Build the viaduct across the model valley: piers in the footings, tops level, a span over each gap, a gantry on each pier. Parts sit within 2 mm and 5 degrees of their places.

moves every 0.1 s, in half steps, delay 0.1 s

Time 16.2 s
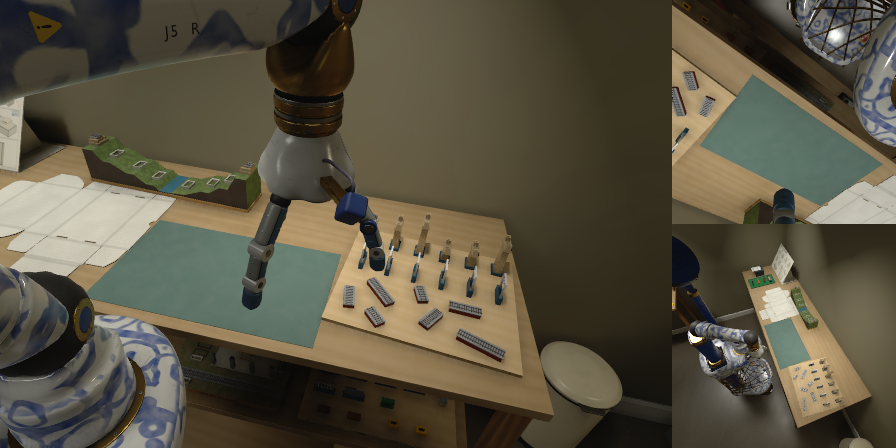C537 R494573330500600501400500508142t500418647i571541647m429541647e434522277

hold
R500494500
R500480500e500482500
R500464500e500464500
R500454500e500454500
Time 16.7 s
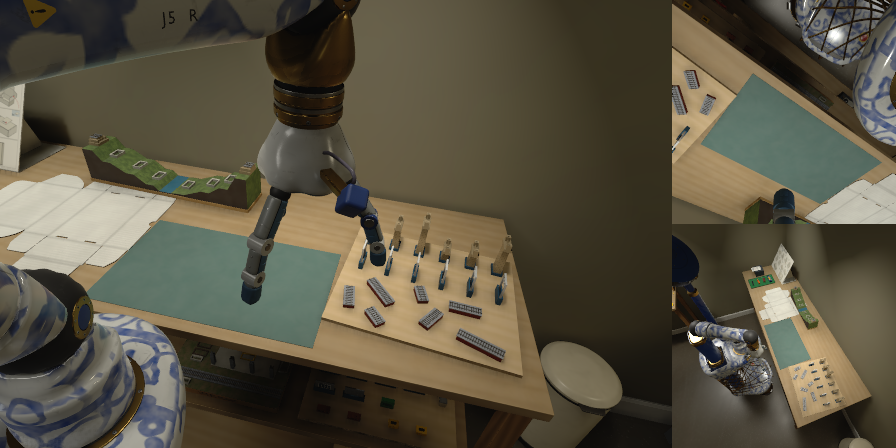C537 R494570330500600501400500508142t500418647i571541647m429541647e434521277

R500454500e500456500
R500464500e500458500
R500480500e500474500
hold
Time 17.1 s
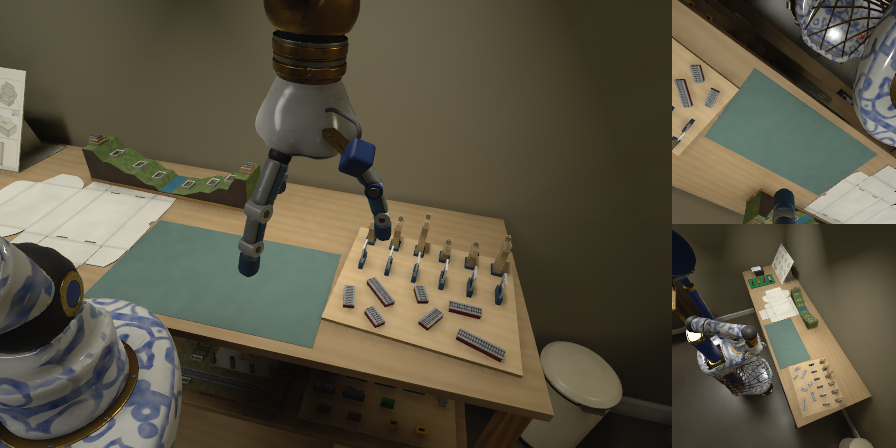C537 R494562330500600501400500508142t500418647i571541647m429541647e434512277

R500500500
hold
hold
hold
B501495492
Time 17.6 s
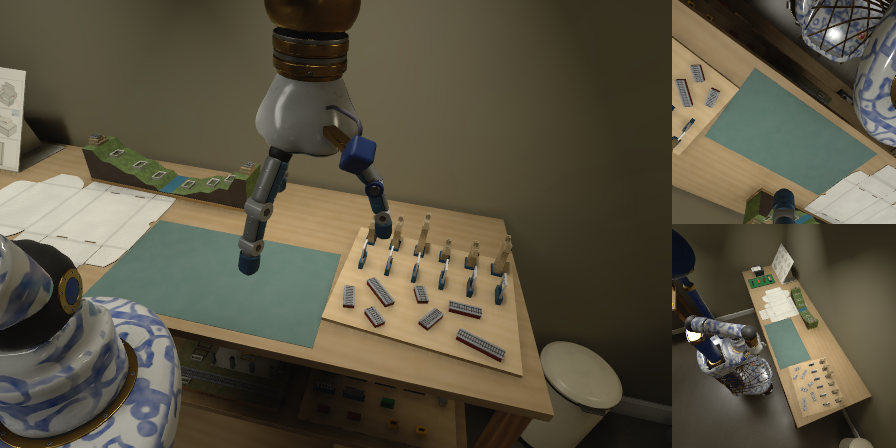C537 R494562330500600501400500508142t500418647i571541647m429541647e434511277

B503486476
B505476460
B506472453
B506476459
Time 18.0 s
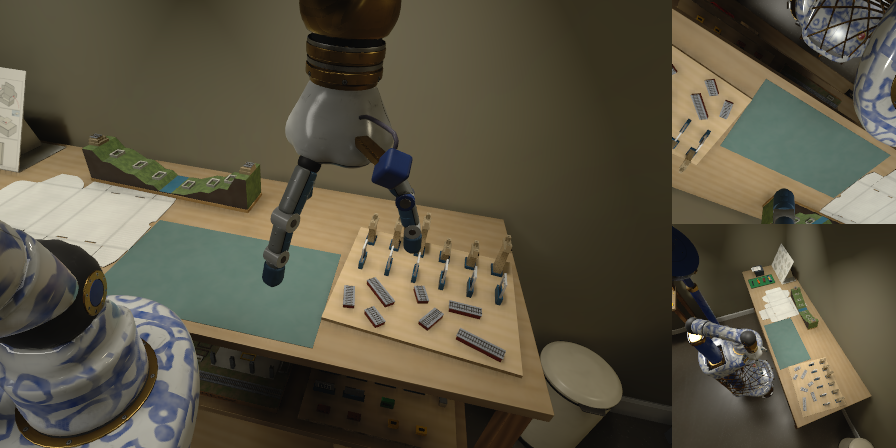C537 R503562325500600501401500516142t500418647i571541647m429541647e437511276

B504485473
hold
hold
hold
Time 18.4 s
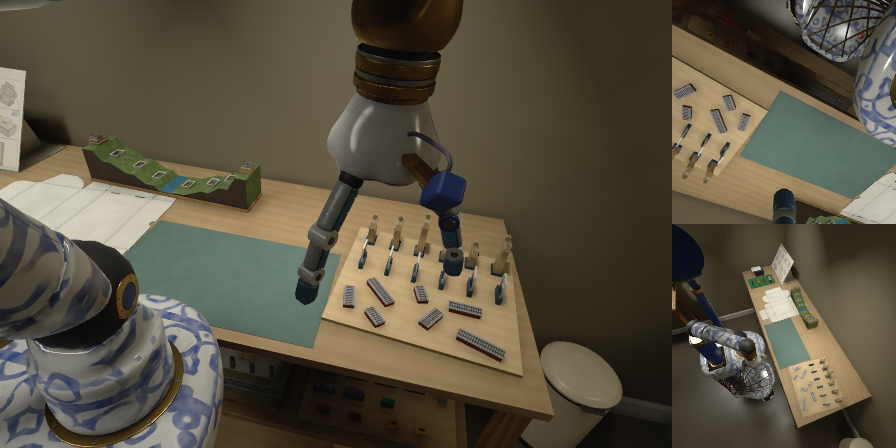C537 R510562320500600501402500522142t500418647i571541647m429541647e442511276

hold
hold
hold
Rt500499499i500500499m500500499
Rt500506502i491495503m509495503
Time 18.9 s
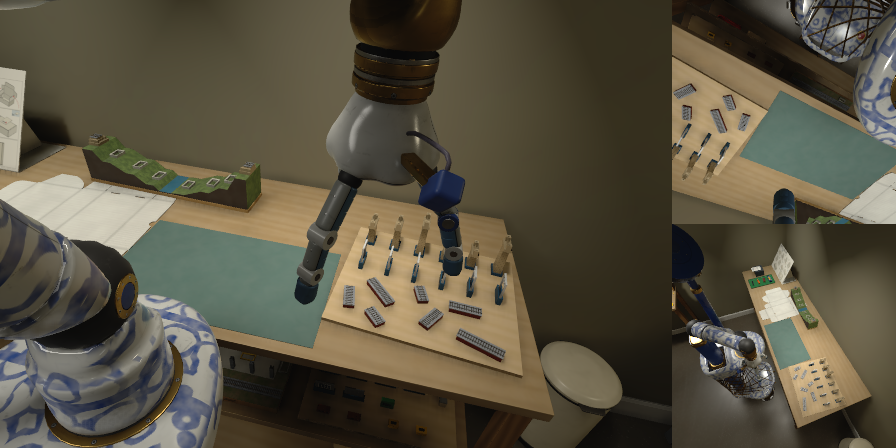C537 R510562320500600501402500522142t500418647i571541647m429541647e442511276

Rt500521507i485492505m515492505
Rt500521506i485492504m515492504
Rt500521505i485491503m515491503
Rt500522503i485491502m515491502
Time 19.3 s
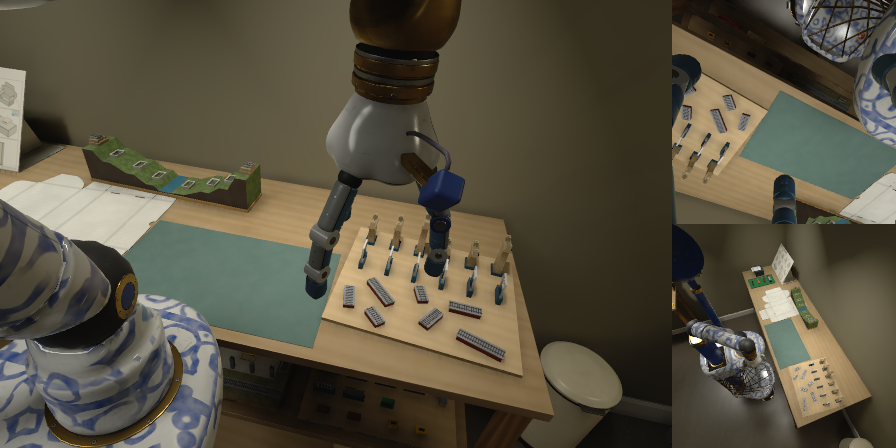C537 R510562320500600501402500522109t500440653i555532651m445532651e442511276

Rt500519501i485491501m515491501
Rt500514500i485491500m514492500
Rt500508499i485491499m511494499
Rt500508498i486492498m508495498
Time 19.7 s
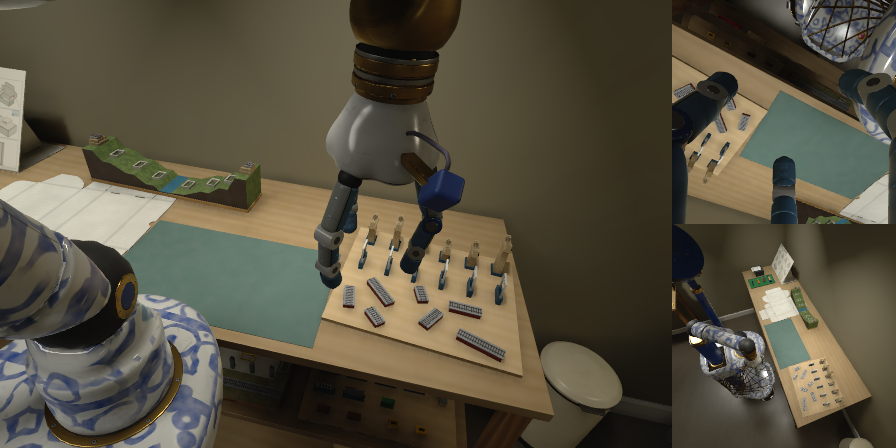C537 R510562320500600501402500522072t500459654i539523652m461523652e442511276

Rt500508497i487492497m506496498
Rt500509497i490494497m505497498
R501500504500502500500t500509496i492495497m505497498
R511500522502508499500t500509496m505497498
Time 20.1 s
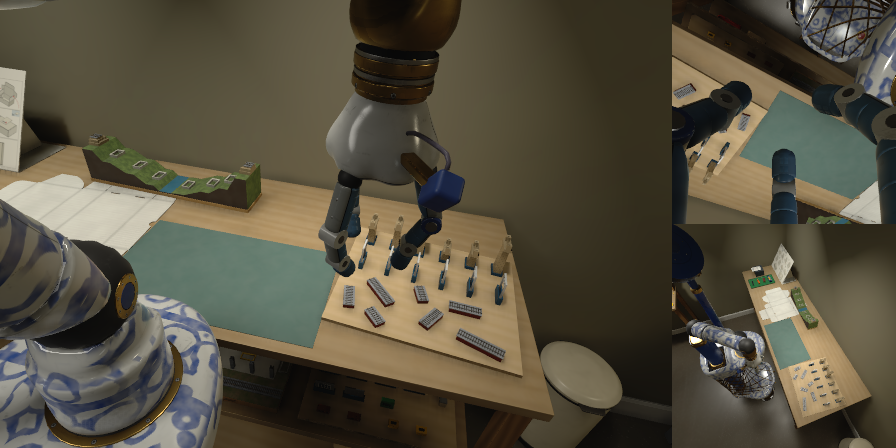C537 R510562320500600501402500522048t500469651i524514649m468518650e442511276

R519500544506518498500t500507496i497498498m505497497
R529500564508526498500i498499499
R535500577510532497500
R539500584510536499500
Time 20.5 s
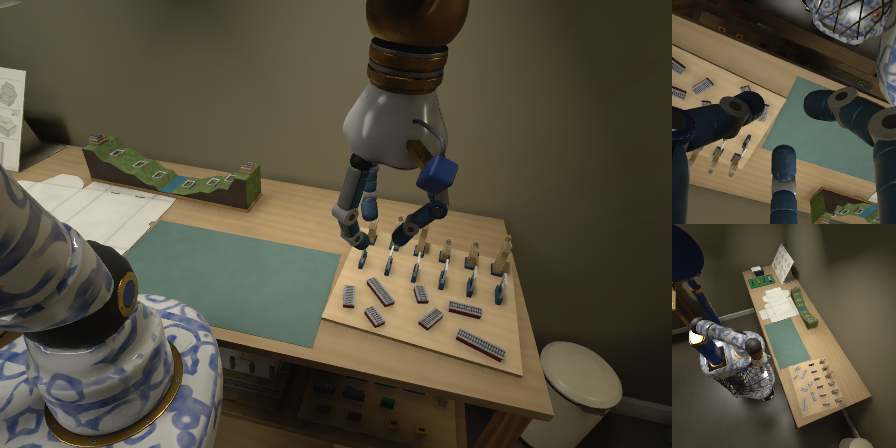C537 R514562331501600504407500536035t500477647i520511647m474515647e445508283

R539500584510536499500
R540498586512536499500
R537498585512536499500
R540498586512536499500e527492565
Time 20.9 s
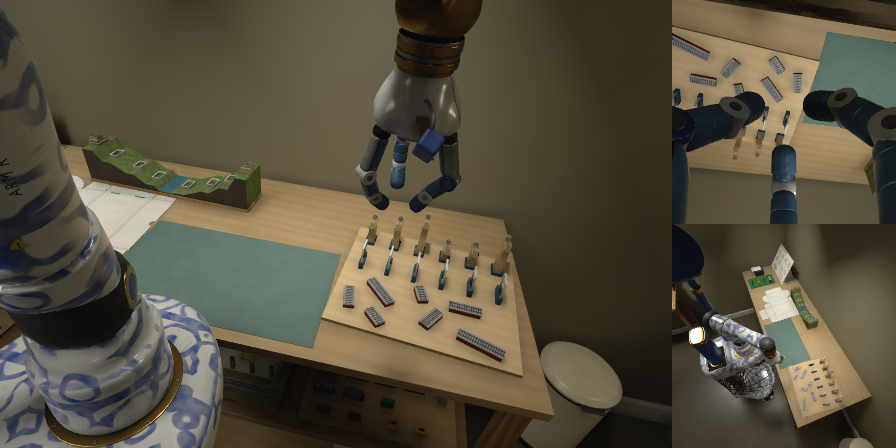C537 R523562349503599511419496558034t500477646i520511647m474515646e449502300

R540498586512536499500
R542498586513536500500
R542500586513534502500
R540500586513534502500
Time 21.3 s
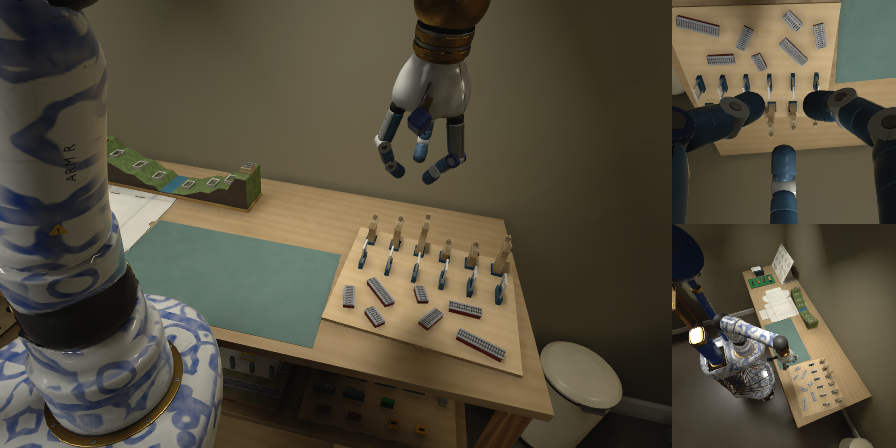C537 R531562367505598517437490577034t500477646i520511647m474515646e459503309

R538500587513536502500
R538500587513536502500
R540502586514534504500
R540506586514534504500e550526544
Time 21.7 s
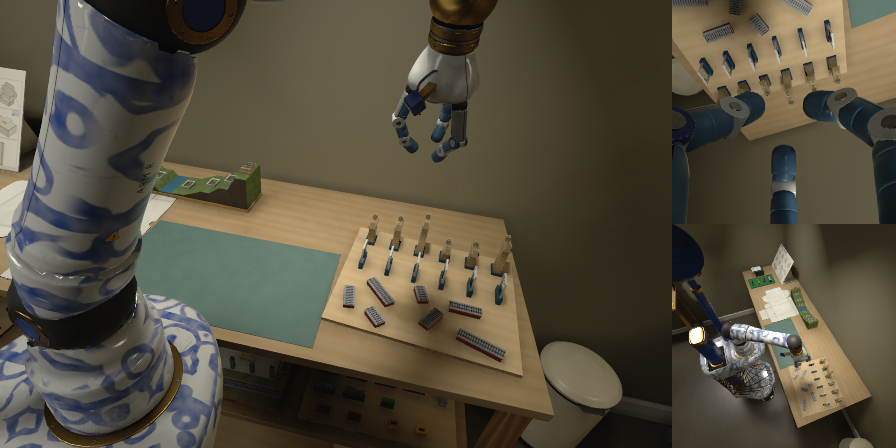C537 R539562385507597524458481589034t500477646i520511647m474515646e473508313

R538510587514534504500e544526550
R538516587514534504500
R539524582514534506500
R538532581515534508500
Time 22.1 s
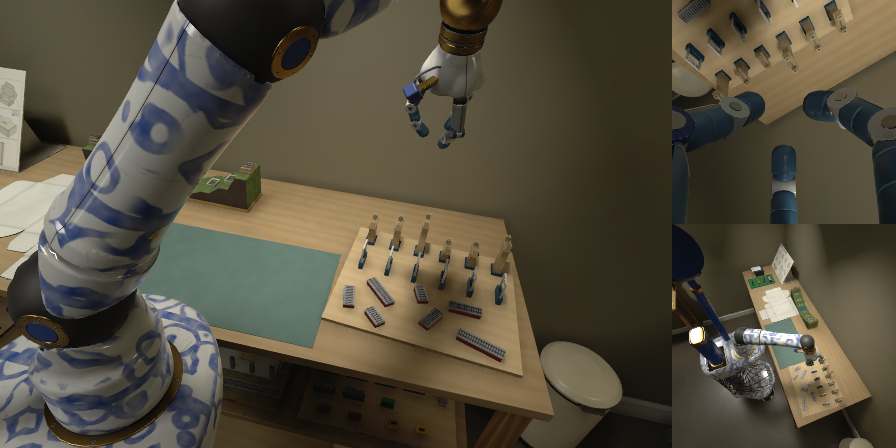C537 R547564403509595530482472594034t500477646i520511647m474515646e484514324

R533542578514534506500
R531554572515534508500e536540531
R529562564515534508500
R526570553515532508500
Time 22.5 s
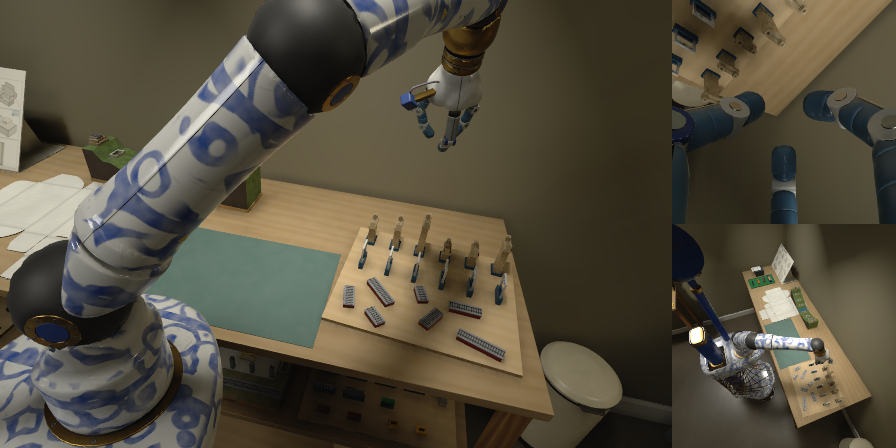C537 R554574418511592537507462592034t500477646i520511647m474515646e493523333

R520578546515532510500e529536508
R515586537515532510500e530536497
R514590527516532512500e524528497
R510592520516532512500
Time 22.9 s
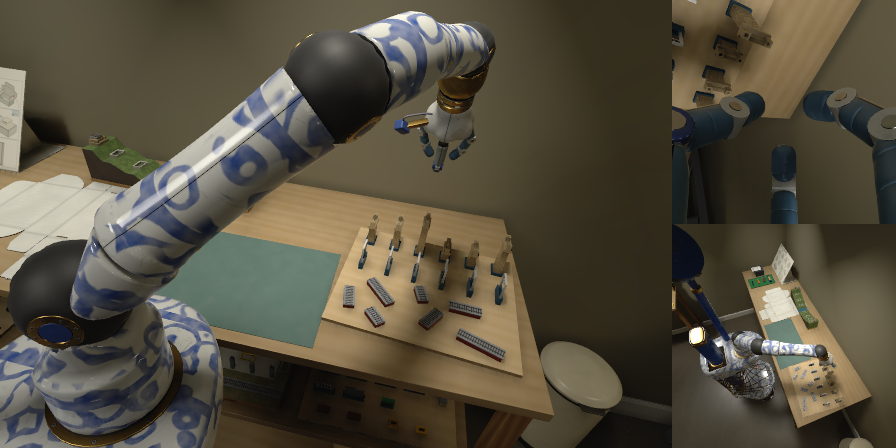C537 R558590428513589543531455584034t500477646i520511647m474515646e499530336

R506594513516532512500e522526489
R502596506517530514500e526532482
R501596502517530514500
R500594500515530514500
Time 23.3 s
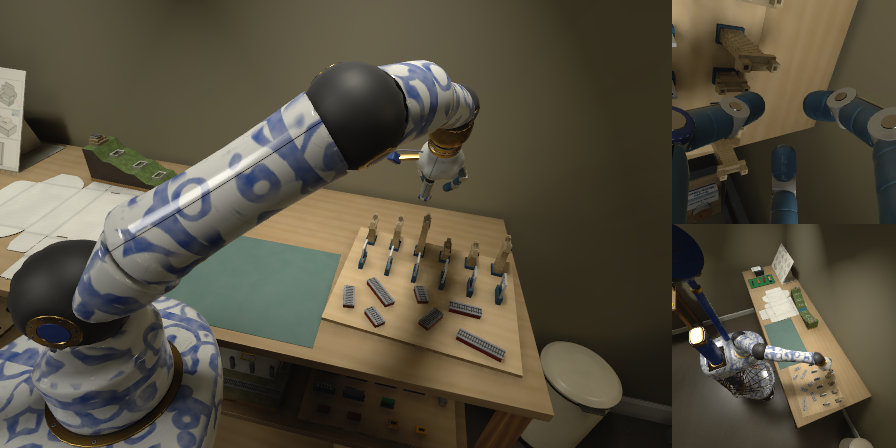C537 R560610431515585550553450569034t500477646i520511647m474515646e504536335

R498588499515528514500
R499574502512520511500
R502556508508512506500
R502530508503506503500
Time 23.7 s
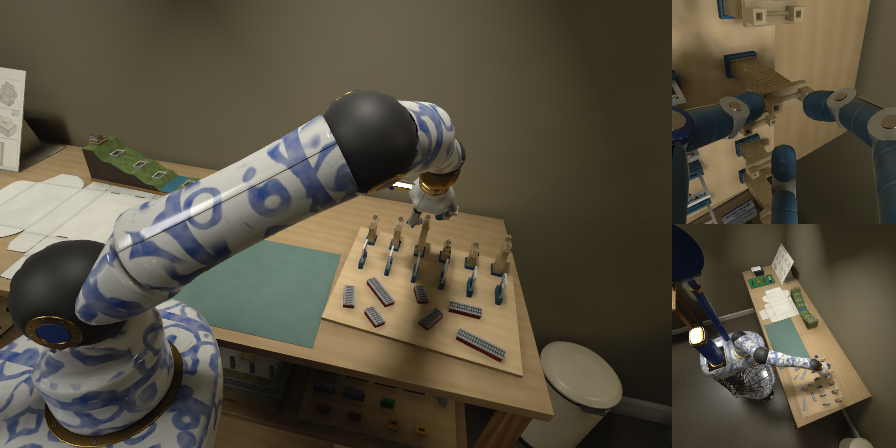C537 R560627431517582554568450554034t500477646i520511647m474515646e508542334

R501510502
hold
hold
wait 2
R501516510
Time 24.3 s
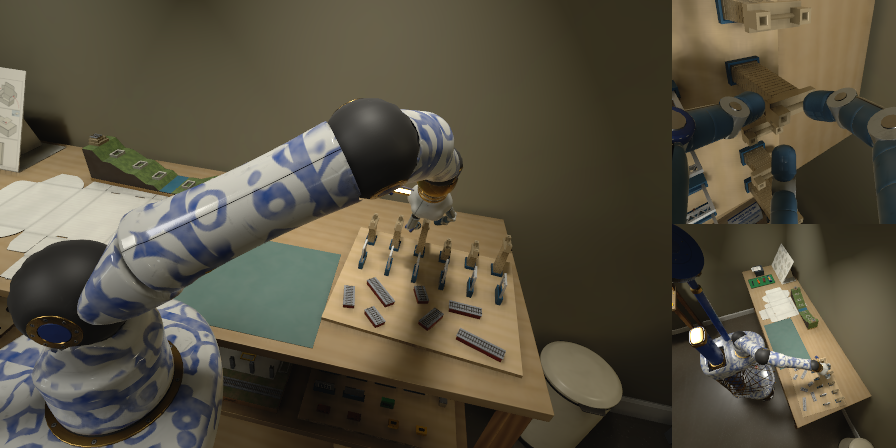C537 R560629432517582555569450553034t500477646i520511647m474515646e509544335

R504532520499500498500
R507540525e514538519
R507538523
R505530517
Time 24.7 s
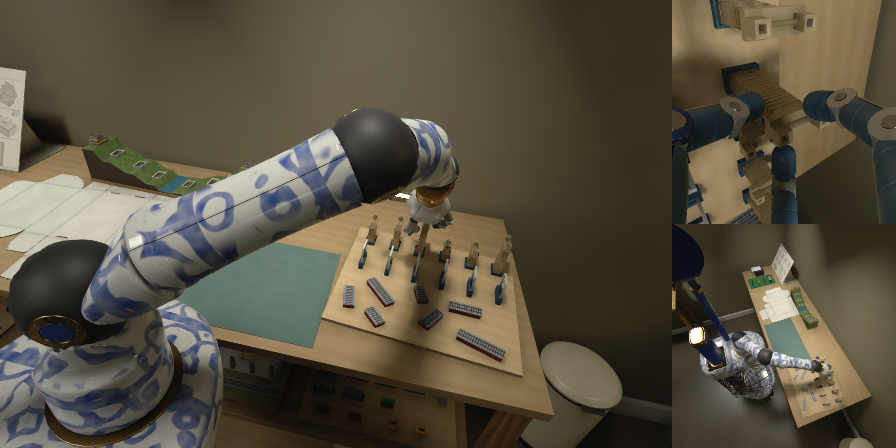C537 R561635435518582554569450553034t500477646i520511647m474515646e510549338

R504520513
R502510508
hold
hold
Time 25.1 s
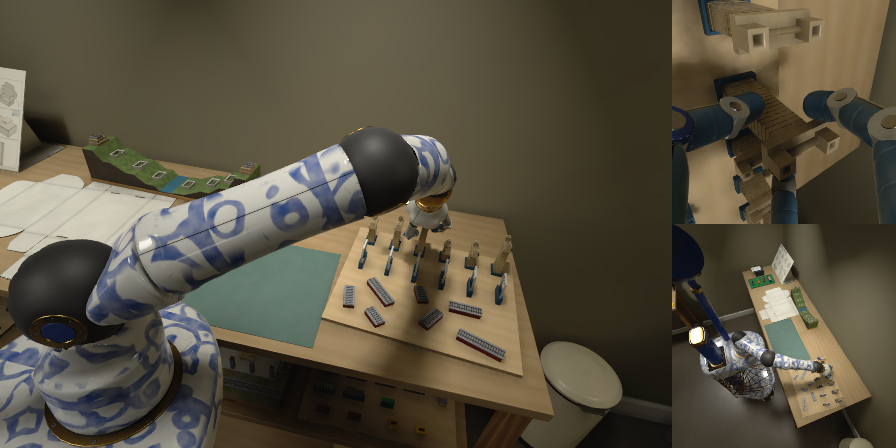C537 R562640438518582554569450553034t500477646i520511647m474515646e512554341

hold
hold
Rt500509501i494497501m507496501
Rt500508502
Rt500510500i494497500m507496500
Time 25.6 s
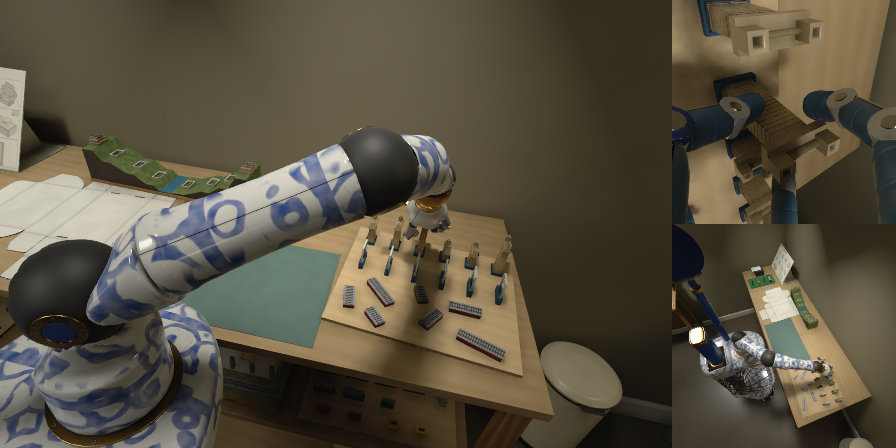C537 R562640438518582554569450553032t500479647i519511647m475514647e512554341

Rt500507499i492495499m505497499
hold
Rt500504499i494496499m505497499
Rt500504498i493497498m508496498
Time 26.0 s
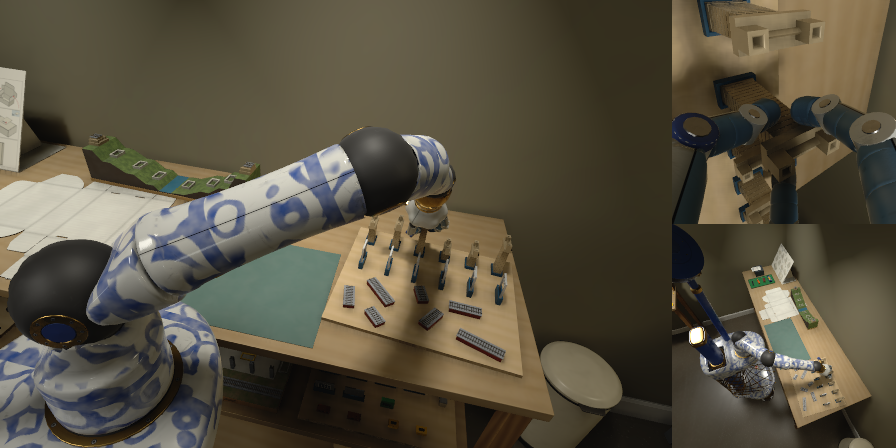C537 R562640438518582554569450553015t500489647i511506647m481511647e512554341

Rt500505498i492497497m510495498
Rm510494497
Rt500504498i493500497m511493496
Ri494502496m512492494
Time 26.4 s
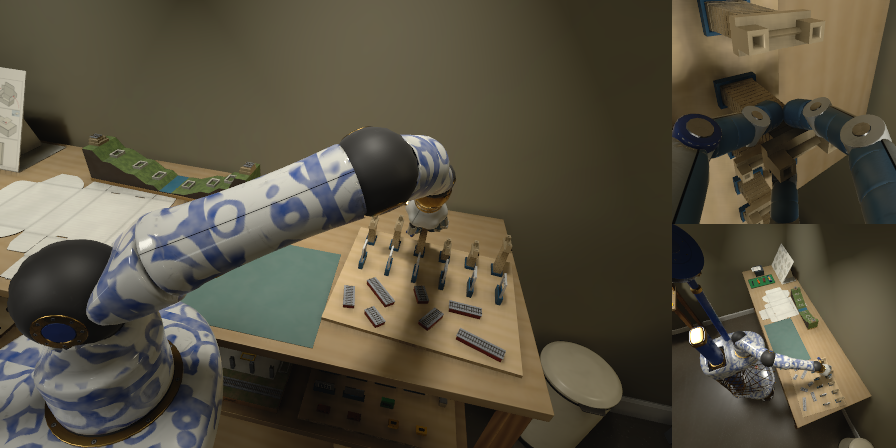C537 R562640438518582554569450553010t500491647i508503647m482511648e512554341

hold
R500494500
R500476500
R498452499
R493424496
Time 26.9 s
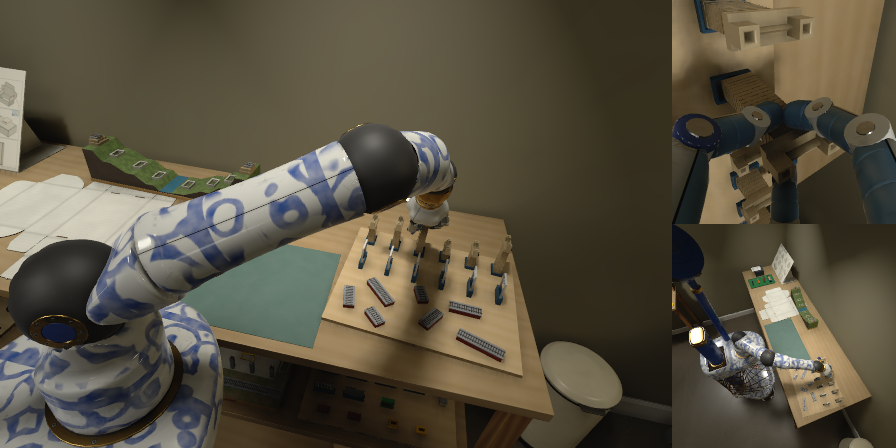C537 R562636438518582554569450553010t500491646i508504645m482511648e511553341

R484402494
R463404488
R437416483
R418430476
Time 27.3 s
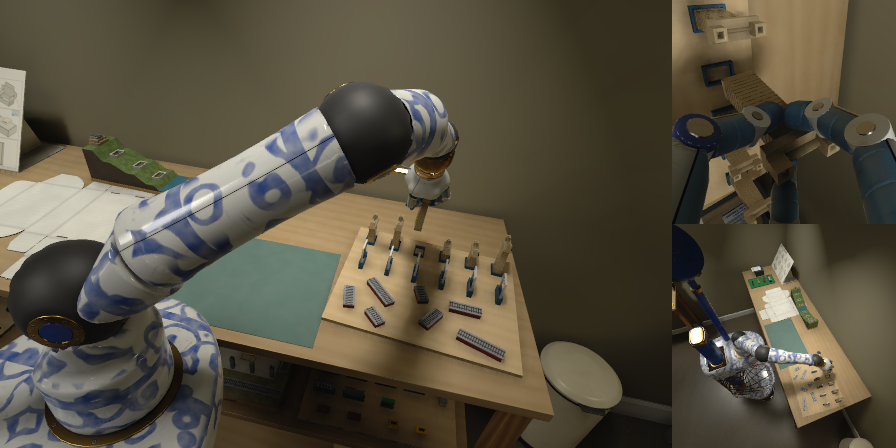C537 R554616436518582555569450552010t500491646i508504645m482511648e504537335

R406442471
R404452470
R399456469
R399460469
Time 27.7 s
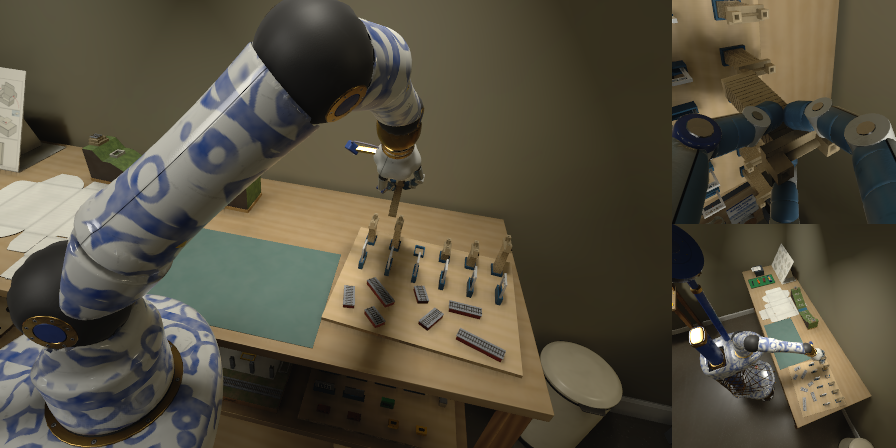C537 R537606431519582555569449552010t500491646i508504645m482511648e495524330

R400460471
R398460471498498501500
R399460469
R399460469
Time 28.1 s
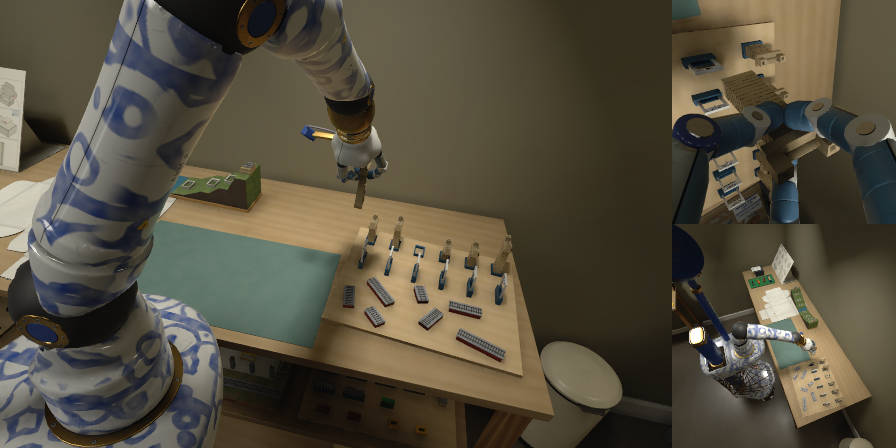C537 R516597425519582555568449553010t500491646i508504645m482511648e478510324

R400460471
R405464474
R411470474
R410468476e452492451
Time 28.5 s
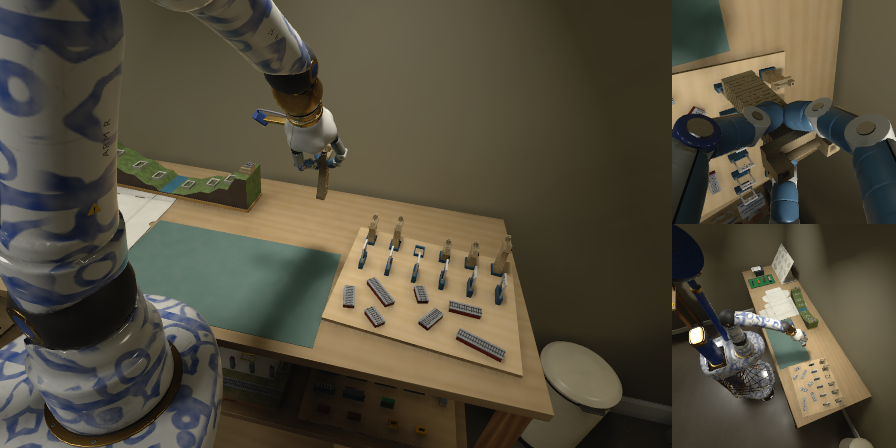C537 R493588418519582555568449553010t500491646i508504645m482511648e454501316

R404466478e474500441
R397466490e480502452
R393472506500498500500e479500477
R393484527e476496509
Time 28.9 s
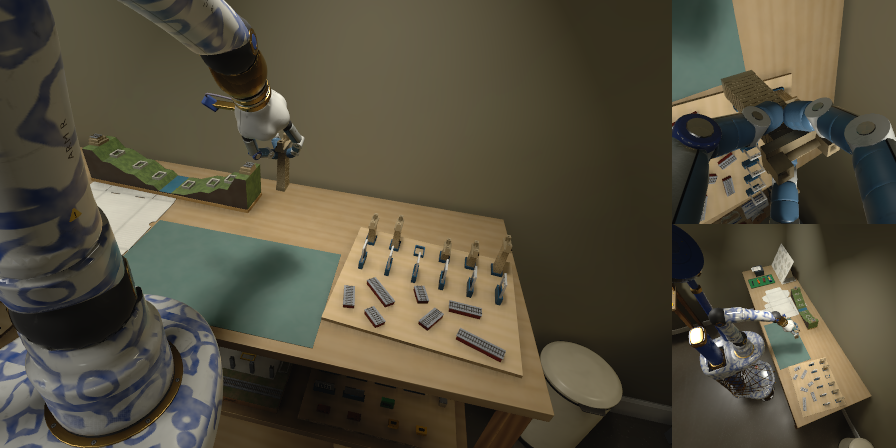C537 R475582416519582555568449553010t500491646i508504645m482511648e450501308

R401496546e470492540
R410506564
R420514577
R427520584500500500500
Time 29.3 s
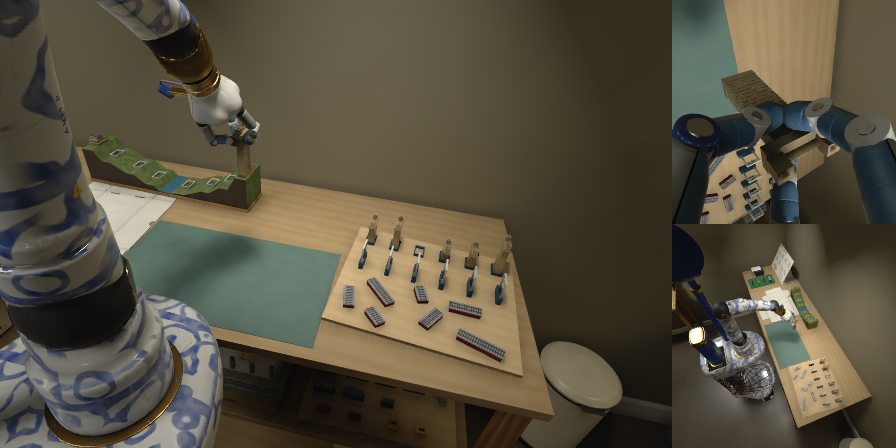C537 R455582426519582554568449553010t500491646i508504645m482511648e443499315

R431524587
R434526588
R434524588
R434524588
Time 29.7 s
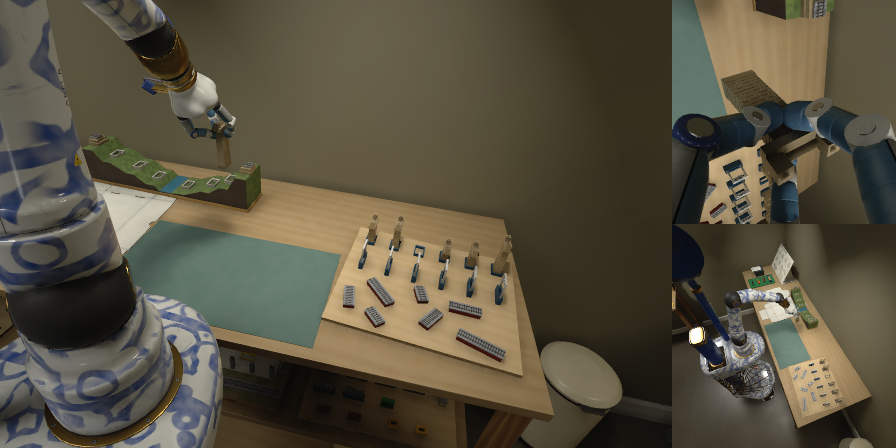C537 R440587444519582553568449553010t500491646i508504645m482511648e431500335

R435524590502498499500
R435524590
R436524589
R435524590
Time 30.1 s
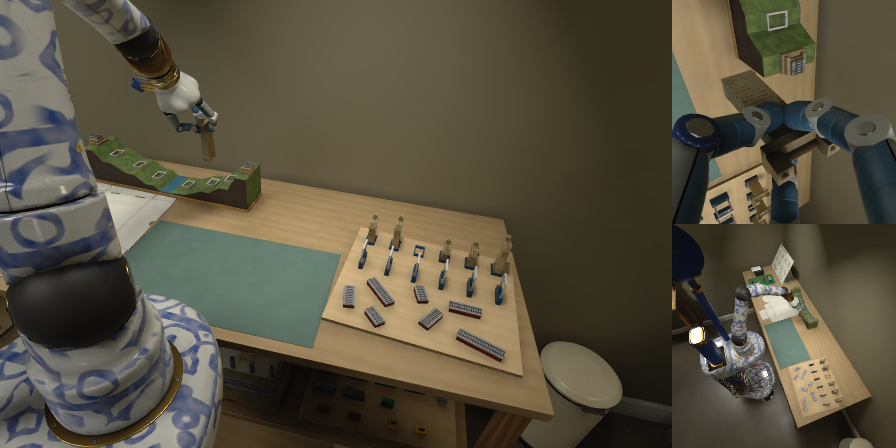C537 R426593463519583553567449554010t500491646i508504645m482511648e421507354

R436524589
R434526588
R436528587
R438534587504498499500
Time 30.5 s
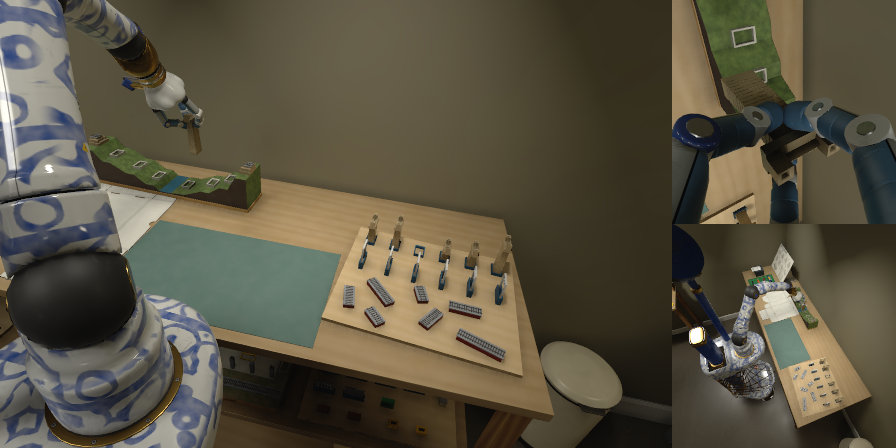C537 R412599481519583553567450554010t500491646i508504645m482511648e412519370

R440542586
R450558571
R465578552
R480590531
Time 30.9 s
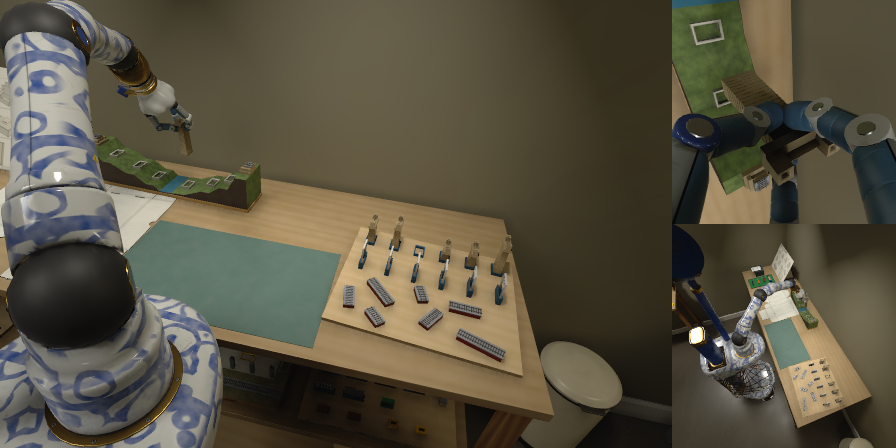C537 R401610497520582553567449554010t500491646i508504645m482511648e406538385

R492594515
R499580502
R502558499
R502532499
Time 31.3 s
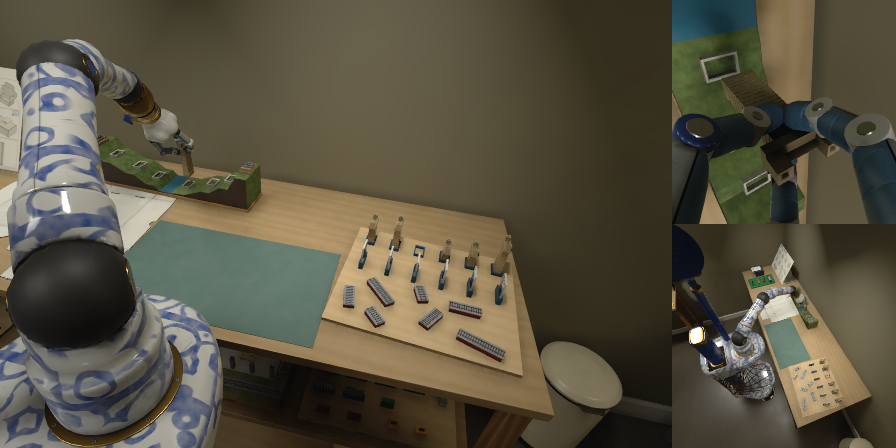C537 R399628500519582554567449554010t500491646i508504645m482511648e403550391

hold
hold
R500498500
hold
R498502501
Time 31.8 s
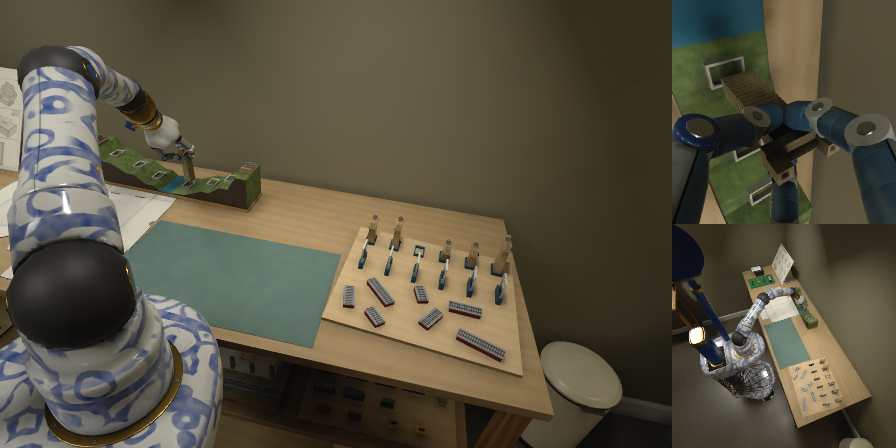C537 R399631500519582554567448554010t500491646i508504645m482511648e402551391

R494506502496502499500
R490512503491504498500
R492514502493504498500
R494516502
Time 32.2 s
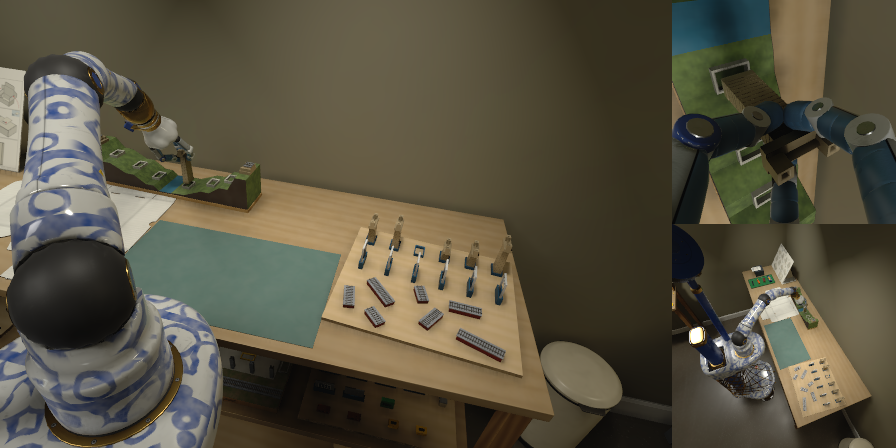C537 R397633500521584551567450555010t500491646i508504645m482511648e402555393

R498516501
R500516500
R500508500
R500502500
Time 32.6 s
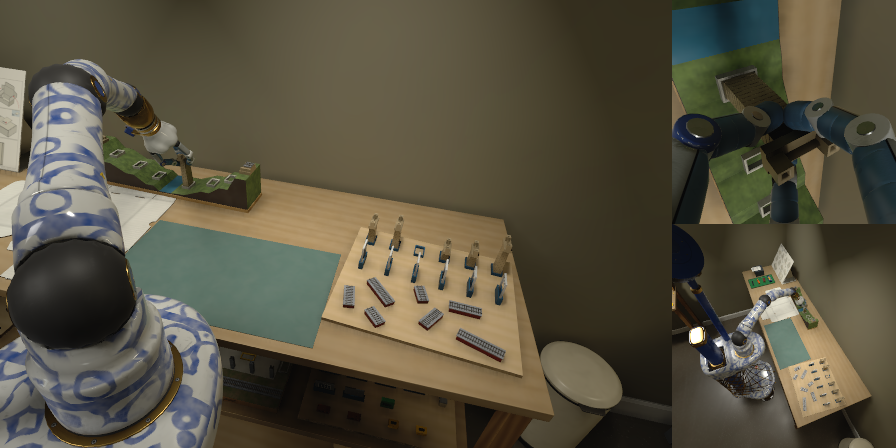C537 R397636500521584550567450554010t500491646i508504645m482511648e402558394

hold
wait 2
Rt500497500i501501500m498501500
Rt500492499i506503500m493504500
Rm494503499
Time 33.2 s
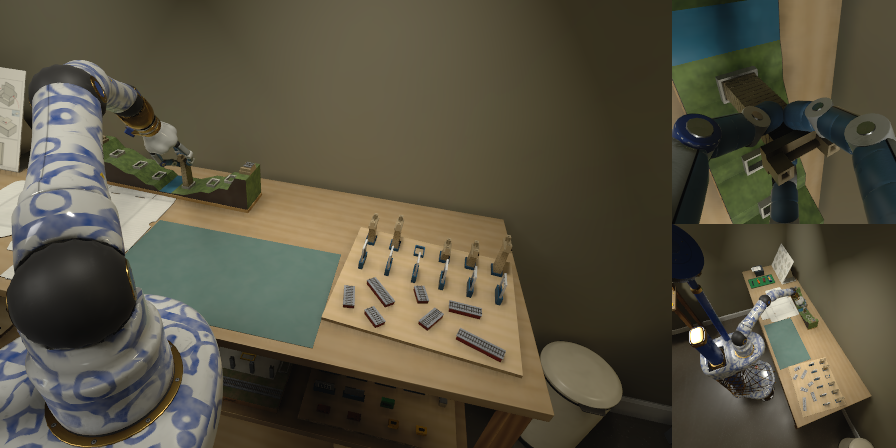C537 R397636500521584551567450554010t500491646i508504645m481511648e402559394

Rt500492498i506504499m494503498
Rt500491500i506504499m496502499
Rt500494501i508505501
Rt500497502i506504502
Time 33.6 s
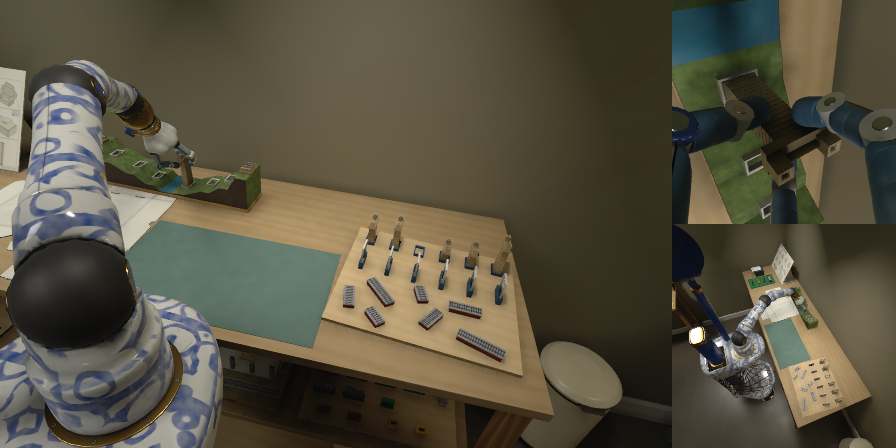C537 R397636500521584551567450554027t500480645i514507644m475515646e402559394

hold
Ri501501501
hold
hold
R497486490
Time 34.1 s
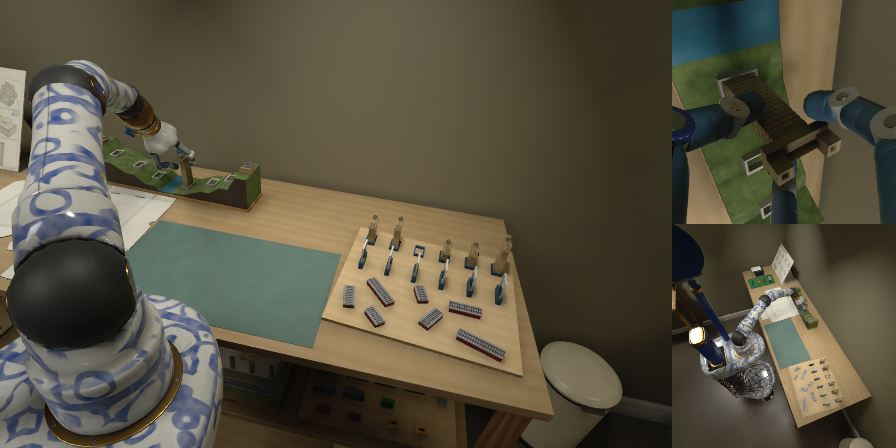C537 R397636500521584551567450554035t500477646i520511646m474515647e402559394

R496472480
R495460474
R498458471
R520460469
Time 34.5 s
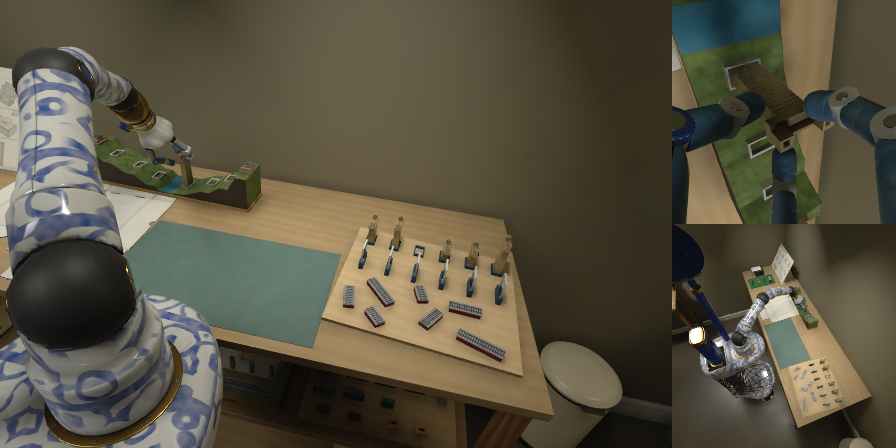C537 R396630496521583551567450554035t500477646i520511646m474515647e401552391

R548464465
R576476461
R593488461498500501500
R600496458
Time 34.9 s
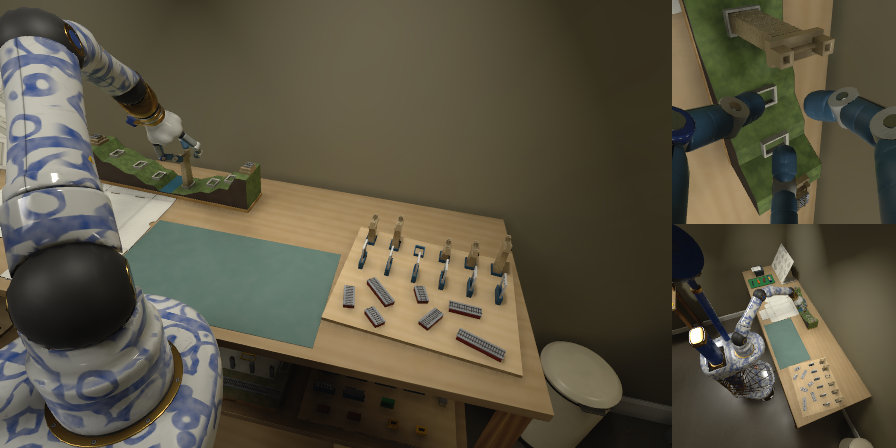C537 R407624489521583551567450554035t500477646i520511646m474515647e404539385

R602496458
R600496456
R600498456500500500500
R598500457501500502500
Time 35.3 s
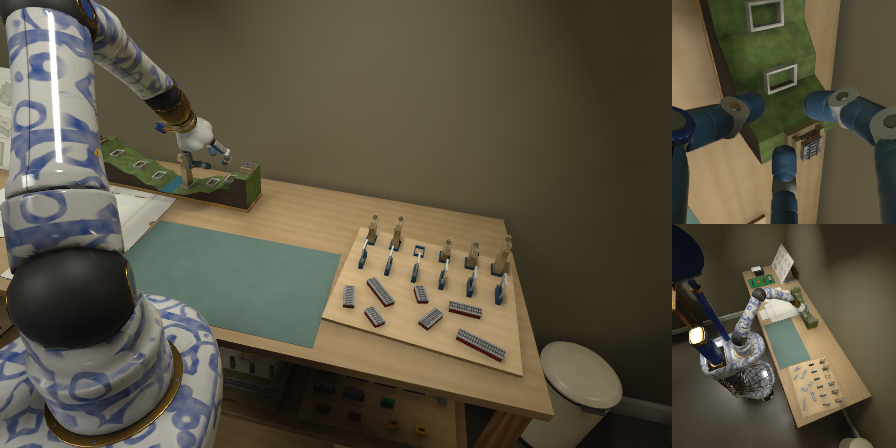C537 R429624480521583551567450555035t500477646i520511646m474515647e413528381

R598498459
R600498458
R600500458
R600500458
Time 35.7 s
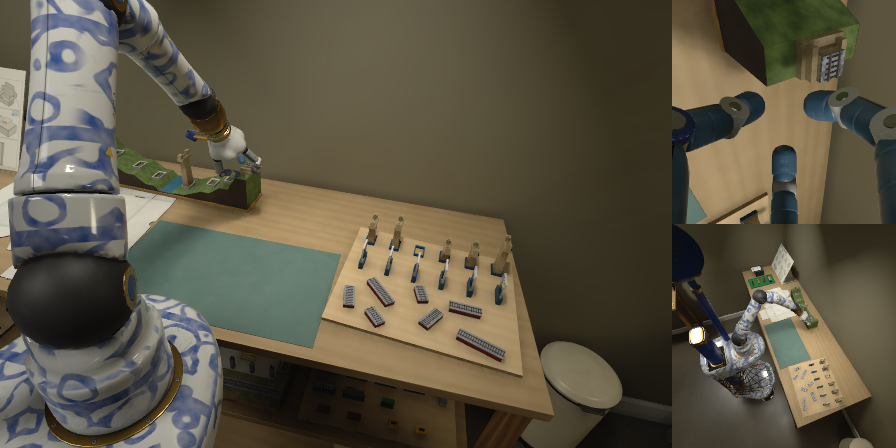C537 R450624471520583552567450554035t500477646i520511646m474515647e425521377

R598498459501500502500
R598498457
R600498456
R600500458
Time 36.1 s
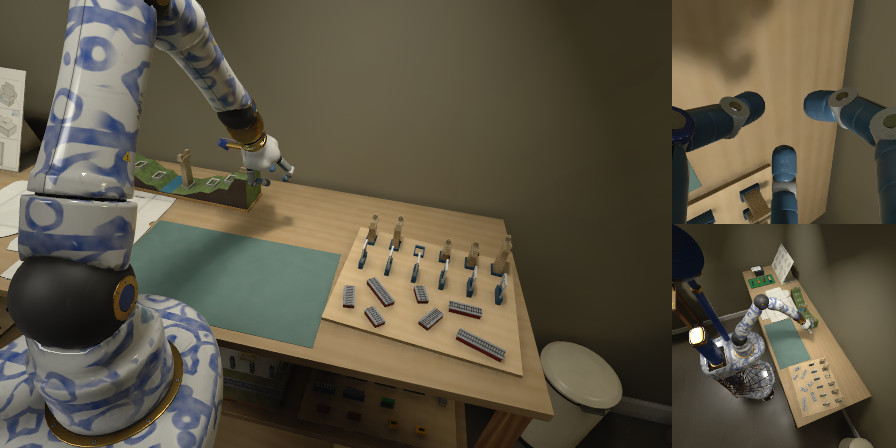C537 R471624462520583552568450554035t500477646i520511646m474515647e440517373

R598498459501500502500
R598500459
R598498459
R598500459501500502500
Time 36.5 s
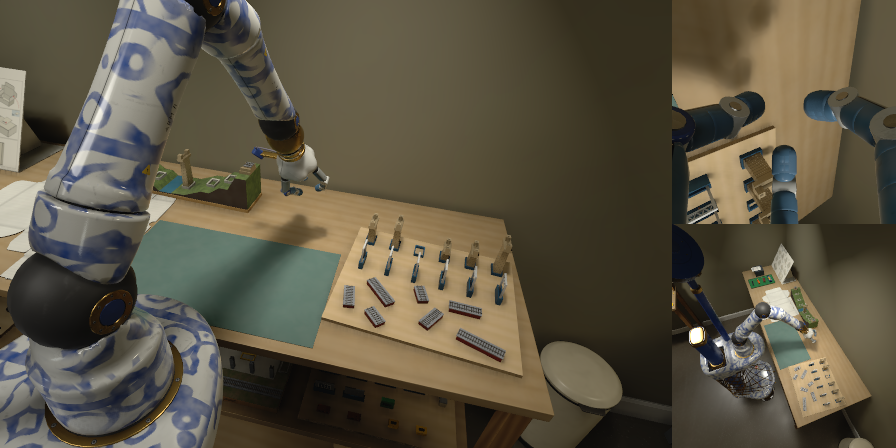C537 R494623453520583552568450554035t500477646i520511646m474515647e462516364

R598500459
R600498458502500501500
R599498461
R601500460
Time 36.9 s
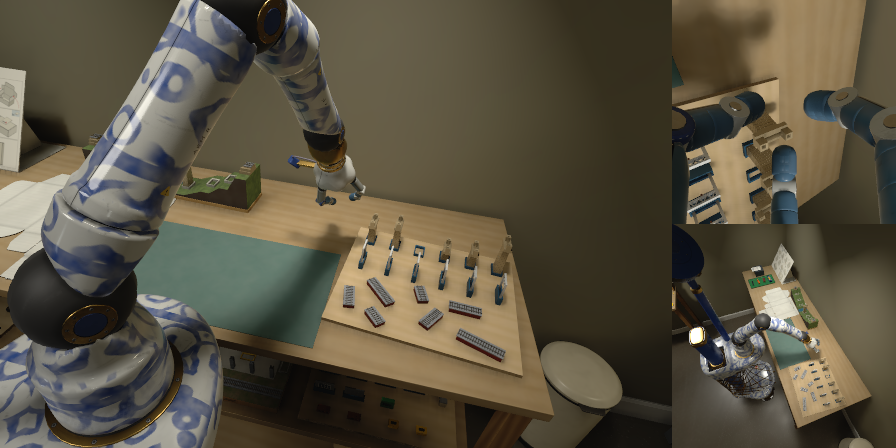C537 R513623445519583553568450553035t500477646i520511646m474515647e475518357

R600500458501500502500
R598498459
R600498458
R599500461502500501500
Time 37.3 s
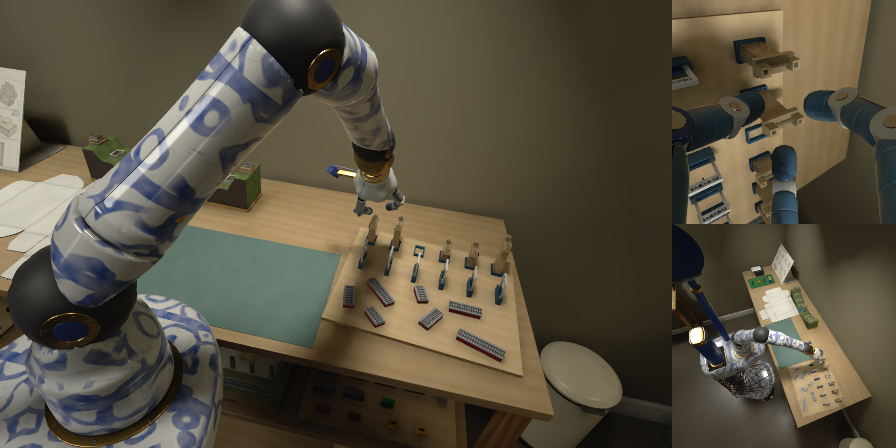C537 R534623436518583553569451554035t500477646i520511646m474515647e489523346

R600502458
R600502458e553548453
R599500461502500499500
R597502461
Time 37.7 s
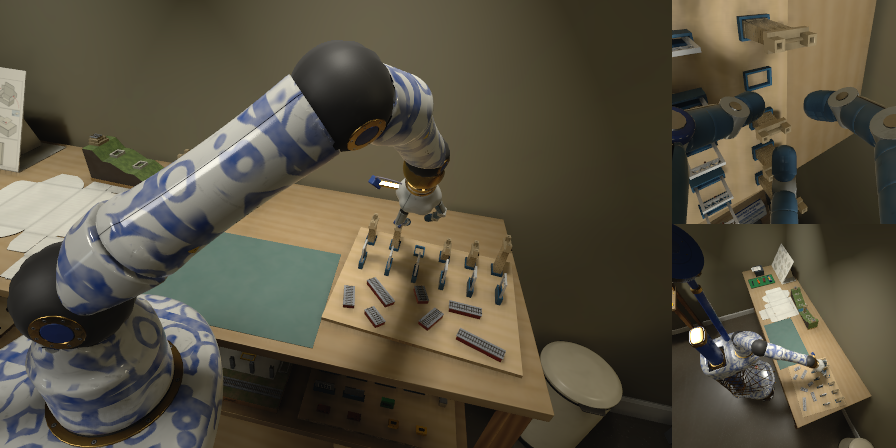C537 R555623427518583553569451553035t500477646i520511646m474515647e501532336

R591504463
R569510472502500499500
R544516481
R521512492
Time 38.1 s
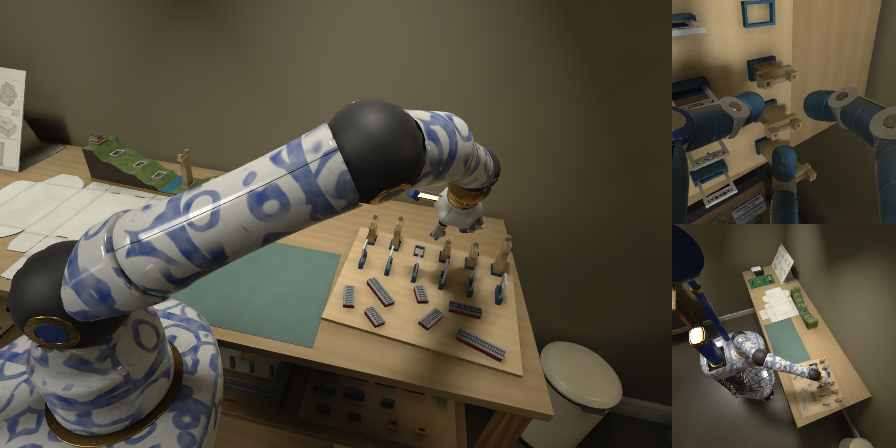C537 R572625420517582554569451553035t500477646i520511646m474515647e509543331

hold
hold
R498500501
B500499500
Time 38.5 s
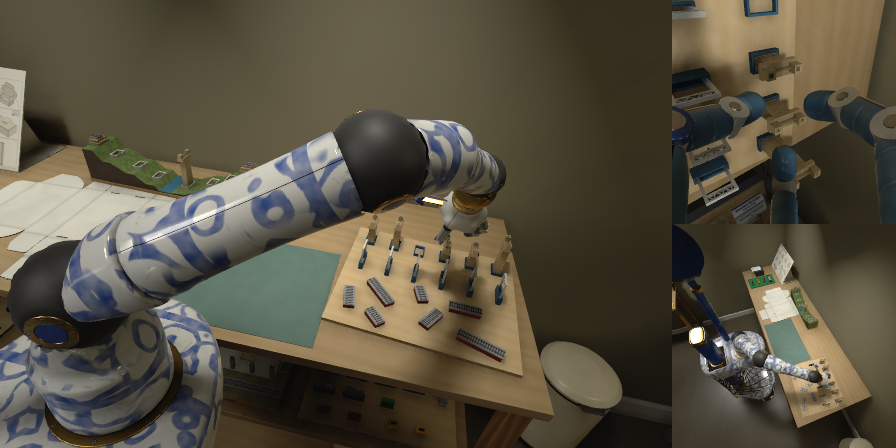C537 R574626420518582554569450553035t500477646i520511646m474515647e510545331

B501493500
B503482500
B504470500
B505461499
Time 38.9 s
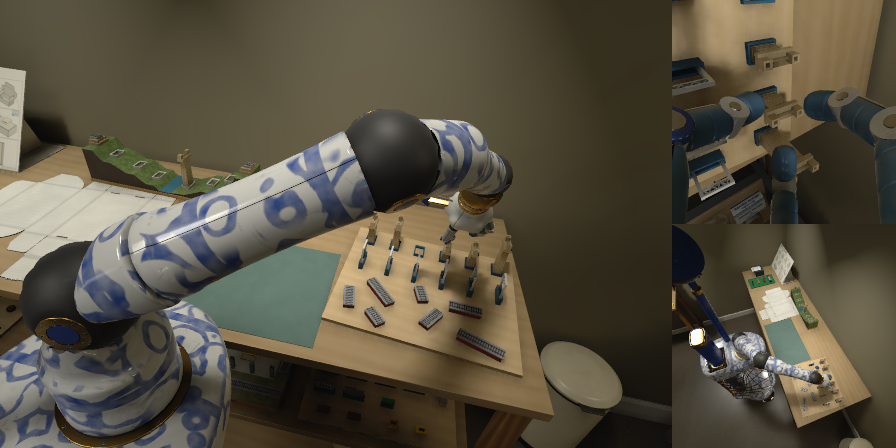C537 R579626419518582554569450553035t500477646i520511646m474515647e513545331

B506455499
B506455500
B506460500
B505469500
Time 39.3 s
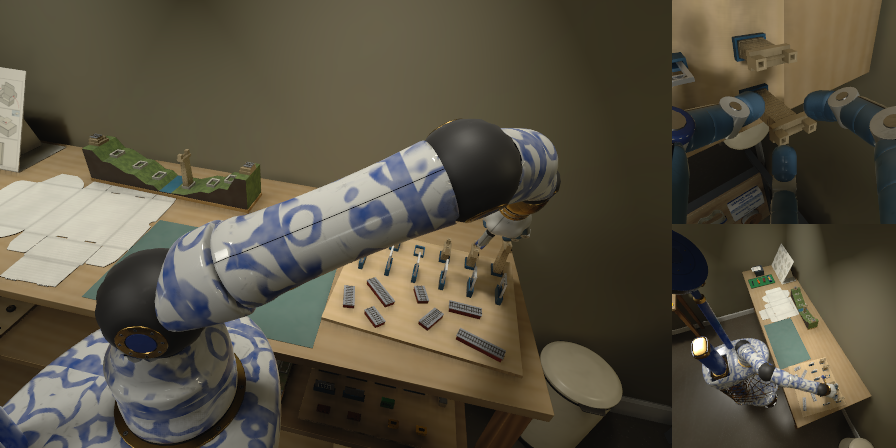C537 R597626417518582554569450553035t500477646i520511646m474515647e531545329

B503481500
hold
hold
hold
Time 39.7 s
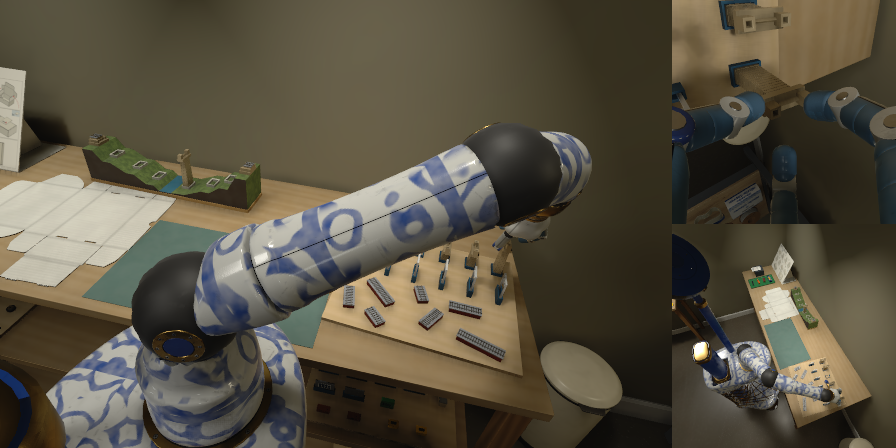C537 R604626417518582554569450553035t500477646i520511646m474515647e540545328

hold
hold
hold
R507524508
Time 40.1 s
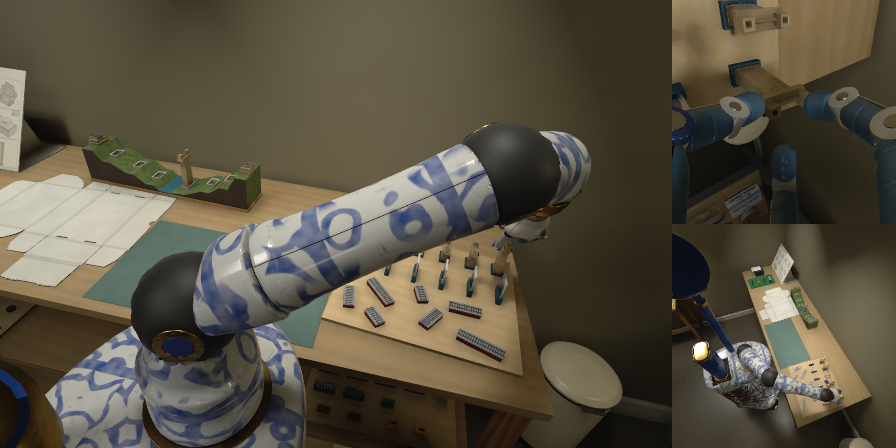C537 R604626417518582554569450553035t500477646i520511646m474515647e540545328

R515548516
R517560524
R516558527
R511546524
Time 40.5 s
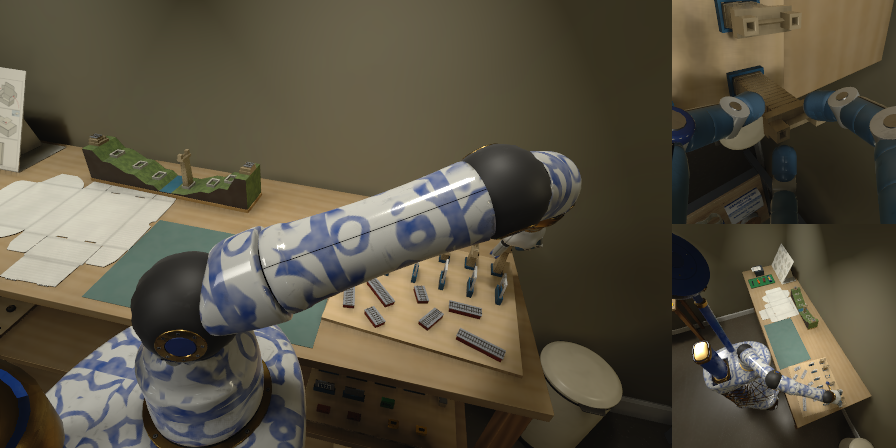C537 R607636421517582554569451553035t500477646i520511646m474515647e543552332

R508530519
R503514510
hold
hold
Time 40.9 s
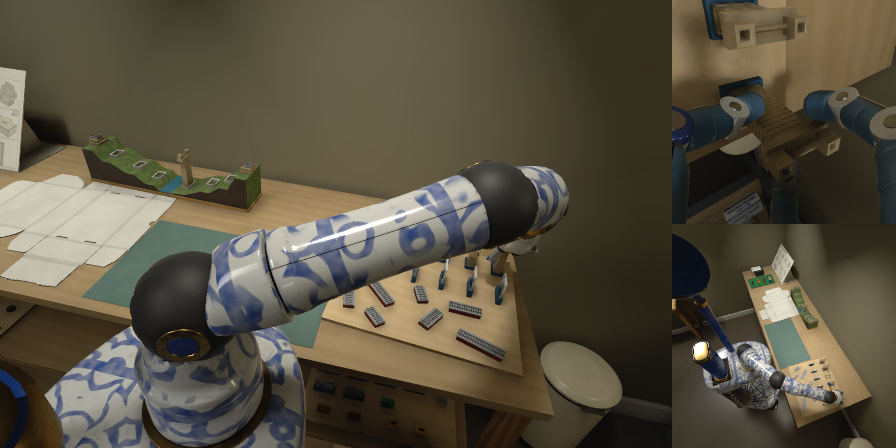C537 R608641424518582554569450553035t500477646i520511646m474515647e544559337

hold
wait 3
R502498499
hold
hold
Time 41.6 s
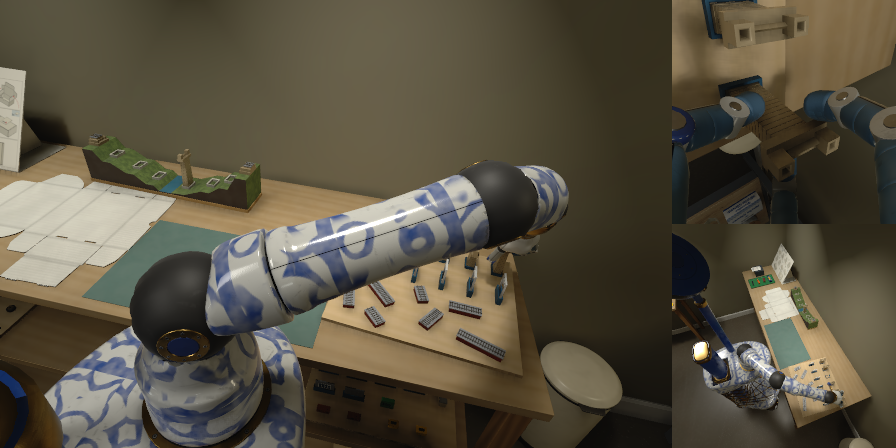C537 R608641424518582554569450553035t500477646i520511646m474515647e544559337

hold
Rt500508502i494497501m507496501
hold
Rt500510500i494497501m508495500
Rt500507498i493496500m506496499
Ri493496499
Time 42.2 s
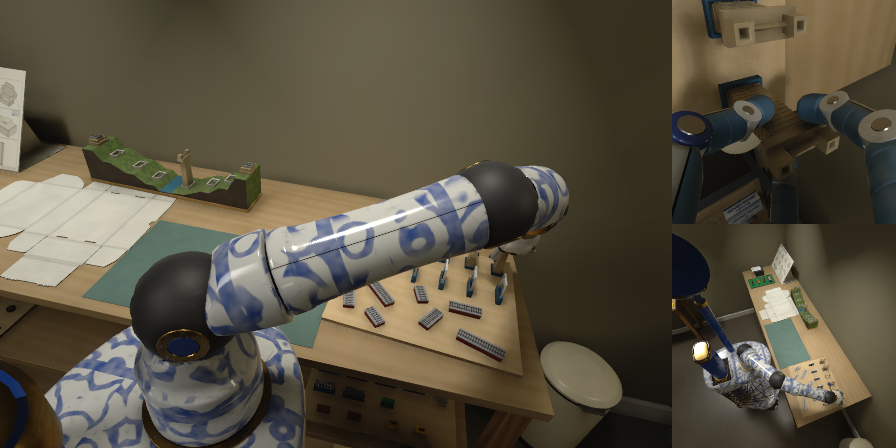C537 R608641424518582554569450553021t500485648i515509647m480512648e544559337

Rt500504499i493496499m505497499
Rt500506499i491496498m507496498
Rt500507498i490496497m509495497
Ri490497496m510493495
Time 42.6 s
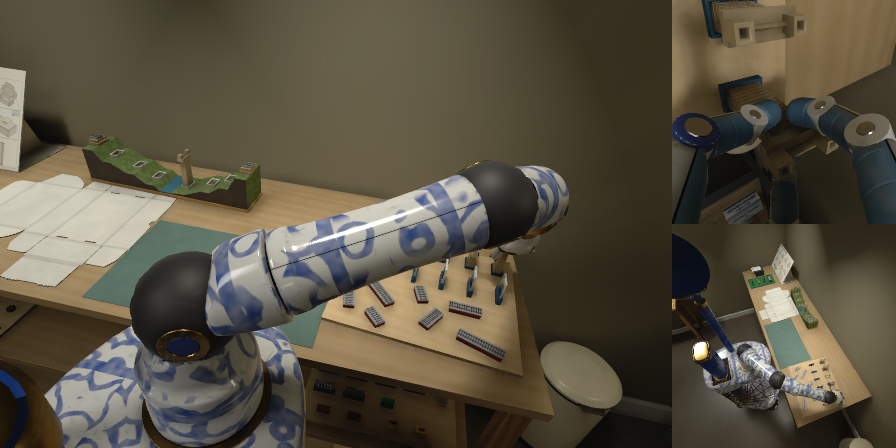C537 R608641424518582554569450553012t500490647i509504647m481511648e544559337

Rt500505497i492499495m512492494
Rt500504497i495502497m512491494
hold
R500496500
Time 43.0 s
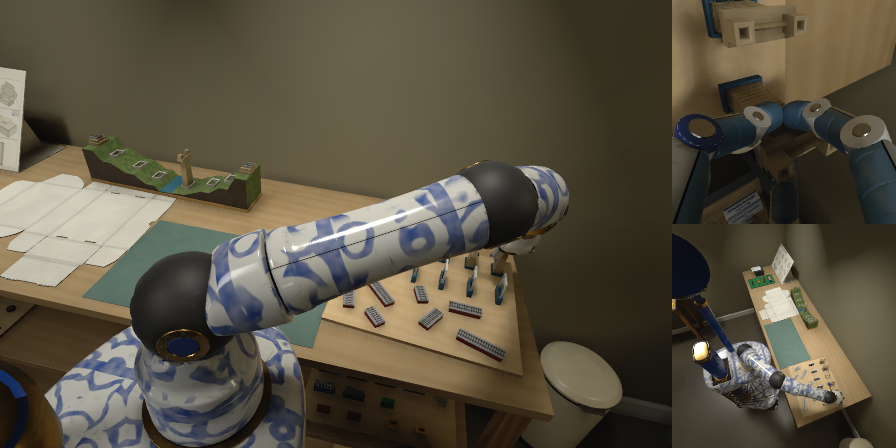C537 R608641424518582554569450553009t500491646i507503646m481511648e544559337

R500478500
R498452501
R492424502
R483406505
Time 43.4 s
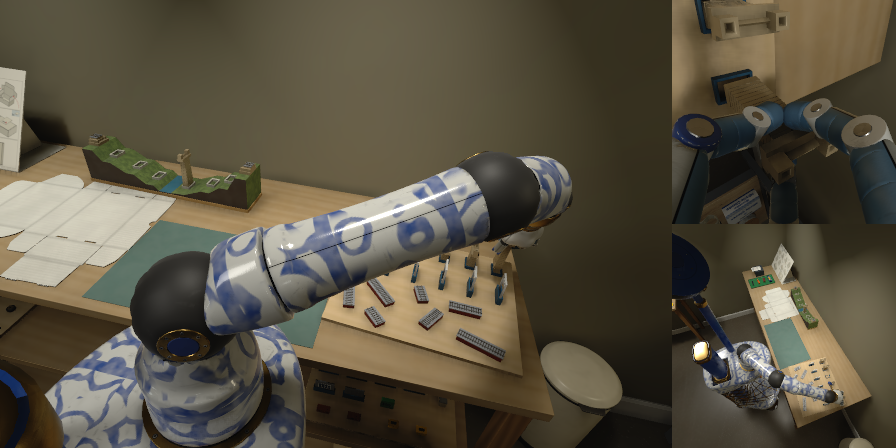C537 R608634424518582554569450552009t500491646i507504646m481511648e543556336

R466404512500498500500
R447412520
R429426527
R416440533
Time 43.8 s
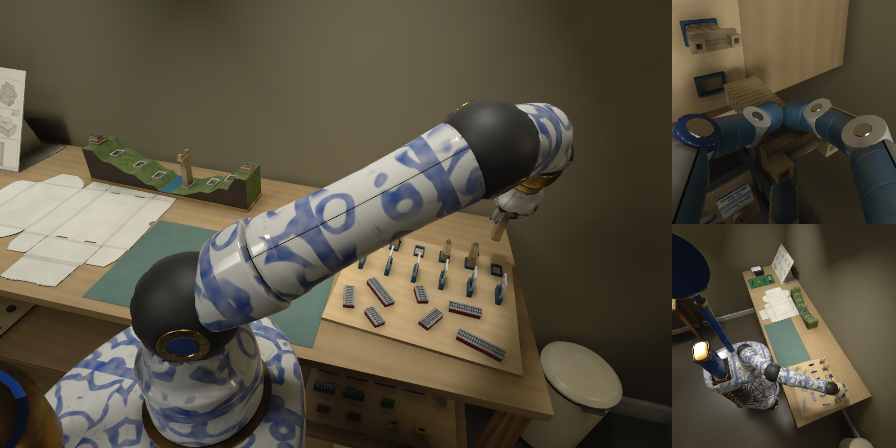C537 R597613428518582555568450553009t500491646i507504646m481511648e535538336

R408456535e456442507
R404468536498498501500e455448511
R400478537e451452518
R399486540e448456523
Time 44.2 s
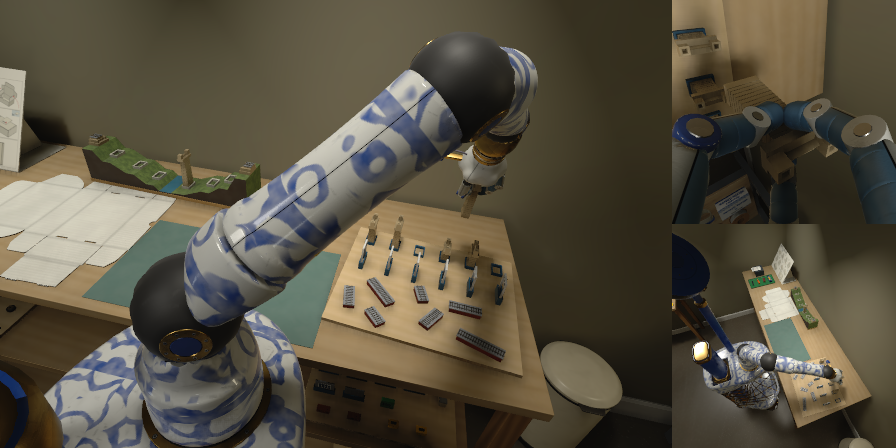C537 R580606435518582554568450553009t500491646i507504646m481511648e527529337

R397492538e447460526
R397494538499498498500e448464528
R399498538
R399500540
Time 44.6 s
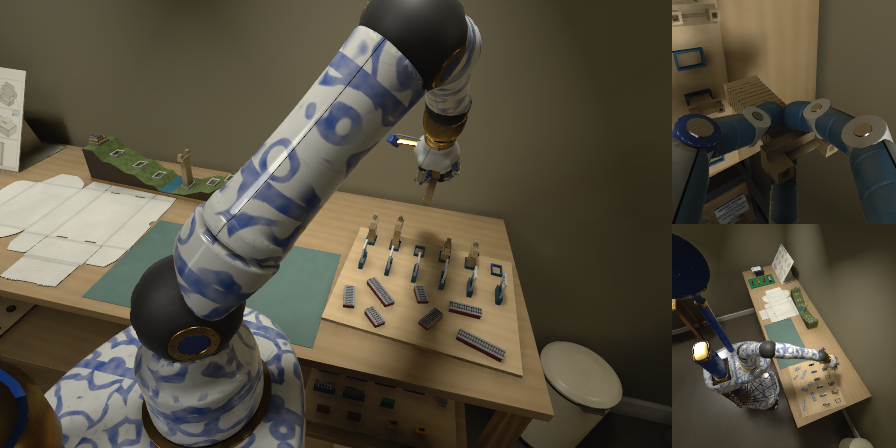C537 R558605443519582554567449554009t500491646i507504646m481511648e516520342

R399500540498500501500
R399498538
R399498538
R399498538
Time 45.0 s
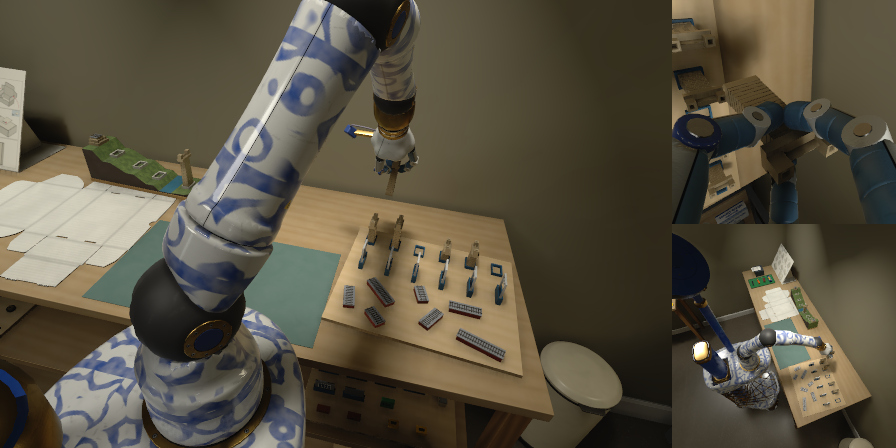C537 R537605452518582554567449554009t500491646i507504646m481511648e503515350

R399500540498498499500
R397500540
R399500538
R400498537
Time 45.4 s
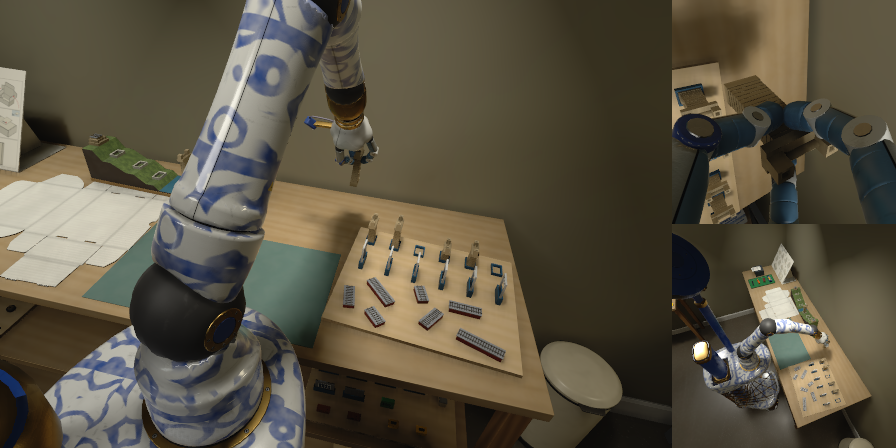C537 R515605460518582554566449555009t500491646i507504646m481511648e490513357

R399498538e448504530
R399500540499498498500e452508529
R399500540
R399500540
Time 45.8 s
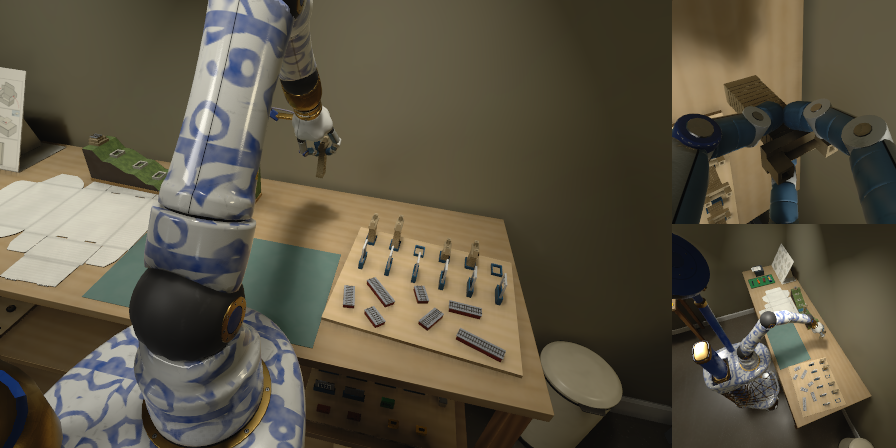C537 R494605468518583553566449556009t500491646i507504646m481511648e479513364

R397498538
R399500540
R399500540501498498500
R399500540
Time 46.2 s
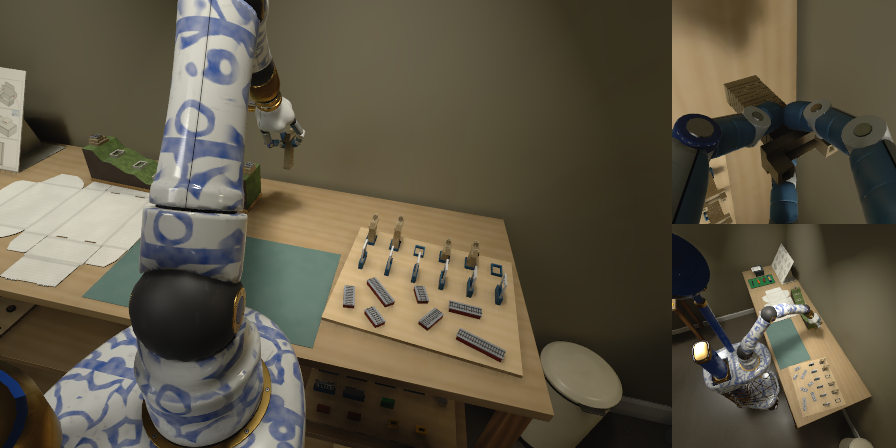C537 R472605477518583553566449556009t500491646i507504646m481511648e468517370

R397500540
R399500540
R397500540e457544538
R399502540499498498500
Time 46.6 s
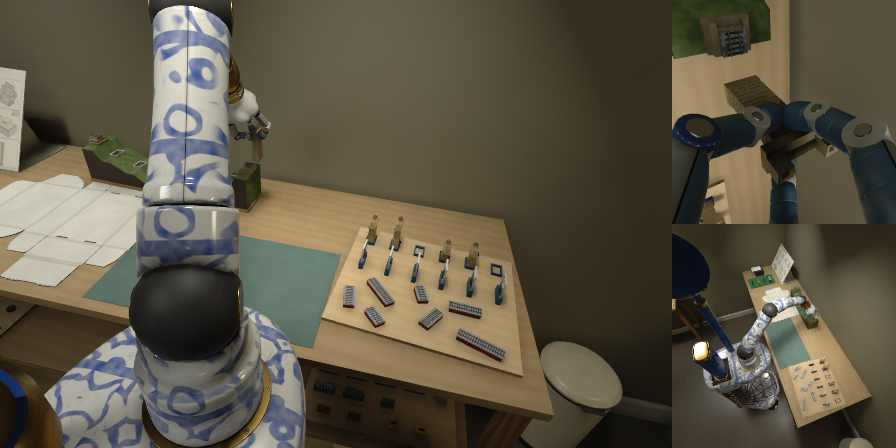C537 R450605485519583553565449556009t500491646i507504646m481511648e457524377

R407504538
R414506533
R440510522
R464514513
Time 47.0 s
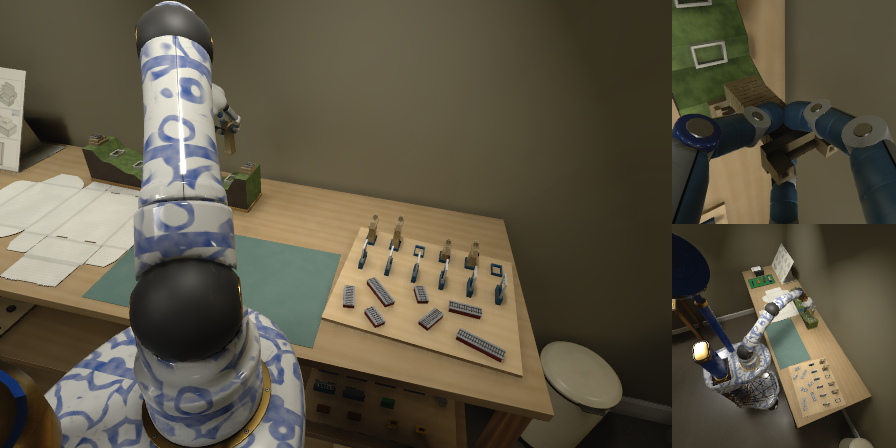C537 R431606493519583553564449557009t500491646i507504646m481511648e448535385

R485510506
hold
hold
hold
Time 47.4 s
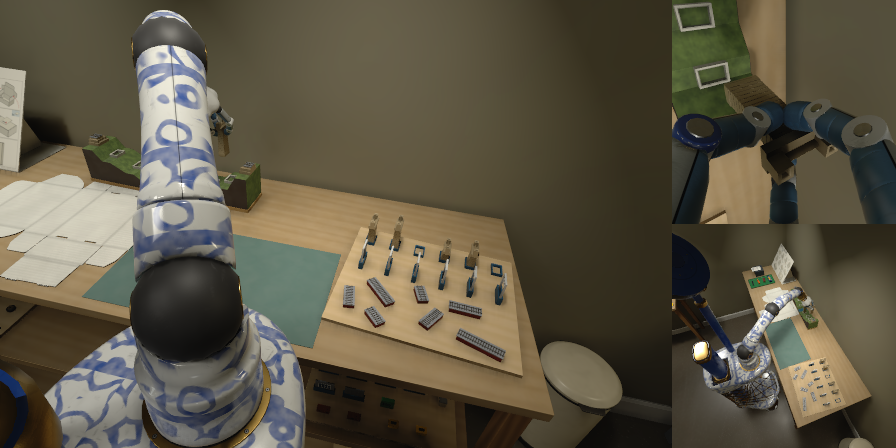C537 R428608494519583553564449557009t500491646i507504646m481511648e445539387

B500501500
B500507500
B500516500
B500524500
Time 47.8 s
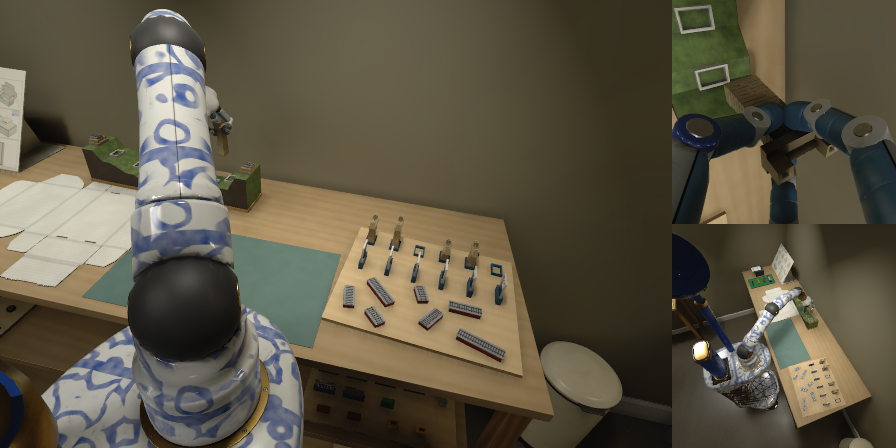C537 R427608494519583553564449557009t500491646i507504646m481511648e444539387

B500532501
B500538501
B500542500
B499546500
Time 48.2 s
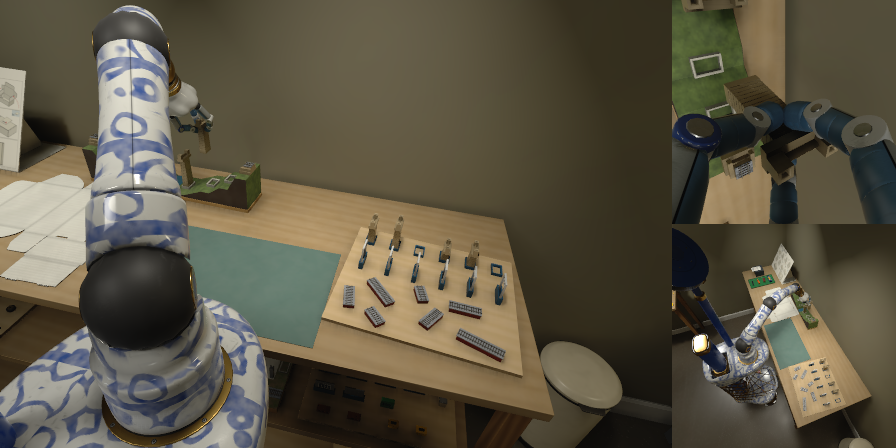C537 R410608498519583553564449557009t500491646i507504646m481511648e427539391

B499548501
B500549501
B500547500
B500545500
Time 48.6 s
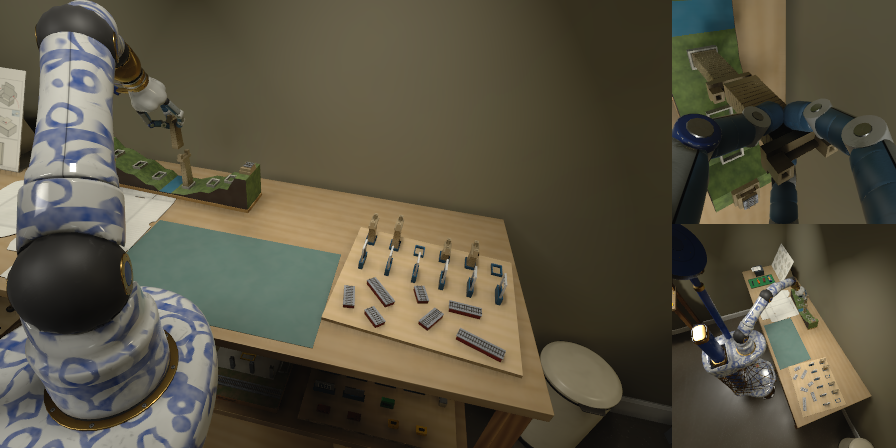C537 R392608501519583553564449557009t500491646i507504646m481511648e412539394

B499540501
B500533501
B500526500
B500519500
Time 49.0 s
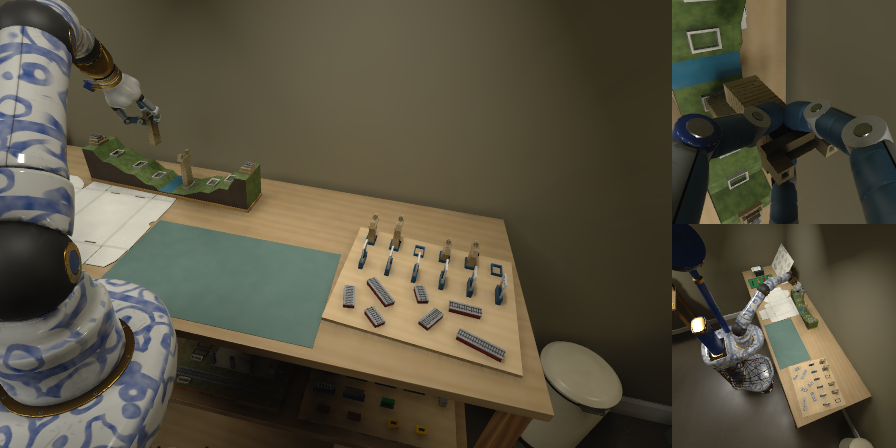C537 R377608505519582553564449557009t500491646i507504646m481511648e395539397

B500510500
hold
hold
hold
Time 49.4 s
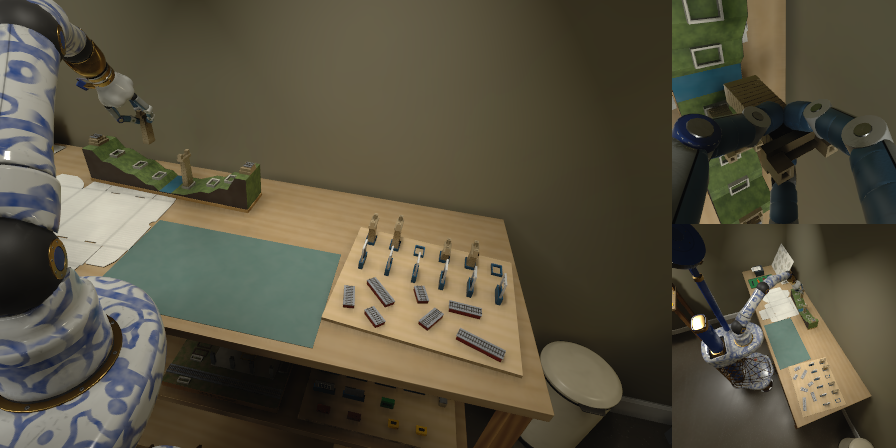C537 R373608506519583553564449557009t500491646i507504646m481511648e390539398

hold
hold
R502502499
R502518501
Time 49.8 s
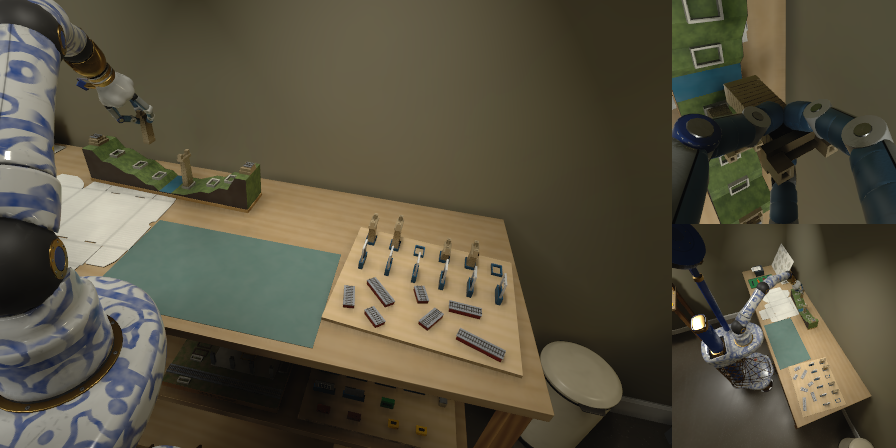C537 R373608506519583553564449557009t500491646i507504646m481511648e390539398

R504538501499502498500
R507560502
R506574500499502498500
R504576501
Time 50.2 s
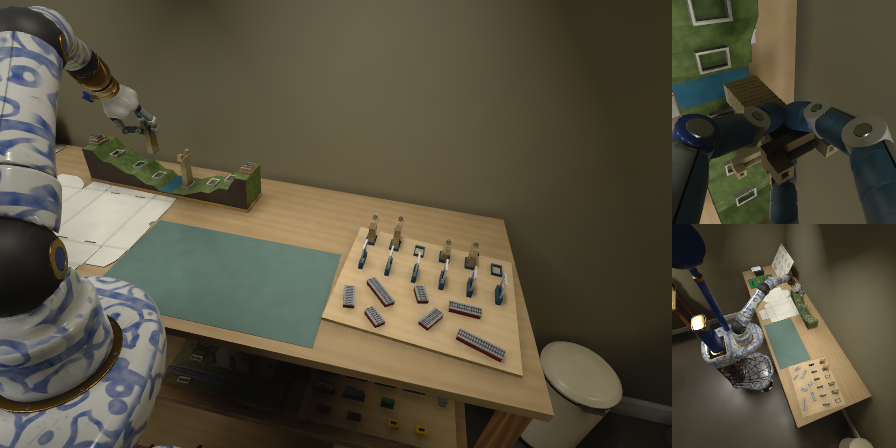C537 R374618506520583553564448557009t500491646i507504646m481511648e390542400

R502570499
R499554498
R499534498
R500516500
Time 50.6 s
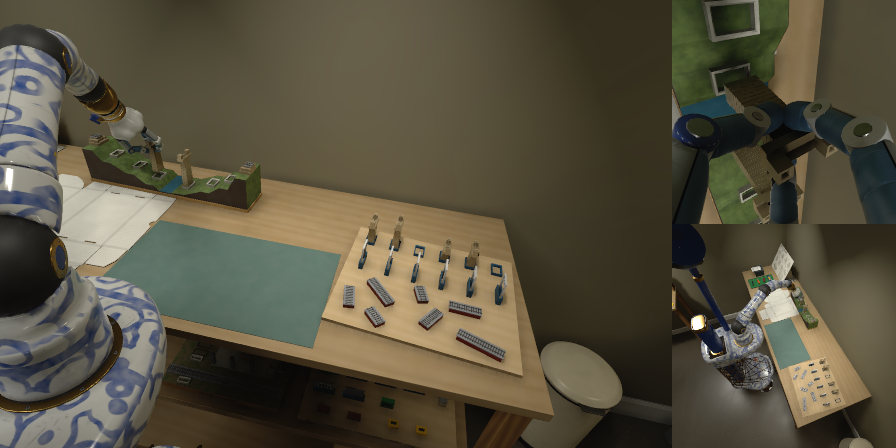C537 R375631506520583553564448557009t500491646i507504646m481511648e387548402

R500504500
hold
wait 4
R498500501
hold
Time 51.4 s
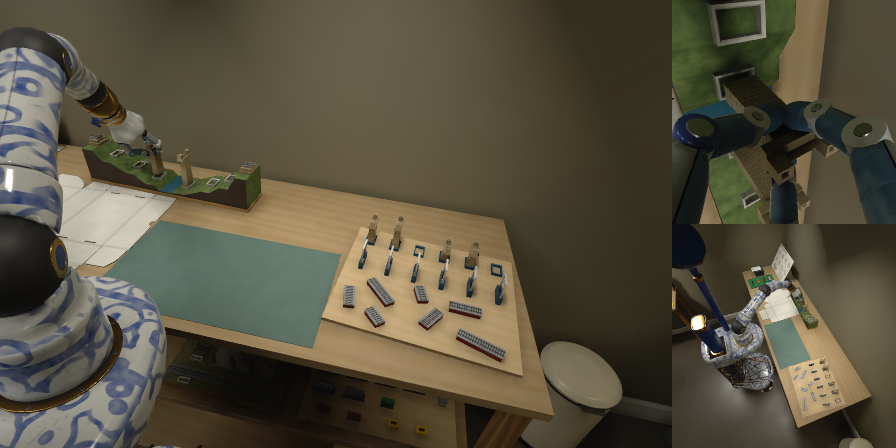C537 R375632506520583553564448557009t500491646i507504646m481511648e387549403

hold
hold
R501506498
R501514498
R499516498
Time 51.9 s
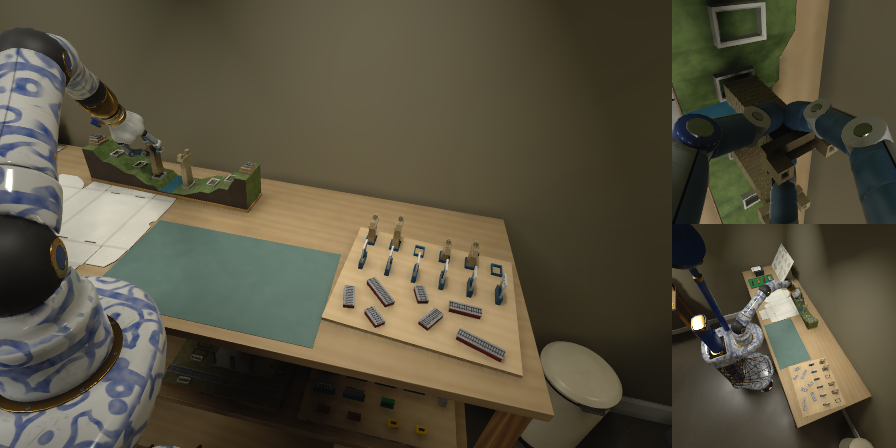C537 R374633506520583553564448557009t500491646i507504646m481511648e387549403

R500516500
hold
hold
hold
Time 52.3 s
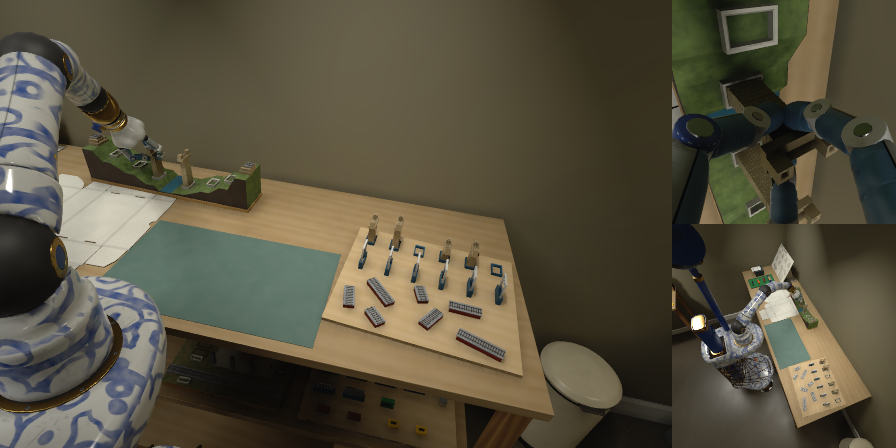C537 R374636506520583553564448557009t500491646i507504646m481511648e386550403

Rt500492499i506503500m492504500
Rm493504499
Rt500492499i506504500
Rt500490500i506504500m494504500
Rt500493501i507504500m498502500
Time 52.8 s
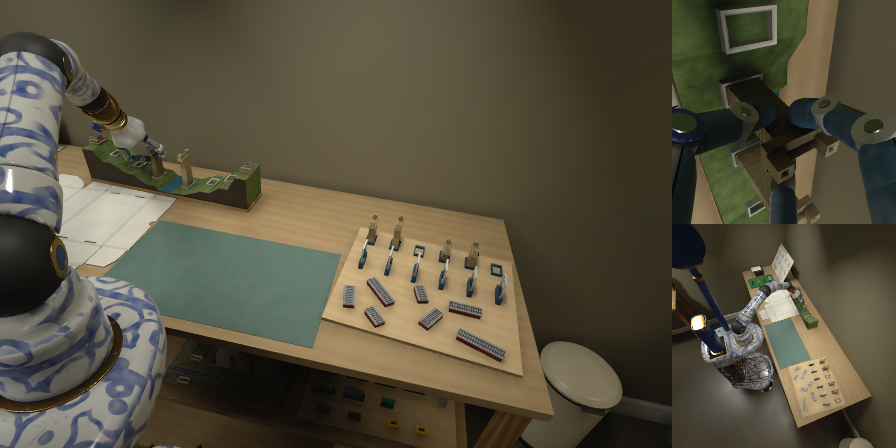C537 R374636506520582553564448557022t500484645i512506646m476514647e386550403

Ri507504501
Rt500499501m501500500
Rt500500501
hold
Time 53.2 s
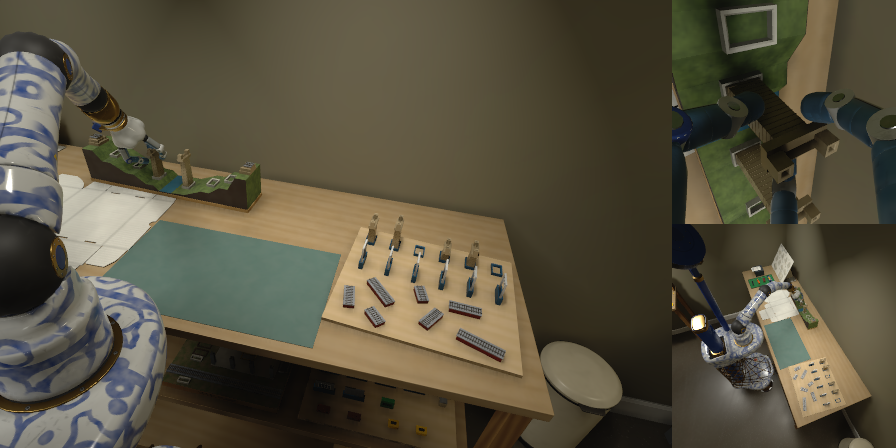C537 R374636506520583553564448557034t500477646i519511646m474516647e386550403

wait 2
R499486488
R496470478
R494460473
R498458471
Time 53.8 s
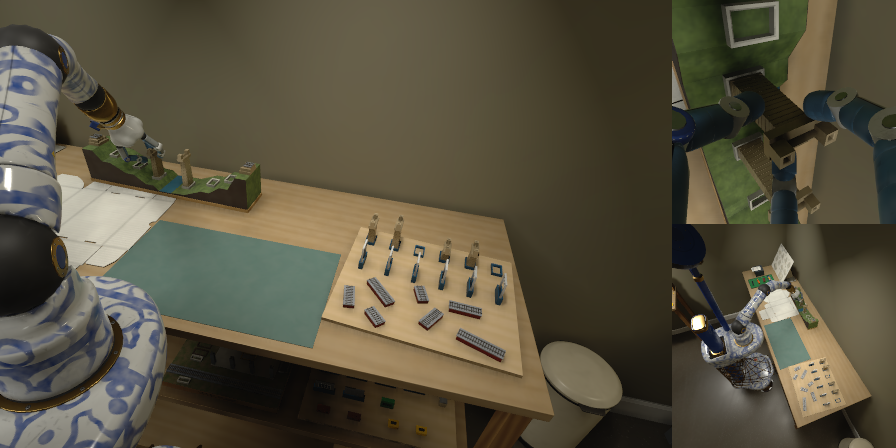C537 R374633504520582553564448556034t500477647i520511646m474515647e386547401

R526462469
R559466466
R587478464498502501500
R601490462e556450477
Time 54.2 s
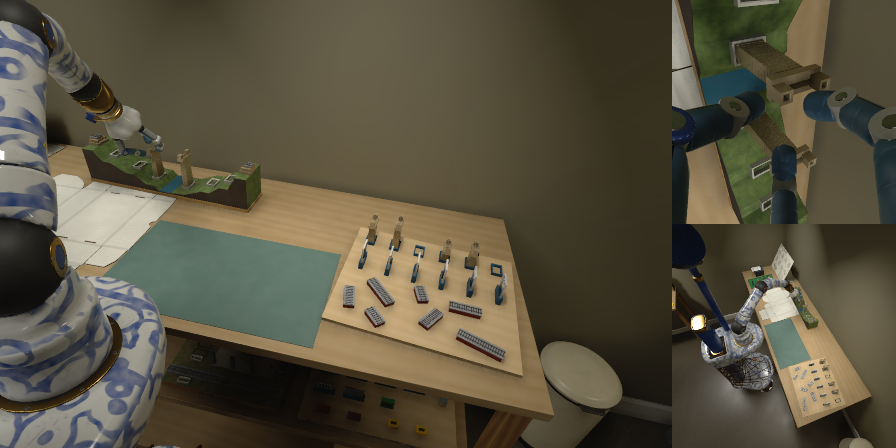C537 R379625497520582553564448556034t500477647i520511647m474515647e389536396

R605496461499502502500e558456479
R608498462
R608498462496502501500
R605498461496502501500
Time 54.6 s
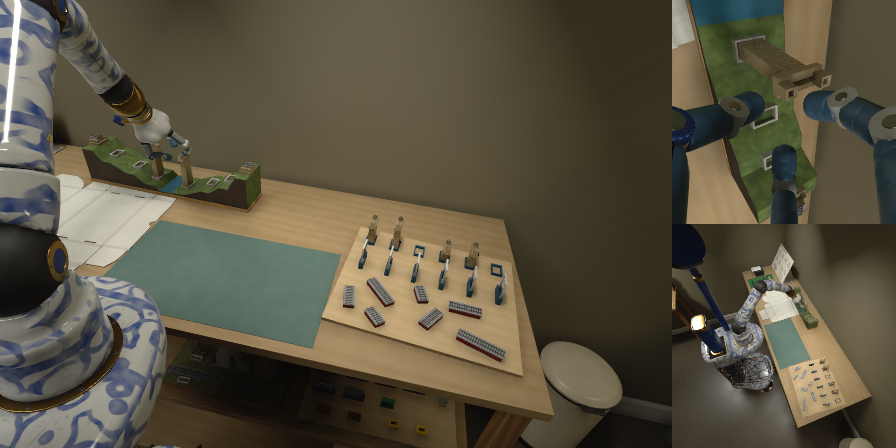C537 R401624490520582553565448556034t500477647i520511647m474515647e400526390

R605498461
R605498461499500502500
R603500462
R608498462499502502500
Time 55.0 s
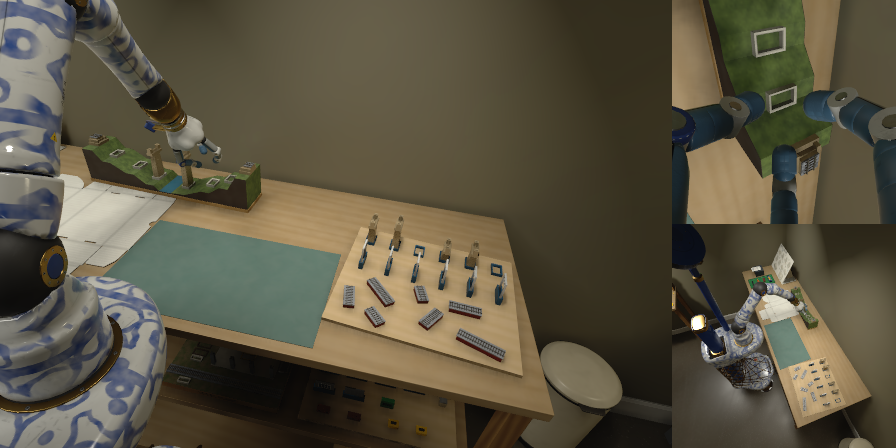C537 R423623481519583552566450556034t500477647i520511647m474515647e411520386

R606498463
R606498463
R605500461499500502500
R604500463
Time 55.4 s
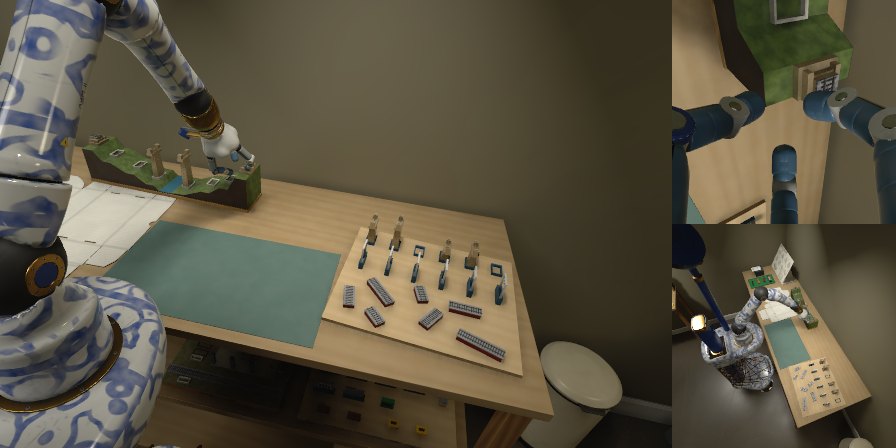C537 R446623473519584551567451556034t500477647i520511647m474515647e425517381

R604498463499500502500
R604500463
R604500463499502502500
R606500463
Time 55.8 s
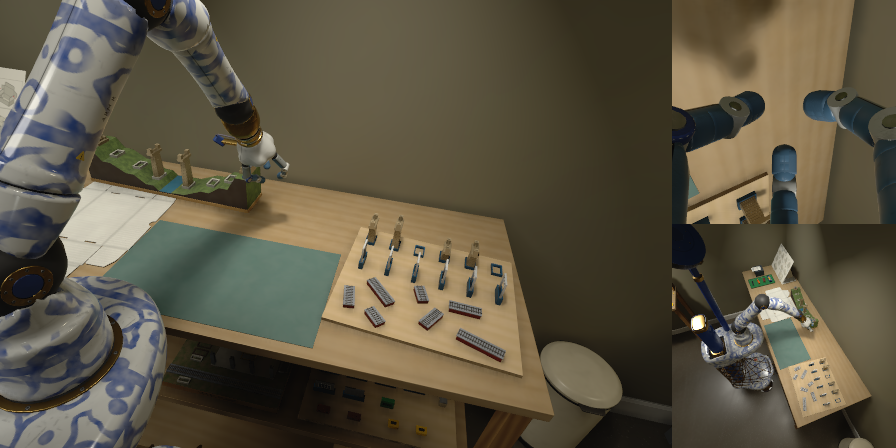C537 R468623465518584550567452556034t500477647i520511647m474515647e442518373

R606498463e584522451
R605498461e580528447
R606498463501500502500e575532449
R606500463e568536453
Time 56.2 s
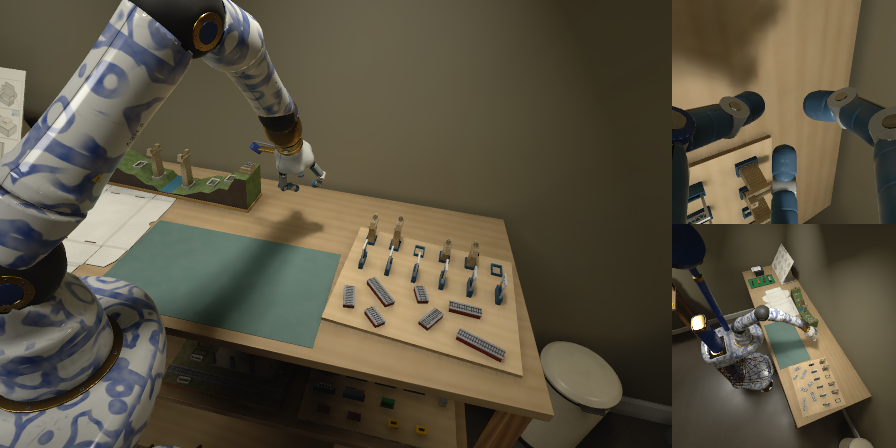C537 R493623456518585550568453556034t500477647i520511647m474515647e463524361

R606500465499500502500e564538456
R606500463e560542457
R606502463e555546461
R606506463500502500500e550550465
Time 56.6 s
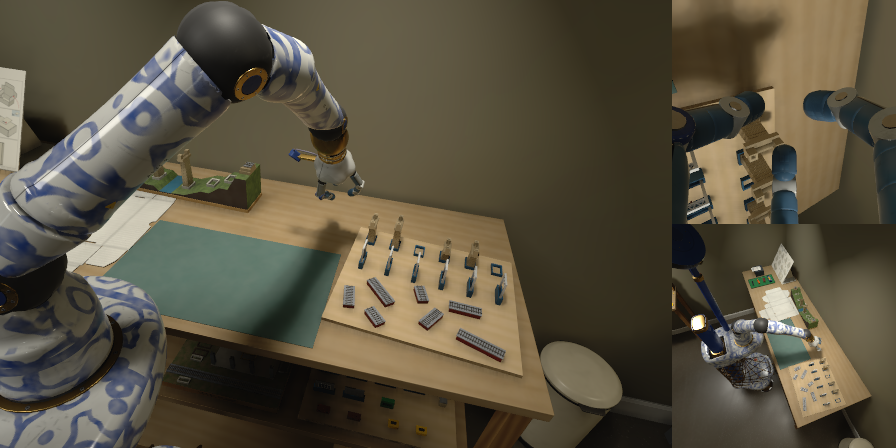C537 R513623449516586549569455557034t500477647i520511647m474515647e473530354

R606508465
R603512466500502500500
R593526469
R576542474500502500500
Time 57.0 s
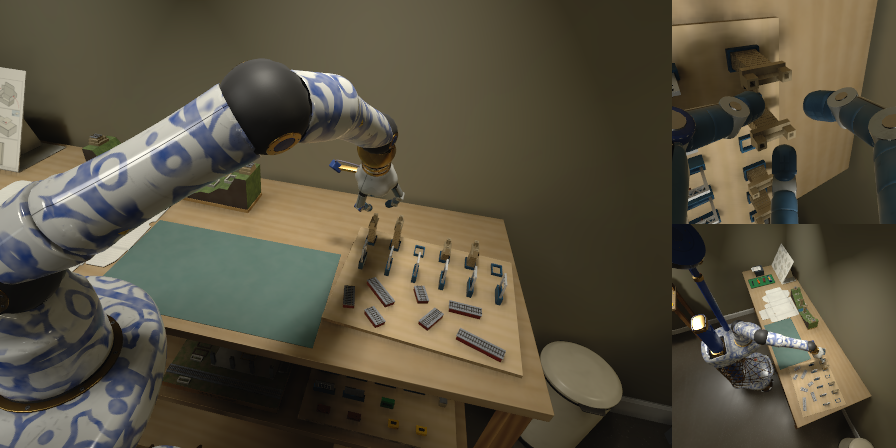C537 R535625441516586548570456556034t500477647i520511647m474515647e483542348

R547552488500500500500
R518550503500500500500
R502532506
hold
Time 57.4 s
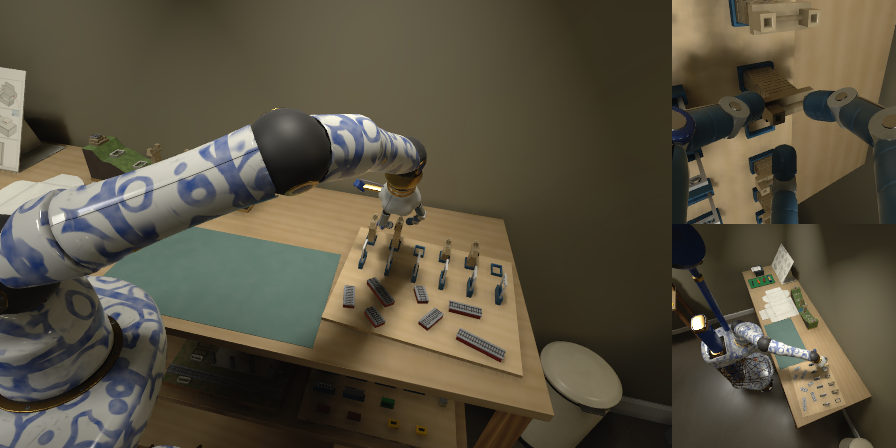C537 R546634438515586548570456556034t500477647i520511647m474515647e488553349

hold
hold
R504518513
R509538524498502501500
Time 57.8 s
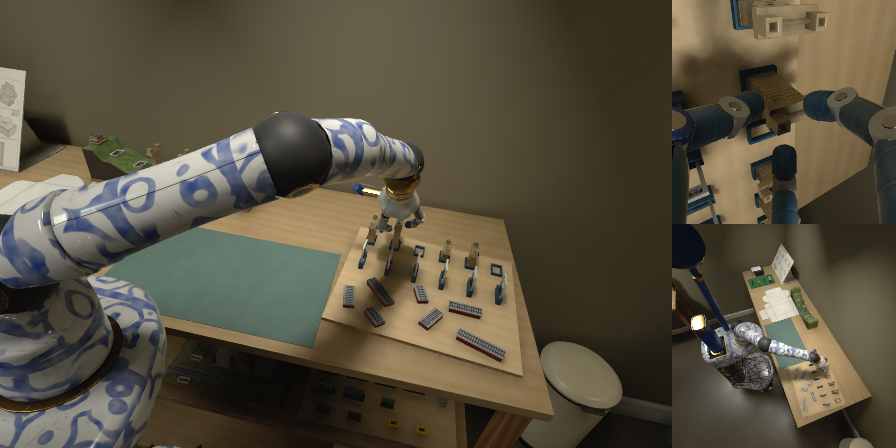C537 R546636438516586548570456556034t500477647i520511647m474515647e488554349

R510542526
R506530519
R500516508
hold
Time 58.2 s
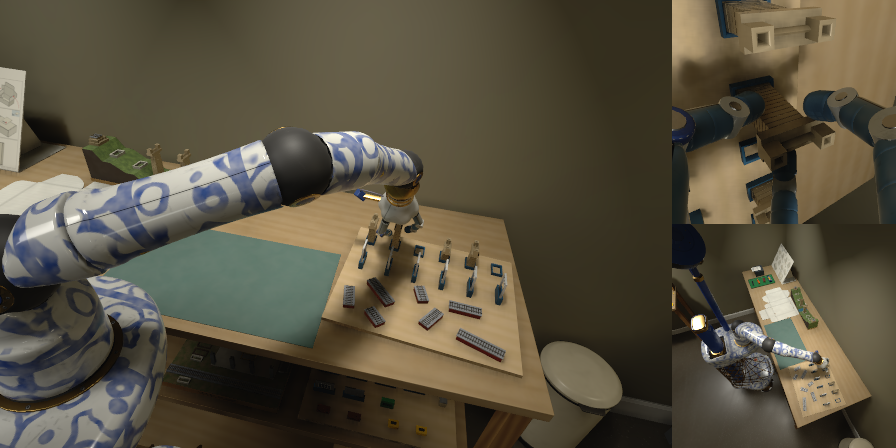C537 R547643443515587547571457556034t500477647i520511647m474515647e489561355

R500500500
hold
Rt500509500i494497501m508495500
Rt500508501m507495500
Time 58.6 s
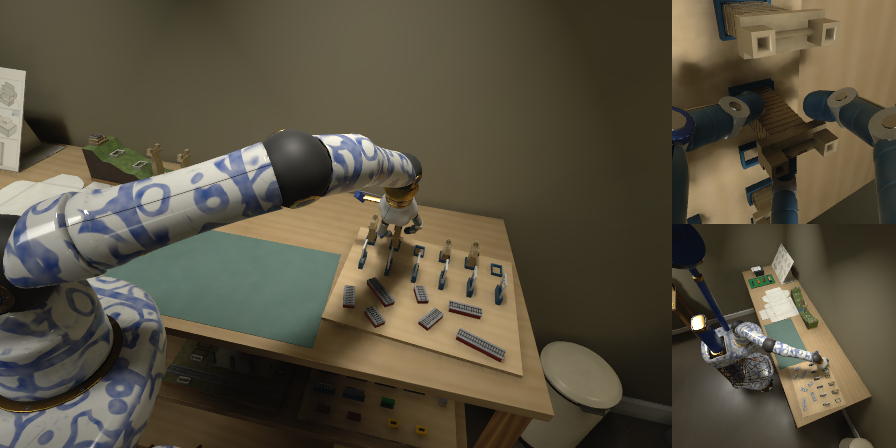C537 R547644443516587547571457556034t500478647i520511647m474515647e489562355

Rt500509501i494497501m508495500
Rt500507500i493496500
Rt500505499i493496499
Rt500506498m505497498
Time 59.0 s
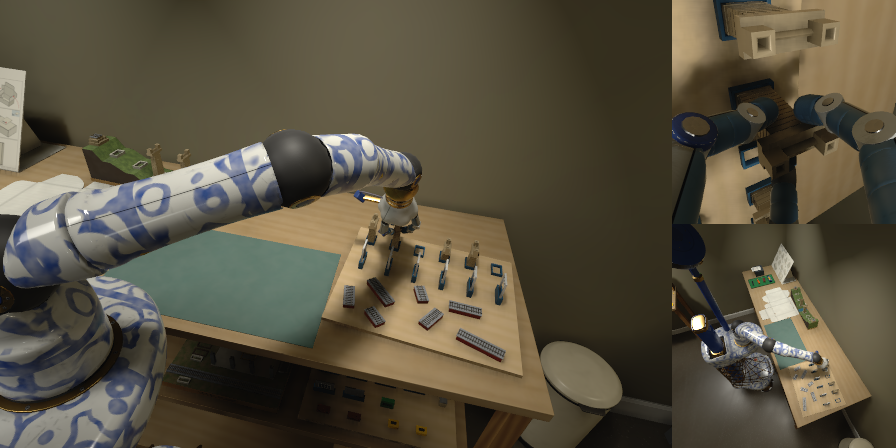C537 R547644443516587547571457556017t500488648i513507648m481511648e489562355

Rt500507497i492496497m507496497
Rt500507497i491496496m510494496
Rt500506497i491497496m511493495
Rm512491494
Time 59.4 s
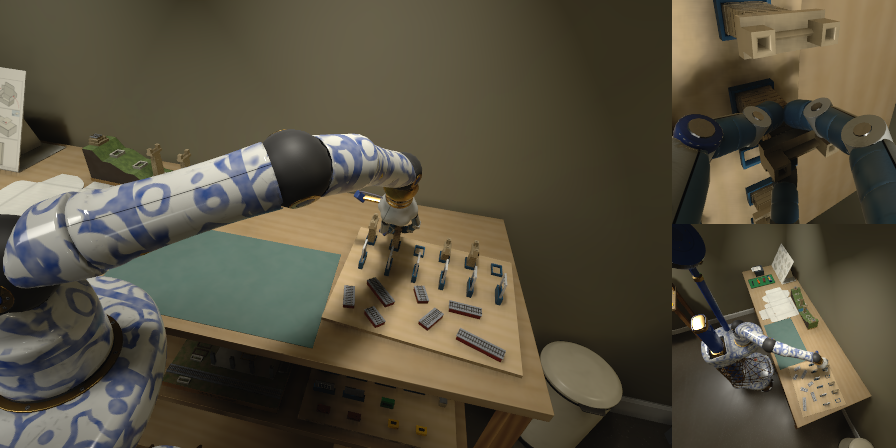C537 R547644443516587547571457556010t500491646i508503646m481512647e489562355

Rt500503498i494500497
hold
hold
R500478500
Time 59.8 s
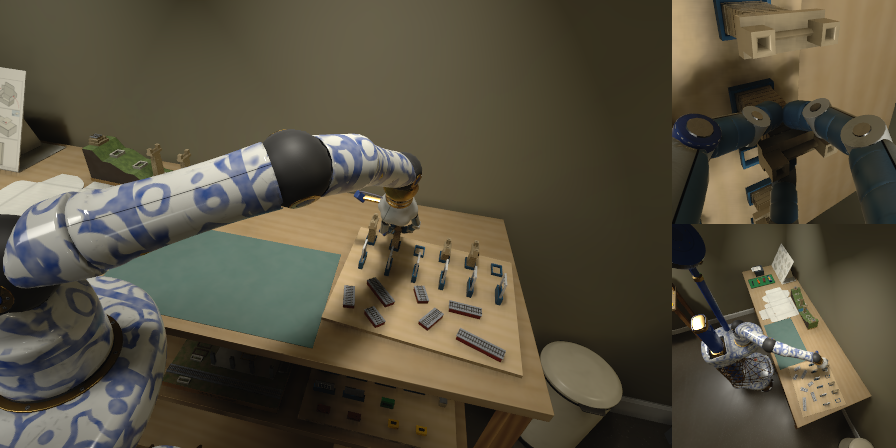C537 R547644443516587547571457556010t500491646i507503646m481511647e489562355

R498452501
R492424502
R485408504500498500500e484450488
R466404512e478440490
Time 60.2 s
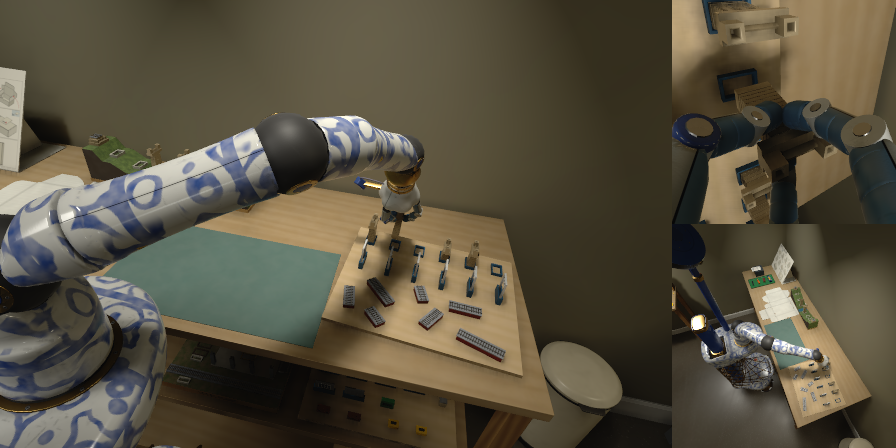C537 R546632444516587547571456556010t500491646i507503646m481510647e487556354

R447410520e472436496
R427426529e463432502
R416442533499498498500e460436507
R408458535e457442510
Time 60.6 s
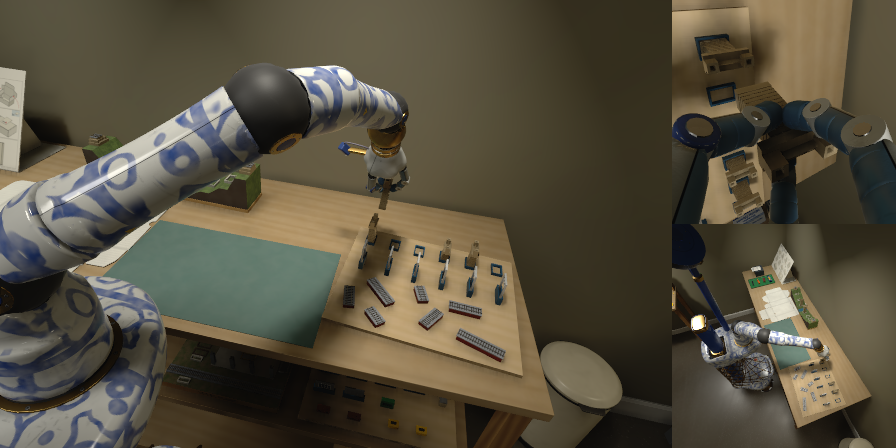C537 R534615449516586548570456556010t500491646i507503646m481510647e481543353

R403468539e456448515
R401478539e456454521
R399484540e455460524
R399492538498498501500e454466528
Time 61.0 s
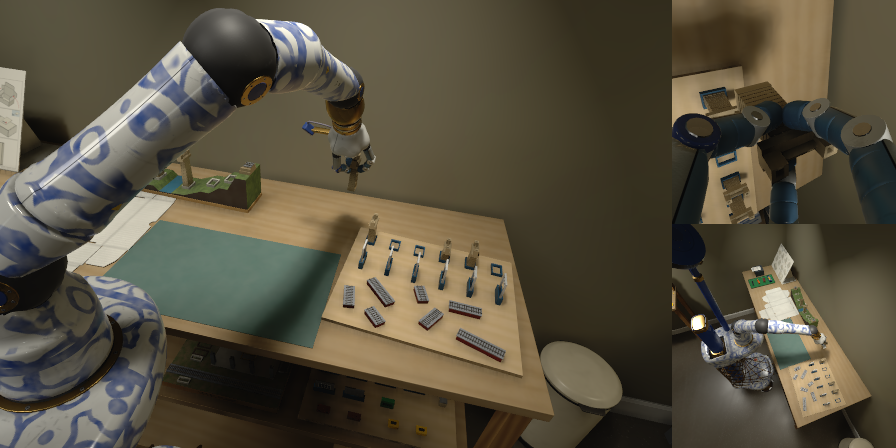C537 R514609457517586548569455557010t500491646i507503646m481510647e472531356

R399496538e455472530
R399498540e453474532
R401500539499500498500e451478533
R399498540499498498500
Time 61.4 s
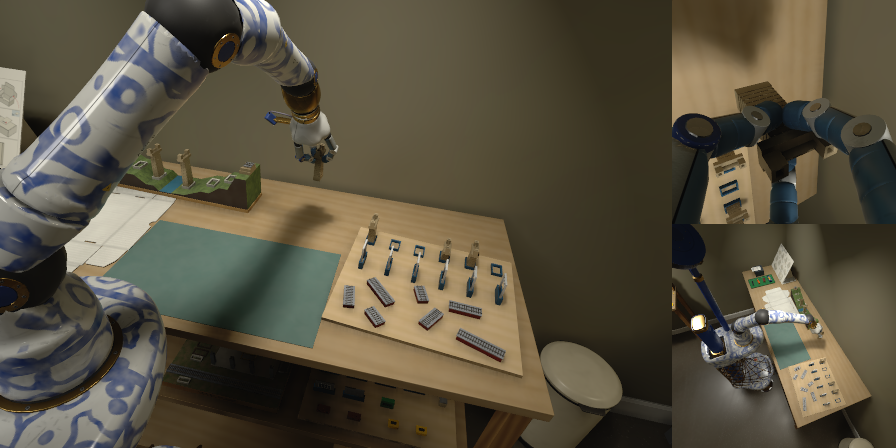C537 R492608465517587547569455557010t500491646i507503646m481510647e462524363

R397500540
R399500540
R399498540
R399498538499498498500
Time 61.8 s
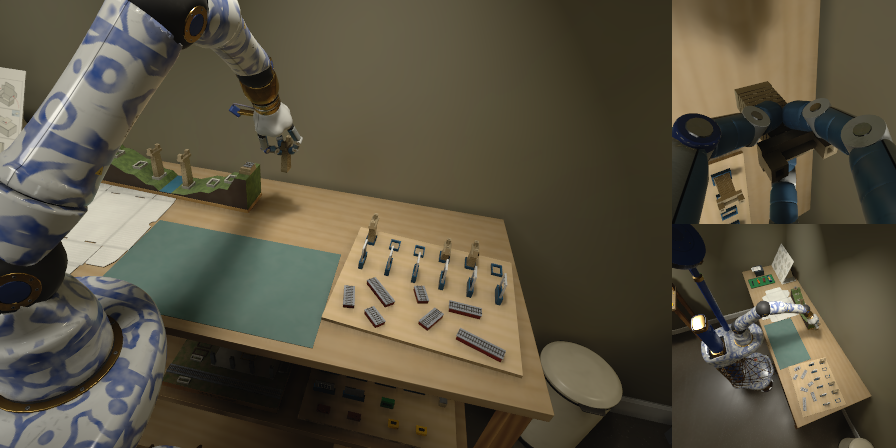C537 R471608474517587547568455558010t500491646i507503646m481510647e451521370

R399500538
R399502540e454506536
R400502542e457510538
R401504539e455512538
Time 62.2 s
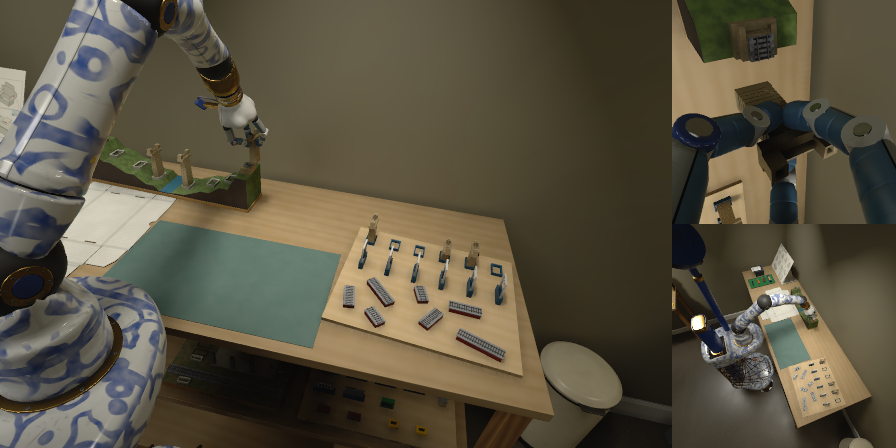C537 R447609483517587547567455559010t500491646i507503646m481510647e438521380

R399504540499498498500e451514539
R399508540e450520542
R401514539e450526542
R416534533e456532542
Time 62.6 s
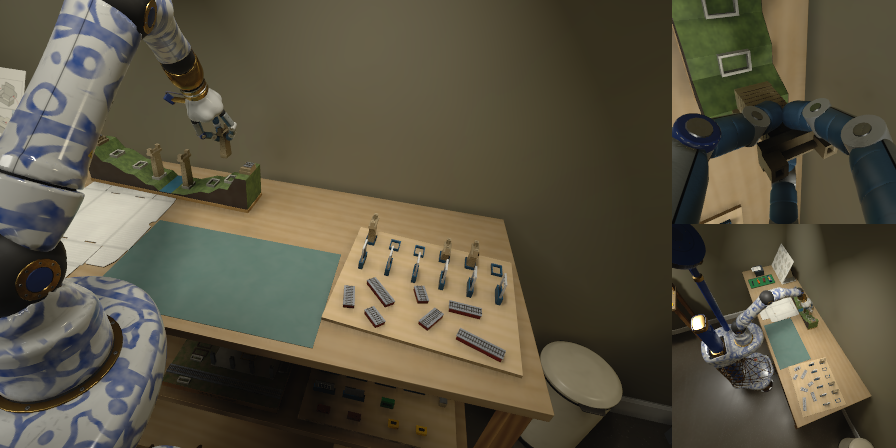C537 R428610491517587547567455559010t500491646i507503646m481510647e430524386

R436556525
R464576513500498500500
R487584504
R499570498
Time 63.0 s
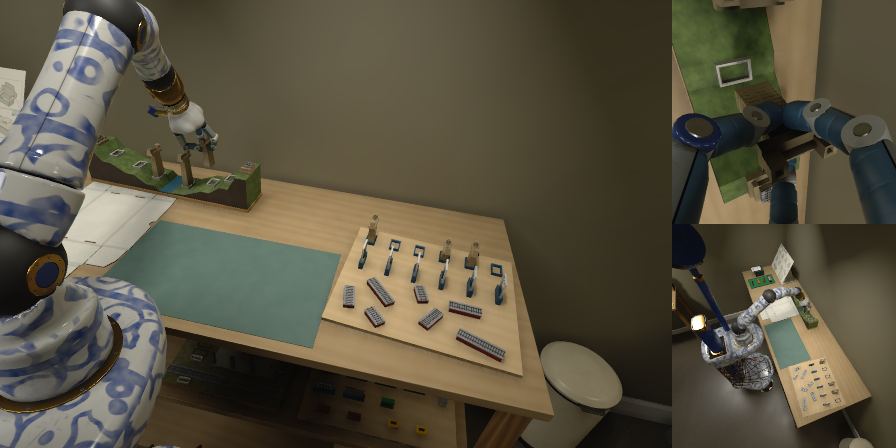C537 R417623495517587546566455560010t500491646i507503646m481510647e422531395

R501548498
R501522498
hold
R500500500
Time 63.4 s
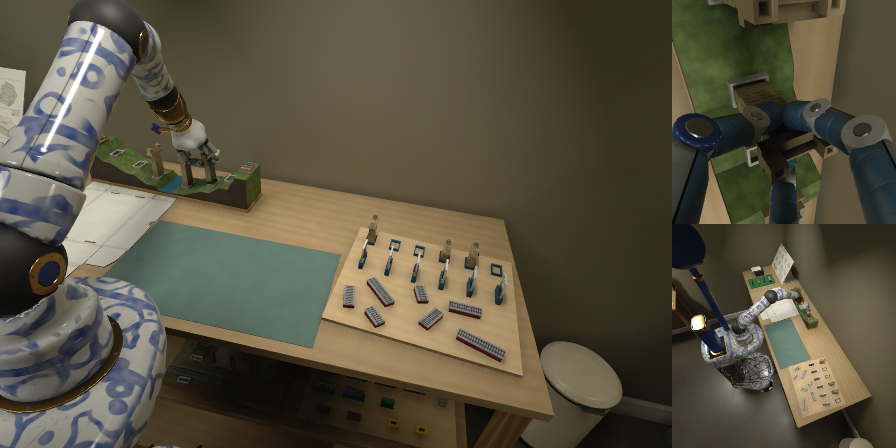C537 R417632495517587547566455560010t500491646i507503646m481510647e421535398

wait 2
R505504503
R507508504498502501500
R507512504
R502512501
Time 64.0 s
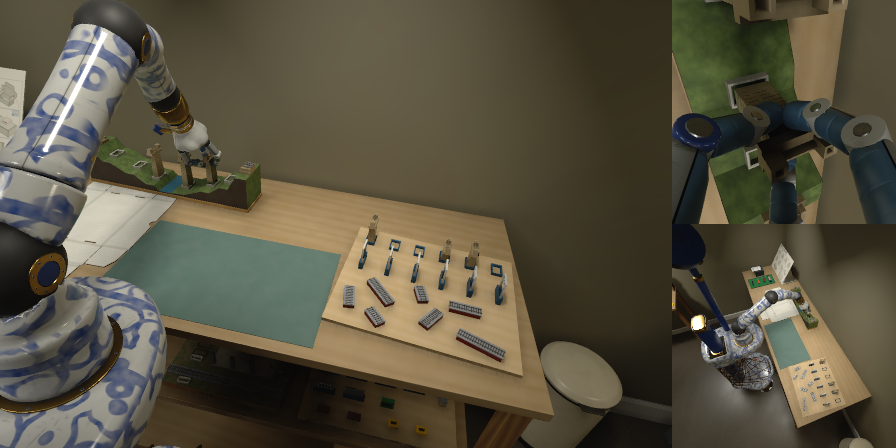C537 R418633496517587546567456560010t500491646i507503646m481510647e421536399

R500514500
R499512498
R500508500
hold
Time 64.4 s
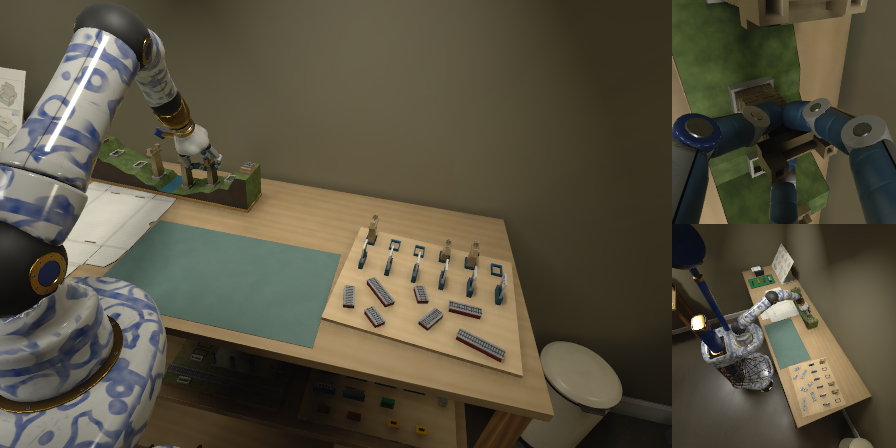C537 R418636496517587546567455560009t500491646i507503646m481510647e421538400

hold
Rt500492499i506503500m492504500
Rm493504499
Rt500492499i506504500
Rt500490500i506504500m494504500
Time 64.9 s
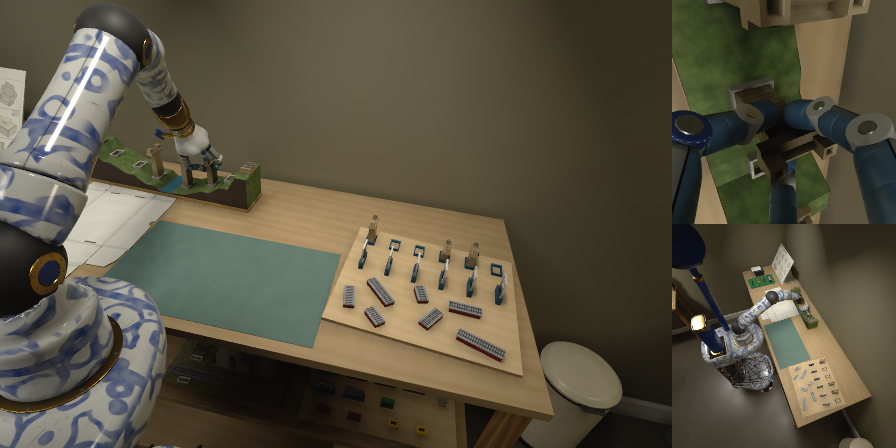C537 R418636496517587546567455560018t500486645i510504645m477512647e421538400

Rt500493501i507505500m498502500
Ri507505501
Rt500499501
Ri502502501
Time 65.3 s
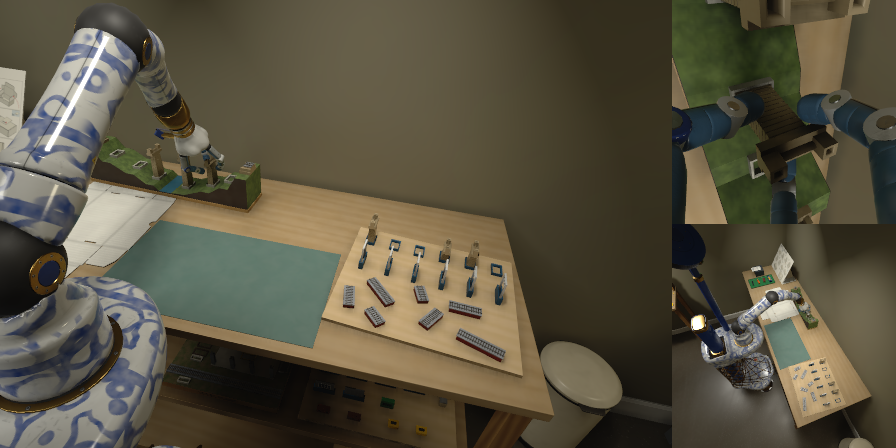C537 R418636496517587546567455560033t500477646i518510646m473515646e421538400

hold
Rt500501500
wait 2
R499484490
R497468482
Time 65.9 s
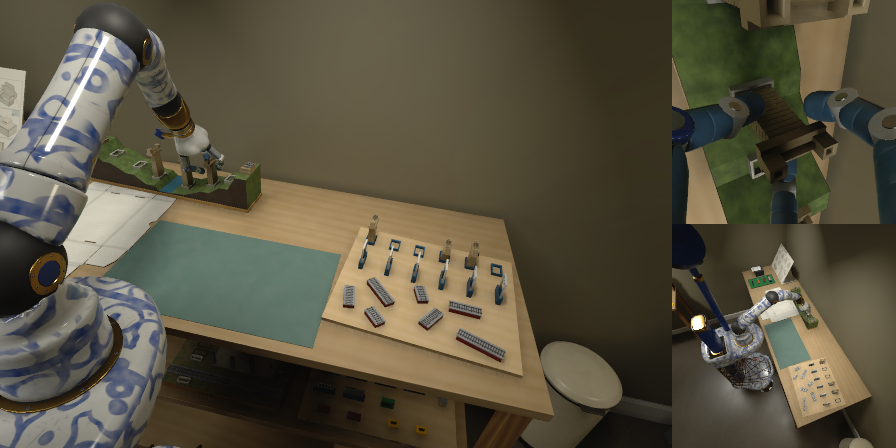C537 R418636496517587546567456560035t500477646i520512647m473516646e421538400

R495456474
R498456473e511464472
R527460471
R561466468
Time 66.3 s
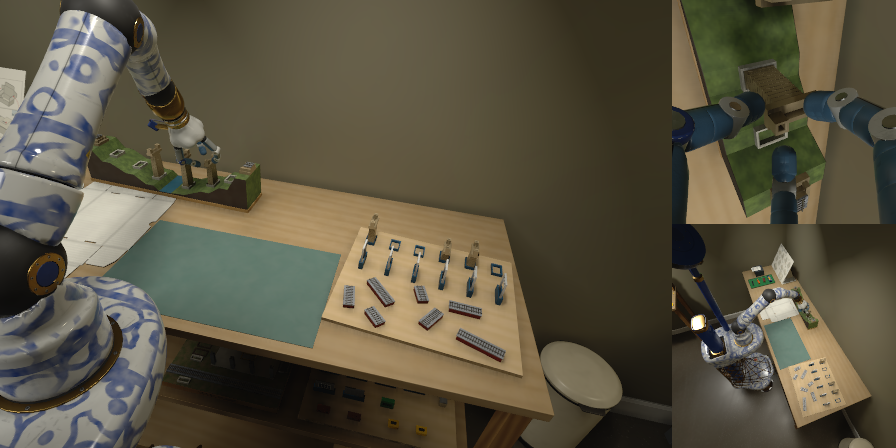C537 R417627491517587546567455560035t500477646i520511647m473516646e421531395

R586478460
R600490456501502502500
R606496457
R606498457
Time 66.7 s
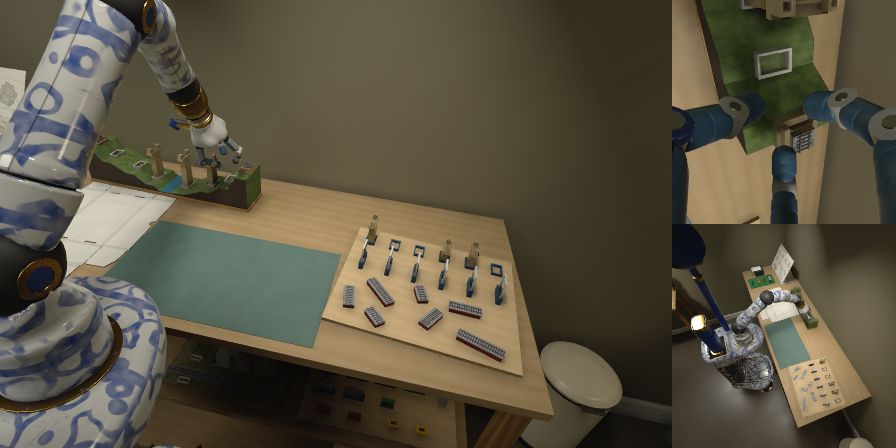C537 R436623482517587547567455559035t500478646i520512647m473516646e430524387

R604498457
R604500455501500502500e567496460
R604498455
R606498457501502502500
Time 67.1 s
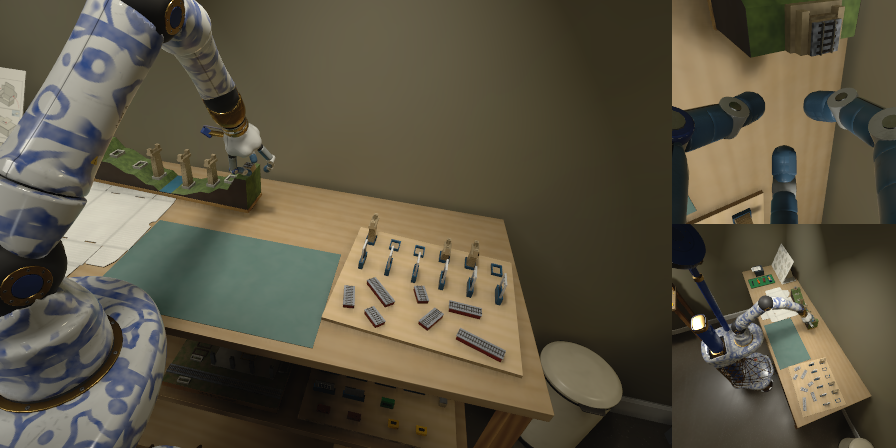C537 R458623473517587547568455559035t500478646i520512647m473516646e442522379

R604500457
R604500457
R604500457501500502500
R602500458
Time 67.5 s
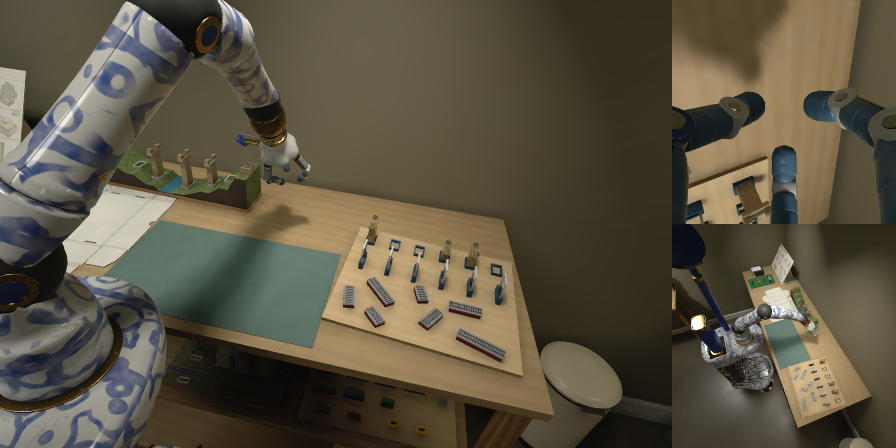C537 R481623464516587547568456558035t500478646i520512647m473516646e455523369

R604500457502502501500e565528450
R604500457e562532449
R604504457
R604508457
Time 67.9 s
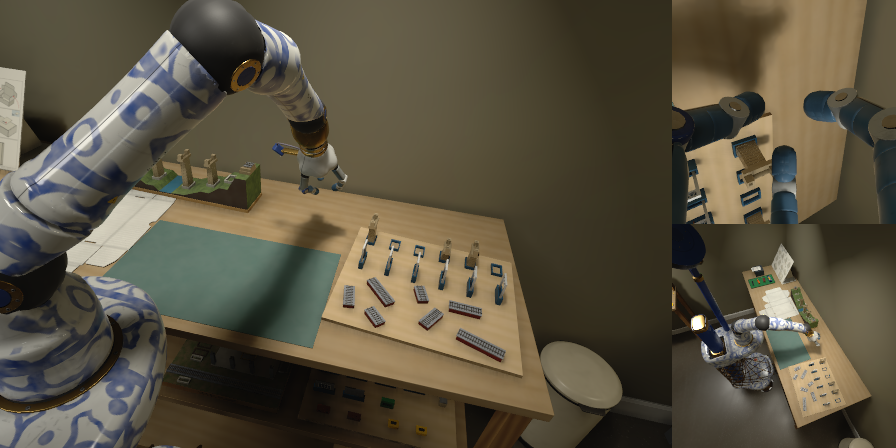C537 R503623454516587547569456557035t500478646i520512647m473516646e468529359

R605512459501500502500
R601518460
R584538465
R562558476502502499500
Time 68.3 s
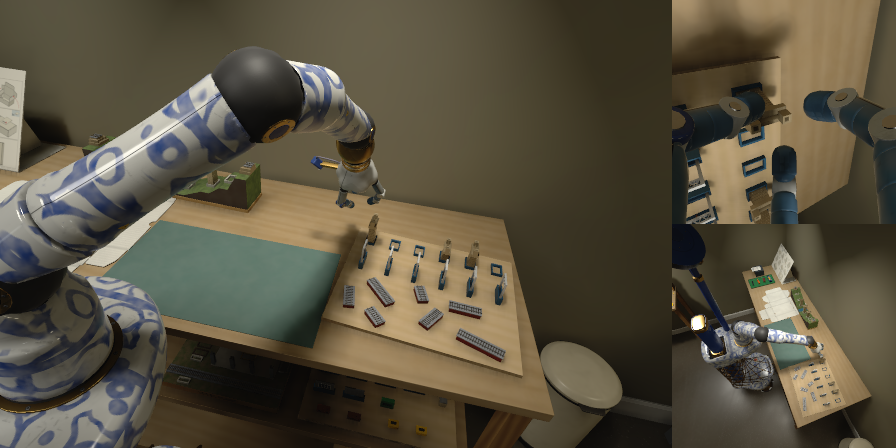C537 R524627445515587547570457557035t500478646i520512647m473516646e479538350

R533564492
R513554502
R502532506
hold
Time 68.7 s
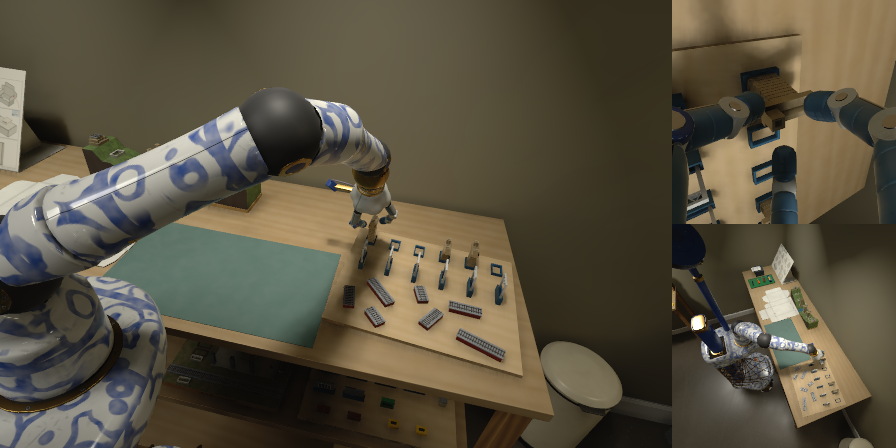C537 R531639444515587547570457557035t500478646i520512647m473516646e485548350

hold
hold
R503518510e508520506
R508536519500502500500
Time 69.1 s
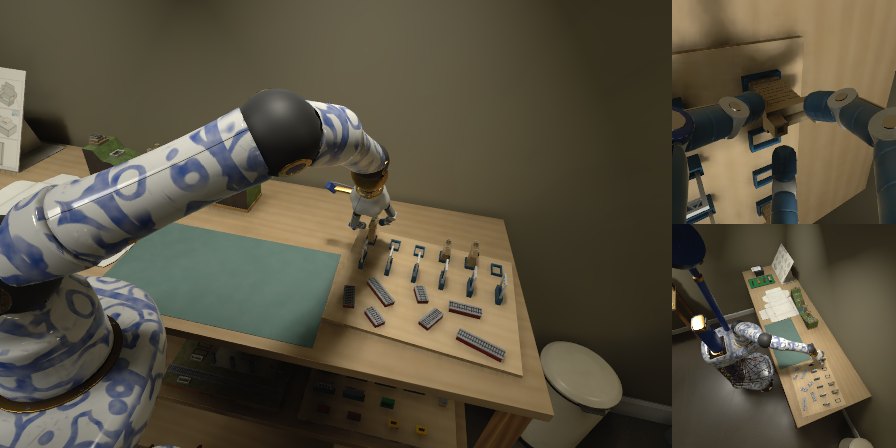C537 R531639444516587548570456557035t500478646i520512647m473516646e485548351

R508540521
R504530515
R502516508
hold
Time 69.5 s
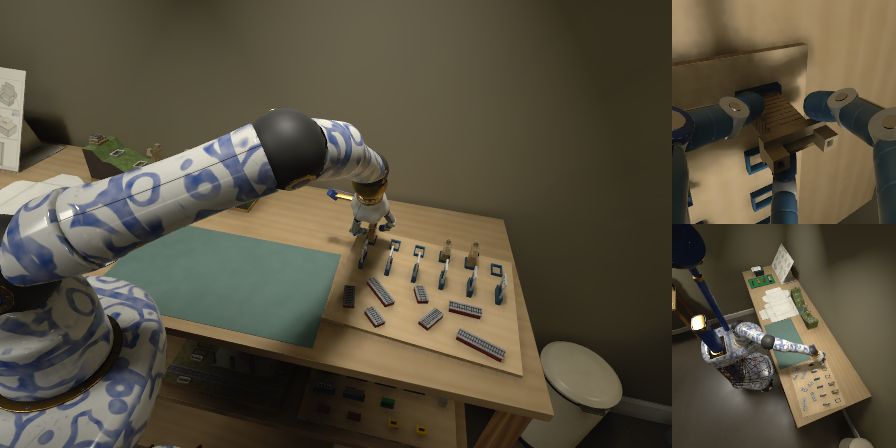C537 R532647448516587547571457556035t500478646i520512647m473516646e487555355

hold
hold
Rt500508502i494496501m507496501
hold
Rt500509500i494496501m507495500
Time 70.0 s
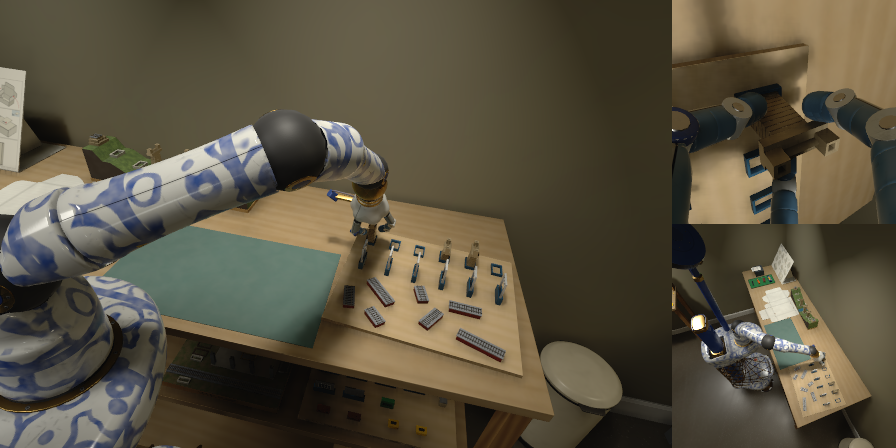C537 R532647448516587547571456556029t500481648i518510647m476514647e487556355

Rt500507499i492496499
hold
Rt500504499m503499499
Rt500504499i496498499m504498499
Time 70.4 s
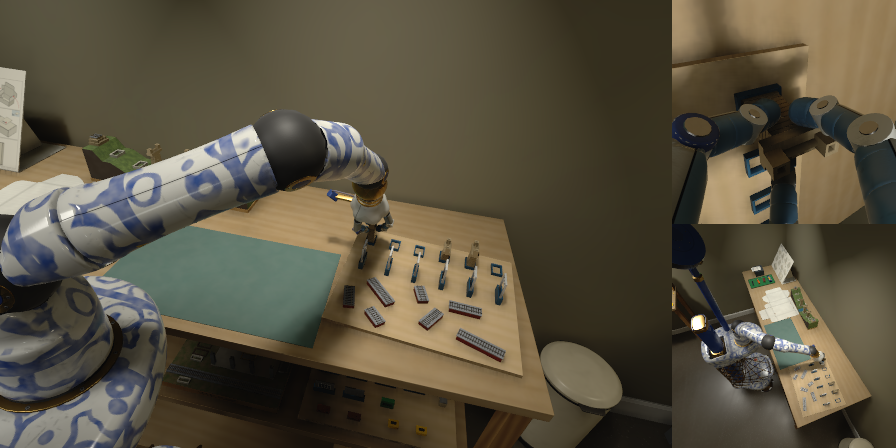C537 R532647448516587547571456556015t500489647i510506647m480511647e487556355

Rt500505498i496498498m506498498
Rt500505497i495498498m507496497
Rm508495497
Rt500503498m509493496
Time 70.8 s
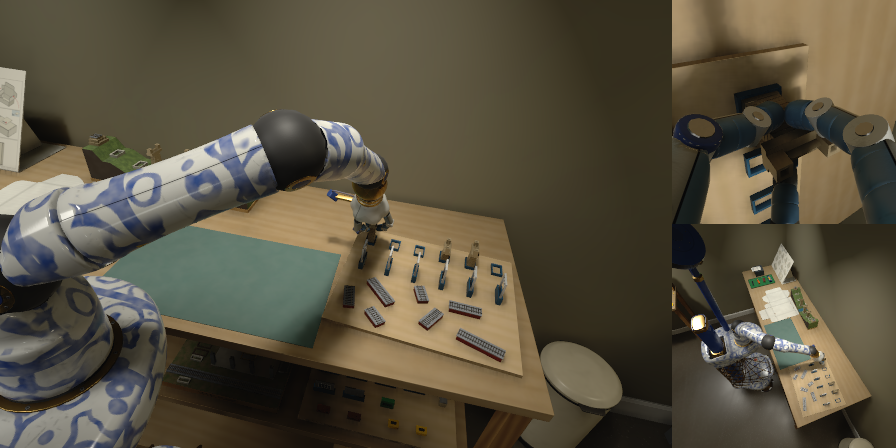C537 R532647448516587547571456556011t500492646i508504646m481512647e487556355

Rt500501499i497500498m509492495
R500496500
R500476500
R498452501
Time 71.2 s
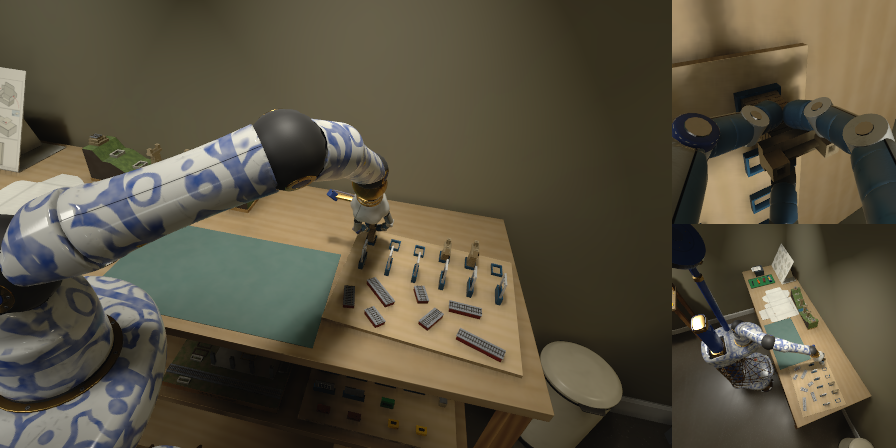C537 R532646448516587547571456556011t500490646i508503646m481510646e487556355

R490424503
R483406505
R464404511
R445410518500498500500
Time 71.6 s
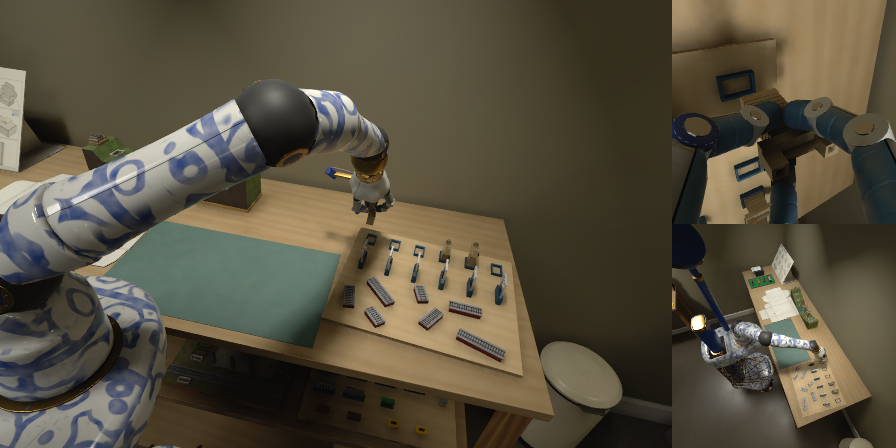C537 R529630449516586548571456556010t500490646i508503646m481510646e483547353

R426428526e459442504
R413444530e455446511
R403458532498500501500e453450518
R399468533
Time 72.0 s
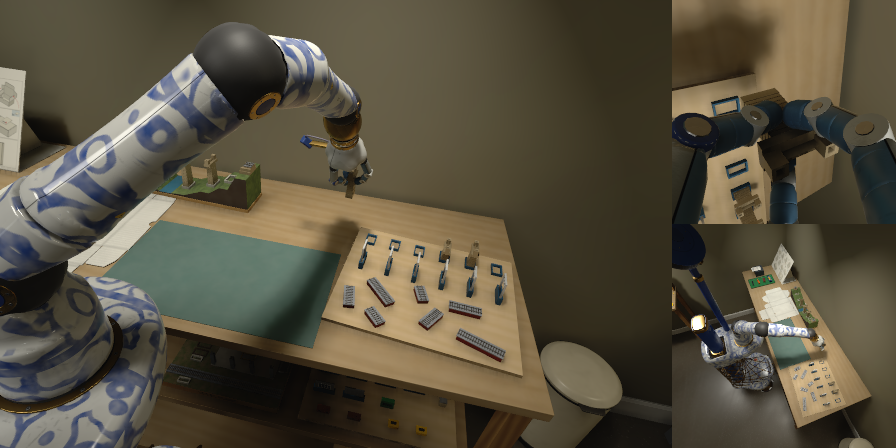C537 R513615454516586548570456556010t500490646i508503646m481510646e475534354

R397480534
R397488532499498498500
R395492533
R395496533e449476534
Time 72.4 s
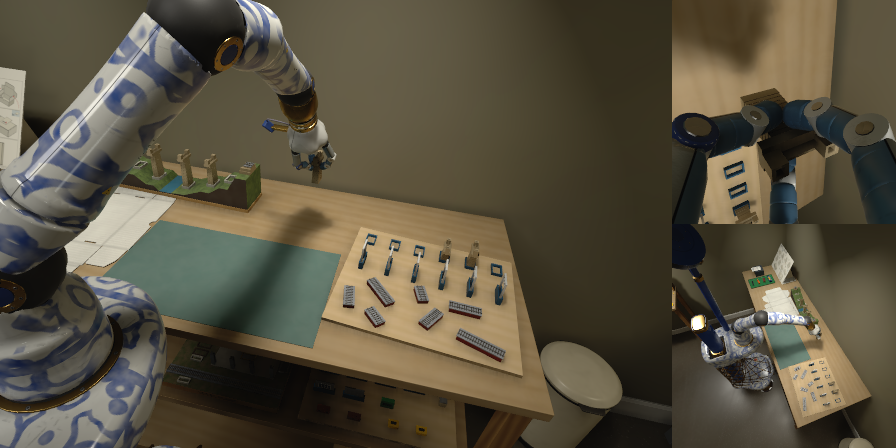C537 R491612462517586548569455557010t500490646i508503646m481510646e463524360

R396498535498500501500e450482535
R396500535e448486536
R396500535e446488537
R395500533e446492535
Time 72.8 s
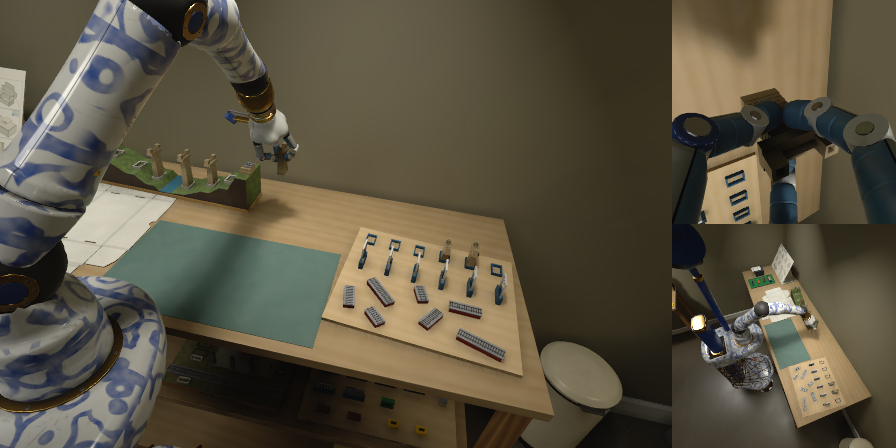C537 R469611469517587547569456557010t500490646i508503646m481510646e452520367

R396500535e447494534
R394500535499498498500e448498536
R396498535e448502536
R396500535e450506535
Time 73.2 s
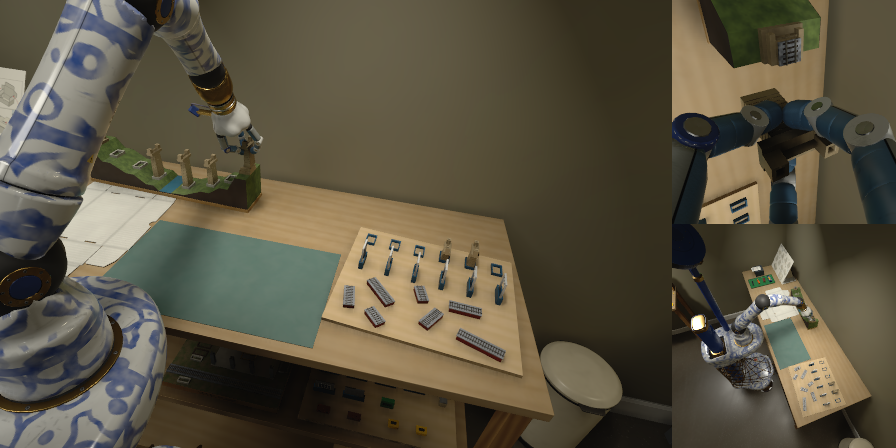C537 R444611478517587547568455557010t500490646i508503646m481510646e438519377

R396500535e452510535
R396500535e452514537
R396498535499500498500e450518537
R397498534e450520537
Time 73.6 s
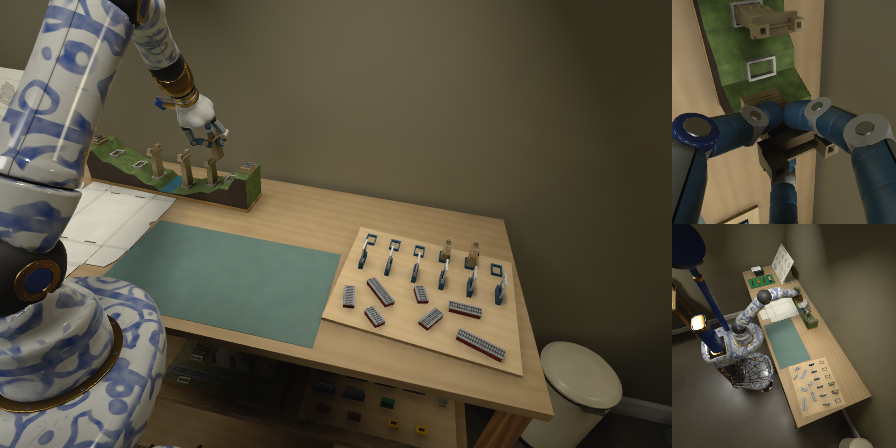C537 R424611484517587547569455557010t500490646i508503646m481510646e430520383

R396500535e449524538
R396500535502498499500e447530538
R394500535e444534537
R394502535e442540538
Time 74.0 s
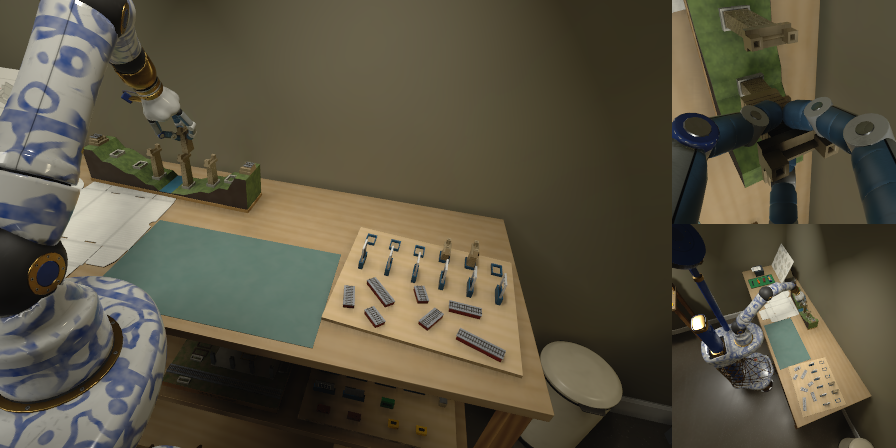C537 R402611492518587547568455558010t500490646i508503646m481510646e419526391

R396504537e440546538
R396504537501498498500e434552538
R396506537e430560537
R397512538e425574536
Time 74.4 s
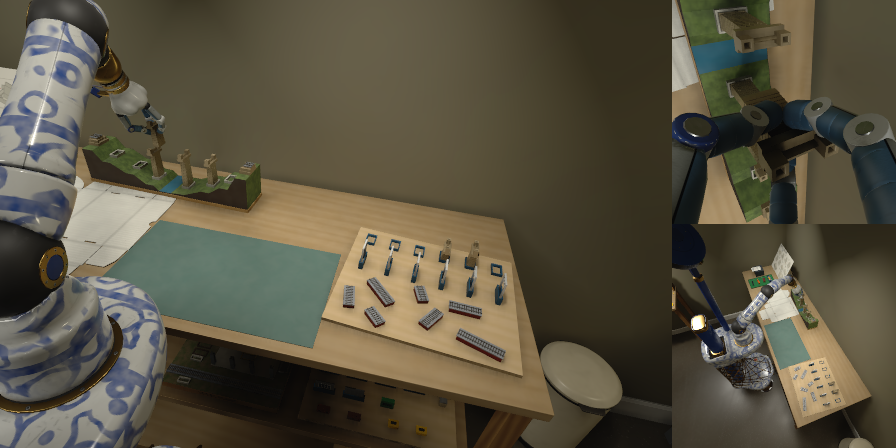C537 R380612499518587547567455558010t500490646i508503646m481510646e406536399

R404522541
R414536540
R444562531
R477580521
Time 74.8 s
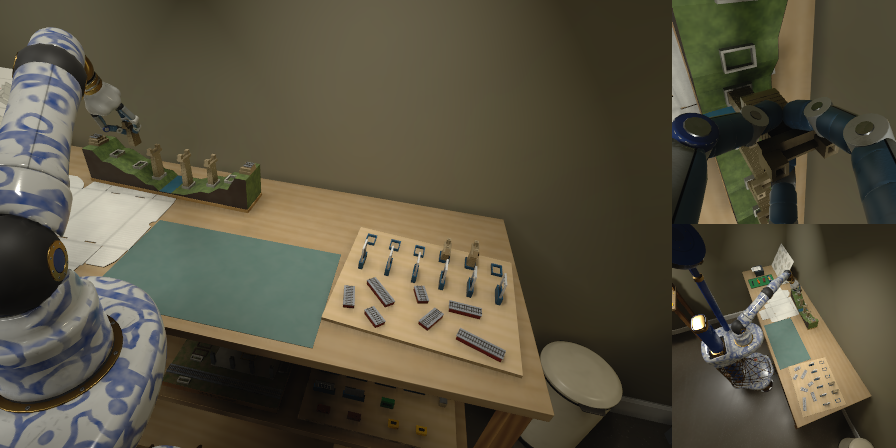C537 R361618507518587546567455559010t500490646i508503646m481510646e390555406

R497572511
R501550504
R502524501
hold
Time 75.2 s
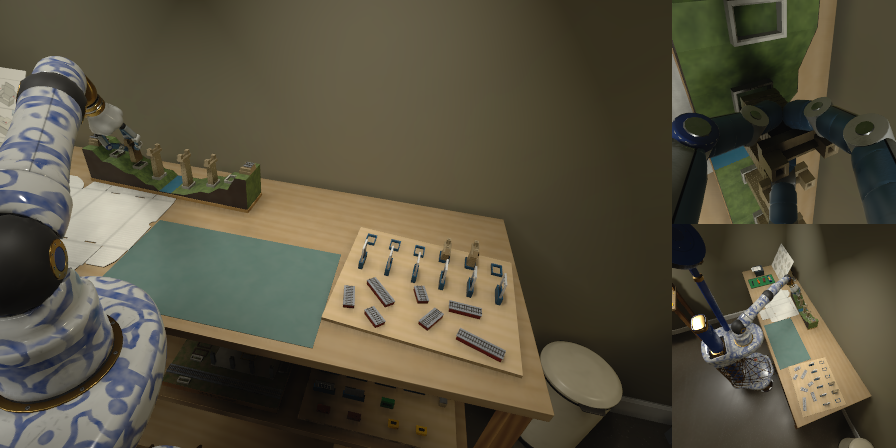C537 R359632509518586547567454558010t500490646i508503646m481510646e385566408

hold
hold
R504502501499498502500
R508504500495498506500
R508506500497498505500
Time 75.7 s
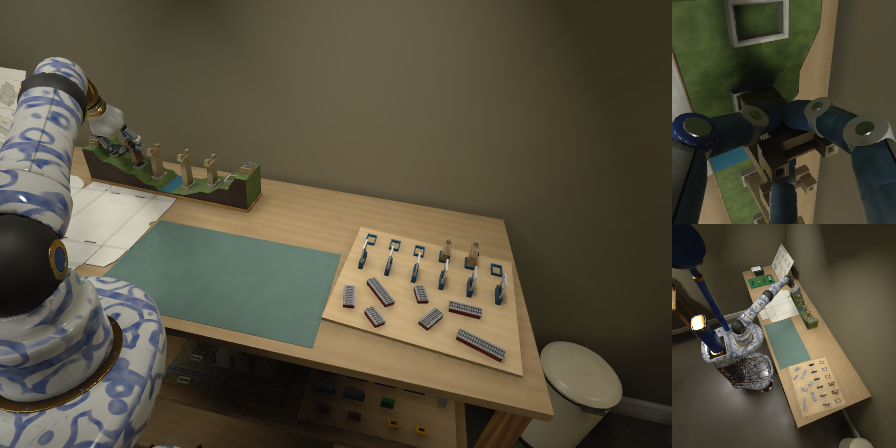C537 R360632509517587547567455559010t500490646i508503646m481510646e386566408

R506510498499498504500
R502514499
R502516499
hold
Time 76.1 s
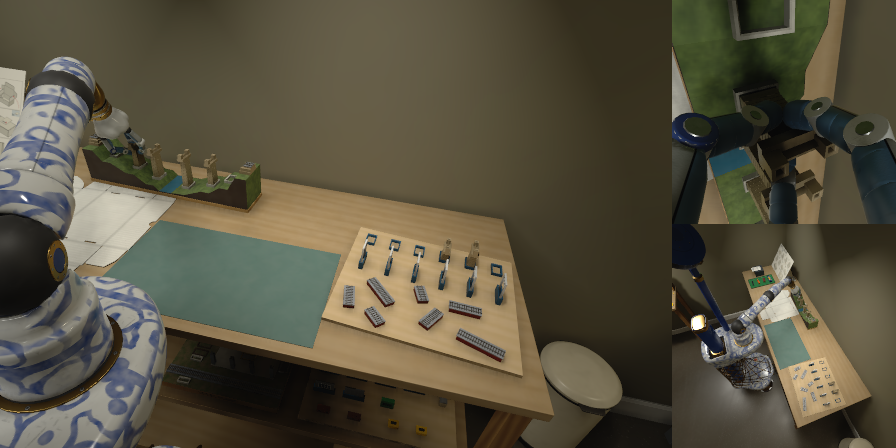C537 R361634509514588546568457560010t500490646i508503646m481510646e388566409

R500504500
R500500500
hold
Rt500491500i506503500m493504500
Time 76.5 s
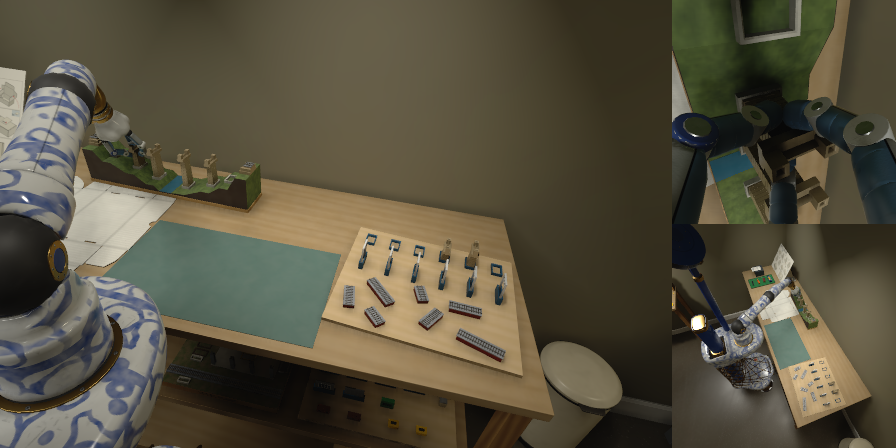C537 R361636509514588546568458560010t500490646i508503646m481510646e388566409

Rt500492498m493504499
Rt500492498
Rt500491500i506504499m494504500
Rt500494502i507505500m498502501
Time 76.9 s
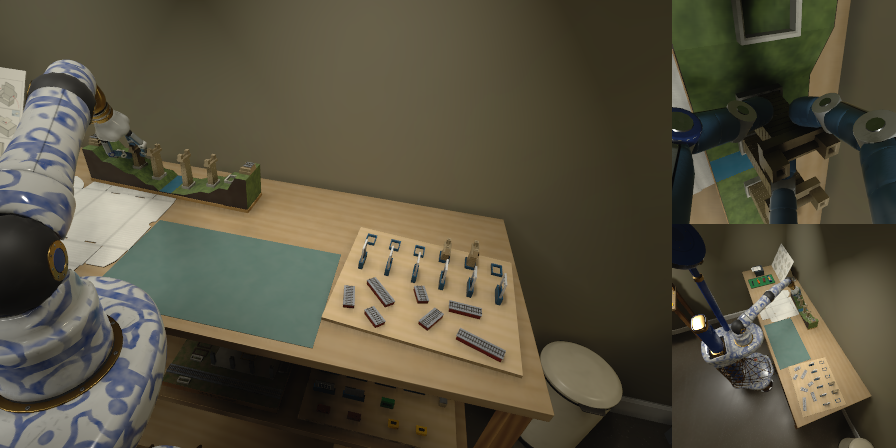C537 R361636509514588546568458560025t500482644i513506645m475514646e388566409

Rt500497502i506505501
hold
hold
hold
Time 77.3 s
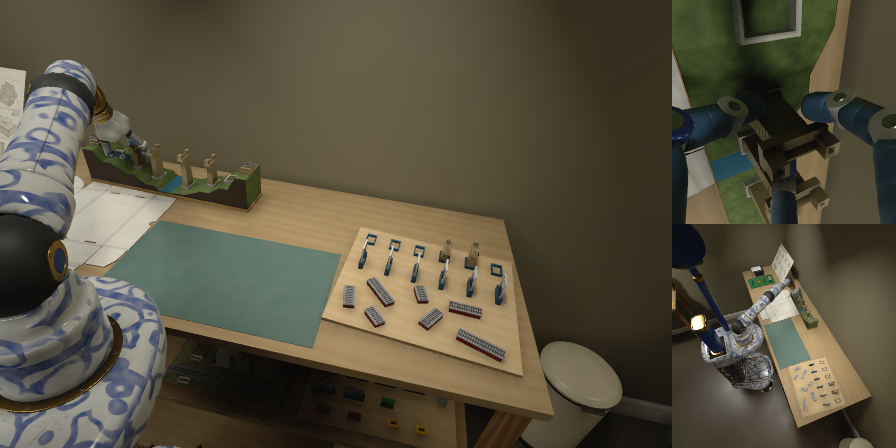C537 R361636509514588546568458560034t500477646i520511646m473515647e388566409

hold
R497484490
R497468482
R495456476
R501454475
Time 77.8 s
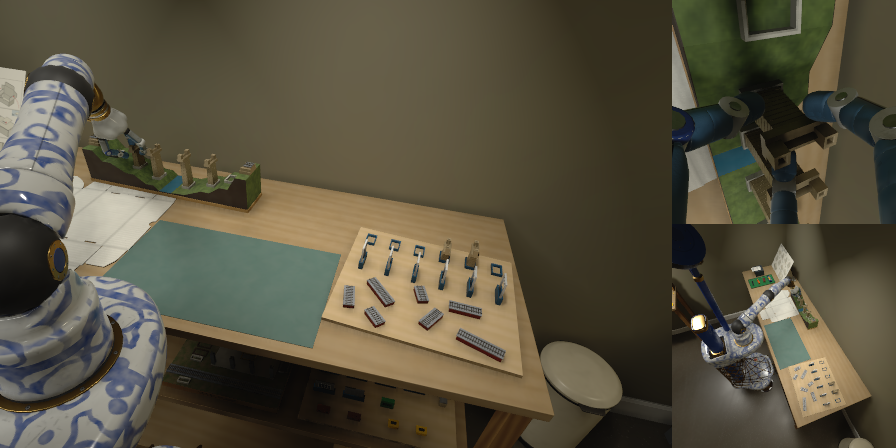C537 R360633507514588546568457560034t500477646i520511646m474515647e389562408

R527456471e538436487
R561462468498502501500
R587476464
R601490462496500501500
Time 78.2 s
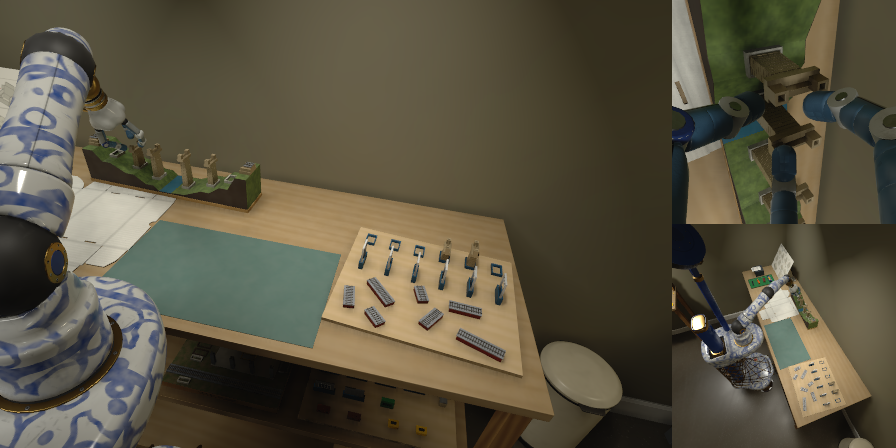C537 R366624502514587546568457560034t500477646i520511646m474515647e397548405

R607496460
R609498460496502501500
R607498460e566456468
R607500460496502501500e566462468
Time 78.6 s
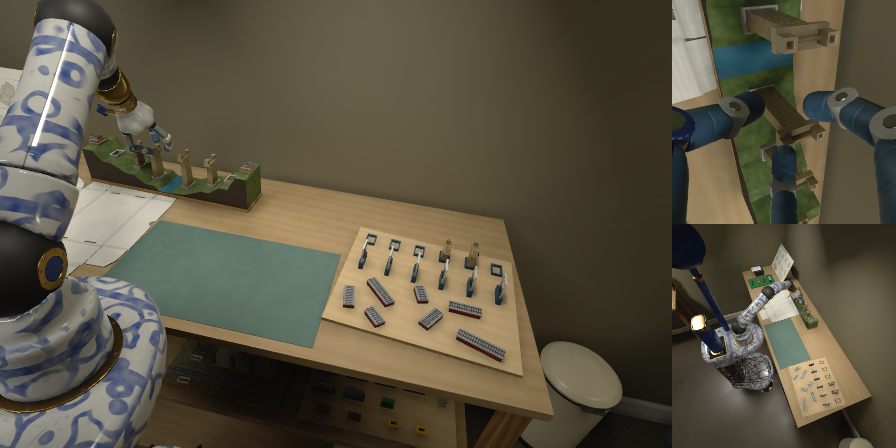C537 R388623493514588546568458560034t500477646i520511646m474515647e411534398

R605500461e561466468
R605500461e556470465
R607498460e556474463
R605498461496502501500
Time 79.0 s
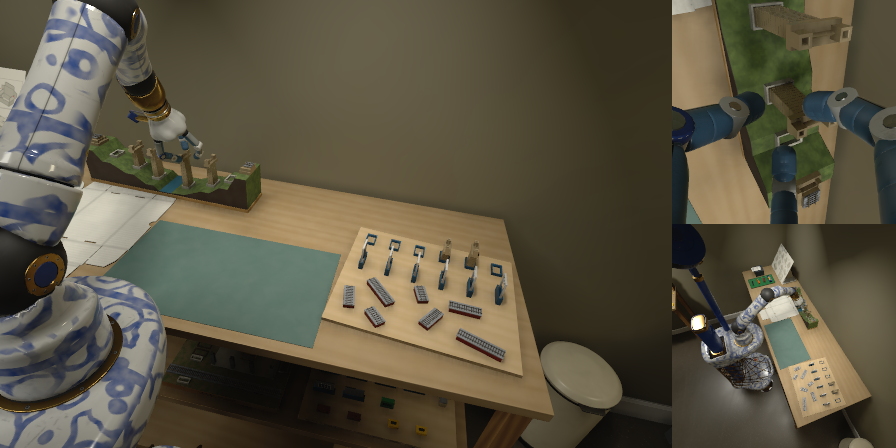C537 R410623485514588545569459560034t500477646i520511646m474515647e424526391

R605498461
R603500462
R605498461498500501500
R608498462
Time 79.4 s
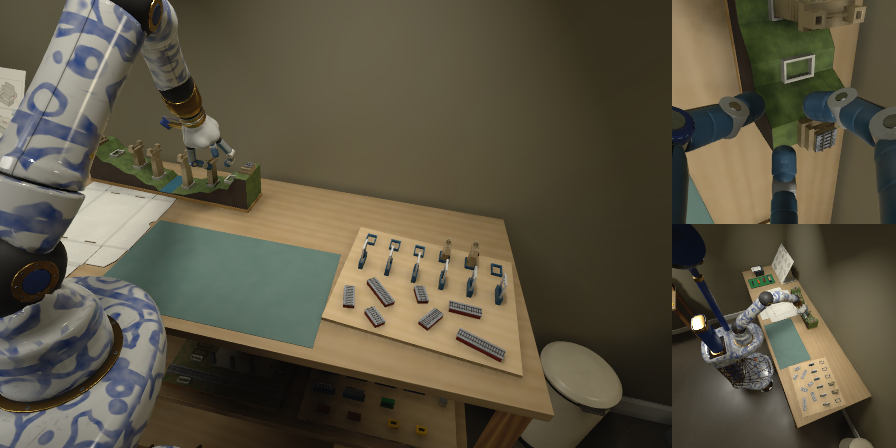C537 R432623477514589543569460560034t500477646i520511646m474515647e434522383

R606498463e562500461
R603500462498502501500
R605500461
R604500463
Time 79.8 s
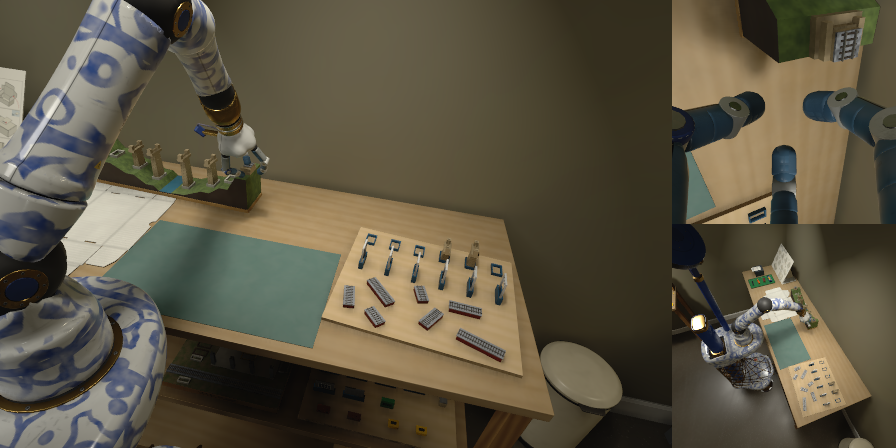C537 R455622468514590542570461560034t500477646i520511646m474515647e447521374

R606500463498500501500
R607498460
R605498461499502502500
R604498463e559526458
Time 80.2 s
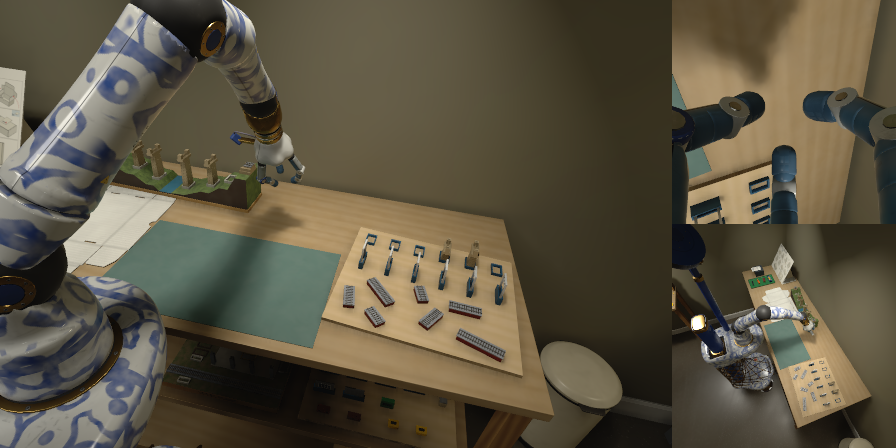C537 R480622459513590541570462561034t500477646i520511646m474515647e461524364

R606500463e557530458
R606500463e551530460
R605500461e548534465
R606502463498500501500e545538468
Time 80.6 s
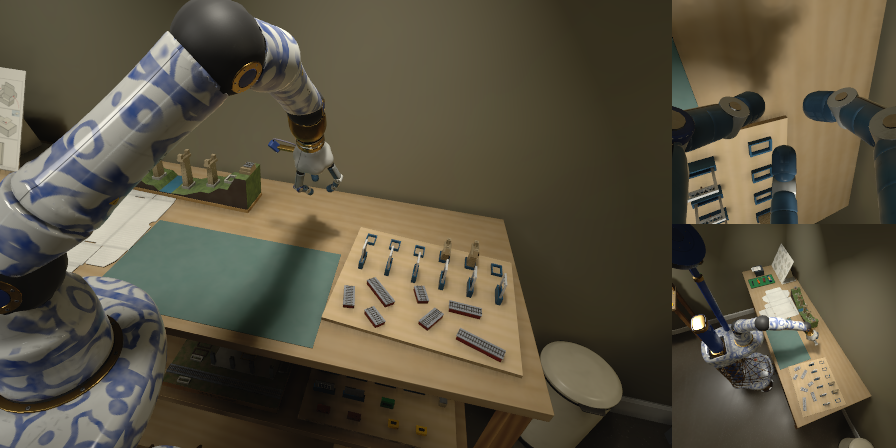C537 R500622452513590541571463560034t500477646i520511646m474515647e470529357

R606504463e544542473
R604504463e539544476
R605508461499502498500e538548481
R604512463e536554487
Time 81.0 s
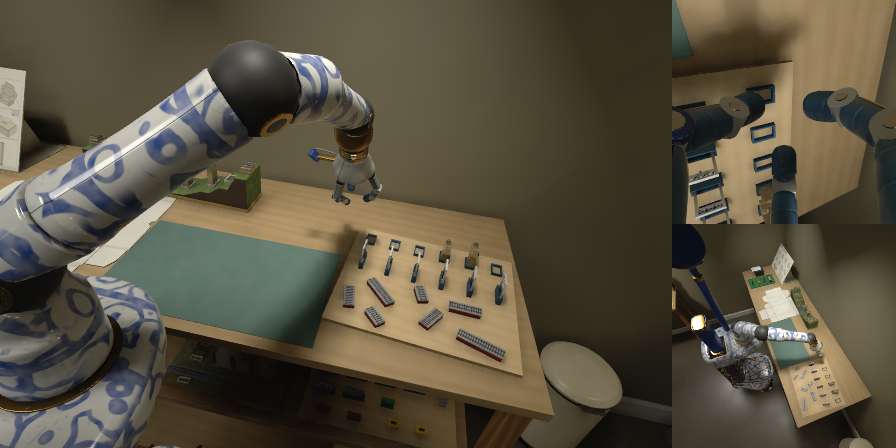C537 R522623444512591540571464561034t500477646i520511646m474515647e479538351

R596526466
R583542470498502501500
R549550482
R517550495
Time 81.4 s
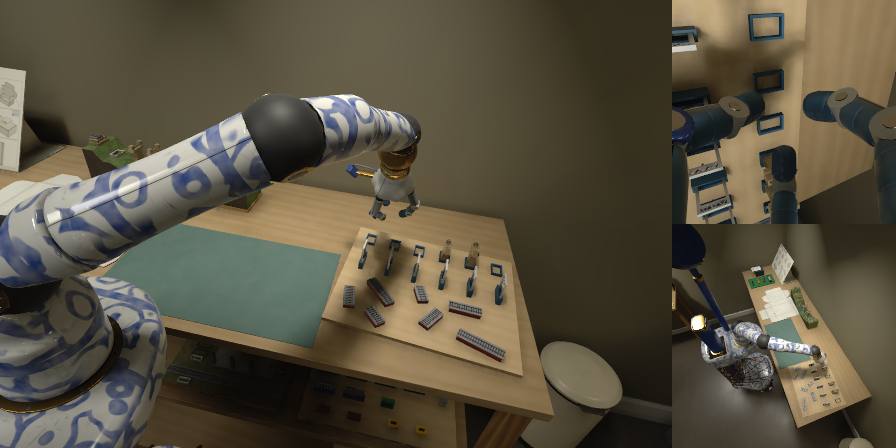C537 R542628436512591539572465561034t500477646i520511646m474515647e486551349

R500532500
hold
hold
hold
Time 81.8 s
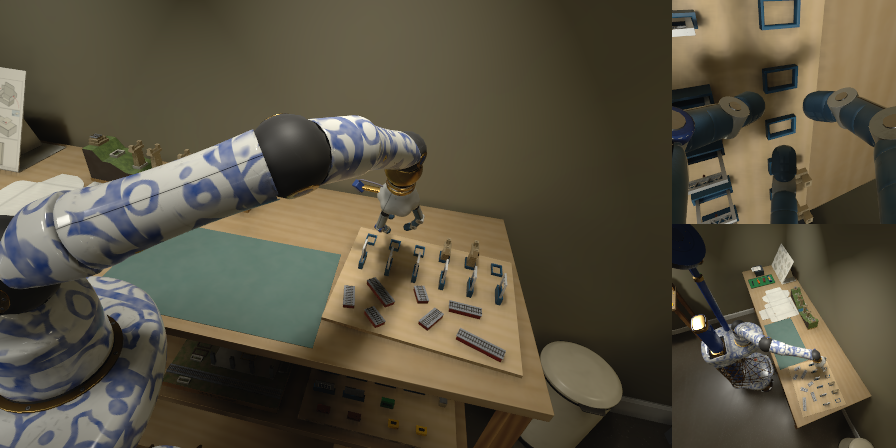C537 R544635435512592538572465560034t500477646i520511646m474515647e488555350

B500498500
B500492500
B500482500
B500472500
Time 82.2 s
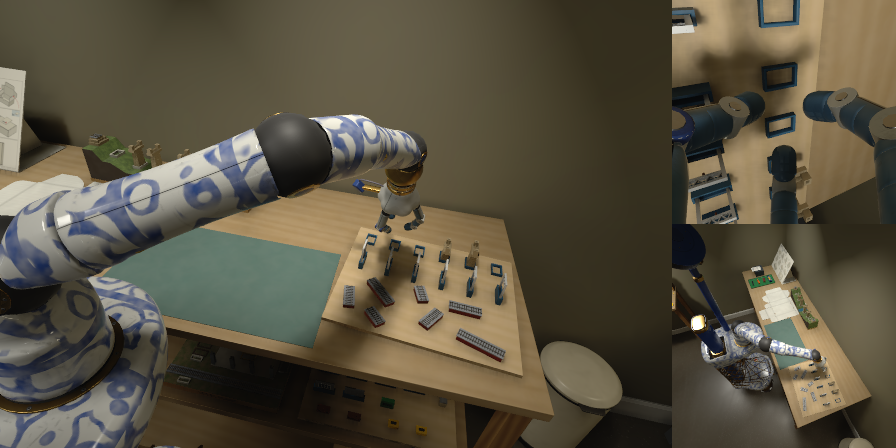C537 R545635435512591538572465560034t500477646i520511646m474515647e489555350

B500464500
B500458501
B500454501
B500451500
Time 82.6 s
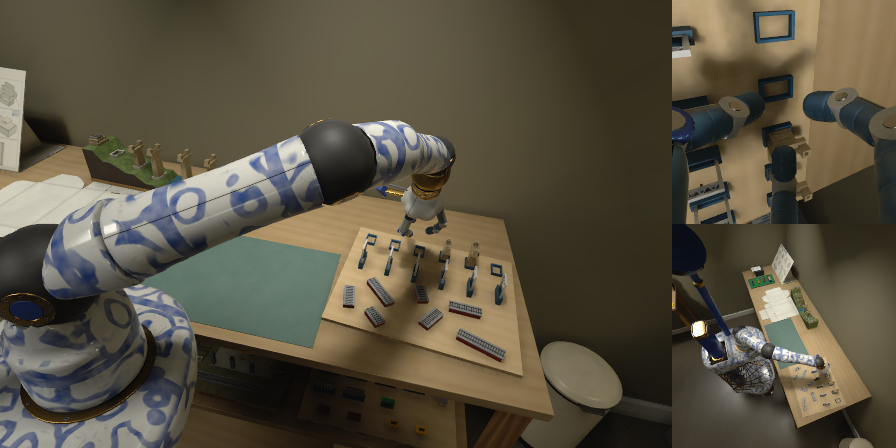C537 R559635432512592538572465560034t500477646i520511646m474515647e503555347

B500450500
B500453501
B500457501
B500464500
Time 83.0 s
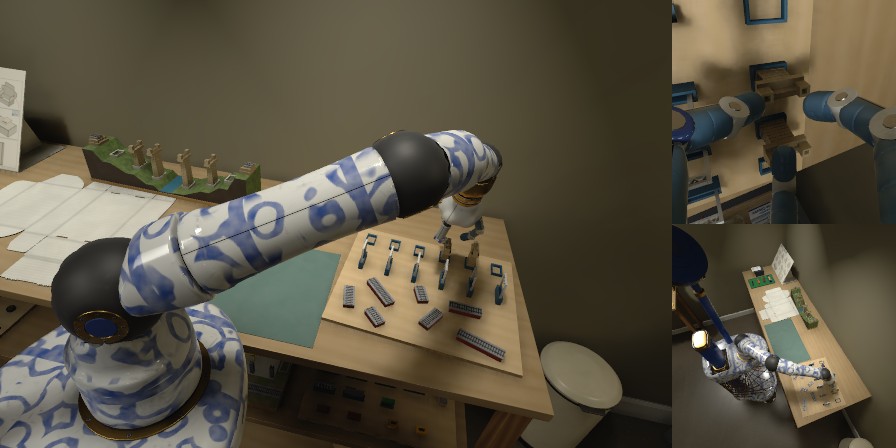C537 R579635428512592538572465560034t500477646i520511646m474515647e523555343

B500471500
B500480500
hold
hold
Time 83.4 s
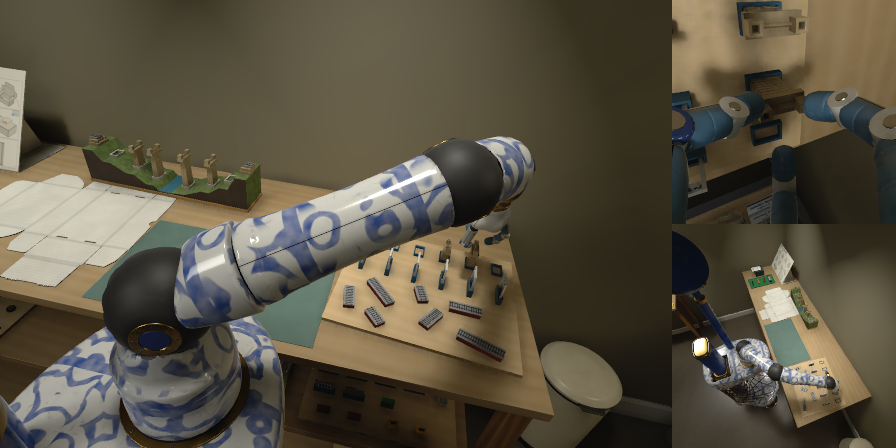C537 R591635425512592538572465560034t500477646i520511646m474515647e535555340

hold
hold
hold
hold
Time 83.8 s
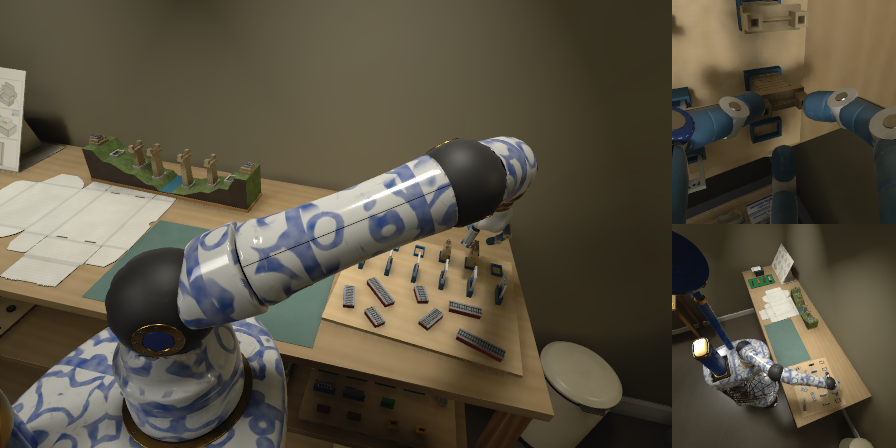C537 R592635425512592538572465560034t500477646i520511646m474515647e535555340

R499516504
R500534508
R502544514
R501542516
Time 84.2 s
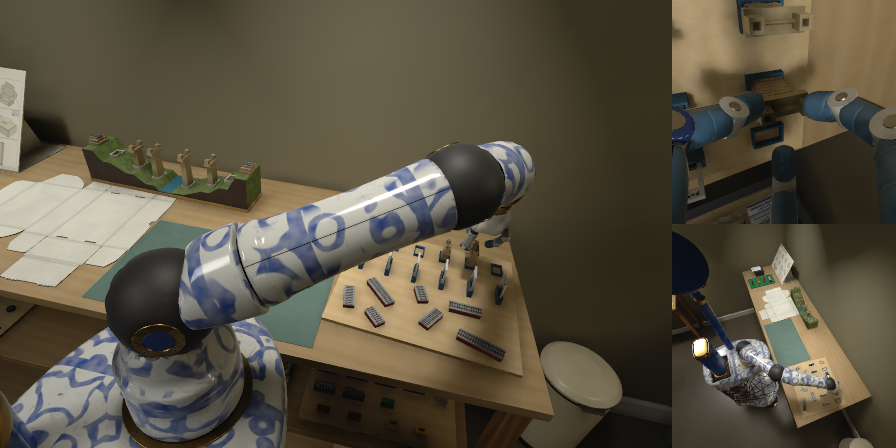C537 R592640427512592538572465560034t500477646i520511646m474515647e536559342

R502534514
R503524510
hold
R500504500
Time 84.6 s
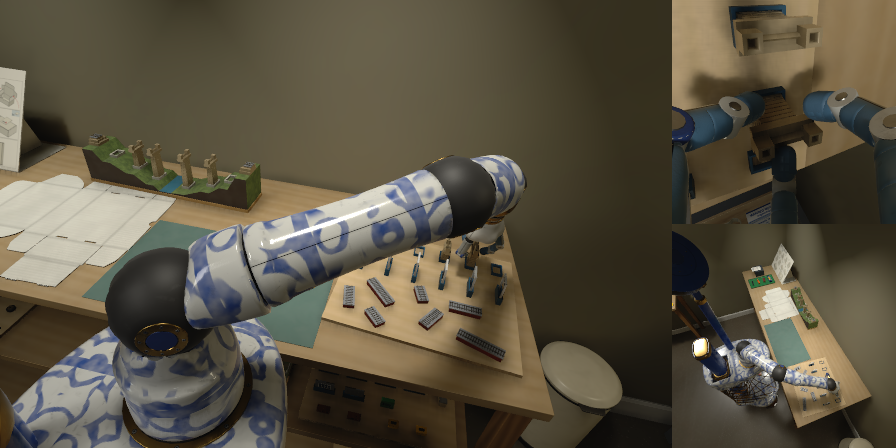C537 R592646429512592538572465561034t500477646i520511646m474515647e536562345

hold
hold
R500498500
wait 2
R502498499
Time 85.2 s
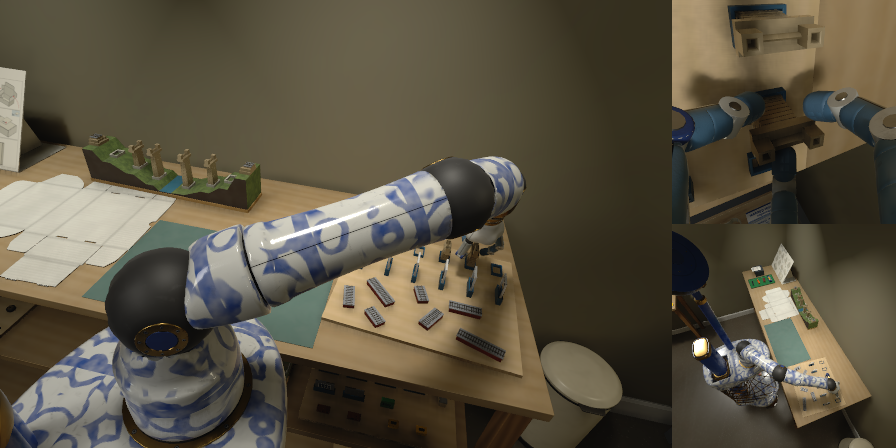C537 R592646429512592538572465560034t500477646i520511646m474515647e536563345

hold
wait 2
Rt500507502i494497501m505497500
hold
Rt500508501i494497501
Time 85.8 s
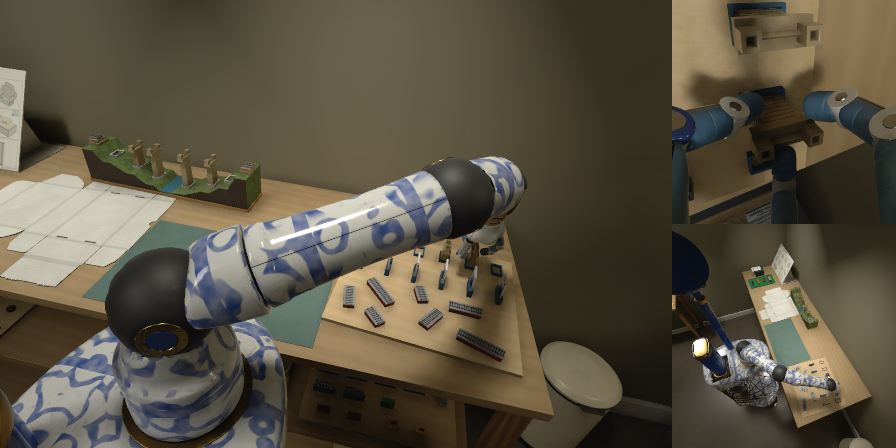C537 R592646429512591538572465560032t500479647i519511646m474515647e536563345

Rt500510499i494497501
Ri493496500
Rt500507498i493496499
Rt500507497m502498500
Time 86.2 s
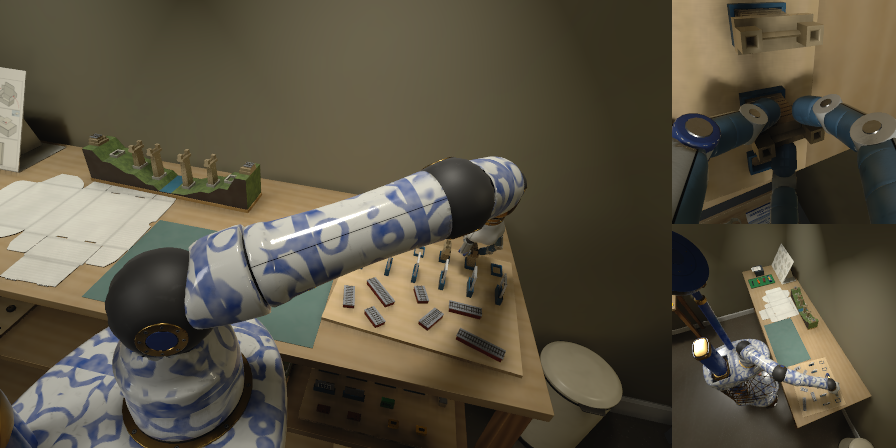C537 R592646429512592538572465560017t500489648i512507648m478513647e536563345

Rt500508496m503497499
Ri497498498m505495498
Ri498499499m507494497
Rt500503498i499499499m509492496
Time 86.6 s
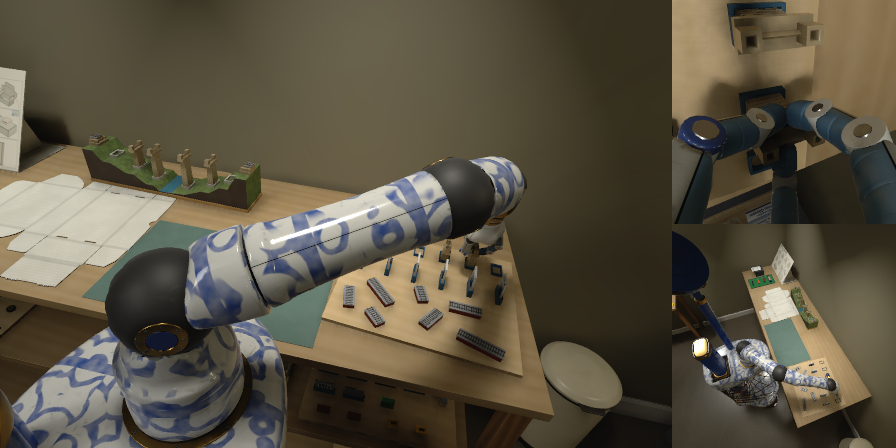C537 R592646429512591538572465560012t500494646i508505647m477514647e536563345

Rt500502498m510491495
R500496500
R500478500
R498452501t500500501i498500500m502500500
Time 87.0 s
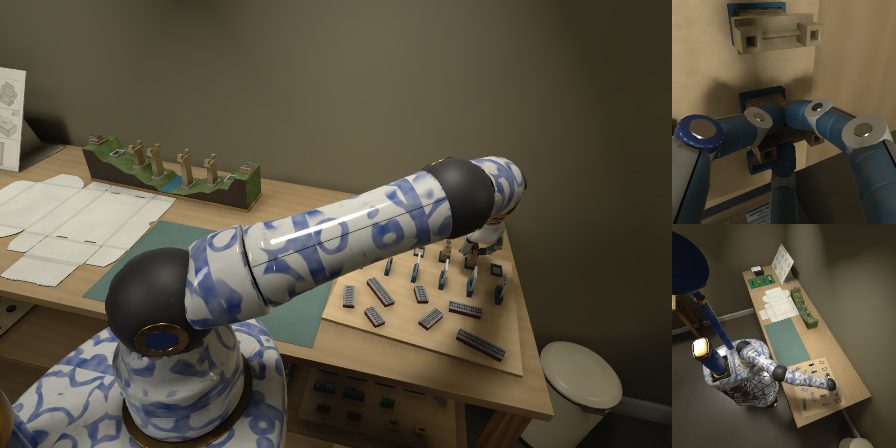C537 R592646429512592538572465560012t500492646i508504647m478512646e536562345

R490424503i497500499m503501500
R481406508501500498500t500501501i496500499m504501500
R463402515i495501499m505499499e478436490
R444410521t500502500i494501499m506497499
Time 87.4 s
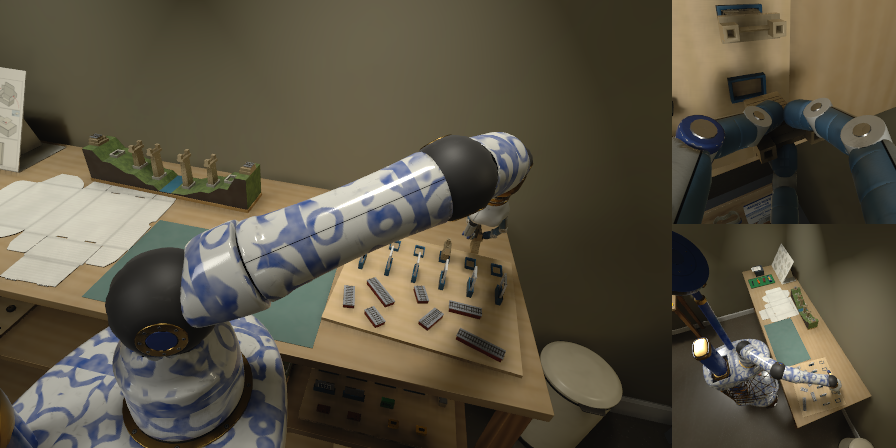C537 R591632430513591539571464560013t500491647i508504647m477514647e534553344

R425428528t500503498i494500498m506495497
R412442534500498500500
R405458538
R400470537500498500500t500500499i501499499m501498499
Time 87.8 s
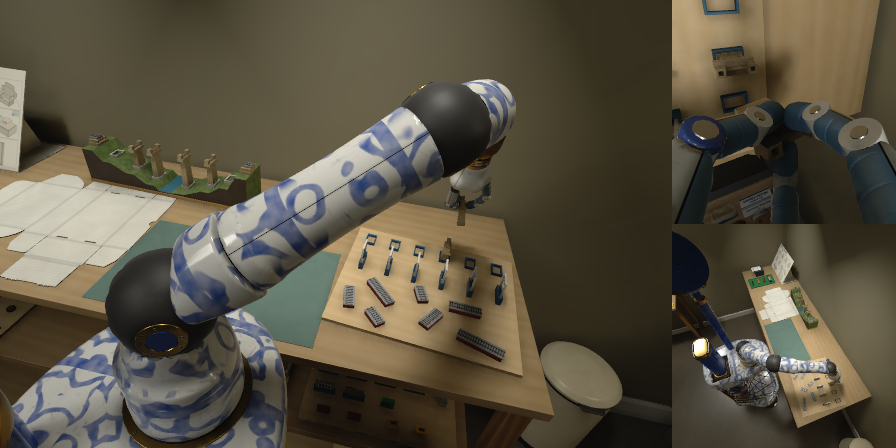C537 R576616436514591539571463560012t500492647i506505647m478514647e527539343

R397480540i502499499m501497499e461460518
R397488538t500501498i504499499m502496499e462466521
R397494538500498500500t500503498i501500499m503495498e460470526
R397496540t500505498m505495498e458472529
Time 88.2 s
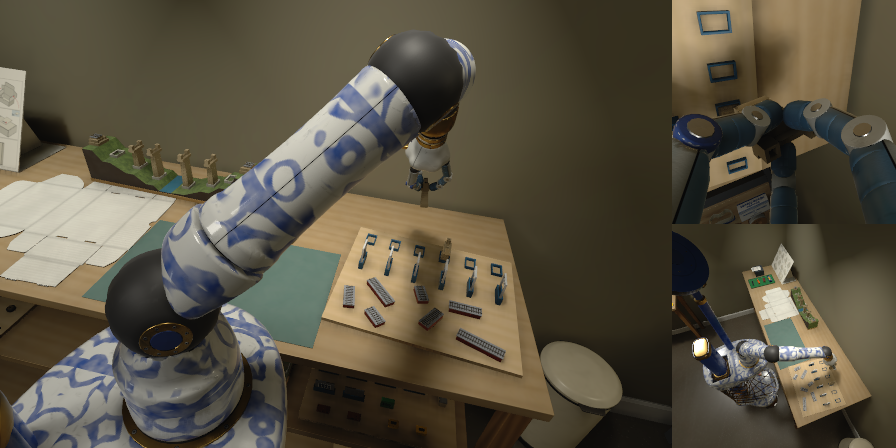C537 R554611444514591540570463561013t500490647i508504646m477513647e518530347

R395498541t500506499i498500501m506496498e458476533
R395500539500498500500e456480536
R397502538e454484536
R397500540t500499500m502500500e454488536
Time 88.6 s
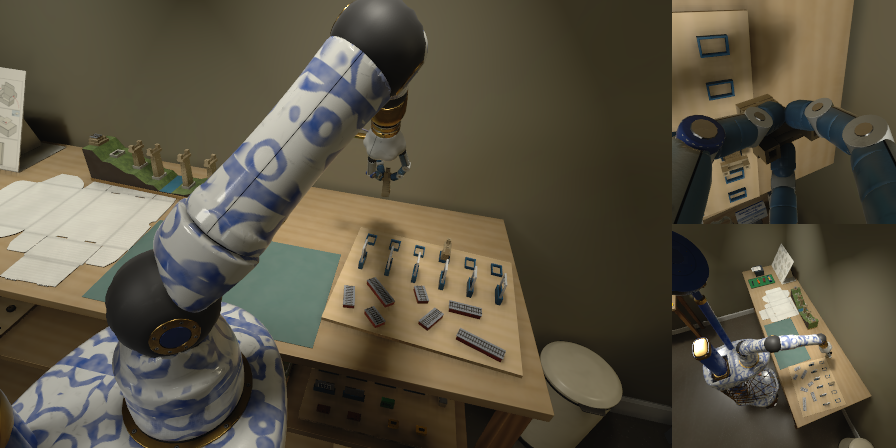C537 R532611453514591540569462561012t500492647i508504647m477513647e508524354

R397500540499498498500t500499499m503499499e453490539
R395500539m504498499e453492539
R397500538t500501498m505497498e453496539
R397500538t500503498i499500499m505496498e453502539
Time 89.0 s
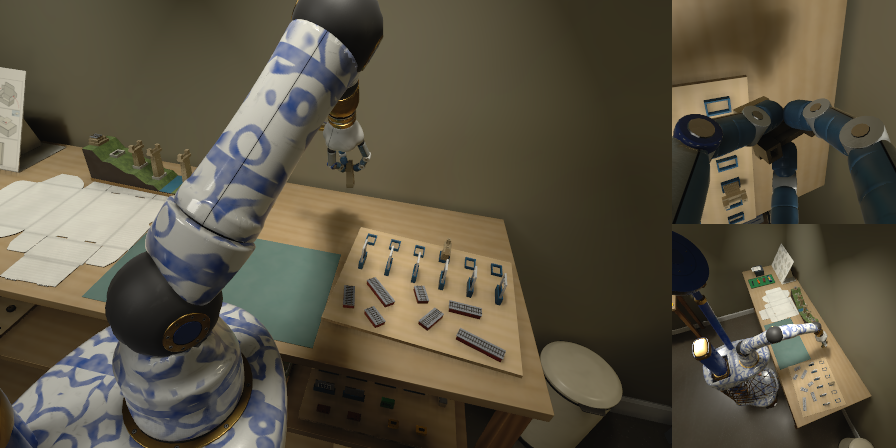C537 R510611461515590540568461562013t500490647i508504647m478513647e498522362

R397500540502498499500t500504498i498501498m506496497e453506539
R397500540e454508541
R397500540e452512543
R397500540499498498500e450516544
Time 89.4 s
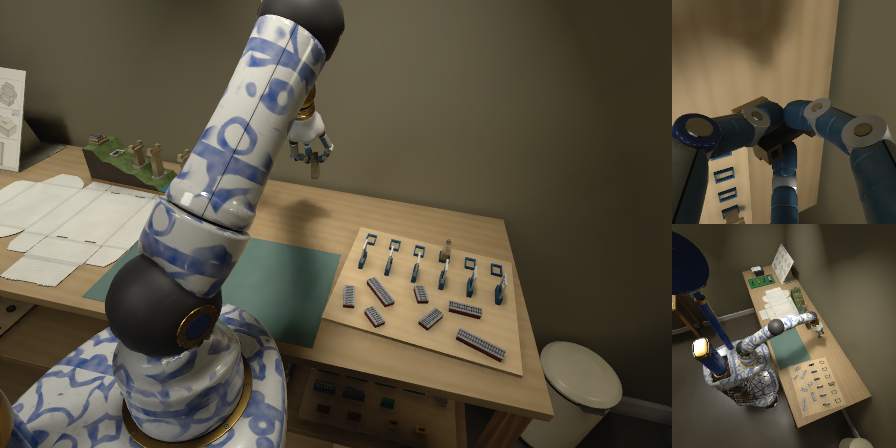C537 R488611470515590541568461562012t500491646i508504646m479513646e488523370

R395500539e448520542
R395500541e446524543
R397500540502500499500e445528541
R397500540e443532542
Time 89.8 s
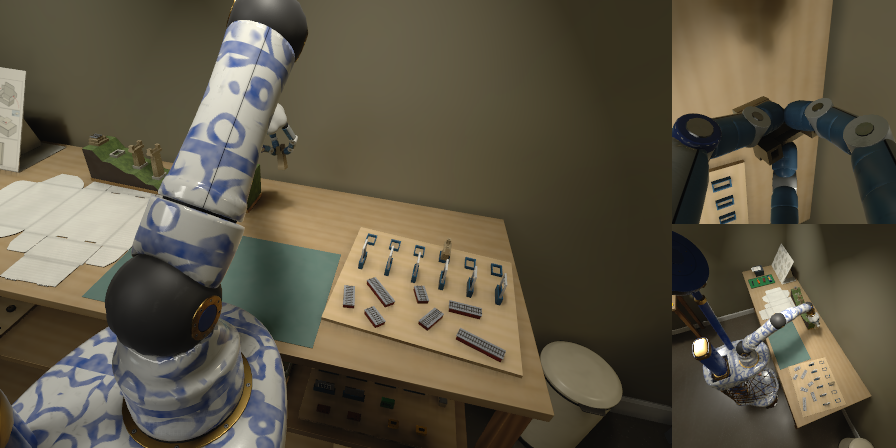C537 R464611480515590540567461563012t500491646i508504646m479513646e474529382

R397502540501498498500e439538541
R395504541e435546542
R397514540e433554540
R406526536504498499500e433556536
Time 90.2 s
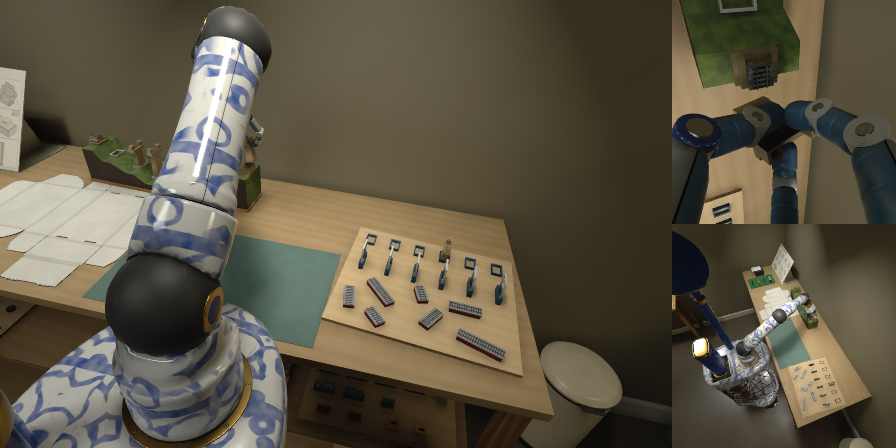C537 R444612487516590540566460563012t500491646i508504646m479513646e465536389

R436554525e452552529
R468576511e476544524
R493570504
R500550500
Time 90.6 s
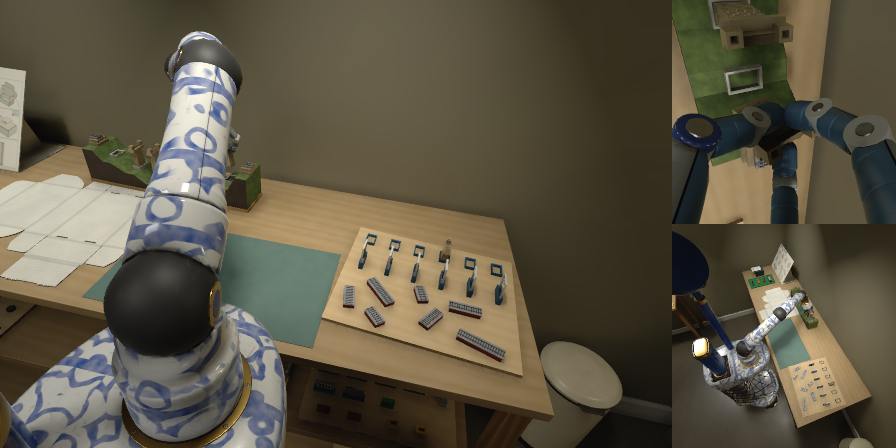C537 R430622493516590541566459563012t500491646i508504646m479513646e454547395

R501526498
hold
hold
hold
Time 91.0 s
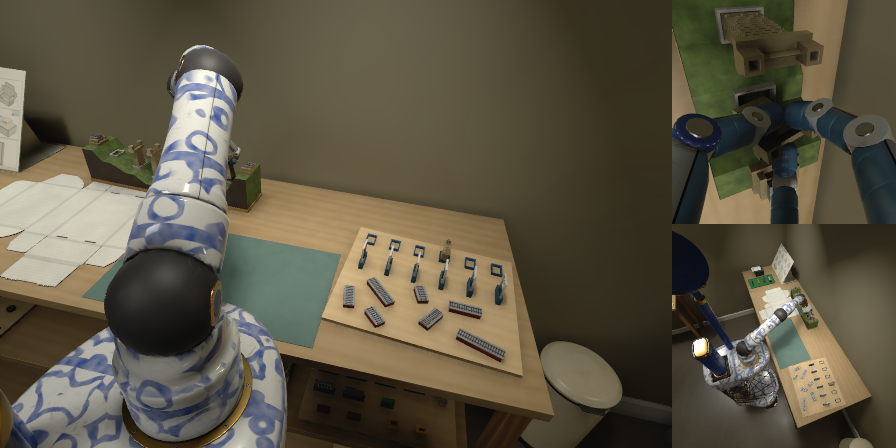C537 R430629493516589542566459563012t500491646i508504646m479513646e454550396

R501498498507502504500
R503498497517506508500
R505496494522508512500
R505496494525506514500
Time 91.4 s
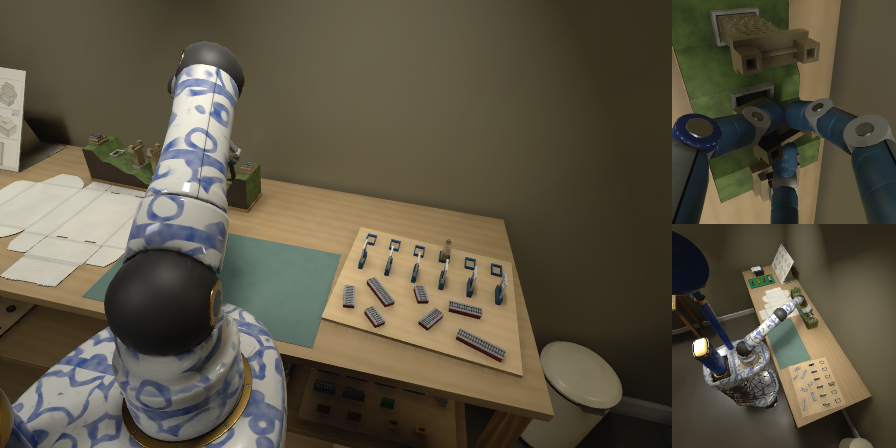C537 R430629493514587547568457560012t500491646i508504646m479513646e455546395

R505496494522506512500
R505498494517504510500
R503500497510502507500
R503500497506502505500
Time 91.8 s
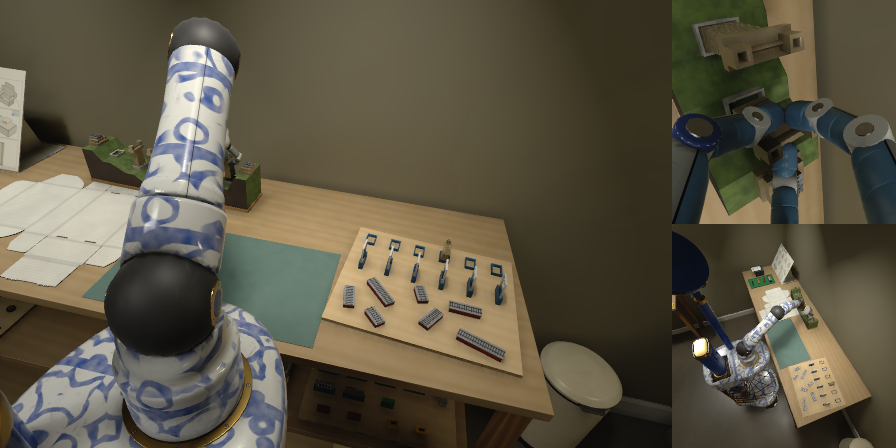C537 R431628492510580560574454549012t500491646i508504646m479513646e455538391

R503500497503502503500
R499500498
hold
hold
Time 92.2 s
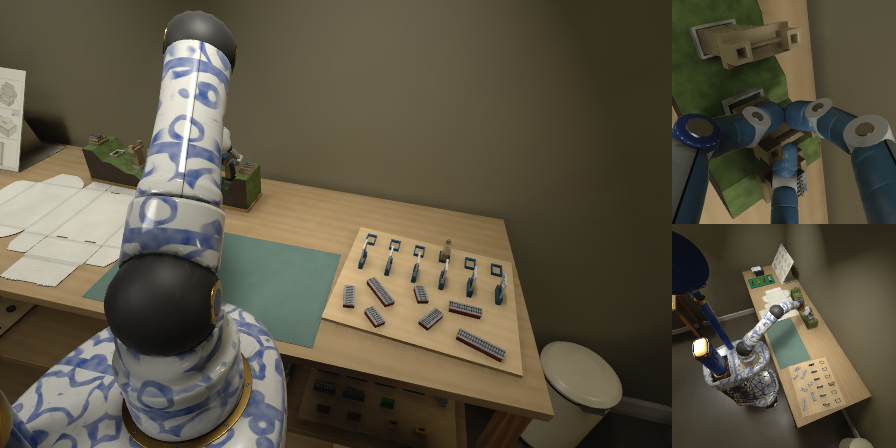C537 R431628492508578562576455547012t500491646i508504646m479513646e454537390

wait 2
R501504502502498499500
R501512502
R501516502
R500516500
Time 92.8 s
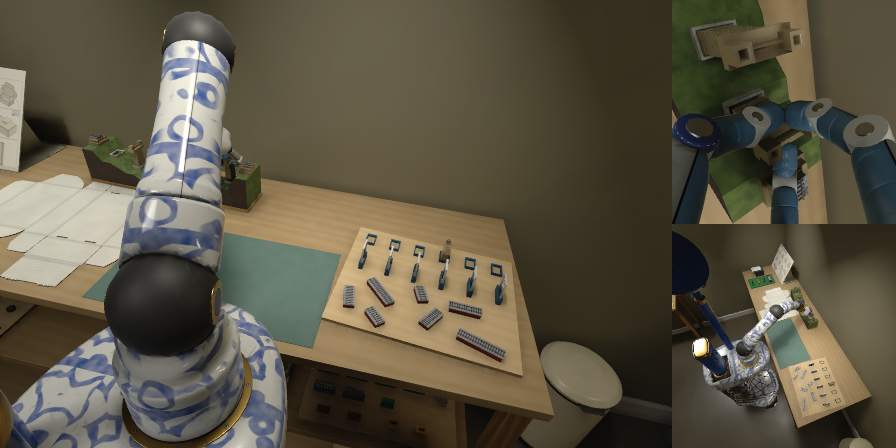C537 R432629492508578563575454547012t500491646i508504646m479513646e454537390

hold
Rt500501501i499500501m500499501
Rt500501502i498500501m499498501
Rt500502502i496499501m499496501
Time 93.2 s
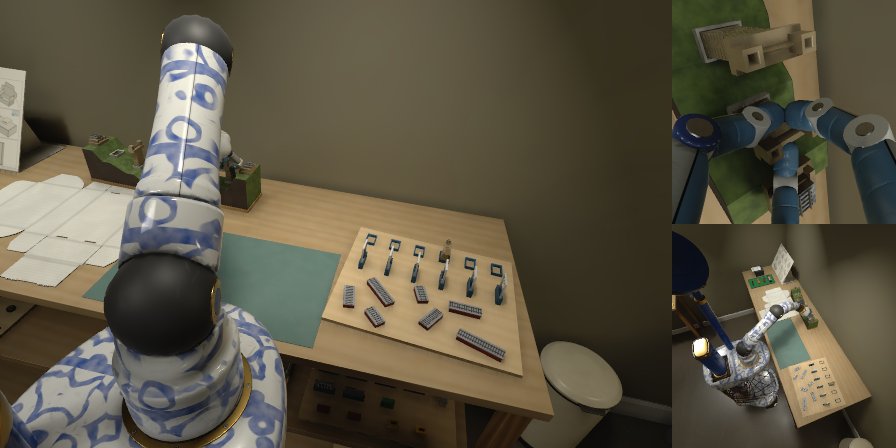C537 R431631492508578563575454548012t500491646i508504646m479514646e453538390

Rt500493501i506504501m495500501
Rt500493499i506503500m493502500
Rt500493499m493503499
R502502499t500493498i506503499m494504498
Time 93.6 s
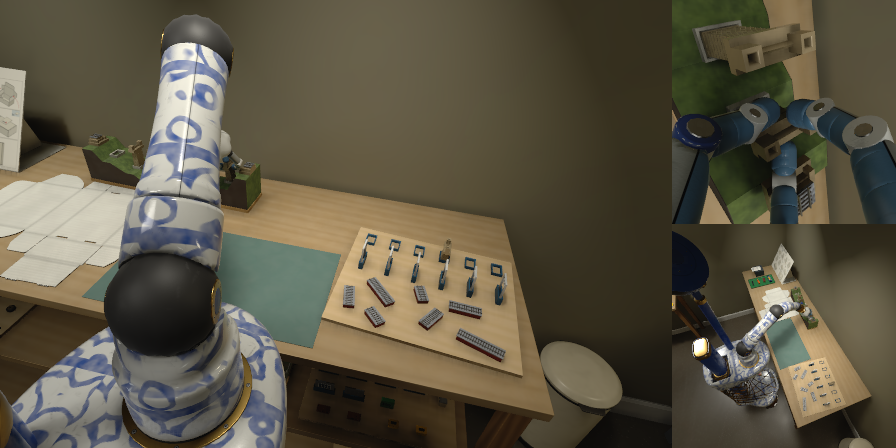C537 R431631492508578563575454548018t500486648i510506648m478513647e453538390

Rt500496499i503501500m494505499
Rt500498499m492506500
Rt500501500m489507503
hold
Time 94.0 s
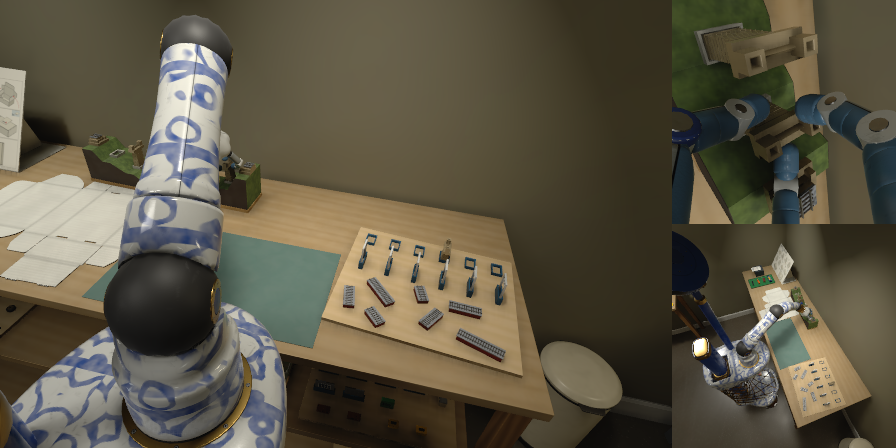C537 R431632492508578563575454548026t500481646i515508647m478515644e453538390

Ri499500499m491504503
Rm491502502
Rm492501502
Rm492500502
Rm492500502
Rm489503501
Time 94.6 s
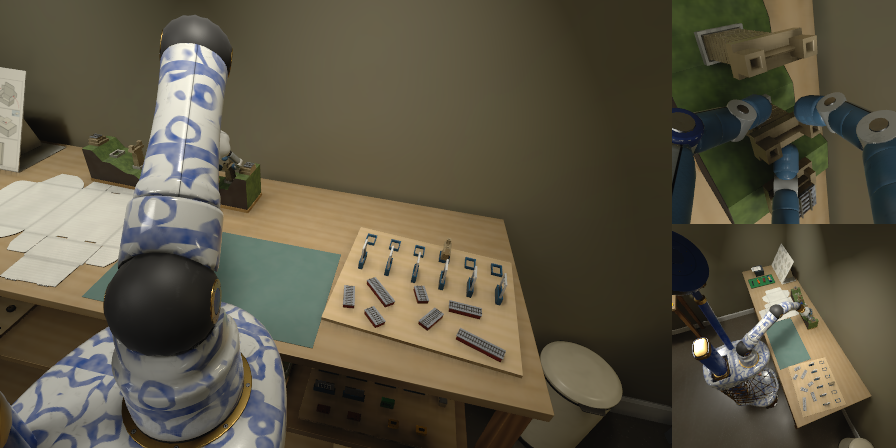C537 R431631492508578563575454548025t500482647i514508647m476515646e453538390

Rm488504501
Rm489504500
Rm490504500
Rm490505500
Rm489506501
Rm487507502
Rm486507502
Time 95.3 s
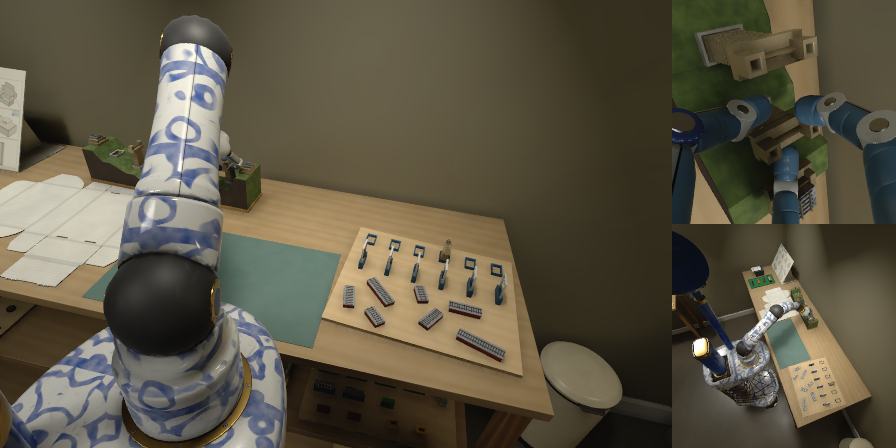C537 R431632492507578563575454548026t500482647i514508647m476516645e453538390

hold
Rm485506502
hold
hold
R506486492m485505502
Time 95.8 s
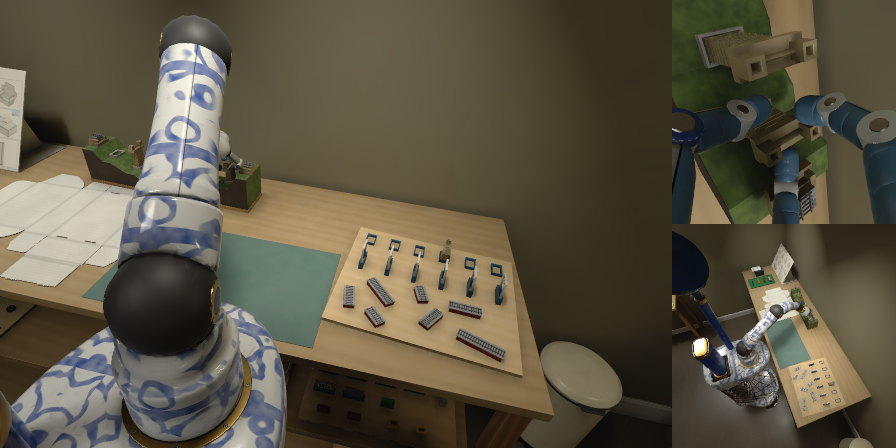C537 R430631492507578563575454548027t500482647i514508647m474517646e453538390

R506468486
R503458480
R501454481500500500500m497501500
R520456475m507497499
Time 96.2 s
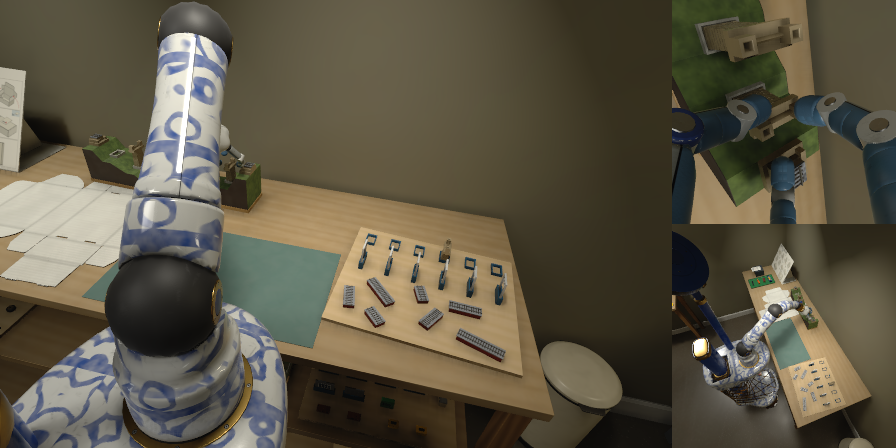C537 R431625489508577563575454547036t500482647i514508647m461521648e454534388

R552462470496500499500i501500500m510496499e542462471
R582476466494500500500t500501500m509496499e556466471
R595490462494500500500e560470470
R599496461494500500500
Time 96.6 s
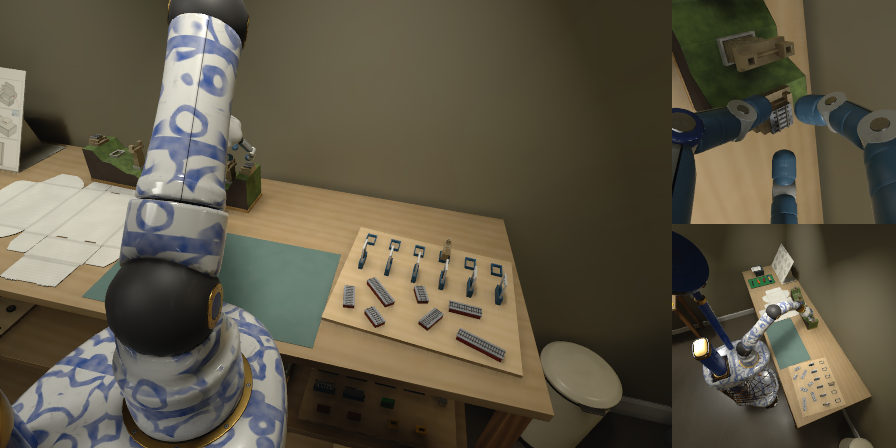C537 R443619483508579561575455549030t500482647i515508647m470517647e461526381

R599496461491500498500
R601498460491500498500
R601498460494500500500
R603498460494500500500
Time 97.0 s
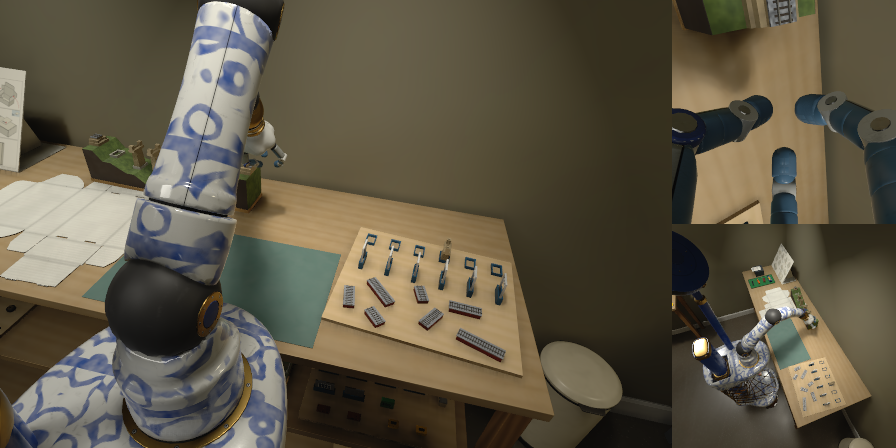C537 R464618474509582557574456551029t500483646i515508647m472517647e472521374

R601498460492500500500
R601500462492500500500e571500465
R601500462494500500500e570502463
R601498460494500500500e568504461
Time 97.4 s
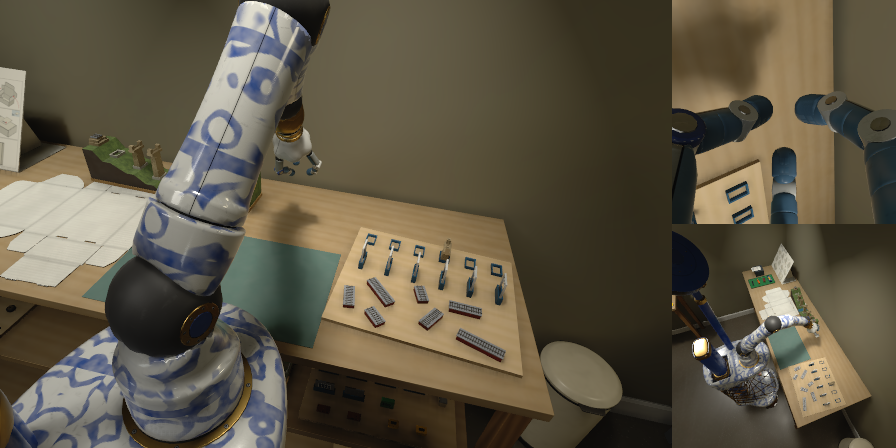C537 R486618466509584553574459553029t500483646i515508647m472517647e485519367

R599498461493500498500e564508461
R599500461493500498500
R601498462494500500500
R601498462494500500500
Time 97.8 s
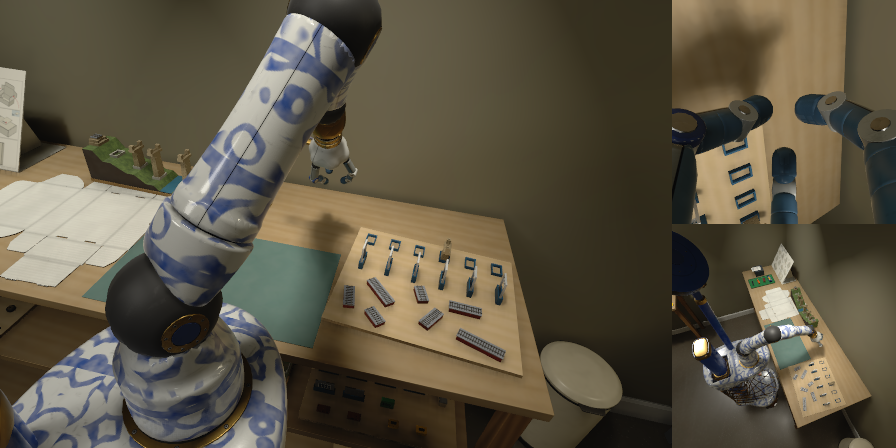C537 R510618456510587549574461555029t500483646i515508647m472517647e502521356

R601500462494500500500
R601500462494500500500
R603500462494500500500e555526461
R601500460494500500500e552530464
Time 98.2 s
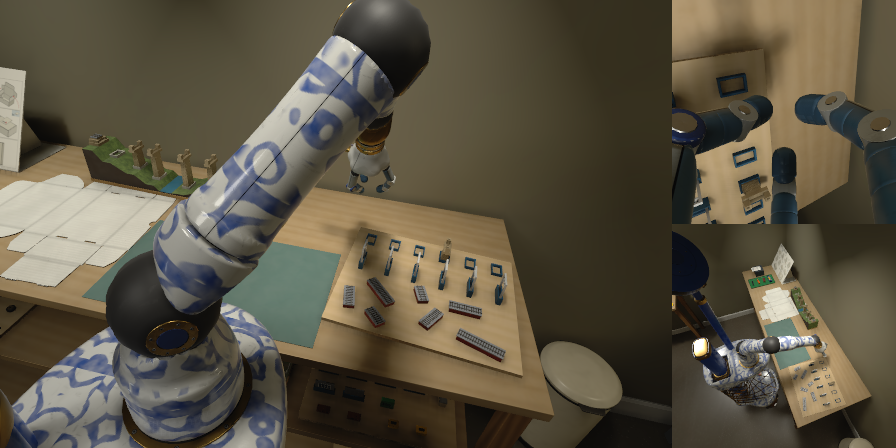C537 R529618449510589545573463557029t500483646i515508647m472517647e510524350

R601502460493500498500e545530468
R600504463493500498500
R601506462494500500500
R601510462494500500500
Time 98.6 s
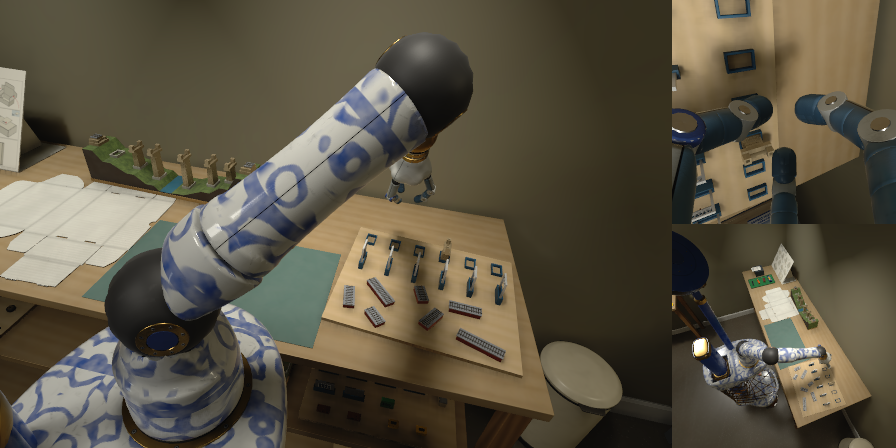C537 R550618440510591541573466559029t500483646i515508647m472517647e520531343

R601514462493500498500
R596526464493500498500e535548490
R588540466495500497500e536554494
R558566479495500497500
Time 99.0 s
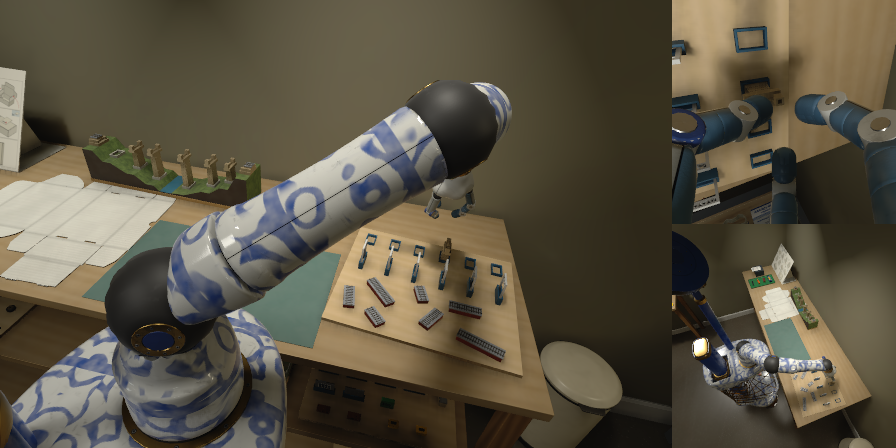C537 R571623432510593536573468561029t500483646i515508647m472517647e528540340

R529584492495500497500
R509578502495500497500
R502558506
R501532504
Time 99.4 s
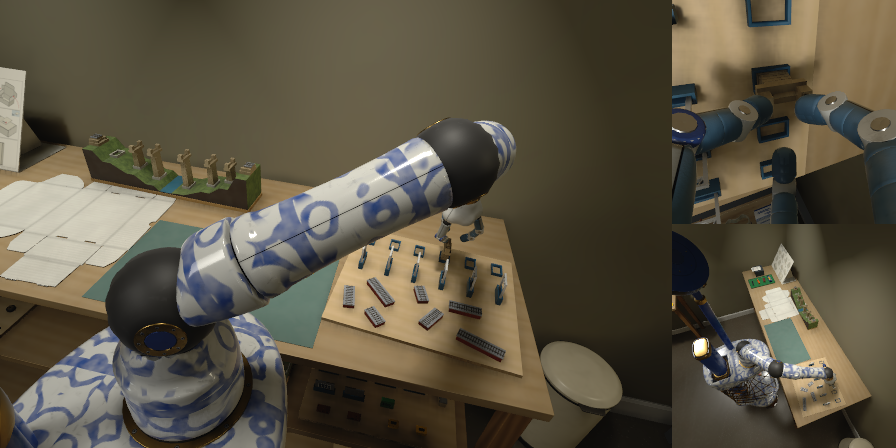C537 R577640430511594533572470562029t500483646i515508647m472517647e533551343

R501510502
hold
hold
R496512507498502501500
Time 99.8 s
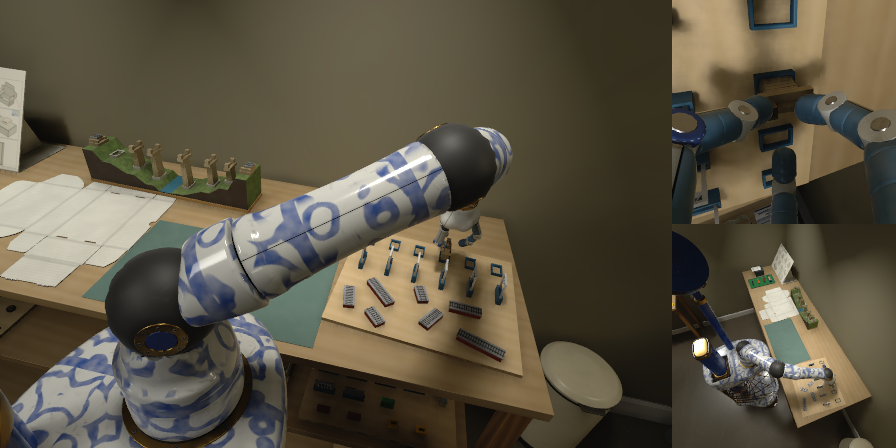C537 R577641430511594533572469562029t500483646i515508647m472517647e533552344

R494524516
R497530518
R501530512
R502526508
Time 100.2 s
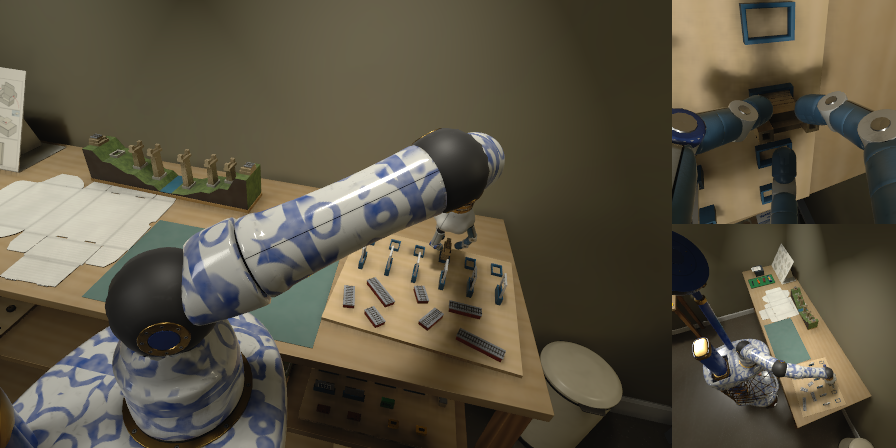C537 R577647433511594532573470562029t500483646i515508647m472517647e533556348

R500518508
R501508504
hold
hold
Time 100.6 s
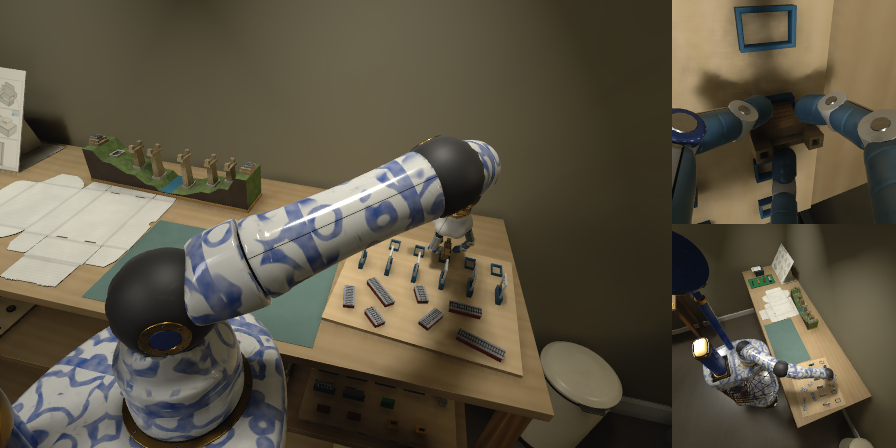C537 R577649434511594532573470562029t500483646i515508647m472517647e534558349

hold
Rt500509500i494497500m507496500
R500500500
Ri494497500
Ri495498500
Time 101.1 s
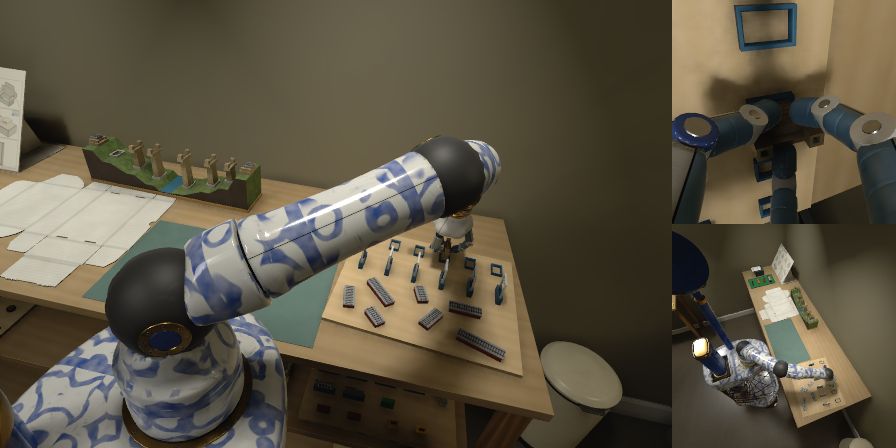C537 R577649434511594532573470562017t500490647i511506647m477514647e534558349

Rt500503500m503497500
Rt500504500m505496499
Rt500505499i497498499m507495498
Rt500504498i496498498m508494497
Rt500504496i494497497m509493495
Rt500503495i494497496
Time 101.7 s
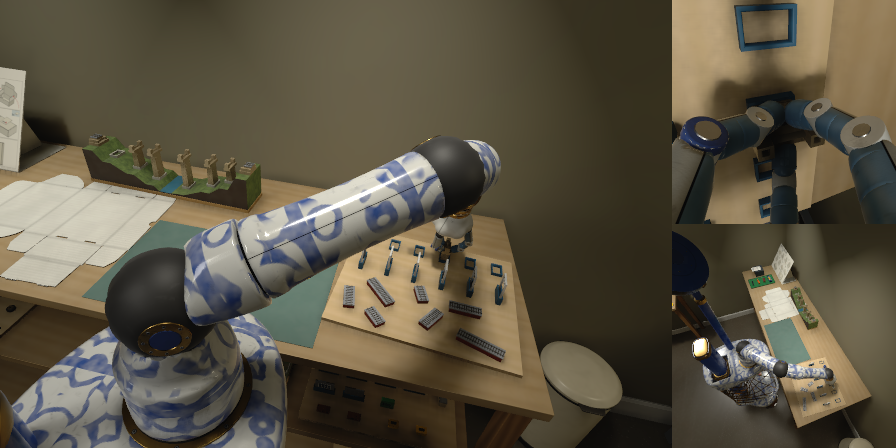C537 R577649434511594532573470562012t500492648i508504647m477513648e534558349

hold
hold
Rt500502502i500502501m502501501
Rt500506501i499504501
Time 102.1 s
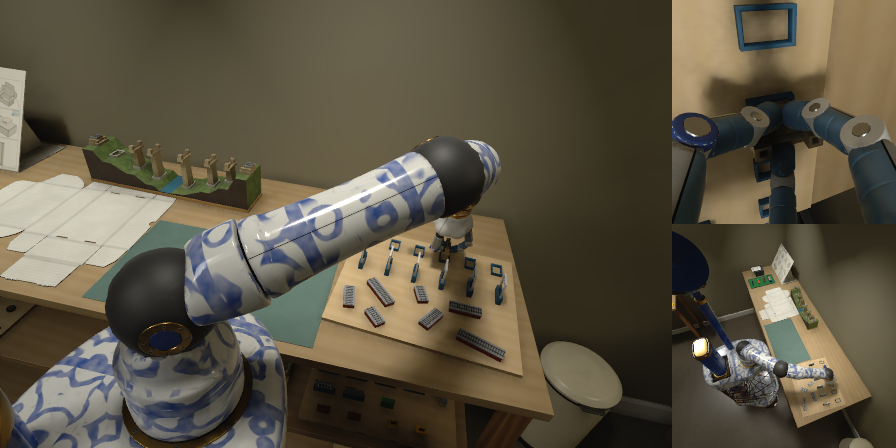C537 R577649434511594532573470562012t500491645i507503646m478512646e534558349

Rt500509500i499505502m504502501
R498500501501500502500t500507499i498504500m506499499
R500502500t500503499i497501499m507496497
Rt500499498i497496497m508493496
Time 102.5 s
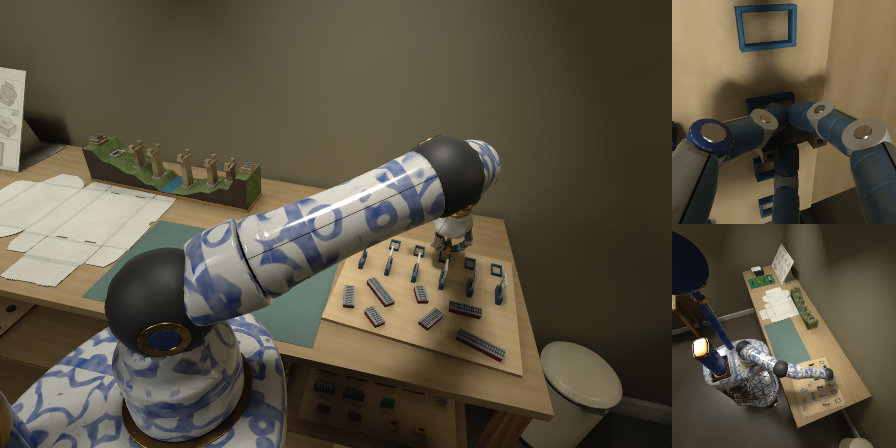C537 R577649434511594532573470562013t500496647i508508648m477516648e534558349

hold
hold
R498476501e500492494
R496450501e497478488
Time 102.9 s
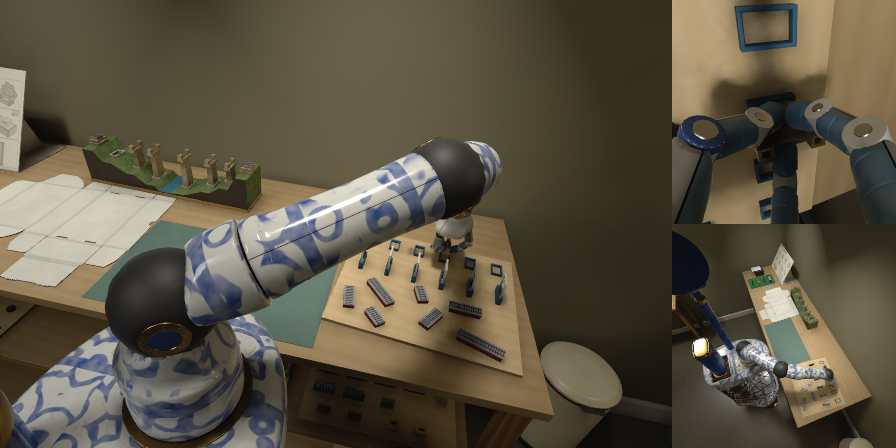C537 R577649434511594532573471562012t500492647i508504647m478514647e534558349

R490420503499498498500
R480406510
R458404519
R438416529500498500500
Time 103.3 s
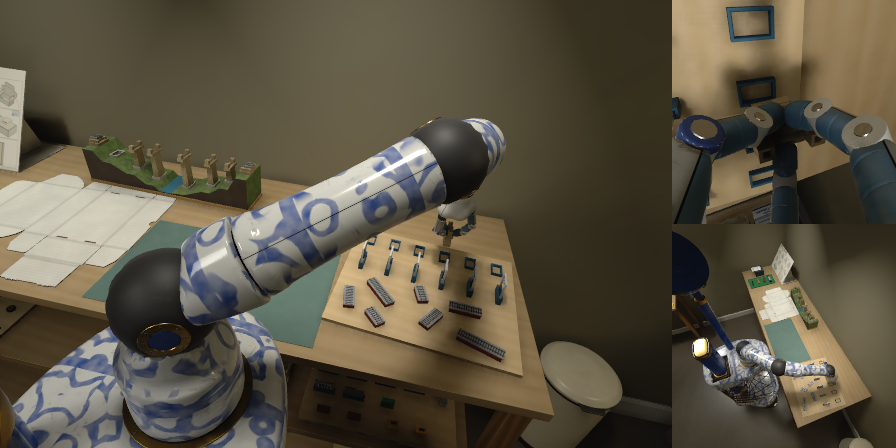C537 R575635435511594533572470562012t500492647i508504647m478514647e531550347

R421434536
R410450541e465456516
R404464543499498498500e465462523
R400476544e462468528
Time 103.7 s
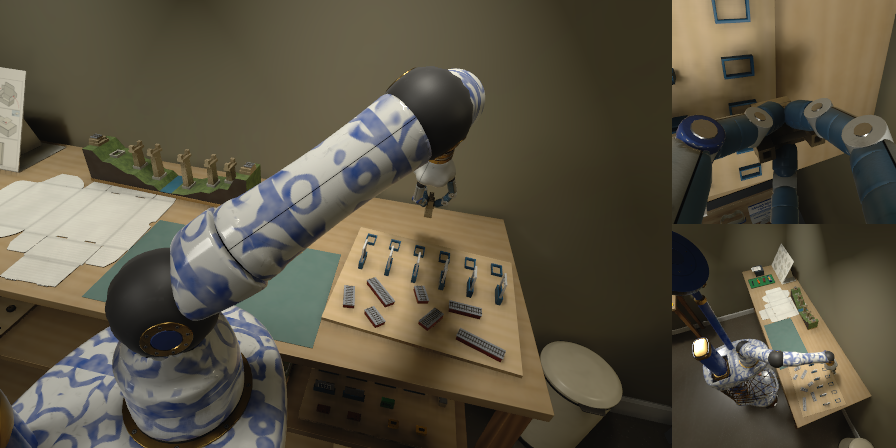C537 R559620442511594533572469563012t500492647i508504647m478514647e524538349

R396484545
R396490545
R398496544500498500500
R399498546
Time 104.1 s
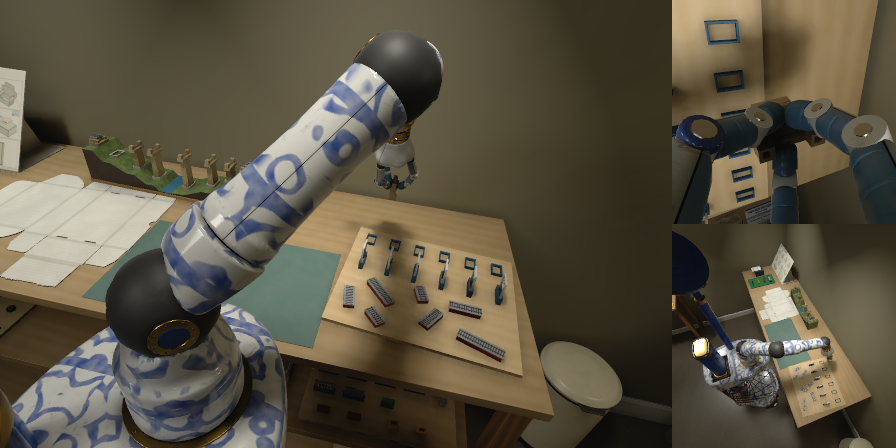C537 R538616452512594533571469563012t500492647i508504647m478514647e515532356

R397500547500498500500e460494543
R397500547500498500500e460498543
R396500545499498498500e457502544
R396500545e453504545
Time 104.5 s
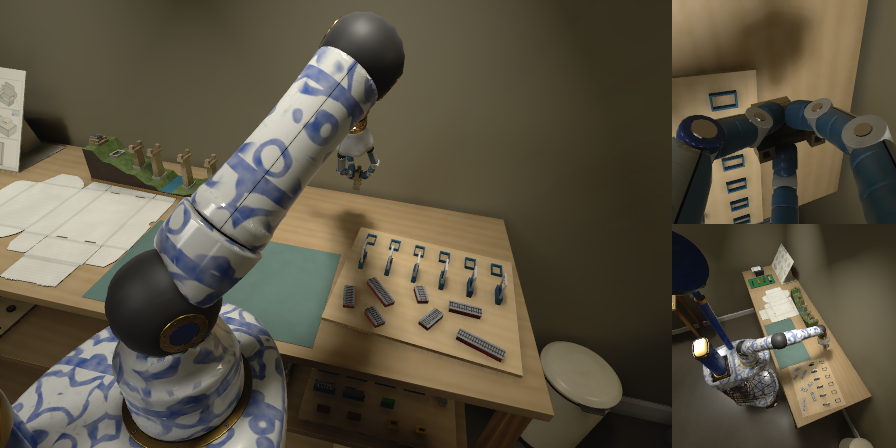C537 R516616462512594533570468564012t500492647i508504647m478514647e506530365

R396500545499498498500e451506546
R399500546502498499500e451508546
R399500546502498499500e449514546
R397500547e447520547
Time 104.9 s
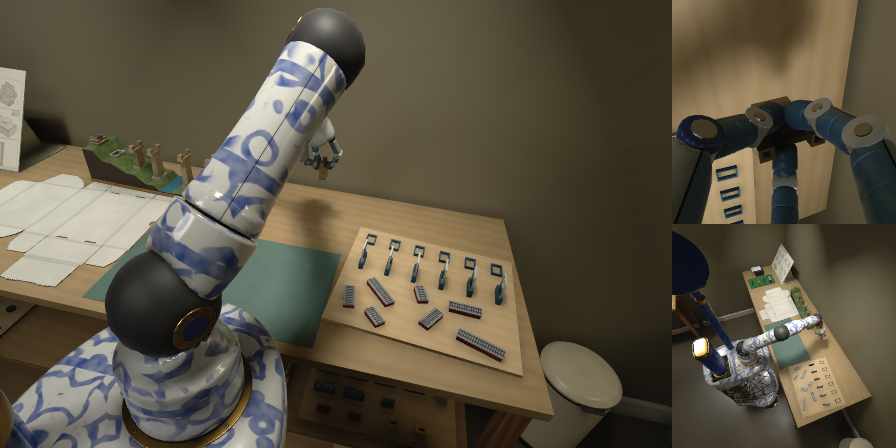C537 R494616471513594533569468565012t500492647i508504647m478514647e496531374

R399500546501498498500e445524547
R396500545
R402500543
R411500538500498500500
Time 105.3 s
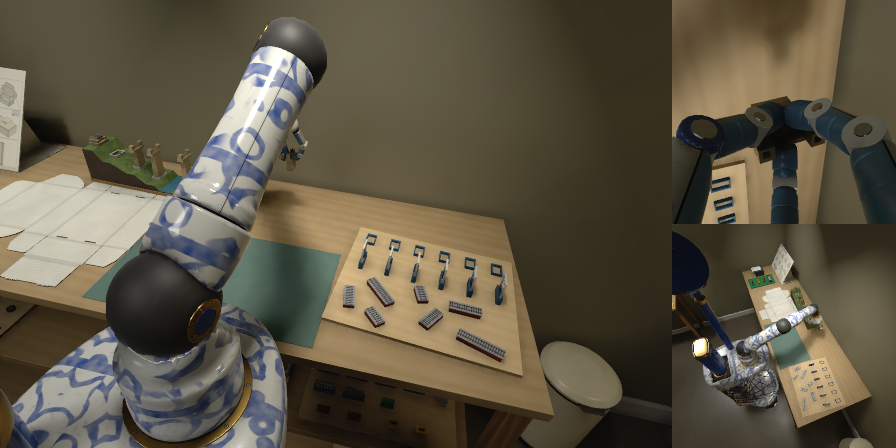C537 R472616481513593533568467565012t500492647i508504647m478514647e484536385

R432500530
R454500522502498499500
R478500511
hold
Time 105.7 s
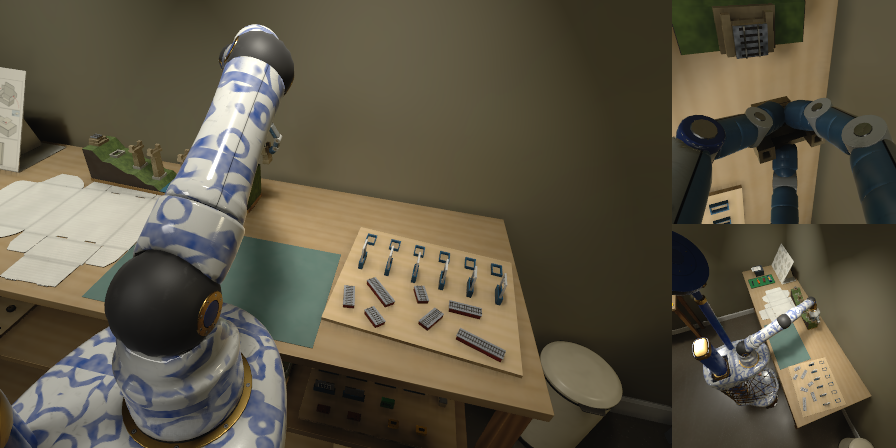C537 R457616488513593533567467566012t500492647i508504647m478514647e473542391

hold
hold
hold
hold
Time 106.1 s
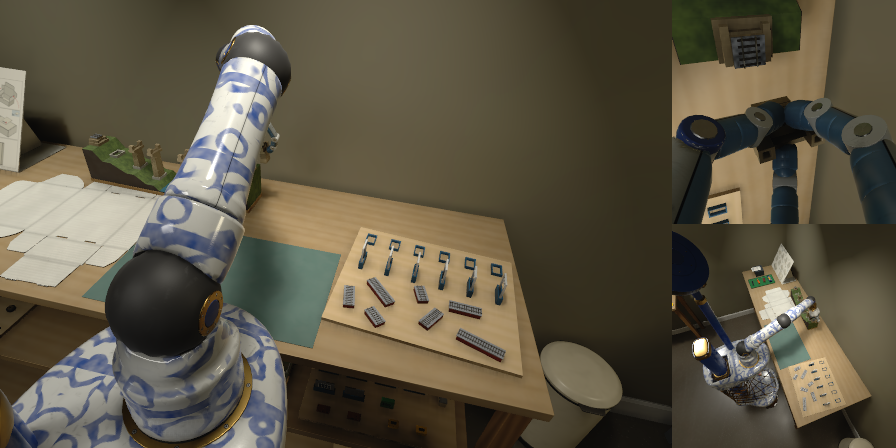C537 R456616488513593534567467566012t500492647i508504647m478514647e473542391

B500502500
B500507500
B500514500
R496500501499500498500 B500520500
B500525500
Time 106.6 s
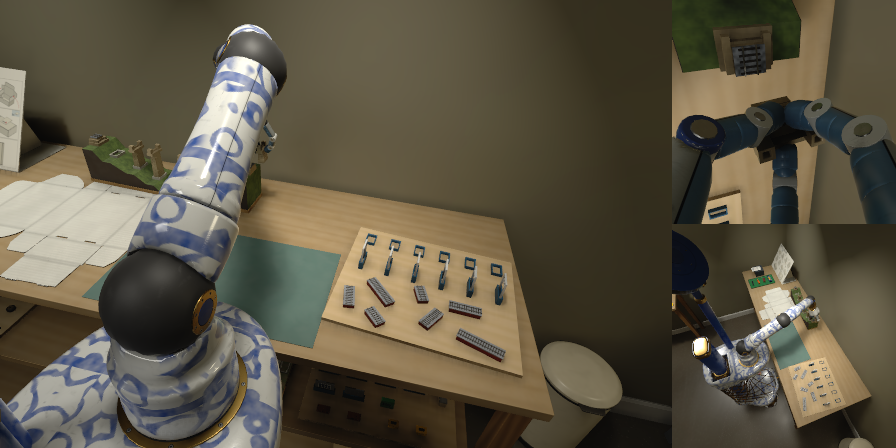C537 R454616489513593534567467566012t500492647i508504647m478514647e470542392

B500530500
B500535500
B500539500
B500544500
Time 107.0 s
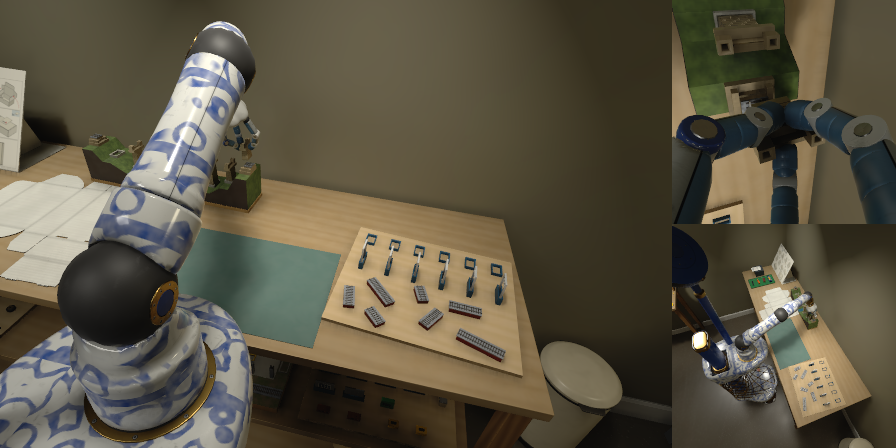C537 R442616492514593534567466566012t500492647i508504647m478514647e458542395

B500547500
B500550500
B501553500
B501555500
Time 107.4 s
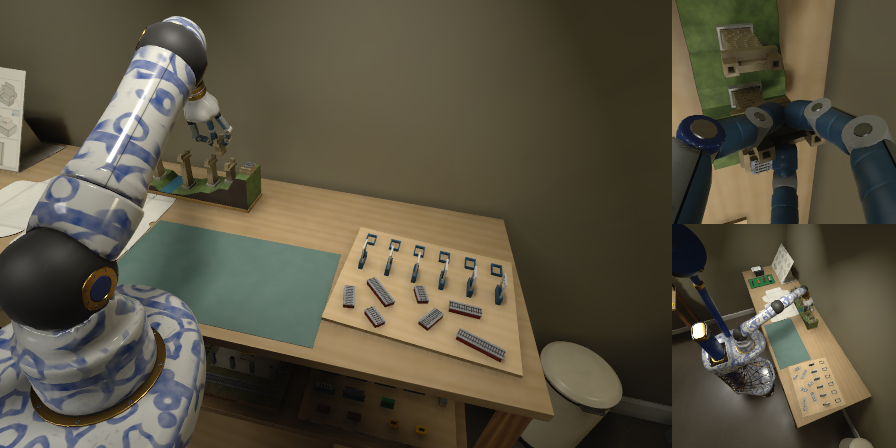C537 R423616496514593534567466566012t500492647i508504647m478514647e439542399

B500556501
B500557500
R499498498 B500558500
B500557500
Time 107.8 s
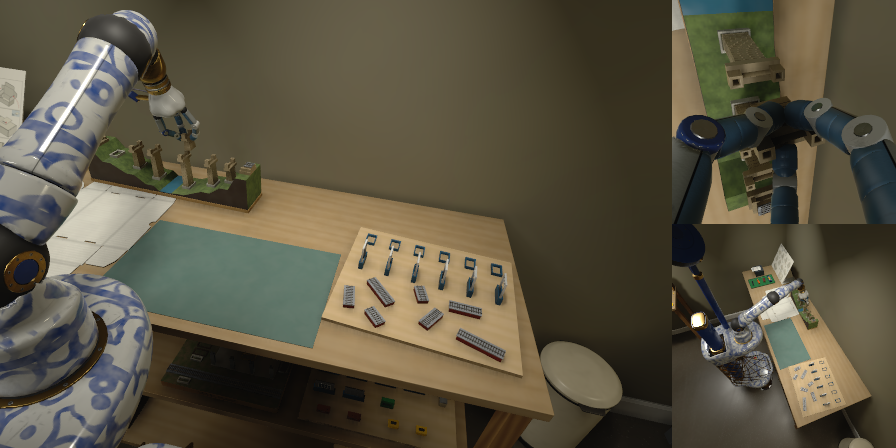C537 R399616501514593534567466566012t500492647i508504647m478514647e415542404

B500556500
B500554500
B500553500
B500549500
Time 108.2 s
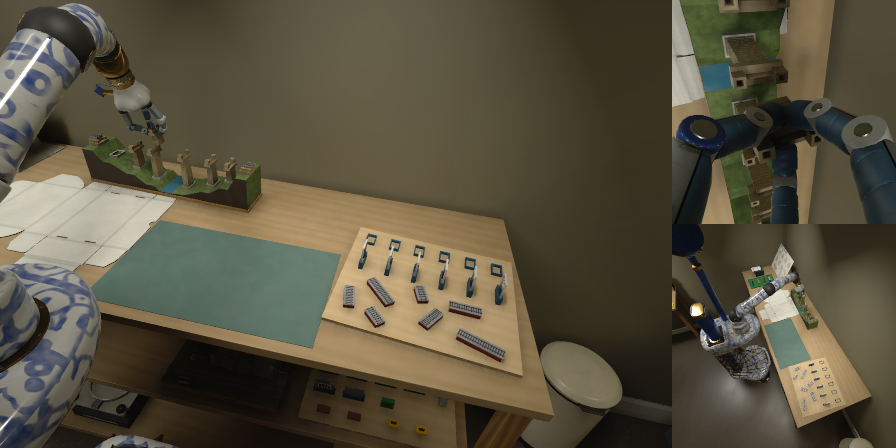C537 R376616506514593534567466566012t500492647i508504647m478514647e392542409

B500546500
B500542500
B500538500
B500533500
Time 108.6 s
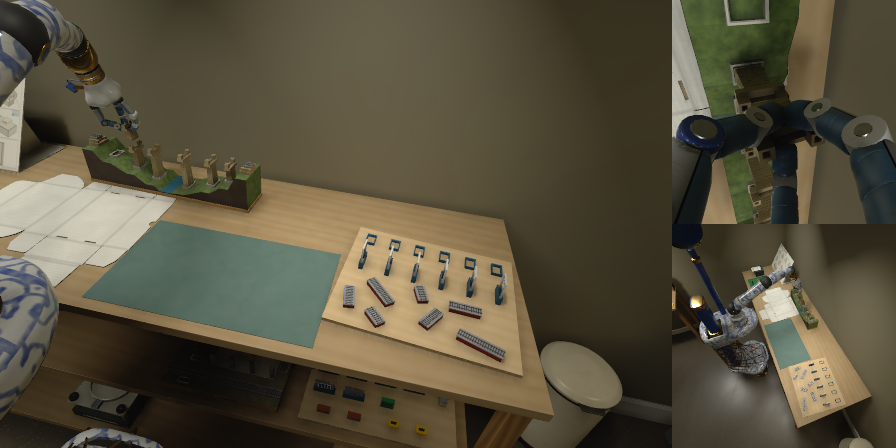C537 R357616510514593534567466566012t500492647i508504647m478514647e373542413

B500528500
B500523500
B500517500
B500511500
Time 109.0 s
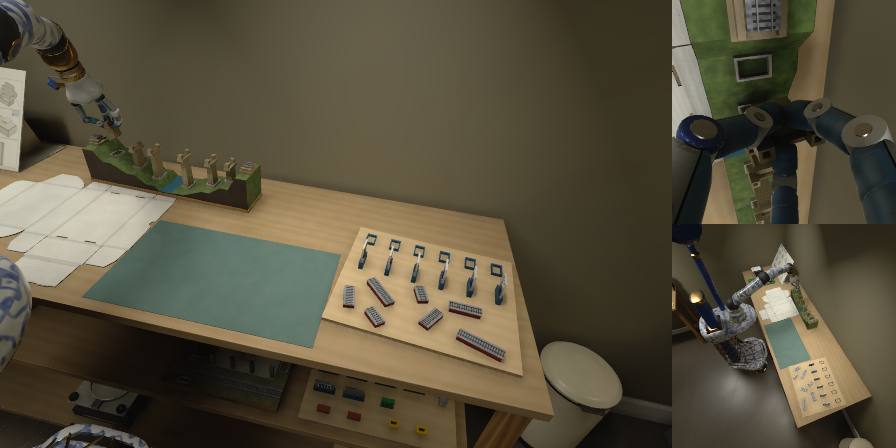C537 R345616512514593534567466566012t500492647i508504647m478514647e361542416

B500506500
hold
hold
hold
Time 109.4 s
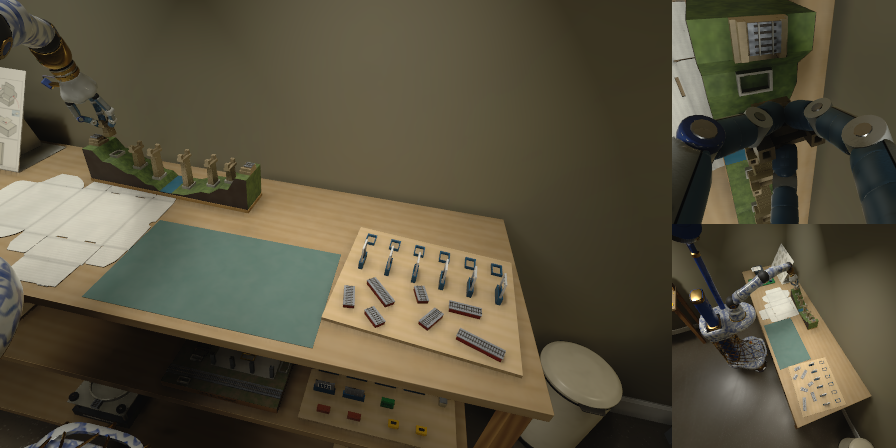C537 R342616513514593534567466566012t500492647i508504647m478514647e358542416

R504512499502502506500
R508526500505506509500
R510540499505506511500
R508546500503504510500
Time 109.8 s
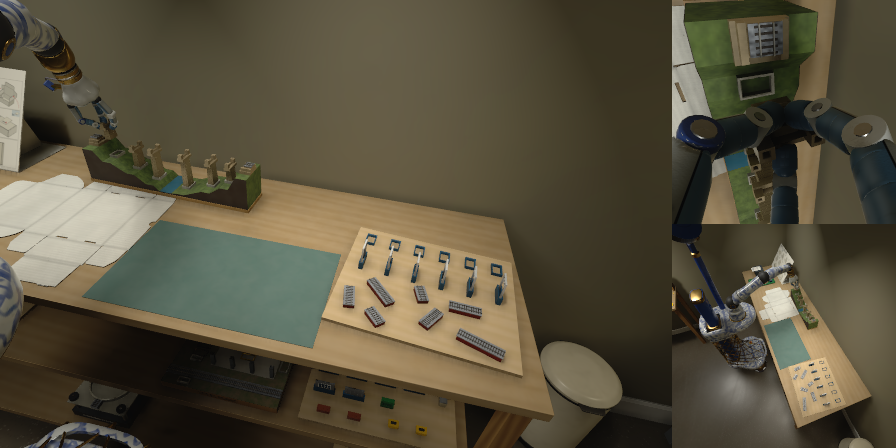C537 R343619513511593535569467565012t500492647i508504647m478514647e360542416

R504540499502502506500
R501530498
R499514498
R500504500
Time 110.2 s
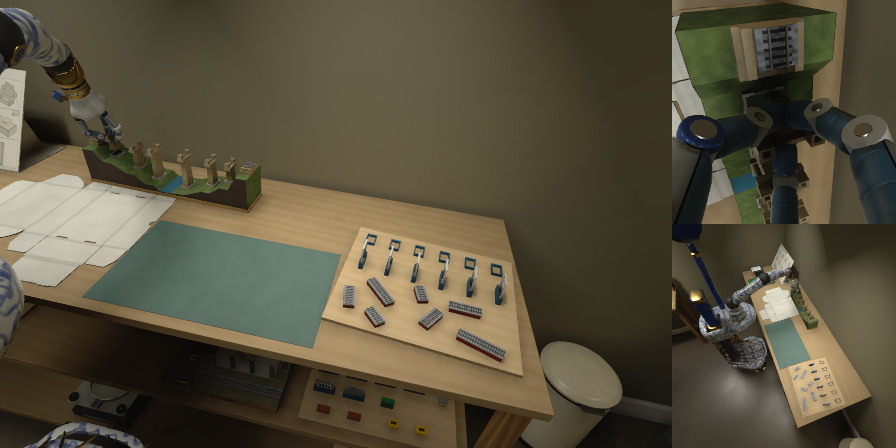C537 R344627513508593536572469563012t500492647i508504647m478514647e362545417

hold
hold
R500506500
R500514500
R500516500
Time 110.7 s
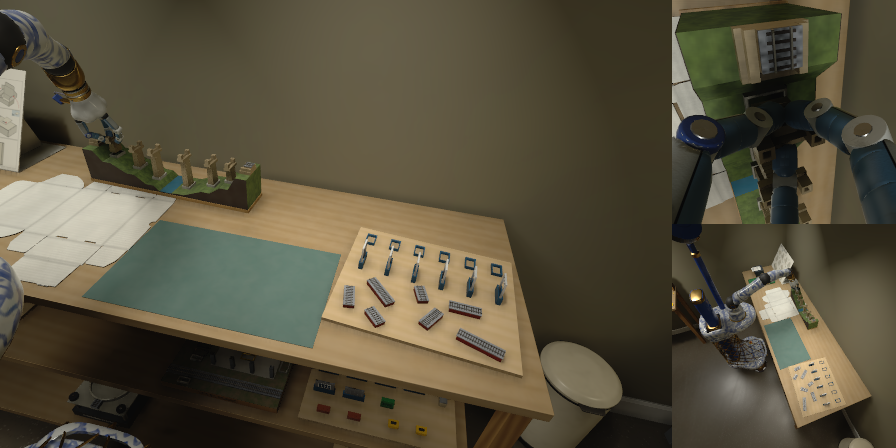C537 R344628513508593536572469563012t500492647i508504647m478514647e362545417

R500516500
hold
hold
hold
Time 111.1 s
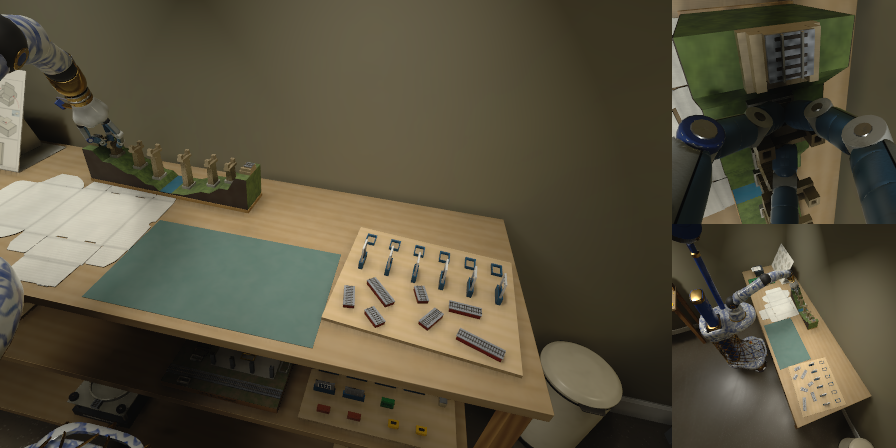C537 R344632513508593536572469563012t500492647i508504647m478514647e362546418

Rt500494500i506503500m496502500
Rt500493499m493504500
Rt500493499i506504500m492505500
Rt500492499i506504500m495503500
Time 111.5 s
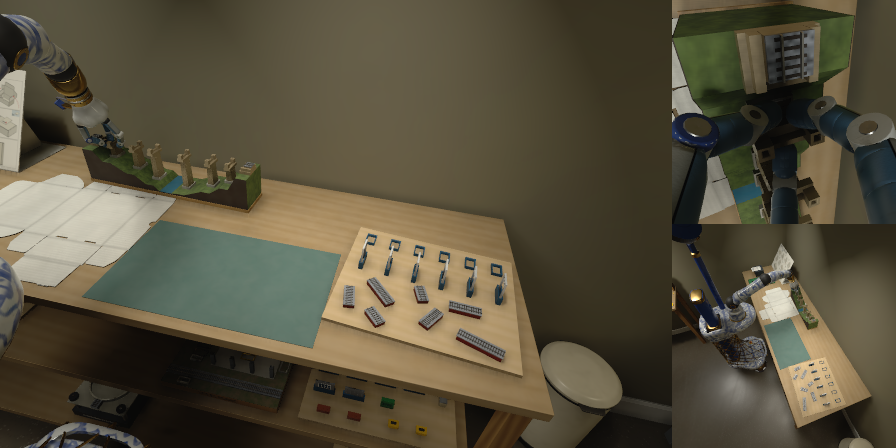C537 R344632513508593536572469563019t500488646i511506646m475515647e362546418

Rt500496501i503502500m500499500
Ri501501500m503498500
Rt500501501
hold
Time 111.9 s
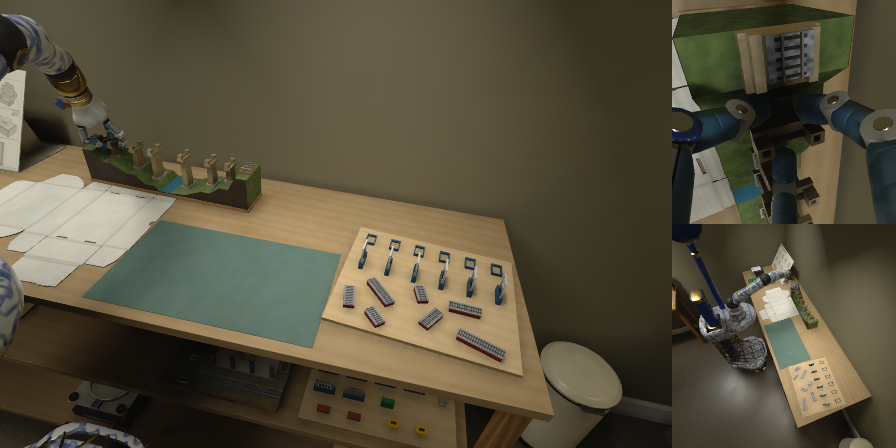C537 R344632513508593536572469563030t500482646i516509646m472517647e362546418

Rm501499500
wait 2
R498484494
R497466488
R497454482
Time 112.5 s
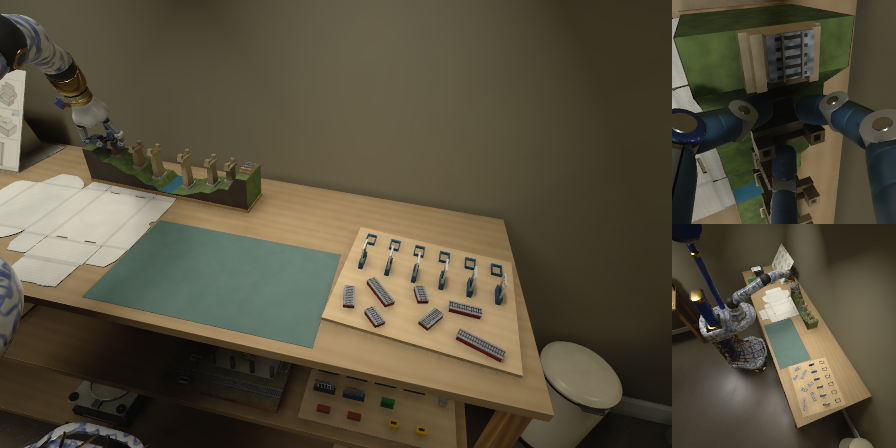C537 R344630513508593536572469563027t500483647i515509646m474515647e362545417

R504454478498502501500
R532466459497508503500e530462468
R564480442495514506500e549456454
R584490430496518507500e553454447
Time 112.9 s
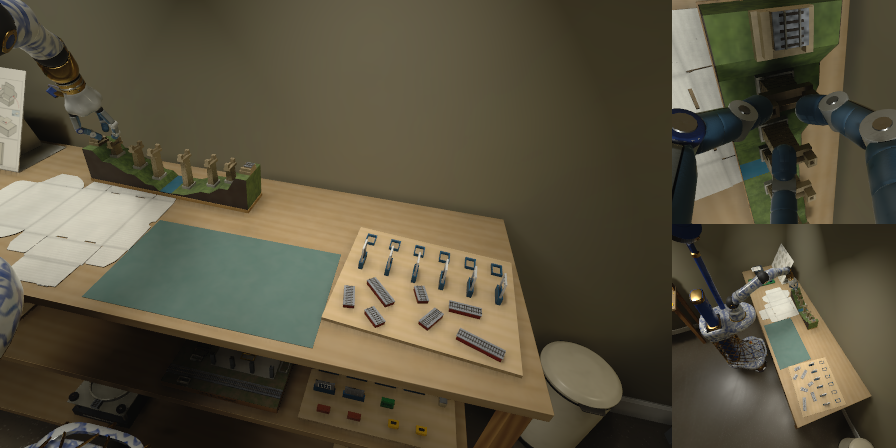C537 R345622508508593535573470561027t500483647i515509646m474515647e364538412

R587498427494520508500e550458444
R587500427494520508500e548464444
R587498427494520508500
R587498427494520508500
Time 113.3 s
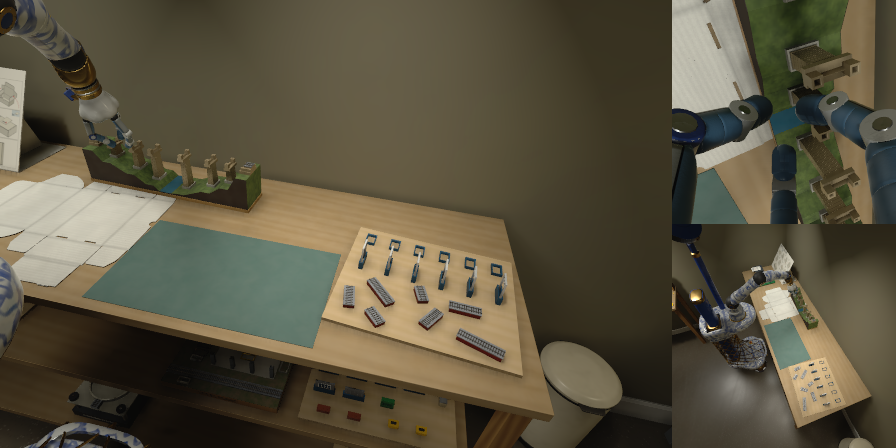C537 R363621493508594532582476551027t500483647i515509646m474515647e375528400

R589498426494520508500
R588500429494520508500
R589500428494520508500e538486445
R588498429493520506500e536490446
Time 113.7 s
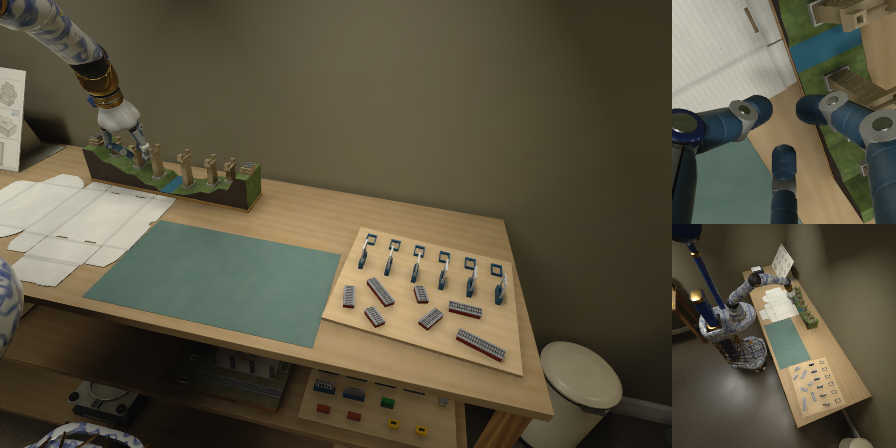C537 R381621477507596528590482539027t500483647i515509646m474515647e382522388

R588498429493520506500
R588498429493520506500
R586500429493520506500
R586500429493520506500
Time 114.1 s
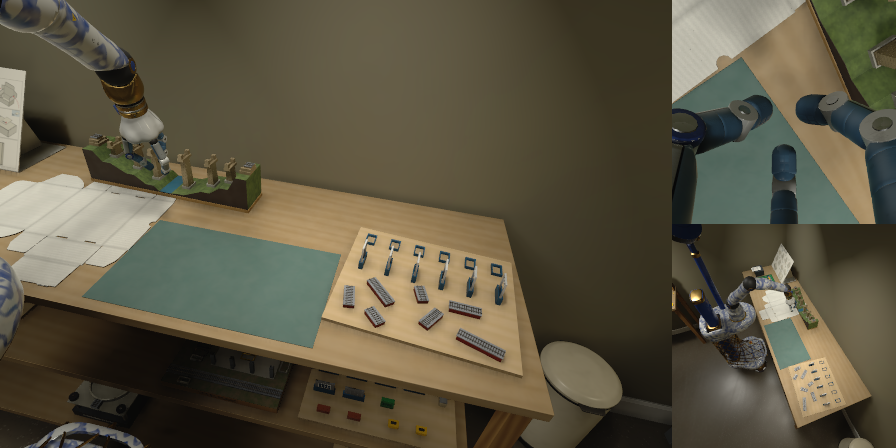C537 R400620462506597524596488526027t500483647i515509646m474515647e389520376

R586500429493520506500e526498455
R586498429495522506500e526502455
R588500429495522506500e525504457
R588498429493520504500e522506462
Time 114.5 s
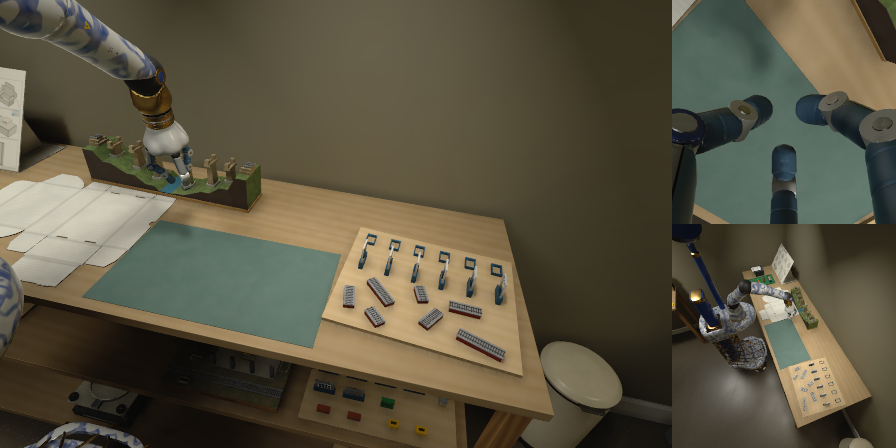C537 R418620446505598520599493512027t500483647i515509646m474515647e394519367

R588498429493520504500
R586500429495520504500
R586500429495520504500
R586500429495520504500
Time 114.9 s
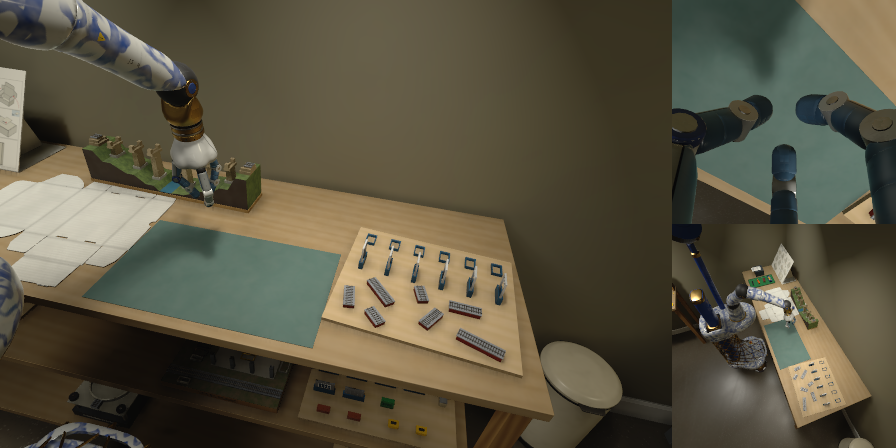C537 R437620431504599515600497497027t500483647i515509646m474515647e399521359

R588500429493520504500e528520473
R588500429492520502500e530524475
R588502429494522502500
R588506429494522502500
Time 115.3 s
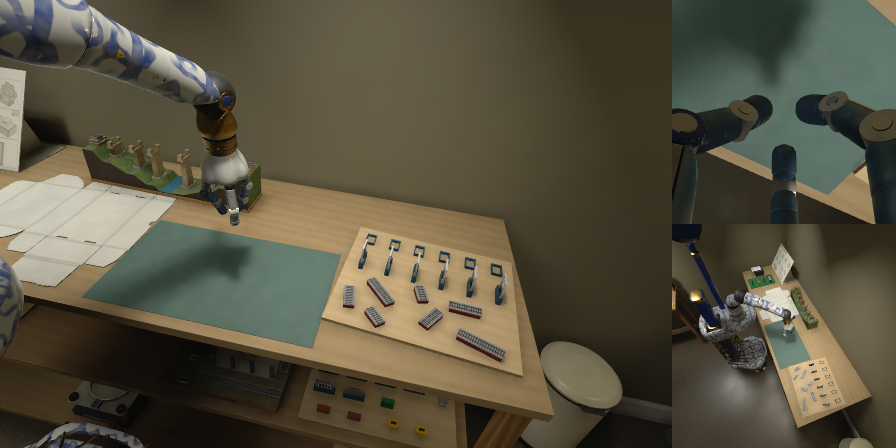C537 R455620416502599511599499483027t500483647i515509646m474515647e405525353

R586508429494520502500
R586512431494520502500
R584518430494520502500
R582532432494520502500e540558493
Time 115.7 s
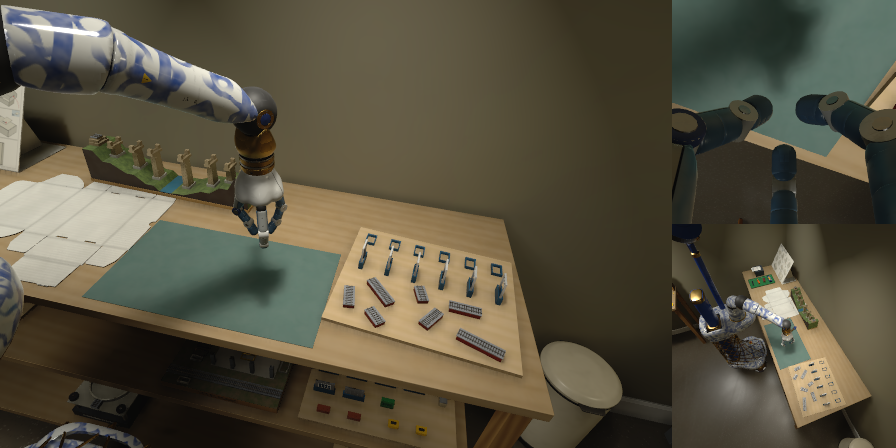C537 R473622400501600507595501468027t500483647i515509646m474515647e411532350

R574546441494520500500e541564496
R550572458492520500500e535562504
R524588481494520500500e527554513
R507584496496516499500e518542513
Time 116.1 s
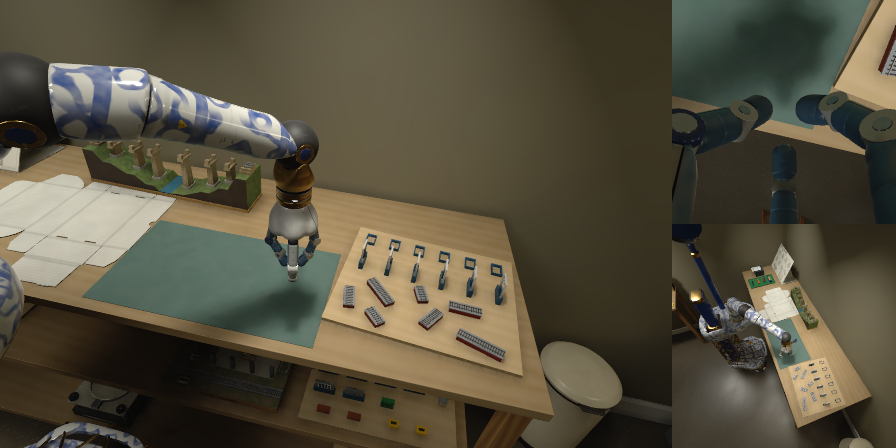C537 R488632388500600502589501454027t500483647i515509646m474515647e420545349

R502564499495512497500e512530511
R500534500e506514507
R499512502
hold
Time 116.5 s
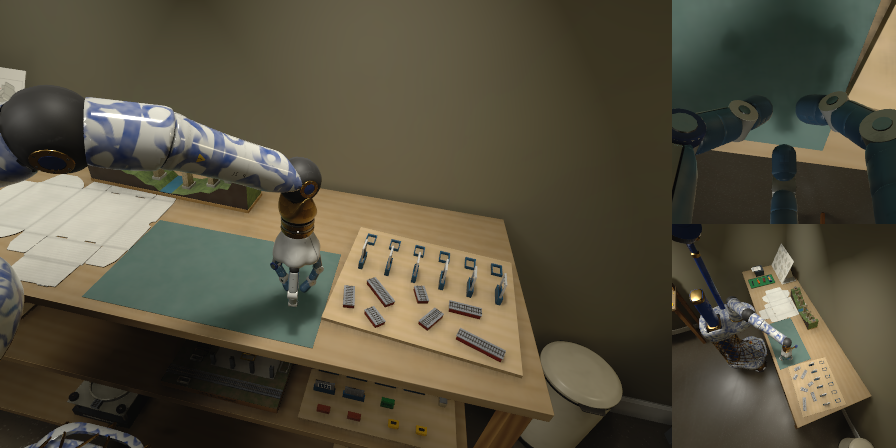C537 R489645387500600499584499447027t500483647i515509646m474515647e423552352

hold
hold
hold
B500498500
B500491500
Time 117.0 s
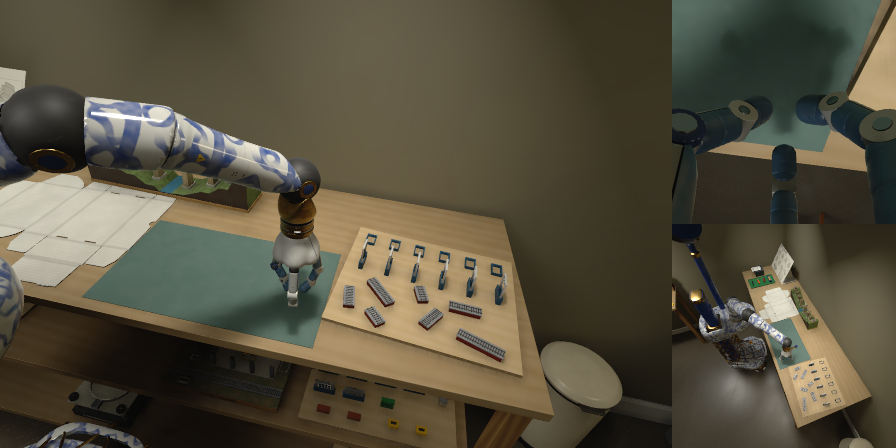C537 R489645387501600499585499447027t500483647i515509646m474515647e423552352

B500481500
B500471500
B500463500
B500458500
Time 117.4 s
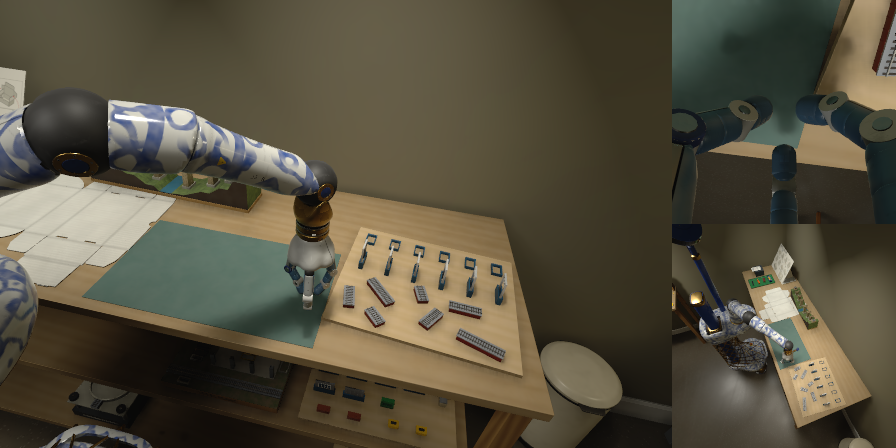C537 R498645385501600499585499447027t500483647i515509646m474515647e430552350

B500456500
B500456500
B500460500
B500464500
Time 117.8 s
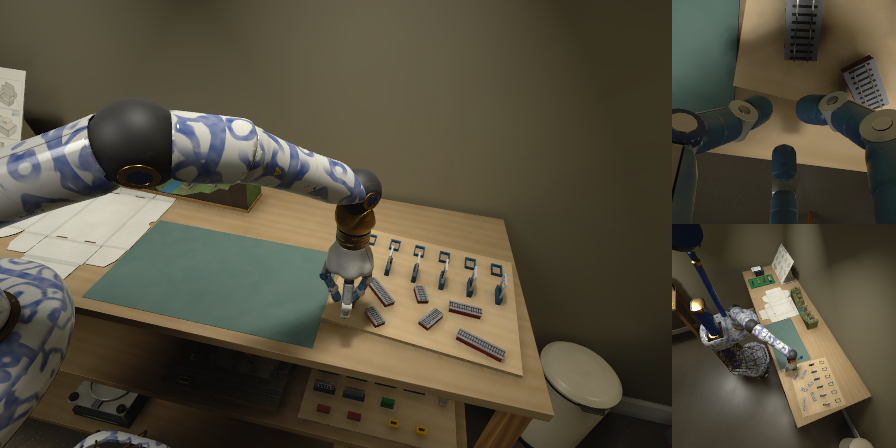C537 R516645381501600499585499447027t500483647i515509646m474515647e447552346

B500472500
B500482500
hold
hold
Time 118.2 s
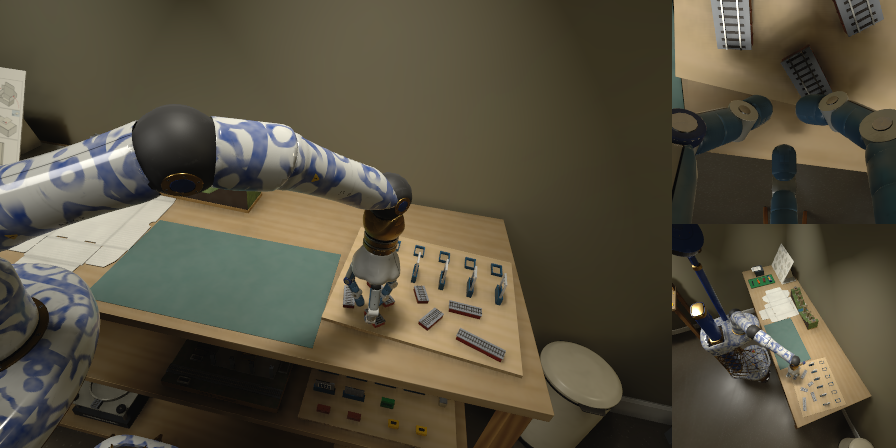C537 R526645379500600499585499447027t500483647i515509646m474515647e459552344

hold
hold
hold
hold
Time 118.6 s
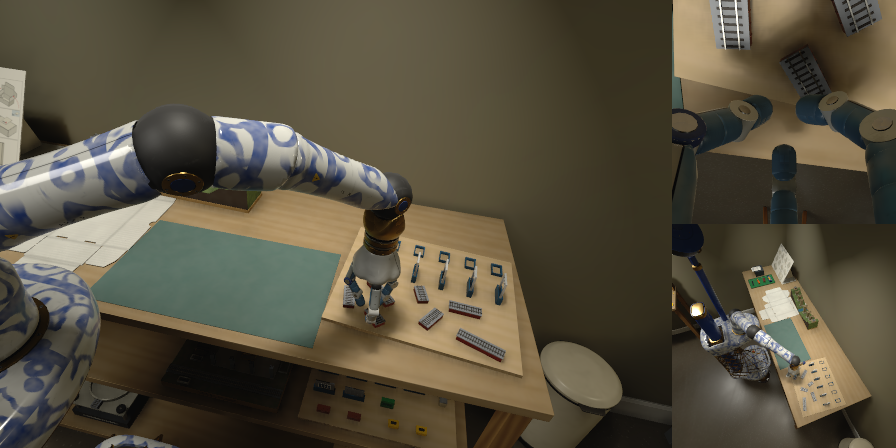C537 R526645379501600499585499447027t500483647i515509646m474515647e459552344

Rt500504500i507504500m507496501
Rm506497502
Rt500503500i507504500m506496501
Ri508505500m508495499
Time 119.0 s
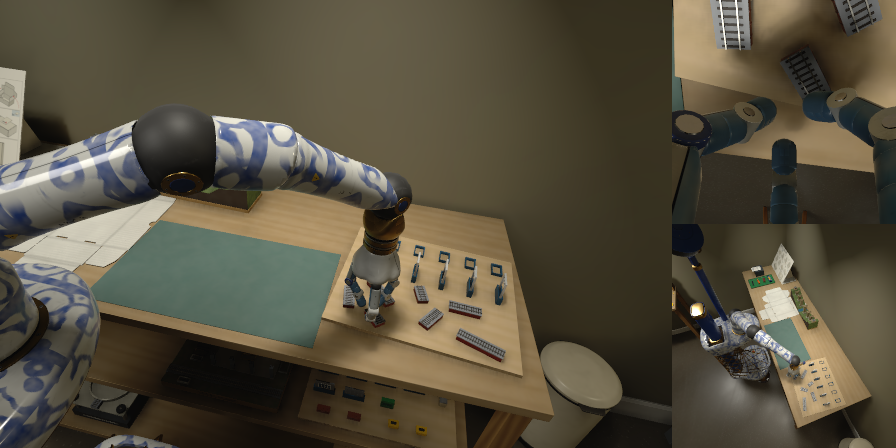C537 R526645379501600499585499447025t500486647i520512646m478513649e459552344

Ri509505500m509495498
Ri509505500
Ri510506500
hold
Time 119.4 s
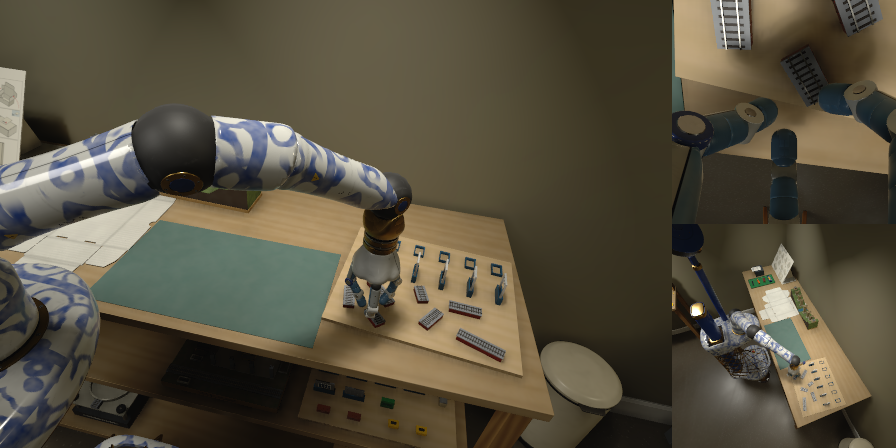C537 R526645379501600499585499447026t500486647i530517646m487508647e459552344

Rm501499500
hold
hold
R504514505
R509530510501500502500
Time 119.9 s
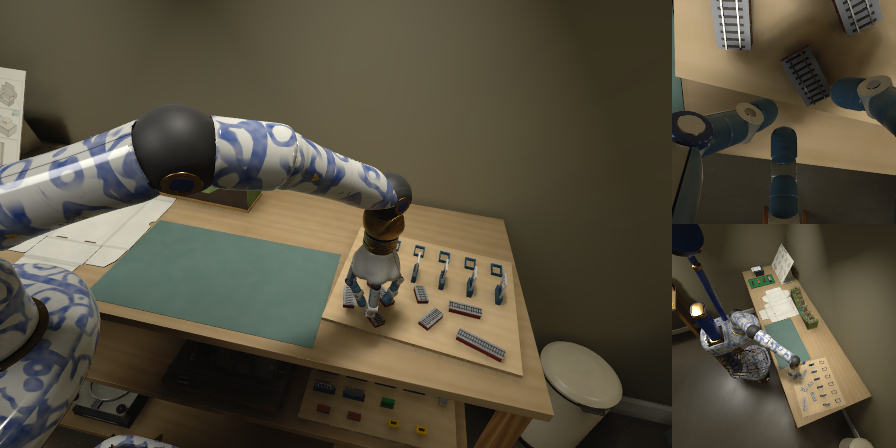C537 R526645379501600499585499447030t500486647i536521646m488507647e460553344

R509538508
R503538503
R501528502
R501520502
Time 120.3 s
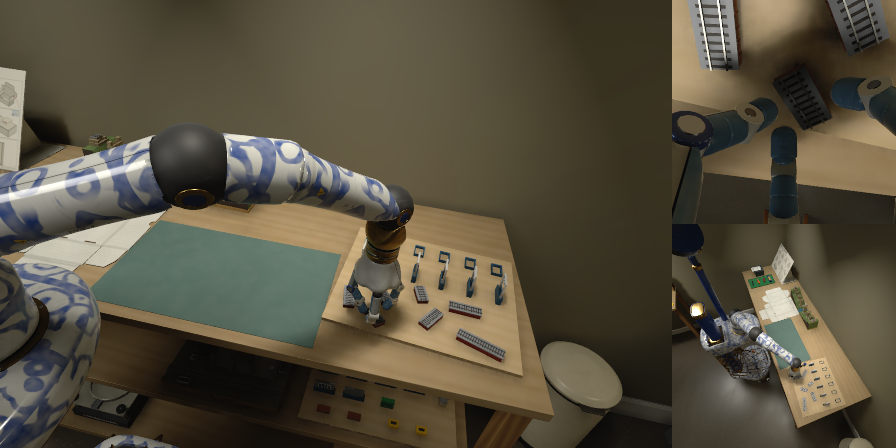C537 R527652380499600499585500447030t500486647i536521646m488507647e461558346

hold
hold
hold
R500500500t500506500i491495501m505497500
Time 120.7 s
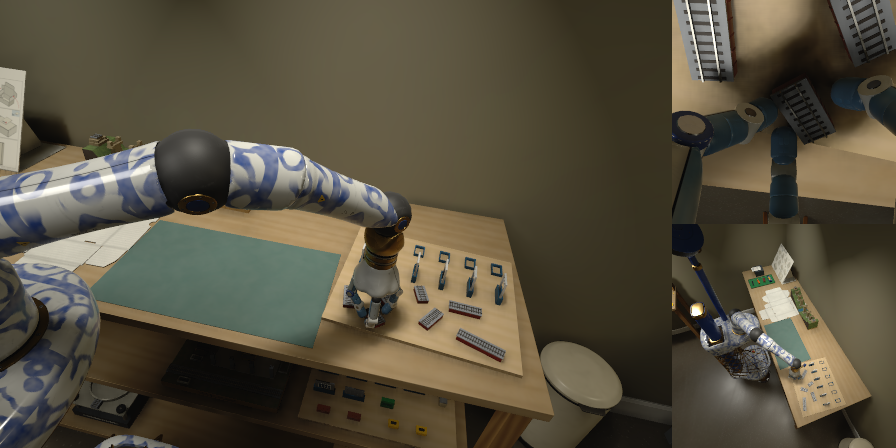C537 R527655381500600499585500447030t500486647i536521646m488507647e462560346

hold
Ri492495500
Rt500501500
Rt500501499i494497498
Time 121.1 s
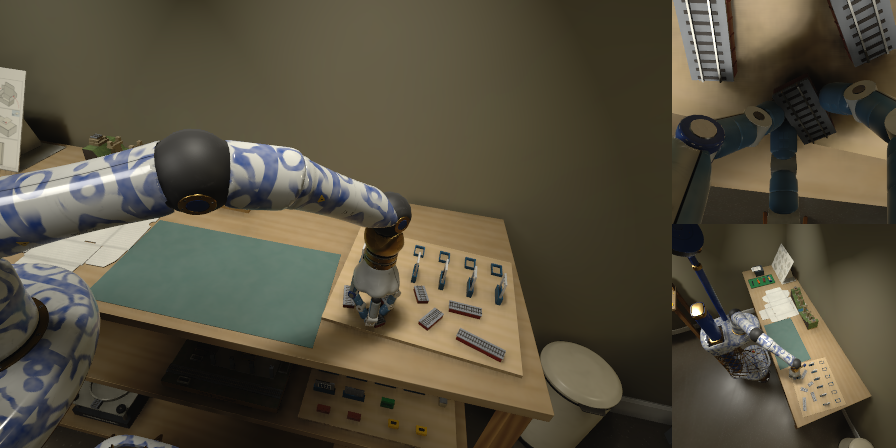C537 R527655381500600499585500447018t500491647i529517647m492504647e462560346

Ri492495498m503499498
Rt500502499i490494498m504499498
Rt500503499i489494497m505499497
Rt500504499i488493497m505500498
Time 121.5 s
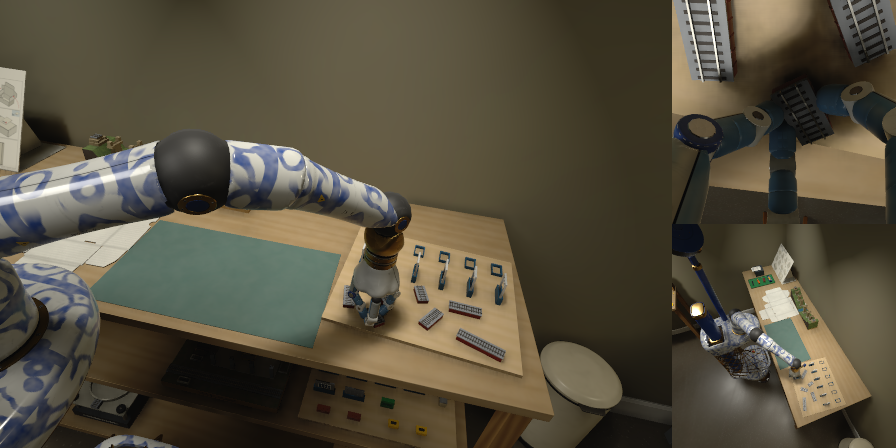C537 R527655381500600499585500447016t500491647i527516647m492503647e462560346

Rt500505498i488493495m506501497
hold
hold
R500478500500498500500
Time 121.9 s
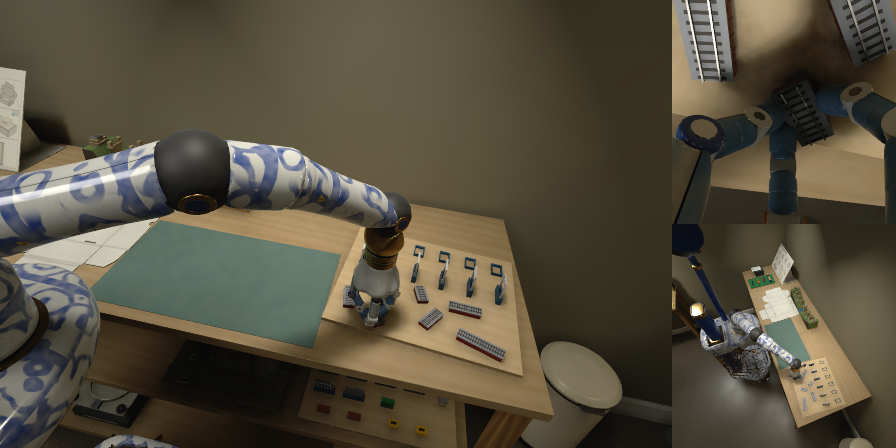C537 R527655381500600499585500447016t500492647i527516647m492504646e462560346

R498452501502496499500
R492424507502492499500
R484408515500488500500
R470406532500484500500e475442499
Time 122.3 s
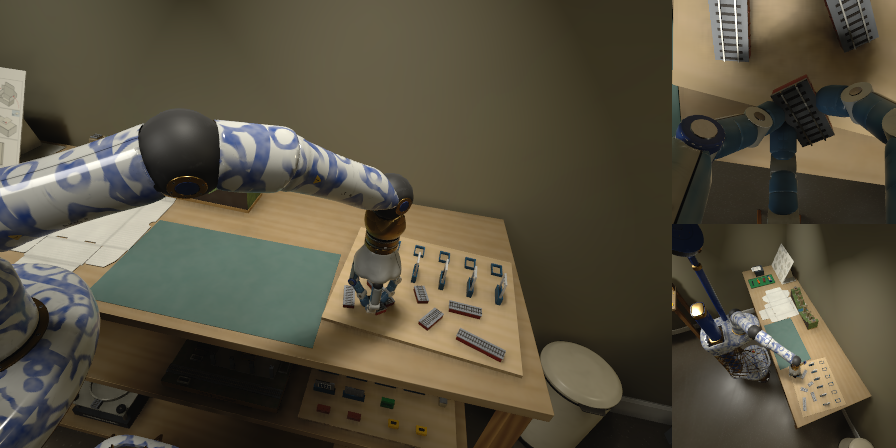C537 R526644382501600500587500450016t500492647i527516647m492504646e460554345

R455418544501484502500
R442432557501484502500
R432448568501486502500
R426462574501486502500
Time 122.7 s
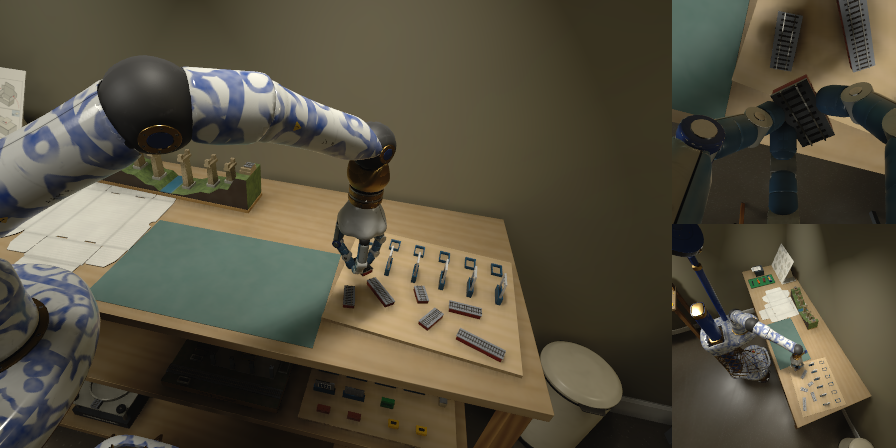C537 R516627392501600501592500461016t500492647i527516647m492504646e453541346

R426474574501484502500
R424482574500484500500e476472524
R422488577500484500500
R422492577502484501500
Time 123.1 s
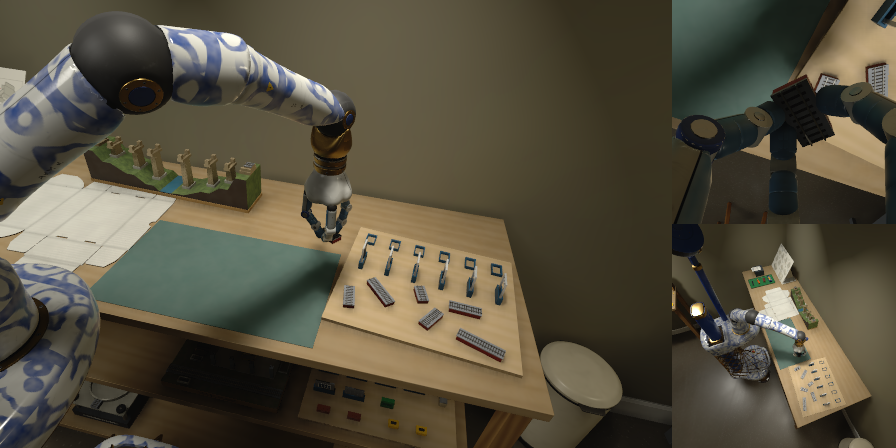C537 R500622407501600501596499471016t500492647i527516647m492504646e447533352

R422498577502484501500
R422498577501484502500
R422500577501484502500
R422500577502484499500e484500538
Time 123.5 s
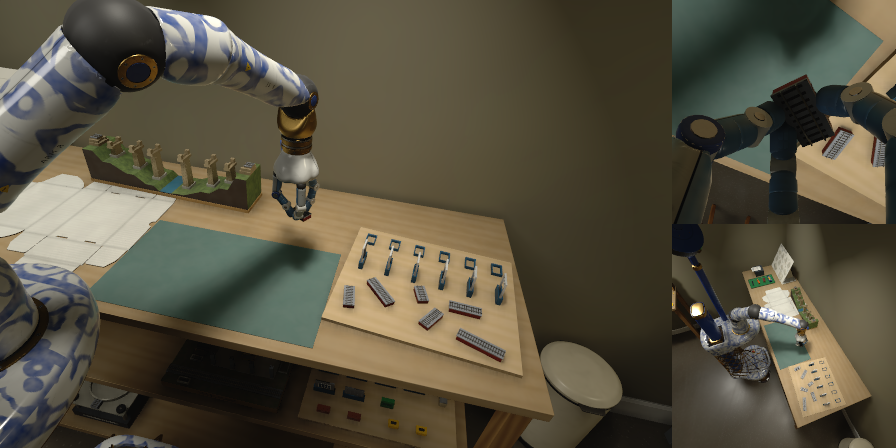C537 R484622424500600501599500483016t500492647i527516647m492504646e442530359

R424500576502486499500e484502538
R424500576502486501500e483506542
R424500576502484499500e482508545
R422500577502484499500
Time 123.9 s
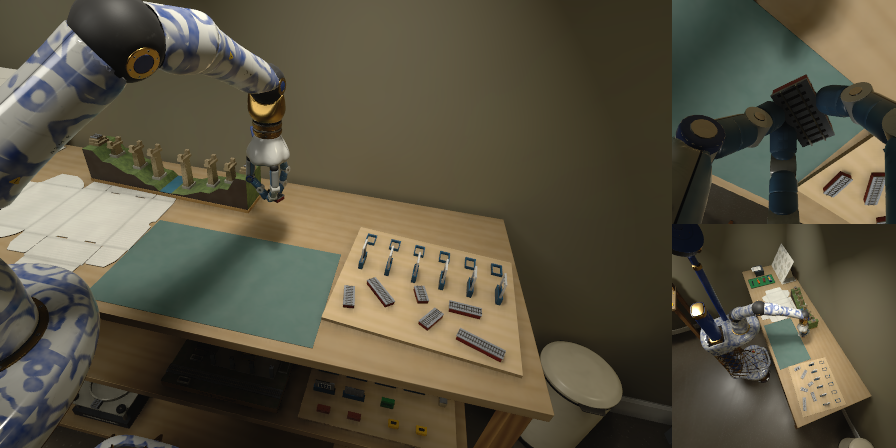C537 R468622440500600502600500494016t500492647i527516647m492504646e438530368

R422498577502484499500
R424500576500484500500
R424500574500484500500
R424500576502484499500
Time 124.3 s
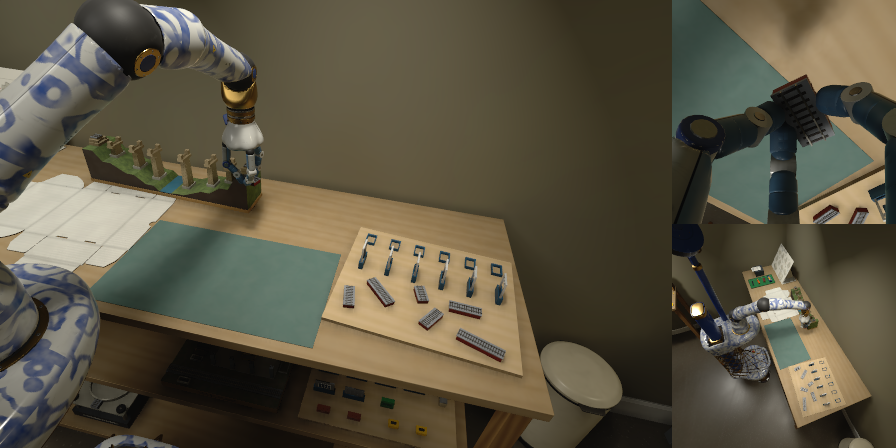C537 R451622457500600502600500506016t500492647i527516647m492504646e433533379

R422500577502484499500e474528553
R422500577502486499500
R424502576502486499500
R422502577502484499500
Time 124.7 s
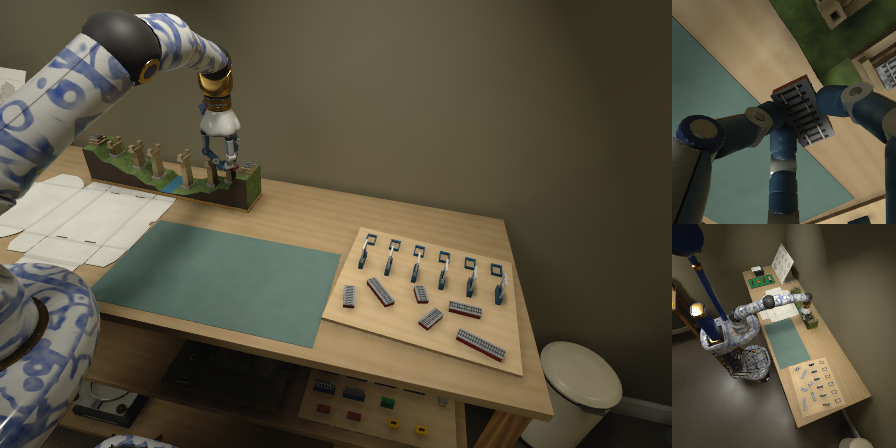C537 R433622475500600503598499518016t500492647i527516647m492504646e425541395

R424500576502484499500
R428500573504486499500
R434500565504486499500
R450500550502490499500
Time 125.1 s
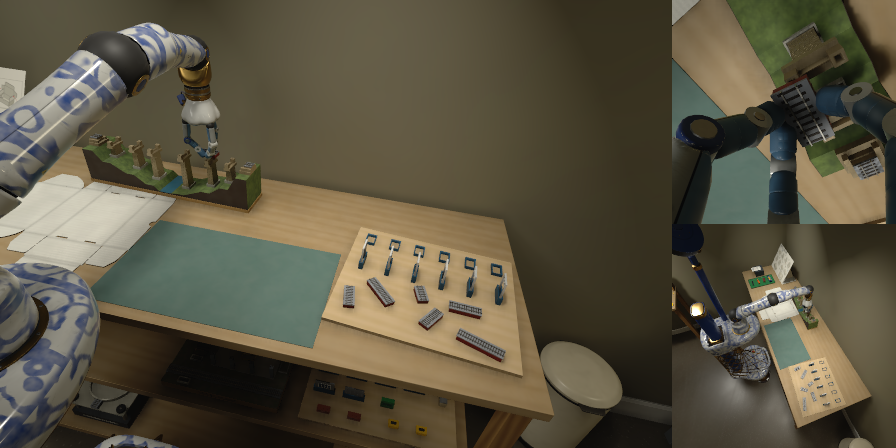C537 R419622489500600504596499527016t500492647i527516647m492504646e416548404

R466500535502492499500
R484500517
hold
R500500500
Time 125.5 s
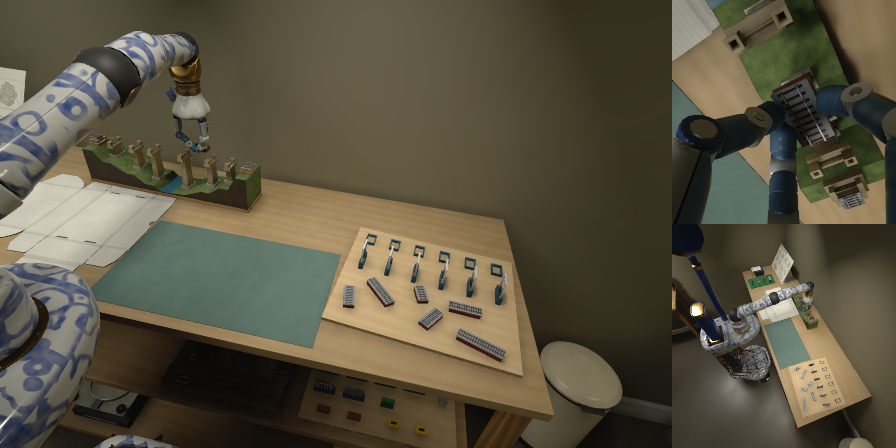C537 R413622495500600504595499532016t500492647i527516647m492504646e408556411

hold
hold
B500504500
B500511500
B500520500
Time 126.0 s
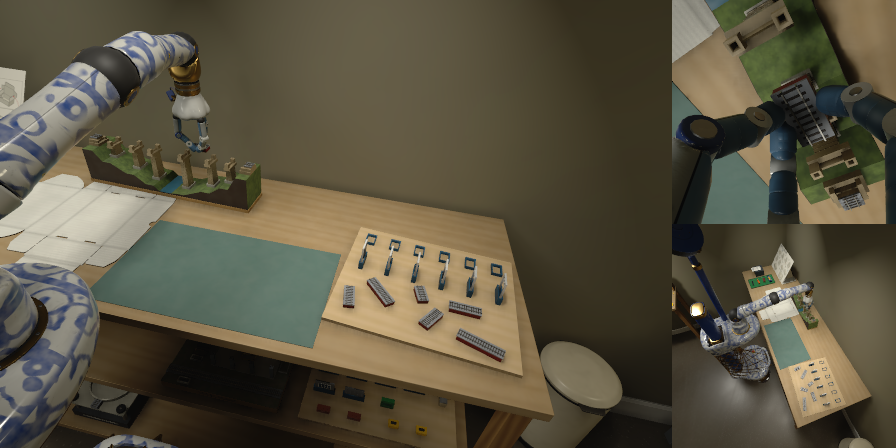C537 R412622495500600505595499532016t500492647i527516647m492504646e408555411

B500528500
B500536500
B500542500
B500548501
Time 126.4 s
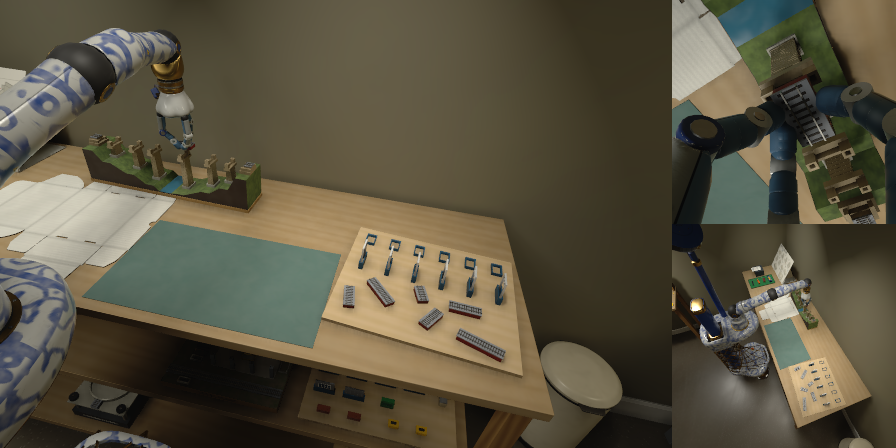C537 R399622498500600505595499532016t500492647i527516647m492504646e397555413

B500551501
B501555500
B501556500
B500557500
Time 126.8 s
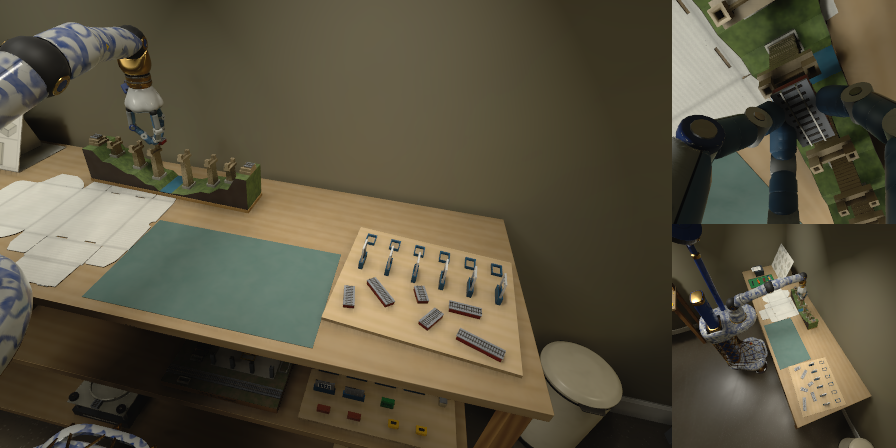C537 R378622503500600505595499532016t500492647i527516647m492504646e376555418

B500555501
B500552501
B500548500
B500542500
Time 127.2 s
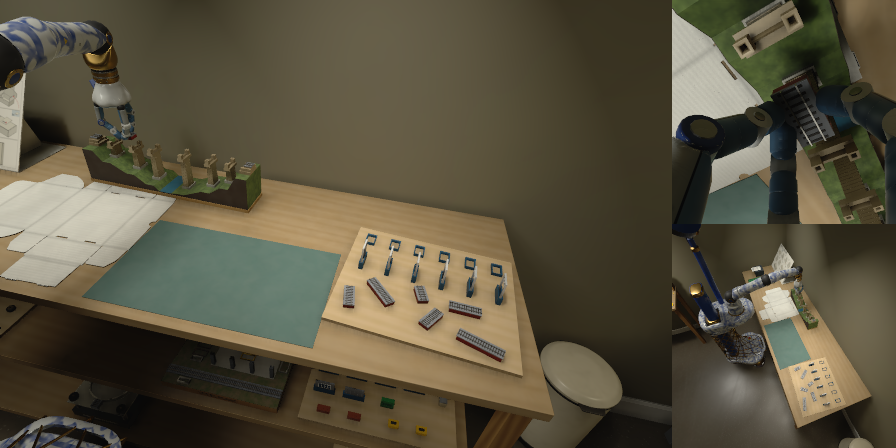C537 R355622507500600505595498532016t500492647i527516647m492504646e353555423

B500537500
B500529500
B500521500
B500512501
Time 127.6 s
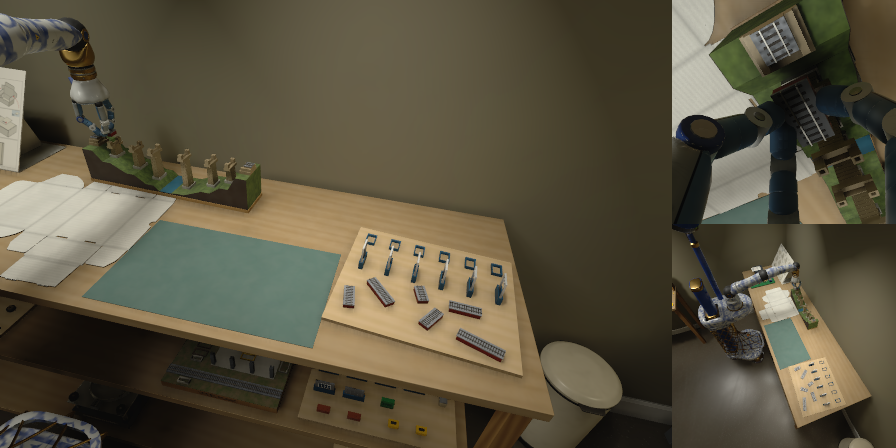C537 R341622510500600505595498532016t500492647i527516647m492504646e338555426

hold
hold
hold
hold
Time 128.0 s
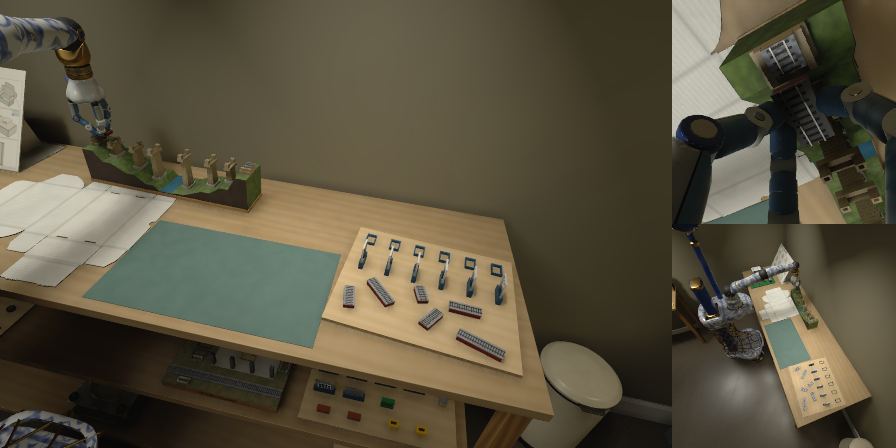C537 R339622511500600505595498532016t500492647i527516647m492504646e335555427

R502508499501502504500
R506516500502504508500
R506520500
R502520501
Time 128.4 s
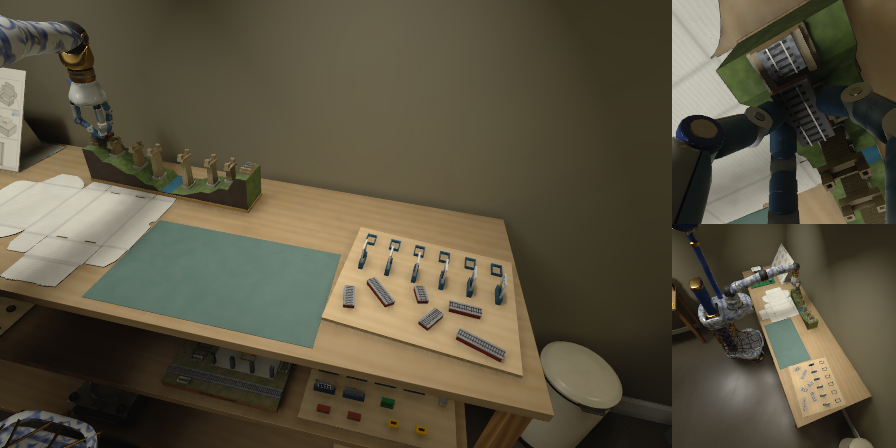C537 R340624511497600506595501531016t500492647i527516647m492504646e336556426

R500518500
R501518502
hold
R500504500
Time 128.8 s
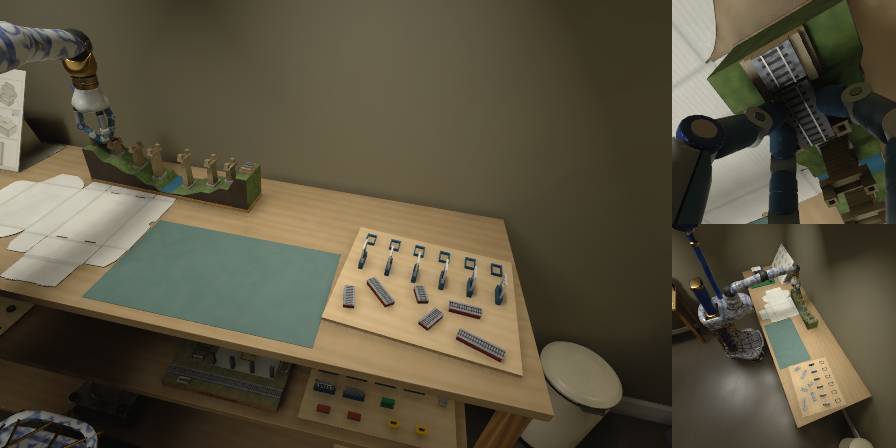C537 R340628511497600506595501531016t500492647i527516647m492504646e337558427

hold
hold
Rt500499500i509505500m501500501
hold
Ri509505500m502500501
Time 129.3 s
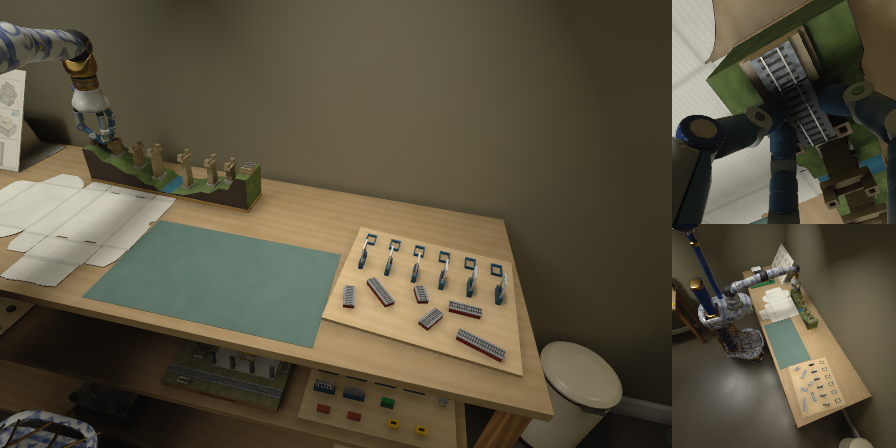C537 R340628511497600506595501531020t500491647i532519647m493504647e337558427

Rt500501500i508504500m501500500
Rt500501500i502501500
Rm501500499
Ri498499500m500500499
hold
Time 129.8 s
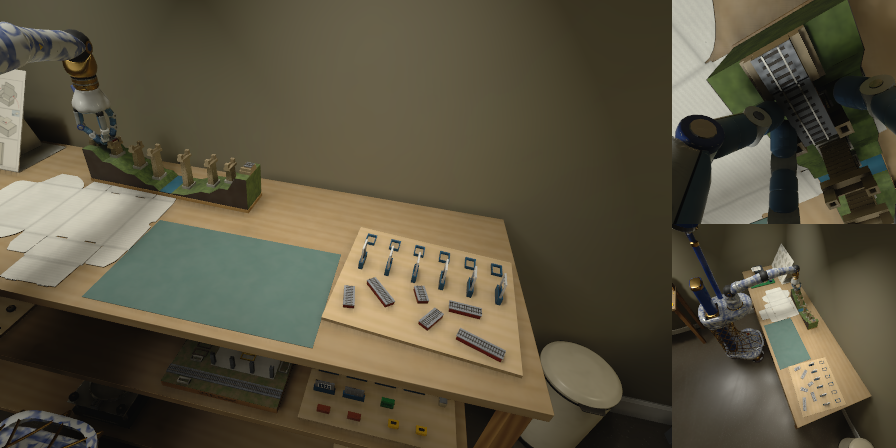C537 R340629511497600506595501531024t500491647i537522647m493504647e337558427

hold
R499482496
R501466489
R519460474499508502500
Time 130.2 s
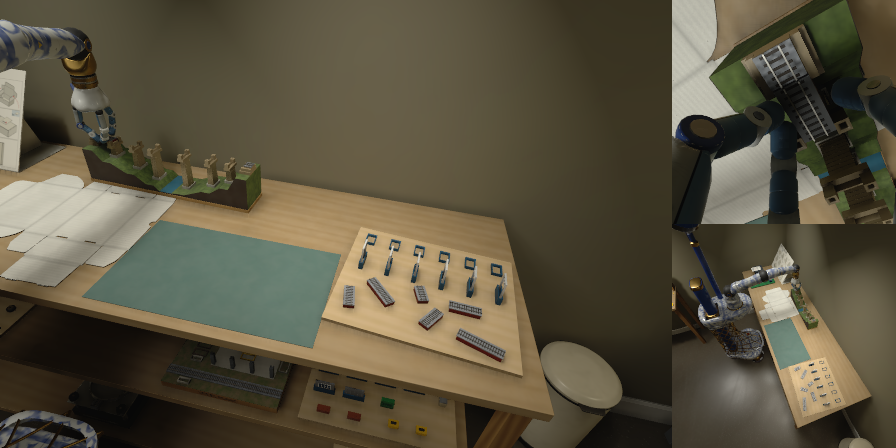C537 R340626511497600506595501531023t500491647i536521647m492504647e337557426

R542466457499516502500
R564478442498522501500
R575488430496526501500
R582494424496528501500e554456441
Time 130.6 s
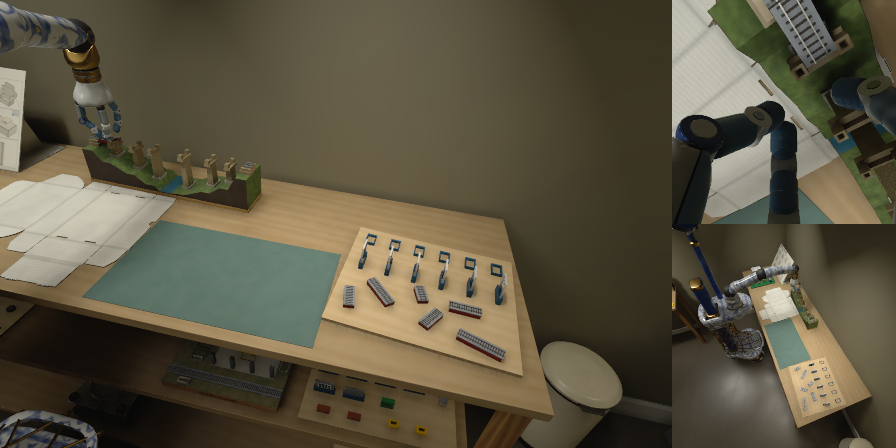C537 R350621501497600505598502519023t500492647i536521647m492504647e344547419

R582496424496528501500
R582498424496528501500
R580498425498526501500
R582498424498526501500
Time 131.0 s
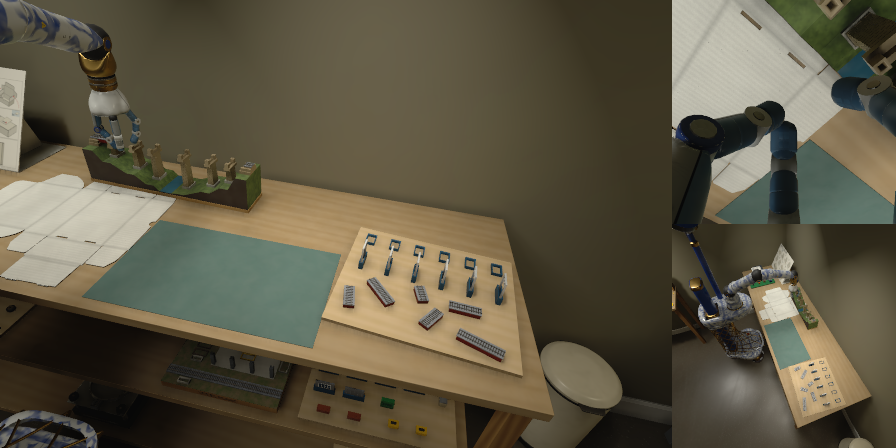C537 R369620483498600504600503496023t500492647i536521647m492504647e355536403

R582498424496528501500
R583500426496528501500e530486452
R581500427496528501500e530490452
R582500424498528501500
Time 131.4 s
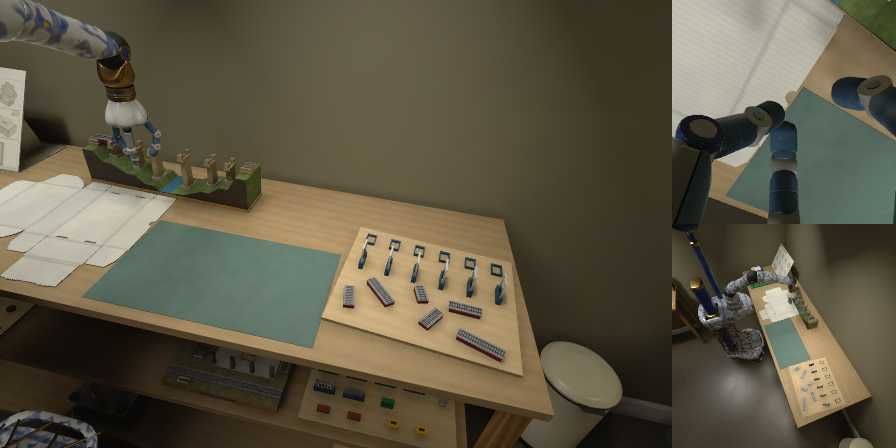C537 R384620469498600504598503478023t500492647i536521647m492504647e359532395

R581498427498526501500
R581498427498526499500
R583500426496528499500
R582500424498528499500e525504464
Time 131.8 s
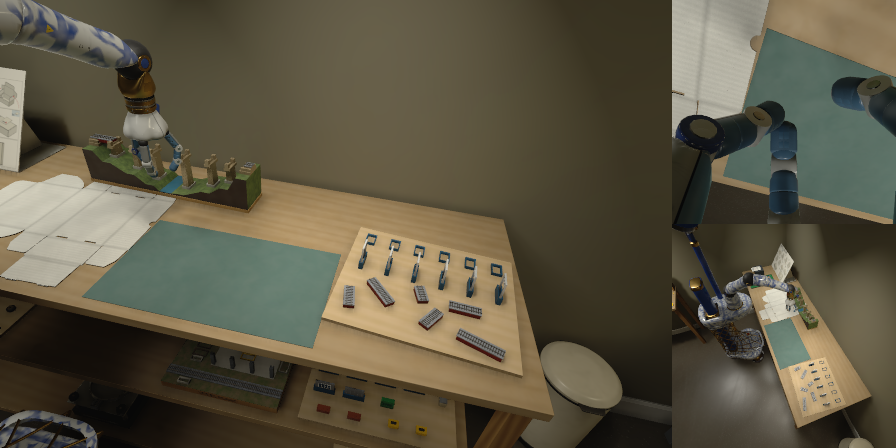C537 R401620453498600503591503460023t500492647i536521647m492504647e364530386

R583500426498528501500
R581502427498526501500
R581504427498526499500
R582506424498528499500
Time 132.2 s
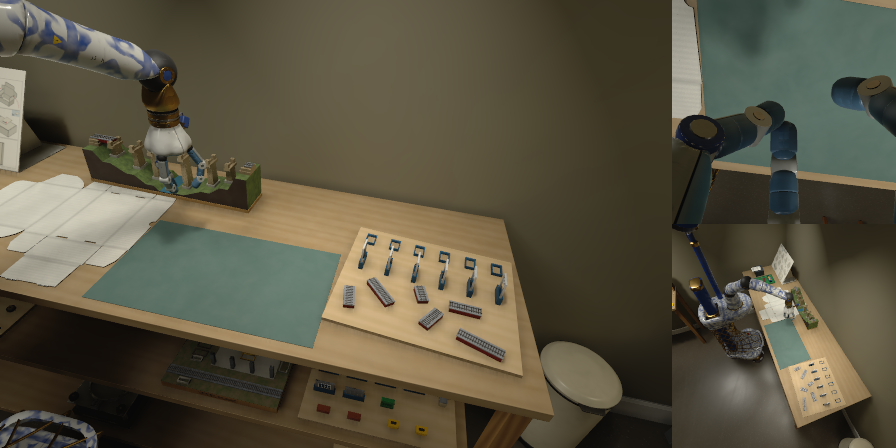C537 R419620437498600502581503442023t500492647i536521647m492504647e369532378

R580508425498528499500
R581516427498526499500
R579522429498526499500e534538475
R576536432498528499500
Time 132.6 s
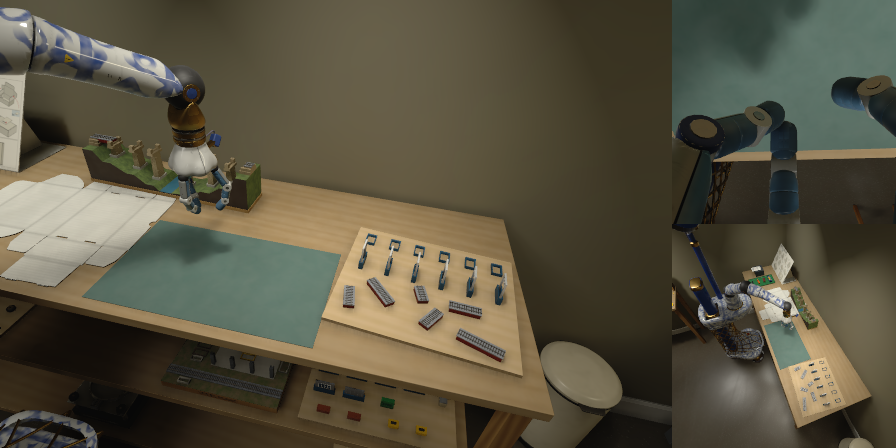C537 R436623421498600501568502427023t500492647i536521647m492504647e374536373

R566552439498528499500
R543576460499526498500
R518590482499524496500
R503584495499522496500
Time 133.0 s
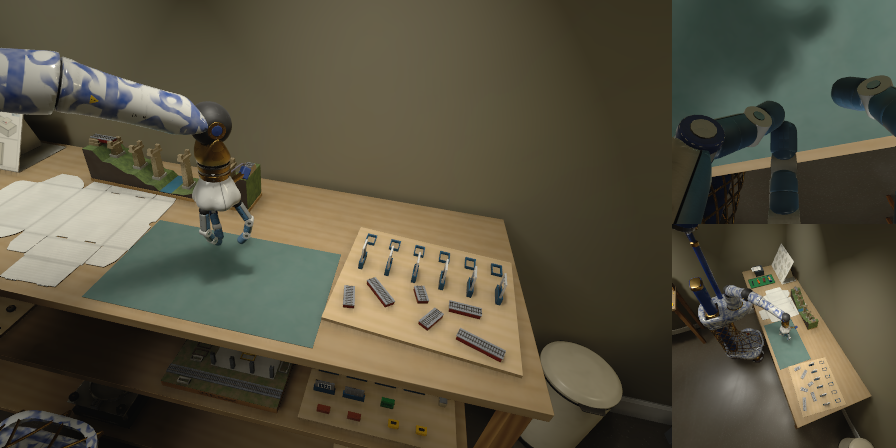C537 R448636410499600500552501415023t500492647i536521647m492504647e382547370

R498560501499516498500
R500532500
R500512500499502498500
hold
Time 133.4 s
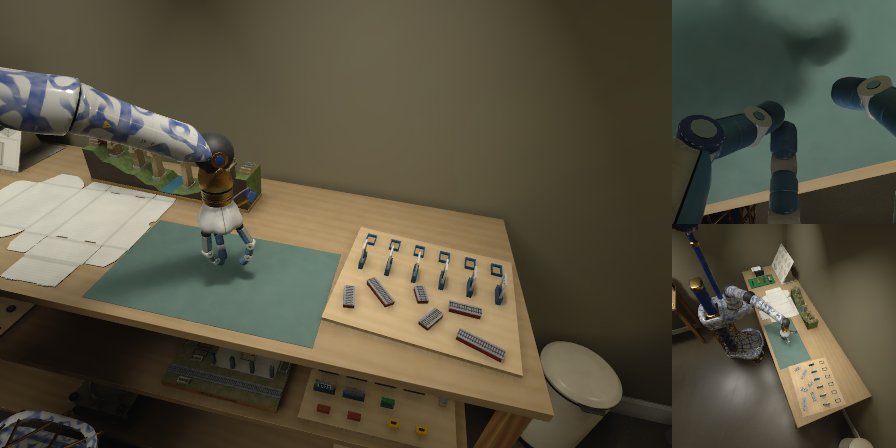C537 R448647410499600500544500410023t500492647i536521647m492504647e384552372

hold
hold
hold
B500499500
B500493500
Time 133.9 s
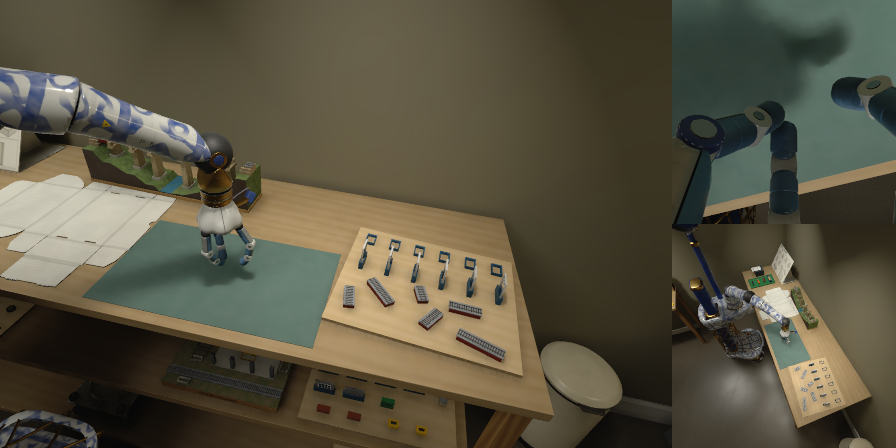C537 R448647410500600499544500410023t500492647i536521647m492504647e384552372

B500485500
B500478500
B500471501
B500465501
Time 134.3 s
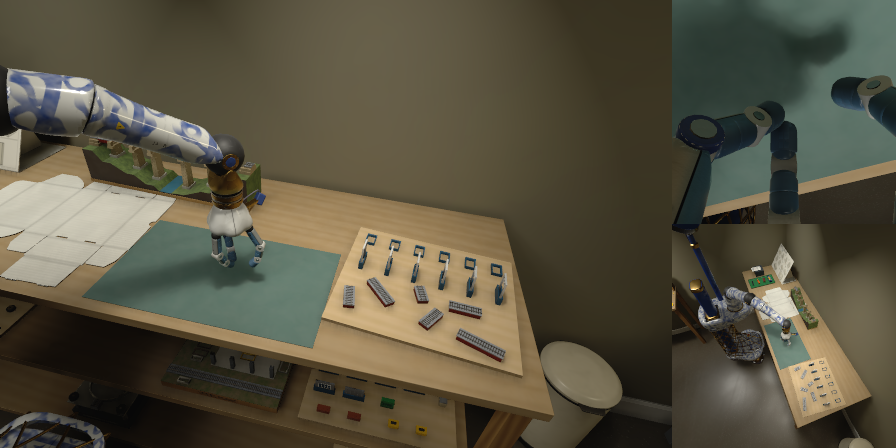C537 R455647408500600499544499410023t500492647i536521647m492504647e389552371

B500459501
B500455500
B500451501
B499449501
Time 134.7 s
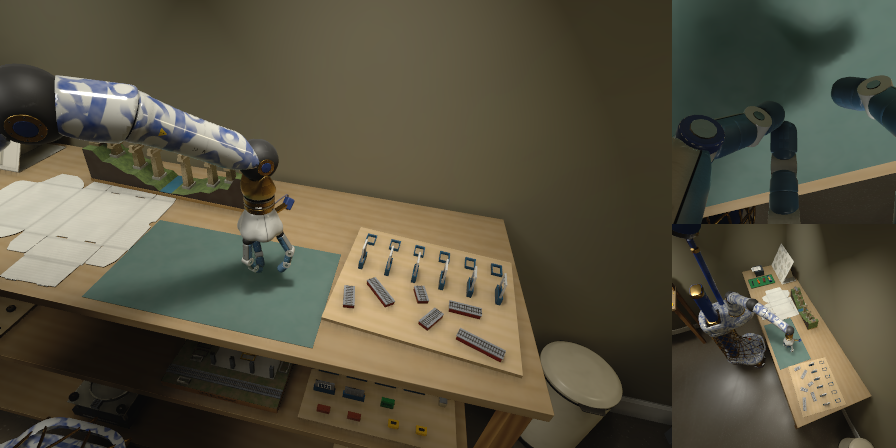C537 R472647405500600499544499410023t500492647i536521647m492504647e405552368

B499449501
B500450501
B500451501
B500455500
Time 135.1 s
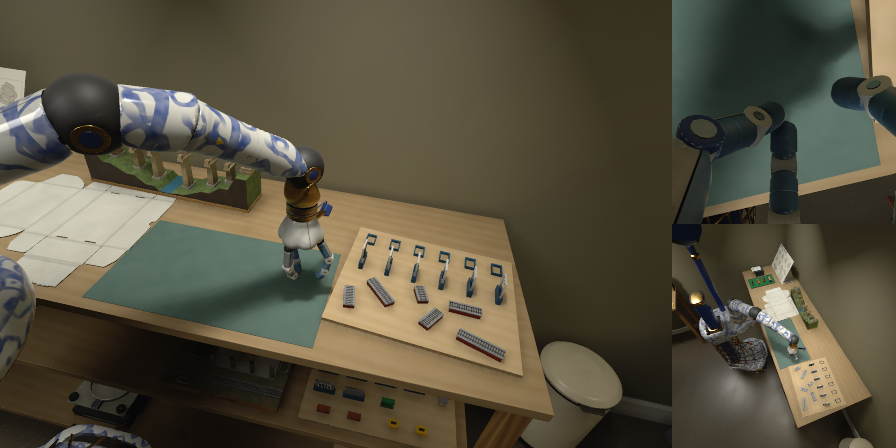C537 R493647401500600500545500410023t500492647i536521647m492504647e426552364

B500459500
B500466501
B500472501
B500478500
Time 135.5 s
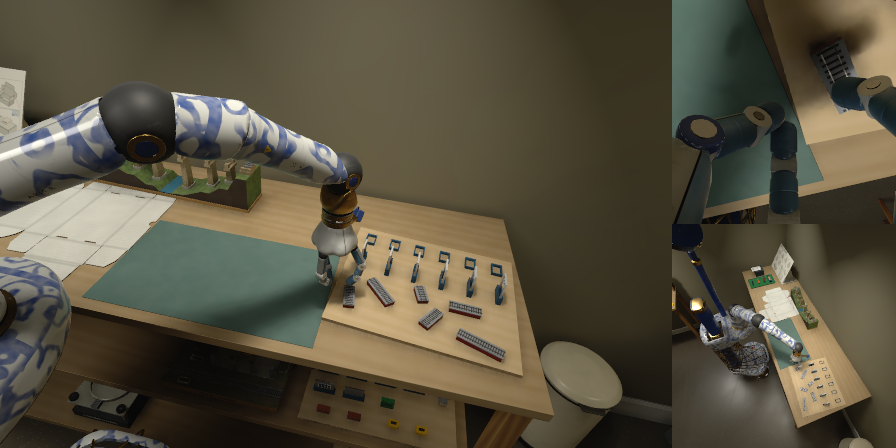C537 R508647398500600499545500411023t500492647i536521647m492504647e443552360

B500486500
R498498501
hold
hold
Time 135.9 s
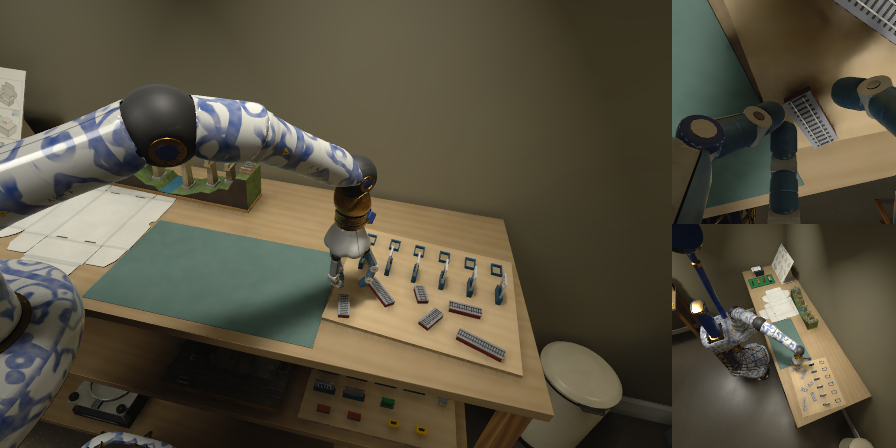C537 R513647397500600500545500411023t500492647i536521647m492504647e449552359

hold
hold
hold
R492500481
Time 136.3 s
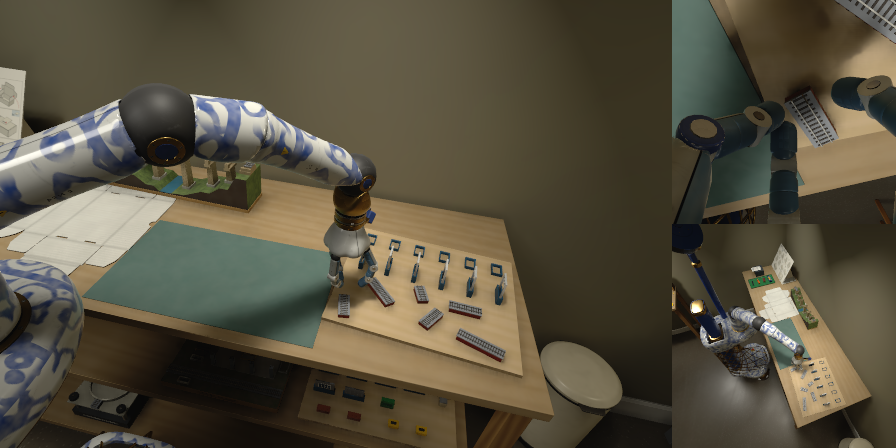C537 R513647397500600499545500411023t500492647i536521647m492504647e449552359

R487500464500498500500
R488498458
R490498467500498500500
R494498481
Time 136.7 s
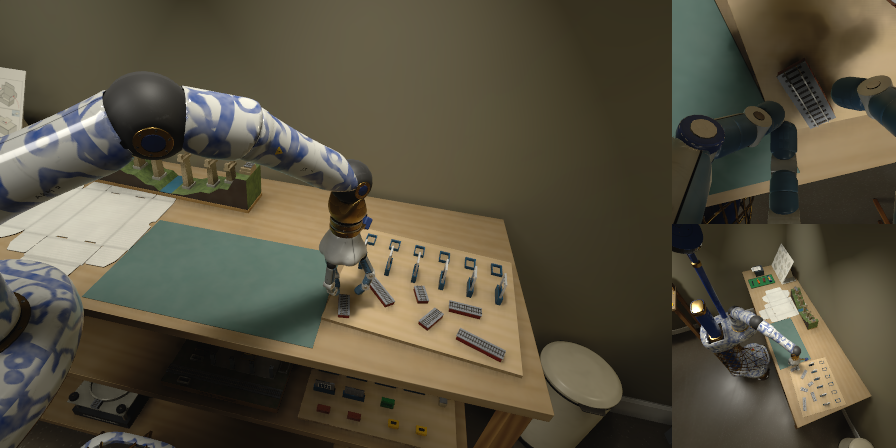C537 R511647391500600500546499411023t500492647i536521647m492504647e448548355

hold
hold
hold
R500522500
R500542500
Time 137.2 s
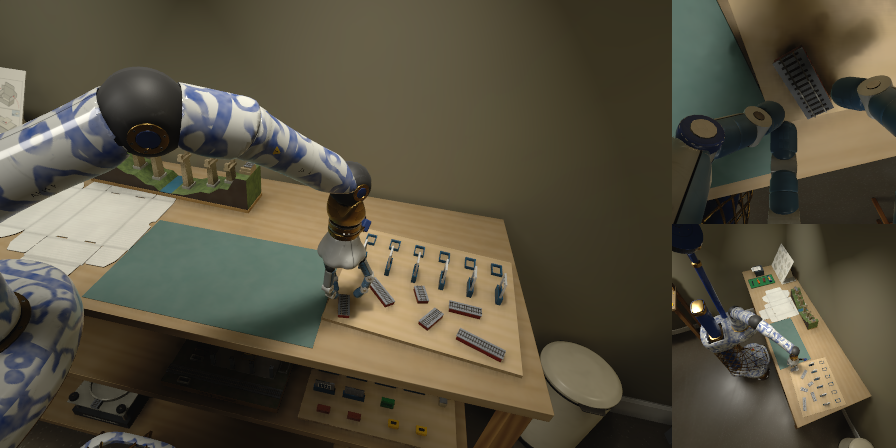C537 R510647389500600499546499411023t500492647i536521647m492504647e448546354

R500544500
R500532500502498499500
R500518500
R500506500500500500500
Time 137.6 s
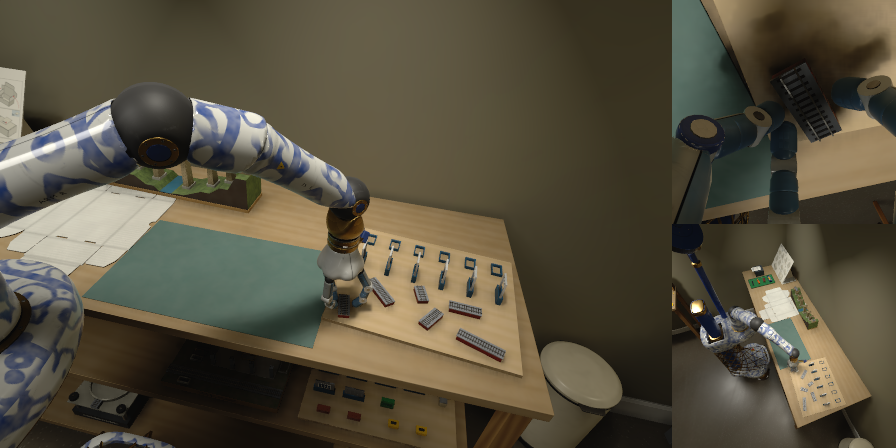C537 R510655389500600500546500411023t500492647i536521647m492504647e450551355

hold
hold
Ri492495500
Ri491494500
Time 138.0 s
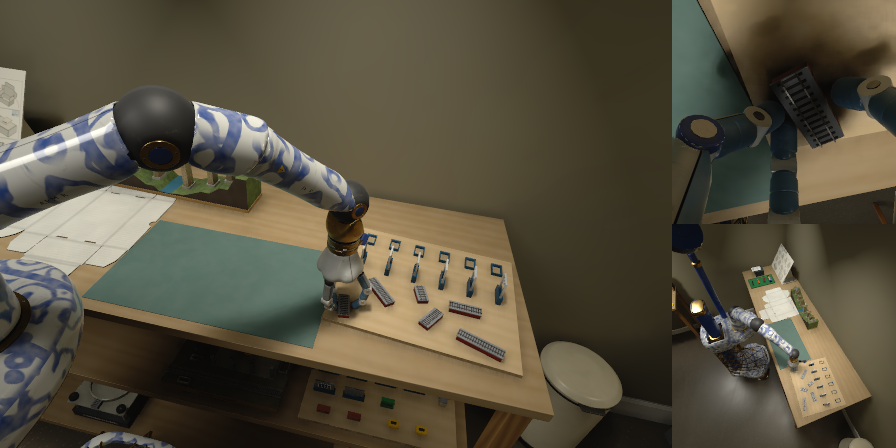C537 R510655389500600500546500411022t500492647i535520647m492504647e450551355

Ri492495500
hold
Ri494497499
Rt500501499i492496498m502500500
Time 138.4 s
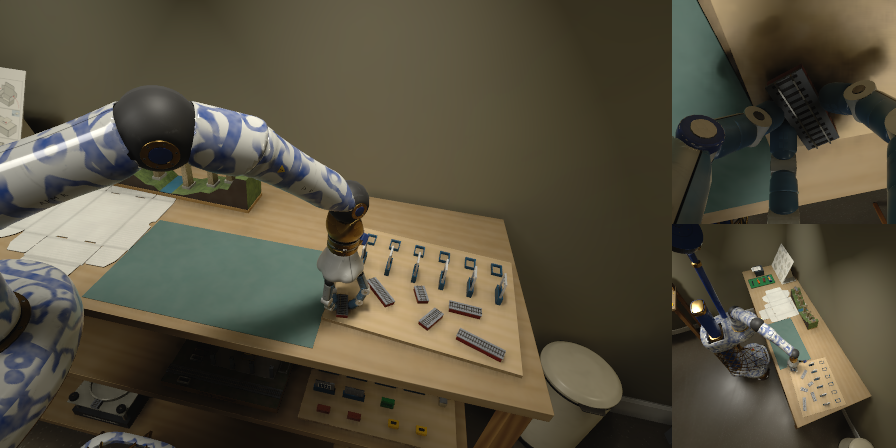C537 R510655389500600500546500411018t500491647i529516647m492504647e450551355

Rt500502499i490495498m503500500
Rt500503498i489494497m504500499
Rt500504498i488493496m505500498
Ri488492496m506500498
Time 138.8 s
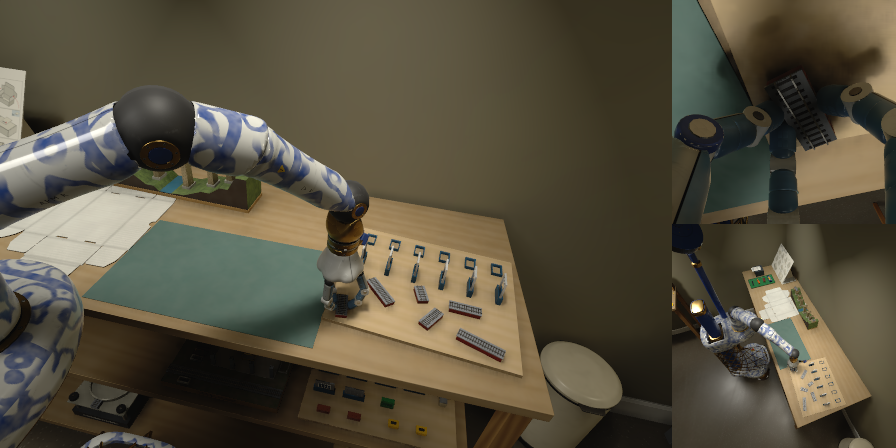C537 R510655389500600500546500411016t500491647i527516647m492504647e450551355

hold
hold
R500476500500498500500
R500450500500494500500
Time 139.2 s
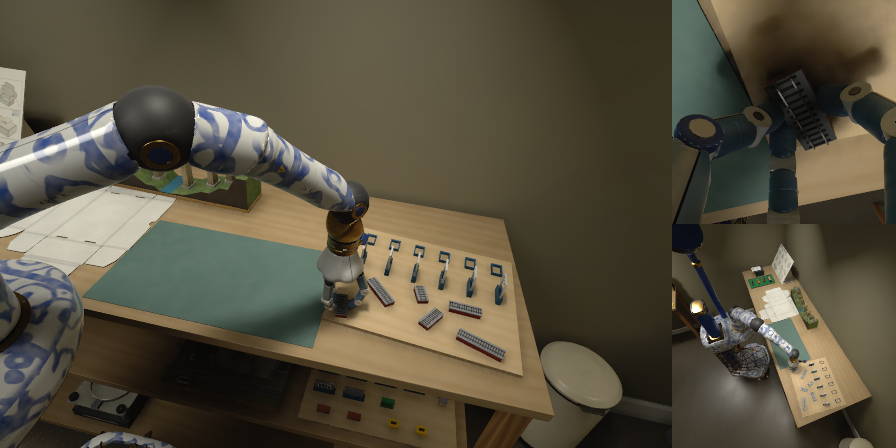C537 R510655389500600500547500411016t500491647i527516647m493503647e450551355

R493422506500486500500e483458486
R484406517502478499500
R468406532500474500500
R453416547501474502500
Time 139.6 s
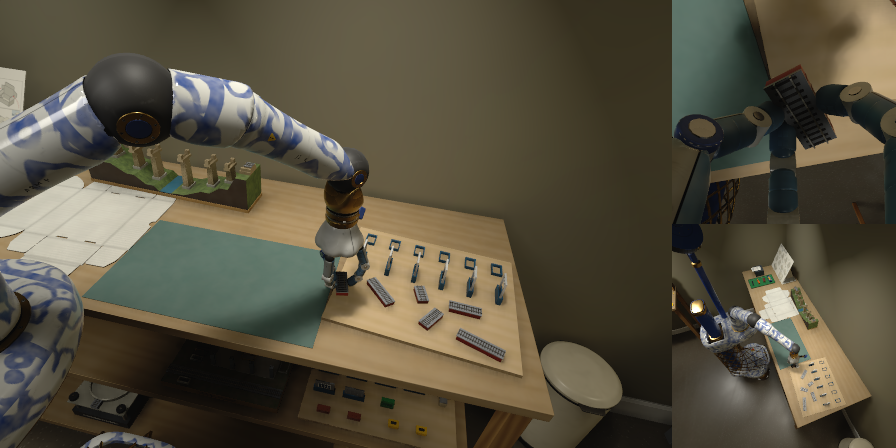C537 R508638391501600500557500418016t500491647i527515647m493503647e446543353

R441432561501472502500
R430448568501472502500
R425464572500474500500
R424474576500474500500e471476523
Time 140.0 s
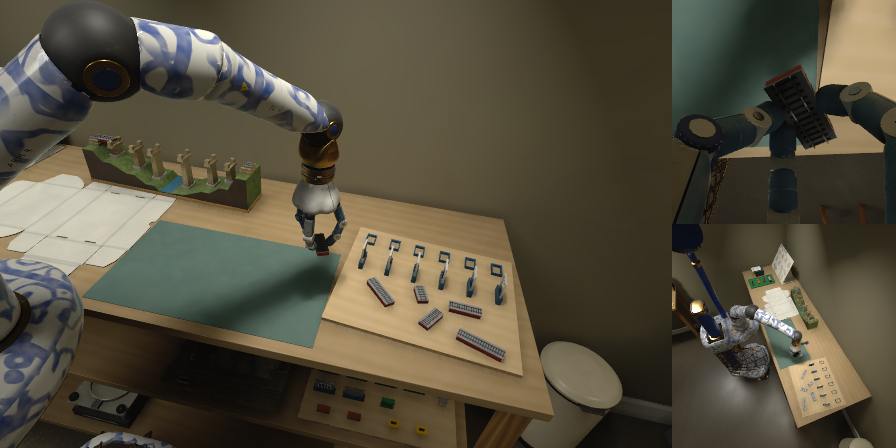C537 R495625404501600501572500431016t500491647i527515647m493503647e438532356

R422482577501474502500
R422488577501474502500
R422494577500474500500
R419498580500474500500
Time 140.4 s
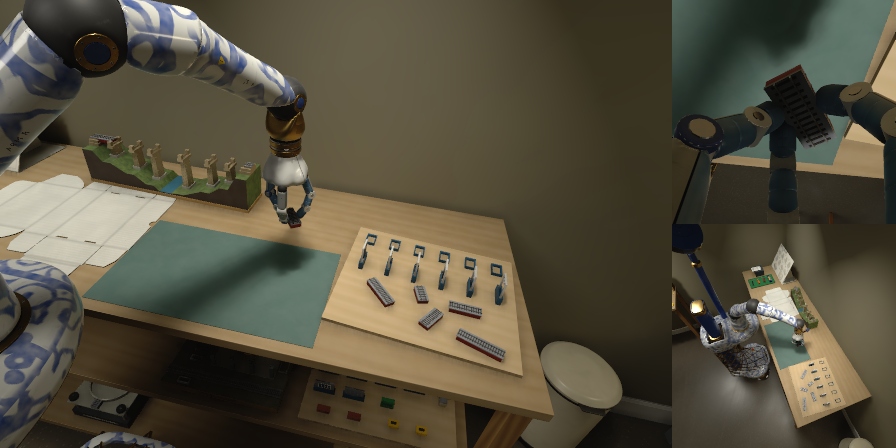C537 R479622421501600501584500445016t500491647i527515647m493503647e432527361

R421500579502474501500
R422500577502474501500e485504534
R422500575500474500500e485506536
R420500577500472500500e483510542
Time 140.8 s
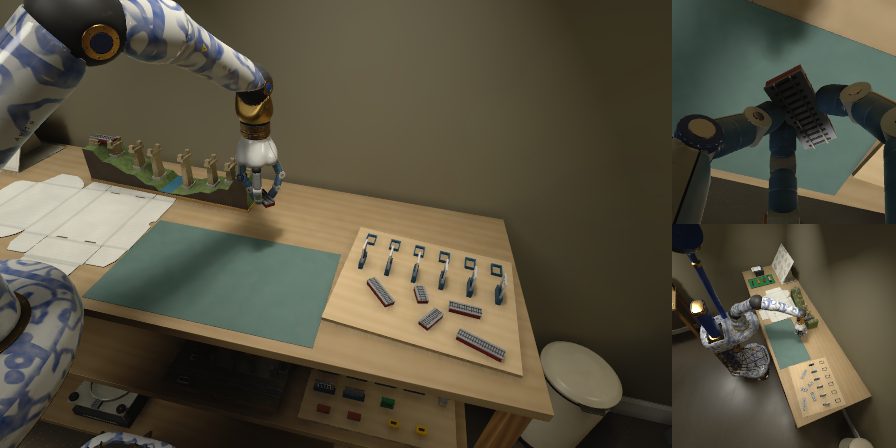C537 R462622437501600501593500462016t500491647i527515647m493503647e427527370

R421498579502472499500e480512545
R423498579502474499500e480514545
R420500577502474499500e479518550
R422500577502474499500e477522550
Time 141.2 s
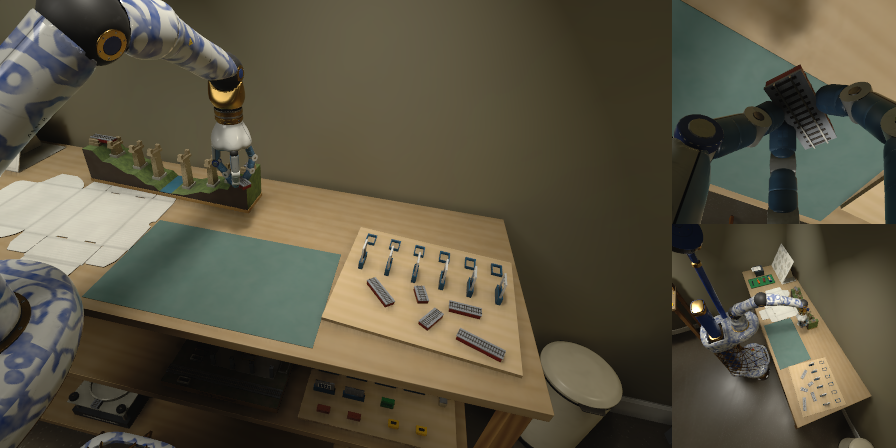C537 R445622454501600502598500482016t500491647i527515647m493503647e423529379

R422500577502474499500e474526553
R421498579502474499500e471530556
R421500579501474498500e467534560
R422502577501474498500
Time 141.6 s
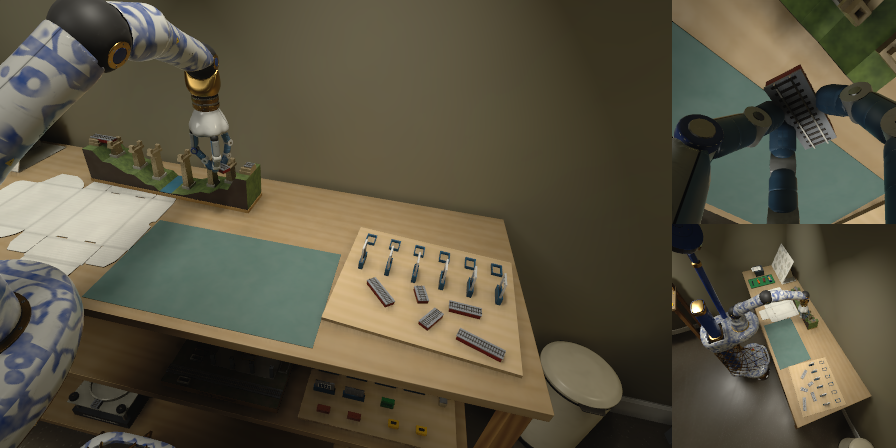C537 R429622471501600502600499501016t500491647i527515647m493503647e418535391

R422500577502474499500
R421500579502474499500
R424500576502474499500
R434502567501476498500
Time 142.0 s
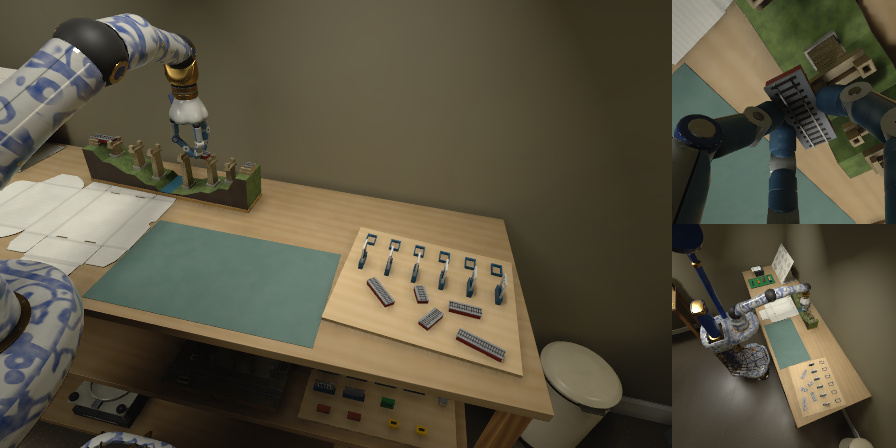C537 R412622487501600502598498520016t500491647i527515647m493503647e409544404

R450500550501482498500
R464500535502488499500
R482500518
hold
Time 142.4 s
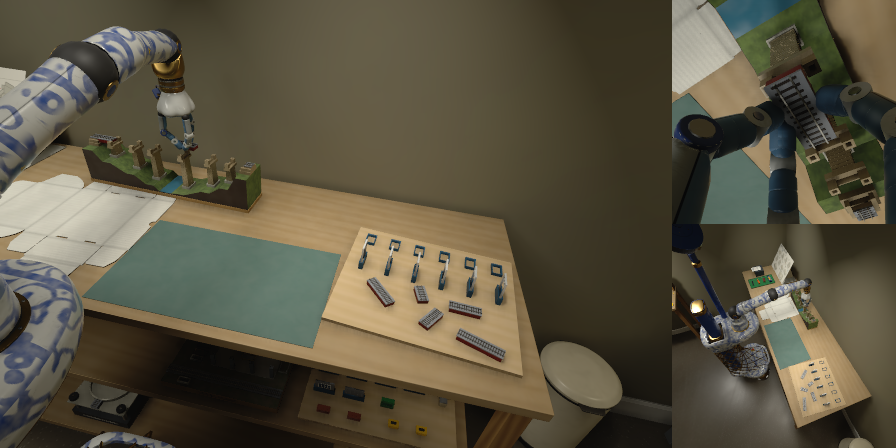C537 R402622497501600503595498531016t500491647i527515647m493503647e399555413

hold
hold
hold
hold
R500498500 B500506500
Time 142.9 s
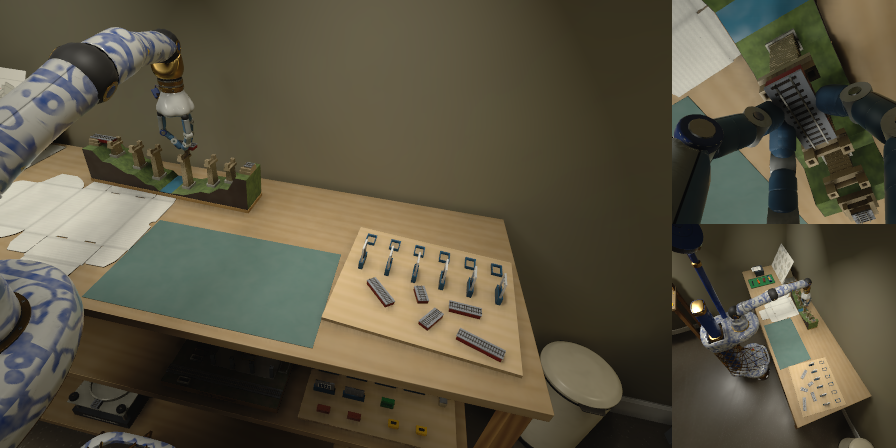C537 R402622497501600503595498531016t500491647i527515647m493503647e398555414

B500518500
B500530500
R494500502499500498500 B500539500
B501544499
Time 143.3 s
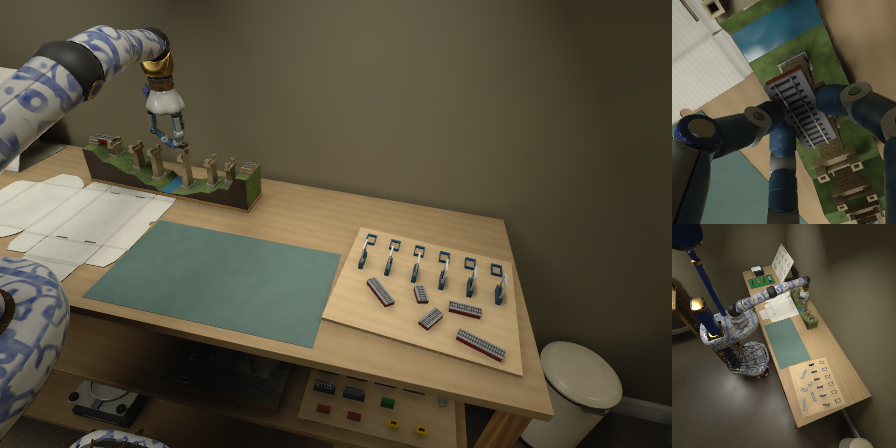C537 R391622499502600503595497531016t500491647i527515647m493503647e387555416

B501547499
B500545500
B500539500
B500530500
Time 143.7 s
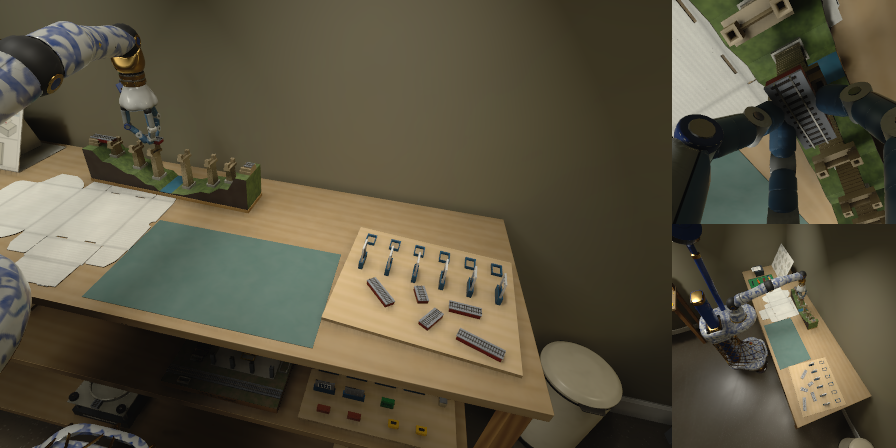C537 R375622503502600503595497531016t500491647i527515647m493503647e373556419

B500518500
hold
hold
hold
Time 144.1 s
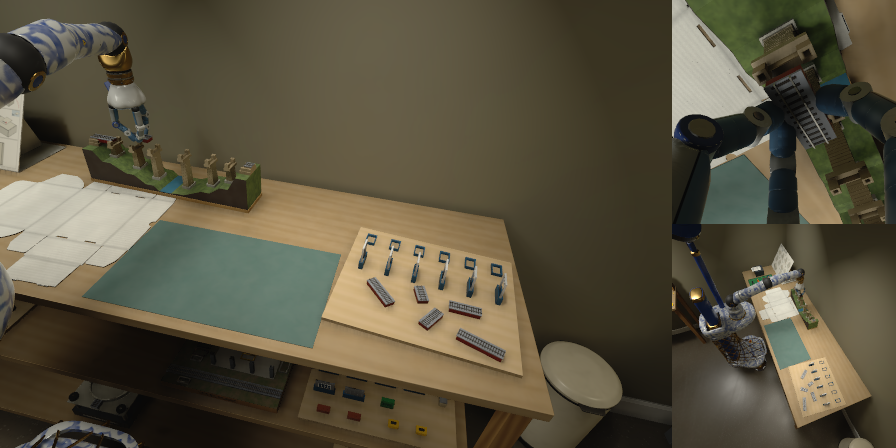C537 R369622504502600503595497531016t500491647i527515647m493503647e364556421

hold
R499510498501500496500
R503522497500502494500
R501524498501502496500
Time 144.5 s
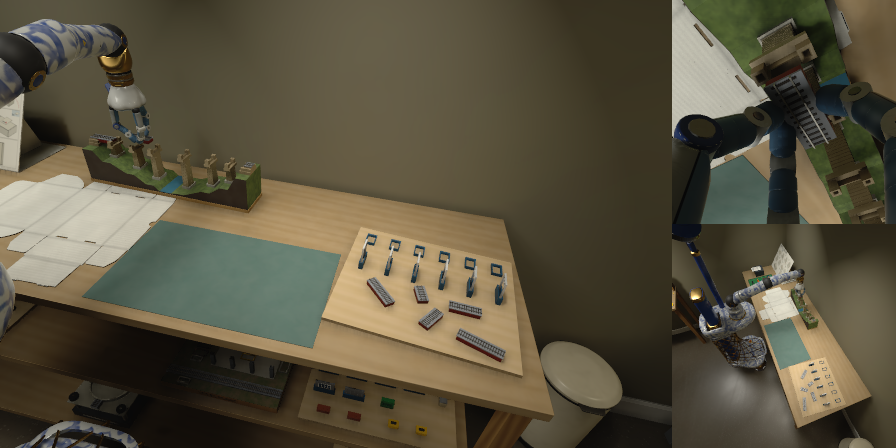C537 R369623504504600503595495531016t500491647i527515647m493503647e364555421

R500520500
R502518499
R500518500
R500510500
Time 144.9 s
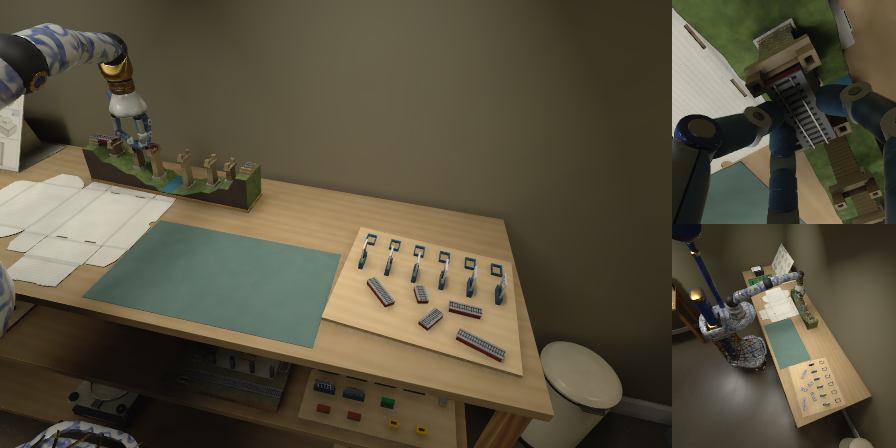C537 R369628504505600504595494530016t500491647i527515647m493503647e365556421

R500502500
hold
hold
R500500500t500493500i509505500m494503500
Rt500491499
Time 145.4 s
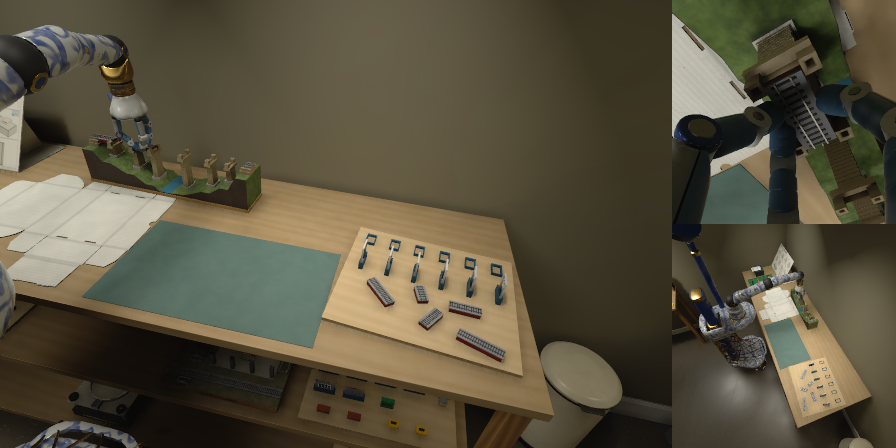C537 R369629504505600504595494530016t500492647i527515647m493503647e365556421

Ri509505500m494504500
Rt500497500i507504499
Rt500502501i502501500m500501500
Rt500504501m502499500
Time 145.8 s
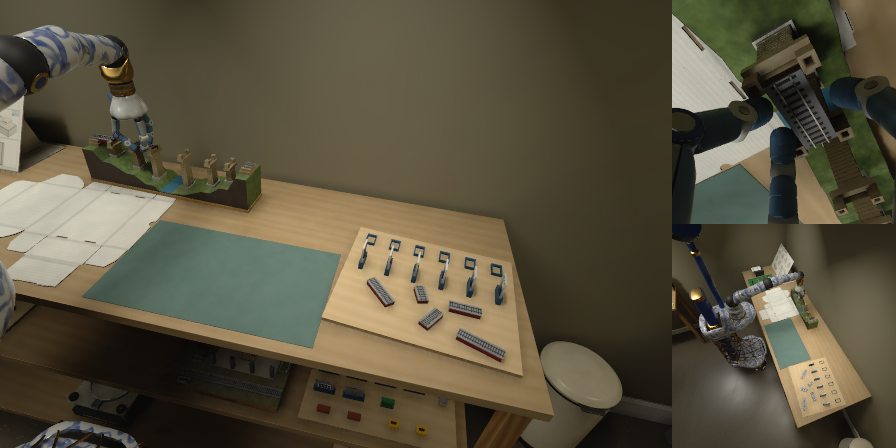C537 R369629504505600504595494530033t500483646i536521647m487507647e365556421

Ri498499500m502499500
hold
Ri499500500
hold
Rt500499500
hold
R500496500m500501500
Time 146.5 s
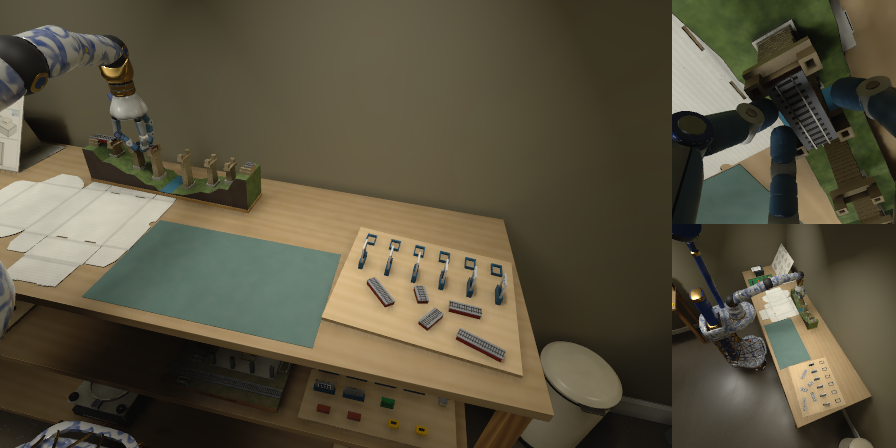C537 R369629504505600504595494530029t500487647i536521647m489506647e365556421

R501482498
R507468490
R532472468499500498500
R560482447
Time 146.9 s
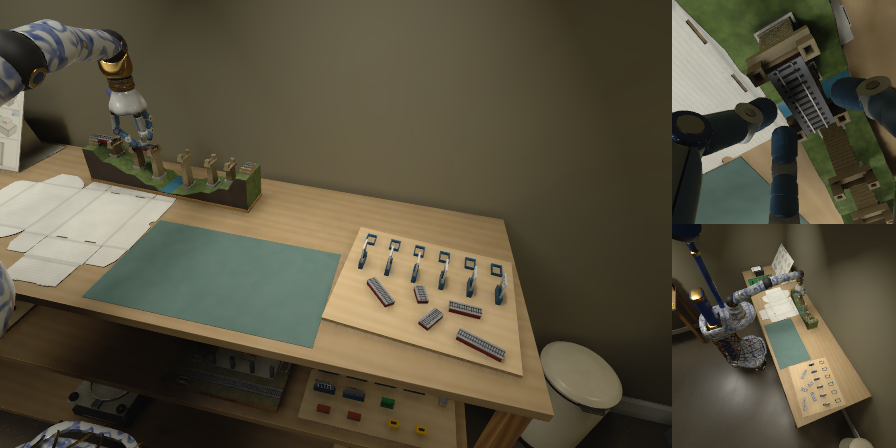C537 R372624501506600504595493530029t500486647i536521647m489507647e367551418

R579492433498502499500
R583496428
R585498427498502501500e557460444
R585496427498502501500e553468445
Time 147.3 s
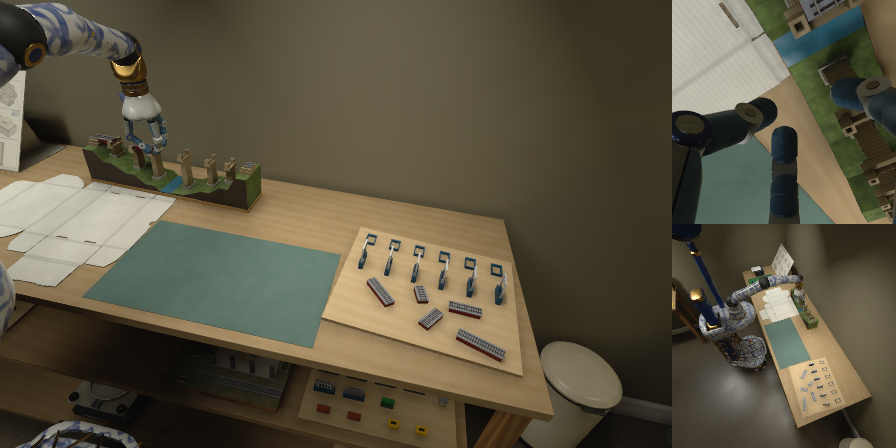C537 R387623489507600503595493529030t500486647i536521647m489507647e375542410

R585498427498502499500e544472445
R585498427e539474447
R585498427498502499500e535478450
R585498427e534482453
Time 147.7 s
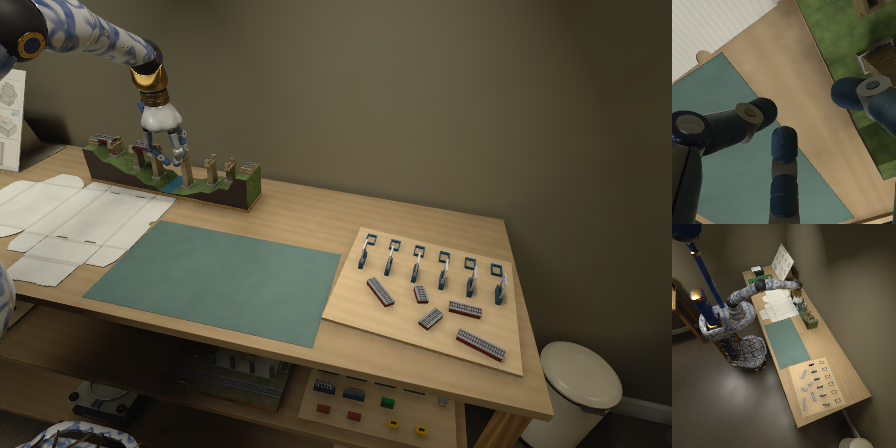C537 R405623473508600502596492528030t500486647i536521647m489507647e385535397

R586500429498502499500e532486453
R584498430
R584498430498502499500
R583498428
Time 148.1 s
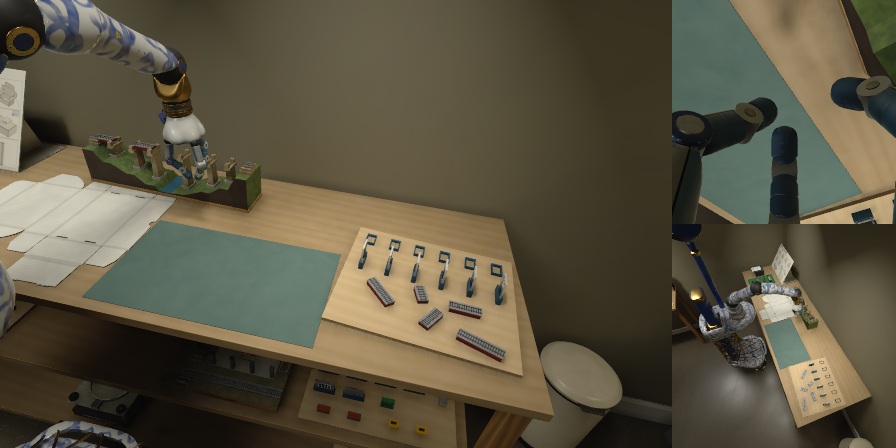C537 R423623458508600501596492527030t500486647i536521647m489507647e392532387

R585498427498502499500
R587500427e529504458
R586500429498502499500e530508460
R584500430e529510462
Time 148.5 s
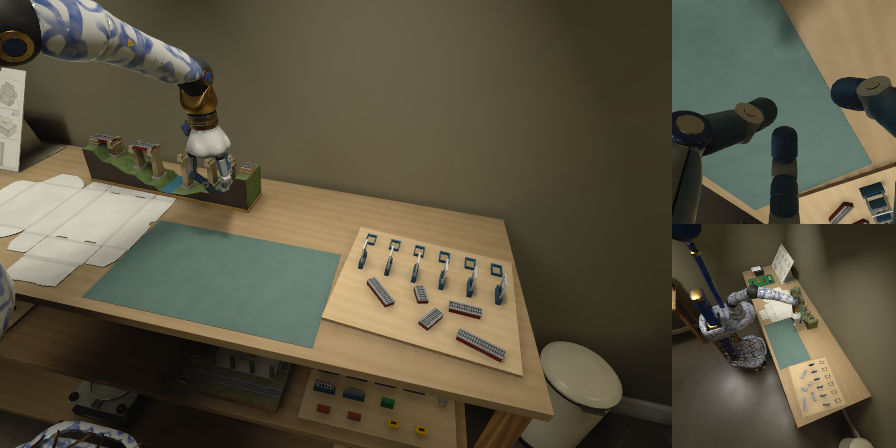C537 R441623443509600500596491526030t500486647i536521647m489507647e398531378

R585500427497502497500e527510463
R585502427
R584504430
R586506429499502498500
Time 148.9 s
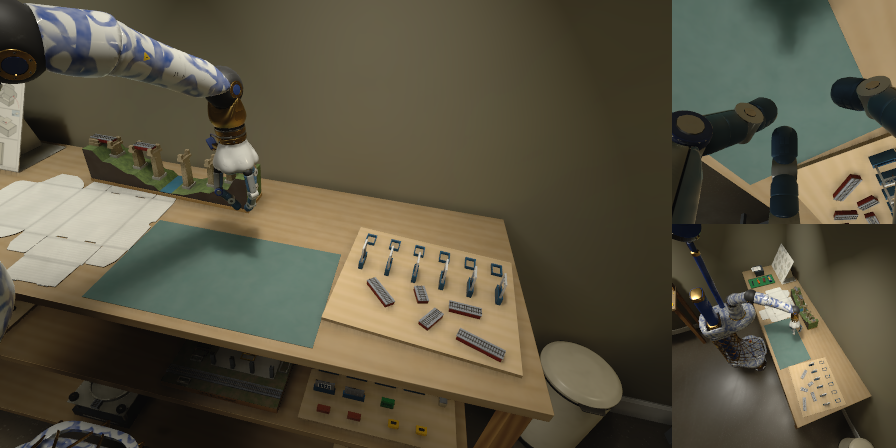C537 R459623427510599498596491526030t500486647i536521647m489507647e404533370

R586510429497502497500
R582516430
R572532439
R559550452499502498500
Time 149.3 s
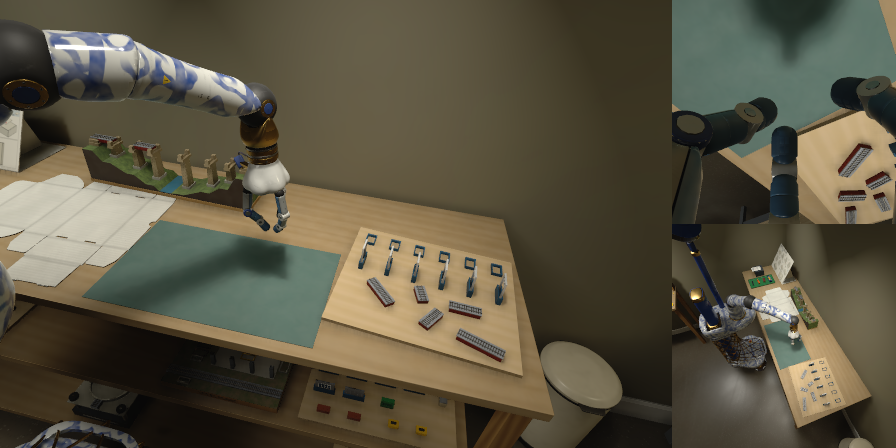C537 R477626412511599497596490525030t500486647i536521647m489507647e410539364

R533556472e522538491
R512552490e515528496
R500532500499500496500
hold
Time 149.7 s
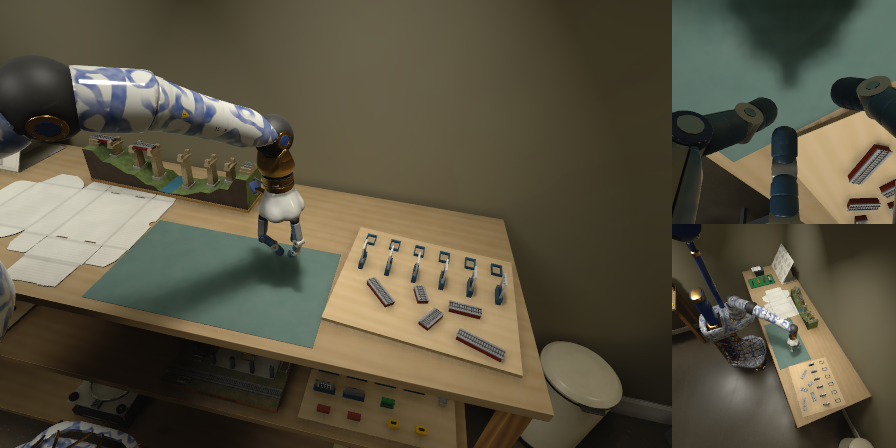C537 R483637407511599497597490524030t500486647i536521647m489507647e415548362

R498500501
hold
hold
B500497500
B500492500
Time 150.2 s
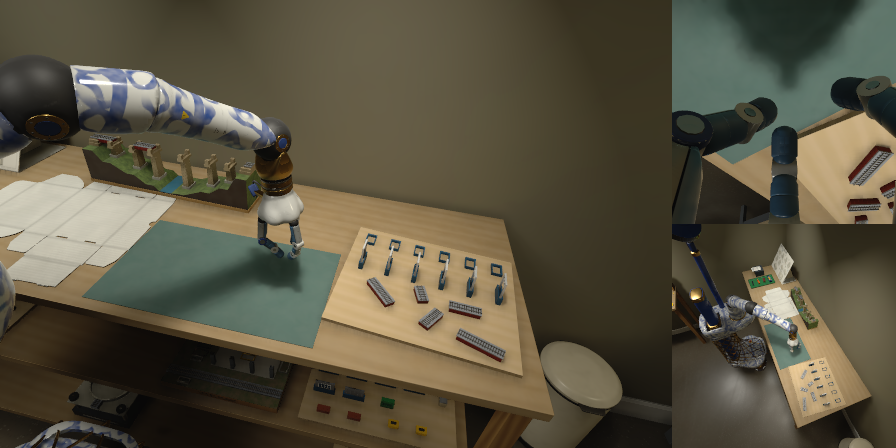C537 R483637407513599496596489524030t500486647i536521647m489507647e415547363

B500486500
B500480500
B499474500
B499469500
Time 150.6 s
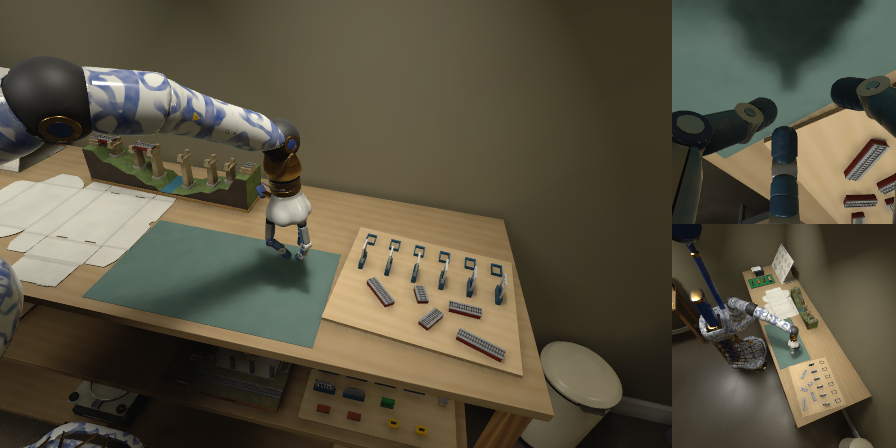C537 R488637406513599496596488524030t500486647i536521647m489507647e420547361

B499464500
B500460500
B500456500
B499453500
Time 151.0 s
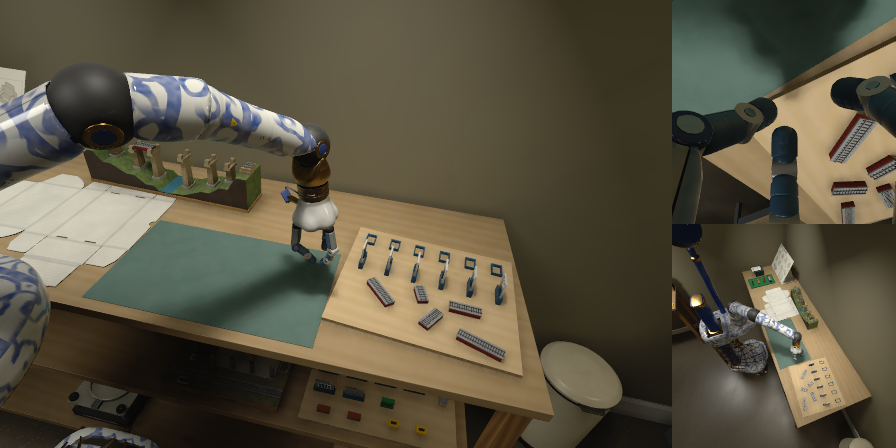C537 R502637403513599496596489524030t500486647i536521647m489507647e434547358

B499450500
B499447500
B499446500
B499446500
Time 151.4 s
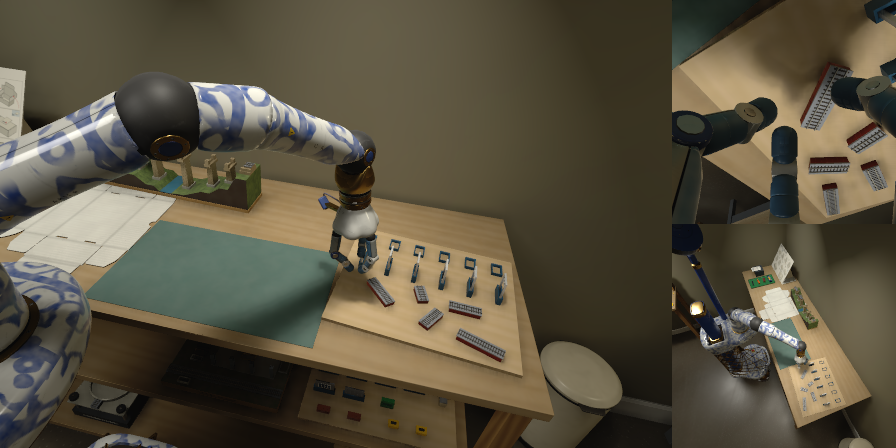C537 R523637398513599496596489524030t500486647i536521647m489507647e455547354

B499447499
B499449499
B500449500
B500452500
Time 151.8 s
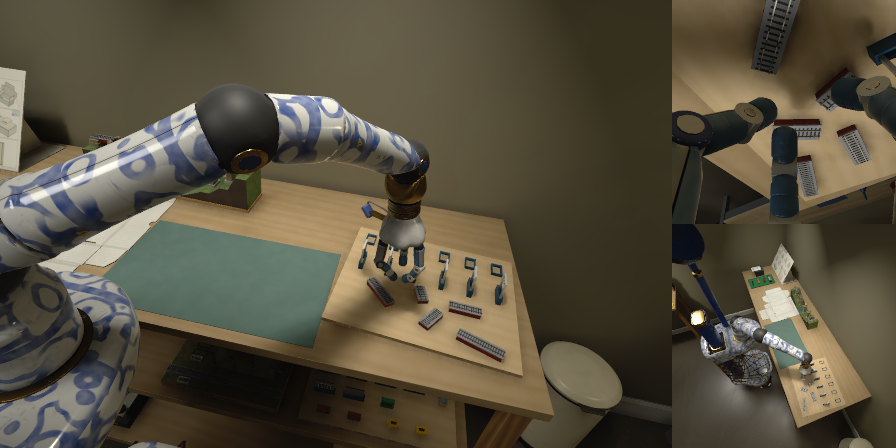C537 R545637393513599496596489524030t500486647i536521647m489507647e477547349

B499455500
B499459500
B499462500
B500467500
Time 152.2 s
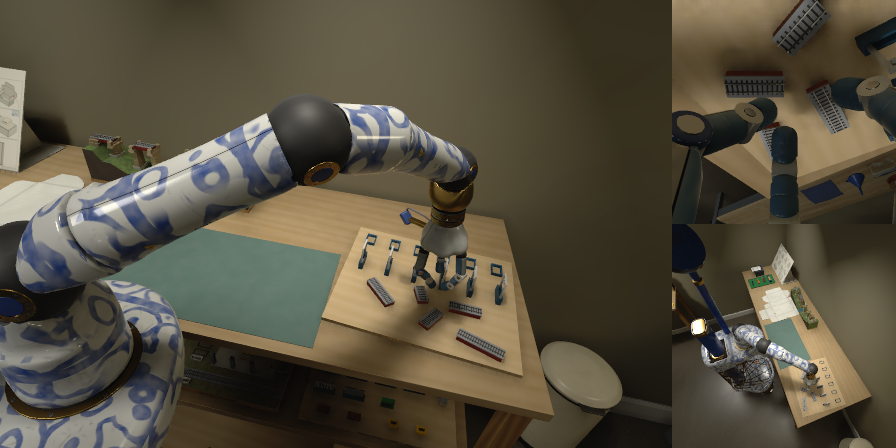C537 R563637389513599496596489524030t500486647i536521647m489507647e495547345

B500473500
B500479500
B499484500
B500490500
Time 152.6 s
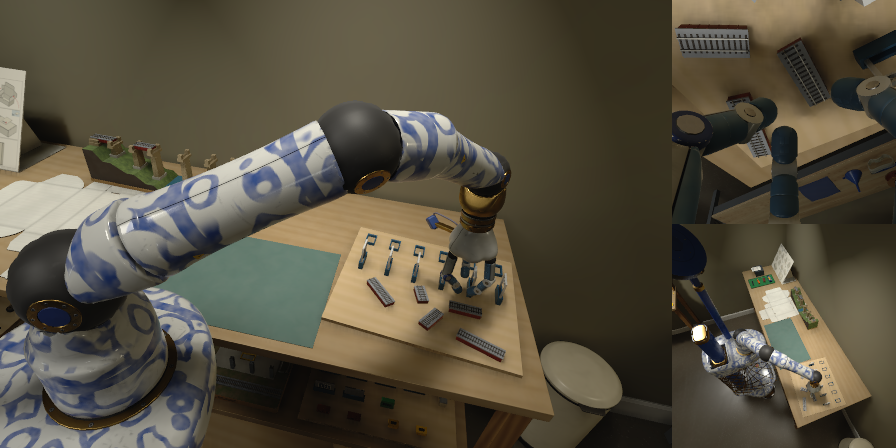C537 R576637387513599496596489524030t500486647i536521647m489507647e508547342

hold
hold
hold
hold
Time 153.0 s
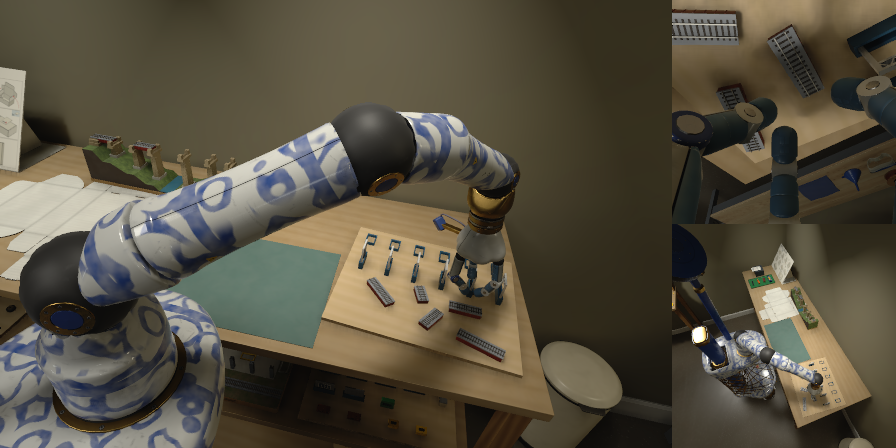C537 R577637386513599496596489524030t500486647i536521647m489507647e509547342

hold
hold
R502526499
R504556501
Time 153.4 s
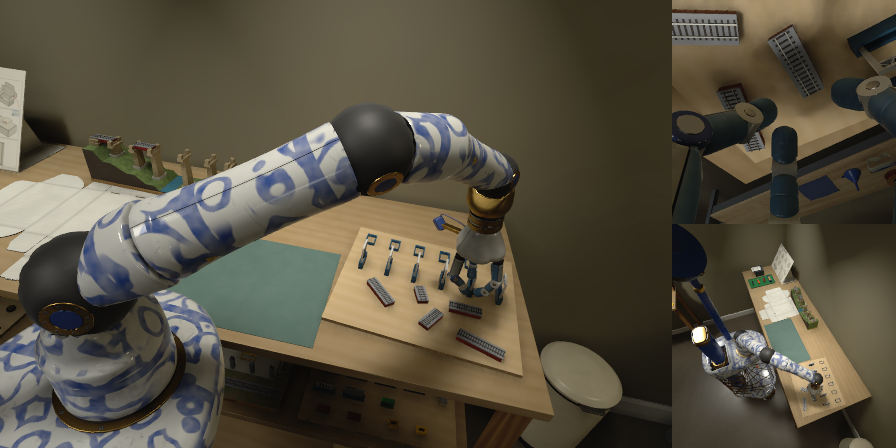C537 R578637386513599496596488524030t500486647i536521647m489507647e510548342

R505572503501500502500
R504570501
R504554499
R504534499
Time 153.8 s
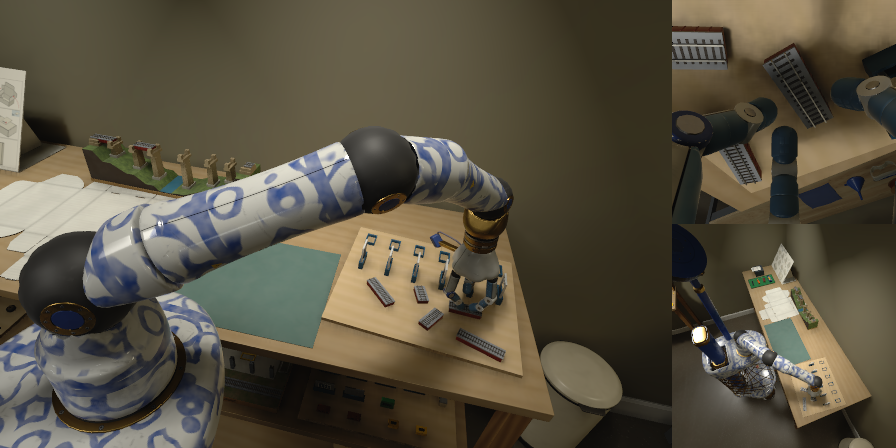C537 R578650387511599496597490524030t500486647i536521647m489507647e512555344

R502516499
hold
hold
hold
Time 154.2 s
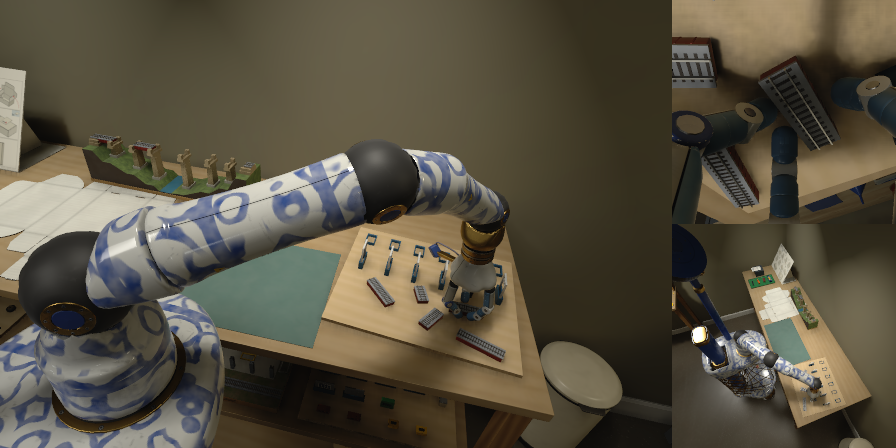C537 R579655387512599496597489524030t500486647i536521647m489507647e513558345

Rt500504500i491494500m503498500
hold
hold
Rm501499499
Ri495498499m501499499
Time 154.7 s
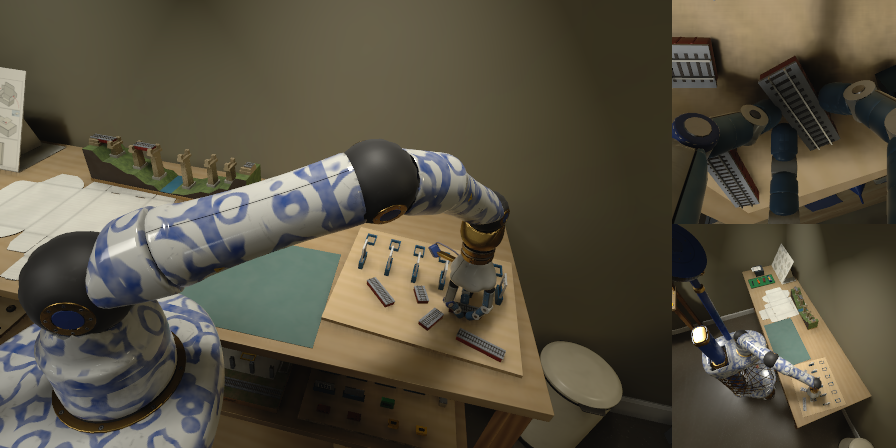C537 R579655386512599496597489524020t500490647i529516647m491505647e513558345

Rt500502500i493497498m502499498
Rt500502499i492496497m503499498
Rt500503499i491495497
Ri491494497m504501499
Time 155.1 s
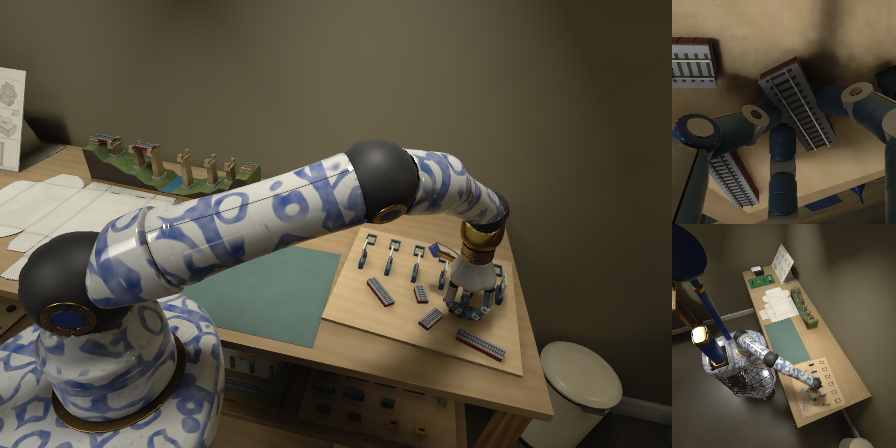C537 R579655386512599496597489524018t500490647i527516647m491504646e513558345

Rt500503498m505502499
hold
hold
R500478500
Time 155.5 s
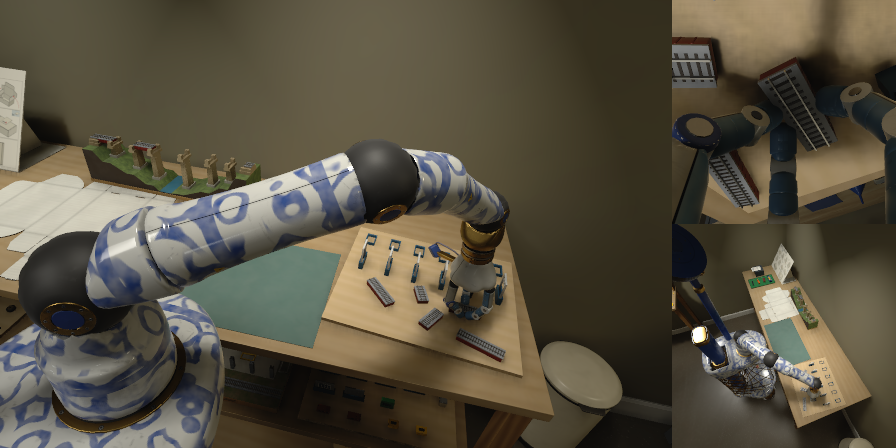C537 R579655386512599496597489524017t500490646i526516647m491505646e513558345

R498454501
R493426504
R487410512e483452490
R472406525500498500500
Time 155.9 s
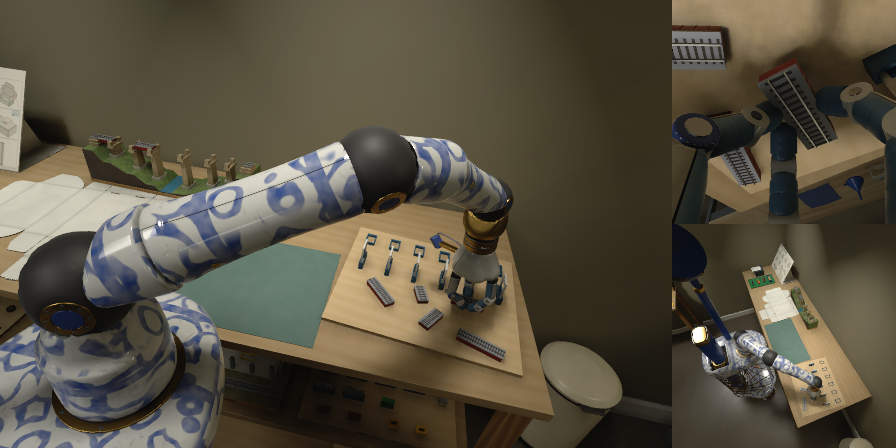C537 R578647387512599497597489524017t500490646i527516647m491505647e511553344

R457414538
R444428552
R434444559501498502500
R427458565
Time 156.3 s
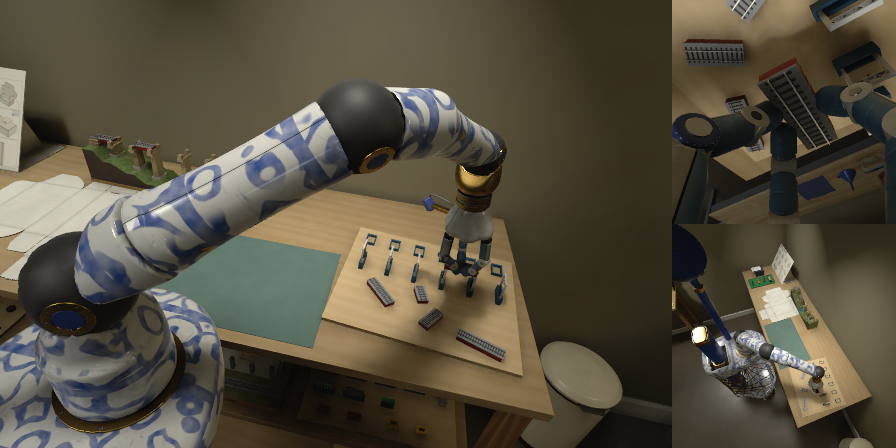C537 R570629394513599497596488525017t500490646i527516647m491505647e505541345

R423470566
R422480569500498500500e472476527
R420486569
R420490569
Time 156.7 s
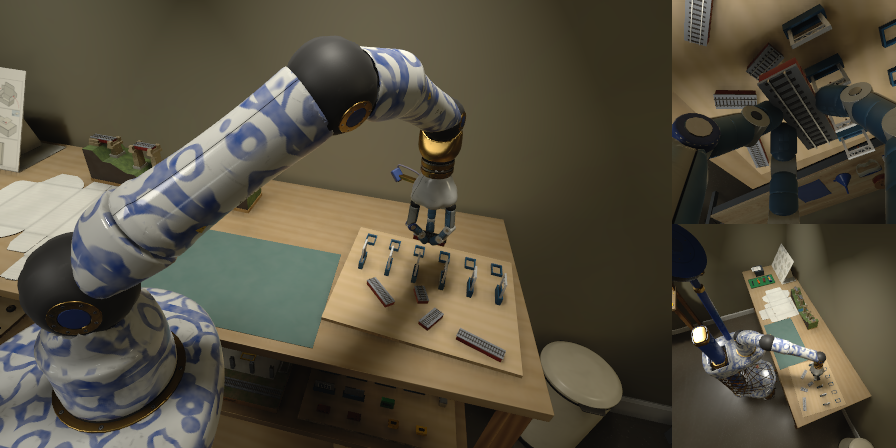C537 R552621410513599498596488526017t500490646i527516647m491505647e497533352

R418496570501498502500
R420498569
R420500569
R419500572502498499500e476502538
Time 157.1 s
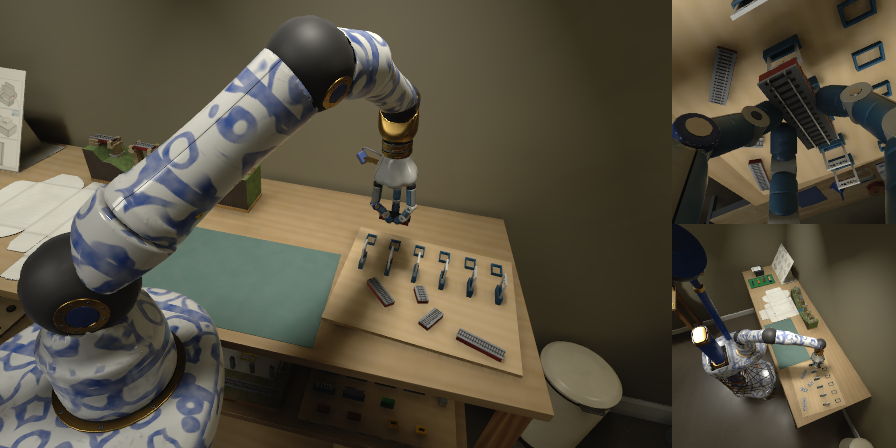C537 R537621423512599498596489527017t500490646i527516647m491505647e492531358

R420500569
R420500569
R421500571501498502500
R421500571
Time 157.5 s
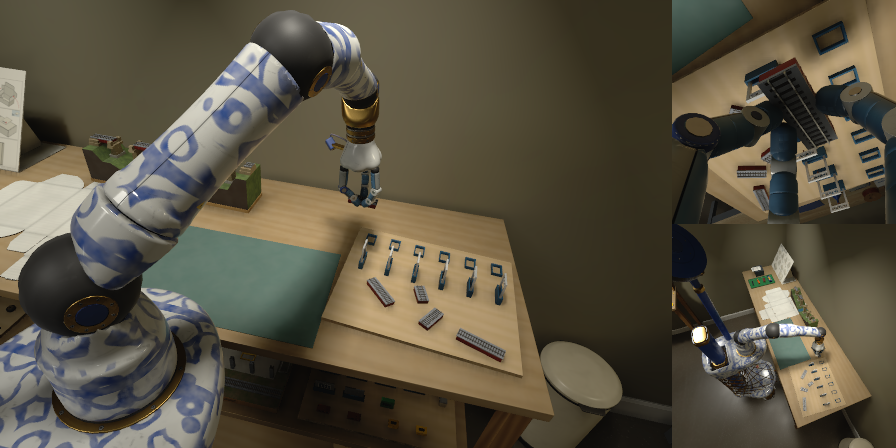C537 R520621438513599499595488528017t500490646i527516647m491505647e486532367

R420500569502498499500
R420500569e470520546
R420500569502498499500
R420500569
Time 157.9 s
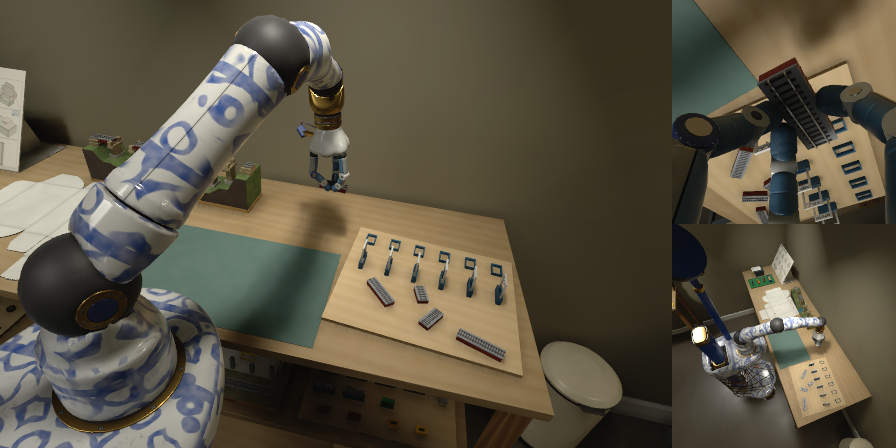C537 R501621455513599499595488529017t500490646i527516647m491505647e478537380

R419500572502498499500
R419500572502498499500
R421502571502498499500
R427500565502498499500
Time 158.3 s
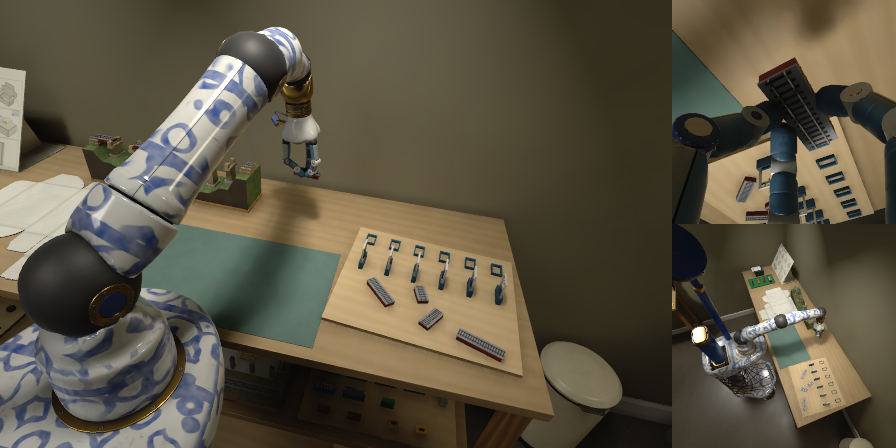C537 R486621468512599500595488530017t500490646i527516647m491505647e470543389

R432500559
R448500544502498499500
R465502531
R484500515
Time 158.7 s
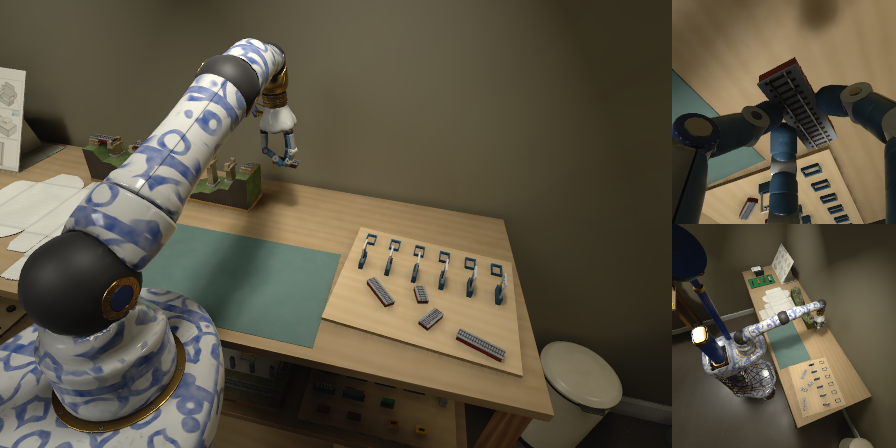C537 R472621480512599500594488531017t500490646i527516647m491505647e459553399

hold
hold
hold
hold
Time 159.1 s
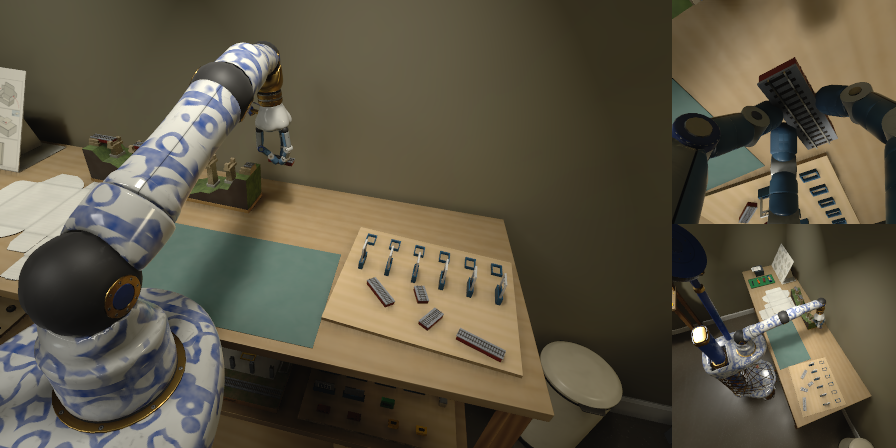C537 R470621482513599501594488531017t500490646i527516647m491505647e457555401

hold
B500503500
B500508500
B500514500
B500520500
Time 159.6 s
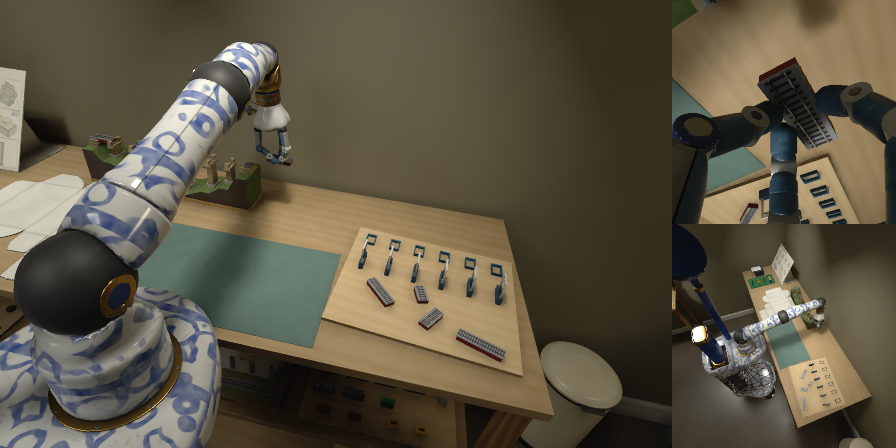C537 R468621483512599501594488531017t500490646i527516647m491505647e456555401

B501527500
B501533500
B500537500
B500542500
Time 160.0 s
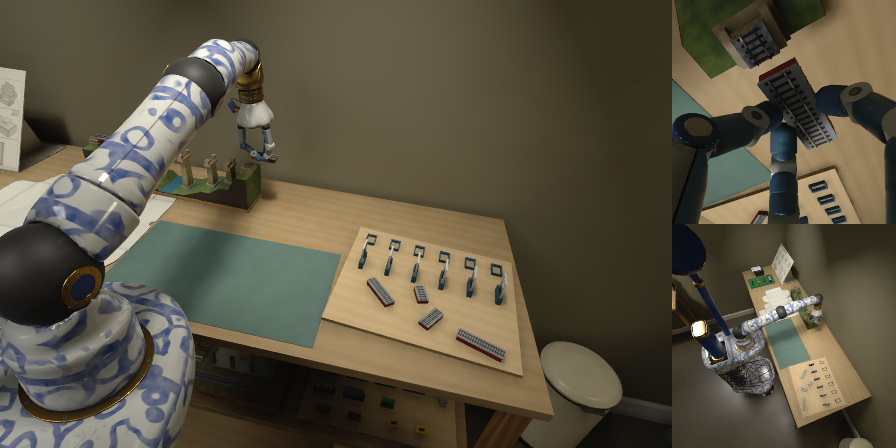C537 R456621485512599501594488531017t500490646i527516647m491505647e446555403

B501546501
B501550501
B501553500
B501556500
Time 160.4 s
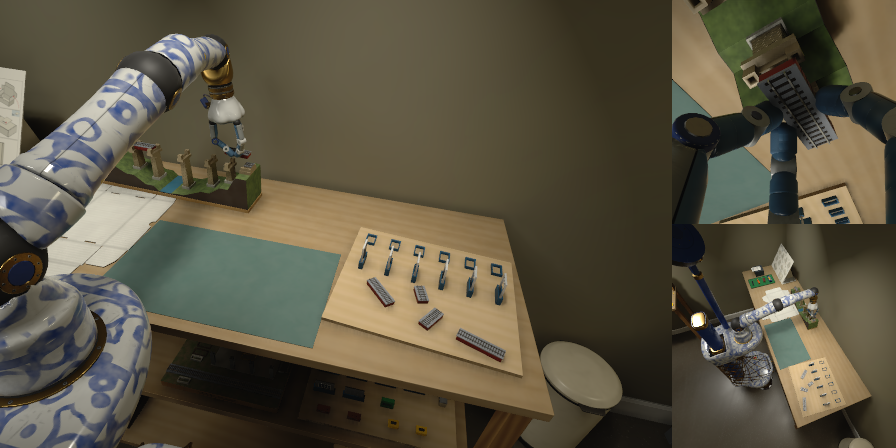C537 R437621490512599501594488531017t500490646i527516647m491505647e427555407

B500557501
B500559500
B501561500
B501560500
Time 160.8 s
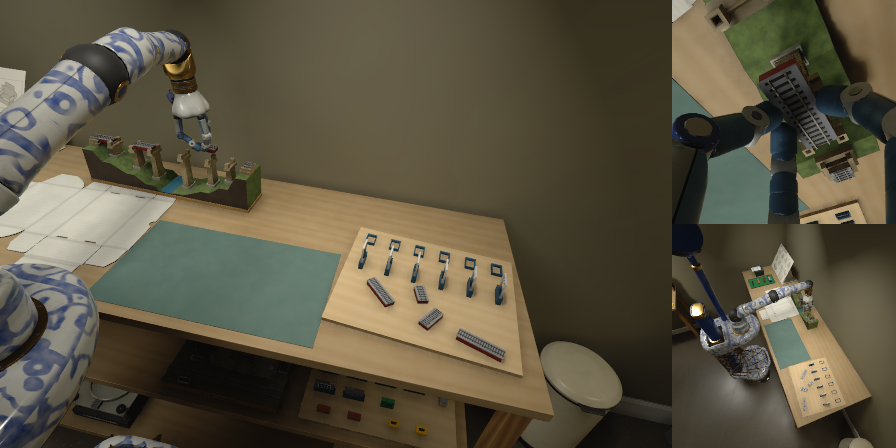C537 R413621494513599501594488531017t500490646i527516647m491505647e403555412

B501558501
B501557501
B501556500
B501553500
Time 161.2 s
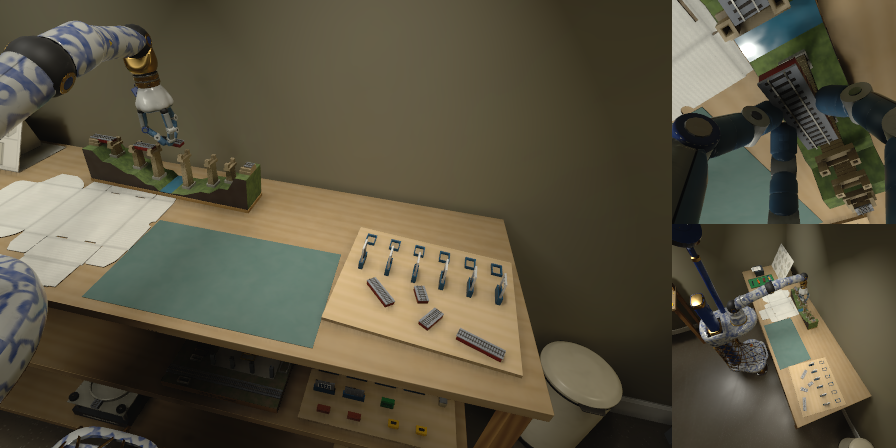C537 R388621500513599501594488532017t500490646i527515647m491505647e379555418

B501549500
B500546500
B500542500
B500537501
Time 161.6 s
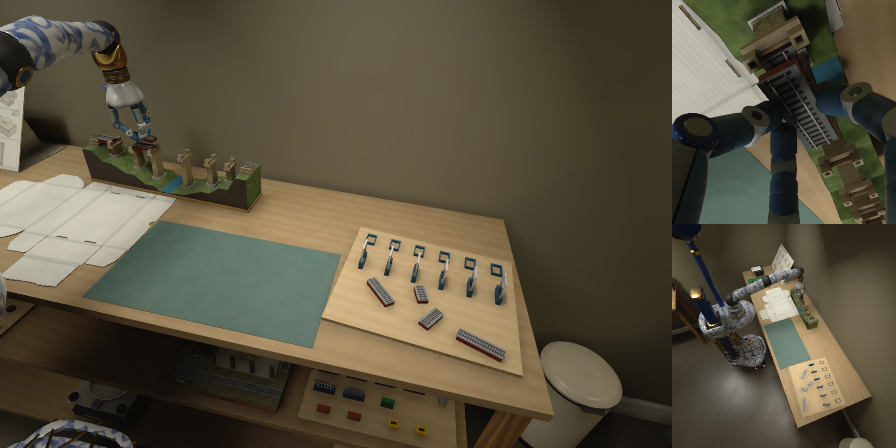C537 R368621504513599501594488532017t500490646i527515647m491505647e358555422

B501532501
B501527500
B500520500
B500514500
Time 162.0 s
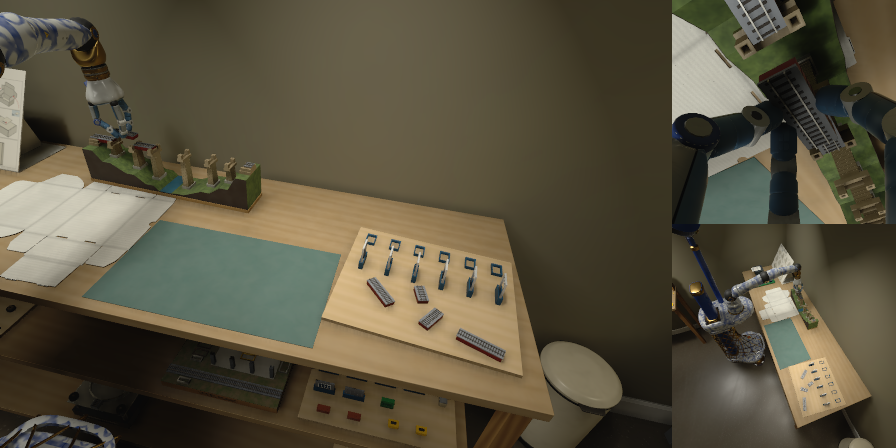C537 R355621507513599501594488532017t500490646i527515647m491505647e344555425

B500508500
hold
hold
hold
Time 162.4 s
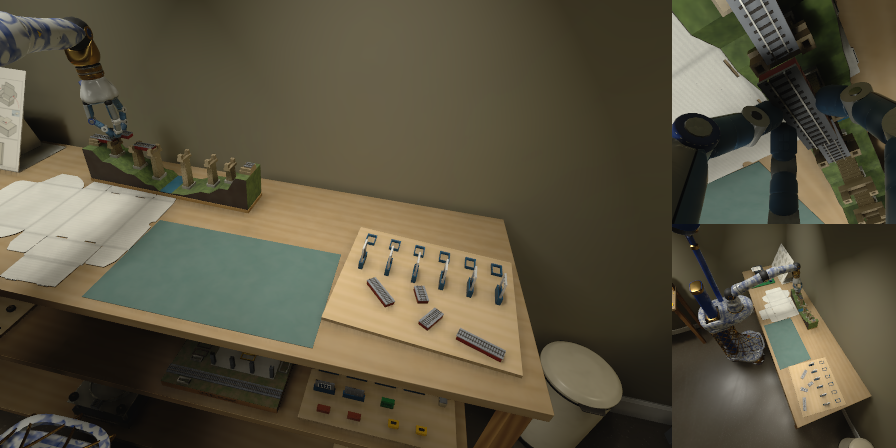C537 R352621508513599501594488532017t500490646i527516647m491505647e340555426

hold
R502510499501502496500
R506520500502506493500
R506520500500504494500
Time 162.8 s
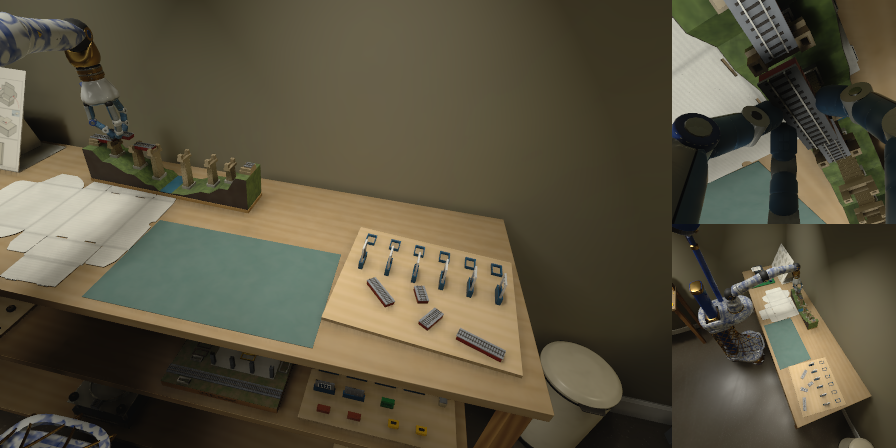C537 R353622507514599501594486531017t500490646i527515647m491505647e340555426

R504516501501502496500
R502514501
R500514500
hold
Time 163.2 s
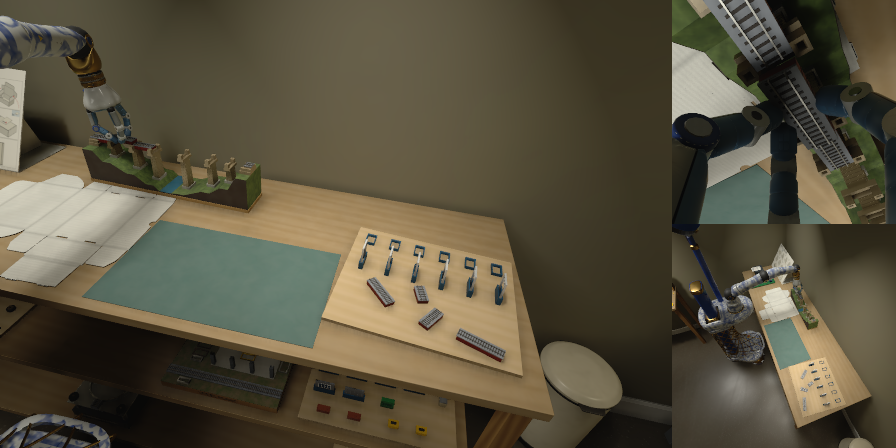C537 R354626508517599501594483529017t500490646i527516647m491505647e340556426

hold
hold
R500500500
hold
R500508500
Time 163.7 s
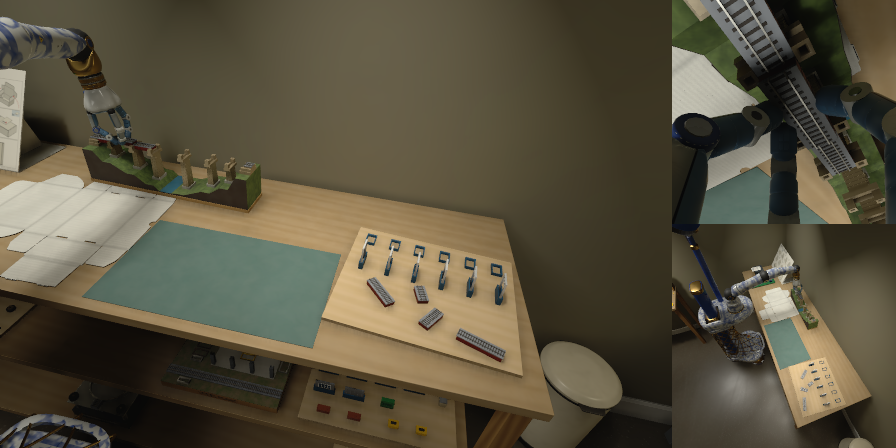C537 R354627508517599501594483529017t500490646i527515647m491505647e340556426

R501512502
R501510502
hold
hold
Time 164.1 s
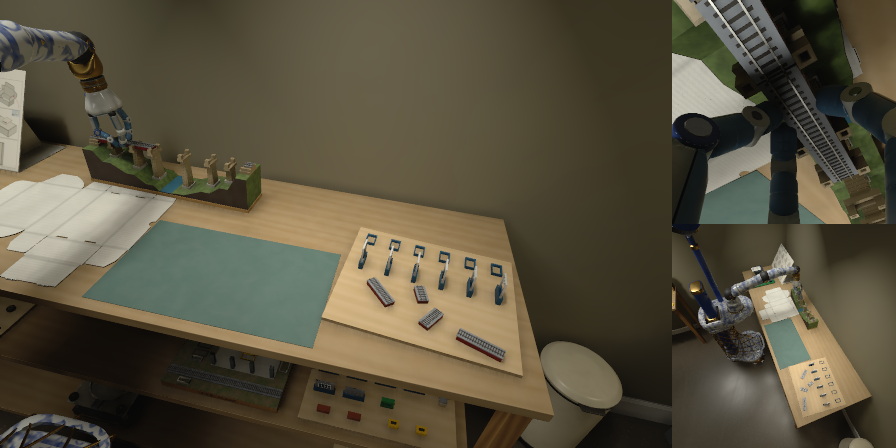C537 R354629508517599501594483529017t500491646i527516647m491505646e340557427

hold
Rt500491500i509505500m494503500
Rt500493499
Rt500492498i509505499m494503499
Rt500497500i507504500m494503500
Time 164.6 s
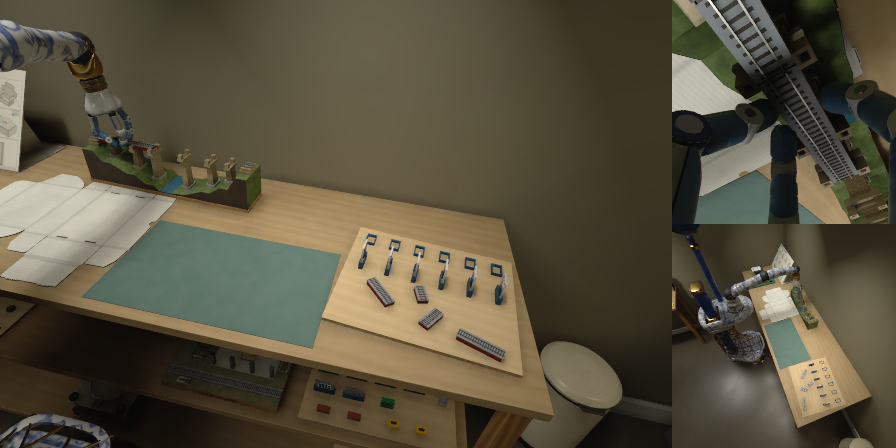C537 R354629508517599501594483529027t500485646i532518647m488506646e340557426

Rt500499501i502501500m498502500
hold
Rt500501501i499499500m501500501
hold
hold
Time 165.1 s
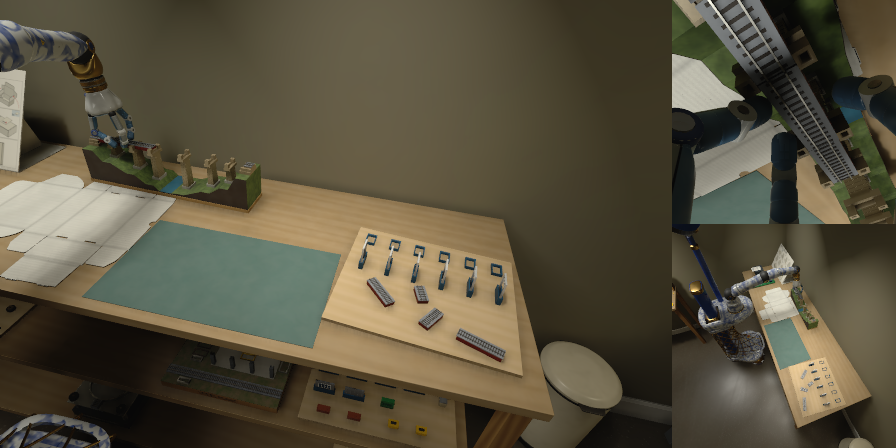C537 R354629508517599501594483529035t500483646i536521647m485509647e340557426

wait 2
R498482499
R499466496500502500500
R517462478500506500500
R541466461501510502500
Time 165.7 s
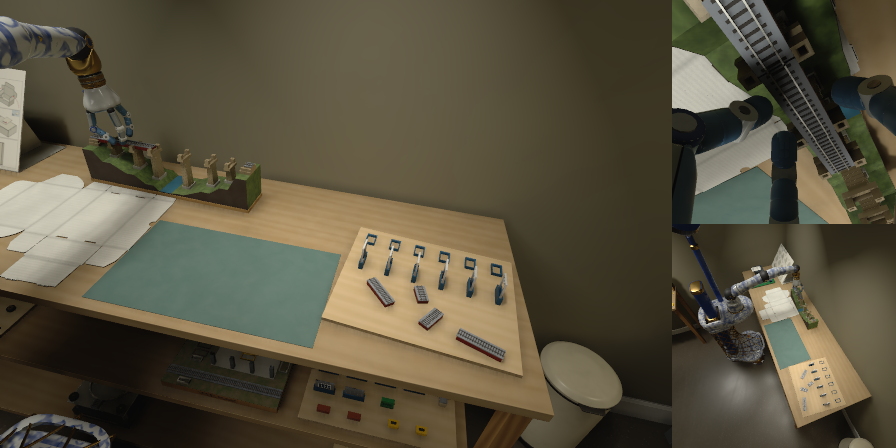C537 R354625508517599502594483528035t500483646i536521647m485509647e340555426

R564476442501514504500
R576488432501516504500
R579496429501518504500
R579496429501518504500e553458445
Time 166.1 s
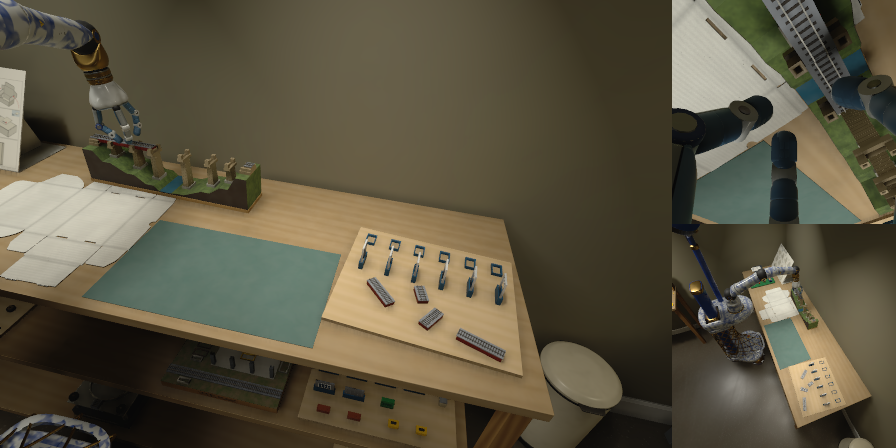C537 R365620497516599501597484520035t500483646i536521647m485509647e349543417

R581496428501516504500e550466444
R581498428501516504500e543470446
R579498429501518504500e537474450
R579498429501518504500e536478452
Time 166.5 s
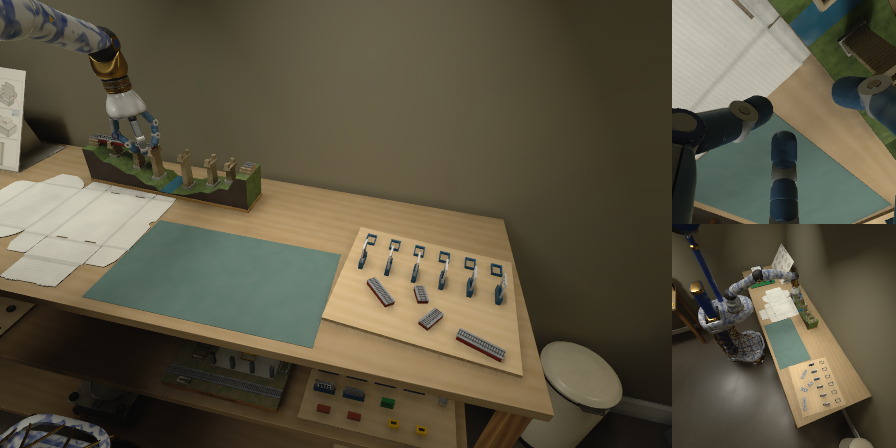C537 R382620482513599501599486507035t500483646i536521647m485509647e359534405

R581498428501516504500e534484453
R579498429499516504500e533488455
R579498429499518504500
R581500428501518504500
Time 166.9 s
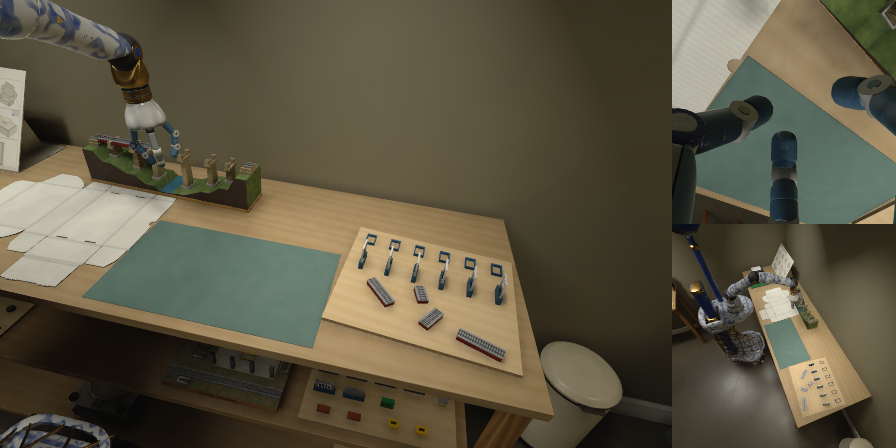C537 R399620467511599501599489495035t500483646i536521647m485509647e366530395

R579500429501516504500
R579498429501516502500
R580498431501516502500
R579500429501516504500
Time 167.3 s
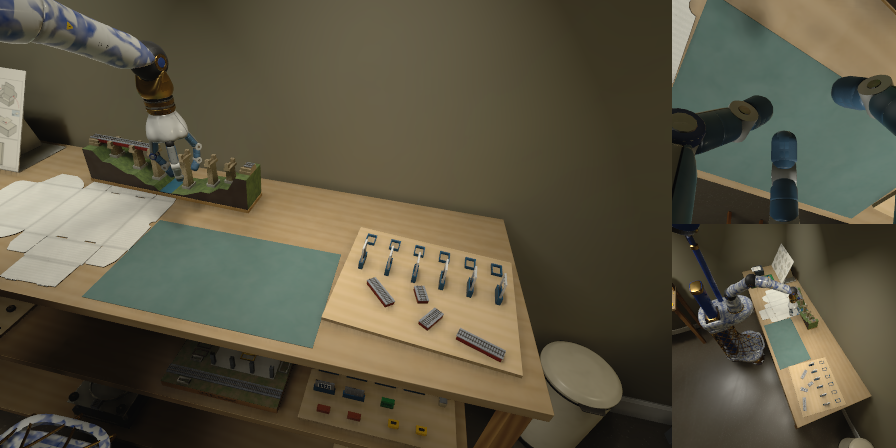C537 R416620452508600501598492483035t500483646i536521647m485509647e372529386

R579502429499518504500e535516463
R582502430499518502500
R580506431501516502500
R580510431501516502500
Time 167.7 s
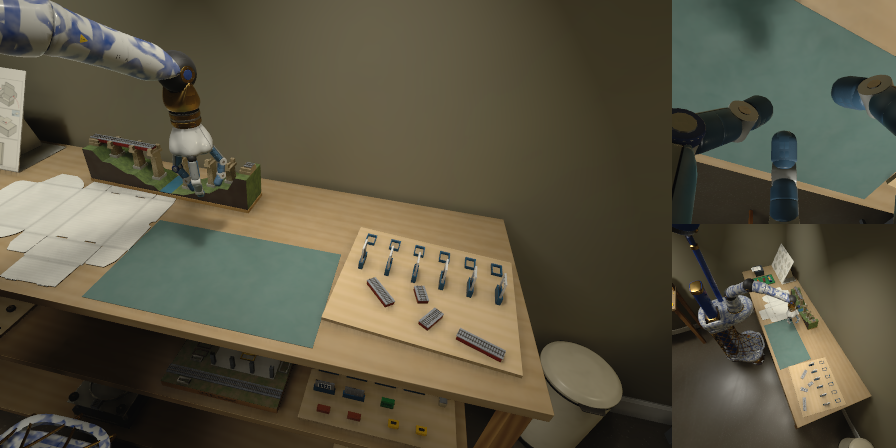C537 R433620437506600500595495470035t500483646i536521647m485509647e379532379

R577516430501516502500
R578522431501518502500
R573536437501518502500
R563554444499516502500
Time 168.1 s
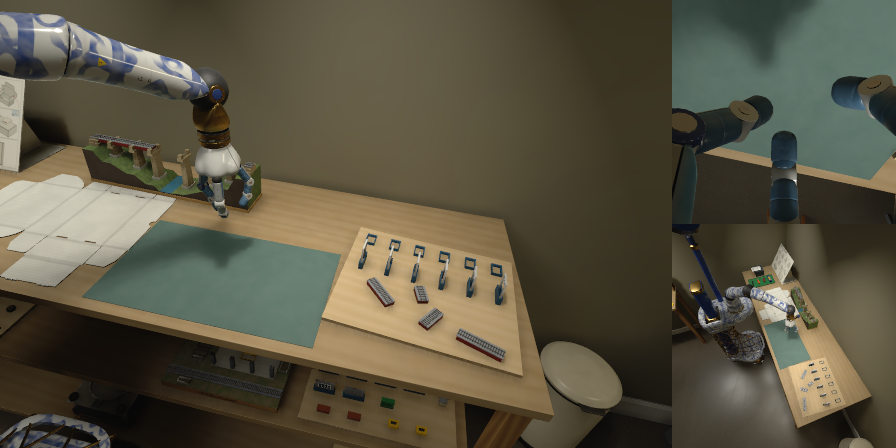C537 R449623422503600500591497459035t500483646i536521647m485509647e386539373

R540576465499516502500
R516588485501516502500e527554498
R503578497500512500500e518542499
R499558498500508500500
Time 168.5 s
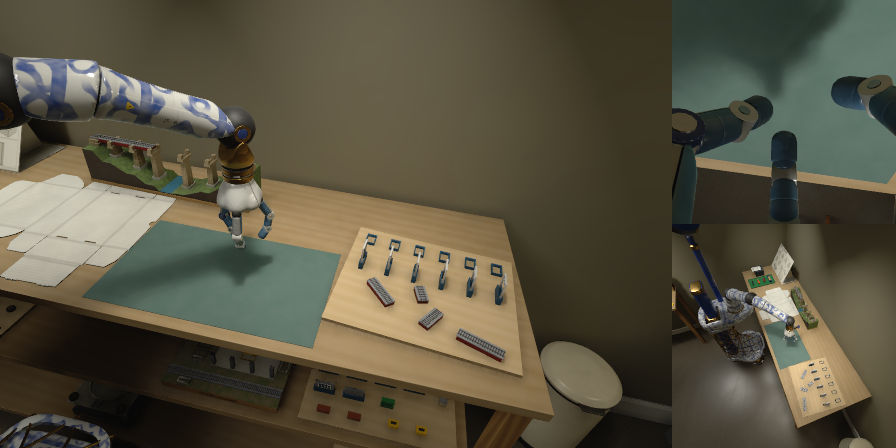C537 R459638414501600500586499448035t500483646i536521647m485509647e393551372

R500532500
R498512501500502500500
hold
hold
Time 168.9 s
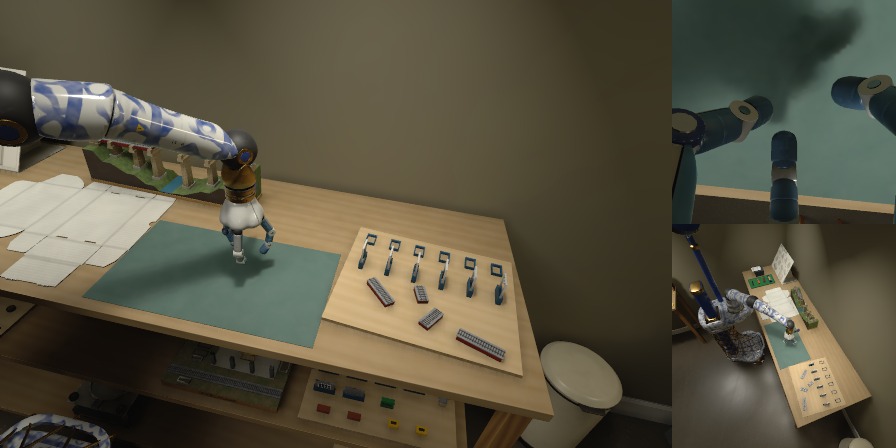C537 R459646414500600499583500445035t500483646i536521647m485509647e394555373

hold
B500497500
B500490500
B500483500
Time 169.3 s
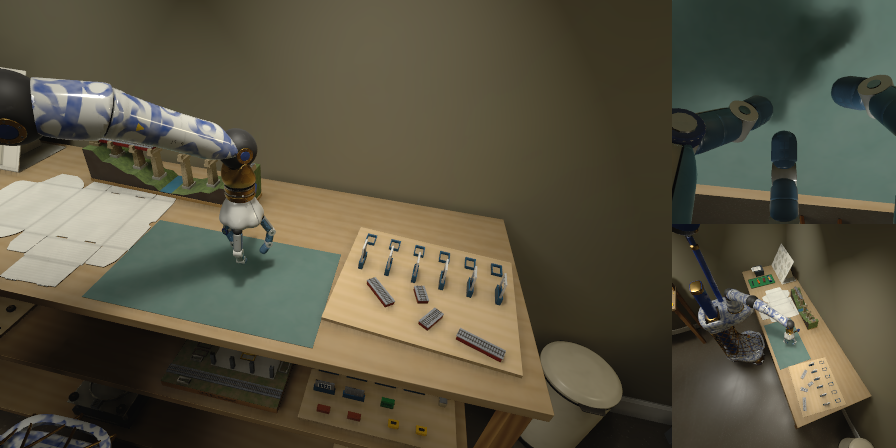C537 R459646414500600499583499445035t500483646i536521647m485509647e395555373

B500476500
B499470500
B499464500
B499459499
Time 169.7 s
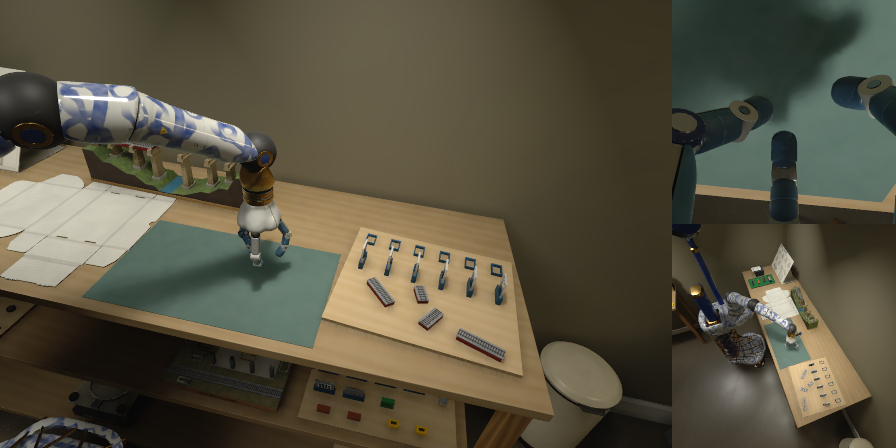C537 R470646411500600499583499445035t500483646i536521647m485509647e404555371

B500455499
B500451500
B499449500
B499448499
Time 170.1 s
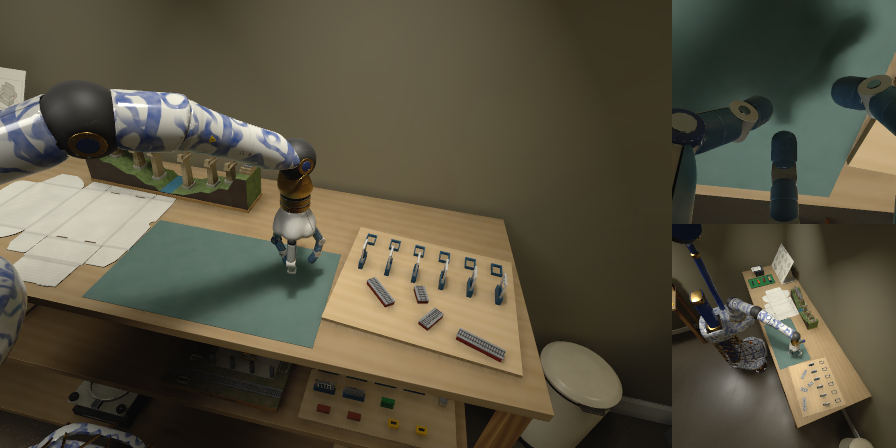C537 R492646406500600499583499445035t500483646i536521647m485509647e428555365

B499448499
B500449500
B500451500
B499454500
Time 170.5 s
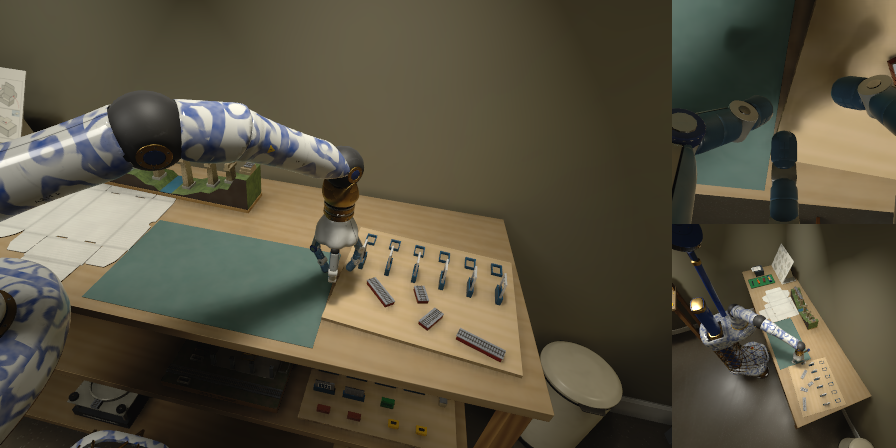C537 R510646402500600500583499445035t500483646i536521647m485509647e444555362

B499457500
B500463500
B500468499
B499474499
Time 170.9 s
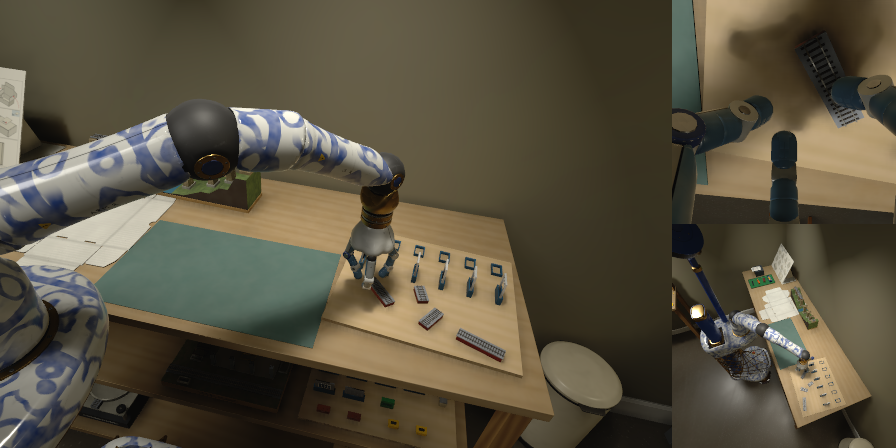C537 R527646399500600499583500445035t500483646i536521647m485509647e461555358

B499481500
B500489500
hold
hold
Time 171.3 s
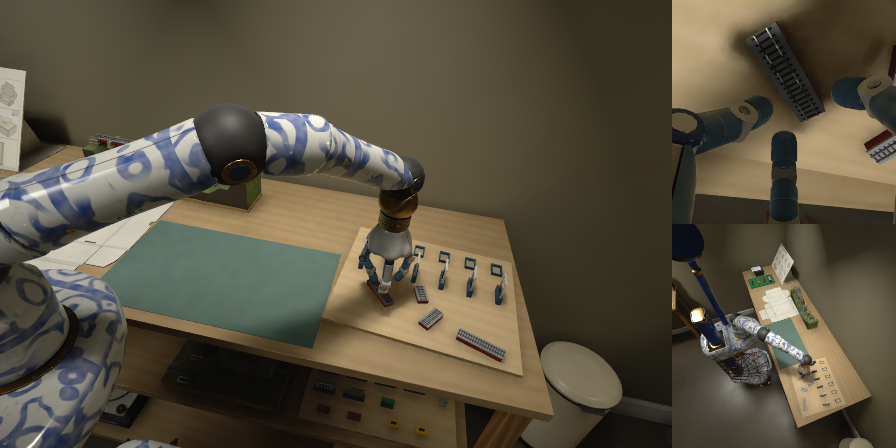C537 R534646397500600500583500444035t500483646i536521647m485509647e470555356

hold
hold
hold
hold
R493512506
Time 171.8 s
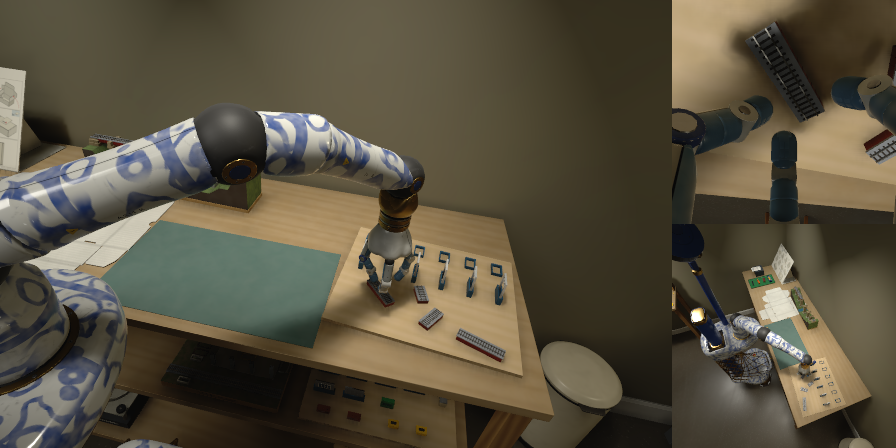C537 R534646397500600499583499444035t500483646i536521647m485509647e470555356

R489526514
R489534512
R495534506
R498530501
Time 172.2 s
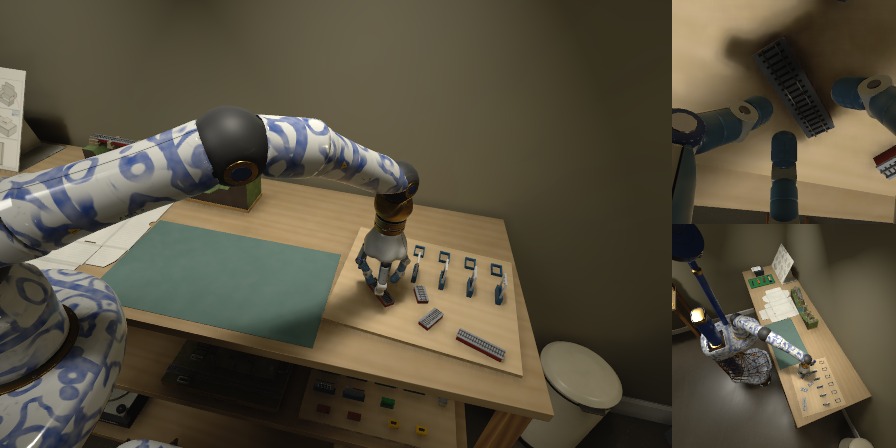C537 R533650399500600499583499444035t500483646i536521647m485509647e470557358

R498520501
R500510500
R500504500
hold
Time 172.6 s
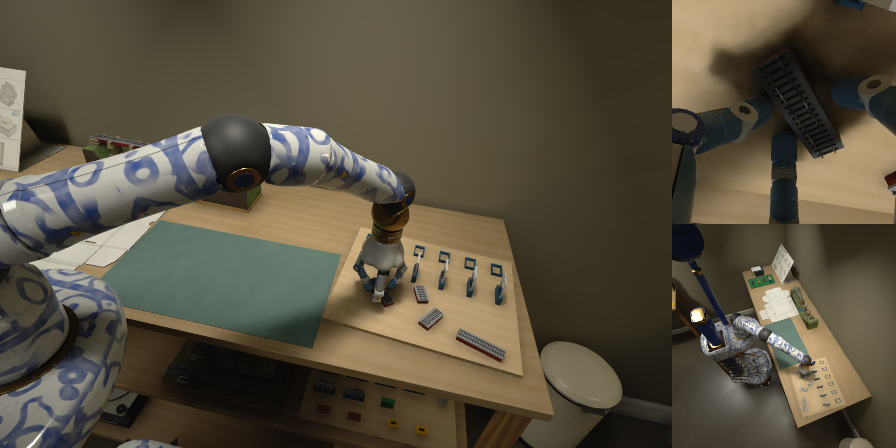C537 R532655399500600499583499444035t500483646i536521647m485509647e470559358

hold
Rt500507500i491495500m507496500
hold
Ri491495500
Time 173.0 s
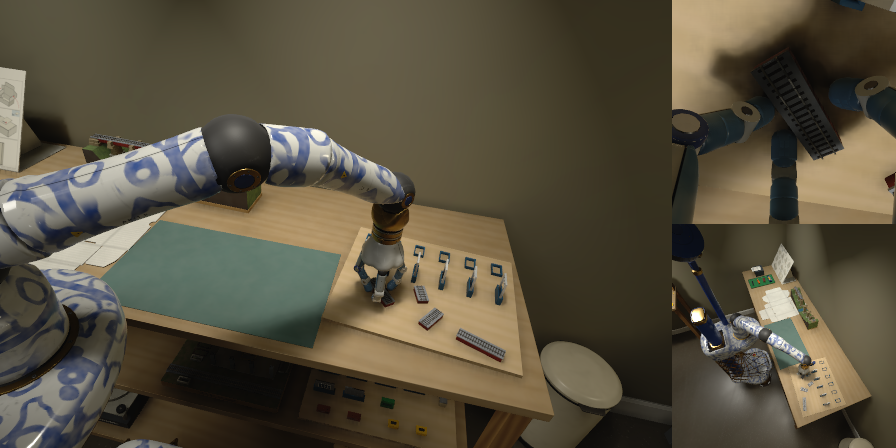C537 R532655399500600499583499444028t500486646i533519647m487507647e471559358

Rt500502500
Rt500501500i496498500
Rt500502500i494497499m501499499
Ri493496498m502499498
Rt500503500i492496498m503499498
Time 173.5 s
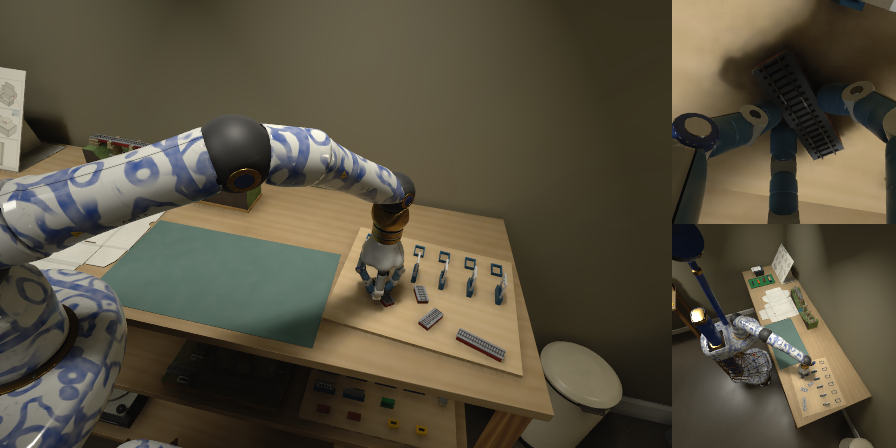C537 R532655399500600499583499444019t500489647i528516647m491505647e471559358

Ri491495497m504500497
Rt500504499m504501498
Rt500503498m505502499
hold
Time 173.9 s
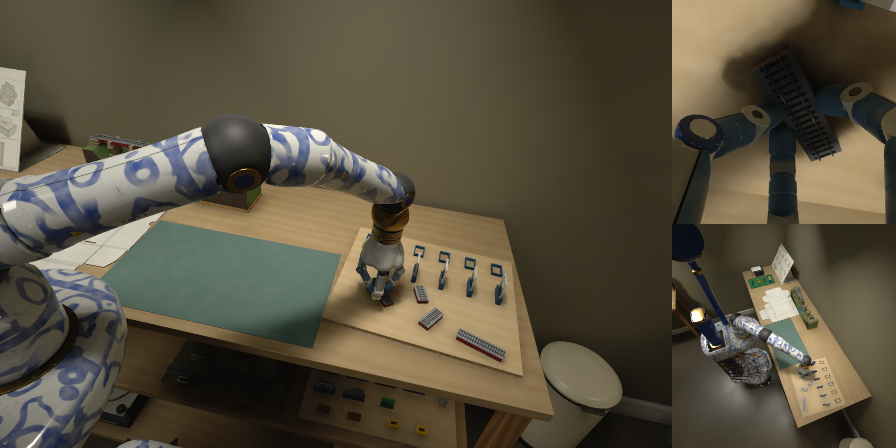C537 R532655399500600500583499444017t500490648i526516647m491504646e471559358

R500496500500498500500
R500476500
R498450501500496500500
R492420507500490500500
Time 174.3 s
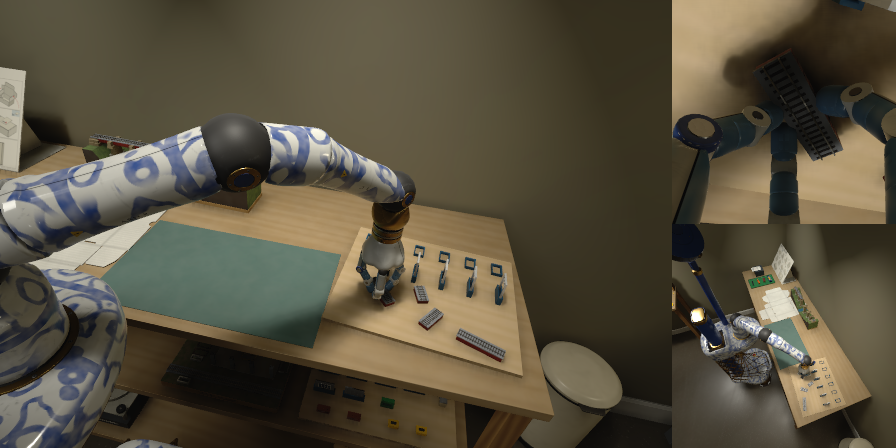C537 R532653399500600499584499445017t500491647i527516647m491505647e470558358

R482404516500486500500
R465404529500484500500
R445414541501482502500e468440499
R430432552501482502500
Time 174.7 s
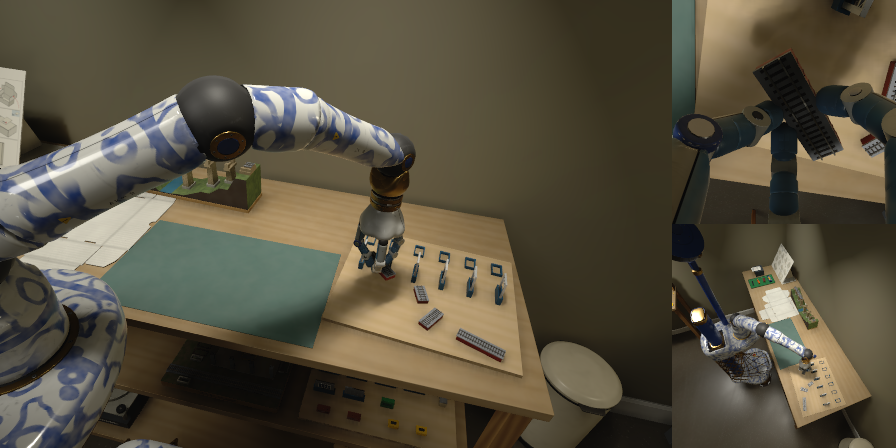C537 R528635402501600500588499453017t500491647i527516647m491505647e465546357

R421448558501482502500
R415462564501482502500
R413472567501484502500
R411482567500484500500
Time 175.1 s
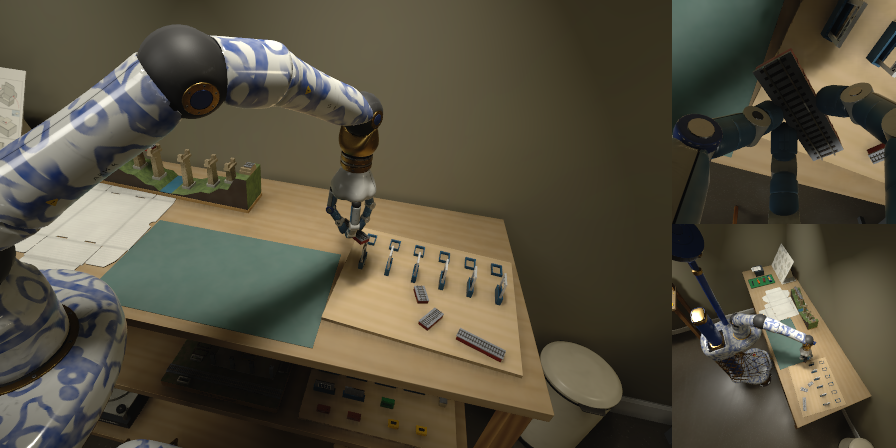C537 R512624414501600501594500465017t500491647i527516647m491505647e457535360

R409490568500482500500e470480525
R409494568500482500500e474486524
R411498567501484502500
R411498567501484502500
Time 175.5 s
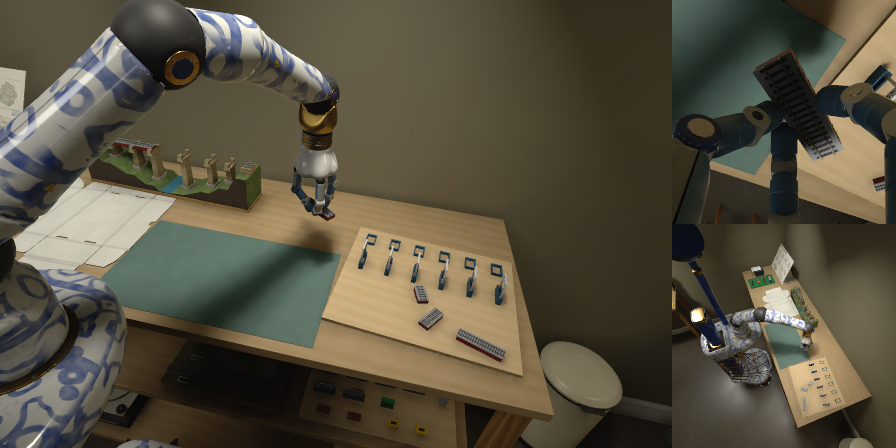C537 R493621429501600501597499477017t500491647i527516647m491505647e450530365

R409500568502482499500
R411500567502482499500
R411500567501484502500
R411500567501484502500e476510540
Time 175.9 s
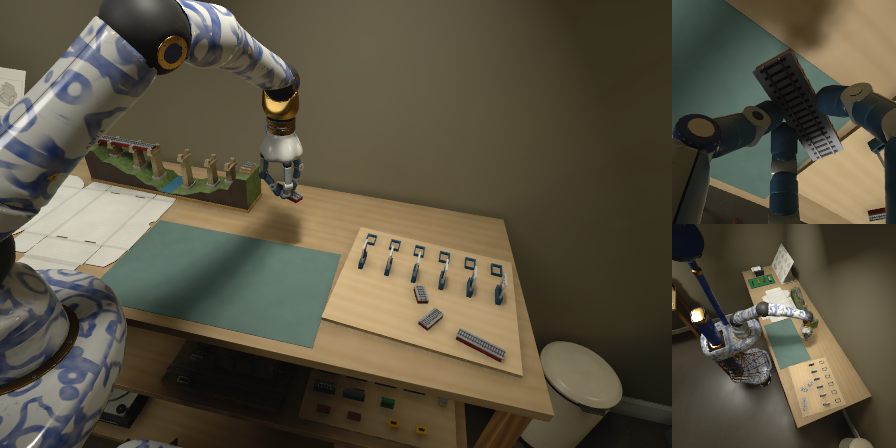C537 R474621443501600501599499489017t500491647i527516647m491505647e444529373

R410498570502482499500e474512541
R411498567502482499500e471514544
R411500567502482499500e468516547
R409502568502482499500e466520549
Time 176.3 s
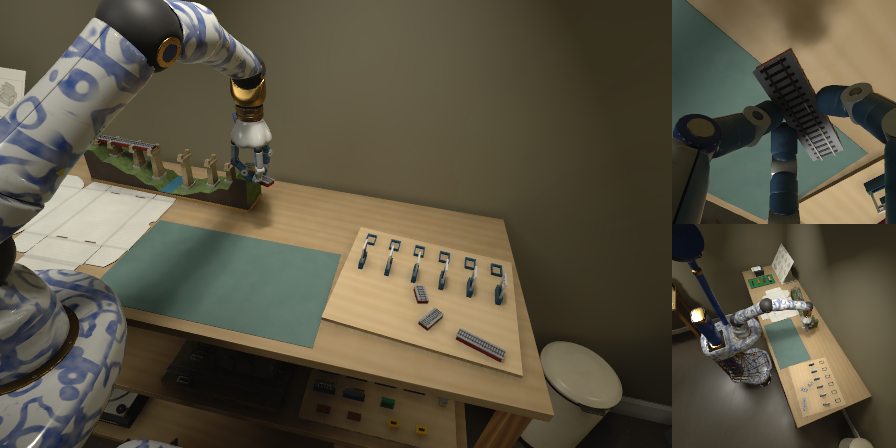C537 R455621458501600502600499502017t500491647i527516647m491505647e438531382

R411500567502484499500e465524550
R411500567500484500500e461530551
R409500568500482500500e457538554
R409500568502482499500
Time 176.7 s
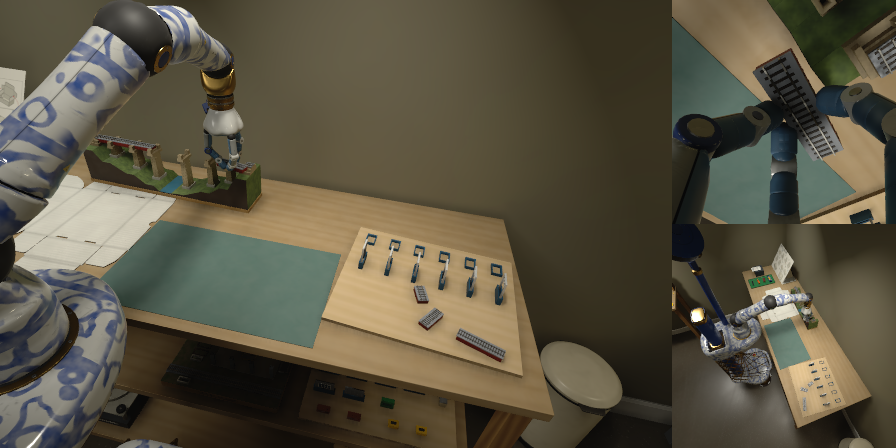C537 R434621474501600502599499516017t500491647i527516647m491505647e428539396

R411500567502484499500
R415500566502484499500
R422504560502484499500
R440510545502490499500
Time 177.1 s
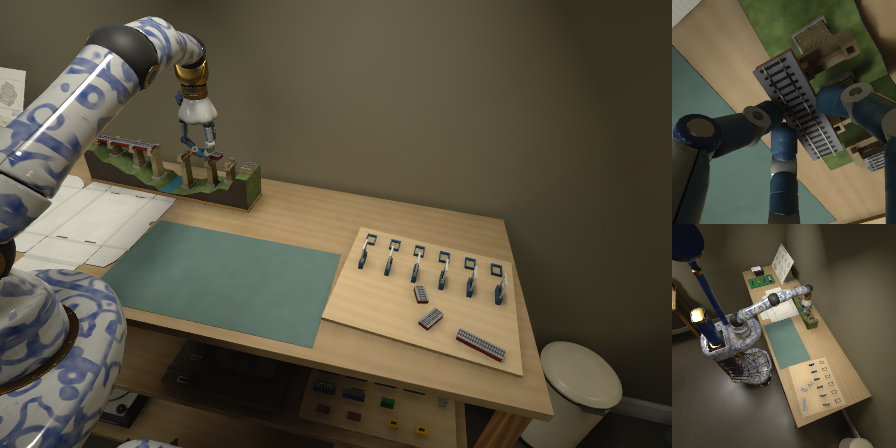C537 R418621487501600502596499526017t500491647i527516647m491505647e419547405

R461512530502494499500
R482508516
hold
hold
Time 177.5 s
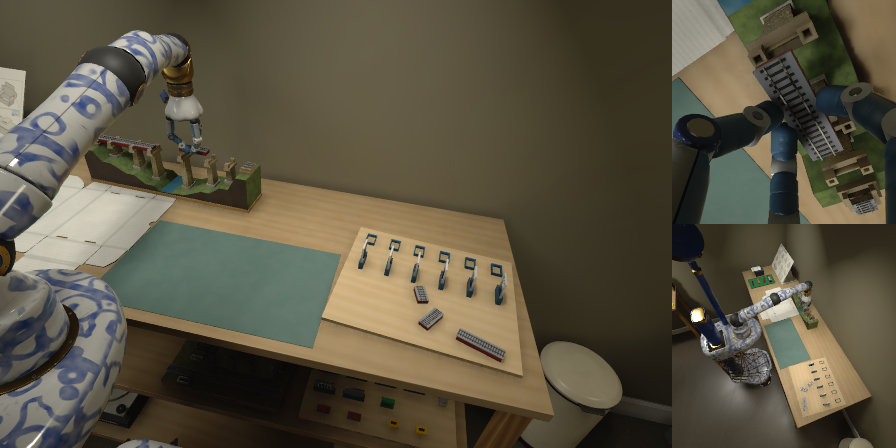C537 R408623494501600502595499532017t500491647i527516647m491505647e411555411

hold
hold
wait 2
R502498501
hold
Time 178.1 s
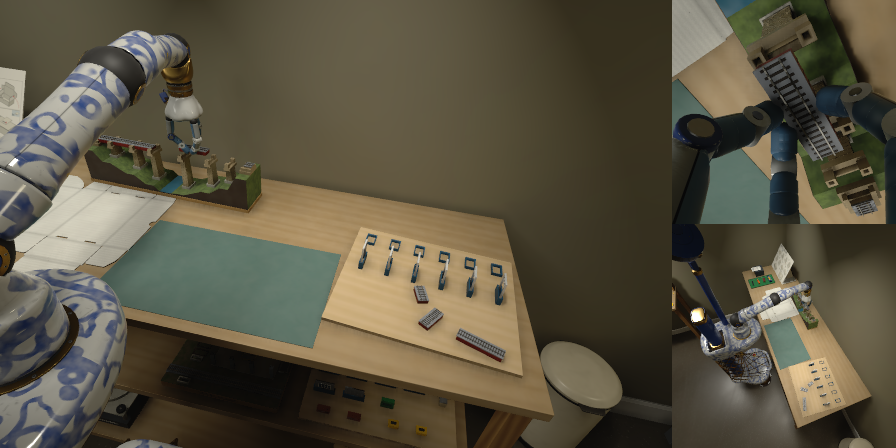C537 R408623494501600503595498532017t500491647i527516647m491505647e411555411

R500500500
hold
hold
R502506501501502498500
R505514503503506497500
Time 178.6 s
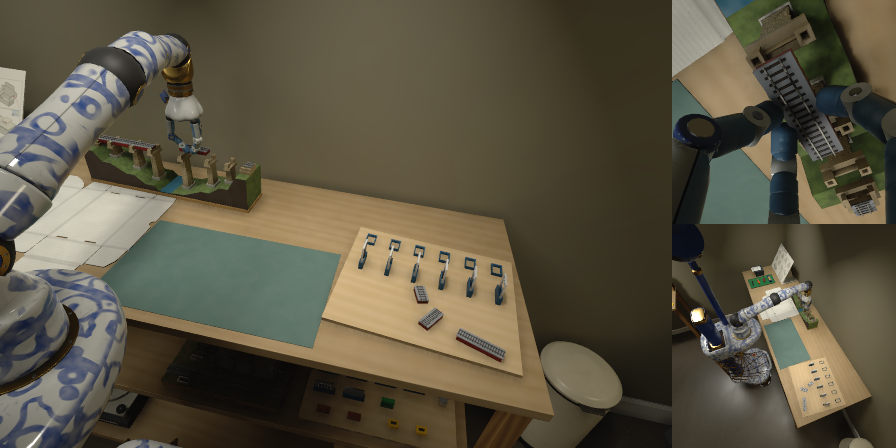C537 R409623494501600503595498532017t500491647i527516647m491505647e411555411

R502518501
R500518500
R501518502
R501518502
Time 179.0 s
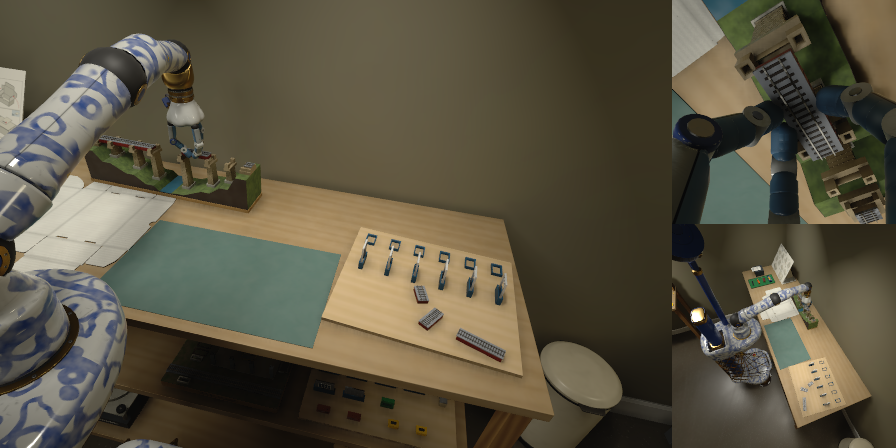C537 R409628494502600504596497529017t500491647i527516647m491505647e411556411

R500512500
hold
hold
Rt500492499i509505500m494503500
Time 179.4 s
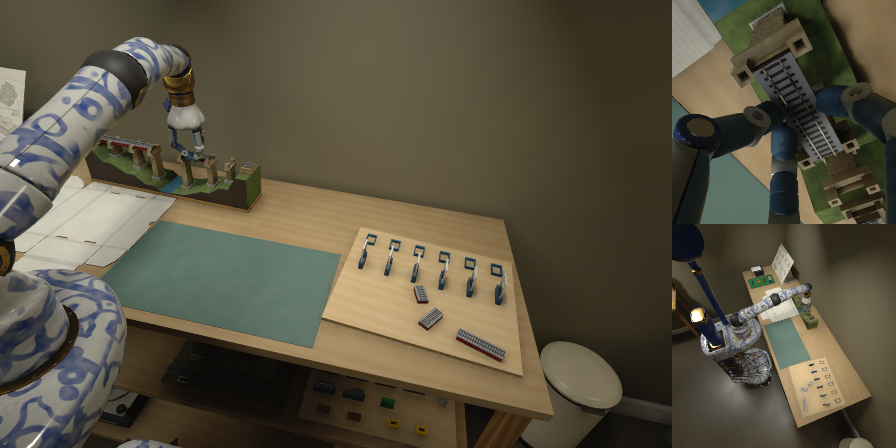C537 R409629494502600504596497529017t500491646i527516647m492505647e411556411

hold
Rt500492499i509505500m494503500
Rt500495500i507504499m495503500
Rt500499501i502501500m498501500
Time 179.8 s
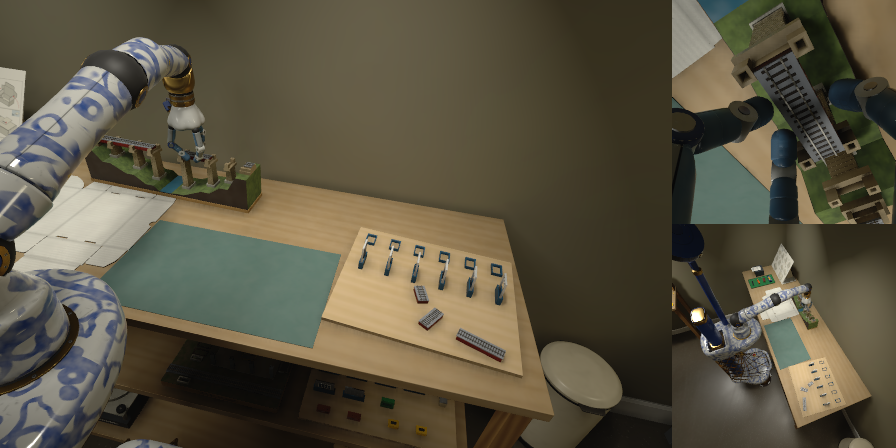C537 R409629494502600504596497529033t500483645i535521647m486508646e411557411

hold
Ri499499500
Ri499499500
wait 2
R500482500
R503464495
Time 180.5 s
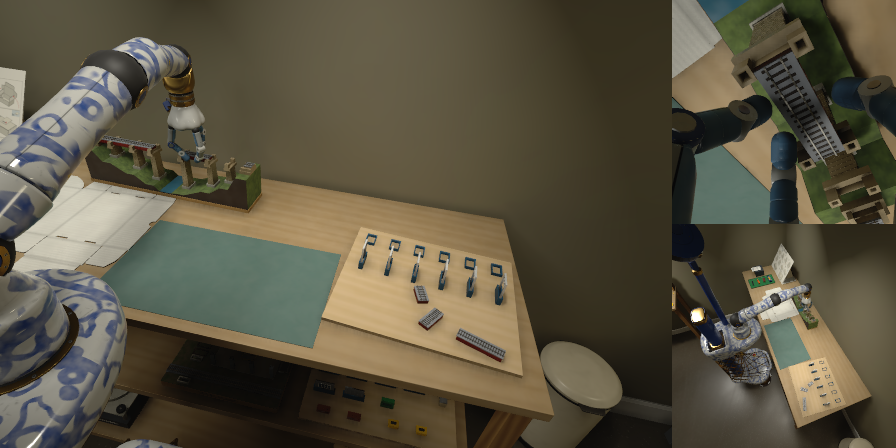C537 R409629494502600504596497529035t500483646i536521647m485509646e411557411

R522460477500502500500
R544466458498504501500
R564478440498506501500e559438452
R575488430498506501500
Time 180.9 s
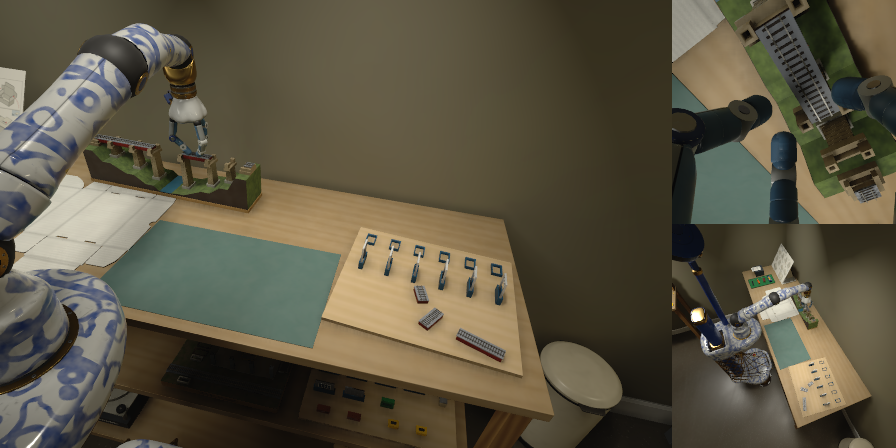C537 R414622490502600504596496528035t500483646i536521647m485509646e415549407

R581494427498506501500
R581496427499506502500
R581496427499506502500
R580496425498506501500
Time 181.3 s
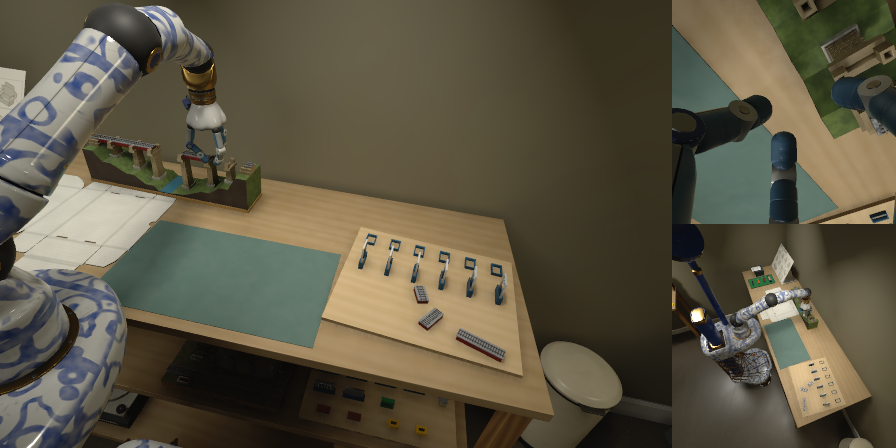C537 R430621475502600504597497524035t500483646i536521647m485509646e427536395

R578498425498506501500e540470445
R581500427498506501500e540476445
R581498427498506501500e534480446
R581498427498506501500
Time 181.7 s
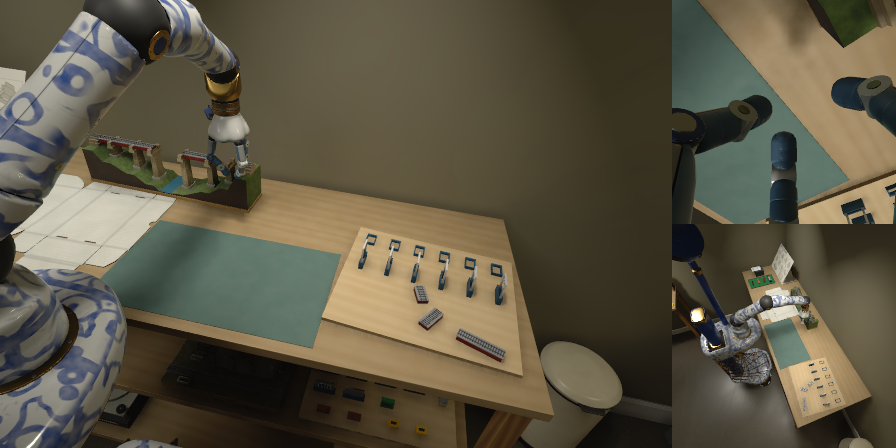C537 R447620460502600503598497520035t500483646i536521647m485509646e436529382

R581498427498506501500
R581498427498506501500
R579500427498506501500
R579500427498506501500
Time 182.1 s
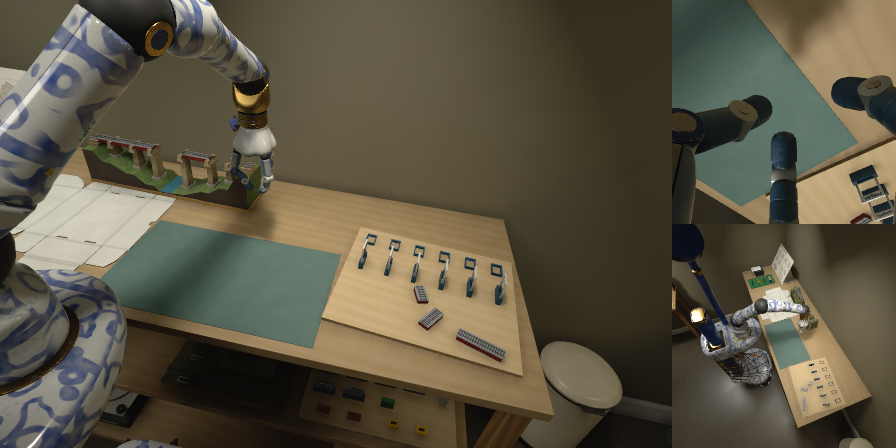C537 R464620444502600503599498515035t500483646i536521647m485509646e441525371

R579498427498506501500
R579498429498506501500e529500456
R581498427498506501500
R581500427
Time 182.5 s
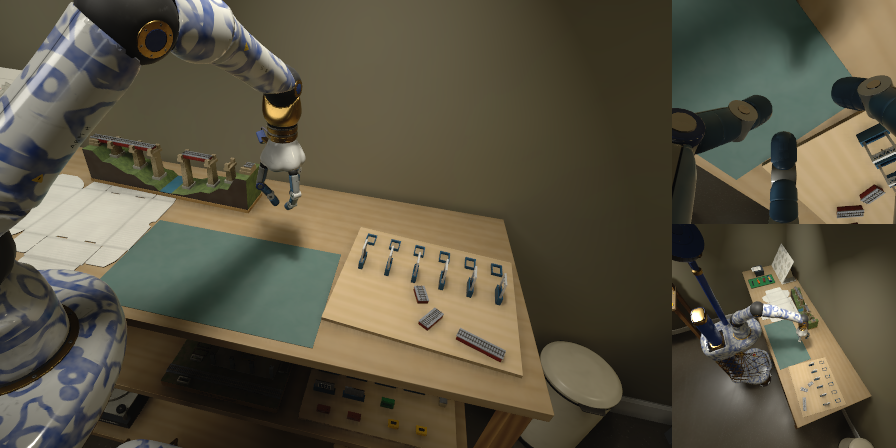C537 R481620428502600502599498511035t500483646i536521647m485509646e446524361

R581500427500506500500
R579500429500506500500
R579500429498506501500
R581500427498506501500
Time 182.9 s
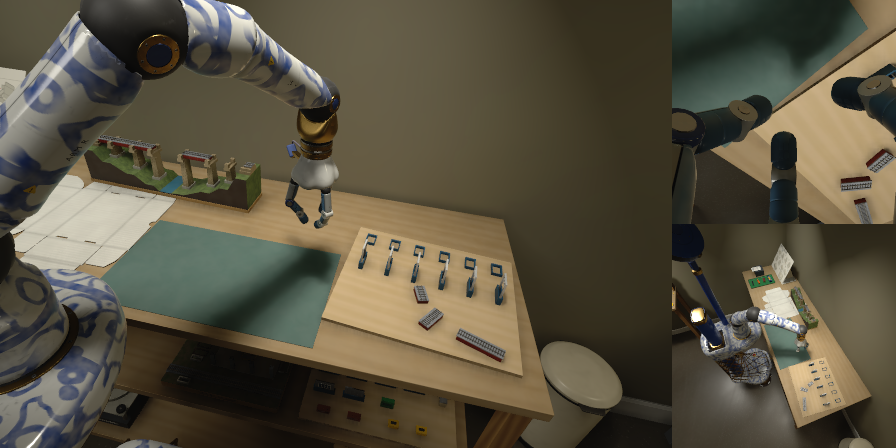C537 R498620413501600502600499507035t500483646i536521647m485509646e451525353

R581500427498506501500e529522464
R579502429500506500500e532528466
R581506428499506498500e531530470
R579510429498506499500
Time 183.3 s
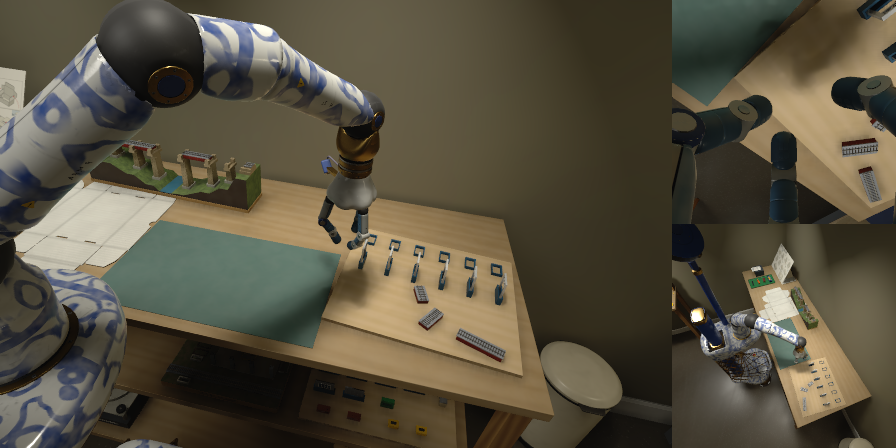C537 R515620397500600501600500503035t500483646i536521647m485509646e457530346

R579514429498506499500
R577522430500506500500
R574536433500506500500
R564552442
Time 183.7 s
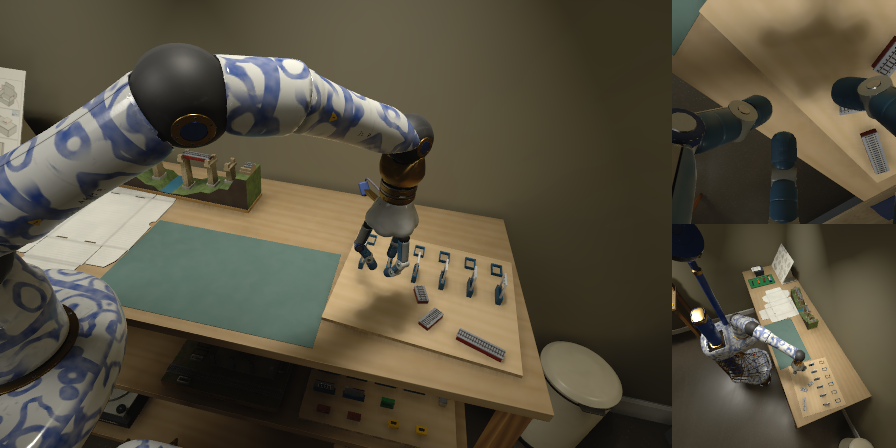C537 R532623382500600500600500499035t500483646i536521647m485509646e464538342

R543574462499504498500
R518588482499506498500
R503580497
R501562502499504498500e512530499
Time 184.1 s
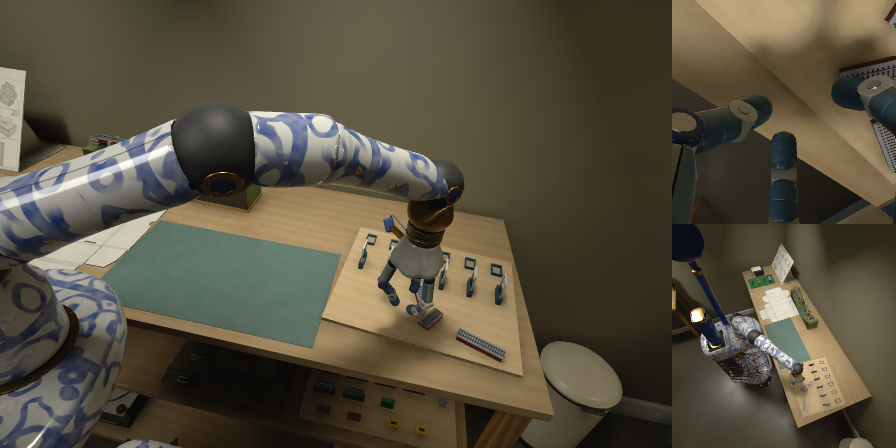C537 R541637373499600500600501495035t500483646i536521647m485509646e471550340

R500532500
hold
hold
hold
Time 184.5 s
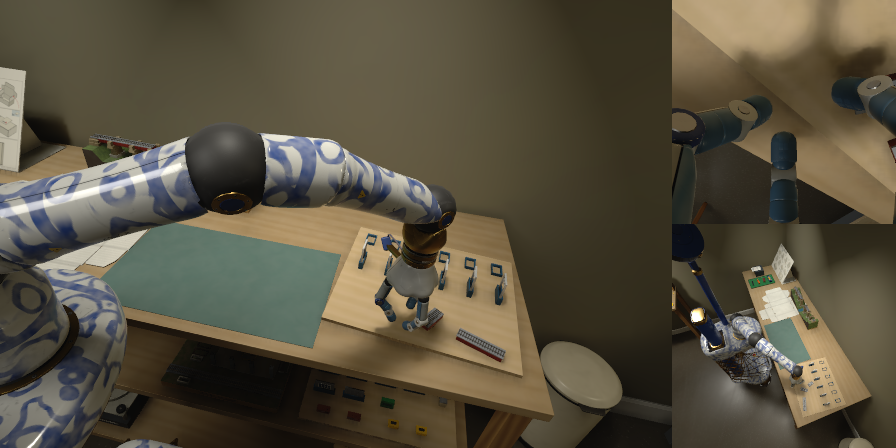C537 R541646373500600500600500493035t500483646i536521647m485509646e473555340

R500500500 B500499500
B500494500
B500486500
B500477500
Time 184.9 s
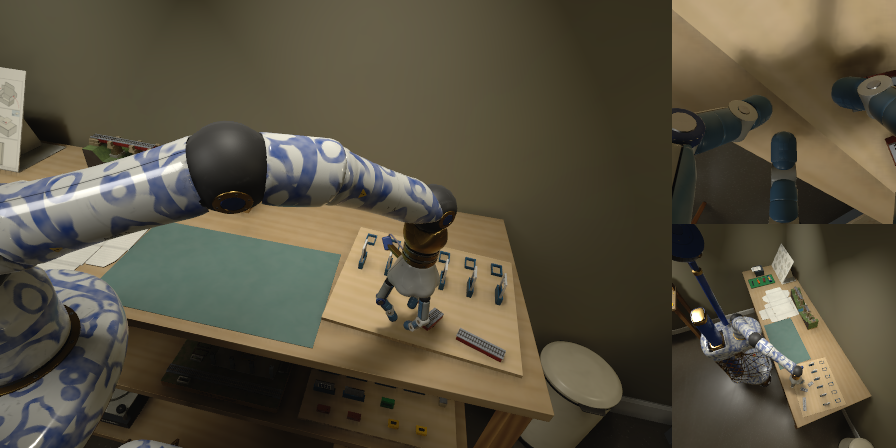C537 R543645372501600500600499493035t500483646i536521647m485509646e473554340

B500468500
B500461501
B499457501
B499455500
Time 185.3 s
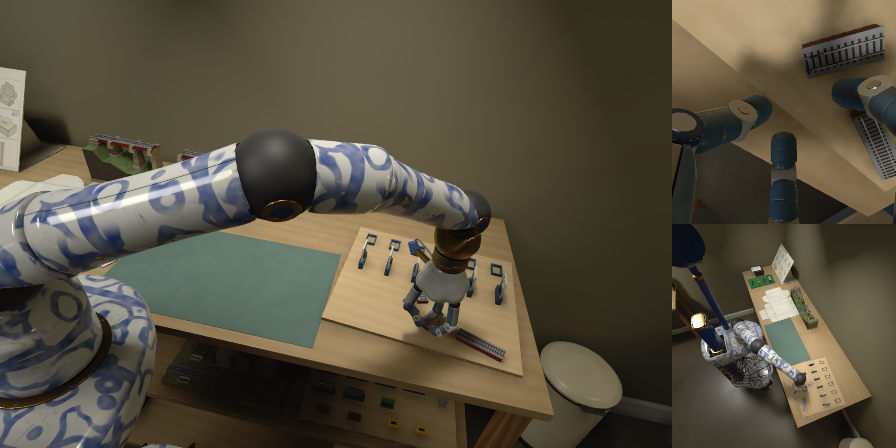C537 R557646370500600500600500493035t500483646i536521647m485509646e486554338

B500456500
B500459500
B500465500
R498498501 B499473500
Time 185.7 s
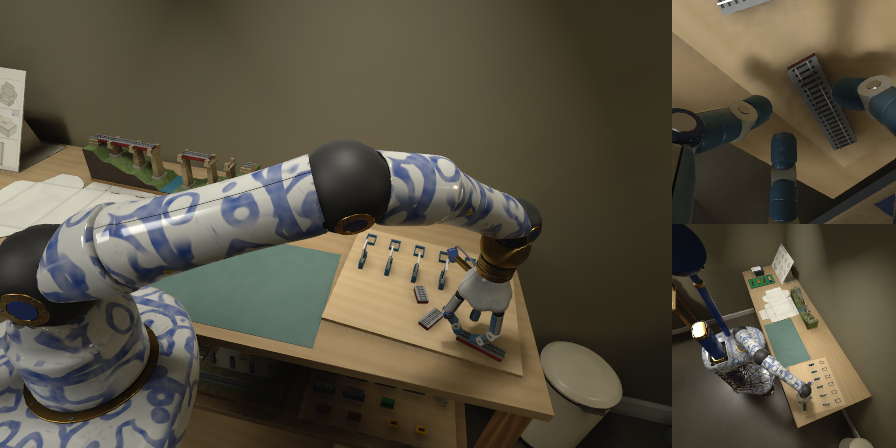C537 R574646366500600500600500493035t500483646i536521647m485509646e503554334

B500482501
B500491501
hold
hold
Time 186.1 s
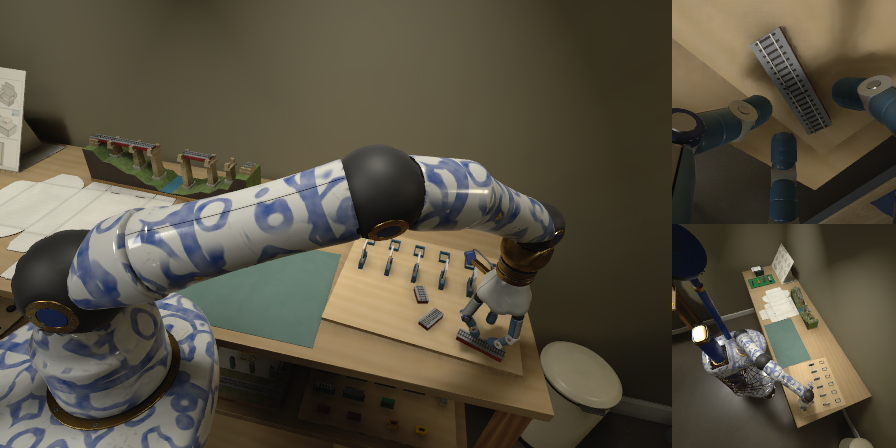C537 R580646365500600500600500493035t500483646i536521647m485509646e512554332

hold
hold
R499514498
R499530498
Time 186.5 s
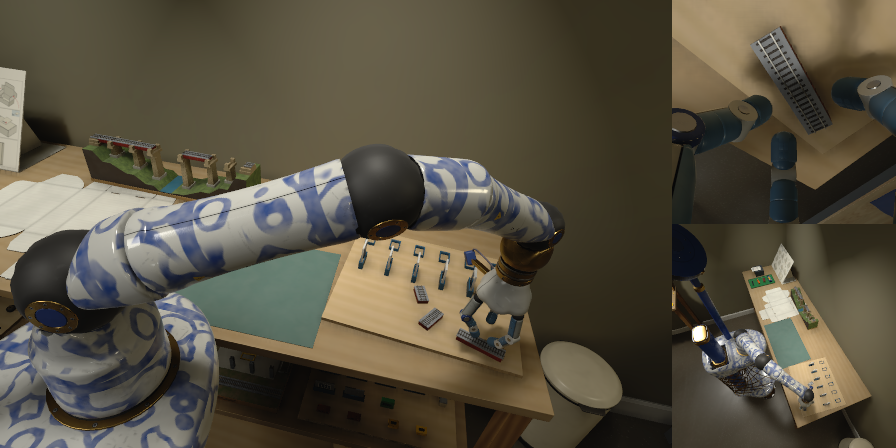C537 R580646365500600500600500493035t500483646i536521647m485509646e512554332

R499538498
R500534500
R498528501
R498520501
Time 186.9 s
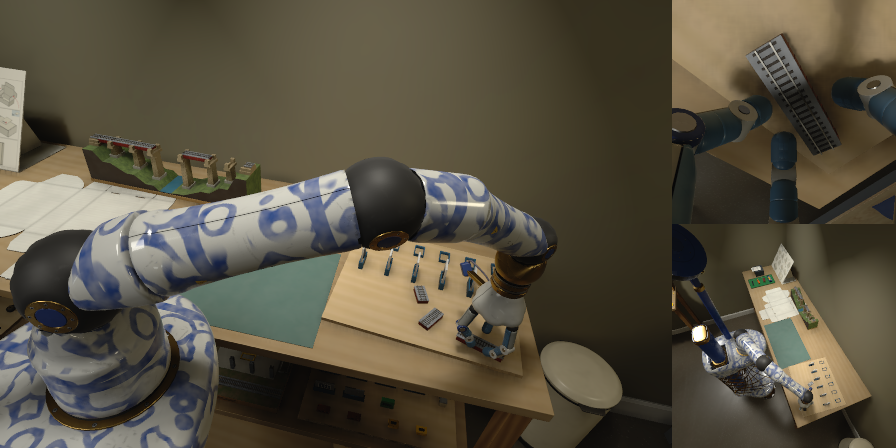C537 R580653365500600500600500493035t500483646i536521647m485509646e513558333

hold
R500502500
hold
R500500500
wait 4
R498500499
hold
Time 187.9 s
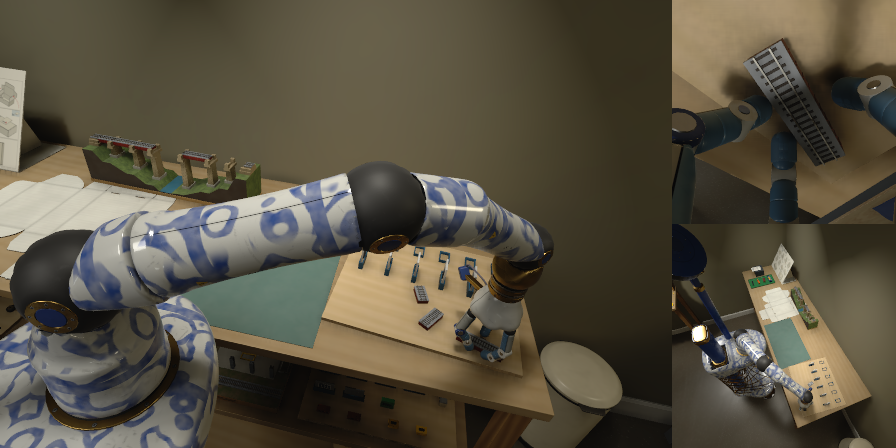C537 R580655365500600500600500493035t500483646i536521647m485509646e513559333

R500500500
hold
Rt500508500i491494500m506497500
hold
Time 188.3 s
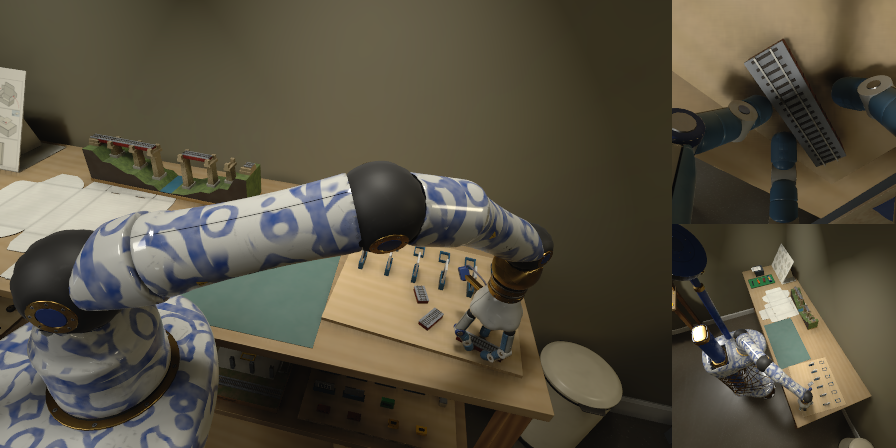C537 R580655365500600500600500493035t500483646i536521647m485509646e513559333

Rt500506500i492495500m506497500
hold
Rt500501500i496498499
Rt500502500i494497499m502499500
Ri492497499m503498500
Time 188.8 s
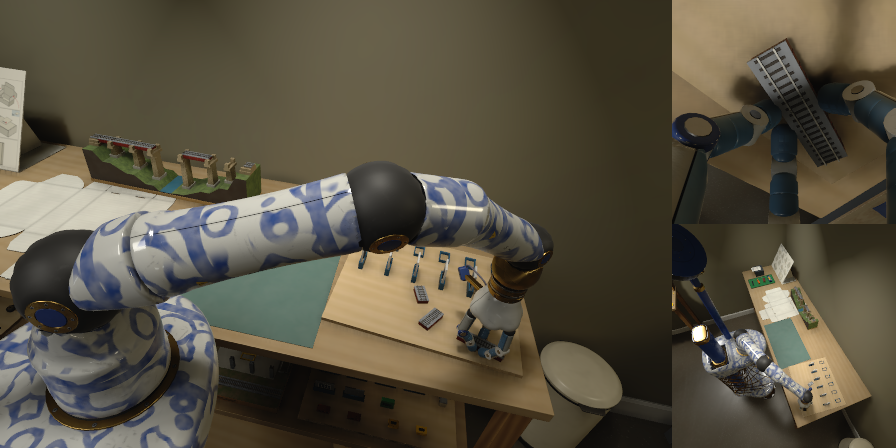C537 R580655365500600500600500493020t500490647i528516647m490506647e513559333

Rt500502499i491496498m504498499
Rt500503499i490495497m505498498
Rt500503498m506499497
hold
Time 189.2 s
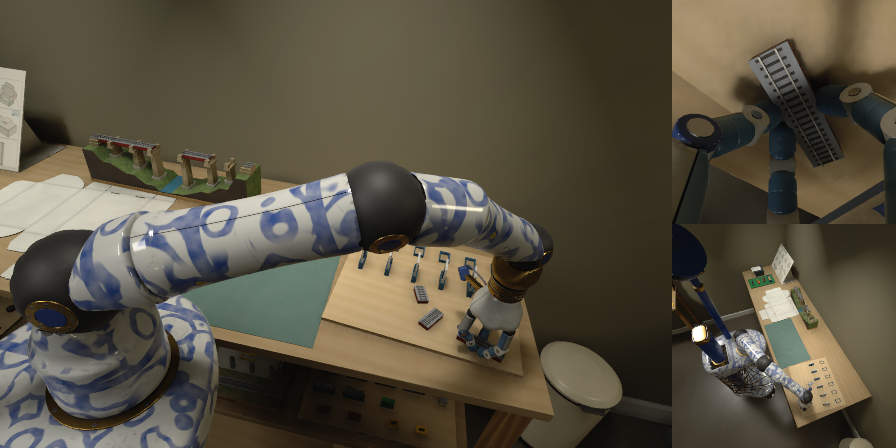C537 R580655365500600500600500493018t500490647i526516647m491504647e513559333

hold
R500478500
R498452501
R493424506500496500500
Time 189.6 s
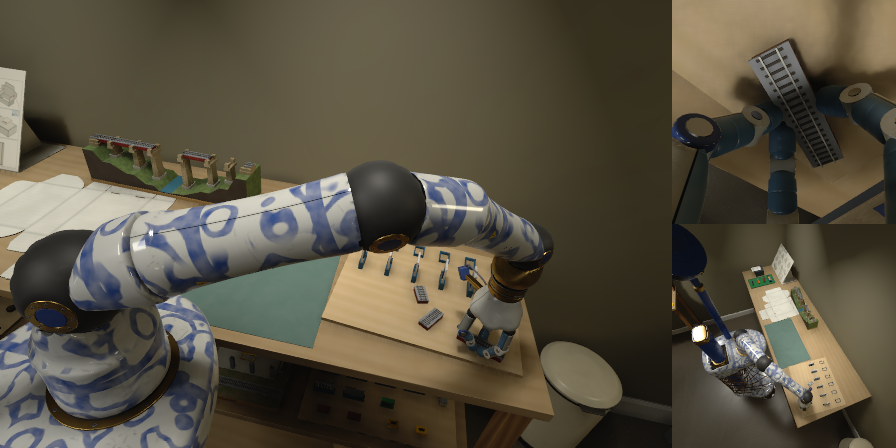C537 R580654365500600500600500493017t500490646i526516647m491503647e513558333

R486408515500494500500
R472408531500494500500
R455418544501494502500e470440505
R442432559501492502500e467444510
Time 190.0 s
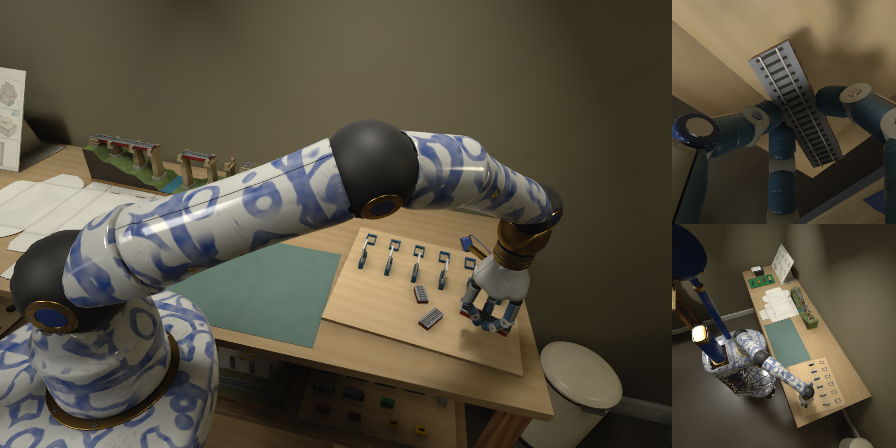C537 R575635369501600500600499497017t500490646i526516647m492503647e506543333

R434448565501492502500e467450516
R427462571501494502500e467454522
R423472572500494500500e468460526
R424480574500494500500
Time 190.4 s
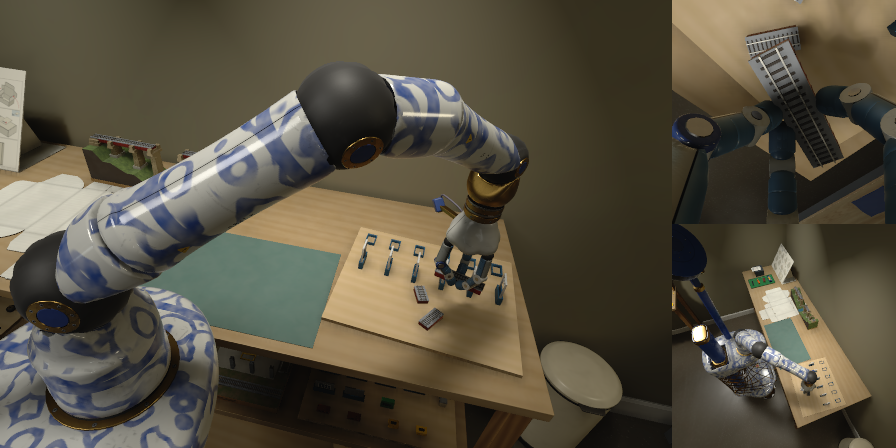C537 R563625381501600501600499502017t500490646i526516647m492503647e501535336

R424488574501494502500
R424494574501494502500
R424498574501492502500
R424498574501492502500
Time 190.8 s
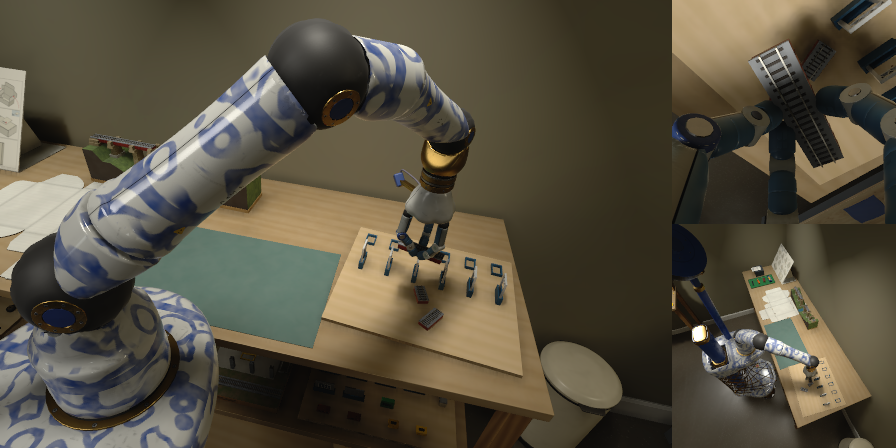C537 R547622397501600501600499506017t500490646i526516647m492503647e494529343

R422498575500494500500e481492535
R424498576500494500500
R424500574502492501500
R424500574502492501500
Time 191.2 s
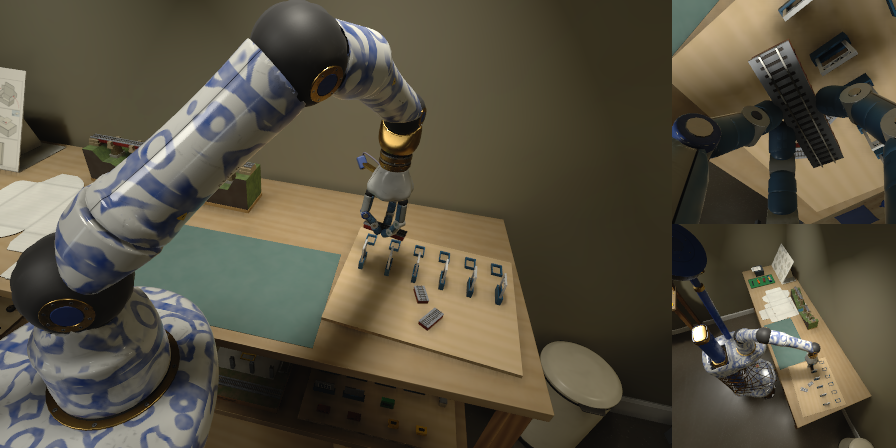C537 R531622413501600501599499511017t500490646i526516647m492503647e490527351

R424500574500494500500
R424500574500494500500
R424500576502494499500
R422500575502492499500e480514545
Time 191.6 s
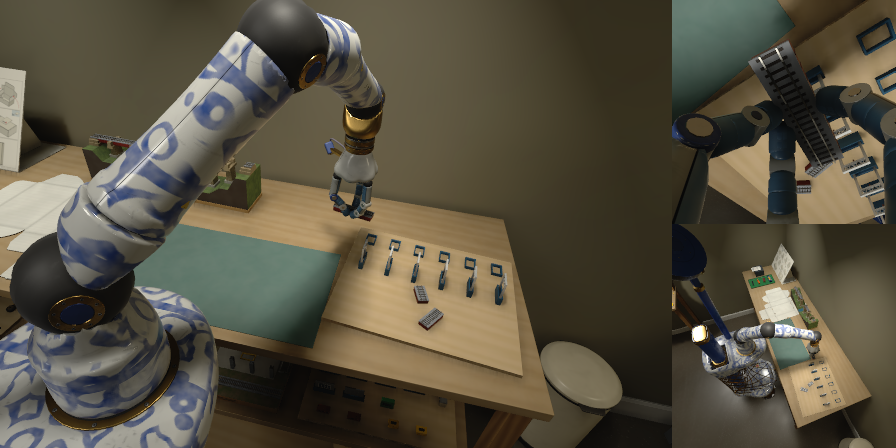C537 R514622429500600501599499516017t500490646i526516647m492503647e485527360

R422500575502492499500e480518547
R424500576502494499500e477520550
R424500576500494500500
R424502574500492500500
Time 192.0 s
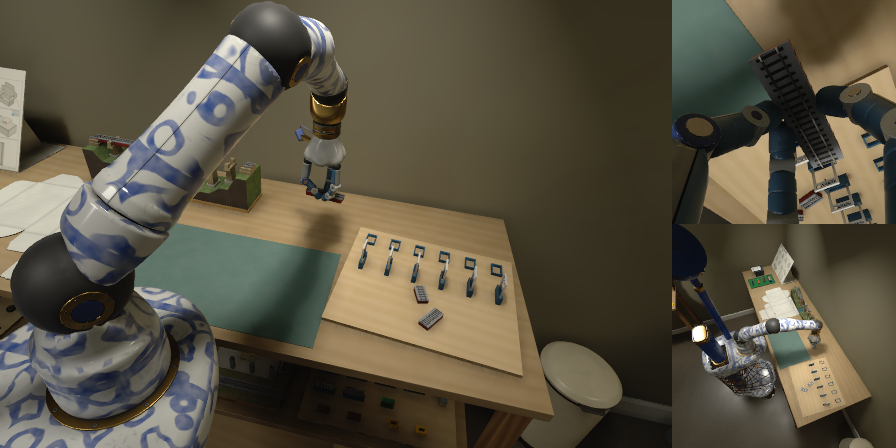C537 R498622446501600502598499521017t500490646i526516647m492503647e480531371

R424500574502492499500
R422500575502494499500
R424500574502494499500
R422500577502494499500
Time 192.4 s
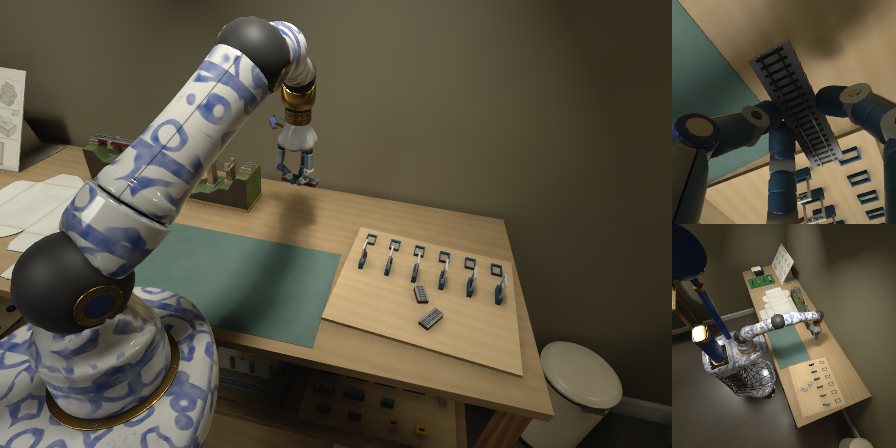C537 R482622461501600502597499526017t500490646i526516647m492503647e472537383

R424500576502492499500
R429502571502492499500
R435502565502494499500
R450500550502496499500
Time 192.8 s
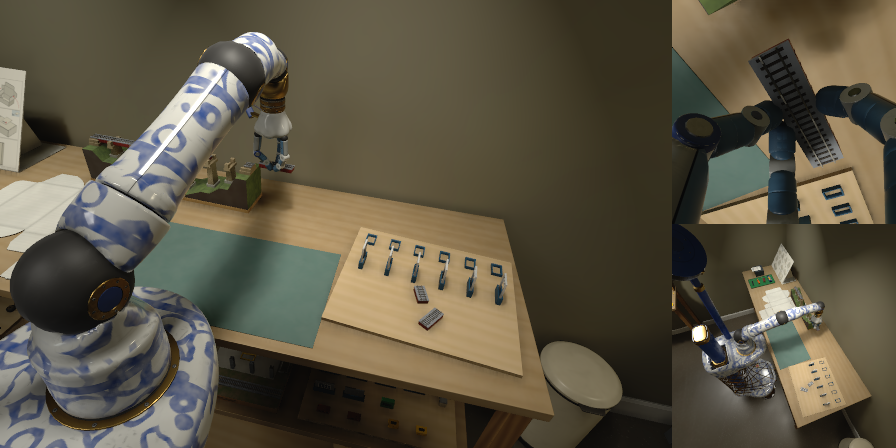C537 R466623477501600502595499531017t500490646i526516647m492503647e462548396

R466500533
R484500515
hold
hold
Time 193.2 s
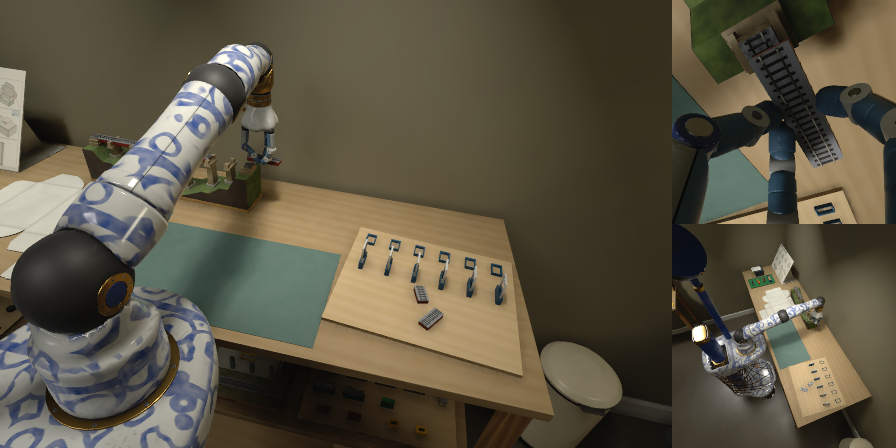C537 R458623485501600502594499533017t500490646i526516647m492503647e454557402

hold
hold
B500504500
B500512500
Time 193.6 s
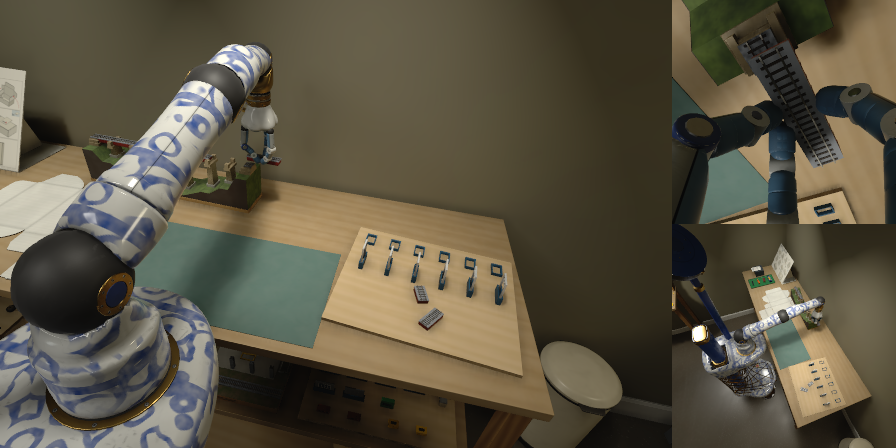C537 R458623485501600503594498533017t500490646i526516647m492503647e454556402

B500521500
B501529500
B501536500
B501543500
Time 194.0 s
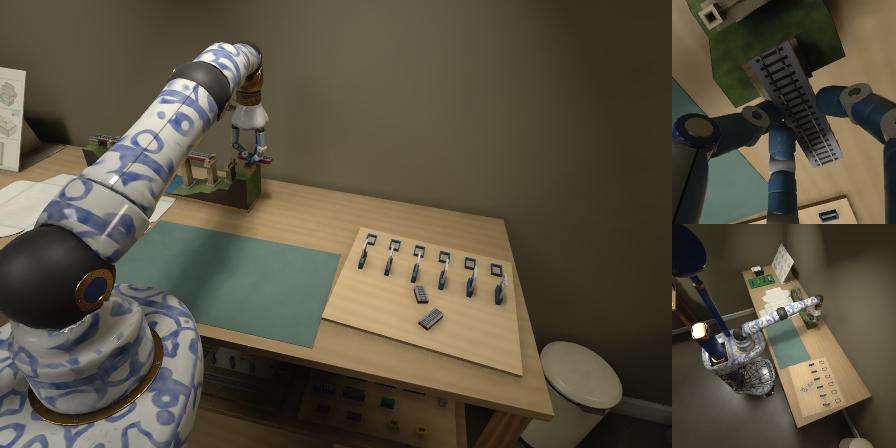C537 R450623487501600503594499533017t500490646i526516647m492503647e446556404

B500548500
B500552500
B501555500
B501556500
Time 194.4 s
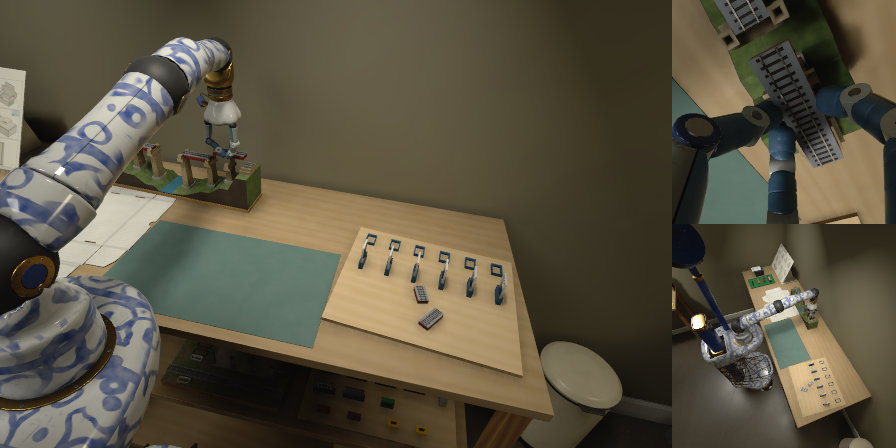C537 R431623491501600503594499533017t500490646i526516647m492503647e427556408

B501556500
B501553500
B501550500
B500545500
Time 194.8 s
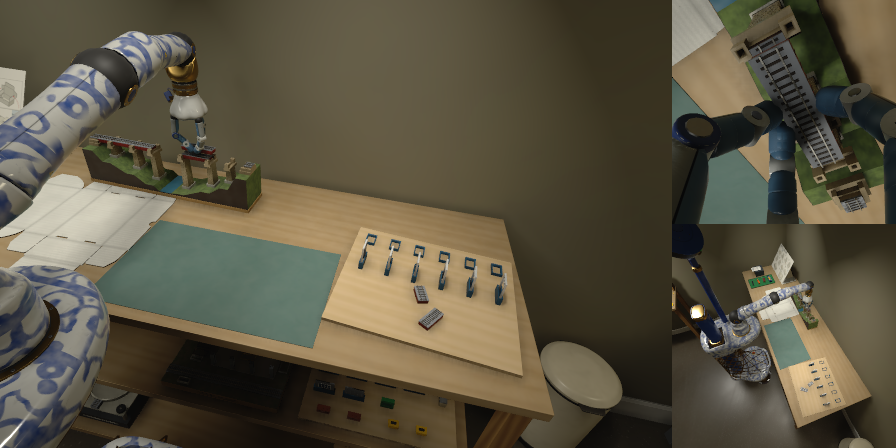C537 R408623496501600503594498533017t500490646i526516647m492503647e404556413

B500539500
B500532500
B501524500
B500515500
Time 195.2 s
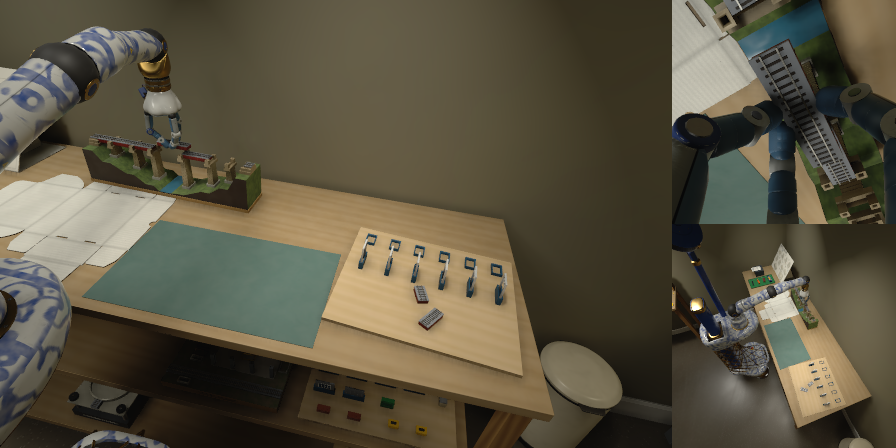C537 R392623499501600503594498533017t500490646i526516647m492503647e388556416

hold
hold
hold
hold
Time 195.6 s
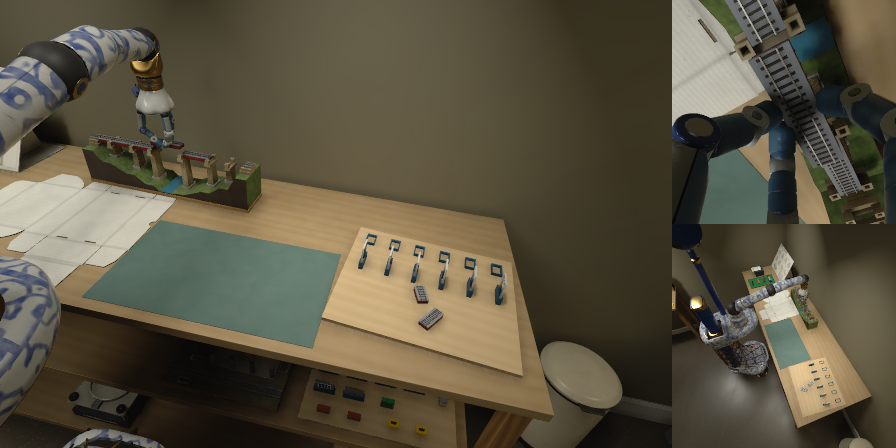C537 R388623500501600503594498533017t500490646i526516647m492503647e384556417

hold
hold
hold
hold
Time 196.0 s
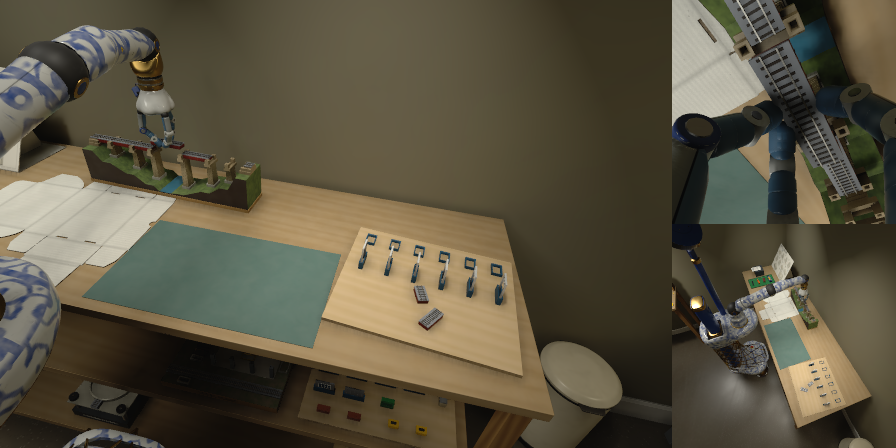C537 R388623500501600503594498533017t500490646i526516647m492503647e384556417

R500508500504500499500
R499516498506498500500
R499520496
R499518498
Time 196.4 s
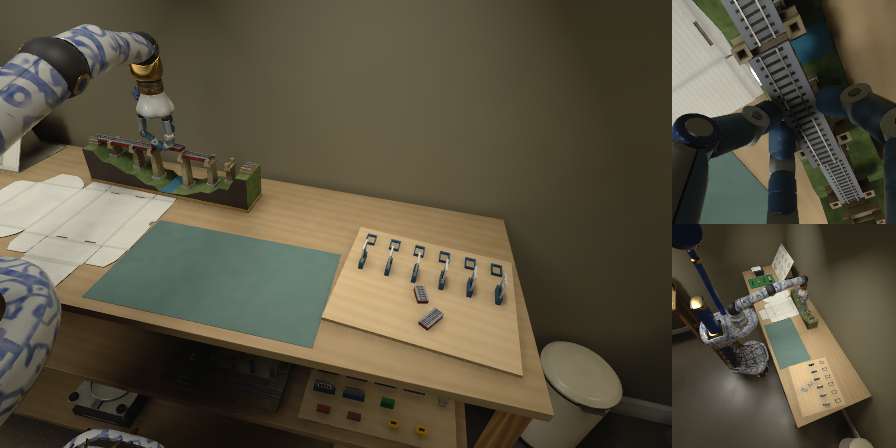C537 R388625500501600505594497533017t500490646i526516647m492503647e385554416

R498520501502500499500
R501518502
R500510500
hold
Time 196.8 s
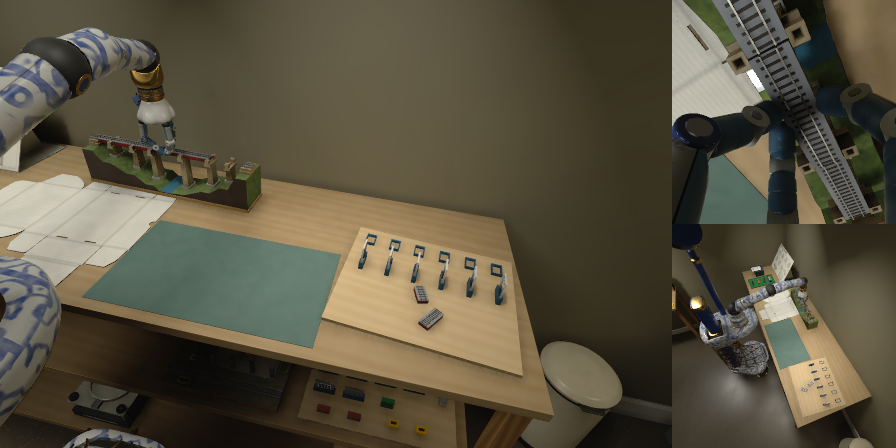C537 R388629500501600506594497533017t500490646i526516647m492503647e386554416

R500500500
hold
Rt500491500i509505500m494503500
Rt500493498
Rt500492498i509505500m494504500
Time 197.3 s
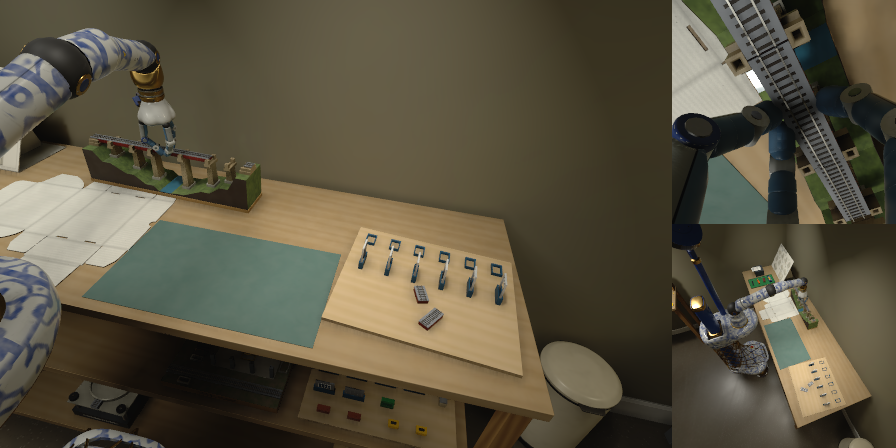C537 R388629500501600506594497533019t500489646i527517647m491503646e386555416

Rt500496500i507504500m494504500
Rt500499501i503501499m497503500
Rt500501502i501500500m499501501
hold
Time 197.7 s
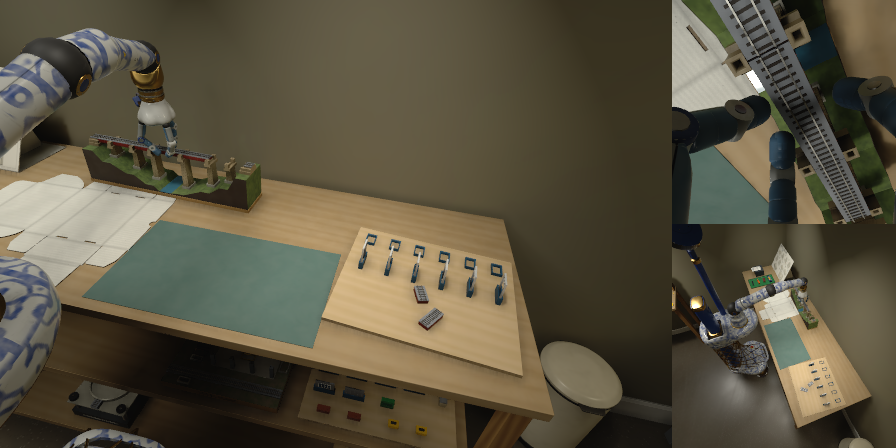C537 R388629500501600506594497533037t500481645i537522647m484508646e386555416

Ri499499500m501500500
hold
hold
R500480500
R505462494
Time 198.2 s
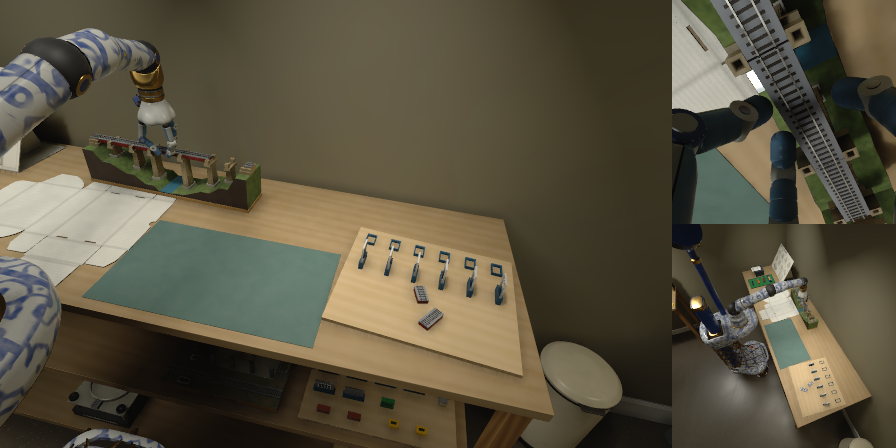C537 R388629500501600506594497533034t500483647i536521647m485508646e386555416

R524460476500494500500
R547468455498488499500
R569480438498486501500
R579490429498484501500
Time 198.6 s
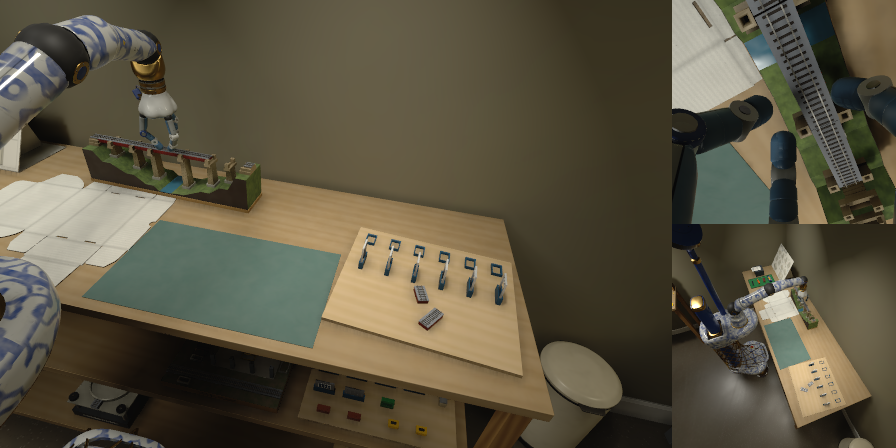C537 R393622495501600506593496537034t500483647i536521647m485508646e390547411

R583494426498484501500e560456441
R582496424498484501500
R582498424498484501500
R583498426496484499500
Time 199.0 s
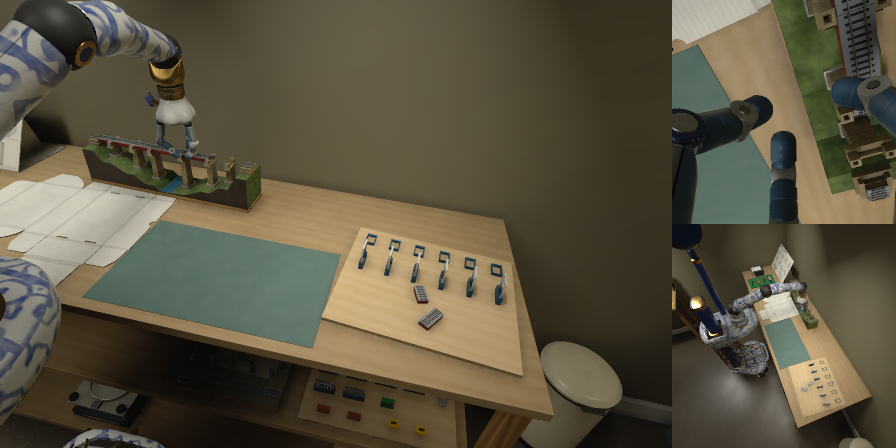C537 R410621480501600506588496548034t500483647i536521647m485508646e402537398

R583498426496484499500
R585498425498484501500
R584498423498484501500e541486442
R583498426498484501500e538492445
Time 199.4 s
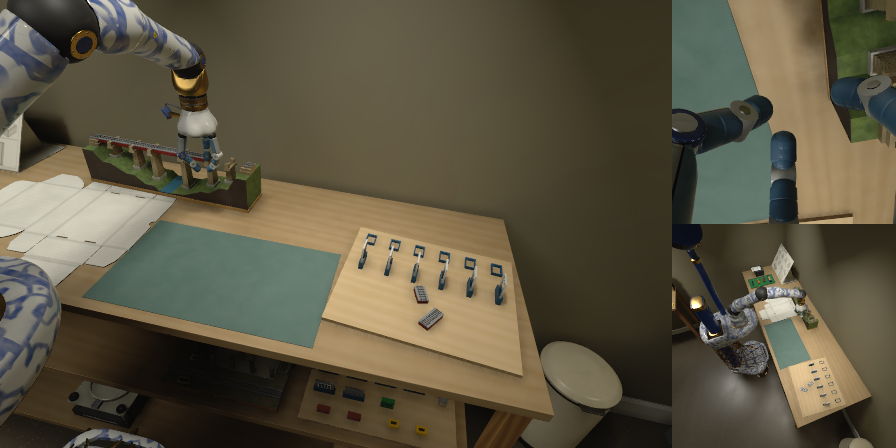C537 R428620464501600505581497558034t500483647i536521647m485508646e410531386

R583500426498484499500e533494449
R583500426498484499500e531496449
R583498426498484501500
R583498426498484501500
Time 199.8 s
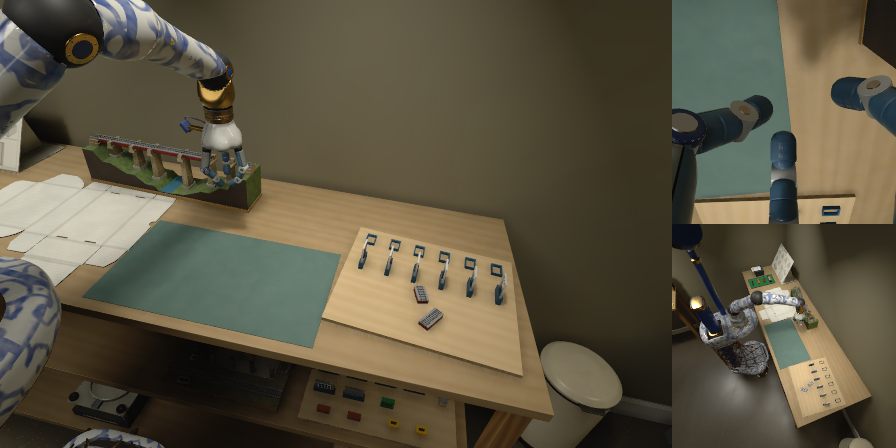C537 R445620448501600504574497567034t500483647i536521647m485508646e418530375

R583500426498484499500
R583500426498484499500
R583498428498484501500
R583500426498484501500
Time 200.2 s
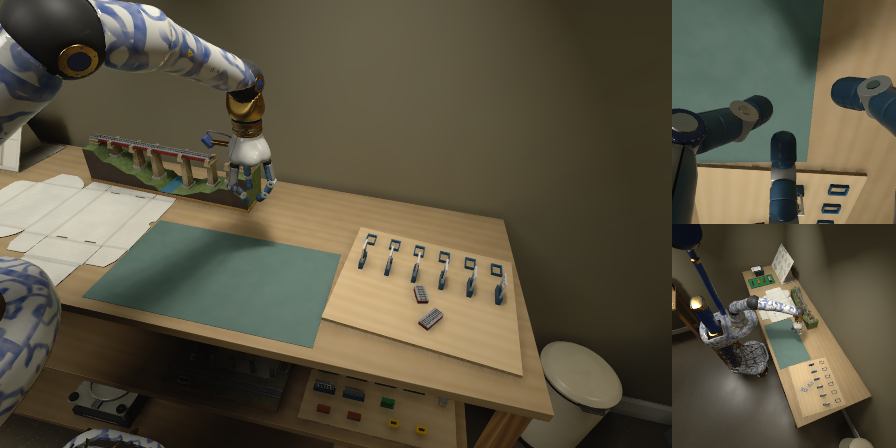C537 R463620432501600503565498576034t500483647i536521647m485508646e423530365

R583500426498484499500e529522458
R581502427498484499500
R585506425500484500500
R583508428500484500500
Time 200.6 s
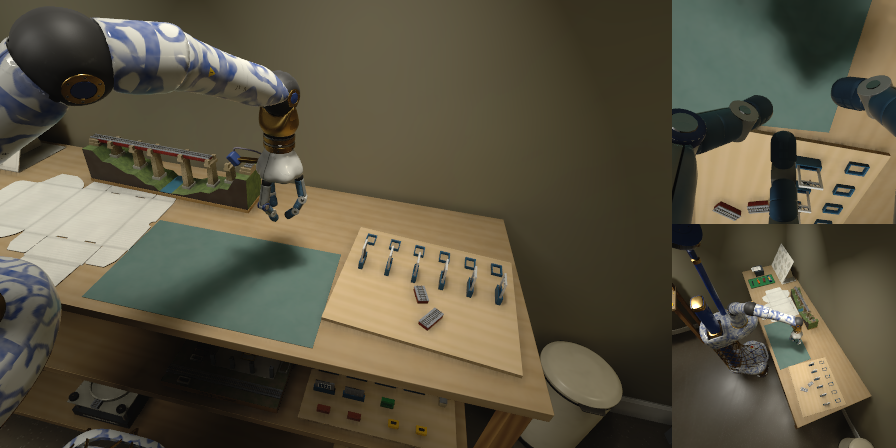C537 R480620416500600501556499583034t500483647i536521647m485508646e429535356

R583514426498484499500
R581520428498484499500
R578534431498484499500
R569550438499484498500
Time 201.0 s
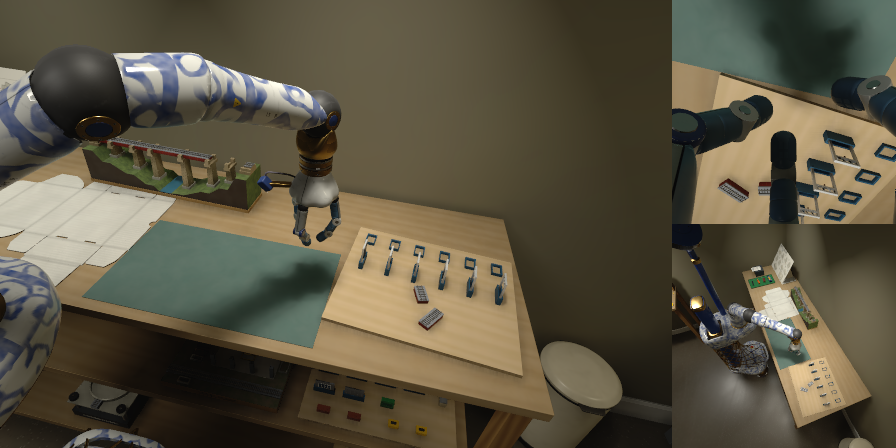C537 R498623401500600501545499589034t500483647i536521647m485508646e436543351

R546572459499484498500
R522590481499486498500e523552493
R505584496498488499500e518546497
R500564500499490498500e510530499
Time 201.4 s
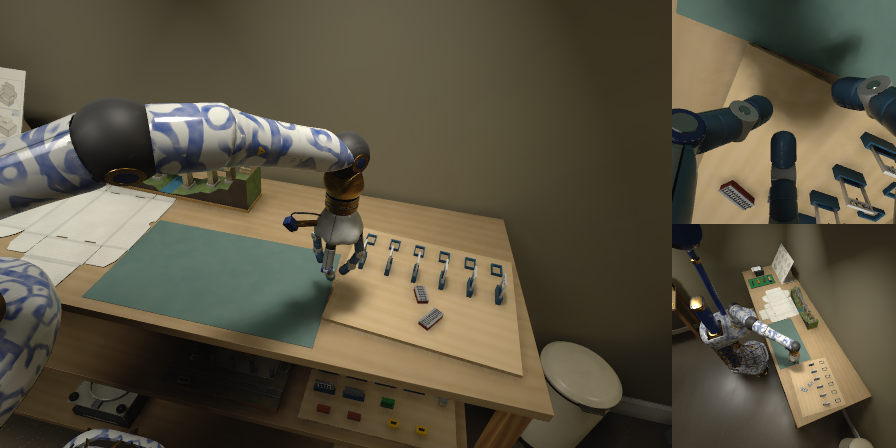C537 R508637391499600500535500594034t500483647i536521647m485508646e442555349

R498534501e506514500
hold
hold
hold
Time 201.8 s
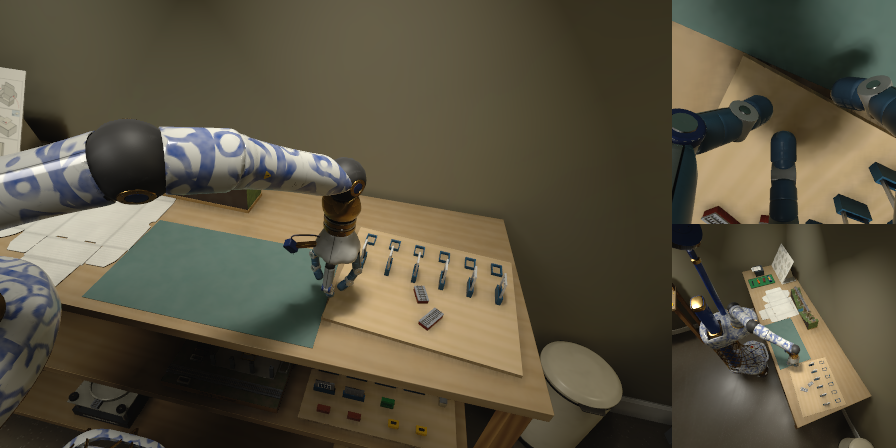C537 R508646391500600500531500595034t500483647i536521647m485508646e443559349

hold
hold
B500496500
B500489500
B500480500
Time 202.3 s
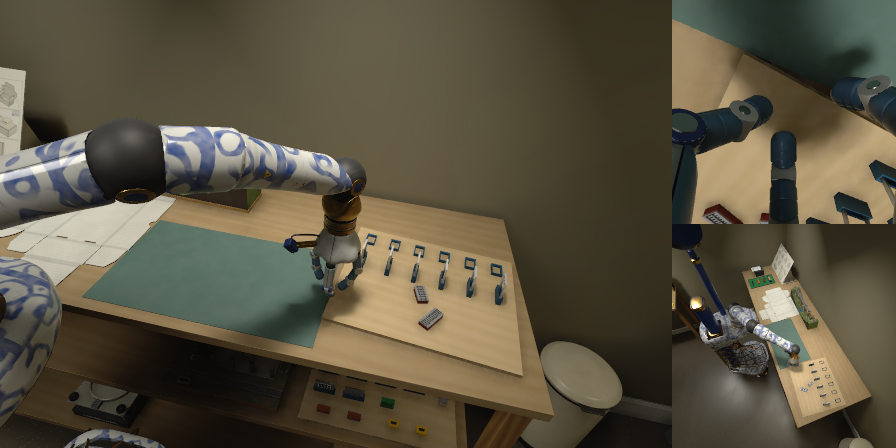C537 R509646391500600500531500595034t500483647i536521647m485508646e444559349

B500472500
B499465501
B499459501
R502500499 B499455500
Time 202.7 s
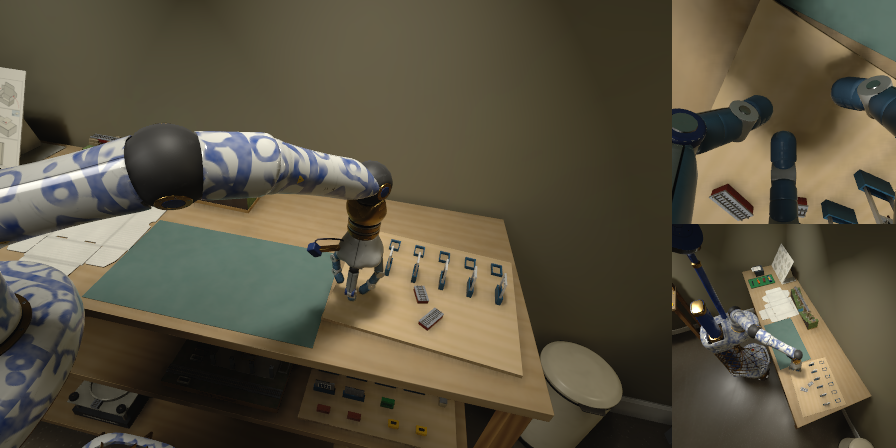C537 R521646389500600500531500595034t500483647i536521647m485508646e454559346

B500452500
B500452501
B499452501
B499454500
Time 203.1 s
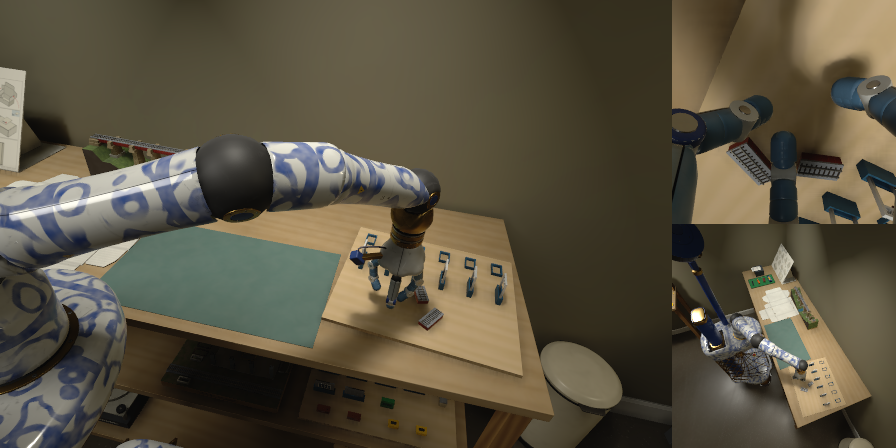C537 R543646384500600500530500595034t500483647i536521647m485508646e478559342

B500458500
B500464500
B499470501
B499478501
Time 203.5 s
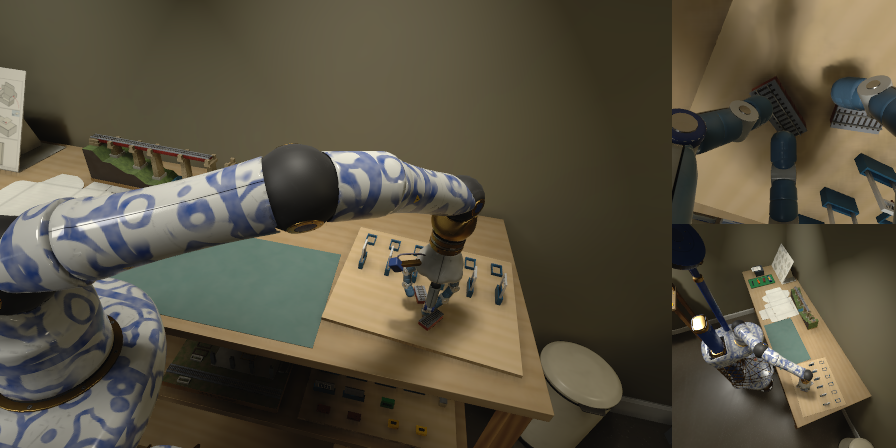C537 R557646381500600500530500595034t500483647i536521647m485508646e491559339

B500486500
hold
hold
hold
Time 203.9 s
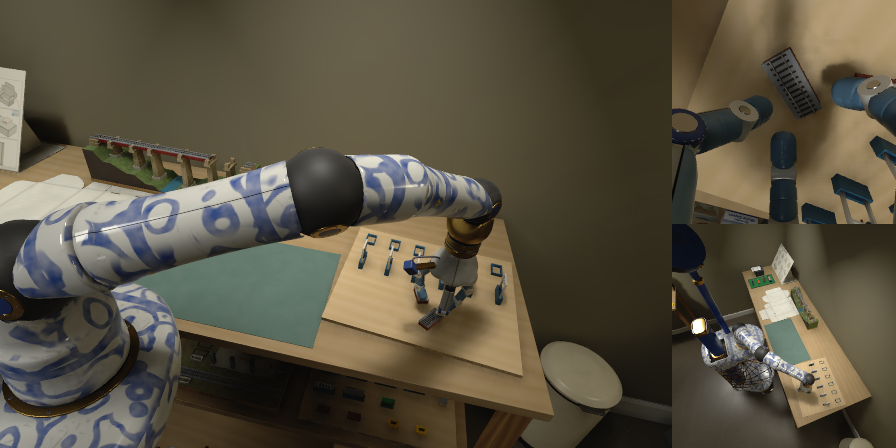C537 R562646380500600500530500595034t500483647i536521647m485508646e497559338

hold
R502502499
R501514496
R502528493500502500500
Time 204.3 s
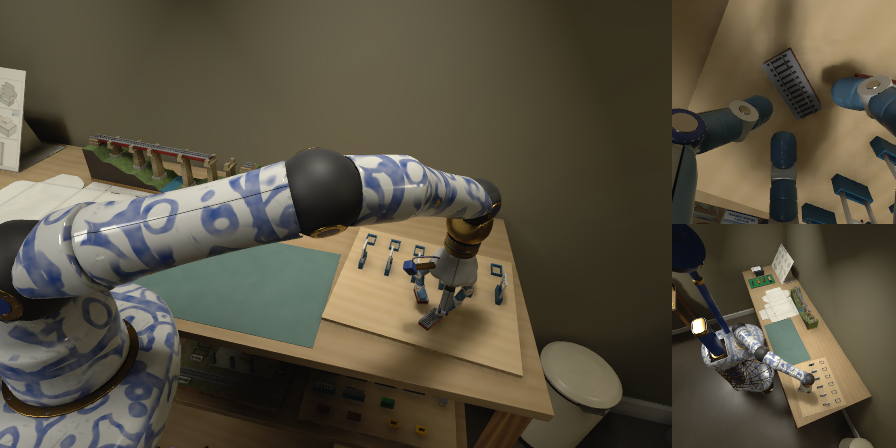C537 R562646380500600500530500595034t500483647i536521647m485508646e497559338

R503536495
R501534498
R500528500
R500520500
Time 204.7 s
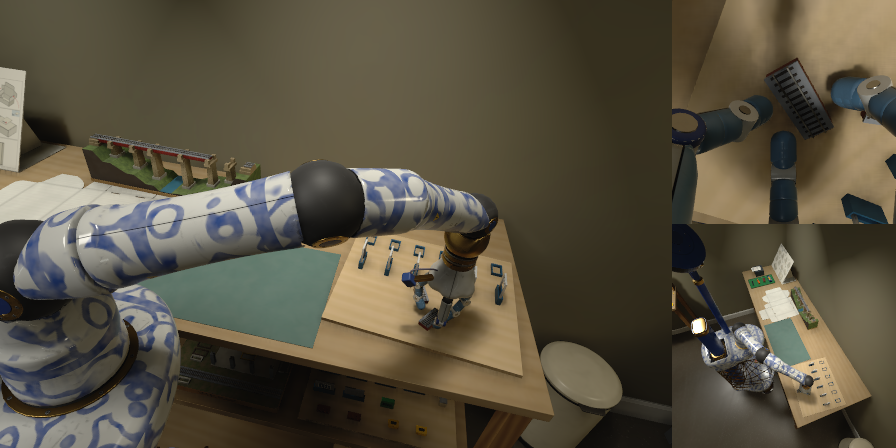C537 R563653379500600500531500595034t500483647i536521647m485508646e498563338

R498512501
hold
hold
hold
Rt500509500i491494500m506497500
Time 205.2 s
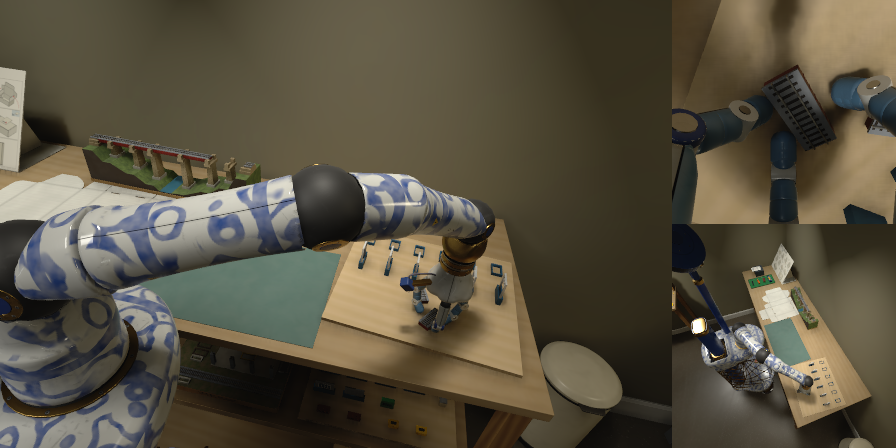C537 R562655379500600500531500595034t500483647i536521647m485508646e498564338

hold
Ri492495500m506497500
Rm505497500
Rt500502499i495498499
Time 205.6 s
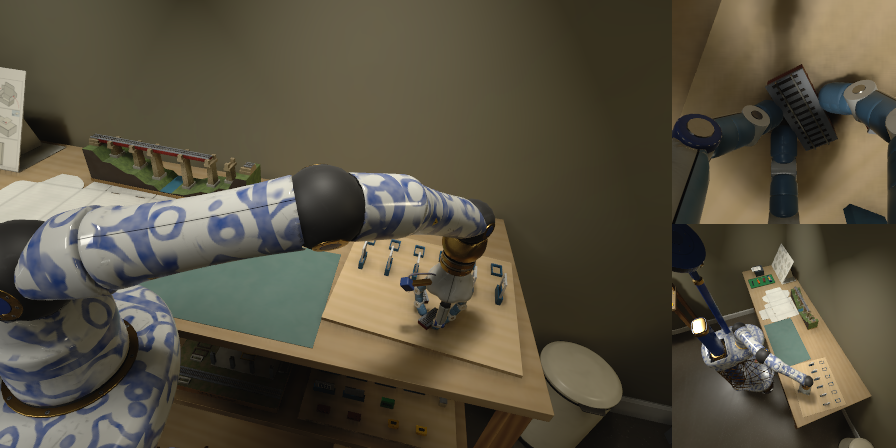C537 R562655379500600500531500595020t500491647i529516647m490506647e498564338

Rt500503499i493497498m504498499
Rt500504499i491496498m505498499
Rt500505499i490495497m506498498
Rt500505498i490494497m507499497
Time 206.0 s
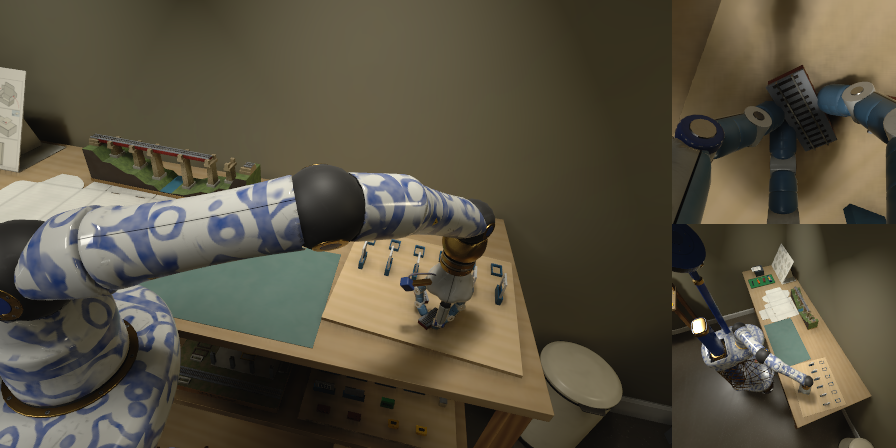C537 R562655379500600500531500595017t500492647i527516647m492504647e498564338

Ri489492496m508499496
hold
hold
R500476500
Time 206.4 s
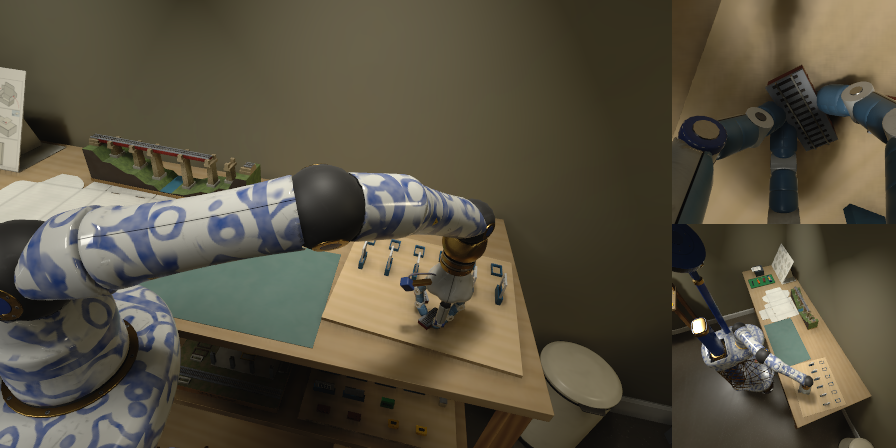C537 R562655379500600500531500595015t500493647i527516647m493504647e498564338

R500450500500504500500
R493422506500508500500
R483406513500512500500
R464404527500516500500
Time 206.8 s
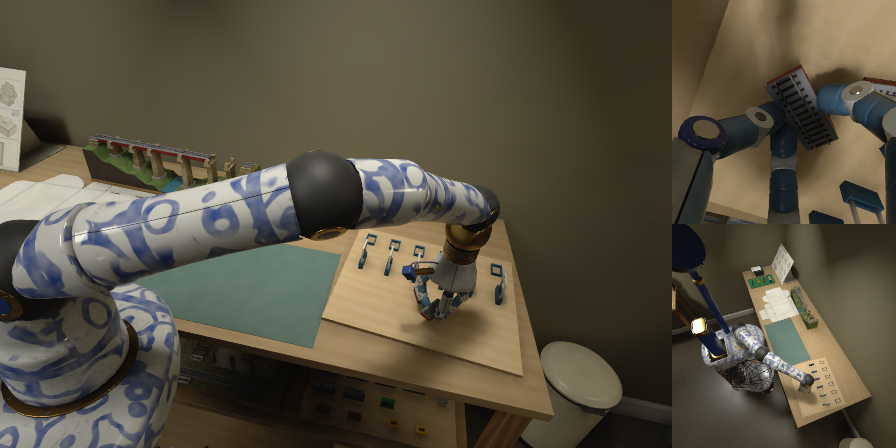C537 R562643380501600500535500594015t500492647i528515647m493504647e496555338

R449416540501516502500e473438502
R434432553501516502500
R426448559501516502500
R419460565501516502500
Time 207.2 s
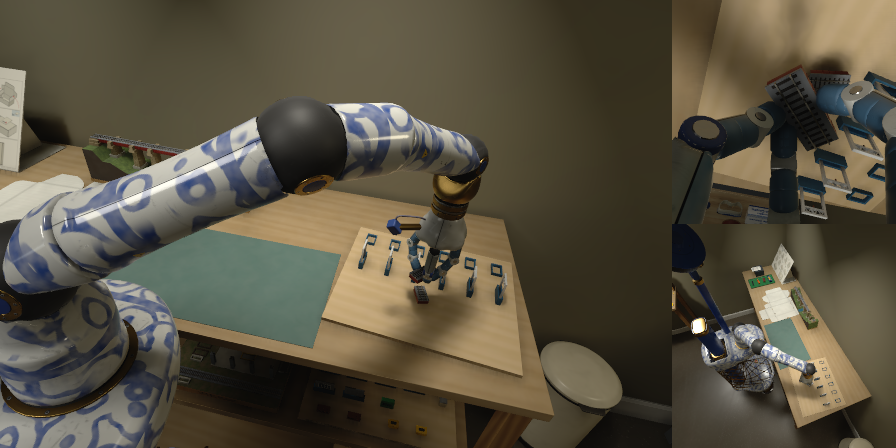C537 R552629388501600500544499590015t500492647i528515647m493504647e491544338

R418472568501516502500
R416482568501514502500
R413488567501514502500e472472527
R414494569501516502500e475478528
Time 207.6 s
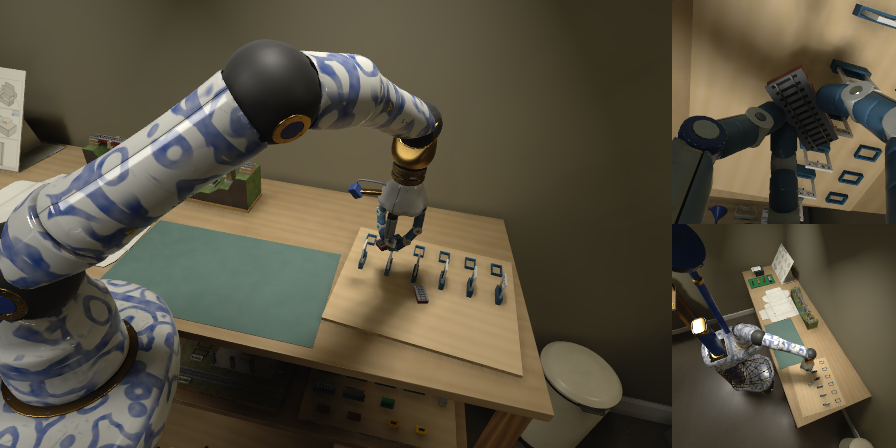C537 R535622402501600501554499584015t500492647i528515647m493504647e483534344

R414498569501516502500e473480535
R412498569501516502500e472482539
R412498569501516502500e472486539
R416498568500514500500e472490541
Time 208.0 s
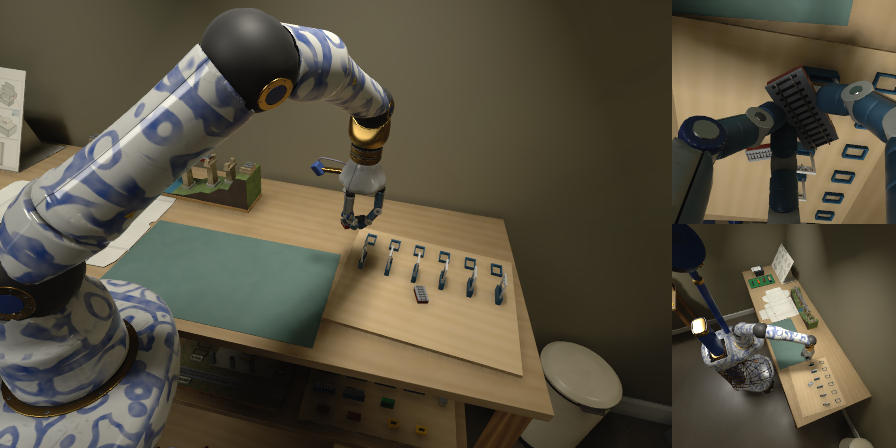C537 R516621417500600501563499577015t500492647i528515647m493504647e477529351

R416500568502514499500
R414500569502516499500
R414500569501516502500
R412500571501514502500
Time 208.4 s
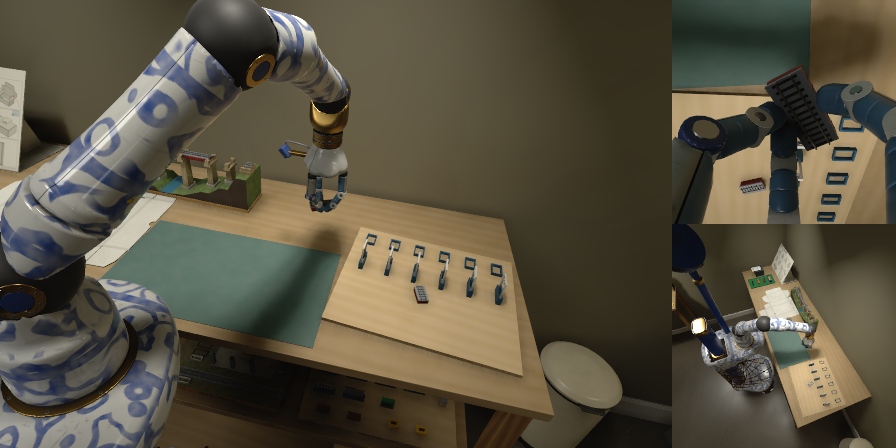C537 R499621431501600501572498570015t500492647i528515647m493504647e471527360

R414500569500514500500
R416498568502516499500e470510546
R416498568502516501500e472514546
R416500568502514501500e467516551
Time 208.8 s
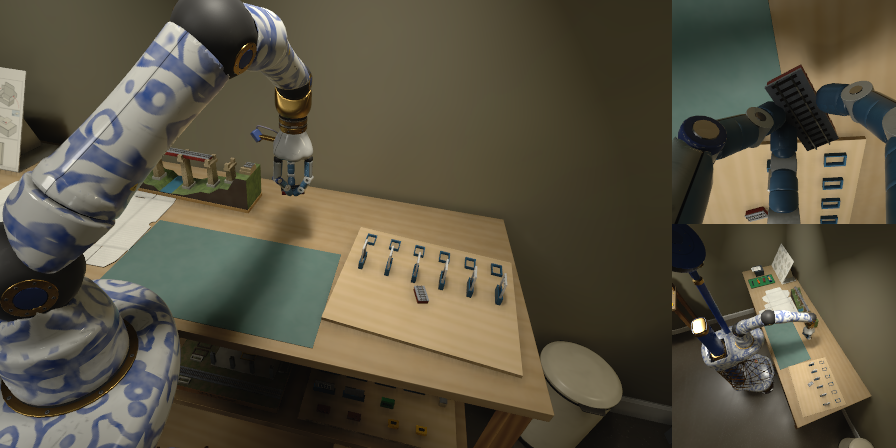C537 R478621448501600502580499560015t500492647i528515647m493504647e463530374

R414500569502514499500e463518552
R414500569500516500500
R416500568500516500500
R416500568502514499500
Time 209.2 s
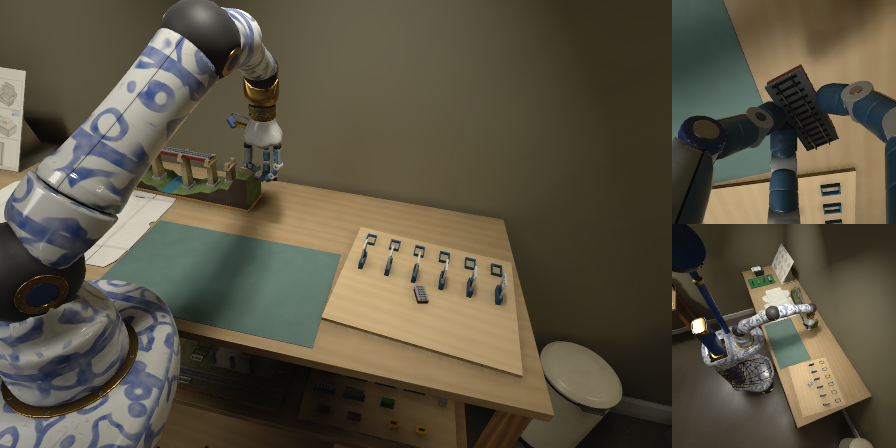C537 R462621461500600502586499552015t500492647i528515647m493504647e456533383

R414500569502514499500
R414500569502514501500
R414502569502516501500
R420502567502514499500
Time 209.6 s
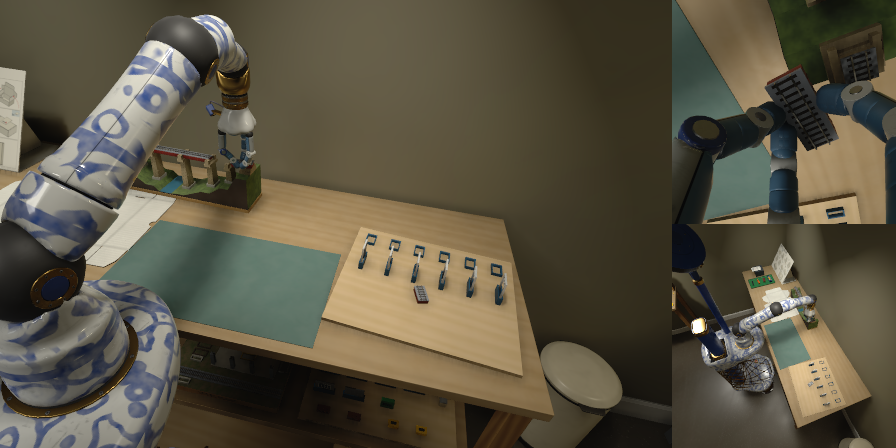C537 R444621476500600502591499542015t500492647i528515647m493504647e445541395

R424504562502512499500
R443510546502510499500
R463512530
R484508515
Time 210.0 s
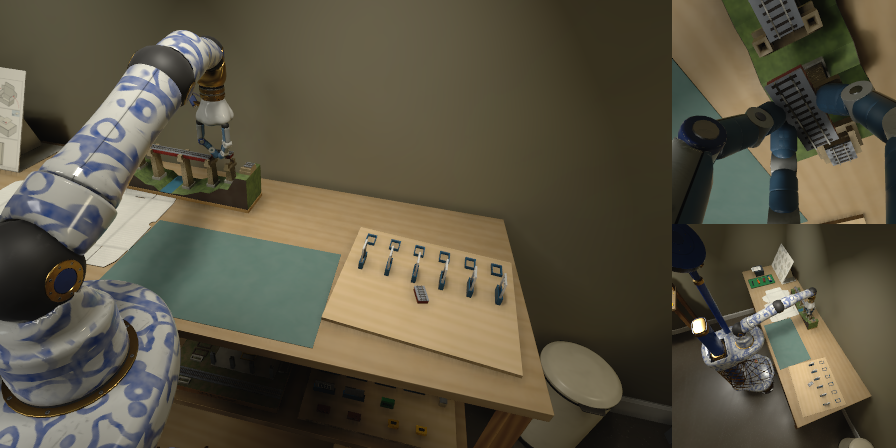C537 R428622488500600502594499533015t500492647i528515647m493504647e432553406

R495502506502500499500
hold
hold
hold
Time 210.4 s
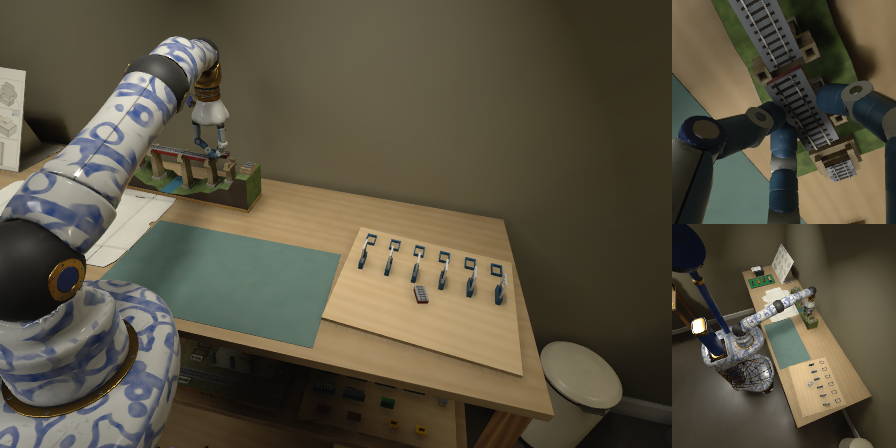C537 R426623490500600503594499533015t500492647i528515647m493504647e430556407

hold
R502504499502504501500
R502508499502508501500
R502508499501508502500
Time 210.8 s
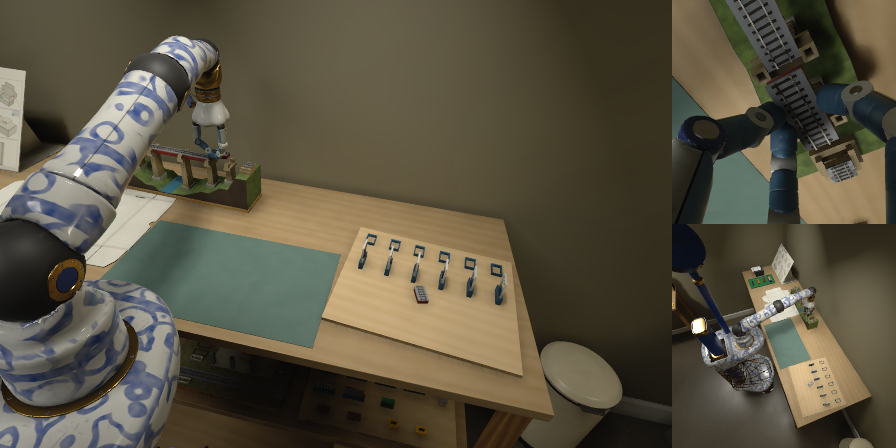C537 R426624490500600504595499531015t500492647i528515647m493504647e431555407

R500510500501504502500
R500514500
R500514500
hold
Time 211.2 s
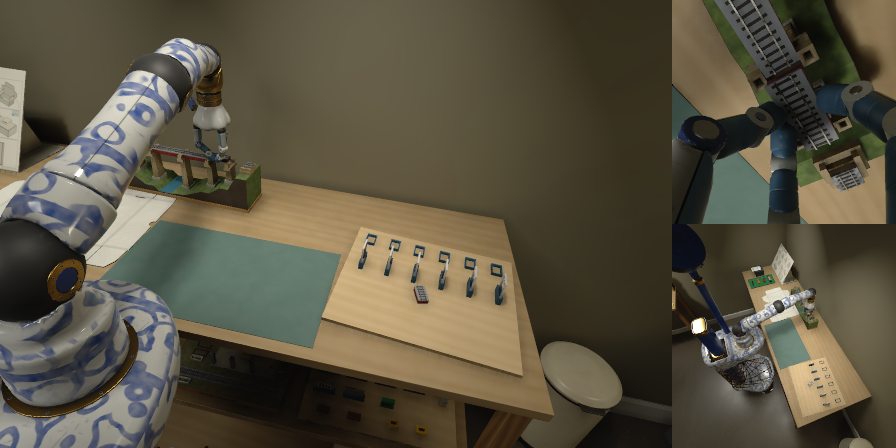C537 R426627490499600504596500528015t500492647i528515647m493504647e431555407

hold
hold
R502506499
R502514499
hold
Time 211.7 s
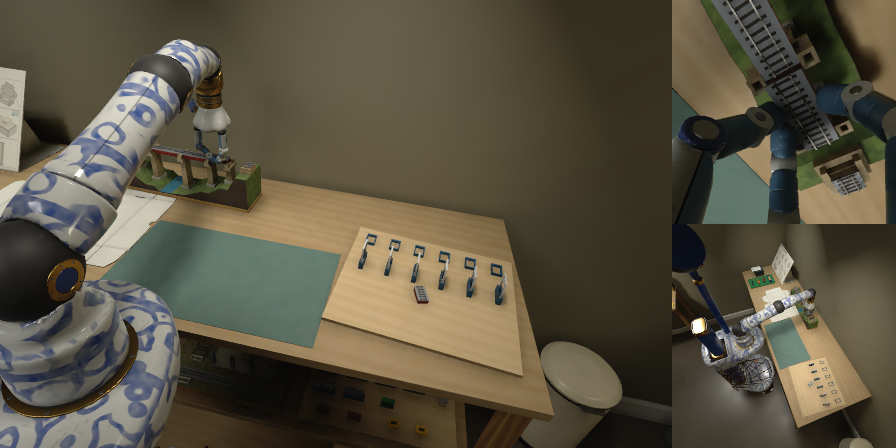C537 R426628490499600504596500528015t500492647i528515647m493504647e432556407

R500504500
hold
hold
Rt500493500i509505500m497502500
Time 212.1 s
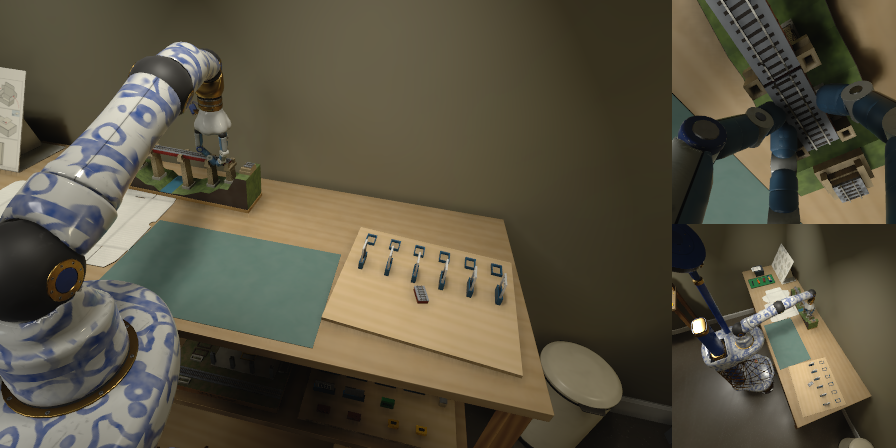C537 R426629490499600504596500528015t500493647i528515647m493504647e432556407

Rt500492499
Ri509505500m495503501
Rt500496500i507504500m497502501
Rt500500501i502501500m498501500
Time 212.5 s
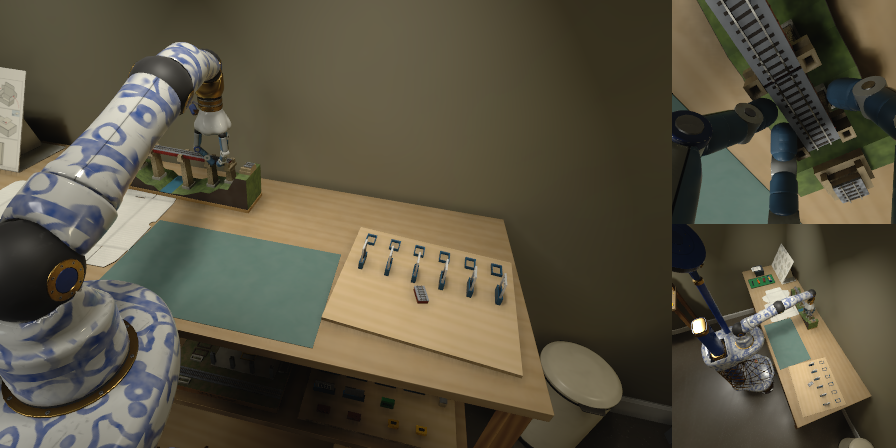C537 R426629490499600504596500528028t500486646i535520647m490505647e432556407

Ri499500500
Rt500502500
hold
hold
R500482500
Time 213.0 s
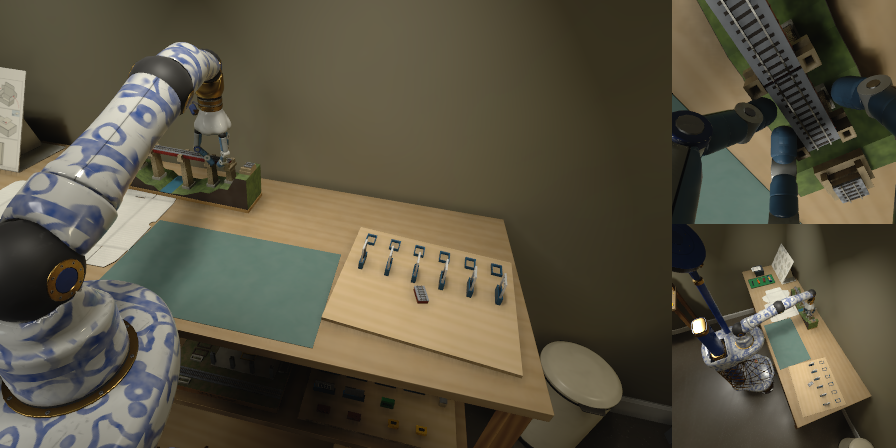C537 R426629490499600504596500528030t500486647i536521647m489507647e432556407

R503464495500502500500
R523458479500508500500e525462480
R550466463498516501500
R573478450499520502500
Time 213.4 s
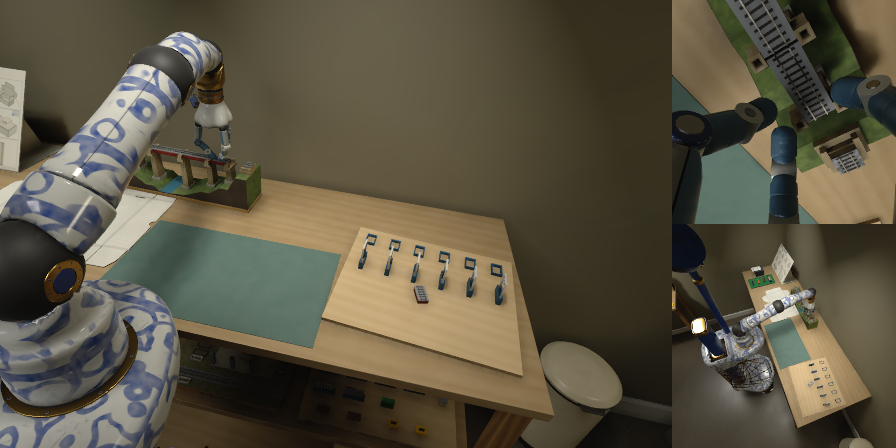C537 R430623487499600505597499525030t500486647i536521647m489506647e434552405

R585490440499524502500
R589496434498524501500
R591496434498524501500
R588496437498522501500e548464451
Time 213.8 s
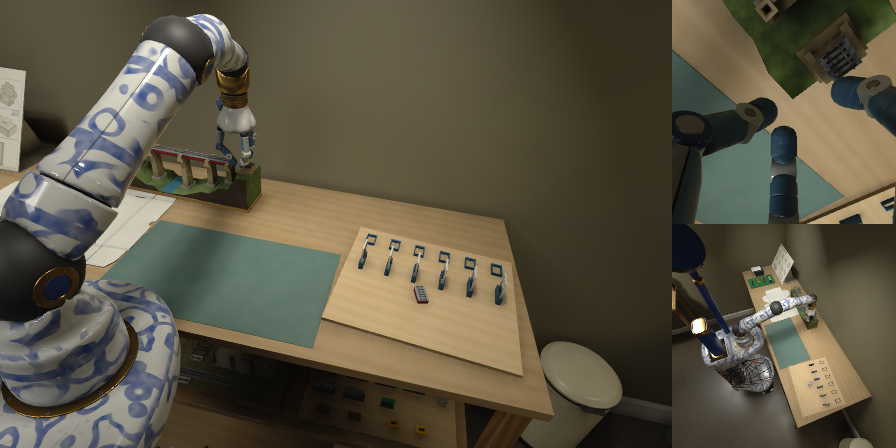C537 R447621475499600504600500508030t500486647i536521647m489506647e445540395

R590498436498522501500
R590500436498524501500
R588498437498524501500
R590498436496524501500
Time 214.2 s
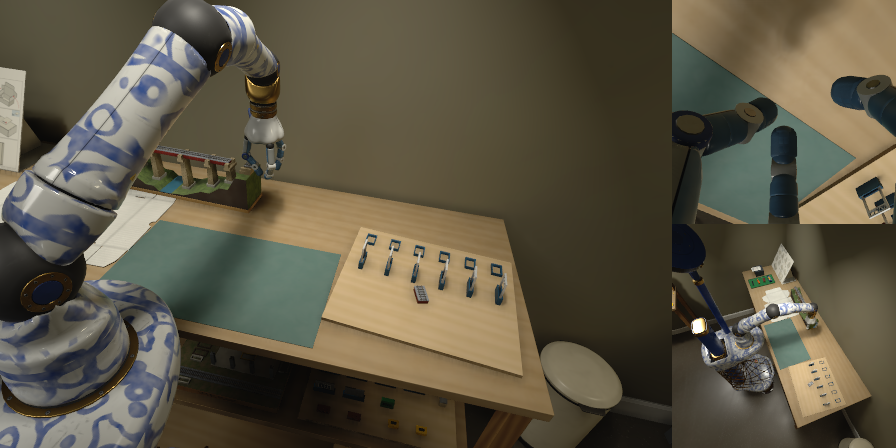C537 R466621461500600504600501491030t500486647i536521647m489506647e454532384

R590500436496524501500
R590500436498524501500
R588498437498522501500e534492461
R590498436498522501500
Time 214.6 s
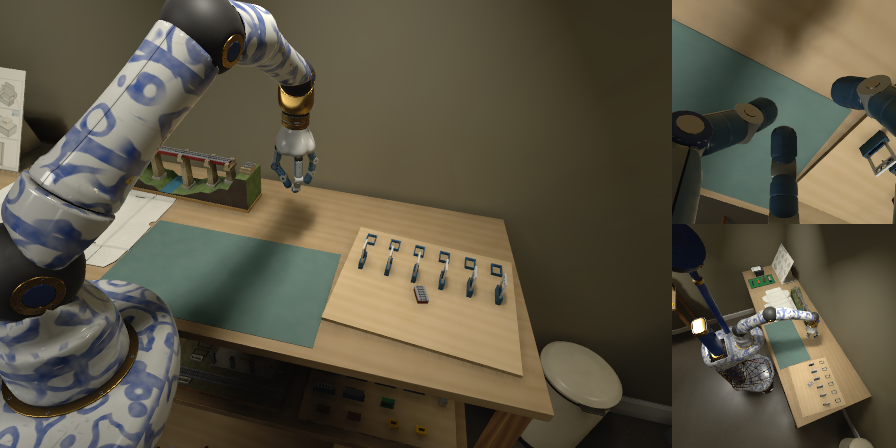C537 R485621448499600503597501474030t500486647i536521647m489506647e460529376

R590500436498524501500
R588500437498524501500
R590500436498524499500
R590500436499524498500
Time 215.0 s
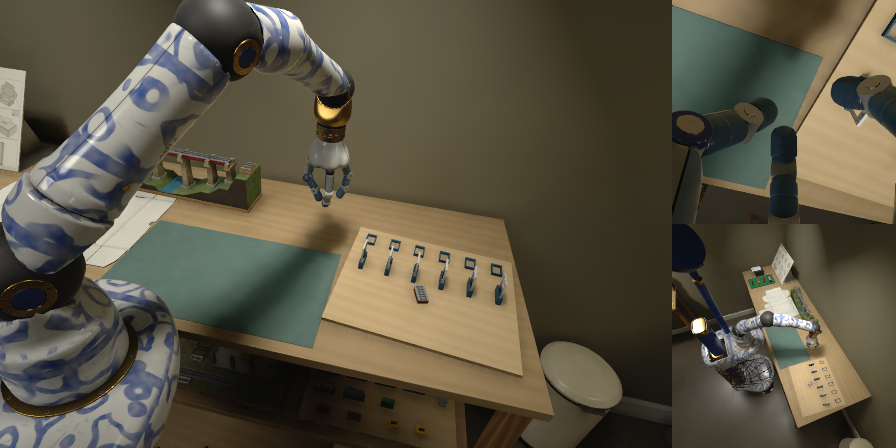C537 R506620433499600502590502456030t500486647i536521647m489506647e468528367

R588500439499522498500e533512470
R588500439498522501500
R590504436498524501500
R588506437499524498500
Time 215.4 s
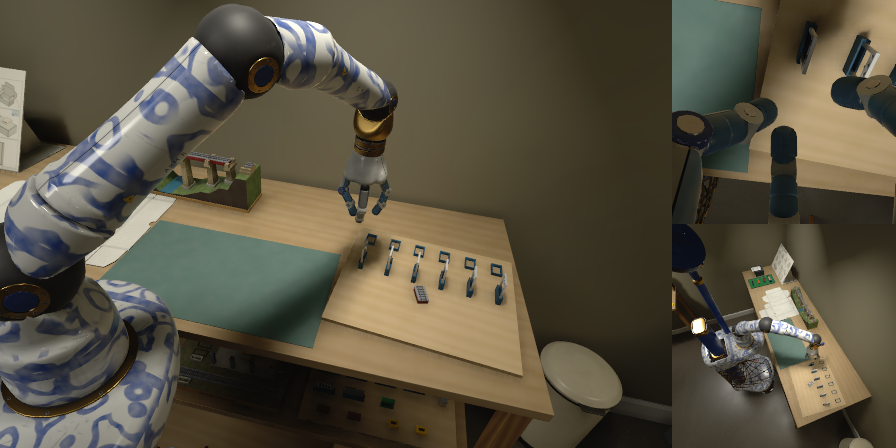C537 R523621421499600501582502443030t500486647i536521647m489507647e473531362

R588510437499522498500
R588514439498522501500
R587520439498524501500
R581534443499524498500
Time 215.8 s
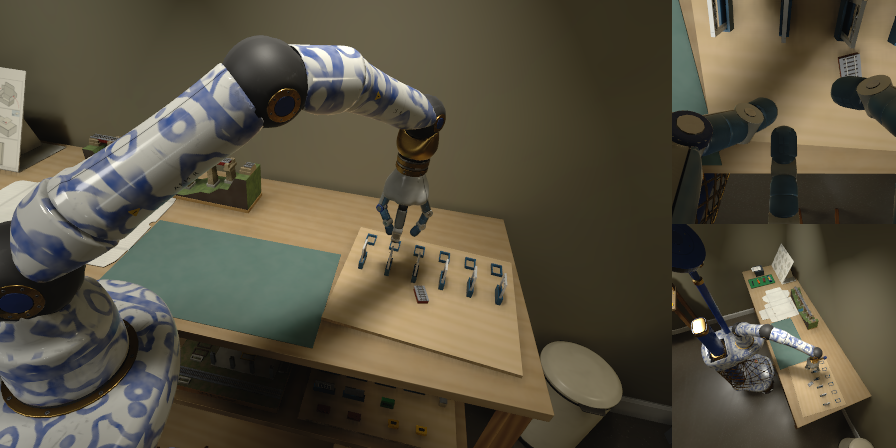C537 R542623408499600501571501430030t500486647i536521647m489507647e480537358

R572552448499524498500
R545576468499522498500
R519592488499520498500e523548502
R501582498497516497500e516536504
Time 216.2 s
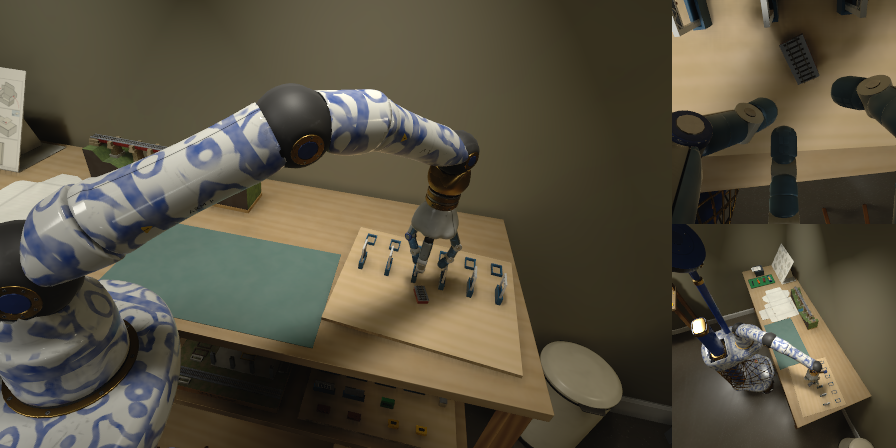C537 R554636399499600501558501419030t500486646i536521647m489507647e488549357

R498560501499510498500
R498532501
hold
hold
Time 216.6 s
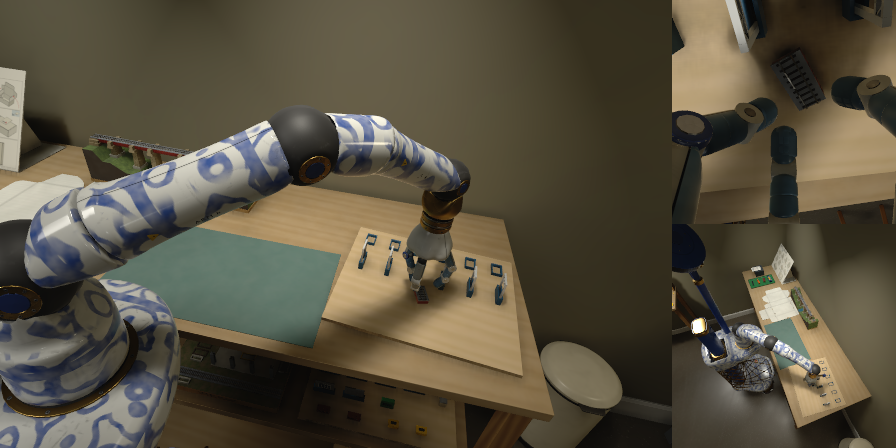C537 R554647398500600500553500415030t500486646i536521647m489507647e491555357

hold
R502522506
R502542508498500499500
R500544506
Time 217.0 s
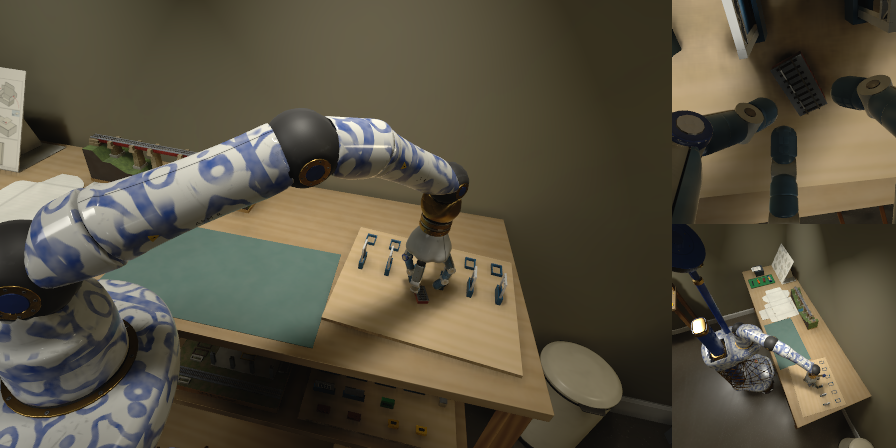C537 R554650399500600500553500415030t500486647i536521647m489507647e491556358

R499530502
R500516500
hold
hold
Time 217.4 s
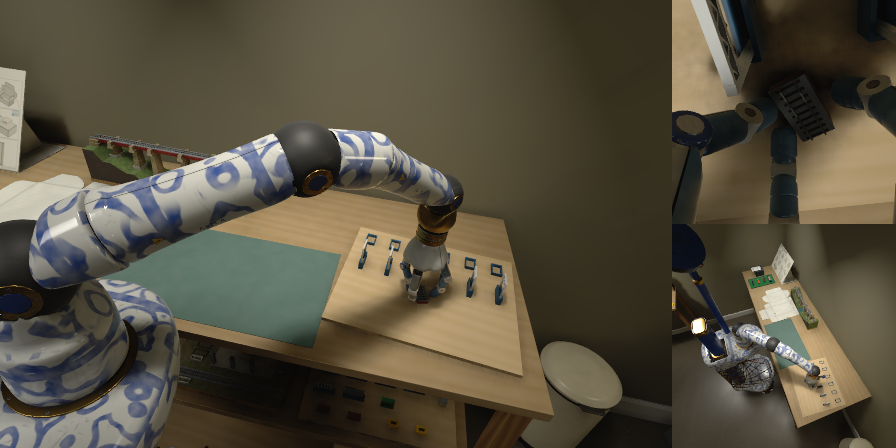C537 R555655399500600499553499415030t500486647i536521647m489507647e492560360

hold
Rt500506500i492495500m505497500
Ri490494500
hold
Rm502499499
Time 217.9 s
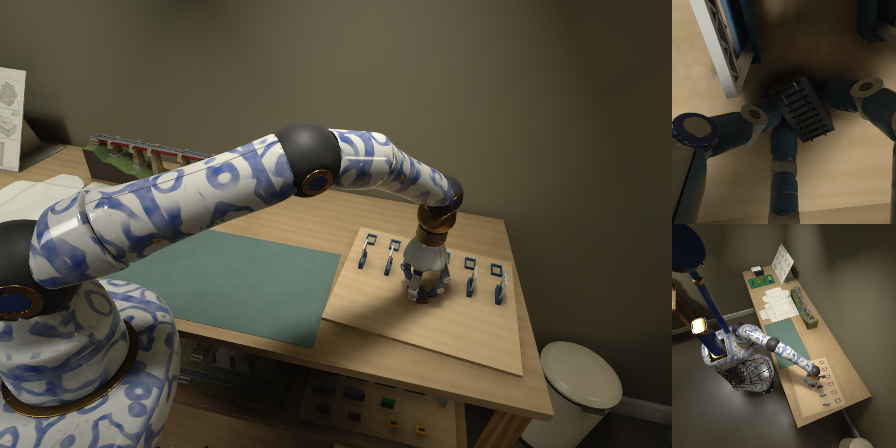C537 R555655400500600499553499415020t500490647i531517647m491505647e492560360

Ri495497499
Rt500502500i492497498m502500498
Rt500503499i490496496m503499497
Ri490495496m504499497
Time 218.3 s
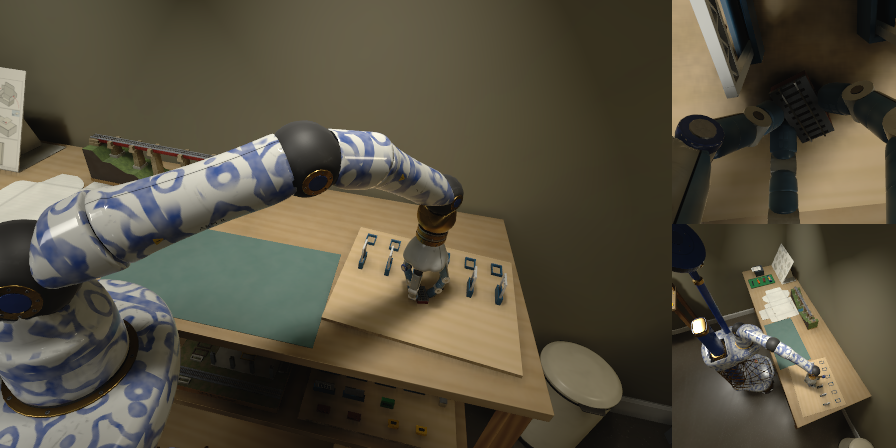C537 R555655400500600499553499415017t500491647i528516647m492504647e492560360

Rt500504498i490494496m505499498
Rt500504497i490493496m507500498
hold
hold
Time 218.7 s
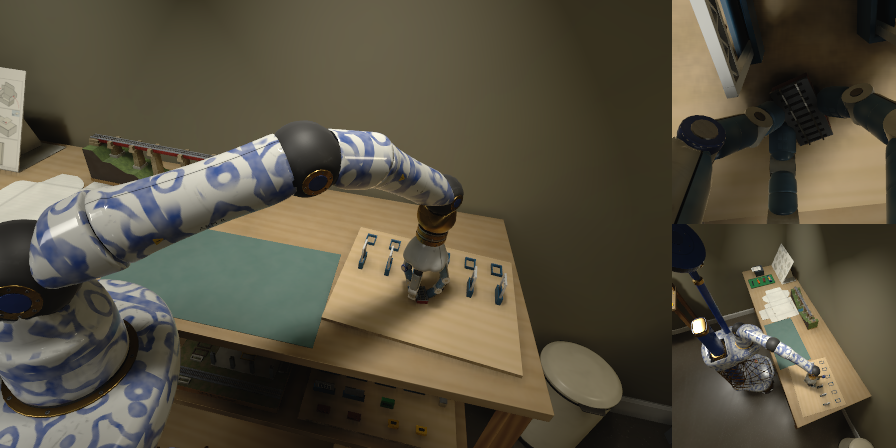C537 R555655400500600499553499415016t500492647i526517646m492504646e492560360

R500478500500498500500
R499454502500494500500
R493426506501486502500
R485408513501478502500
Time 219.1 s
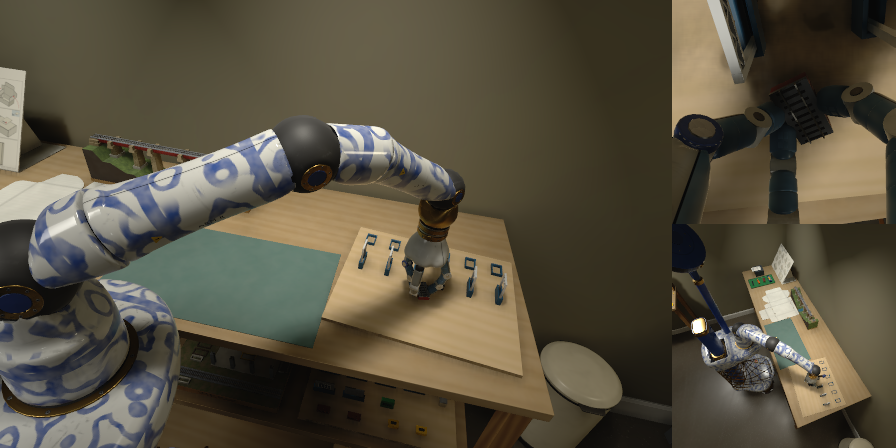C537 R555651400501600499555499416016t500492646i527516646m493504646e491558359

R469406524501474502500
R452416535500474500500
R437434548500474500500
R428446554501474502500e467452508
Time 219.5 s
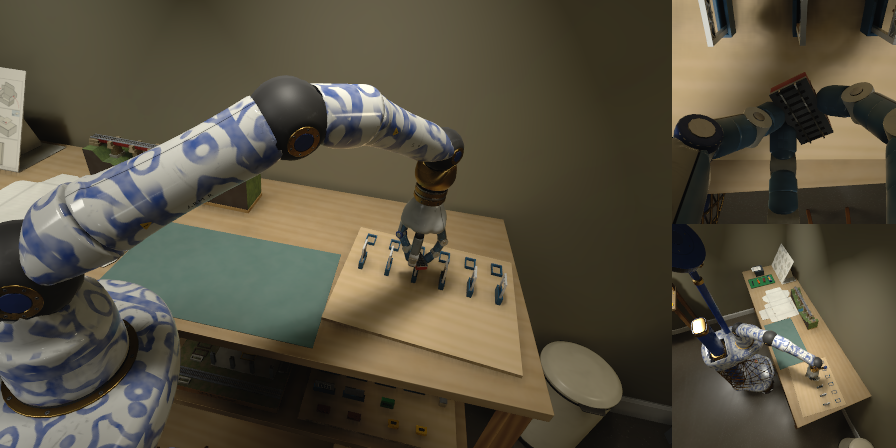C537 R548632404501600500568499427016t500492646i527516646m493504646e486545359

R421460558501476502500e470462511
R419472559501476502500
R416480562501474502500
R417486564501474502500
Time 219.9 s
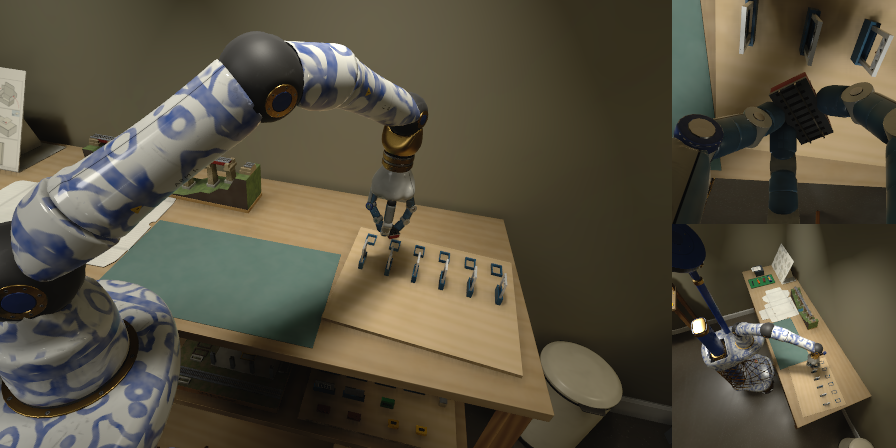C537 R532623416501600500581500441016t500492646i527516646m493504646e478536361

R415492564501474502500
R414496563499474502500
R414498563501474502500
R415500564501474502500
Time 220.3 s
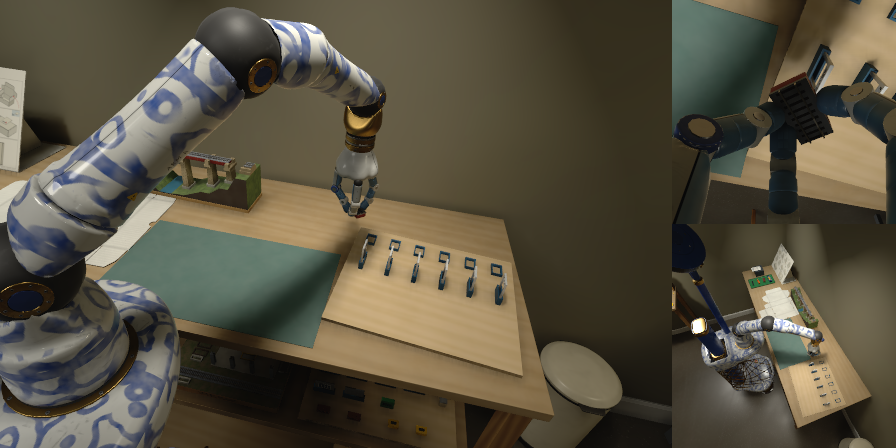C537 R512621432500600500592500460016t500492646i527516646m493504646e469531369

R415500564501474502500e479502529
R417500564501474502500e481506528
R416498562502474501500
R415498564502474501500
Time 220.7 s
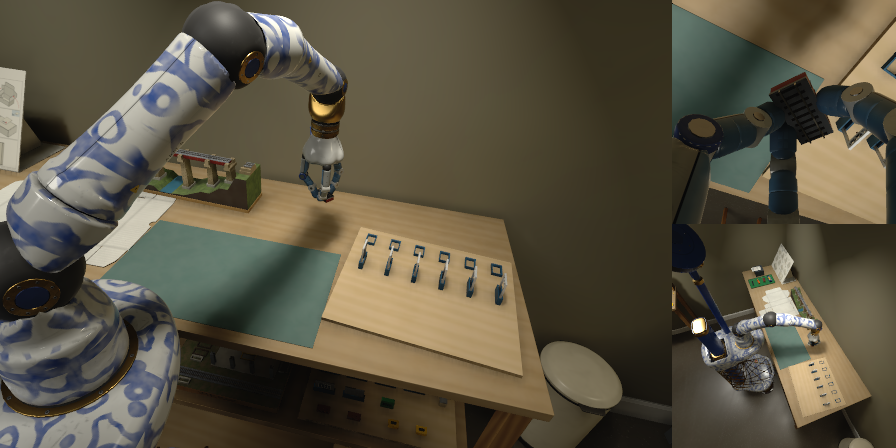C537 R496622444499600500597501475016t500492646i527516646m493504646e466532374

R415498564500476500500
R415500564500476500500
R415500564502474501500
R416500562502474501500
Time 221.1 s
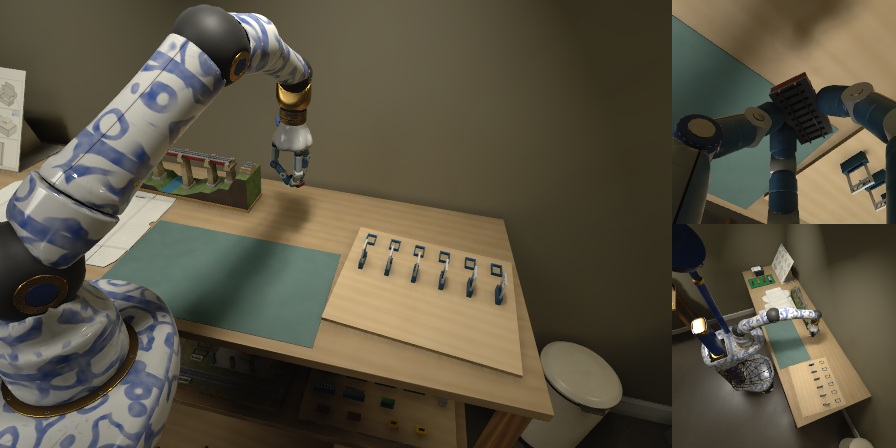C537 R478621457499600500600501494016t500492646i527516646m493504646e459534382

R416500562502474501500e471530544
R415500564502474499500e467536545
R417500564502474499500
R415500564502474501500
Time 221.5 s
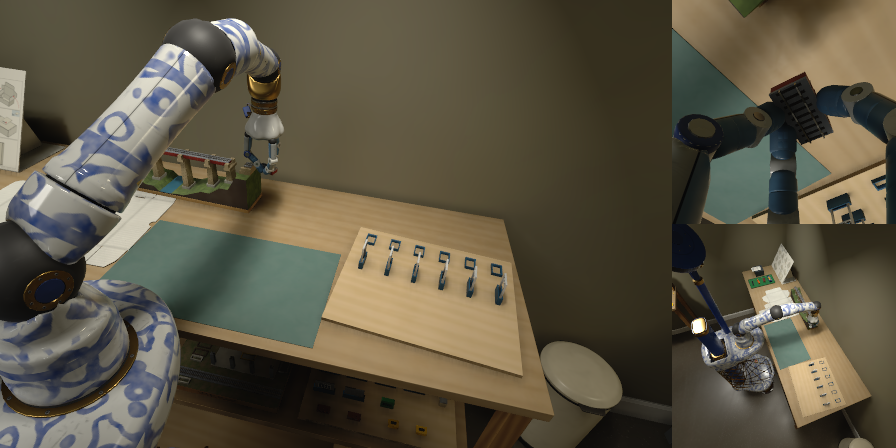C537 R460621471498600501599502513016t500492646i527516646m493504646e453541392

R420502561502476501500
R426504555502478499500
R445508541502484499500
R464512527
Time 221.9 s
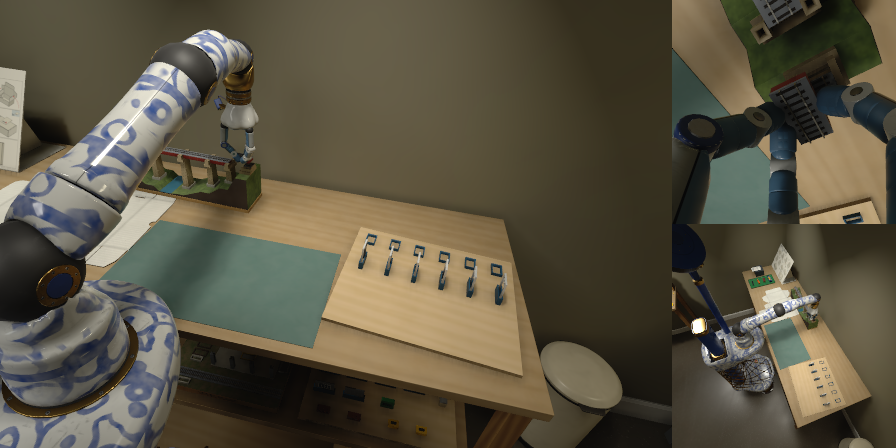C537 R443622483498600501595502530016t500492646i527516646m493504646e442551402

R485508513500498500500
R495504504
hold
hold
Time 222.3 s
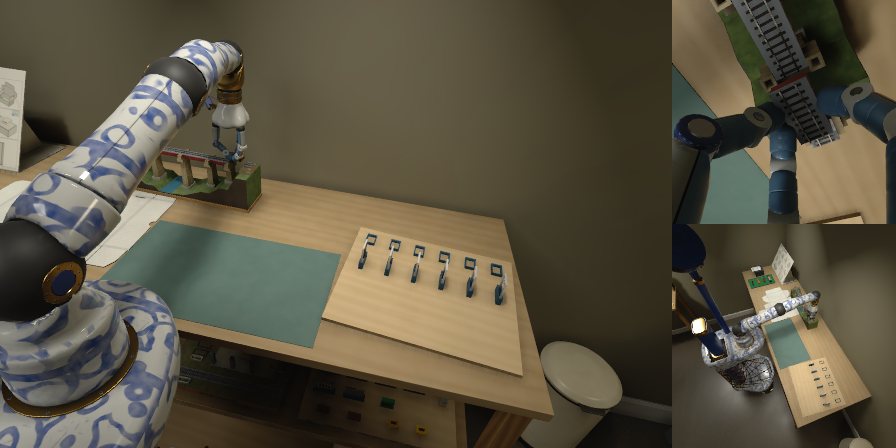C537 R438623487498600501594502534016t500492646i527516646m493504646e438556405

R504504499501502498500
R506508498502504493500
R504510501502504493500
R502510499501502496500
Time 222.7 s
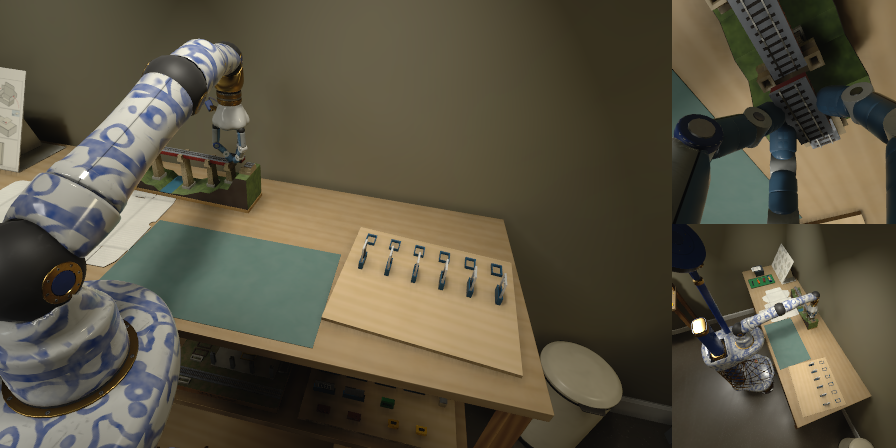C537 R439624487500600501595500532016t500492646i527516646m493504646e438555405

R500514500
R500512500
R500508500
hold
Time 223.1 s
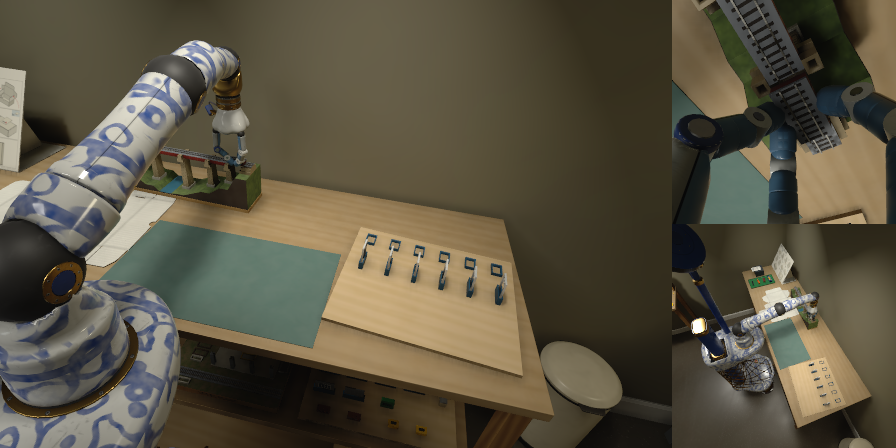C537 R439627487502600502595498531016t500492646i527516646m493504646e437555405

hold
R500500500
R500502500
R500508500
R500514500
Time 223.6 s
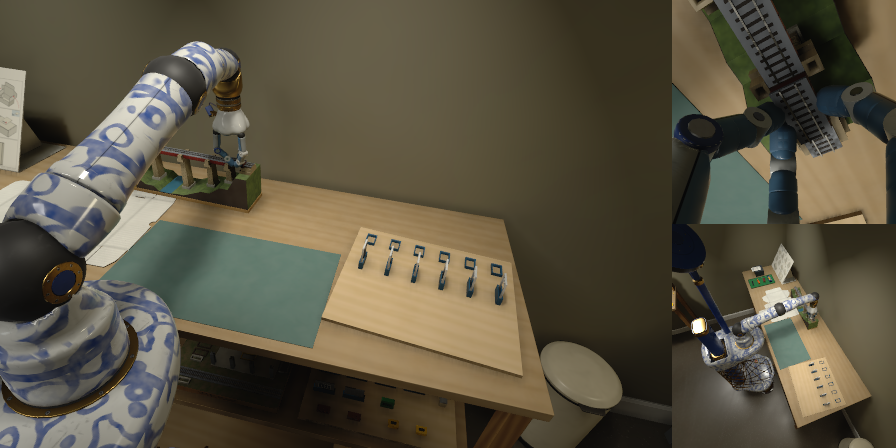C537 R440628487502600502595498531016t500492646i527516646m493504646e437555405

hold
R499504498t500500501i499499500m500501500
Ri498499500
R500502500i497498501m501502501
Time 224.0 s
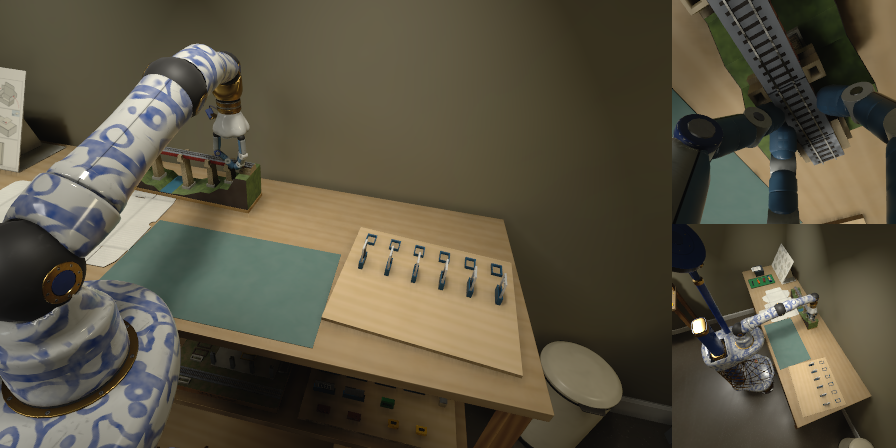C537 R439629487502600502595498531016t500492646i527516646m493504646e438556405

Rt500502501i495496500m502502501
Rt500502500i505502500m504502500
Rt500503499i508504499m505501499
Rt500503497i506504498m505501498
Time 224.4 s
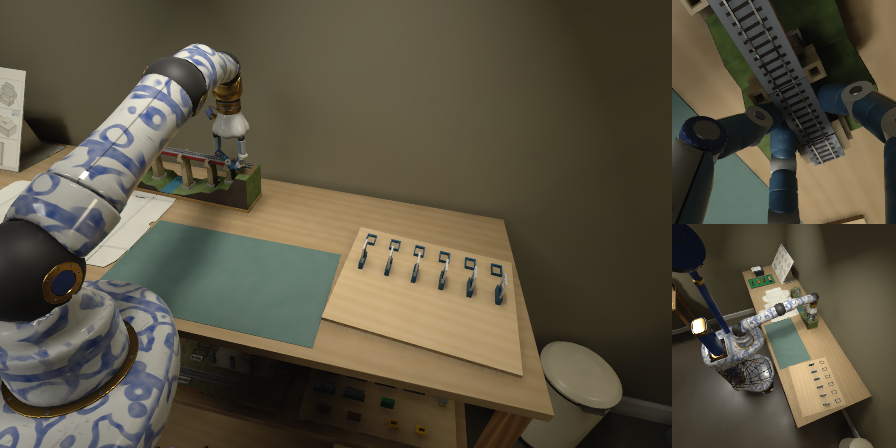C537 R439629487502600502595498531017t500492648i529516648m492504648e438556405

Rt500501498i507505499m504500498
Rt500500499i503502500m501500499
Rt500499500i501501500m499499499
Ri499499500m499499500
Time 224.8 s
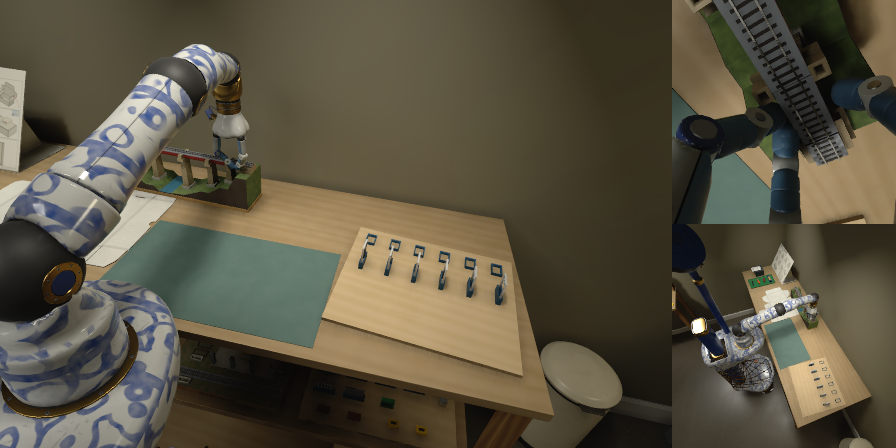C537 R439630487502600502595498531022t500492646i537521647m494505647e438556405

hold
hold
hold
R499482496m501500500
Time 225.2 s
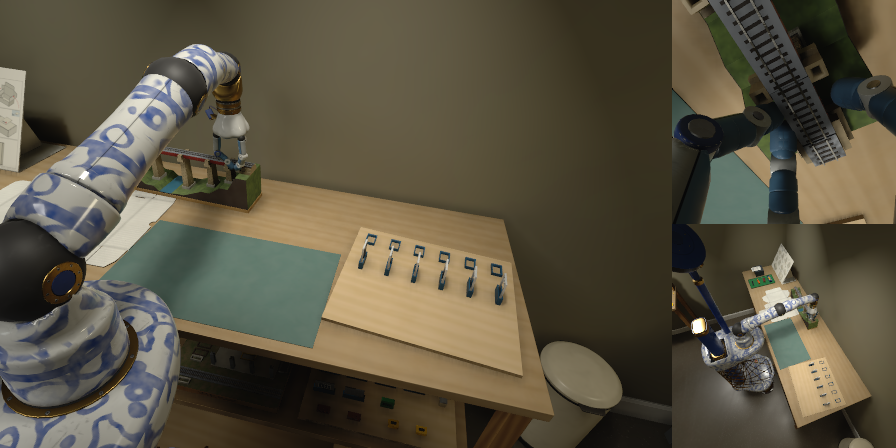C537 R439630487502600502595498531023t500491647i536521646m493504647e438556405

R502466491m502501500
R520460477502498499500m501500500
R543466462502494499500
R568476447504490499500e558438448
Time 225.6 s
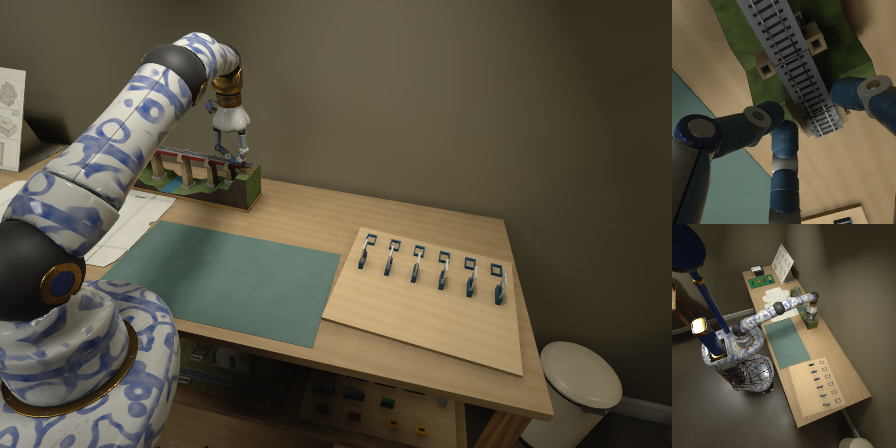C537 R442624484502600503595497532023t500491647i536521646m493505647e439551403

R582488439504490499500
R589494434506488498500
R589496433506488498500
R587498433504488499500
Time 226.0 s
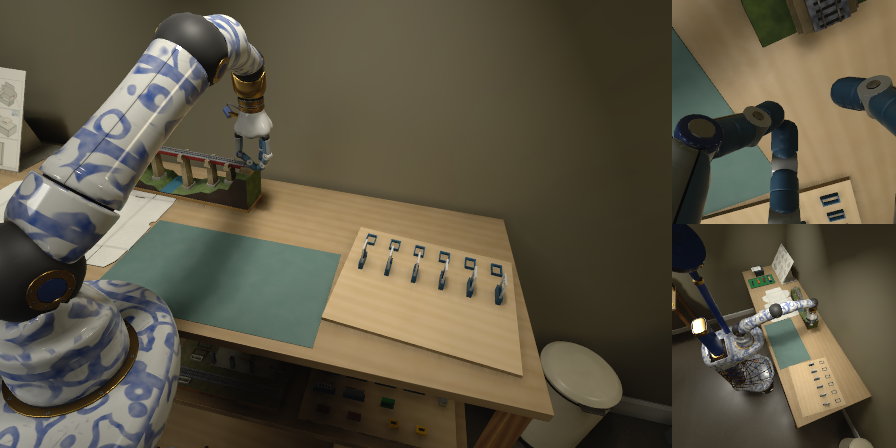C537 R459621471504600507591494540023t500491647i536521646m493504647e451538390

R589498434504490499500
R589498434504490499500
R589498433503488497500e543478440
R587500433503488497500e543484440
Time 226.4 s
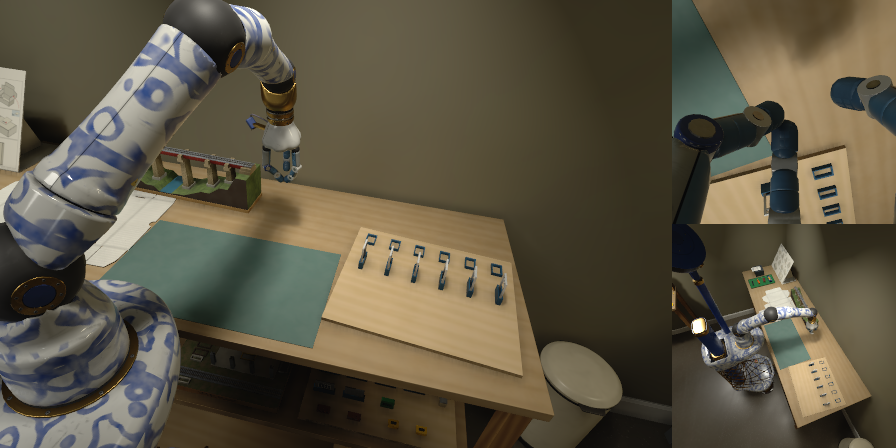C537 R478621457504599511588491547023t500491647i536521646m493504647e460530377

R589500434505488496500
R589500434506490498500
R587500435506490498500
R589502434503488497500
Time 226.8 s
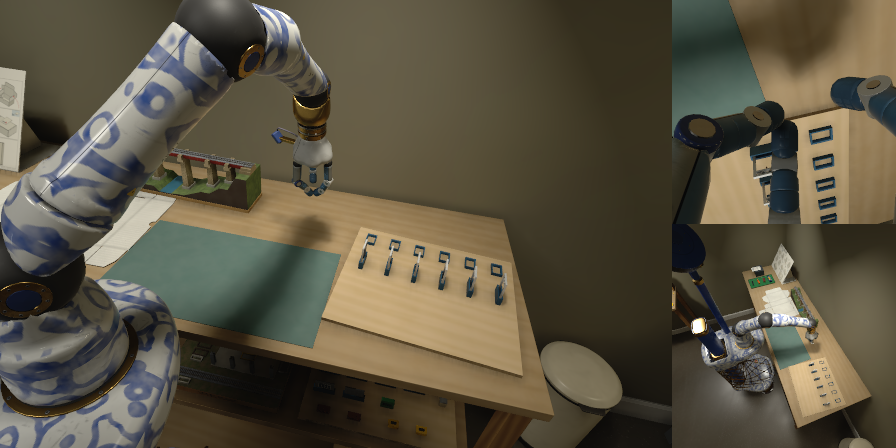C537 R497621443505599515583487554023t500491647i536521646m493504647e468527365

R587506435505488496500
R587510435505490496500e536510446
R585516436505490496500e537518450
R574534445505488496500e536524460
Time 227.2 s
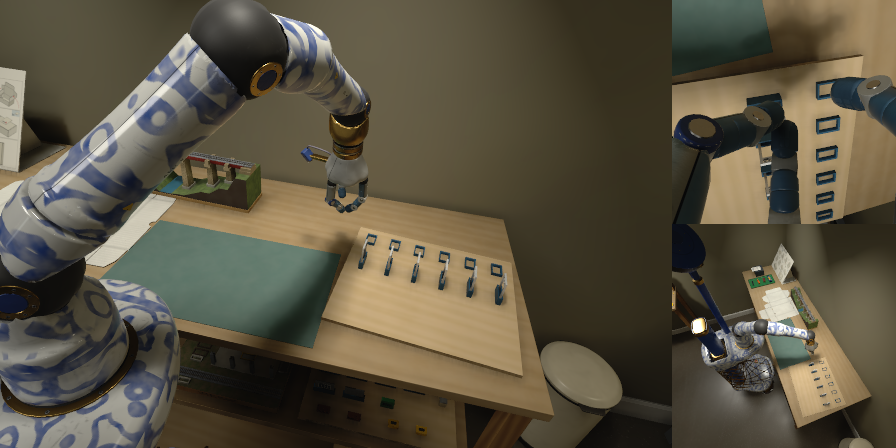C537 R516622430506598520578483560023t500491647i536521646m493504647e475528354

R555552459505490494500e534530473
R530558481503494495500
R510552497501496498500
R501532502
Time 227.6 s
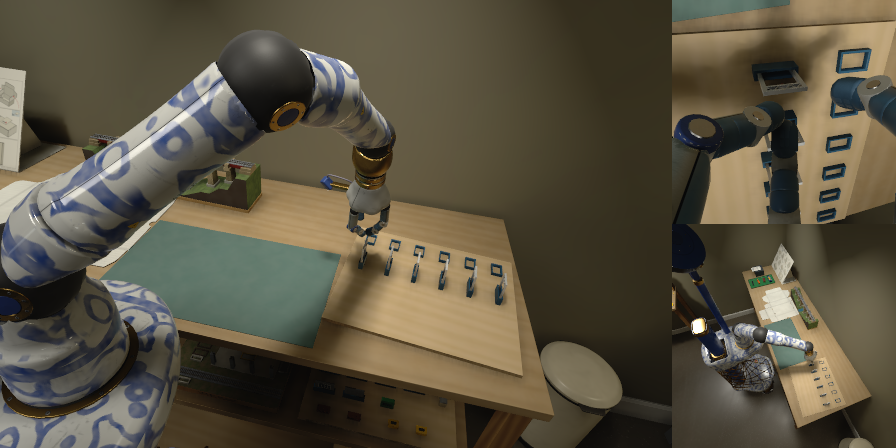C537 R525633423508597522574479564023t500491647i536521646m493504647e482534347

hold
hold
hold
Rt500492499i491495500m494503500
Ri493496502
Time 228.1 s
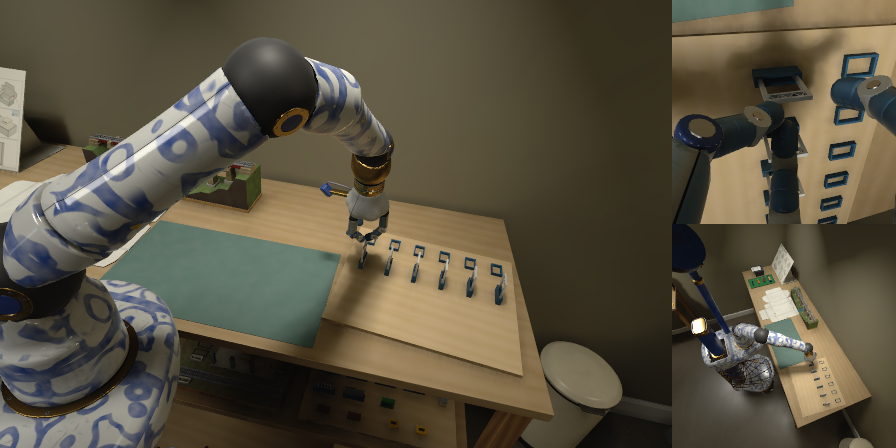C537 R525636423508597523573479565023t500491647i536521646m493504647e483535348

Rt500490500i493496501m494503500
Rt500493501i492496501
Ri491495499
Ri491495499
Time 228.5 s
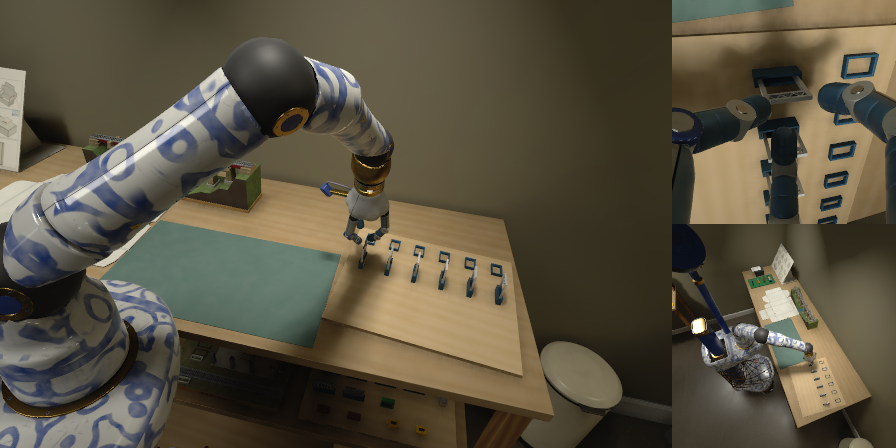C537 R525636423508597523573479565028t500481646i527516648m487507647e483535348

hold
hold
hold
R502514508
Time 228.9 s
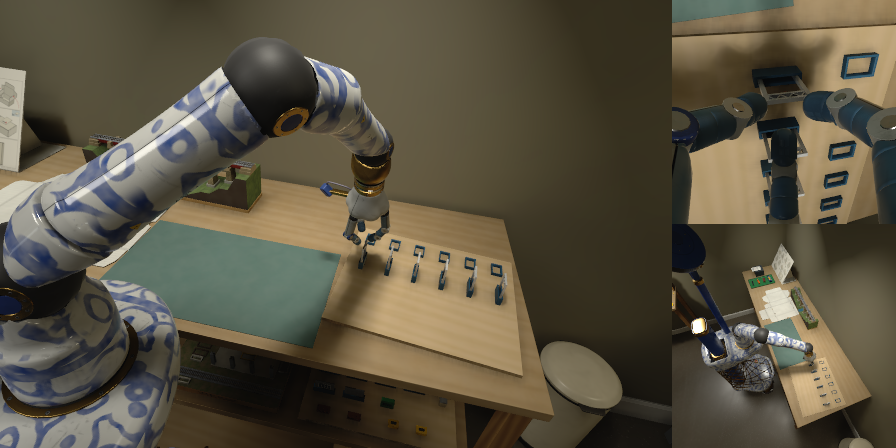C537 R525636423508597523573479565023t500479647i519511647m487508647e483535348

R504528513500498500500
R504534513
R503532510
R502526506502500499500
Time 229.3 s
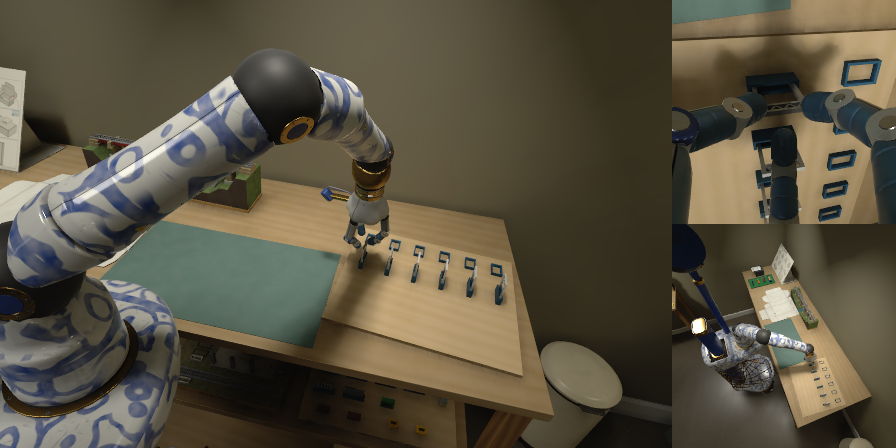C537 R526640425507597522573479565023t500479647i519511647m487508647e485539351

R501518504
R501508502
R500502500
hold
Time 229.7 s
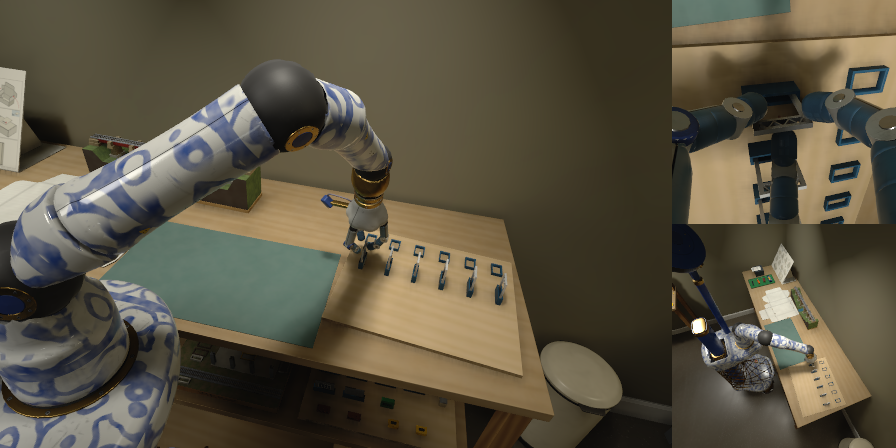C537 R526645426508597523573479565023t500479647i519511647m487508647e486541352

hold
R500500500t500509500i494496501m505497500
hold
Ri493496500
Ri495497499
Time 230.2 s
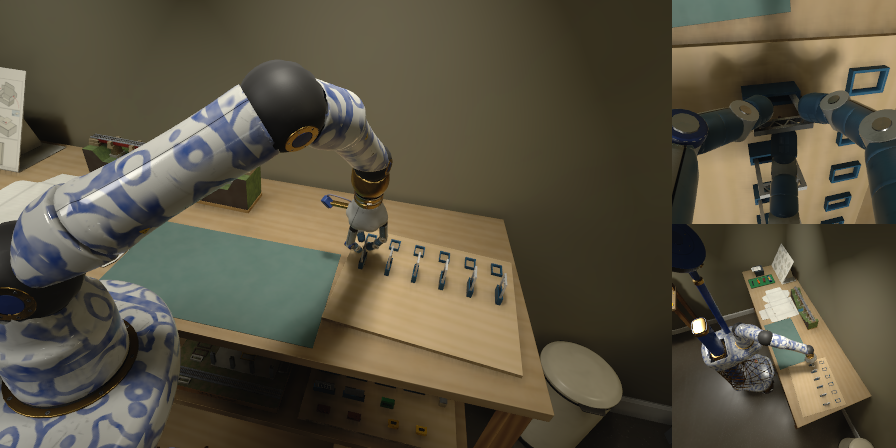C537 R526645426508597523573479565013t500485647i515509648m490506647e486541352

Rt500502500m502499499
Rt500503499m503498498
Rt500503499i497499499m503498497
Rt500503498i496499498m504497497
Ri496499498m504497497
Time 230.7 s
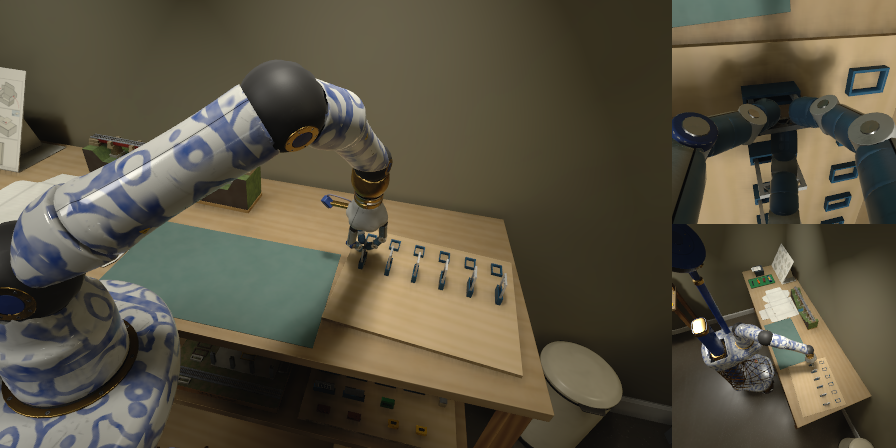C537 R526645426508597523573479565007t500489647i511506647m491505647e486541352

Ri496500497m505496497
Rt500501499i496500498
Rt500499500i497501499m506496498
R500496500
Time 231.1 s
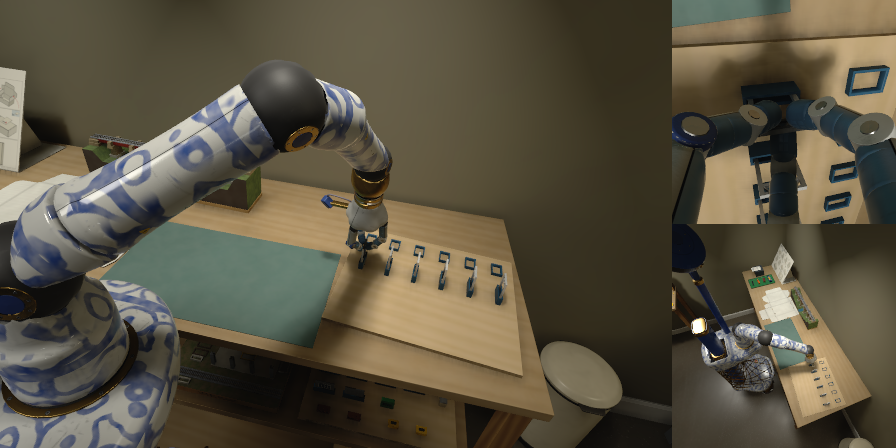C537 R526645426508597523573479565005t500489646i509505645m491505646e486541352

R500482500
R500462500
R499434502
R493414506
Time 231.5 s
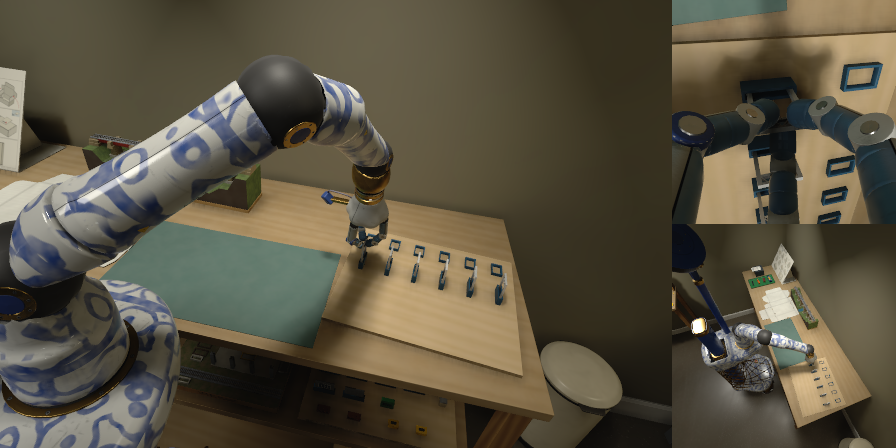C537 R526641426508597523573479565006t500488646i510505646m491504647e485539351

R476406519500498500500e472460491
R457408531e469460501
R440424545498498501500
R426440555
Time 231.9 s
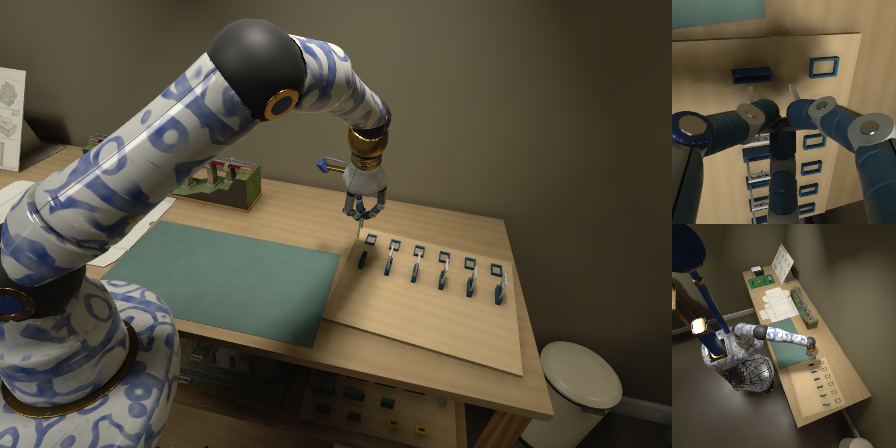C537 R522622429508597524572478566006t500488646i510505646m491504647e479531350

R418458561500498500500
R414470563
R411478566501496502500
R411486566e474498541
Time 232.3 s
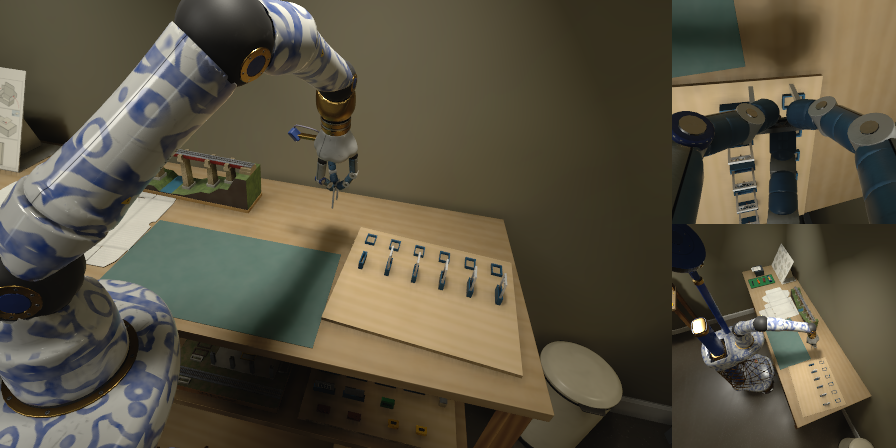C537 R505612442508597523571478567006t500488646i510505646m491504647e470525356

R411492566e476502545
R411496566500498500500e472506548
R407498567
R407500567500498500500
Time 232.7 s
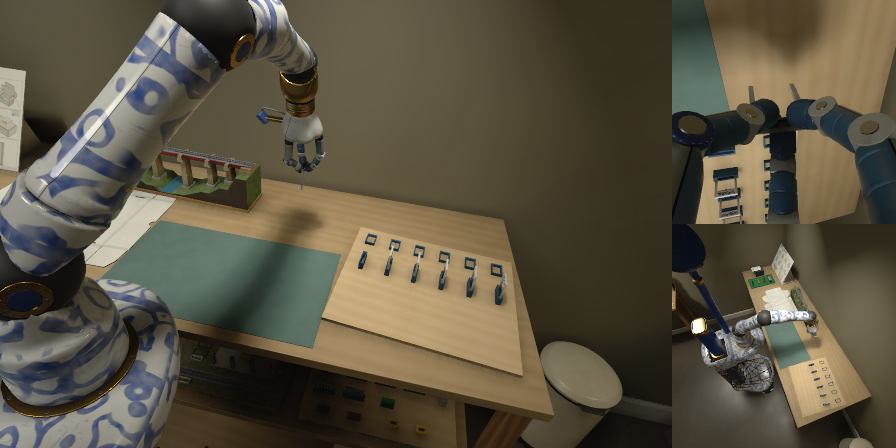C537 R486610456507597523570479568006t500488646i510505646m491504647e464525366

R409500568500496500500
R411500566
R411502566
R407500567502498499500e462526555
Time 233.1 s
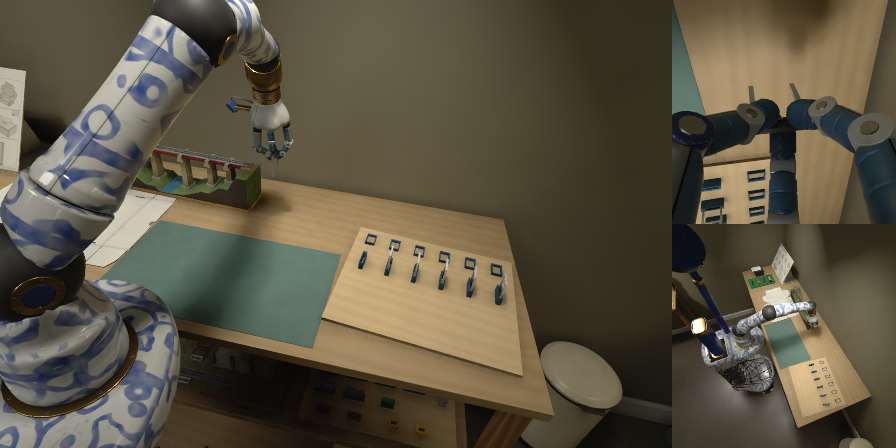C537 R467610470506597523569479569006t500488646i510505646m491504647e457528378

R407500569e460532557
R411500566502498499500e454536557
R414500563
R423500556502498499500
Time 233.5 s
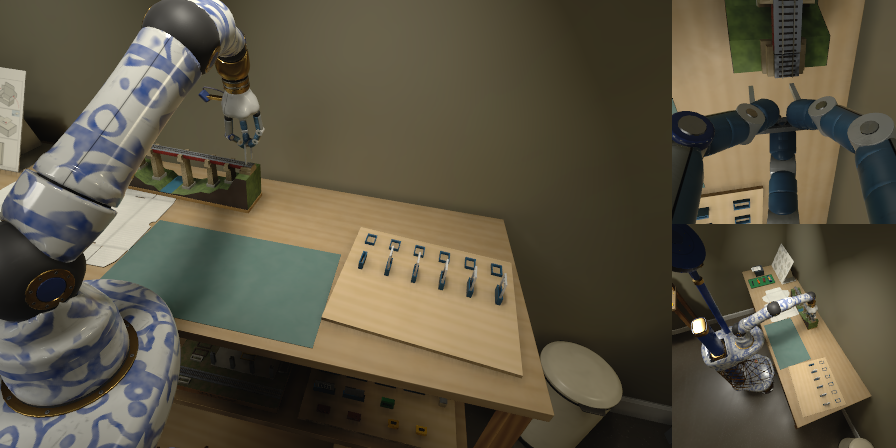C537 R447610484506597523568479570006t500488646i510505646m491504647e448535390

R440500545
R459500531502498499500
R480500516
hold
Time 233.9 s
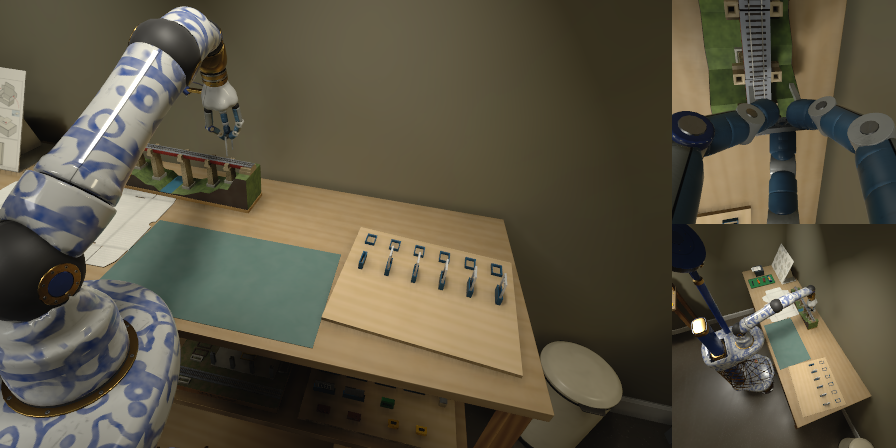C537 R434610494506597523567479571006t500488646i510505646m491504647e438542399

hold
hold
hold
B500503500
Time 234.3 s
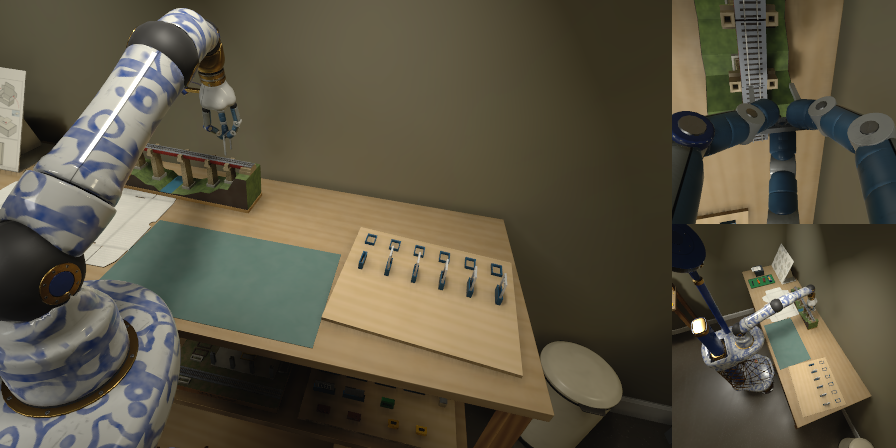C537 R433610495506597524567479571006t500488646i510505646m491504647e438542399

B500510500
B500517499
B500524499
B500530499
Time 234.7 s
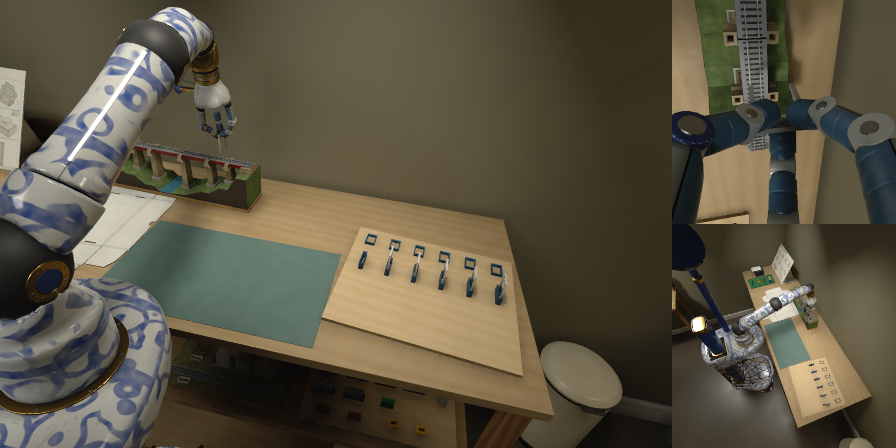C537 R429610495506597524567479571006t500488646i510505646m491504647e434542400

B501537499
B501542499
B500547499
B500550499
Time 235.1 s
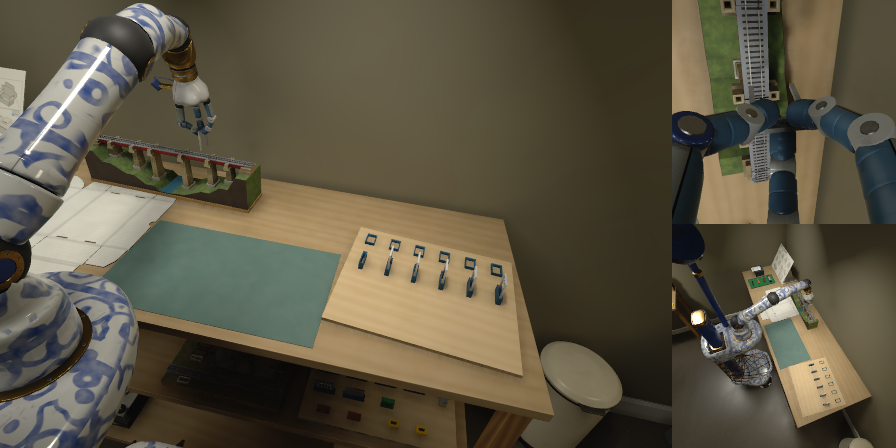C537 R411610499506597524567479571006t500488646i510505646m491504647e415542404

R499498498 B501554498
B501556498
B501557499
B500557499
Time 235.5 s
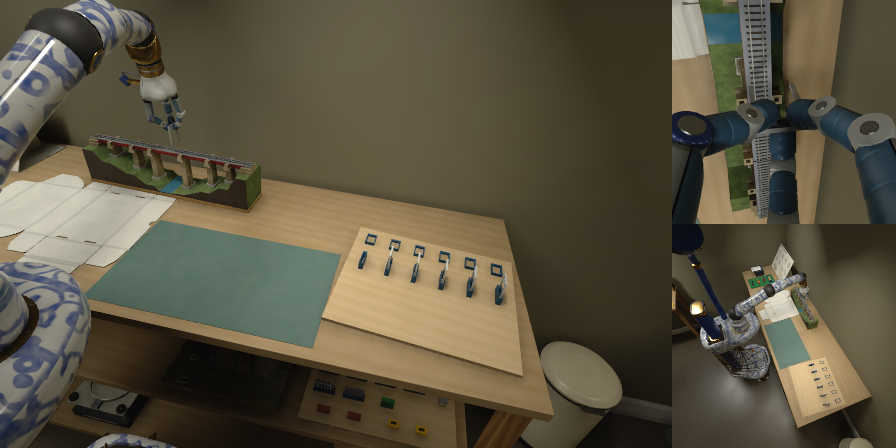C537 R392610503506597524568479570006t500488646i510505646m491504647e399542407

B500557498
B501555498
B501552498
B500547499
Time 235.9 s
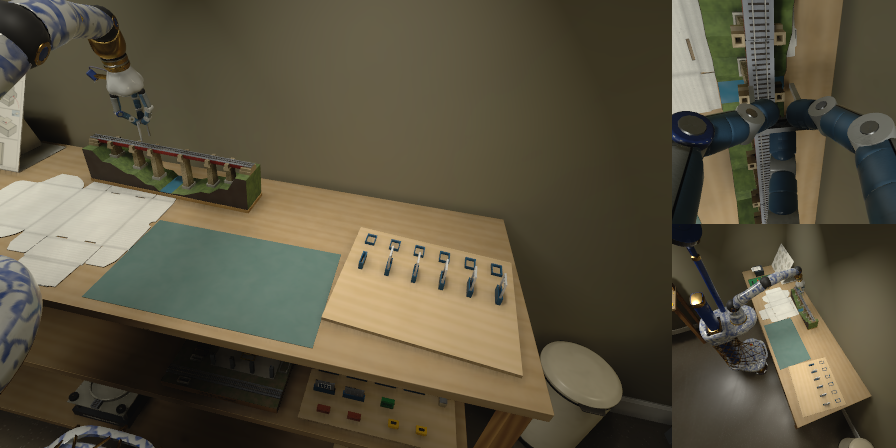C537 R369610508506597524568478570006t500488646i510505646m491504647e376542412

B500544499
B501539499
B501533499
B500526499
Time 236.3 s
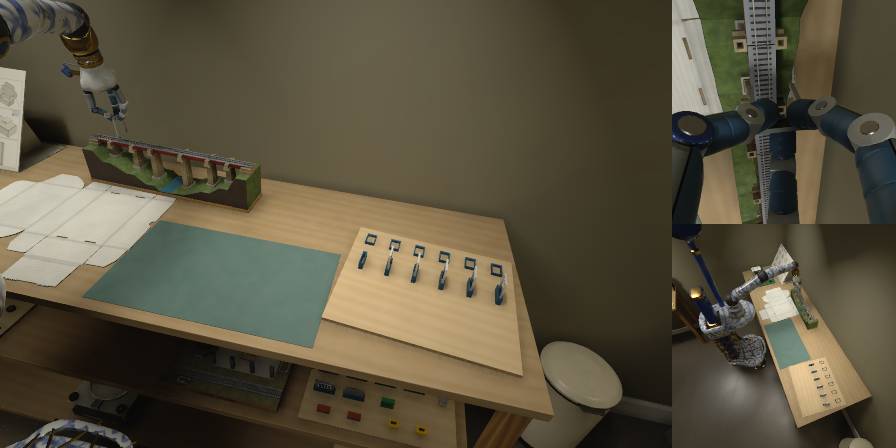C537 R353610512506597524568478570006t500488646i510505646m491504647e358542416

B500520500
B500513500
hold
hold
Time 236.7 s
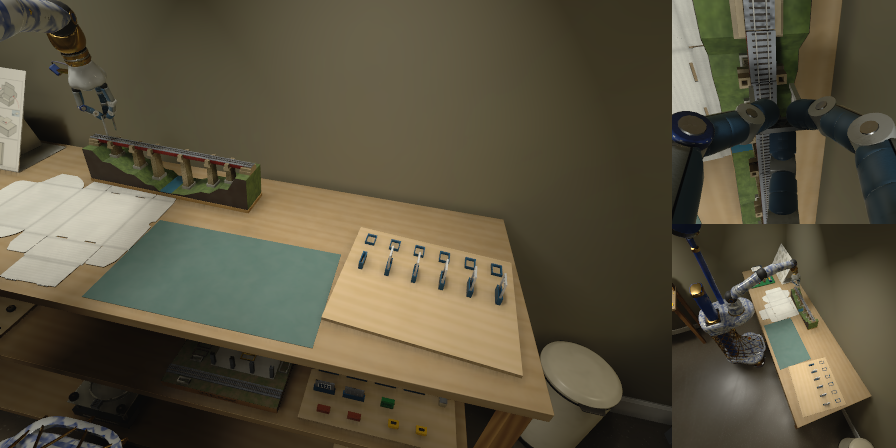C537 R346610514506597524568478570006t500488646i510505646m491504647e349542418

hold
R501508502494500500500
R502516501489498497500
R502518501489498497500
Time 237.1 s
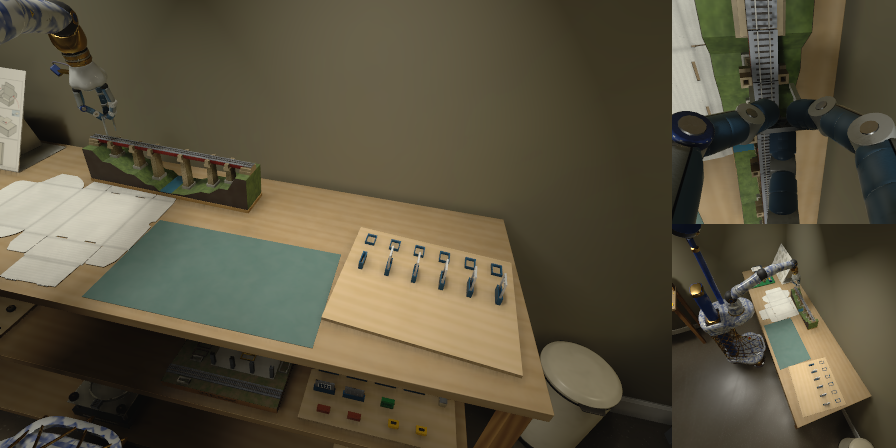C537 R346611514506598521568480570006t500488646i510505646m491504647e348544419

R502514499493498498500
R499514498
R499514498
R500510500
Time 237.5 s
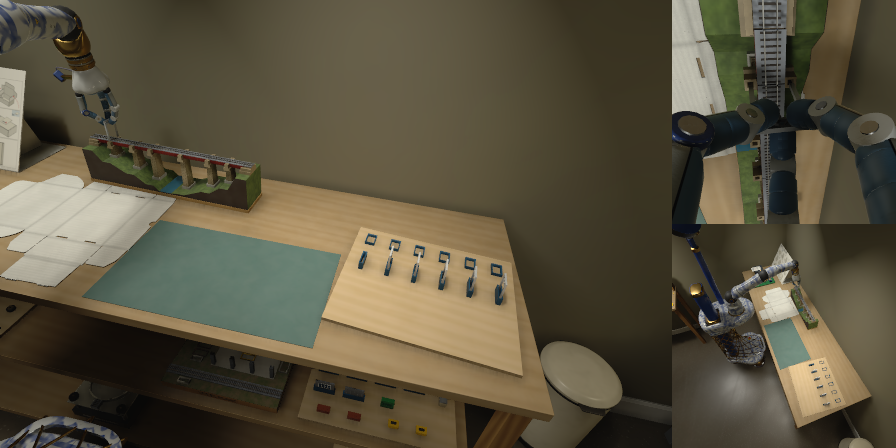C537 R347615513507598517567483572006t500488646i510505646m491504647e347548422

R500504500
hold
hold
R498506501
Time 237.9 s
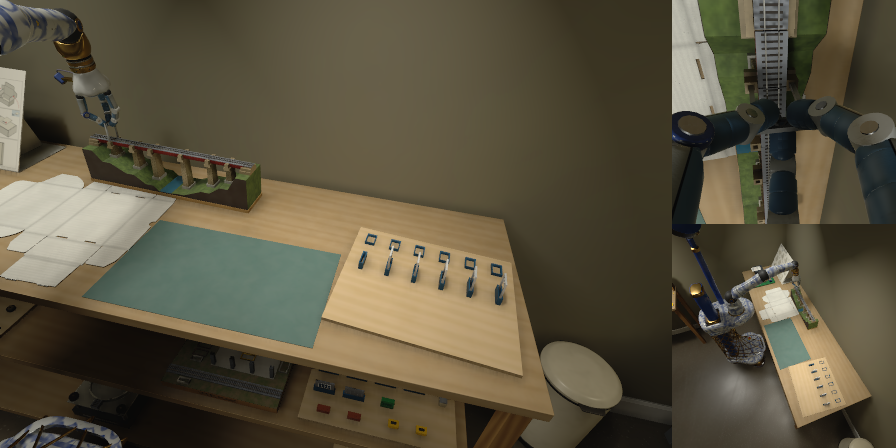C537 R347616513507598517567483572006t500488646i510505646m491504647e347548422

R498514501
R498512501
hold
hold
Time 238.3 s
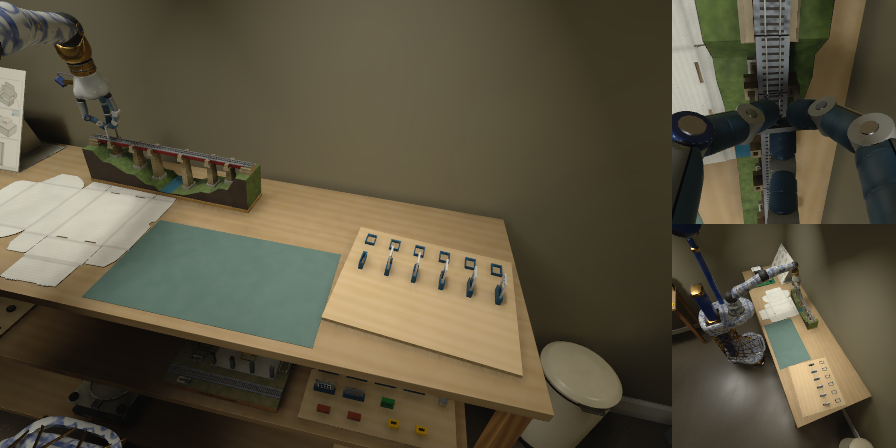C537 R346618513507598517567482572006t500488646i510505646m491504647e347549422

Rt500491500i506503499m496502500
Rt500492498m494504500
Rt500492498
Rt500496500i508505501m496503500
Rt500499502i504503502m499501500
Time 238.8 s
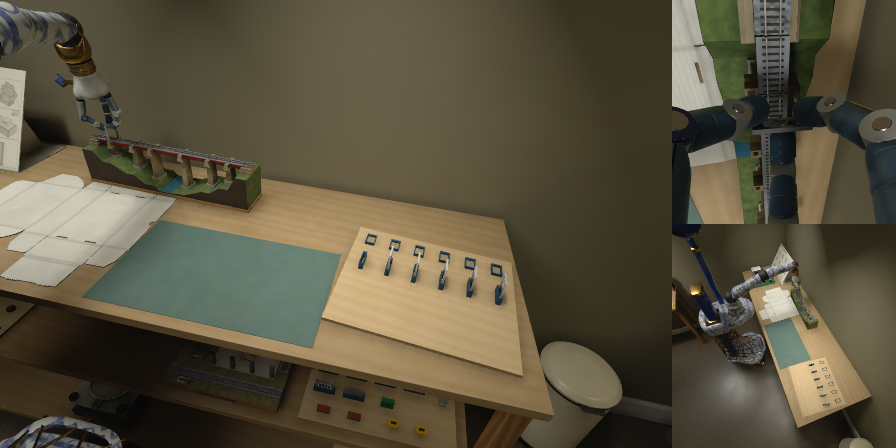C537 R346618513507598517567482572018t500480645i514508645m487507647e347549422

Rm501500500
hold
hold
hold
R499482496
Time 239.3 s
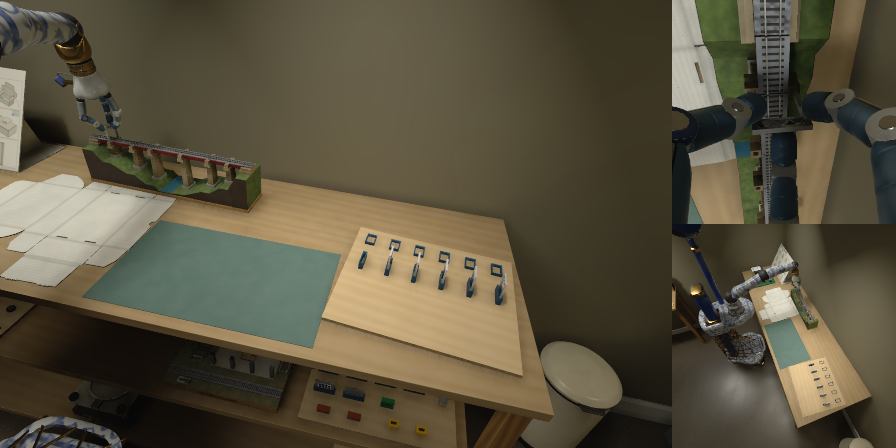C537 R346618513507598517567482572023t500479647i519511647m486508647e347549422

R502466491
R517456478
R537458468500502500500
R562472457
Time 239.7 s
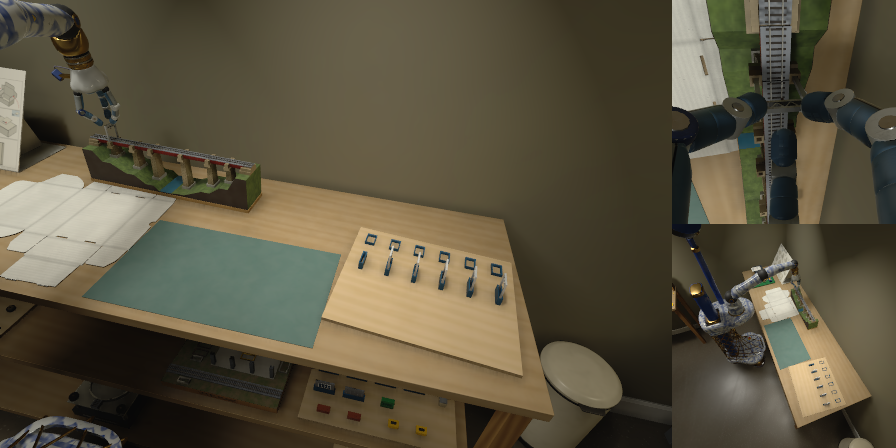C537 R348611510508598517567482572022t500479647i518511647m487508647e349542418

R580486447501502502500
R591494440
R592496438e557466444
R591498440500502500500e553474447
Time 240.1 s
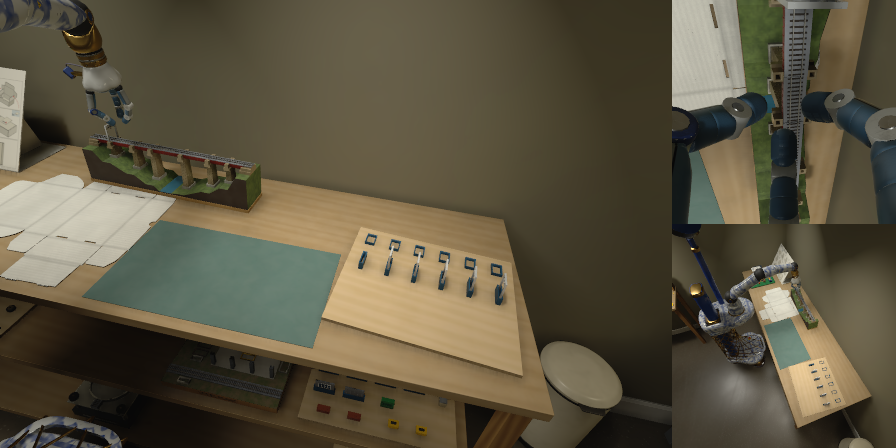C537 R363608501507598518568482571022t500479647i518511647m487508647e358535409

R591498442
R591500440501502502500
R593498440
R593498440500502500500
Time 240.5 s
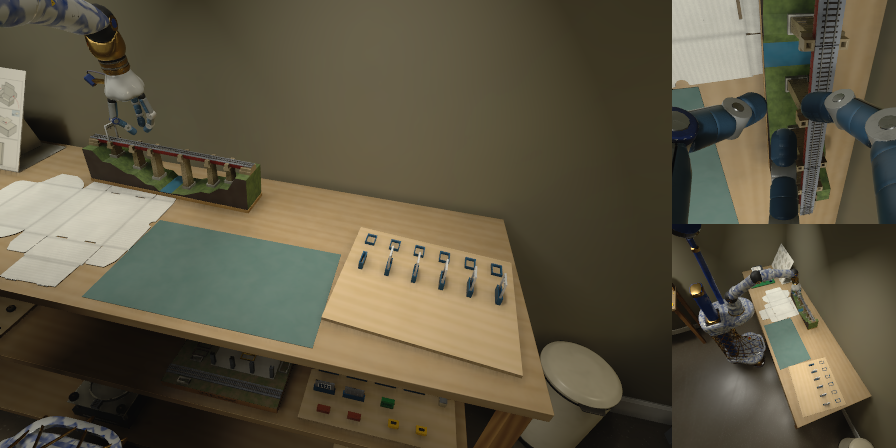C537 R382608488507598519569481570022t500479647i518511647m487508647e368529398

R591498440500502500500
R591500440e537498454
R591498442500502500500e537502456
R591500442500502500500
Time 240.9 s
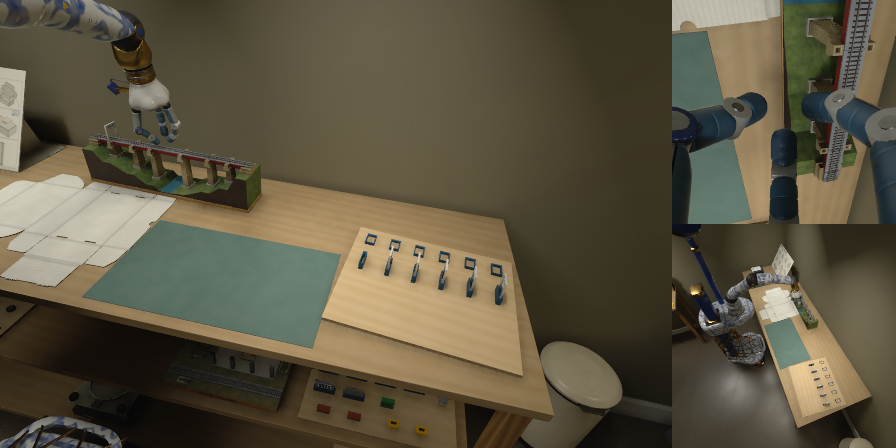C537 R402608476507598519570481569022t500479647i518511647m487508647e375527388

R589500441502502499500
R591500440502502499500
R593500440
R591502442501502502500
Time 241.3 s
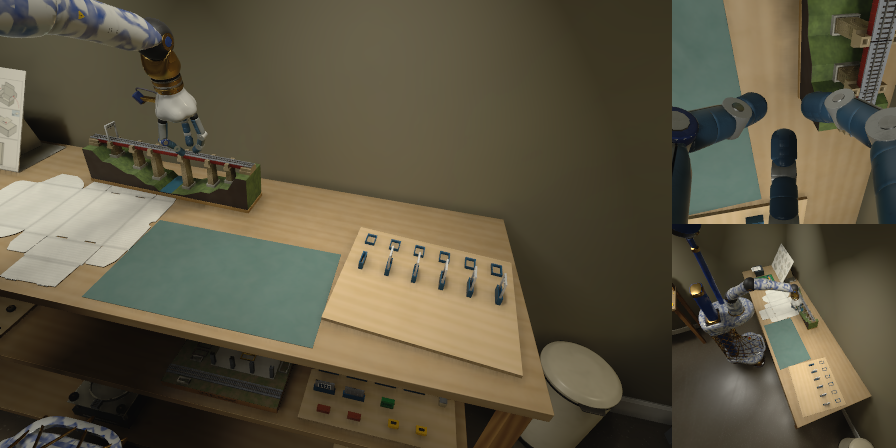C537 R421608463508598520571480568022t500479647i518511647m487508647e382528379

R591504442
R593506440502502499500e537528468
R591512440e539532470
R589518441502502499500
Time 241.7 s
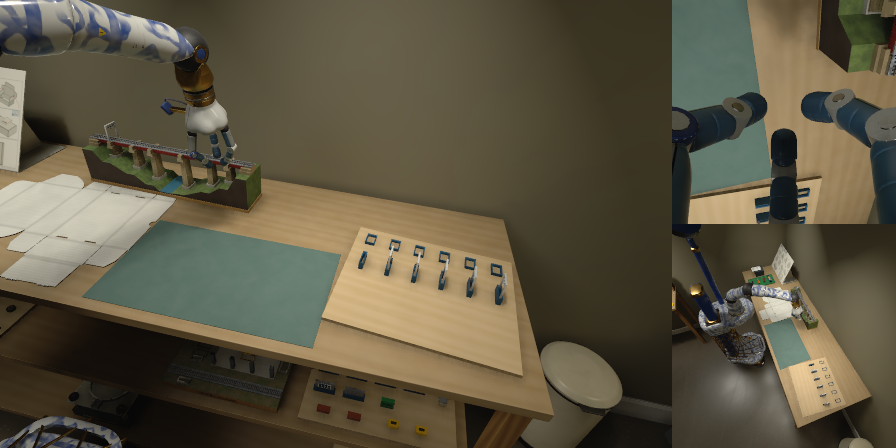C537 R440609450507598521571480567022t500479647i518511647m487508647e389533373

R588526443
R580542447500502500500
R571558457502504499500
R544578473
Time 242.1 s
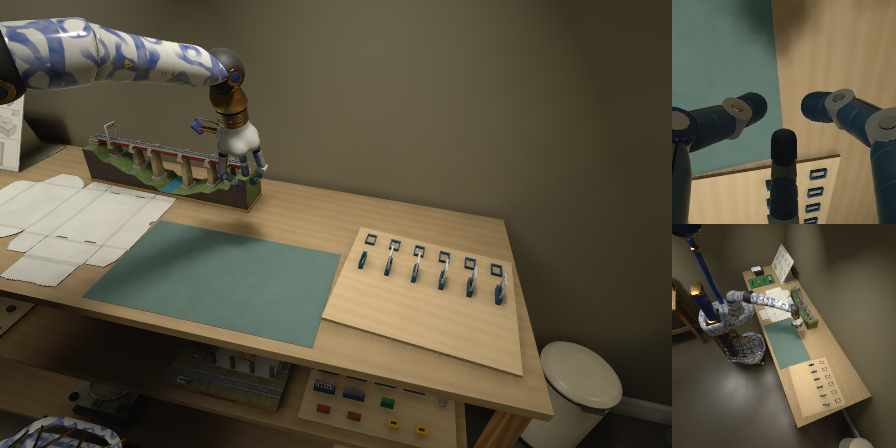C537 R459614438507597522572480566022t500479647i518511647m487508647e397542369

R517592487
R501582498
R498560501
R498530501
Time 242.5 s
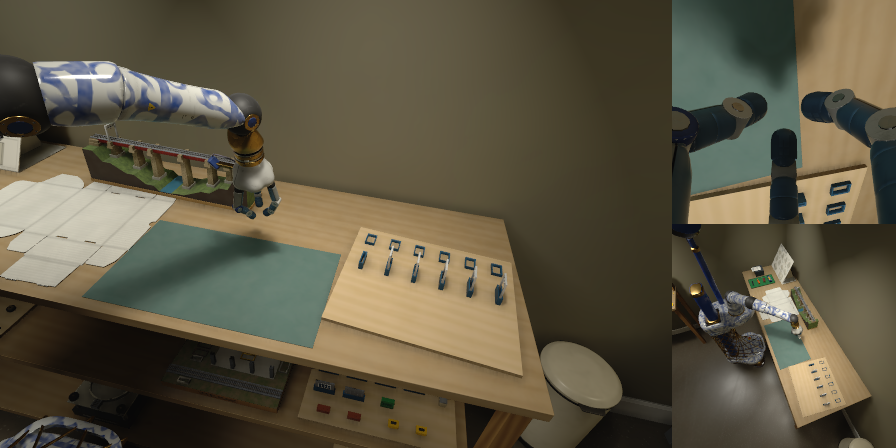C537 R465632434507597522573480565022t500479647i518511647m487508647e402550368

hold
hold
hold
R500500500
hold
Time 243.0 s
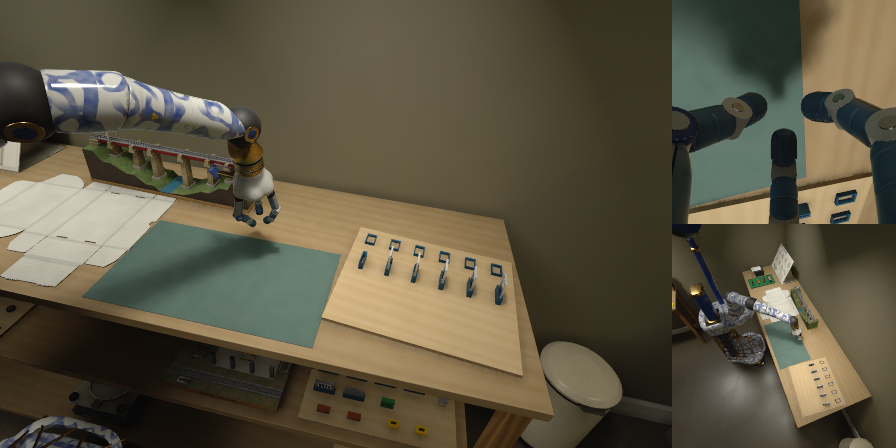C537 R464636434507597522573479565022t500479647i518511647m487508647e402551368

B500497500
B500491500
B500483500
B500475500
B500469500
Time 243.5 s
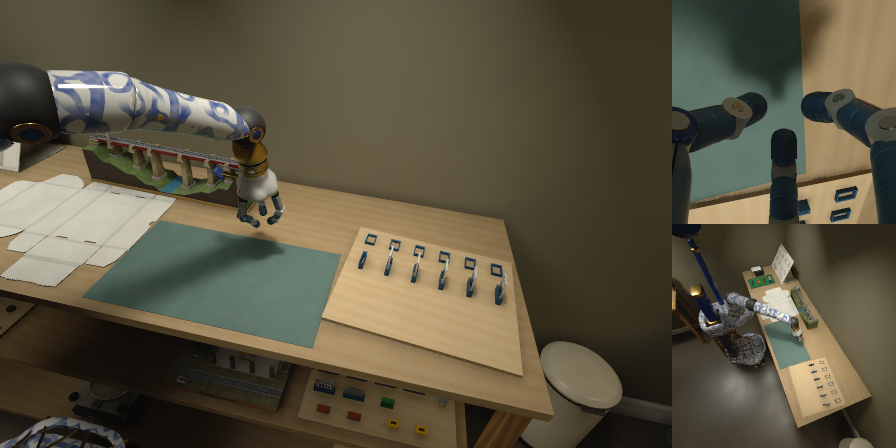C537 R468636434508597522573479565022t500479647i518511647m487508647e406552367

B500464500
B500458499
B500453499
B500450500
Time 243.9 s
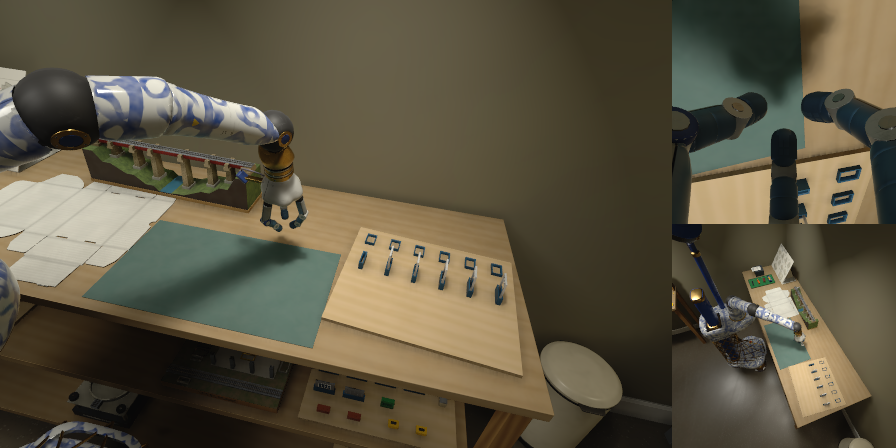C537 R483636430508597522573479565022t500479647i518511647m487508647e420551364

B500448500
B500448500
B500447500
B500448500
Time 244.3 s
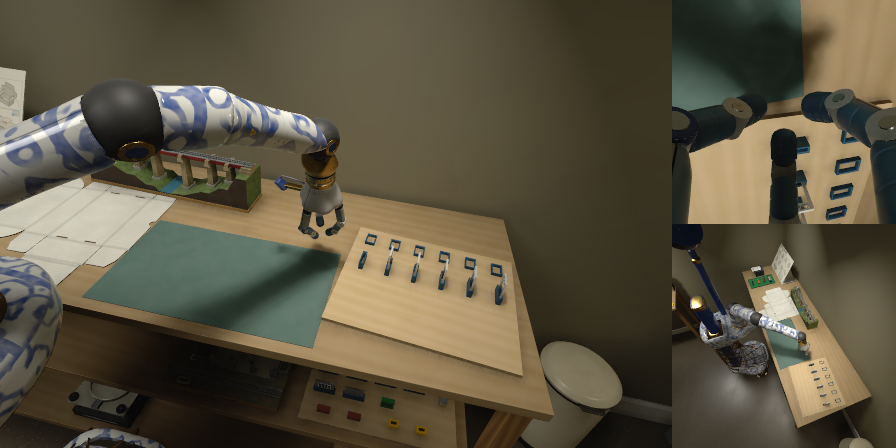C537 R504636426508597522573479565022t500479647i518511647m487508647e441552360

B500450499
B500453499
B500458500
B500463500
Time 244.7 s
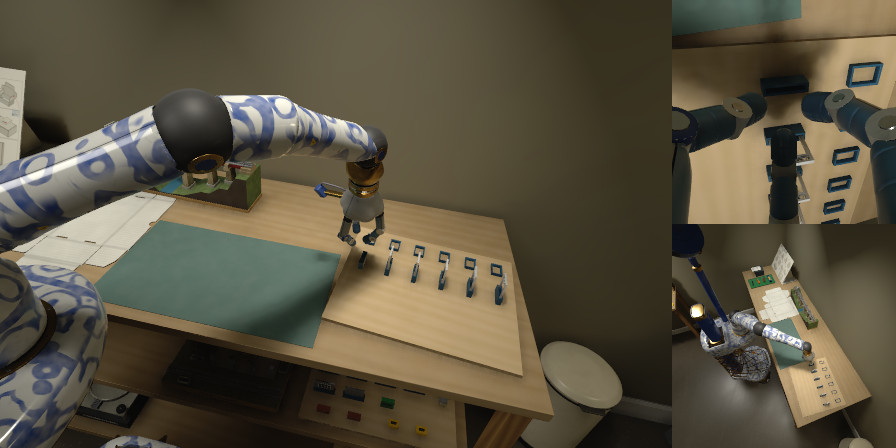C537 R525636421507597522573479565022t500479647i518511647m487508647e462552355

B500469500
B500475500
B500482500
B500490500
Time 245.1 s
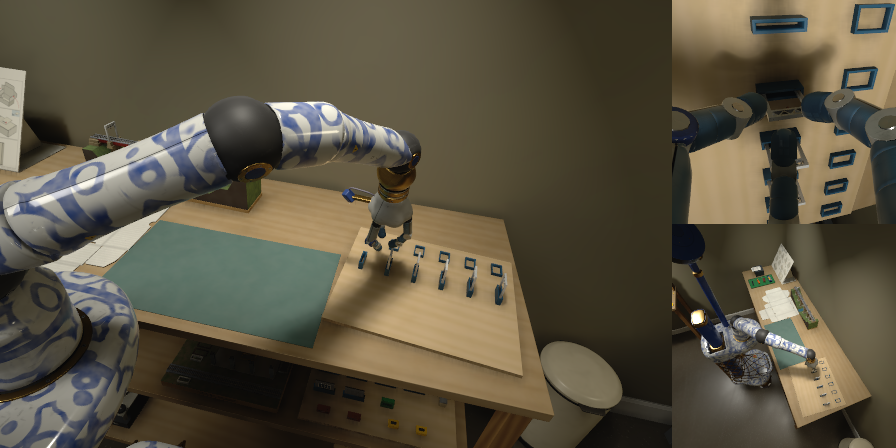C537 R538636418507597522573479565022t500479647i518511647m487508647e475552352

hold
hold
hold
hold
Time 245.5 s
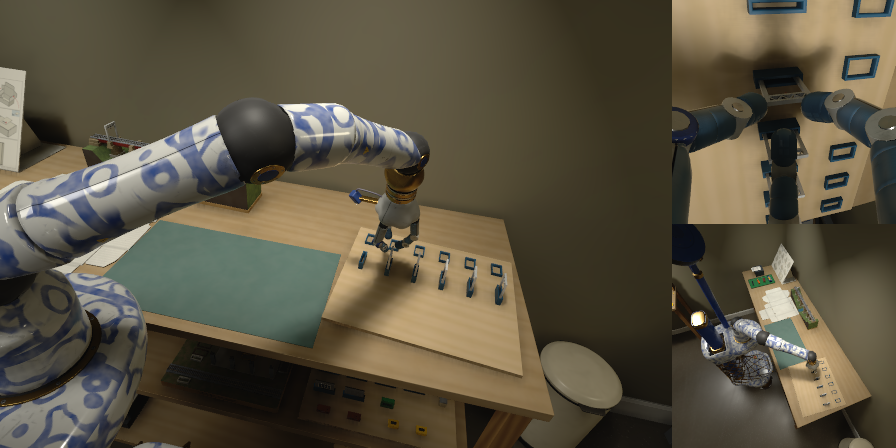C537 R540636418507597522573479565022t500479647i518511647m487508647e478552352

R502512506
R506526513502500499500
R506534513
R503534510
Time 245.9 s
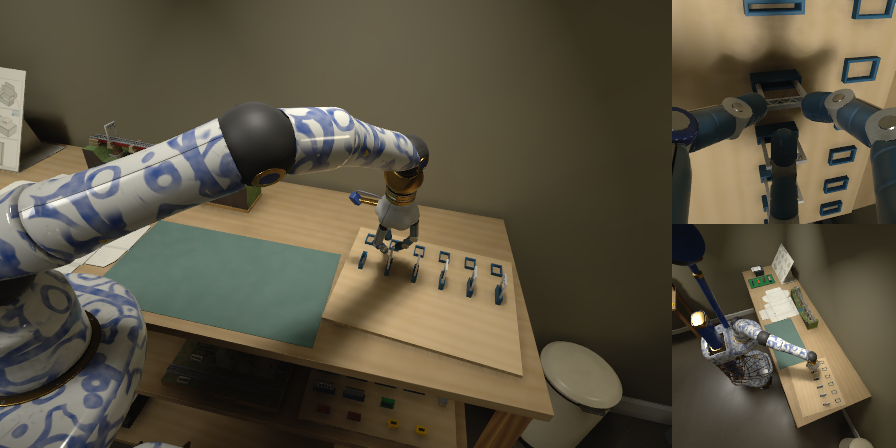C537 R541638419508597523573479565022t500479647i518511647m487508647e478554353

R502526506
R502520506
hold
hold
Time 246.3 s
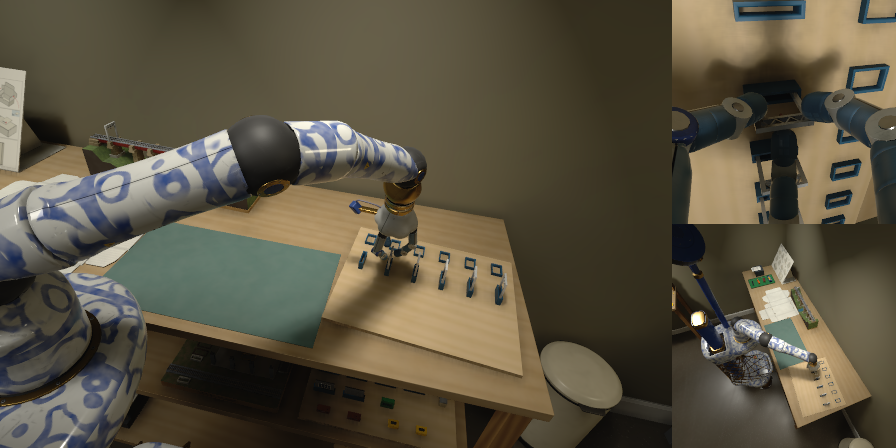C537 R542644421508597523573479565022t500479647i518511647m487508647e479558355

hold
hold
Rt500509500i494496501m505497500
hold
Ri493496500
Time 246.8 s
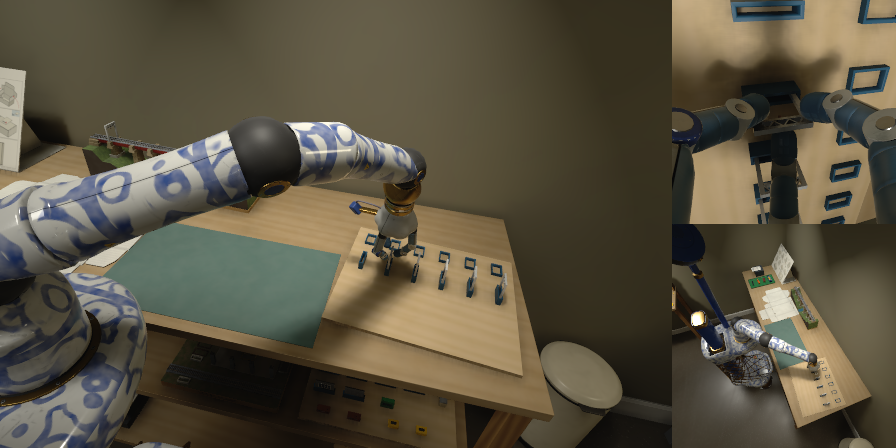C537 R542644421508597523573479565016t500483647i516509648m488507647e479558355

hold
Rt500502500
Rt500503500i497499499m503499499
Rt500503499i496499498m504498497
Rt500503499i495498498
Ri495498497m505497496
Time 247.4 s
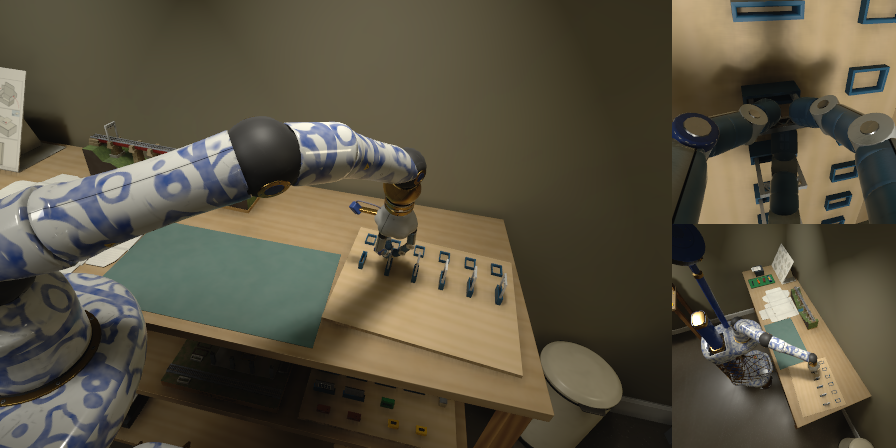C537 R542644421508597523573479565007t500489647i511506647m491506647e479558355

Rt500501499m505496497
Rt500499499i497500498m506496497
Rt500498498i498501499
R500498500t500498499i499503500m507496498
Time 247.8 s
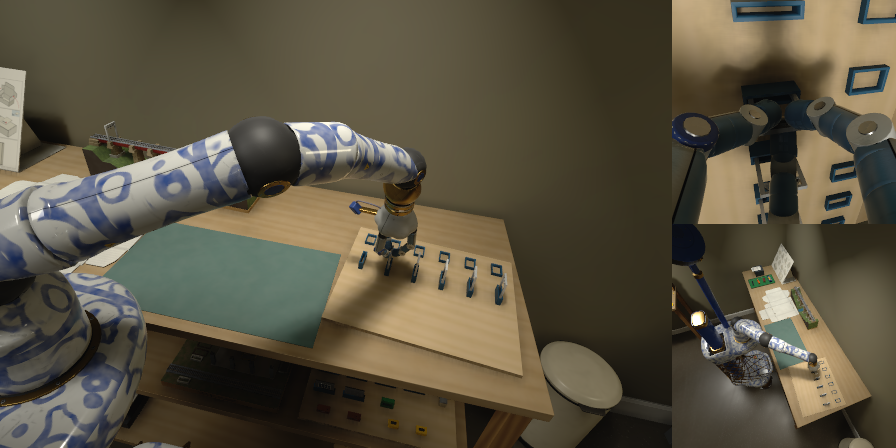C537 R542644421508597523573479565005t500489646i509504645m491505646e479558355

R500484500
R498464501
R496438501
R493420504
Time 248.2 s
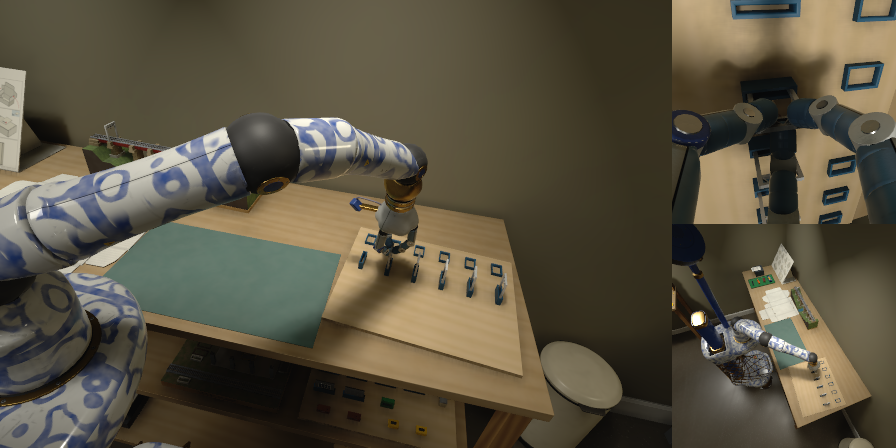C537 R542641421508597523573479565007t500487645i510505646m492504647e479556354

R481410514
R464412525498498501500
R442422536
R429438543e466448506
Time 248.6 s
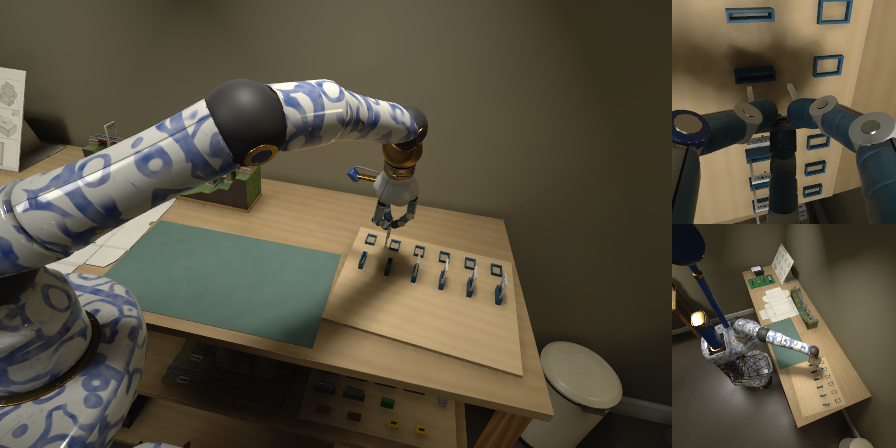C537 R537623424508597523573479565007t500487645i510505646m492504647e474546355

R419454551501498502500e469456507
R414466554
R412476555
R410484555500498500500
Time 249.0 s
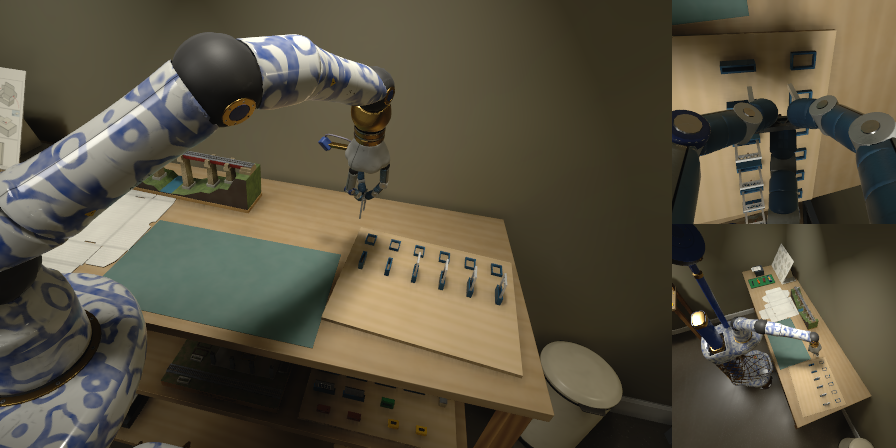C537 R521613434508597523572479566007t500487645i510505646m492504647e467536357

R410490555
R410494555
R408496556e471486529
R408498556499498502500
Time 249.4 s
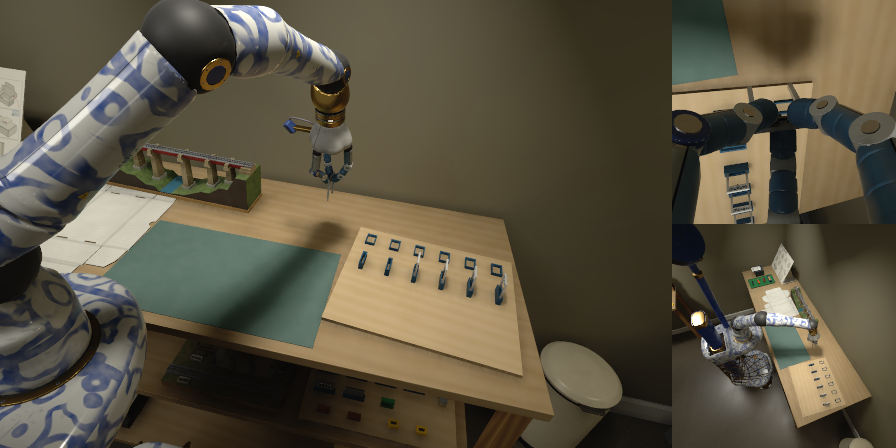C537 R502610446508597523572478566007t500487645i510505646m492504647e459529362

R410500555
R408502556500498500500
R408500556
R410498557502498499500
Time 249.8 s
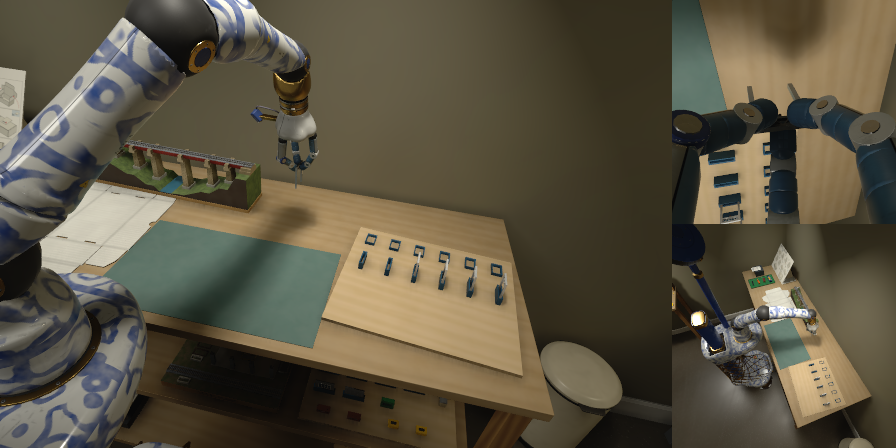C537 R482610458507597523571479567007t500487645i510505646m492504647e452527370

R410498557501498502500
R410500555e470510540
R408500556500498500500e469512542
R410500555e465514544
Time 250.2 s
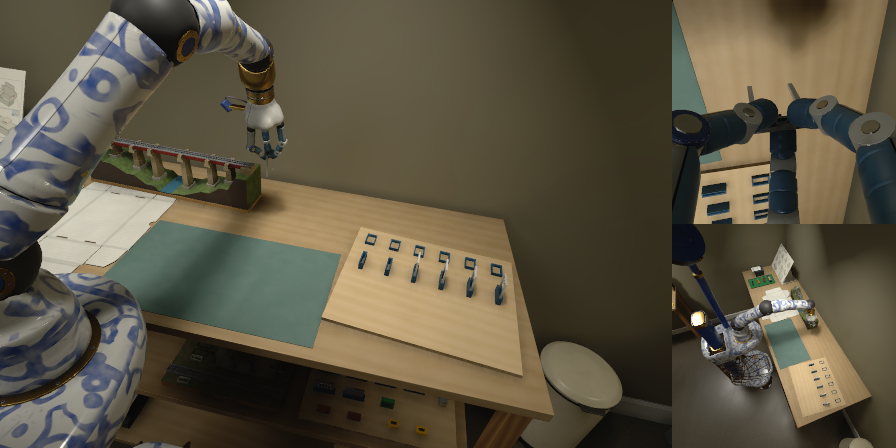C537 R463610470506597523570479568007t500487645i510505646m492504647e445528379

R410500557e462518547
R409500558502498499500
R408500556
R408500556
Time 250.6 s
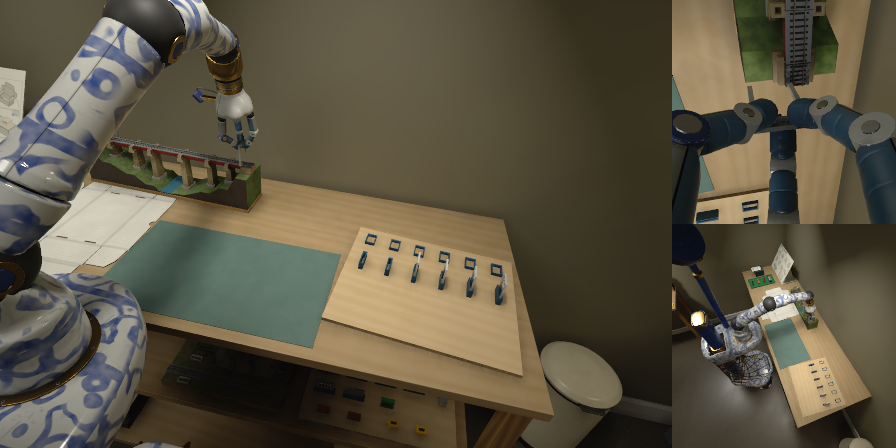C537 R444610482506597523570479569007t500487645i510505646m492504647e437532388

R414500554
R425500549500498500500
R442500536
R461500524
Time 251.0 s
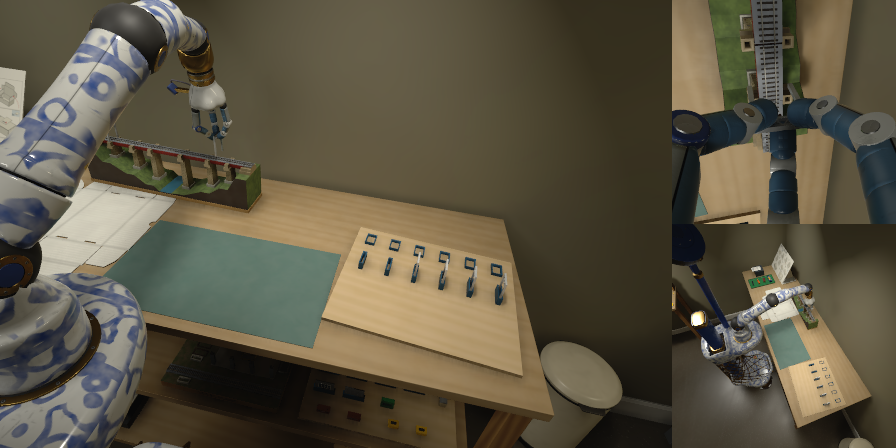C537 R426610493506597523569479569007t500487645i510505646m492504647e426539399

R482500511
R495498506
hold
R500500500
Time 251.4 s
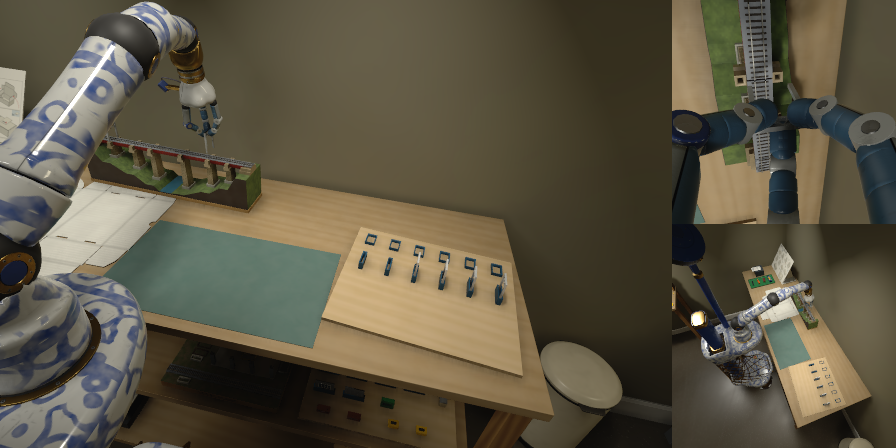C537 R420610497506597523569479570007t500487645i510505646m492504647e423541402

hold
B500504500
B500513500
B500523500
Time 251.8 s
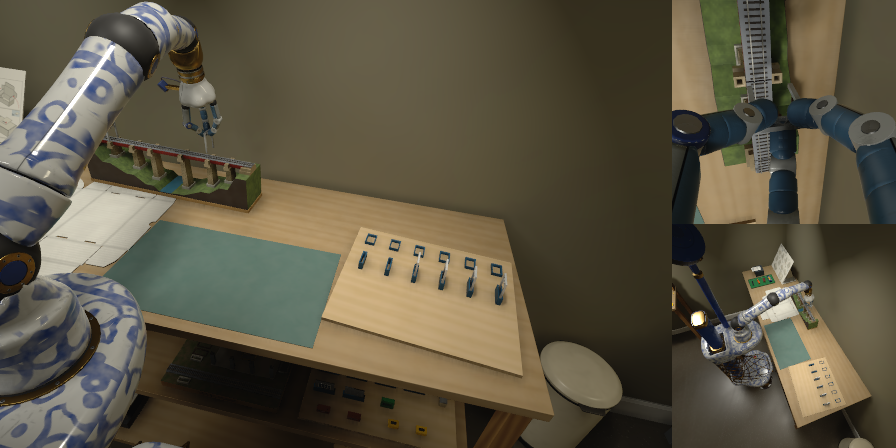C537 R420610497506597523569479570007t500487645i510505646m492504647e422541402

B500531500
B500538500
B500544500
B500549500
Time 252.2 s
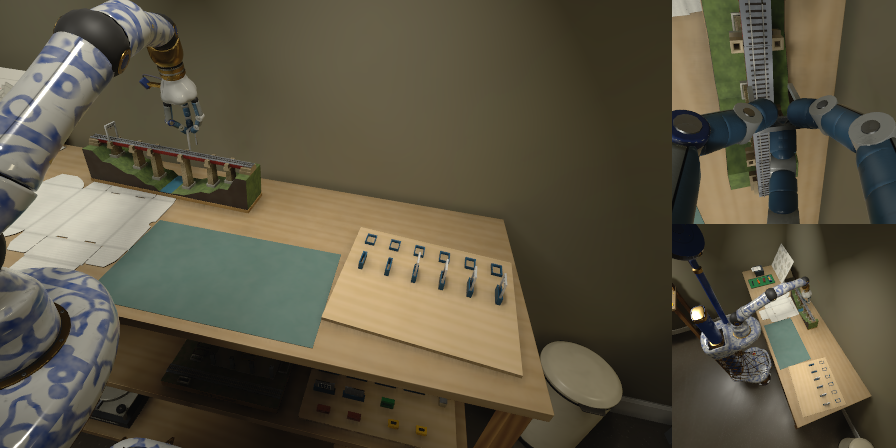C537 R403610500506597523569479570007t500487645i510505646m492504647e405541405

B500552500
B500553500
B500552501
B500549501
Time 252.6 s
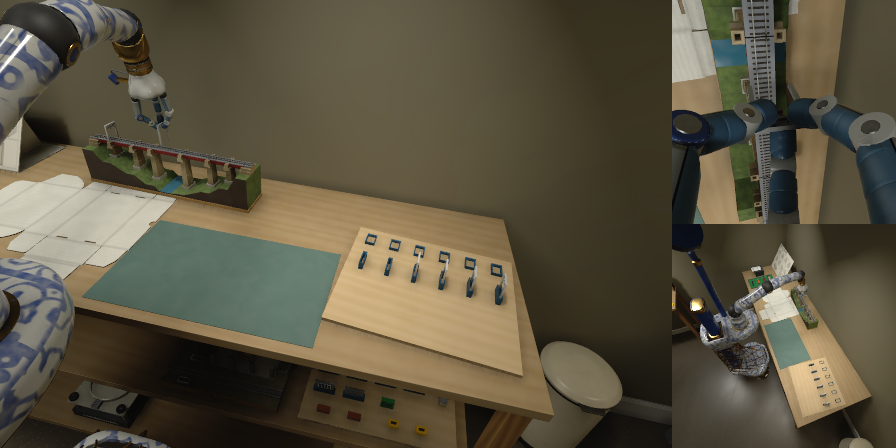C537 R384610505506597523569479570007t500487645i510505646m492504647e389541409

B500545500
B500539500
B500531500
B500522500
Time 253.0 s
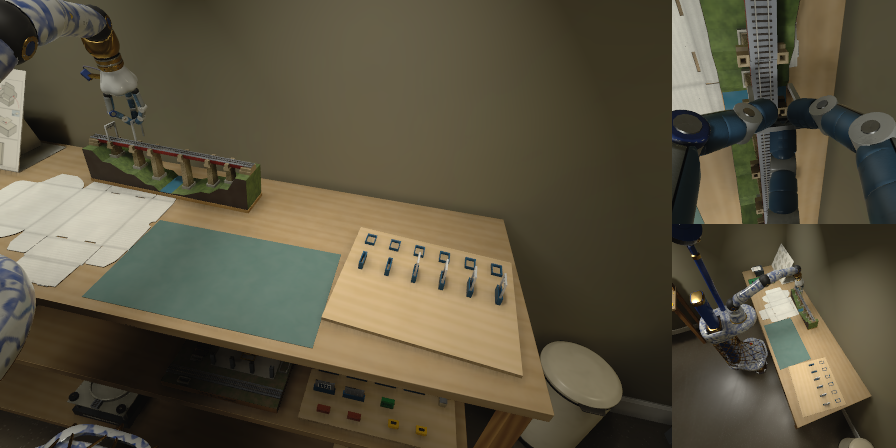C537 R366610508506597523569479570007t500487645i510505646m492504647e371541413

B500513500
hold
hold
hold
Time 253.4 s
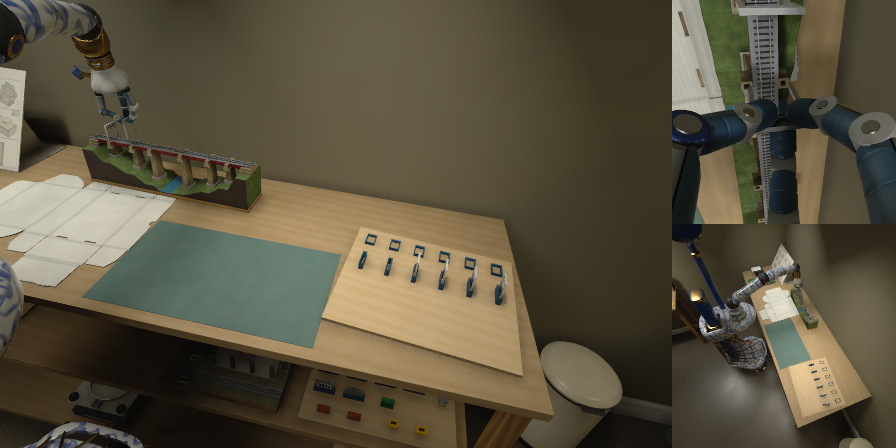C537 R362610509506597523569479570007t500487645i510505646m492504647e364541414

hold
R502508499496498499500
R506516498493498498500
R504518501
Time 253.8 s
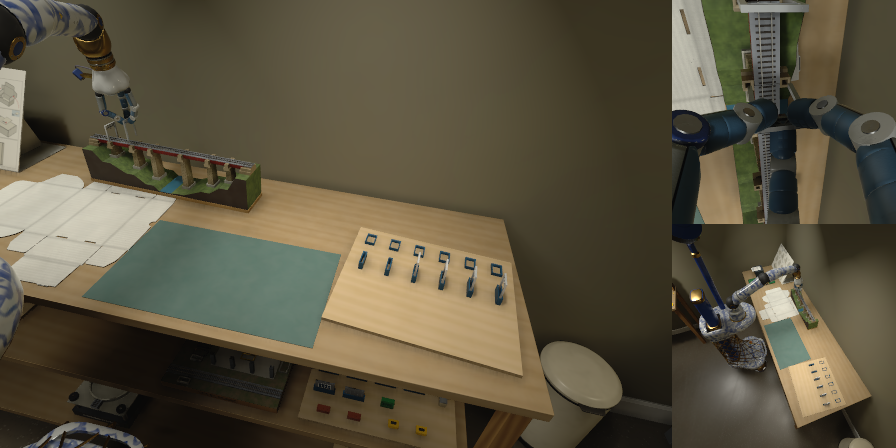C537 R362612509506598521568480571007t500487645i510505646m492504647e364542415

R502514501498500499500
R502512499
R500512500
hold
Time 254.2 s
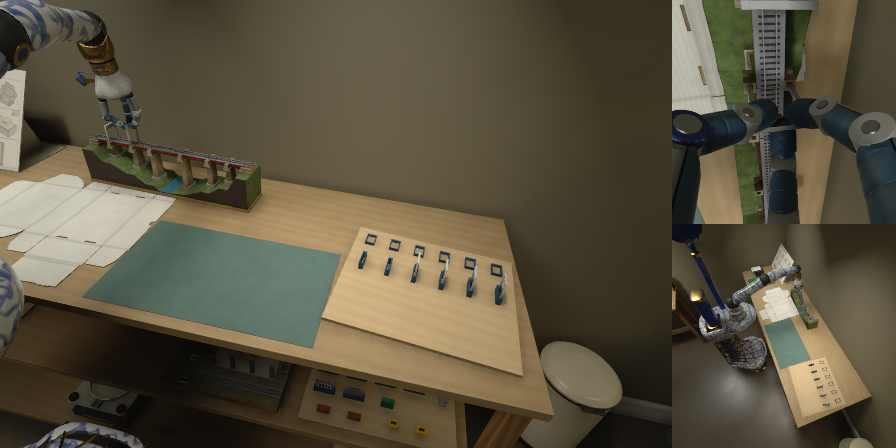C537 R363615509507598519568481571007t500487645i510505646m492504647e364545416

hold
hold
R500508500
R502516499
hold
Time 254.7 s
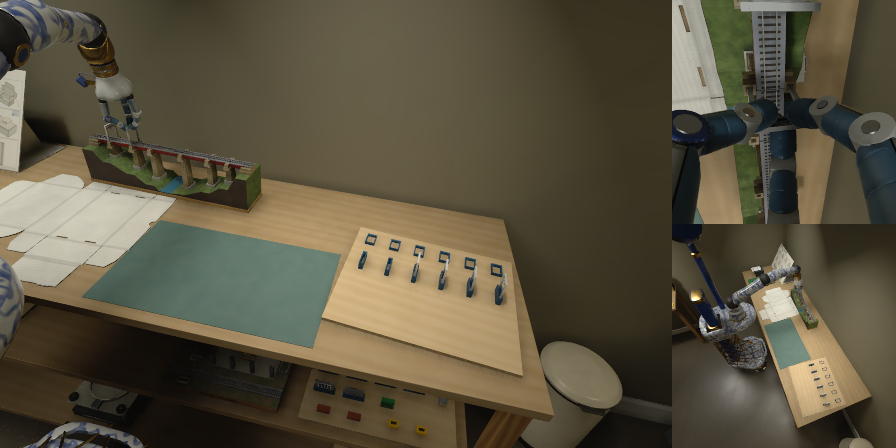C537 R363616509507598520568481571007t500487645i510505646m492504647e364545417

R499504498
hold
R500500500
Rt500493500i506503499m494504500
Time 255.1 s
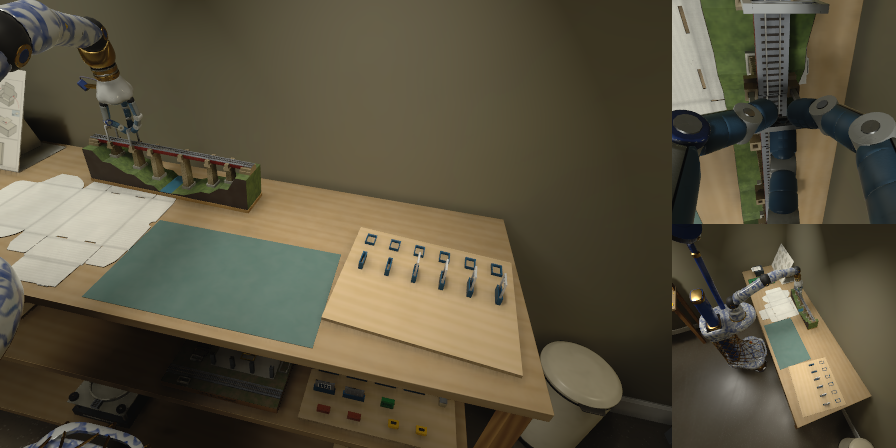C537 R363618509507598520568481571007t500487645i510505646m492504647e364545417

Rt500491499
Rt500492498i506504499
Rt500496500i507504501m496503500
Rt500500502i504503502m499501500
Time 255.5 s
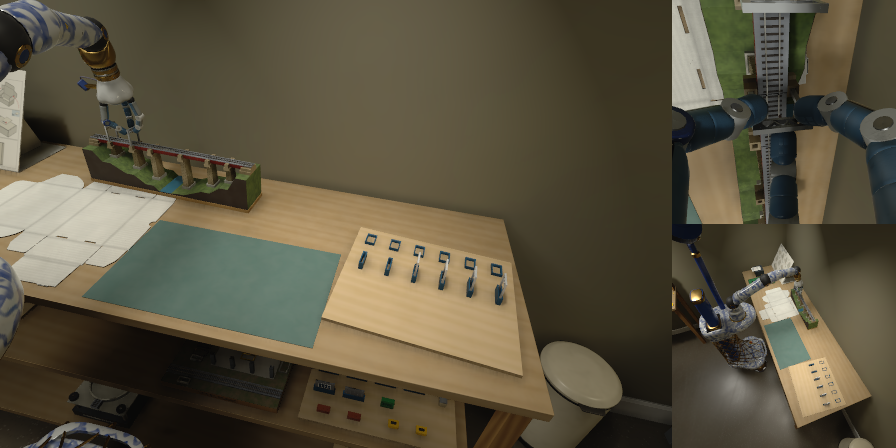C537 R363618509507598520568481571019t500479644i515508645m487507647e364545417

Ri502501501
Rm501499500
Ri499500500
hold
hold
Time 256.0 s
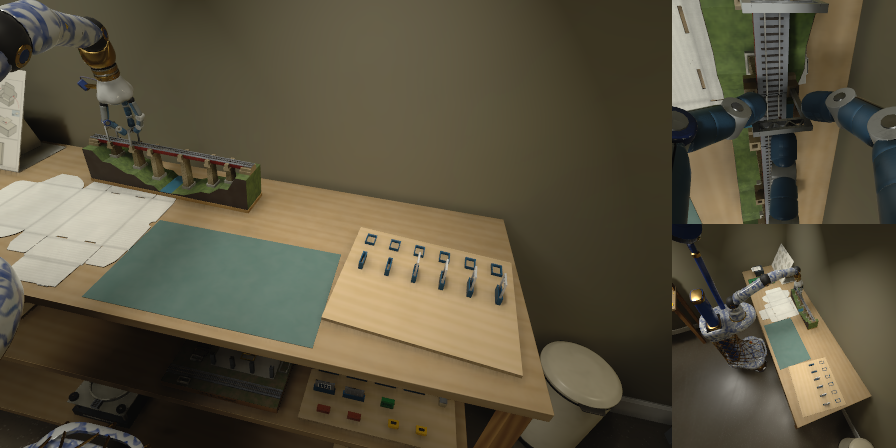C537 R363618509507598520568481571023t500479646i519510646m486508647e364545417

R499482496
R501464489
R517456478
R537460468
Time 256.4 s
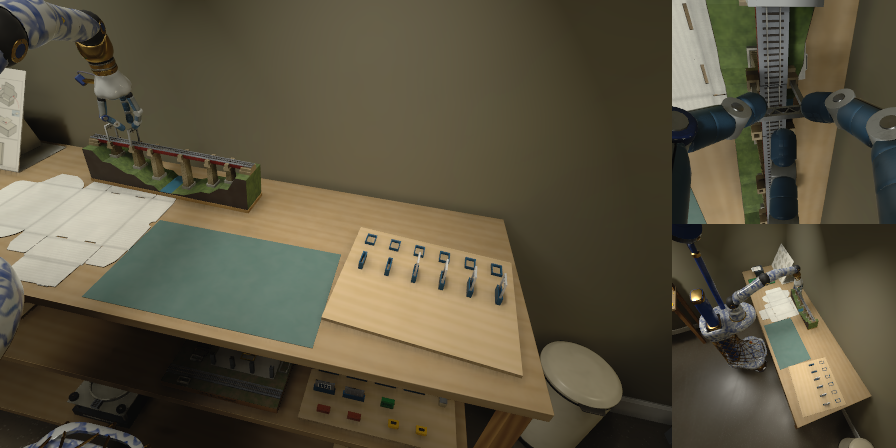C537 R364612507507598520568481571022t500479646i518511646m487507647e365541414

R564472456
R582486445500502500500
R593494440
R593498440501502502500e553470447
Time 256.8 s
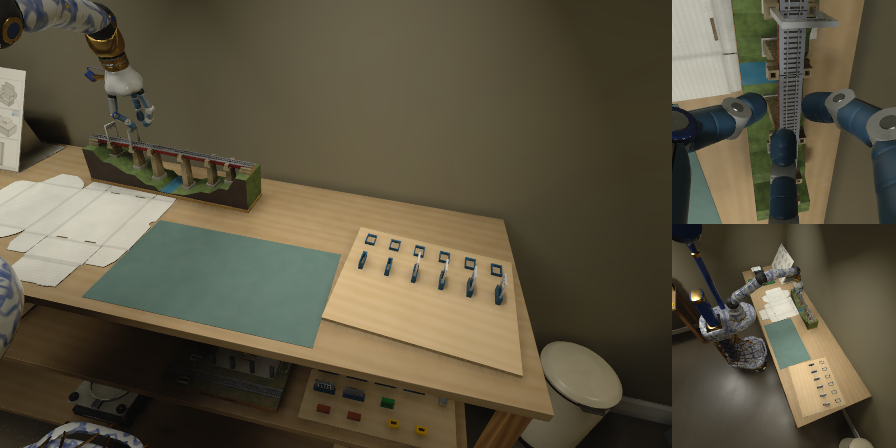C537 R380608497508598520568480570022t500479646i518511646m487507647e374532404

R593498440e551476448
R593498440e546480449
R591498440
R593500440500502500500
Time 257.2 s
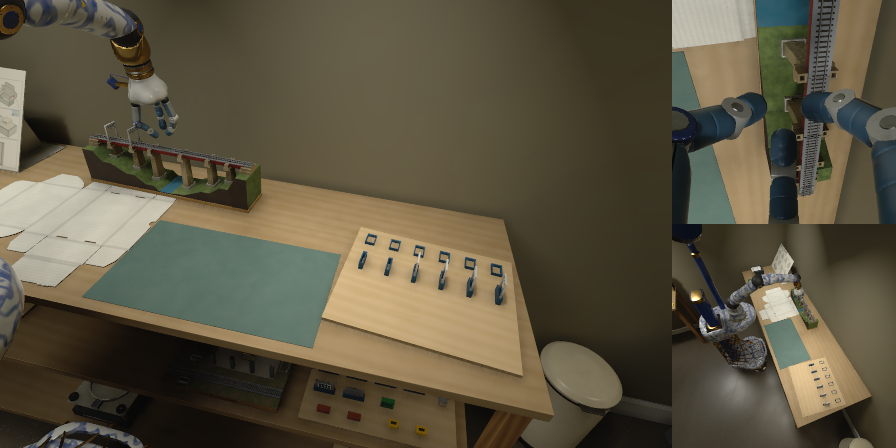C537 R397608485507598521569480570022t500479646i518511646m487507647e381528395

R593498440
R593498440500502500500
R591498442
R593500440500502500500
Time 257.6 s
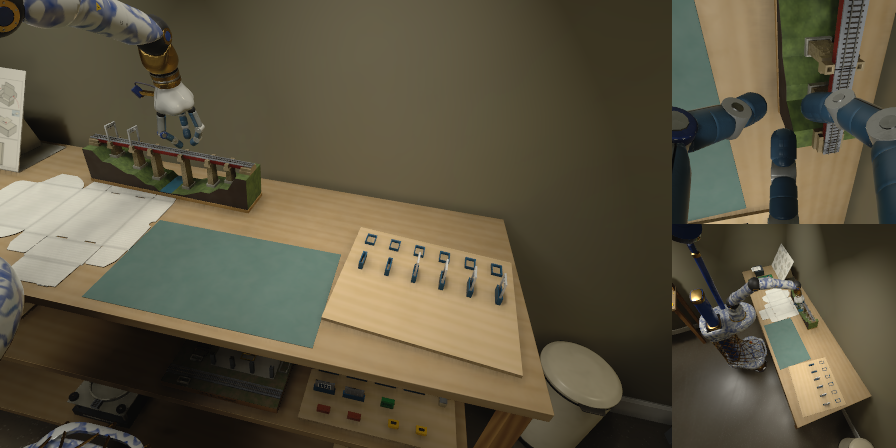C537 R417608473507597521570480569022t500479646i518511646m487507647e388525385

R591500442e538506460
R593500440500502500500
R593500440
R591500442500502500500
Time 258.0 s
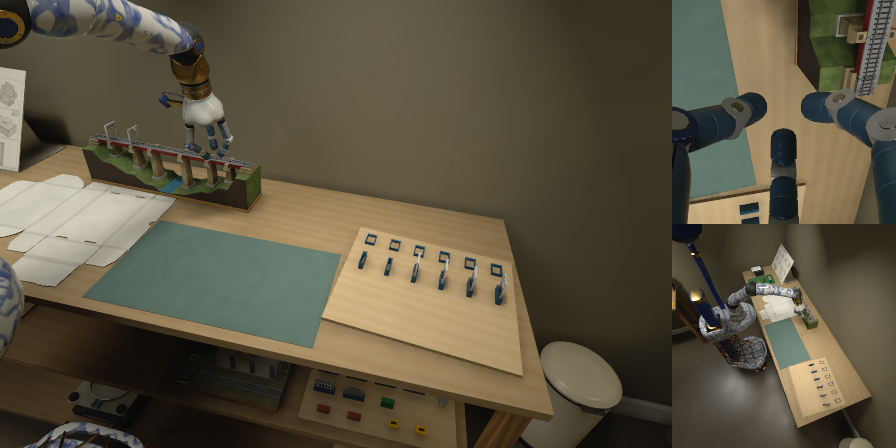C537 R436608460507597522570480568022t500479646i518511646m487507647e396526377

R591502442
R591504442500502500500
R591506442
R591510442502502499500
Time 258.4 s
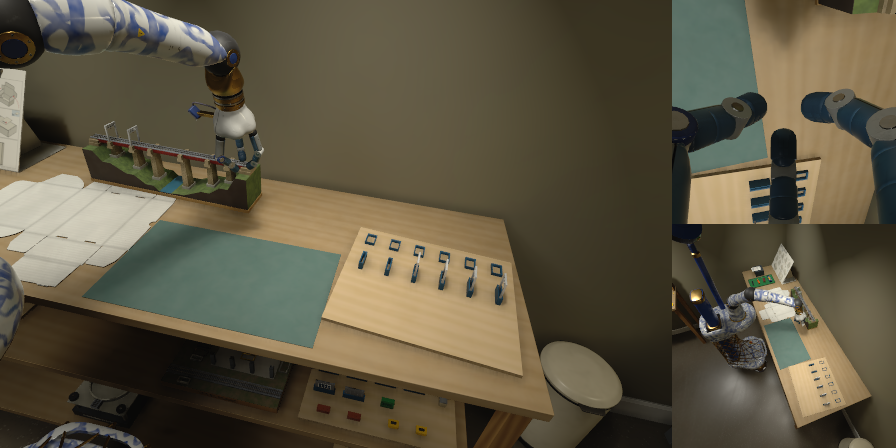C537 R456608447507597522571480567022t500479646i518511646m487507647e403529371

R591518442e542540473
R591524442502502499500
R584542446
R570558455500502500500
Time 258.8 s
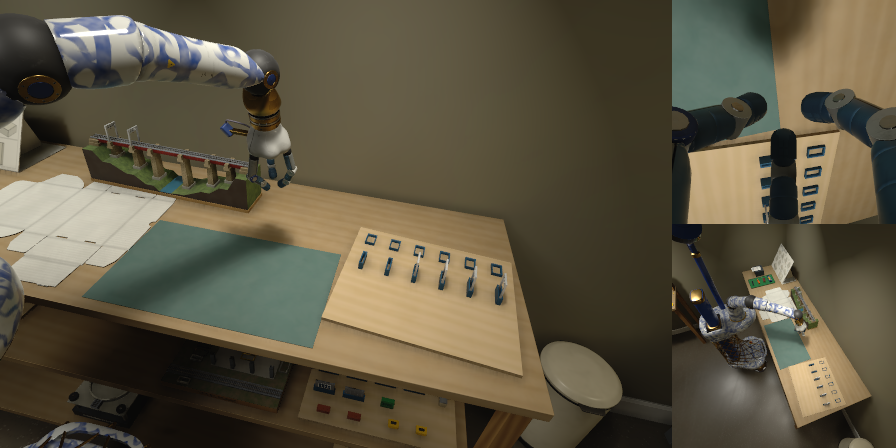C537 R475612435507597523572479566022t500479646i518511646m487507647e412538366

R542580473
R519592488501502498500
R503582497501502498500
R498560499
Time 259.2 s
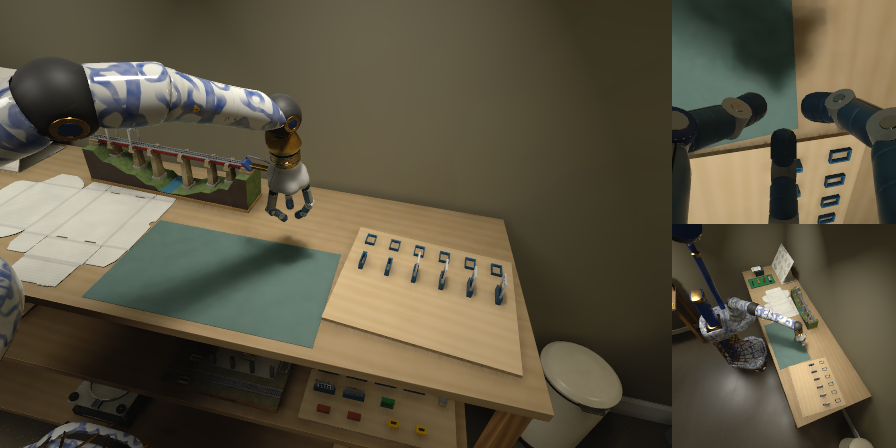C537 R483630430507597523573479566022t500479646i518511646m487507647e418548365

R498532501
hold
hold
hold
hold
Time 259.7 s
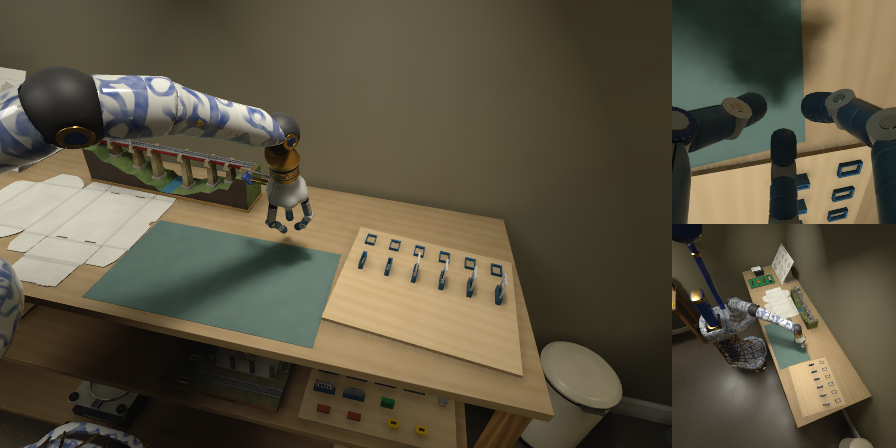C537 R483636430508597523573479565022t500479646i518511646m487507647e419551365

hold
B500497500
B500490500
B500482500
B500475500
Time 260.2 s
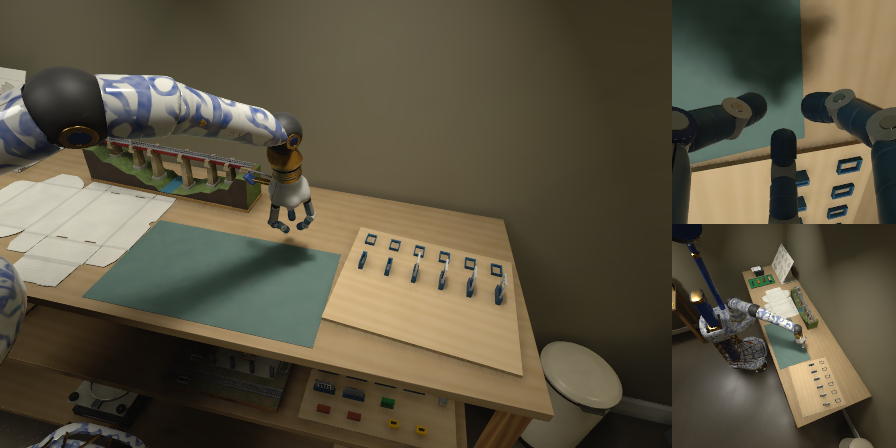C537 R485635430508597523573479565022t500479646i518511646m487507647e421551365

B500468500
R500500500 B500462500
B500457500
B500452500
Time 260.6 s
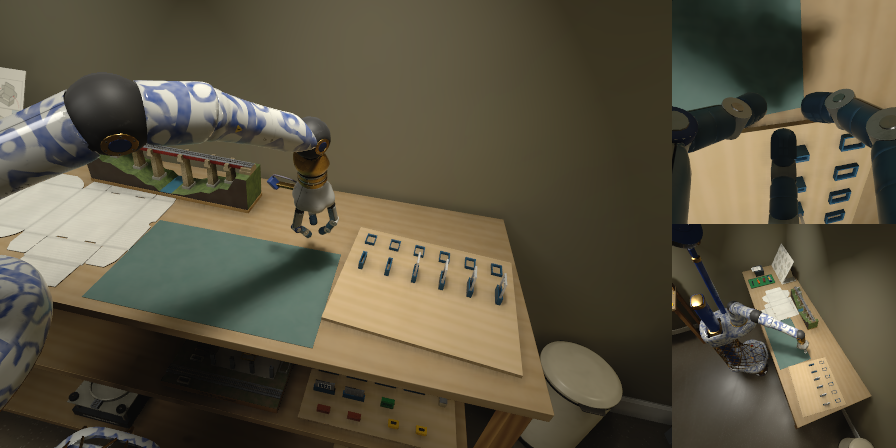C537 R499636426508597523573479565022t500479646i518511646m487507647e433551362

B500450500
B500448500
B500448500
B500447500
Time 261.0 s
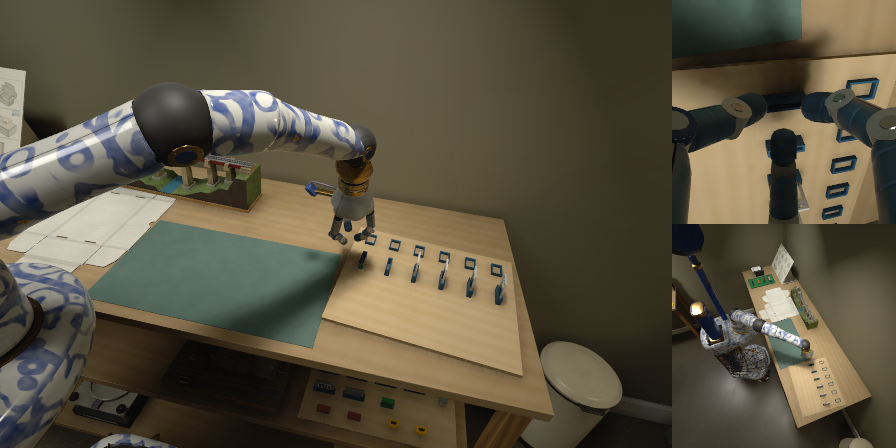C537 R520636422508597523573479565022t500479646i518511646m487507647e454551358

B500450500
B500452500
B500457500
B500461500
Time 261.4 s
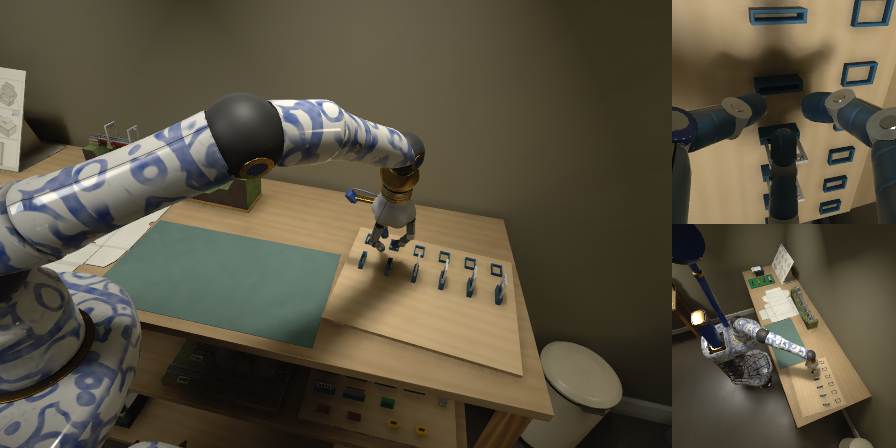C537 R541636418508597523573479565022t500479646i518511646m487507647e475551353

B500467500
B500474500
B500481500
B500489500
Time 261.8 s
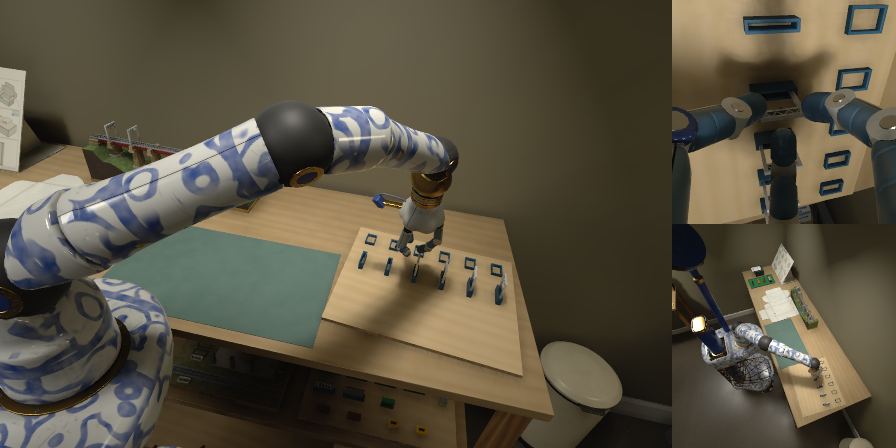C537 R553636415508597523573479565022t500479646i518511646m487507647e488551350

hold
hold
hold
hold
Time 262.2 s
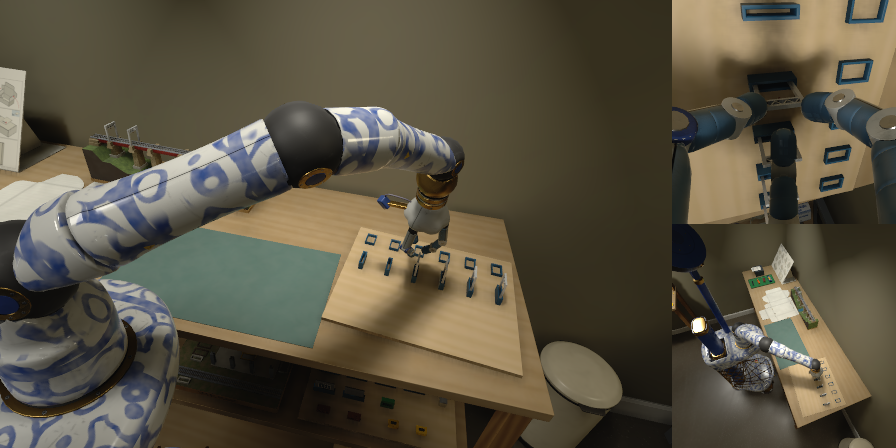C537 R555635415508597523573479565022t500479646i518511646m487507647e491551349

R506514500
R509528502500502500500
R509534504
R506532507
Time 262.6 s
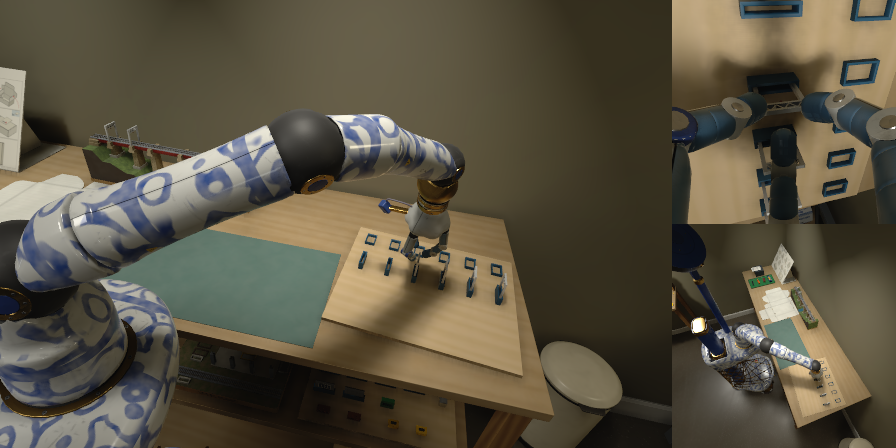C537 R556639415508597523573479565022t500479646i518511646m487507647e492553350

R502526506
R501520504
R501510502
hold
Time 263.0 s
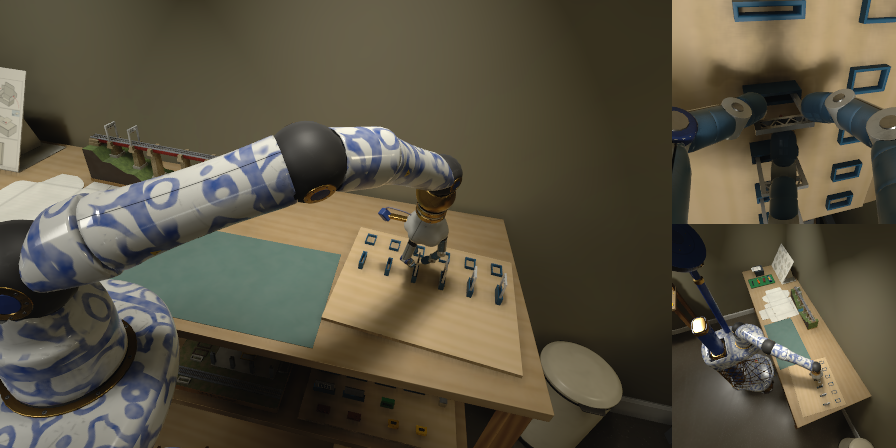C537 R557645416508597523573479565022t500479646i518511646m487507647e493557352

hold
hold
Rt500509500i494497501m505498500
hold
Rt500508500i494496500m504498500
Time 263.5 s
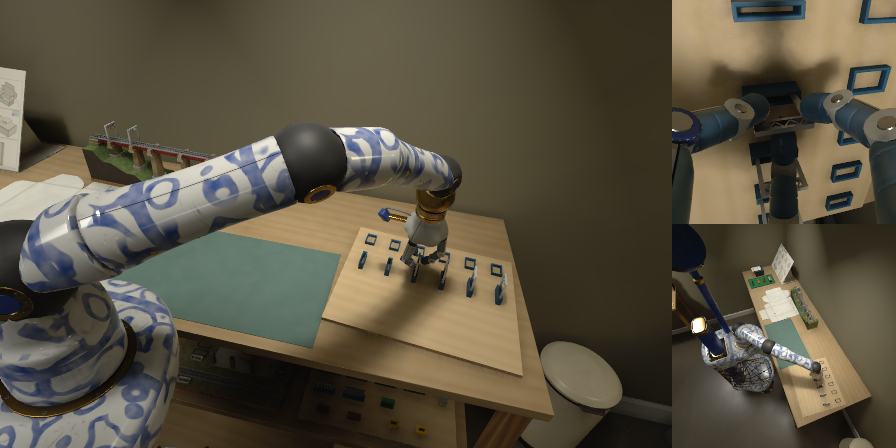C537 R557645416508597523573479565017t500483647i516510647m488507647e493558352

Ri495497499
Rm502499499
Rt500502500m503498499
Ri498499500m504497498
Rt500502499i497499499m504496497
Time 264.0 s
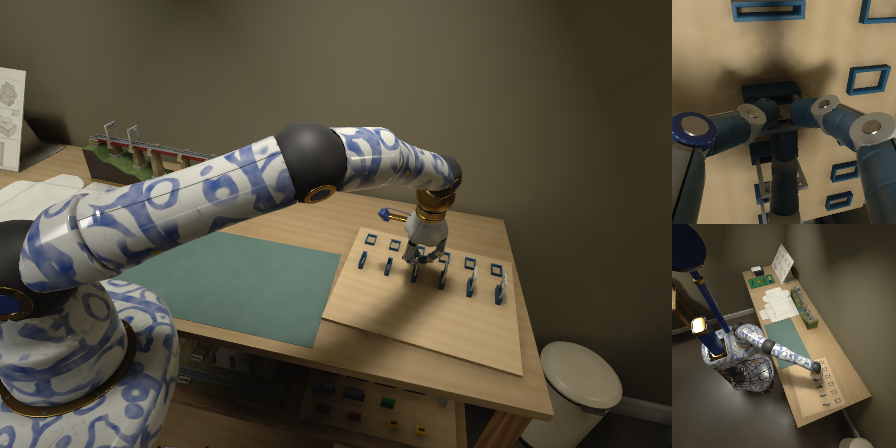C537 R557645416508597523573479565008t500488647i511506647m491506647e493557352

Ri496499500m505496497
Ri496499499m505496496
Ri495499499
Rt500501499i496500498m506496497
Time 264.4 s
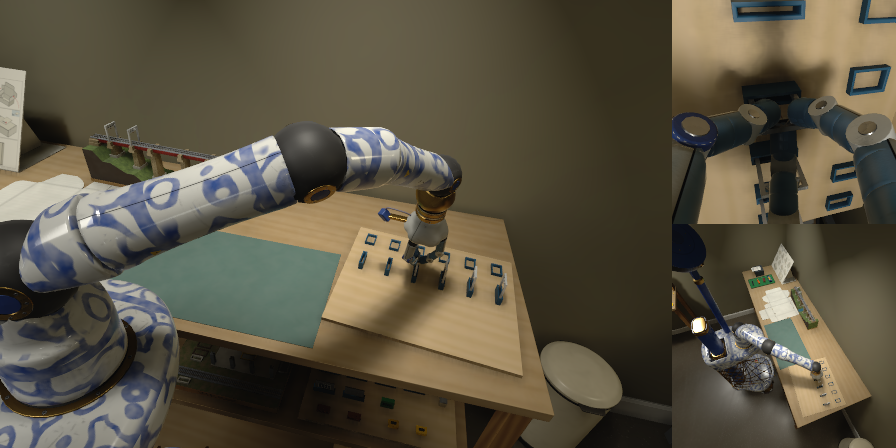C537 R557645416508597523573479565006t500489647i510505647m491505647e493557352

R500496500m506497497
R500482500
R500464500
R498438501
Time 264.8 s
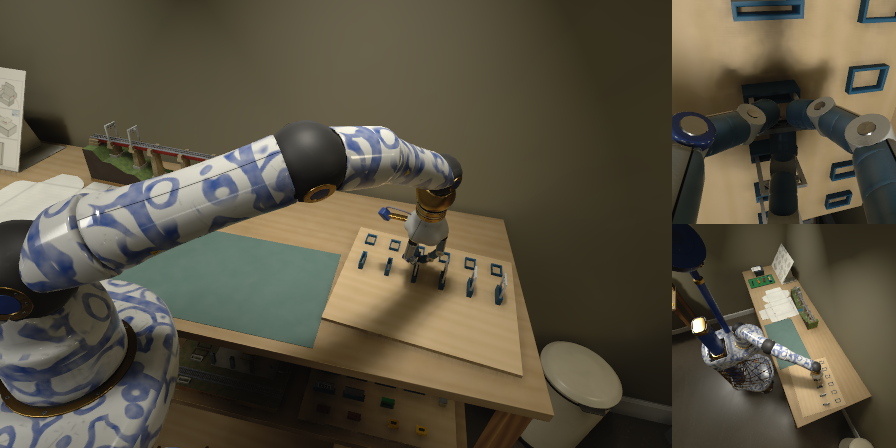C537 R557643416508597523573479565005t500488646i509505647m491504646e493557352

R493420504
R477410515500498500500
R460412526
R440422538
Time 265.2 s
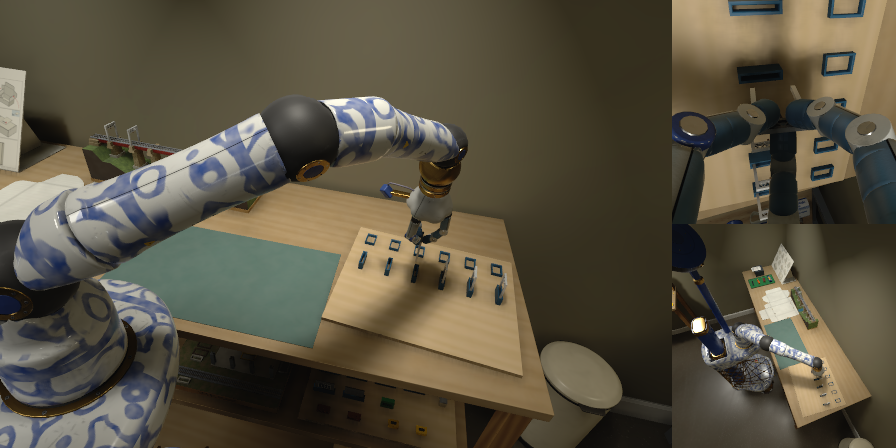C537 R555628417508597523573478565005t500488646i509505646m491505646e489548351

R427438544499498502500e467450508
R419456551e467458510
R414468554
R409476558500498500500
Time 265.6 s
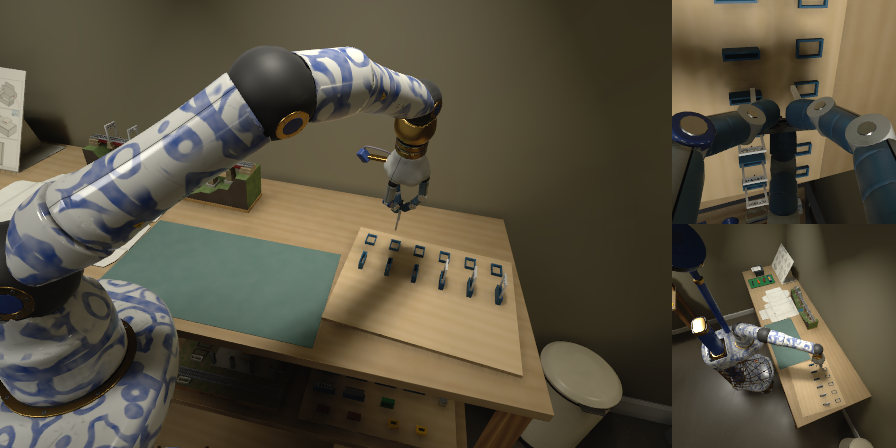C537 R540614426508597523572479566005t500488646i509505646m491505646e482537353

R408484556
R408490556
R408494556501498502500
R409498558
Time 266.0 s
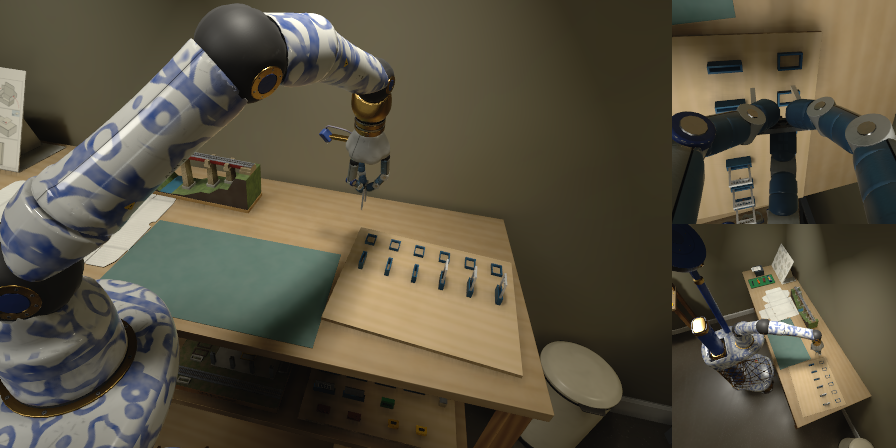C537 R521611438508597523572478566005t500488646i509505646m491505646e474529358

R409500558
R408500556e472492531
R408498556500498500500
R408498556
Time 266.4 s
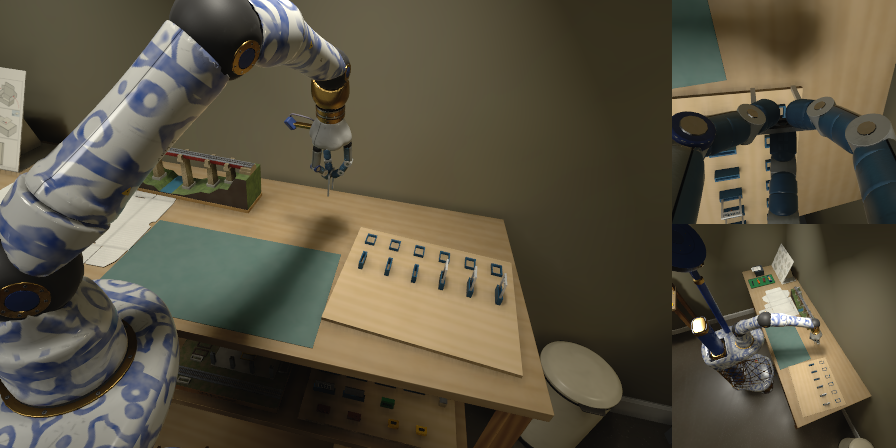C537 R501610451507597523571479567005t500488646i509505646m491505646e466526365

R409500558
R409500558501498502500
R409500558
R408500556500498500500
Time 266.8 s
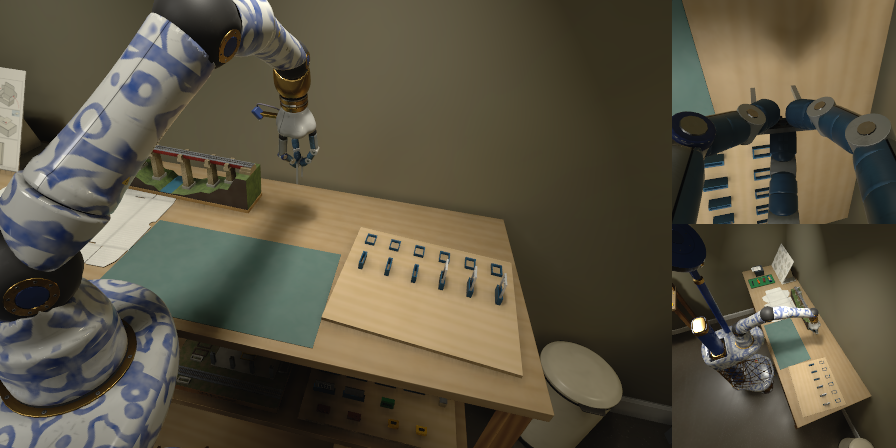C537 R482610463507597523571479568005t500488646i509505646m491505646e459526373

R408500556e467514543
R409500558500498500500e467520543
R409498558e462522547
R408500556e457524546
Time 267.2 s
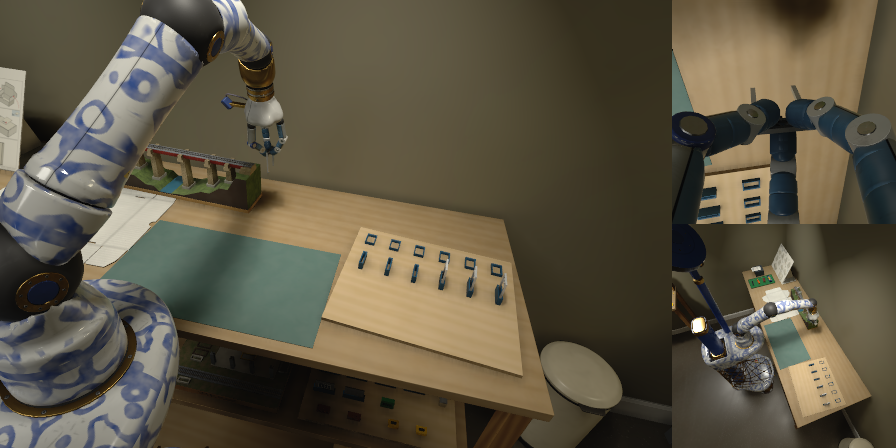C537 R462610475506597523570479569005t500488646i509505646m491505646e451529383

R408500556502498499500
R414500554
R423500550
R440500538
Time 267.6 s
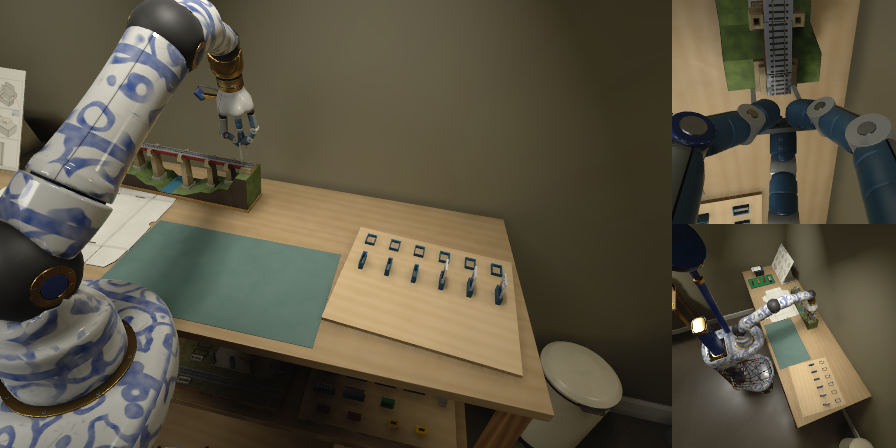C537 R443610487506597523569479569005t500488646i509505646m491505646e442535393

R460500526
R479498512
hold
hold
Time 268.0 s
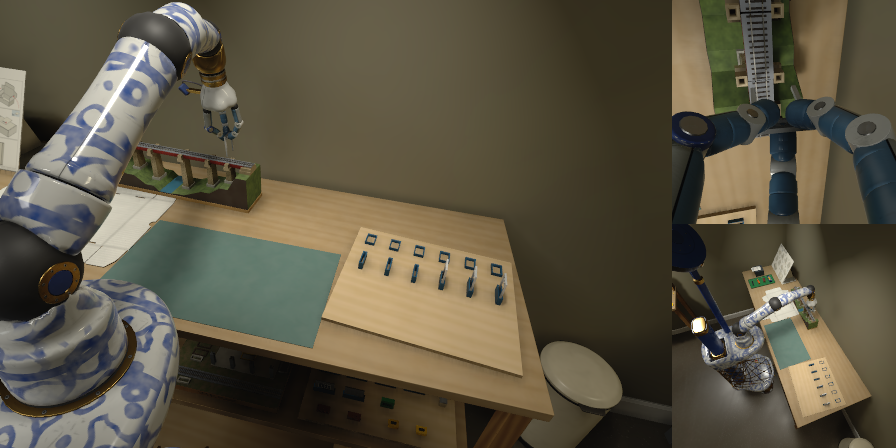C537 R434610493506597523569479569005t500488646i509505646m491505646e436540398

hold
B500502500
B500508500
B500517500
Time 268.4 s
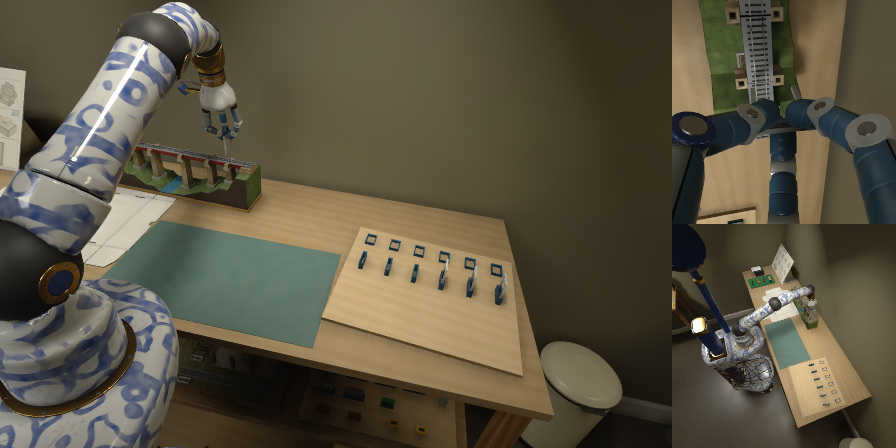C537 R433610493506597524569479569005t500488646i509505646m491505646e435540398

B500527500
B500535499
B500542499
R500500500 B500547500
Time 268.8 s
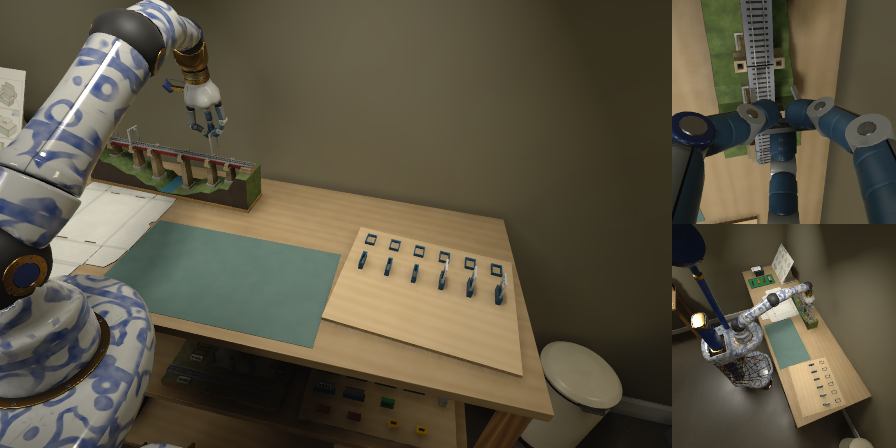C537 R422610496506597524569479569005t500488646i509505646m491505646e425540400

B500550500
B500553499
B500553499
B500550500
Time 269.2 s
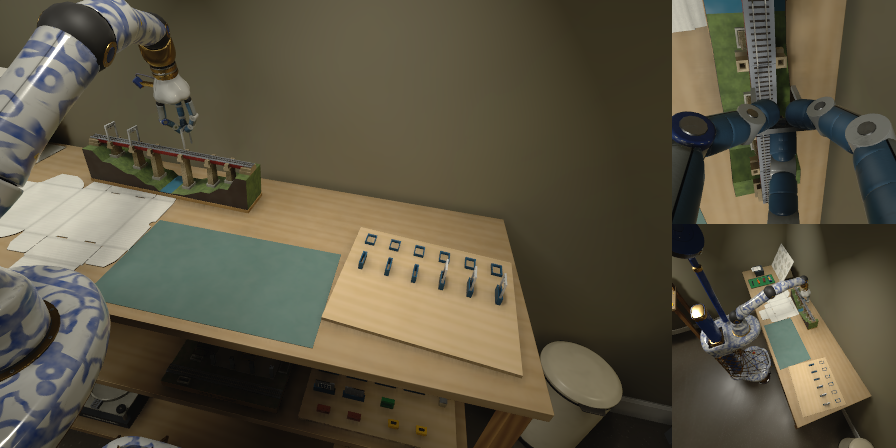C537 R401610500506597524569479569005t500488646i509505646m491505646e405540404

B500546500
B500540499
B500534499
B500525500
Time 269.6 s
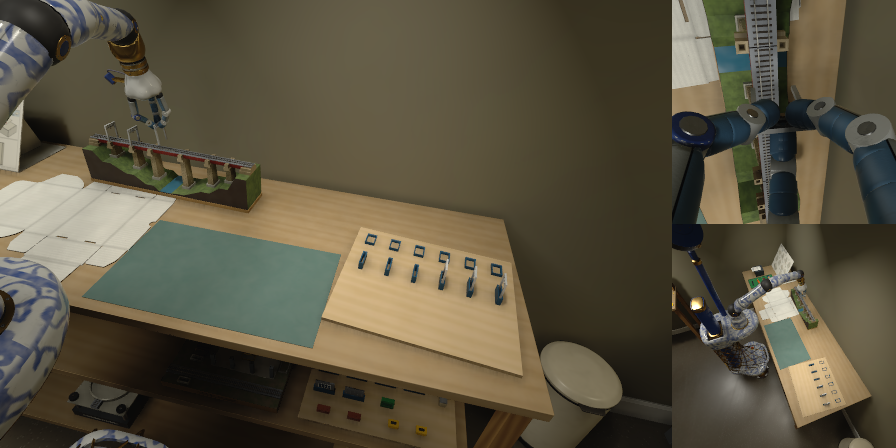C537 R383610504506597524569479569005t500488646i509505646m491505646e386540408

B500516500
hold
hold
hold
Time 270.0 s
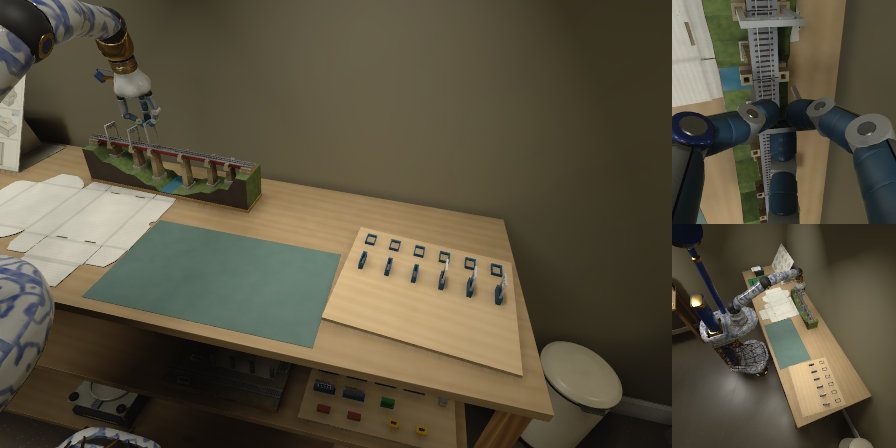C537 R378610505506597524569479569005t500488646i509505646m491505646e379540410

hold
R498500501
R499508502494500502500
R497516503488500501500
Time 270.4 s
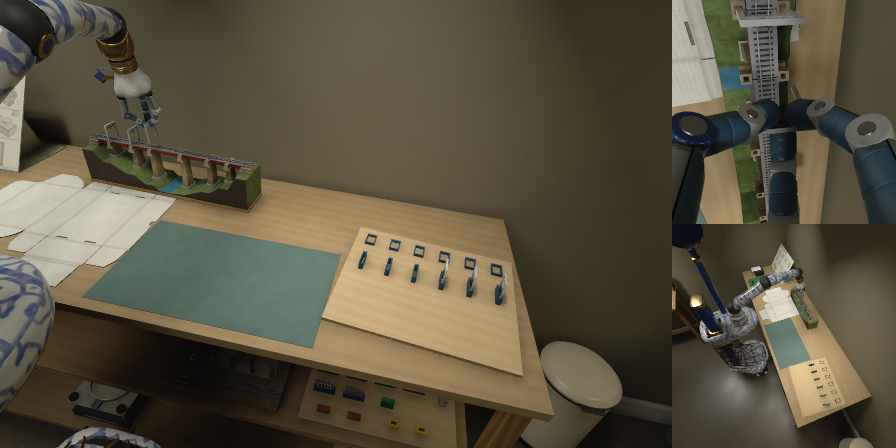C537 R378610505506597523569479569005t500488646i509505646m491505646e379540410

R495518504488500501500
R497516503492500500500
R500516500
R500516500
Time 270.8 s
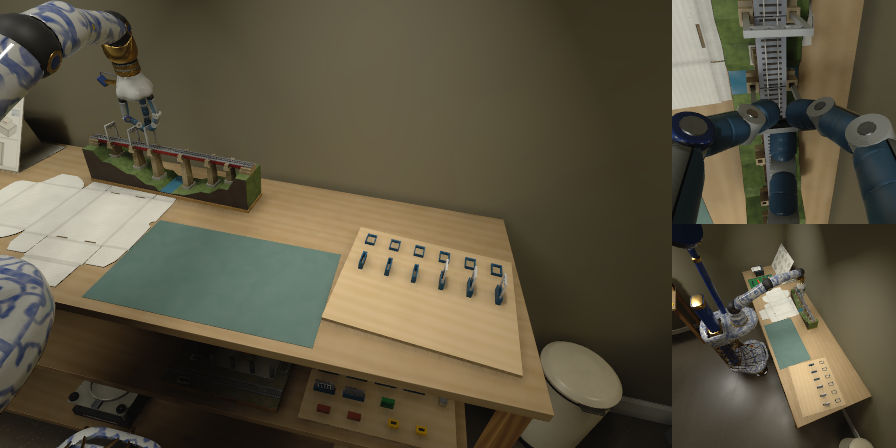C537 R377614506505599516570485570005t500488646i509505646m491505646e377547415

hold
R500502500
hold
hold
R502506499
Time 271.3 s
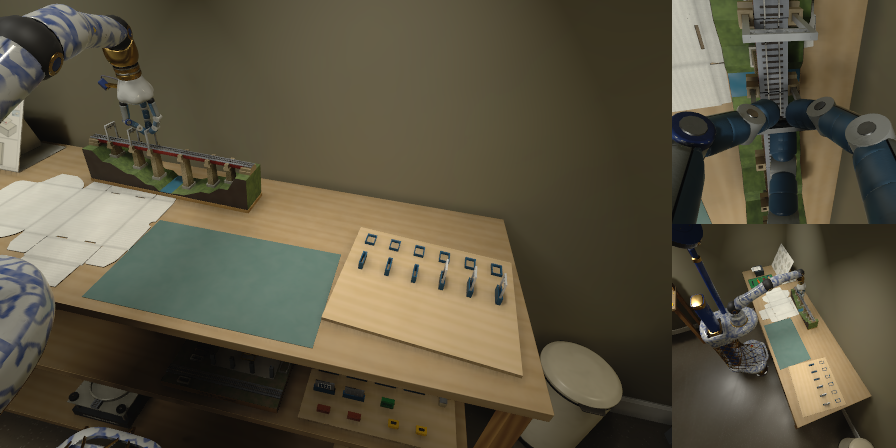C537 R377616506505599516570485570005t500488646i509505646m491505646e377547415

R502512499
R502512499
hold
hold
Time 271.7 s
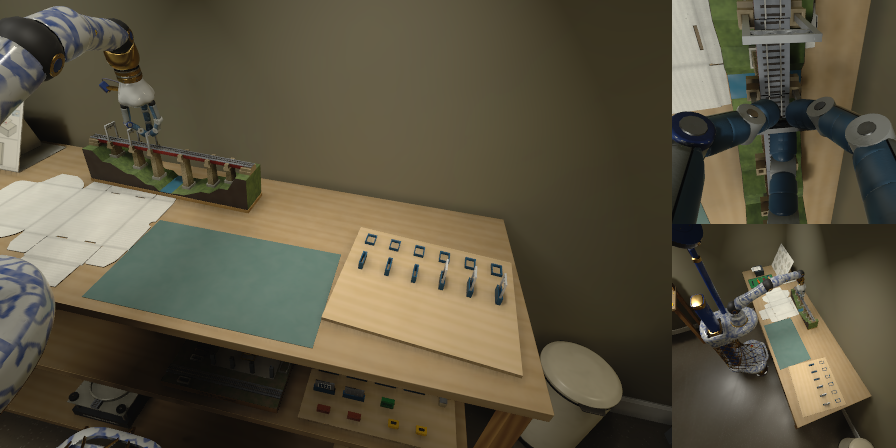C537 R377618506505599516570485570005t500488646i509505646m491505646e378548415

hold
Rt500491500i506503500m494503500
Rt500492498
Rt500492498i506504499m494504499
Rt500495500i507504500m496503500
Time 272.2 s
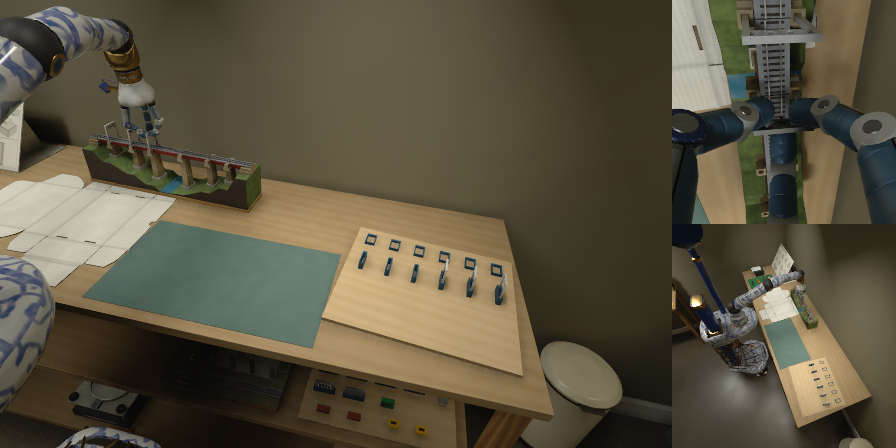C537 R377618506505599516570485570014t500482646i512507646m488506646e378548415

Rt500498502i505503501m499501501
Rt500500502i503502501m501500501
hold
hold
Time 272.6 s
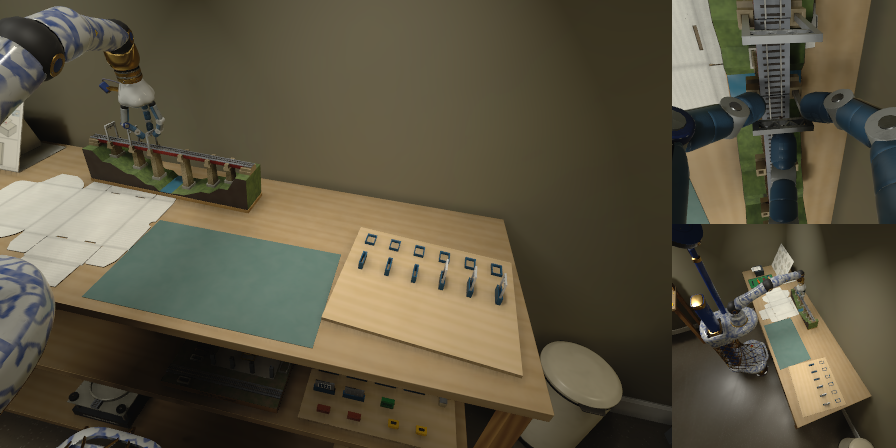C537 R377618506505599516570485570023t500479647i518510647m485508647e378548415

hold
R499482496
R501464489
R519456478
R540460467
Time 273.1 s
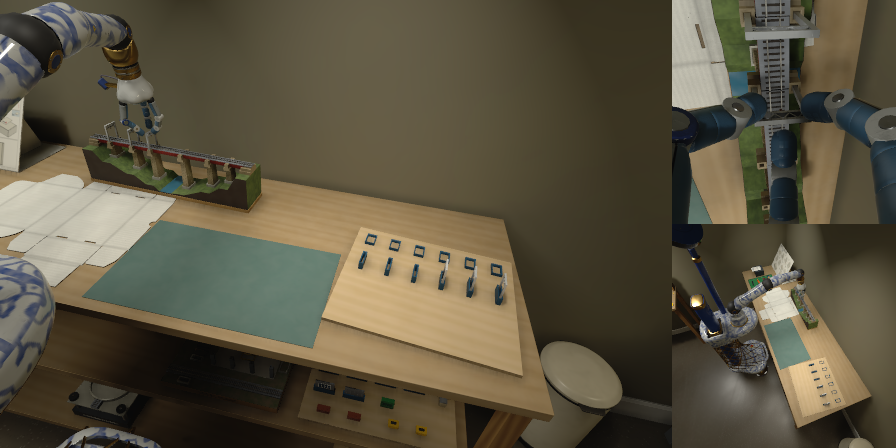C537 R377613504505599516569485570023t500479647i518510647m486508646e379543413

R564472454500502500500
R582486445
R592496438501500502500
R594498437501500502500e555464444
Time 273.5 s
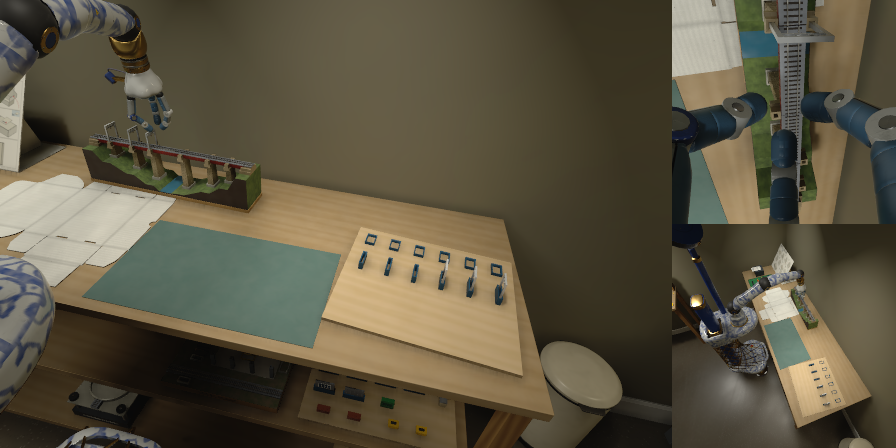C537 R389609496506598517570484570022t500479647i518510647m486508646e385535405

R592498438500502500500e551470446
R593498440500502500500
R591498440500502500500
R593498440
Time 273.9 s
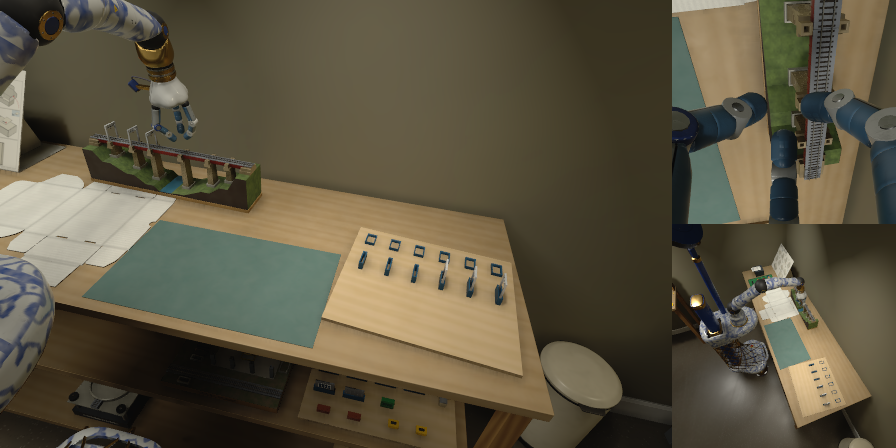C537 R409608483505598518570484569022t500479647i518510647m486508646e396528393

R595498439502500499500
R593500440
R594500437500502500500
R593500440500502500500
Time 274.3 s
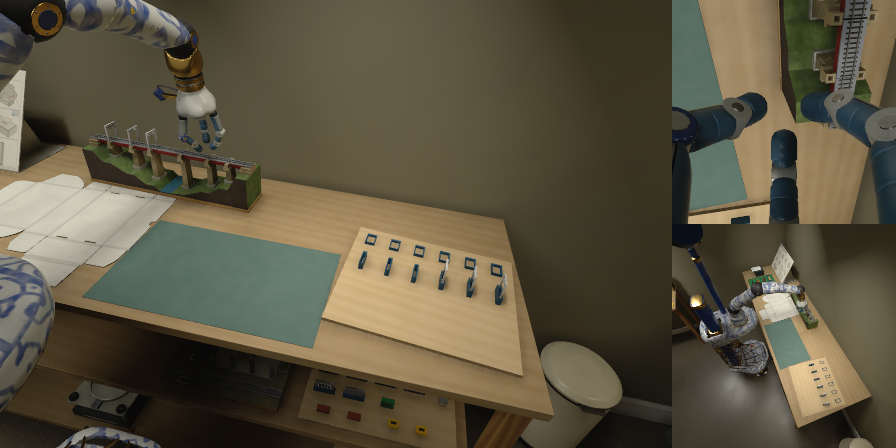C537 R429608470506598519571482569022t500479647i518510647m486508646e403525383

R593500442e536506460
R593500440502502499500e538508460
R593500440e536510460
R593500440
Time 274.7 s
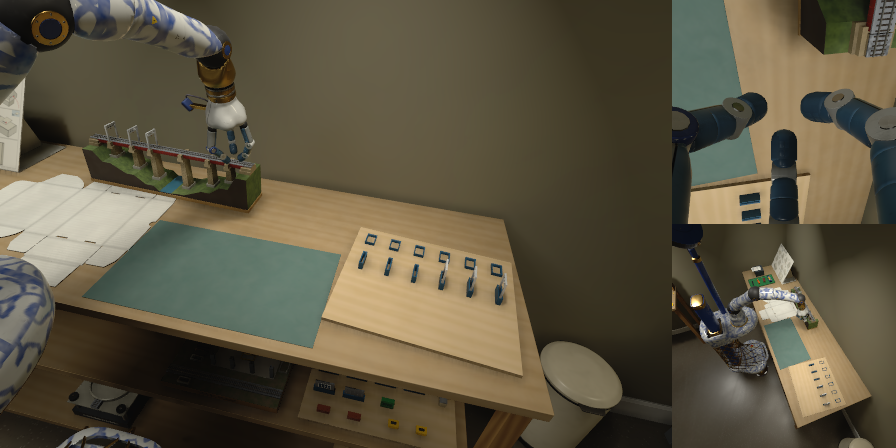C537 R449608457506598520571482568022t500479647i518510647m486508646e410526375

R591502440
R593504440502502499500
R593506442
R593510440
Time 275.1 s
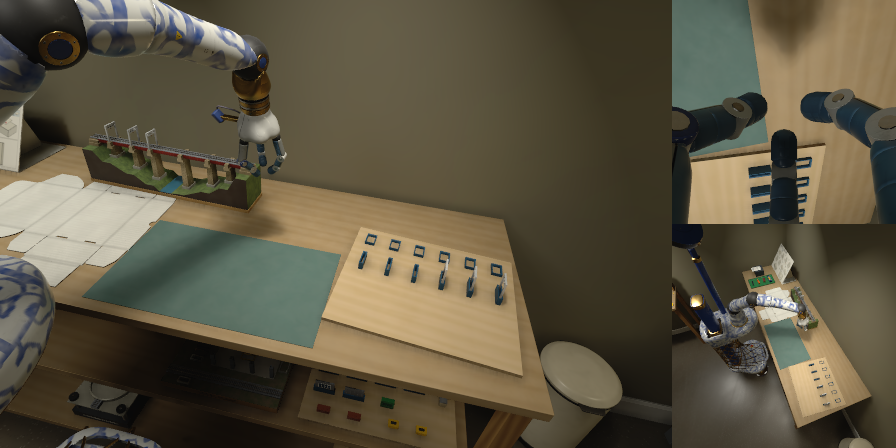C537 R468609445506598521572481567022t500479647i518510647m486508646e418529368

R593516440502502499500
R590524443
R582540447
R572558454501502498500
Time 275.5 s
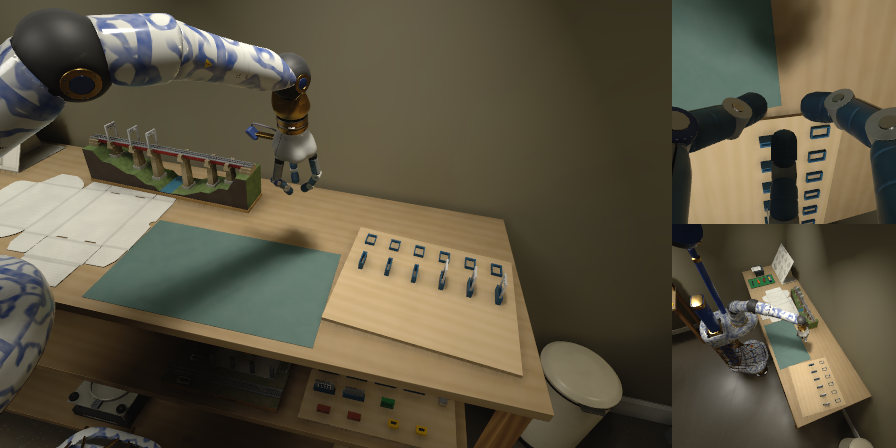C537 R488612432506597522573481566022t500479647i518510647m486508646e426537363

R547580470e533550486
R519592486
R501584498501500498500
R498560501
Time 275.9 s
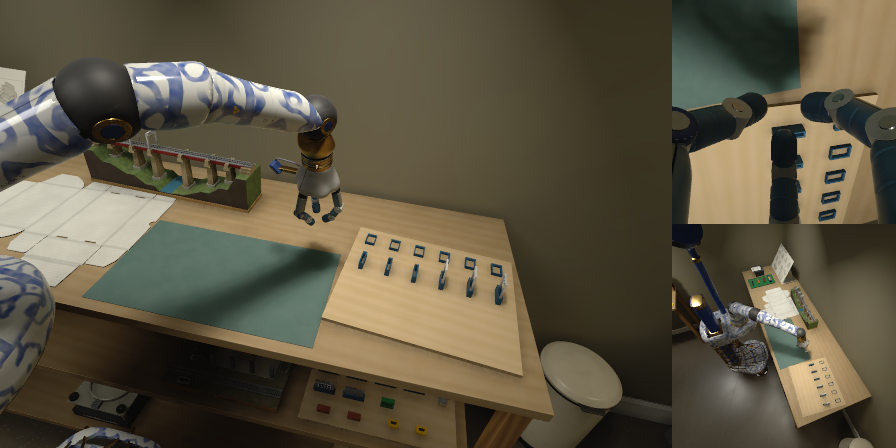C537 R498628425506597522573480565022t500479647i518510647m486508646e433548361

R498532499
R500510500
hold
hold
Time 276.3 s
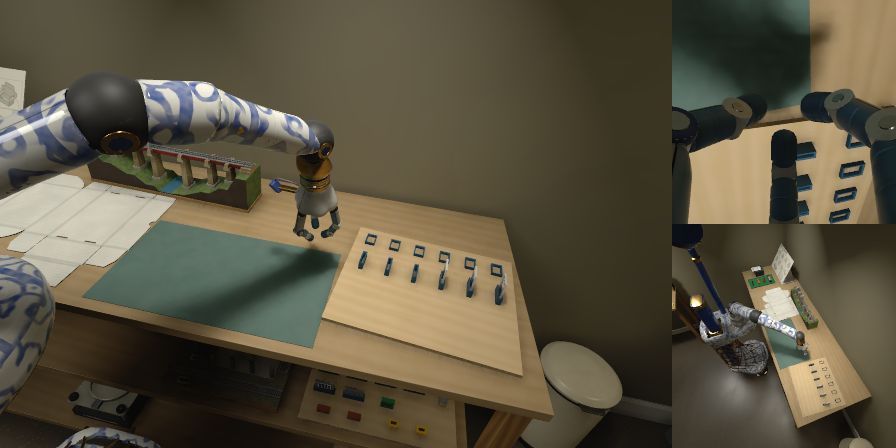C537 R499636425507597523573479565022t500479647i518510647m486508646e434550361

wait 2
B500499500
B500494500
B500486500
B500478500
B500471500
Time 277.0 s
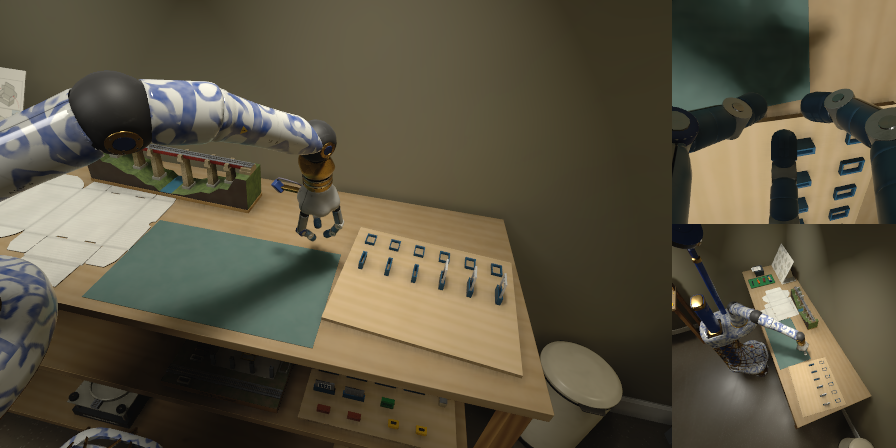C537 R501636424508597523573479565022t500479647i518510647m486508646e437550361

B500465500
B500460500
B500455500
B500452500
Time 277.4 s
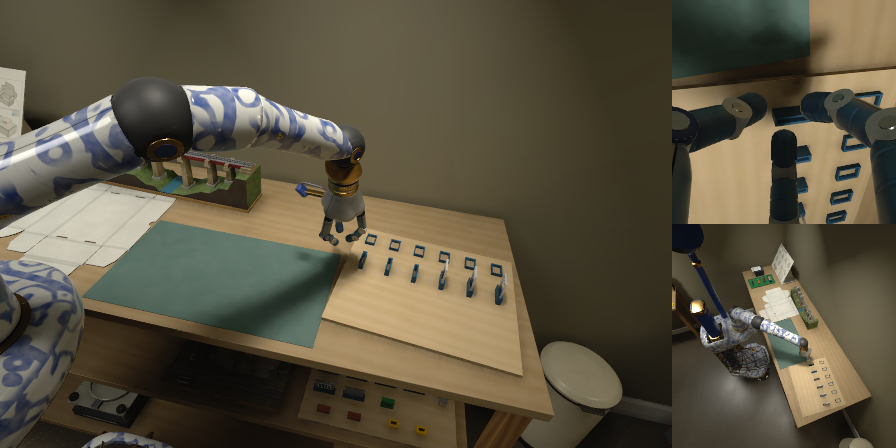C537 R515636421508597523573479565022t500479647i518510647m486508646e451550358

B500449500
B500448500
B501447501
B501449500
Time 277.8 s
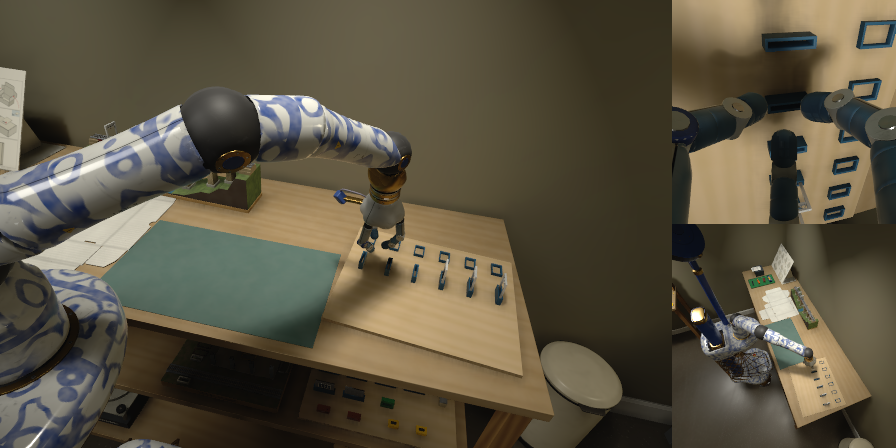C537 R538636416508597523573479565022t500479647i518510647m486508646e476550352

B500450500
B500454500
B500457500
B500463500
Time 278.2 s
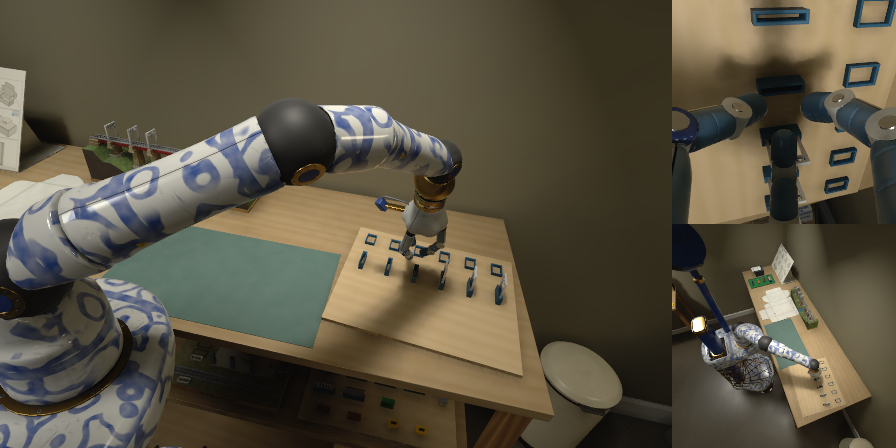C537 R556636412507597523573479565022t500479647i518510647m486508646e492550349

B500469500
B500476500
B500483500
B500491500
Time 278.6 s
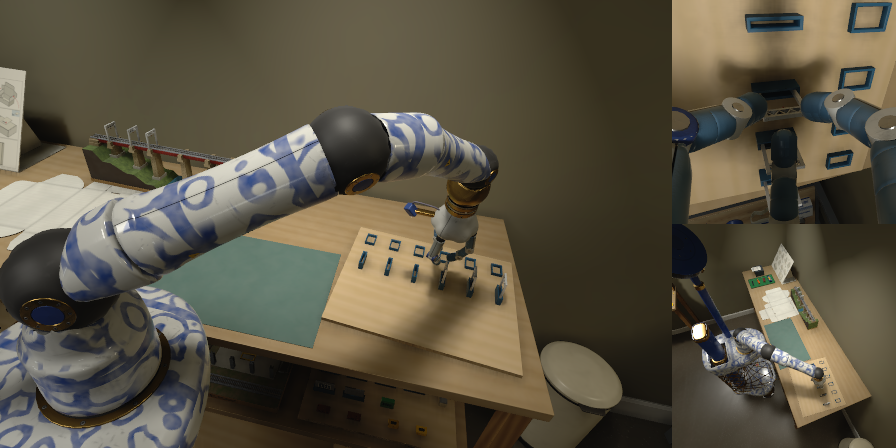C537 R569636410507597523573479565022t500479647i518510647m486508646e505550346

hold
hold
hold
hold
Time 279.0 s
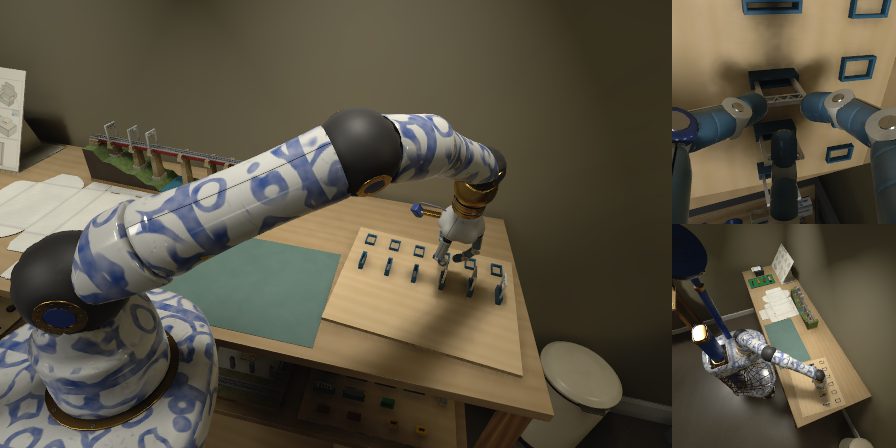C537 R571636409507597523573479565022t500479647i518510647m486508646e507550346

R502520506
R503540510
R505544509
R502530508
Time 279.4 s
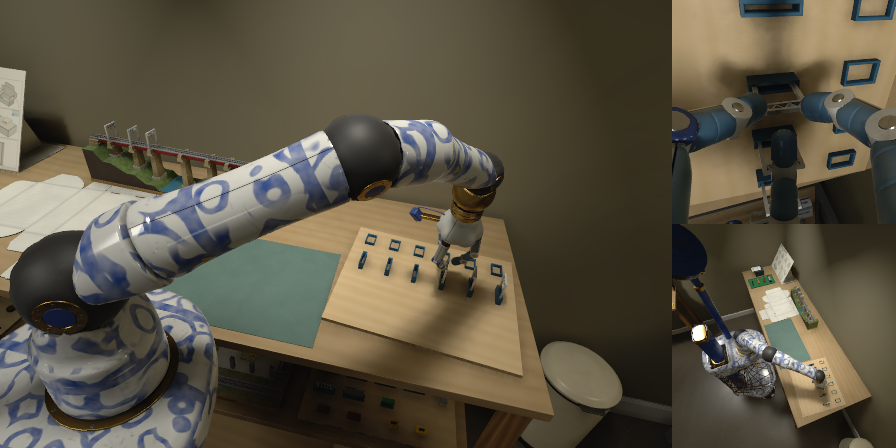C537 R572641410507597523573479565022t500479647i518510647m486508646e508554347

R501516504
hold
hold
hold
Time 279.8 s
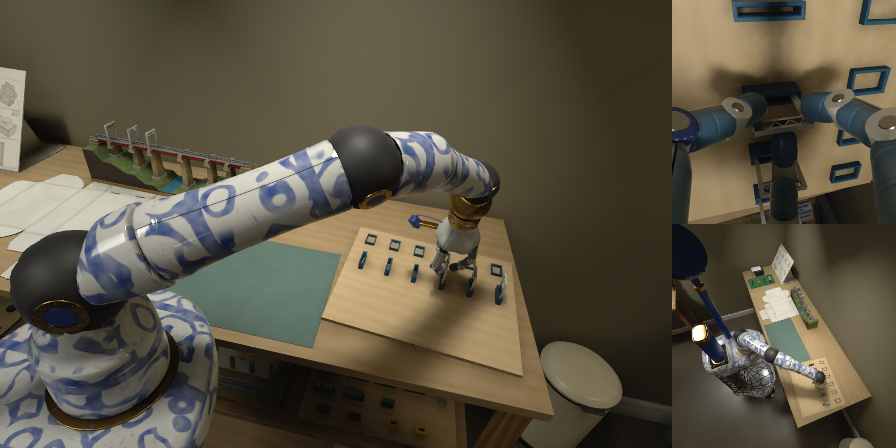C537 R572644411507597523573479565022t500479647i518510647m486508646e509556348

Rt500509500i494497501m505497500
hold
Ri493496500
Ri495497499
Rm502499500
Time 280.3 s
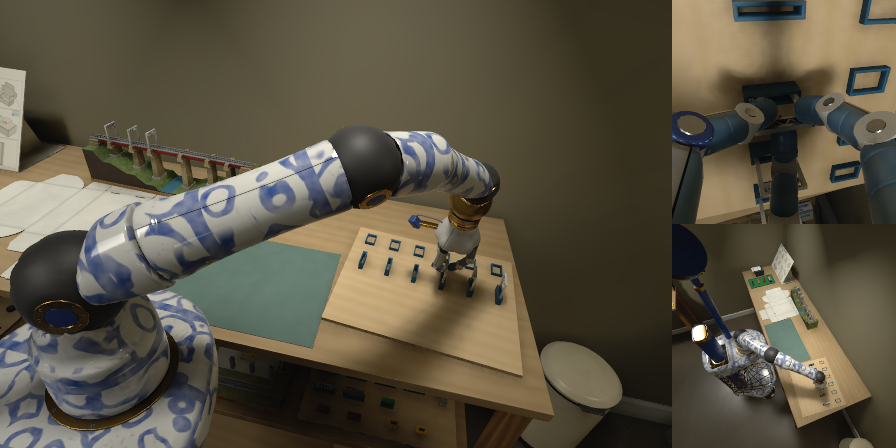C537 R572644411508597523573479565010t500487647i513508648m490506647e509556348

Rt500502500m503498500
Ri498499499m504497499
Rt500503499i497499499m505497498
Ri496499499m505497497
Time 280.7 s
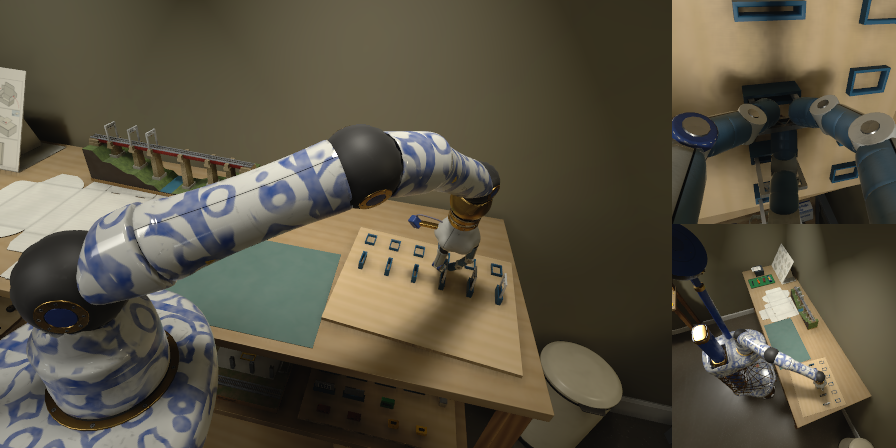C537 R572644411508597523573479565006t500489647i511505647m491505647e509556348

Rm505497496
Rt500502498i496500498
Rm504497496
R500498500t500501499i496501498
R500482500
R500462500
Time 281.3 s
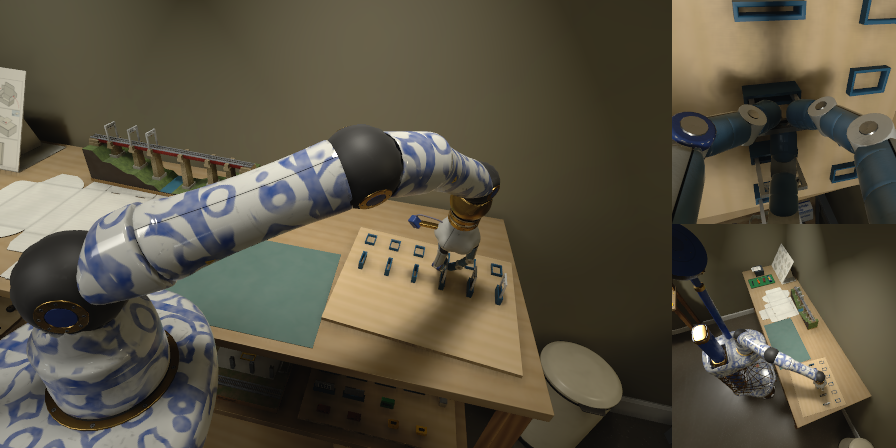C537 R572644411507597523573479565005t500489646i509505646m491505646e509556348

R498438501
R493420504
R479410514
R462412526
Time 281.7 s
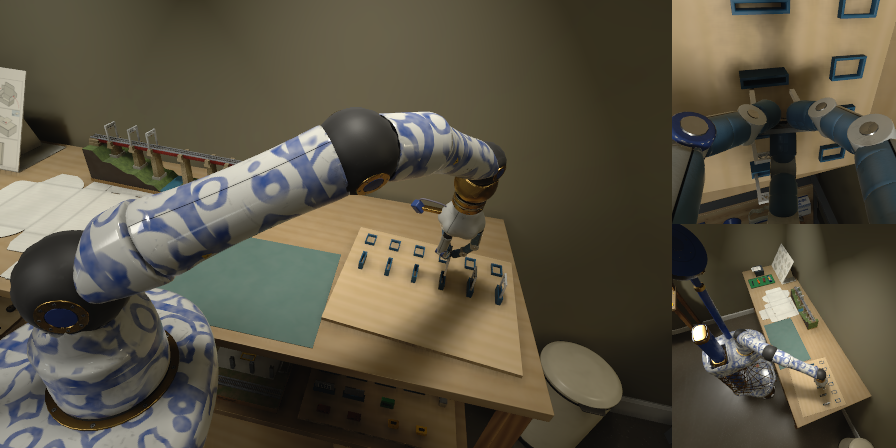C537 R571633411508597523573479565005t500489646i509506646m490505646e506550347

R442424538
R426438547500498500500
R418454553e464454511
R414466556
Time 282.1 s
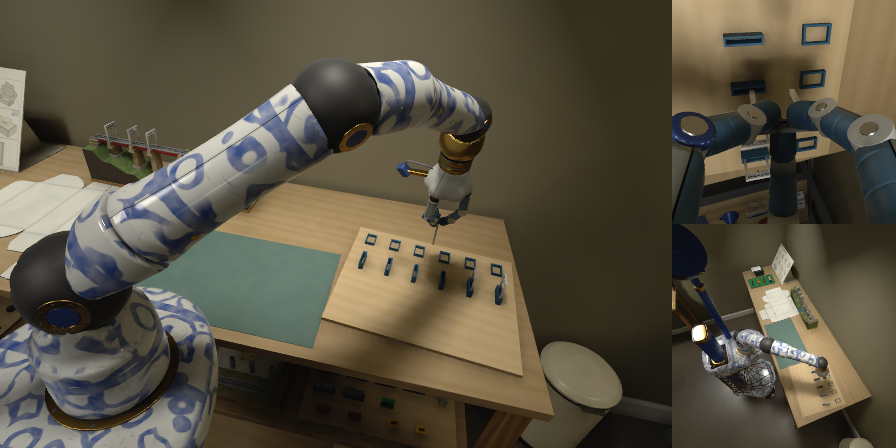C537 R560617419508597523572478566005t500489646i509506646m490505646e499537349

R412478557499498502500
R410484557
R410490557
R409494558500498500500
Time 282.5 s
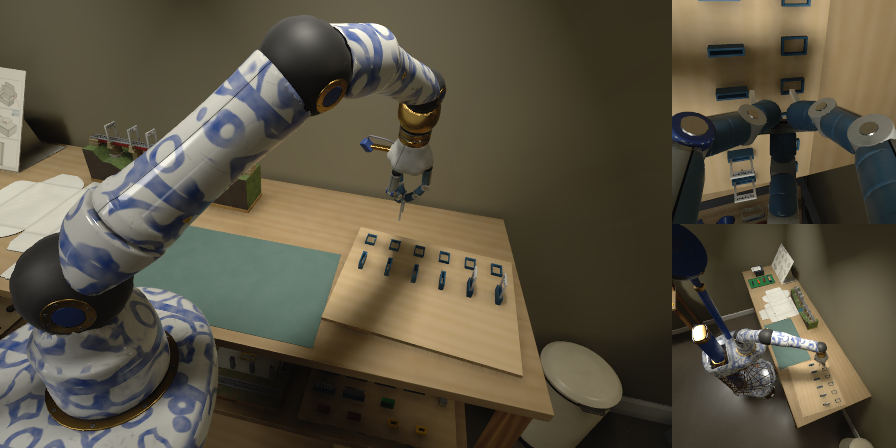C537 R542611431507597523572479566005t500489646i509506646m490505646e491530353

R410498557
R410498557
R409500558501498502500e474494531
R409498560e474498533
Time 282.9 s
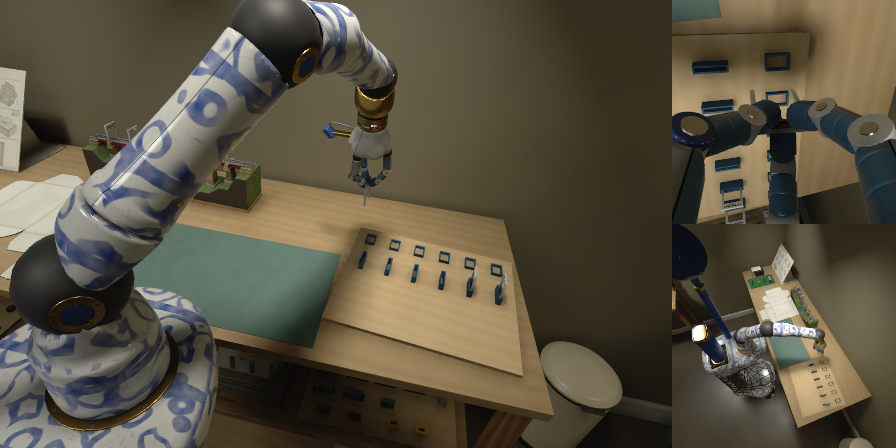C537 R523610443507597523571479567005t500489646i509506646m490505646e483526360

R411500559e471500536
R409500560500498500500
R409500558
R410498557
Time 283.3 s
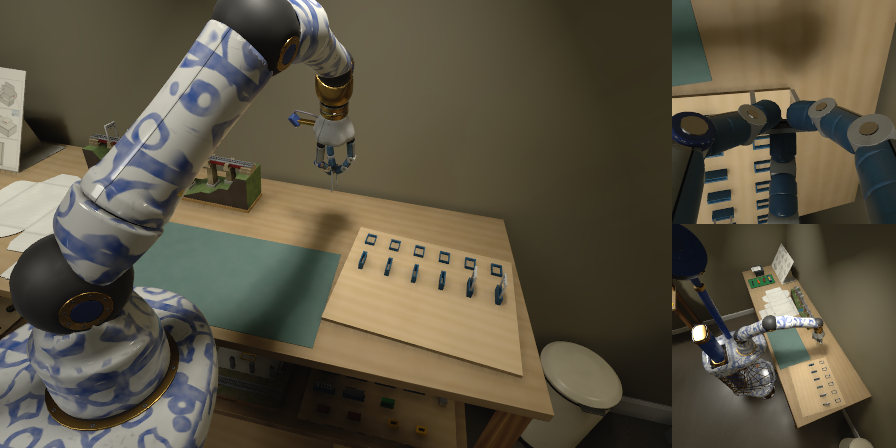C537 R503611456507597523571479568005t500489646i509506646m490505646e476526367

R410500557
R410500557502498499500
R409500558
R407500560500498500500
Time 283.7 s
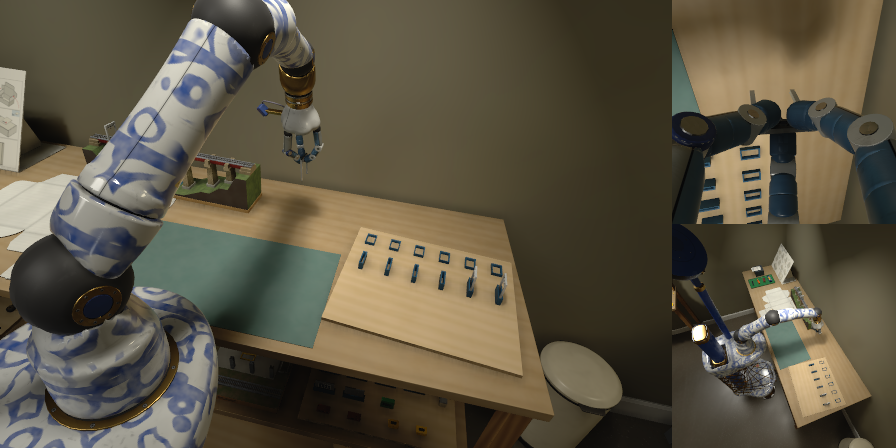C537 R484611468507597523570479568005t500489646i509506646m490505646e468527377

R409500560500498500500e464530548
R412500557
R416500554
R423500550502498499500
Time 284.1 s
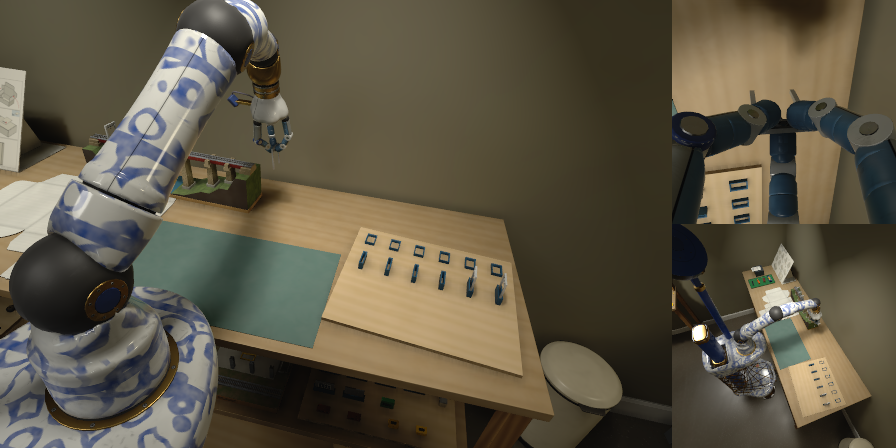C537 R465610481506597523569479569005t500489646i509506646m490505646e460533387

R441500540
R460500526
R481500512
hold
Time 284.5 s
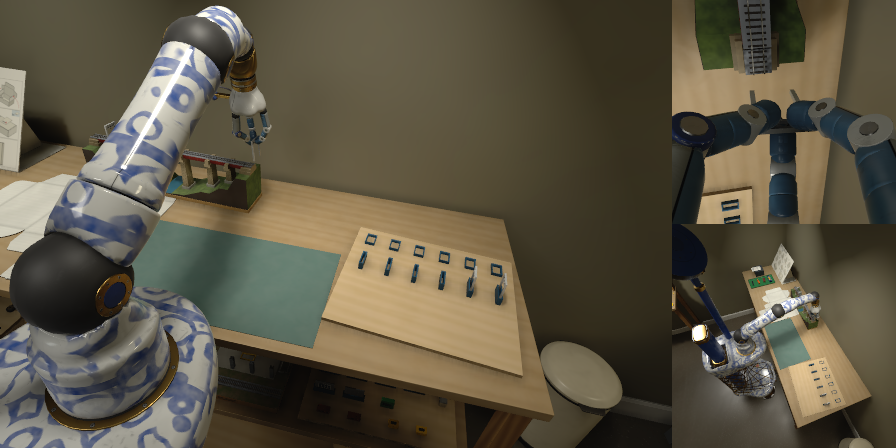C537 R452611489506597523569479569005t500489646i509506646m490505646e452539394

hold
hold
hold
B500505500
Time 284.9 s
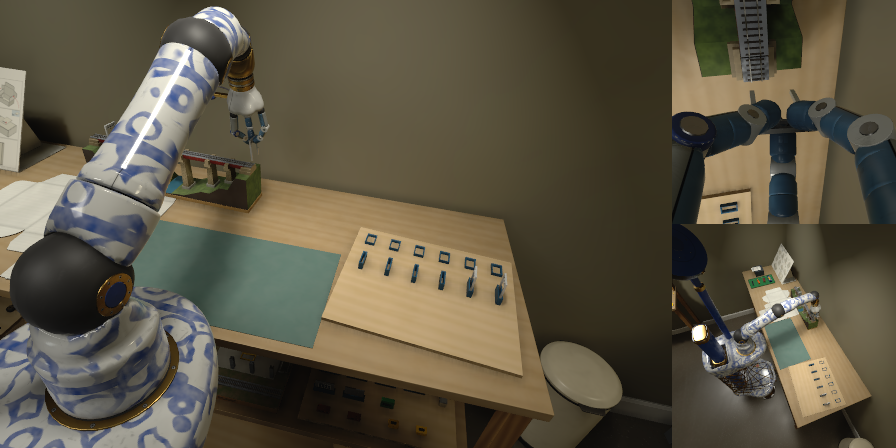C537 R451611490506597524569479569005t500489646i509506646m490505646e451540394

B500514500
B500524500
B500533500
B500541500
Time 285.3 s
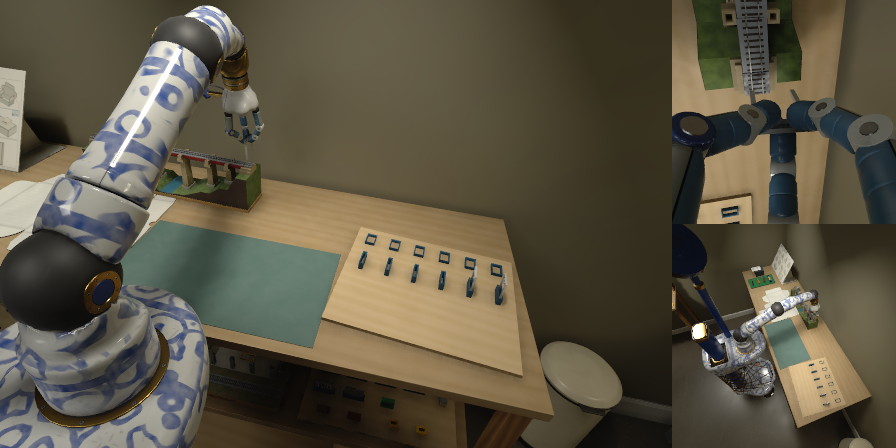C537 R446611491506597524569479569005t500489646i509506646m490505646e446540396

B500546500
B500549500
B500551500
B500551500
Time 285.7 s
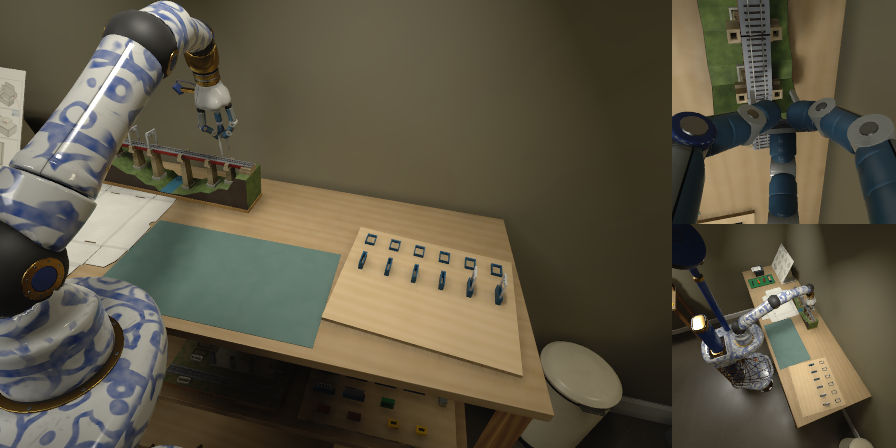C537 R428611495506597524569479569005t500489646i509506646m490505646e428540400

B500548500
B500542500
B500534500
B500526500
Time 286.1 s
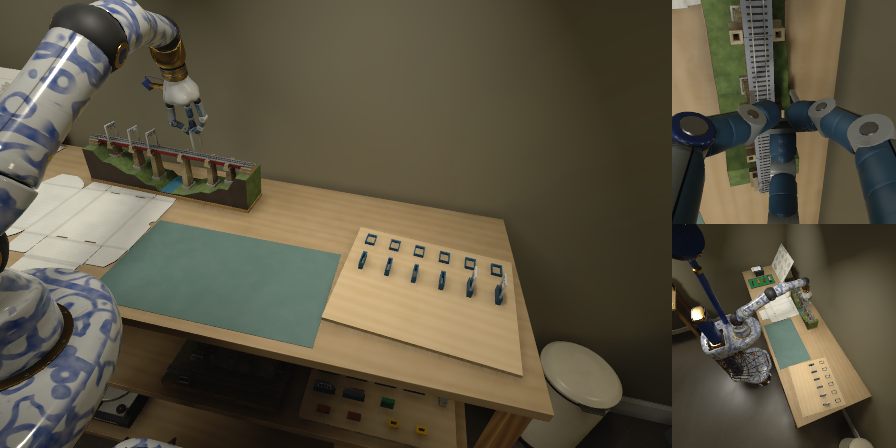C537 R406611500506597524569479569005t500489646i509506646m490505646e405540405

B500516500
hold
hold
hold
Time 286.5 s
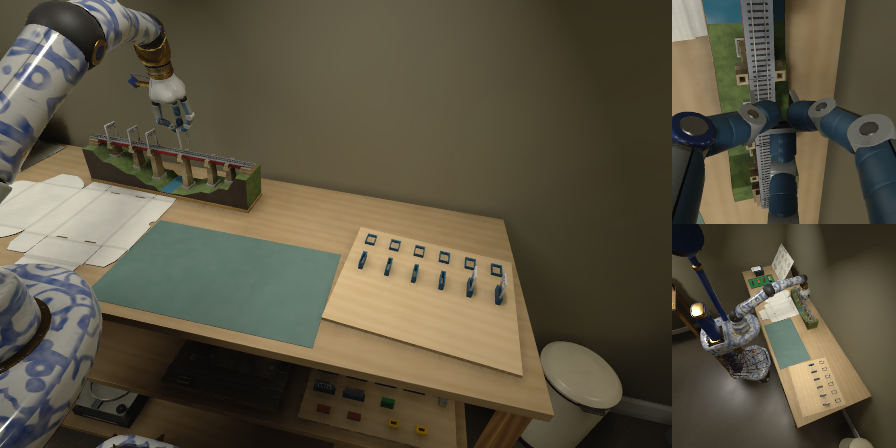C537 R401611501506597524569479569005t500489646i509506646m490505646e401540405

hold
R496506499497496503500
R496512499495492506500
R496514499496492507500
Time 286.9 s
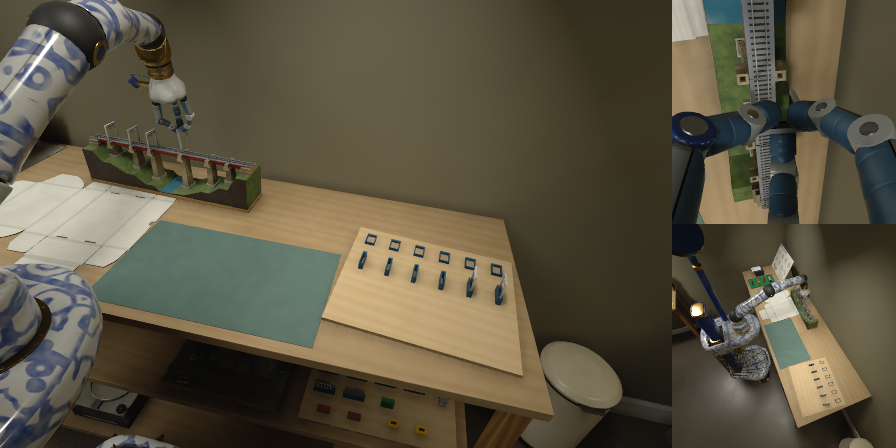C537 R401611501505597523568480570005t500489646i509506646m490505646e401540406

R496510499496492507500
R498510499
R498512499499498502500
R498512499
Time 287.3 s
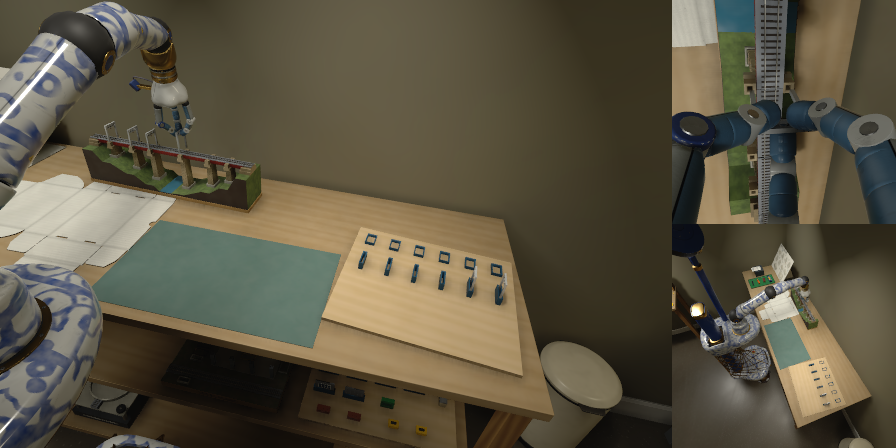C537 R400614500500598520565485574005t500489646i509506646m490505646e403543407

R500512500
hold
hold
hold
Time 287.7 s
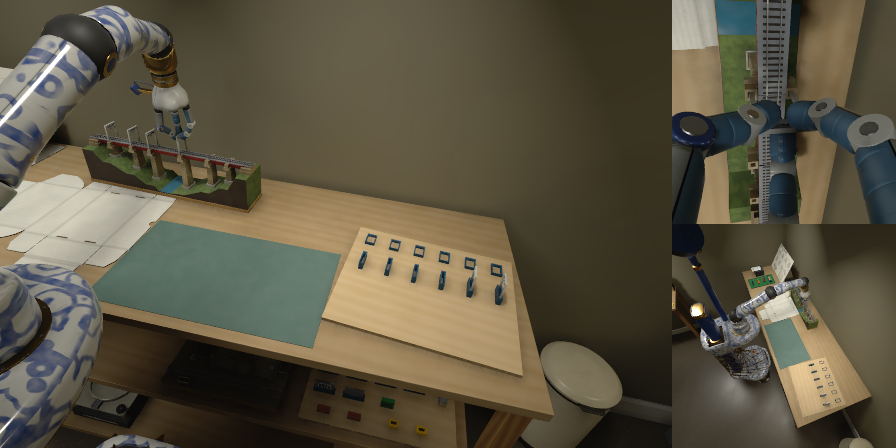C537 R400616500499598520565485574005t500489646i509506646m490505646e403544407

R500508500
R500514500
R499512498
hold
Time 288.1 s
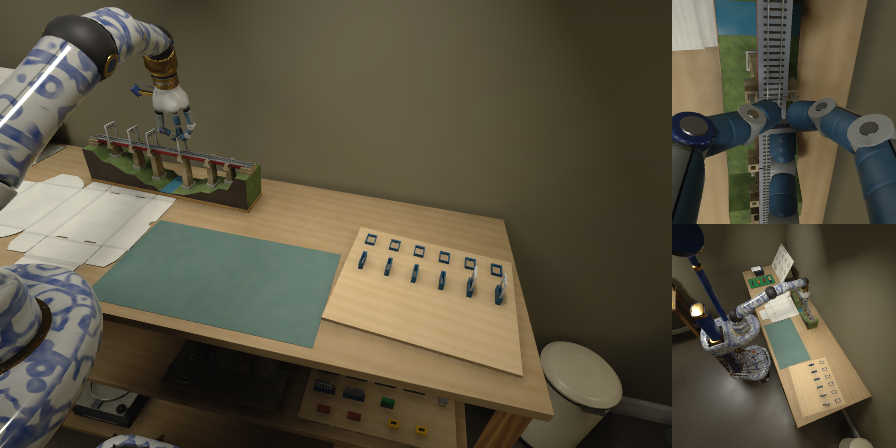C537 R400618500499598520565485574005t500489646i509506646m490505646e404544408

hold
hold
Rt500494500i506504500m495503500
Rt500492499m494503500
Rt500492498i506503499m494503499
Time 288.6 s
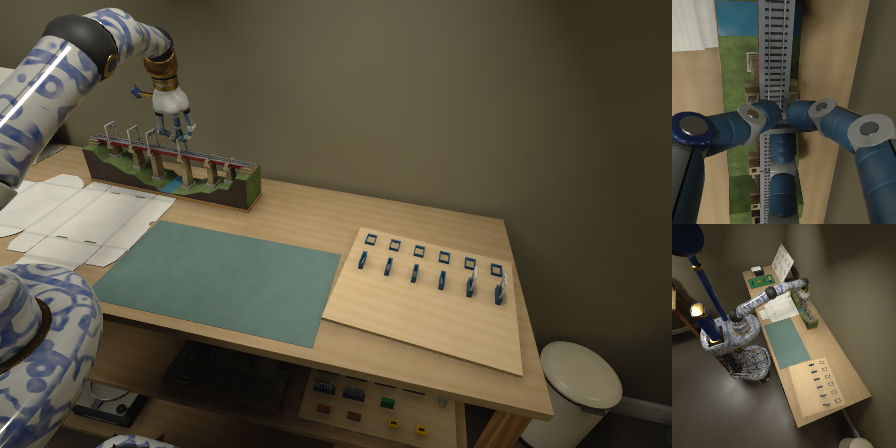C537 R400618500499598520565485574007t500488646i509506646m490505646e404544407

Rt500493500i507503500m496503500
Rt500497501i505502501m500501501
Rt500499502
Rm502499501
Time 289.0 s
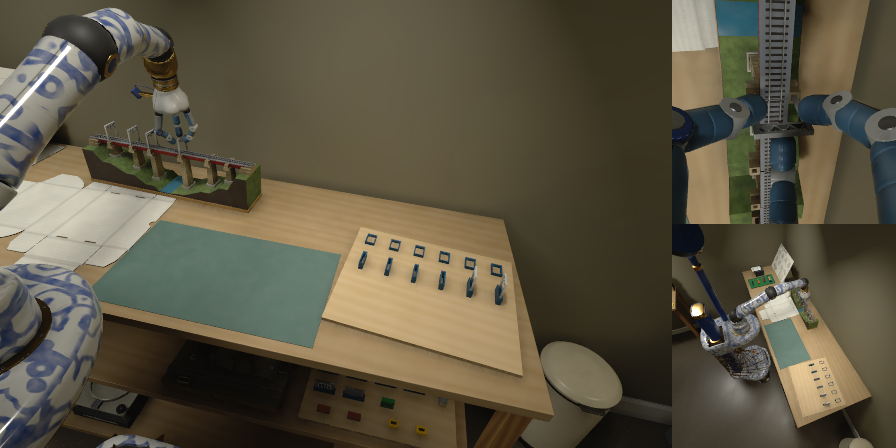C537 R400618500499598520565485574023t500479645i517510645m484509645e404544407

hold
hold
hold
R499482496
R502464491
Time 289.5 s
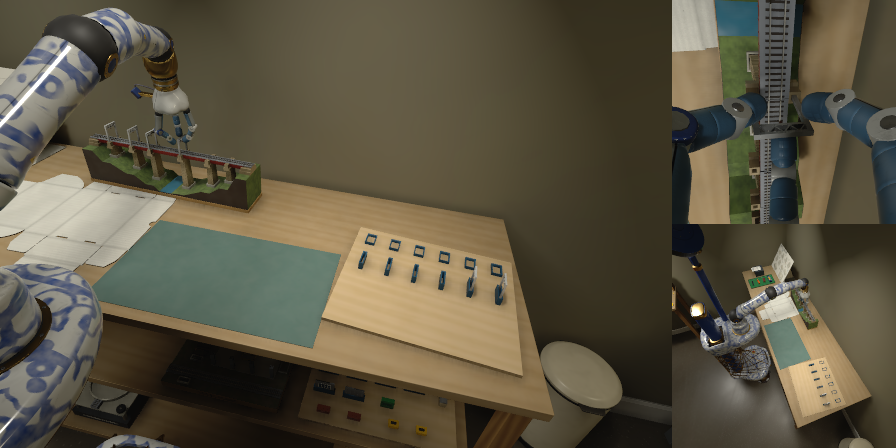C537 R400618500499598520565485574023t500479646i518511646m486508646e404544407

R519456480
R541460469
R566472456499502498500
R584486446
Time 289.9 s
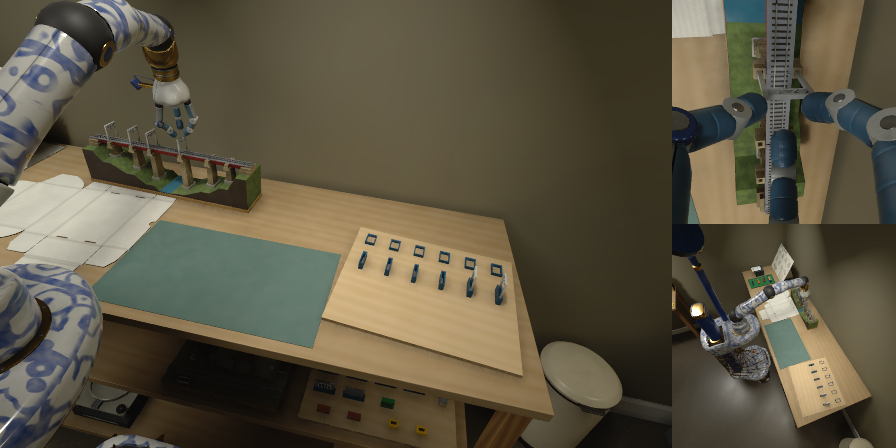C537 R403610496499598520565485574023t500479646i518511646m486508646e406538403

R593494442
R595496441500502500500
R593498442e546478451
R595498441499504498500e547484453
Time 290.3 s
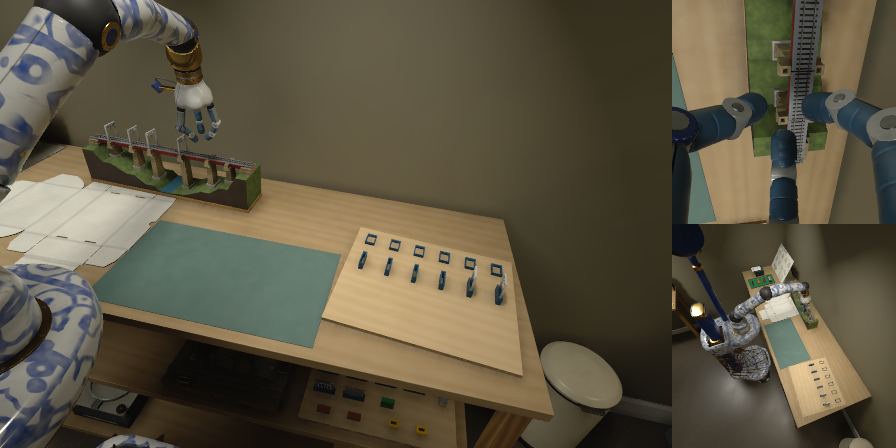C537 R422609485501598521566484573023t500479646i518511646m486508646e415530393

R595498441e541486455
R594498443
R594498443500502500500
R595500441
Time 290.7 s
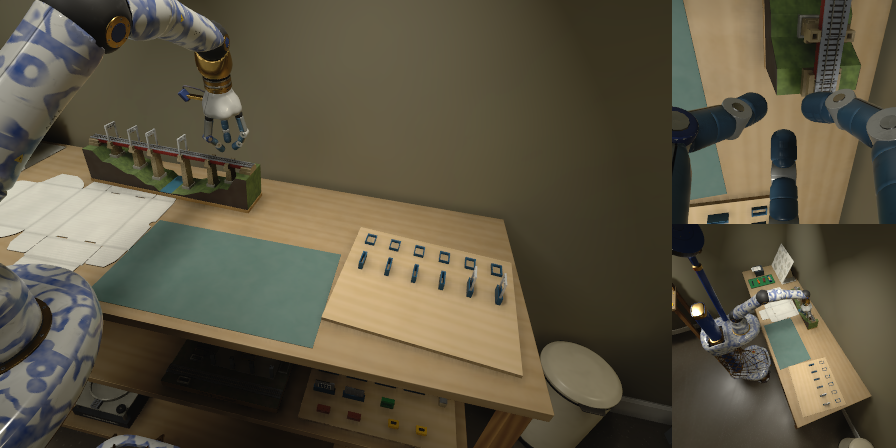C537 R442608472502598521567483572023t500479646i518511646m486508646e423527383

R595500441499504498500
R595498441
R596498443
R594500443500502500500
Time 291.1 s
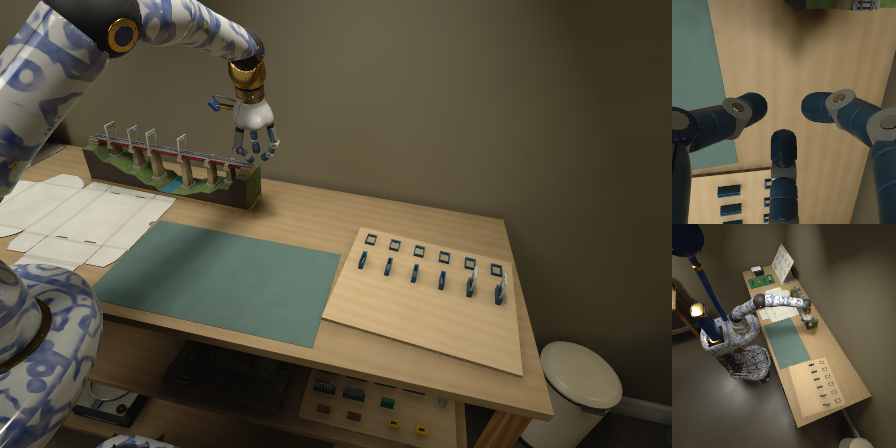C537 R462608460503598521568483571023t500479646i518511646m486508646e430526374

R594500443
R593500442499502498500e538516466
R594498443501504498500
R596500443
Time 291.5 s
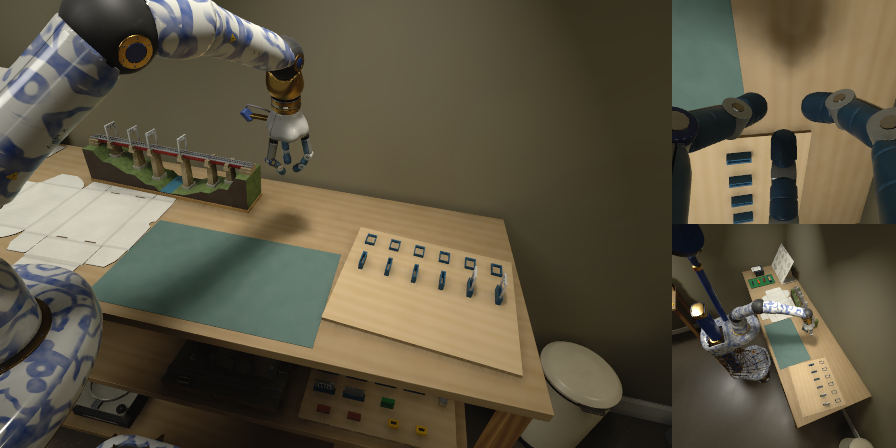C537 R482608448503598521569482570023t500479646i518511646m486508646e438529368

R594502443
R594504443499502498500
R594506443501504498500
R594510443
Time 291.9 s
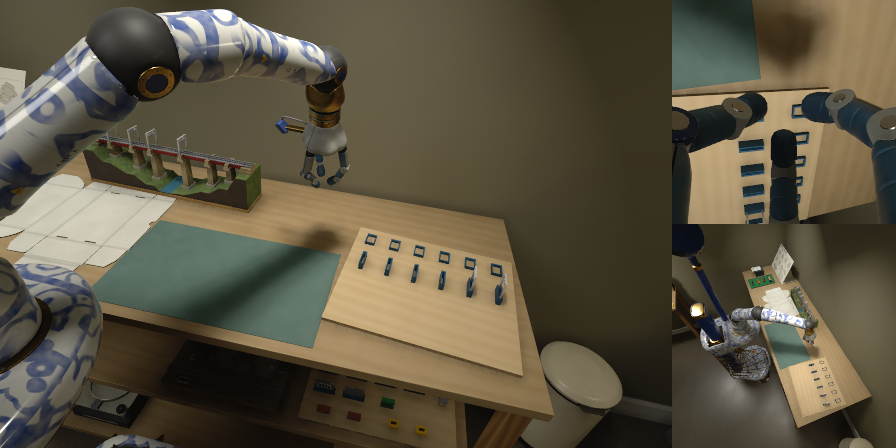C537 R502608435504598522570482569023t500479646i518511646m486508646e445534363

R593516442501502498500
R594524443
R585538448499504498500
R574556455499504498500
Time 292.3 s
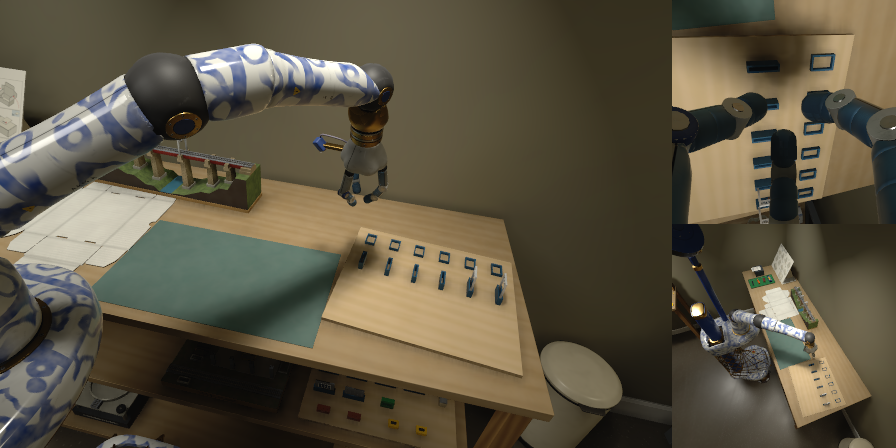C537 R522611423505597523571480567023t500479646i518511646m486508646e453546361

R548578471
R521592488501502496500
R504584499
R500562500
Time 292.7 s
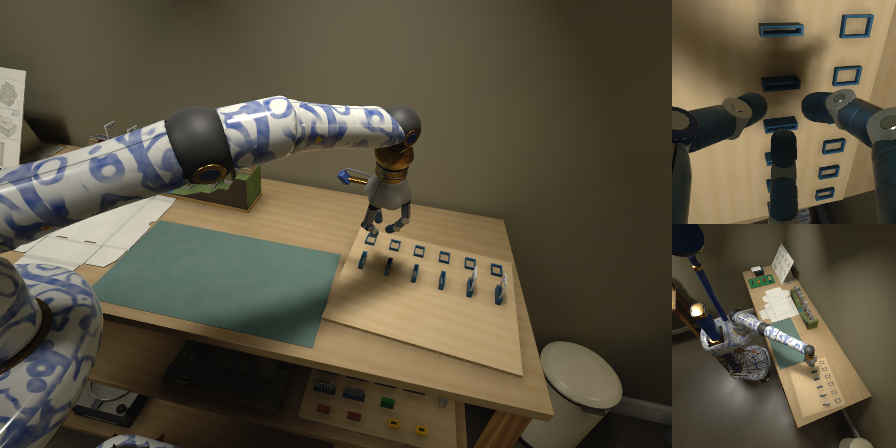C537 R533627417506597523572480566023t500479646i518511646m486508646e459559361

R498532501
R498512501
hold
hold
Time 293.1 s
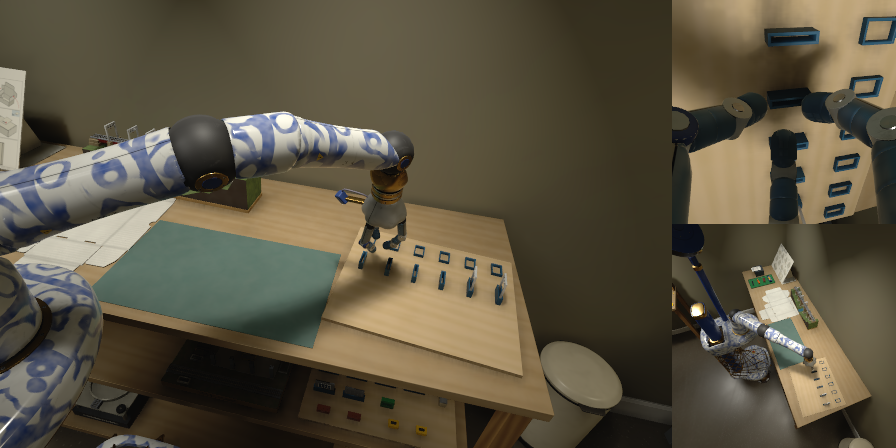C537 R533635416508597523572479566023t500479646i518511646m486508646e460561361

hold
R500498500
B500498500
B500492500
B500483500
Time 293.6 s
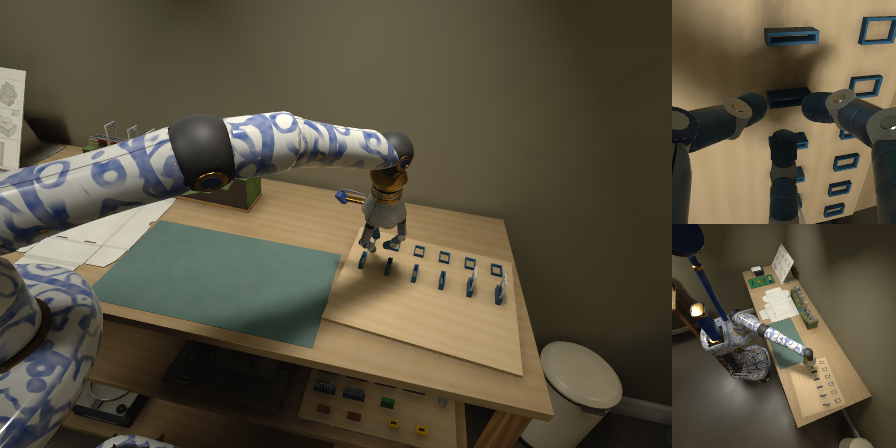C537 R533635416508597523572479566023t500479646i518511646m486508646e460561361

B500475500
B500467500
B500461501
B500455501
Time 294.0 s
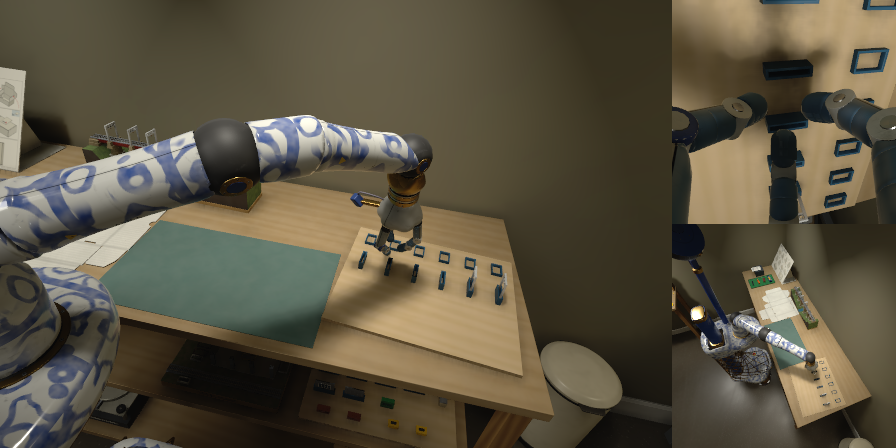C537 R543635414508597523572479566023t500479646i518511646m486508646e470561358

B500452500
B500450500
B500451501
B500453501
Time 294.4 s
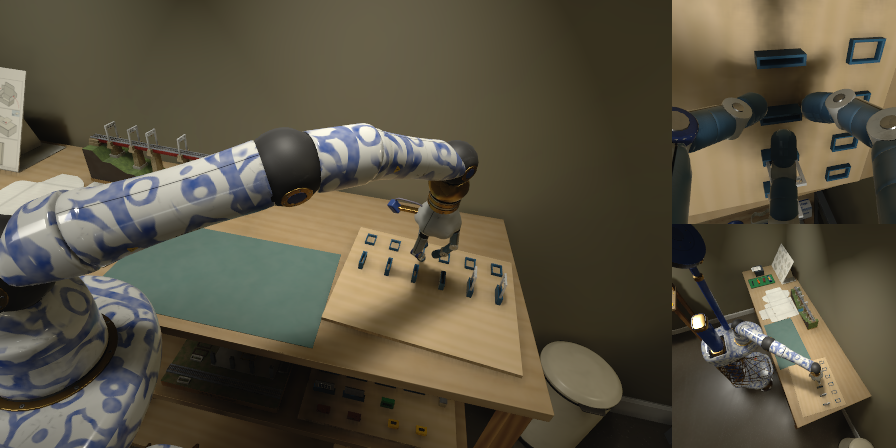C537 R565635410508597523572479566023t500479646i518511646m486508646e494561353

B500456500
B500462500
B500469500
B500477500
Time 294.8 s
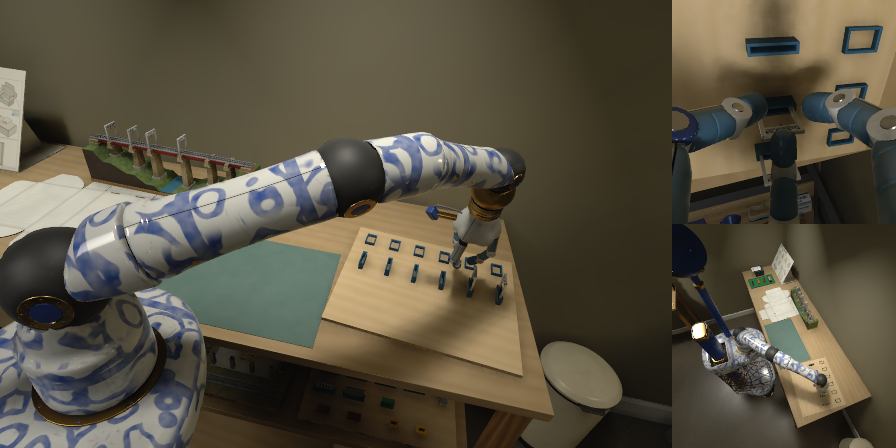C537 R582635406507597523572479566023t500479646i518511646m486508646e510561350

B500486500
hold
hold
hold
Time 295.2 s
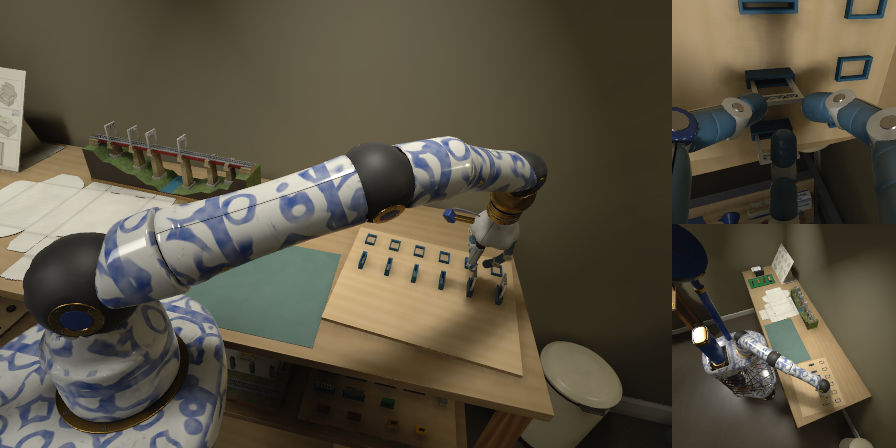C537 R587635405507597523572479566023t500479646i518511646m486508646e513561349

hold
hold
hold
R502522501
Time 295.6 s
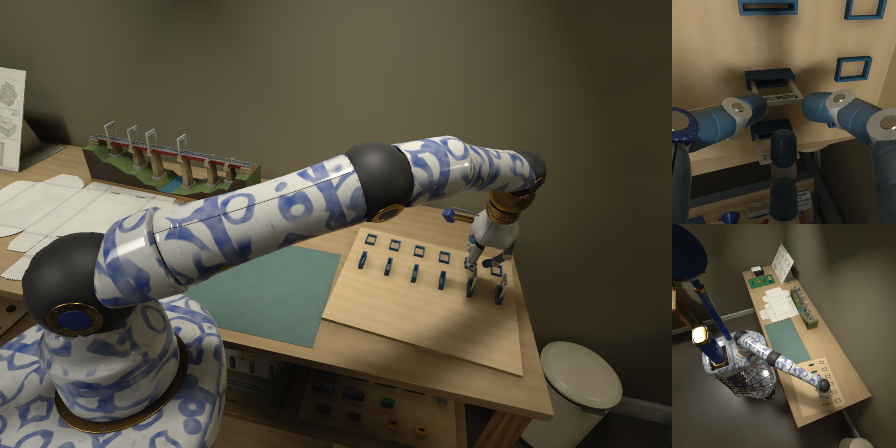C537 R586635405508597523572479566023t500479646i518511646m486508646e513561349

R503544503500502500500
R504548505
R504532505
R503516503
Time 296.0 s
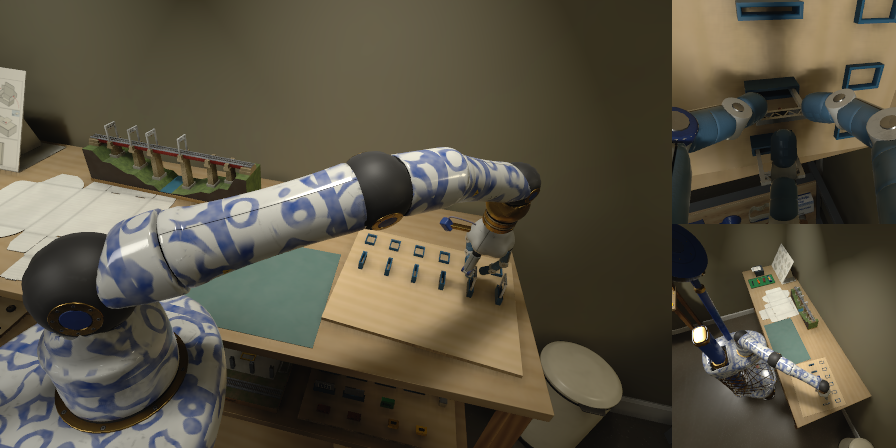C537 R587642406507597522573479565023t500479646i518511646m486508646e514565350

hold
R500500500
hold
Rt500509500i494496501m505497500
hold
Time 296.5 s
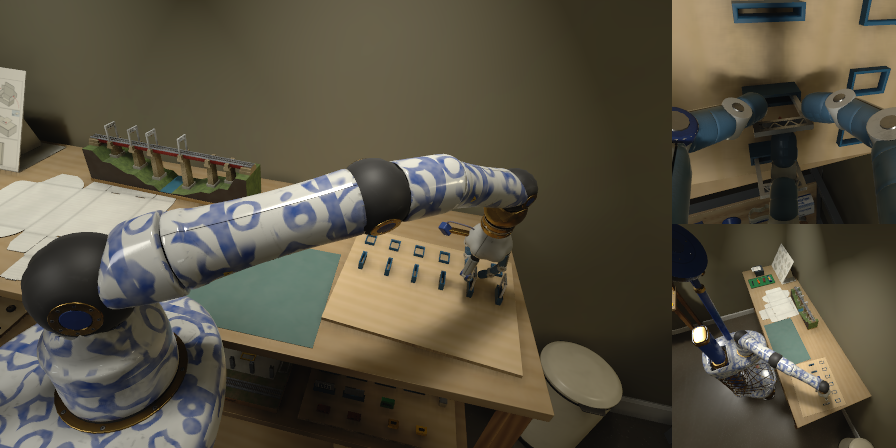C537 R587644406508597522573479565023t500479646i518511646m486508646e514567351

Ri494496500
Ri495497499
Rt500502500m502499500
Rt500502500m503499500
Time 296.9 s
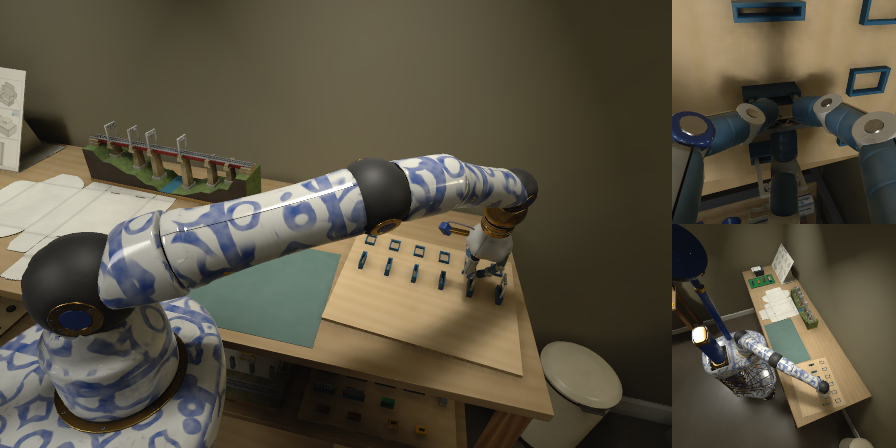C537 R587644406508597523573479565009t500487647i512507647m490505647e514567351

Rt500503500m504498499
Ri497500499m505498498
Rt500502499m505497497
Rt500501498i496500499m505497496
Ri495499500m506496496
Rt500500498m505496496
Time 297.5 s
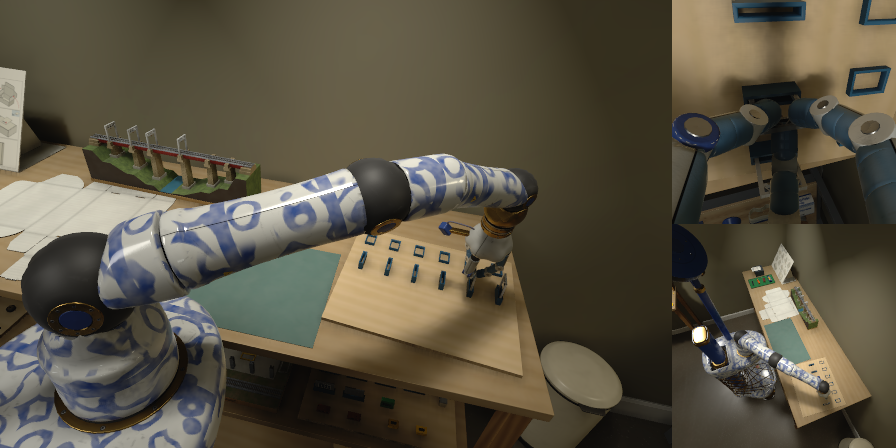C537 R587644406508597522573479565006t500489647i511506647m491505647e514567351

hold
R500496500
R500482500
R500462500
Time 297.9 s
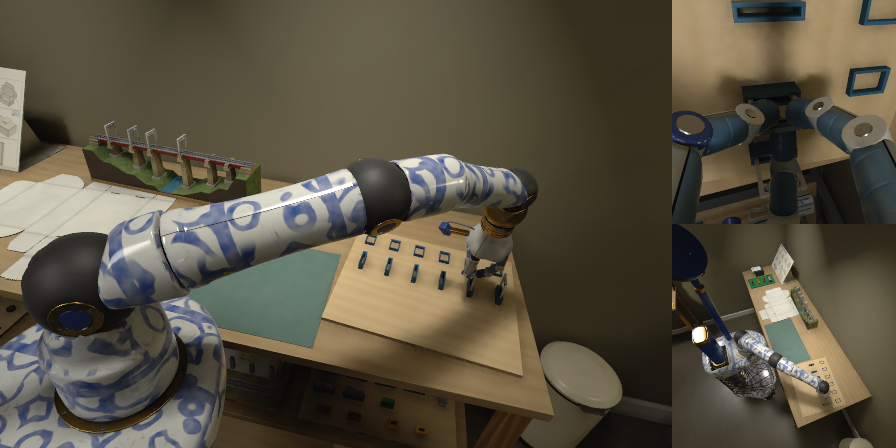C537 R587644406508597523573479565005t500488645i509505648m491504646e514567351

R498438501
R492420502
R476412511
R456412521
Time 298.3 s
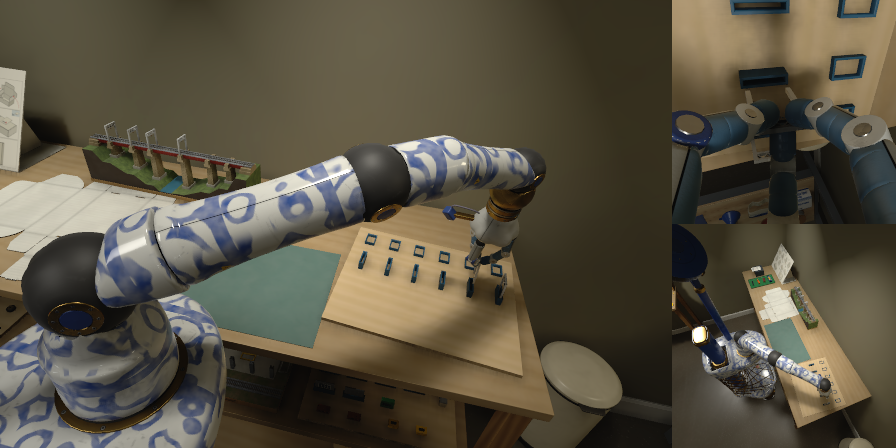C537 R587632407508597523573479565005t500488645i509505648m491504646e512561351

R437424533501498502500
R422438541
R413456546
R408468548e460438499
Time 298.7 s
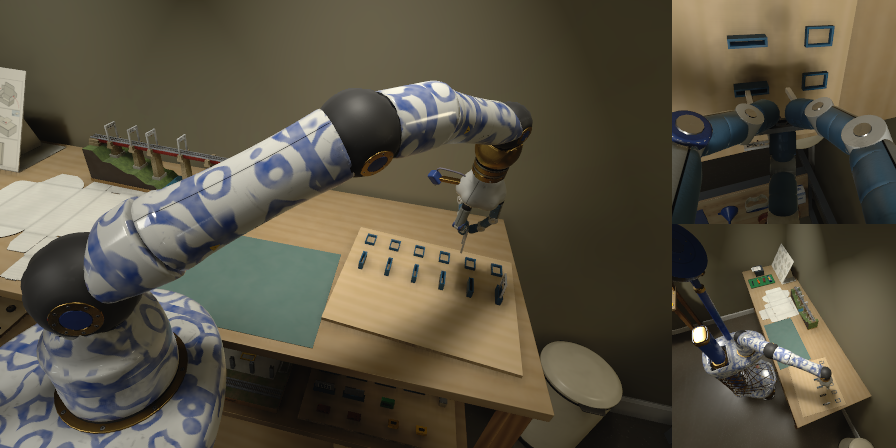C537 R574617413508597523572479566005t500488645i509505648m491504646e506544350

R406478548
R406484548
R404490551501498502500
R406494550
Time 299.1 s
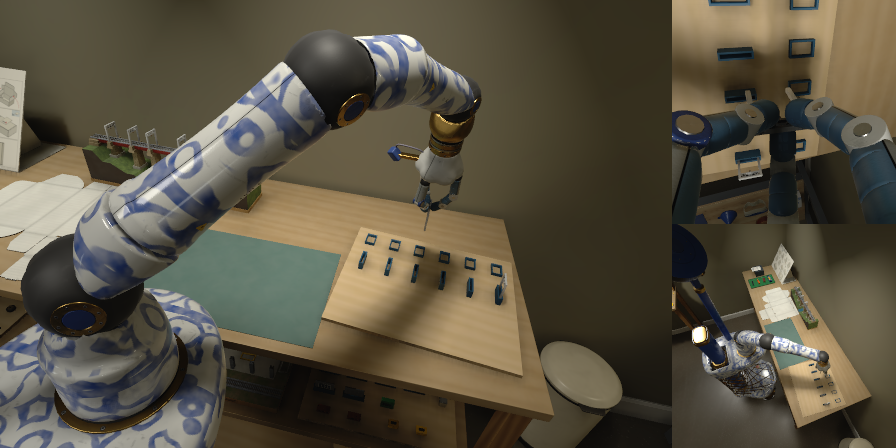C537 R555611423508597523572478566005t500488645i509505648m491504646e497532351

R406496550
R404498551498498501500
R404500549
R404500549
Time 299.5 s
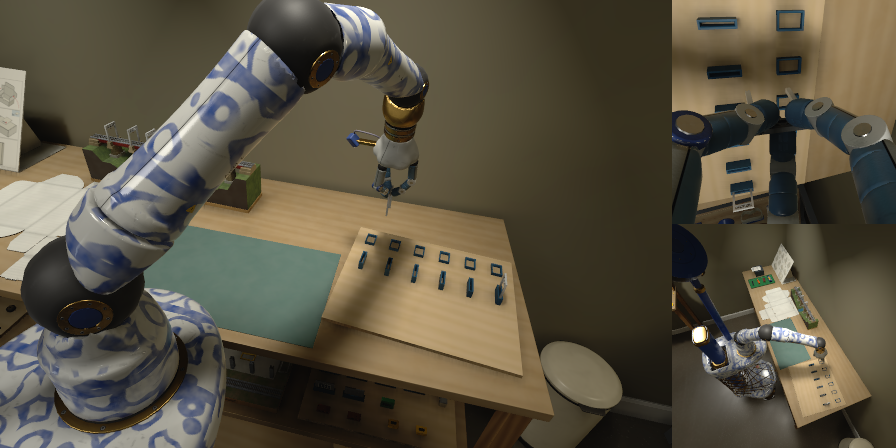C537 R535611434507597523572479566005t500488645i509505648m491504646e488525355

R404498551e469486522
R404498551501498502500e469490524
R406500550e466492527
R404500551500498500500e463496532
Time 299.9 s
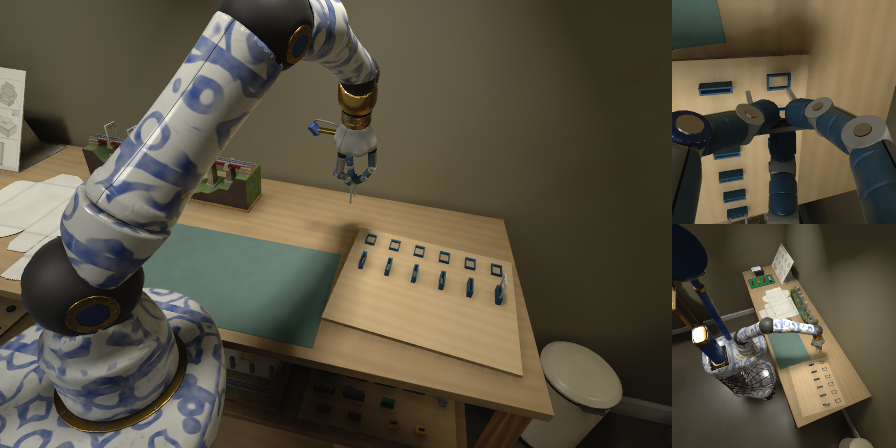C537 R515611445507597523571479567005t500488645i509505648m491504646e480522361

R406500550e465498531
R406500550
R406498550
R404498551501498502500
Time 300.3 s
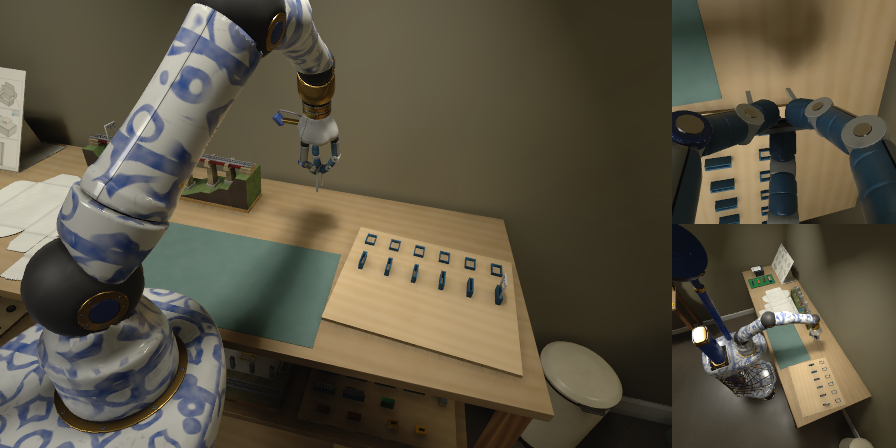C537 R494611456507597523571479568005t500488645i509505648m491504646e472521368

R402500551
R406500550500498500500
R406500550
R404500551
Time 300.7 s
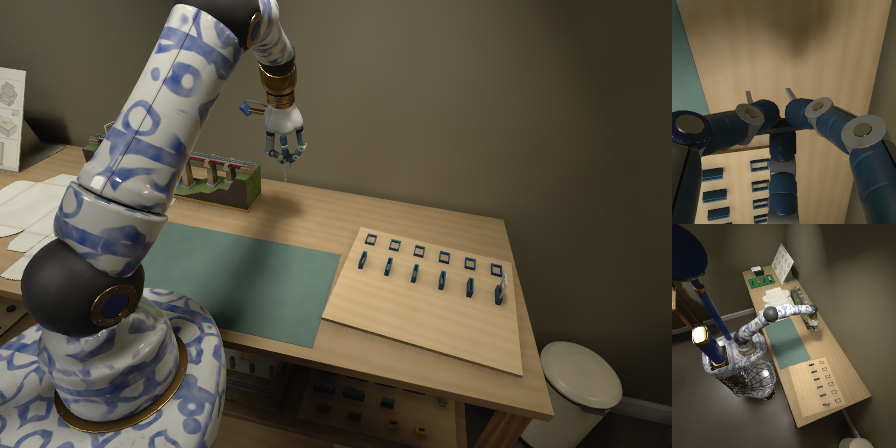C537 R474611467506597523570480568005t500488645i509505648m491504646e464523376

R404498551502498499500
R406500550e460528541
R404500551e458534543
R404500551e453538545
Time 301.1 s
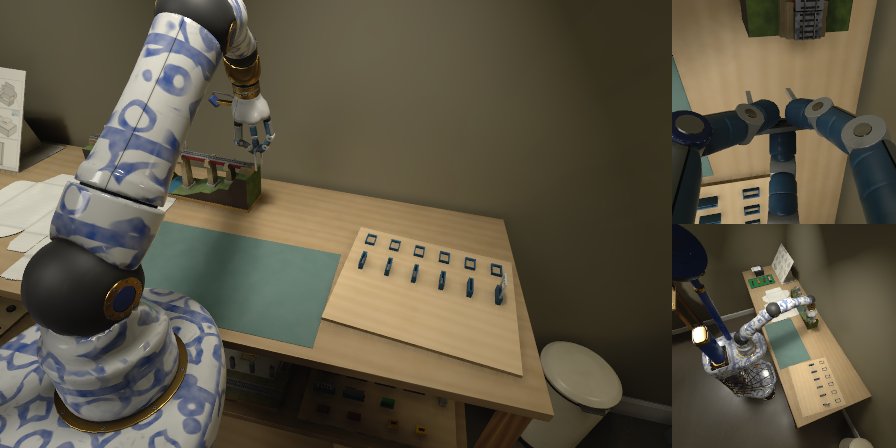C537 R454610477506597523569479569005t500488645i509505648m491504646e455528385

R404498551e446542545
R406500550502498499500e443550546
R410502549e440558545
R419504544
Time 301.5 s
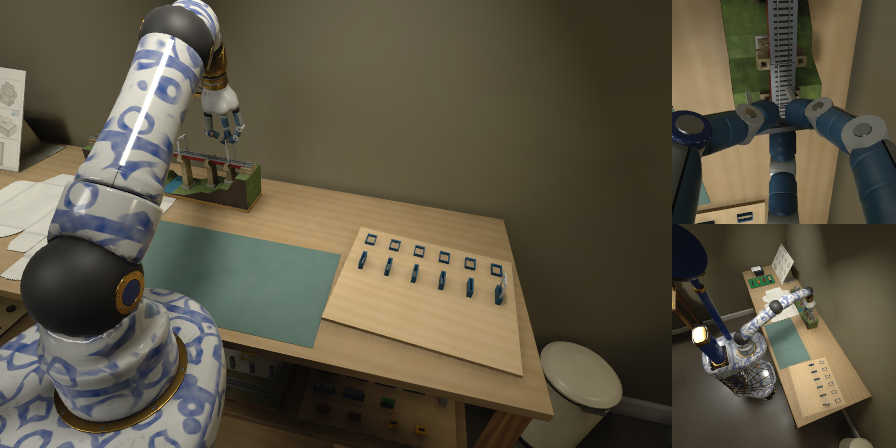C537 R434610488506597523569479569005t500488645i509505648m491504646e444538395

R437508533
R458512521
R480508510
hold
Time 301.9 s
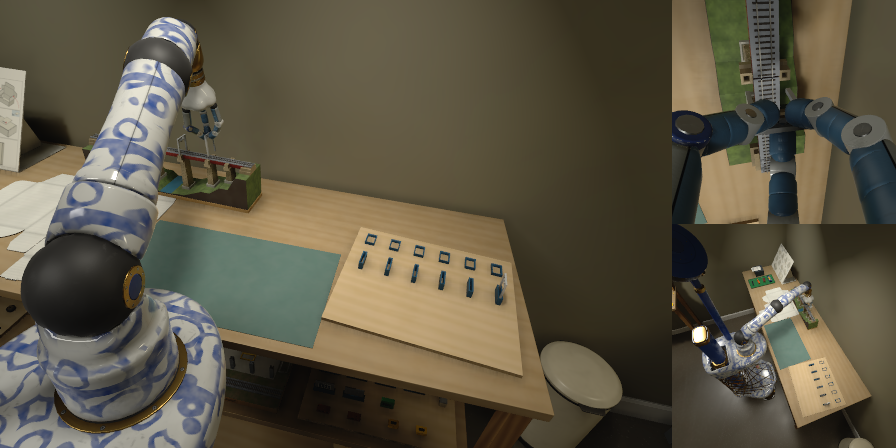C537 R420612495506597523569479569005t500488645i509505648m491504646e434549401

R501500502
hold
hold
R501502498501496504500
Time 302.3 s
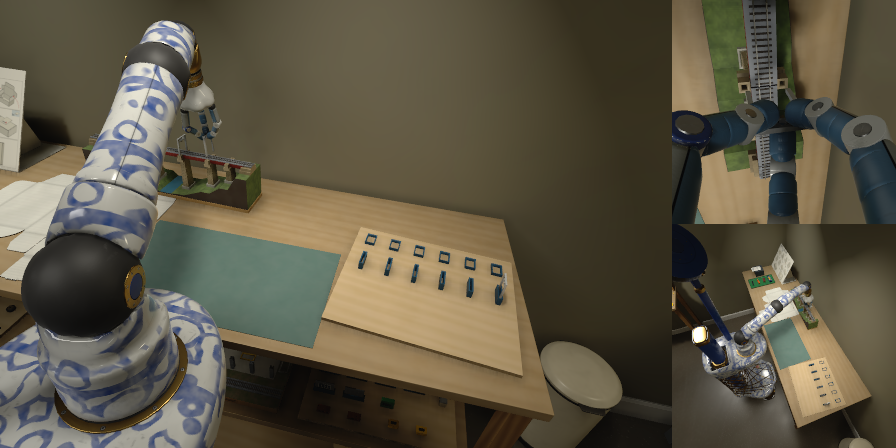C537 R419613496506597523569479569005t500488645i509505648m491504646e433550402

R503504495502494506500
R503506497502494506500
R501508498501496504500
R499512498
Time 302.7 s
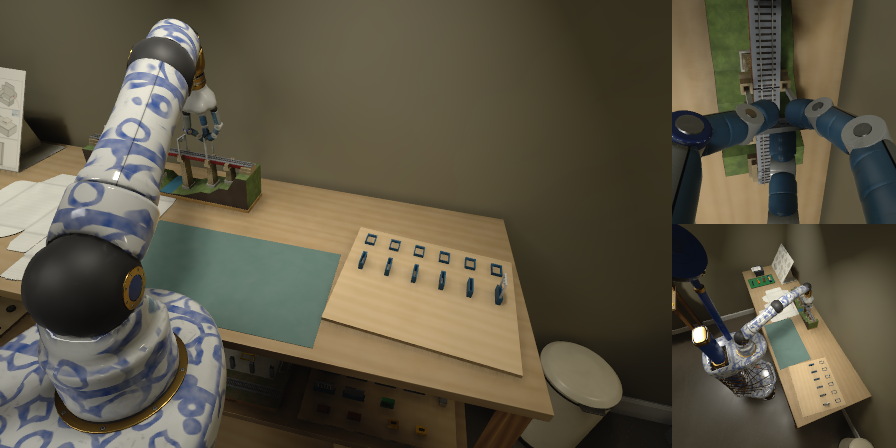C537 R420614495502597525567480572005t500488645i509505648m491504646e436548401

R501514498501500502500
hold
R500502500
hold
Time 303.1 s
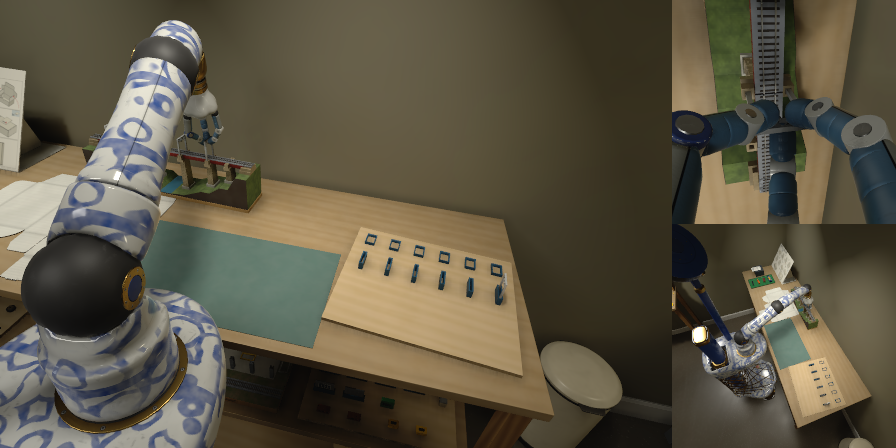C537 R420616495501597525567481572005t500488645i509505648m491504646e437548401

R500500500
hold
R500508500
R500514500
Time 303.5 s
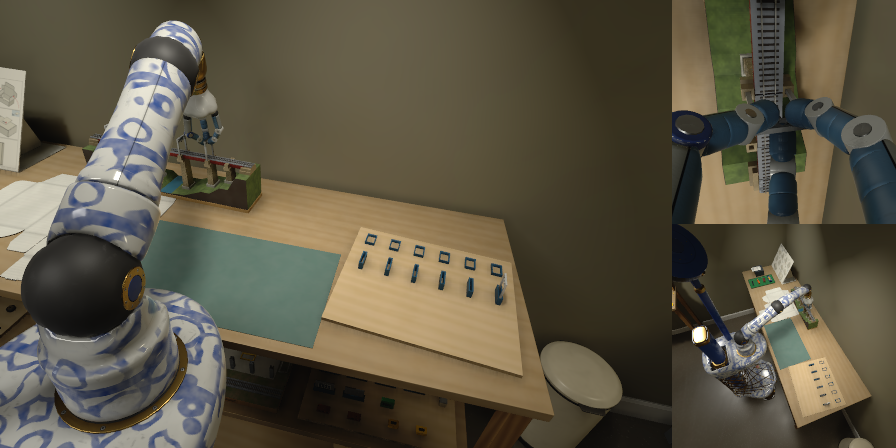C537 R420617495501597525567481572005t500488645i509505648m491504646e437548401

R502512499
hold
R500500500
hold
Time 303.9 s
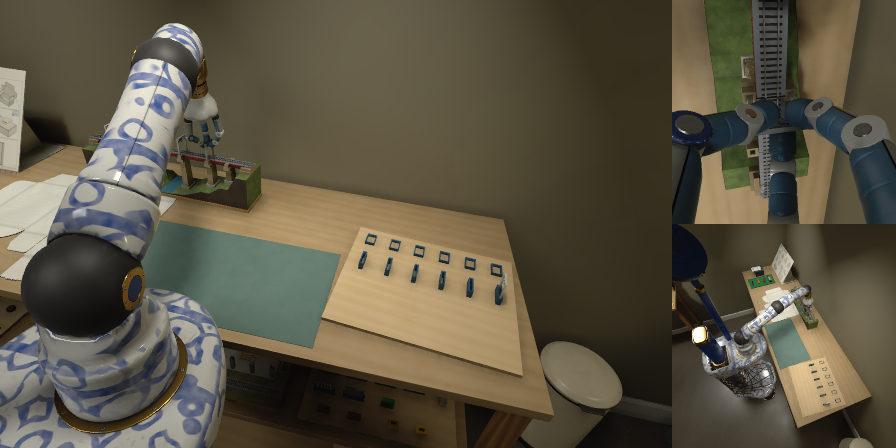C537 R420618495501597525567481572005t500488645i509504648m491504646e437548401

Rt500494500i506504500m494503500
Rt500490500
Rt500492499m494503500
Rt500495500i506504499m496503500
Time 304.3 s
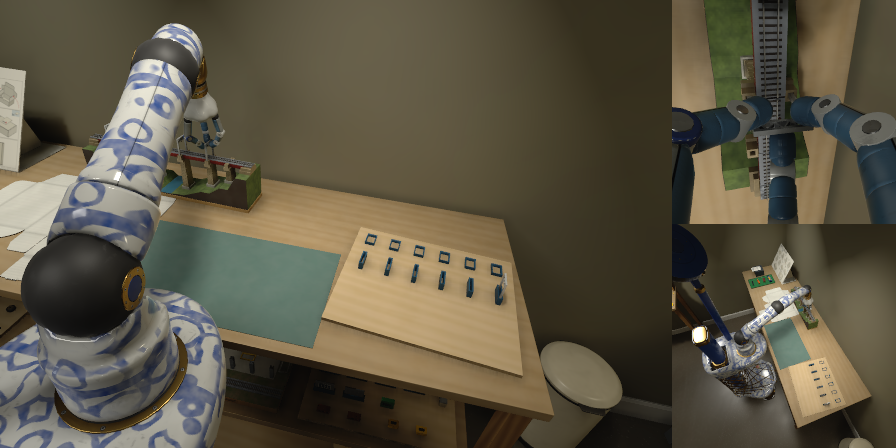C537 R420618495501597525567481572016t500481645i513507647m487506646e437548401

Rt500499501i505503500m499501501
Rt500500502i503502500m501500501
hold
Rm502500500
hold
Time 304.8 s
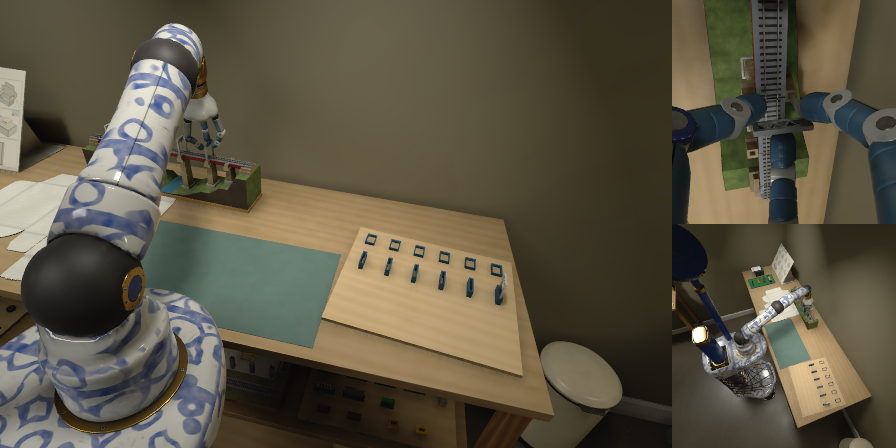C537 R420618495501597525567481572022t500479647i518510647m486508647e437548401

hold
R499482496
R502464491
R517456480
R539460470
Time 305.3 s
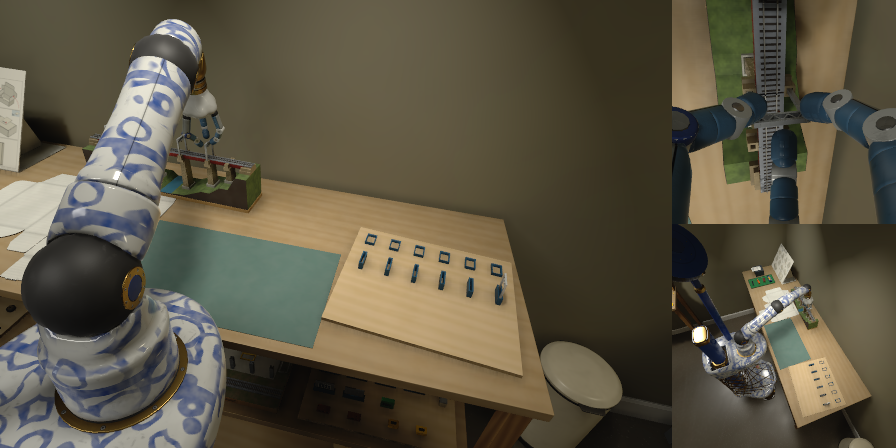C537 R420615495501597525567481572022t500479647i518510647m486508647e437546400

R567472460
R588486451498502499500
R597494447
R597496447e559456454
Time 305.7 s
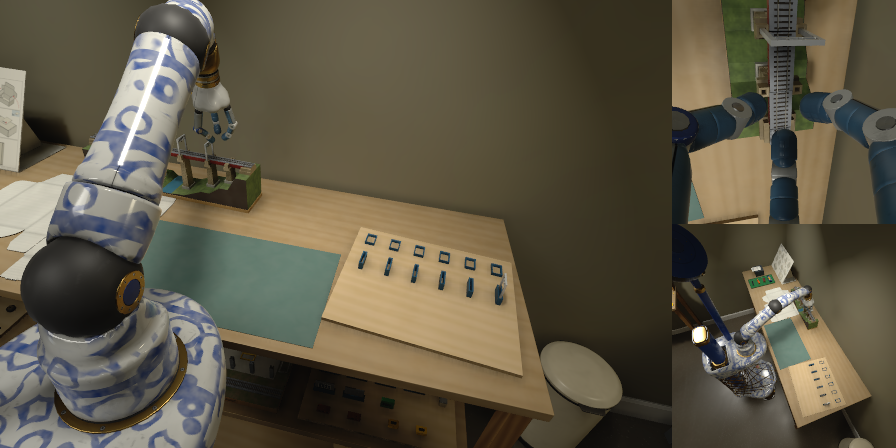C537 R432609487502597525567480571022t500479647i518510647m486508647e446535392

R599498446500502500500e557462454
R599498446e551468454
R597498447498502499500e545472456
R597498447498502499500
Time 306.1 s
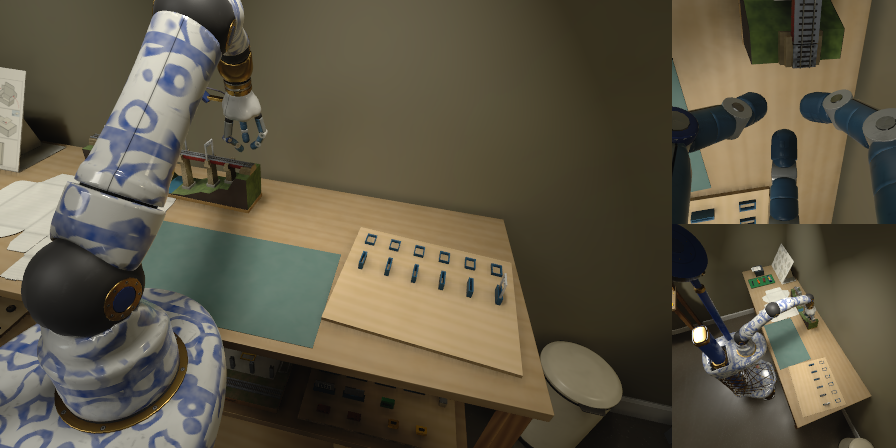C537 R453609476502597526568480571022t500479647i518510647m486508647e457526382

R597498447
R597498447498502501500
R597498447
R596500449498502501500
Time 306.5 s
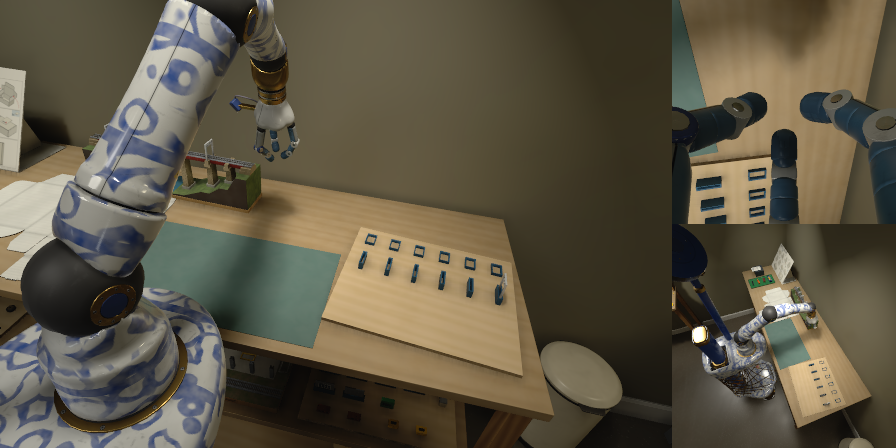C537 R476608463503597525569480570022t500479647i518510647m486508647e467520370

R596498449
R596500449499502498500
R597500447499502498500
R595498447e538504466
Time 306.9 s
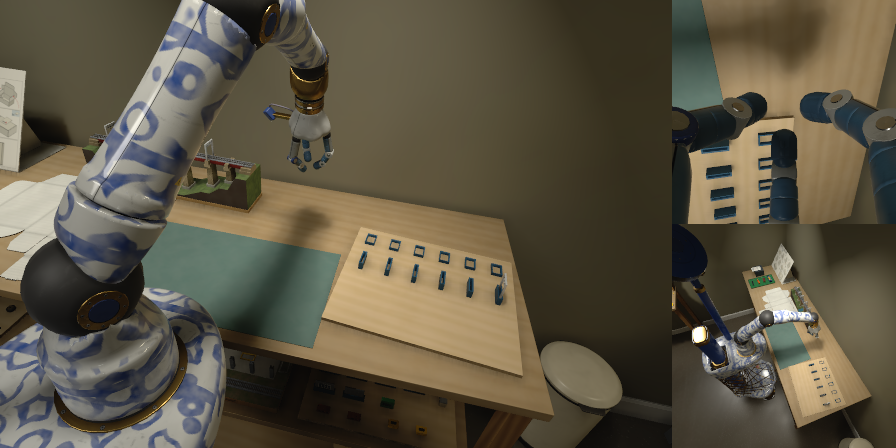C537 R494608453504597525569480569022t500479647i518510647m486508647e473519364

R597498447e540508465
R598500449499502498500e537510470
R596500449
R596500449
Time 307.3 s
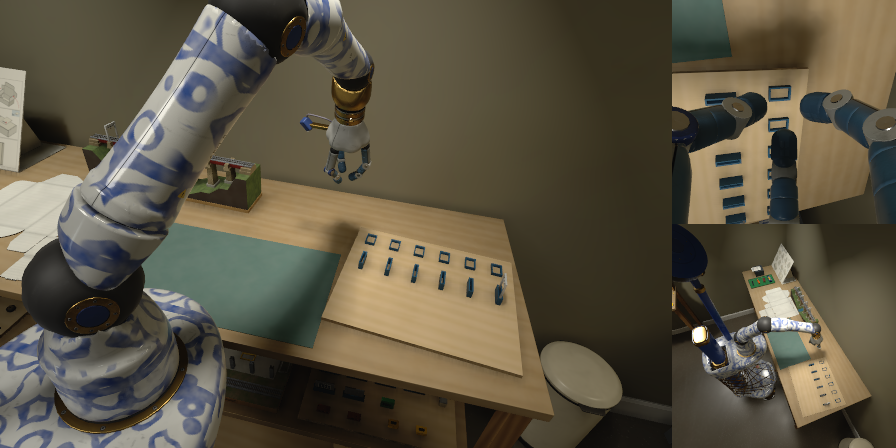C537 R515608442504597524570480569022t500479647i518510647m486508647e480520357

R598498449500502500500
R595500447
R597500447499502498500
R598500449
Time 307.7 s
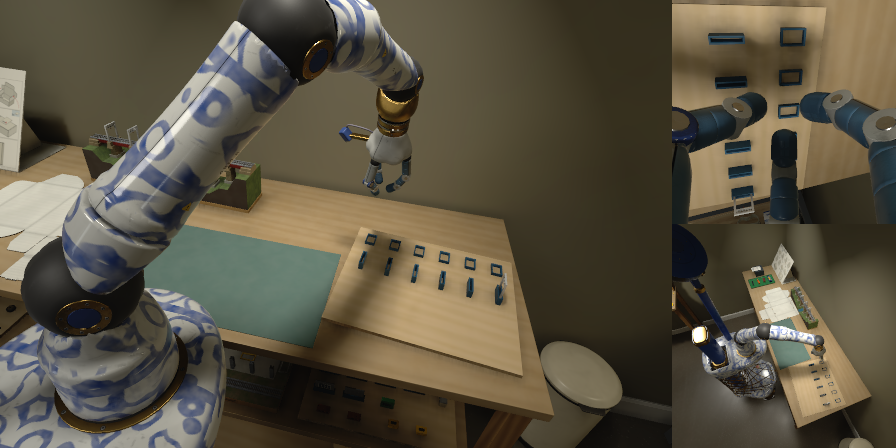C537 R535608431505597524571480568022t500479647i518510647m486508647e488524352

R598502449499502498500
R598504449
R597506447499504498500
R596510449e546552487
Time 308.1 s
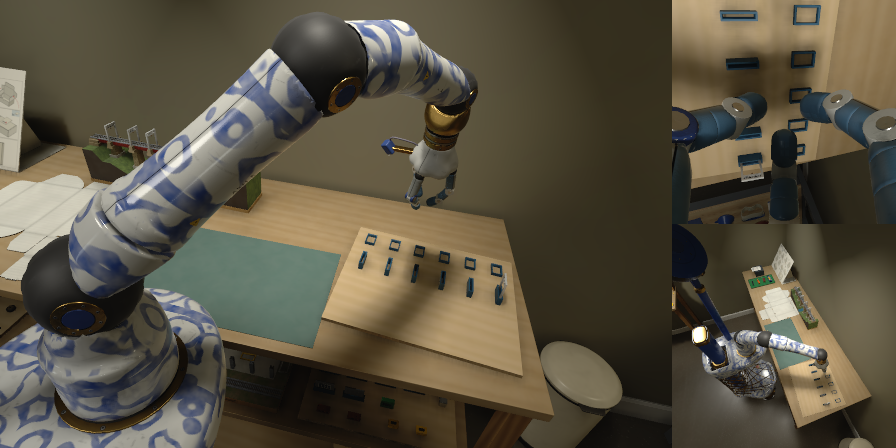C537 R555608420506597524571480567022t500479647i518510647m486508647e496530348

R596516449
R596524449
R588540453499502498500
R576558461
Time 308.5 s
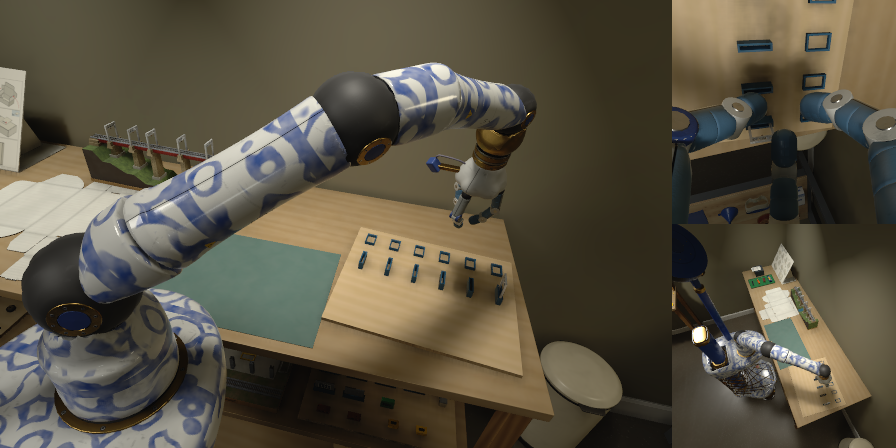C537 R576611409506597523572480566022t500479647i518510647m486508647e506543347

R547578476
R520592490499502496500
R504582499
R500562500
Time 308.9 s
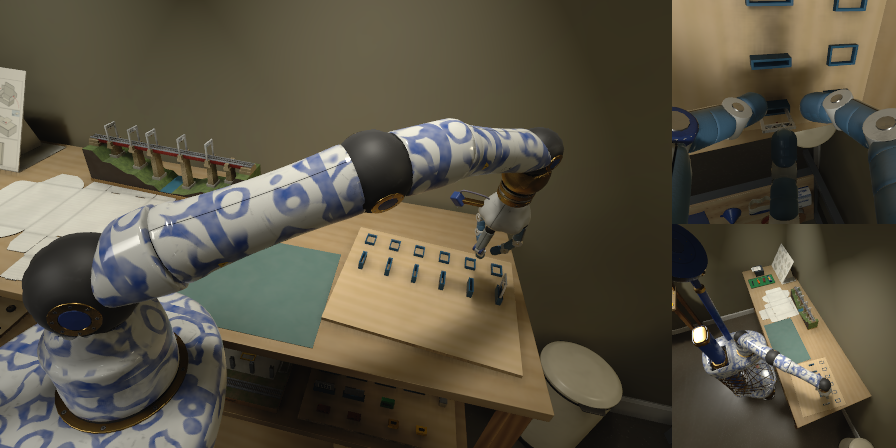C537 R587627403507597523573480566022t500479647i518510647m487508647e512558348

R498534501
hold
hold
R500498500
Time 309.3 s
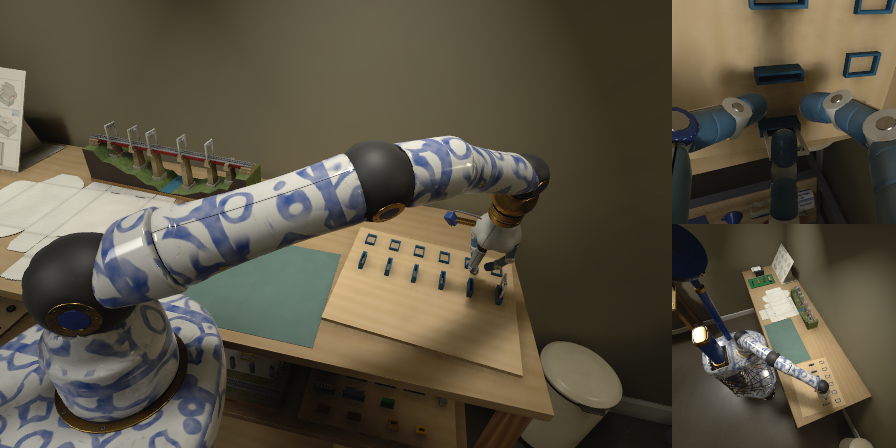C537 R587635403508597523573479565022t500479647i518510647m487508647e513560348

B500499500
B500493500
B500482500
B500472500
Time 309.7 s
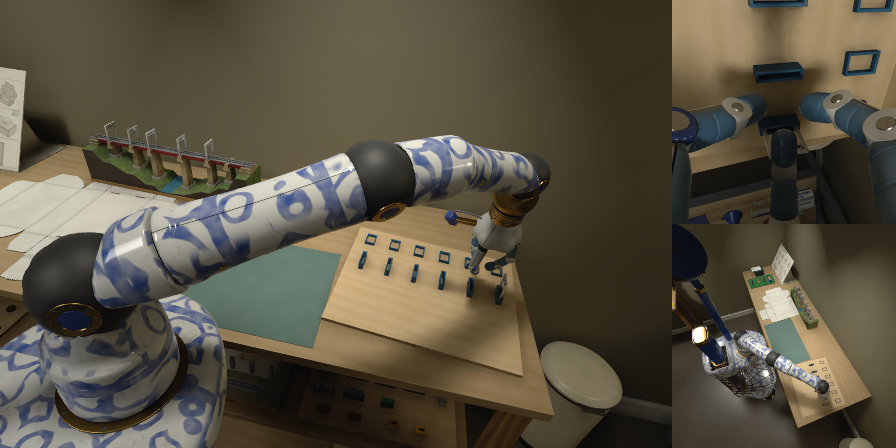C537 R588635403508597523573479565022t500479647i518510647m487508647e516560347

B500467500
B500470500
B500478500
hold
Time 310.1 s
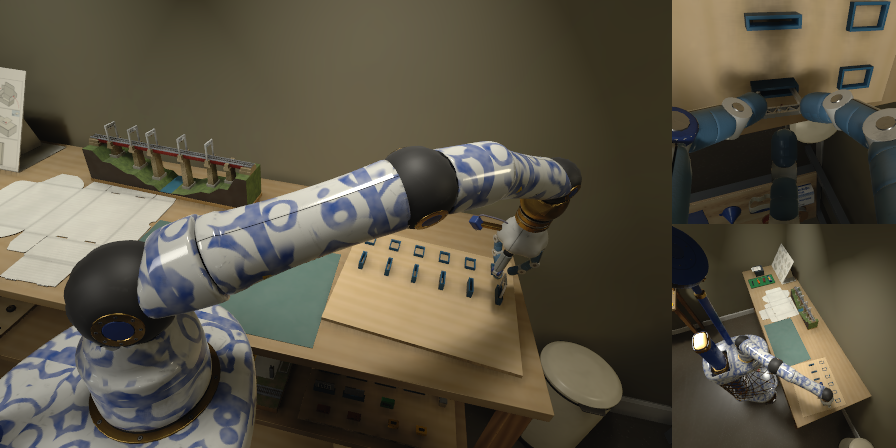C537 R600635400508597523573479565022t500479647i518510647m487508647e526560345

hold
hold
hold
hold
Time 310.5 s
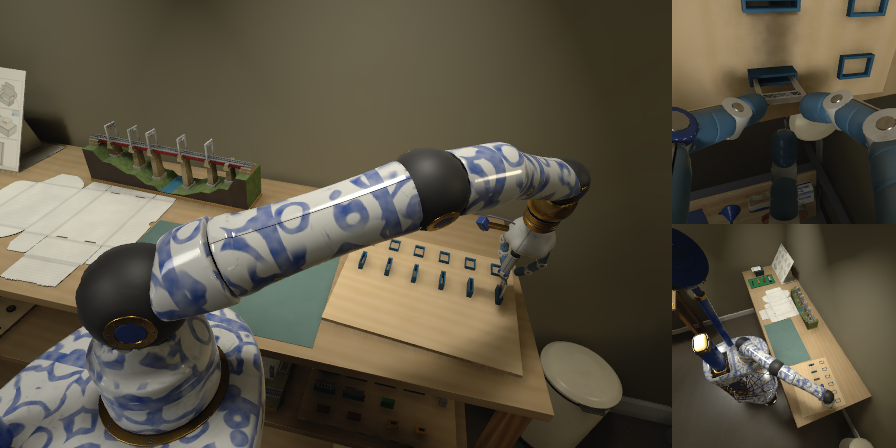C537 R602635400508597523573479565022t500479647i518510647m487508647e528560345

hold
hold
hold
R499514502
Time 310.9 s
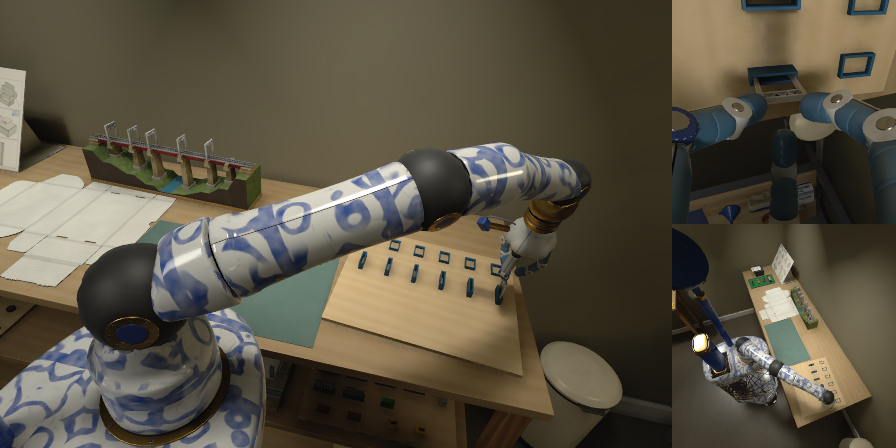C537 R602635399508597523573479565022t500479647i518510647m487508647e529560345

R500528506
R500536508
R500534508
R502526508
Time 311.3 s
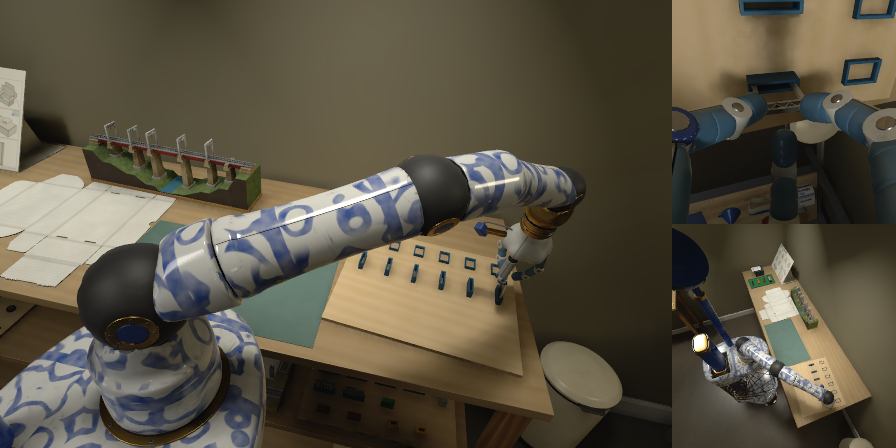C537 R602641401507597522573479565022t500479647i518510647m487508647e529564346

R502518506
R501510502
hold
hold
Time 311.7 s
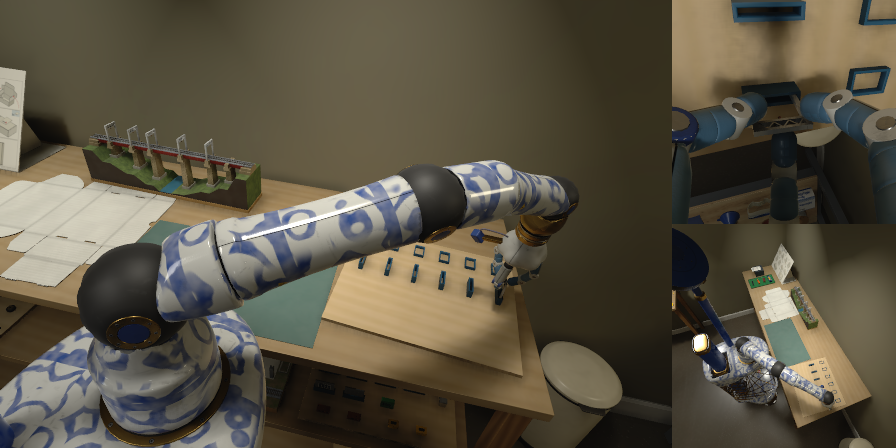C537 R602644402508597522573479565022t500479647i518510647m487508647e529566347

hold
Rt500509500i493496500m505497500
hold
hold
hold
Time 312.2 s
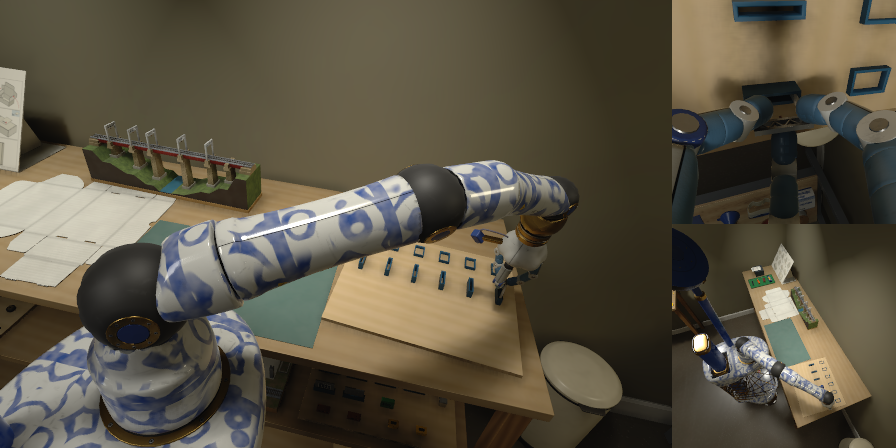C537 R602644401508597523573479565012t500485647i514508648m489506647e529566347

Rt500502500i498499499m502499500
Rt500502500i497499499m503498499
Rt500503500i496498498m504497499
Rt500503499i496498498m505497498
Ri496498497m505496497
Rt500502498m506496496
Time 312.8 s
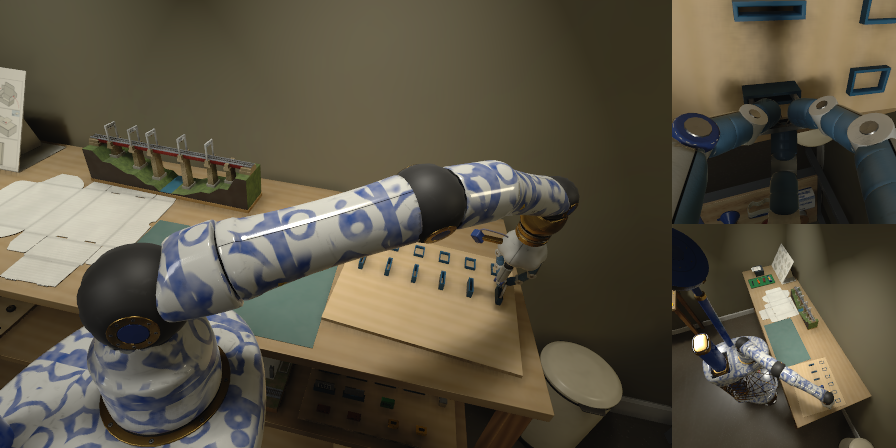C537 R602644401508597523573479565006t500489647i510505647m491505648e529566347

Rt500500498
Rt500500498i497502500m505497496
R500498500
R500482500
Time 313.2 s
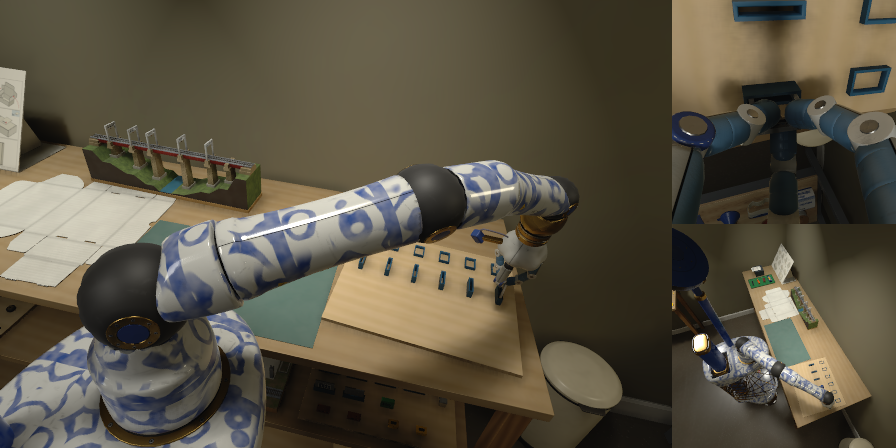C537 R603644401508597523573479565005t500488646i510504645m491504646e529566347

R500462500
R498438501
R493420504
R475408514
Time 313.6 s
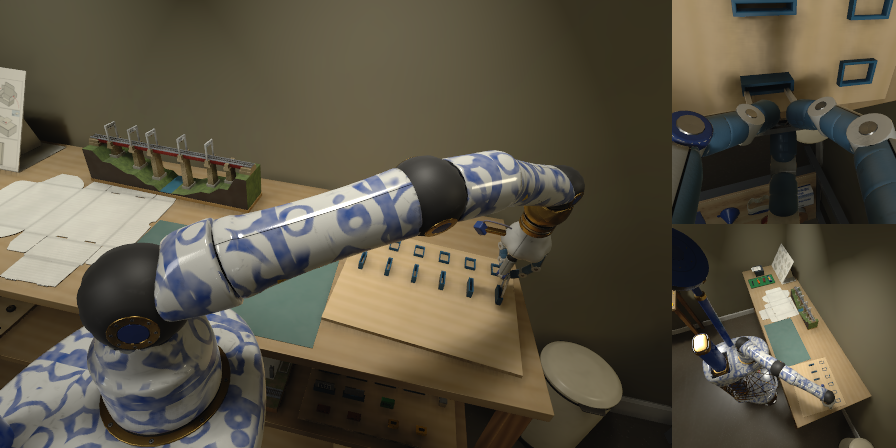C537 R602637402508597523573479565006t500488645i509505646m491505646e529562347

R455410524
R437426533501498502500
R422440541
R412456547
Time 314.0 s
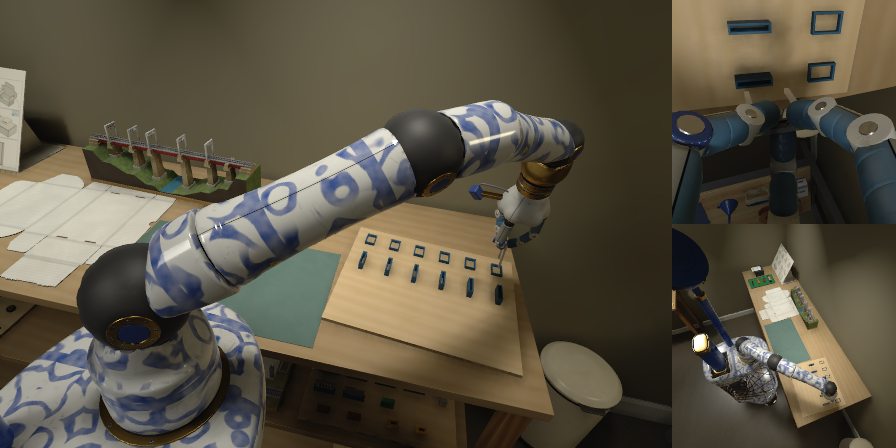C537 R592618407508597523572479566006t500488645i509505646m491505646e521543346

R408468548
R406478548e459448504
R404484551
R404490551500498500500
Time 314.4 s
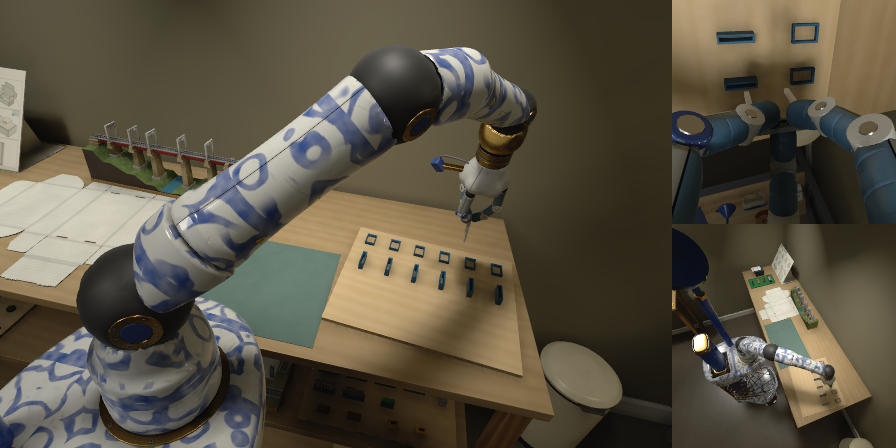C537 R575612416508597523572479566006t500488645i509505646m491505646e514533346

R402494551
R402498551
R404498551499498502500
R404498551
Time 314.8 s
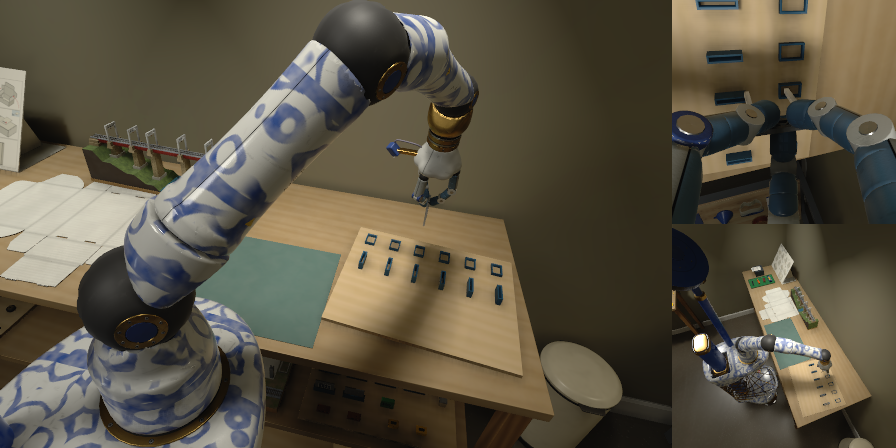C537 R555611427508597523572478566006t500488645i509505646m491505646e504525350

R404498551
R404500551e467486522
R404498551500498500500e469490524
R404500551
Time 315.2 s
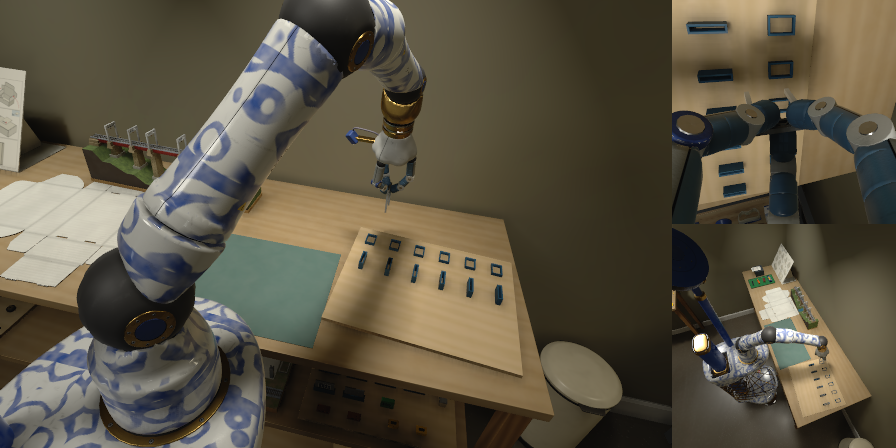C537 R532611439507597523571479567006t500488645i509505646m491505646e495521357

R404500551
R404500551501498502500
R404498551
R406498550
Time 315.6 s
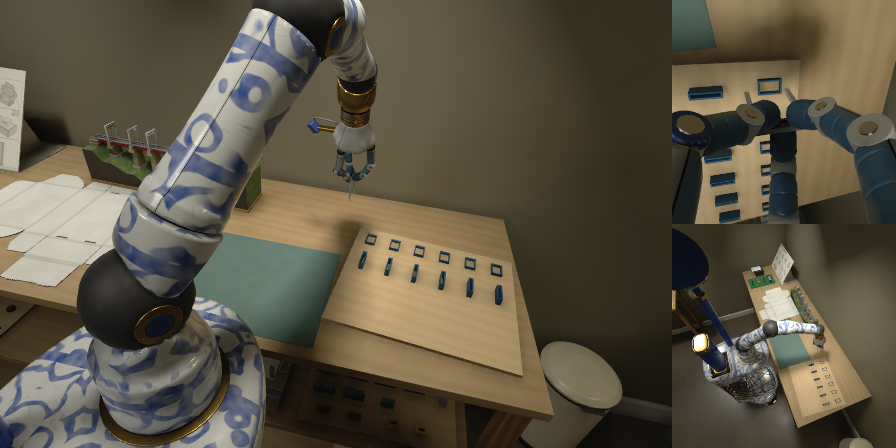C537 R514611449507597523571479568006t500488645i509505646m491505646e489520362

R404500551
R402500551
R405498553502498499500
R405500553e464518540
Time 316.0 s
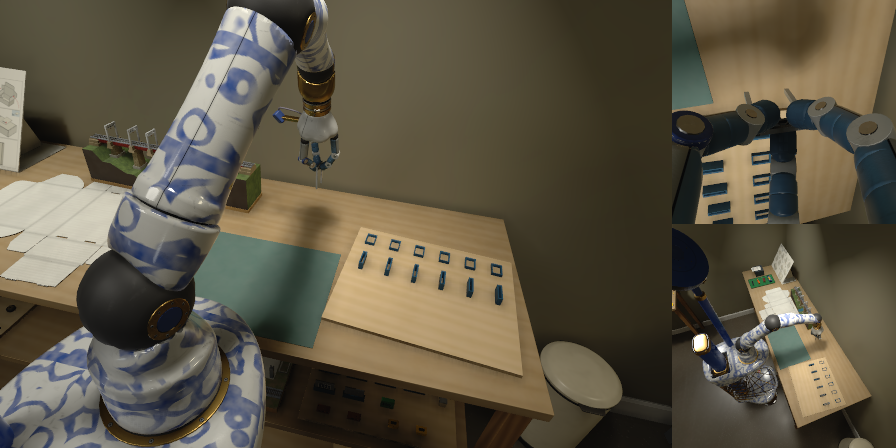C537 R494611460506597523570479568006t500488645i509505646m491505646e480522370

R404500551e464522542
R402500551500498500500e460526543
R404500551e457528544
R405500553e453534545
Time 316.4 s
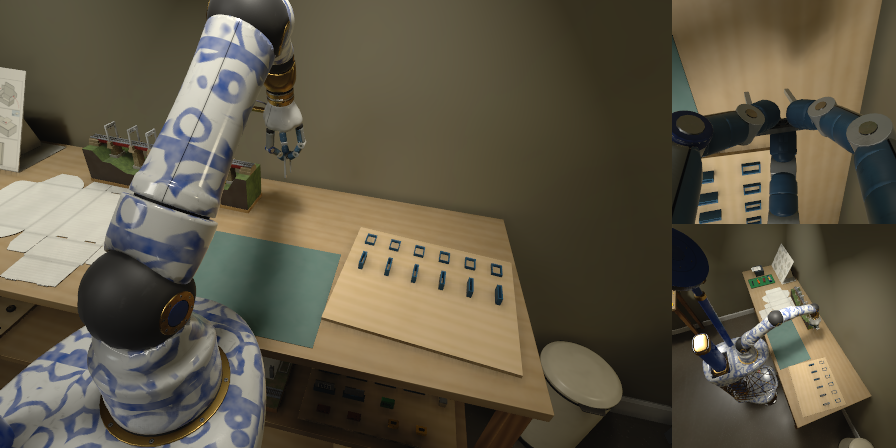C537 R473611471506597523570479569006t500488645i509505646m491505646e472526379

R405500553e449538546
R402500551e446544545
R404500551502498499500e444550545
R408502550
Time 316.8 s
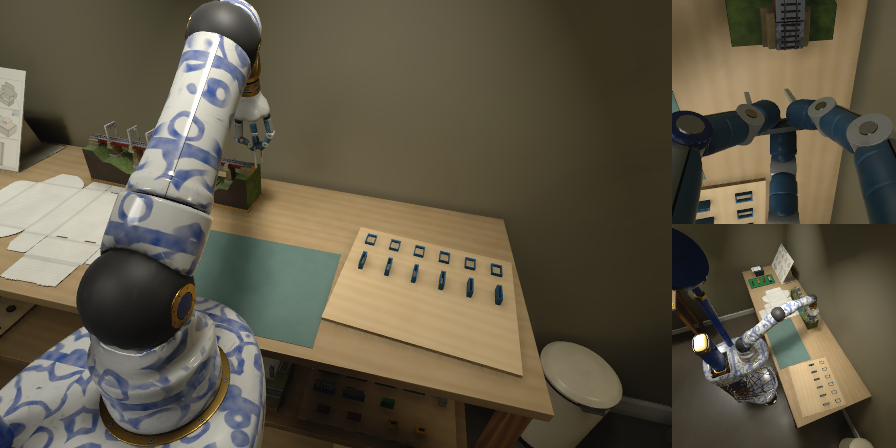C537 R453611482506597523569480569006t500488645i509505646m491505646e462535389

R417504545
R437508535
R459512522
R482508511
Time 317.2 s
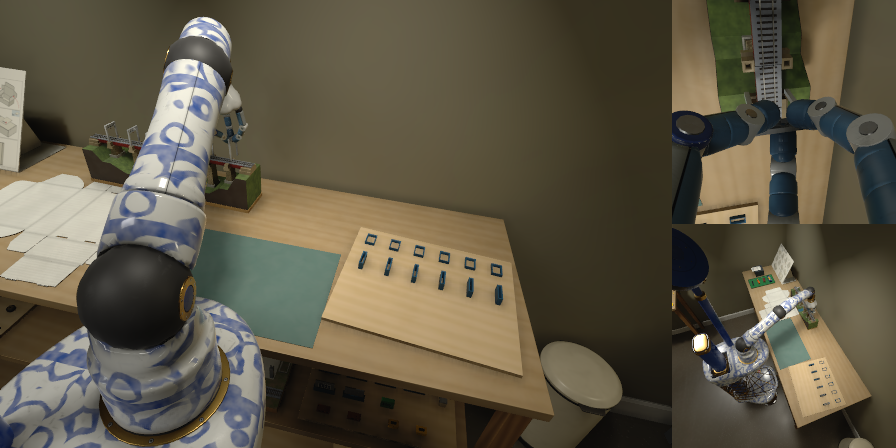C537 R436611491506597523569480570006t500488645i509505646m491505646e450547397

R495502504
hold
hold
R502502499503496503500
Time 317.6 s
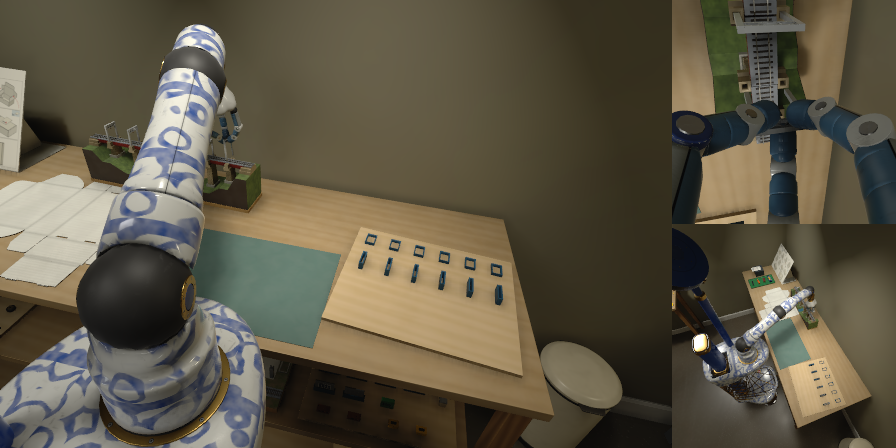C537 R433613492506597523569479569006t500488645i509505646m491505646e447550398

R501504498506496505500
R503504497506496505500
R501502496504496505500
R499506498503496503500
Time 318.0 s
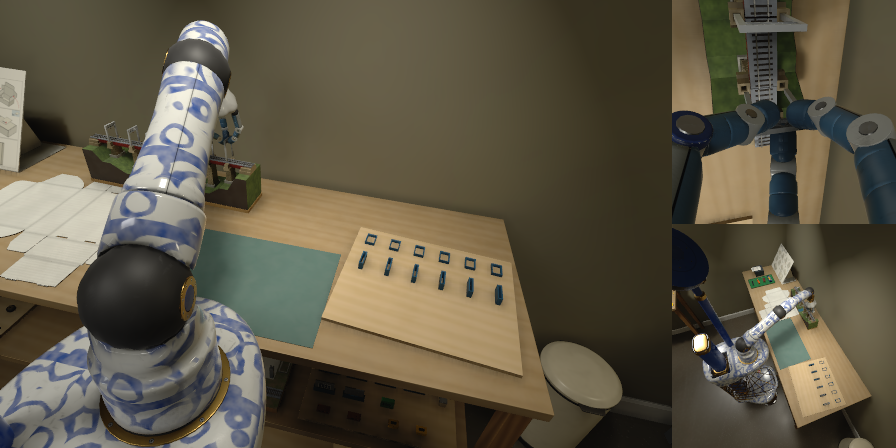C537 R434613492503596526568479570006t500488645i509505646m491505646e450547397

R501508498503498503500
R499510498
R500512500
R500510500
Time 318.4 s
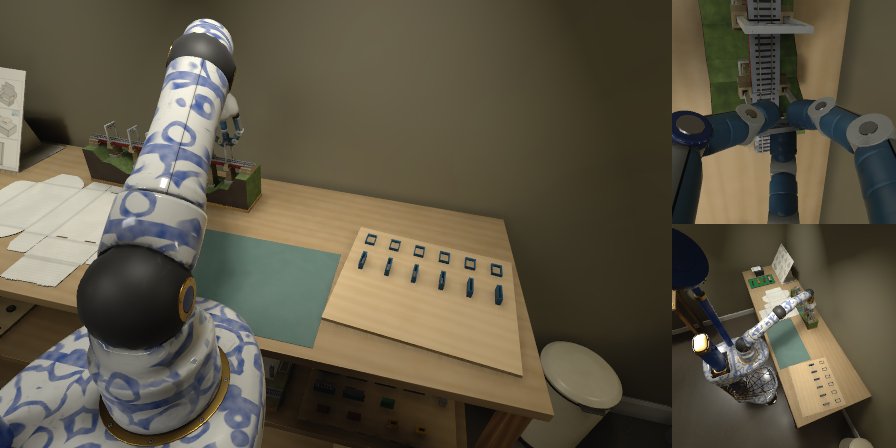C537 R434615492501596528567479571006t500488645i509505646m491505646e452545396

hold
hold
R502506499
R502514499
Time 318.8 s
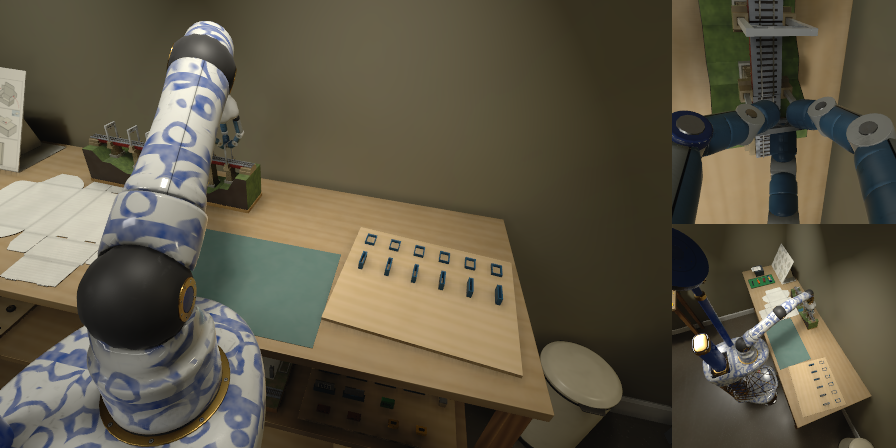C537 R434616492501596528567479571006t500488645i509505646m491505646e452545396

R502512499
hold
hold
Rt500491500i506503500m494503500
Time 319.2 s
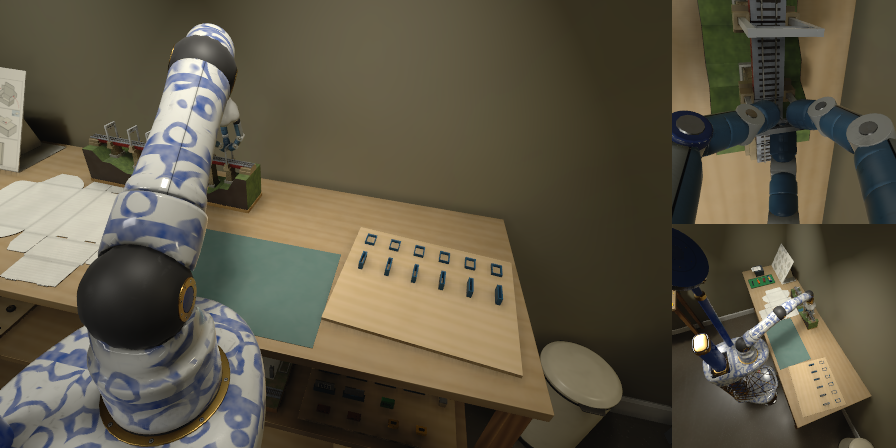C537 R434618492501596528567479571006t500488645i509505646m491505646e452545396

Rt500492498
Rt500492498m494504500
Rt500495500i507504500m496503500
Rt500498502i504503500m500501500
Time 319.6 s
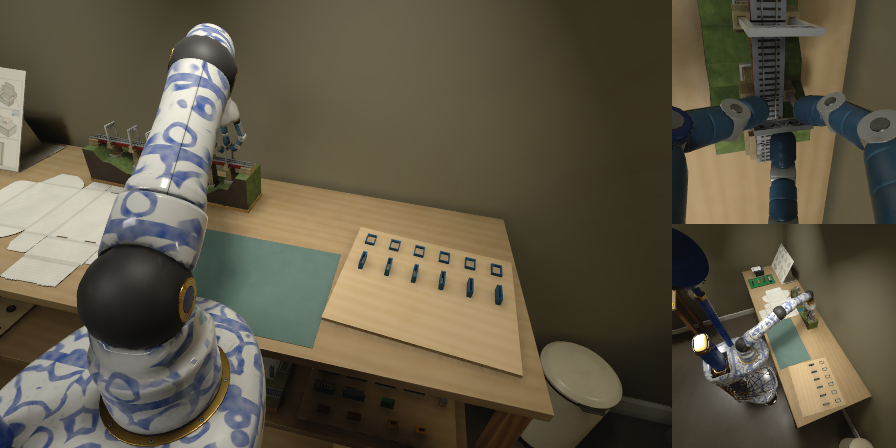C537 R434618492501596528567479571019t500480643i515508646m485508646e452545396

Rt500500503m501500501
Rm502499501
hold
hold
hold
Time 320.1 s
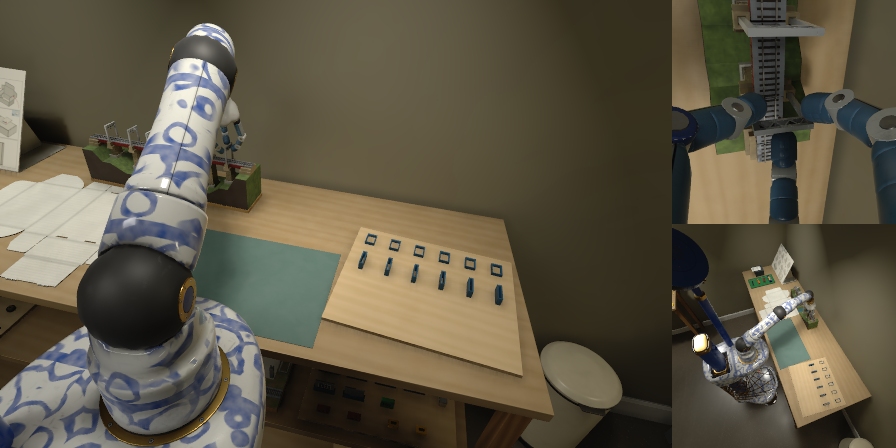C537 R434618492501596528567479571022t500479646i518511646m486508647e452545396

R499484496t500498500i502501500m494504500
R499466490t500492500i507504500m489506500
R505454476498500499500t500487500i511506500m485509500
R515452460494500500500t500484500i514508500m484509500
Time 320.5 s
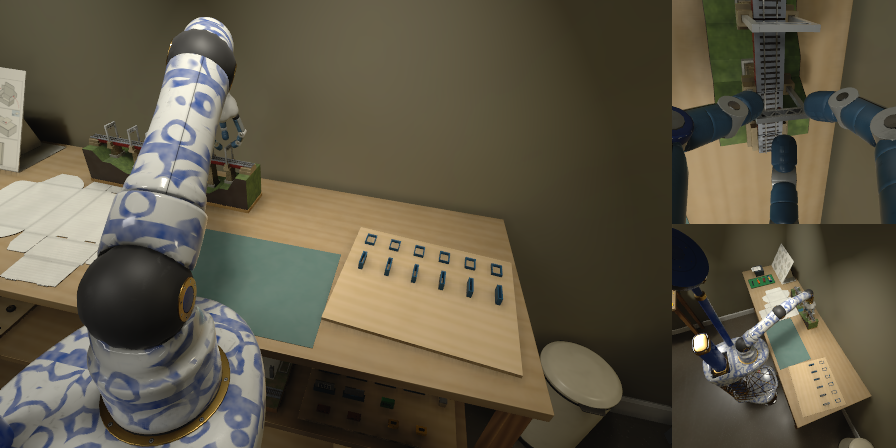C537 R434614490501596528567479571033t500474647i522513646m480512647e452543395

R528462438490500501500t500483500i516509500m483510500
R535474421485500500500t500482500i516509500m483510500
R541480411481500499500t500482500i517510500m483510500
R541482411481500499500t500482500i517510500m483509500e535452454
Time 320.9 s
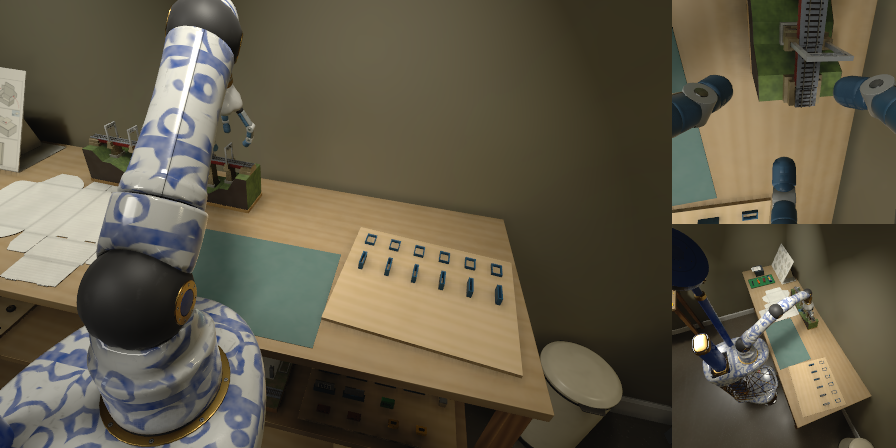C537 R440607477501598521567484573076t500453647i539523646m460523647e457532387

R541484411482500501500t500482500i517510500m484509500
R543484410482500501500t500482500i516509500m484509500
R540484415482500501500t500483500i516509500m484509500
R537486420482500501500t500485500i513508500m486508499
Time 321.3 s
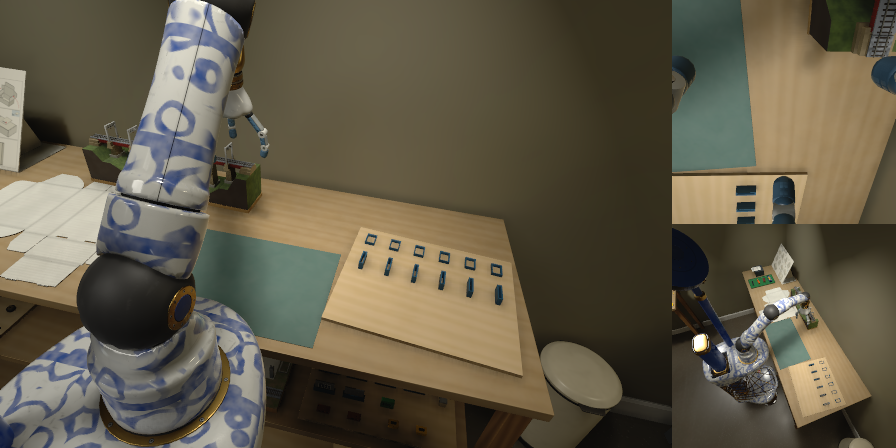C537 R448604458501600510567492574123t500430647i560535647m440534647e463521376

R531488435484500501500t500492500
R522490454487500500500t500496500
R512496476i501500500
hold
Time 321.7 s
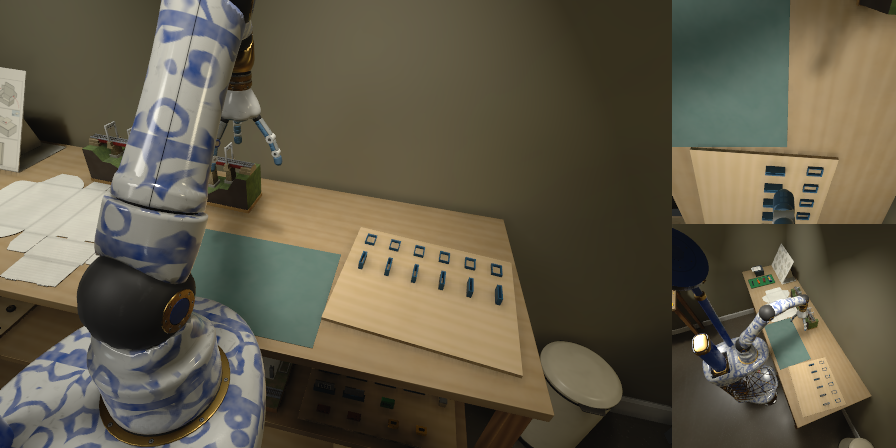C537 R454601445501600501567499574142t500418647i571541647m429541646e466515369

hold
hold
hold
R500498500
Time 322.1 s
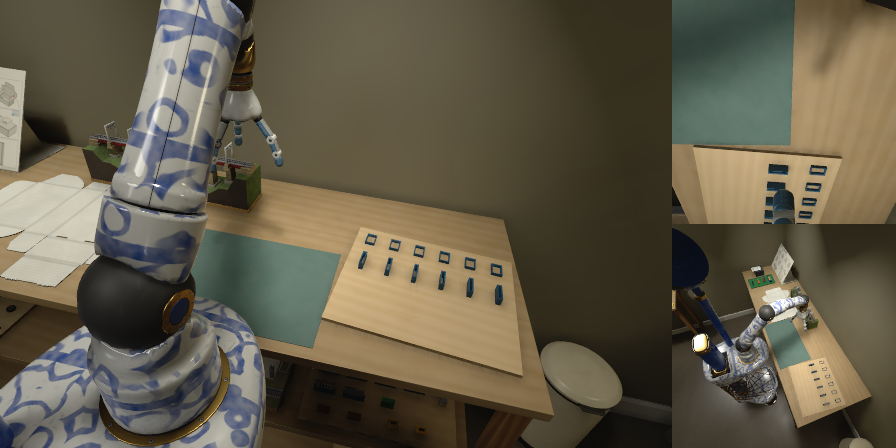C537 R454602445501600500567500574142t500418647i571541647m429541646e466515368

hold
hold
hold
hold
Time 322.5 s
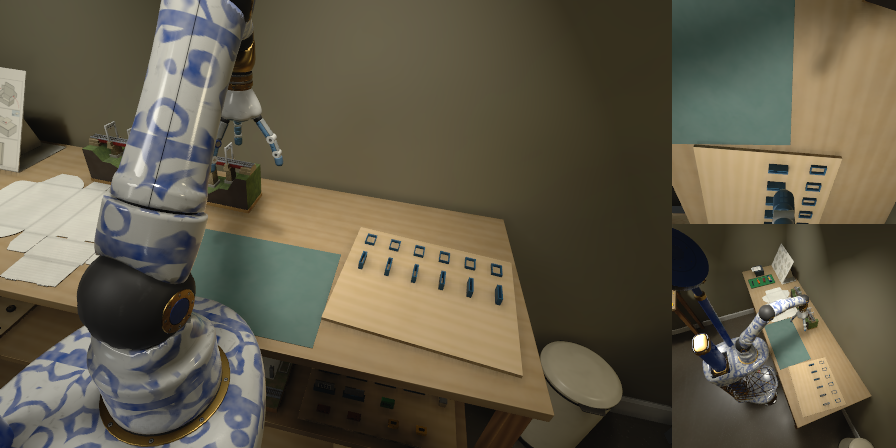C537 R454601445501600500567500574142t500418647i571541647m429541646e466515368

hold
hold
hold
hold
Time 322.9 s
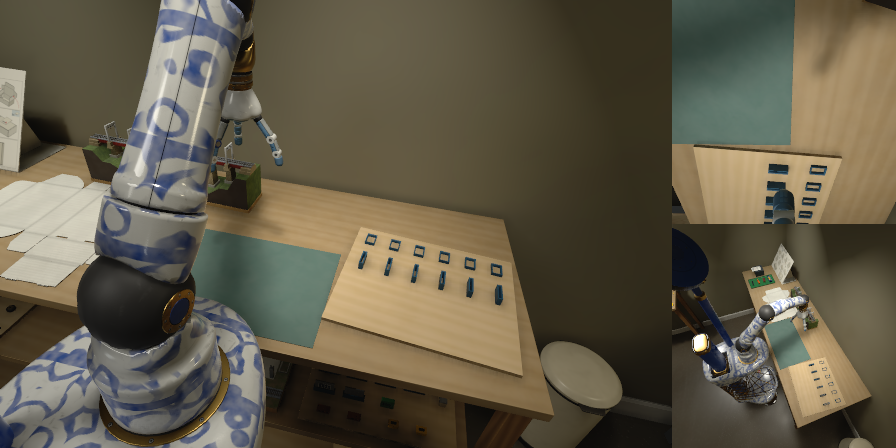C537 R454601445501600500567500574142t500418647i571541647m429541646e466515368

done
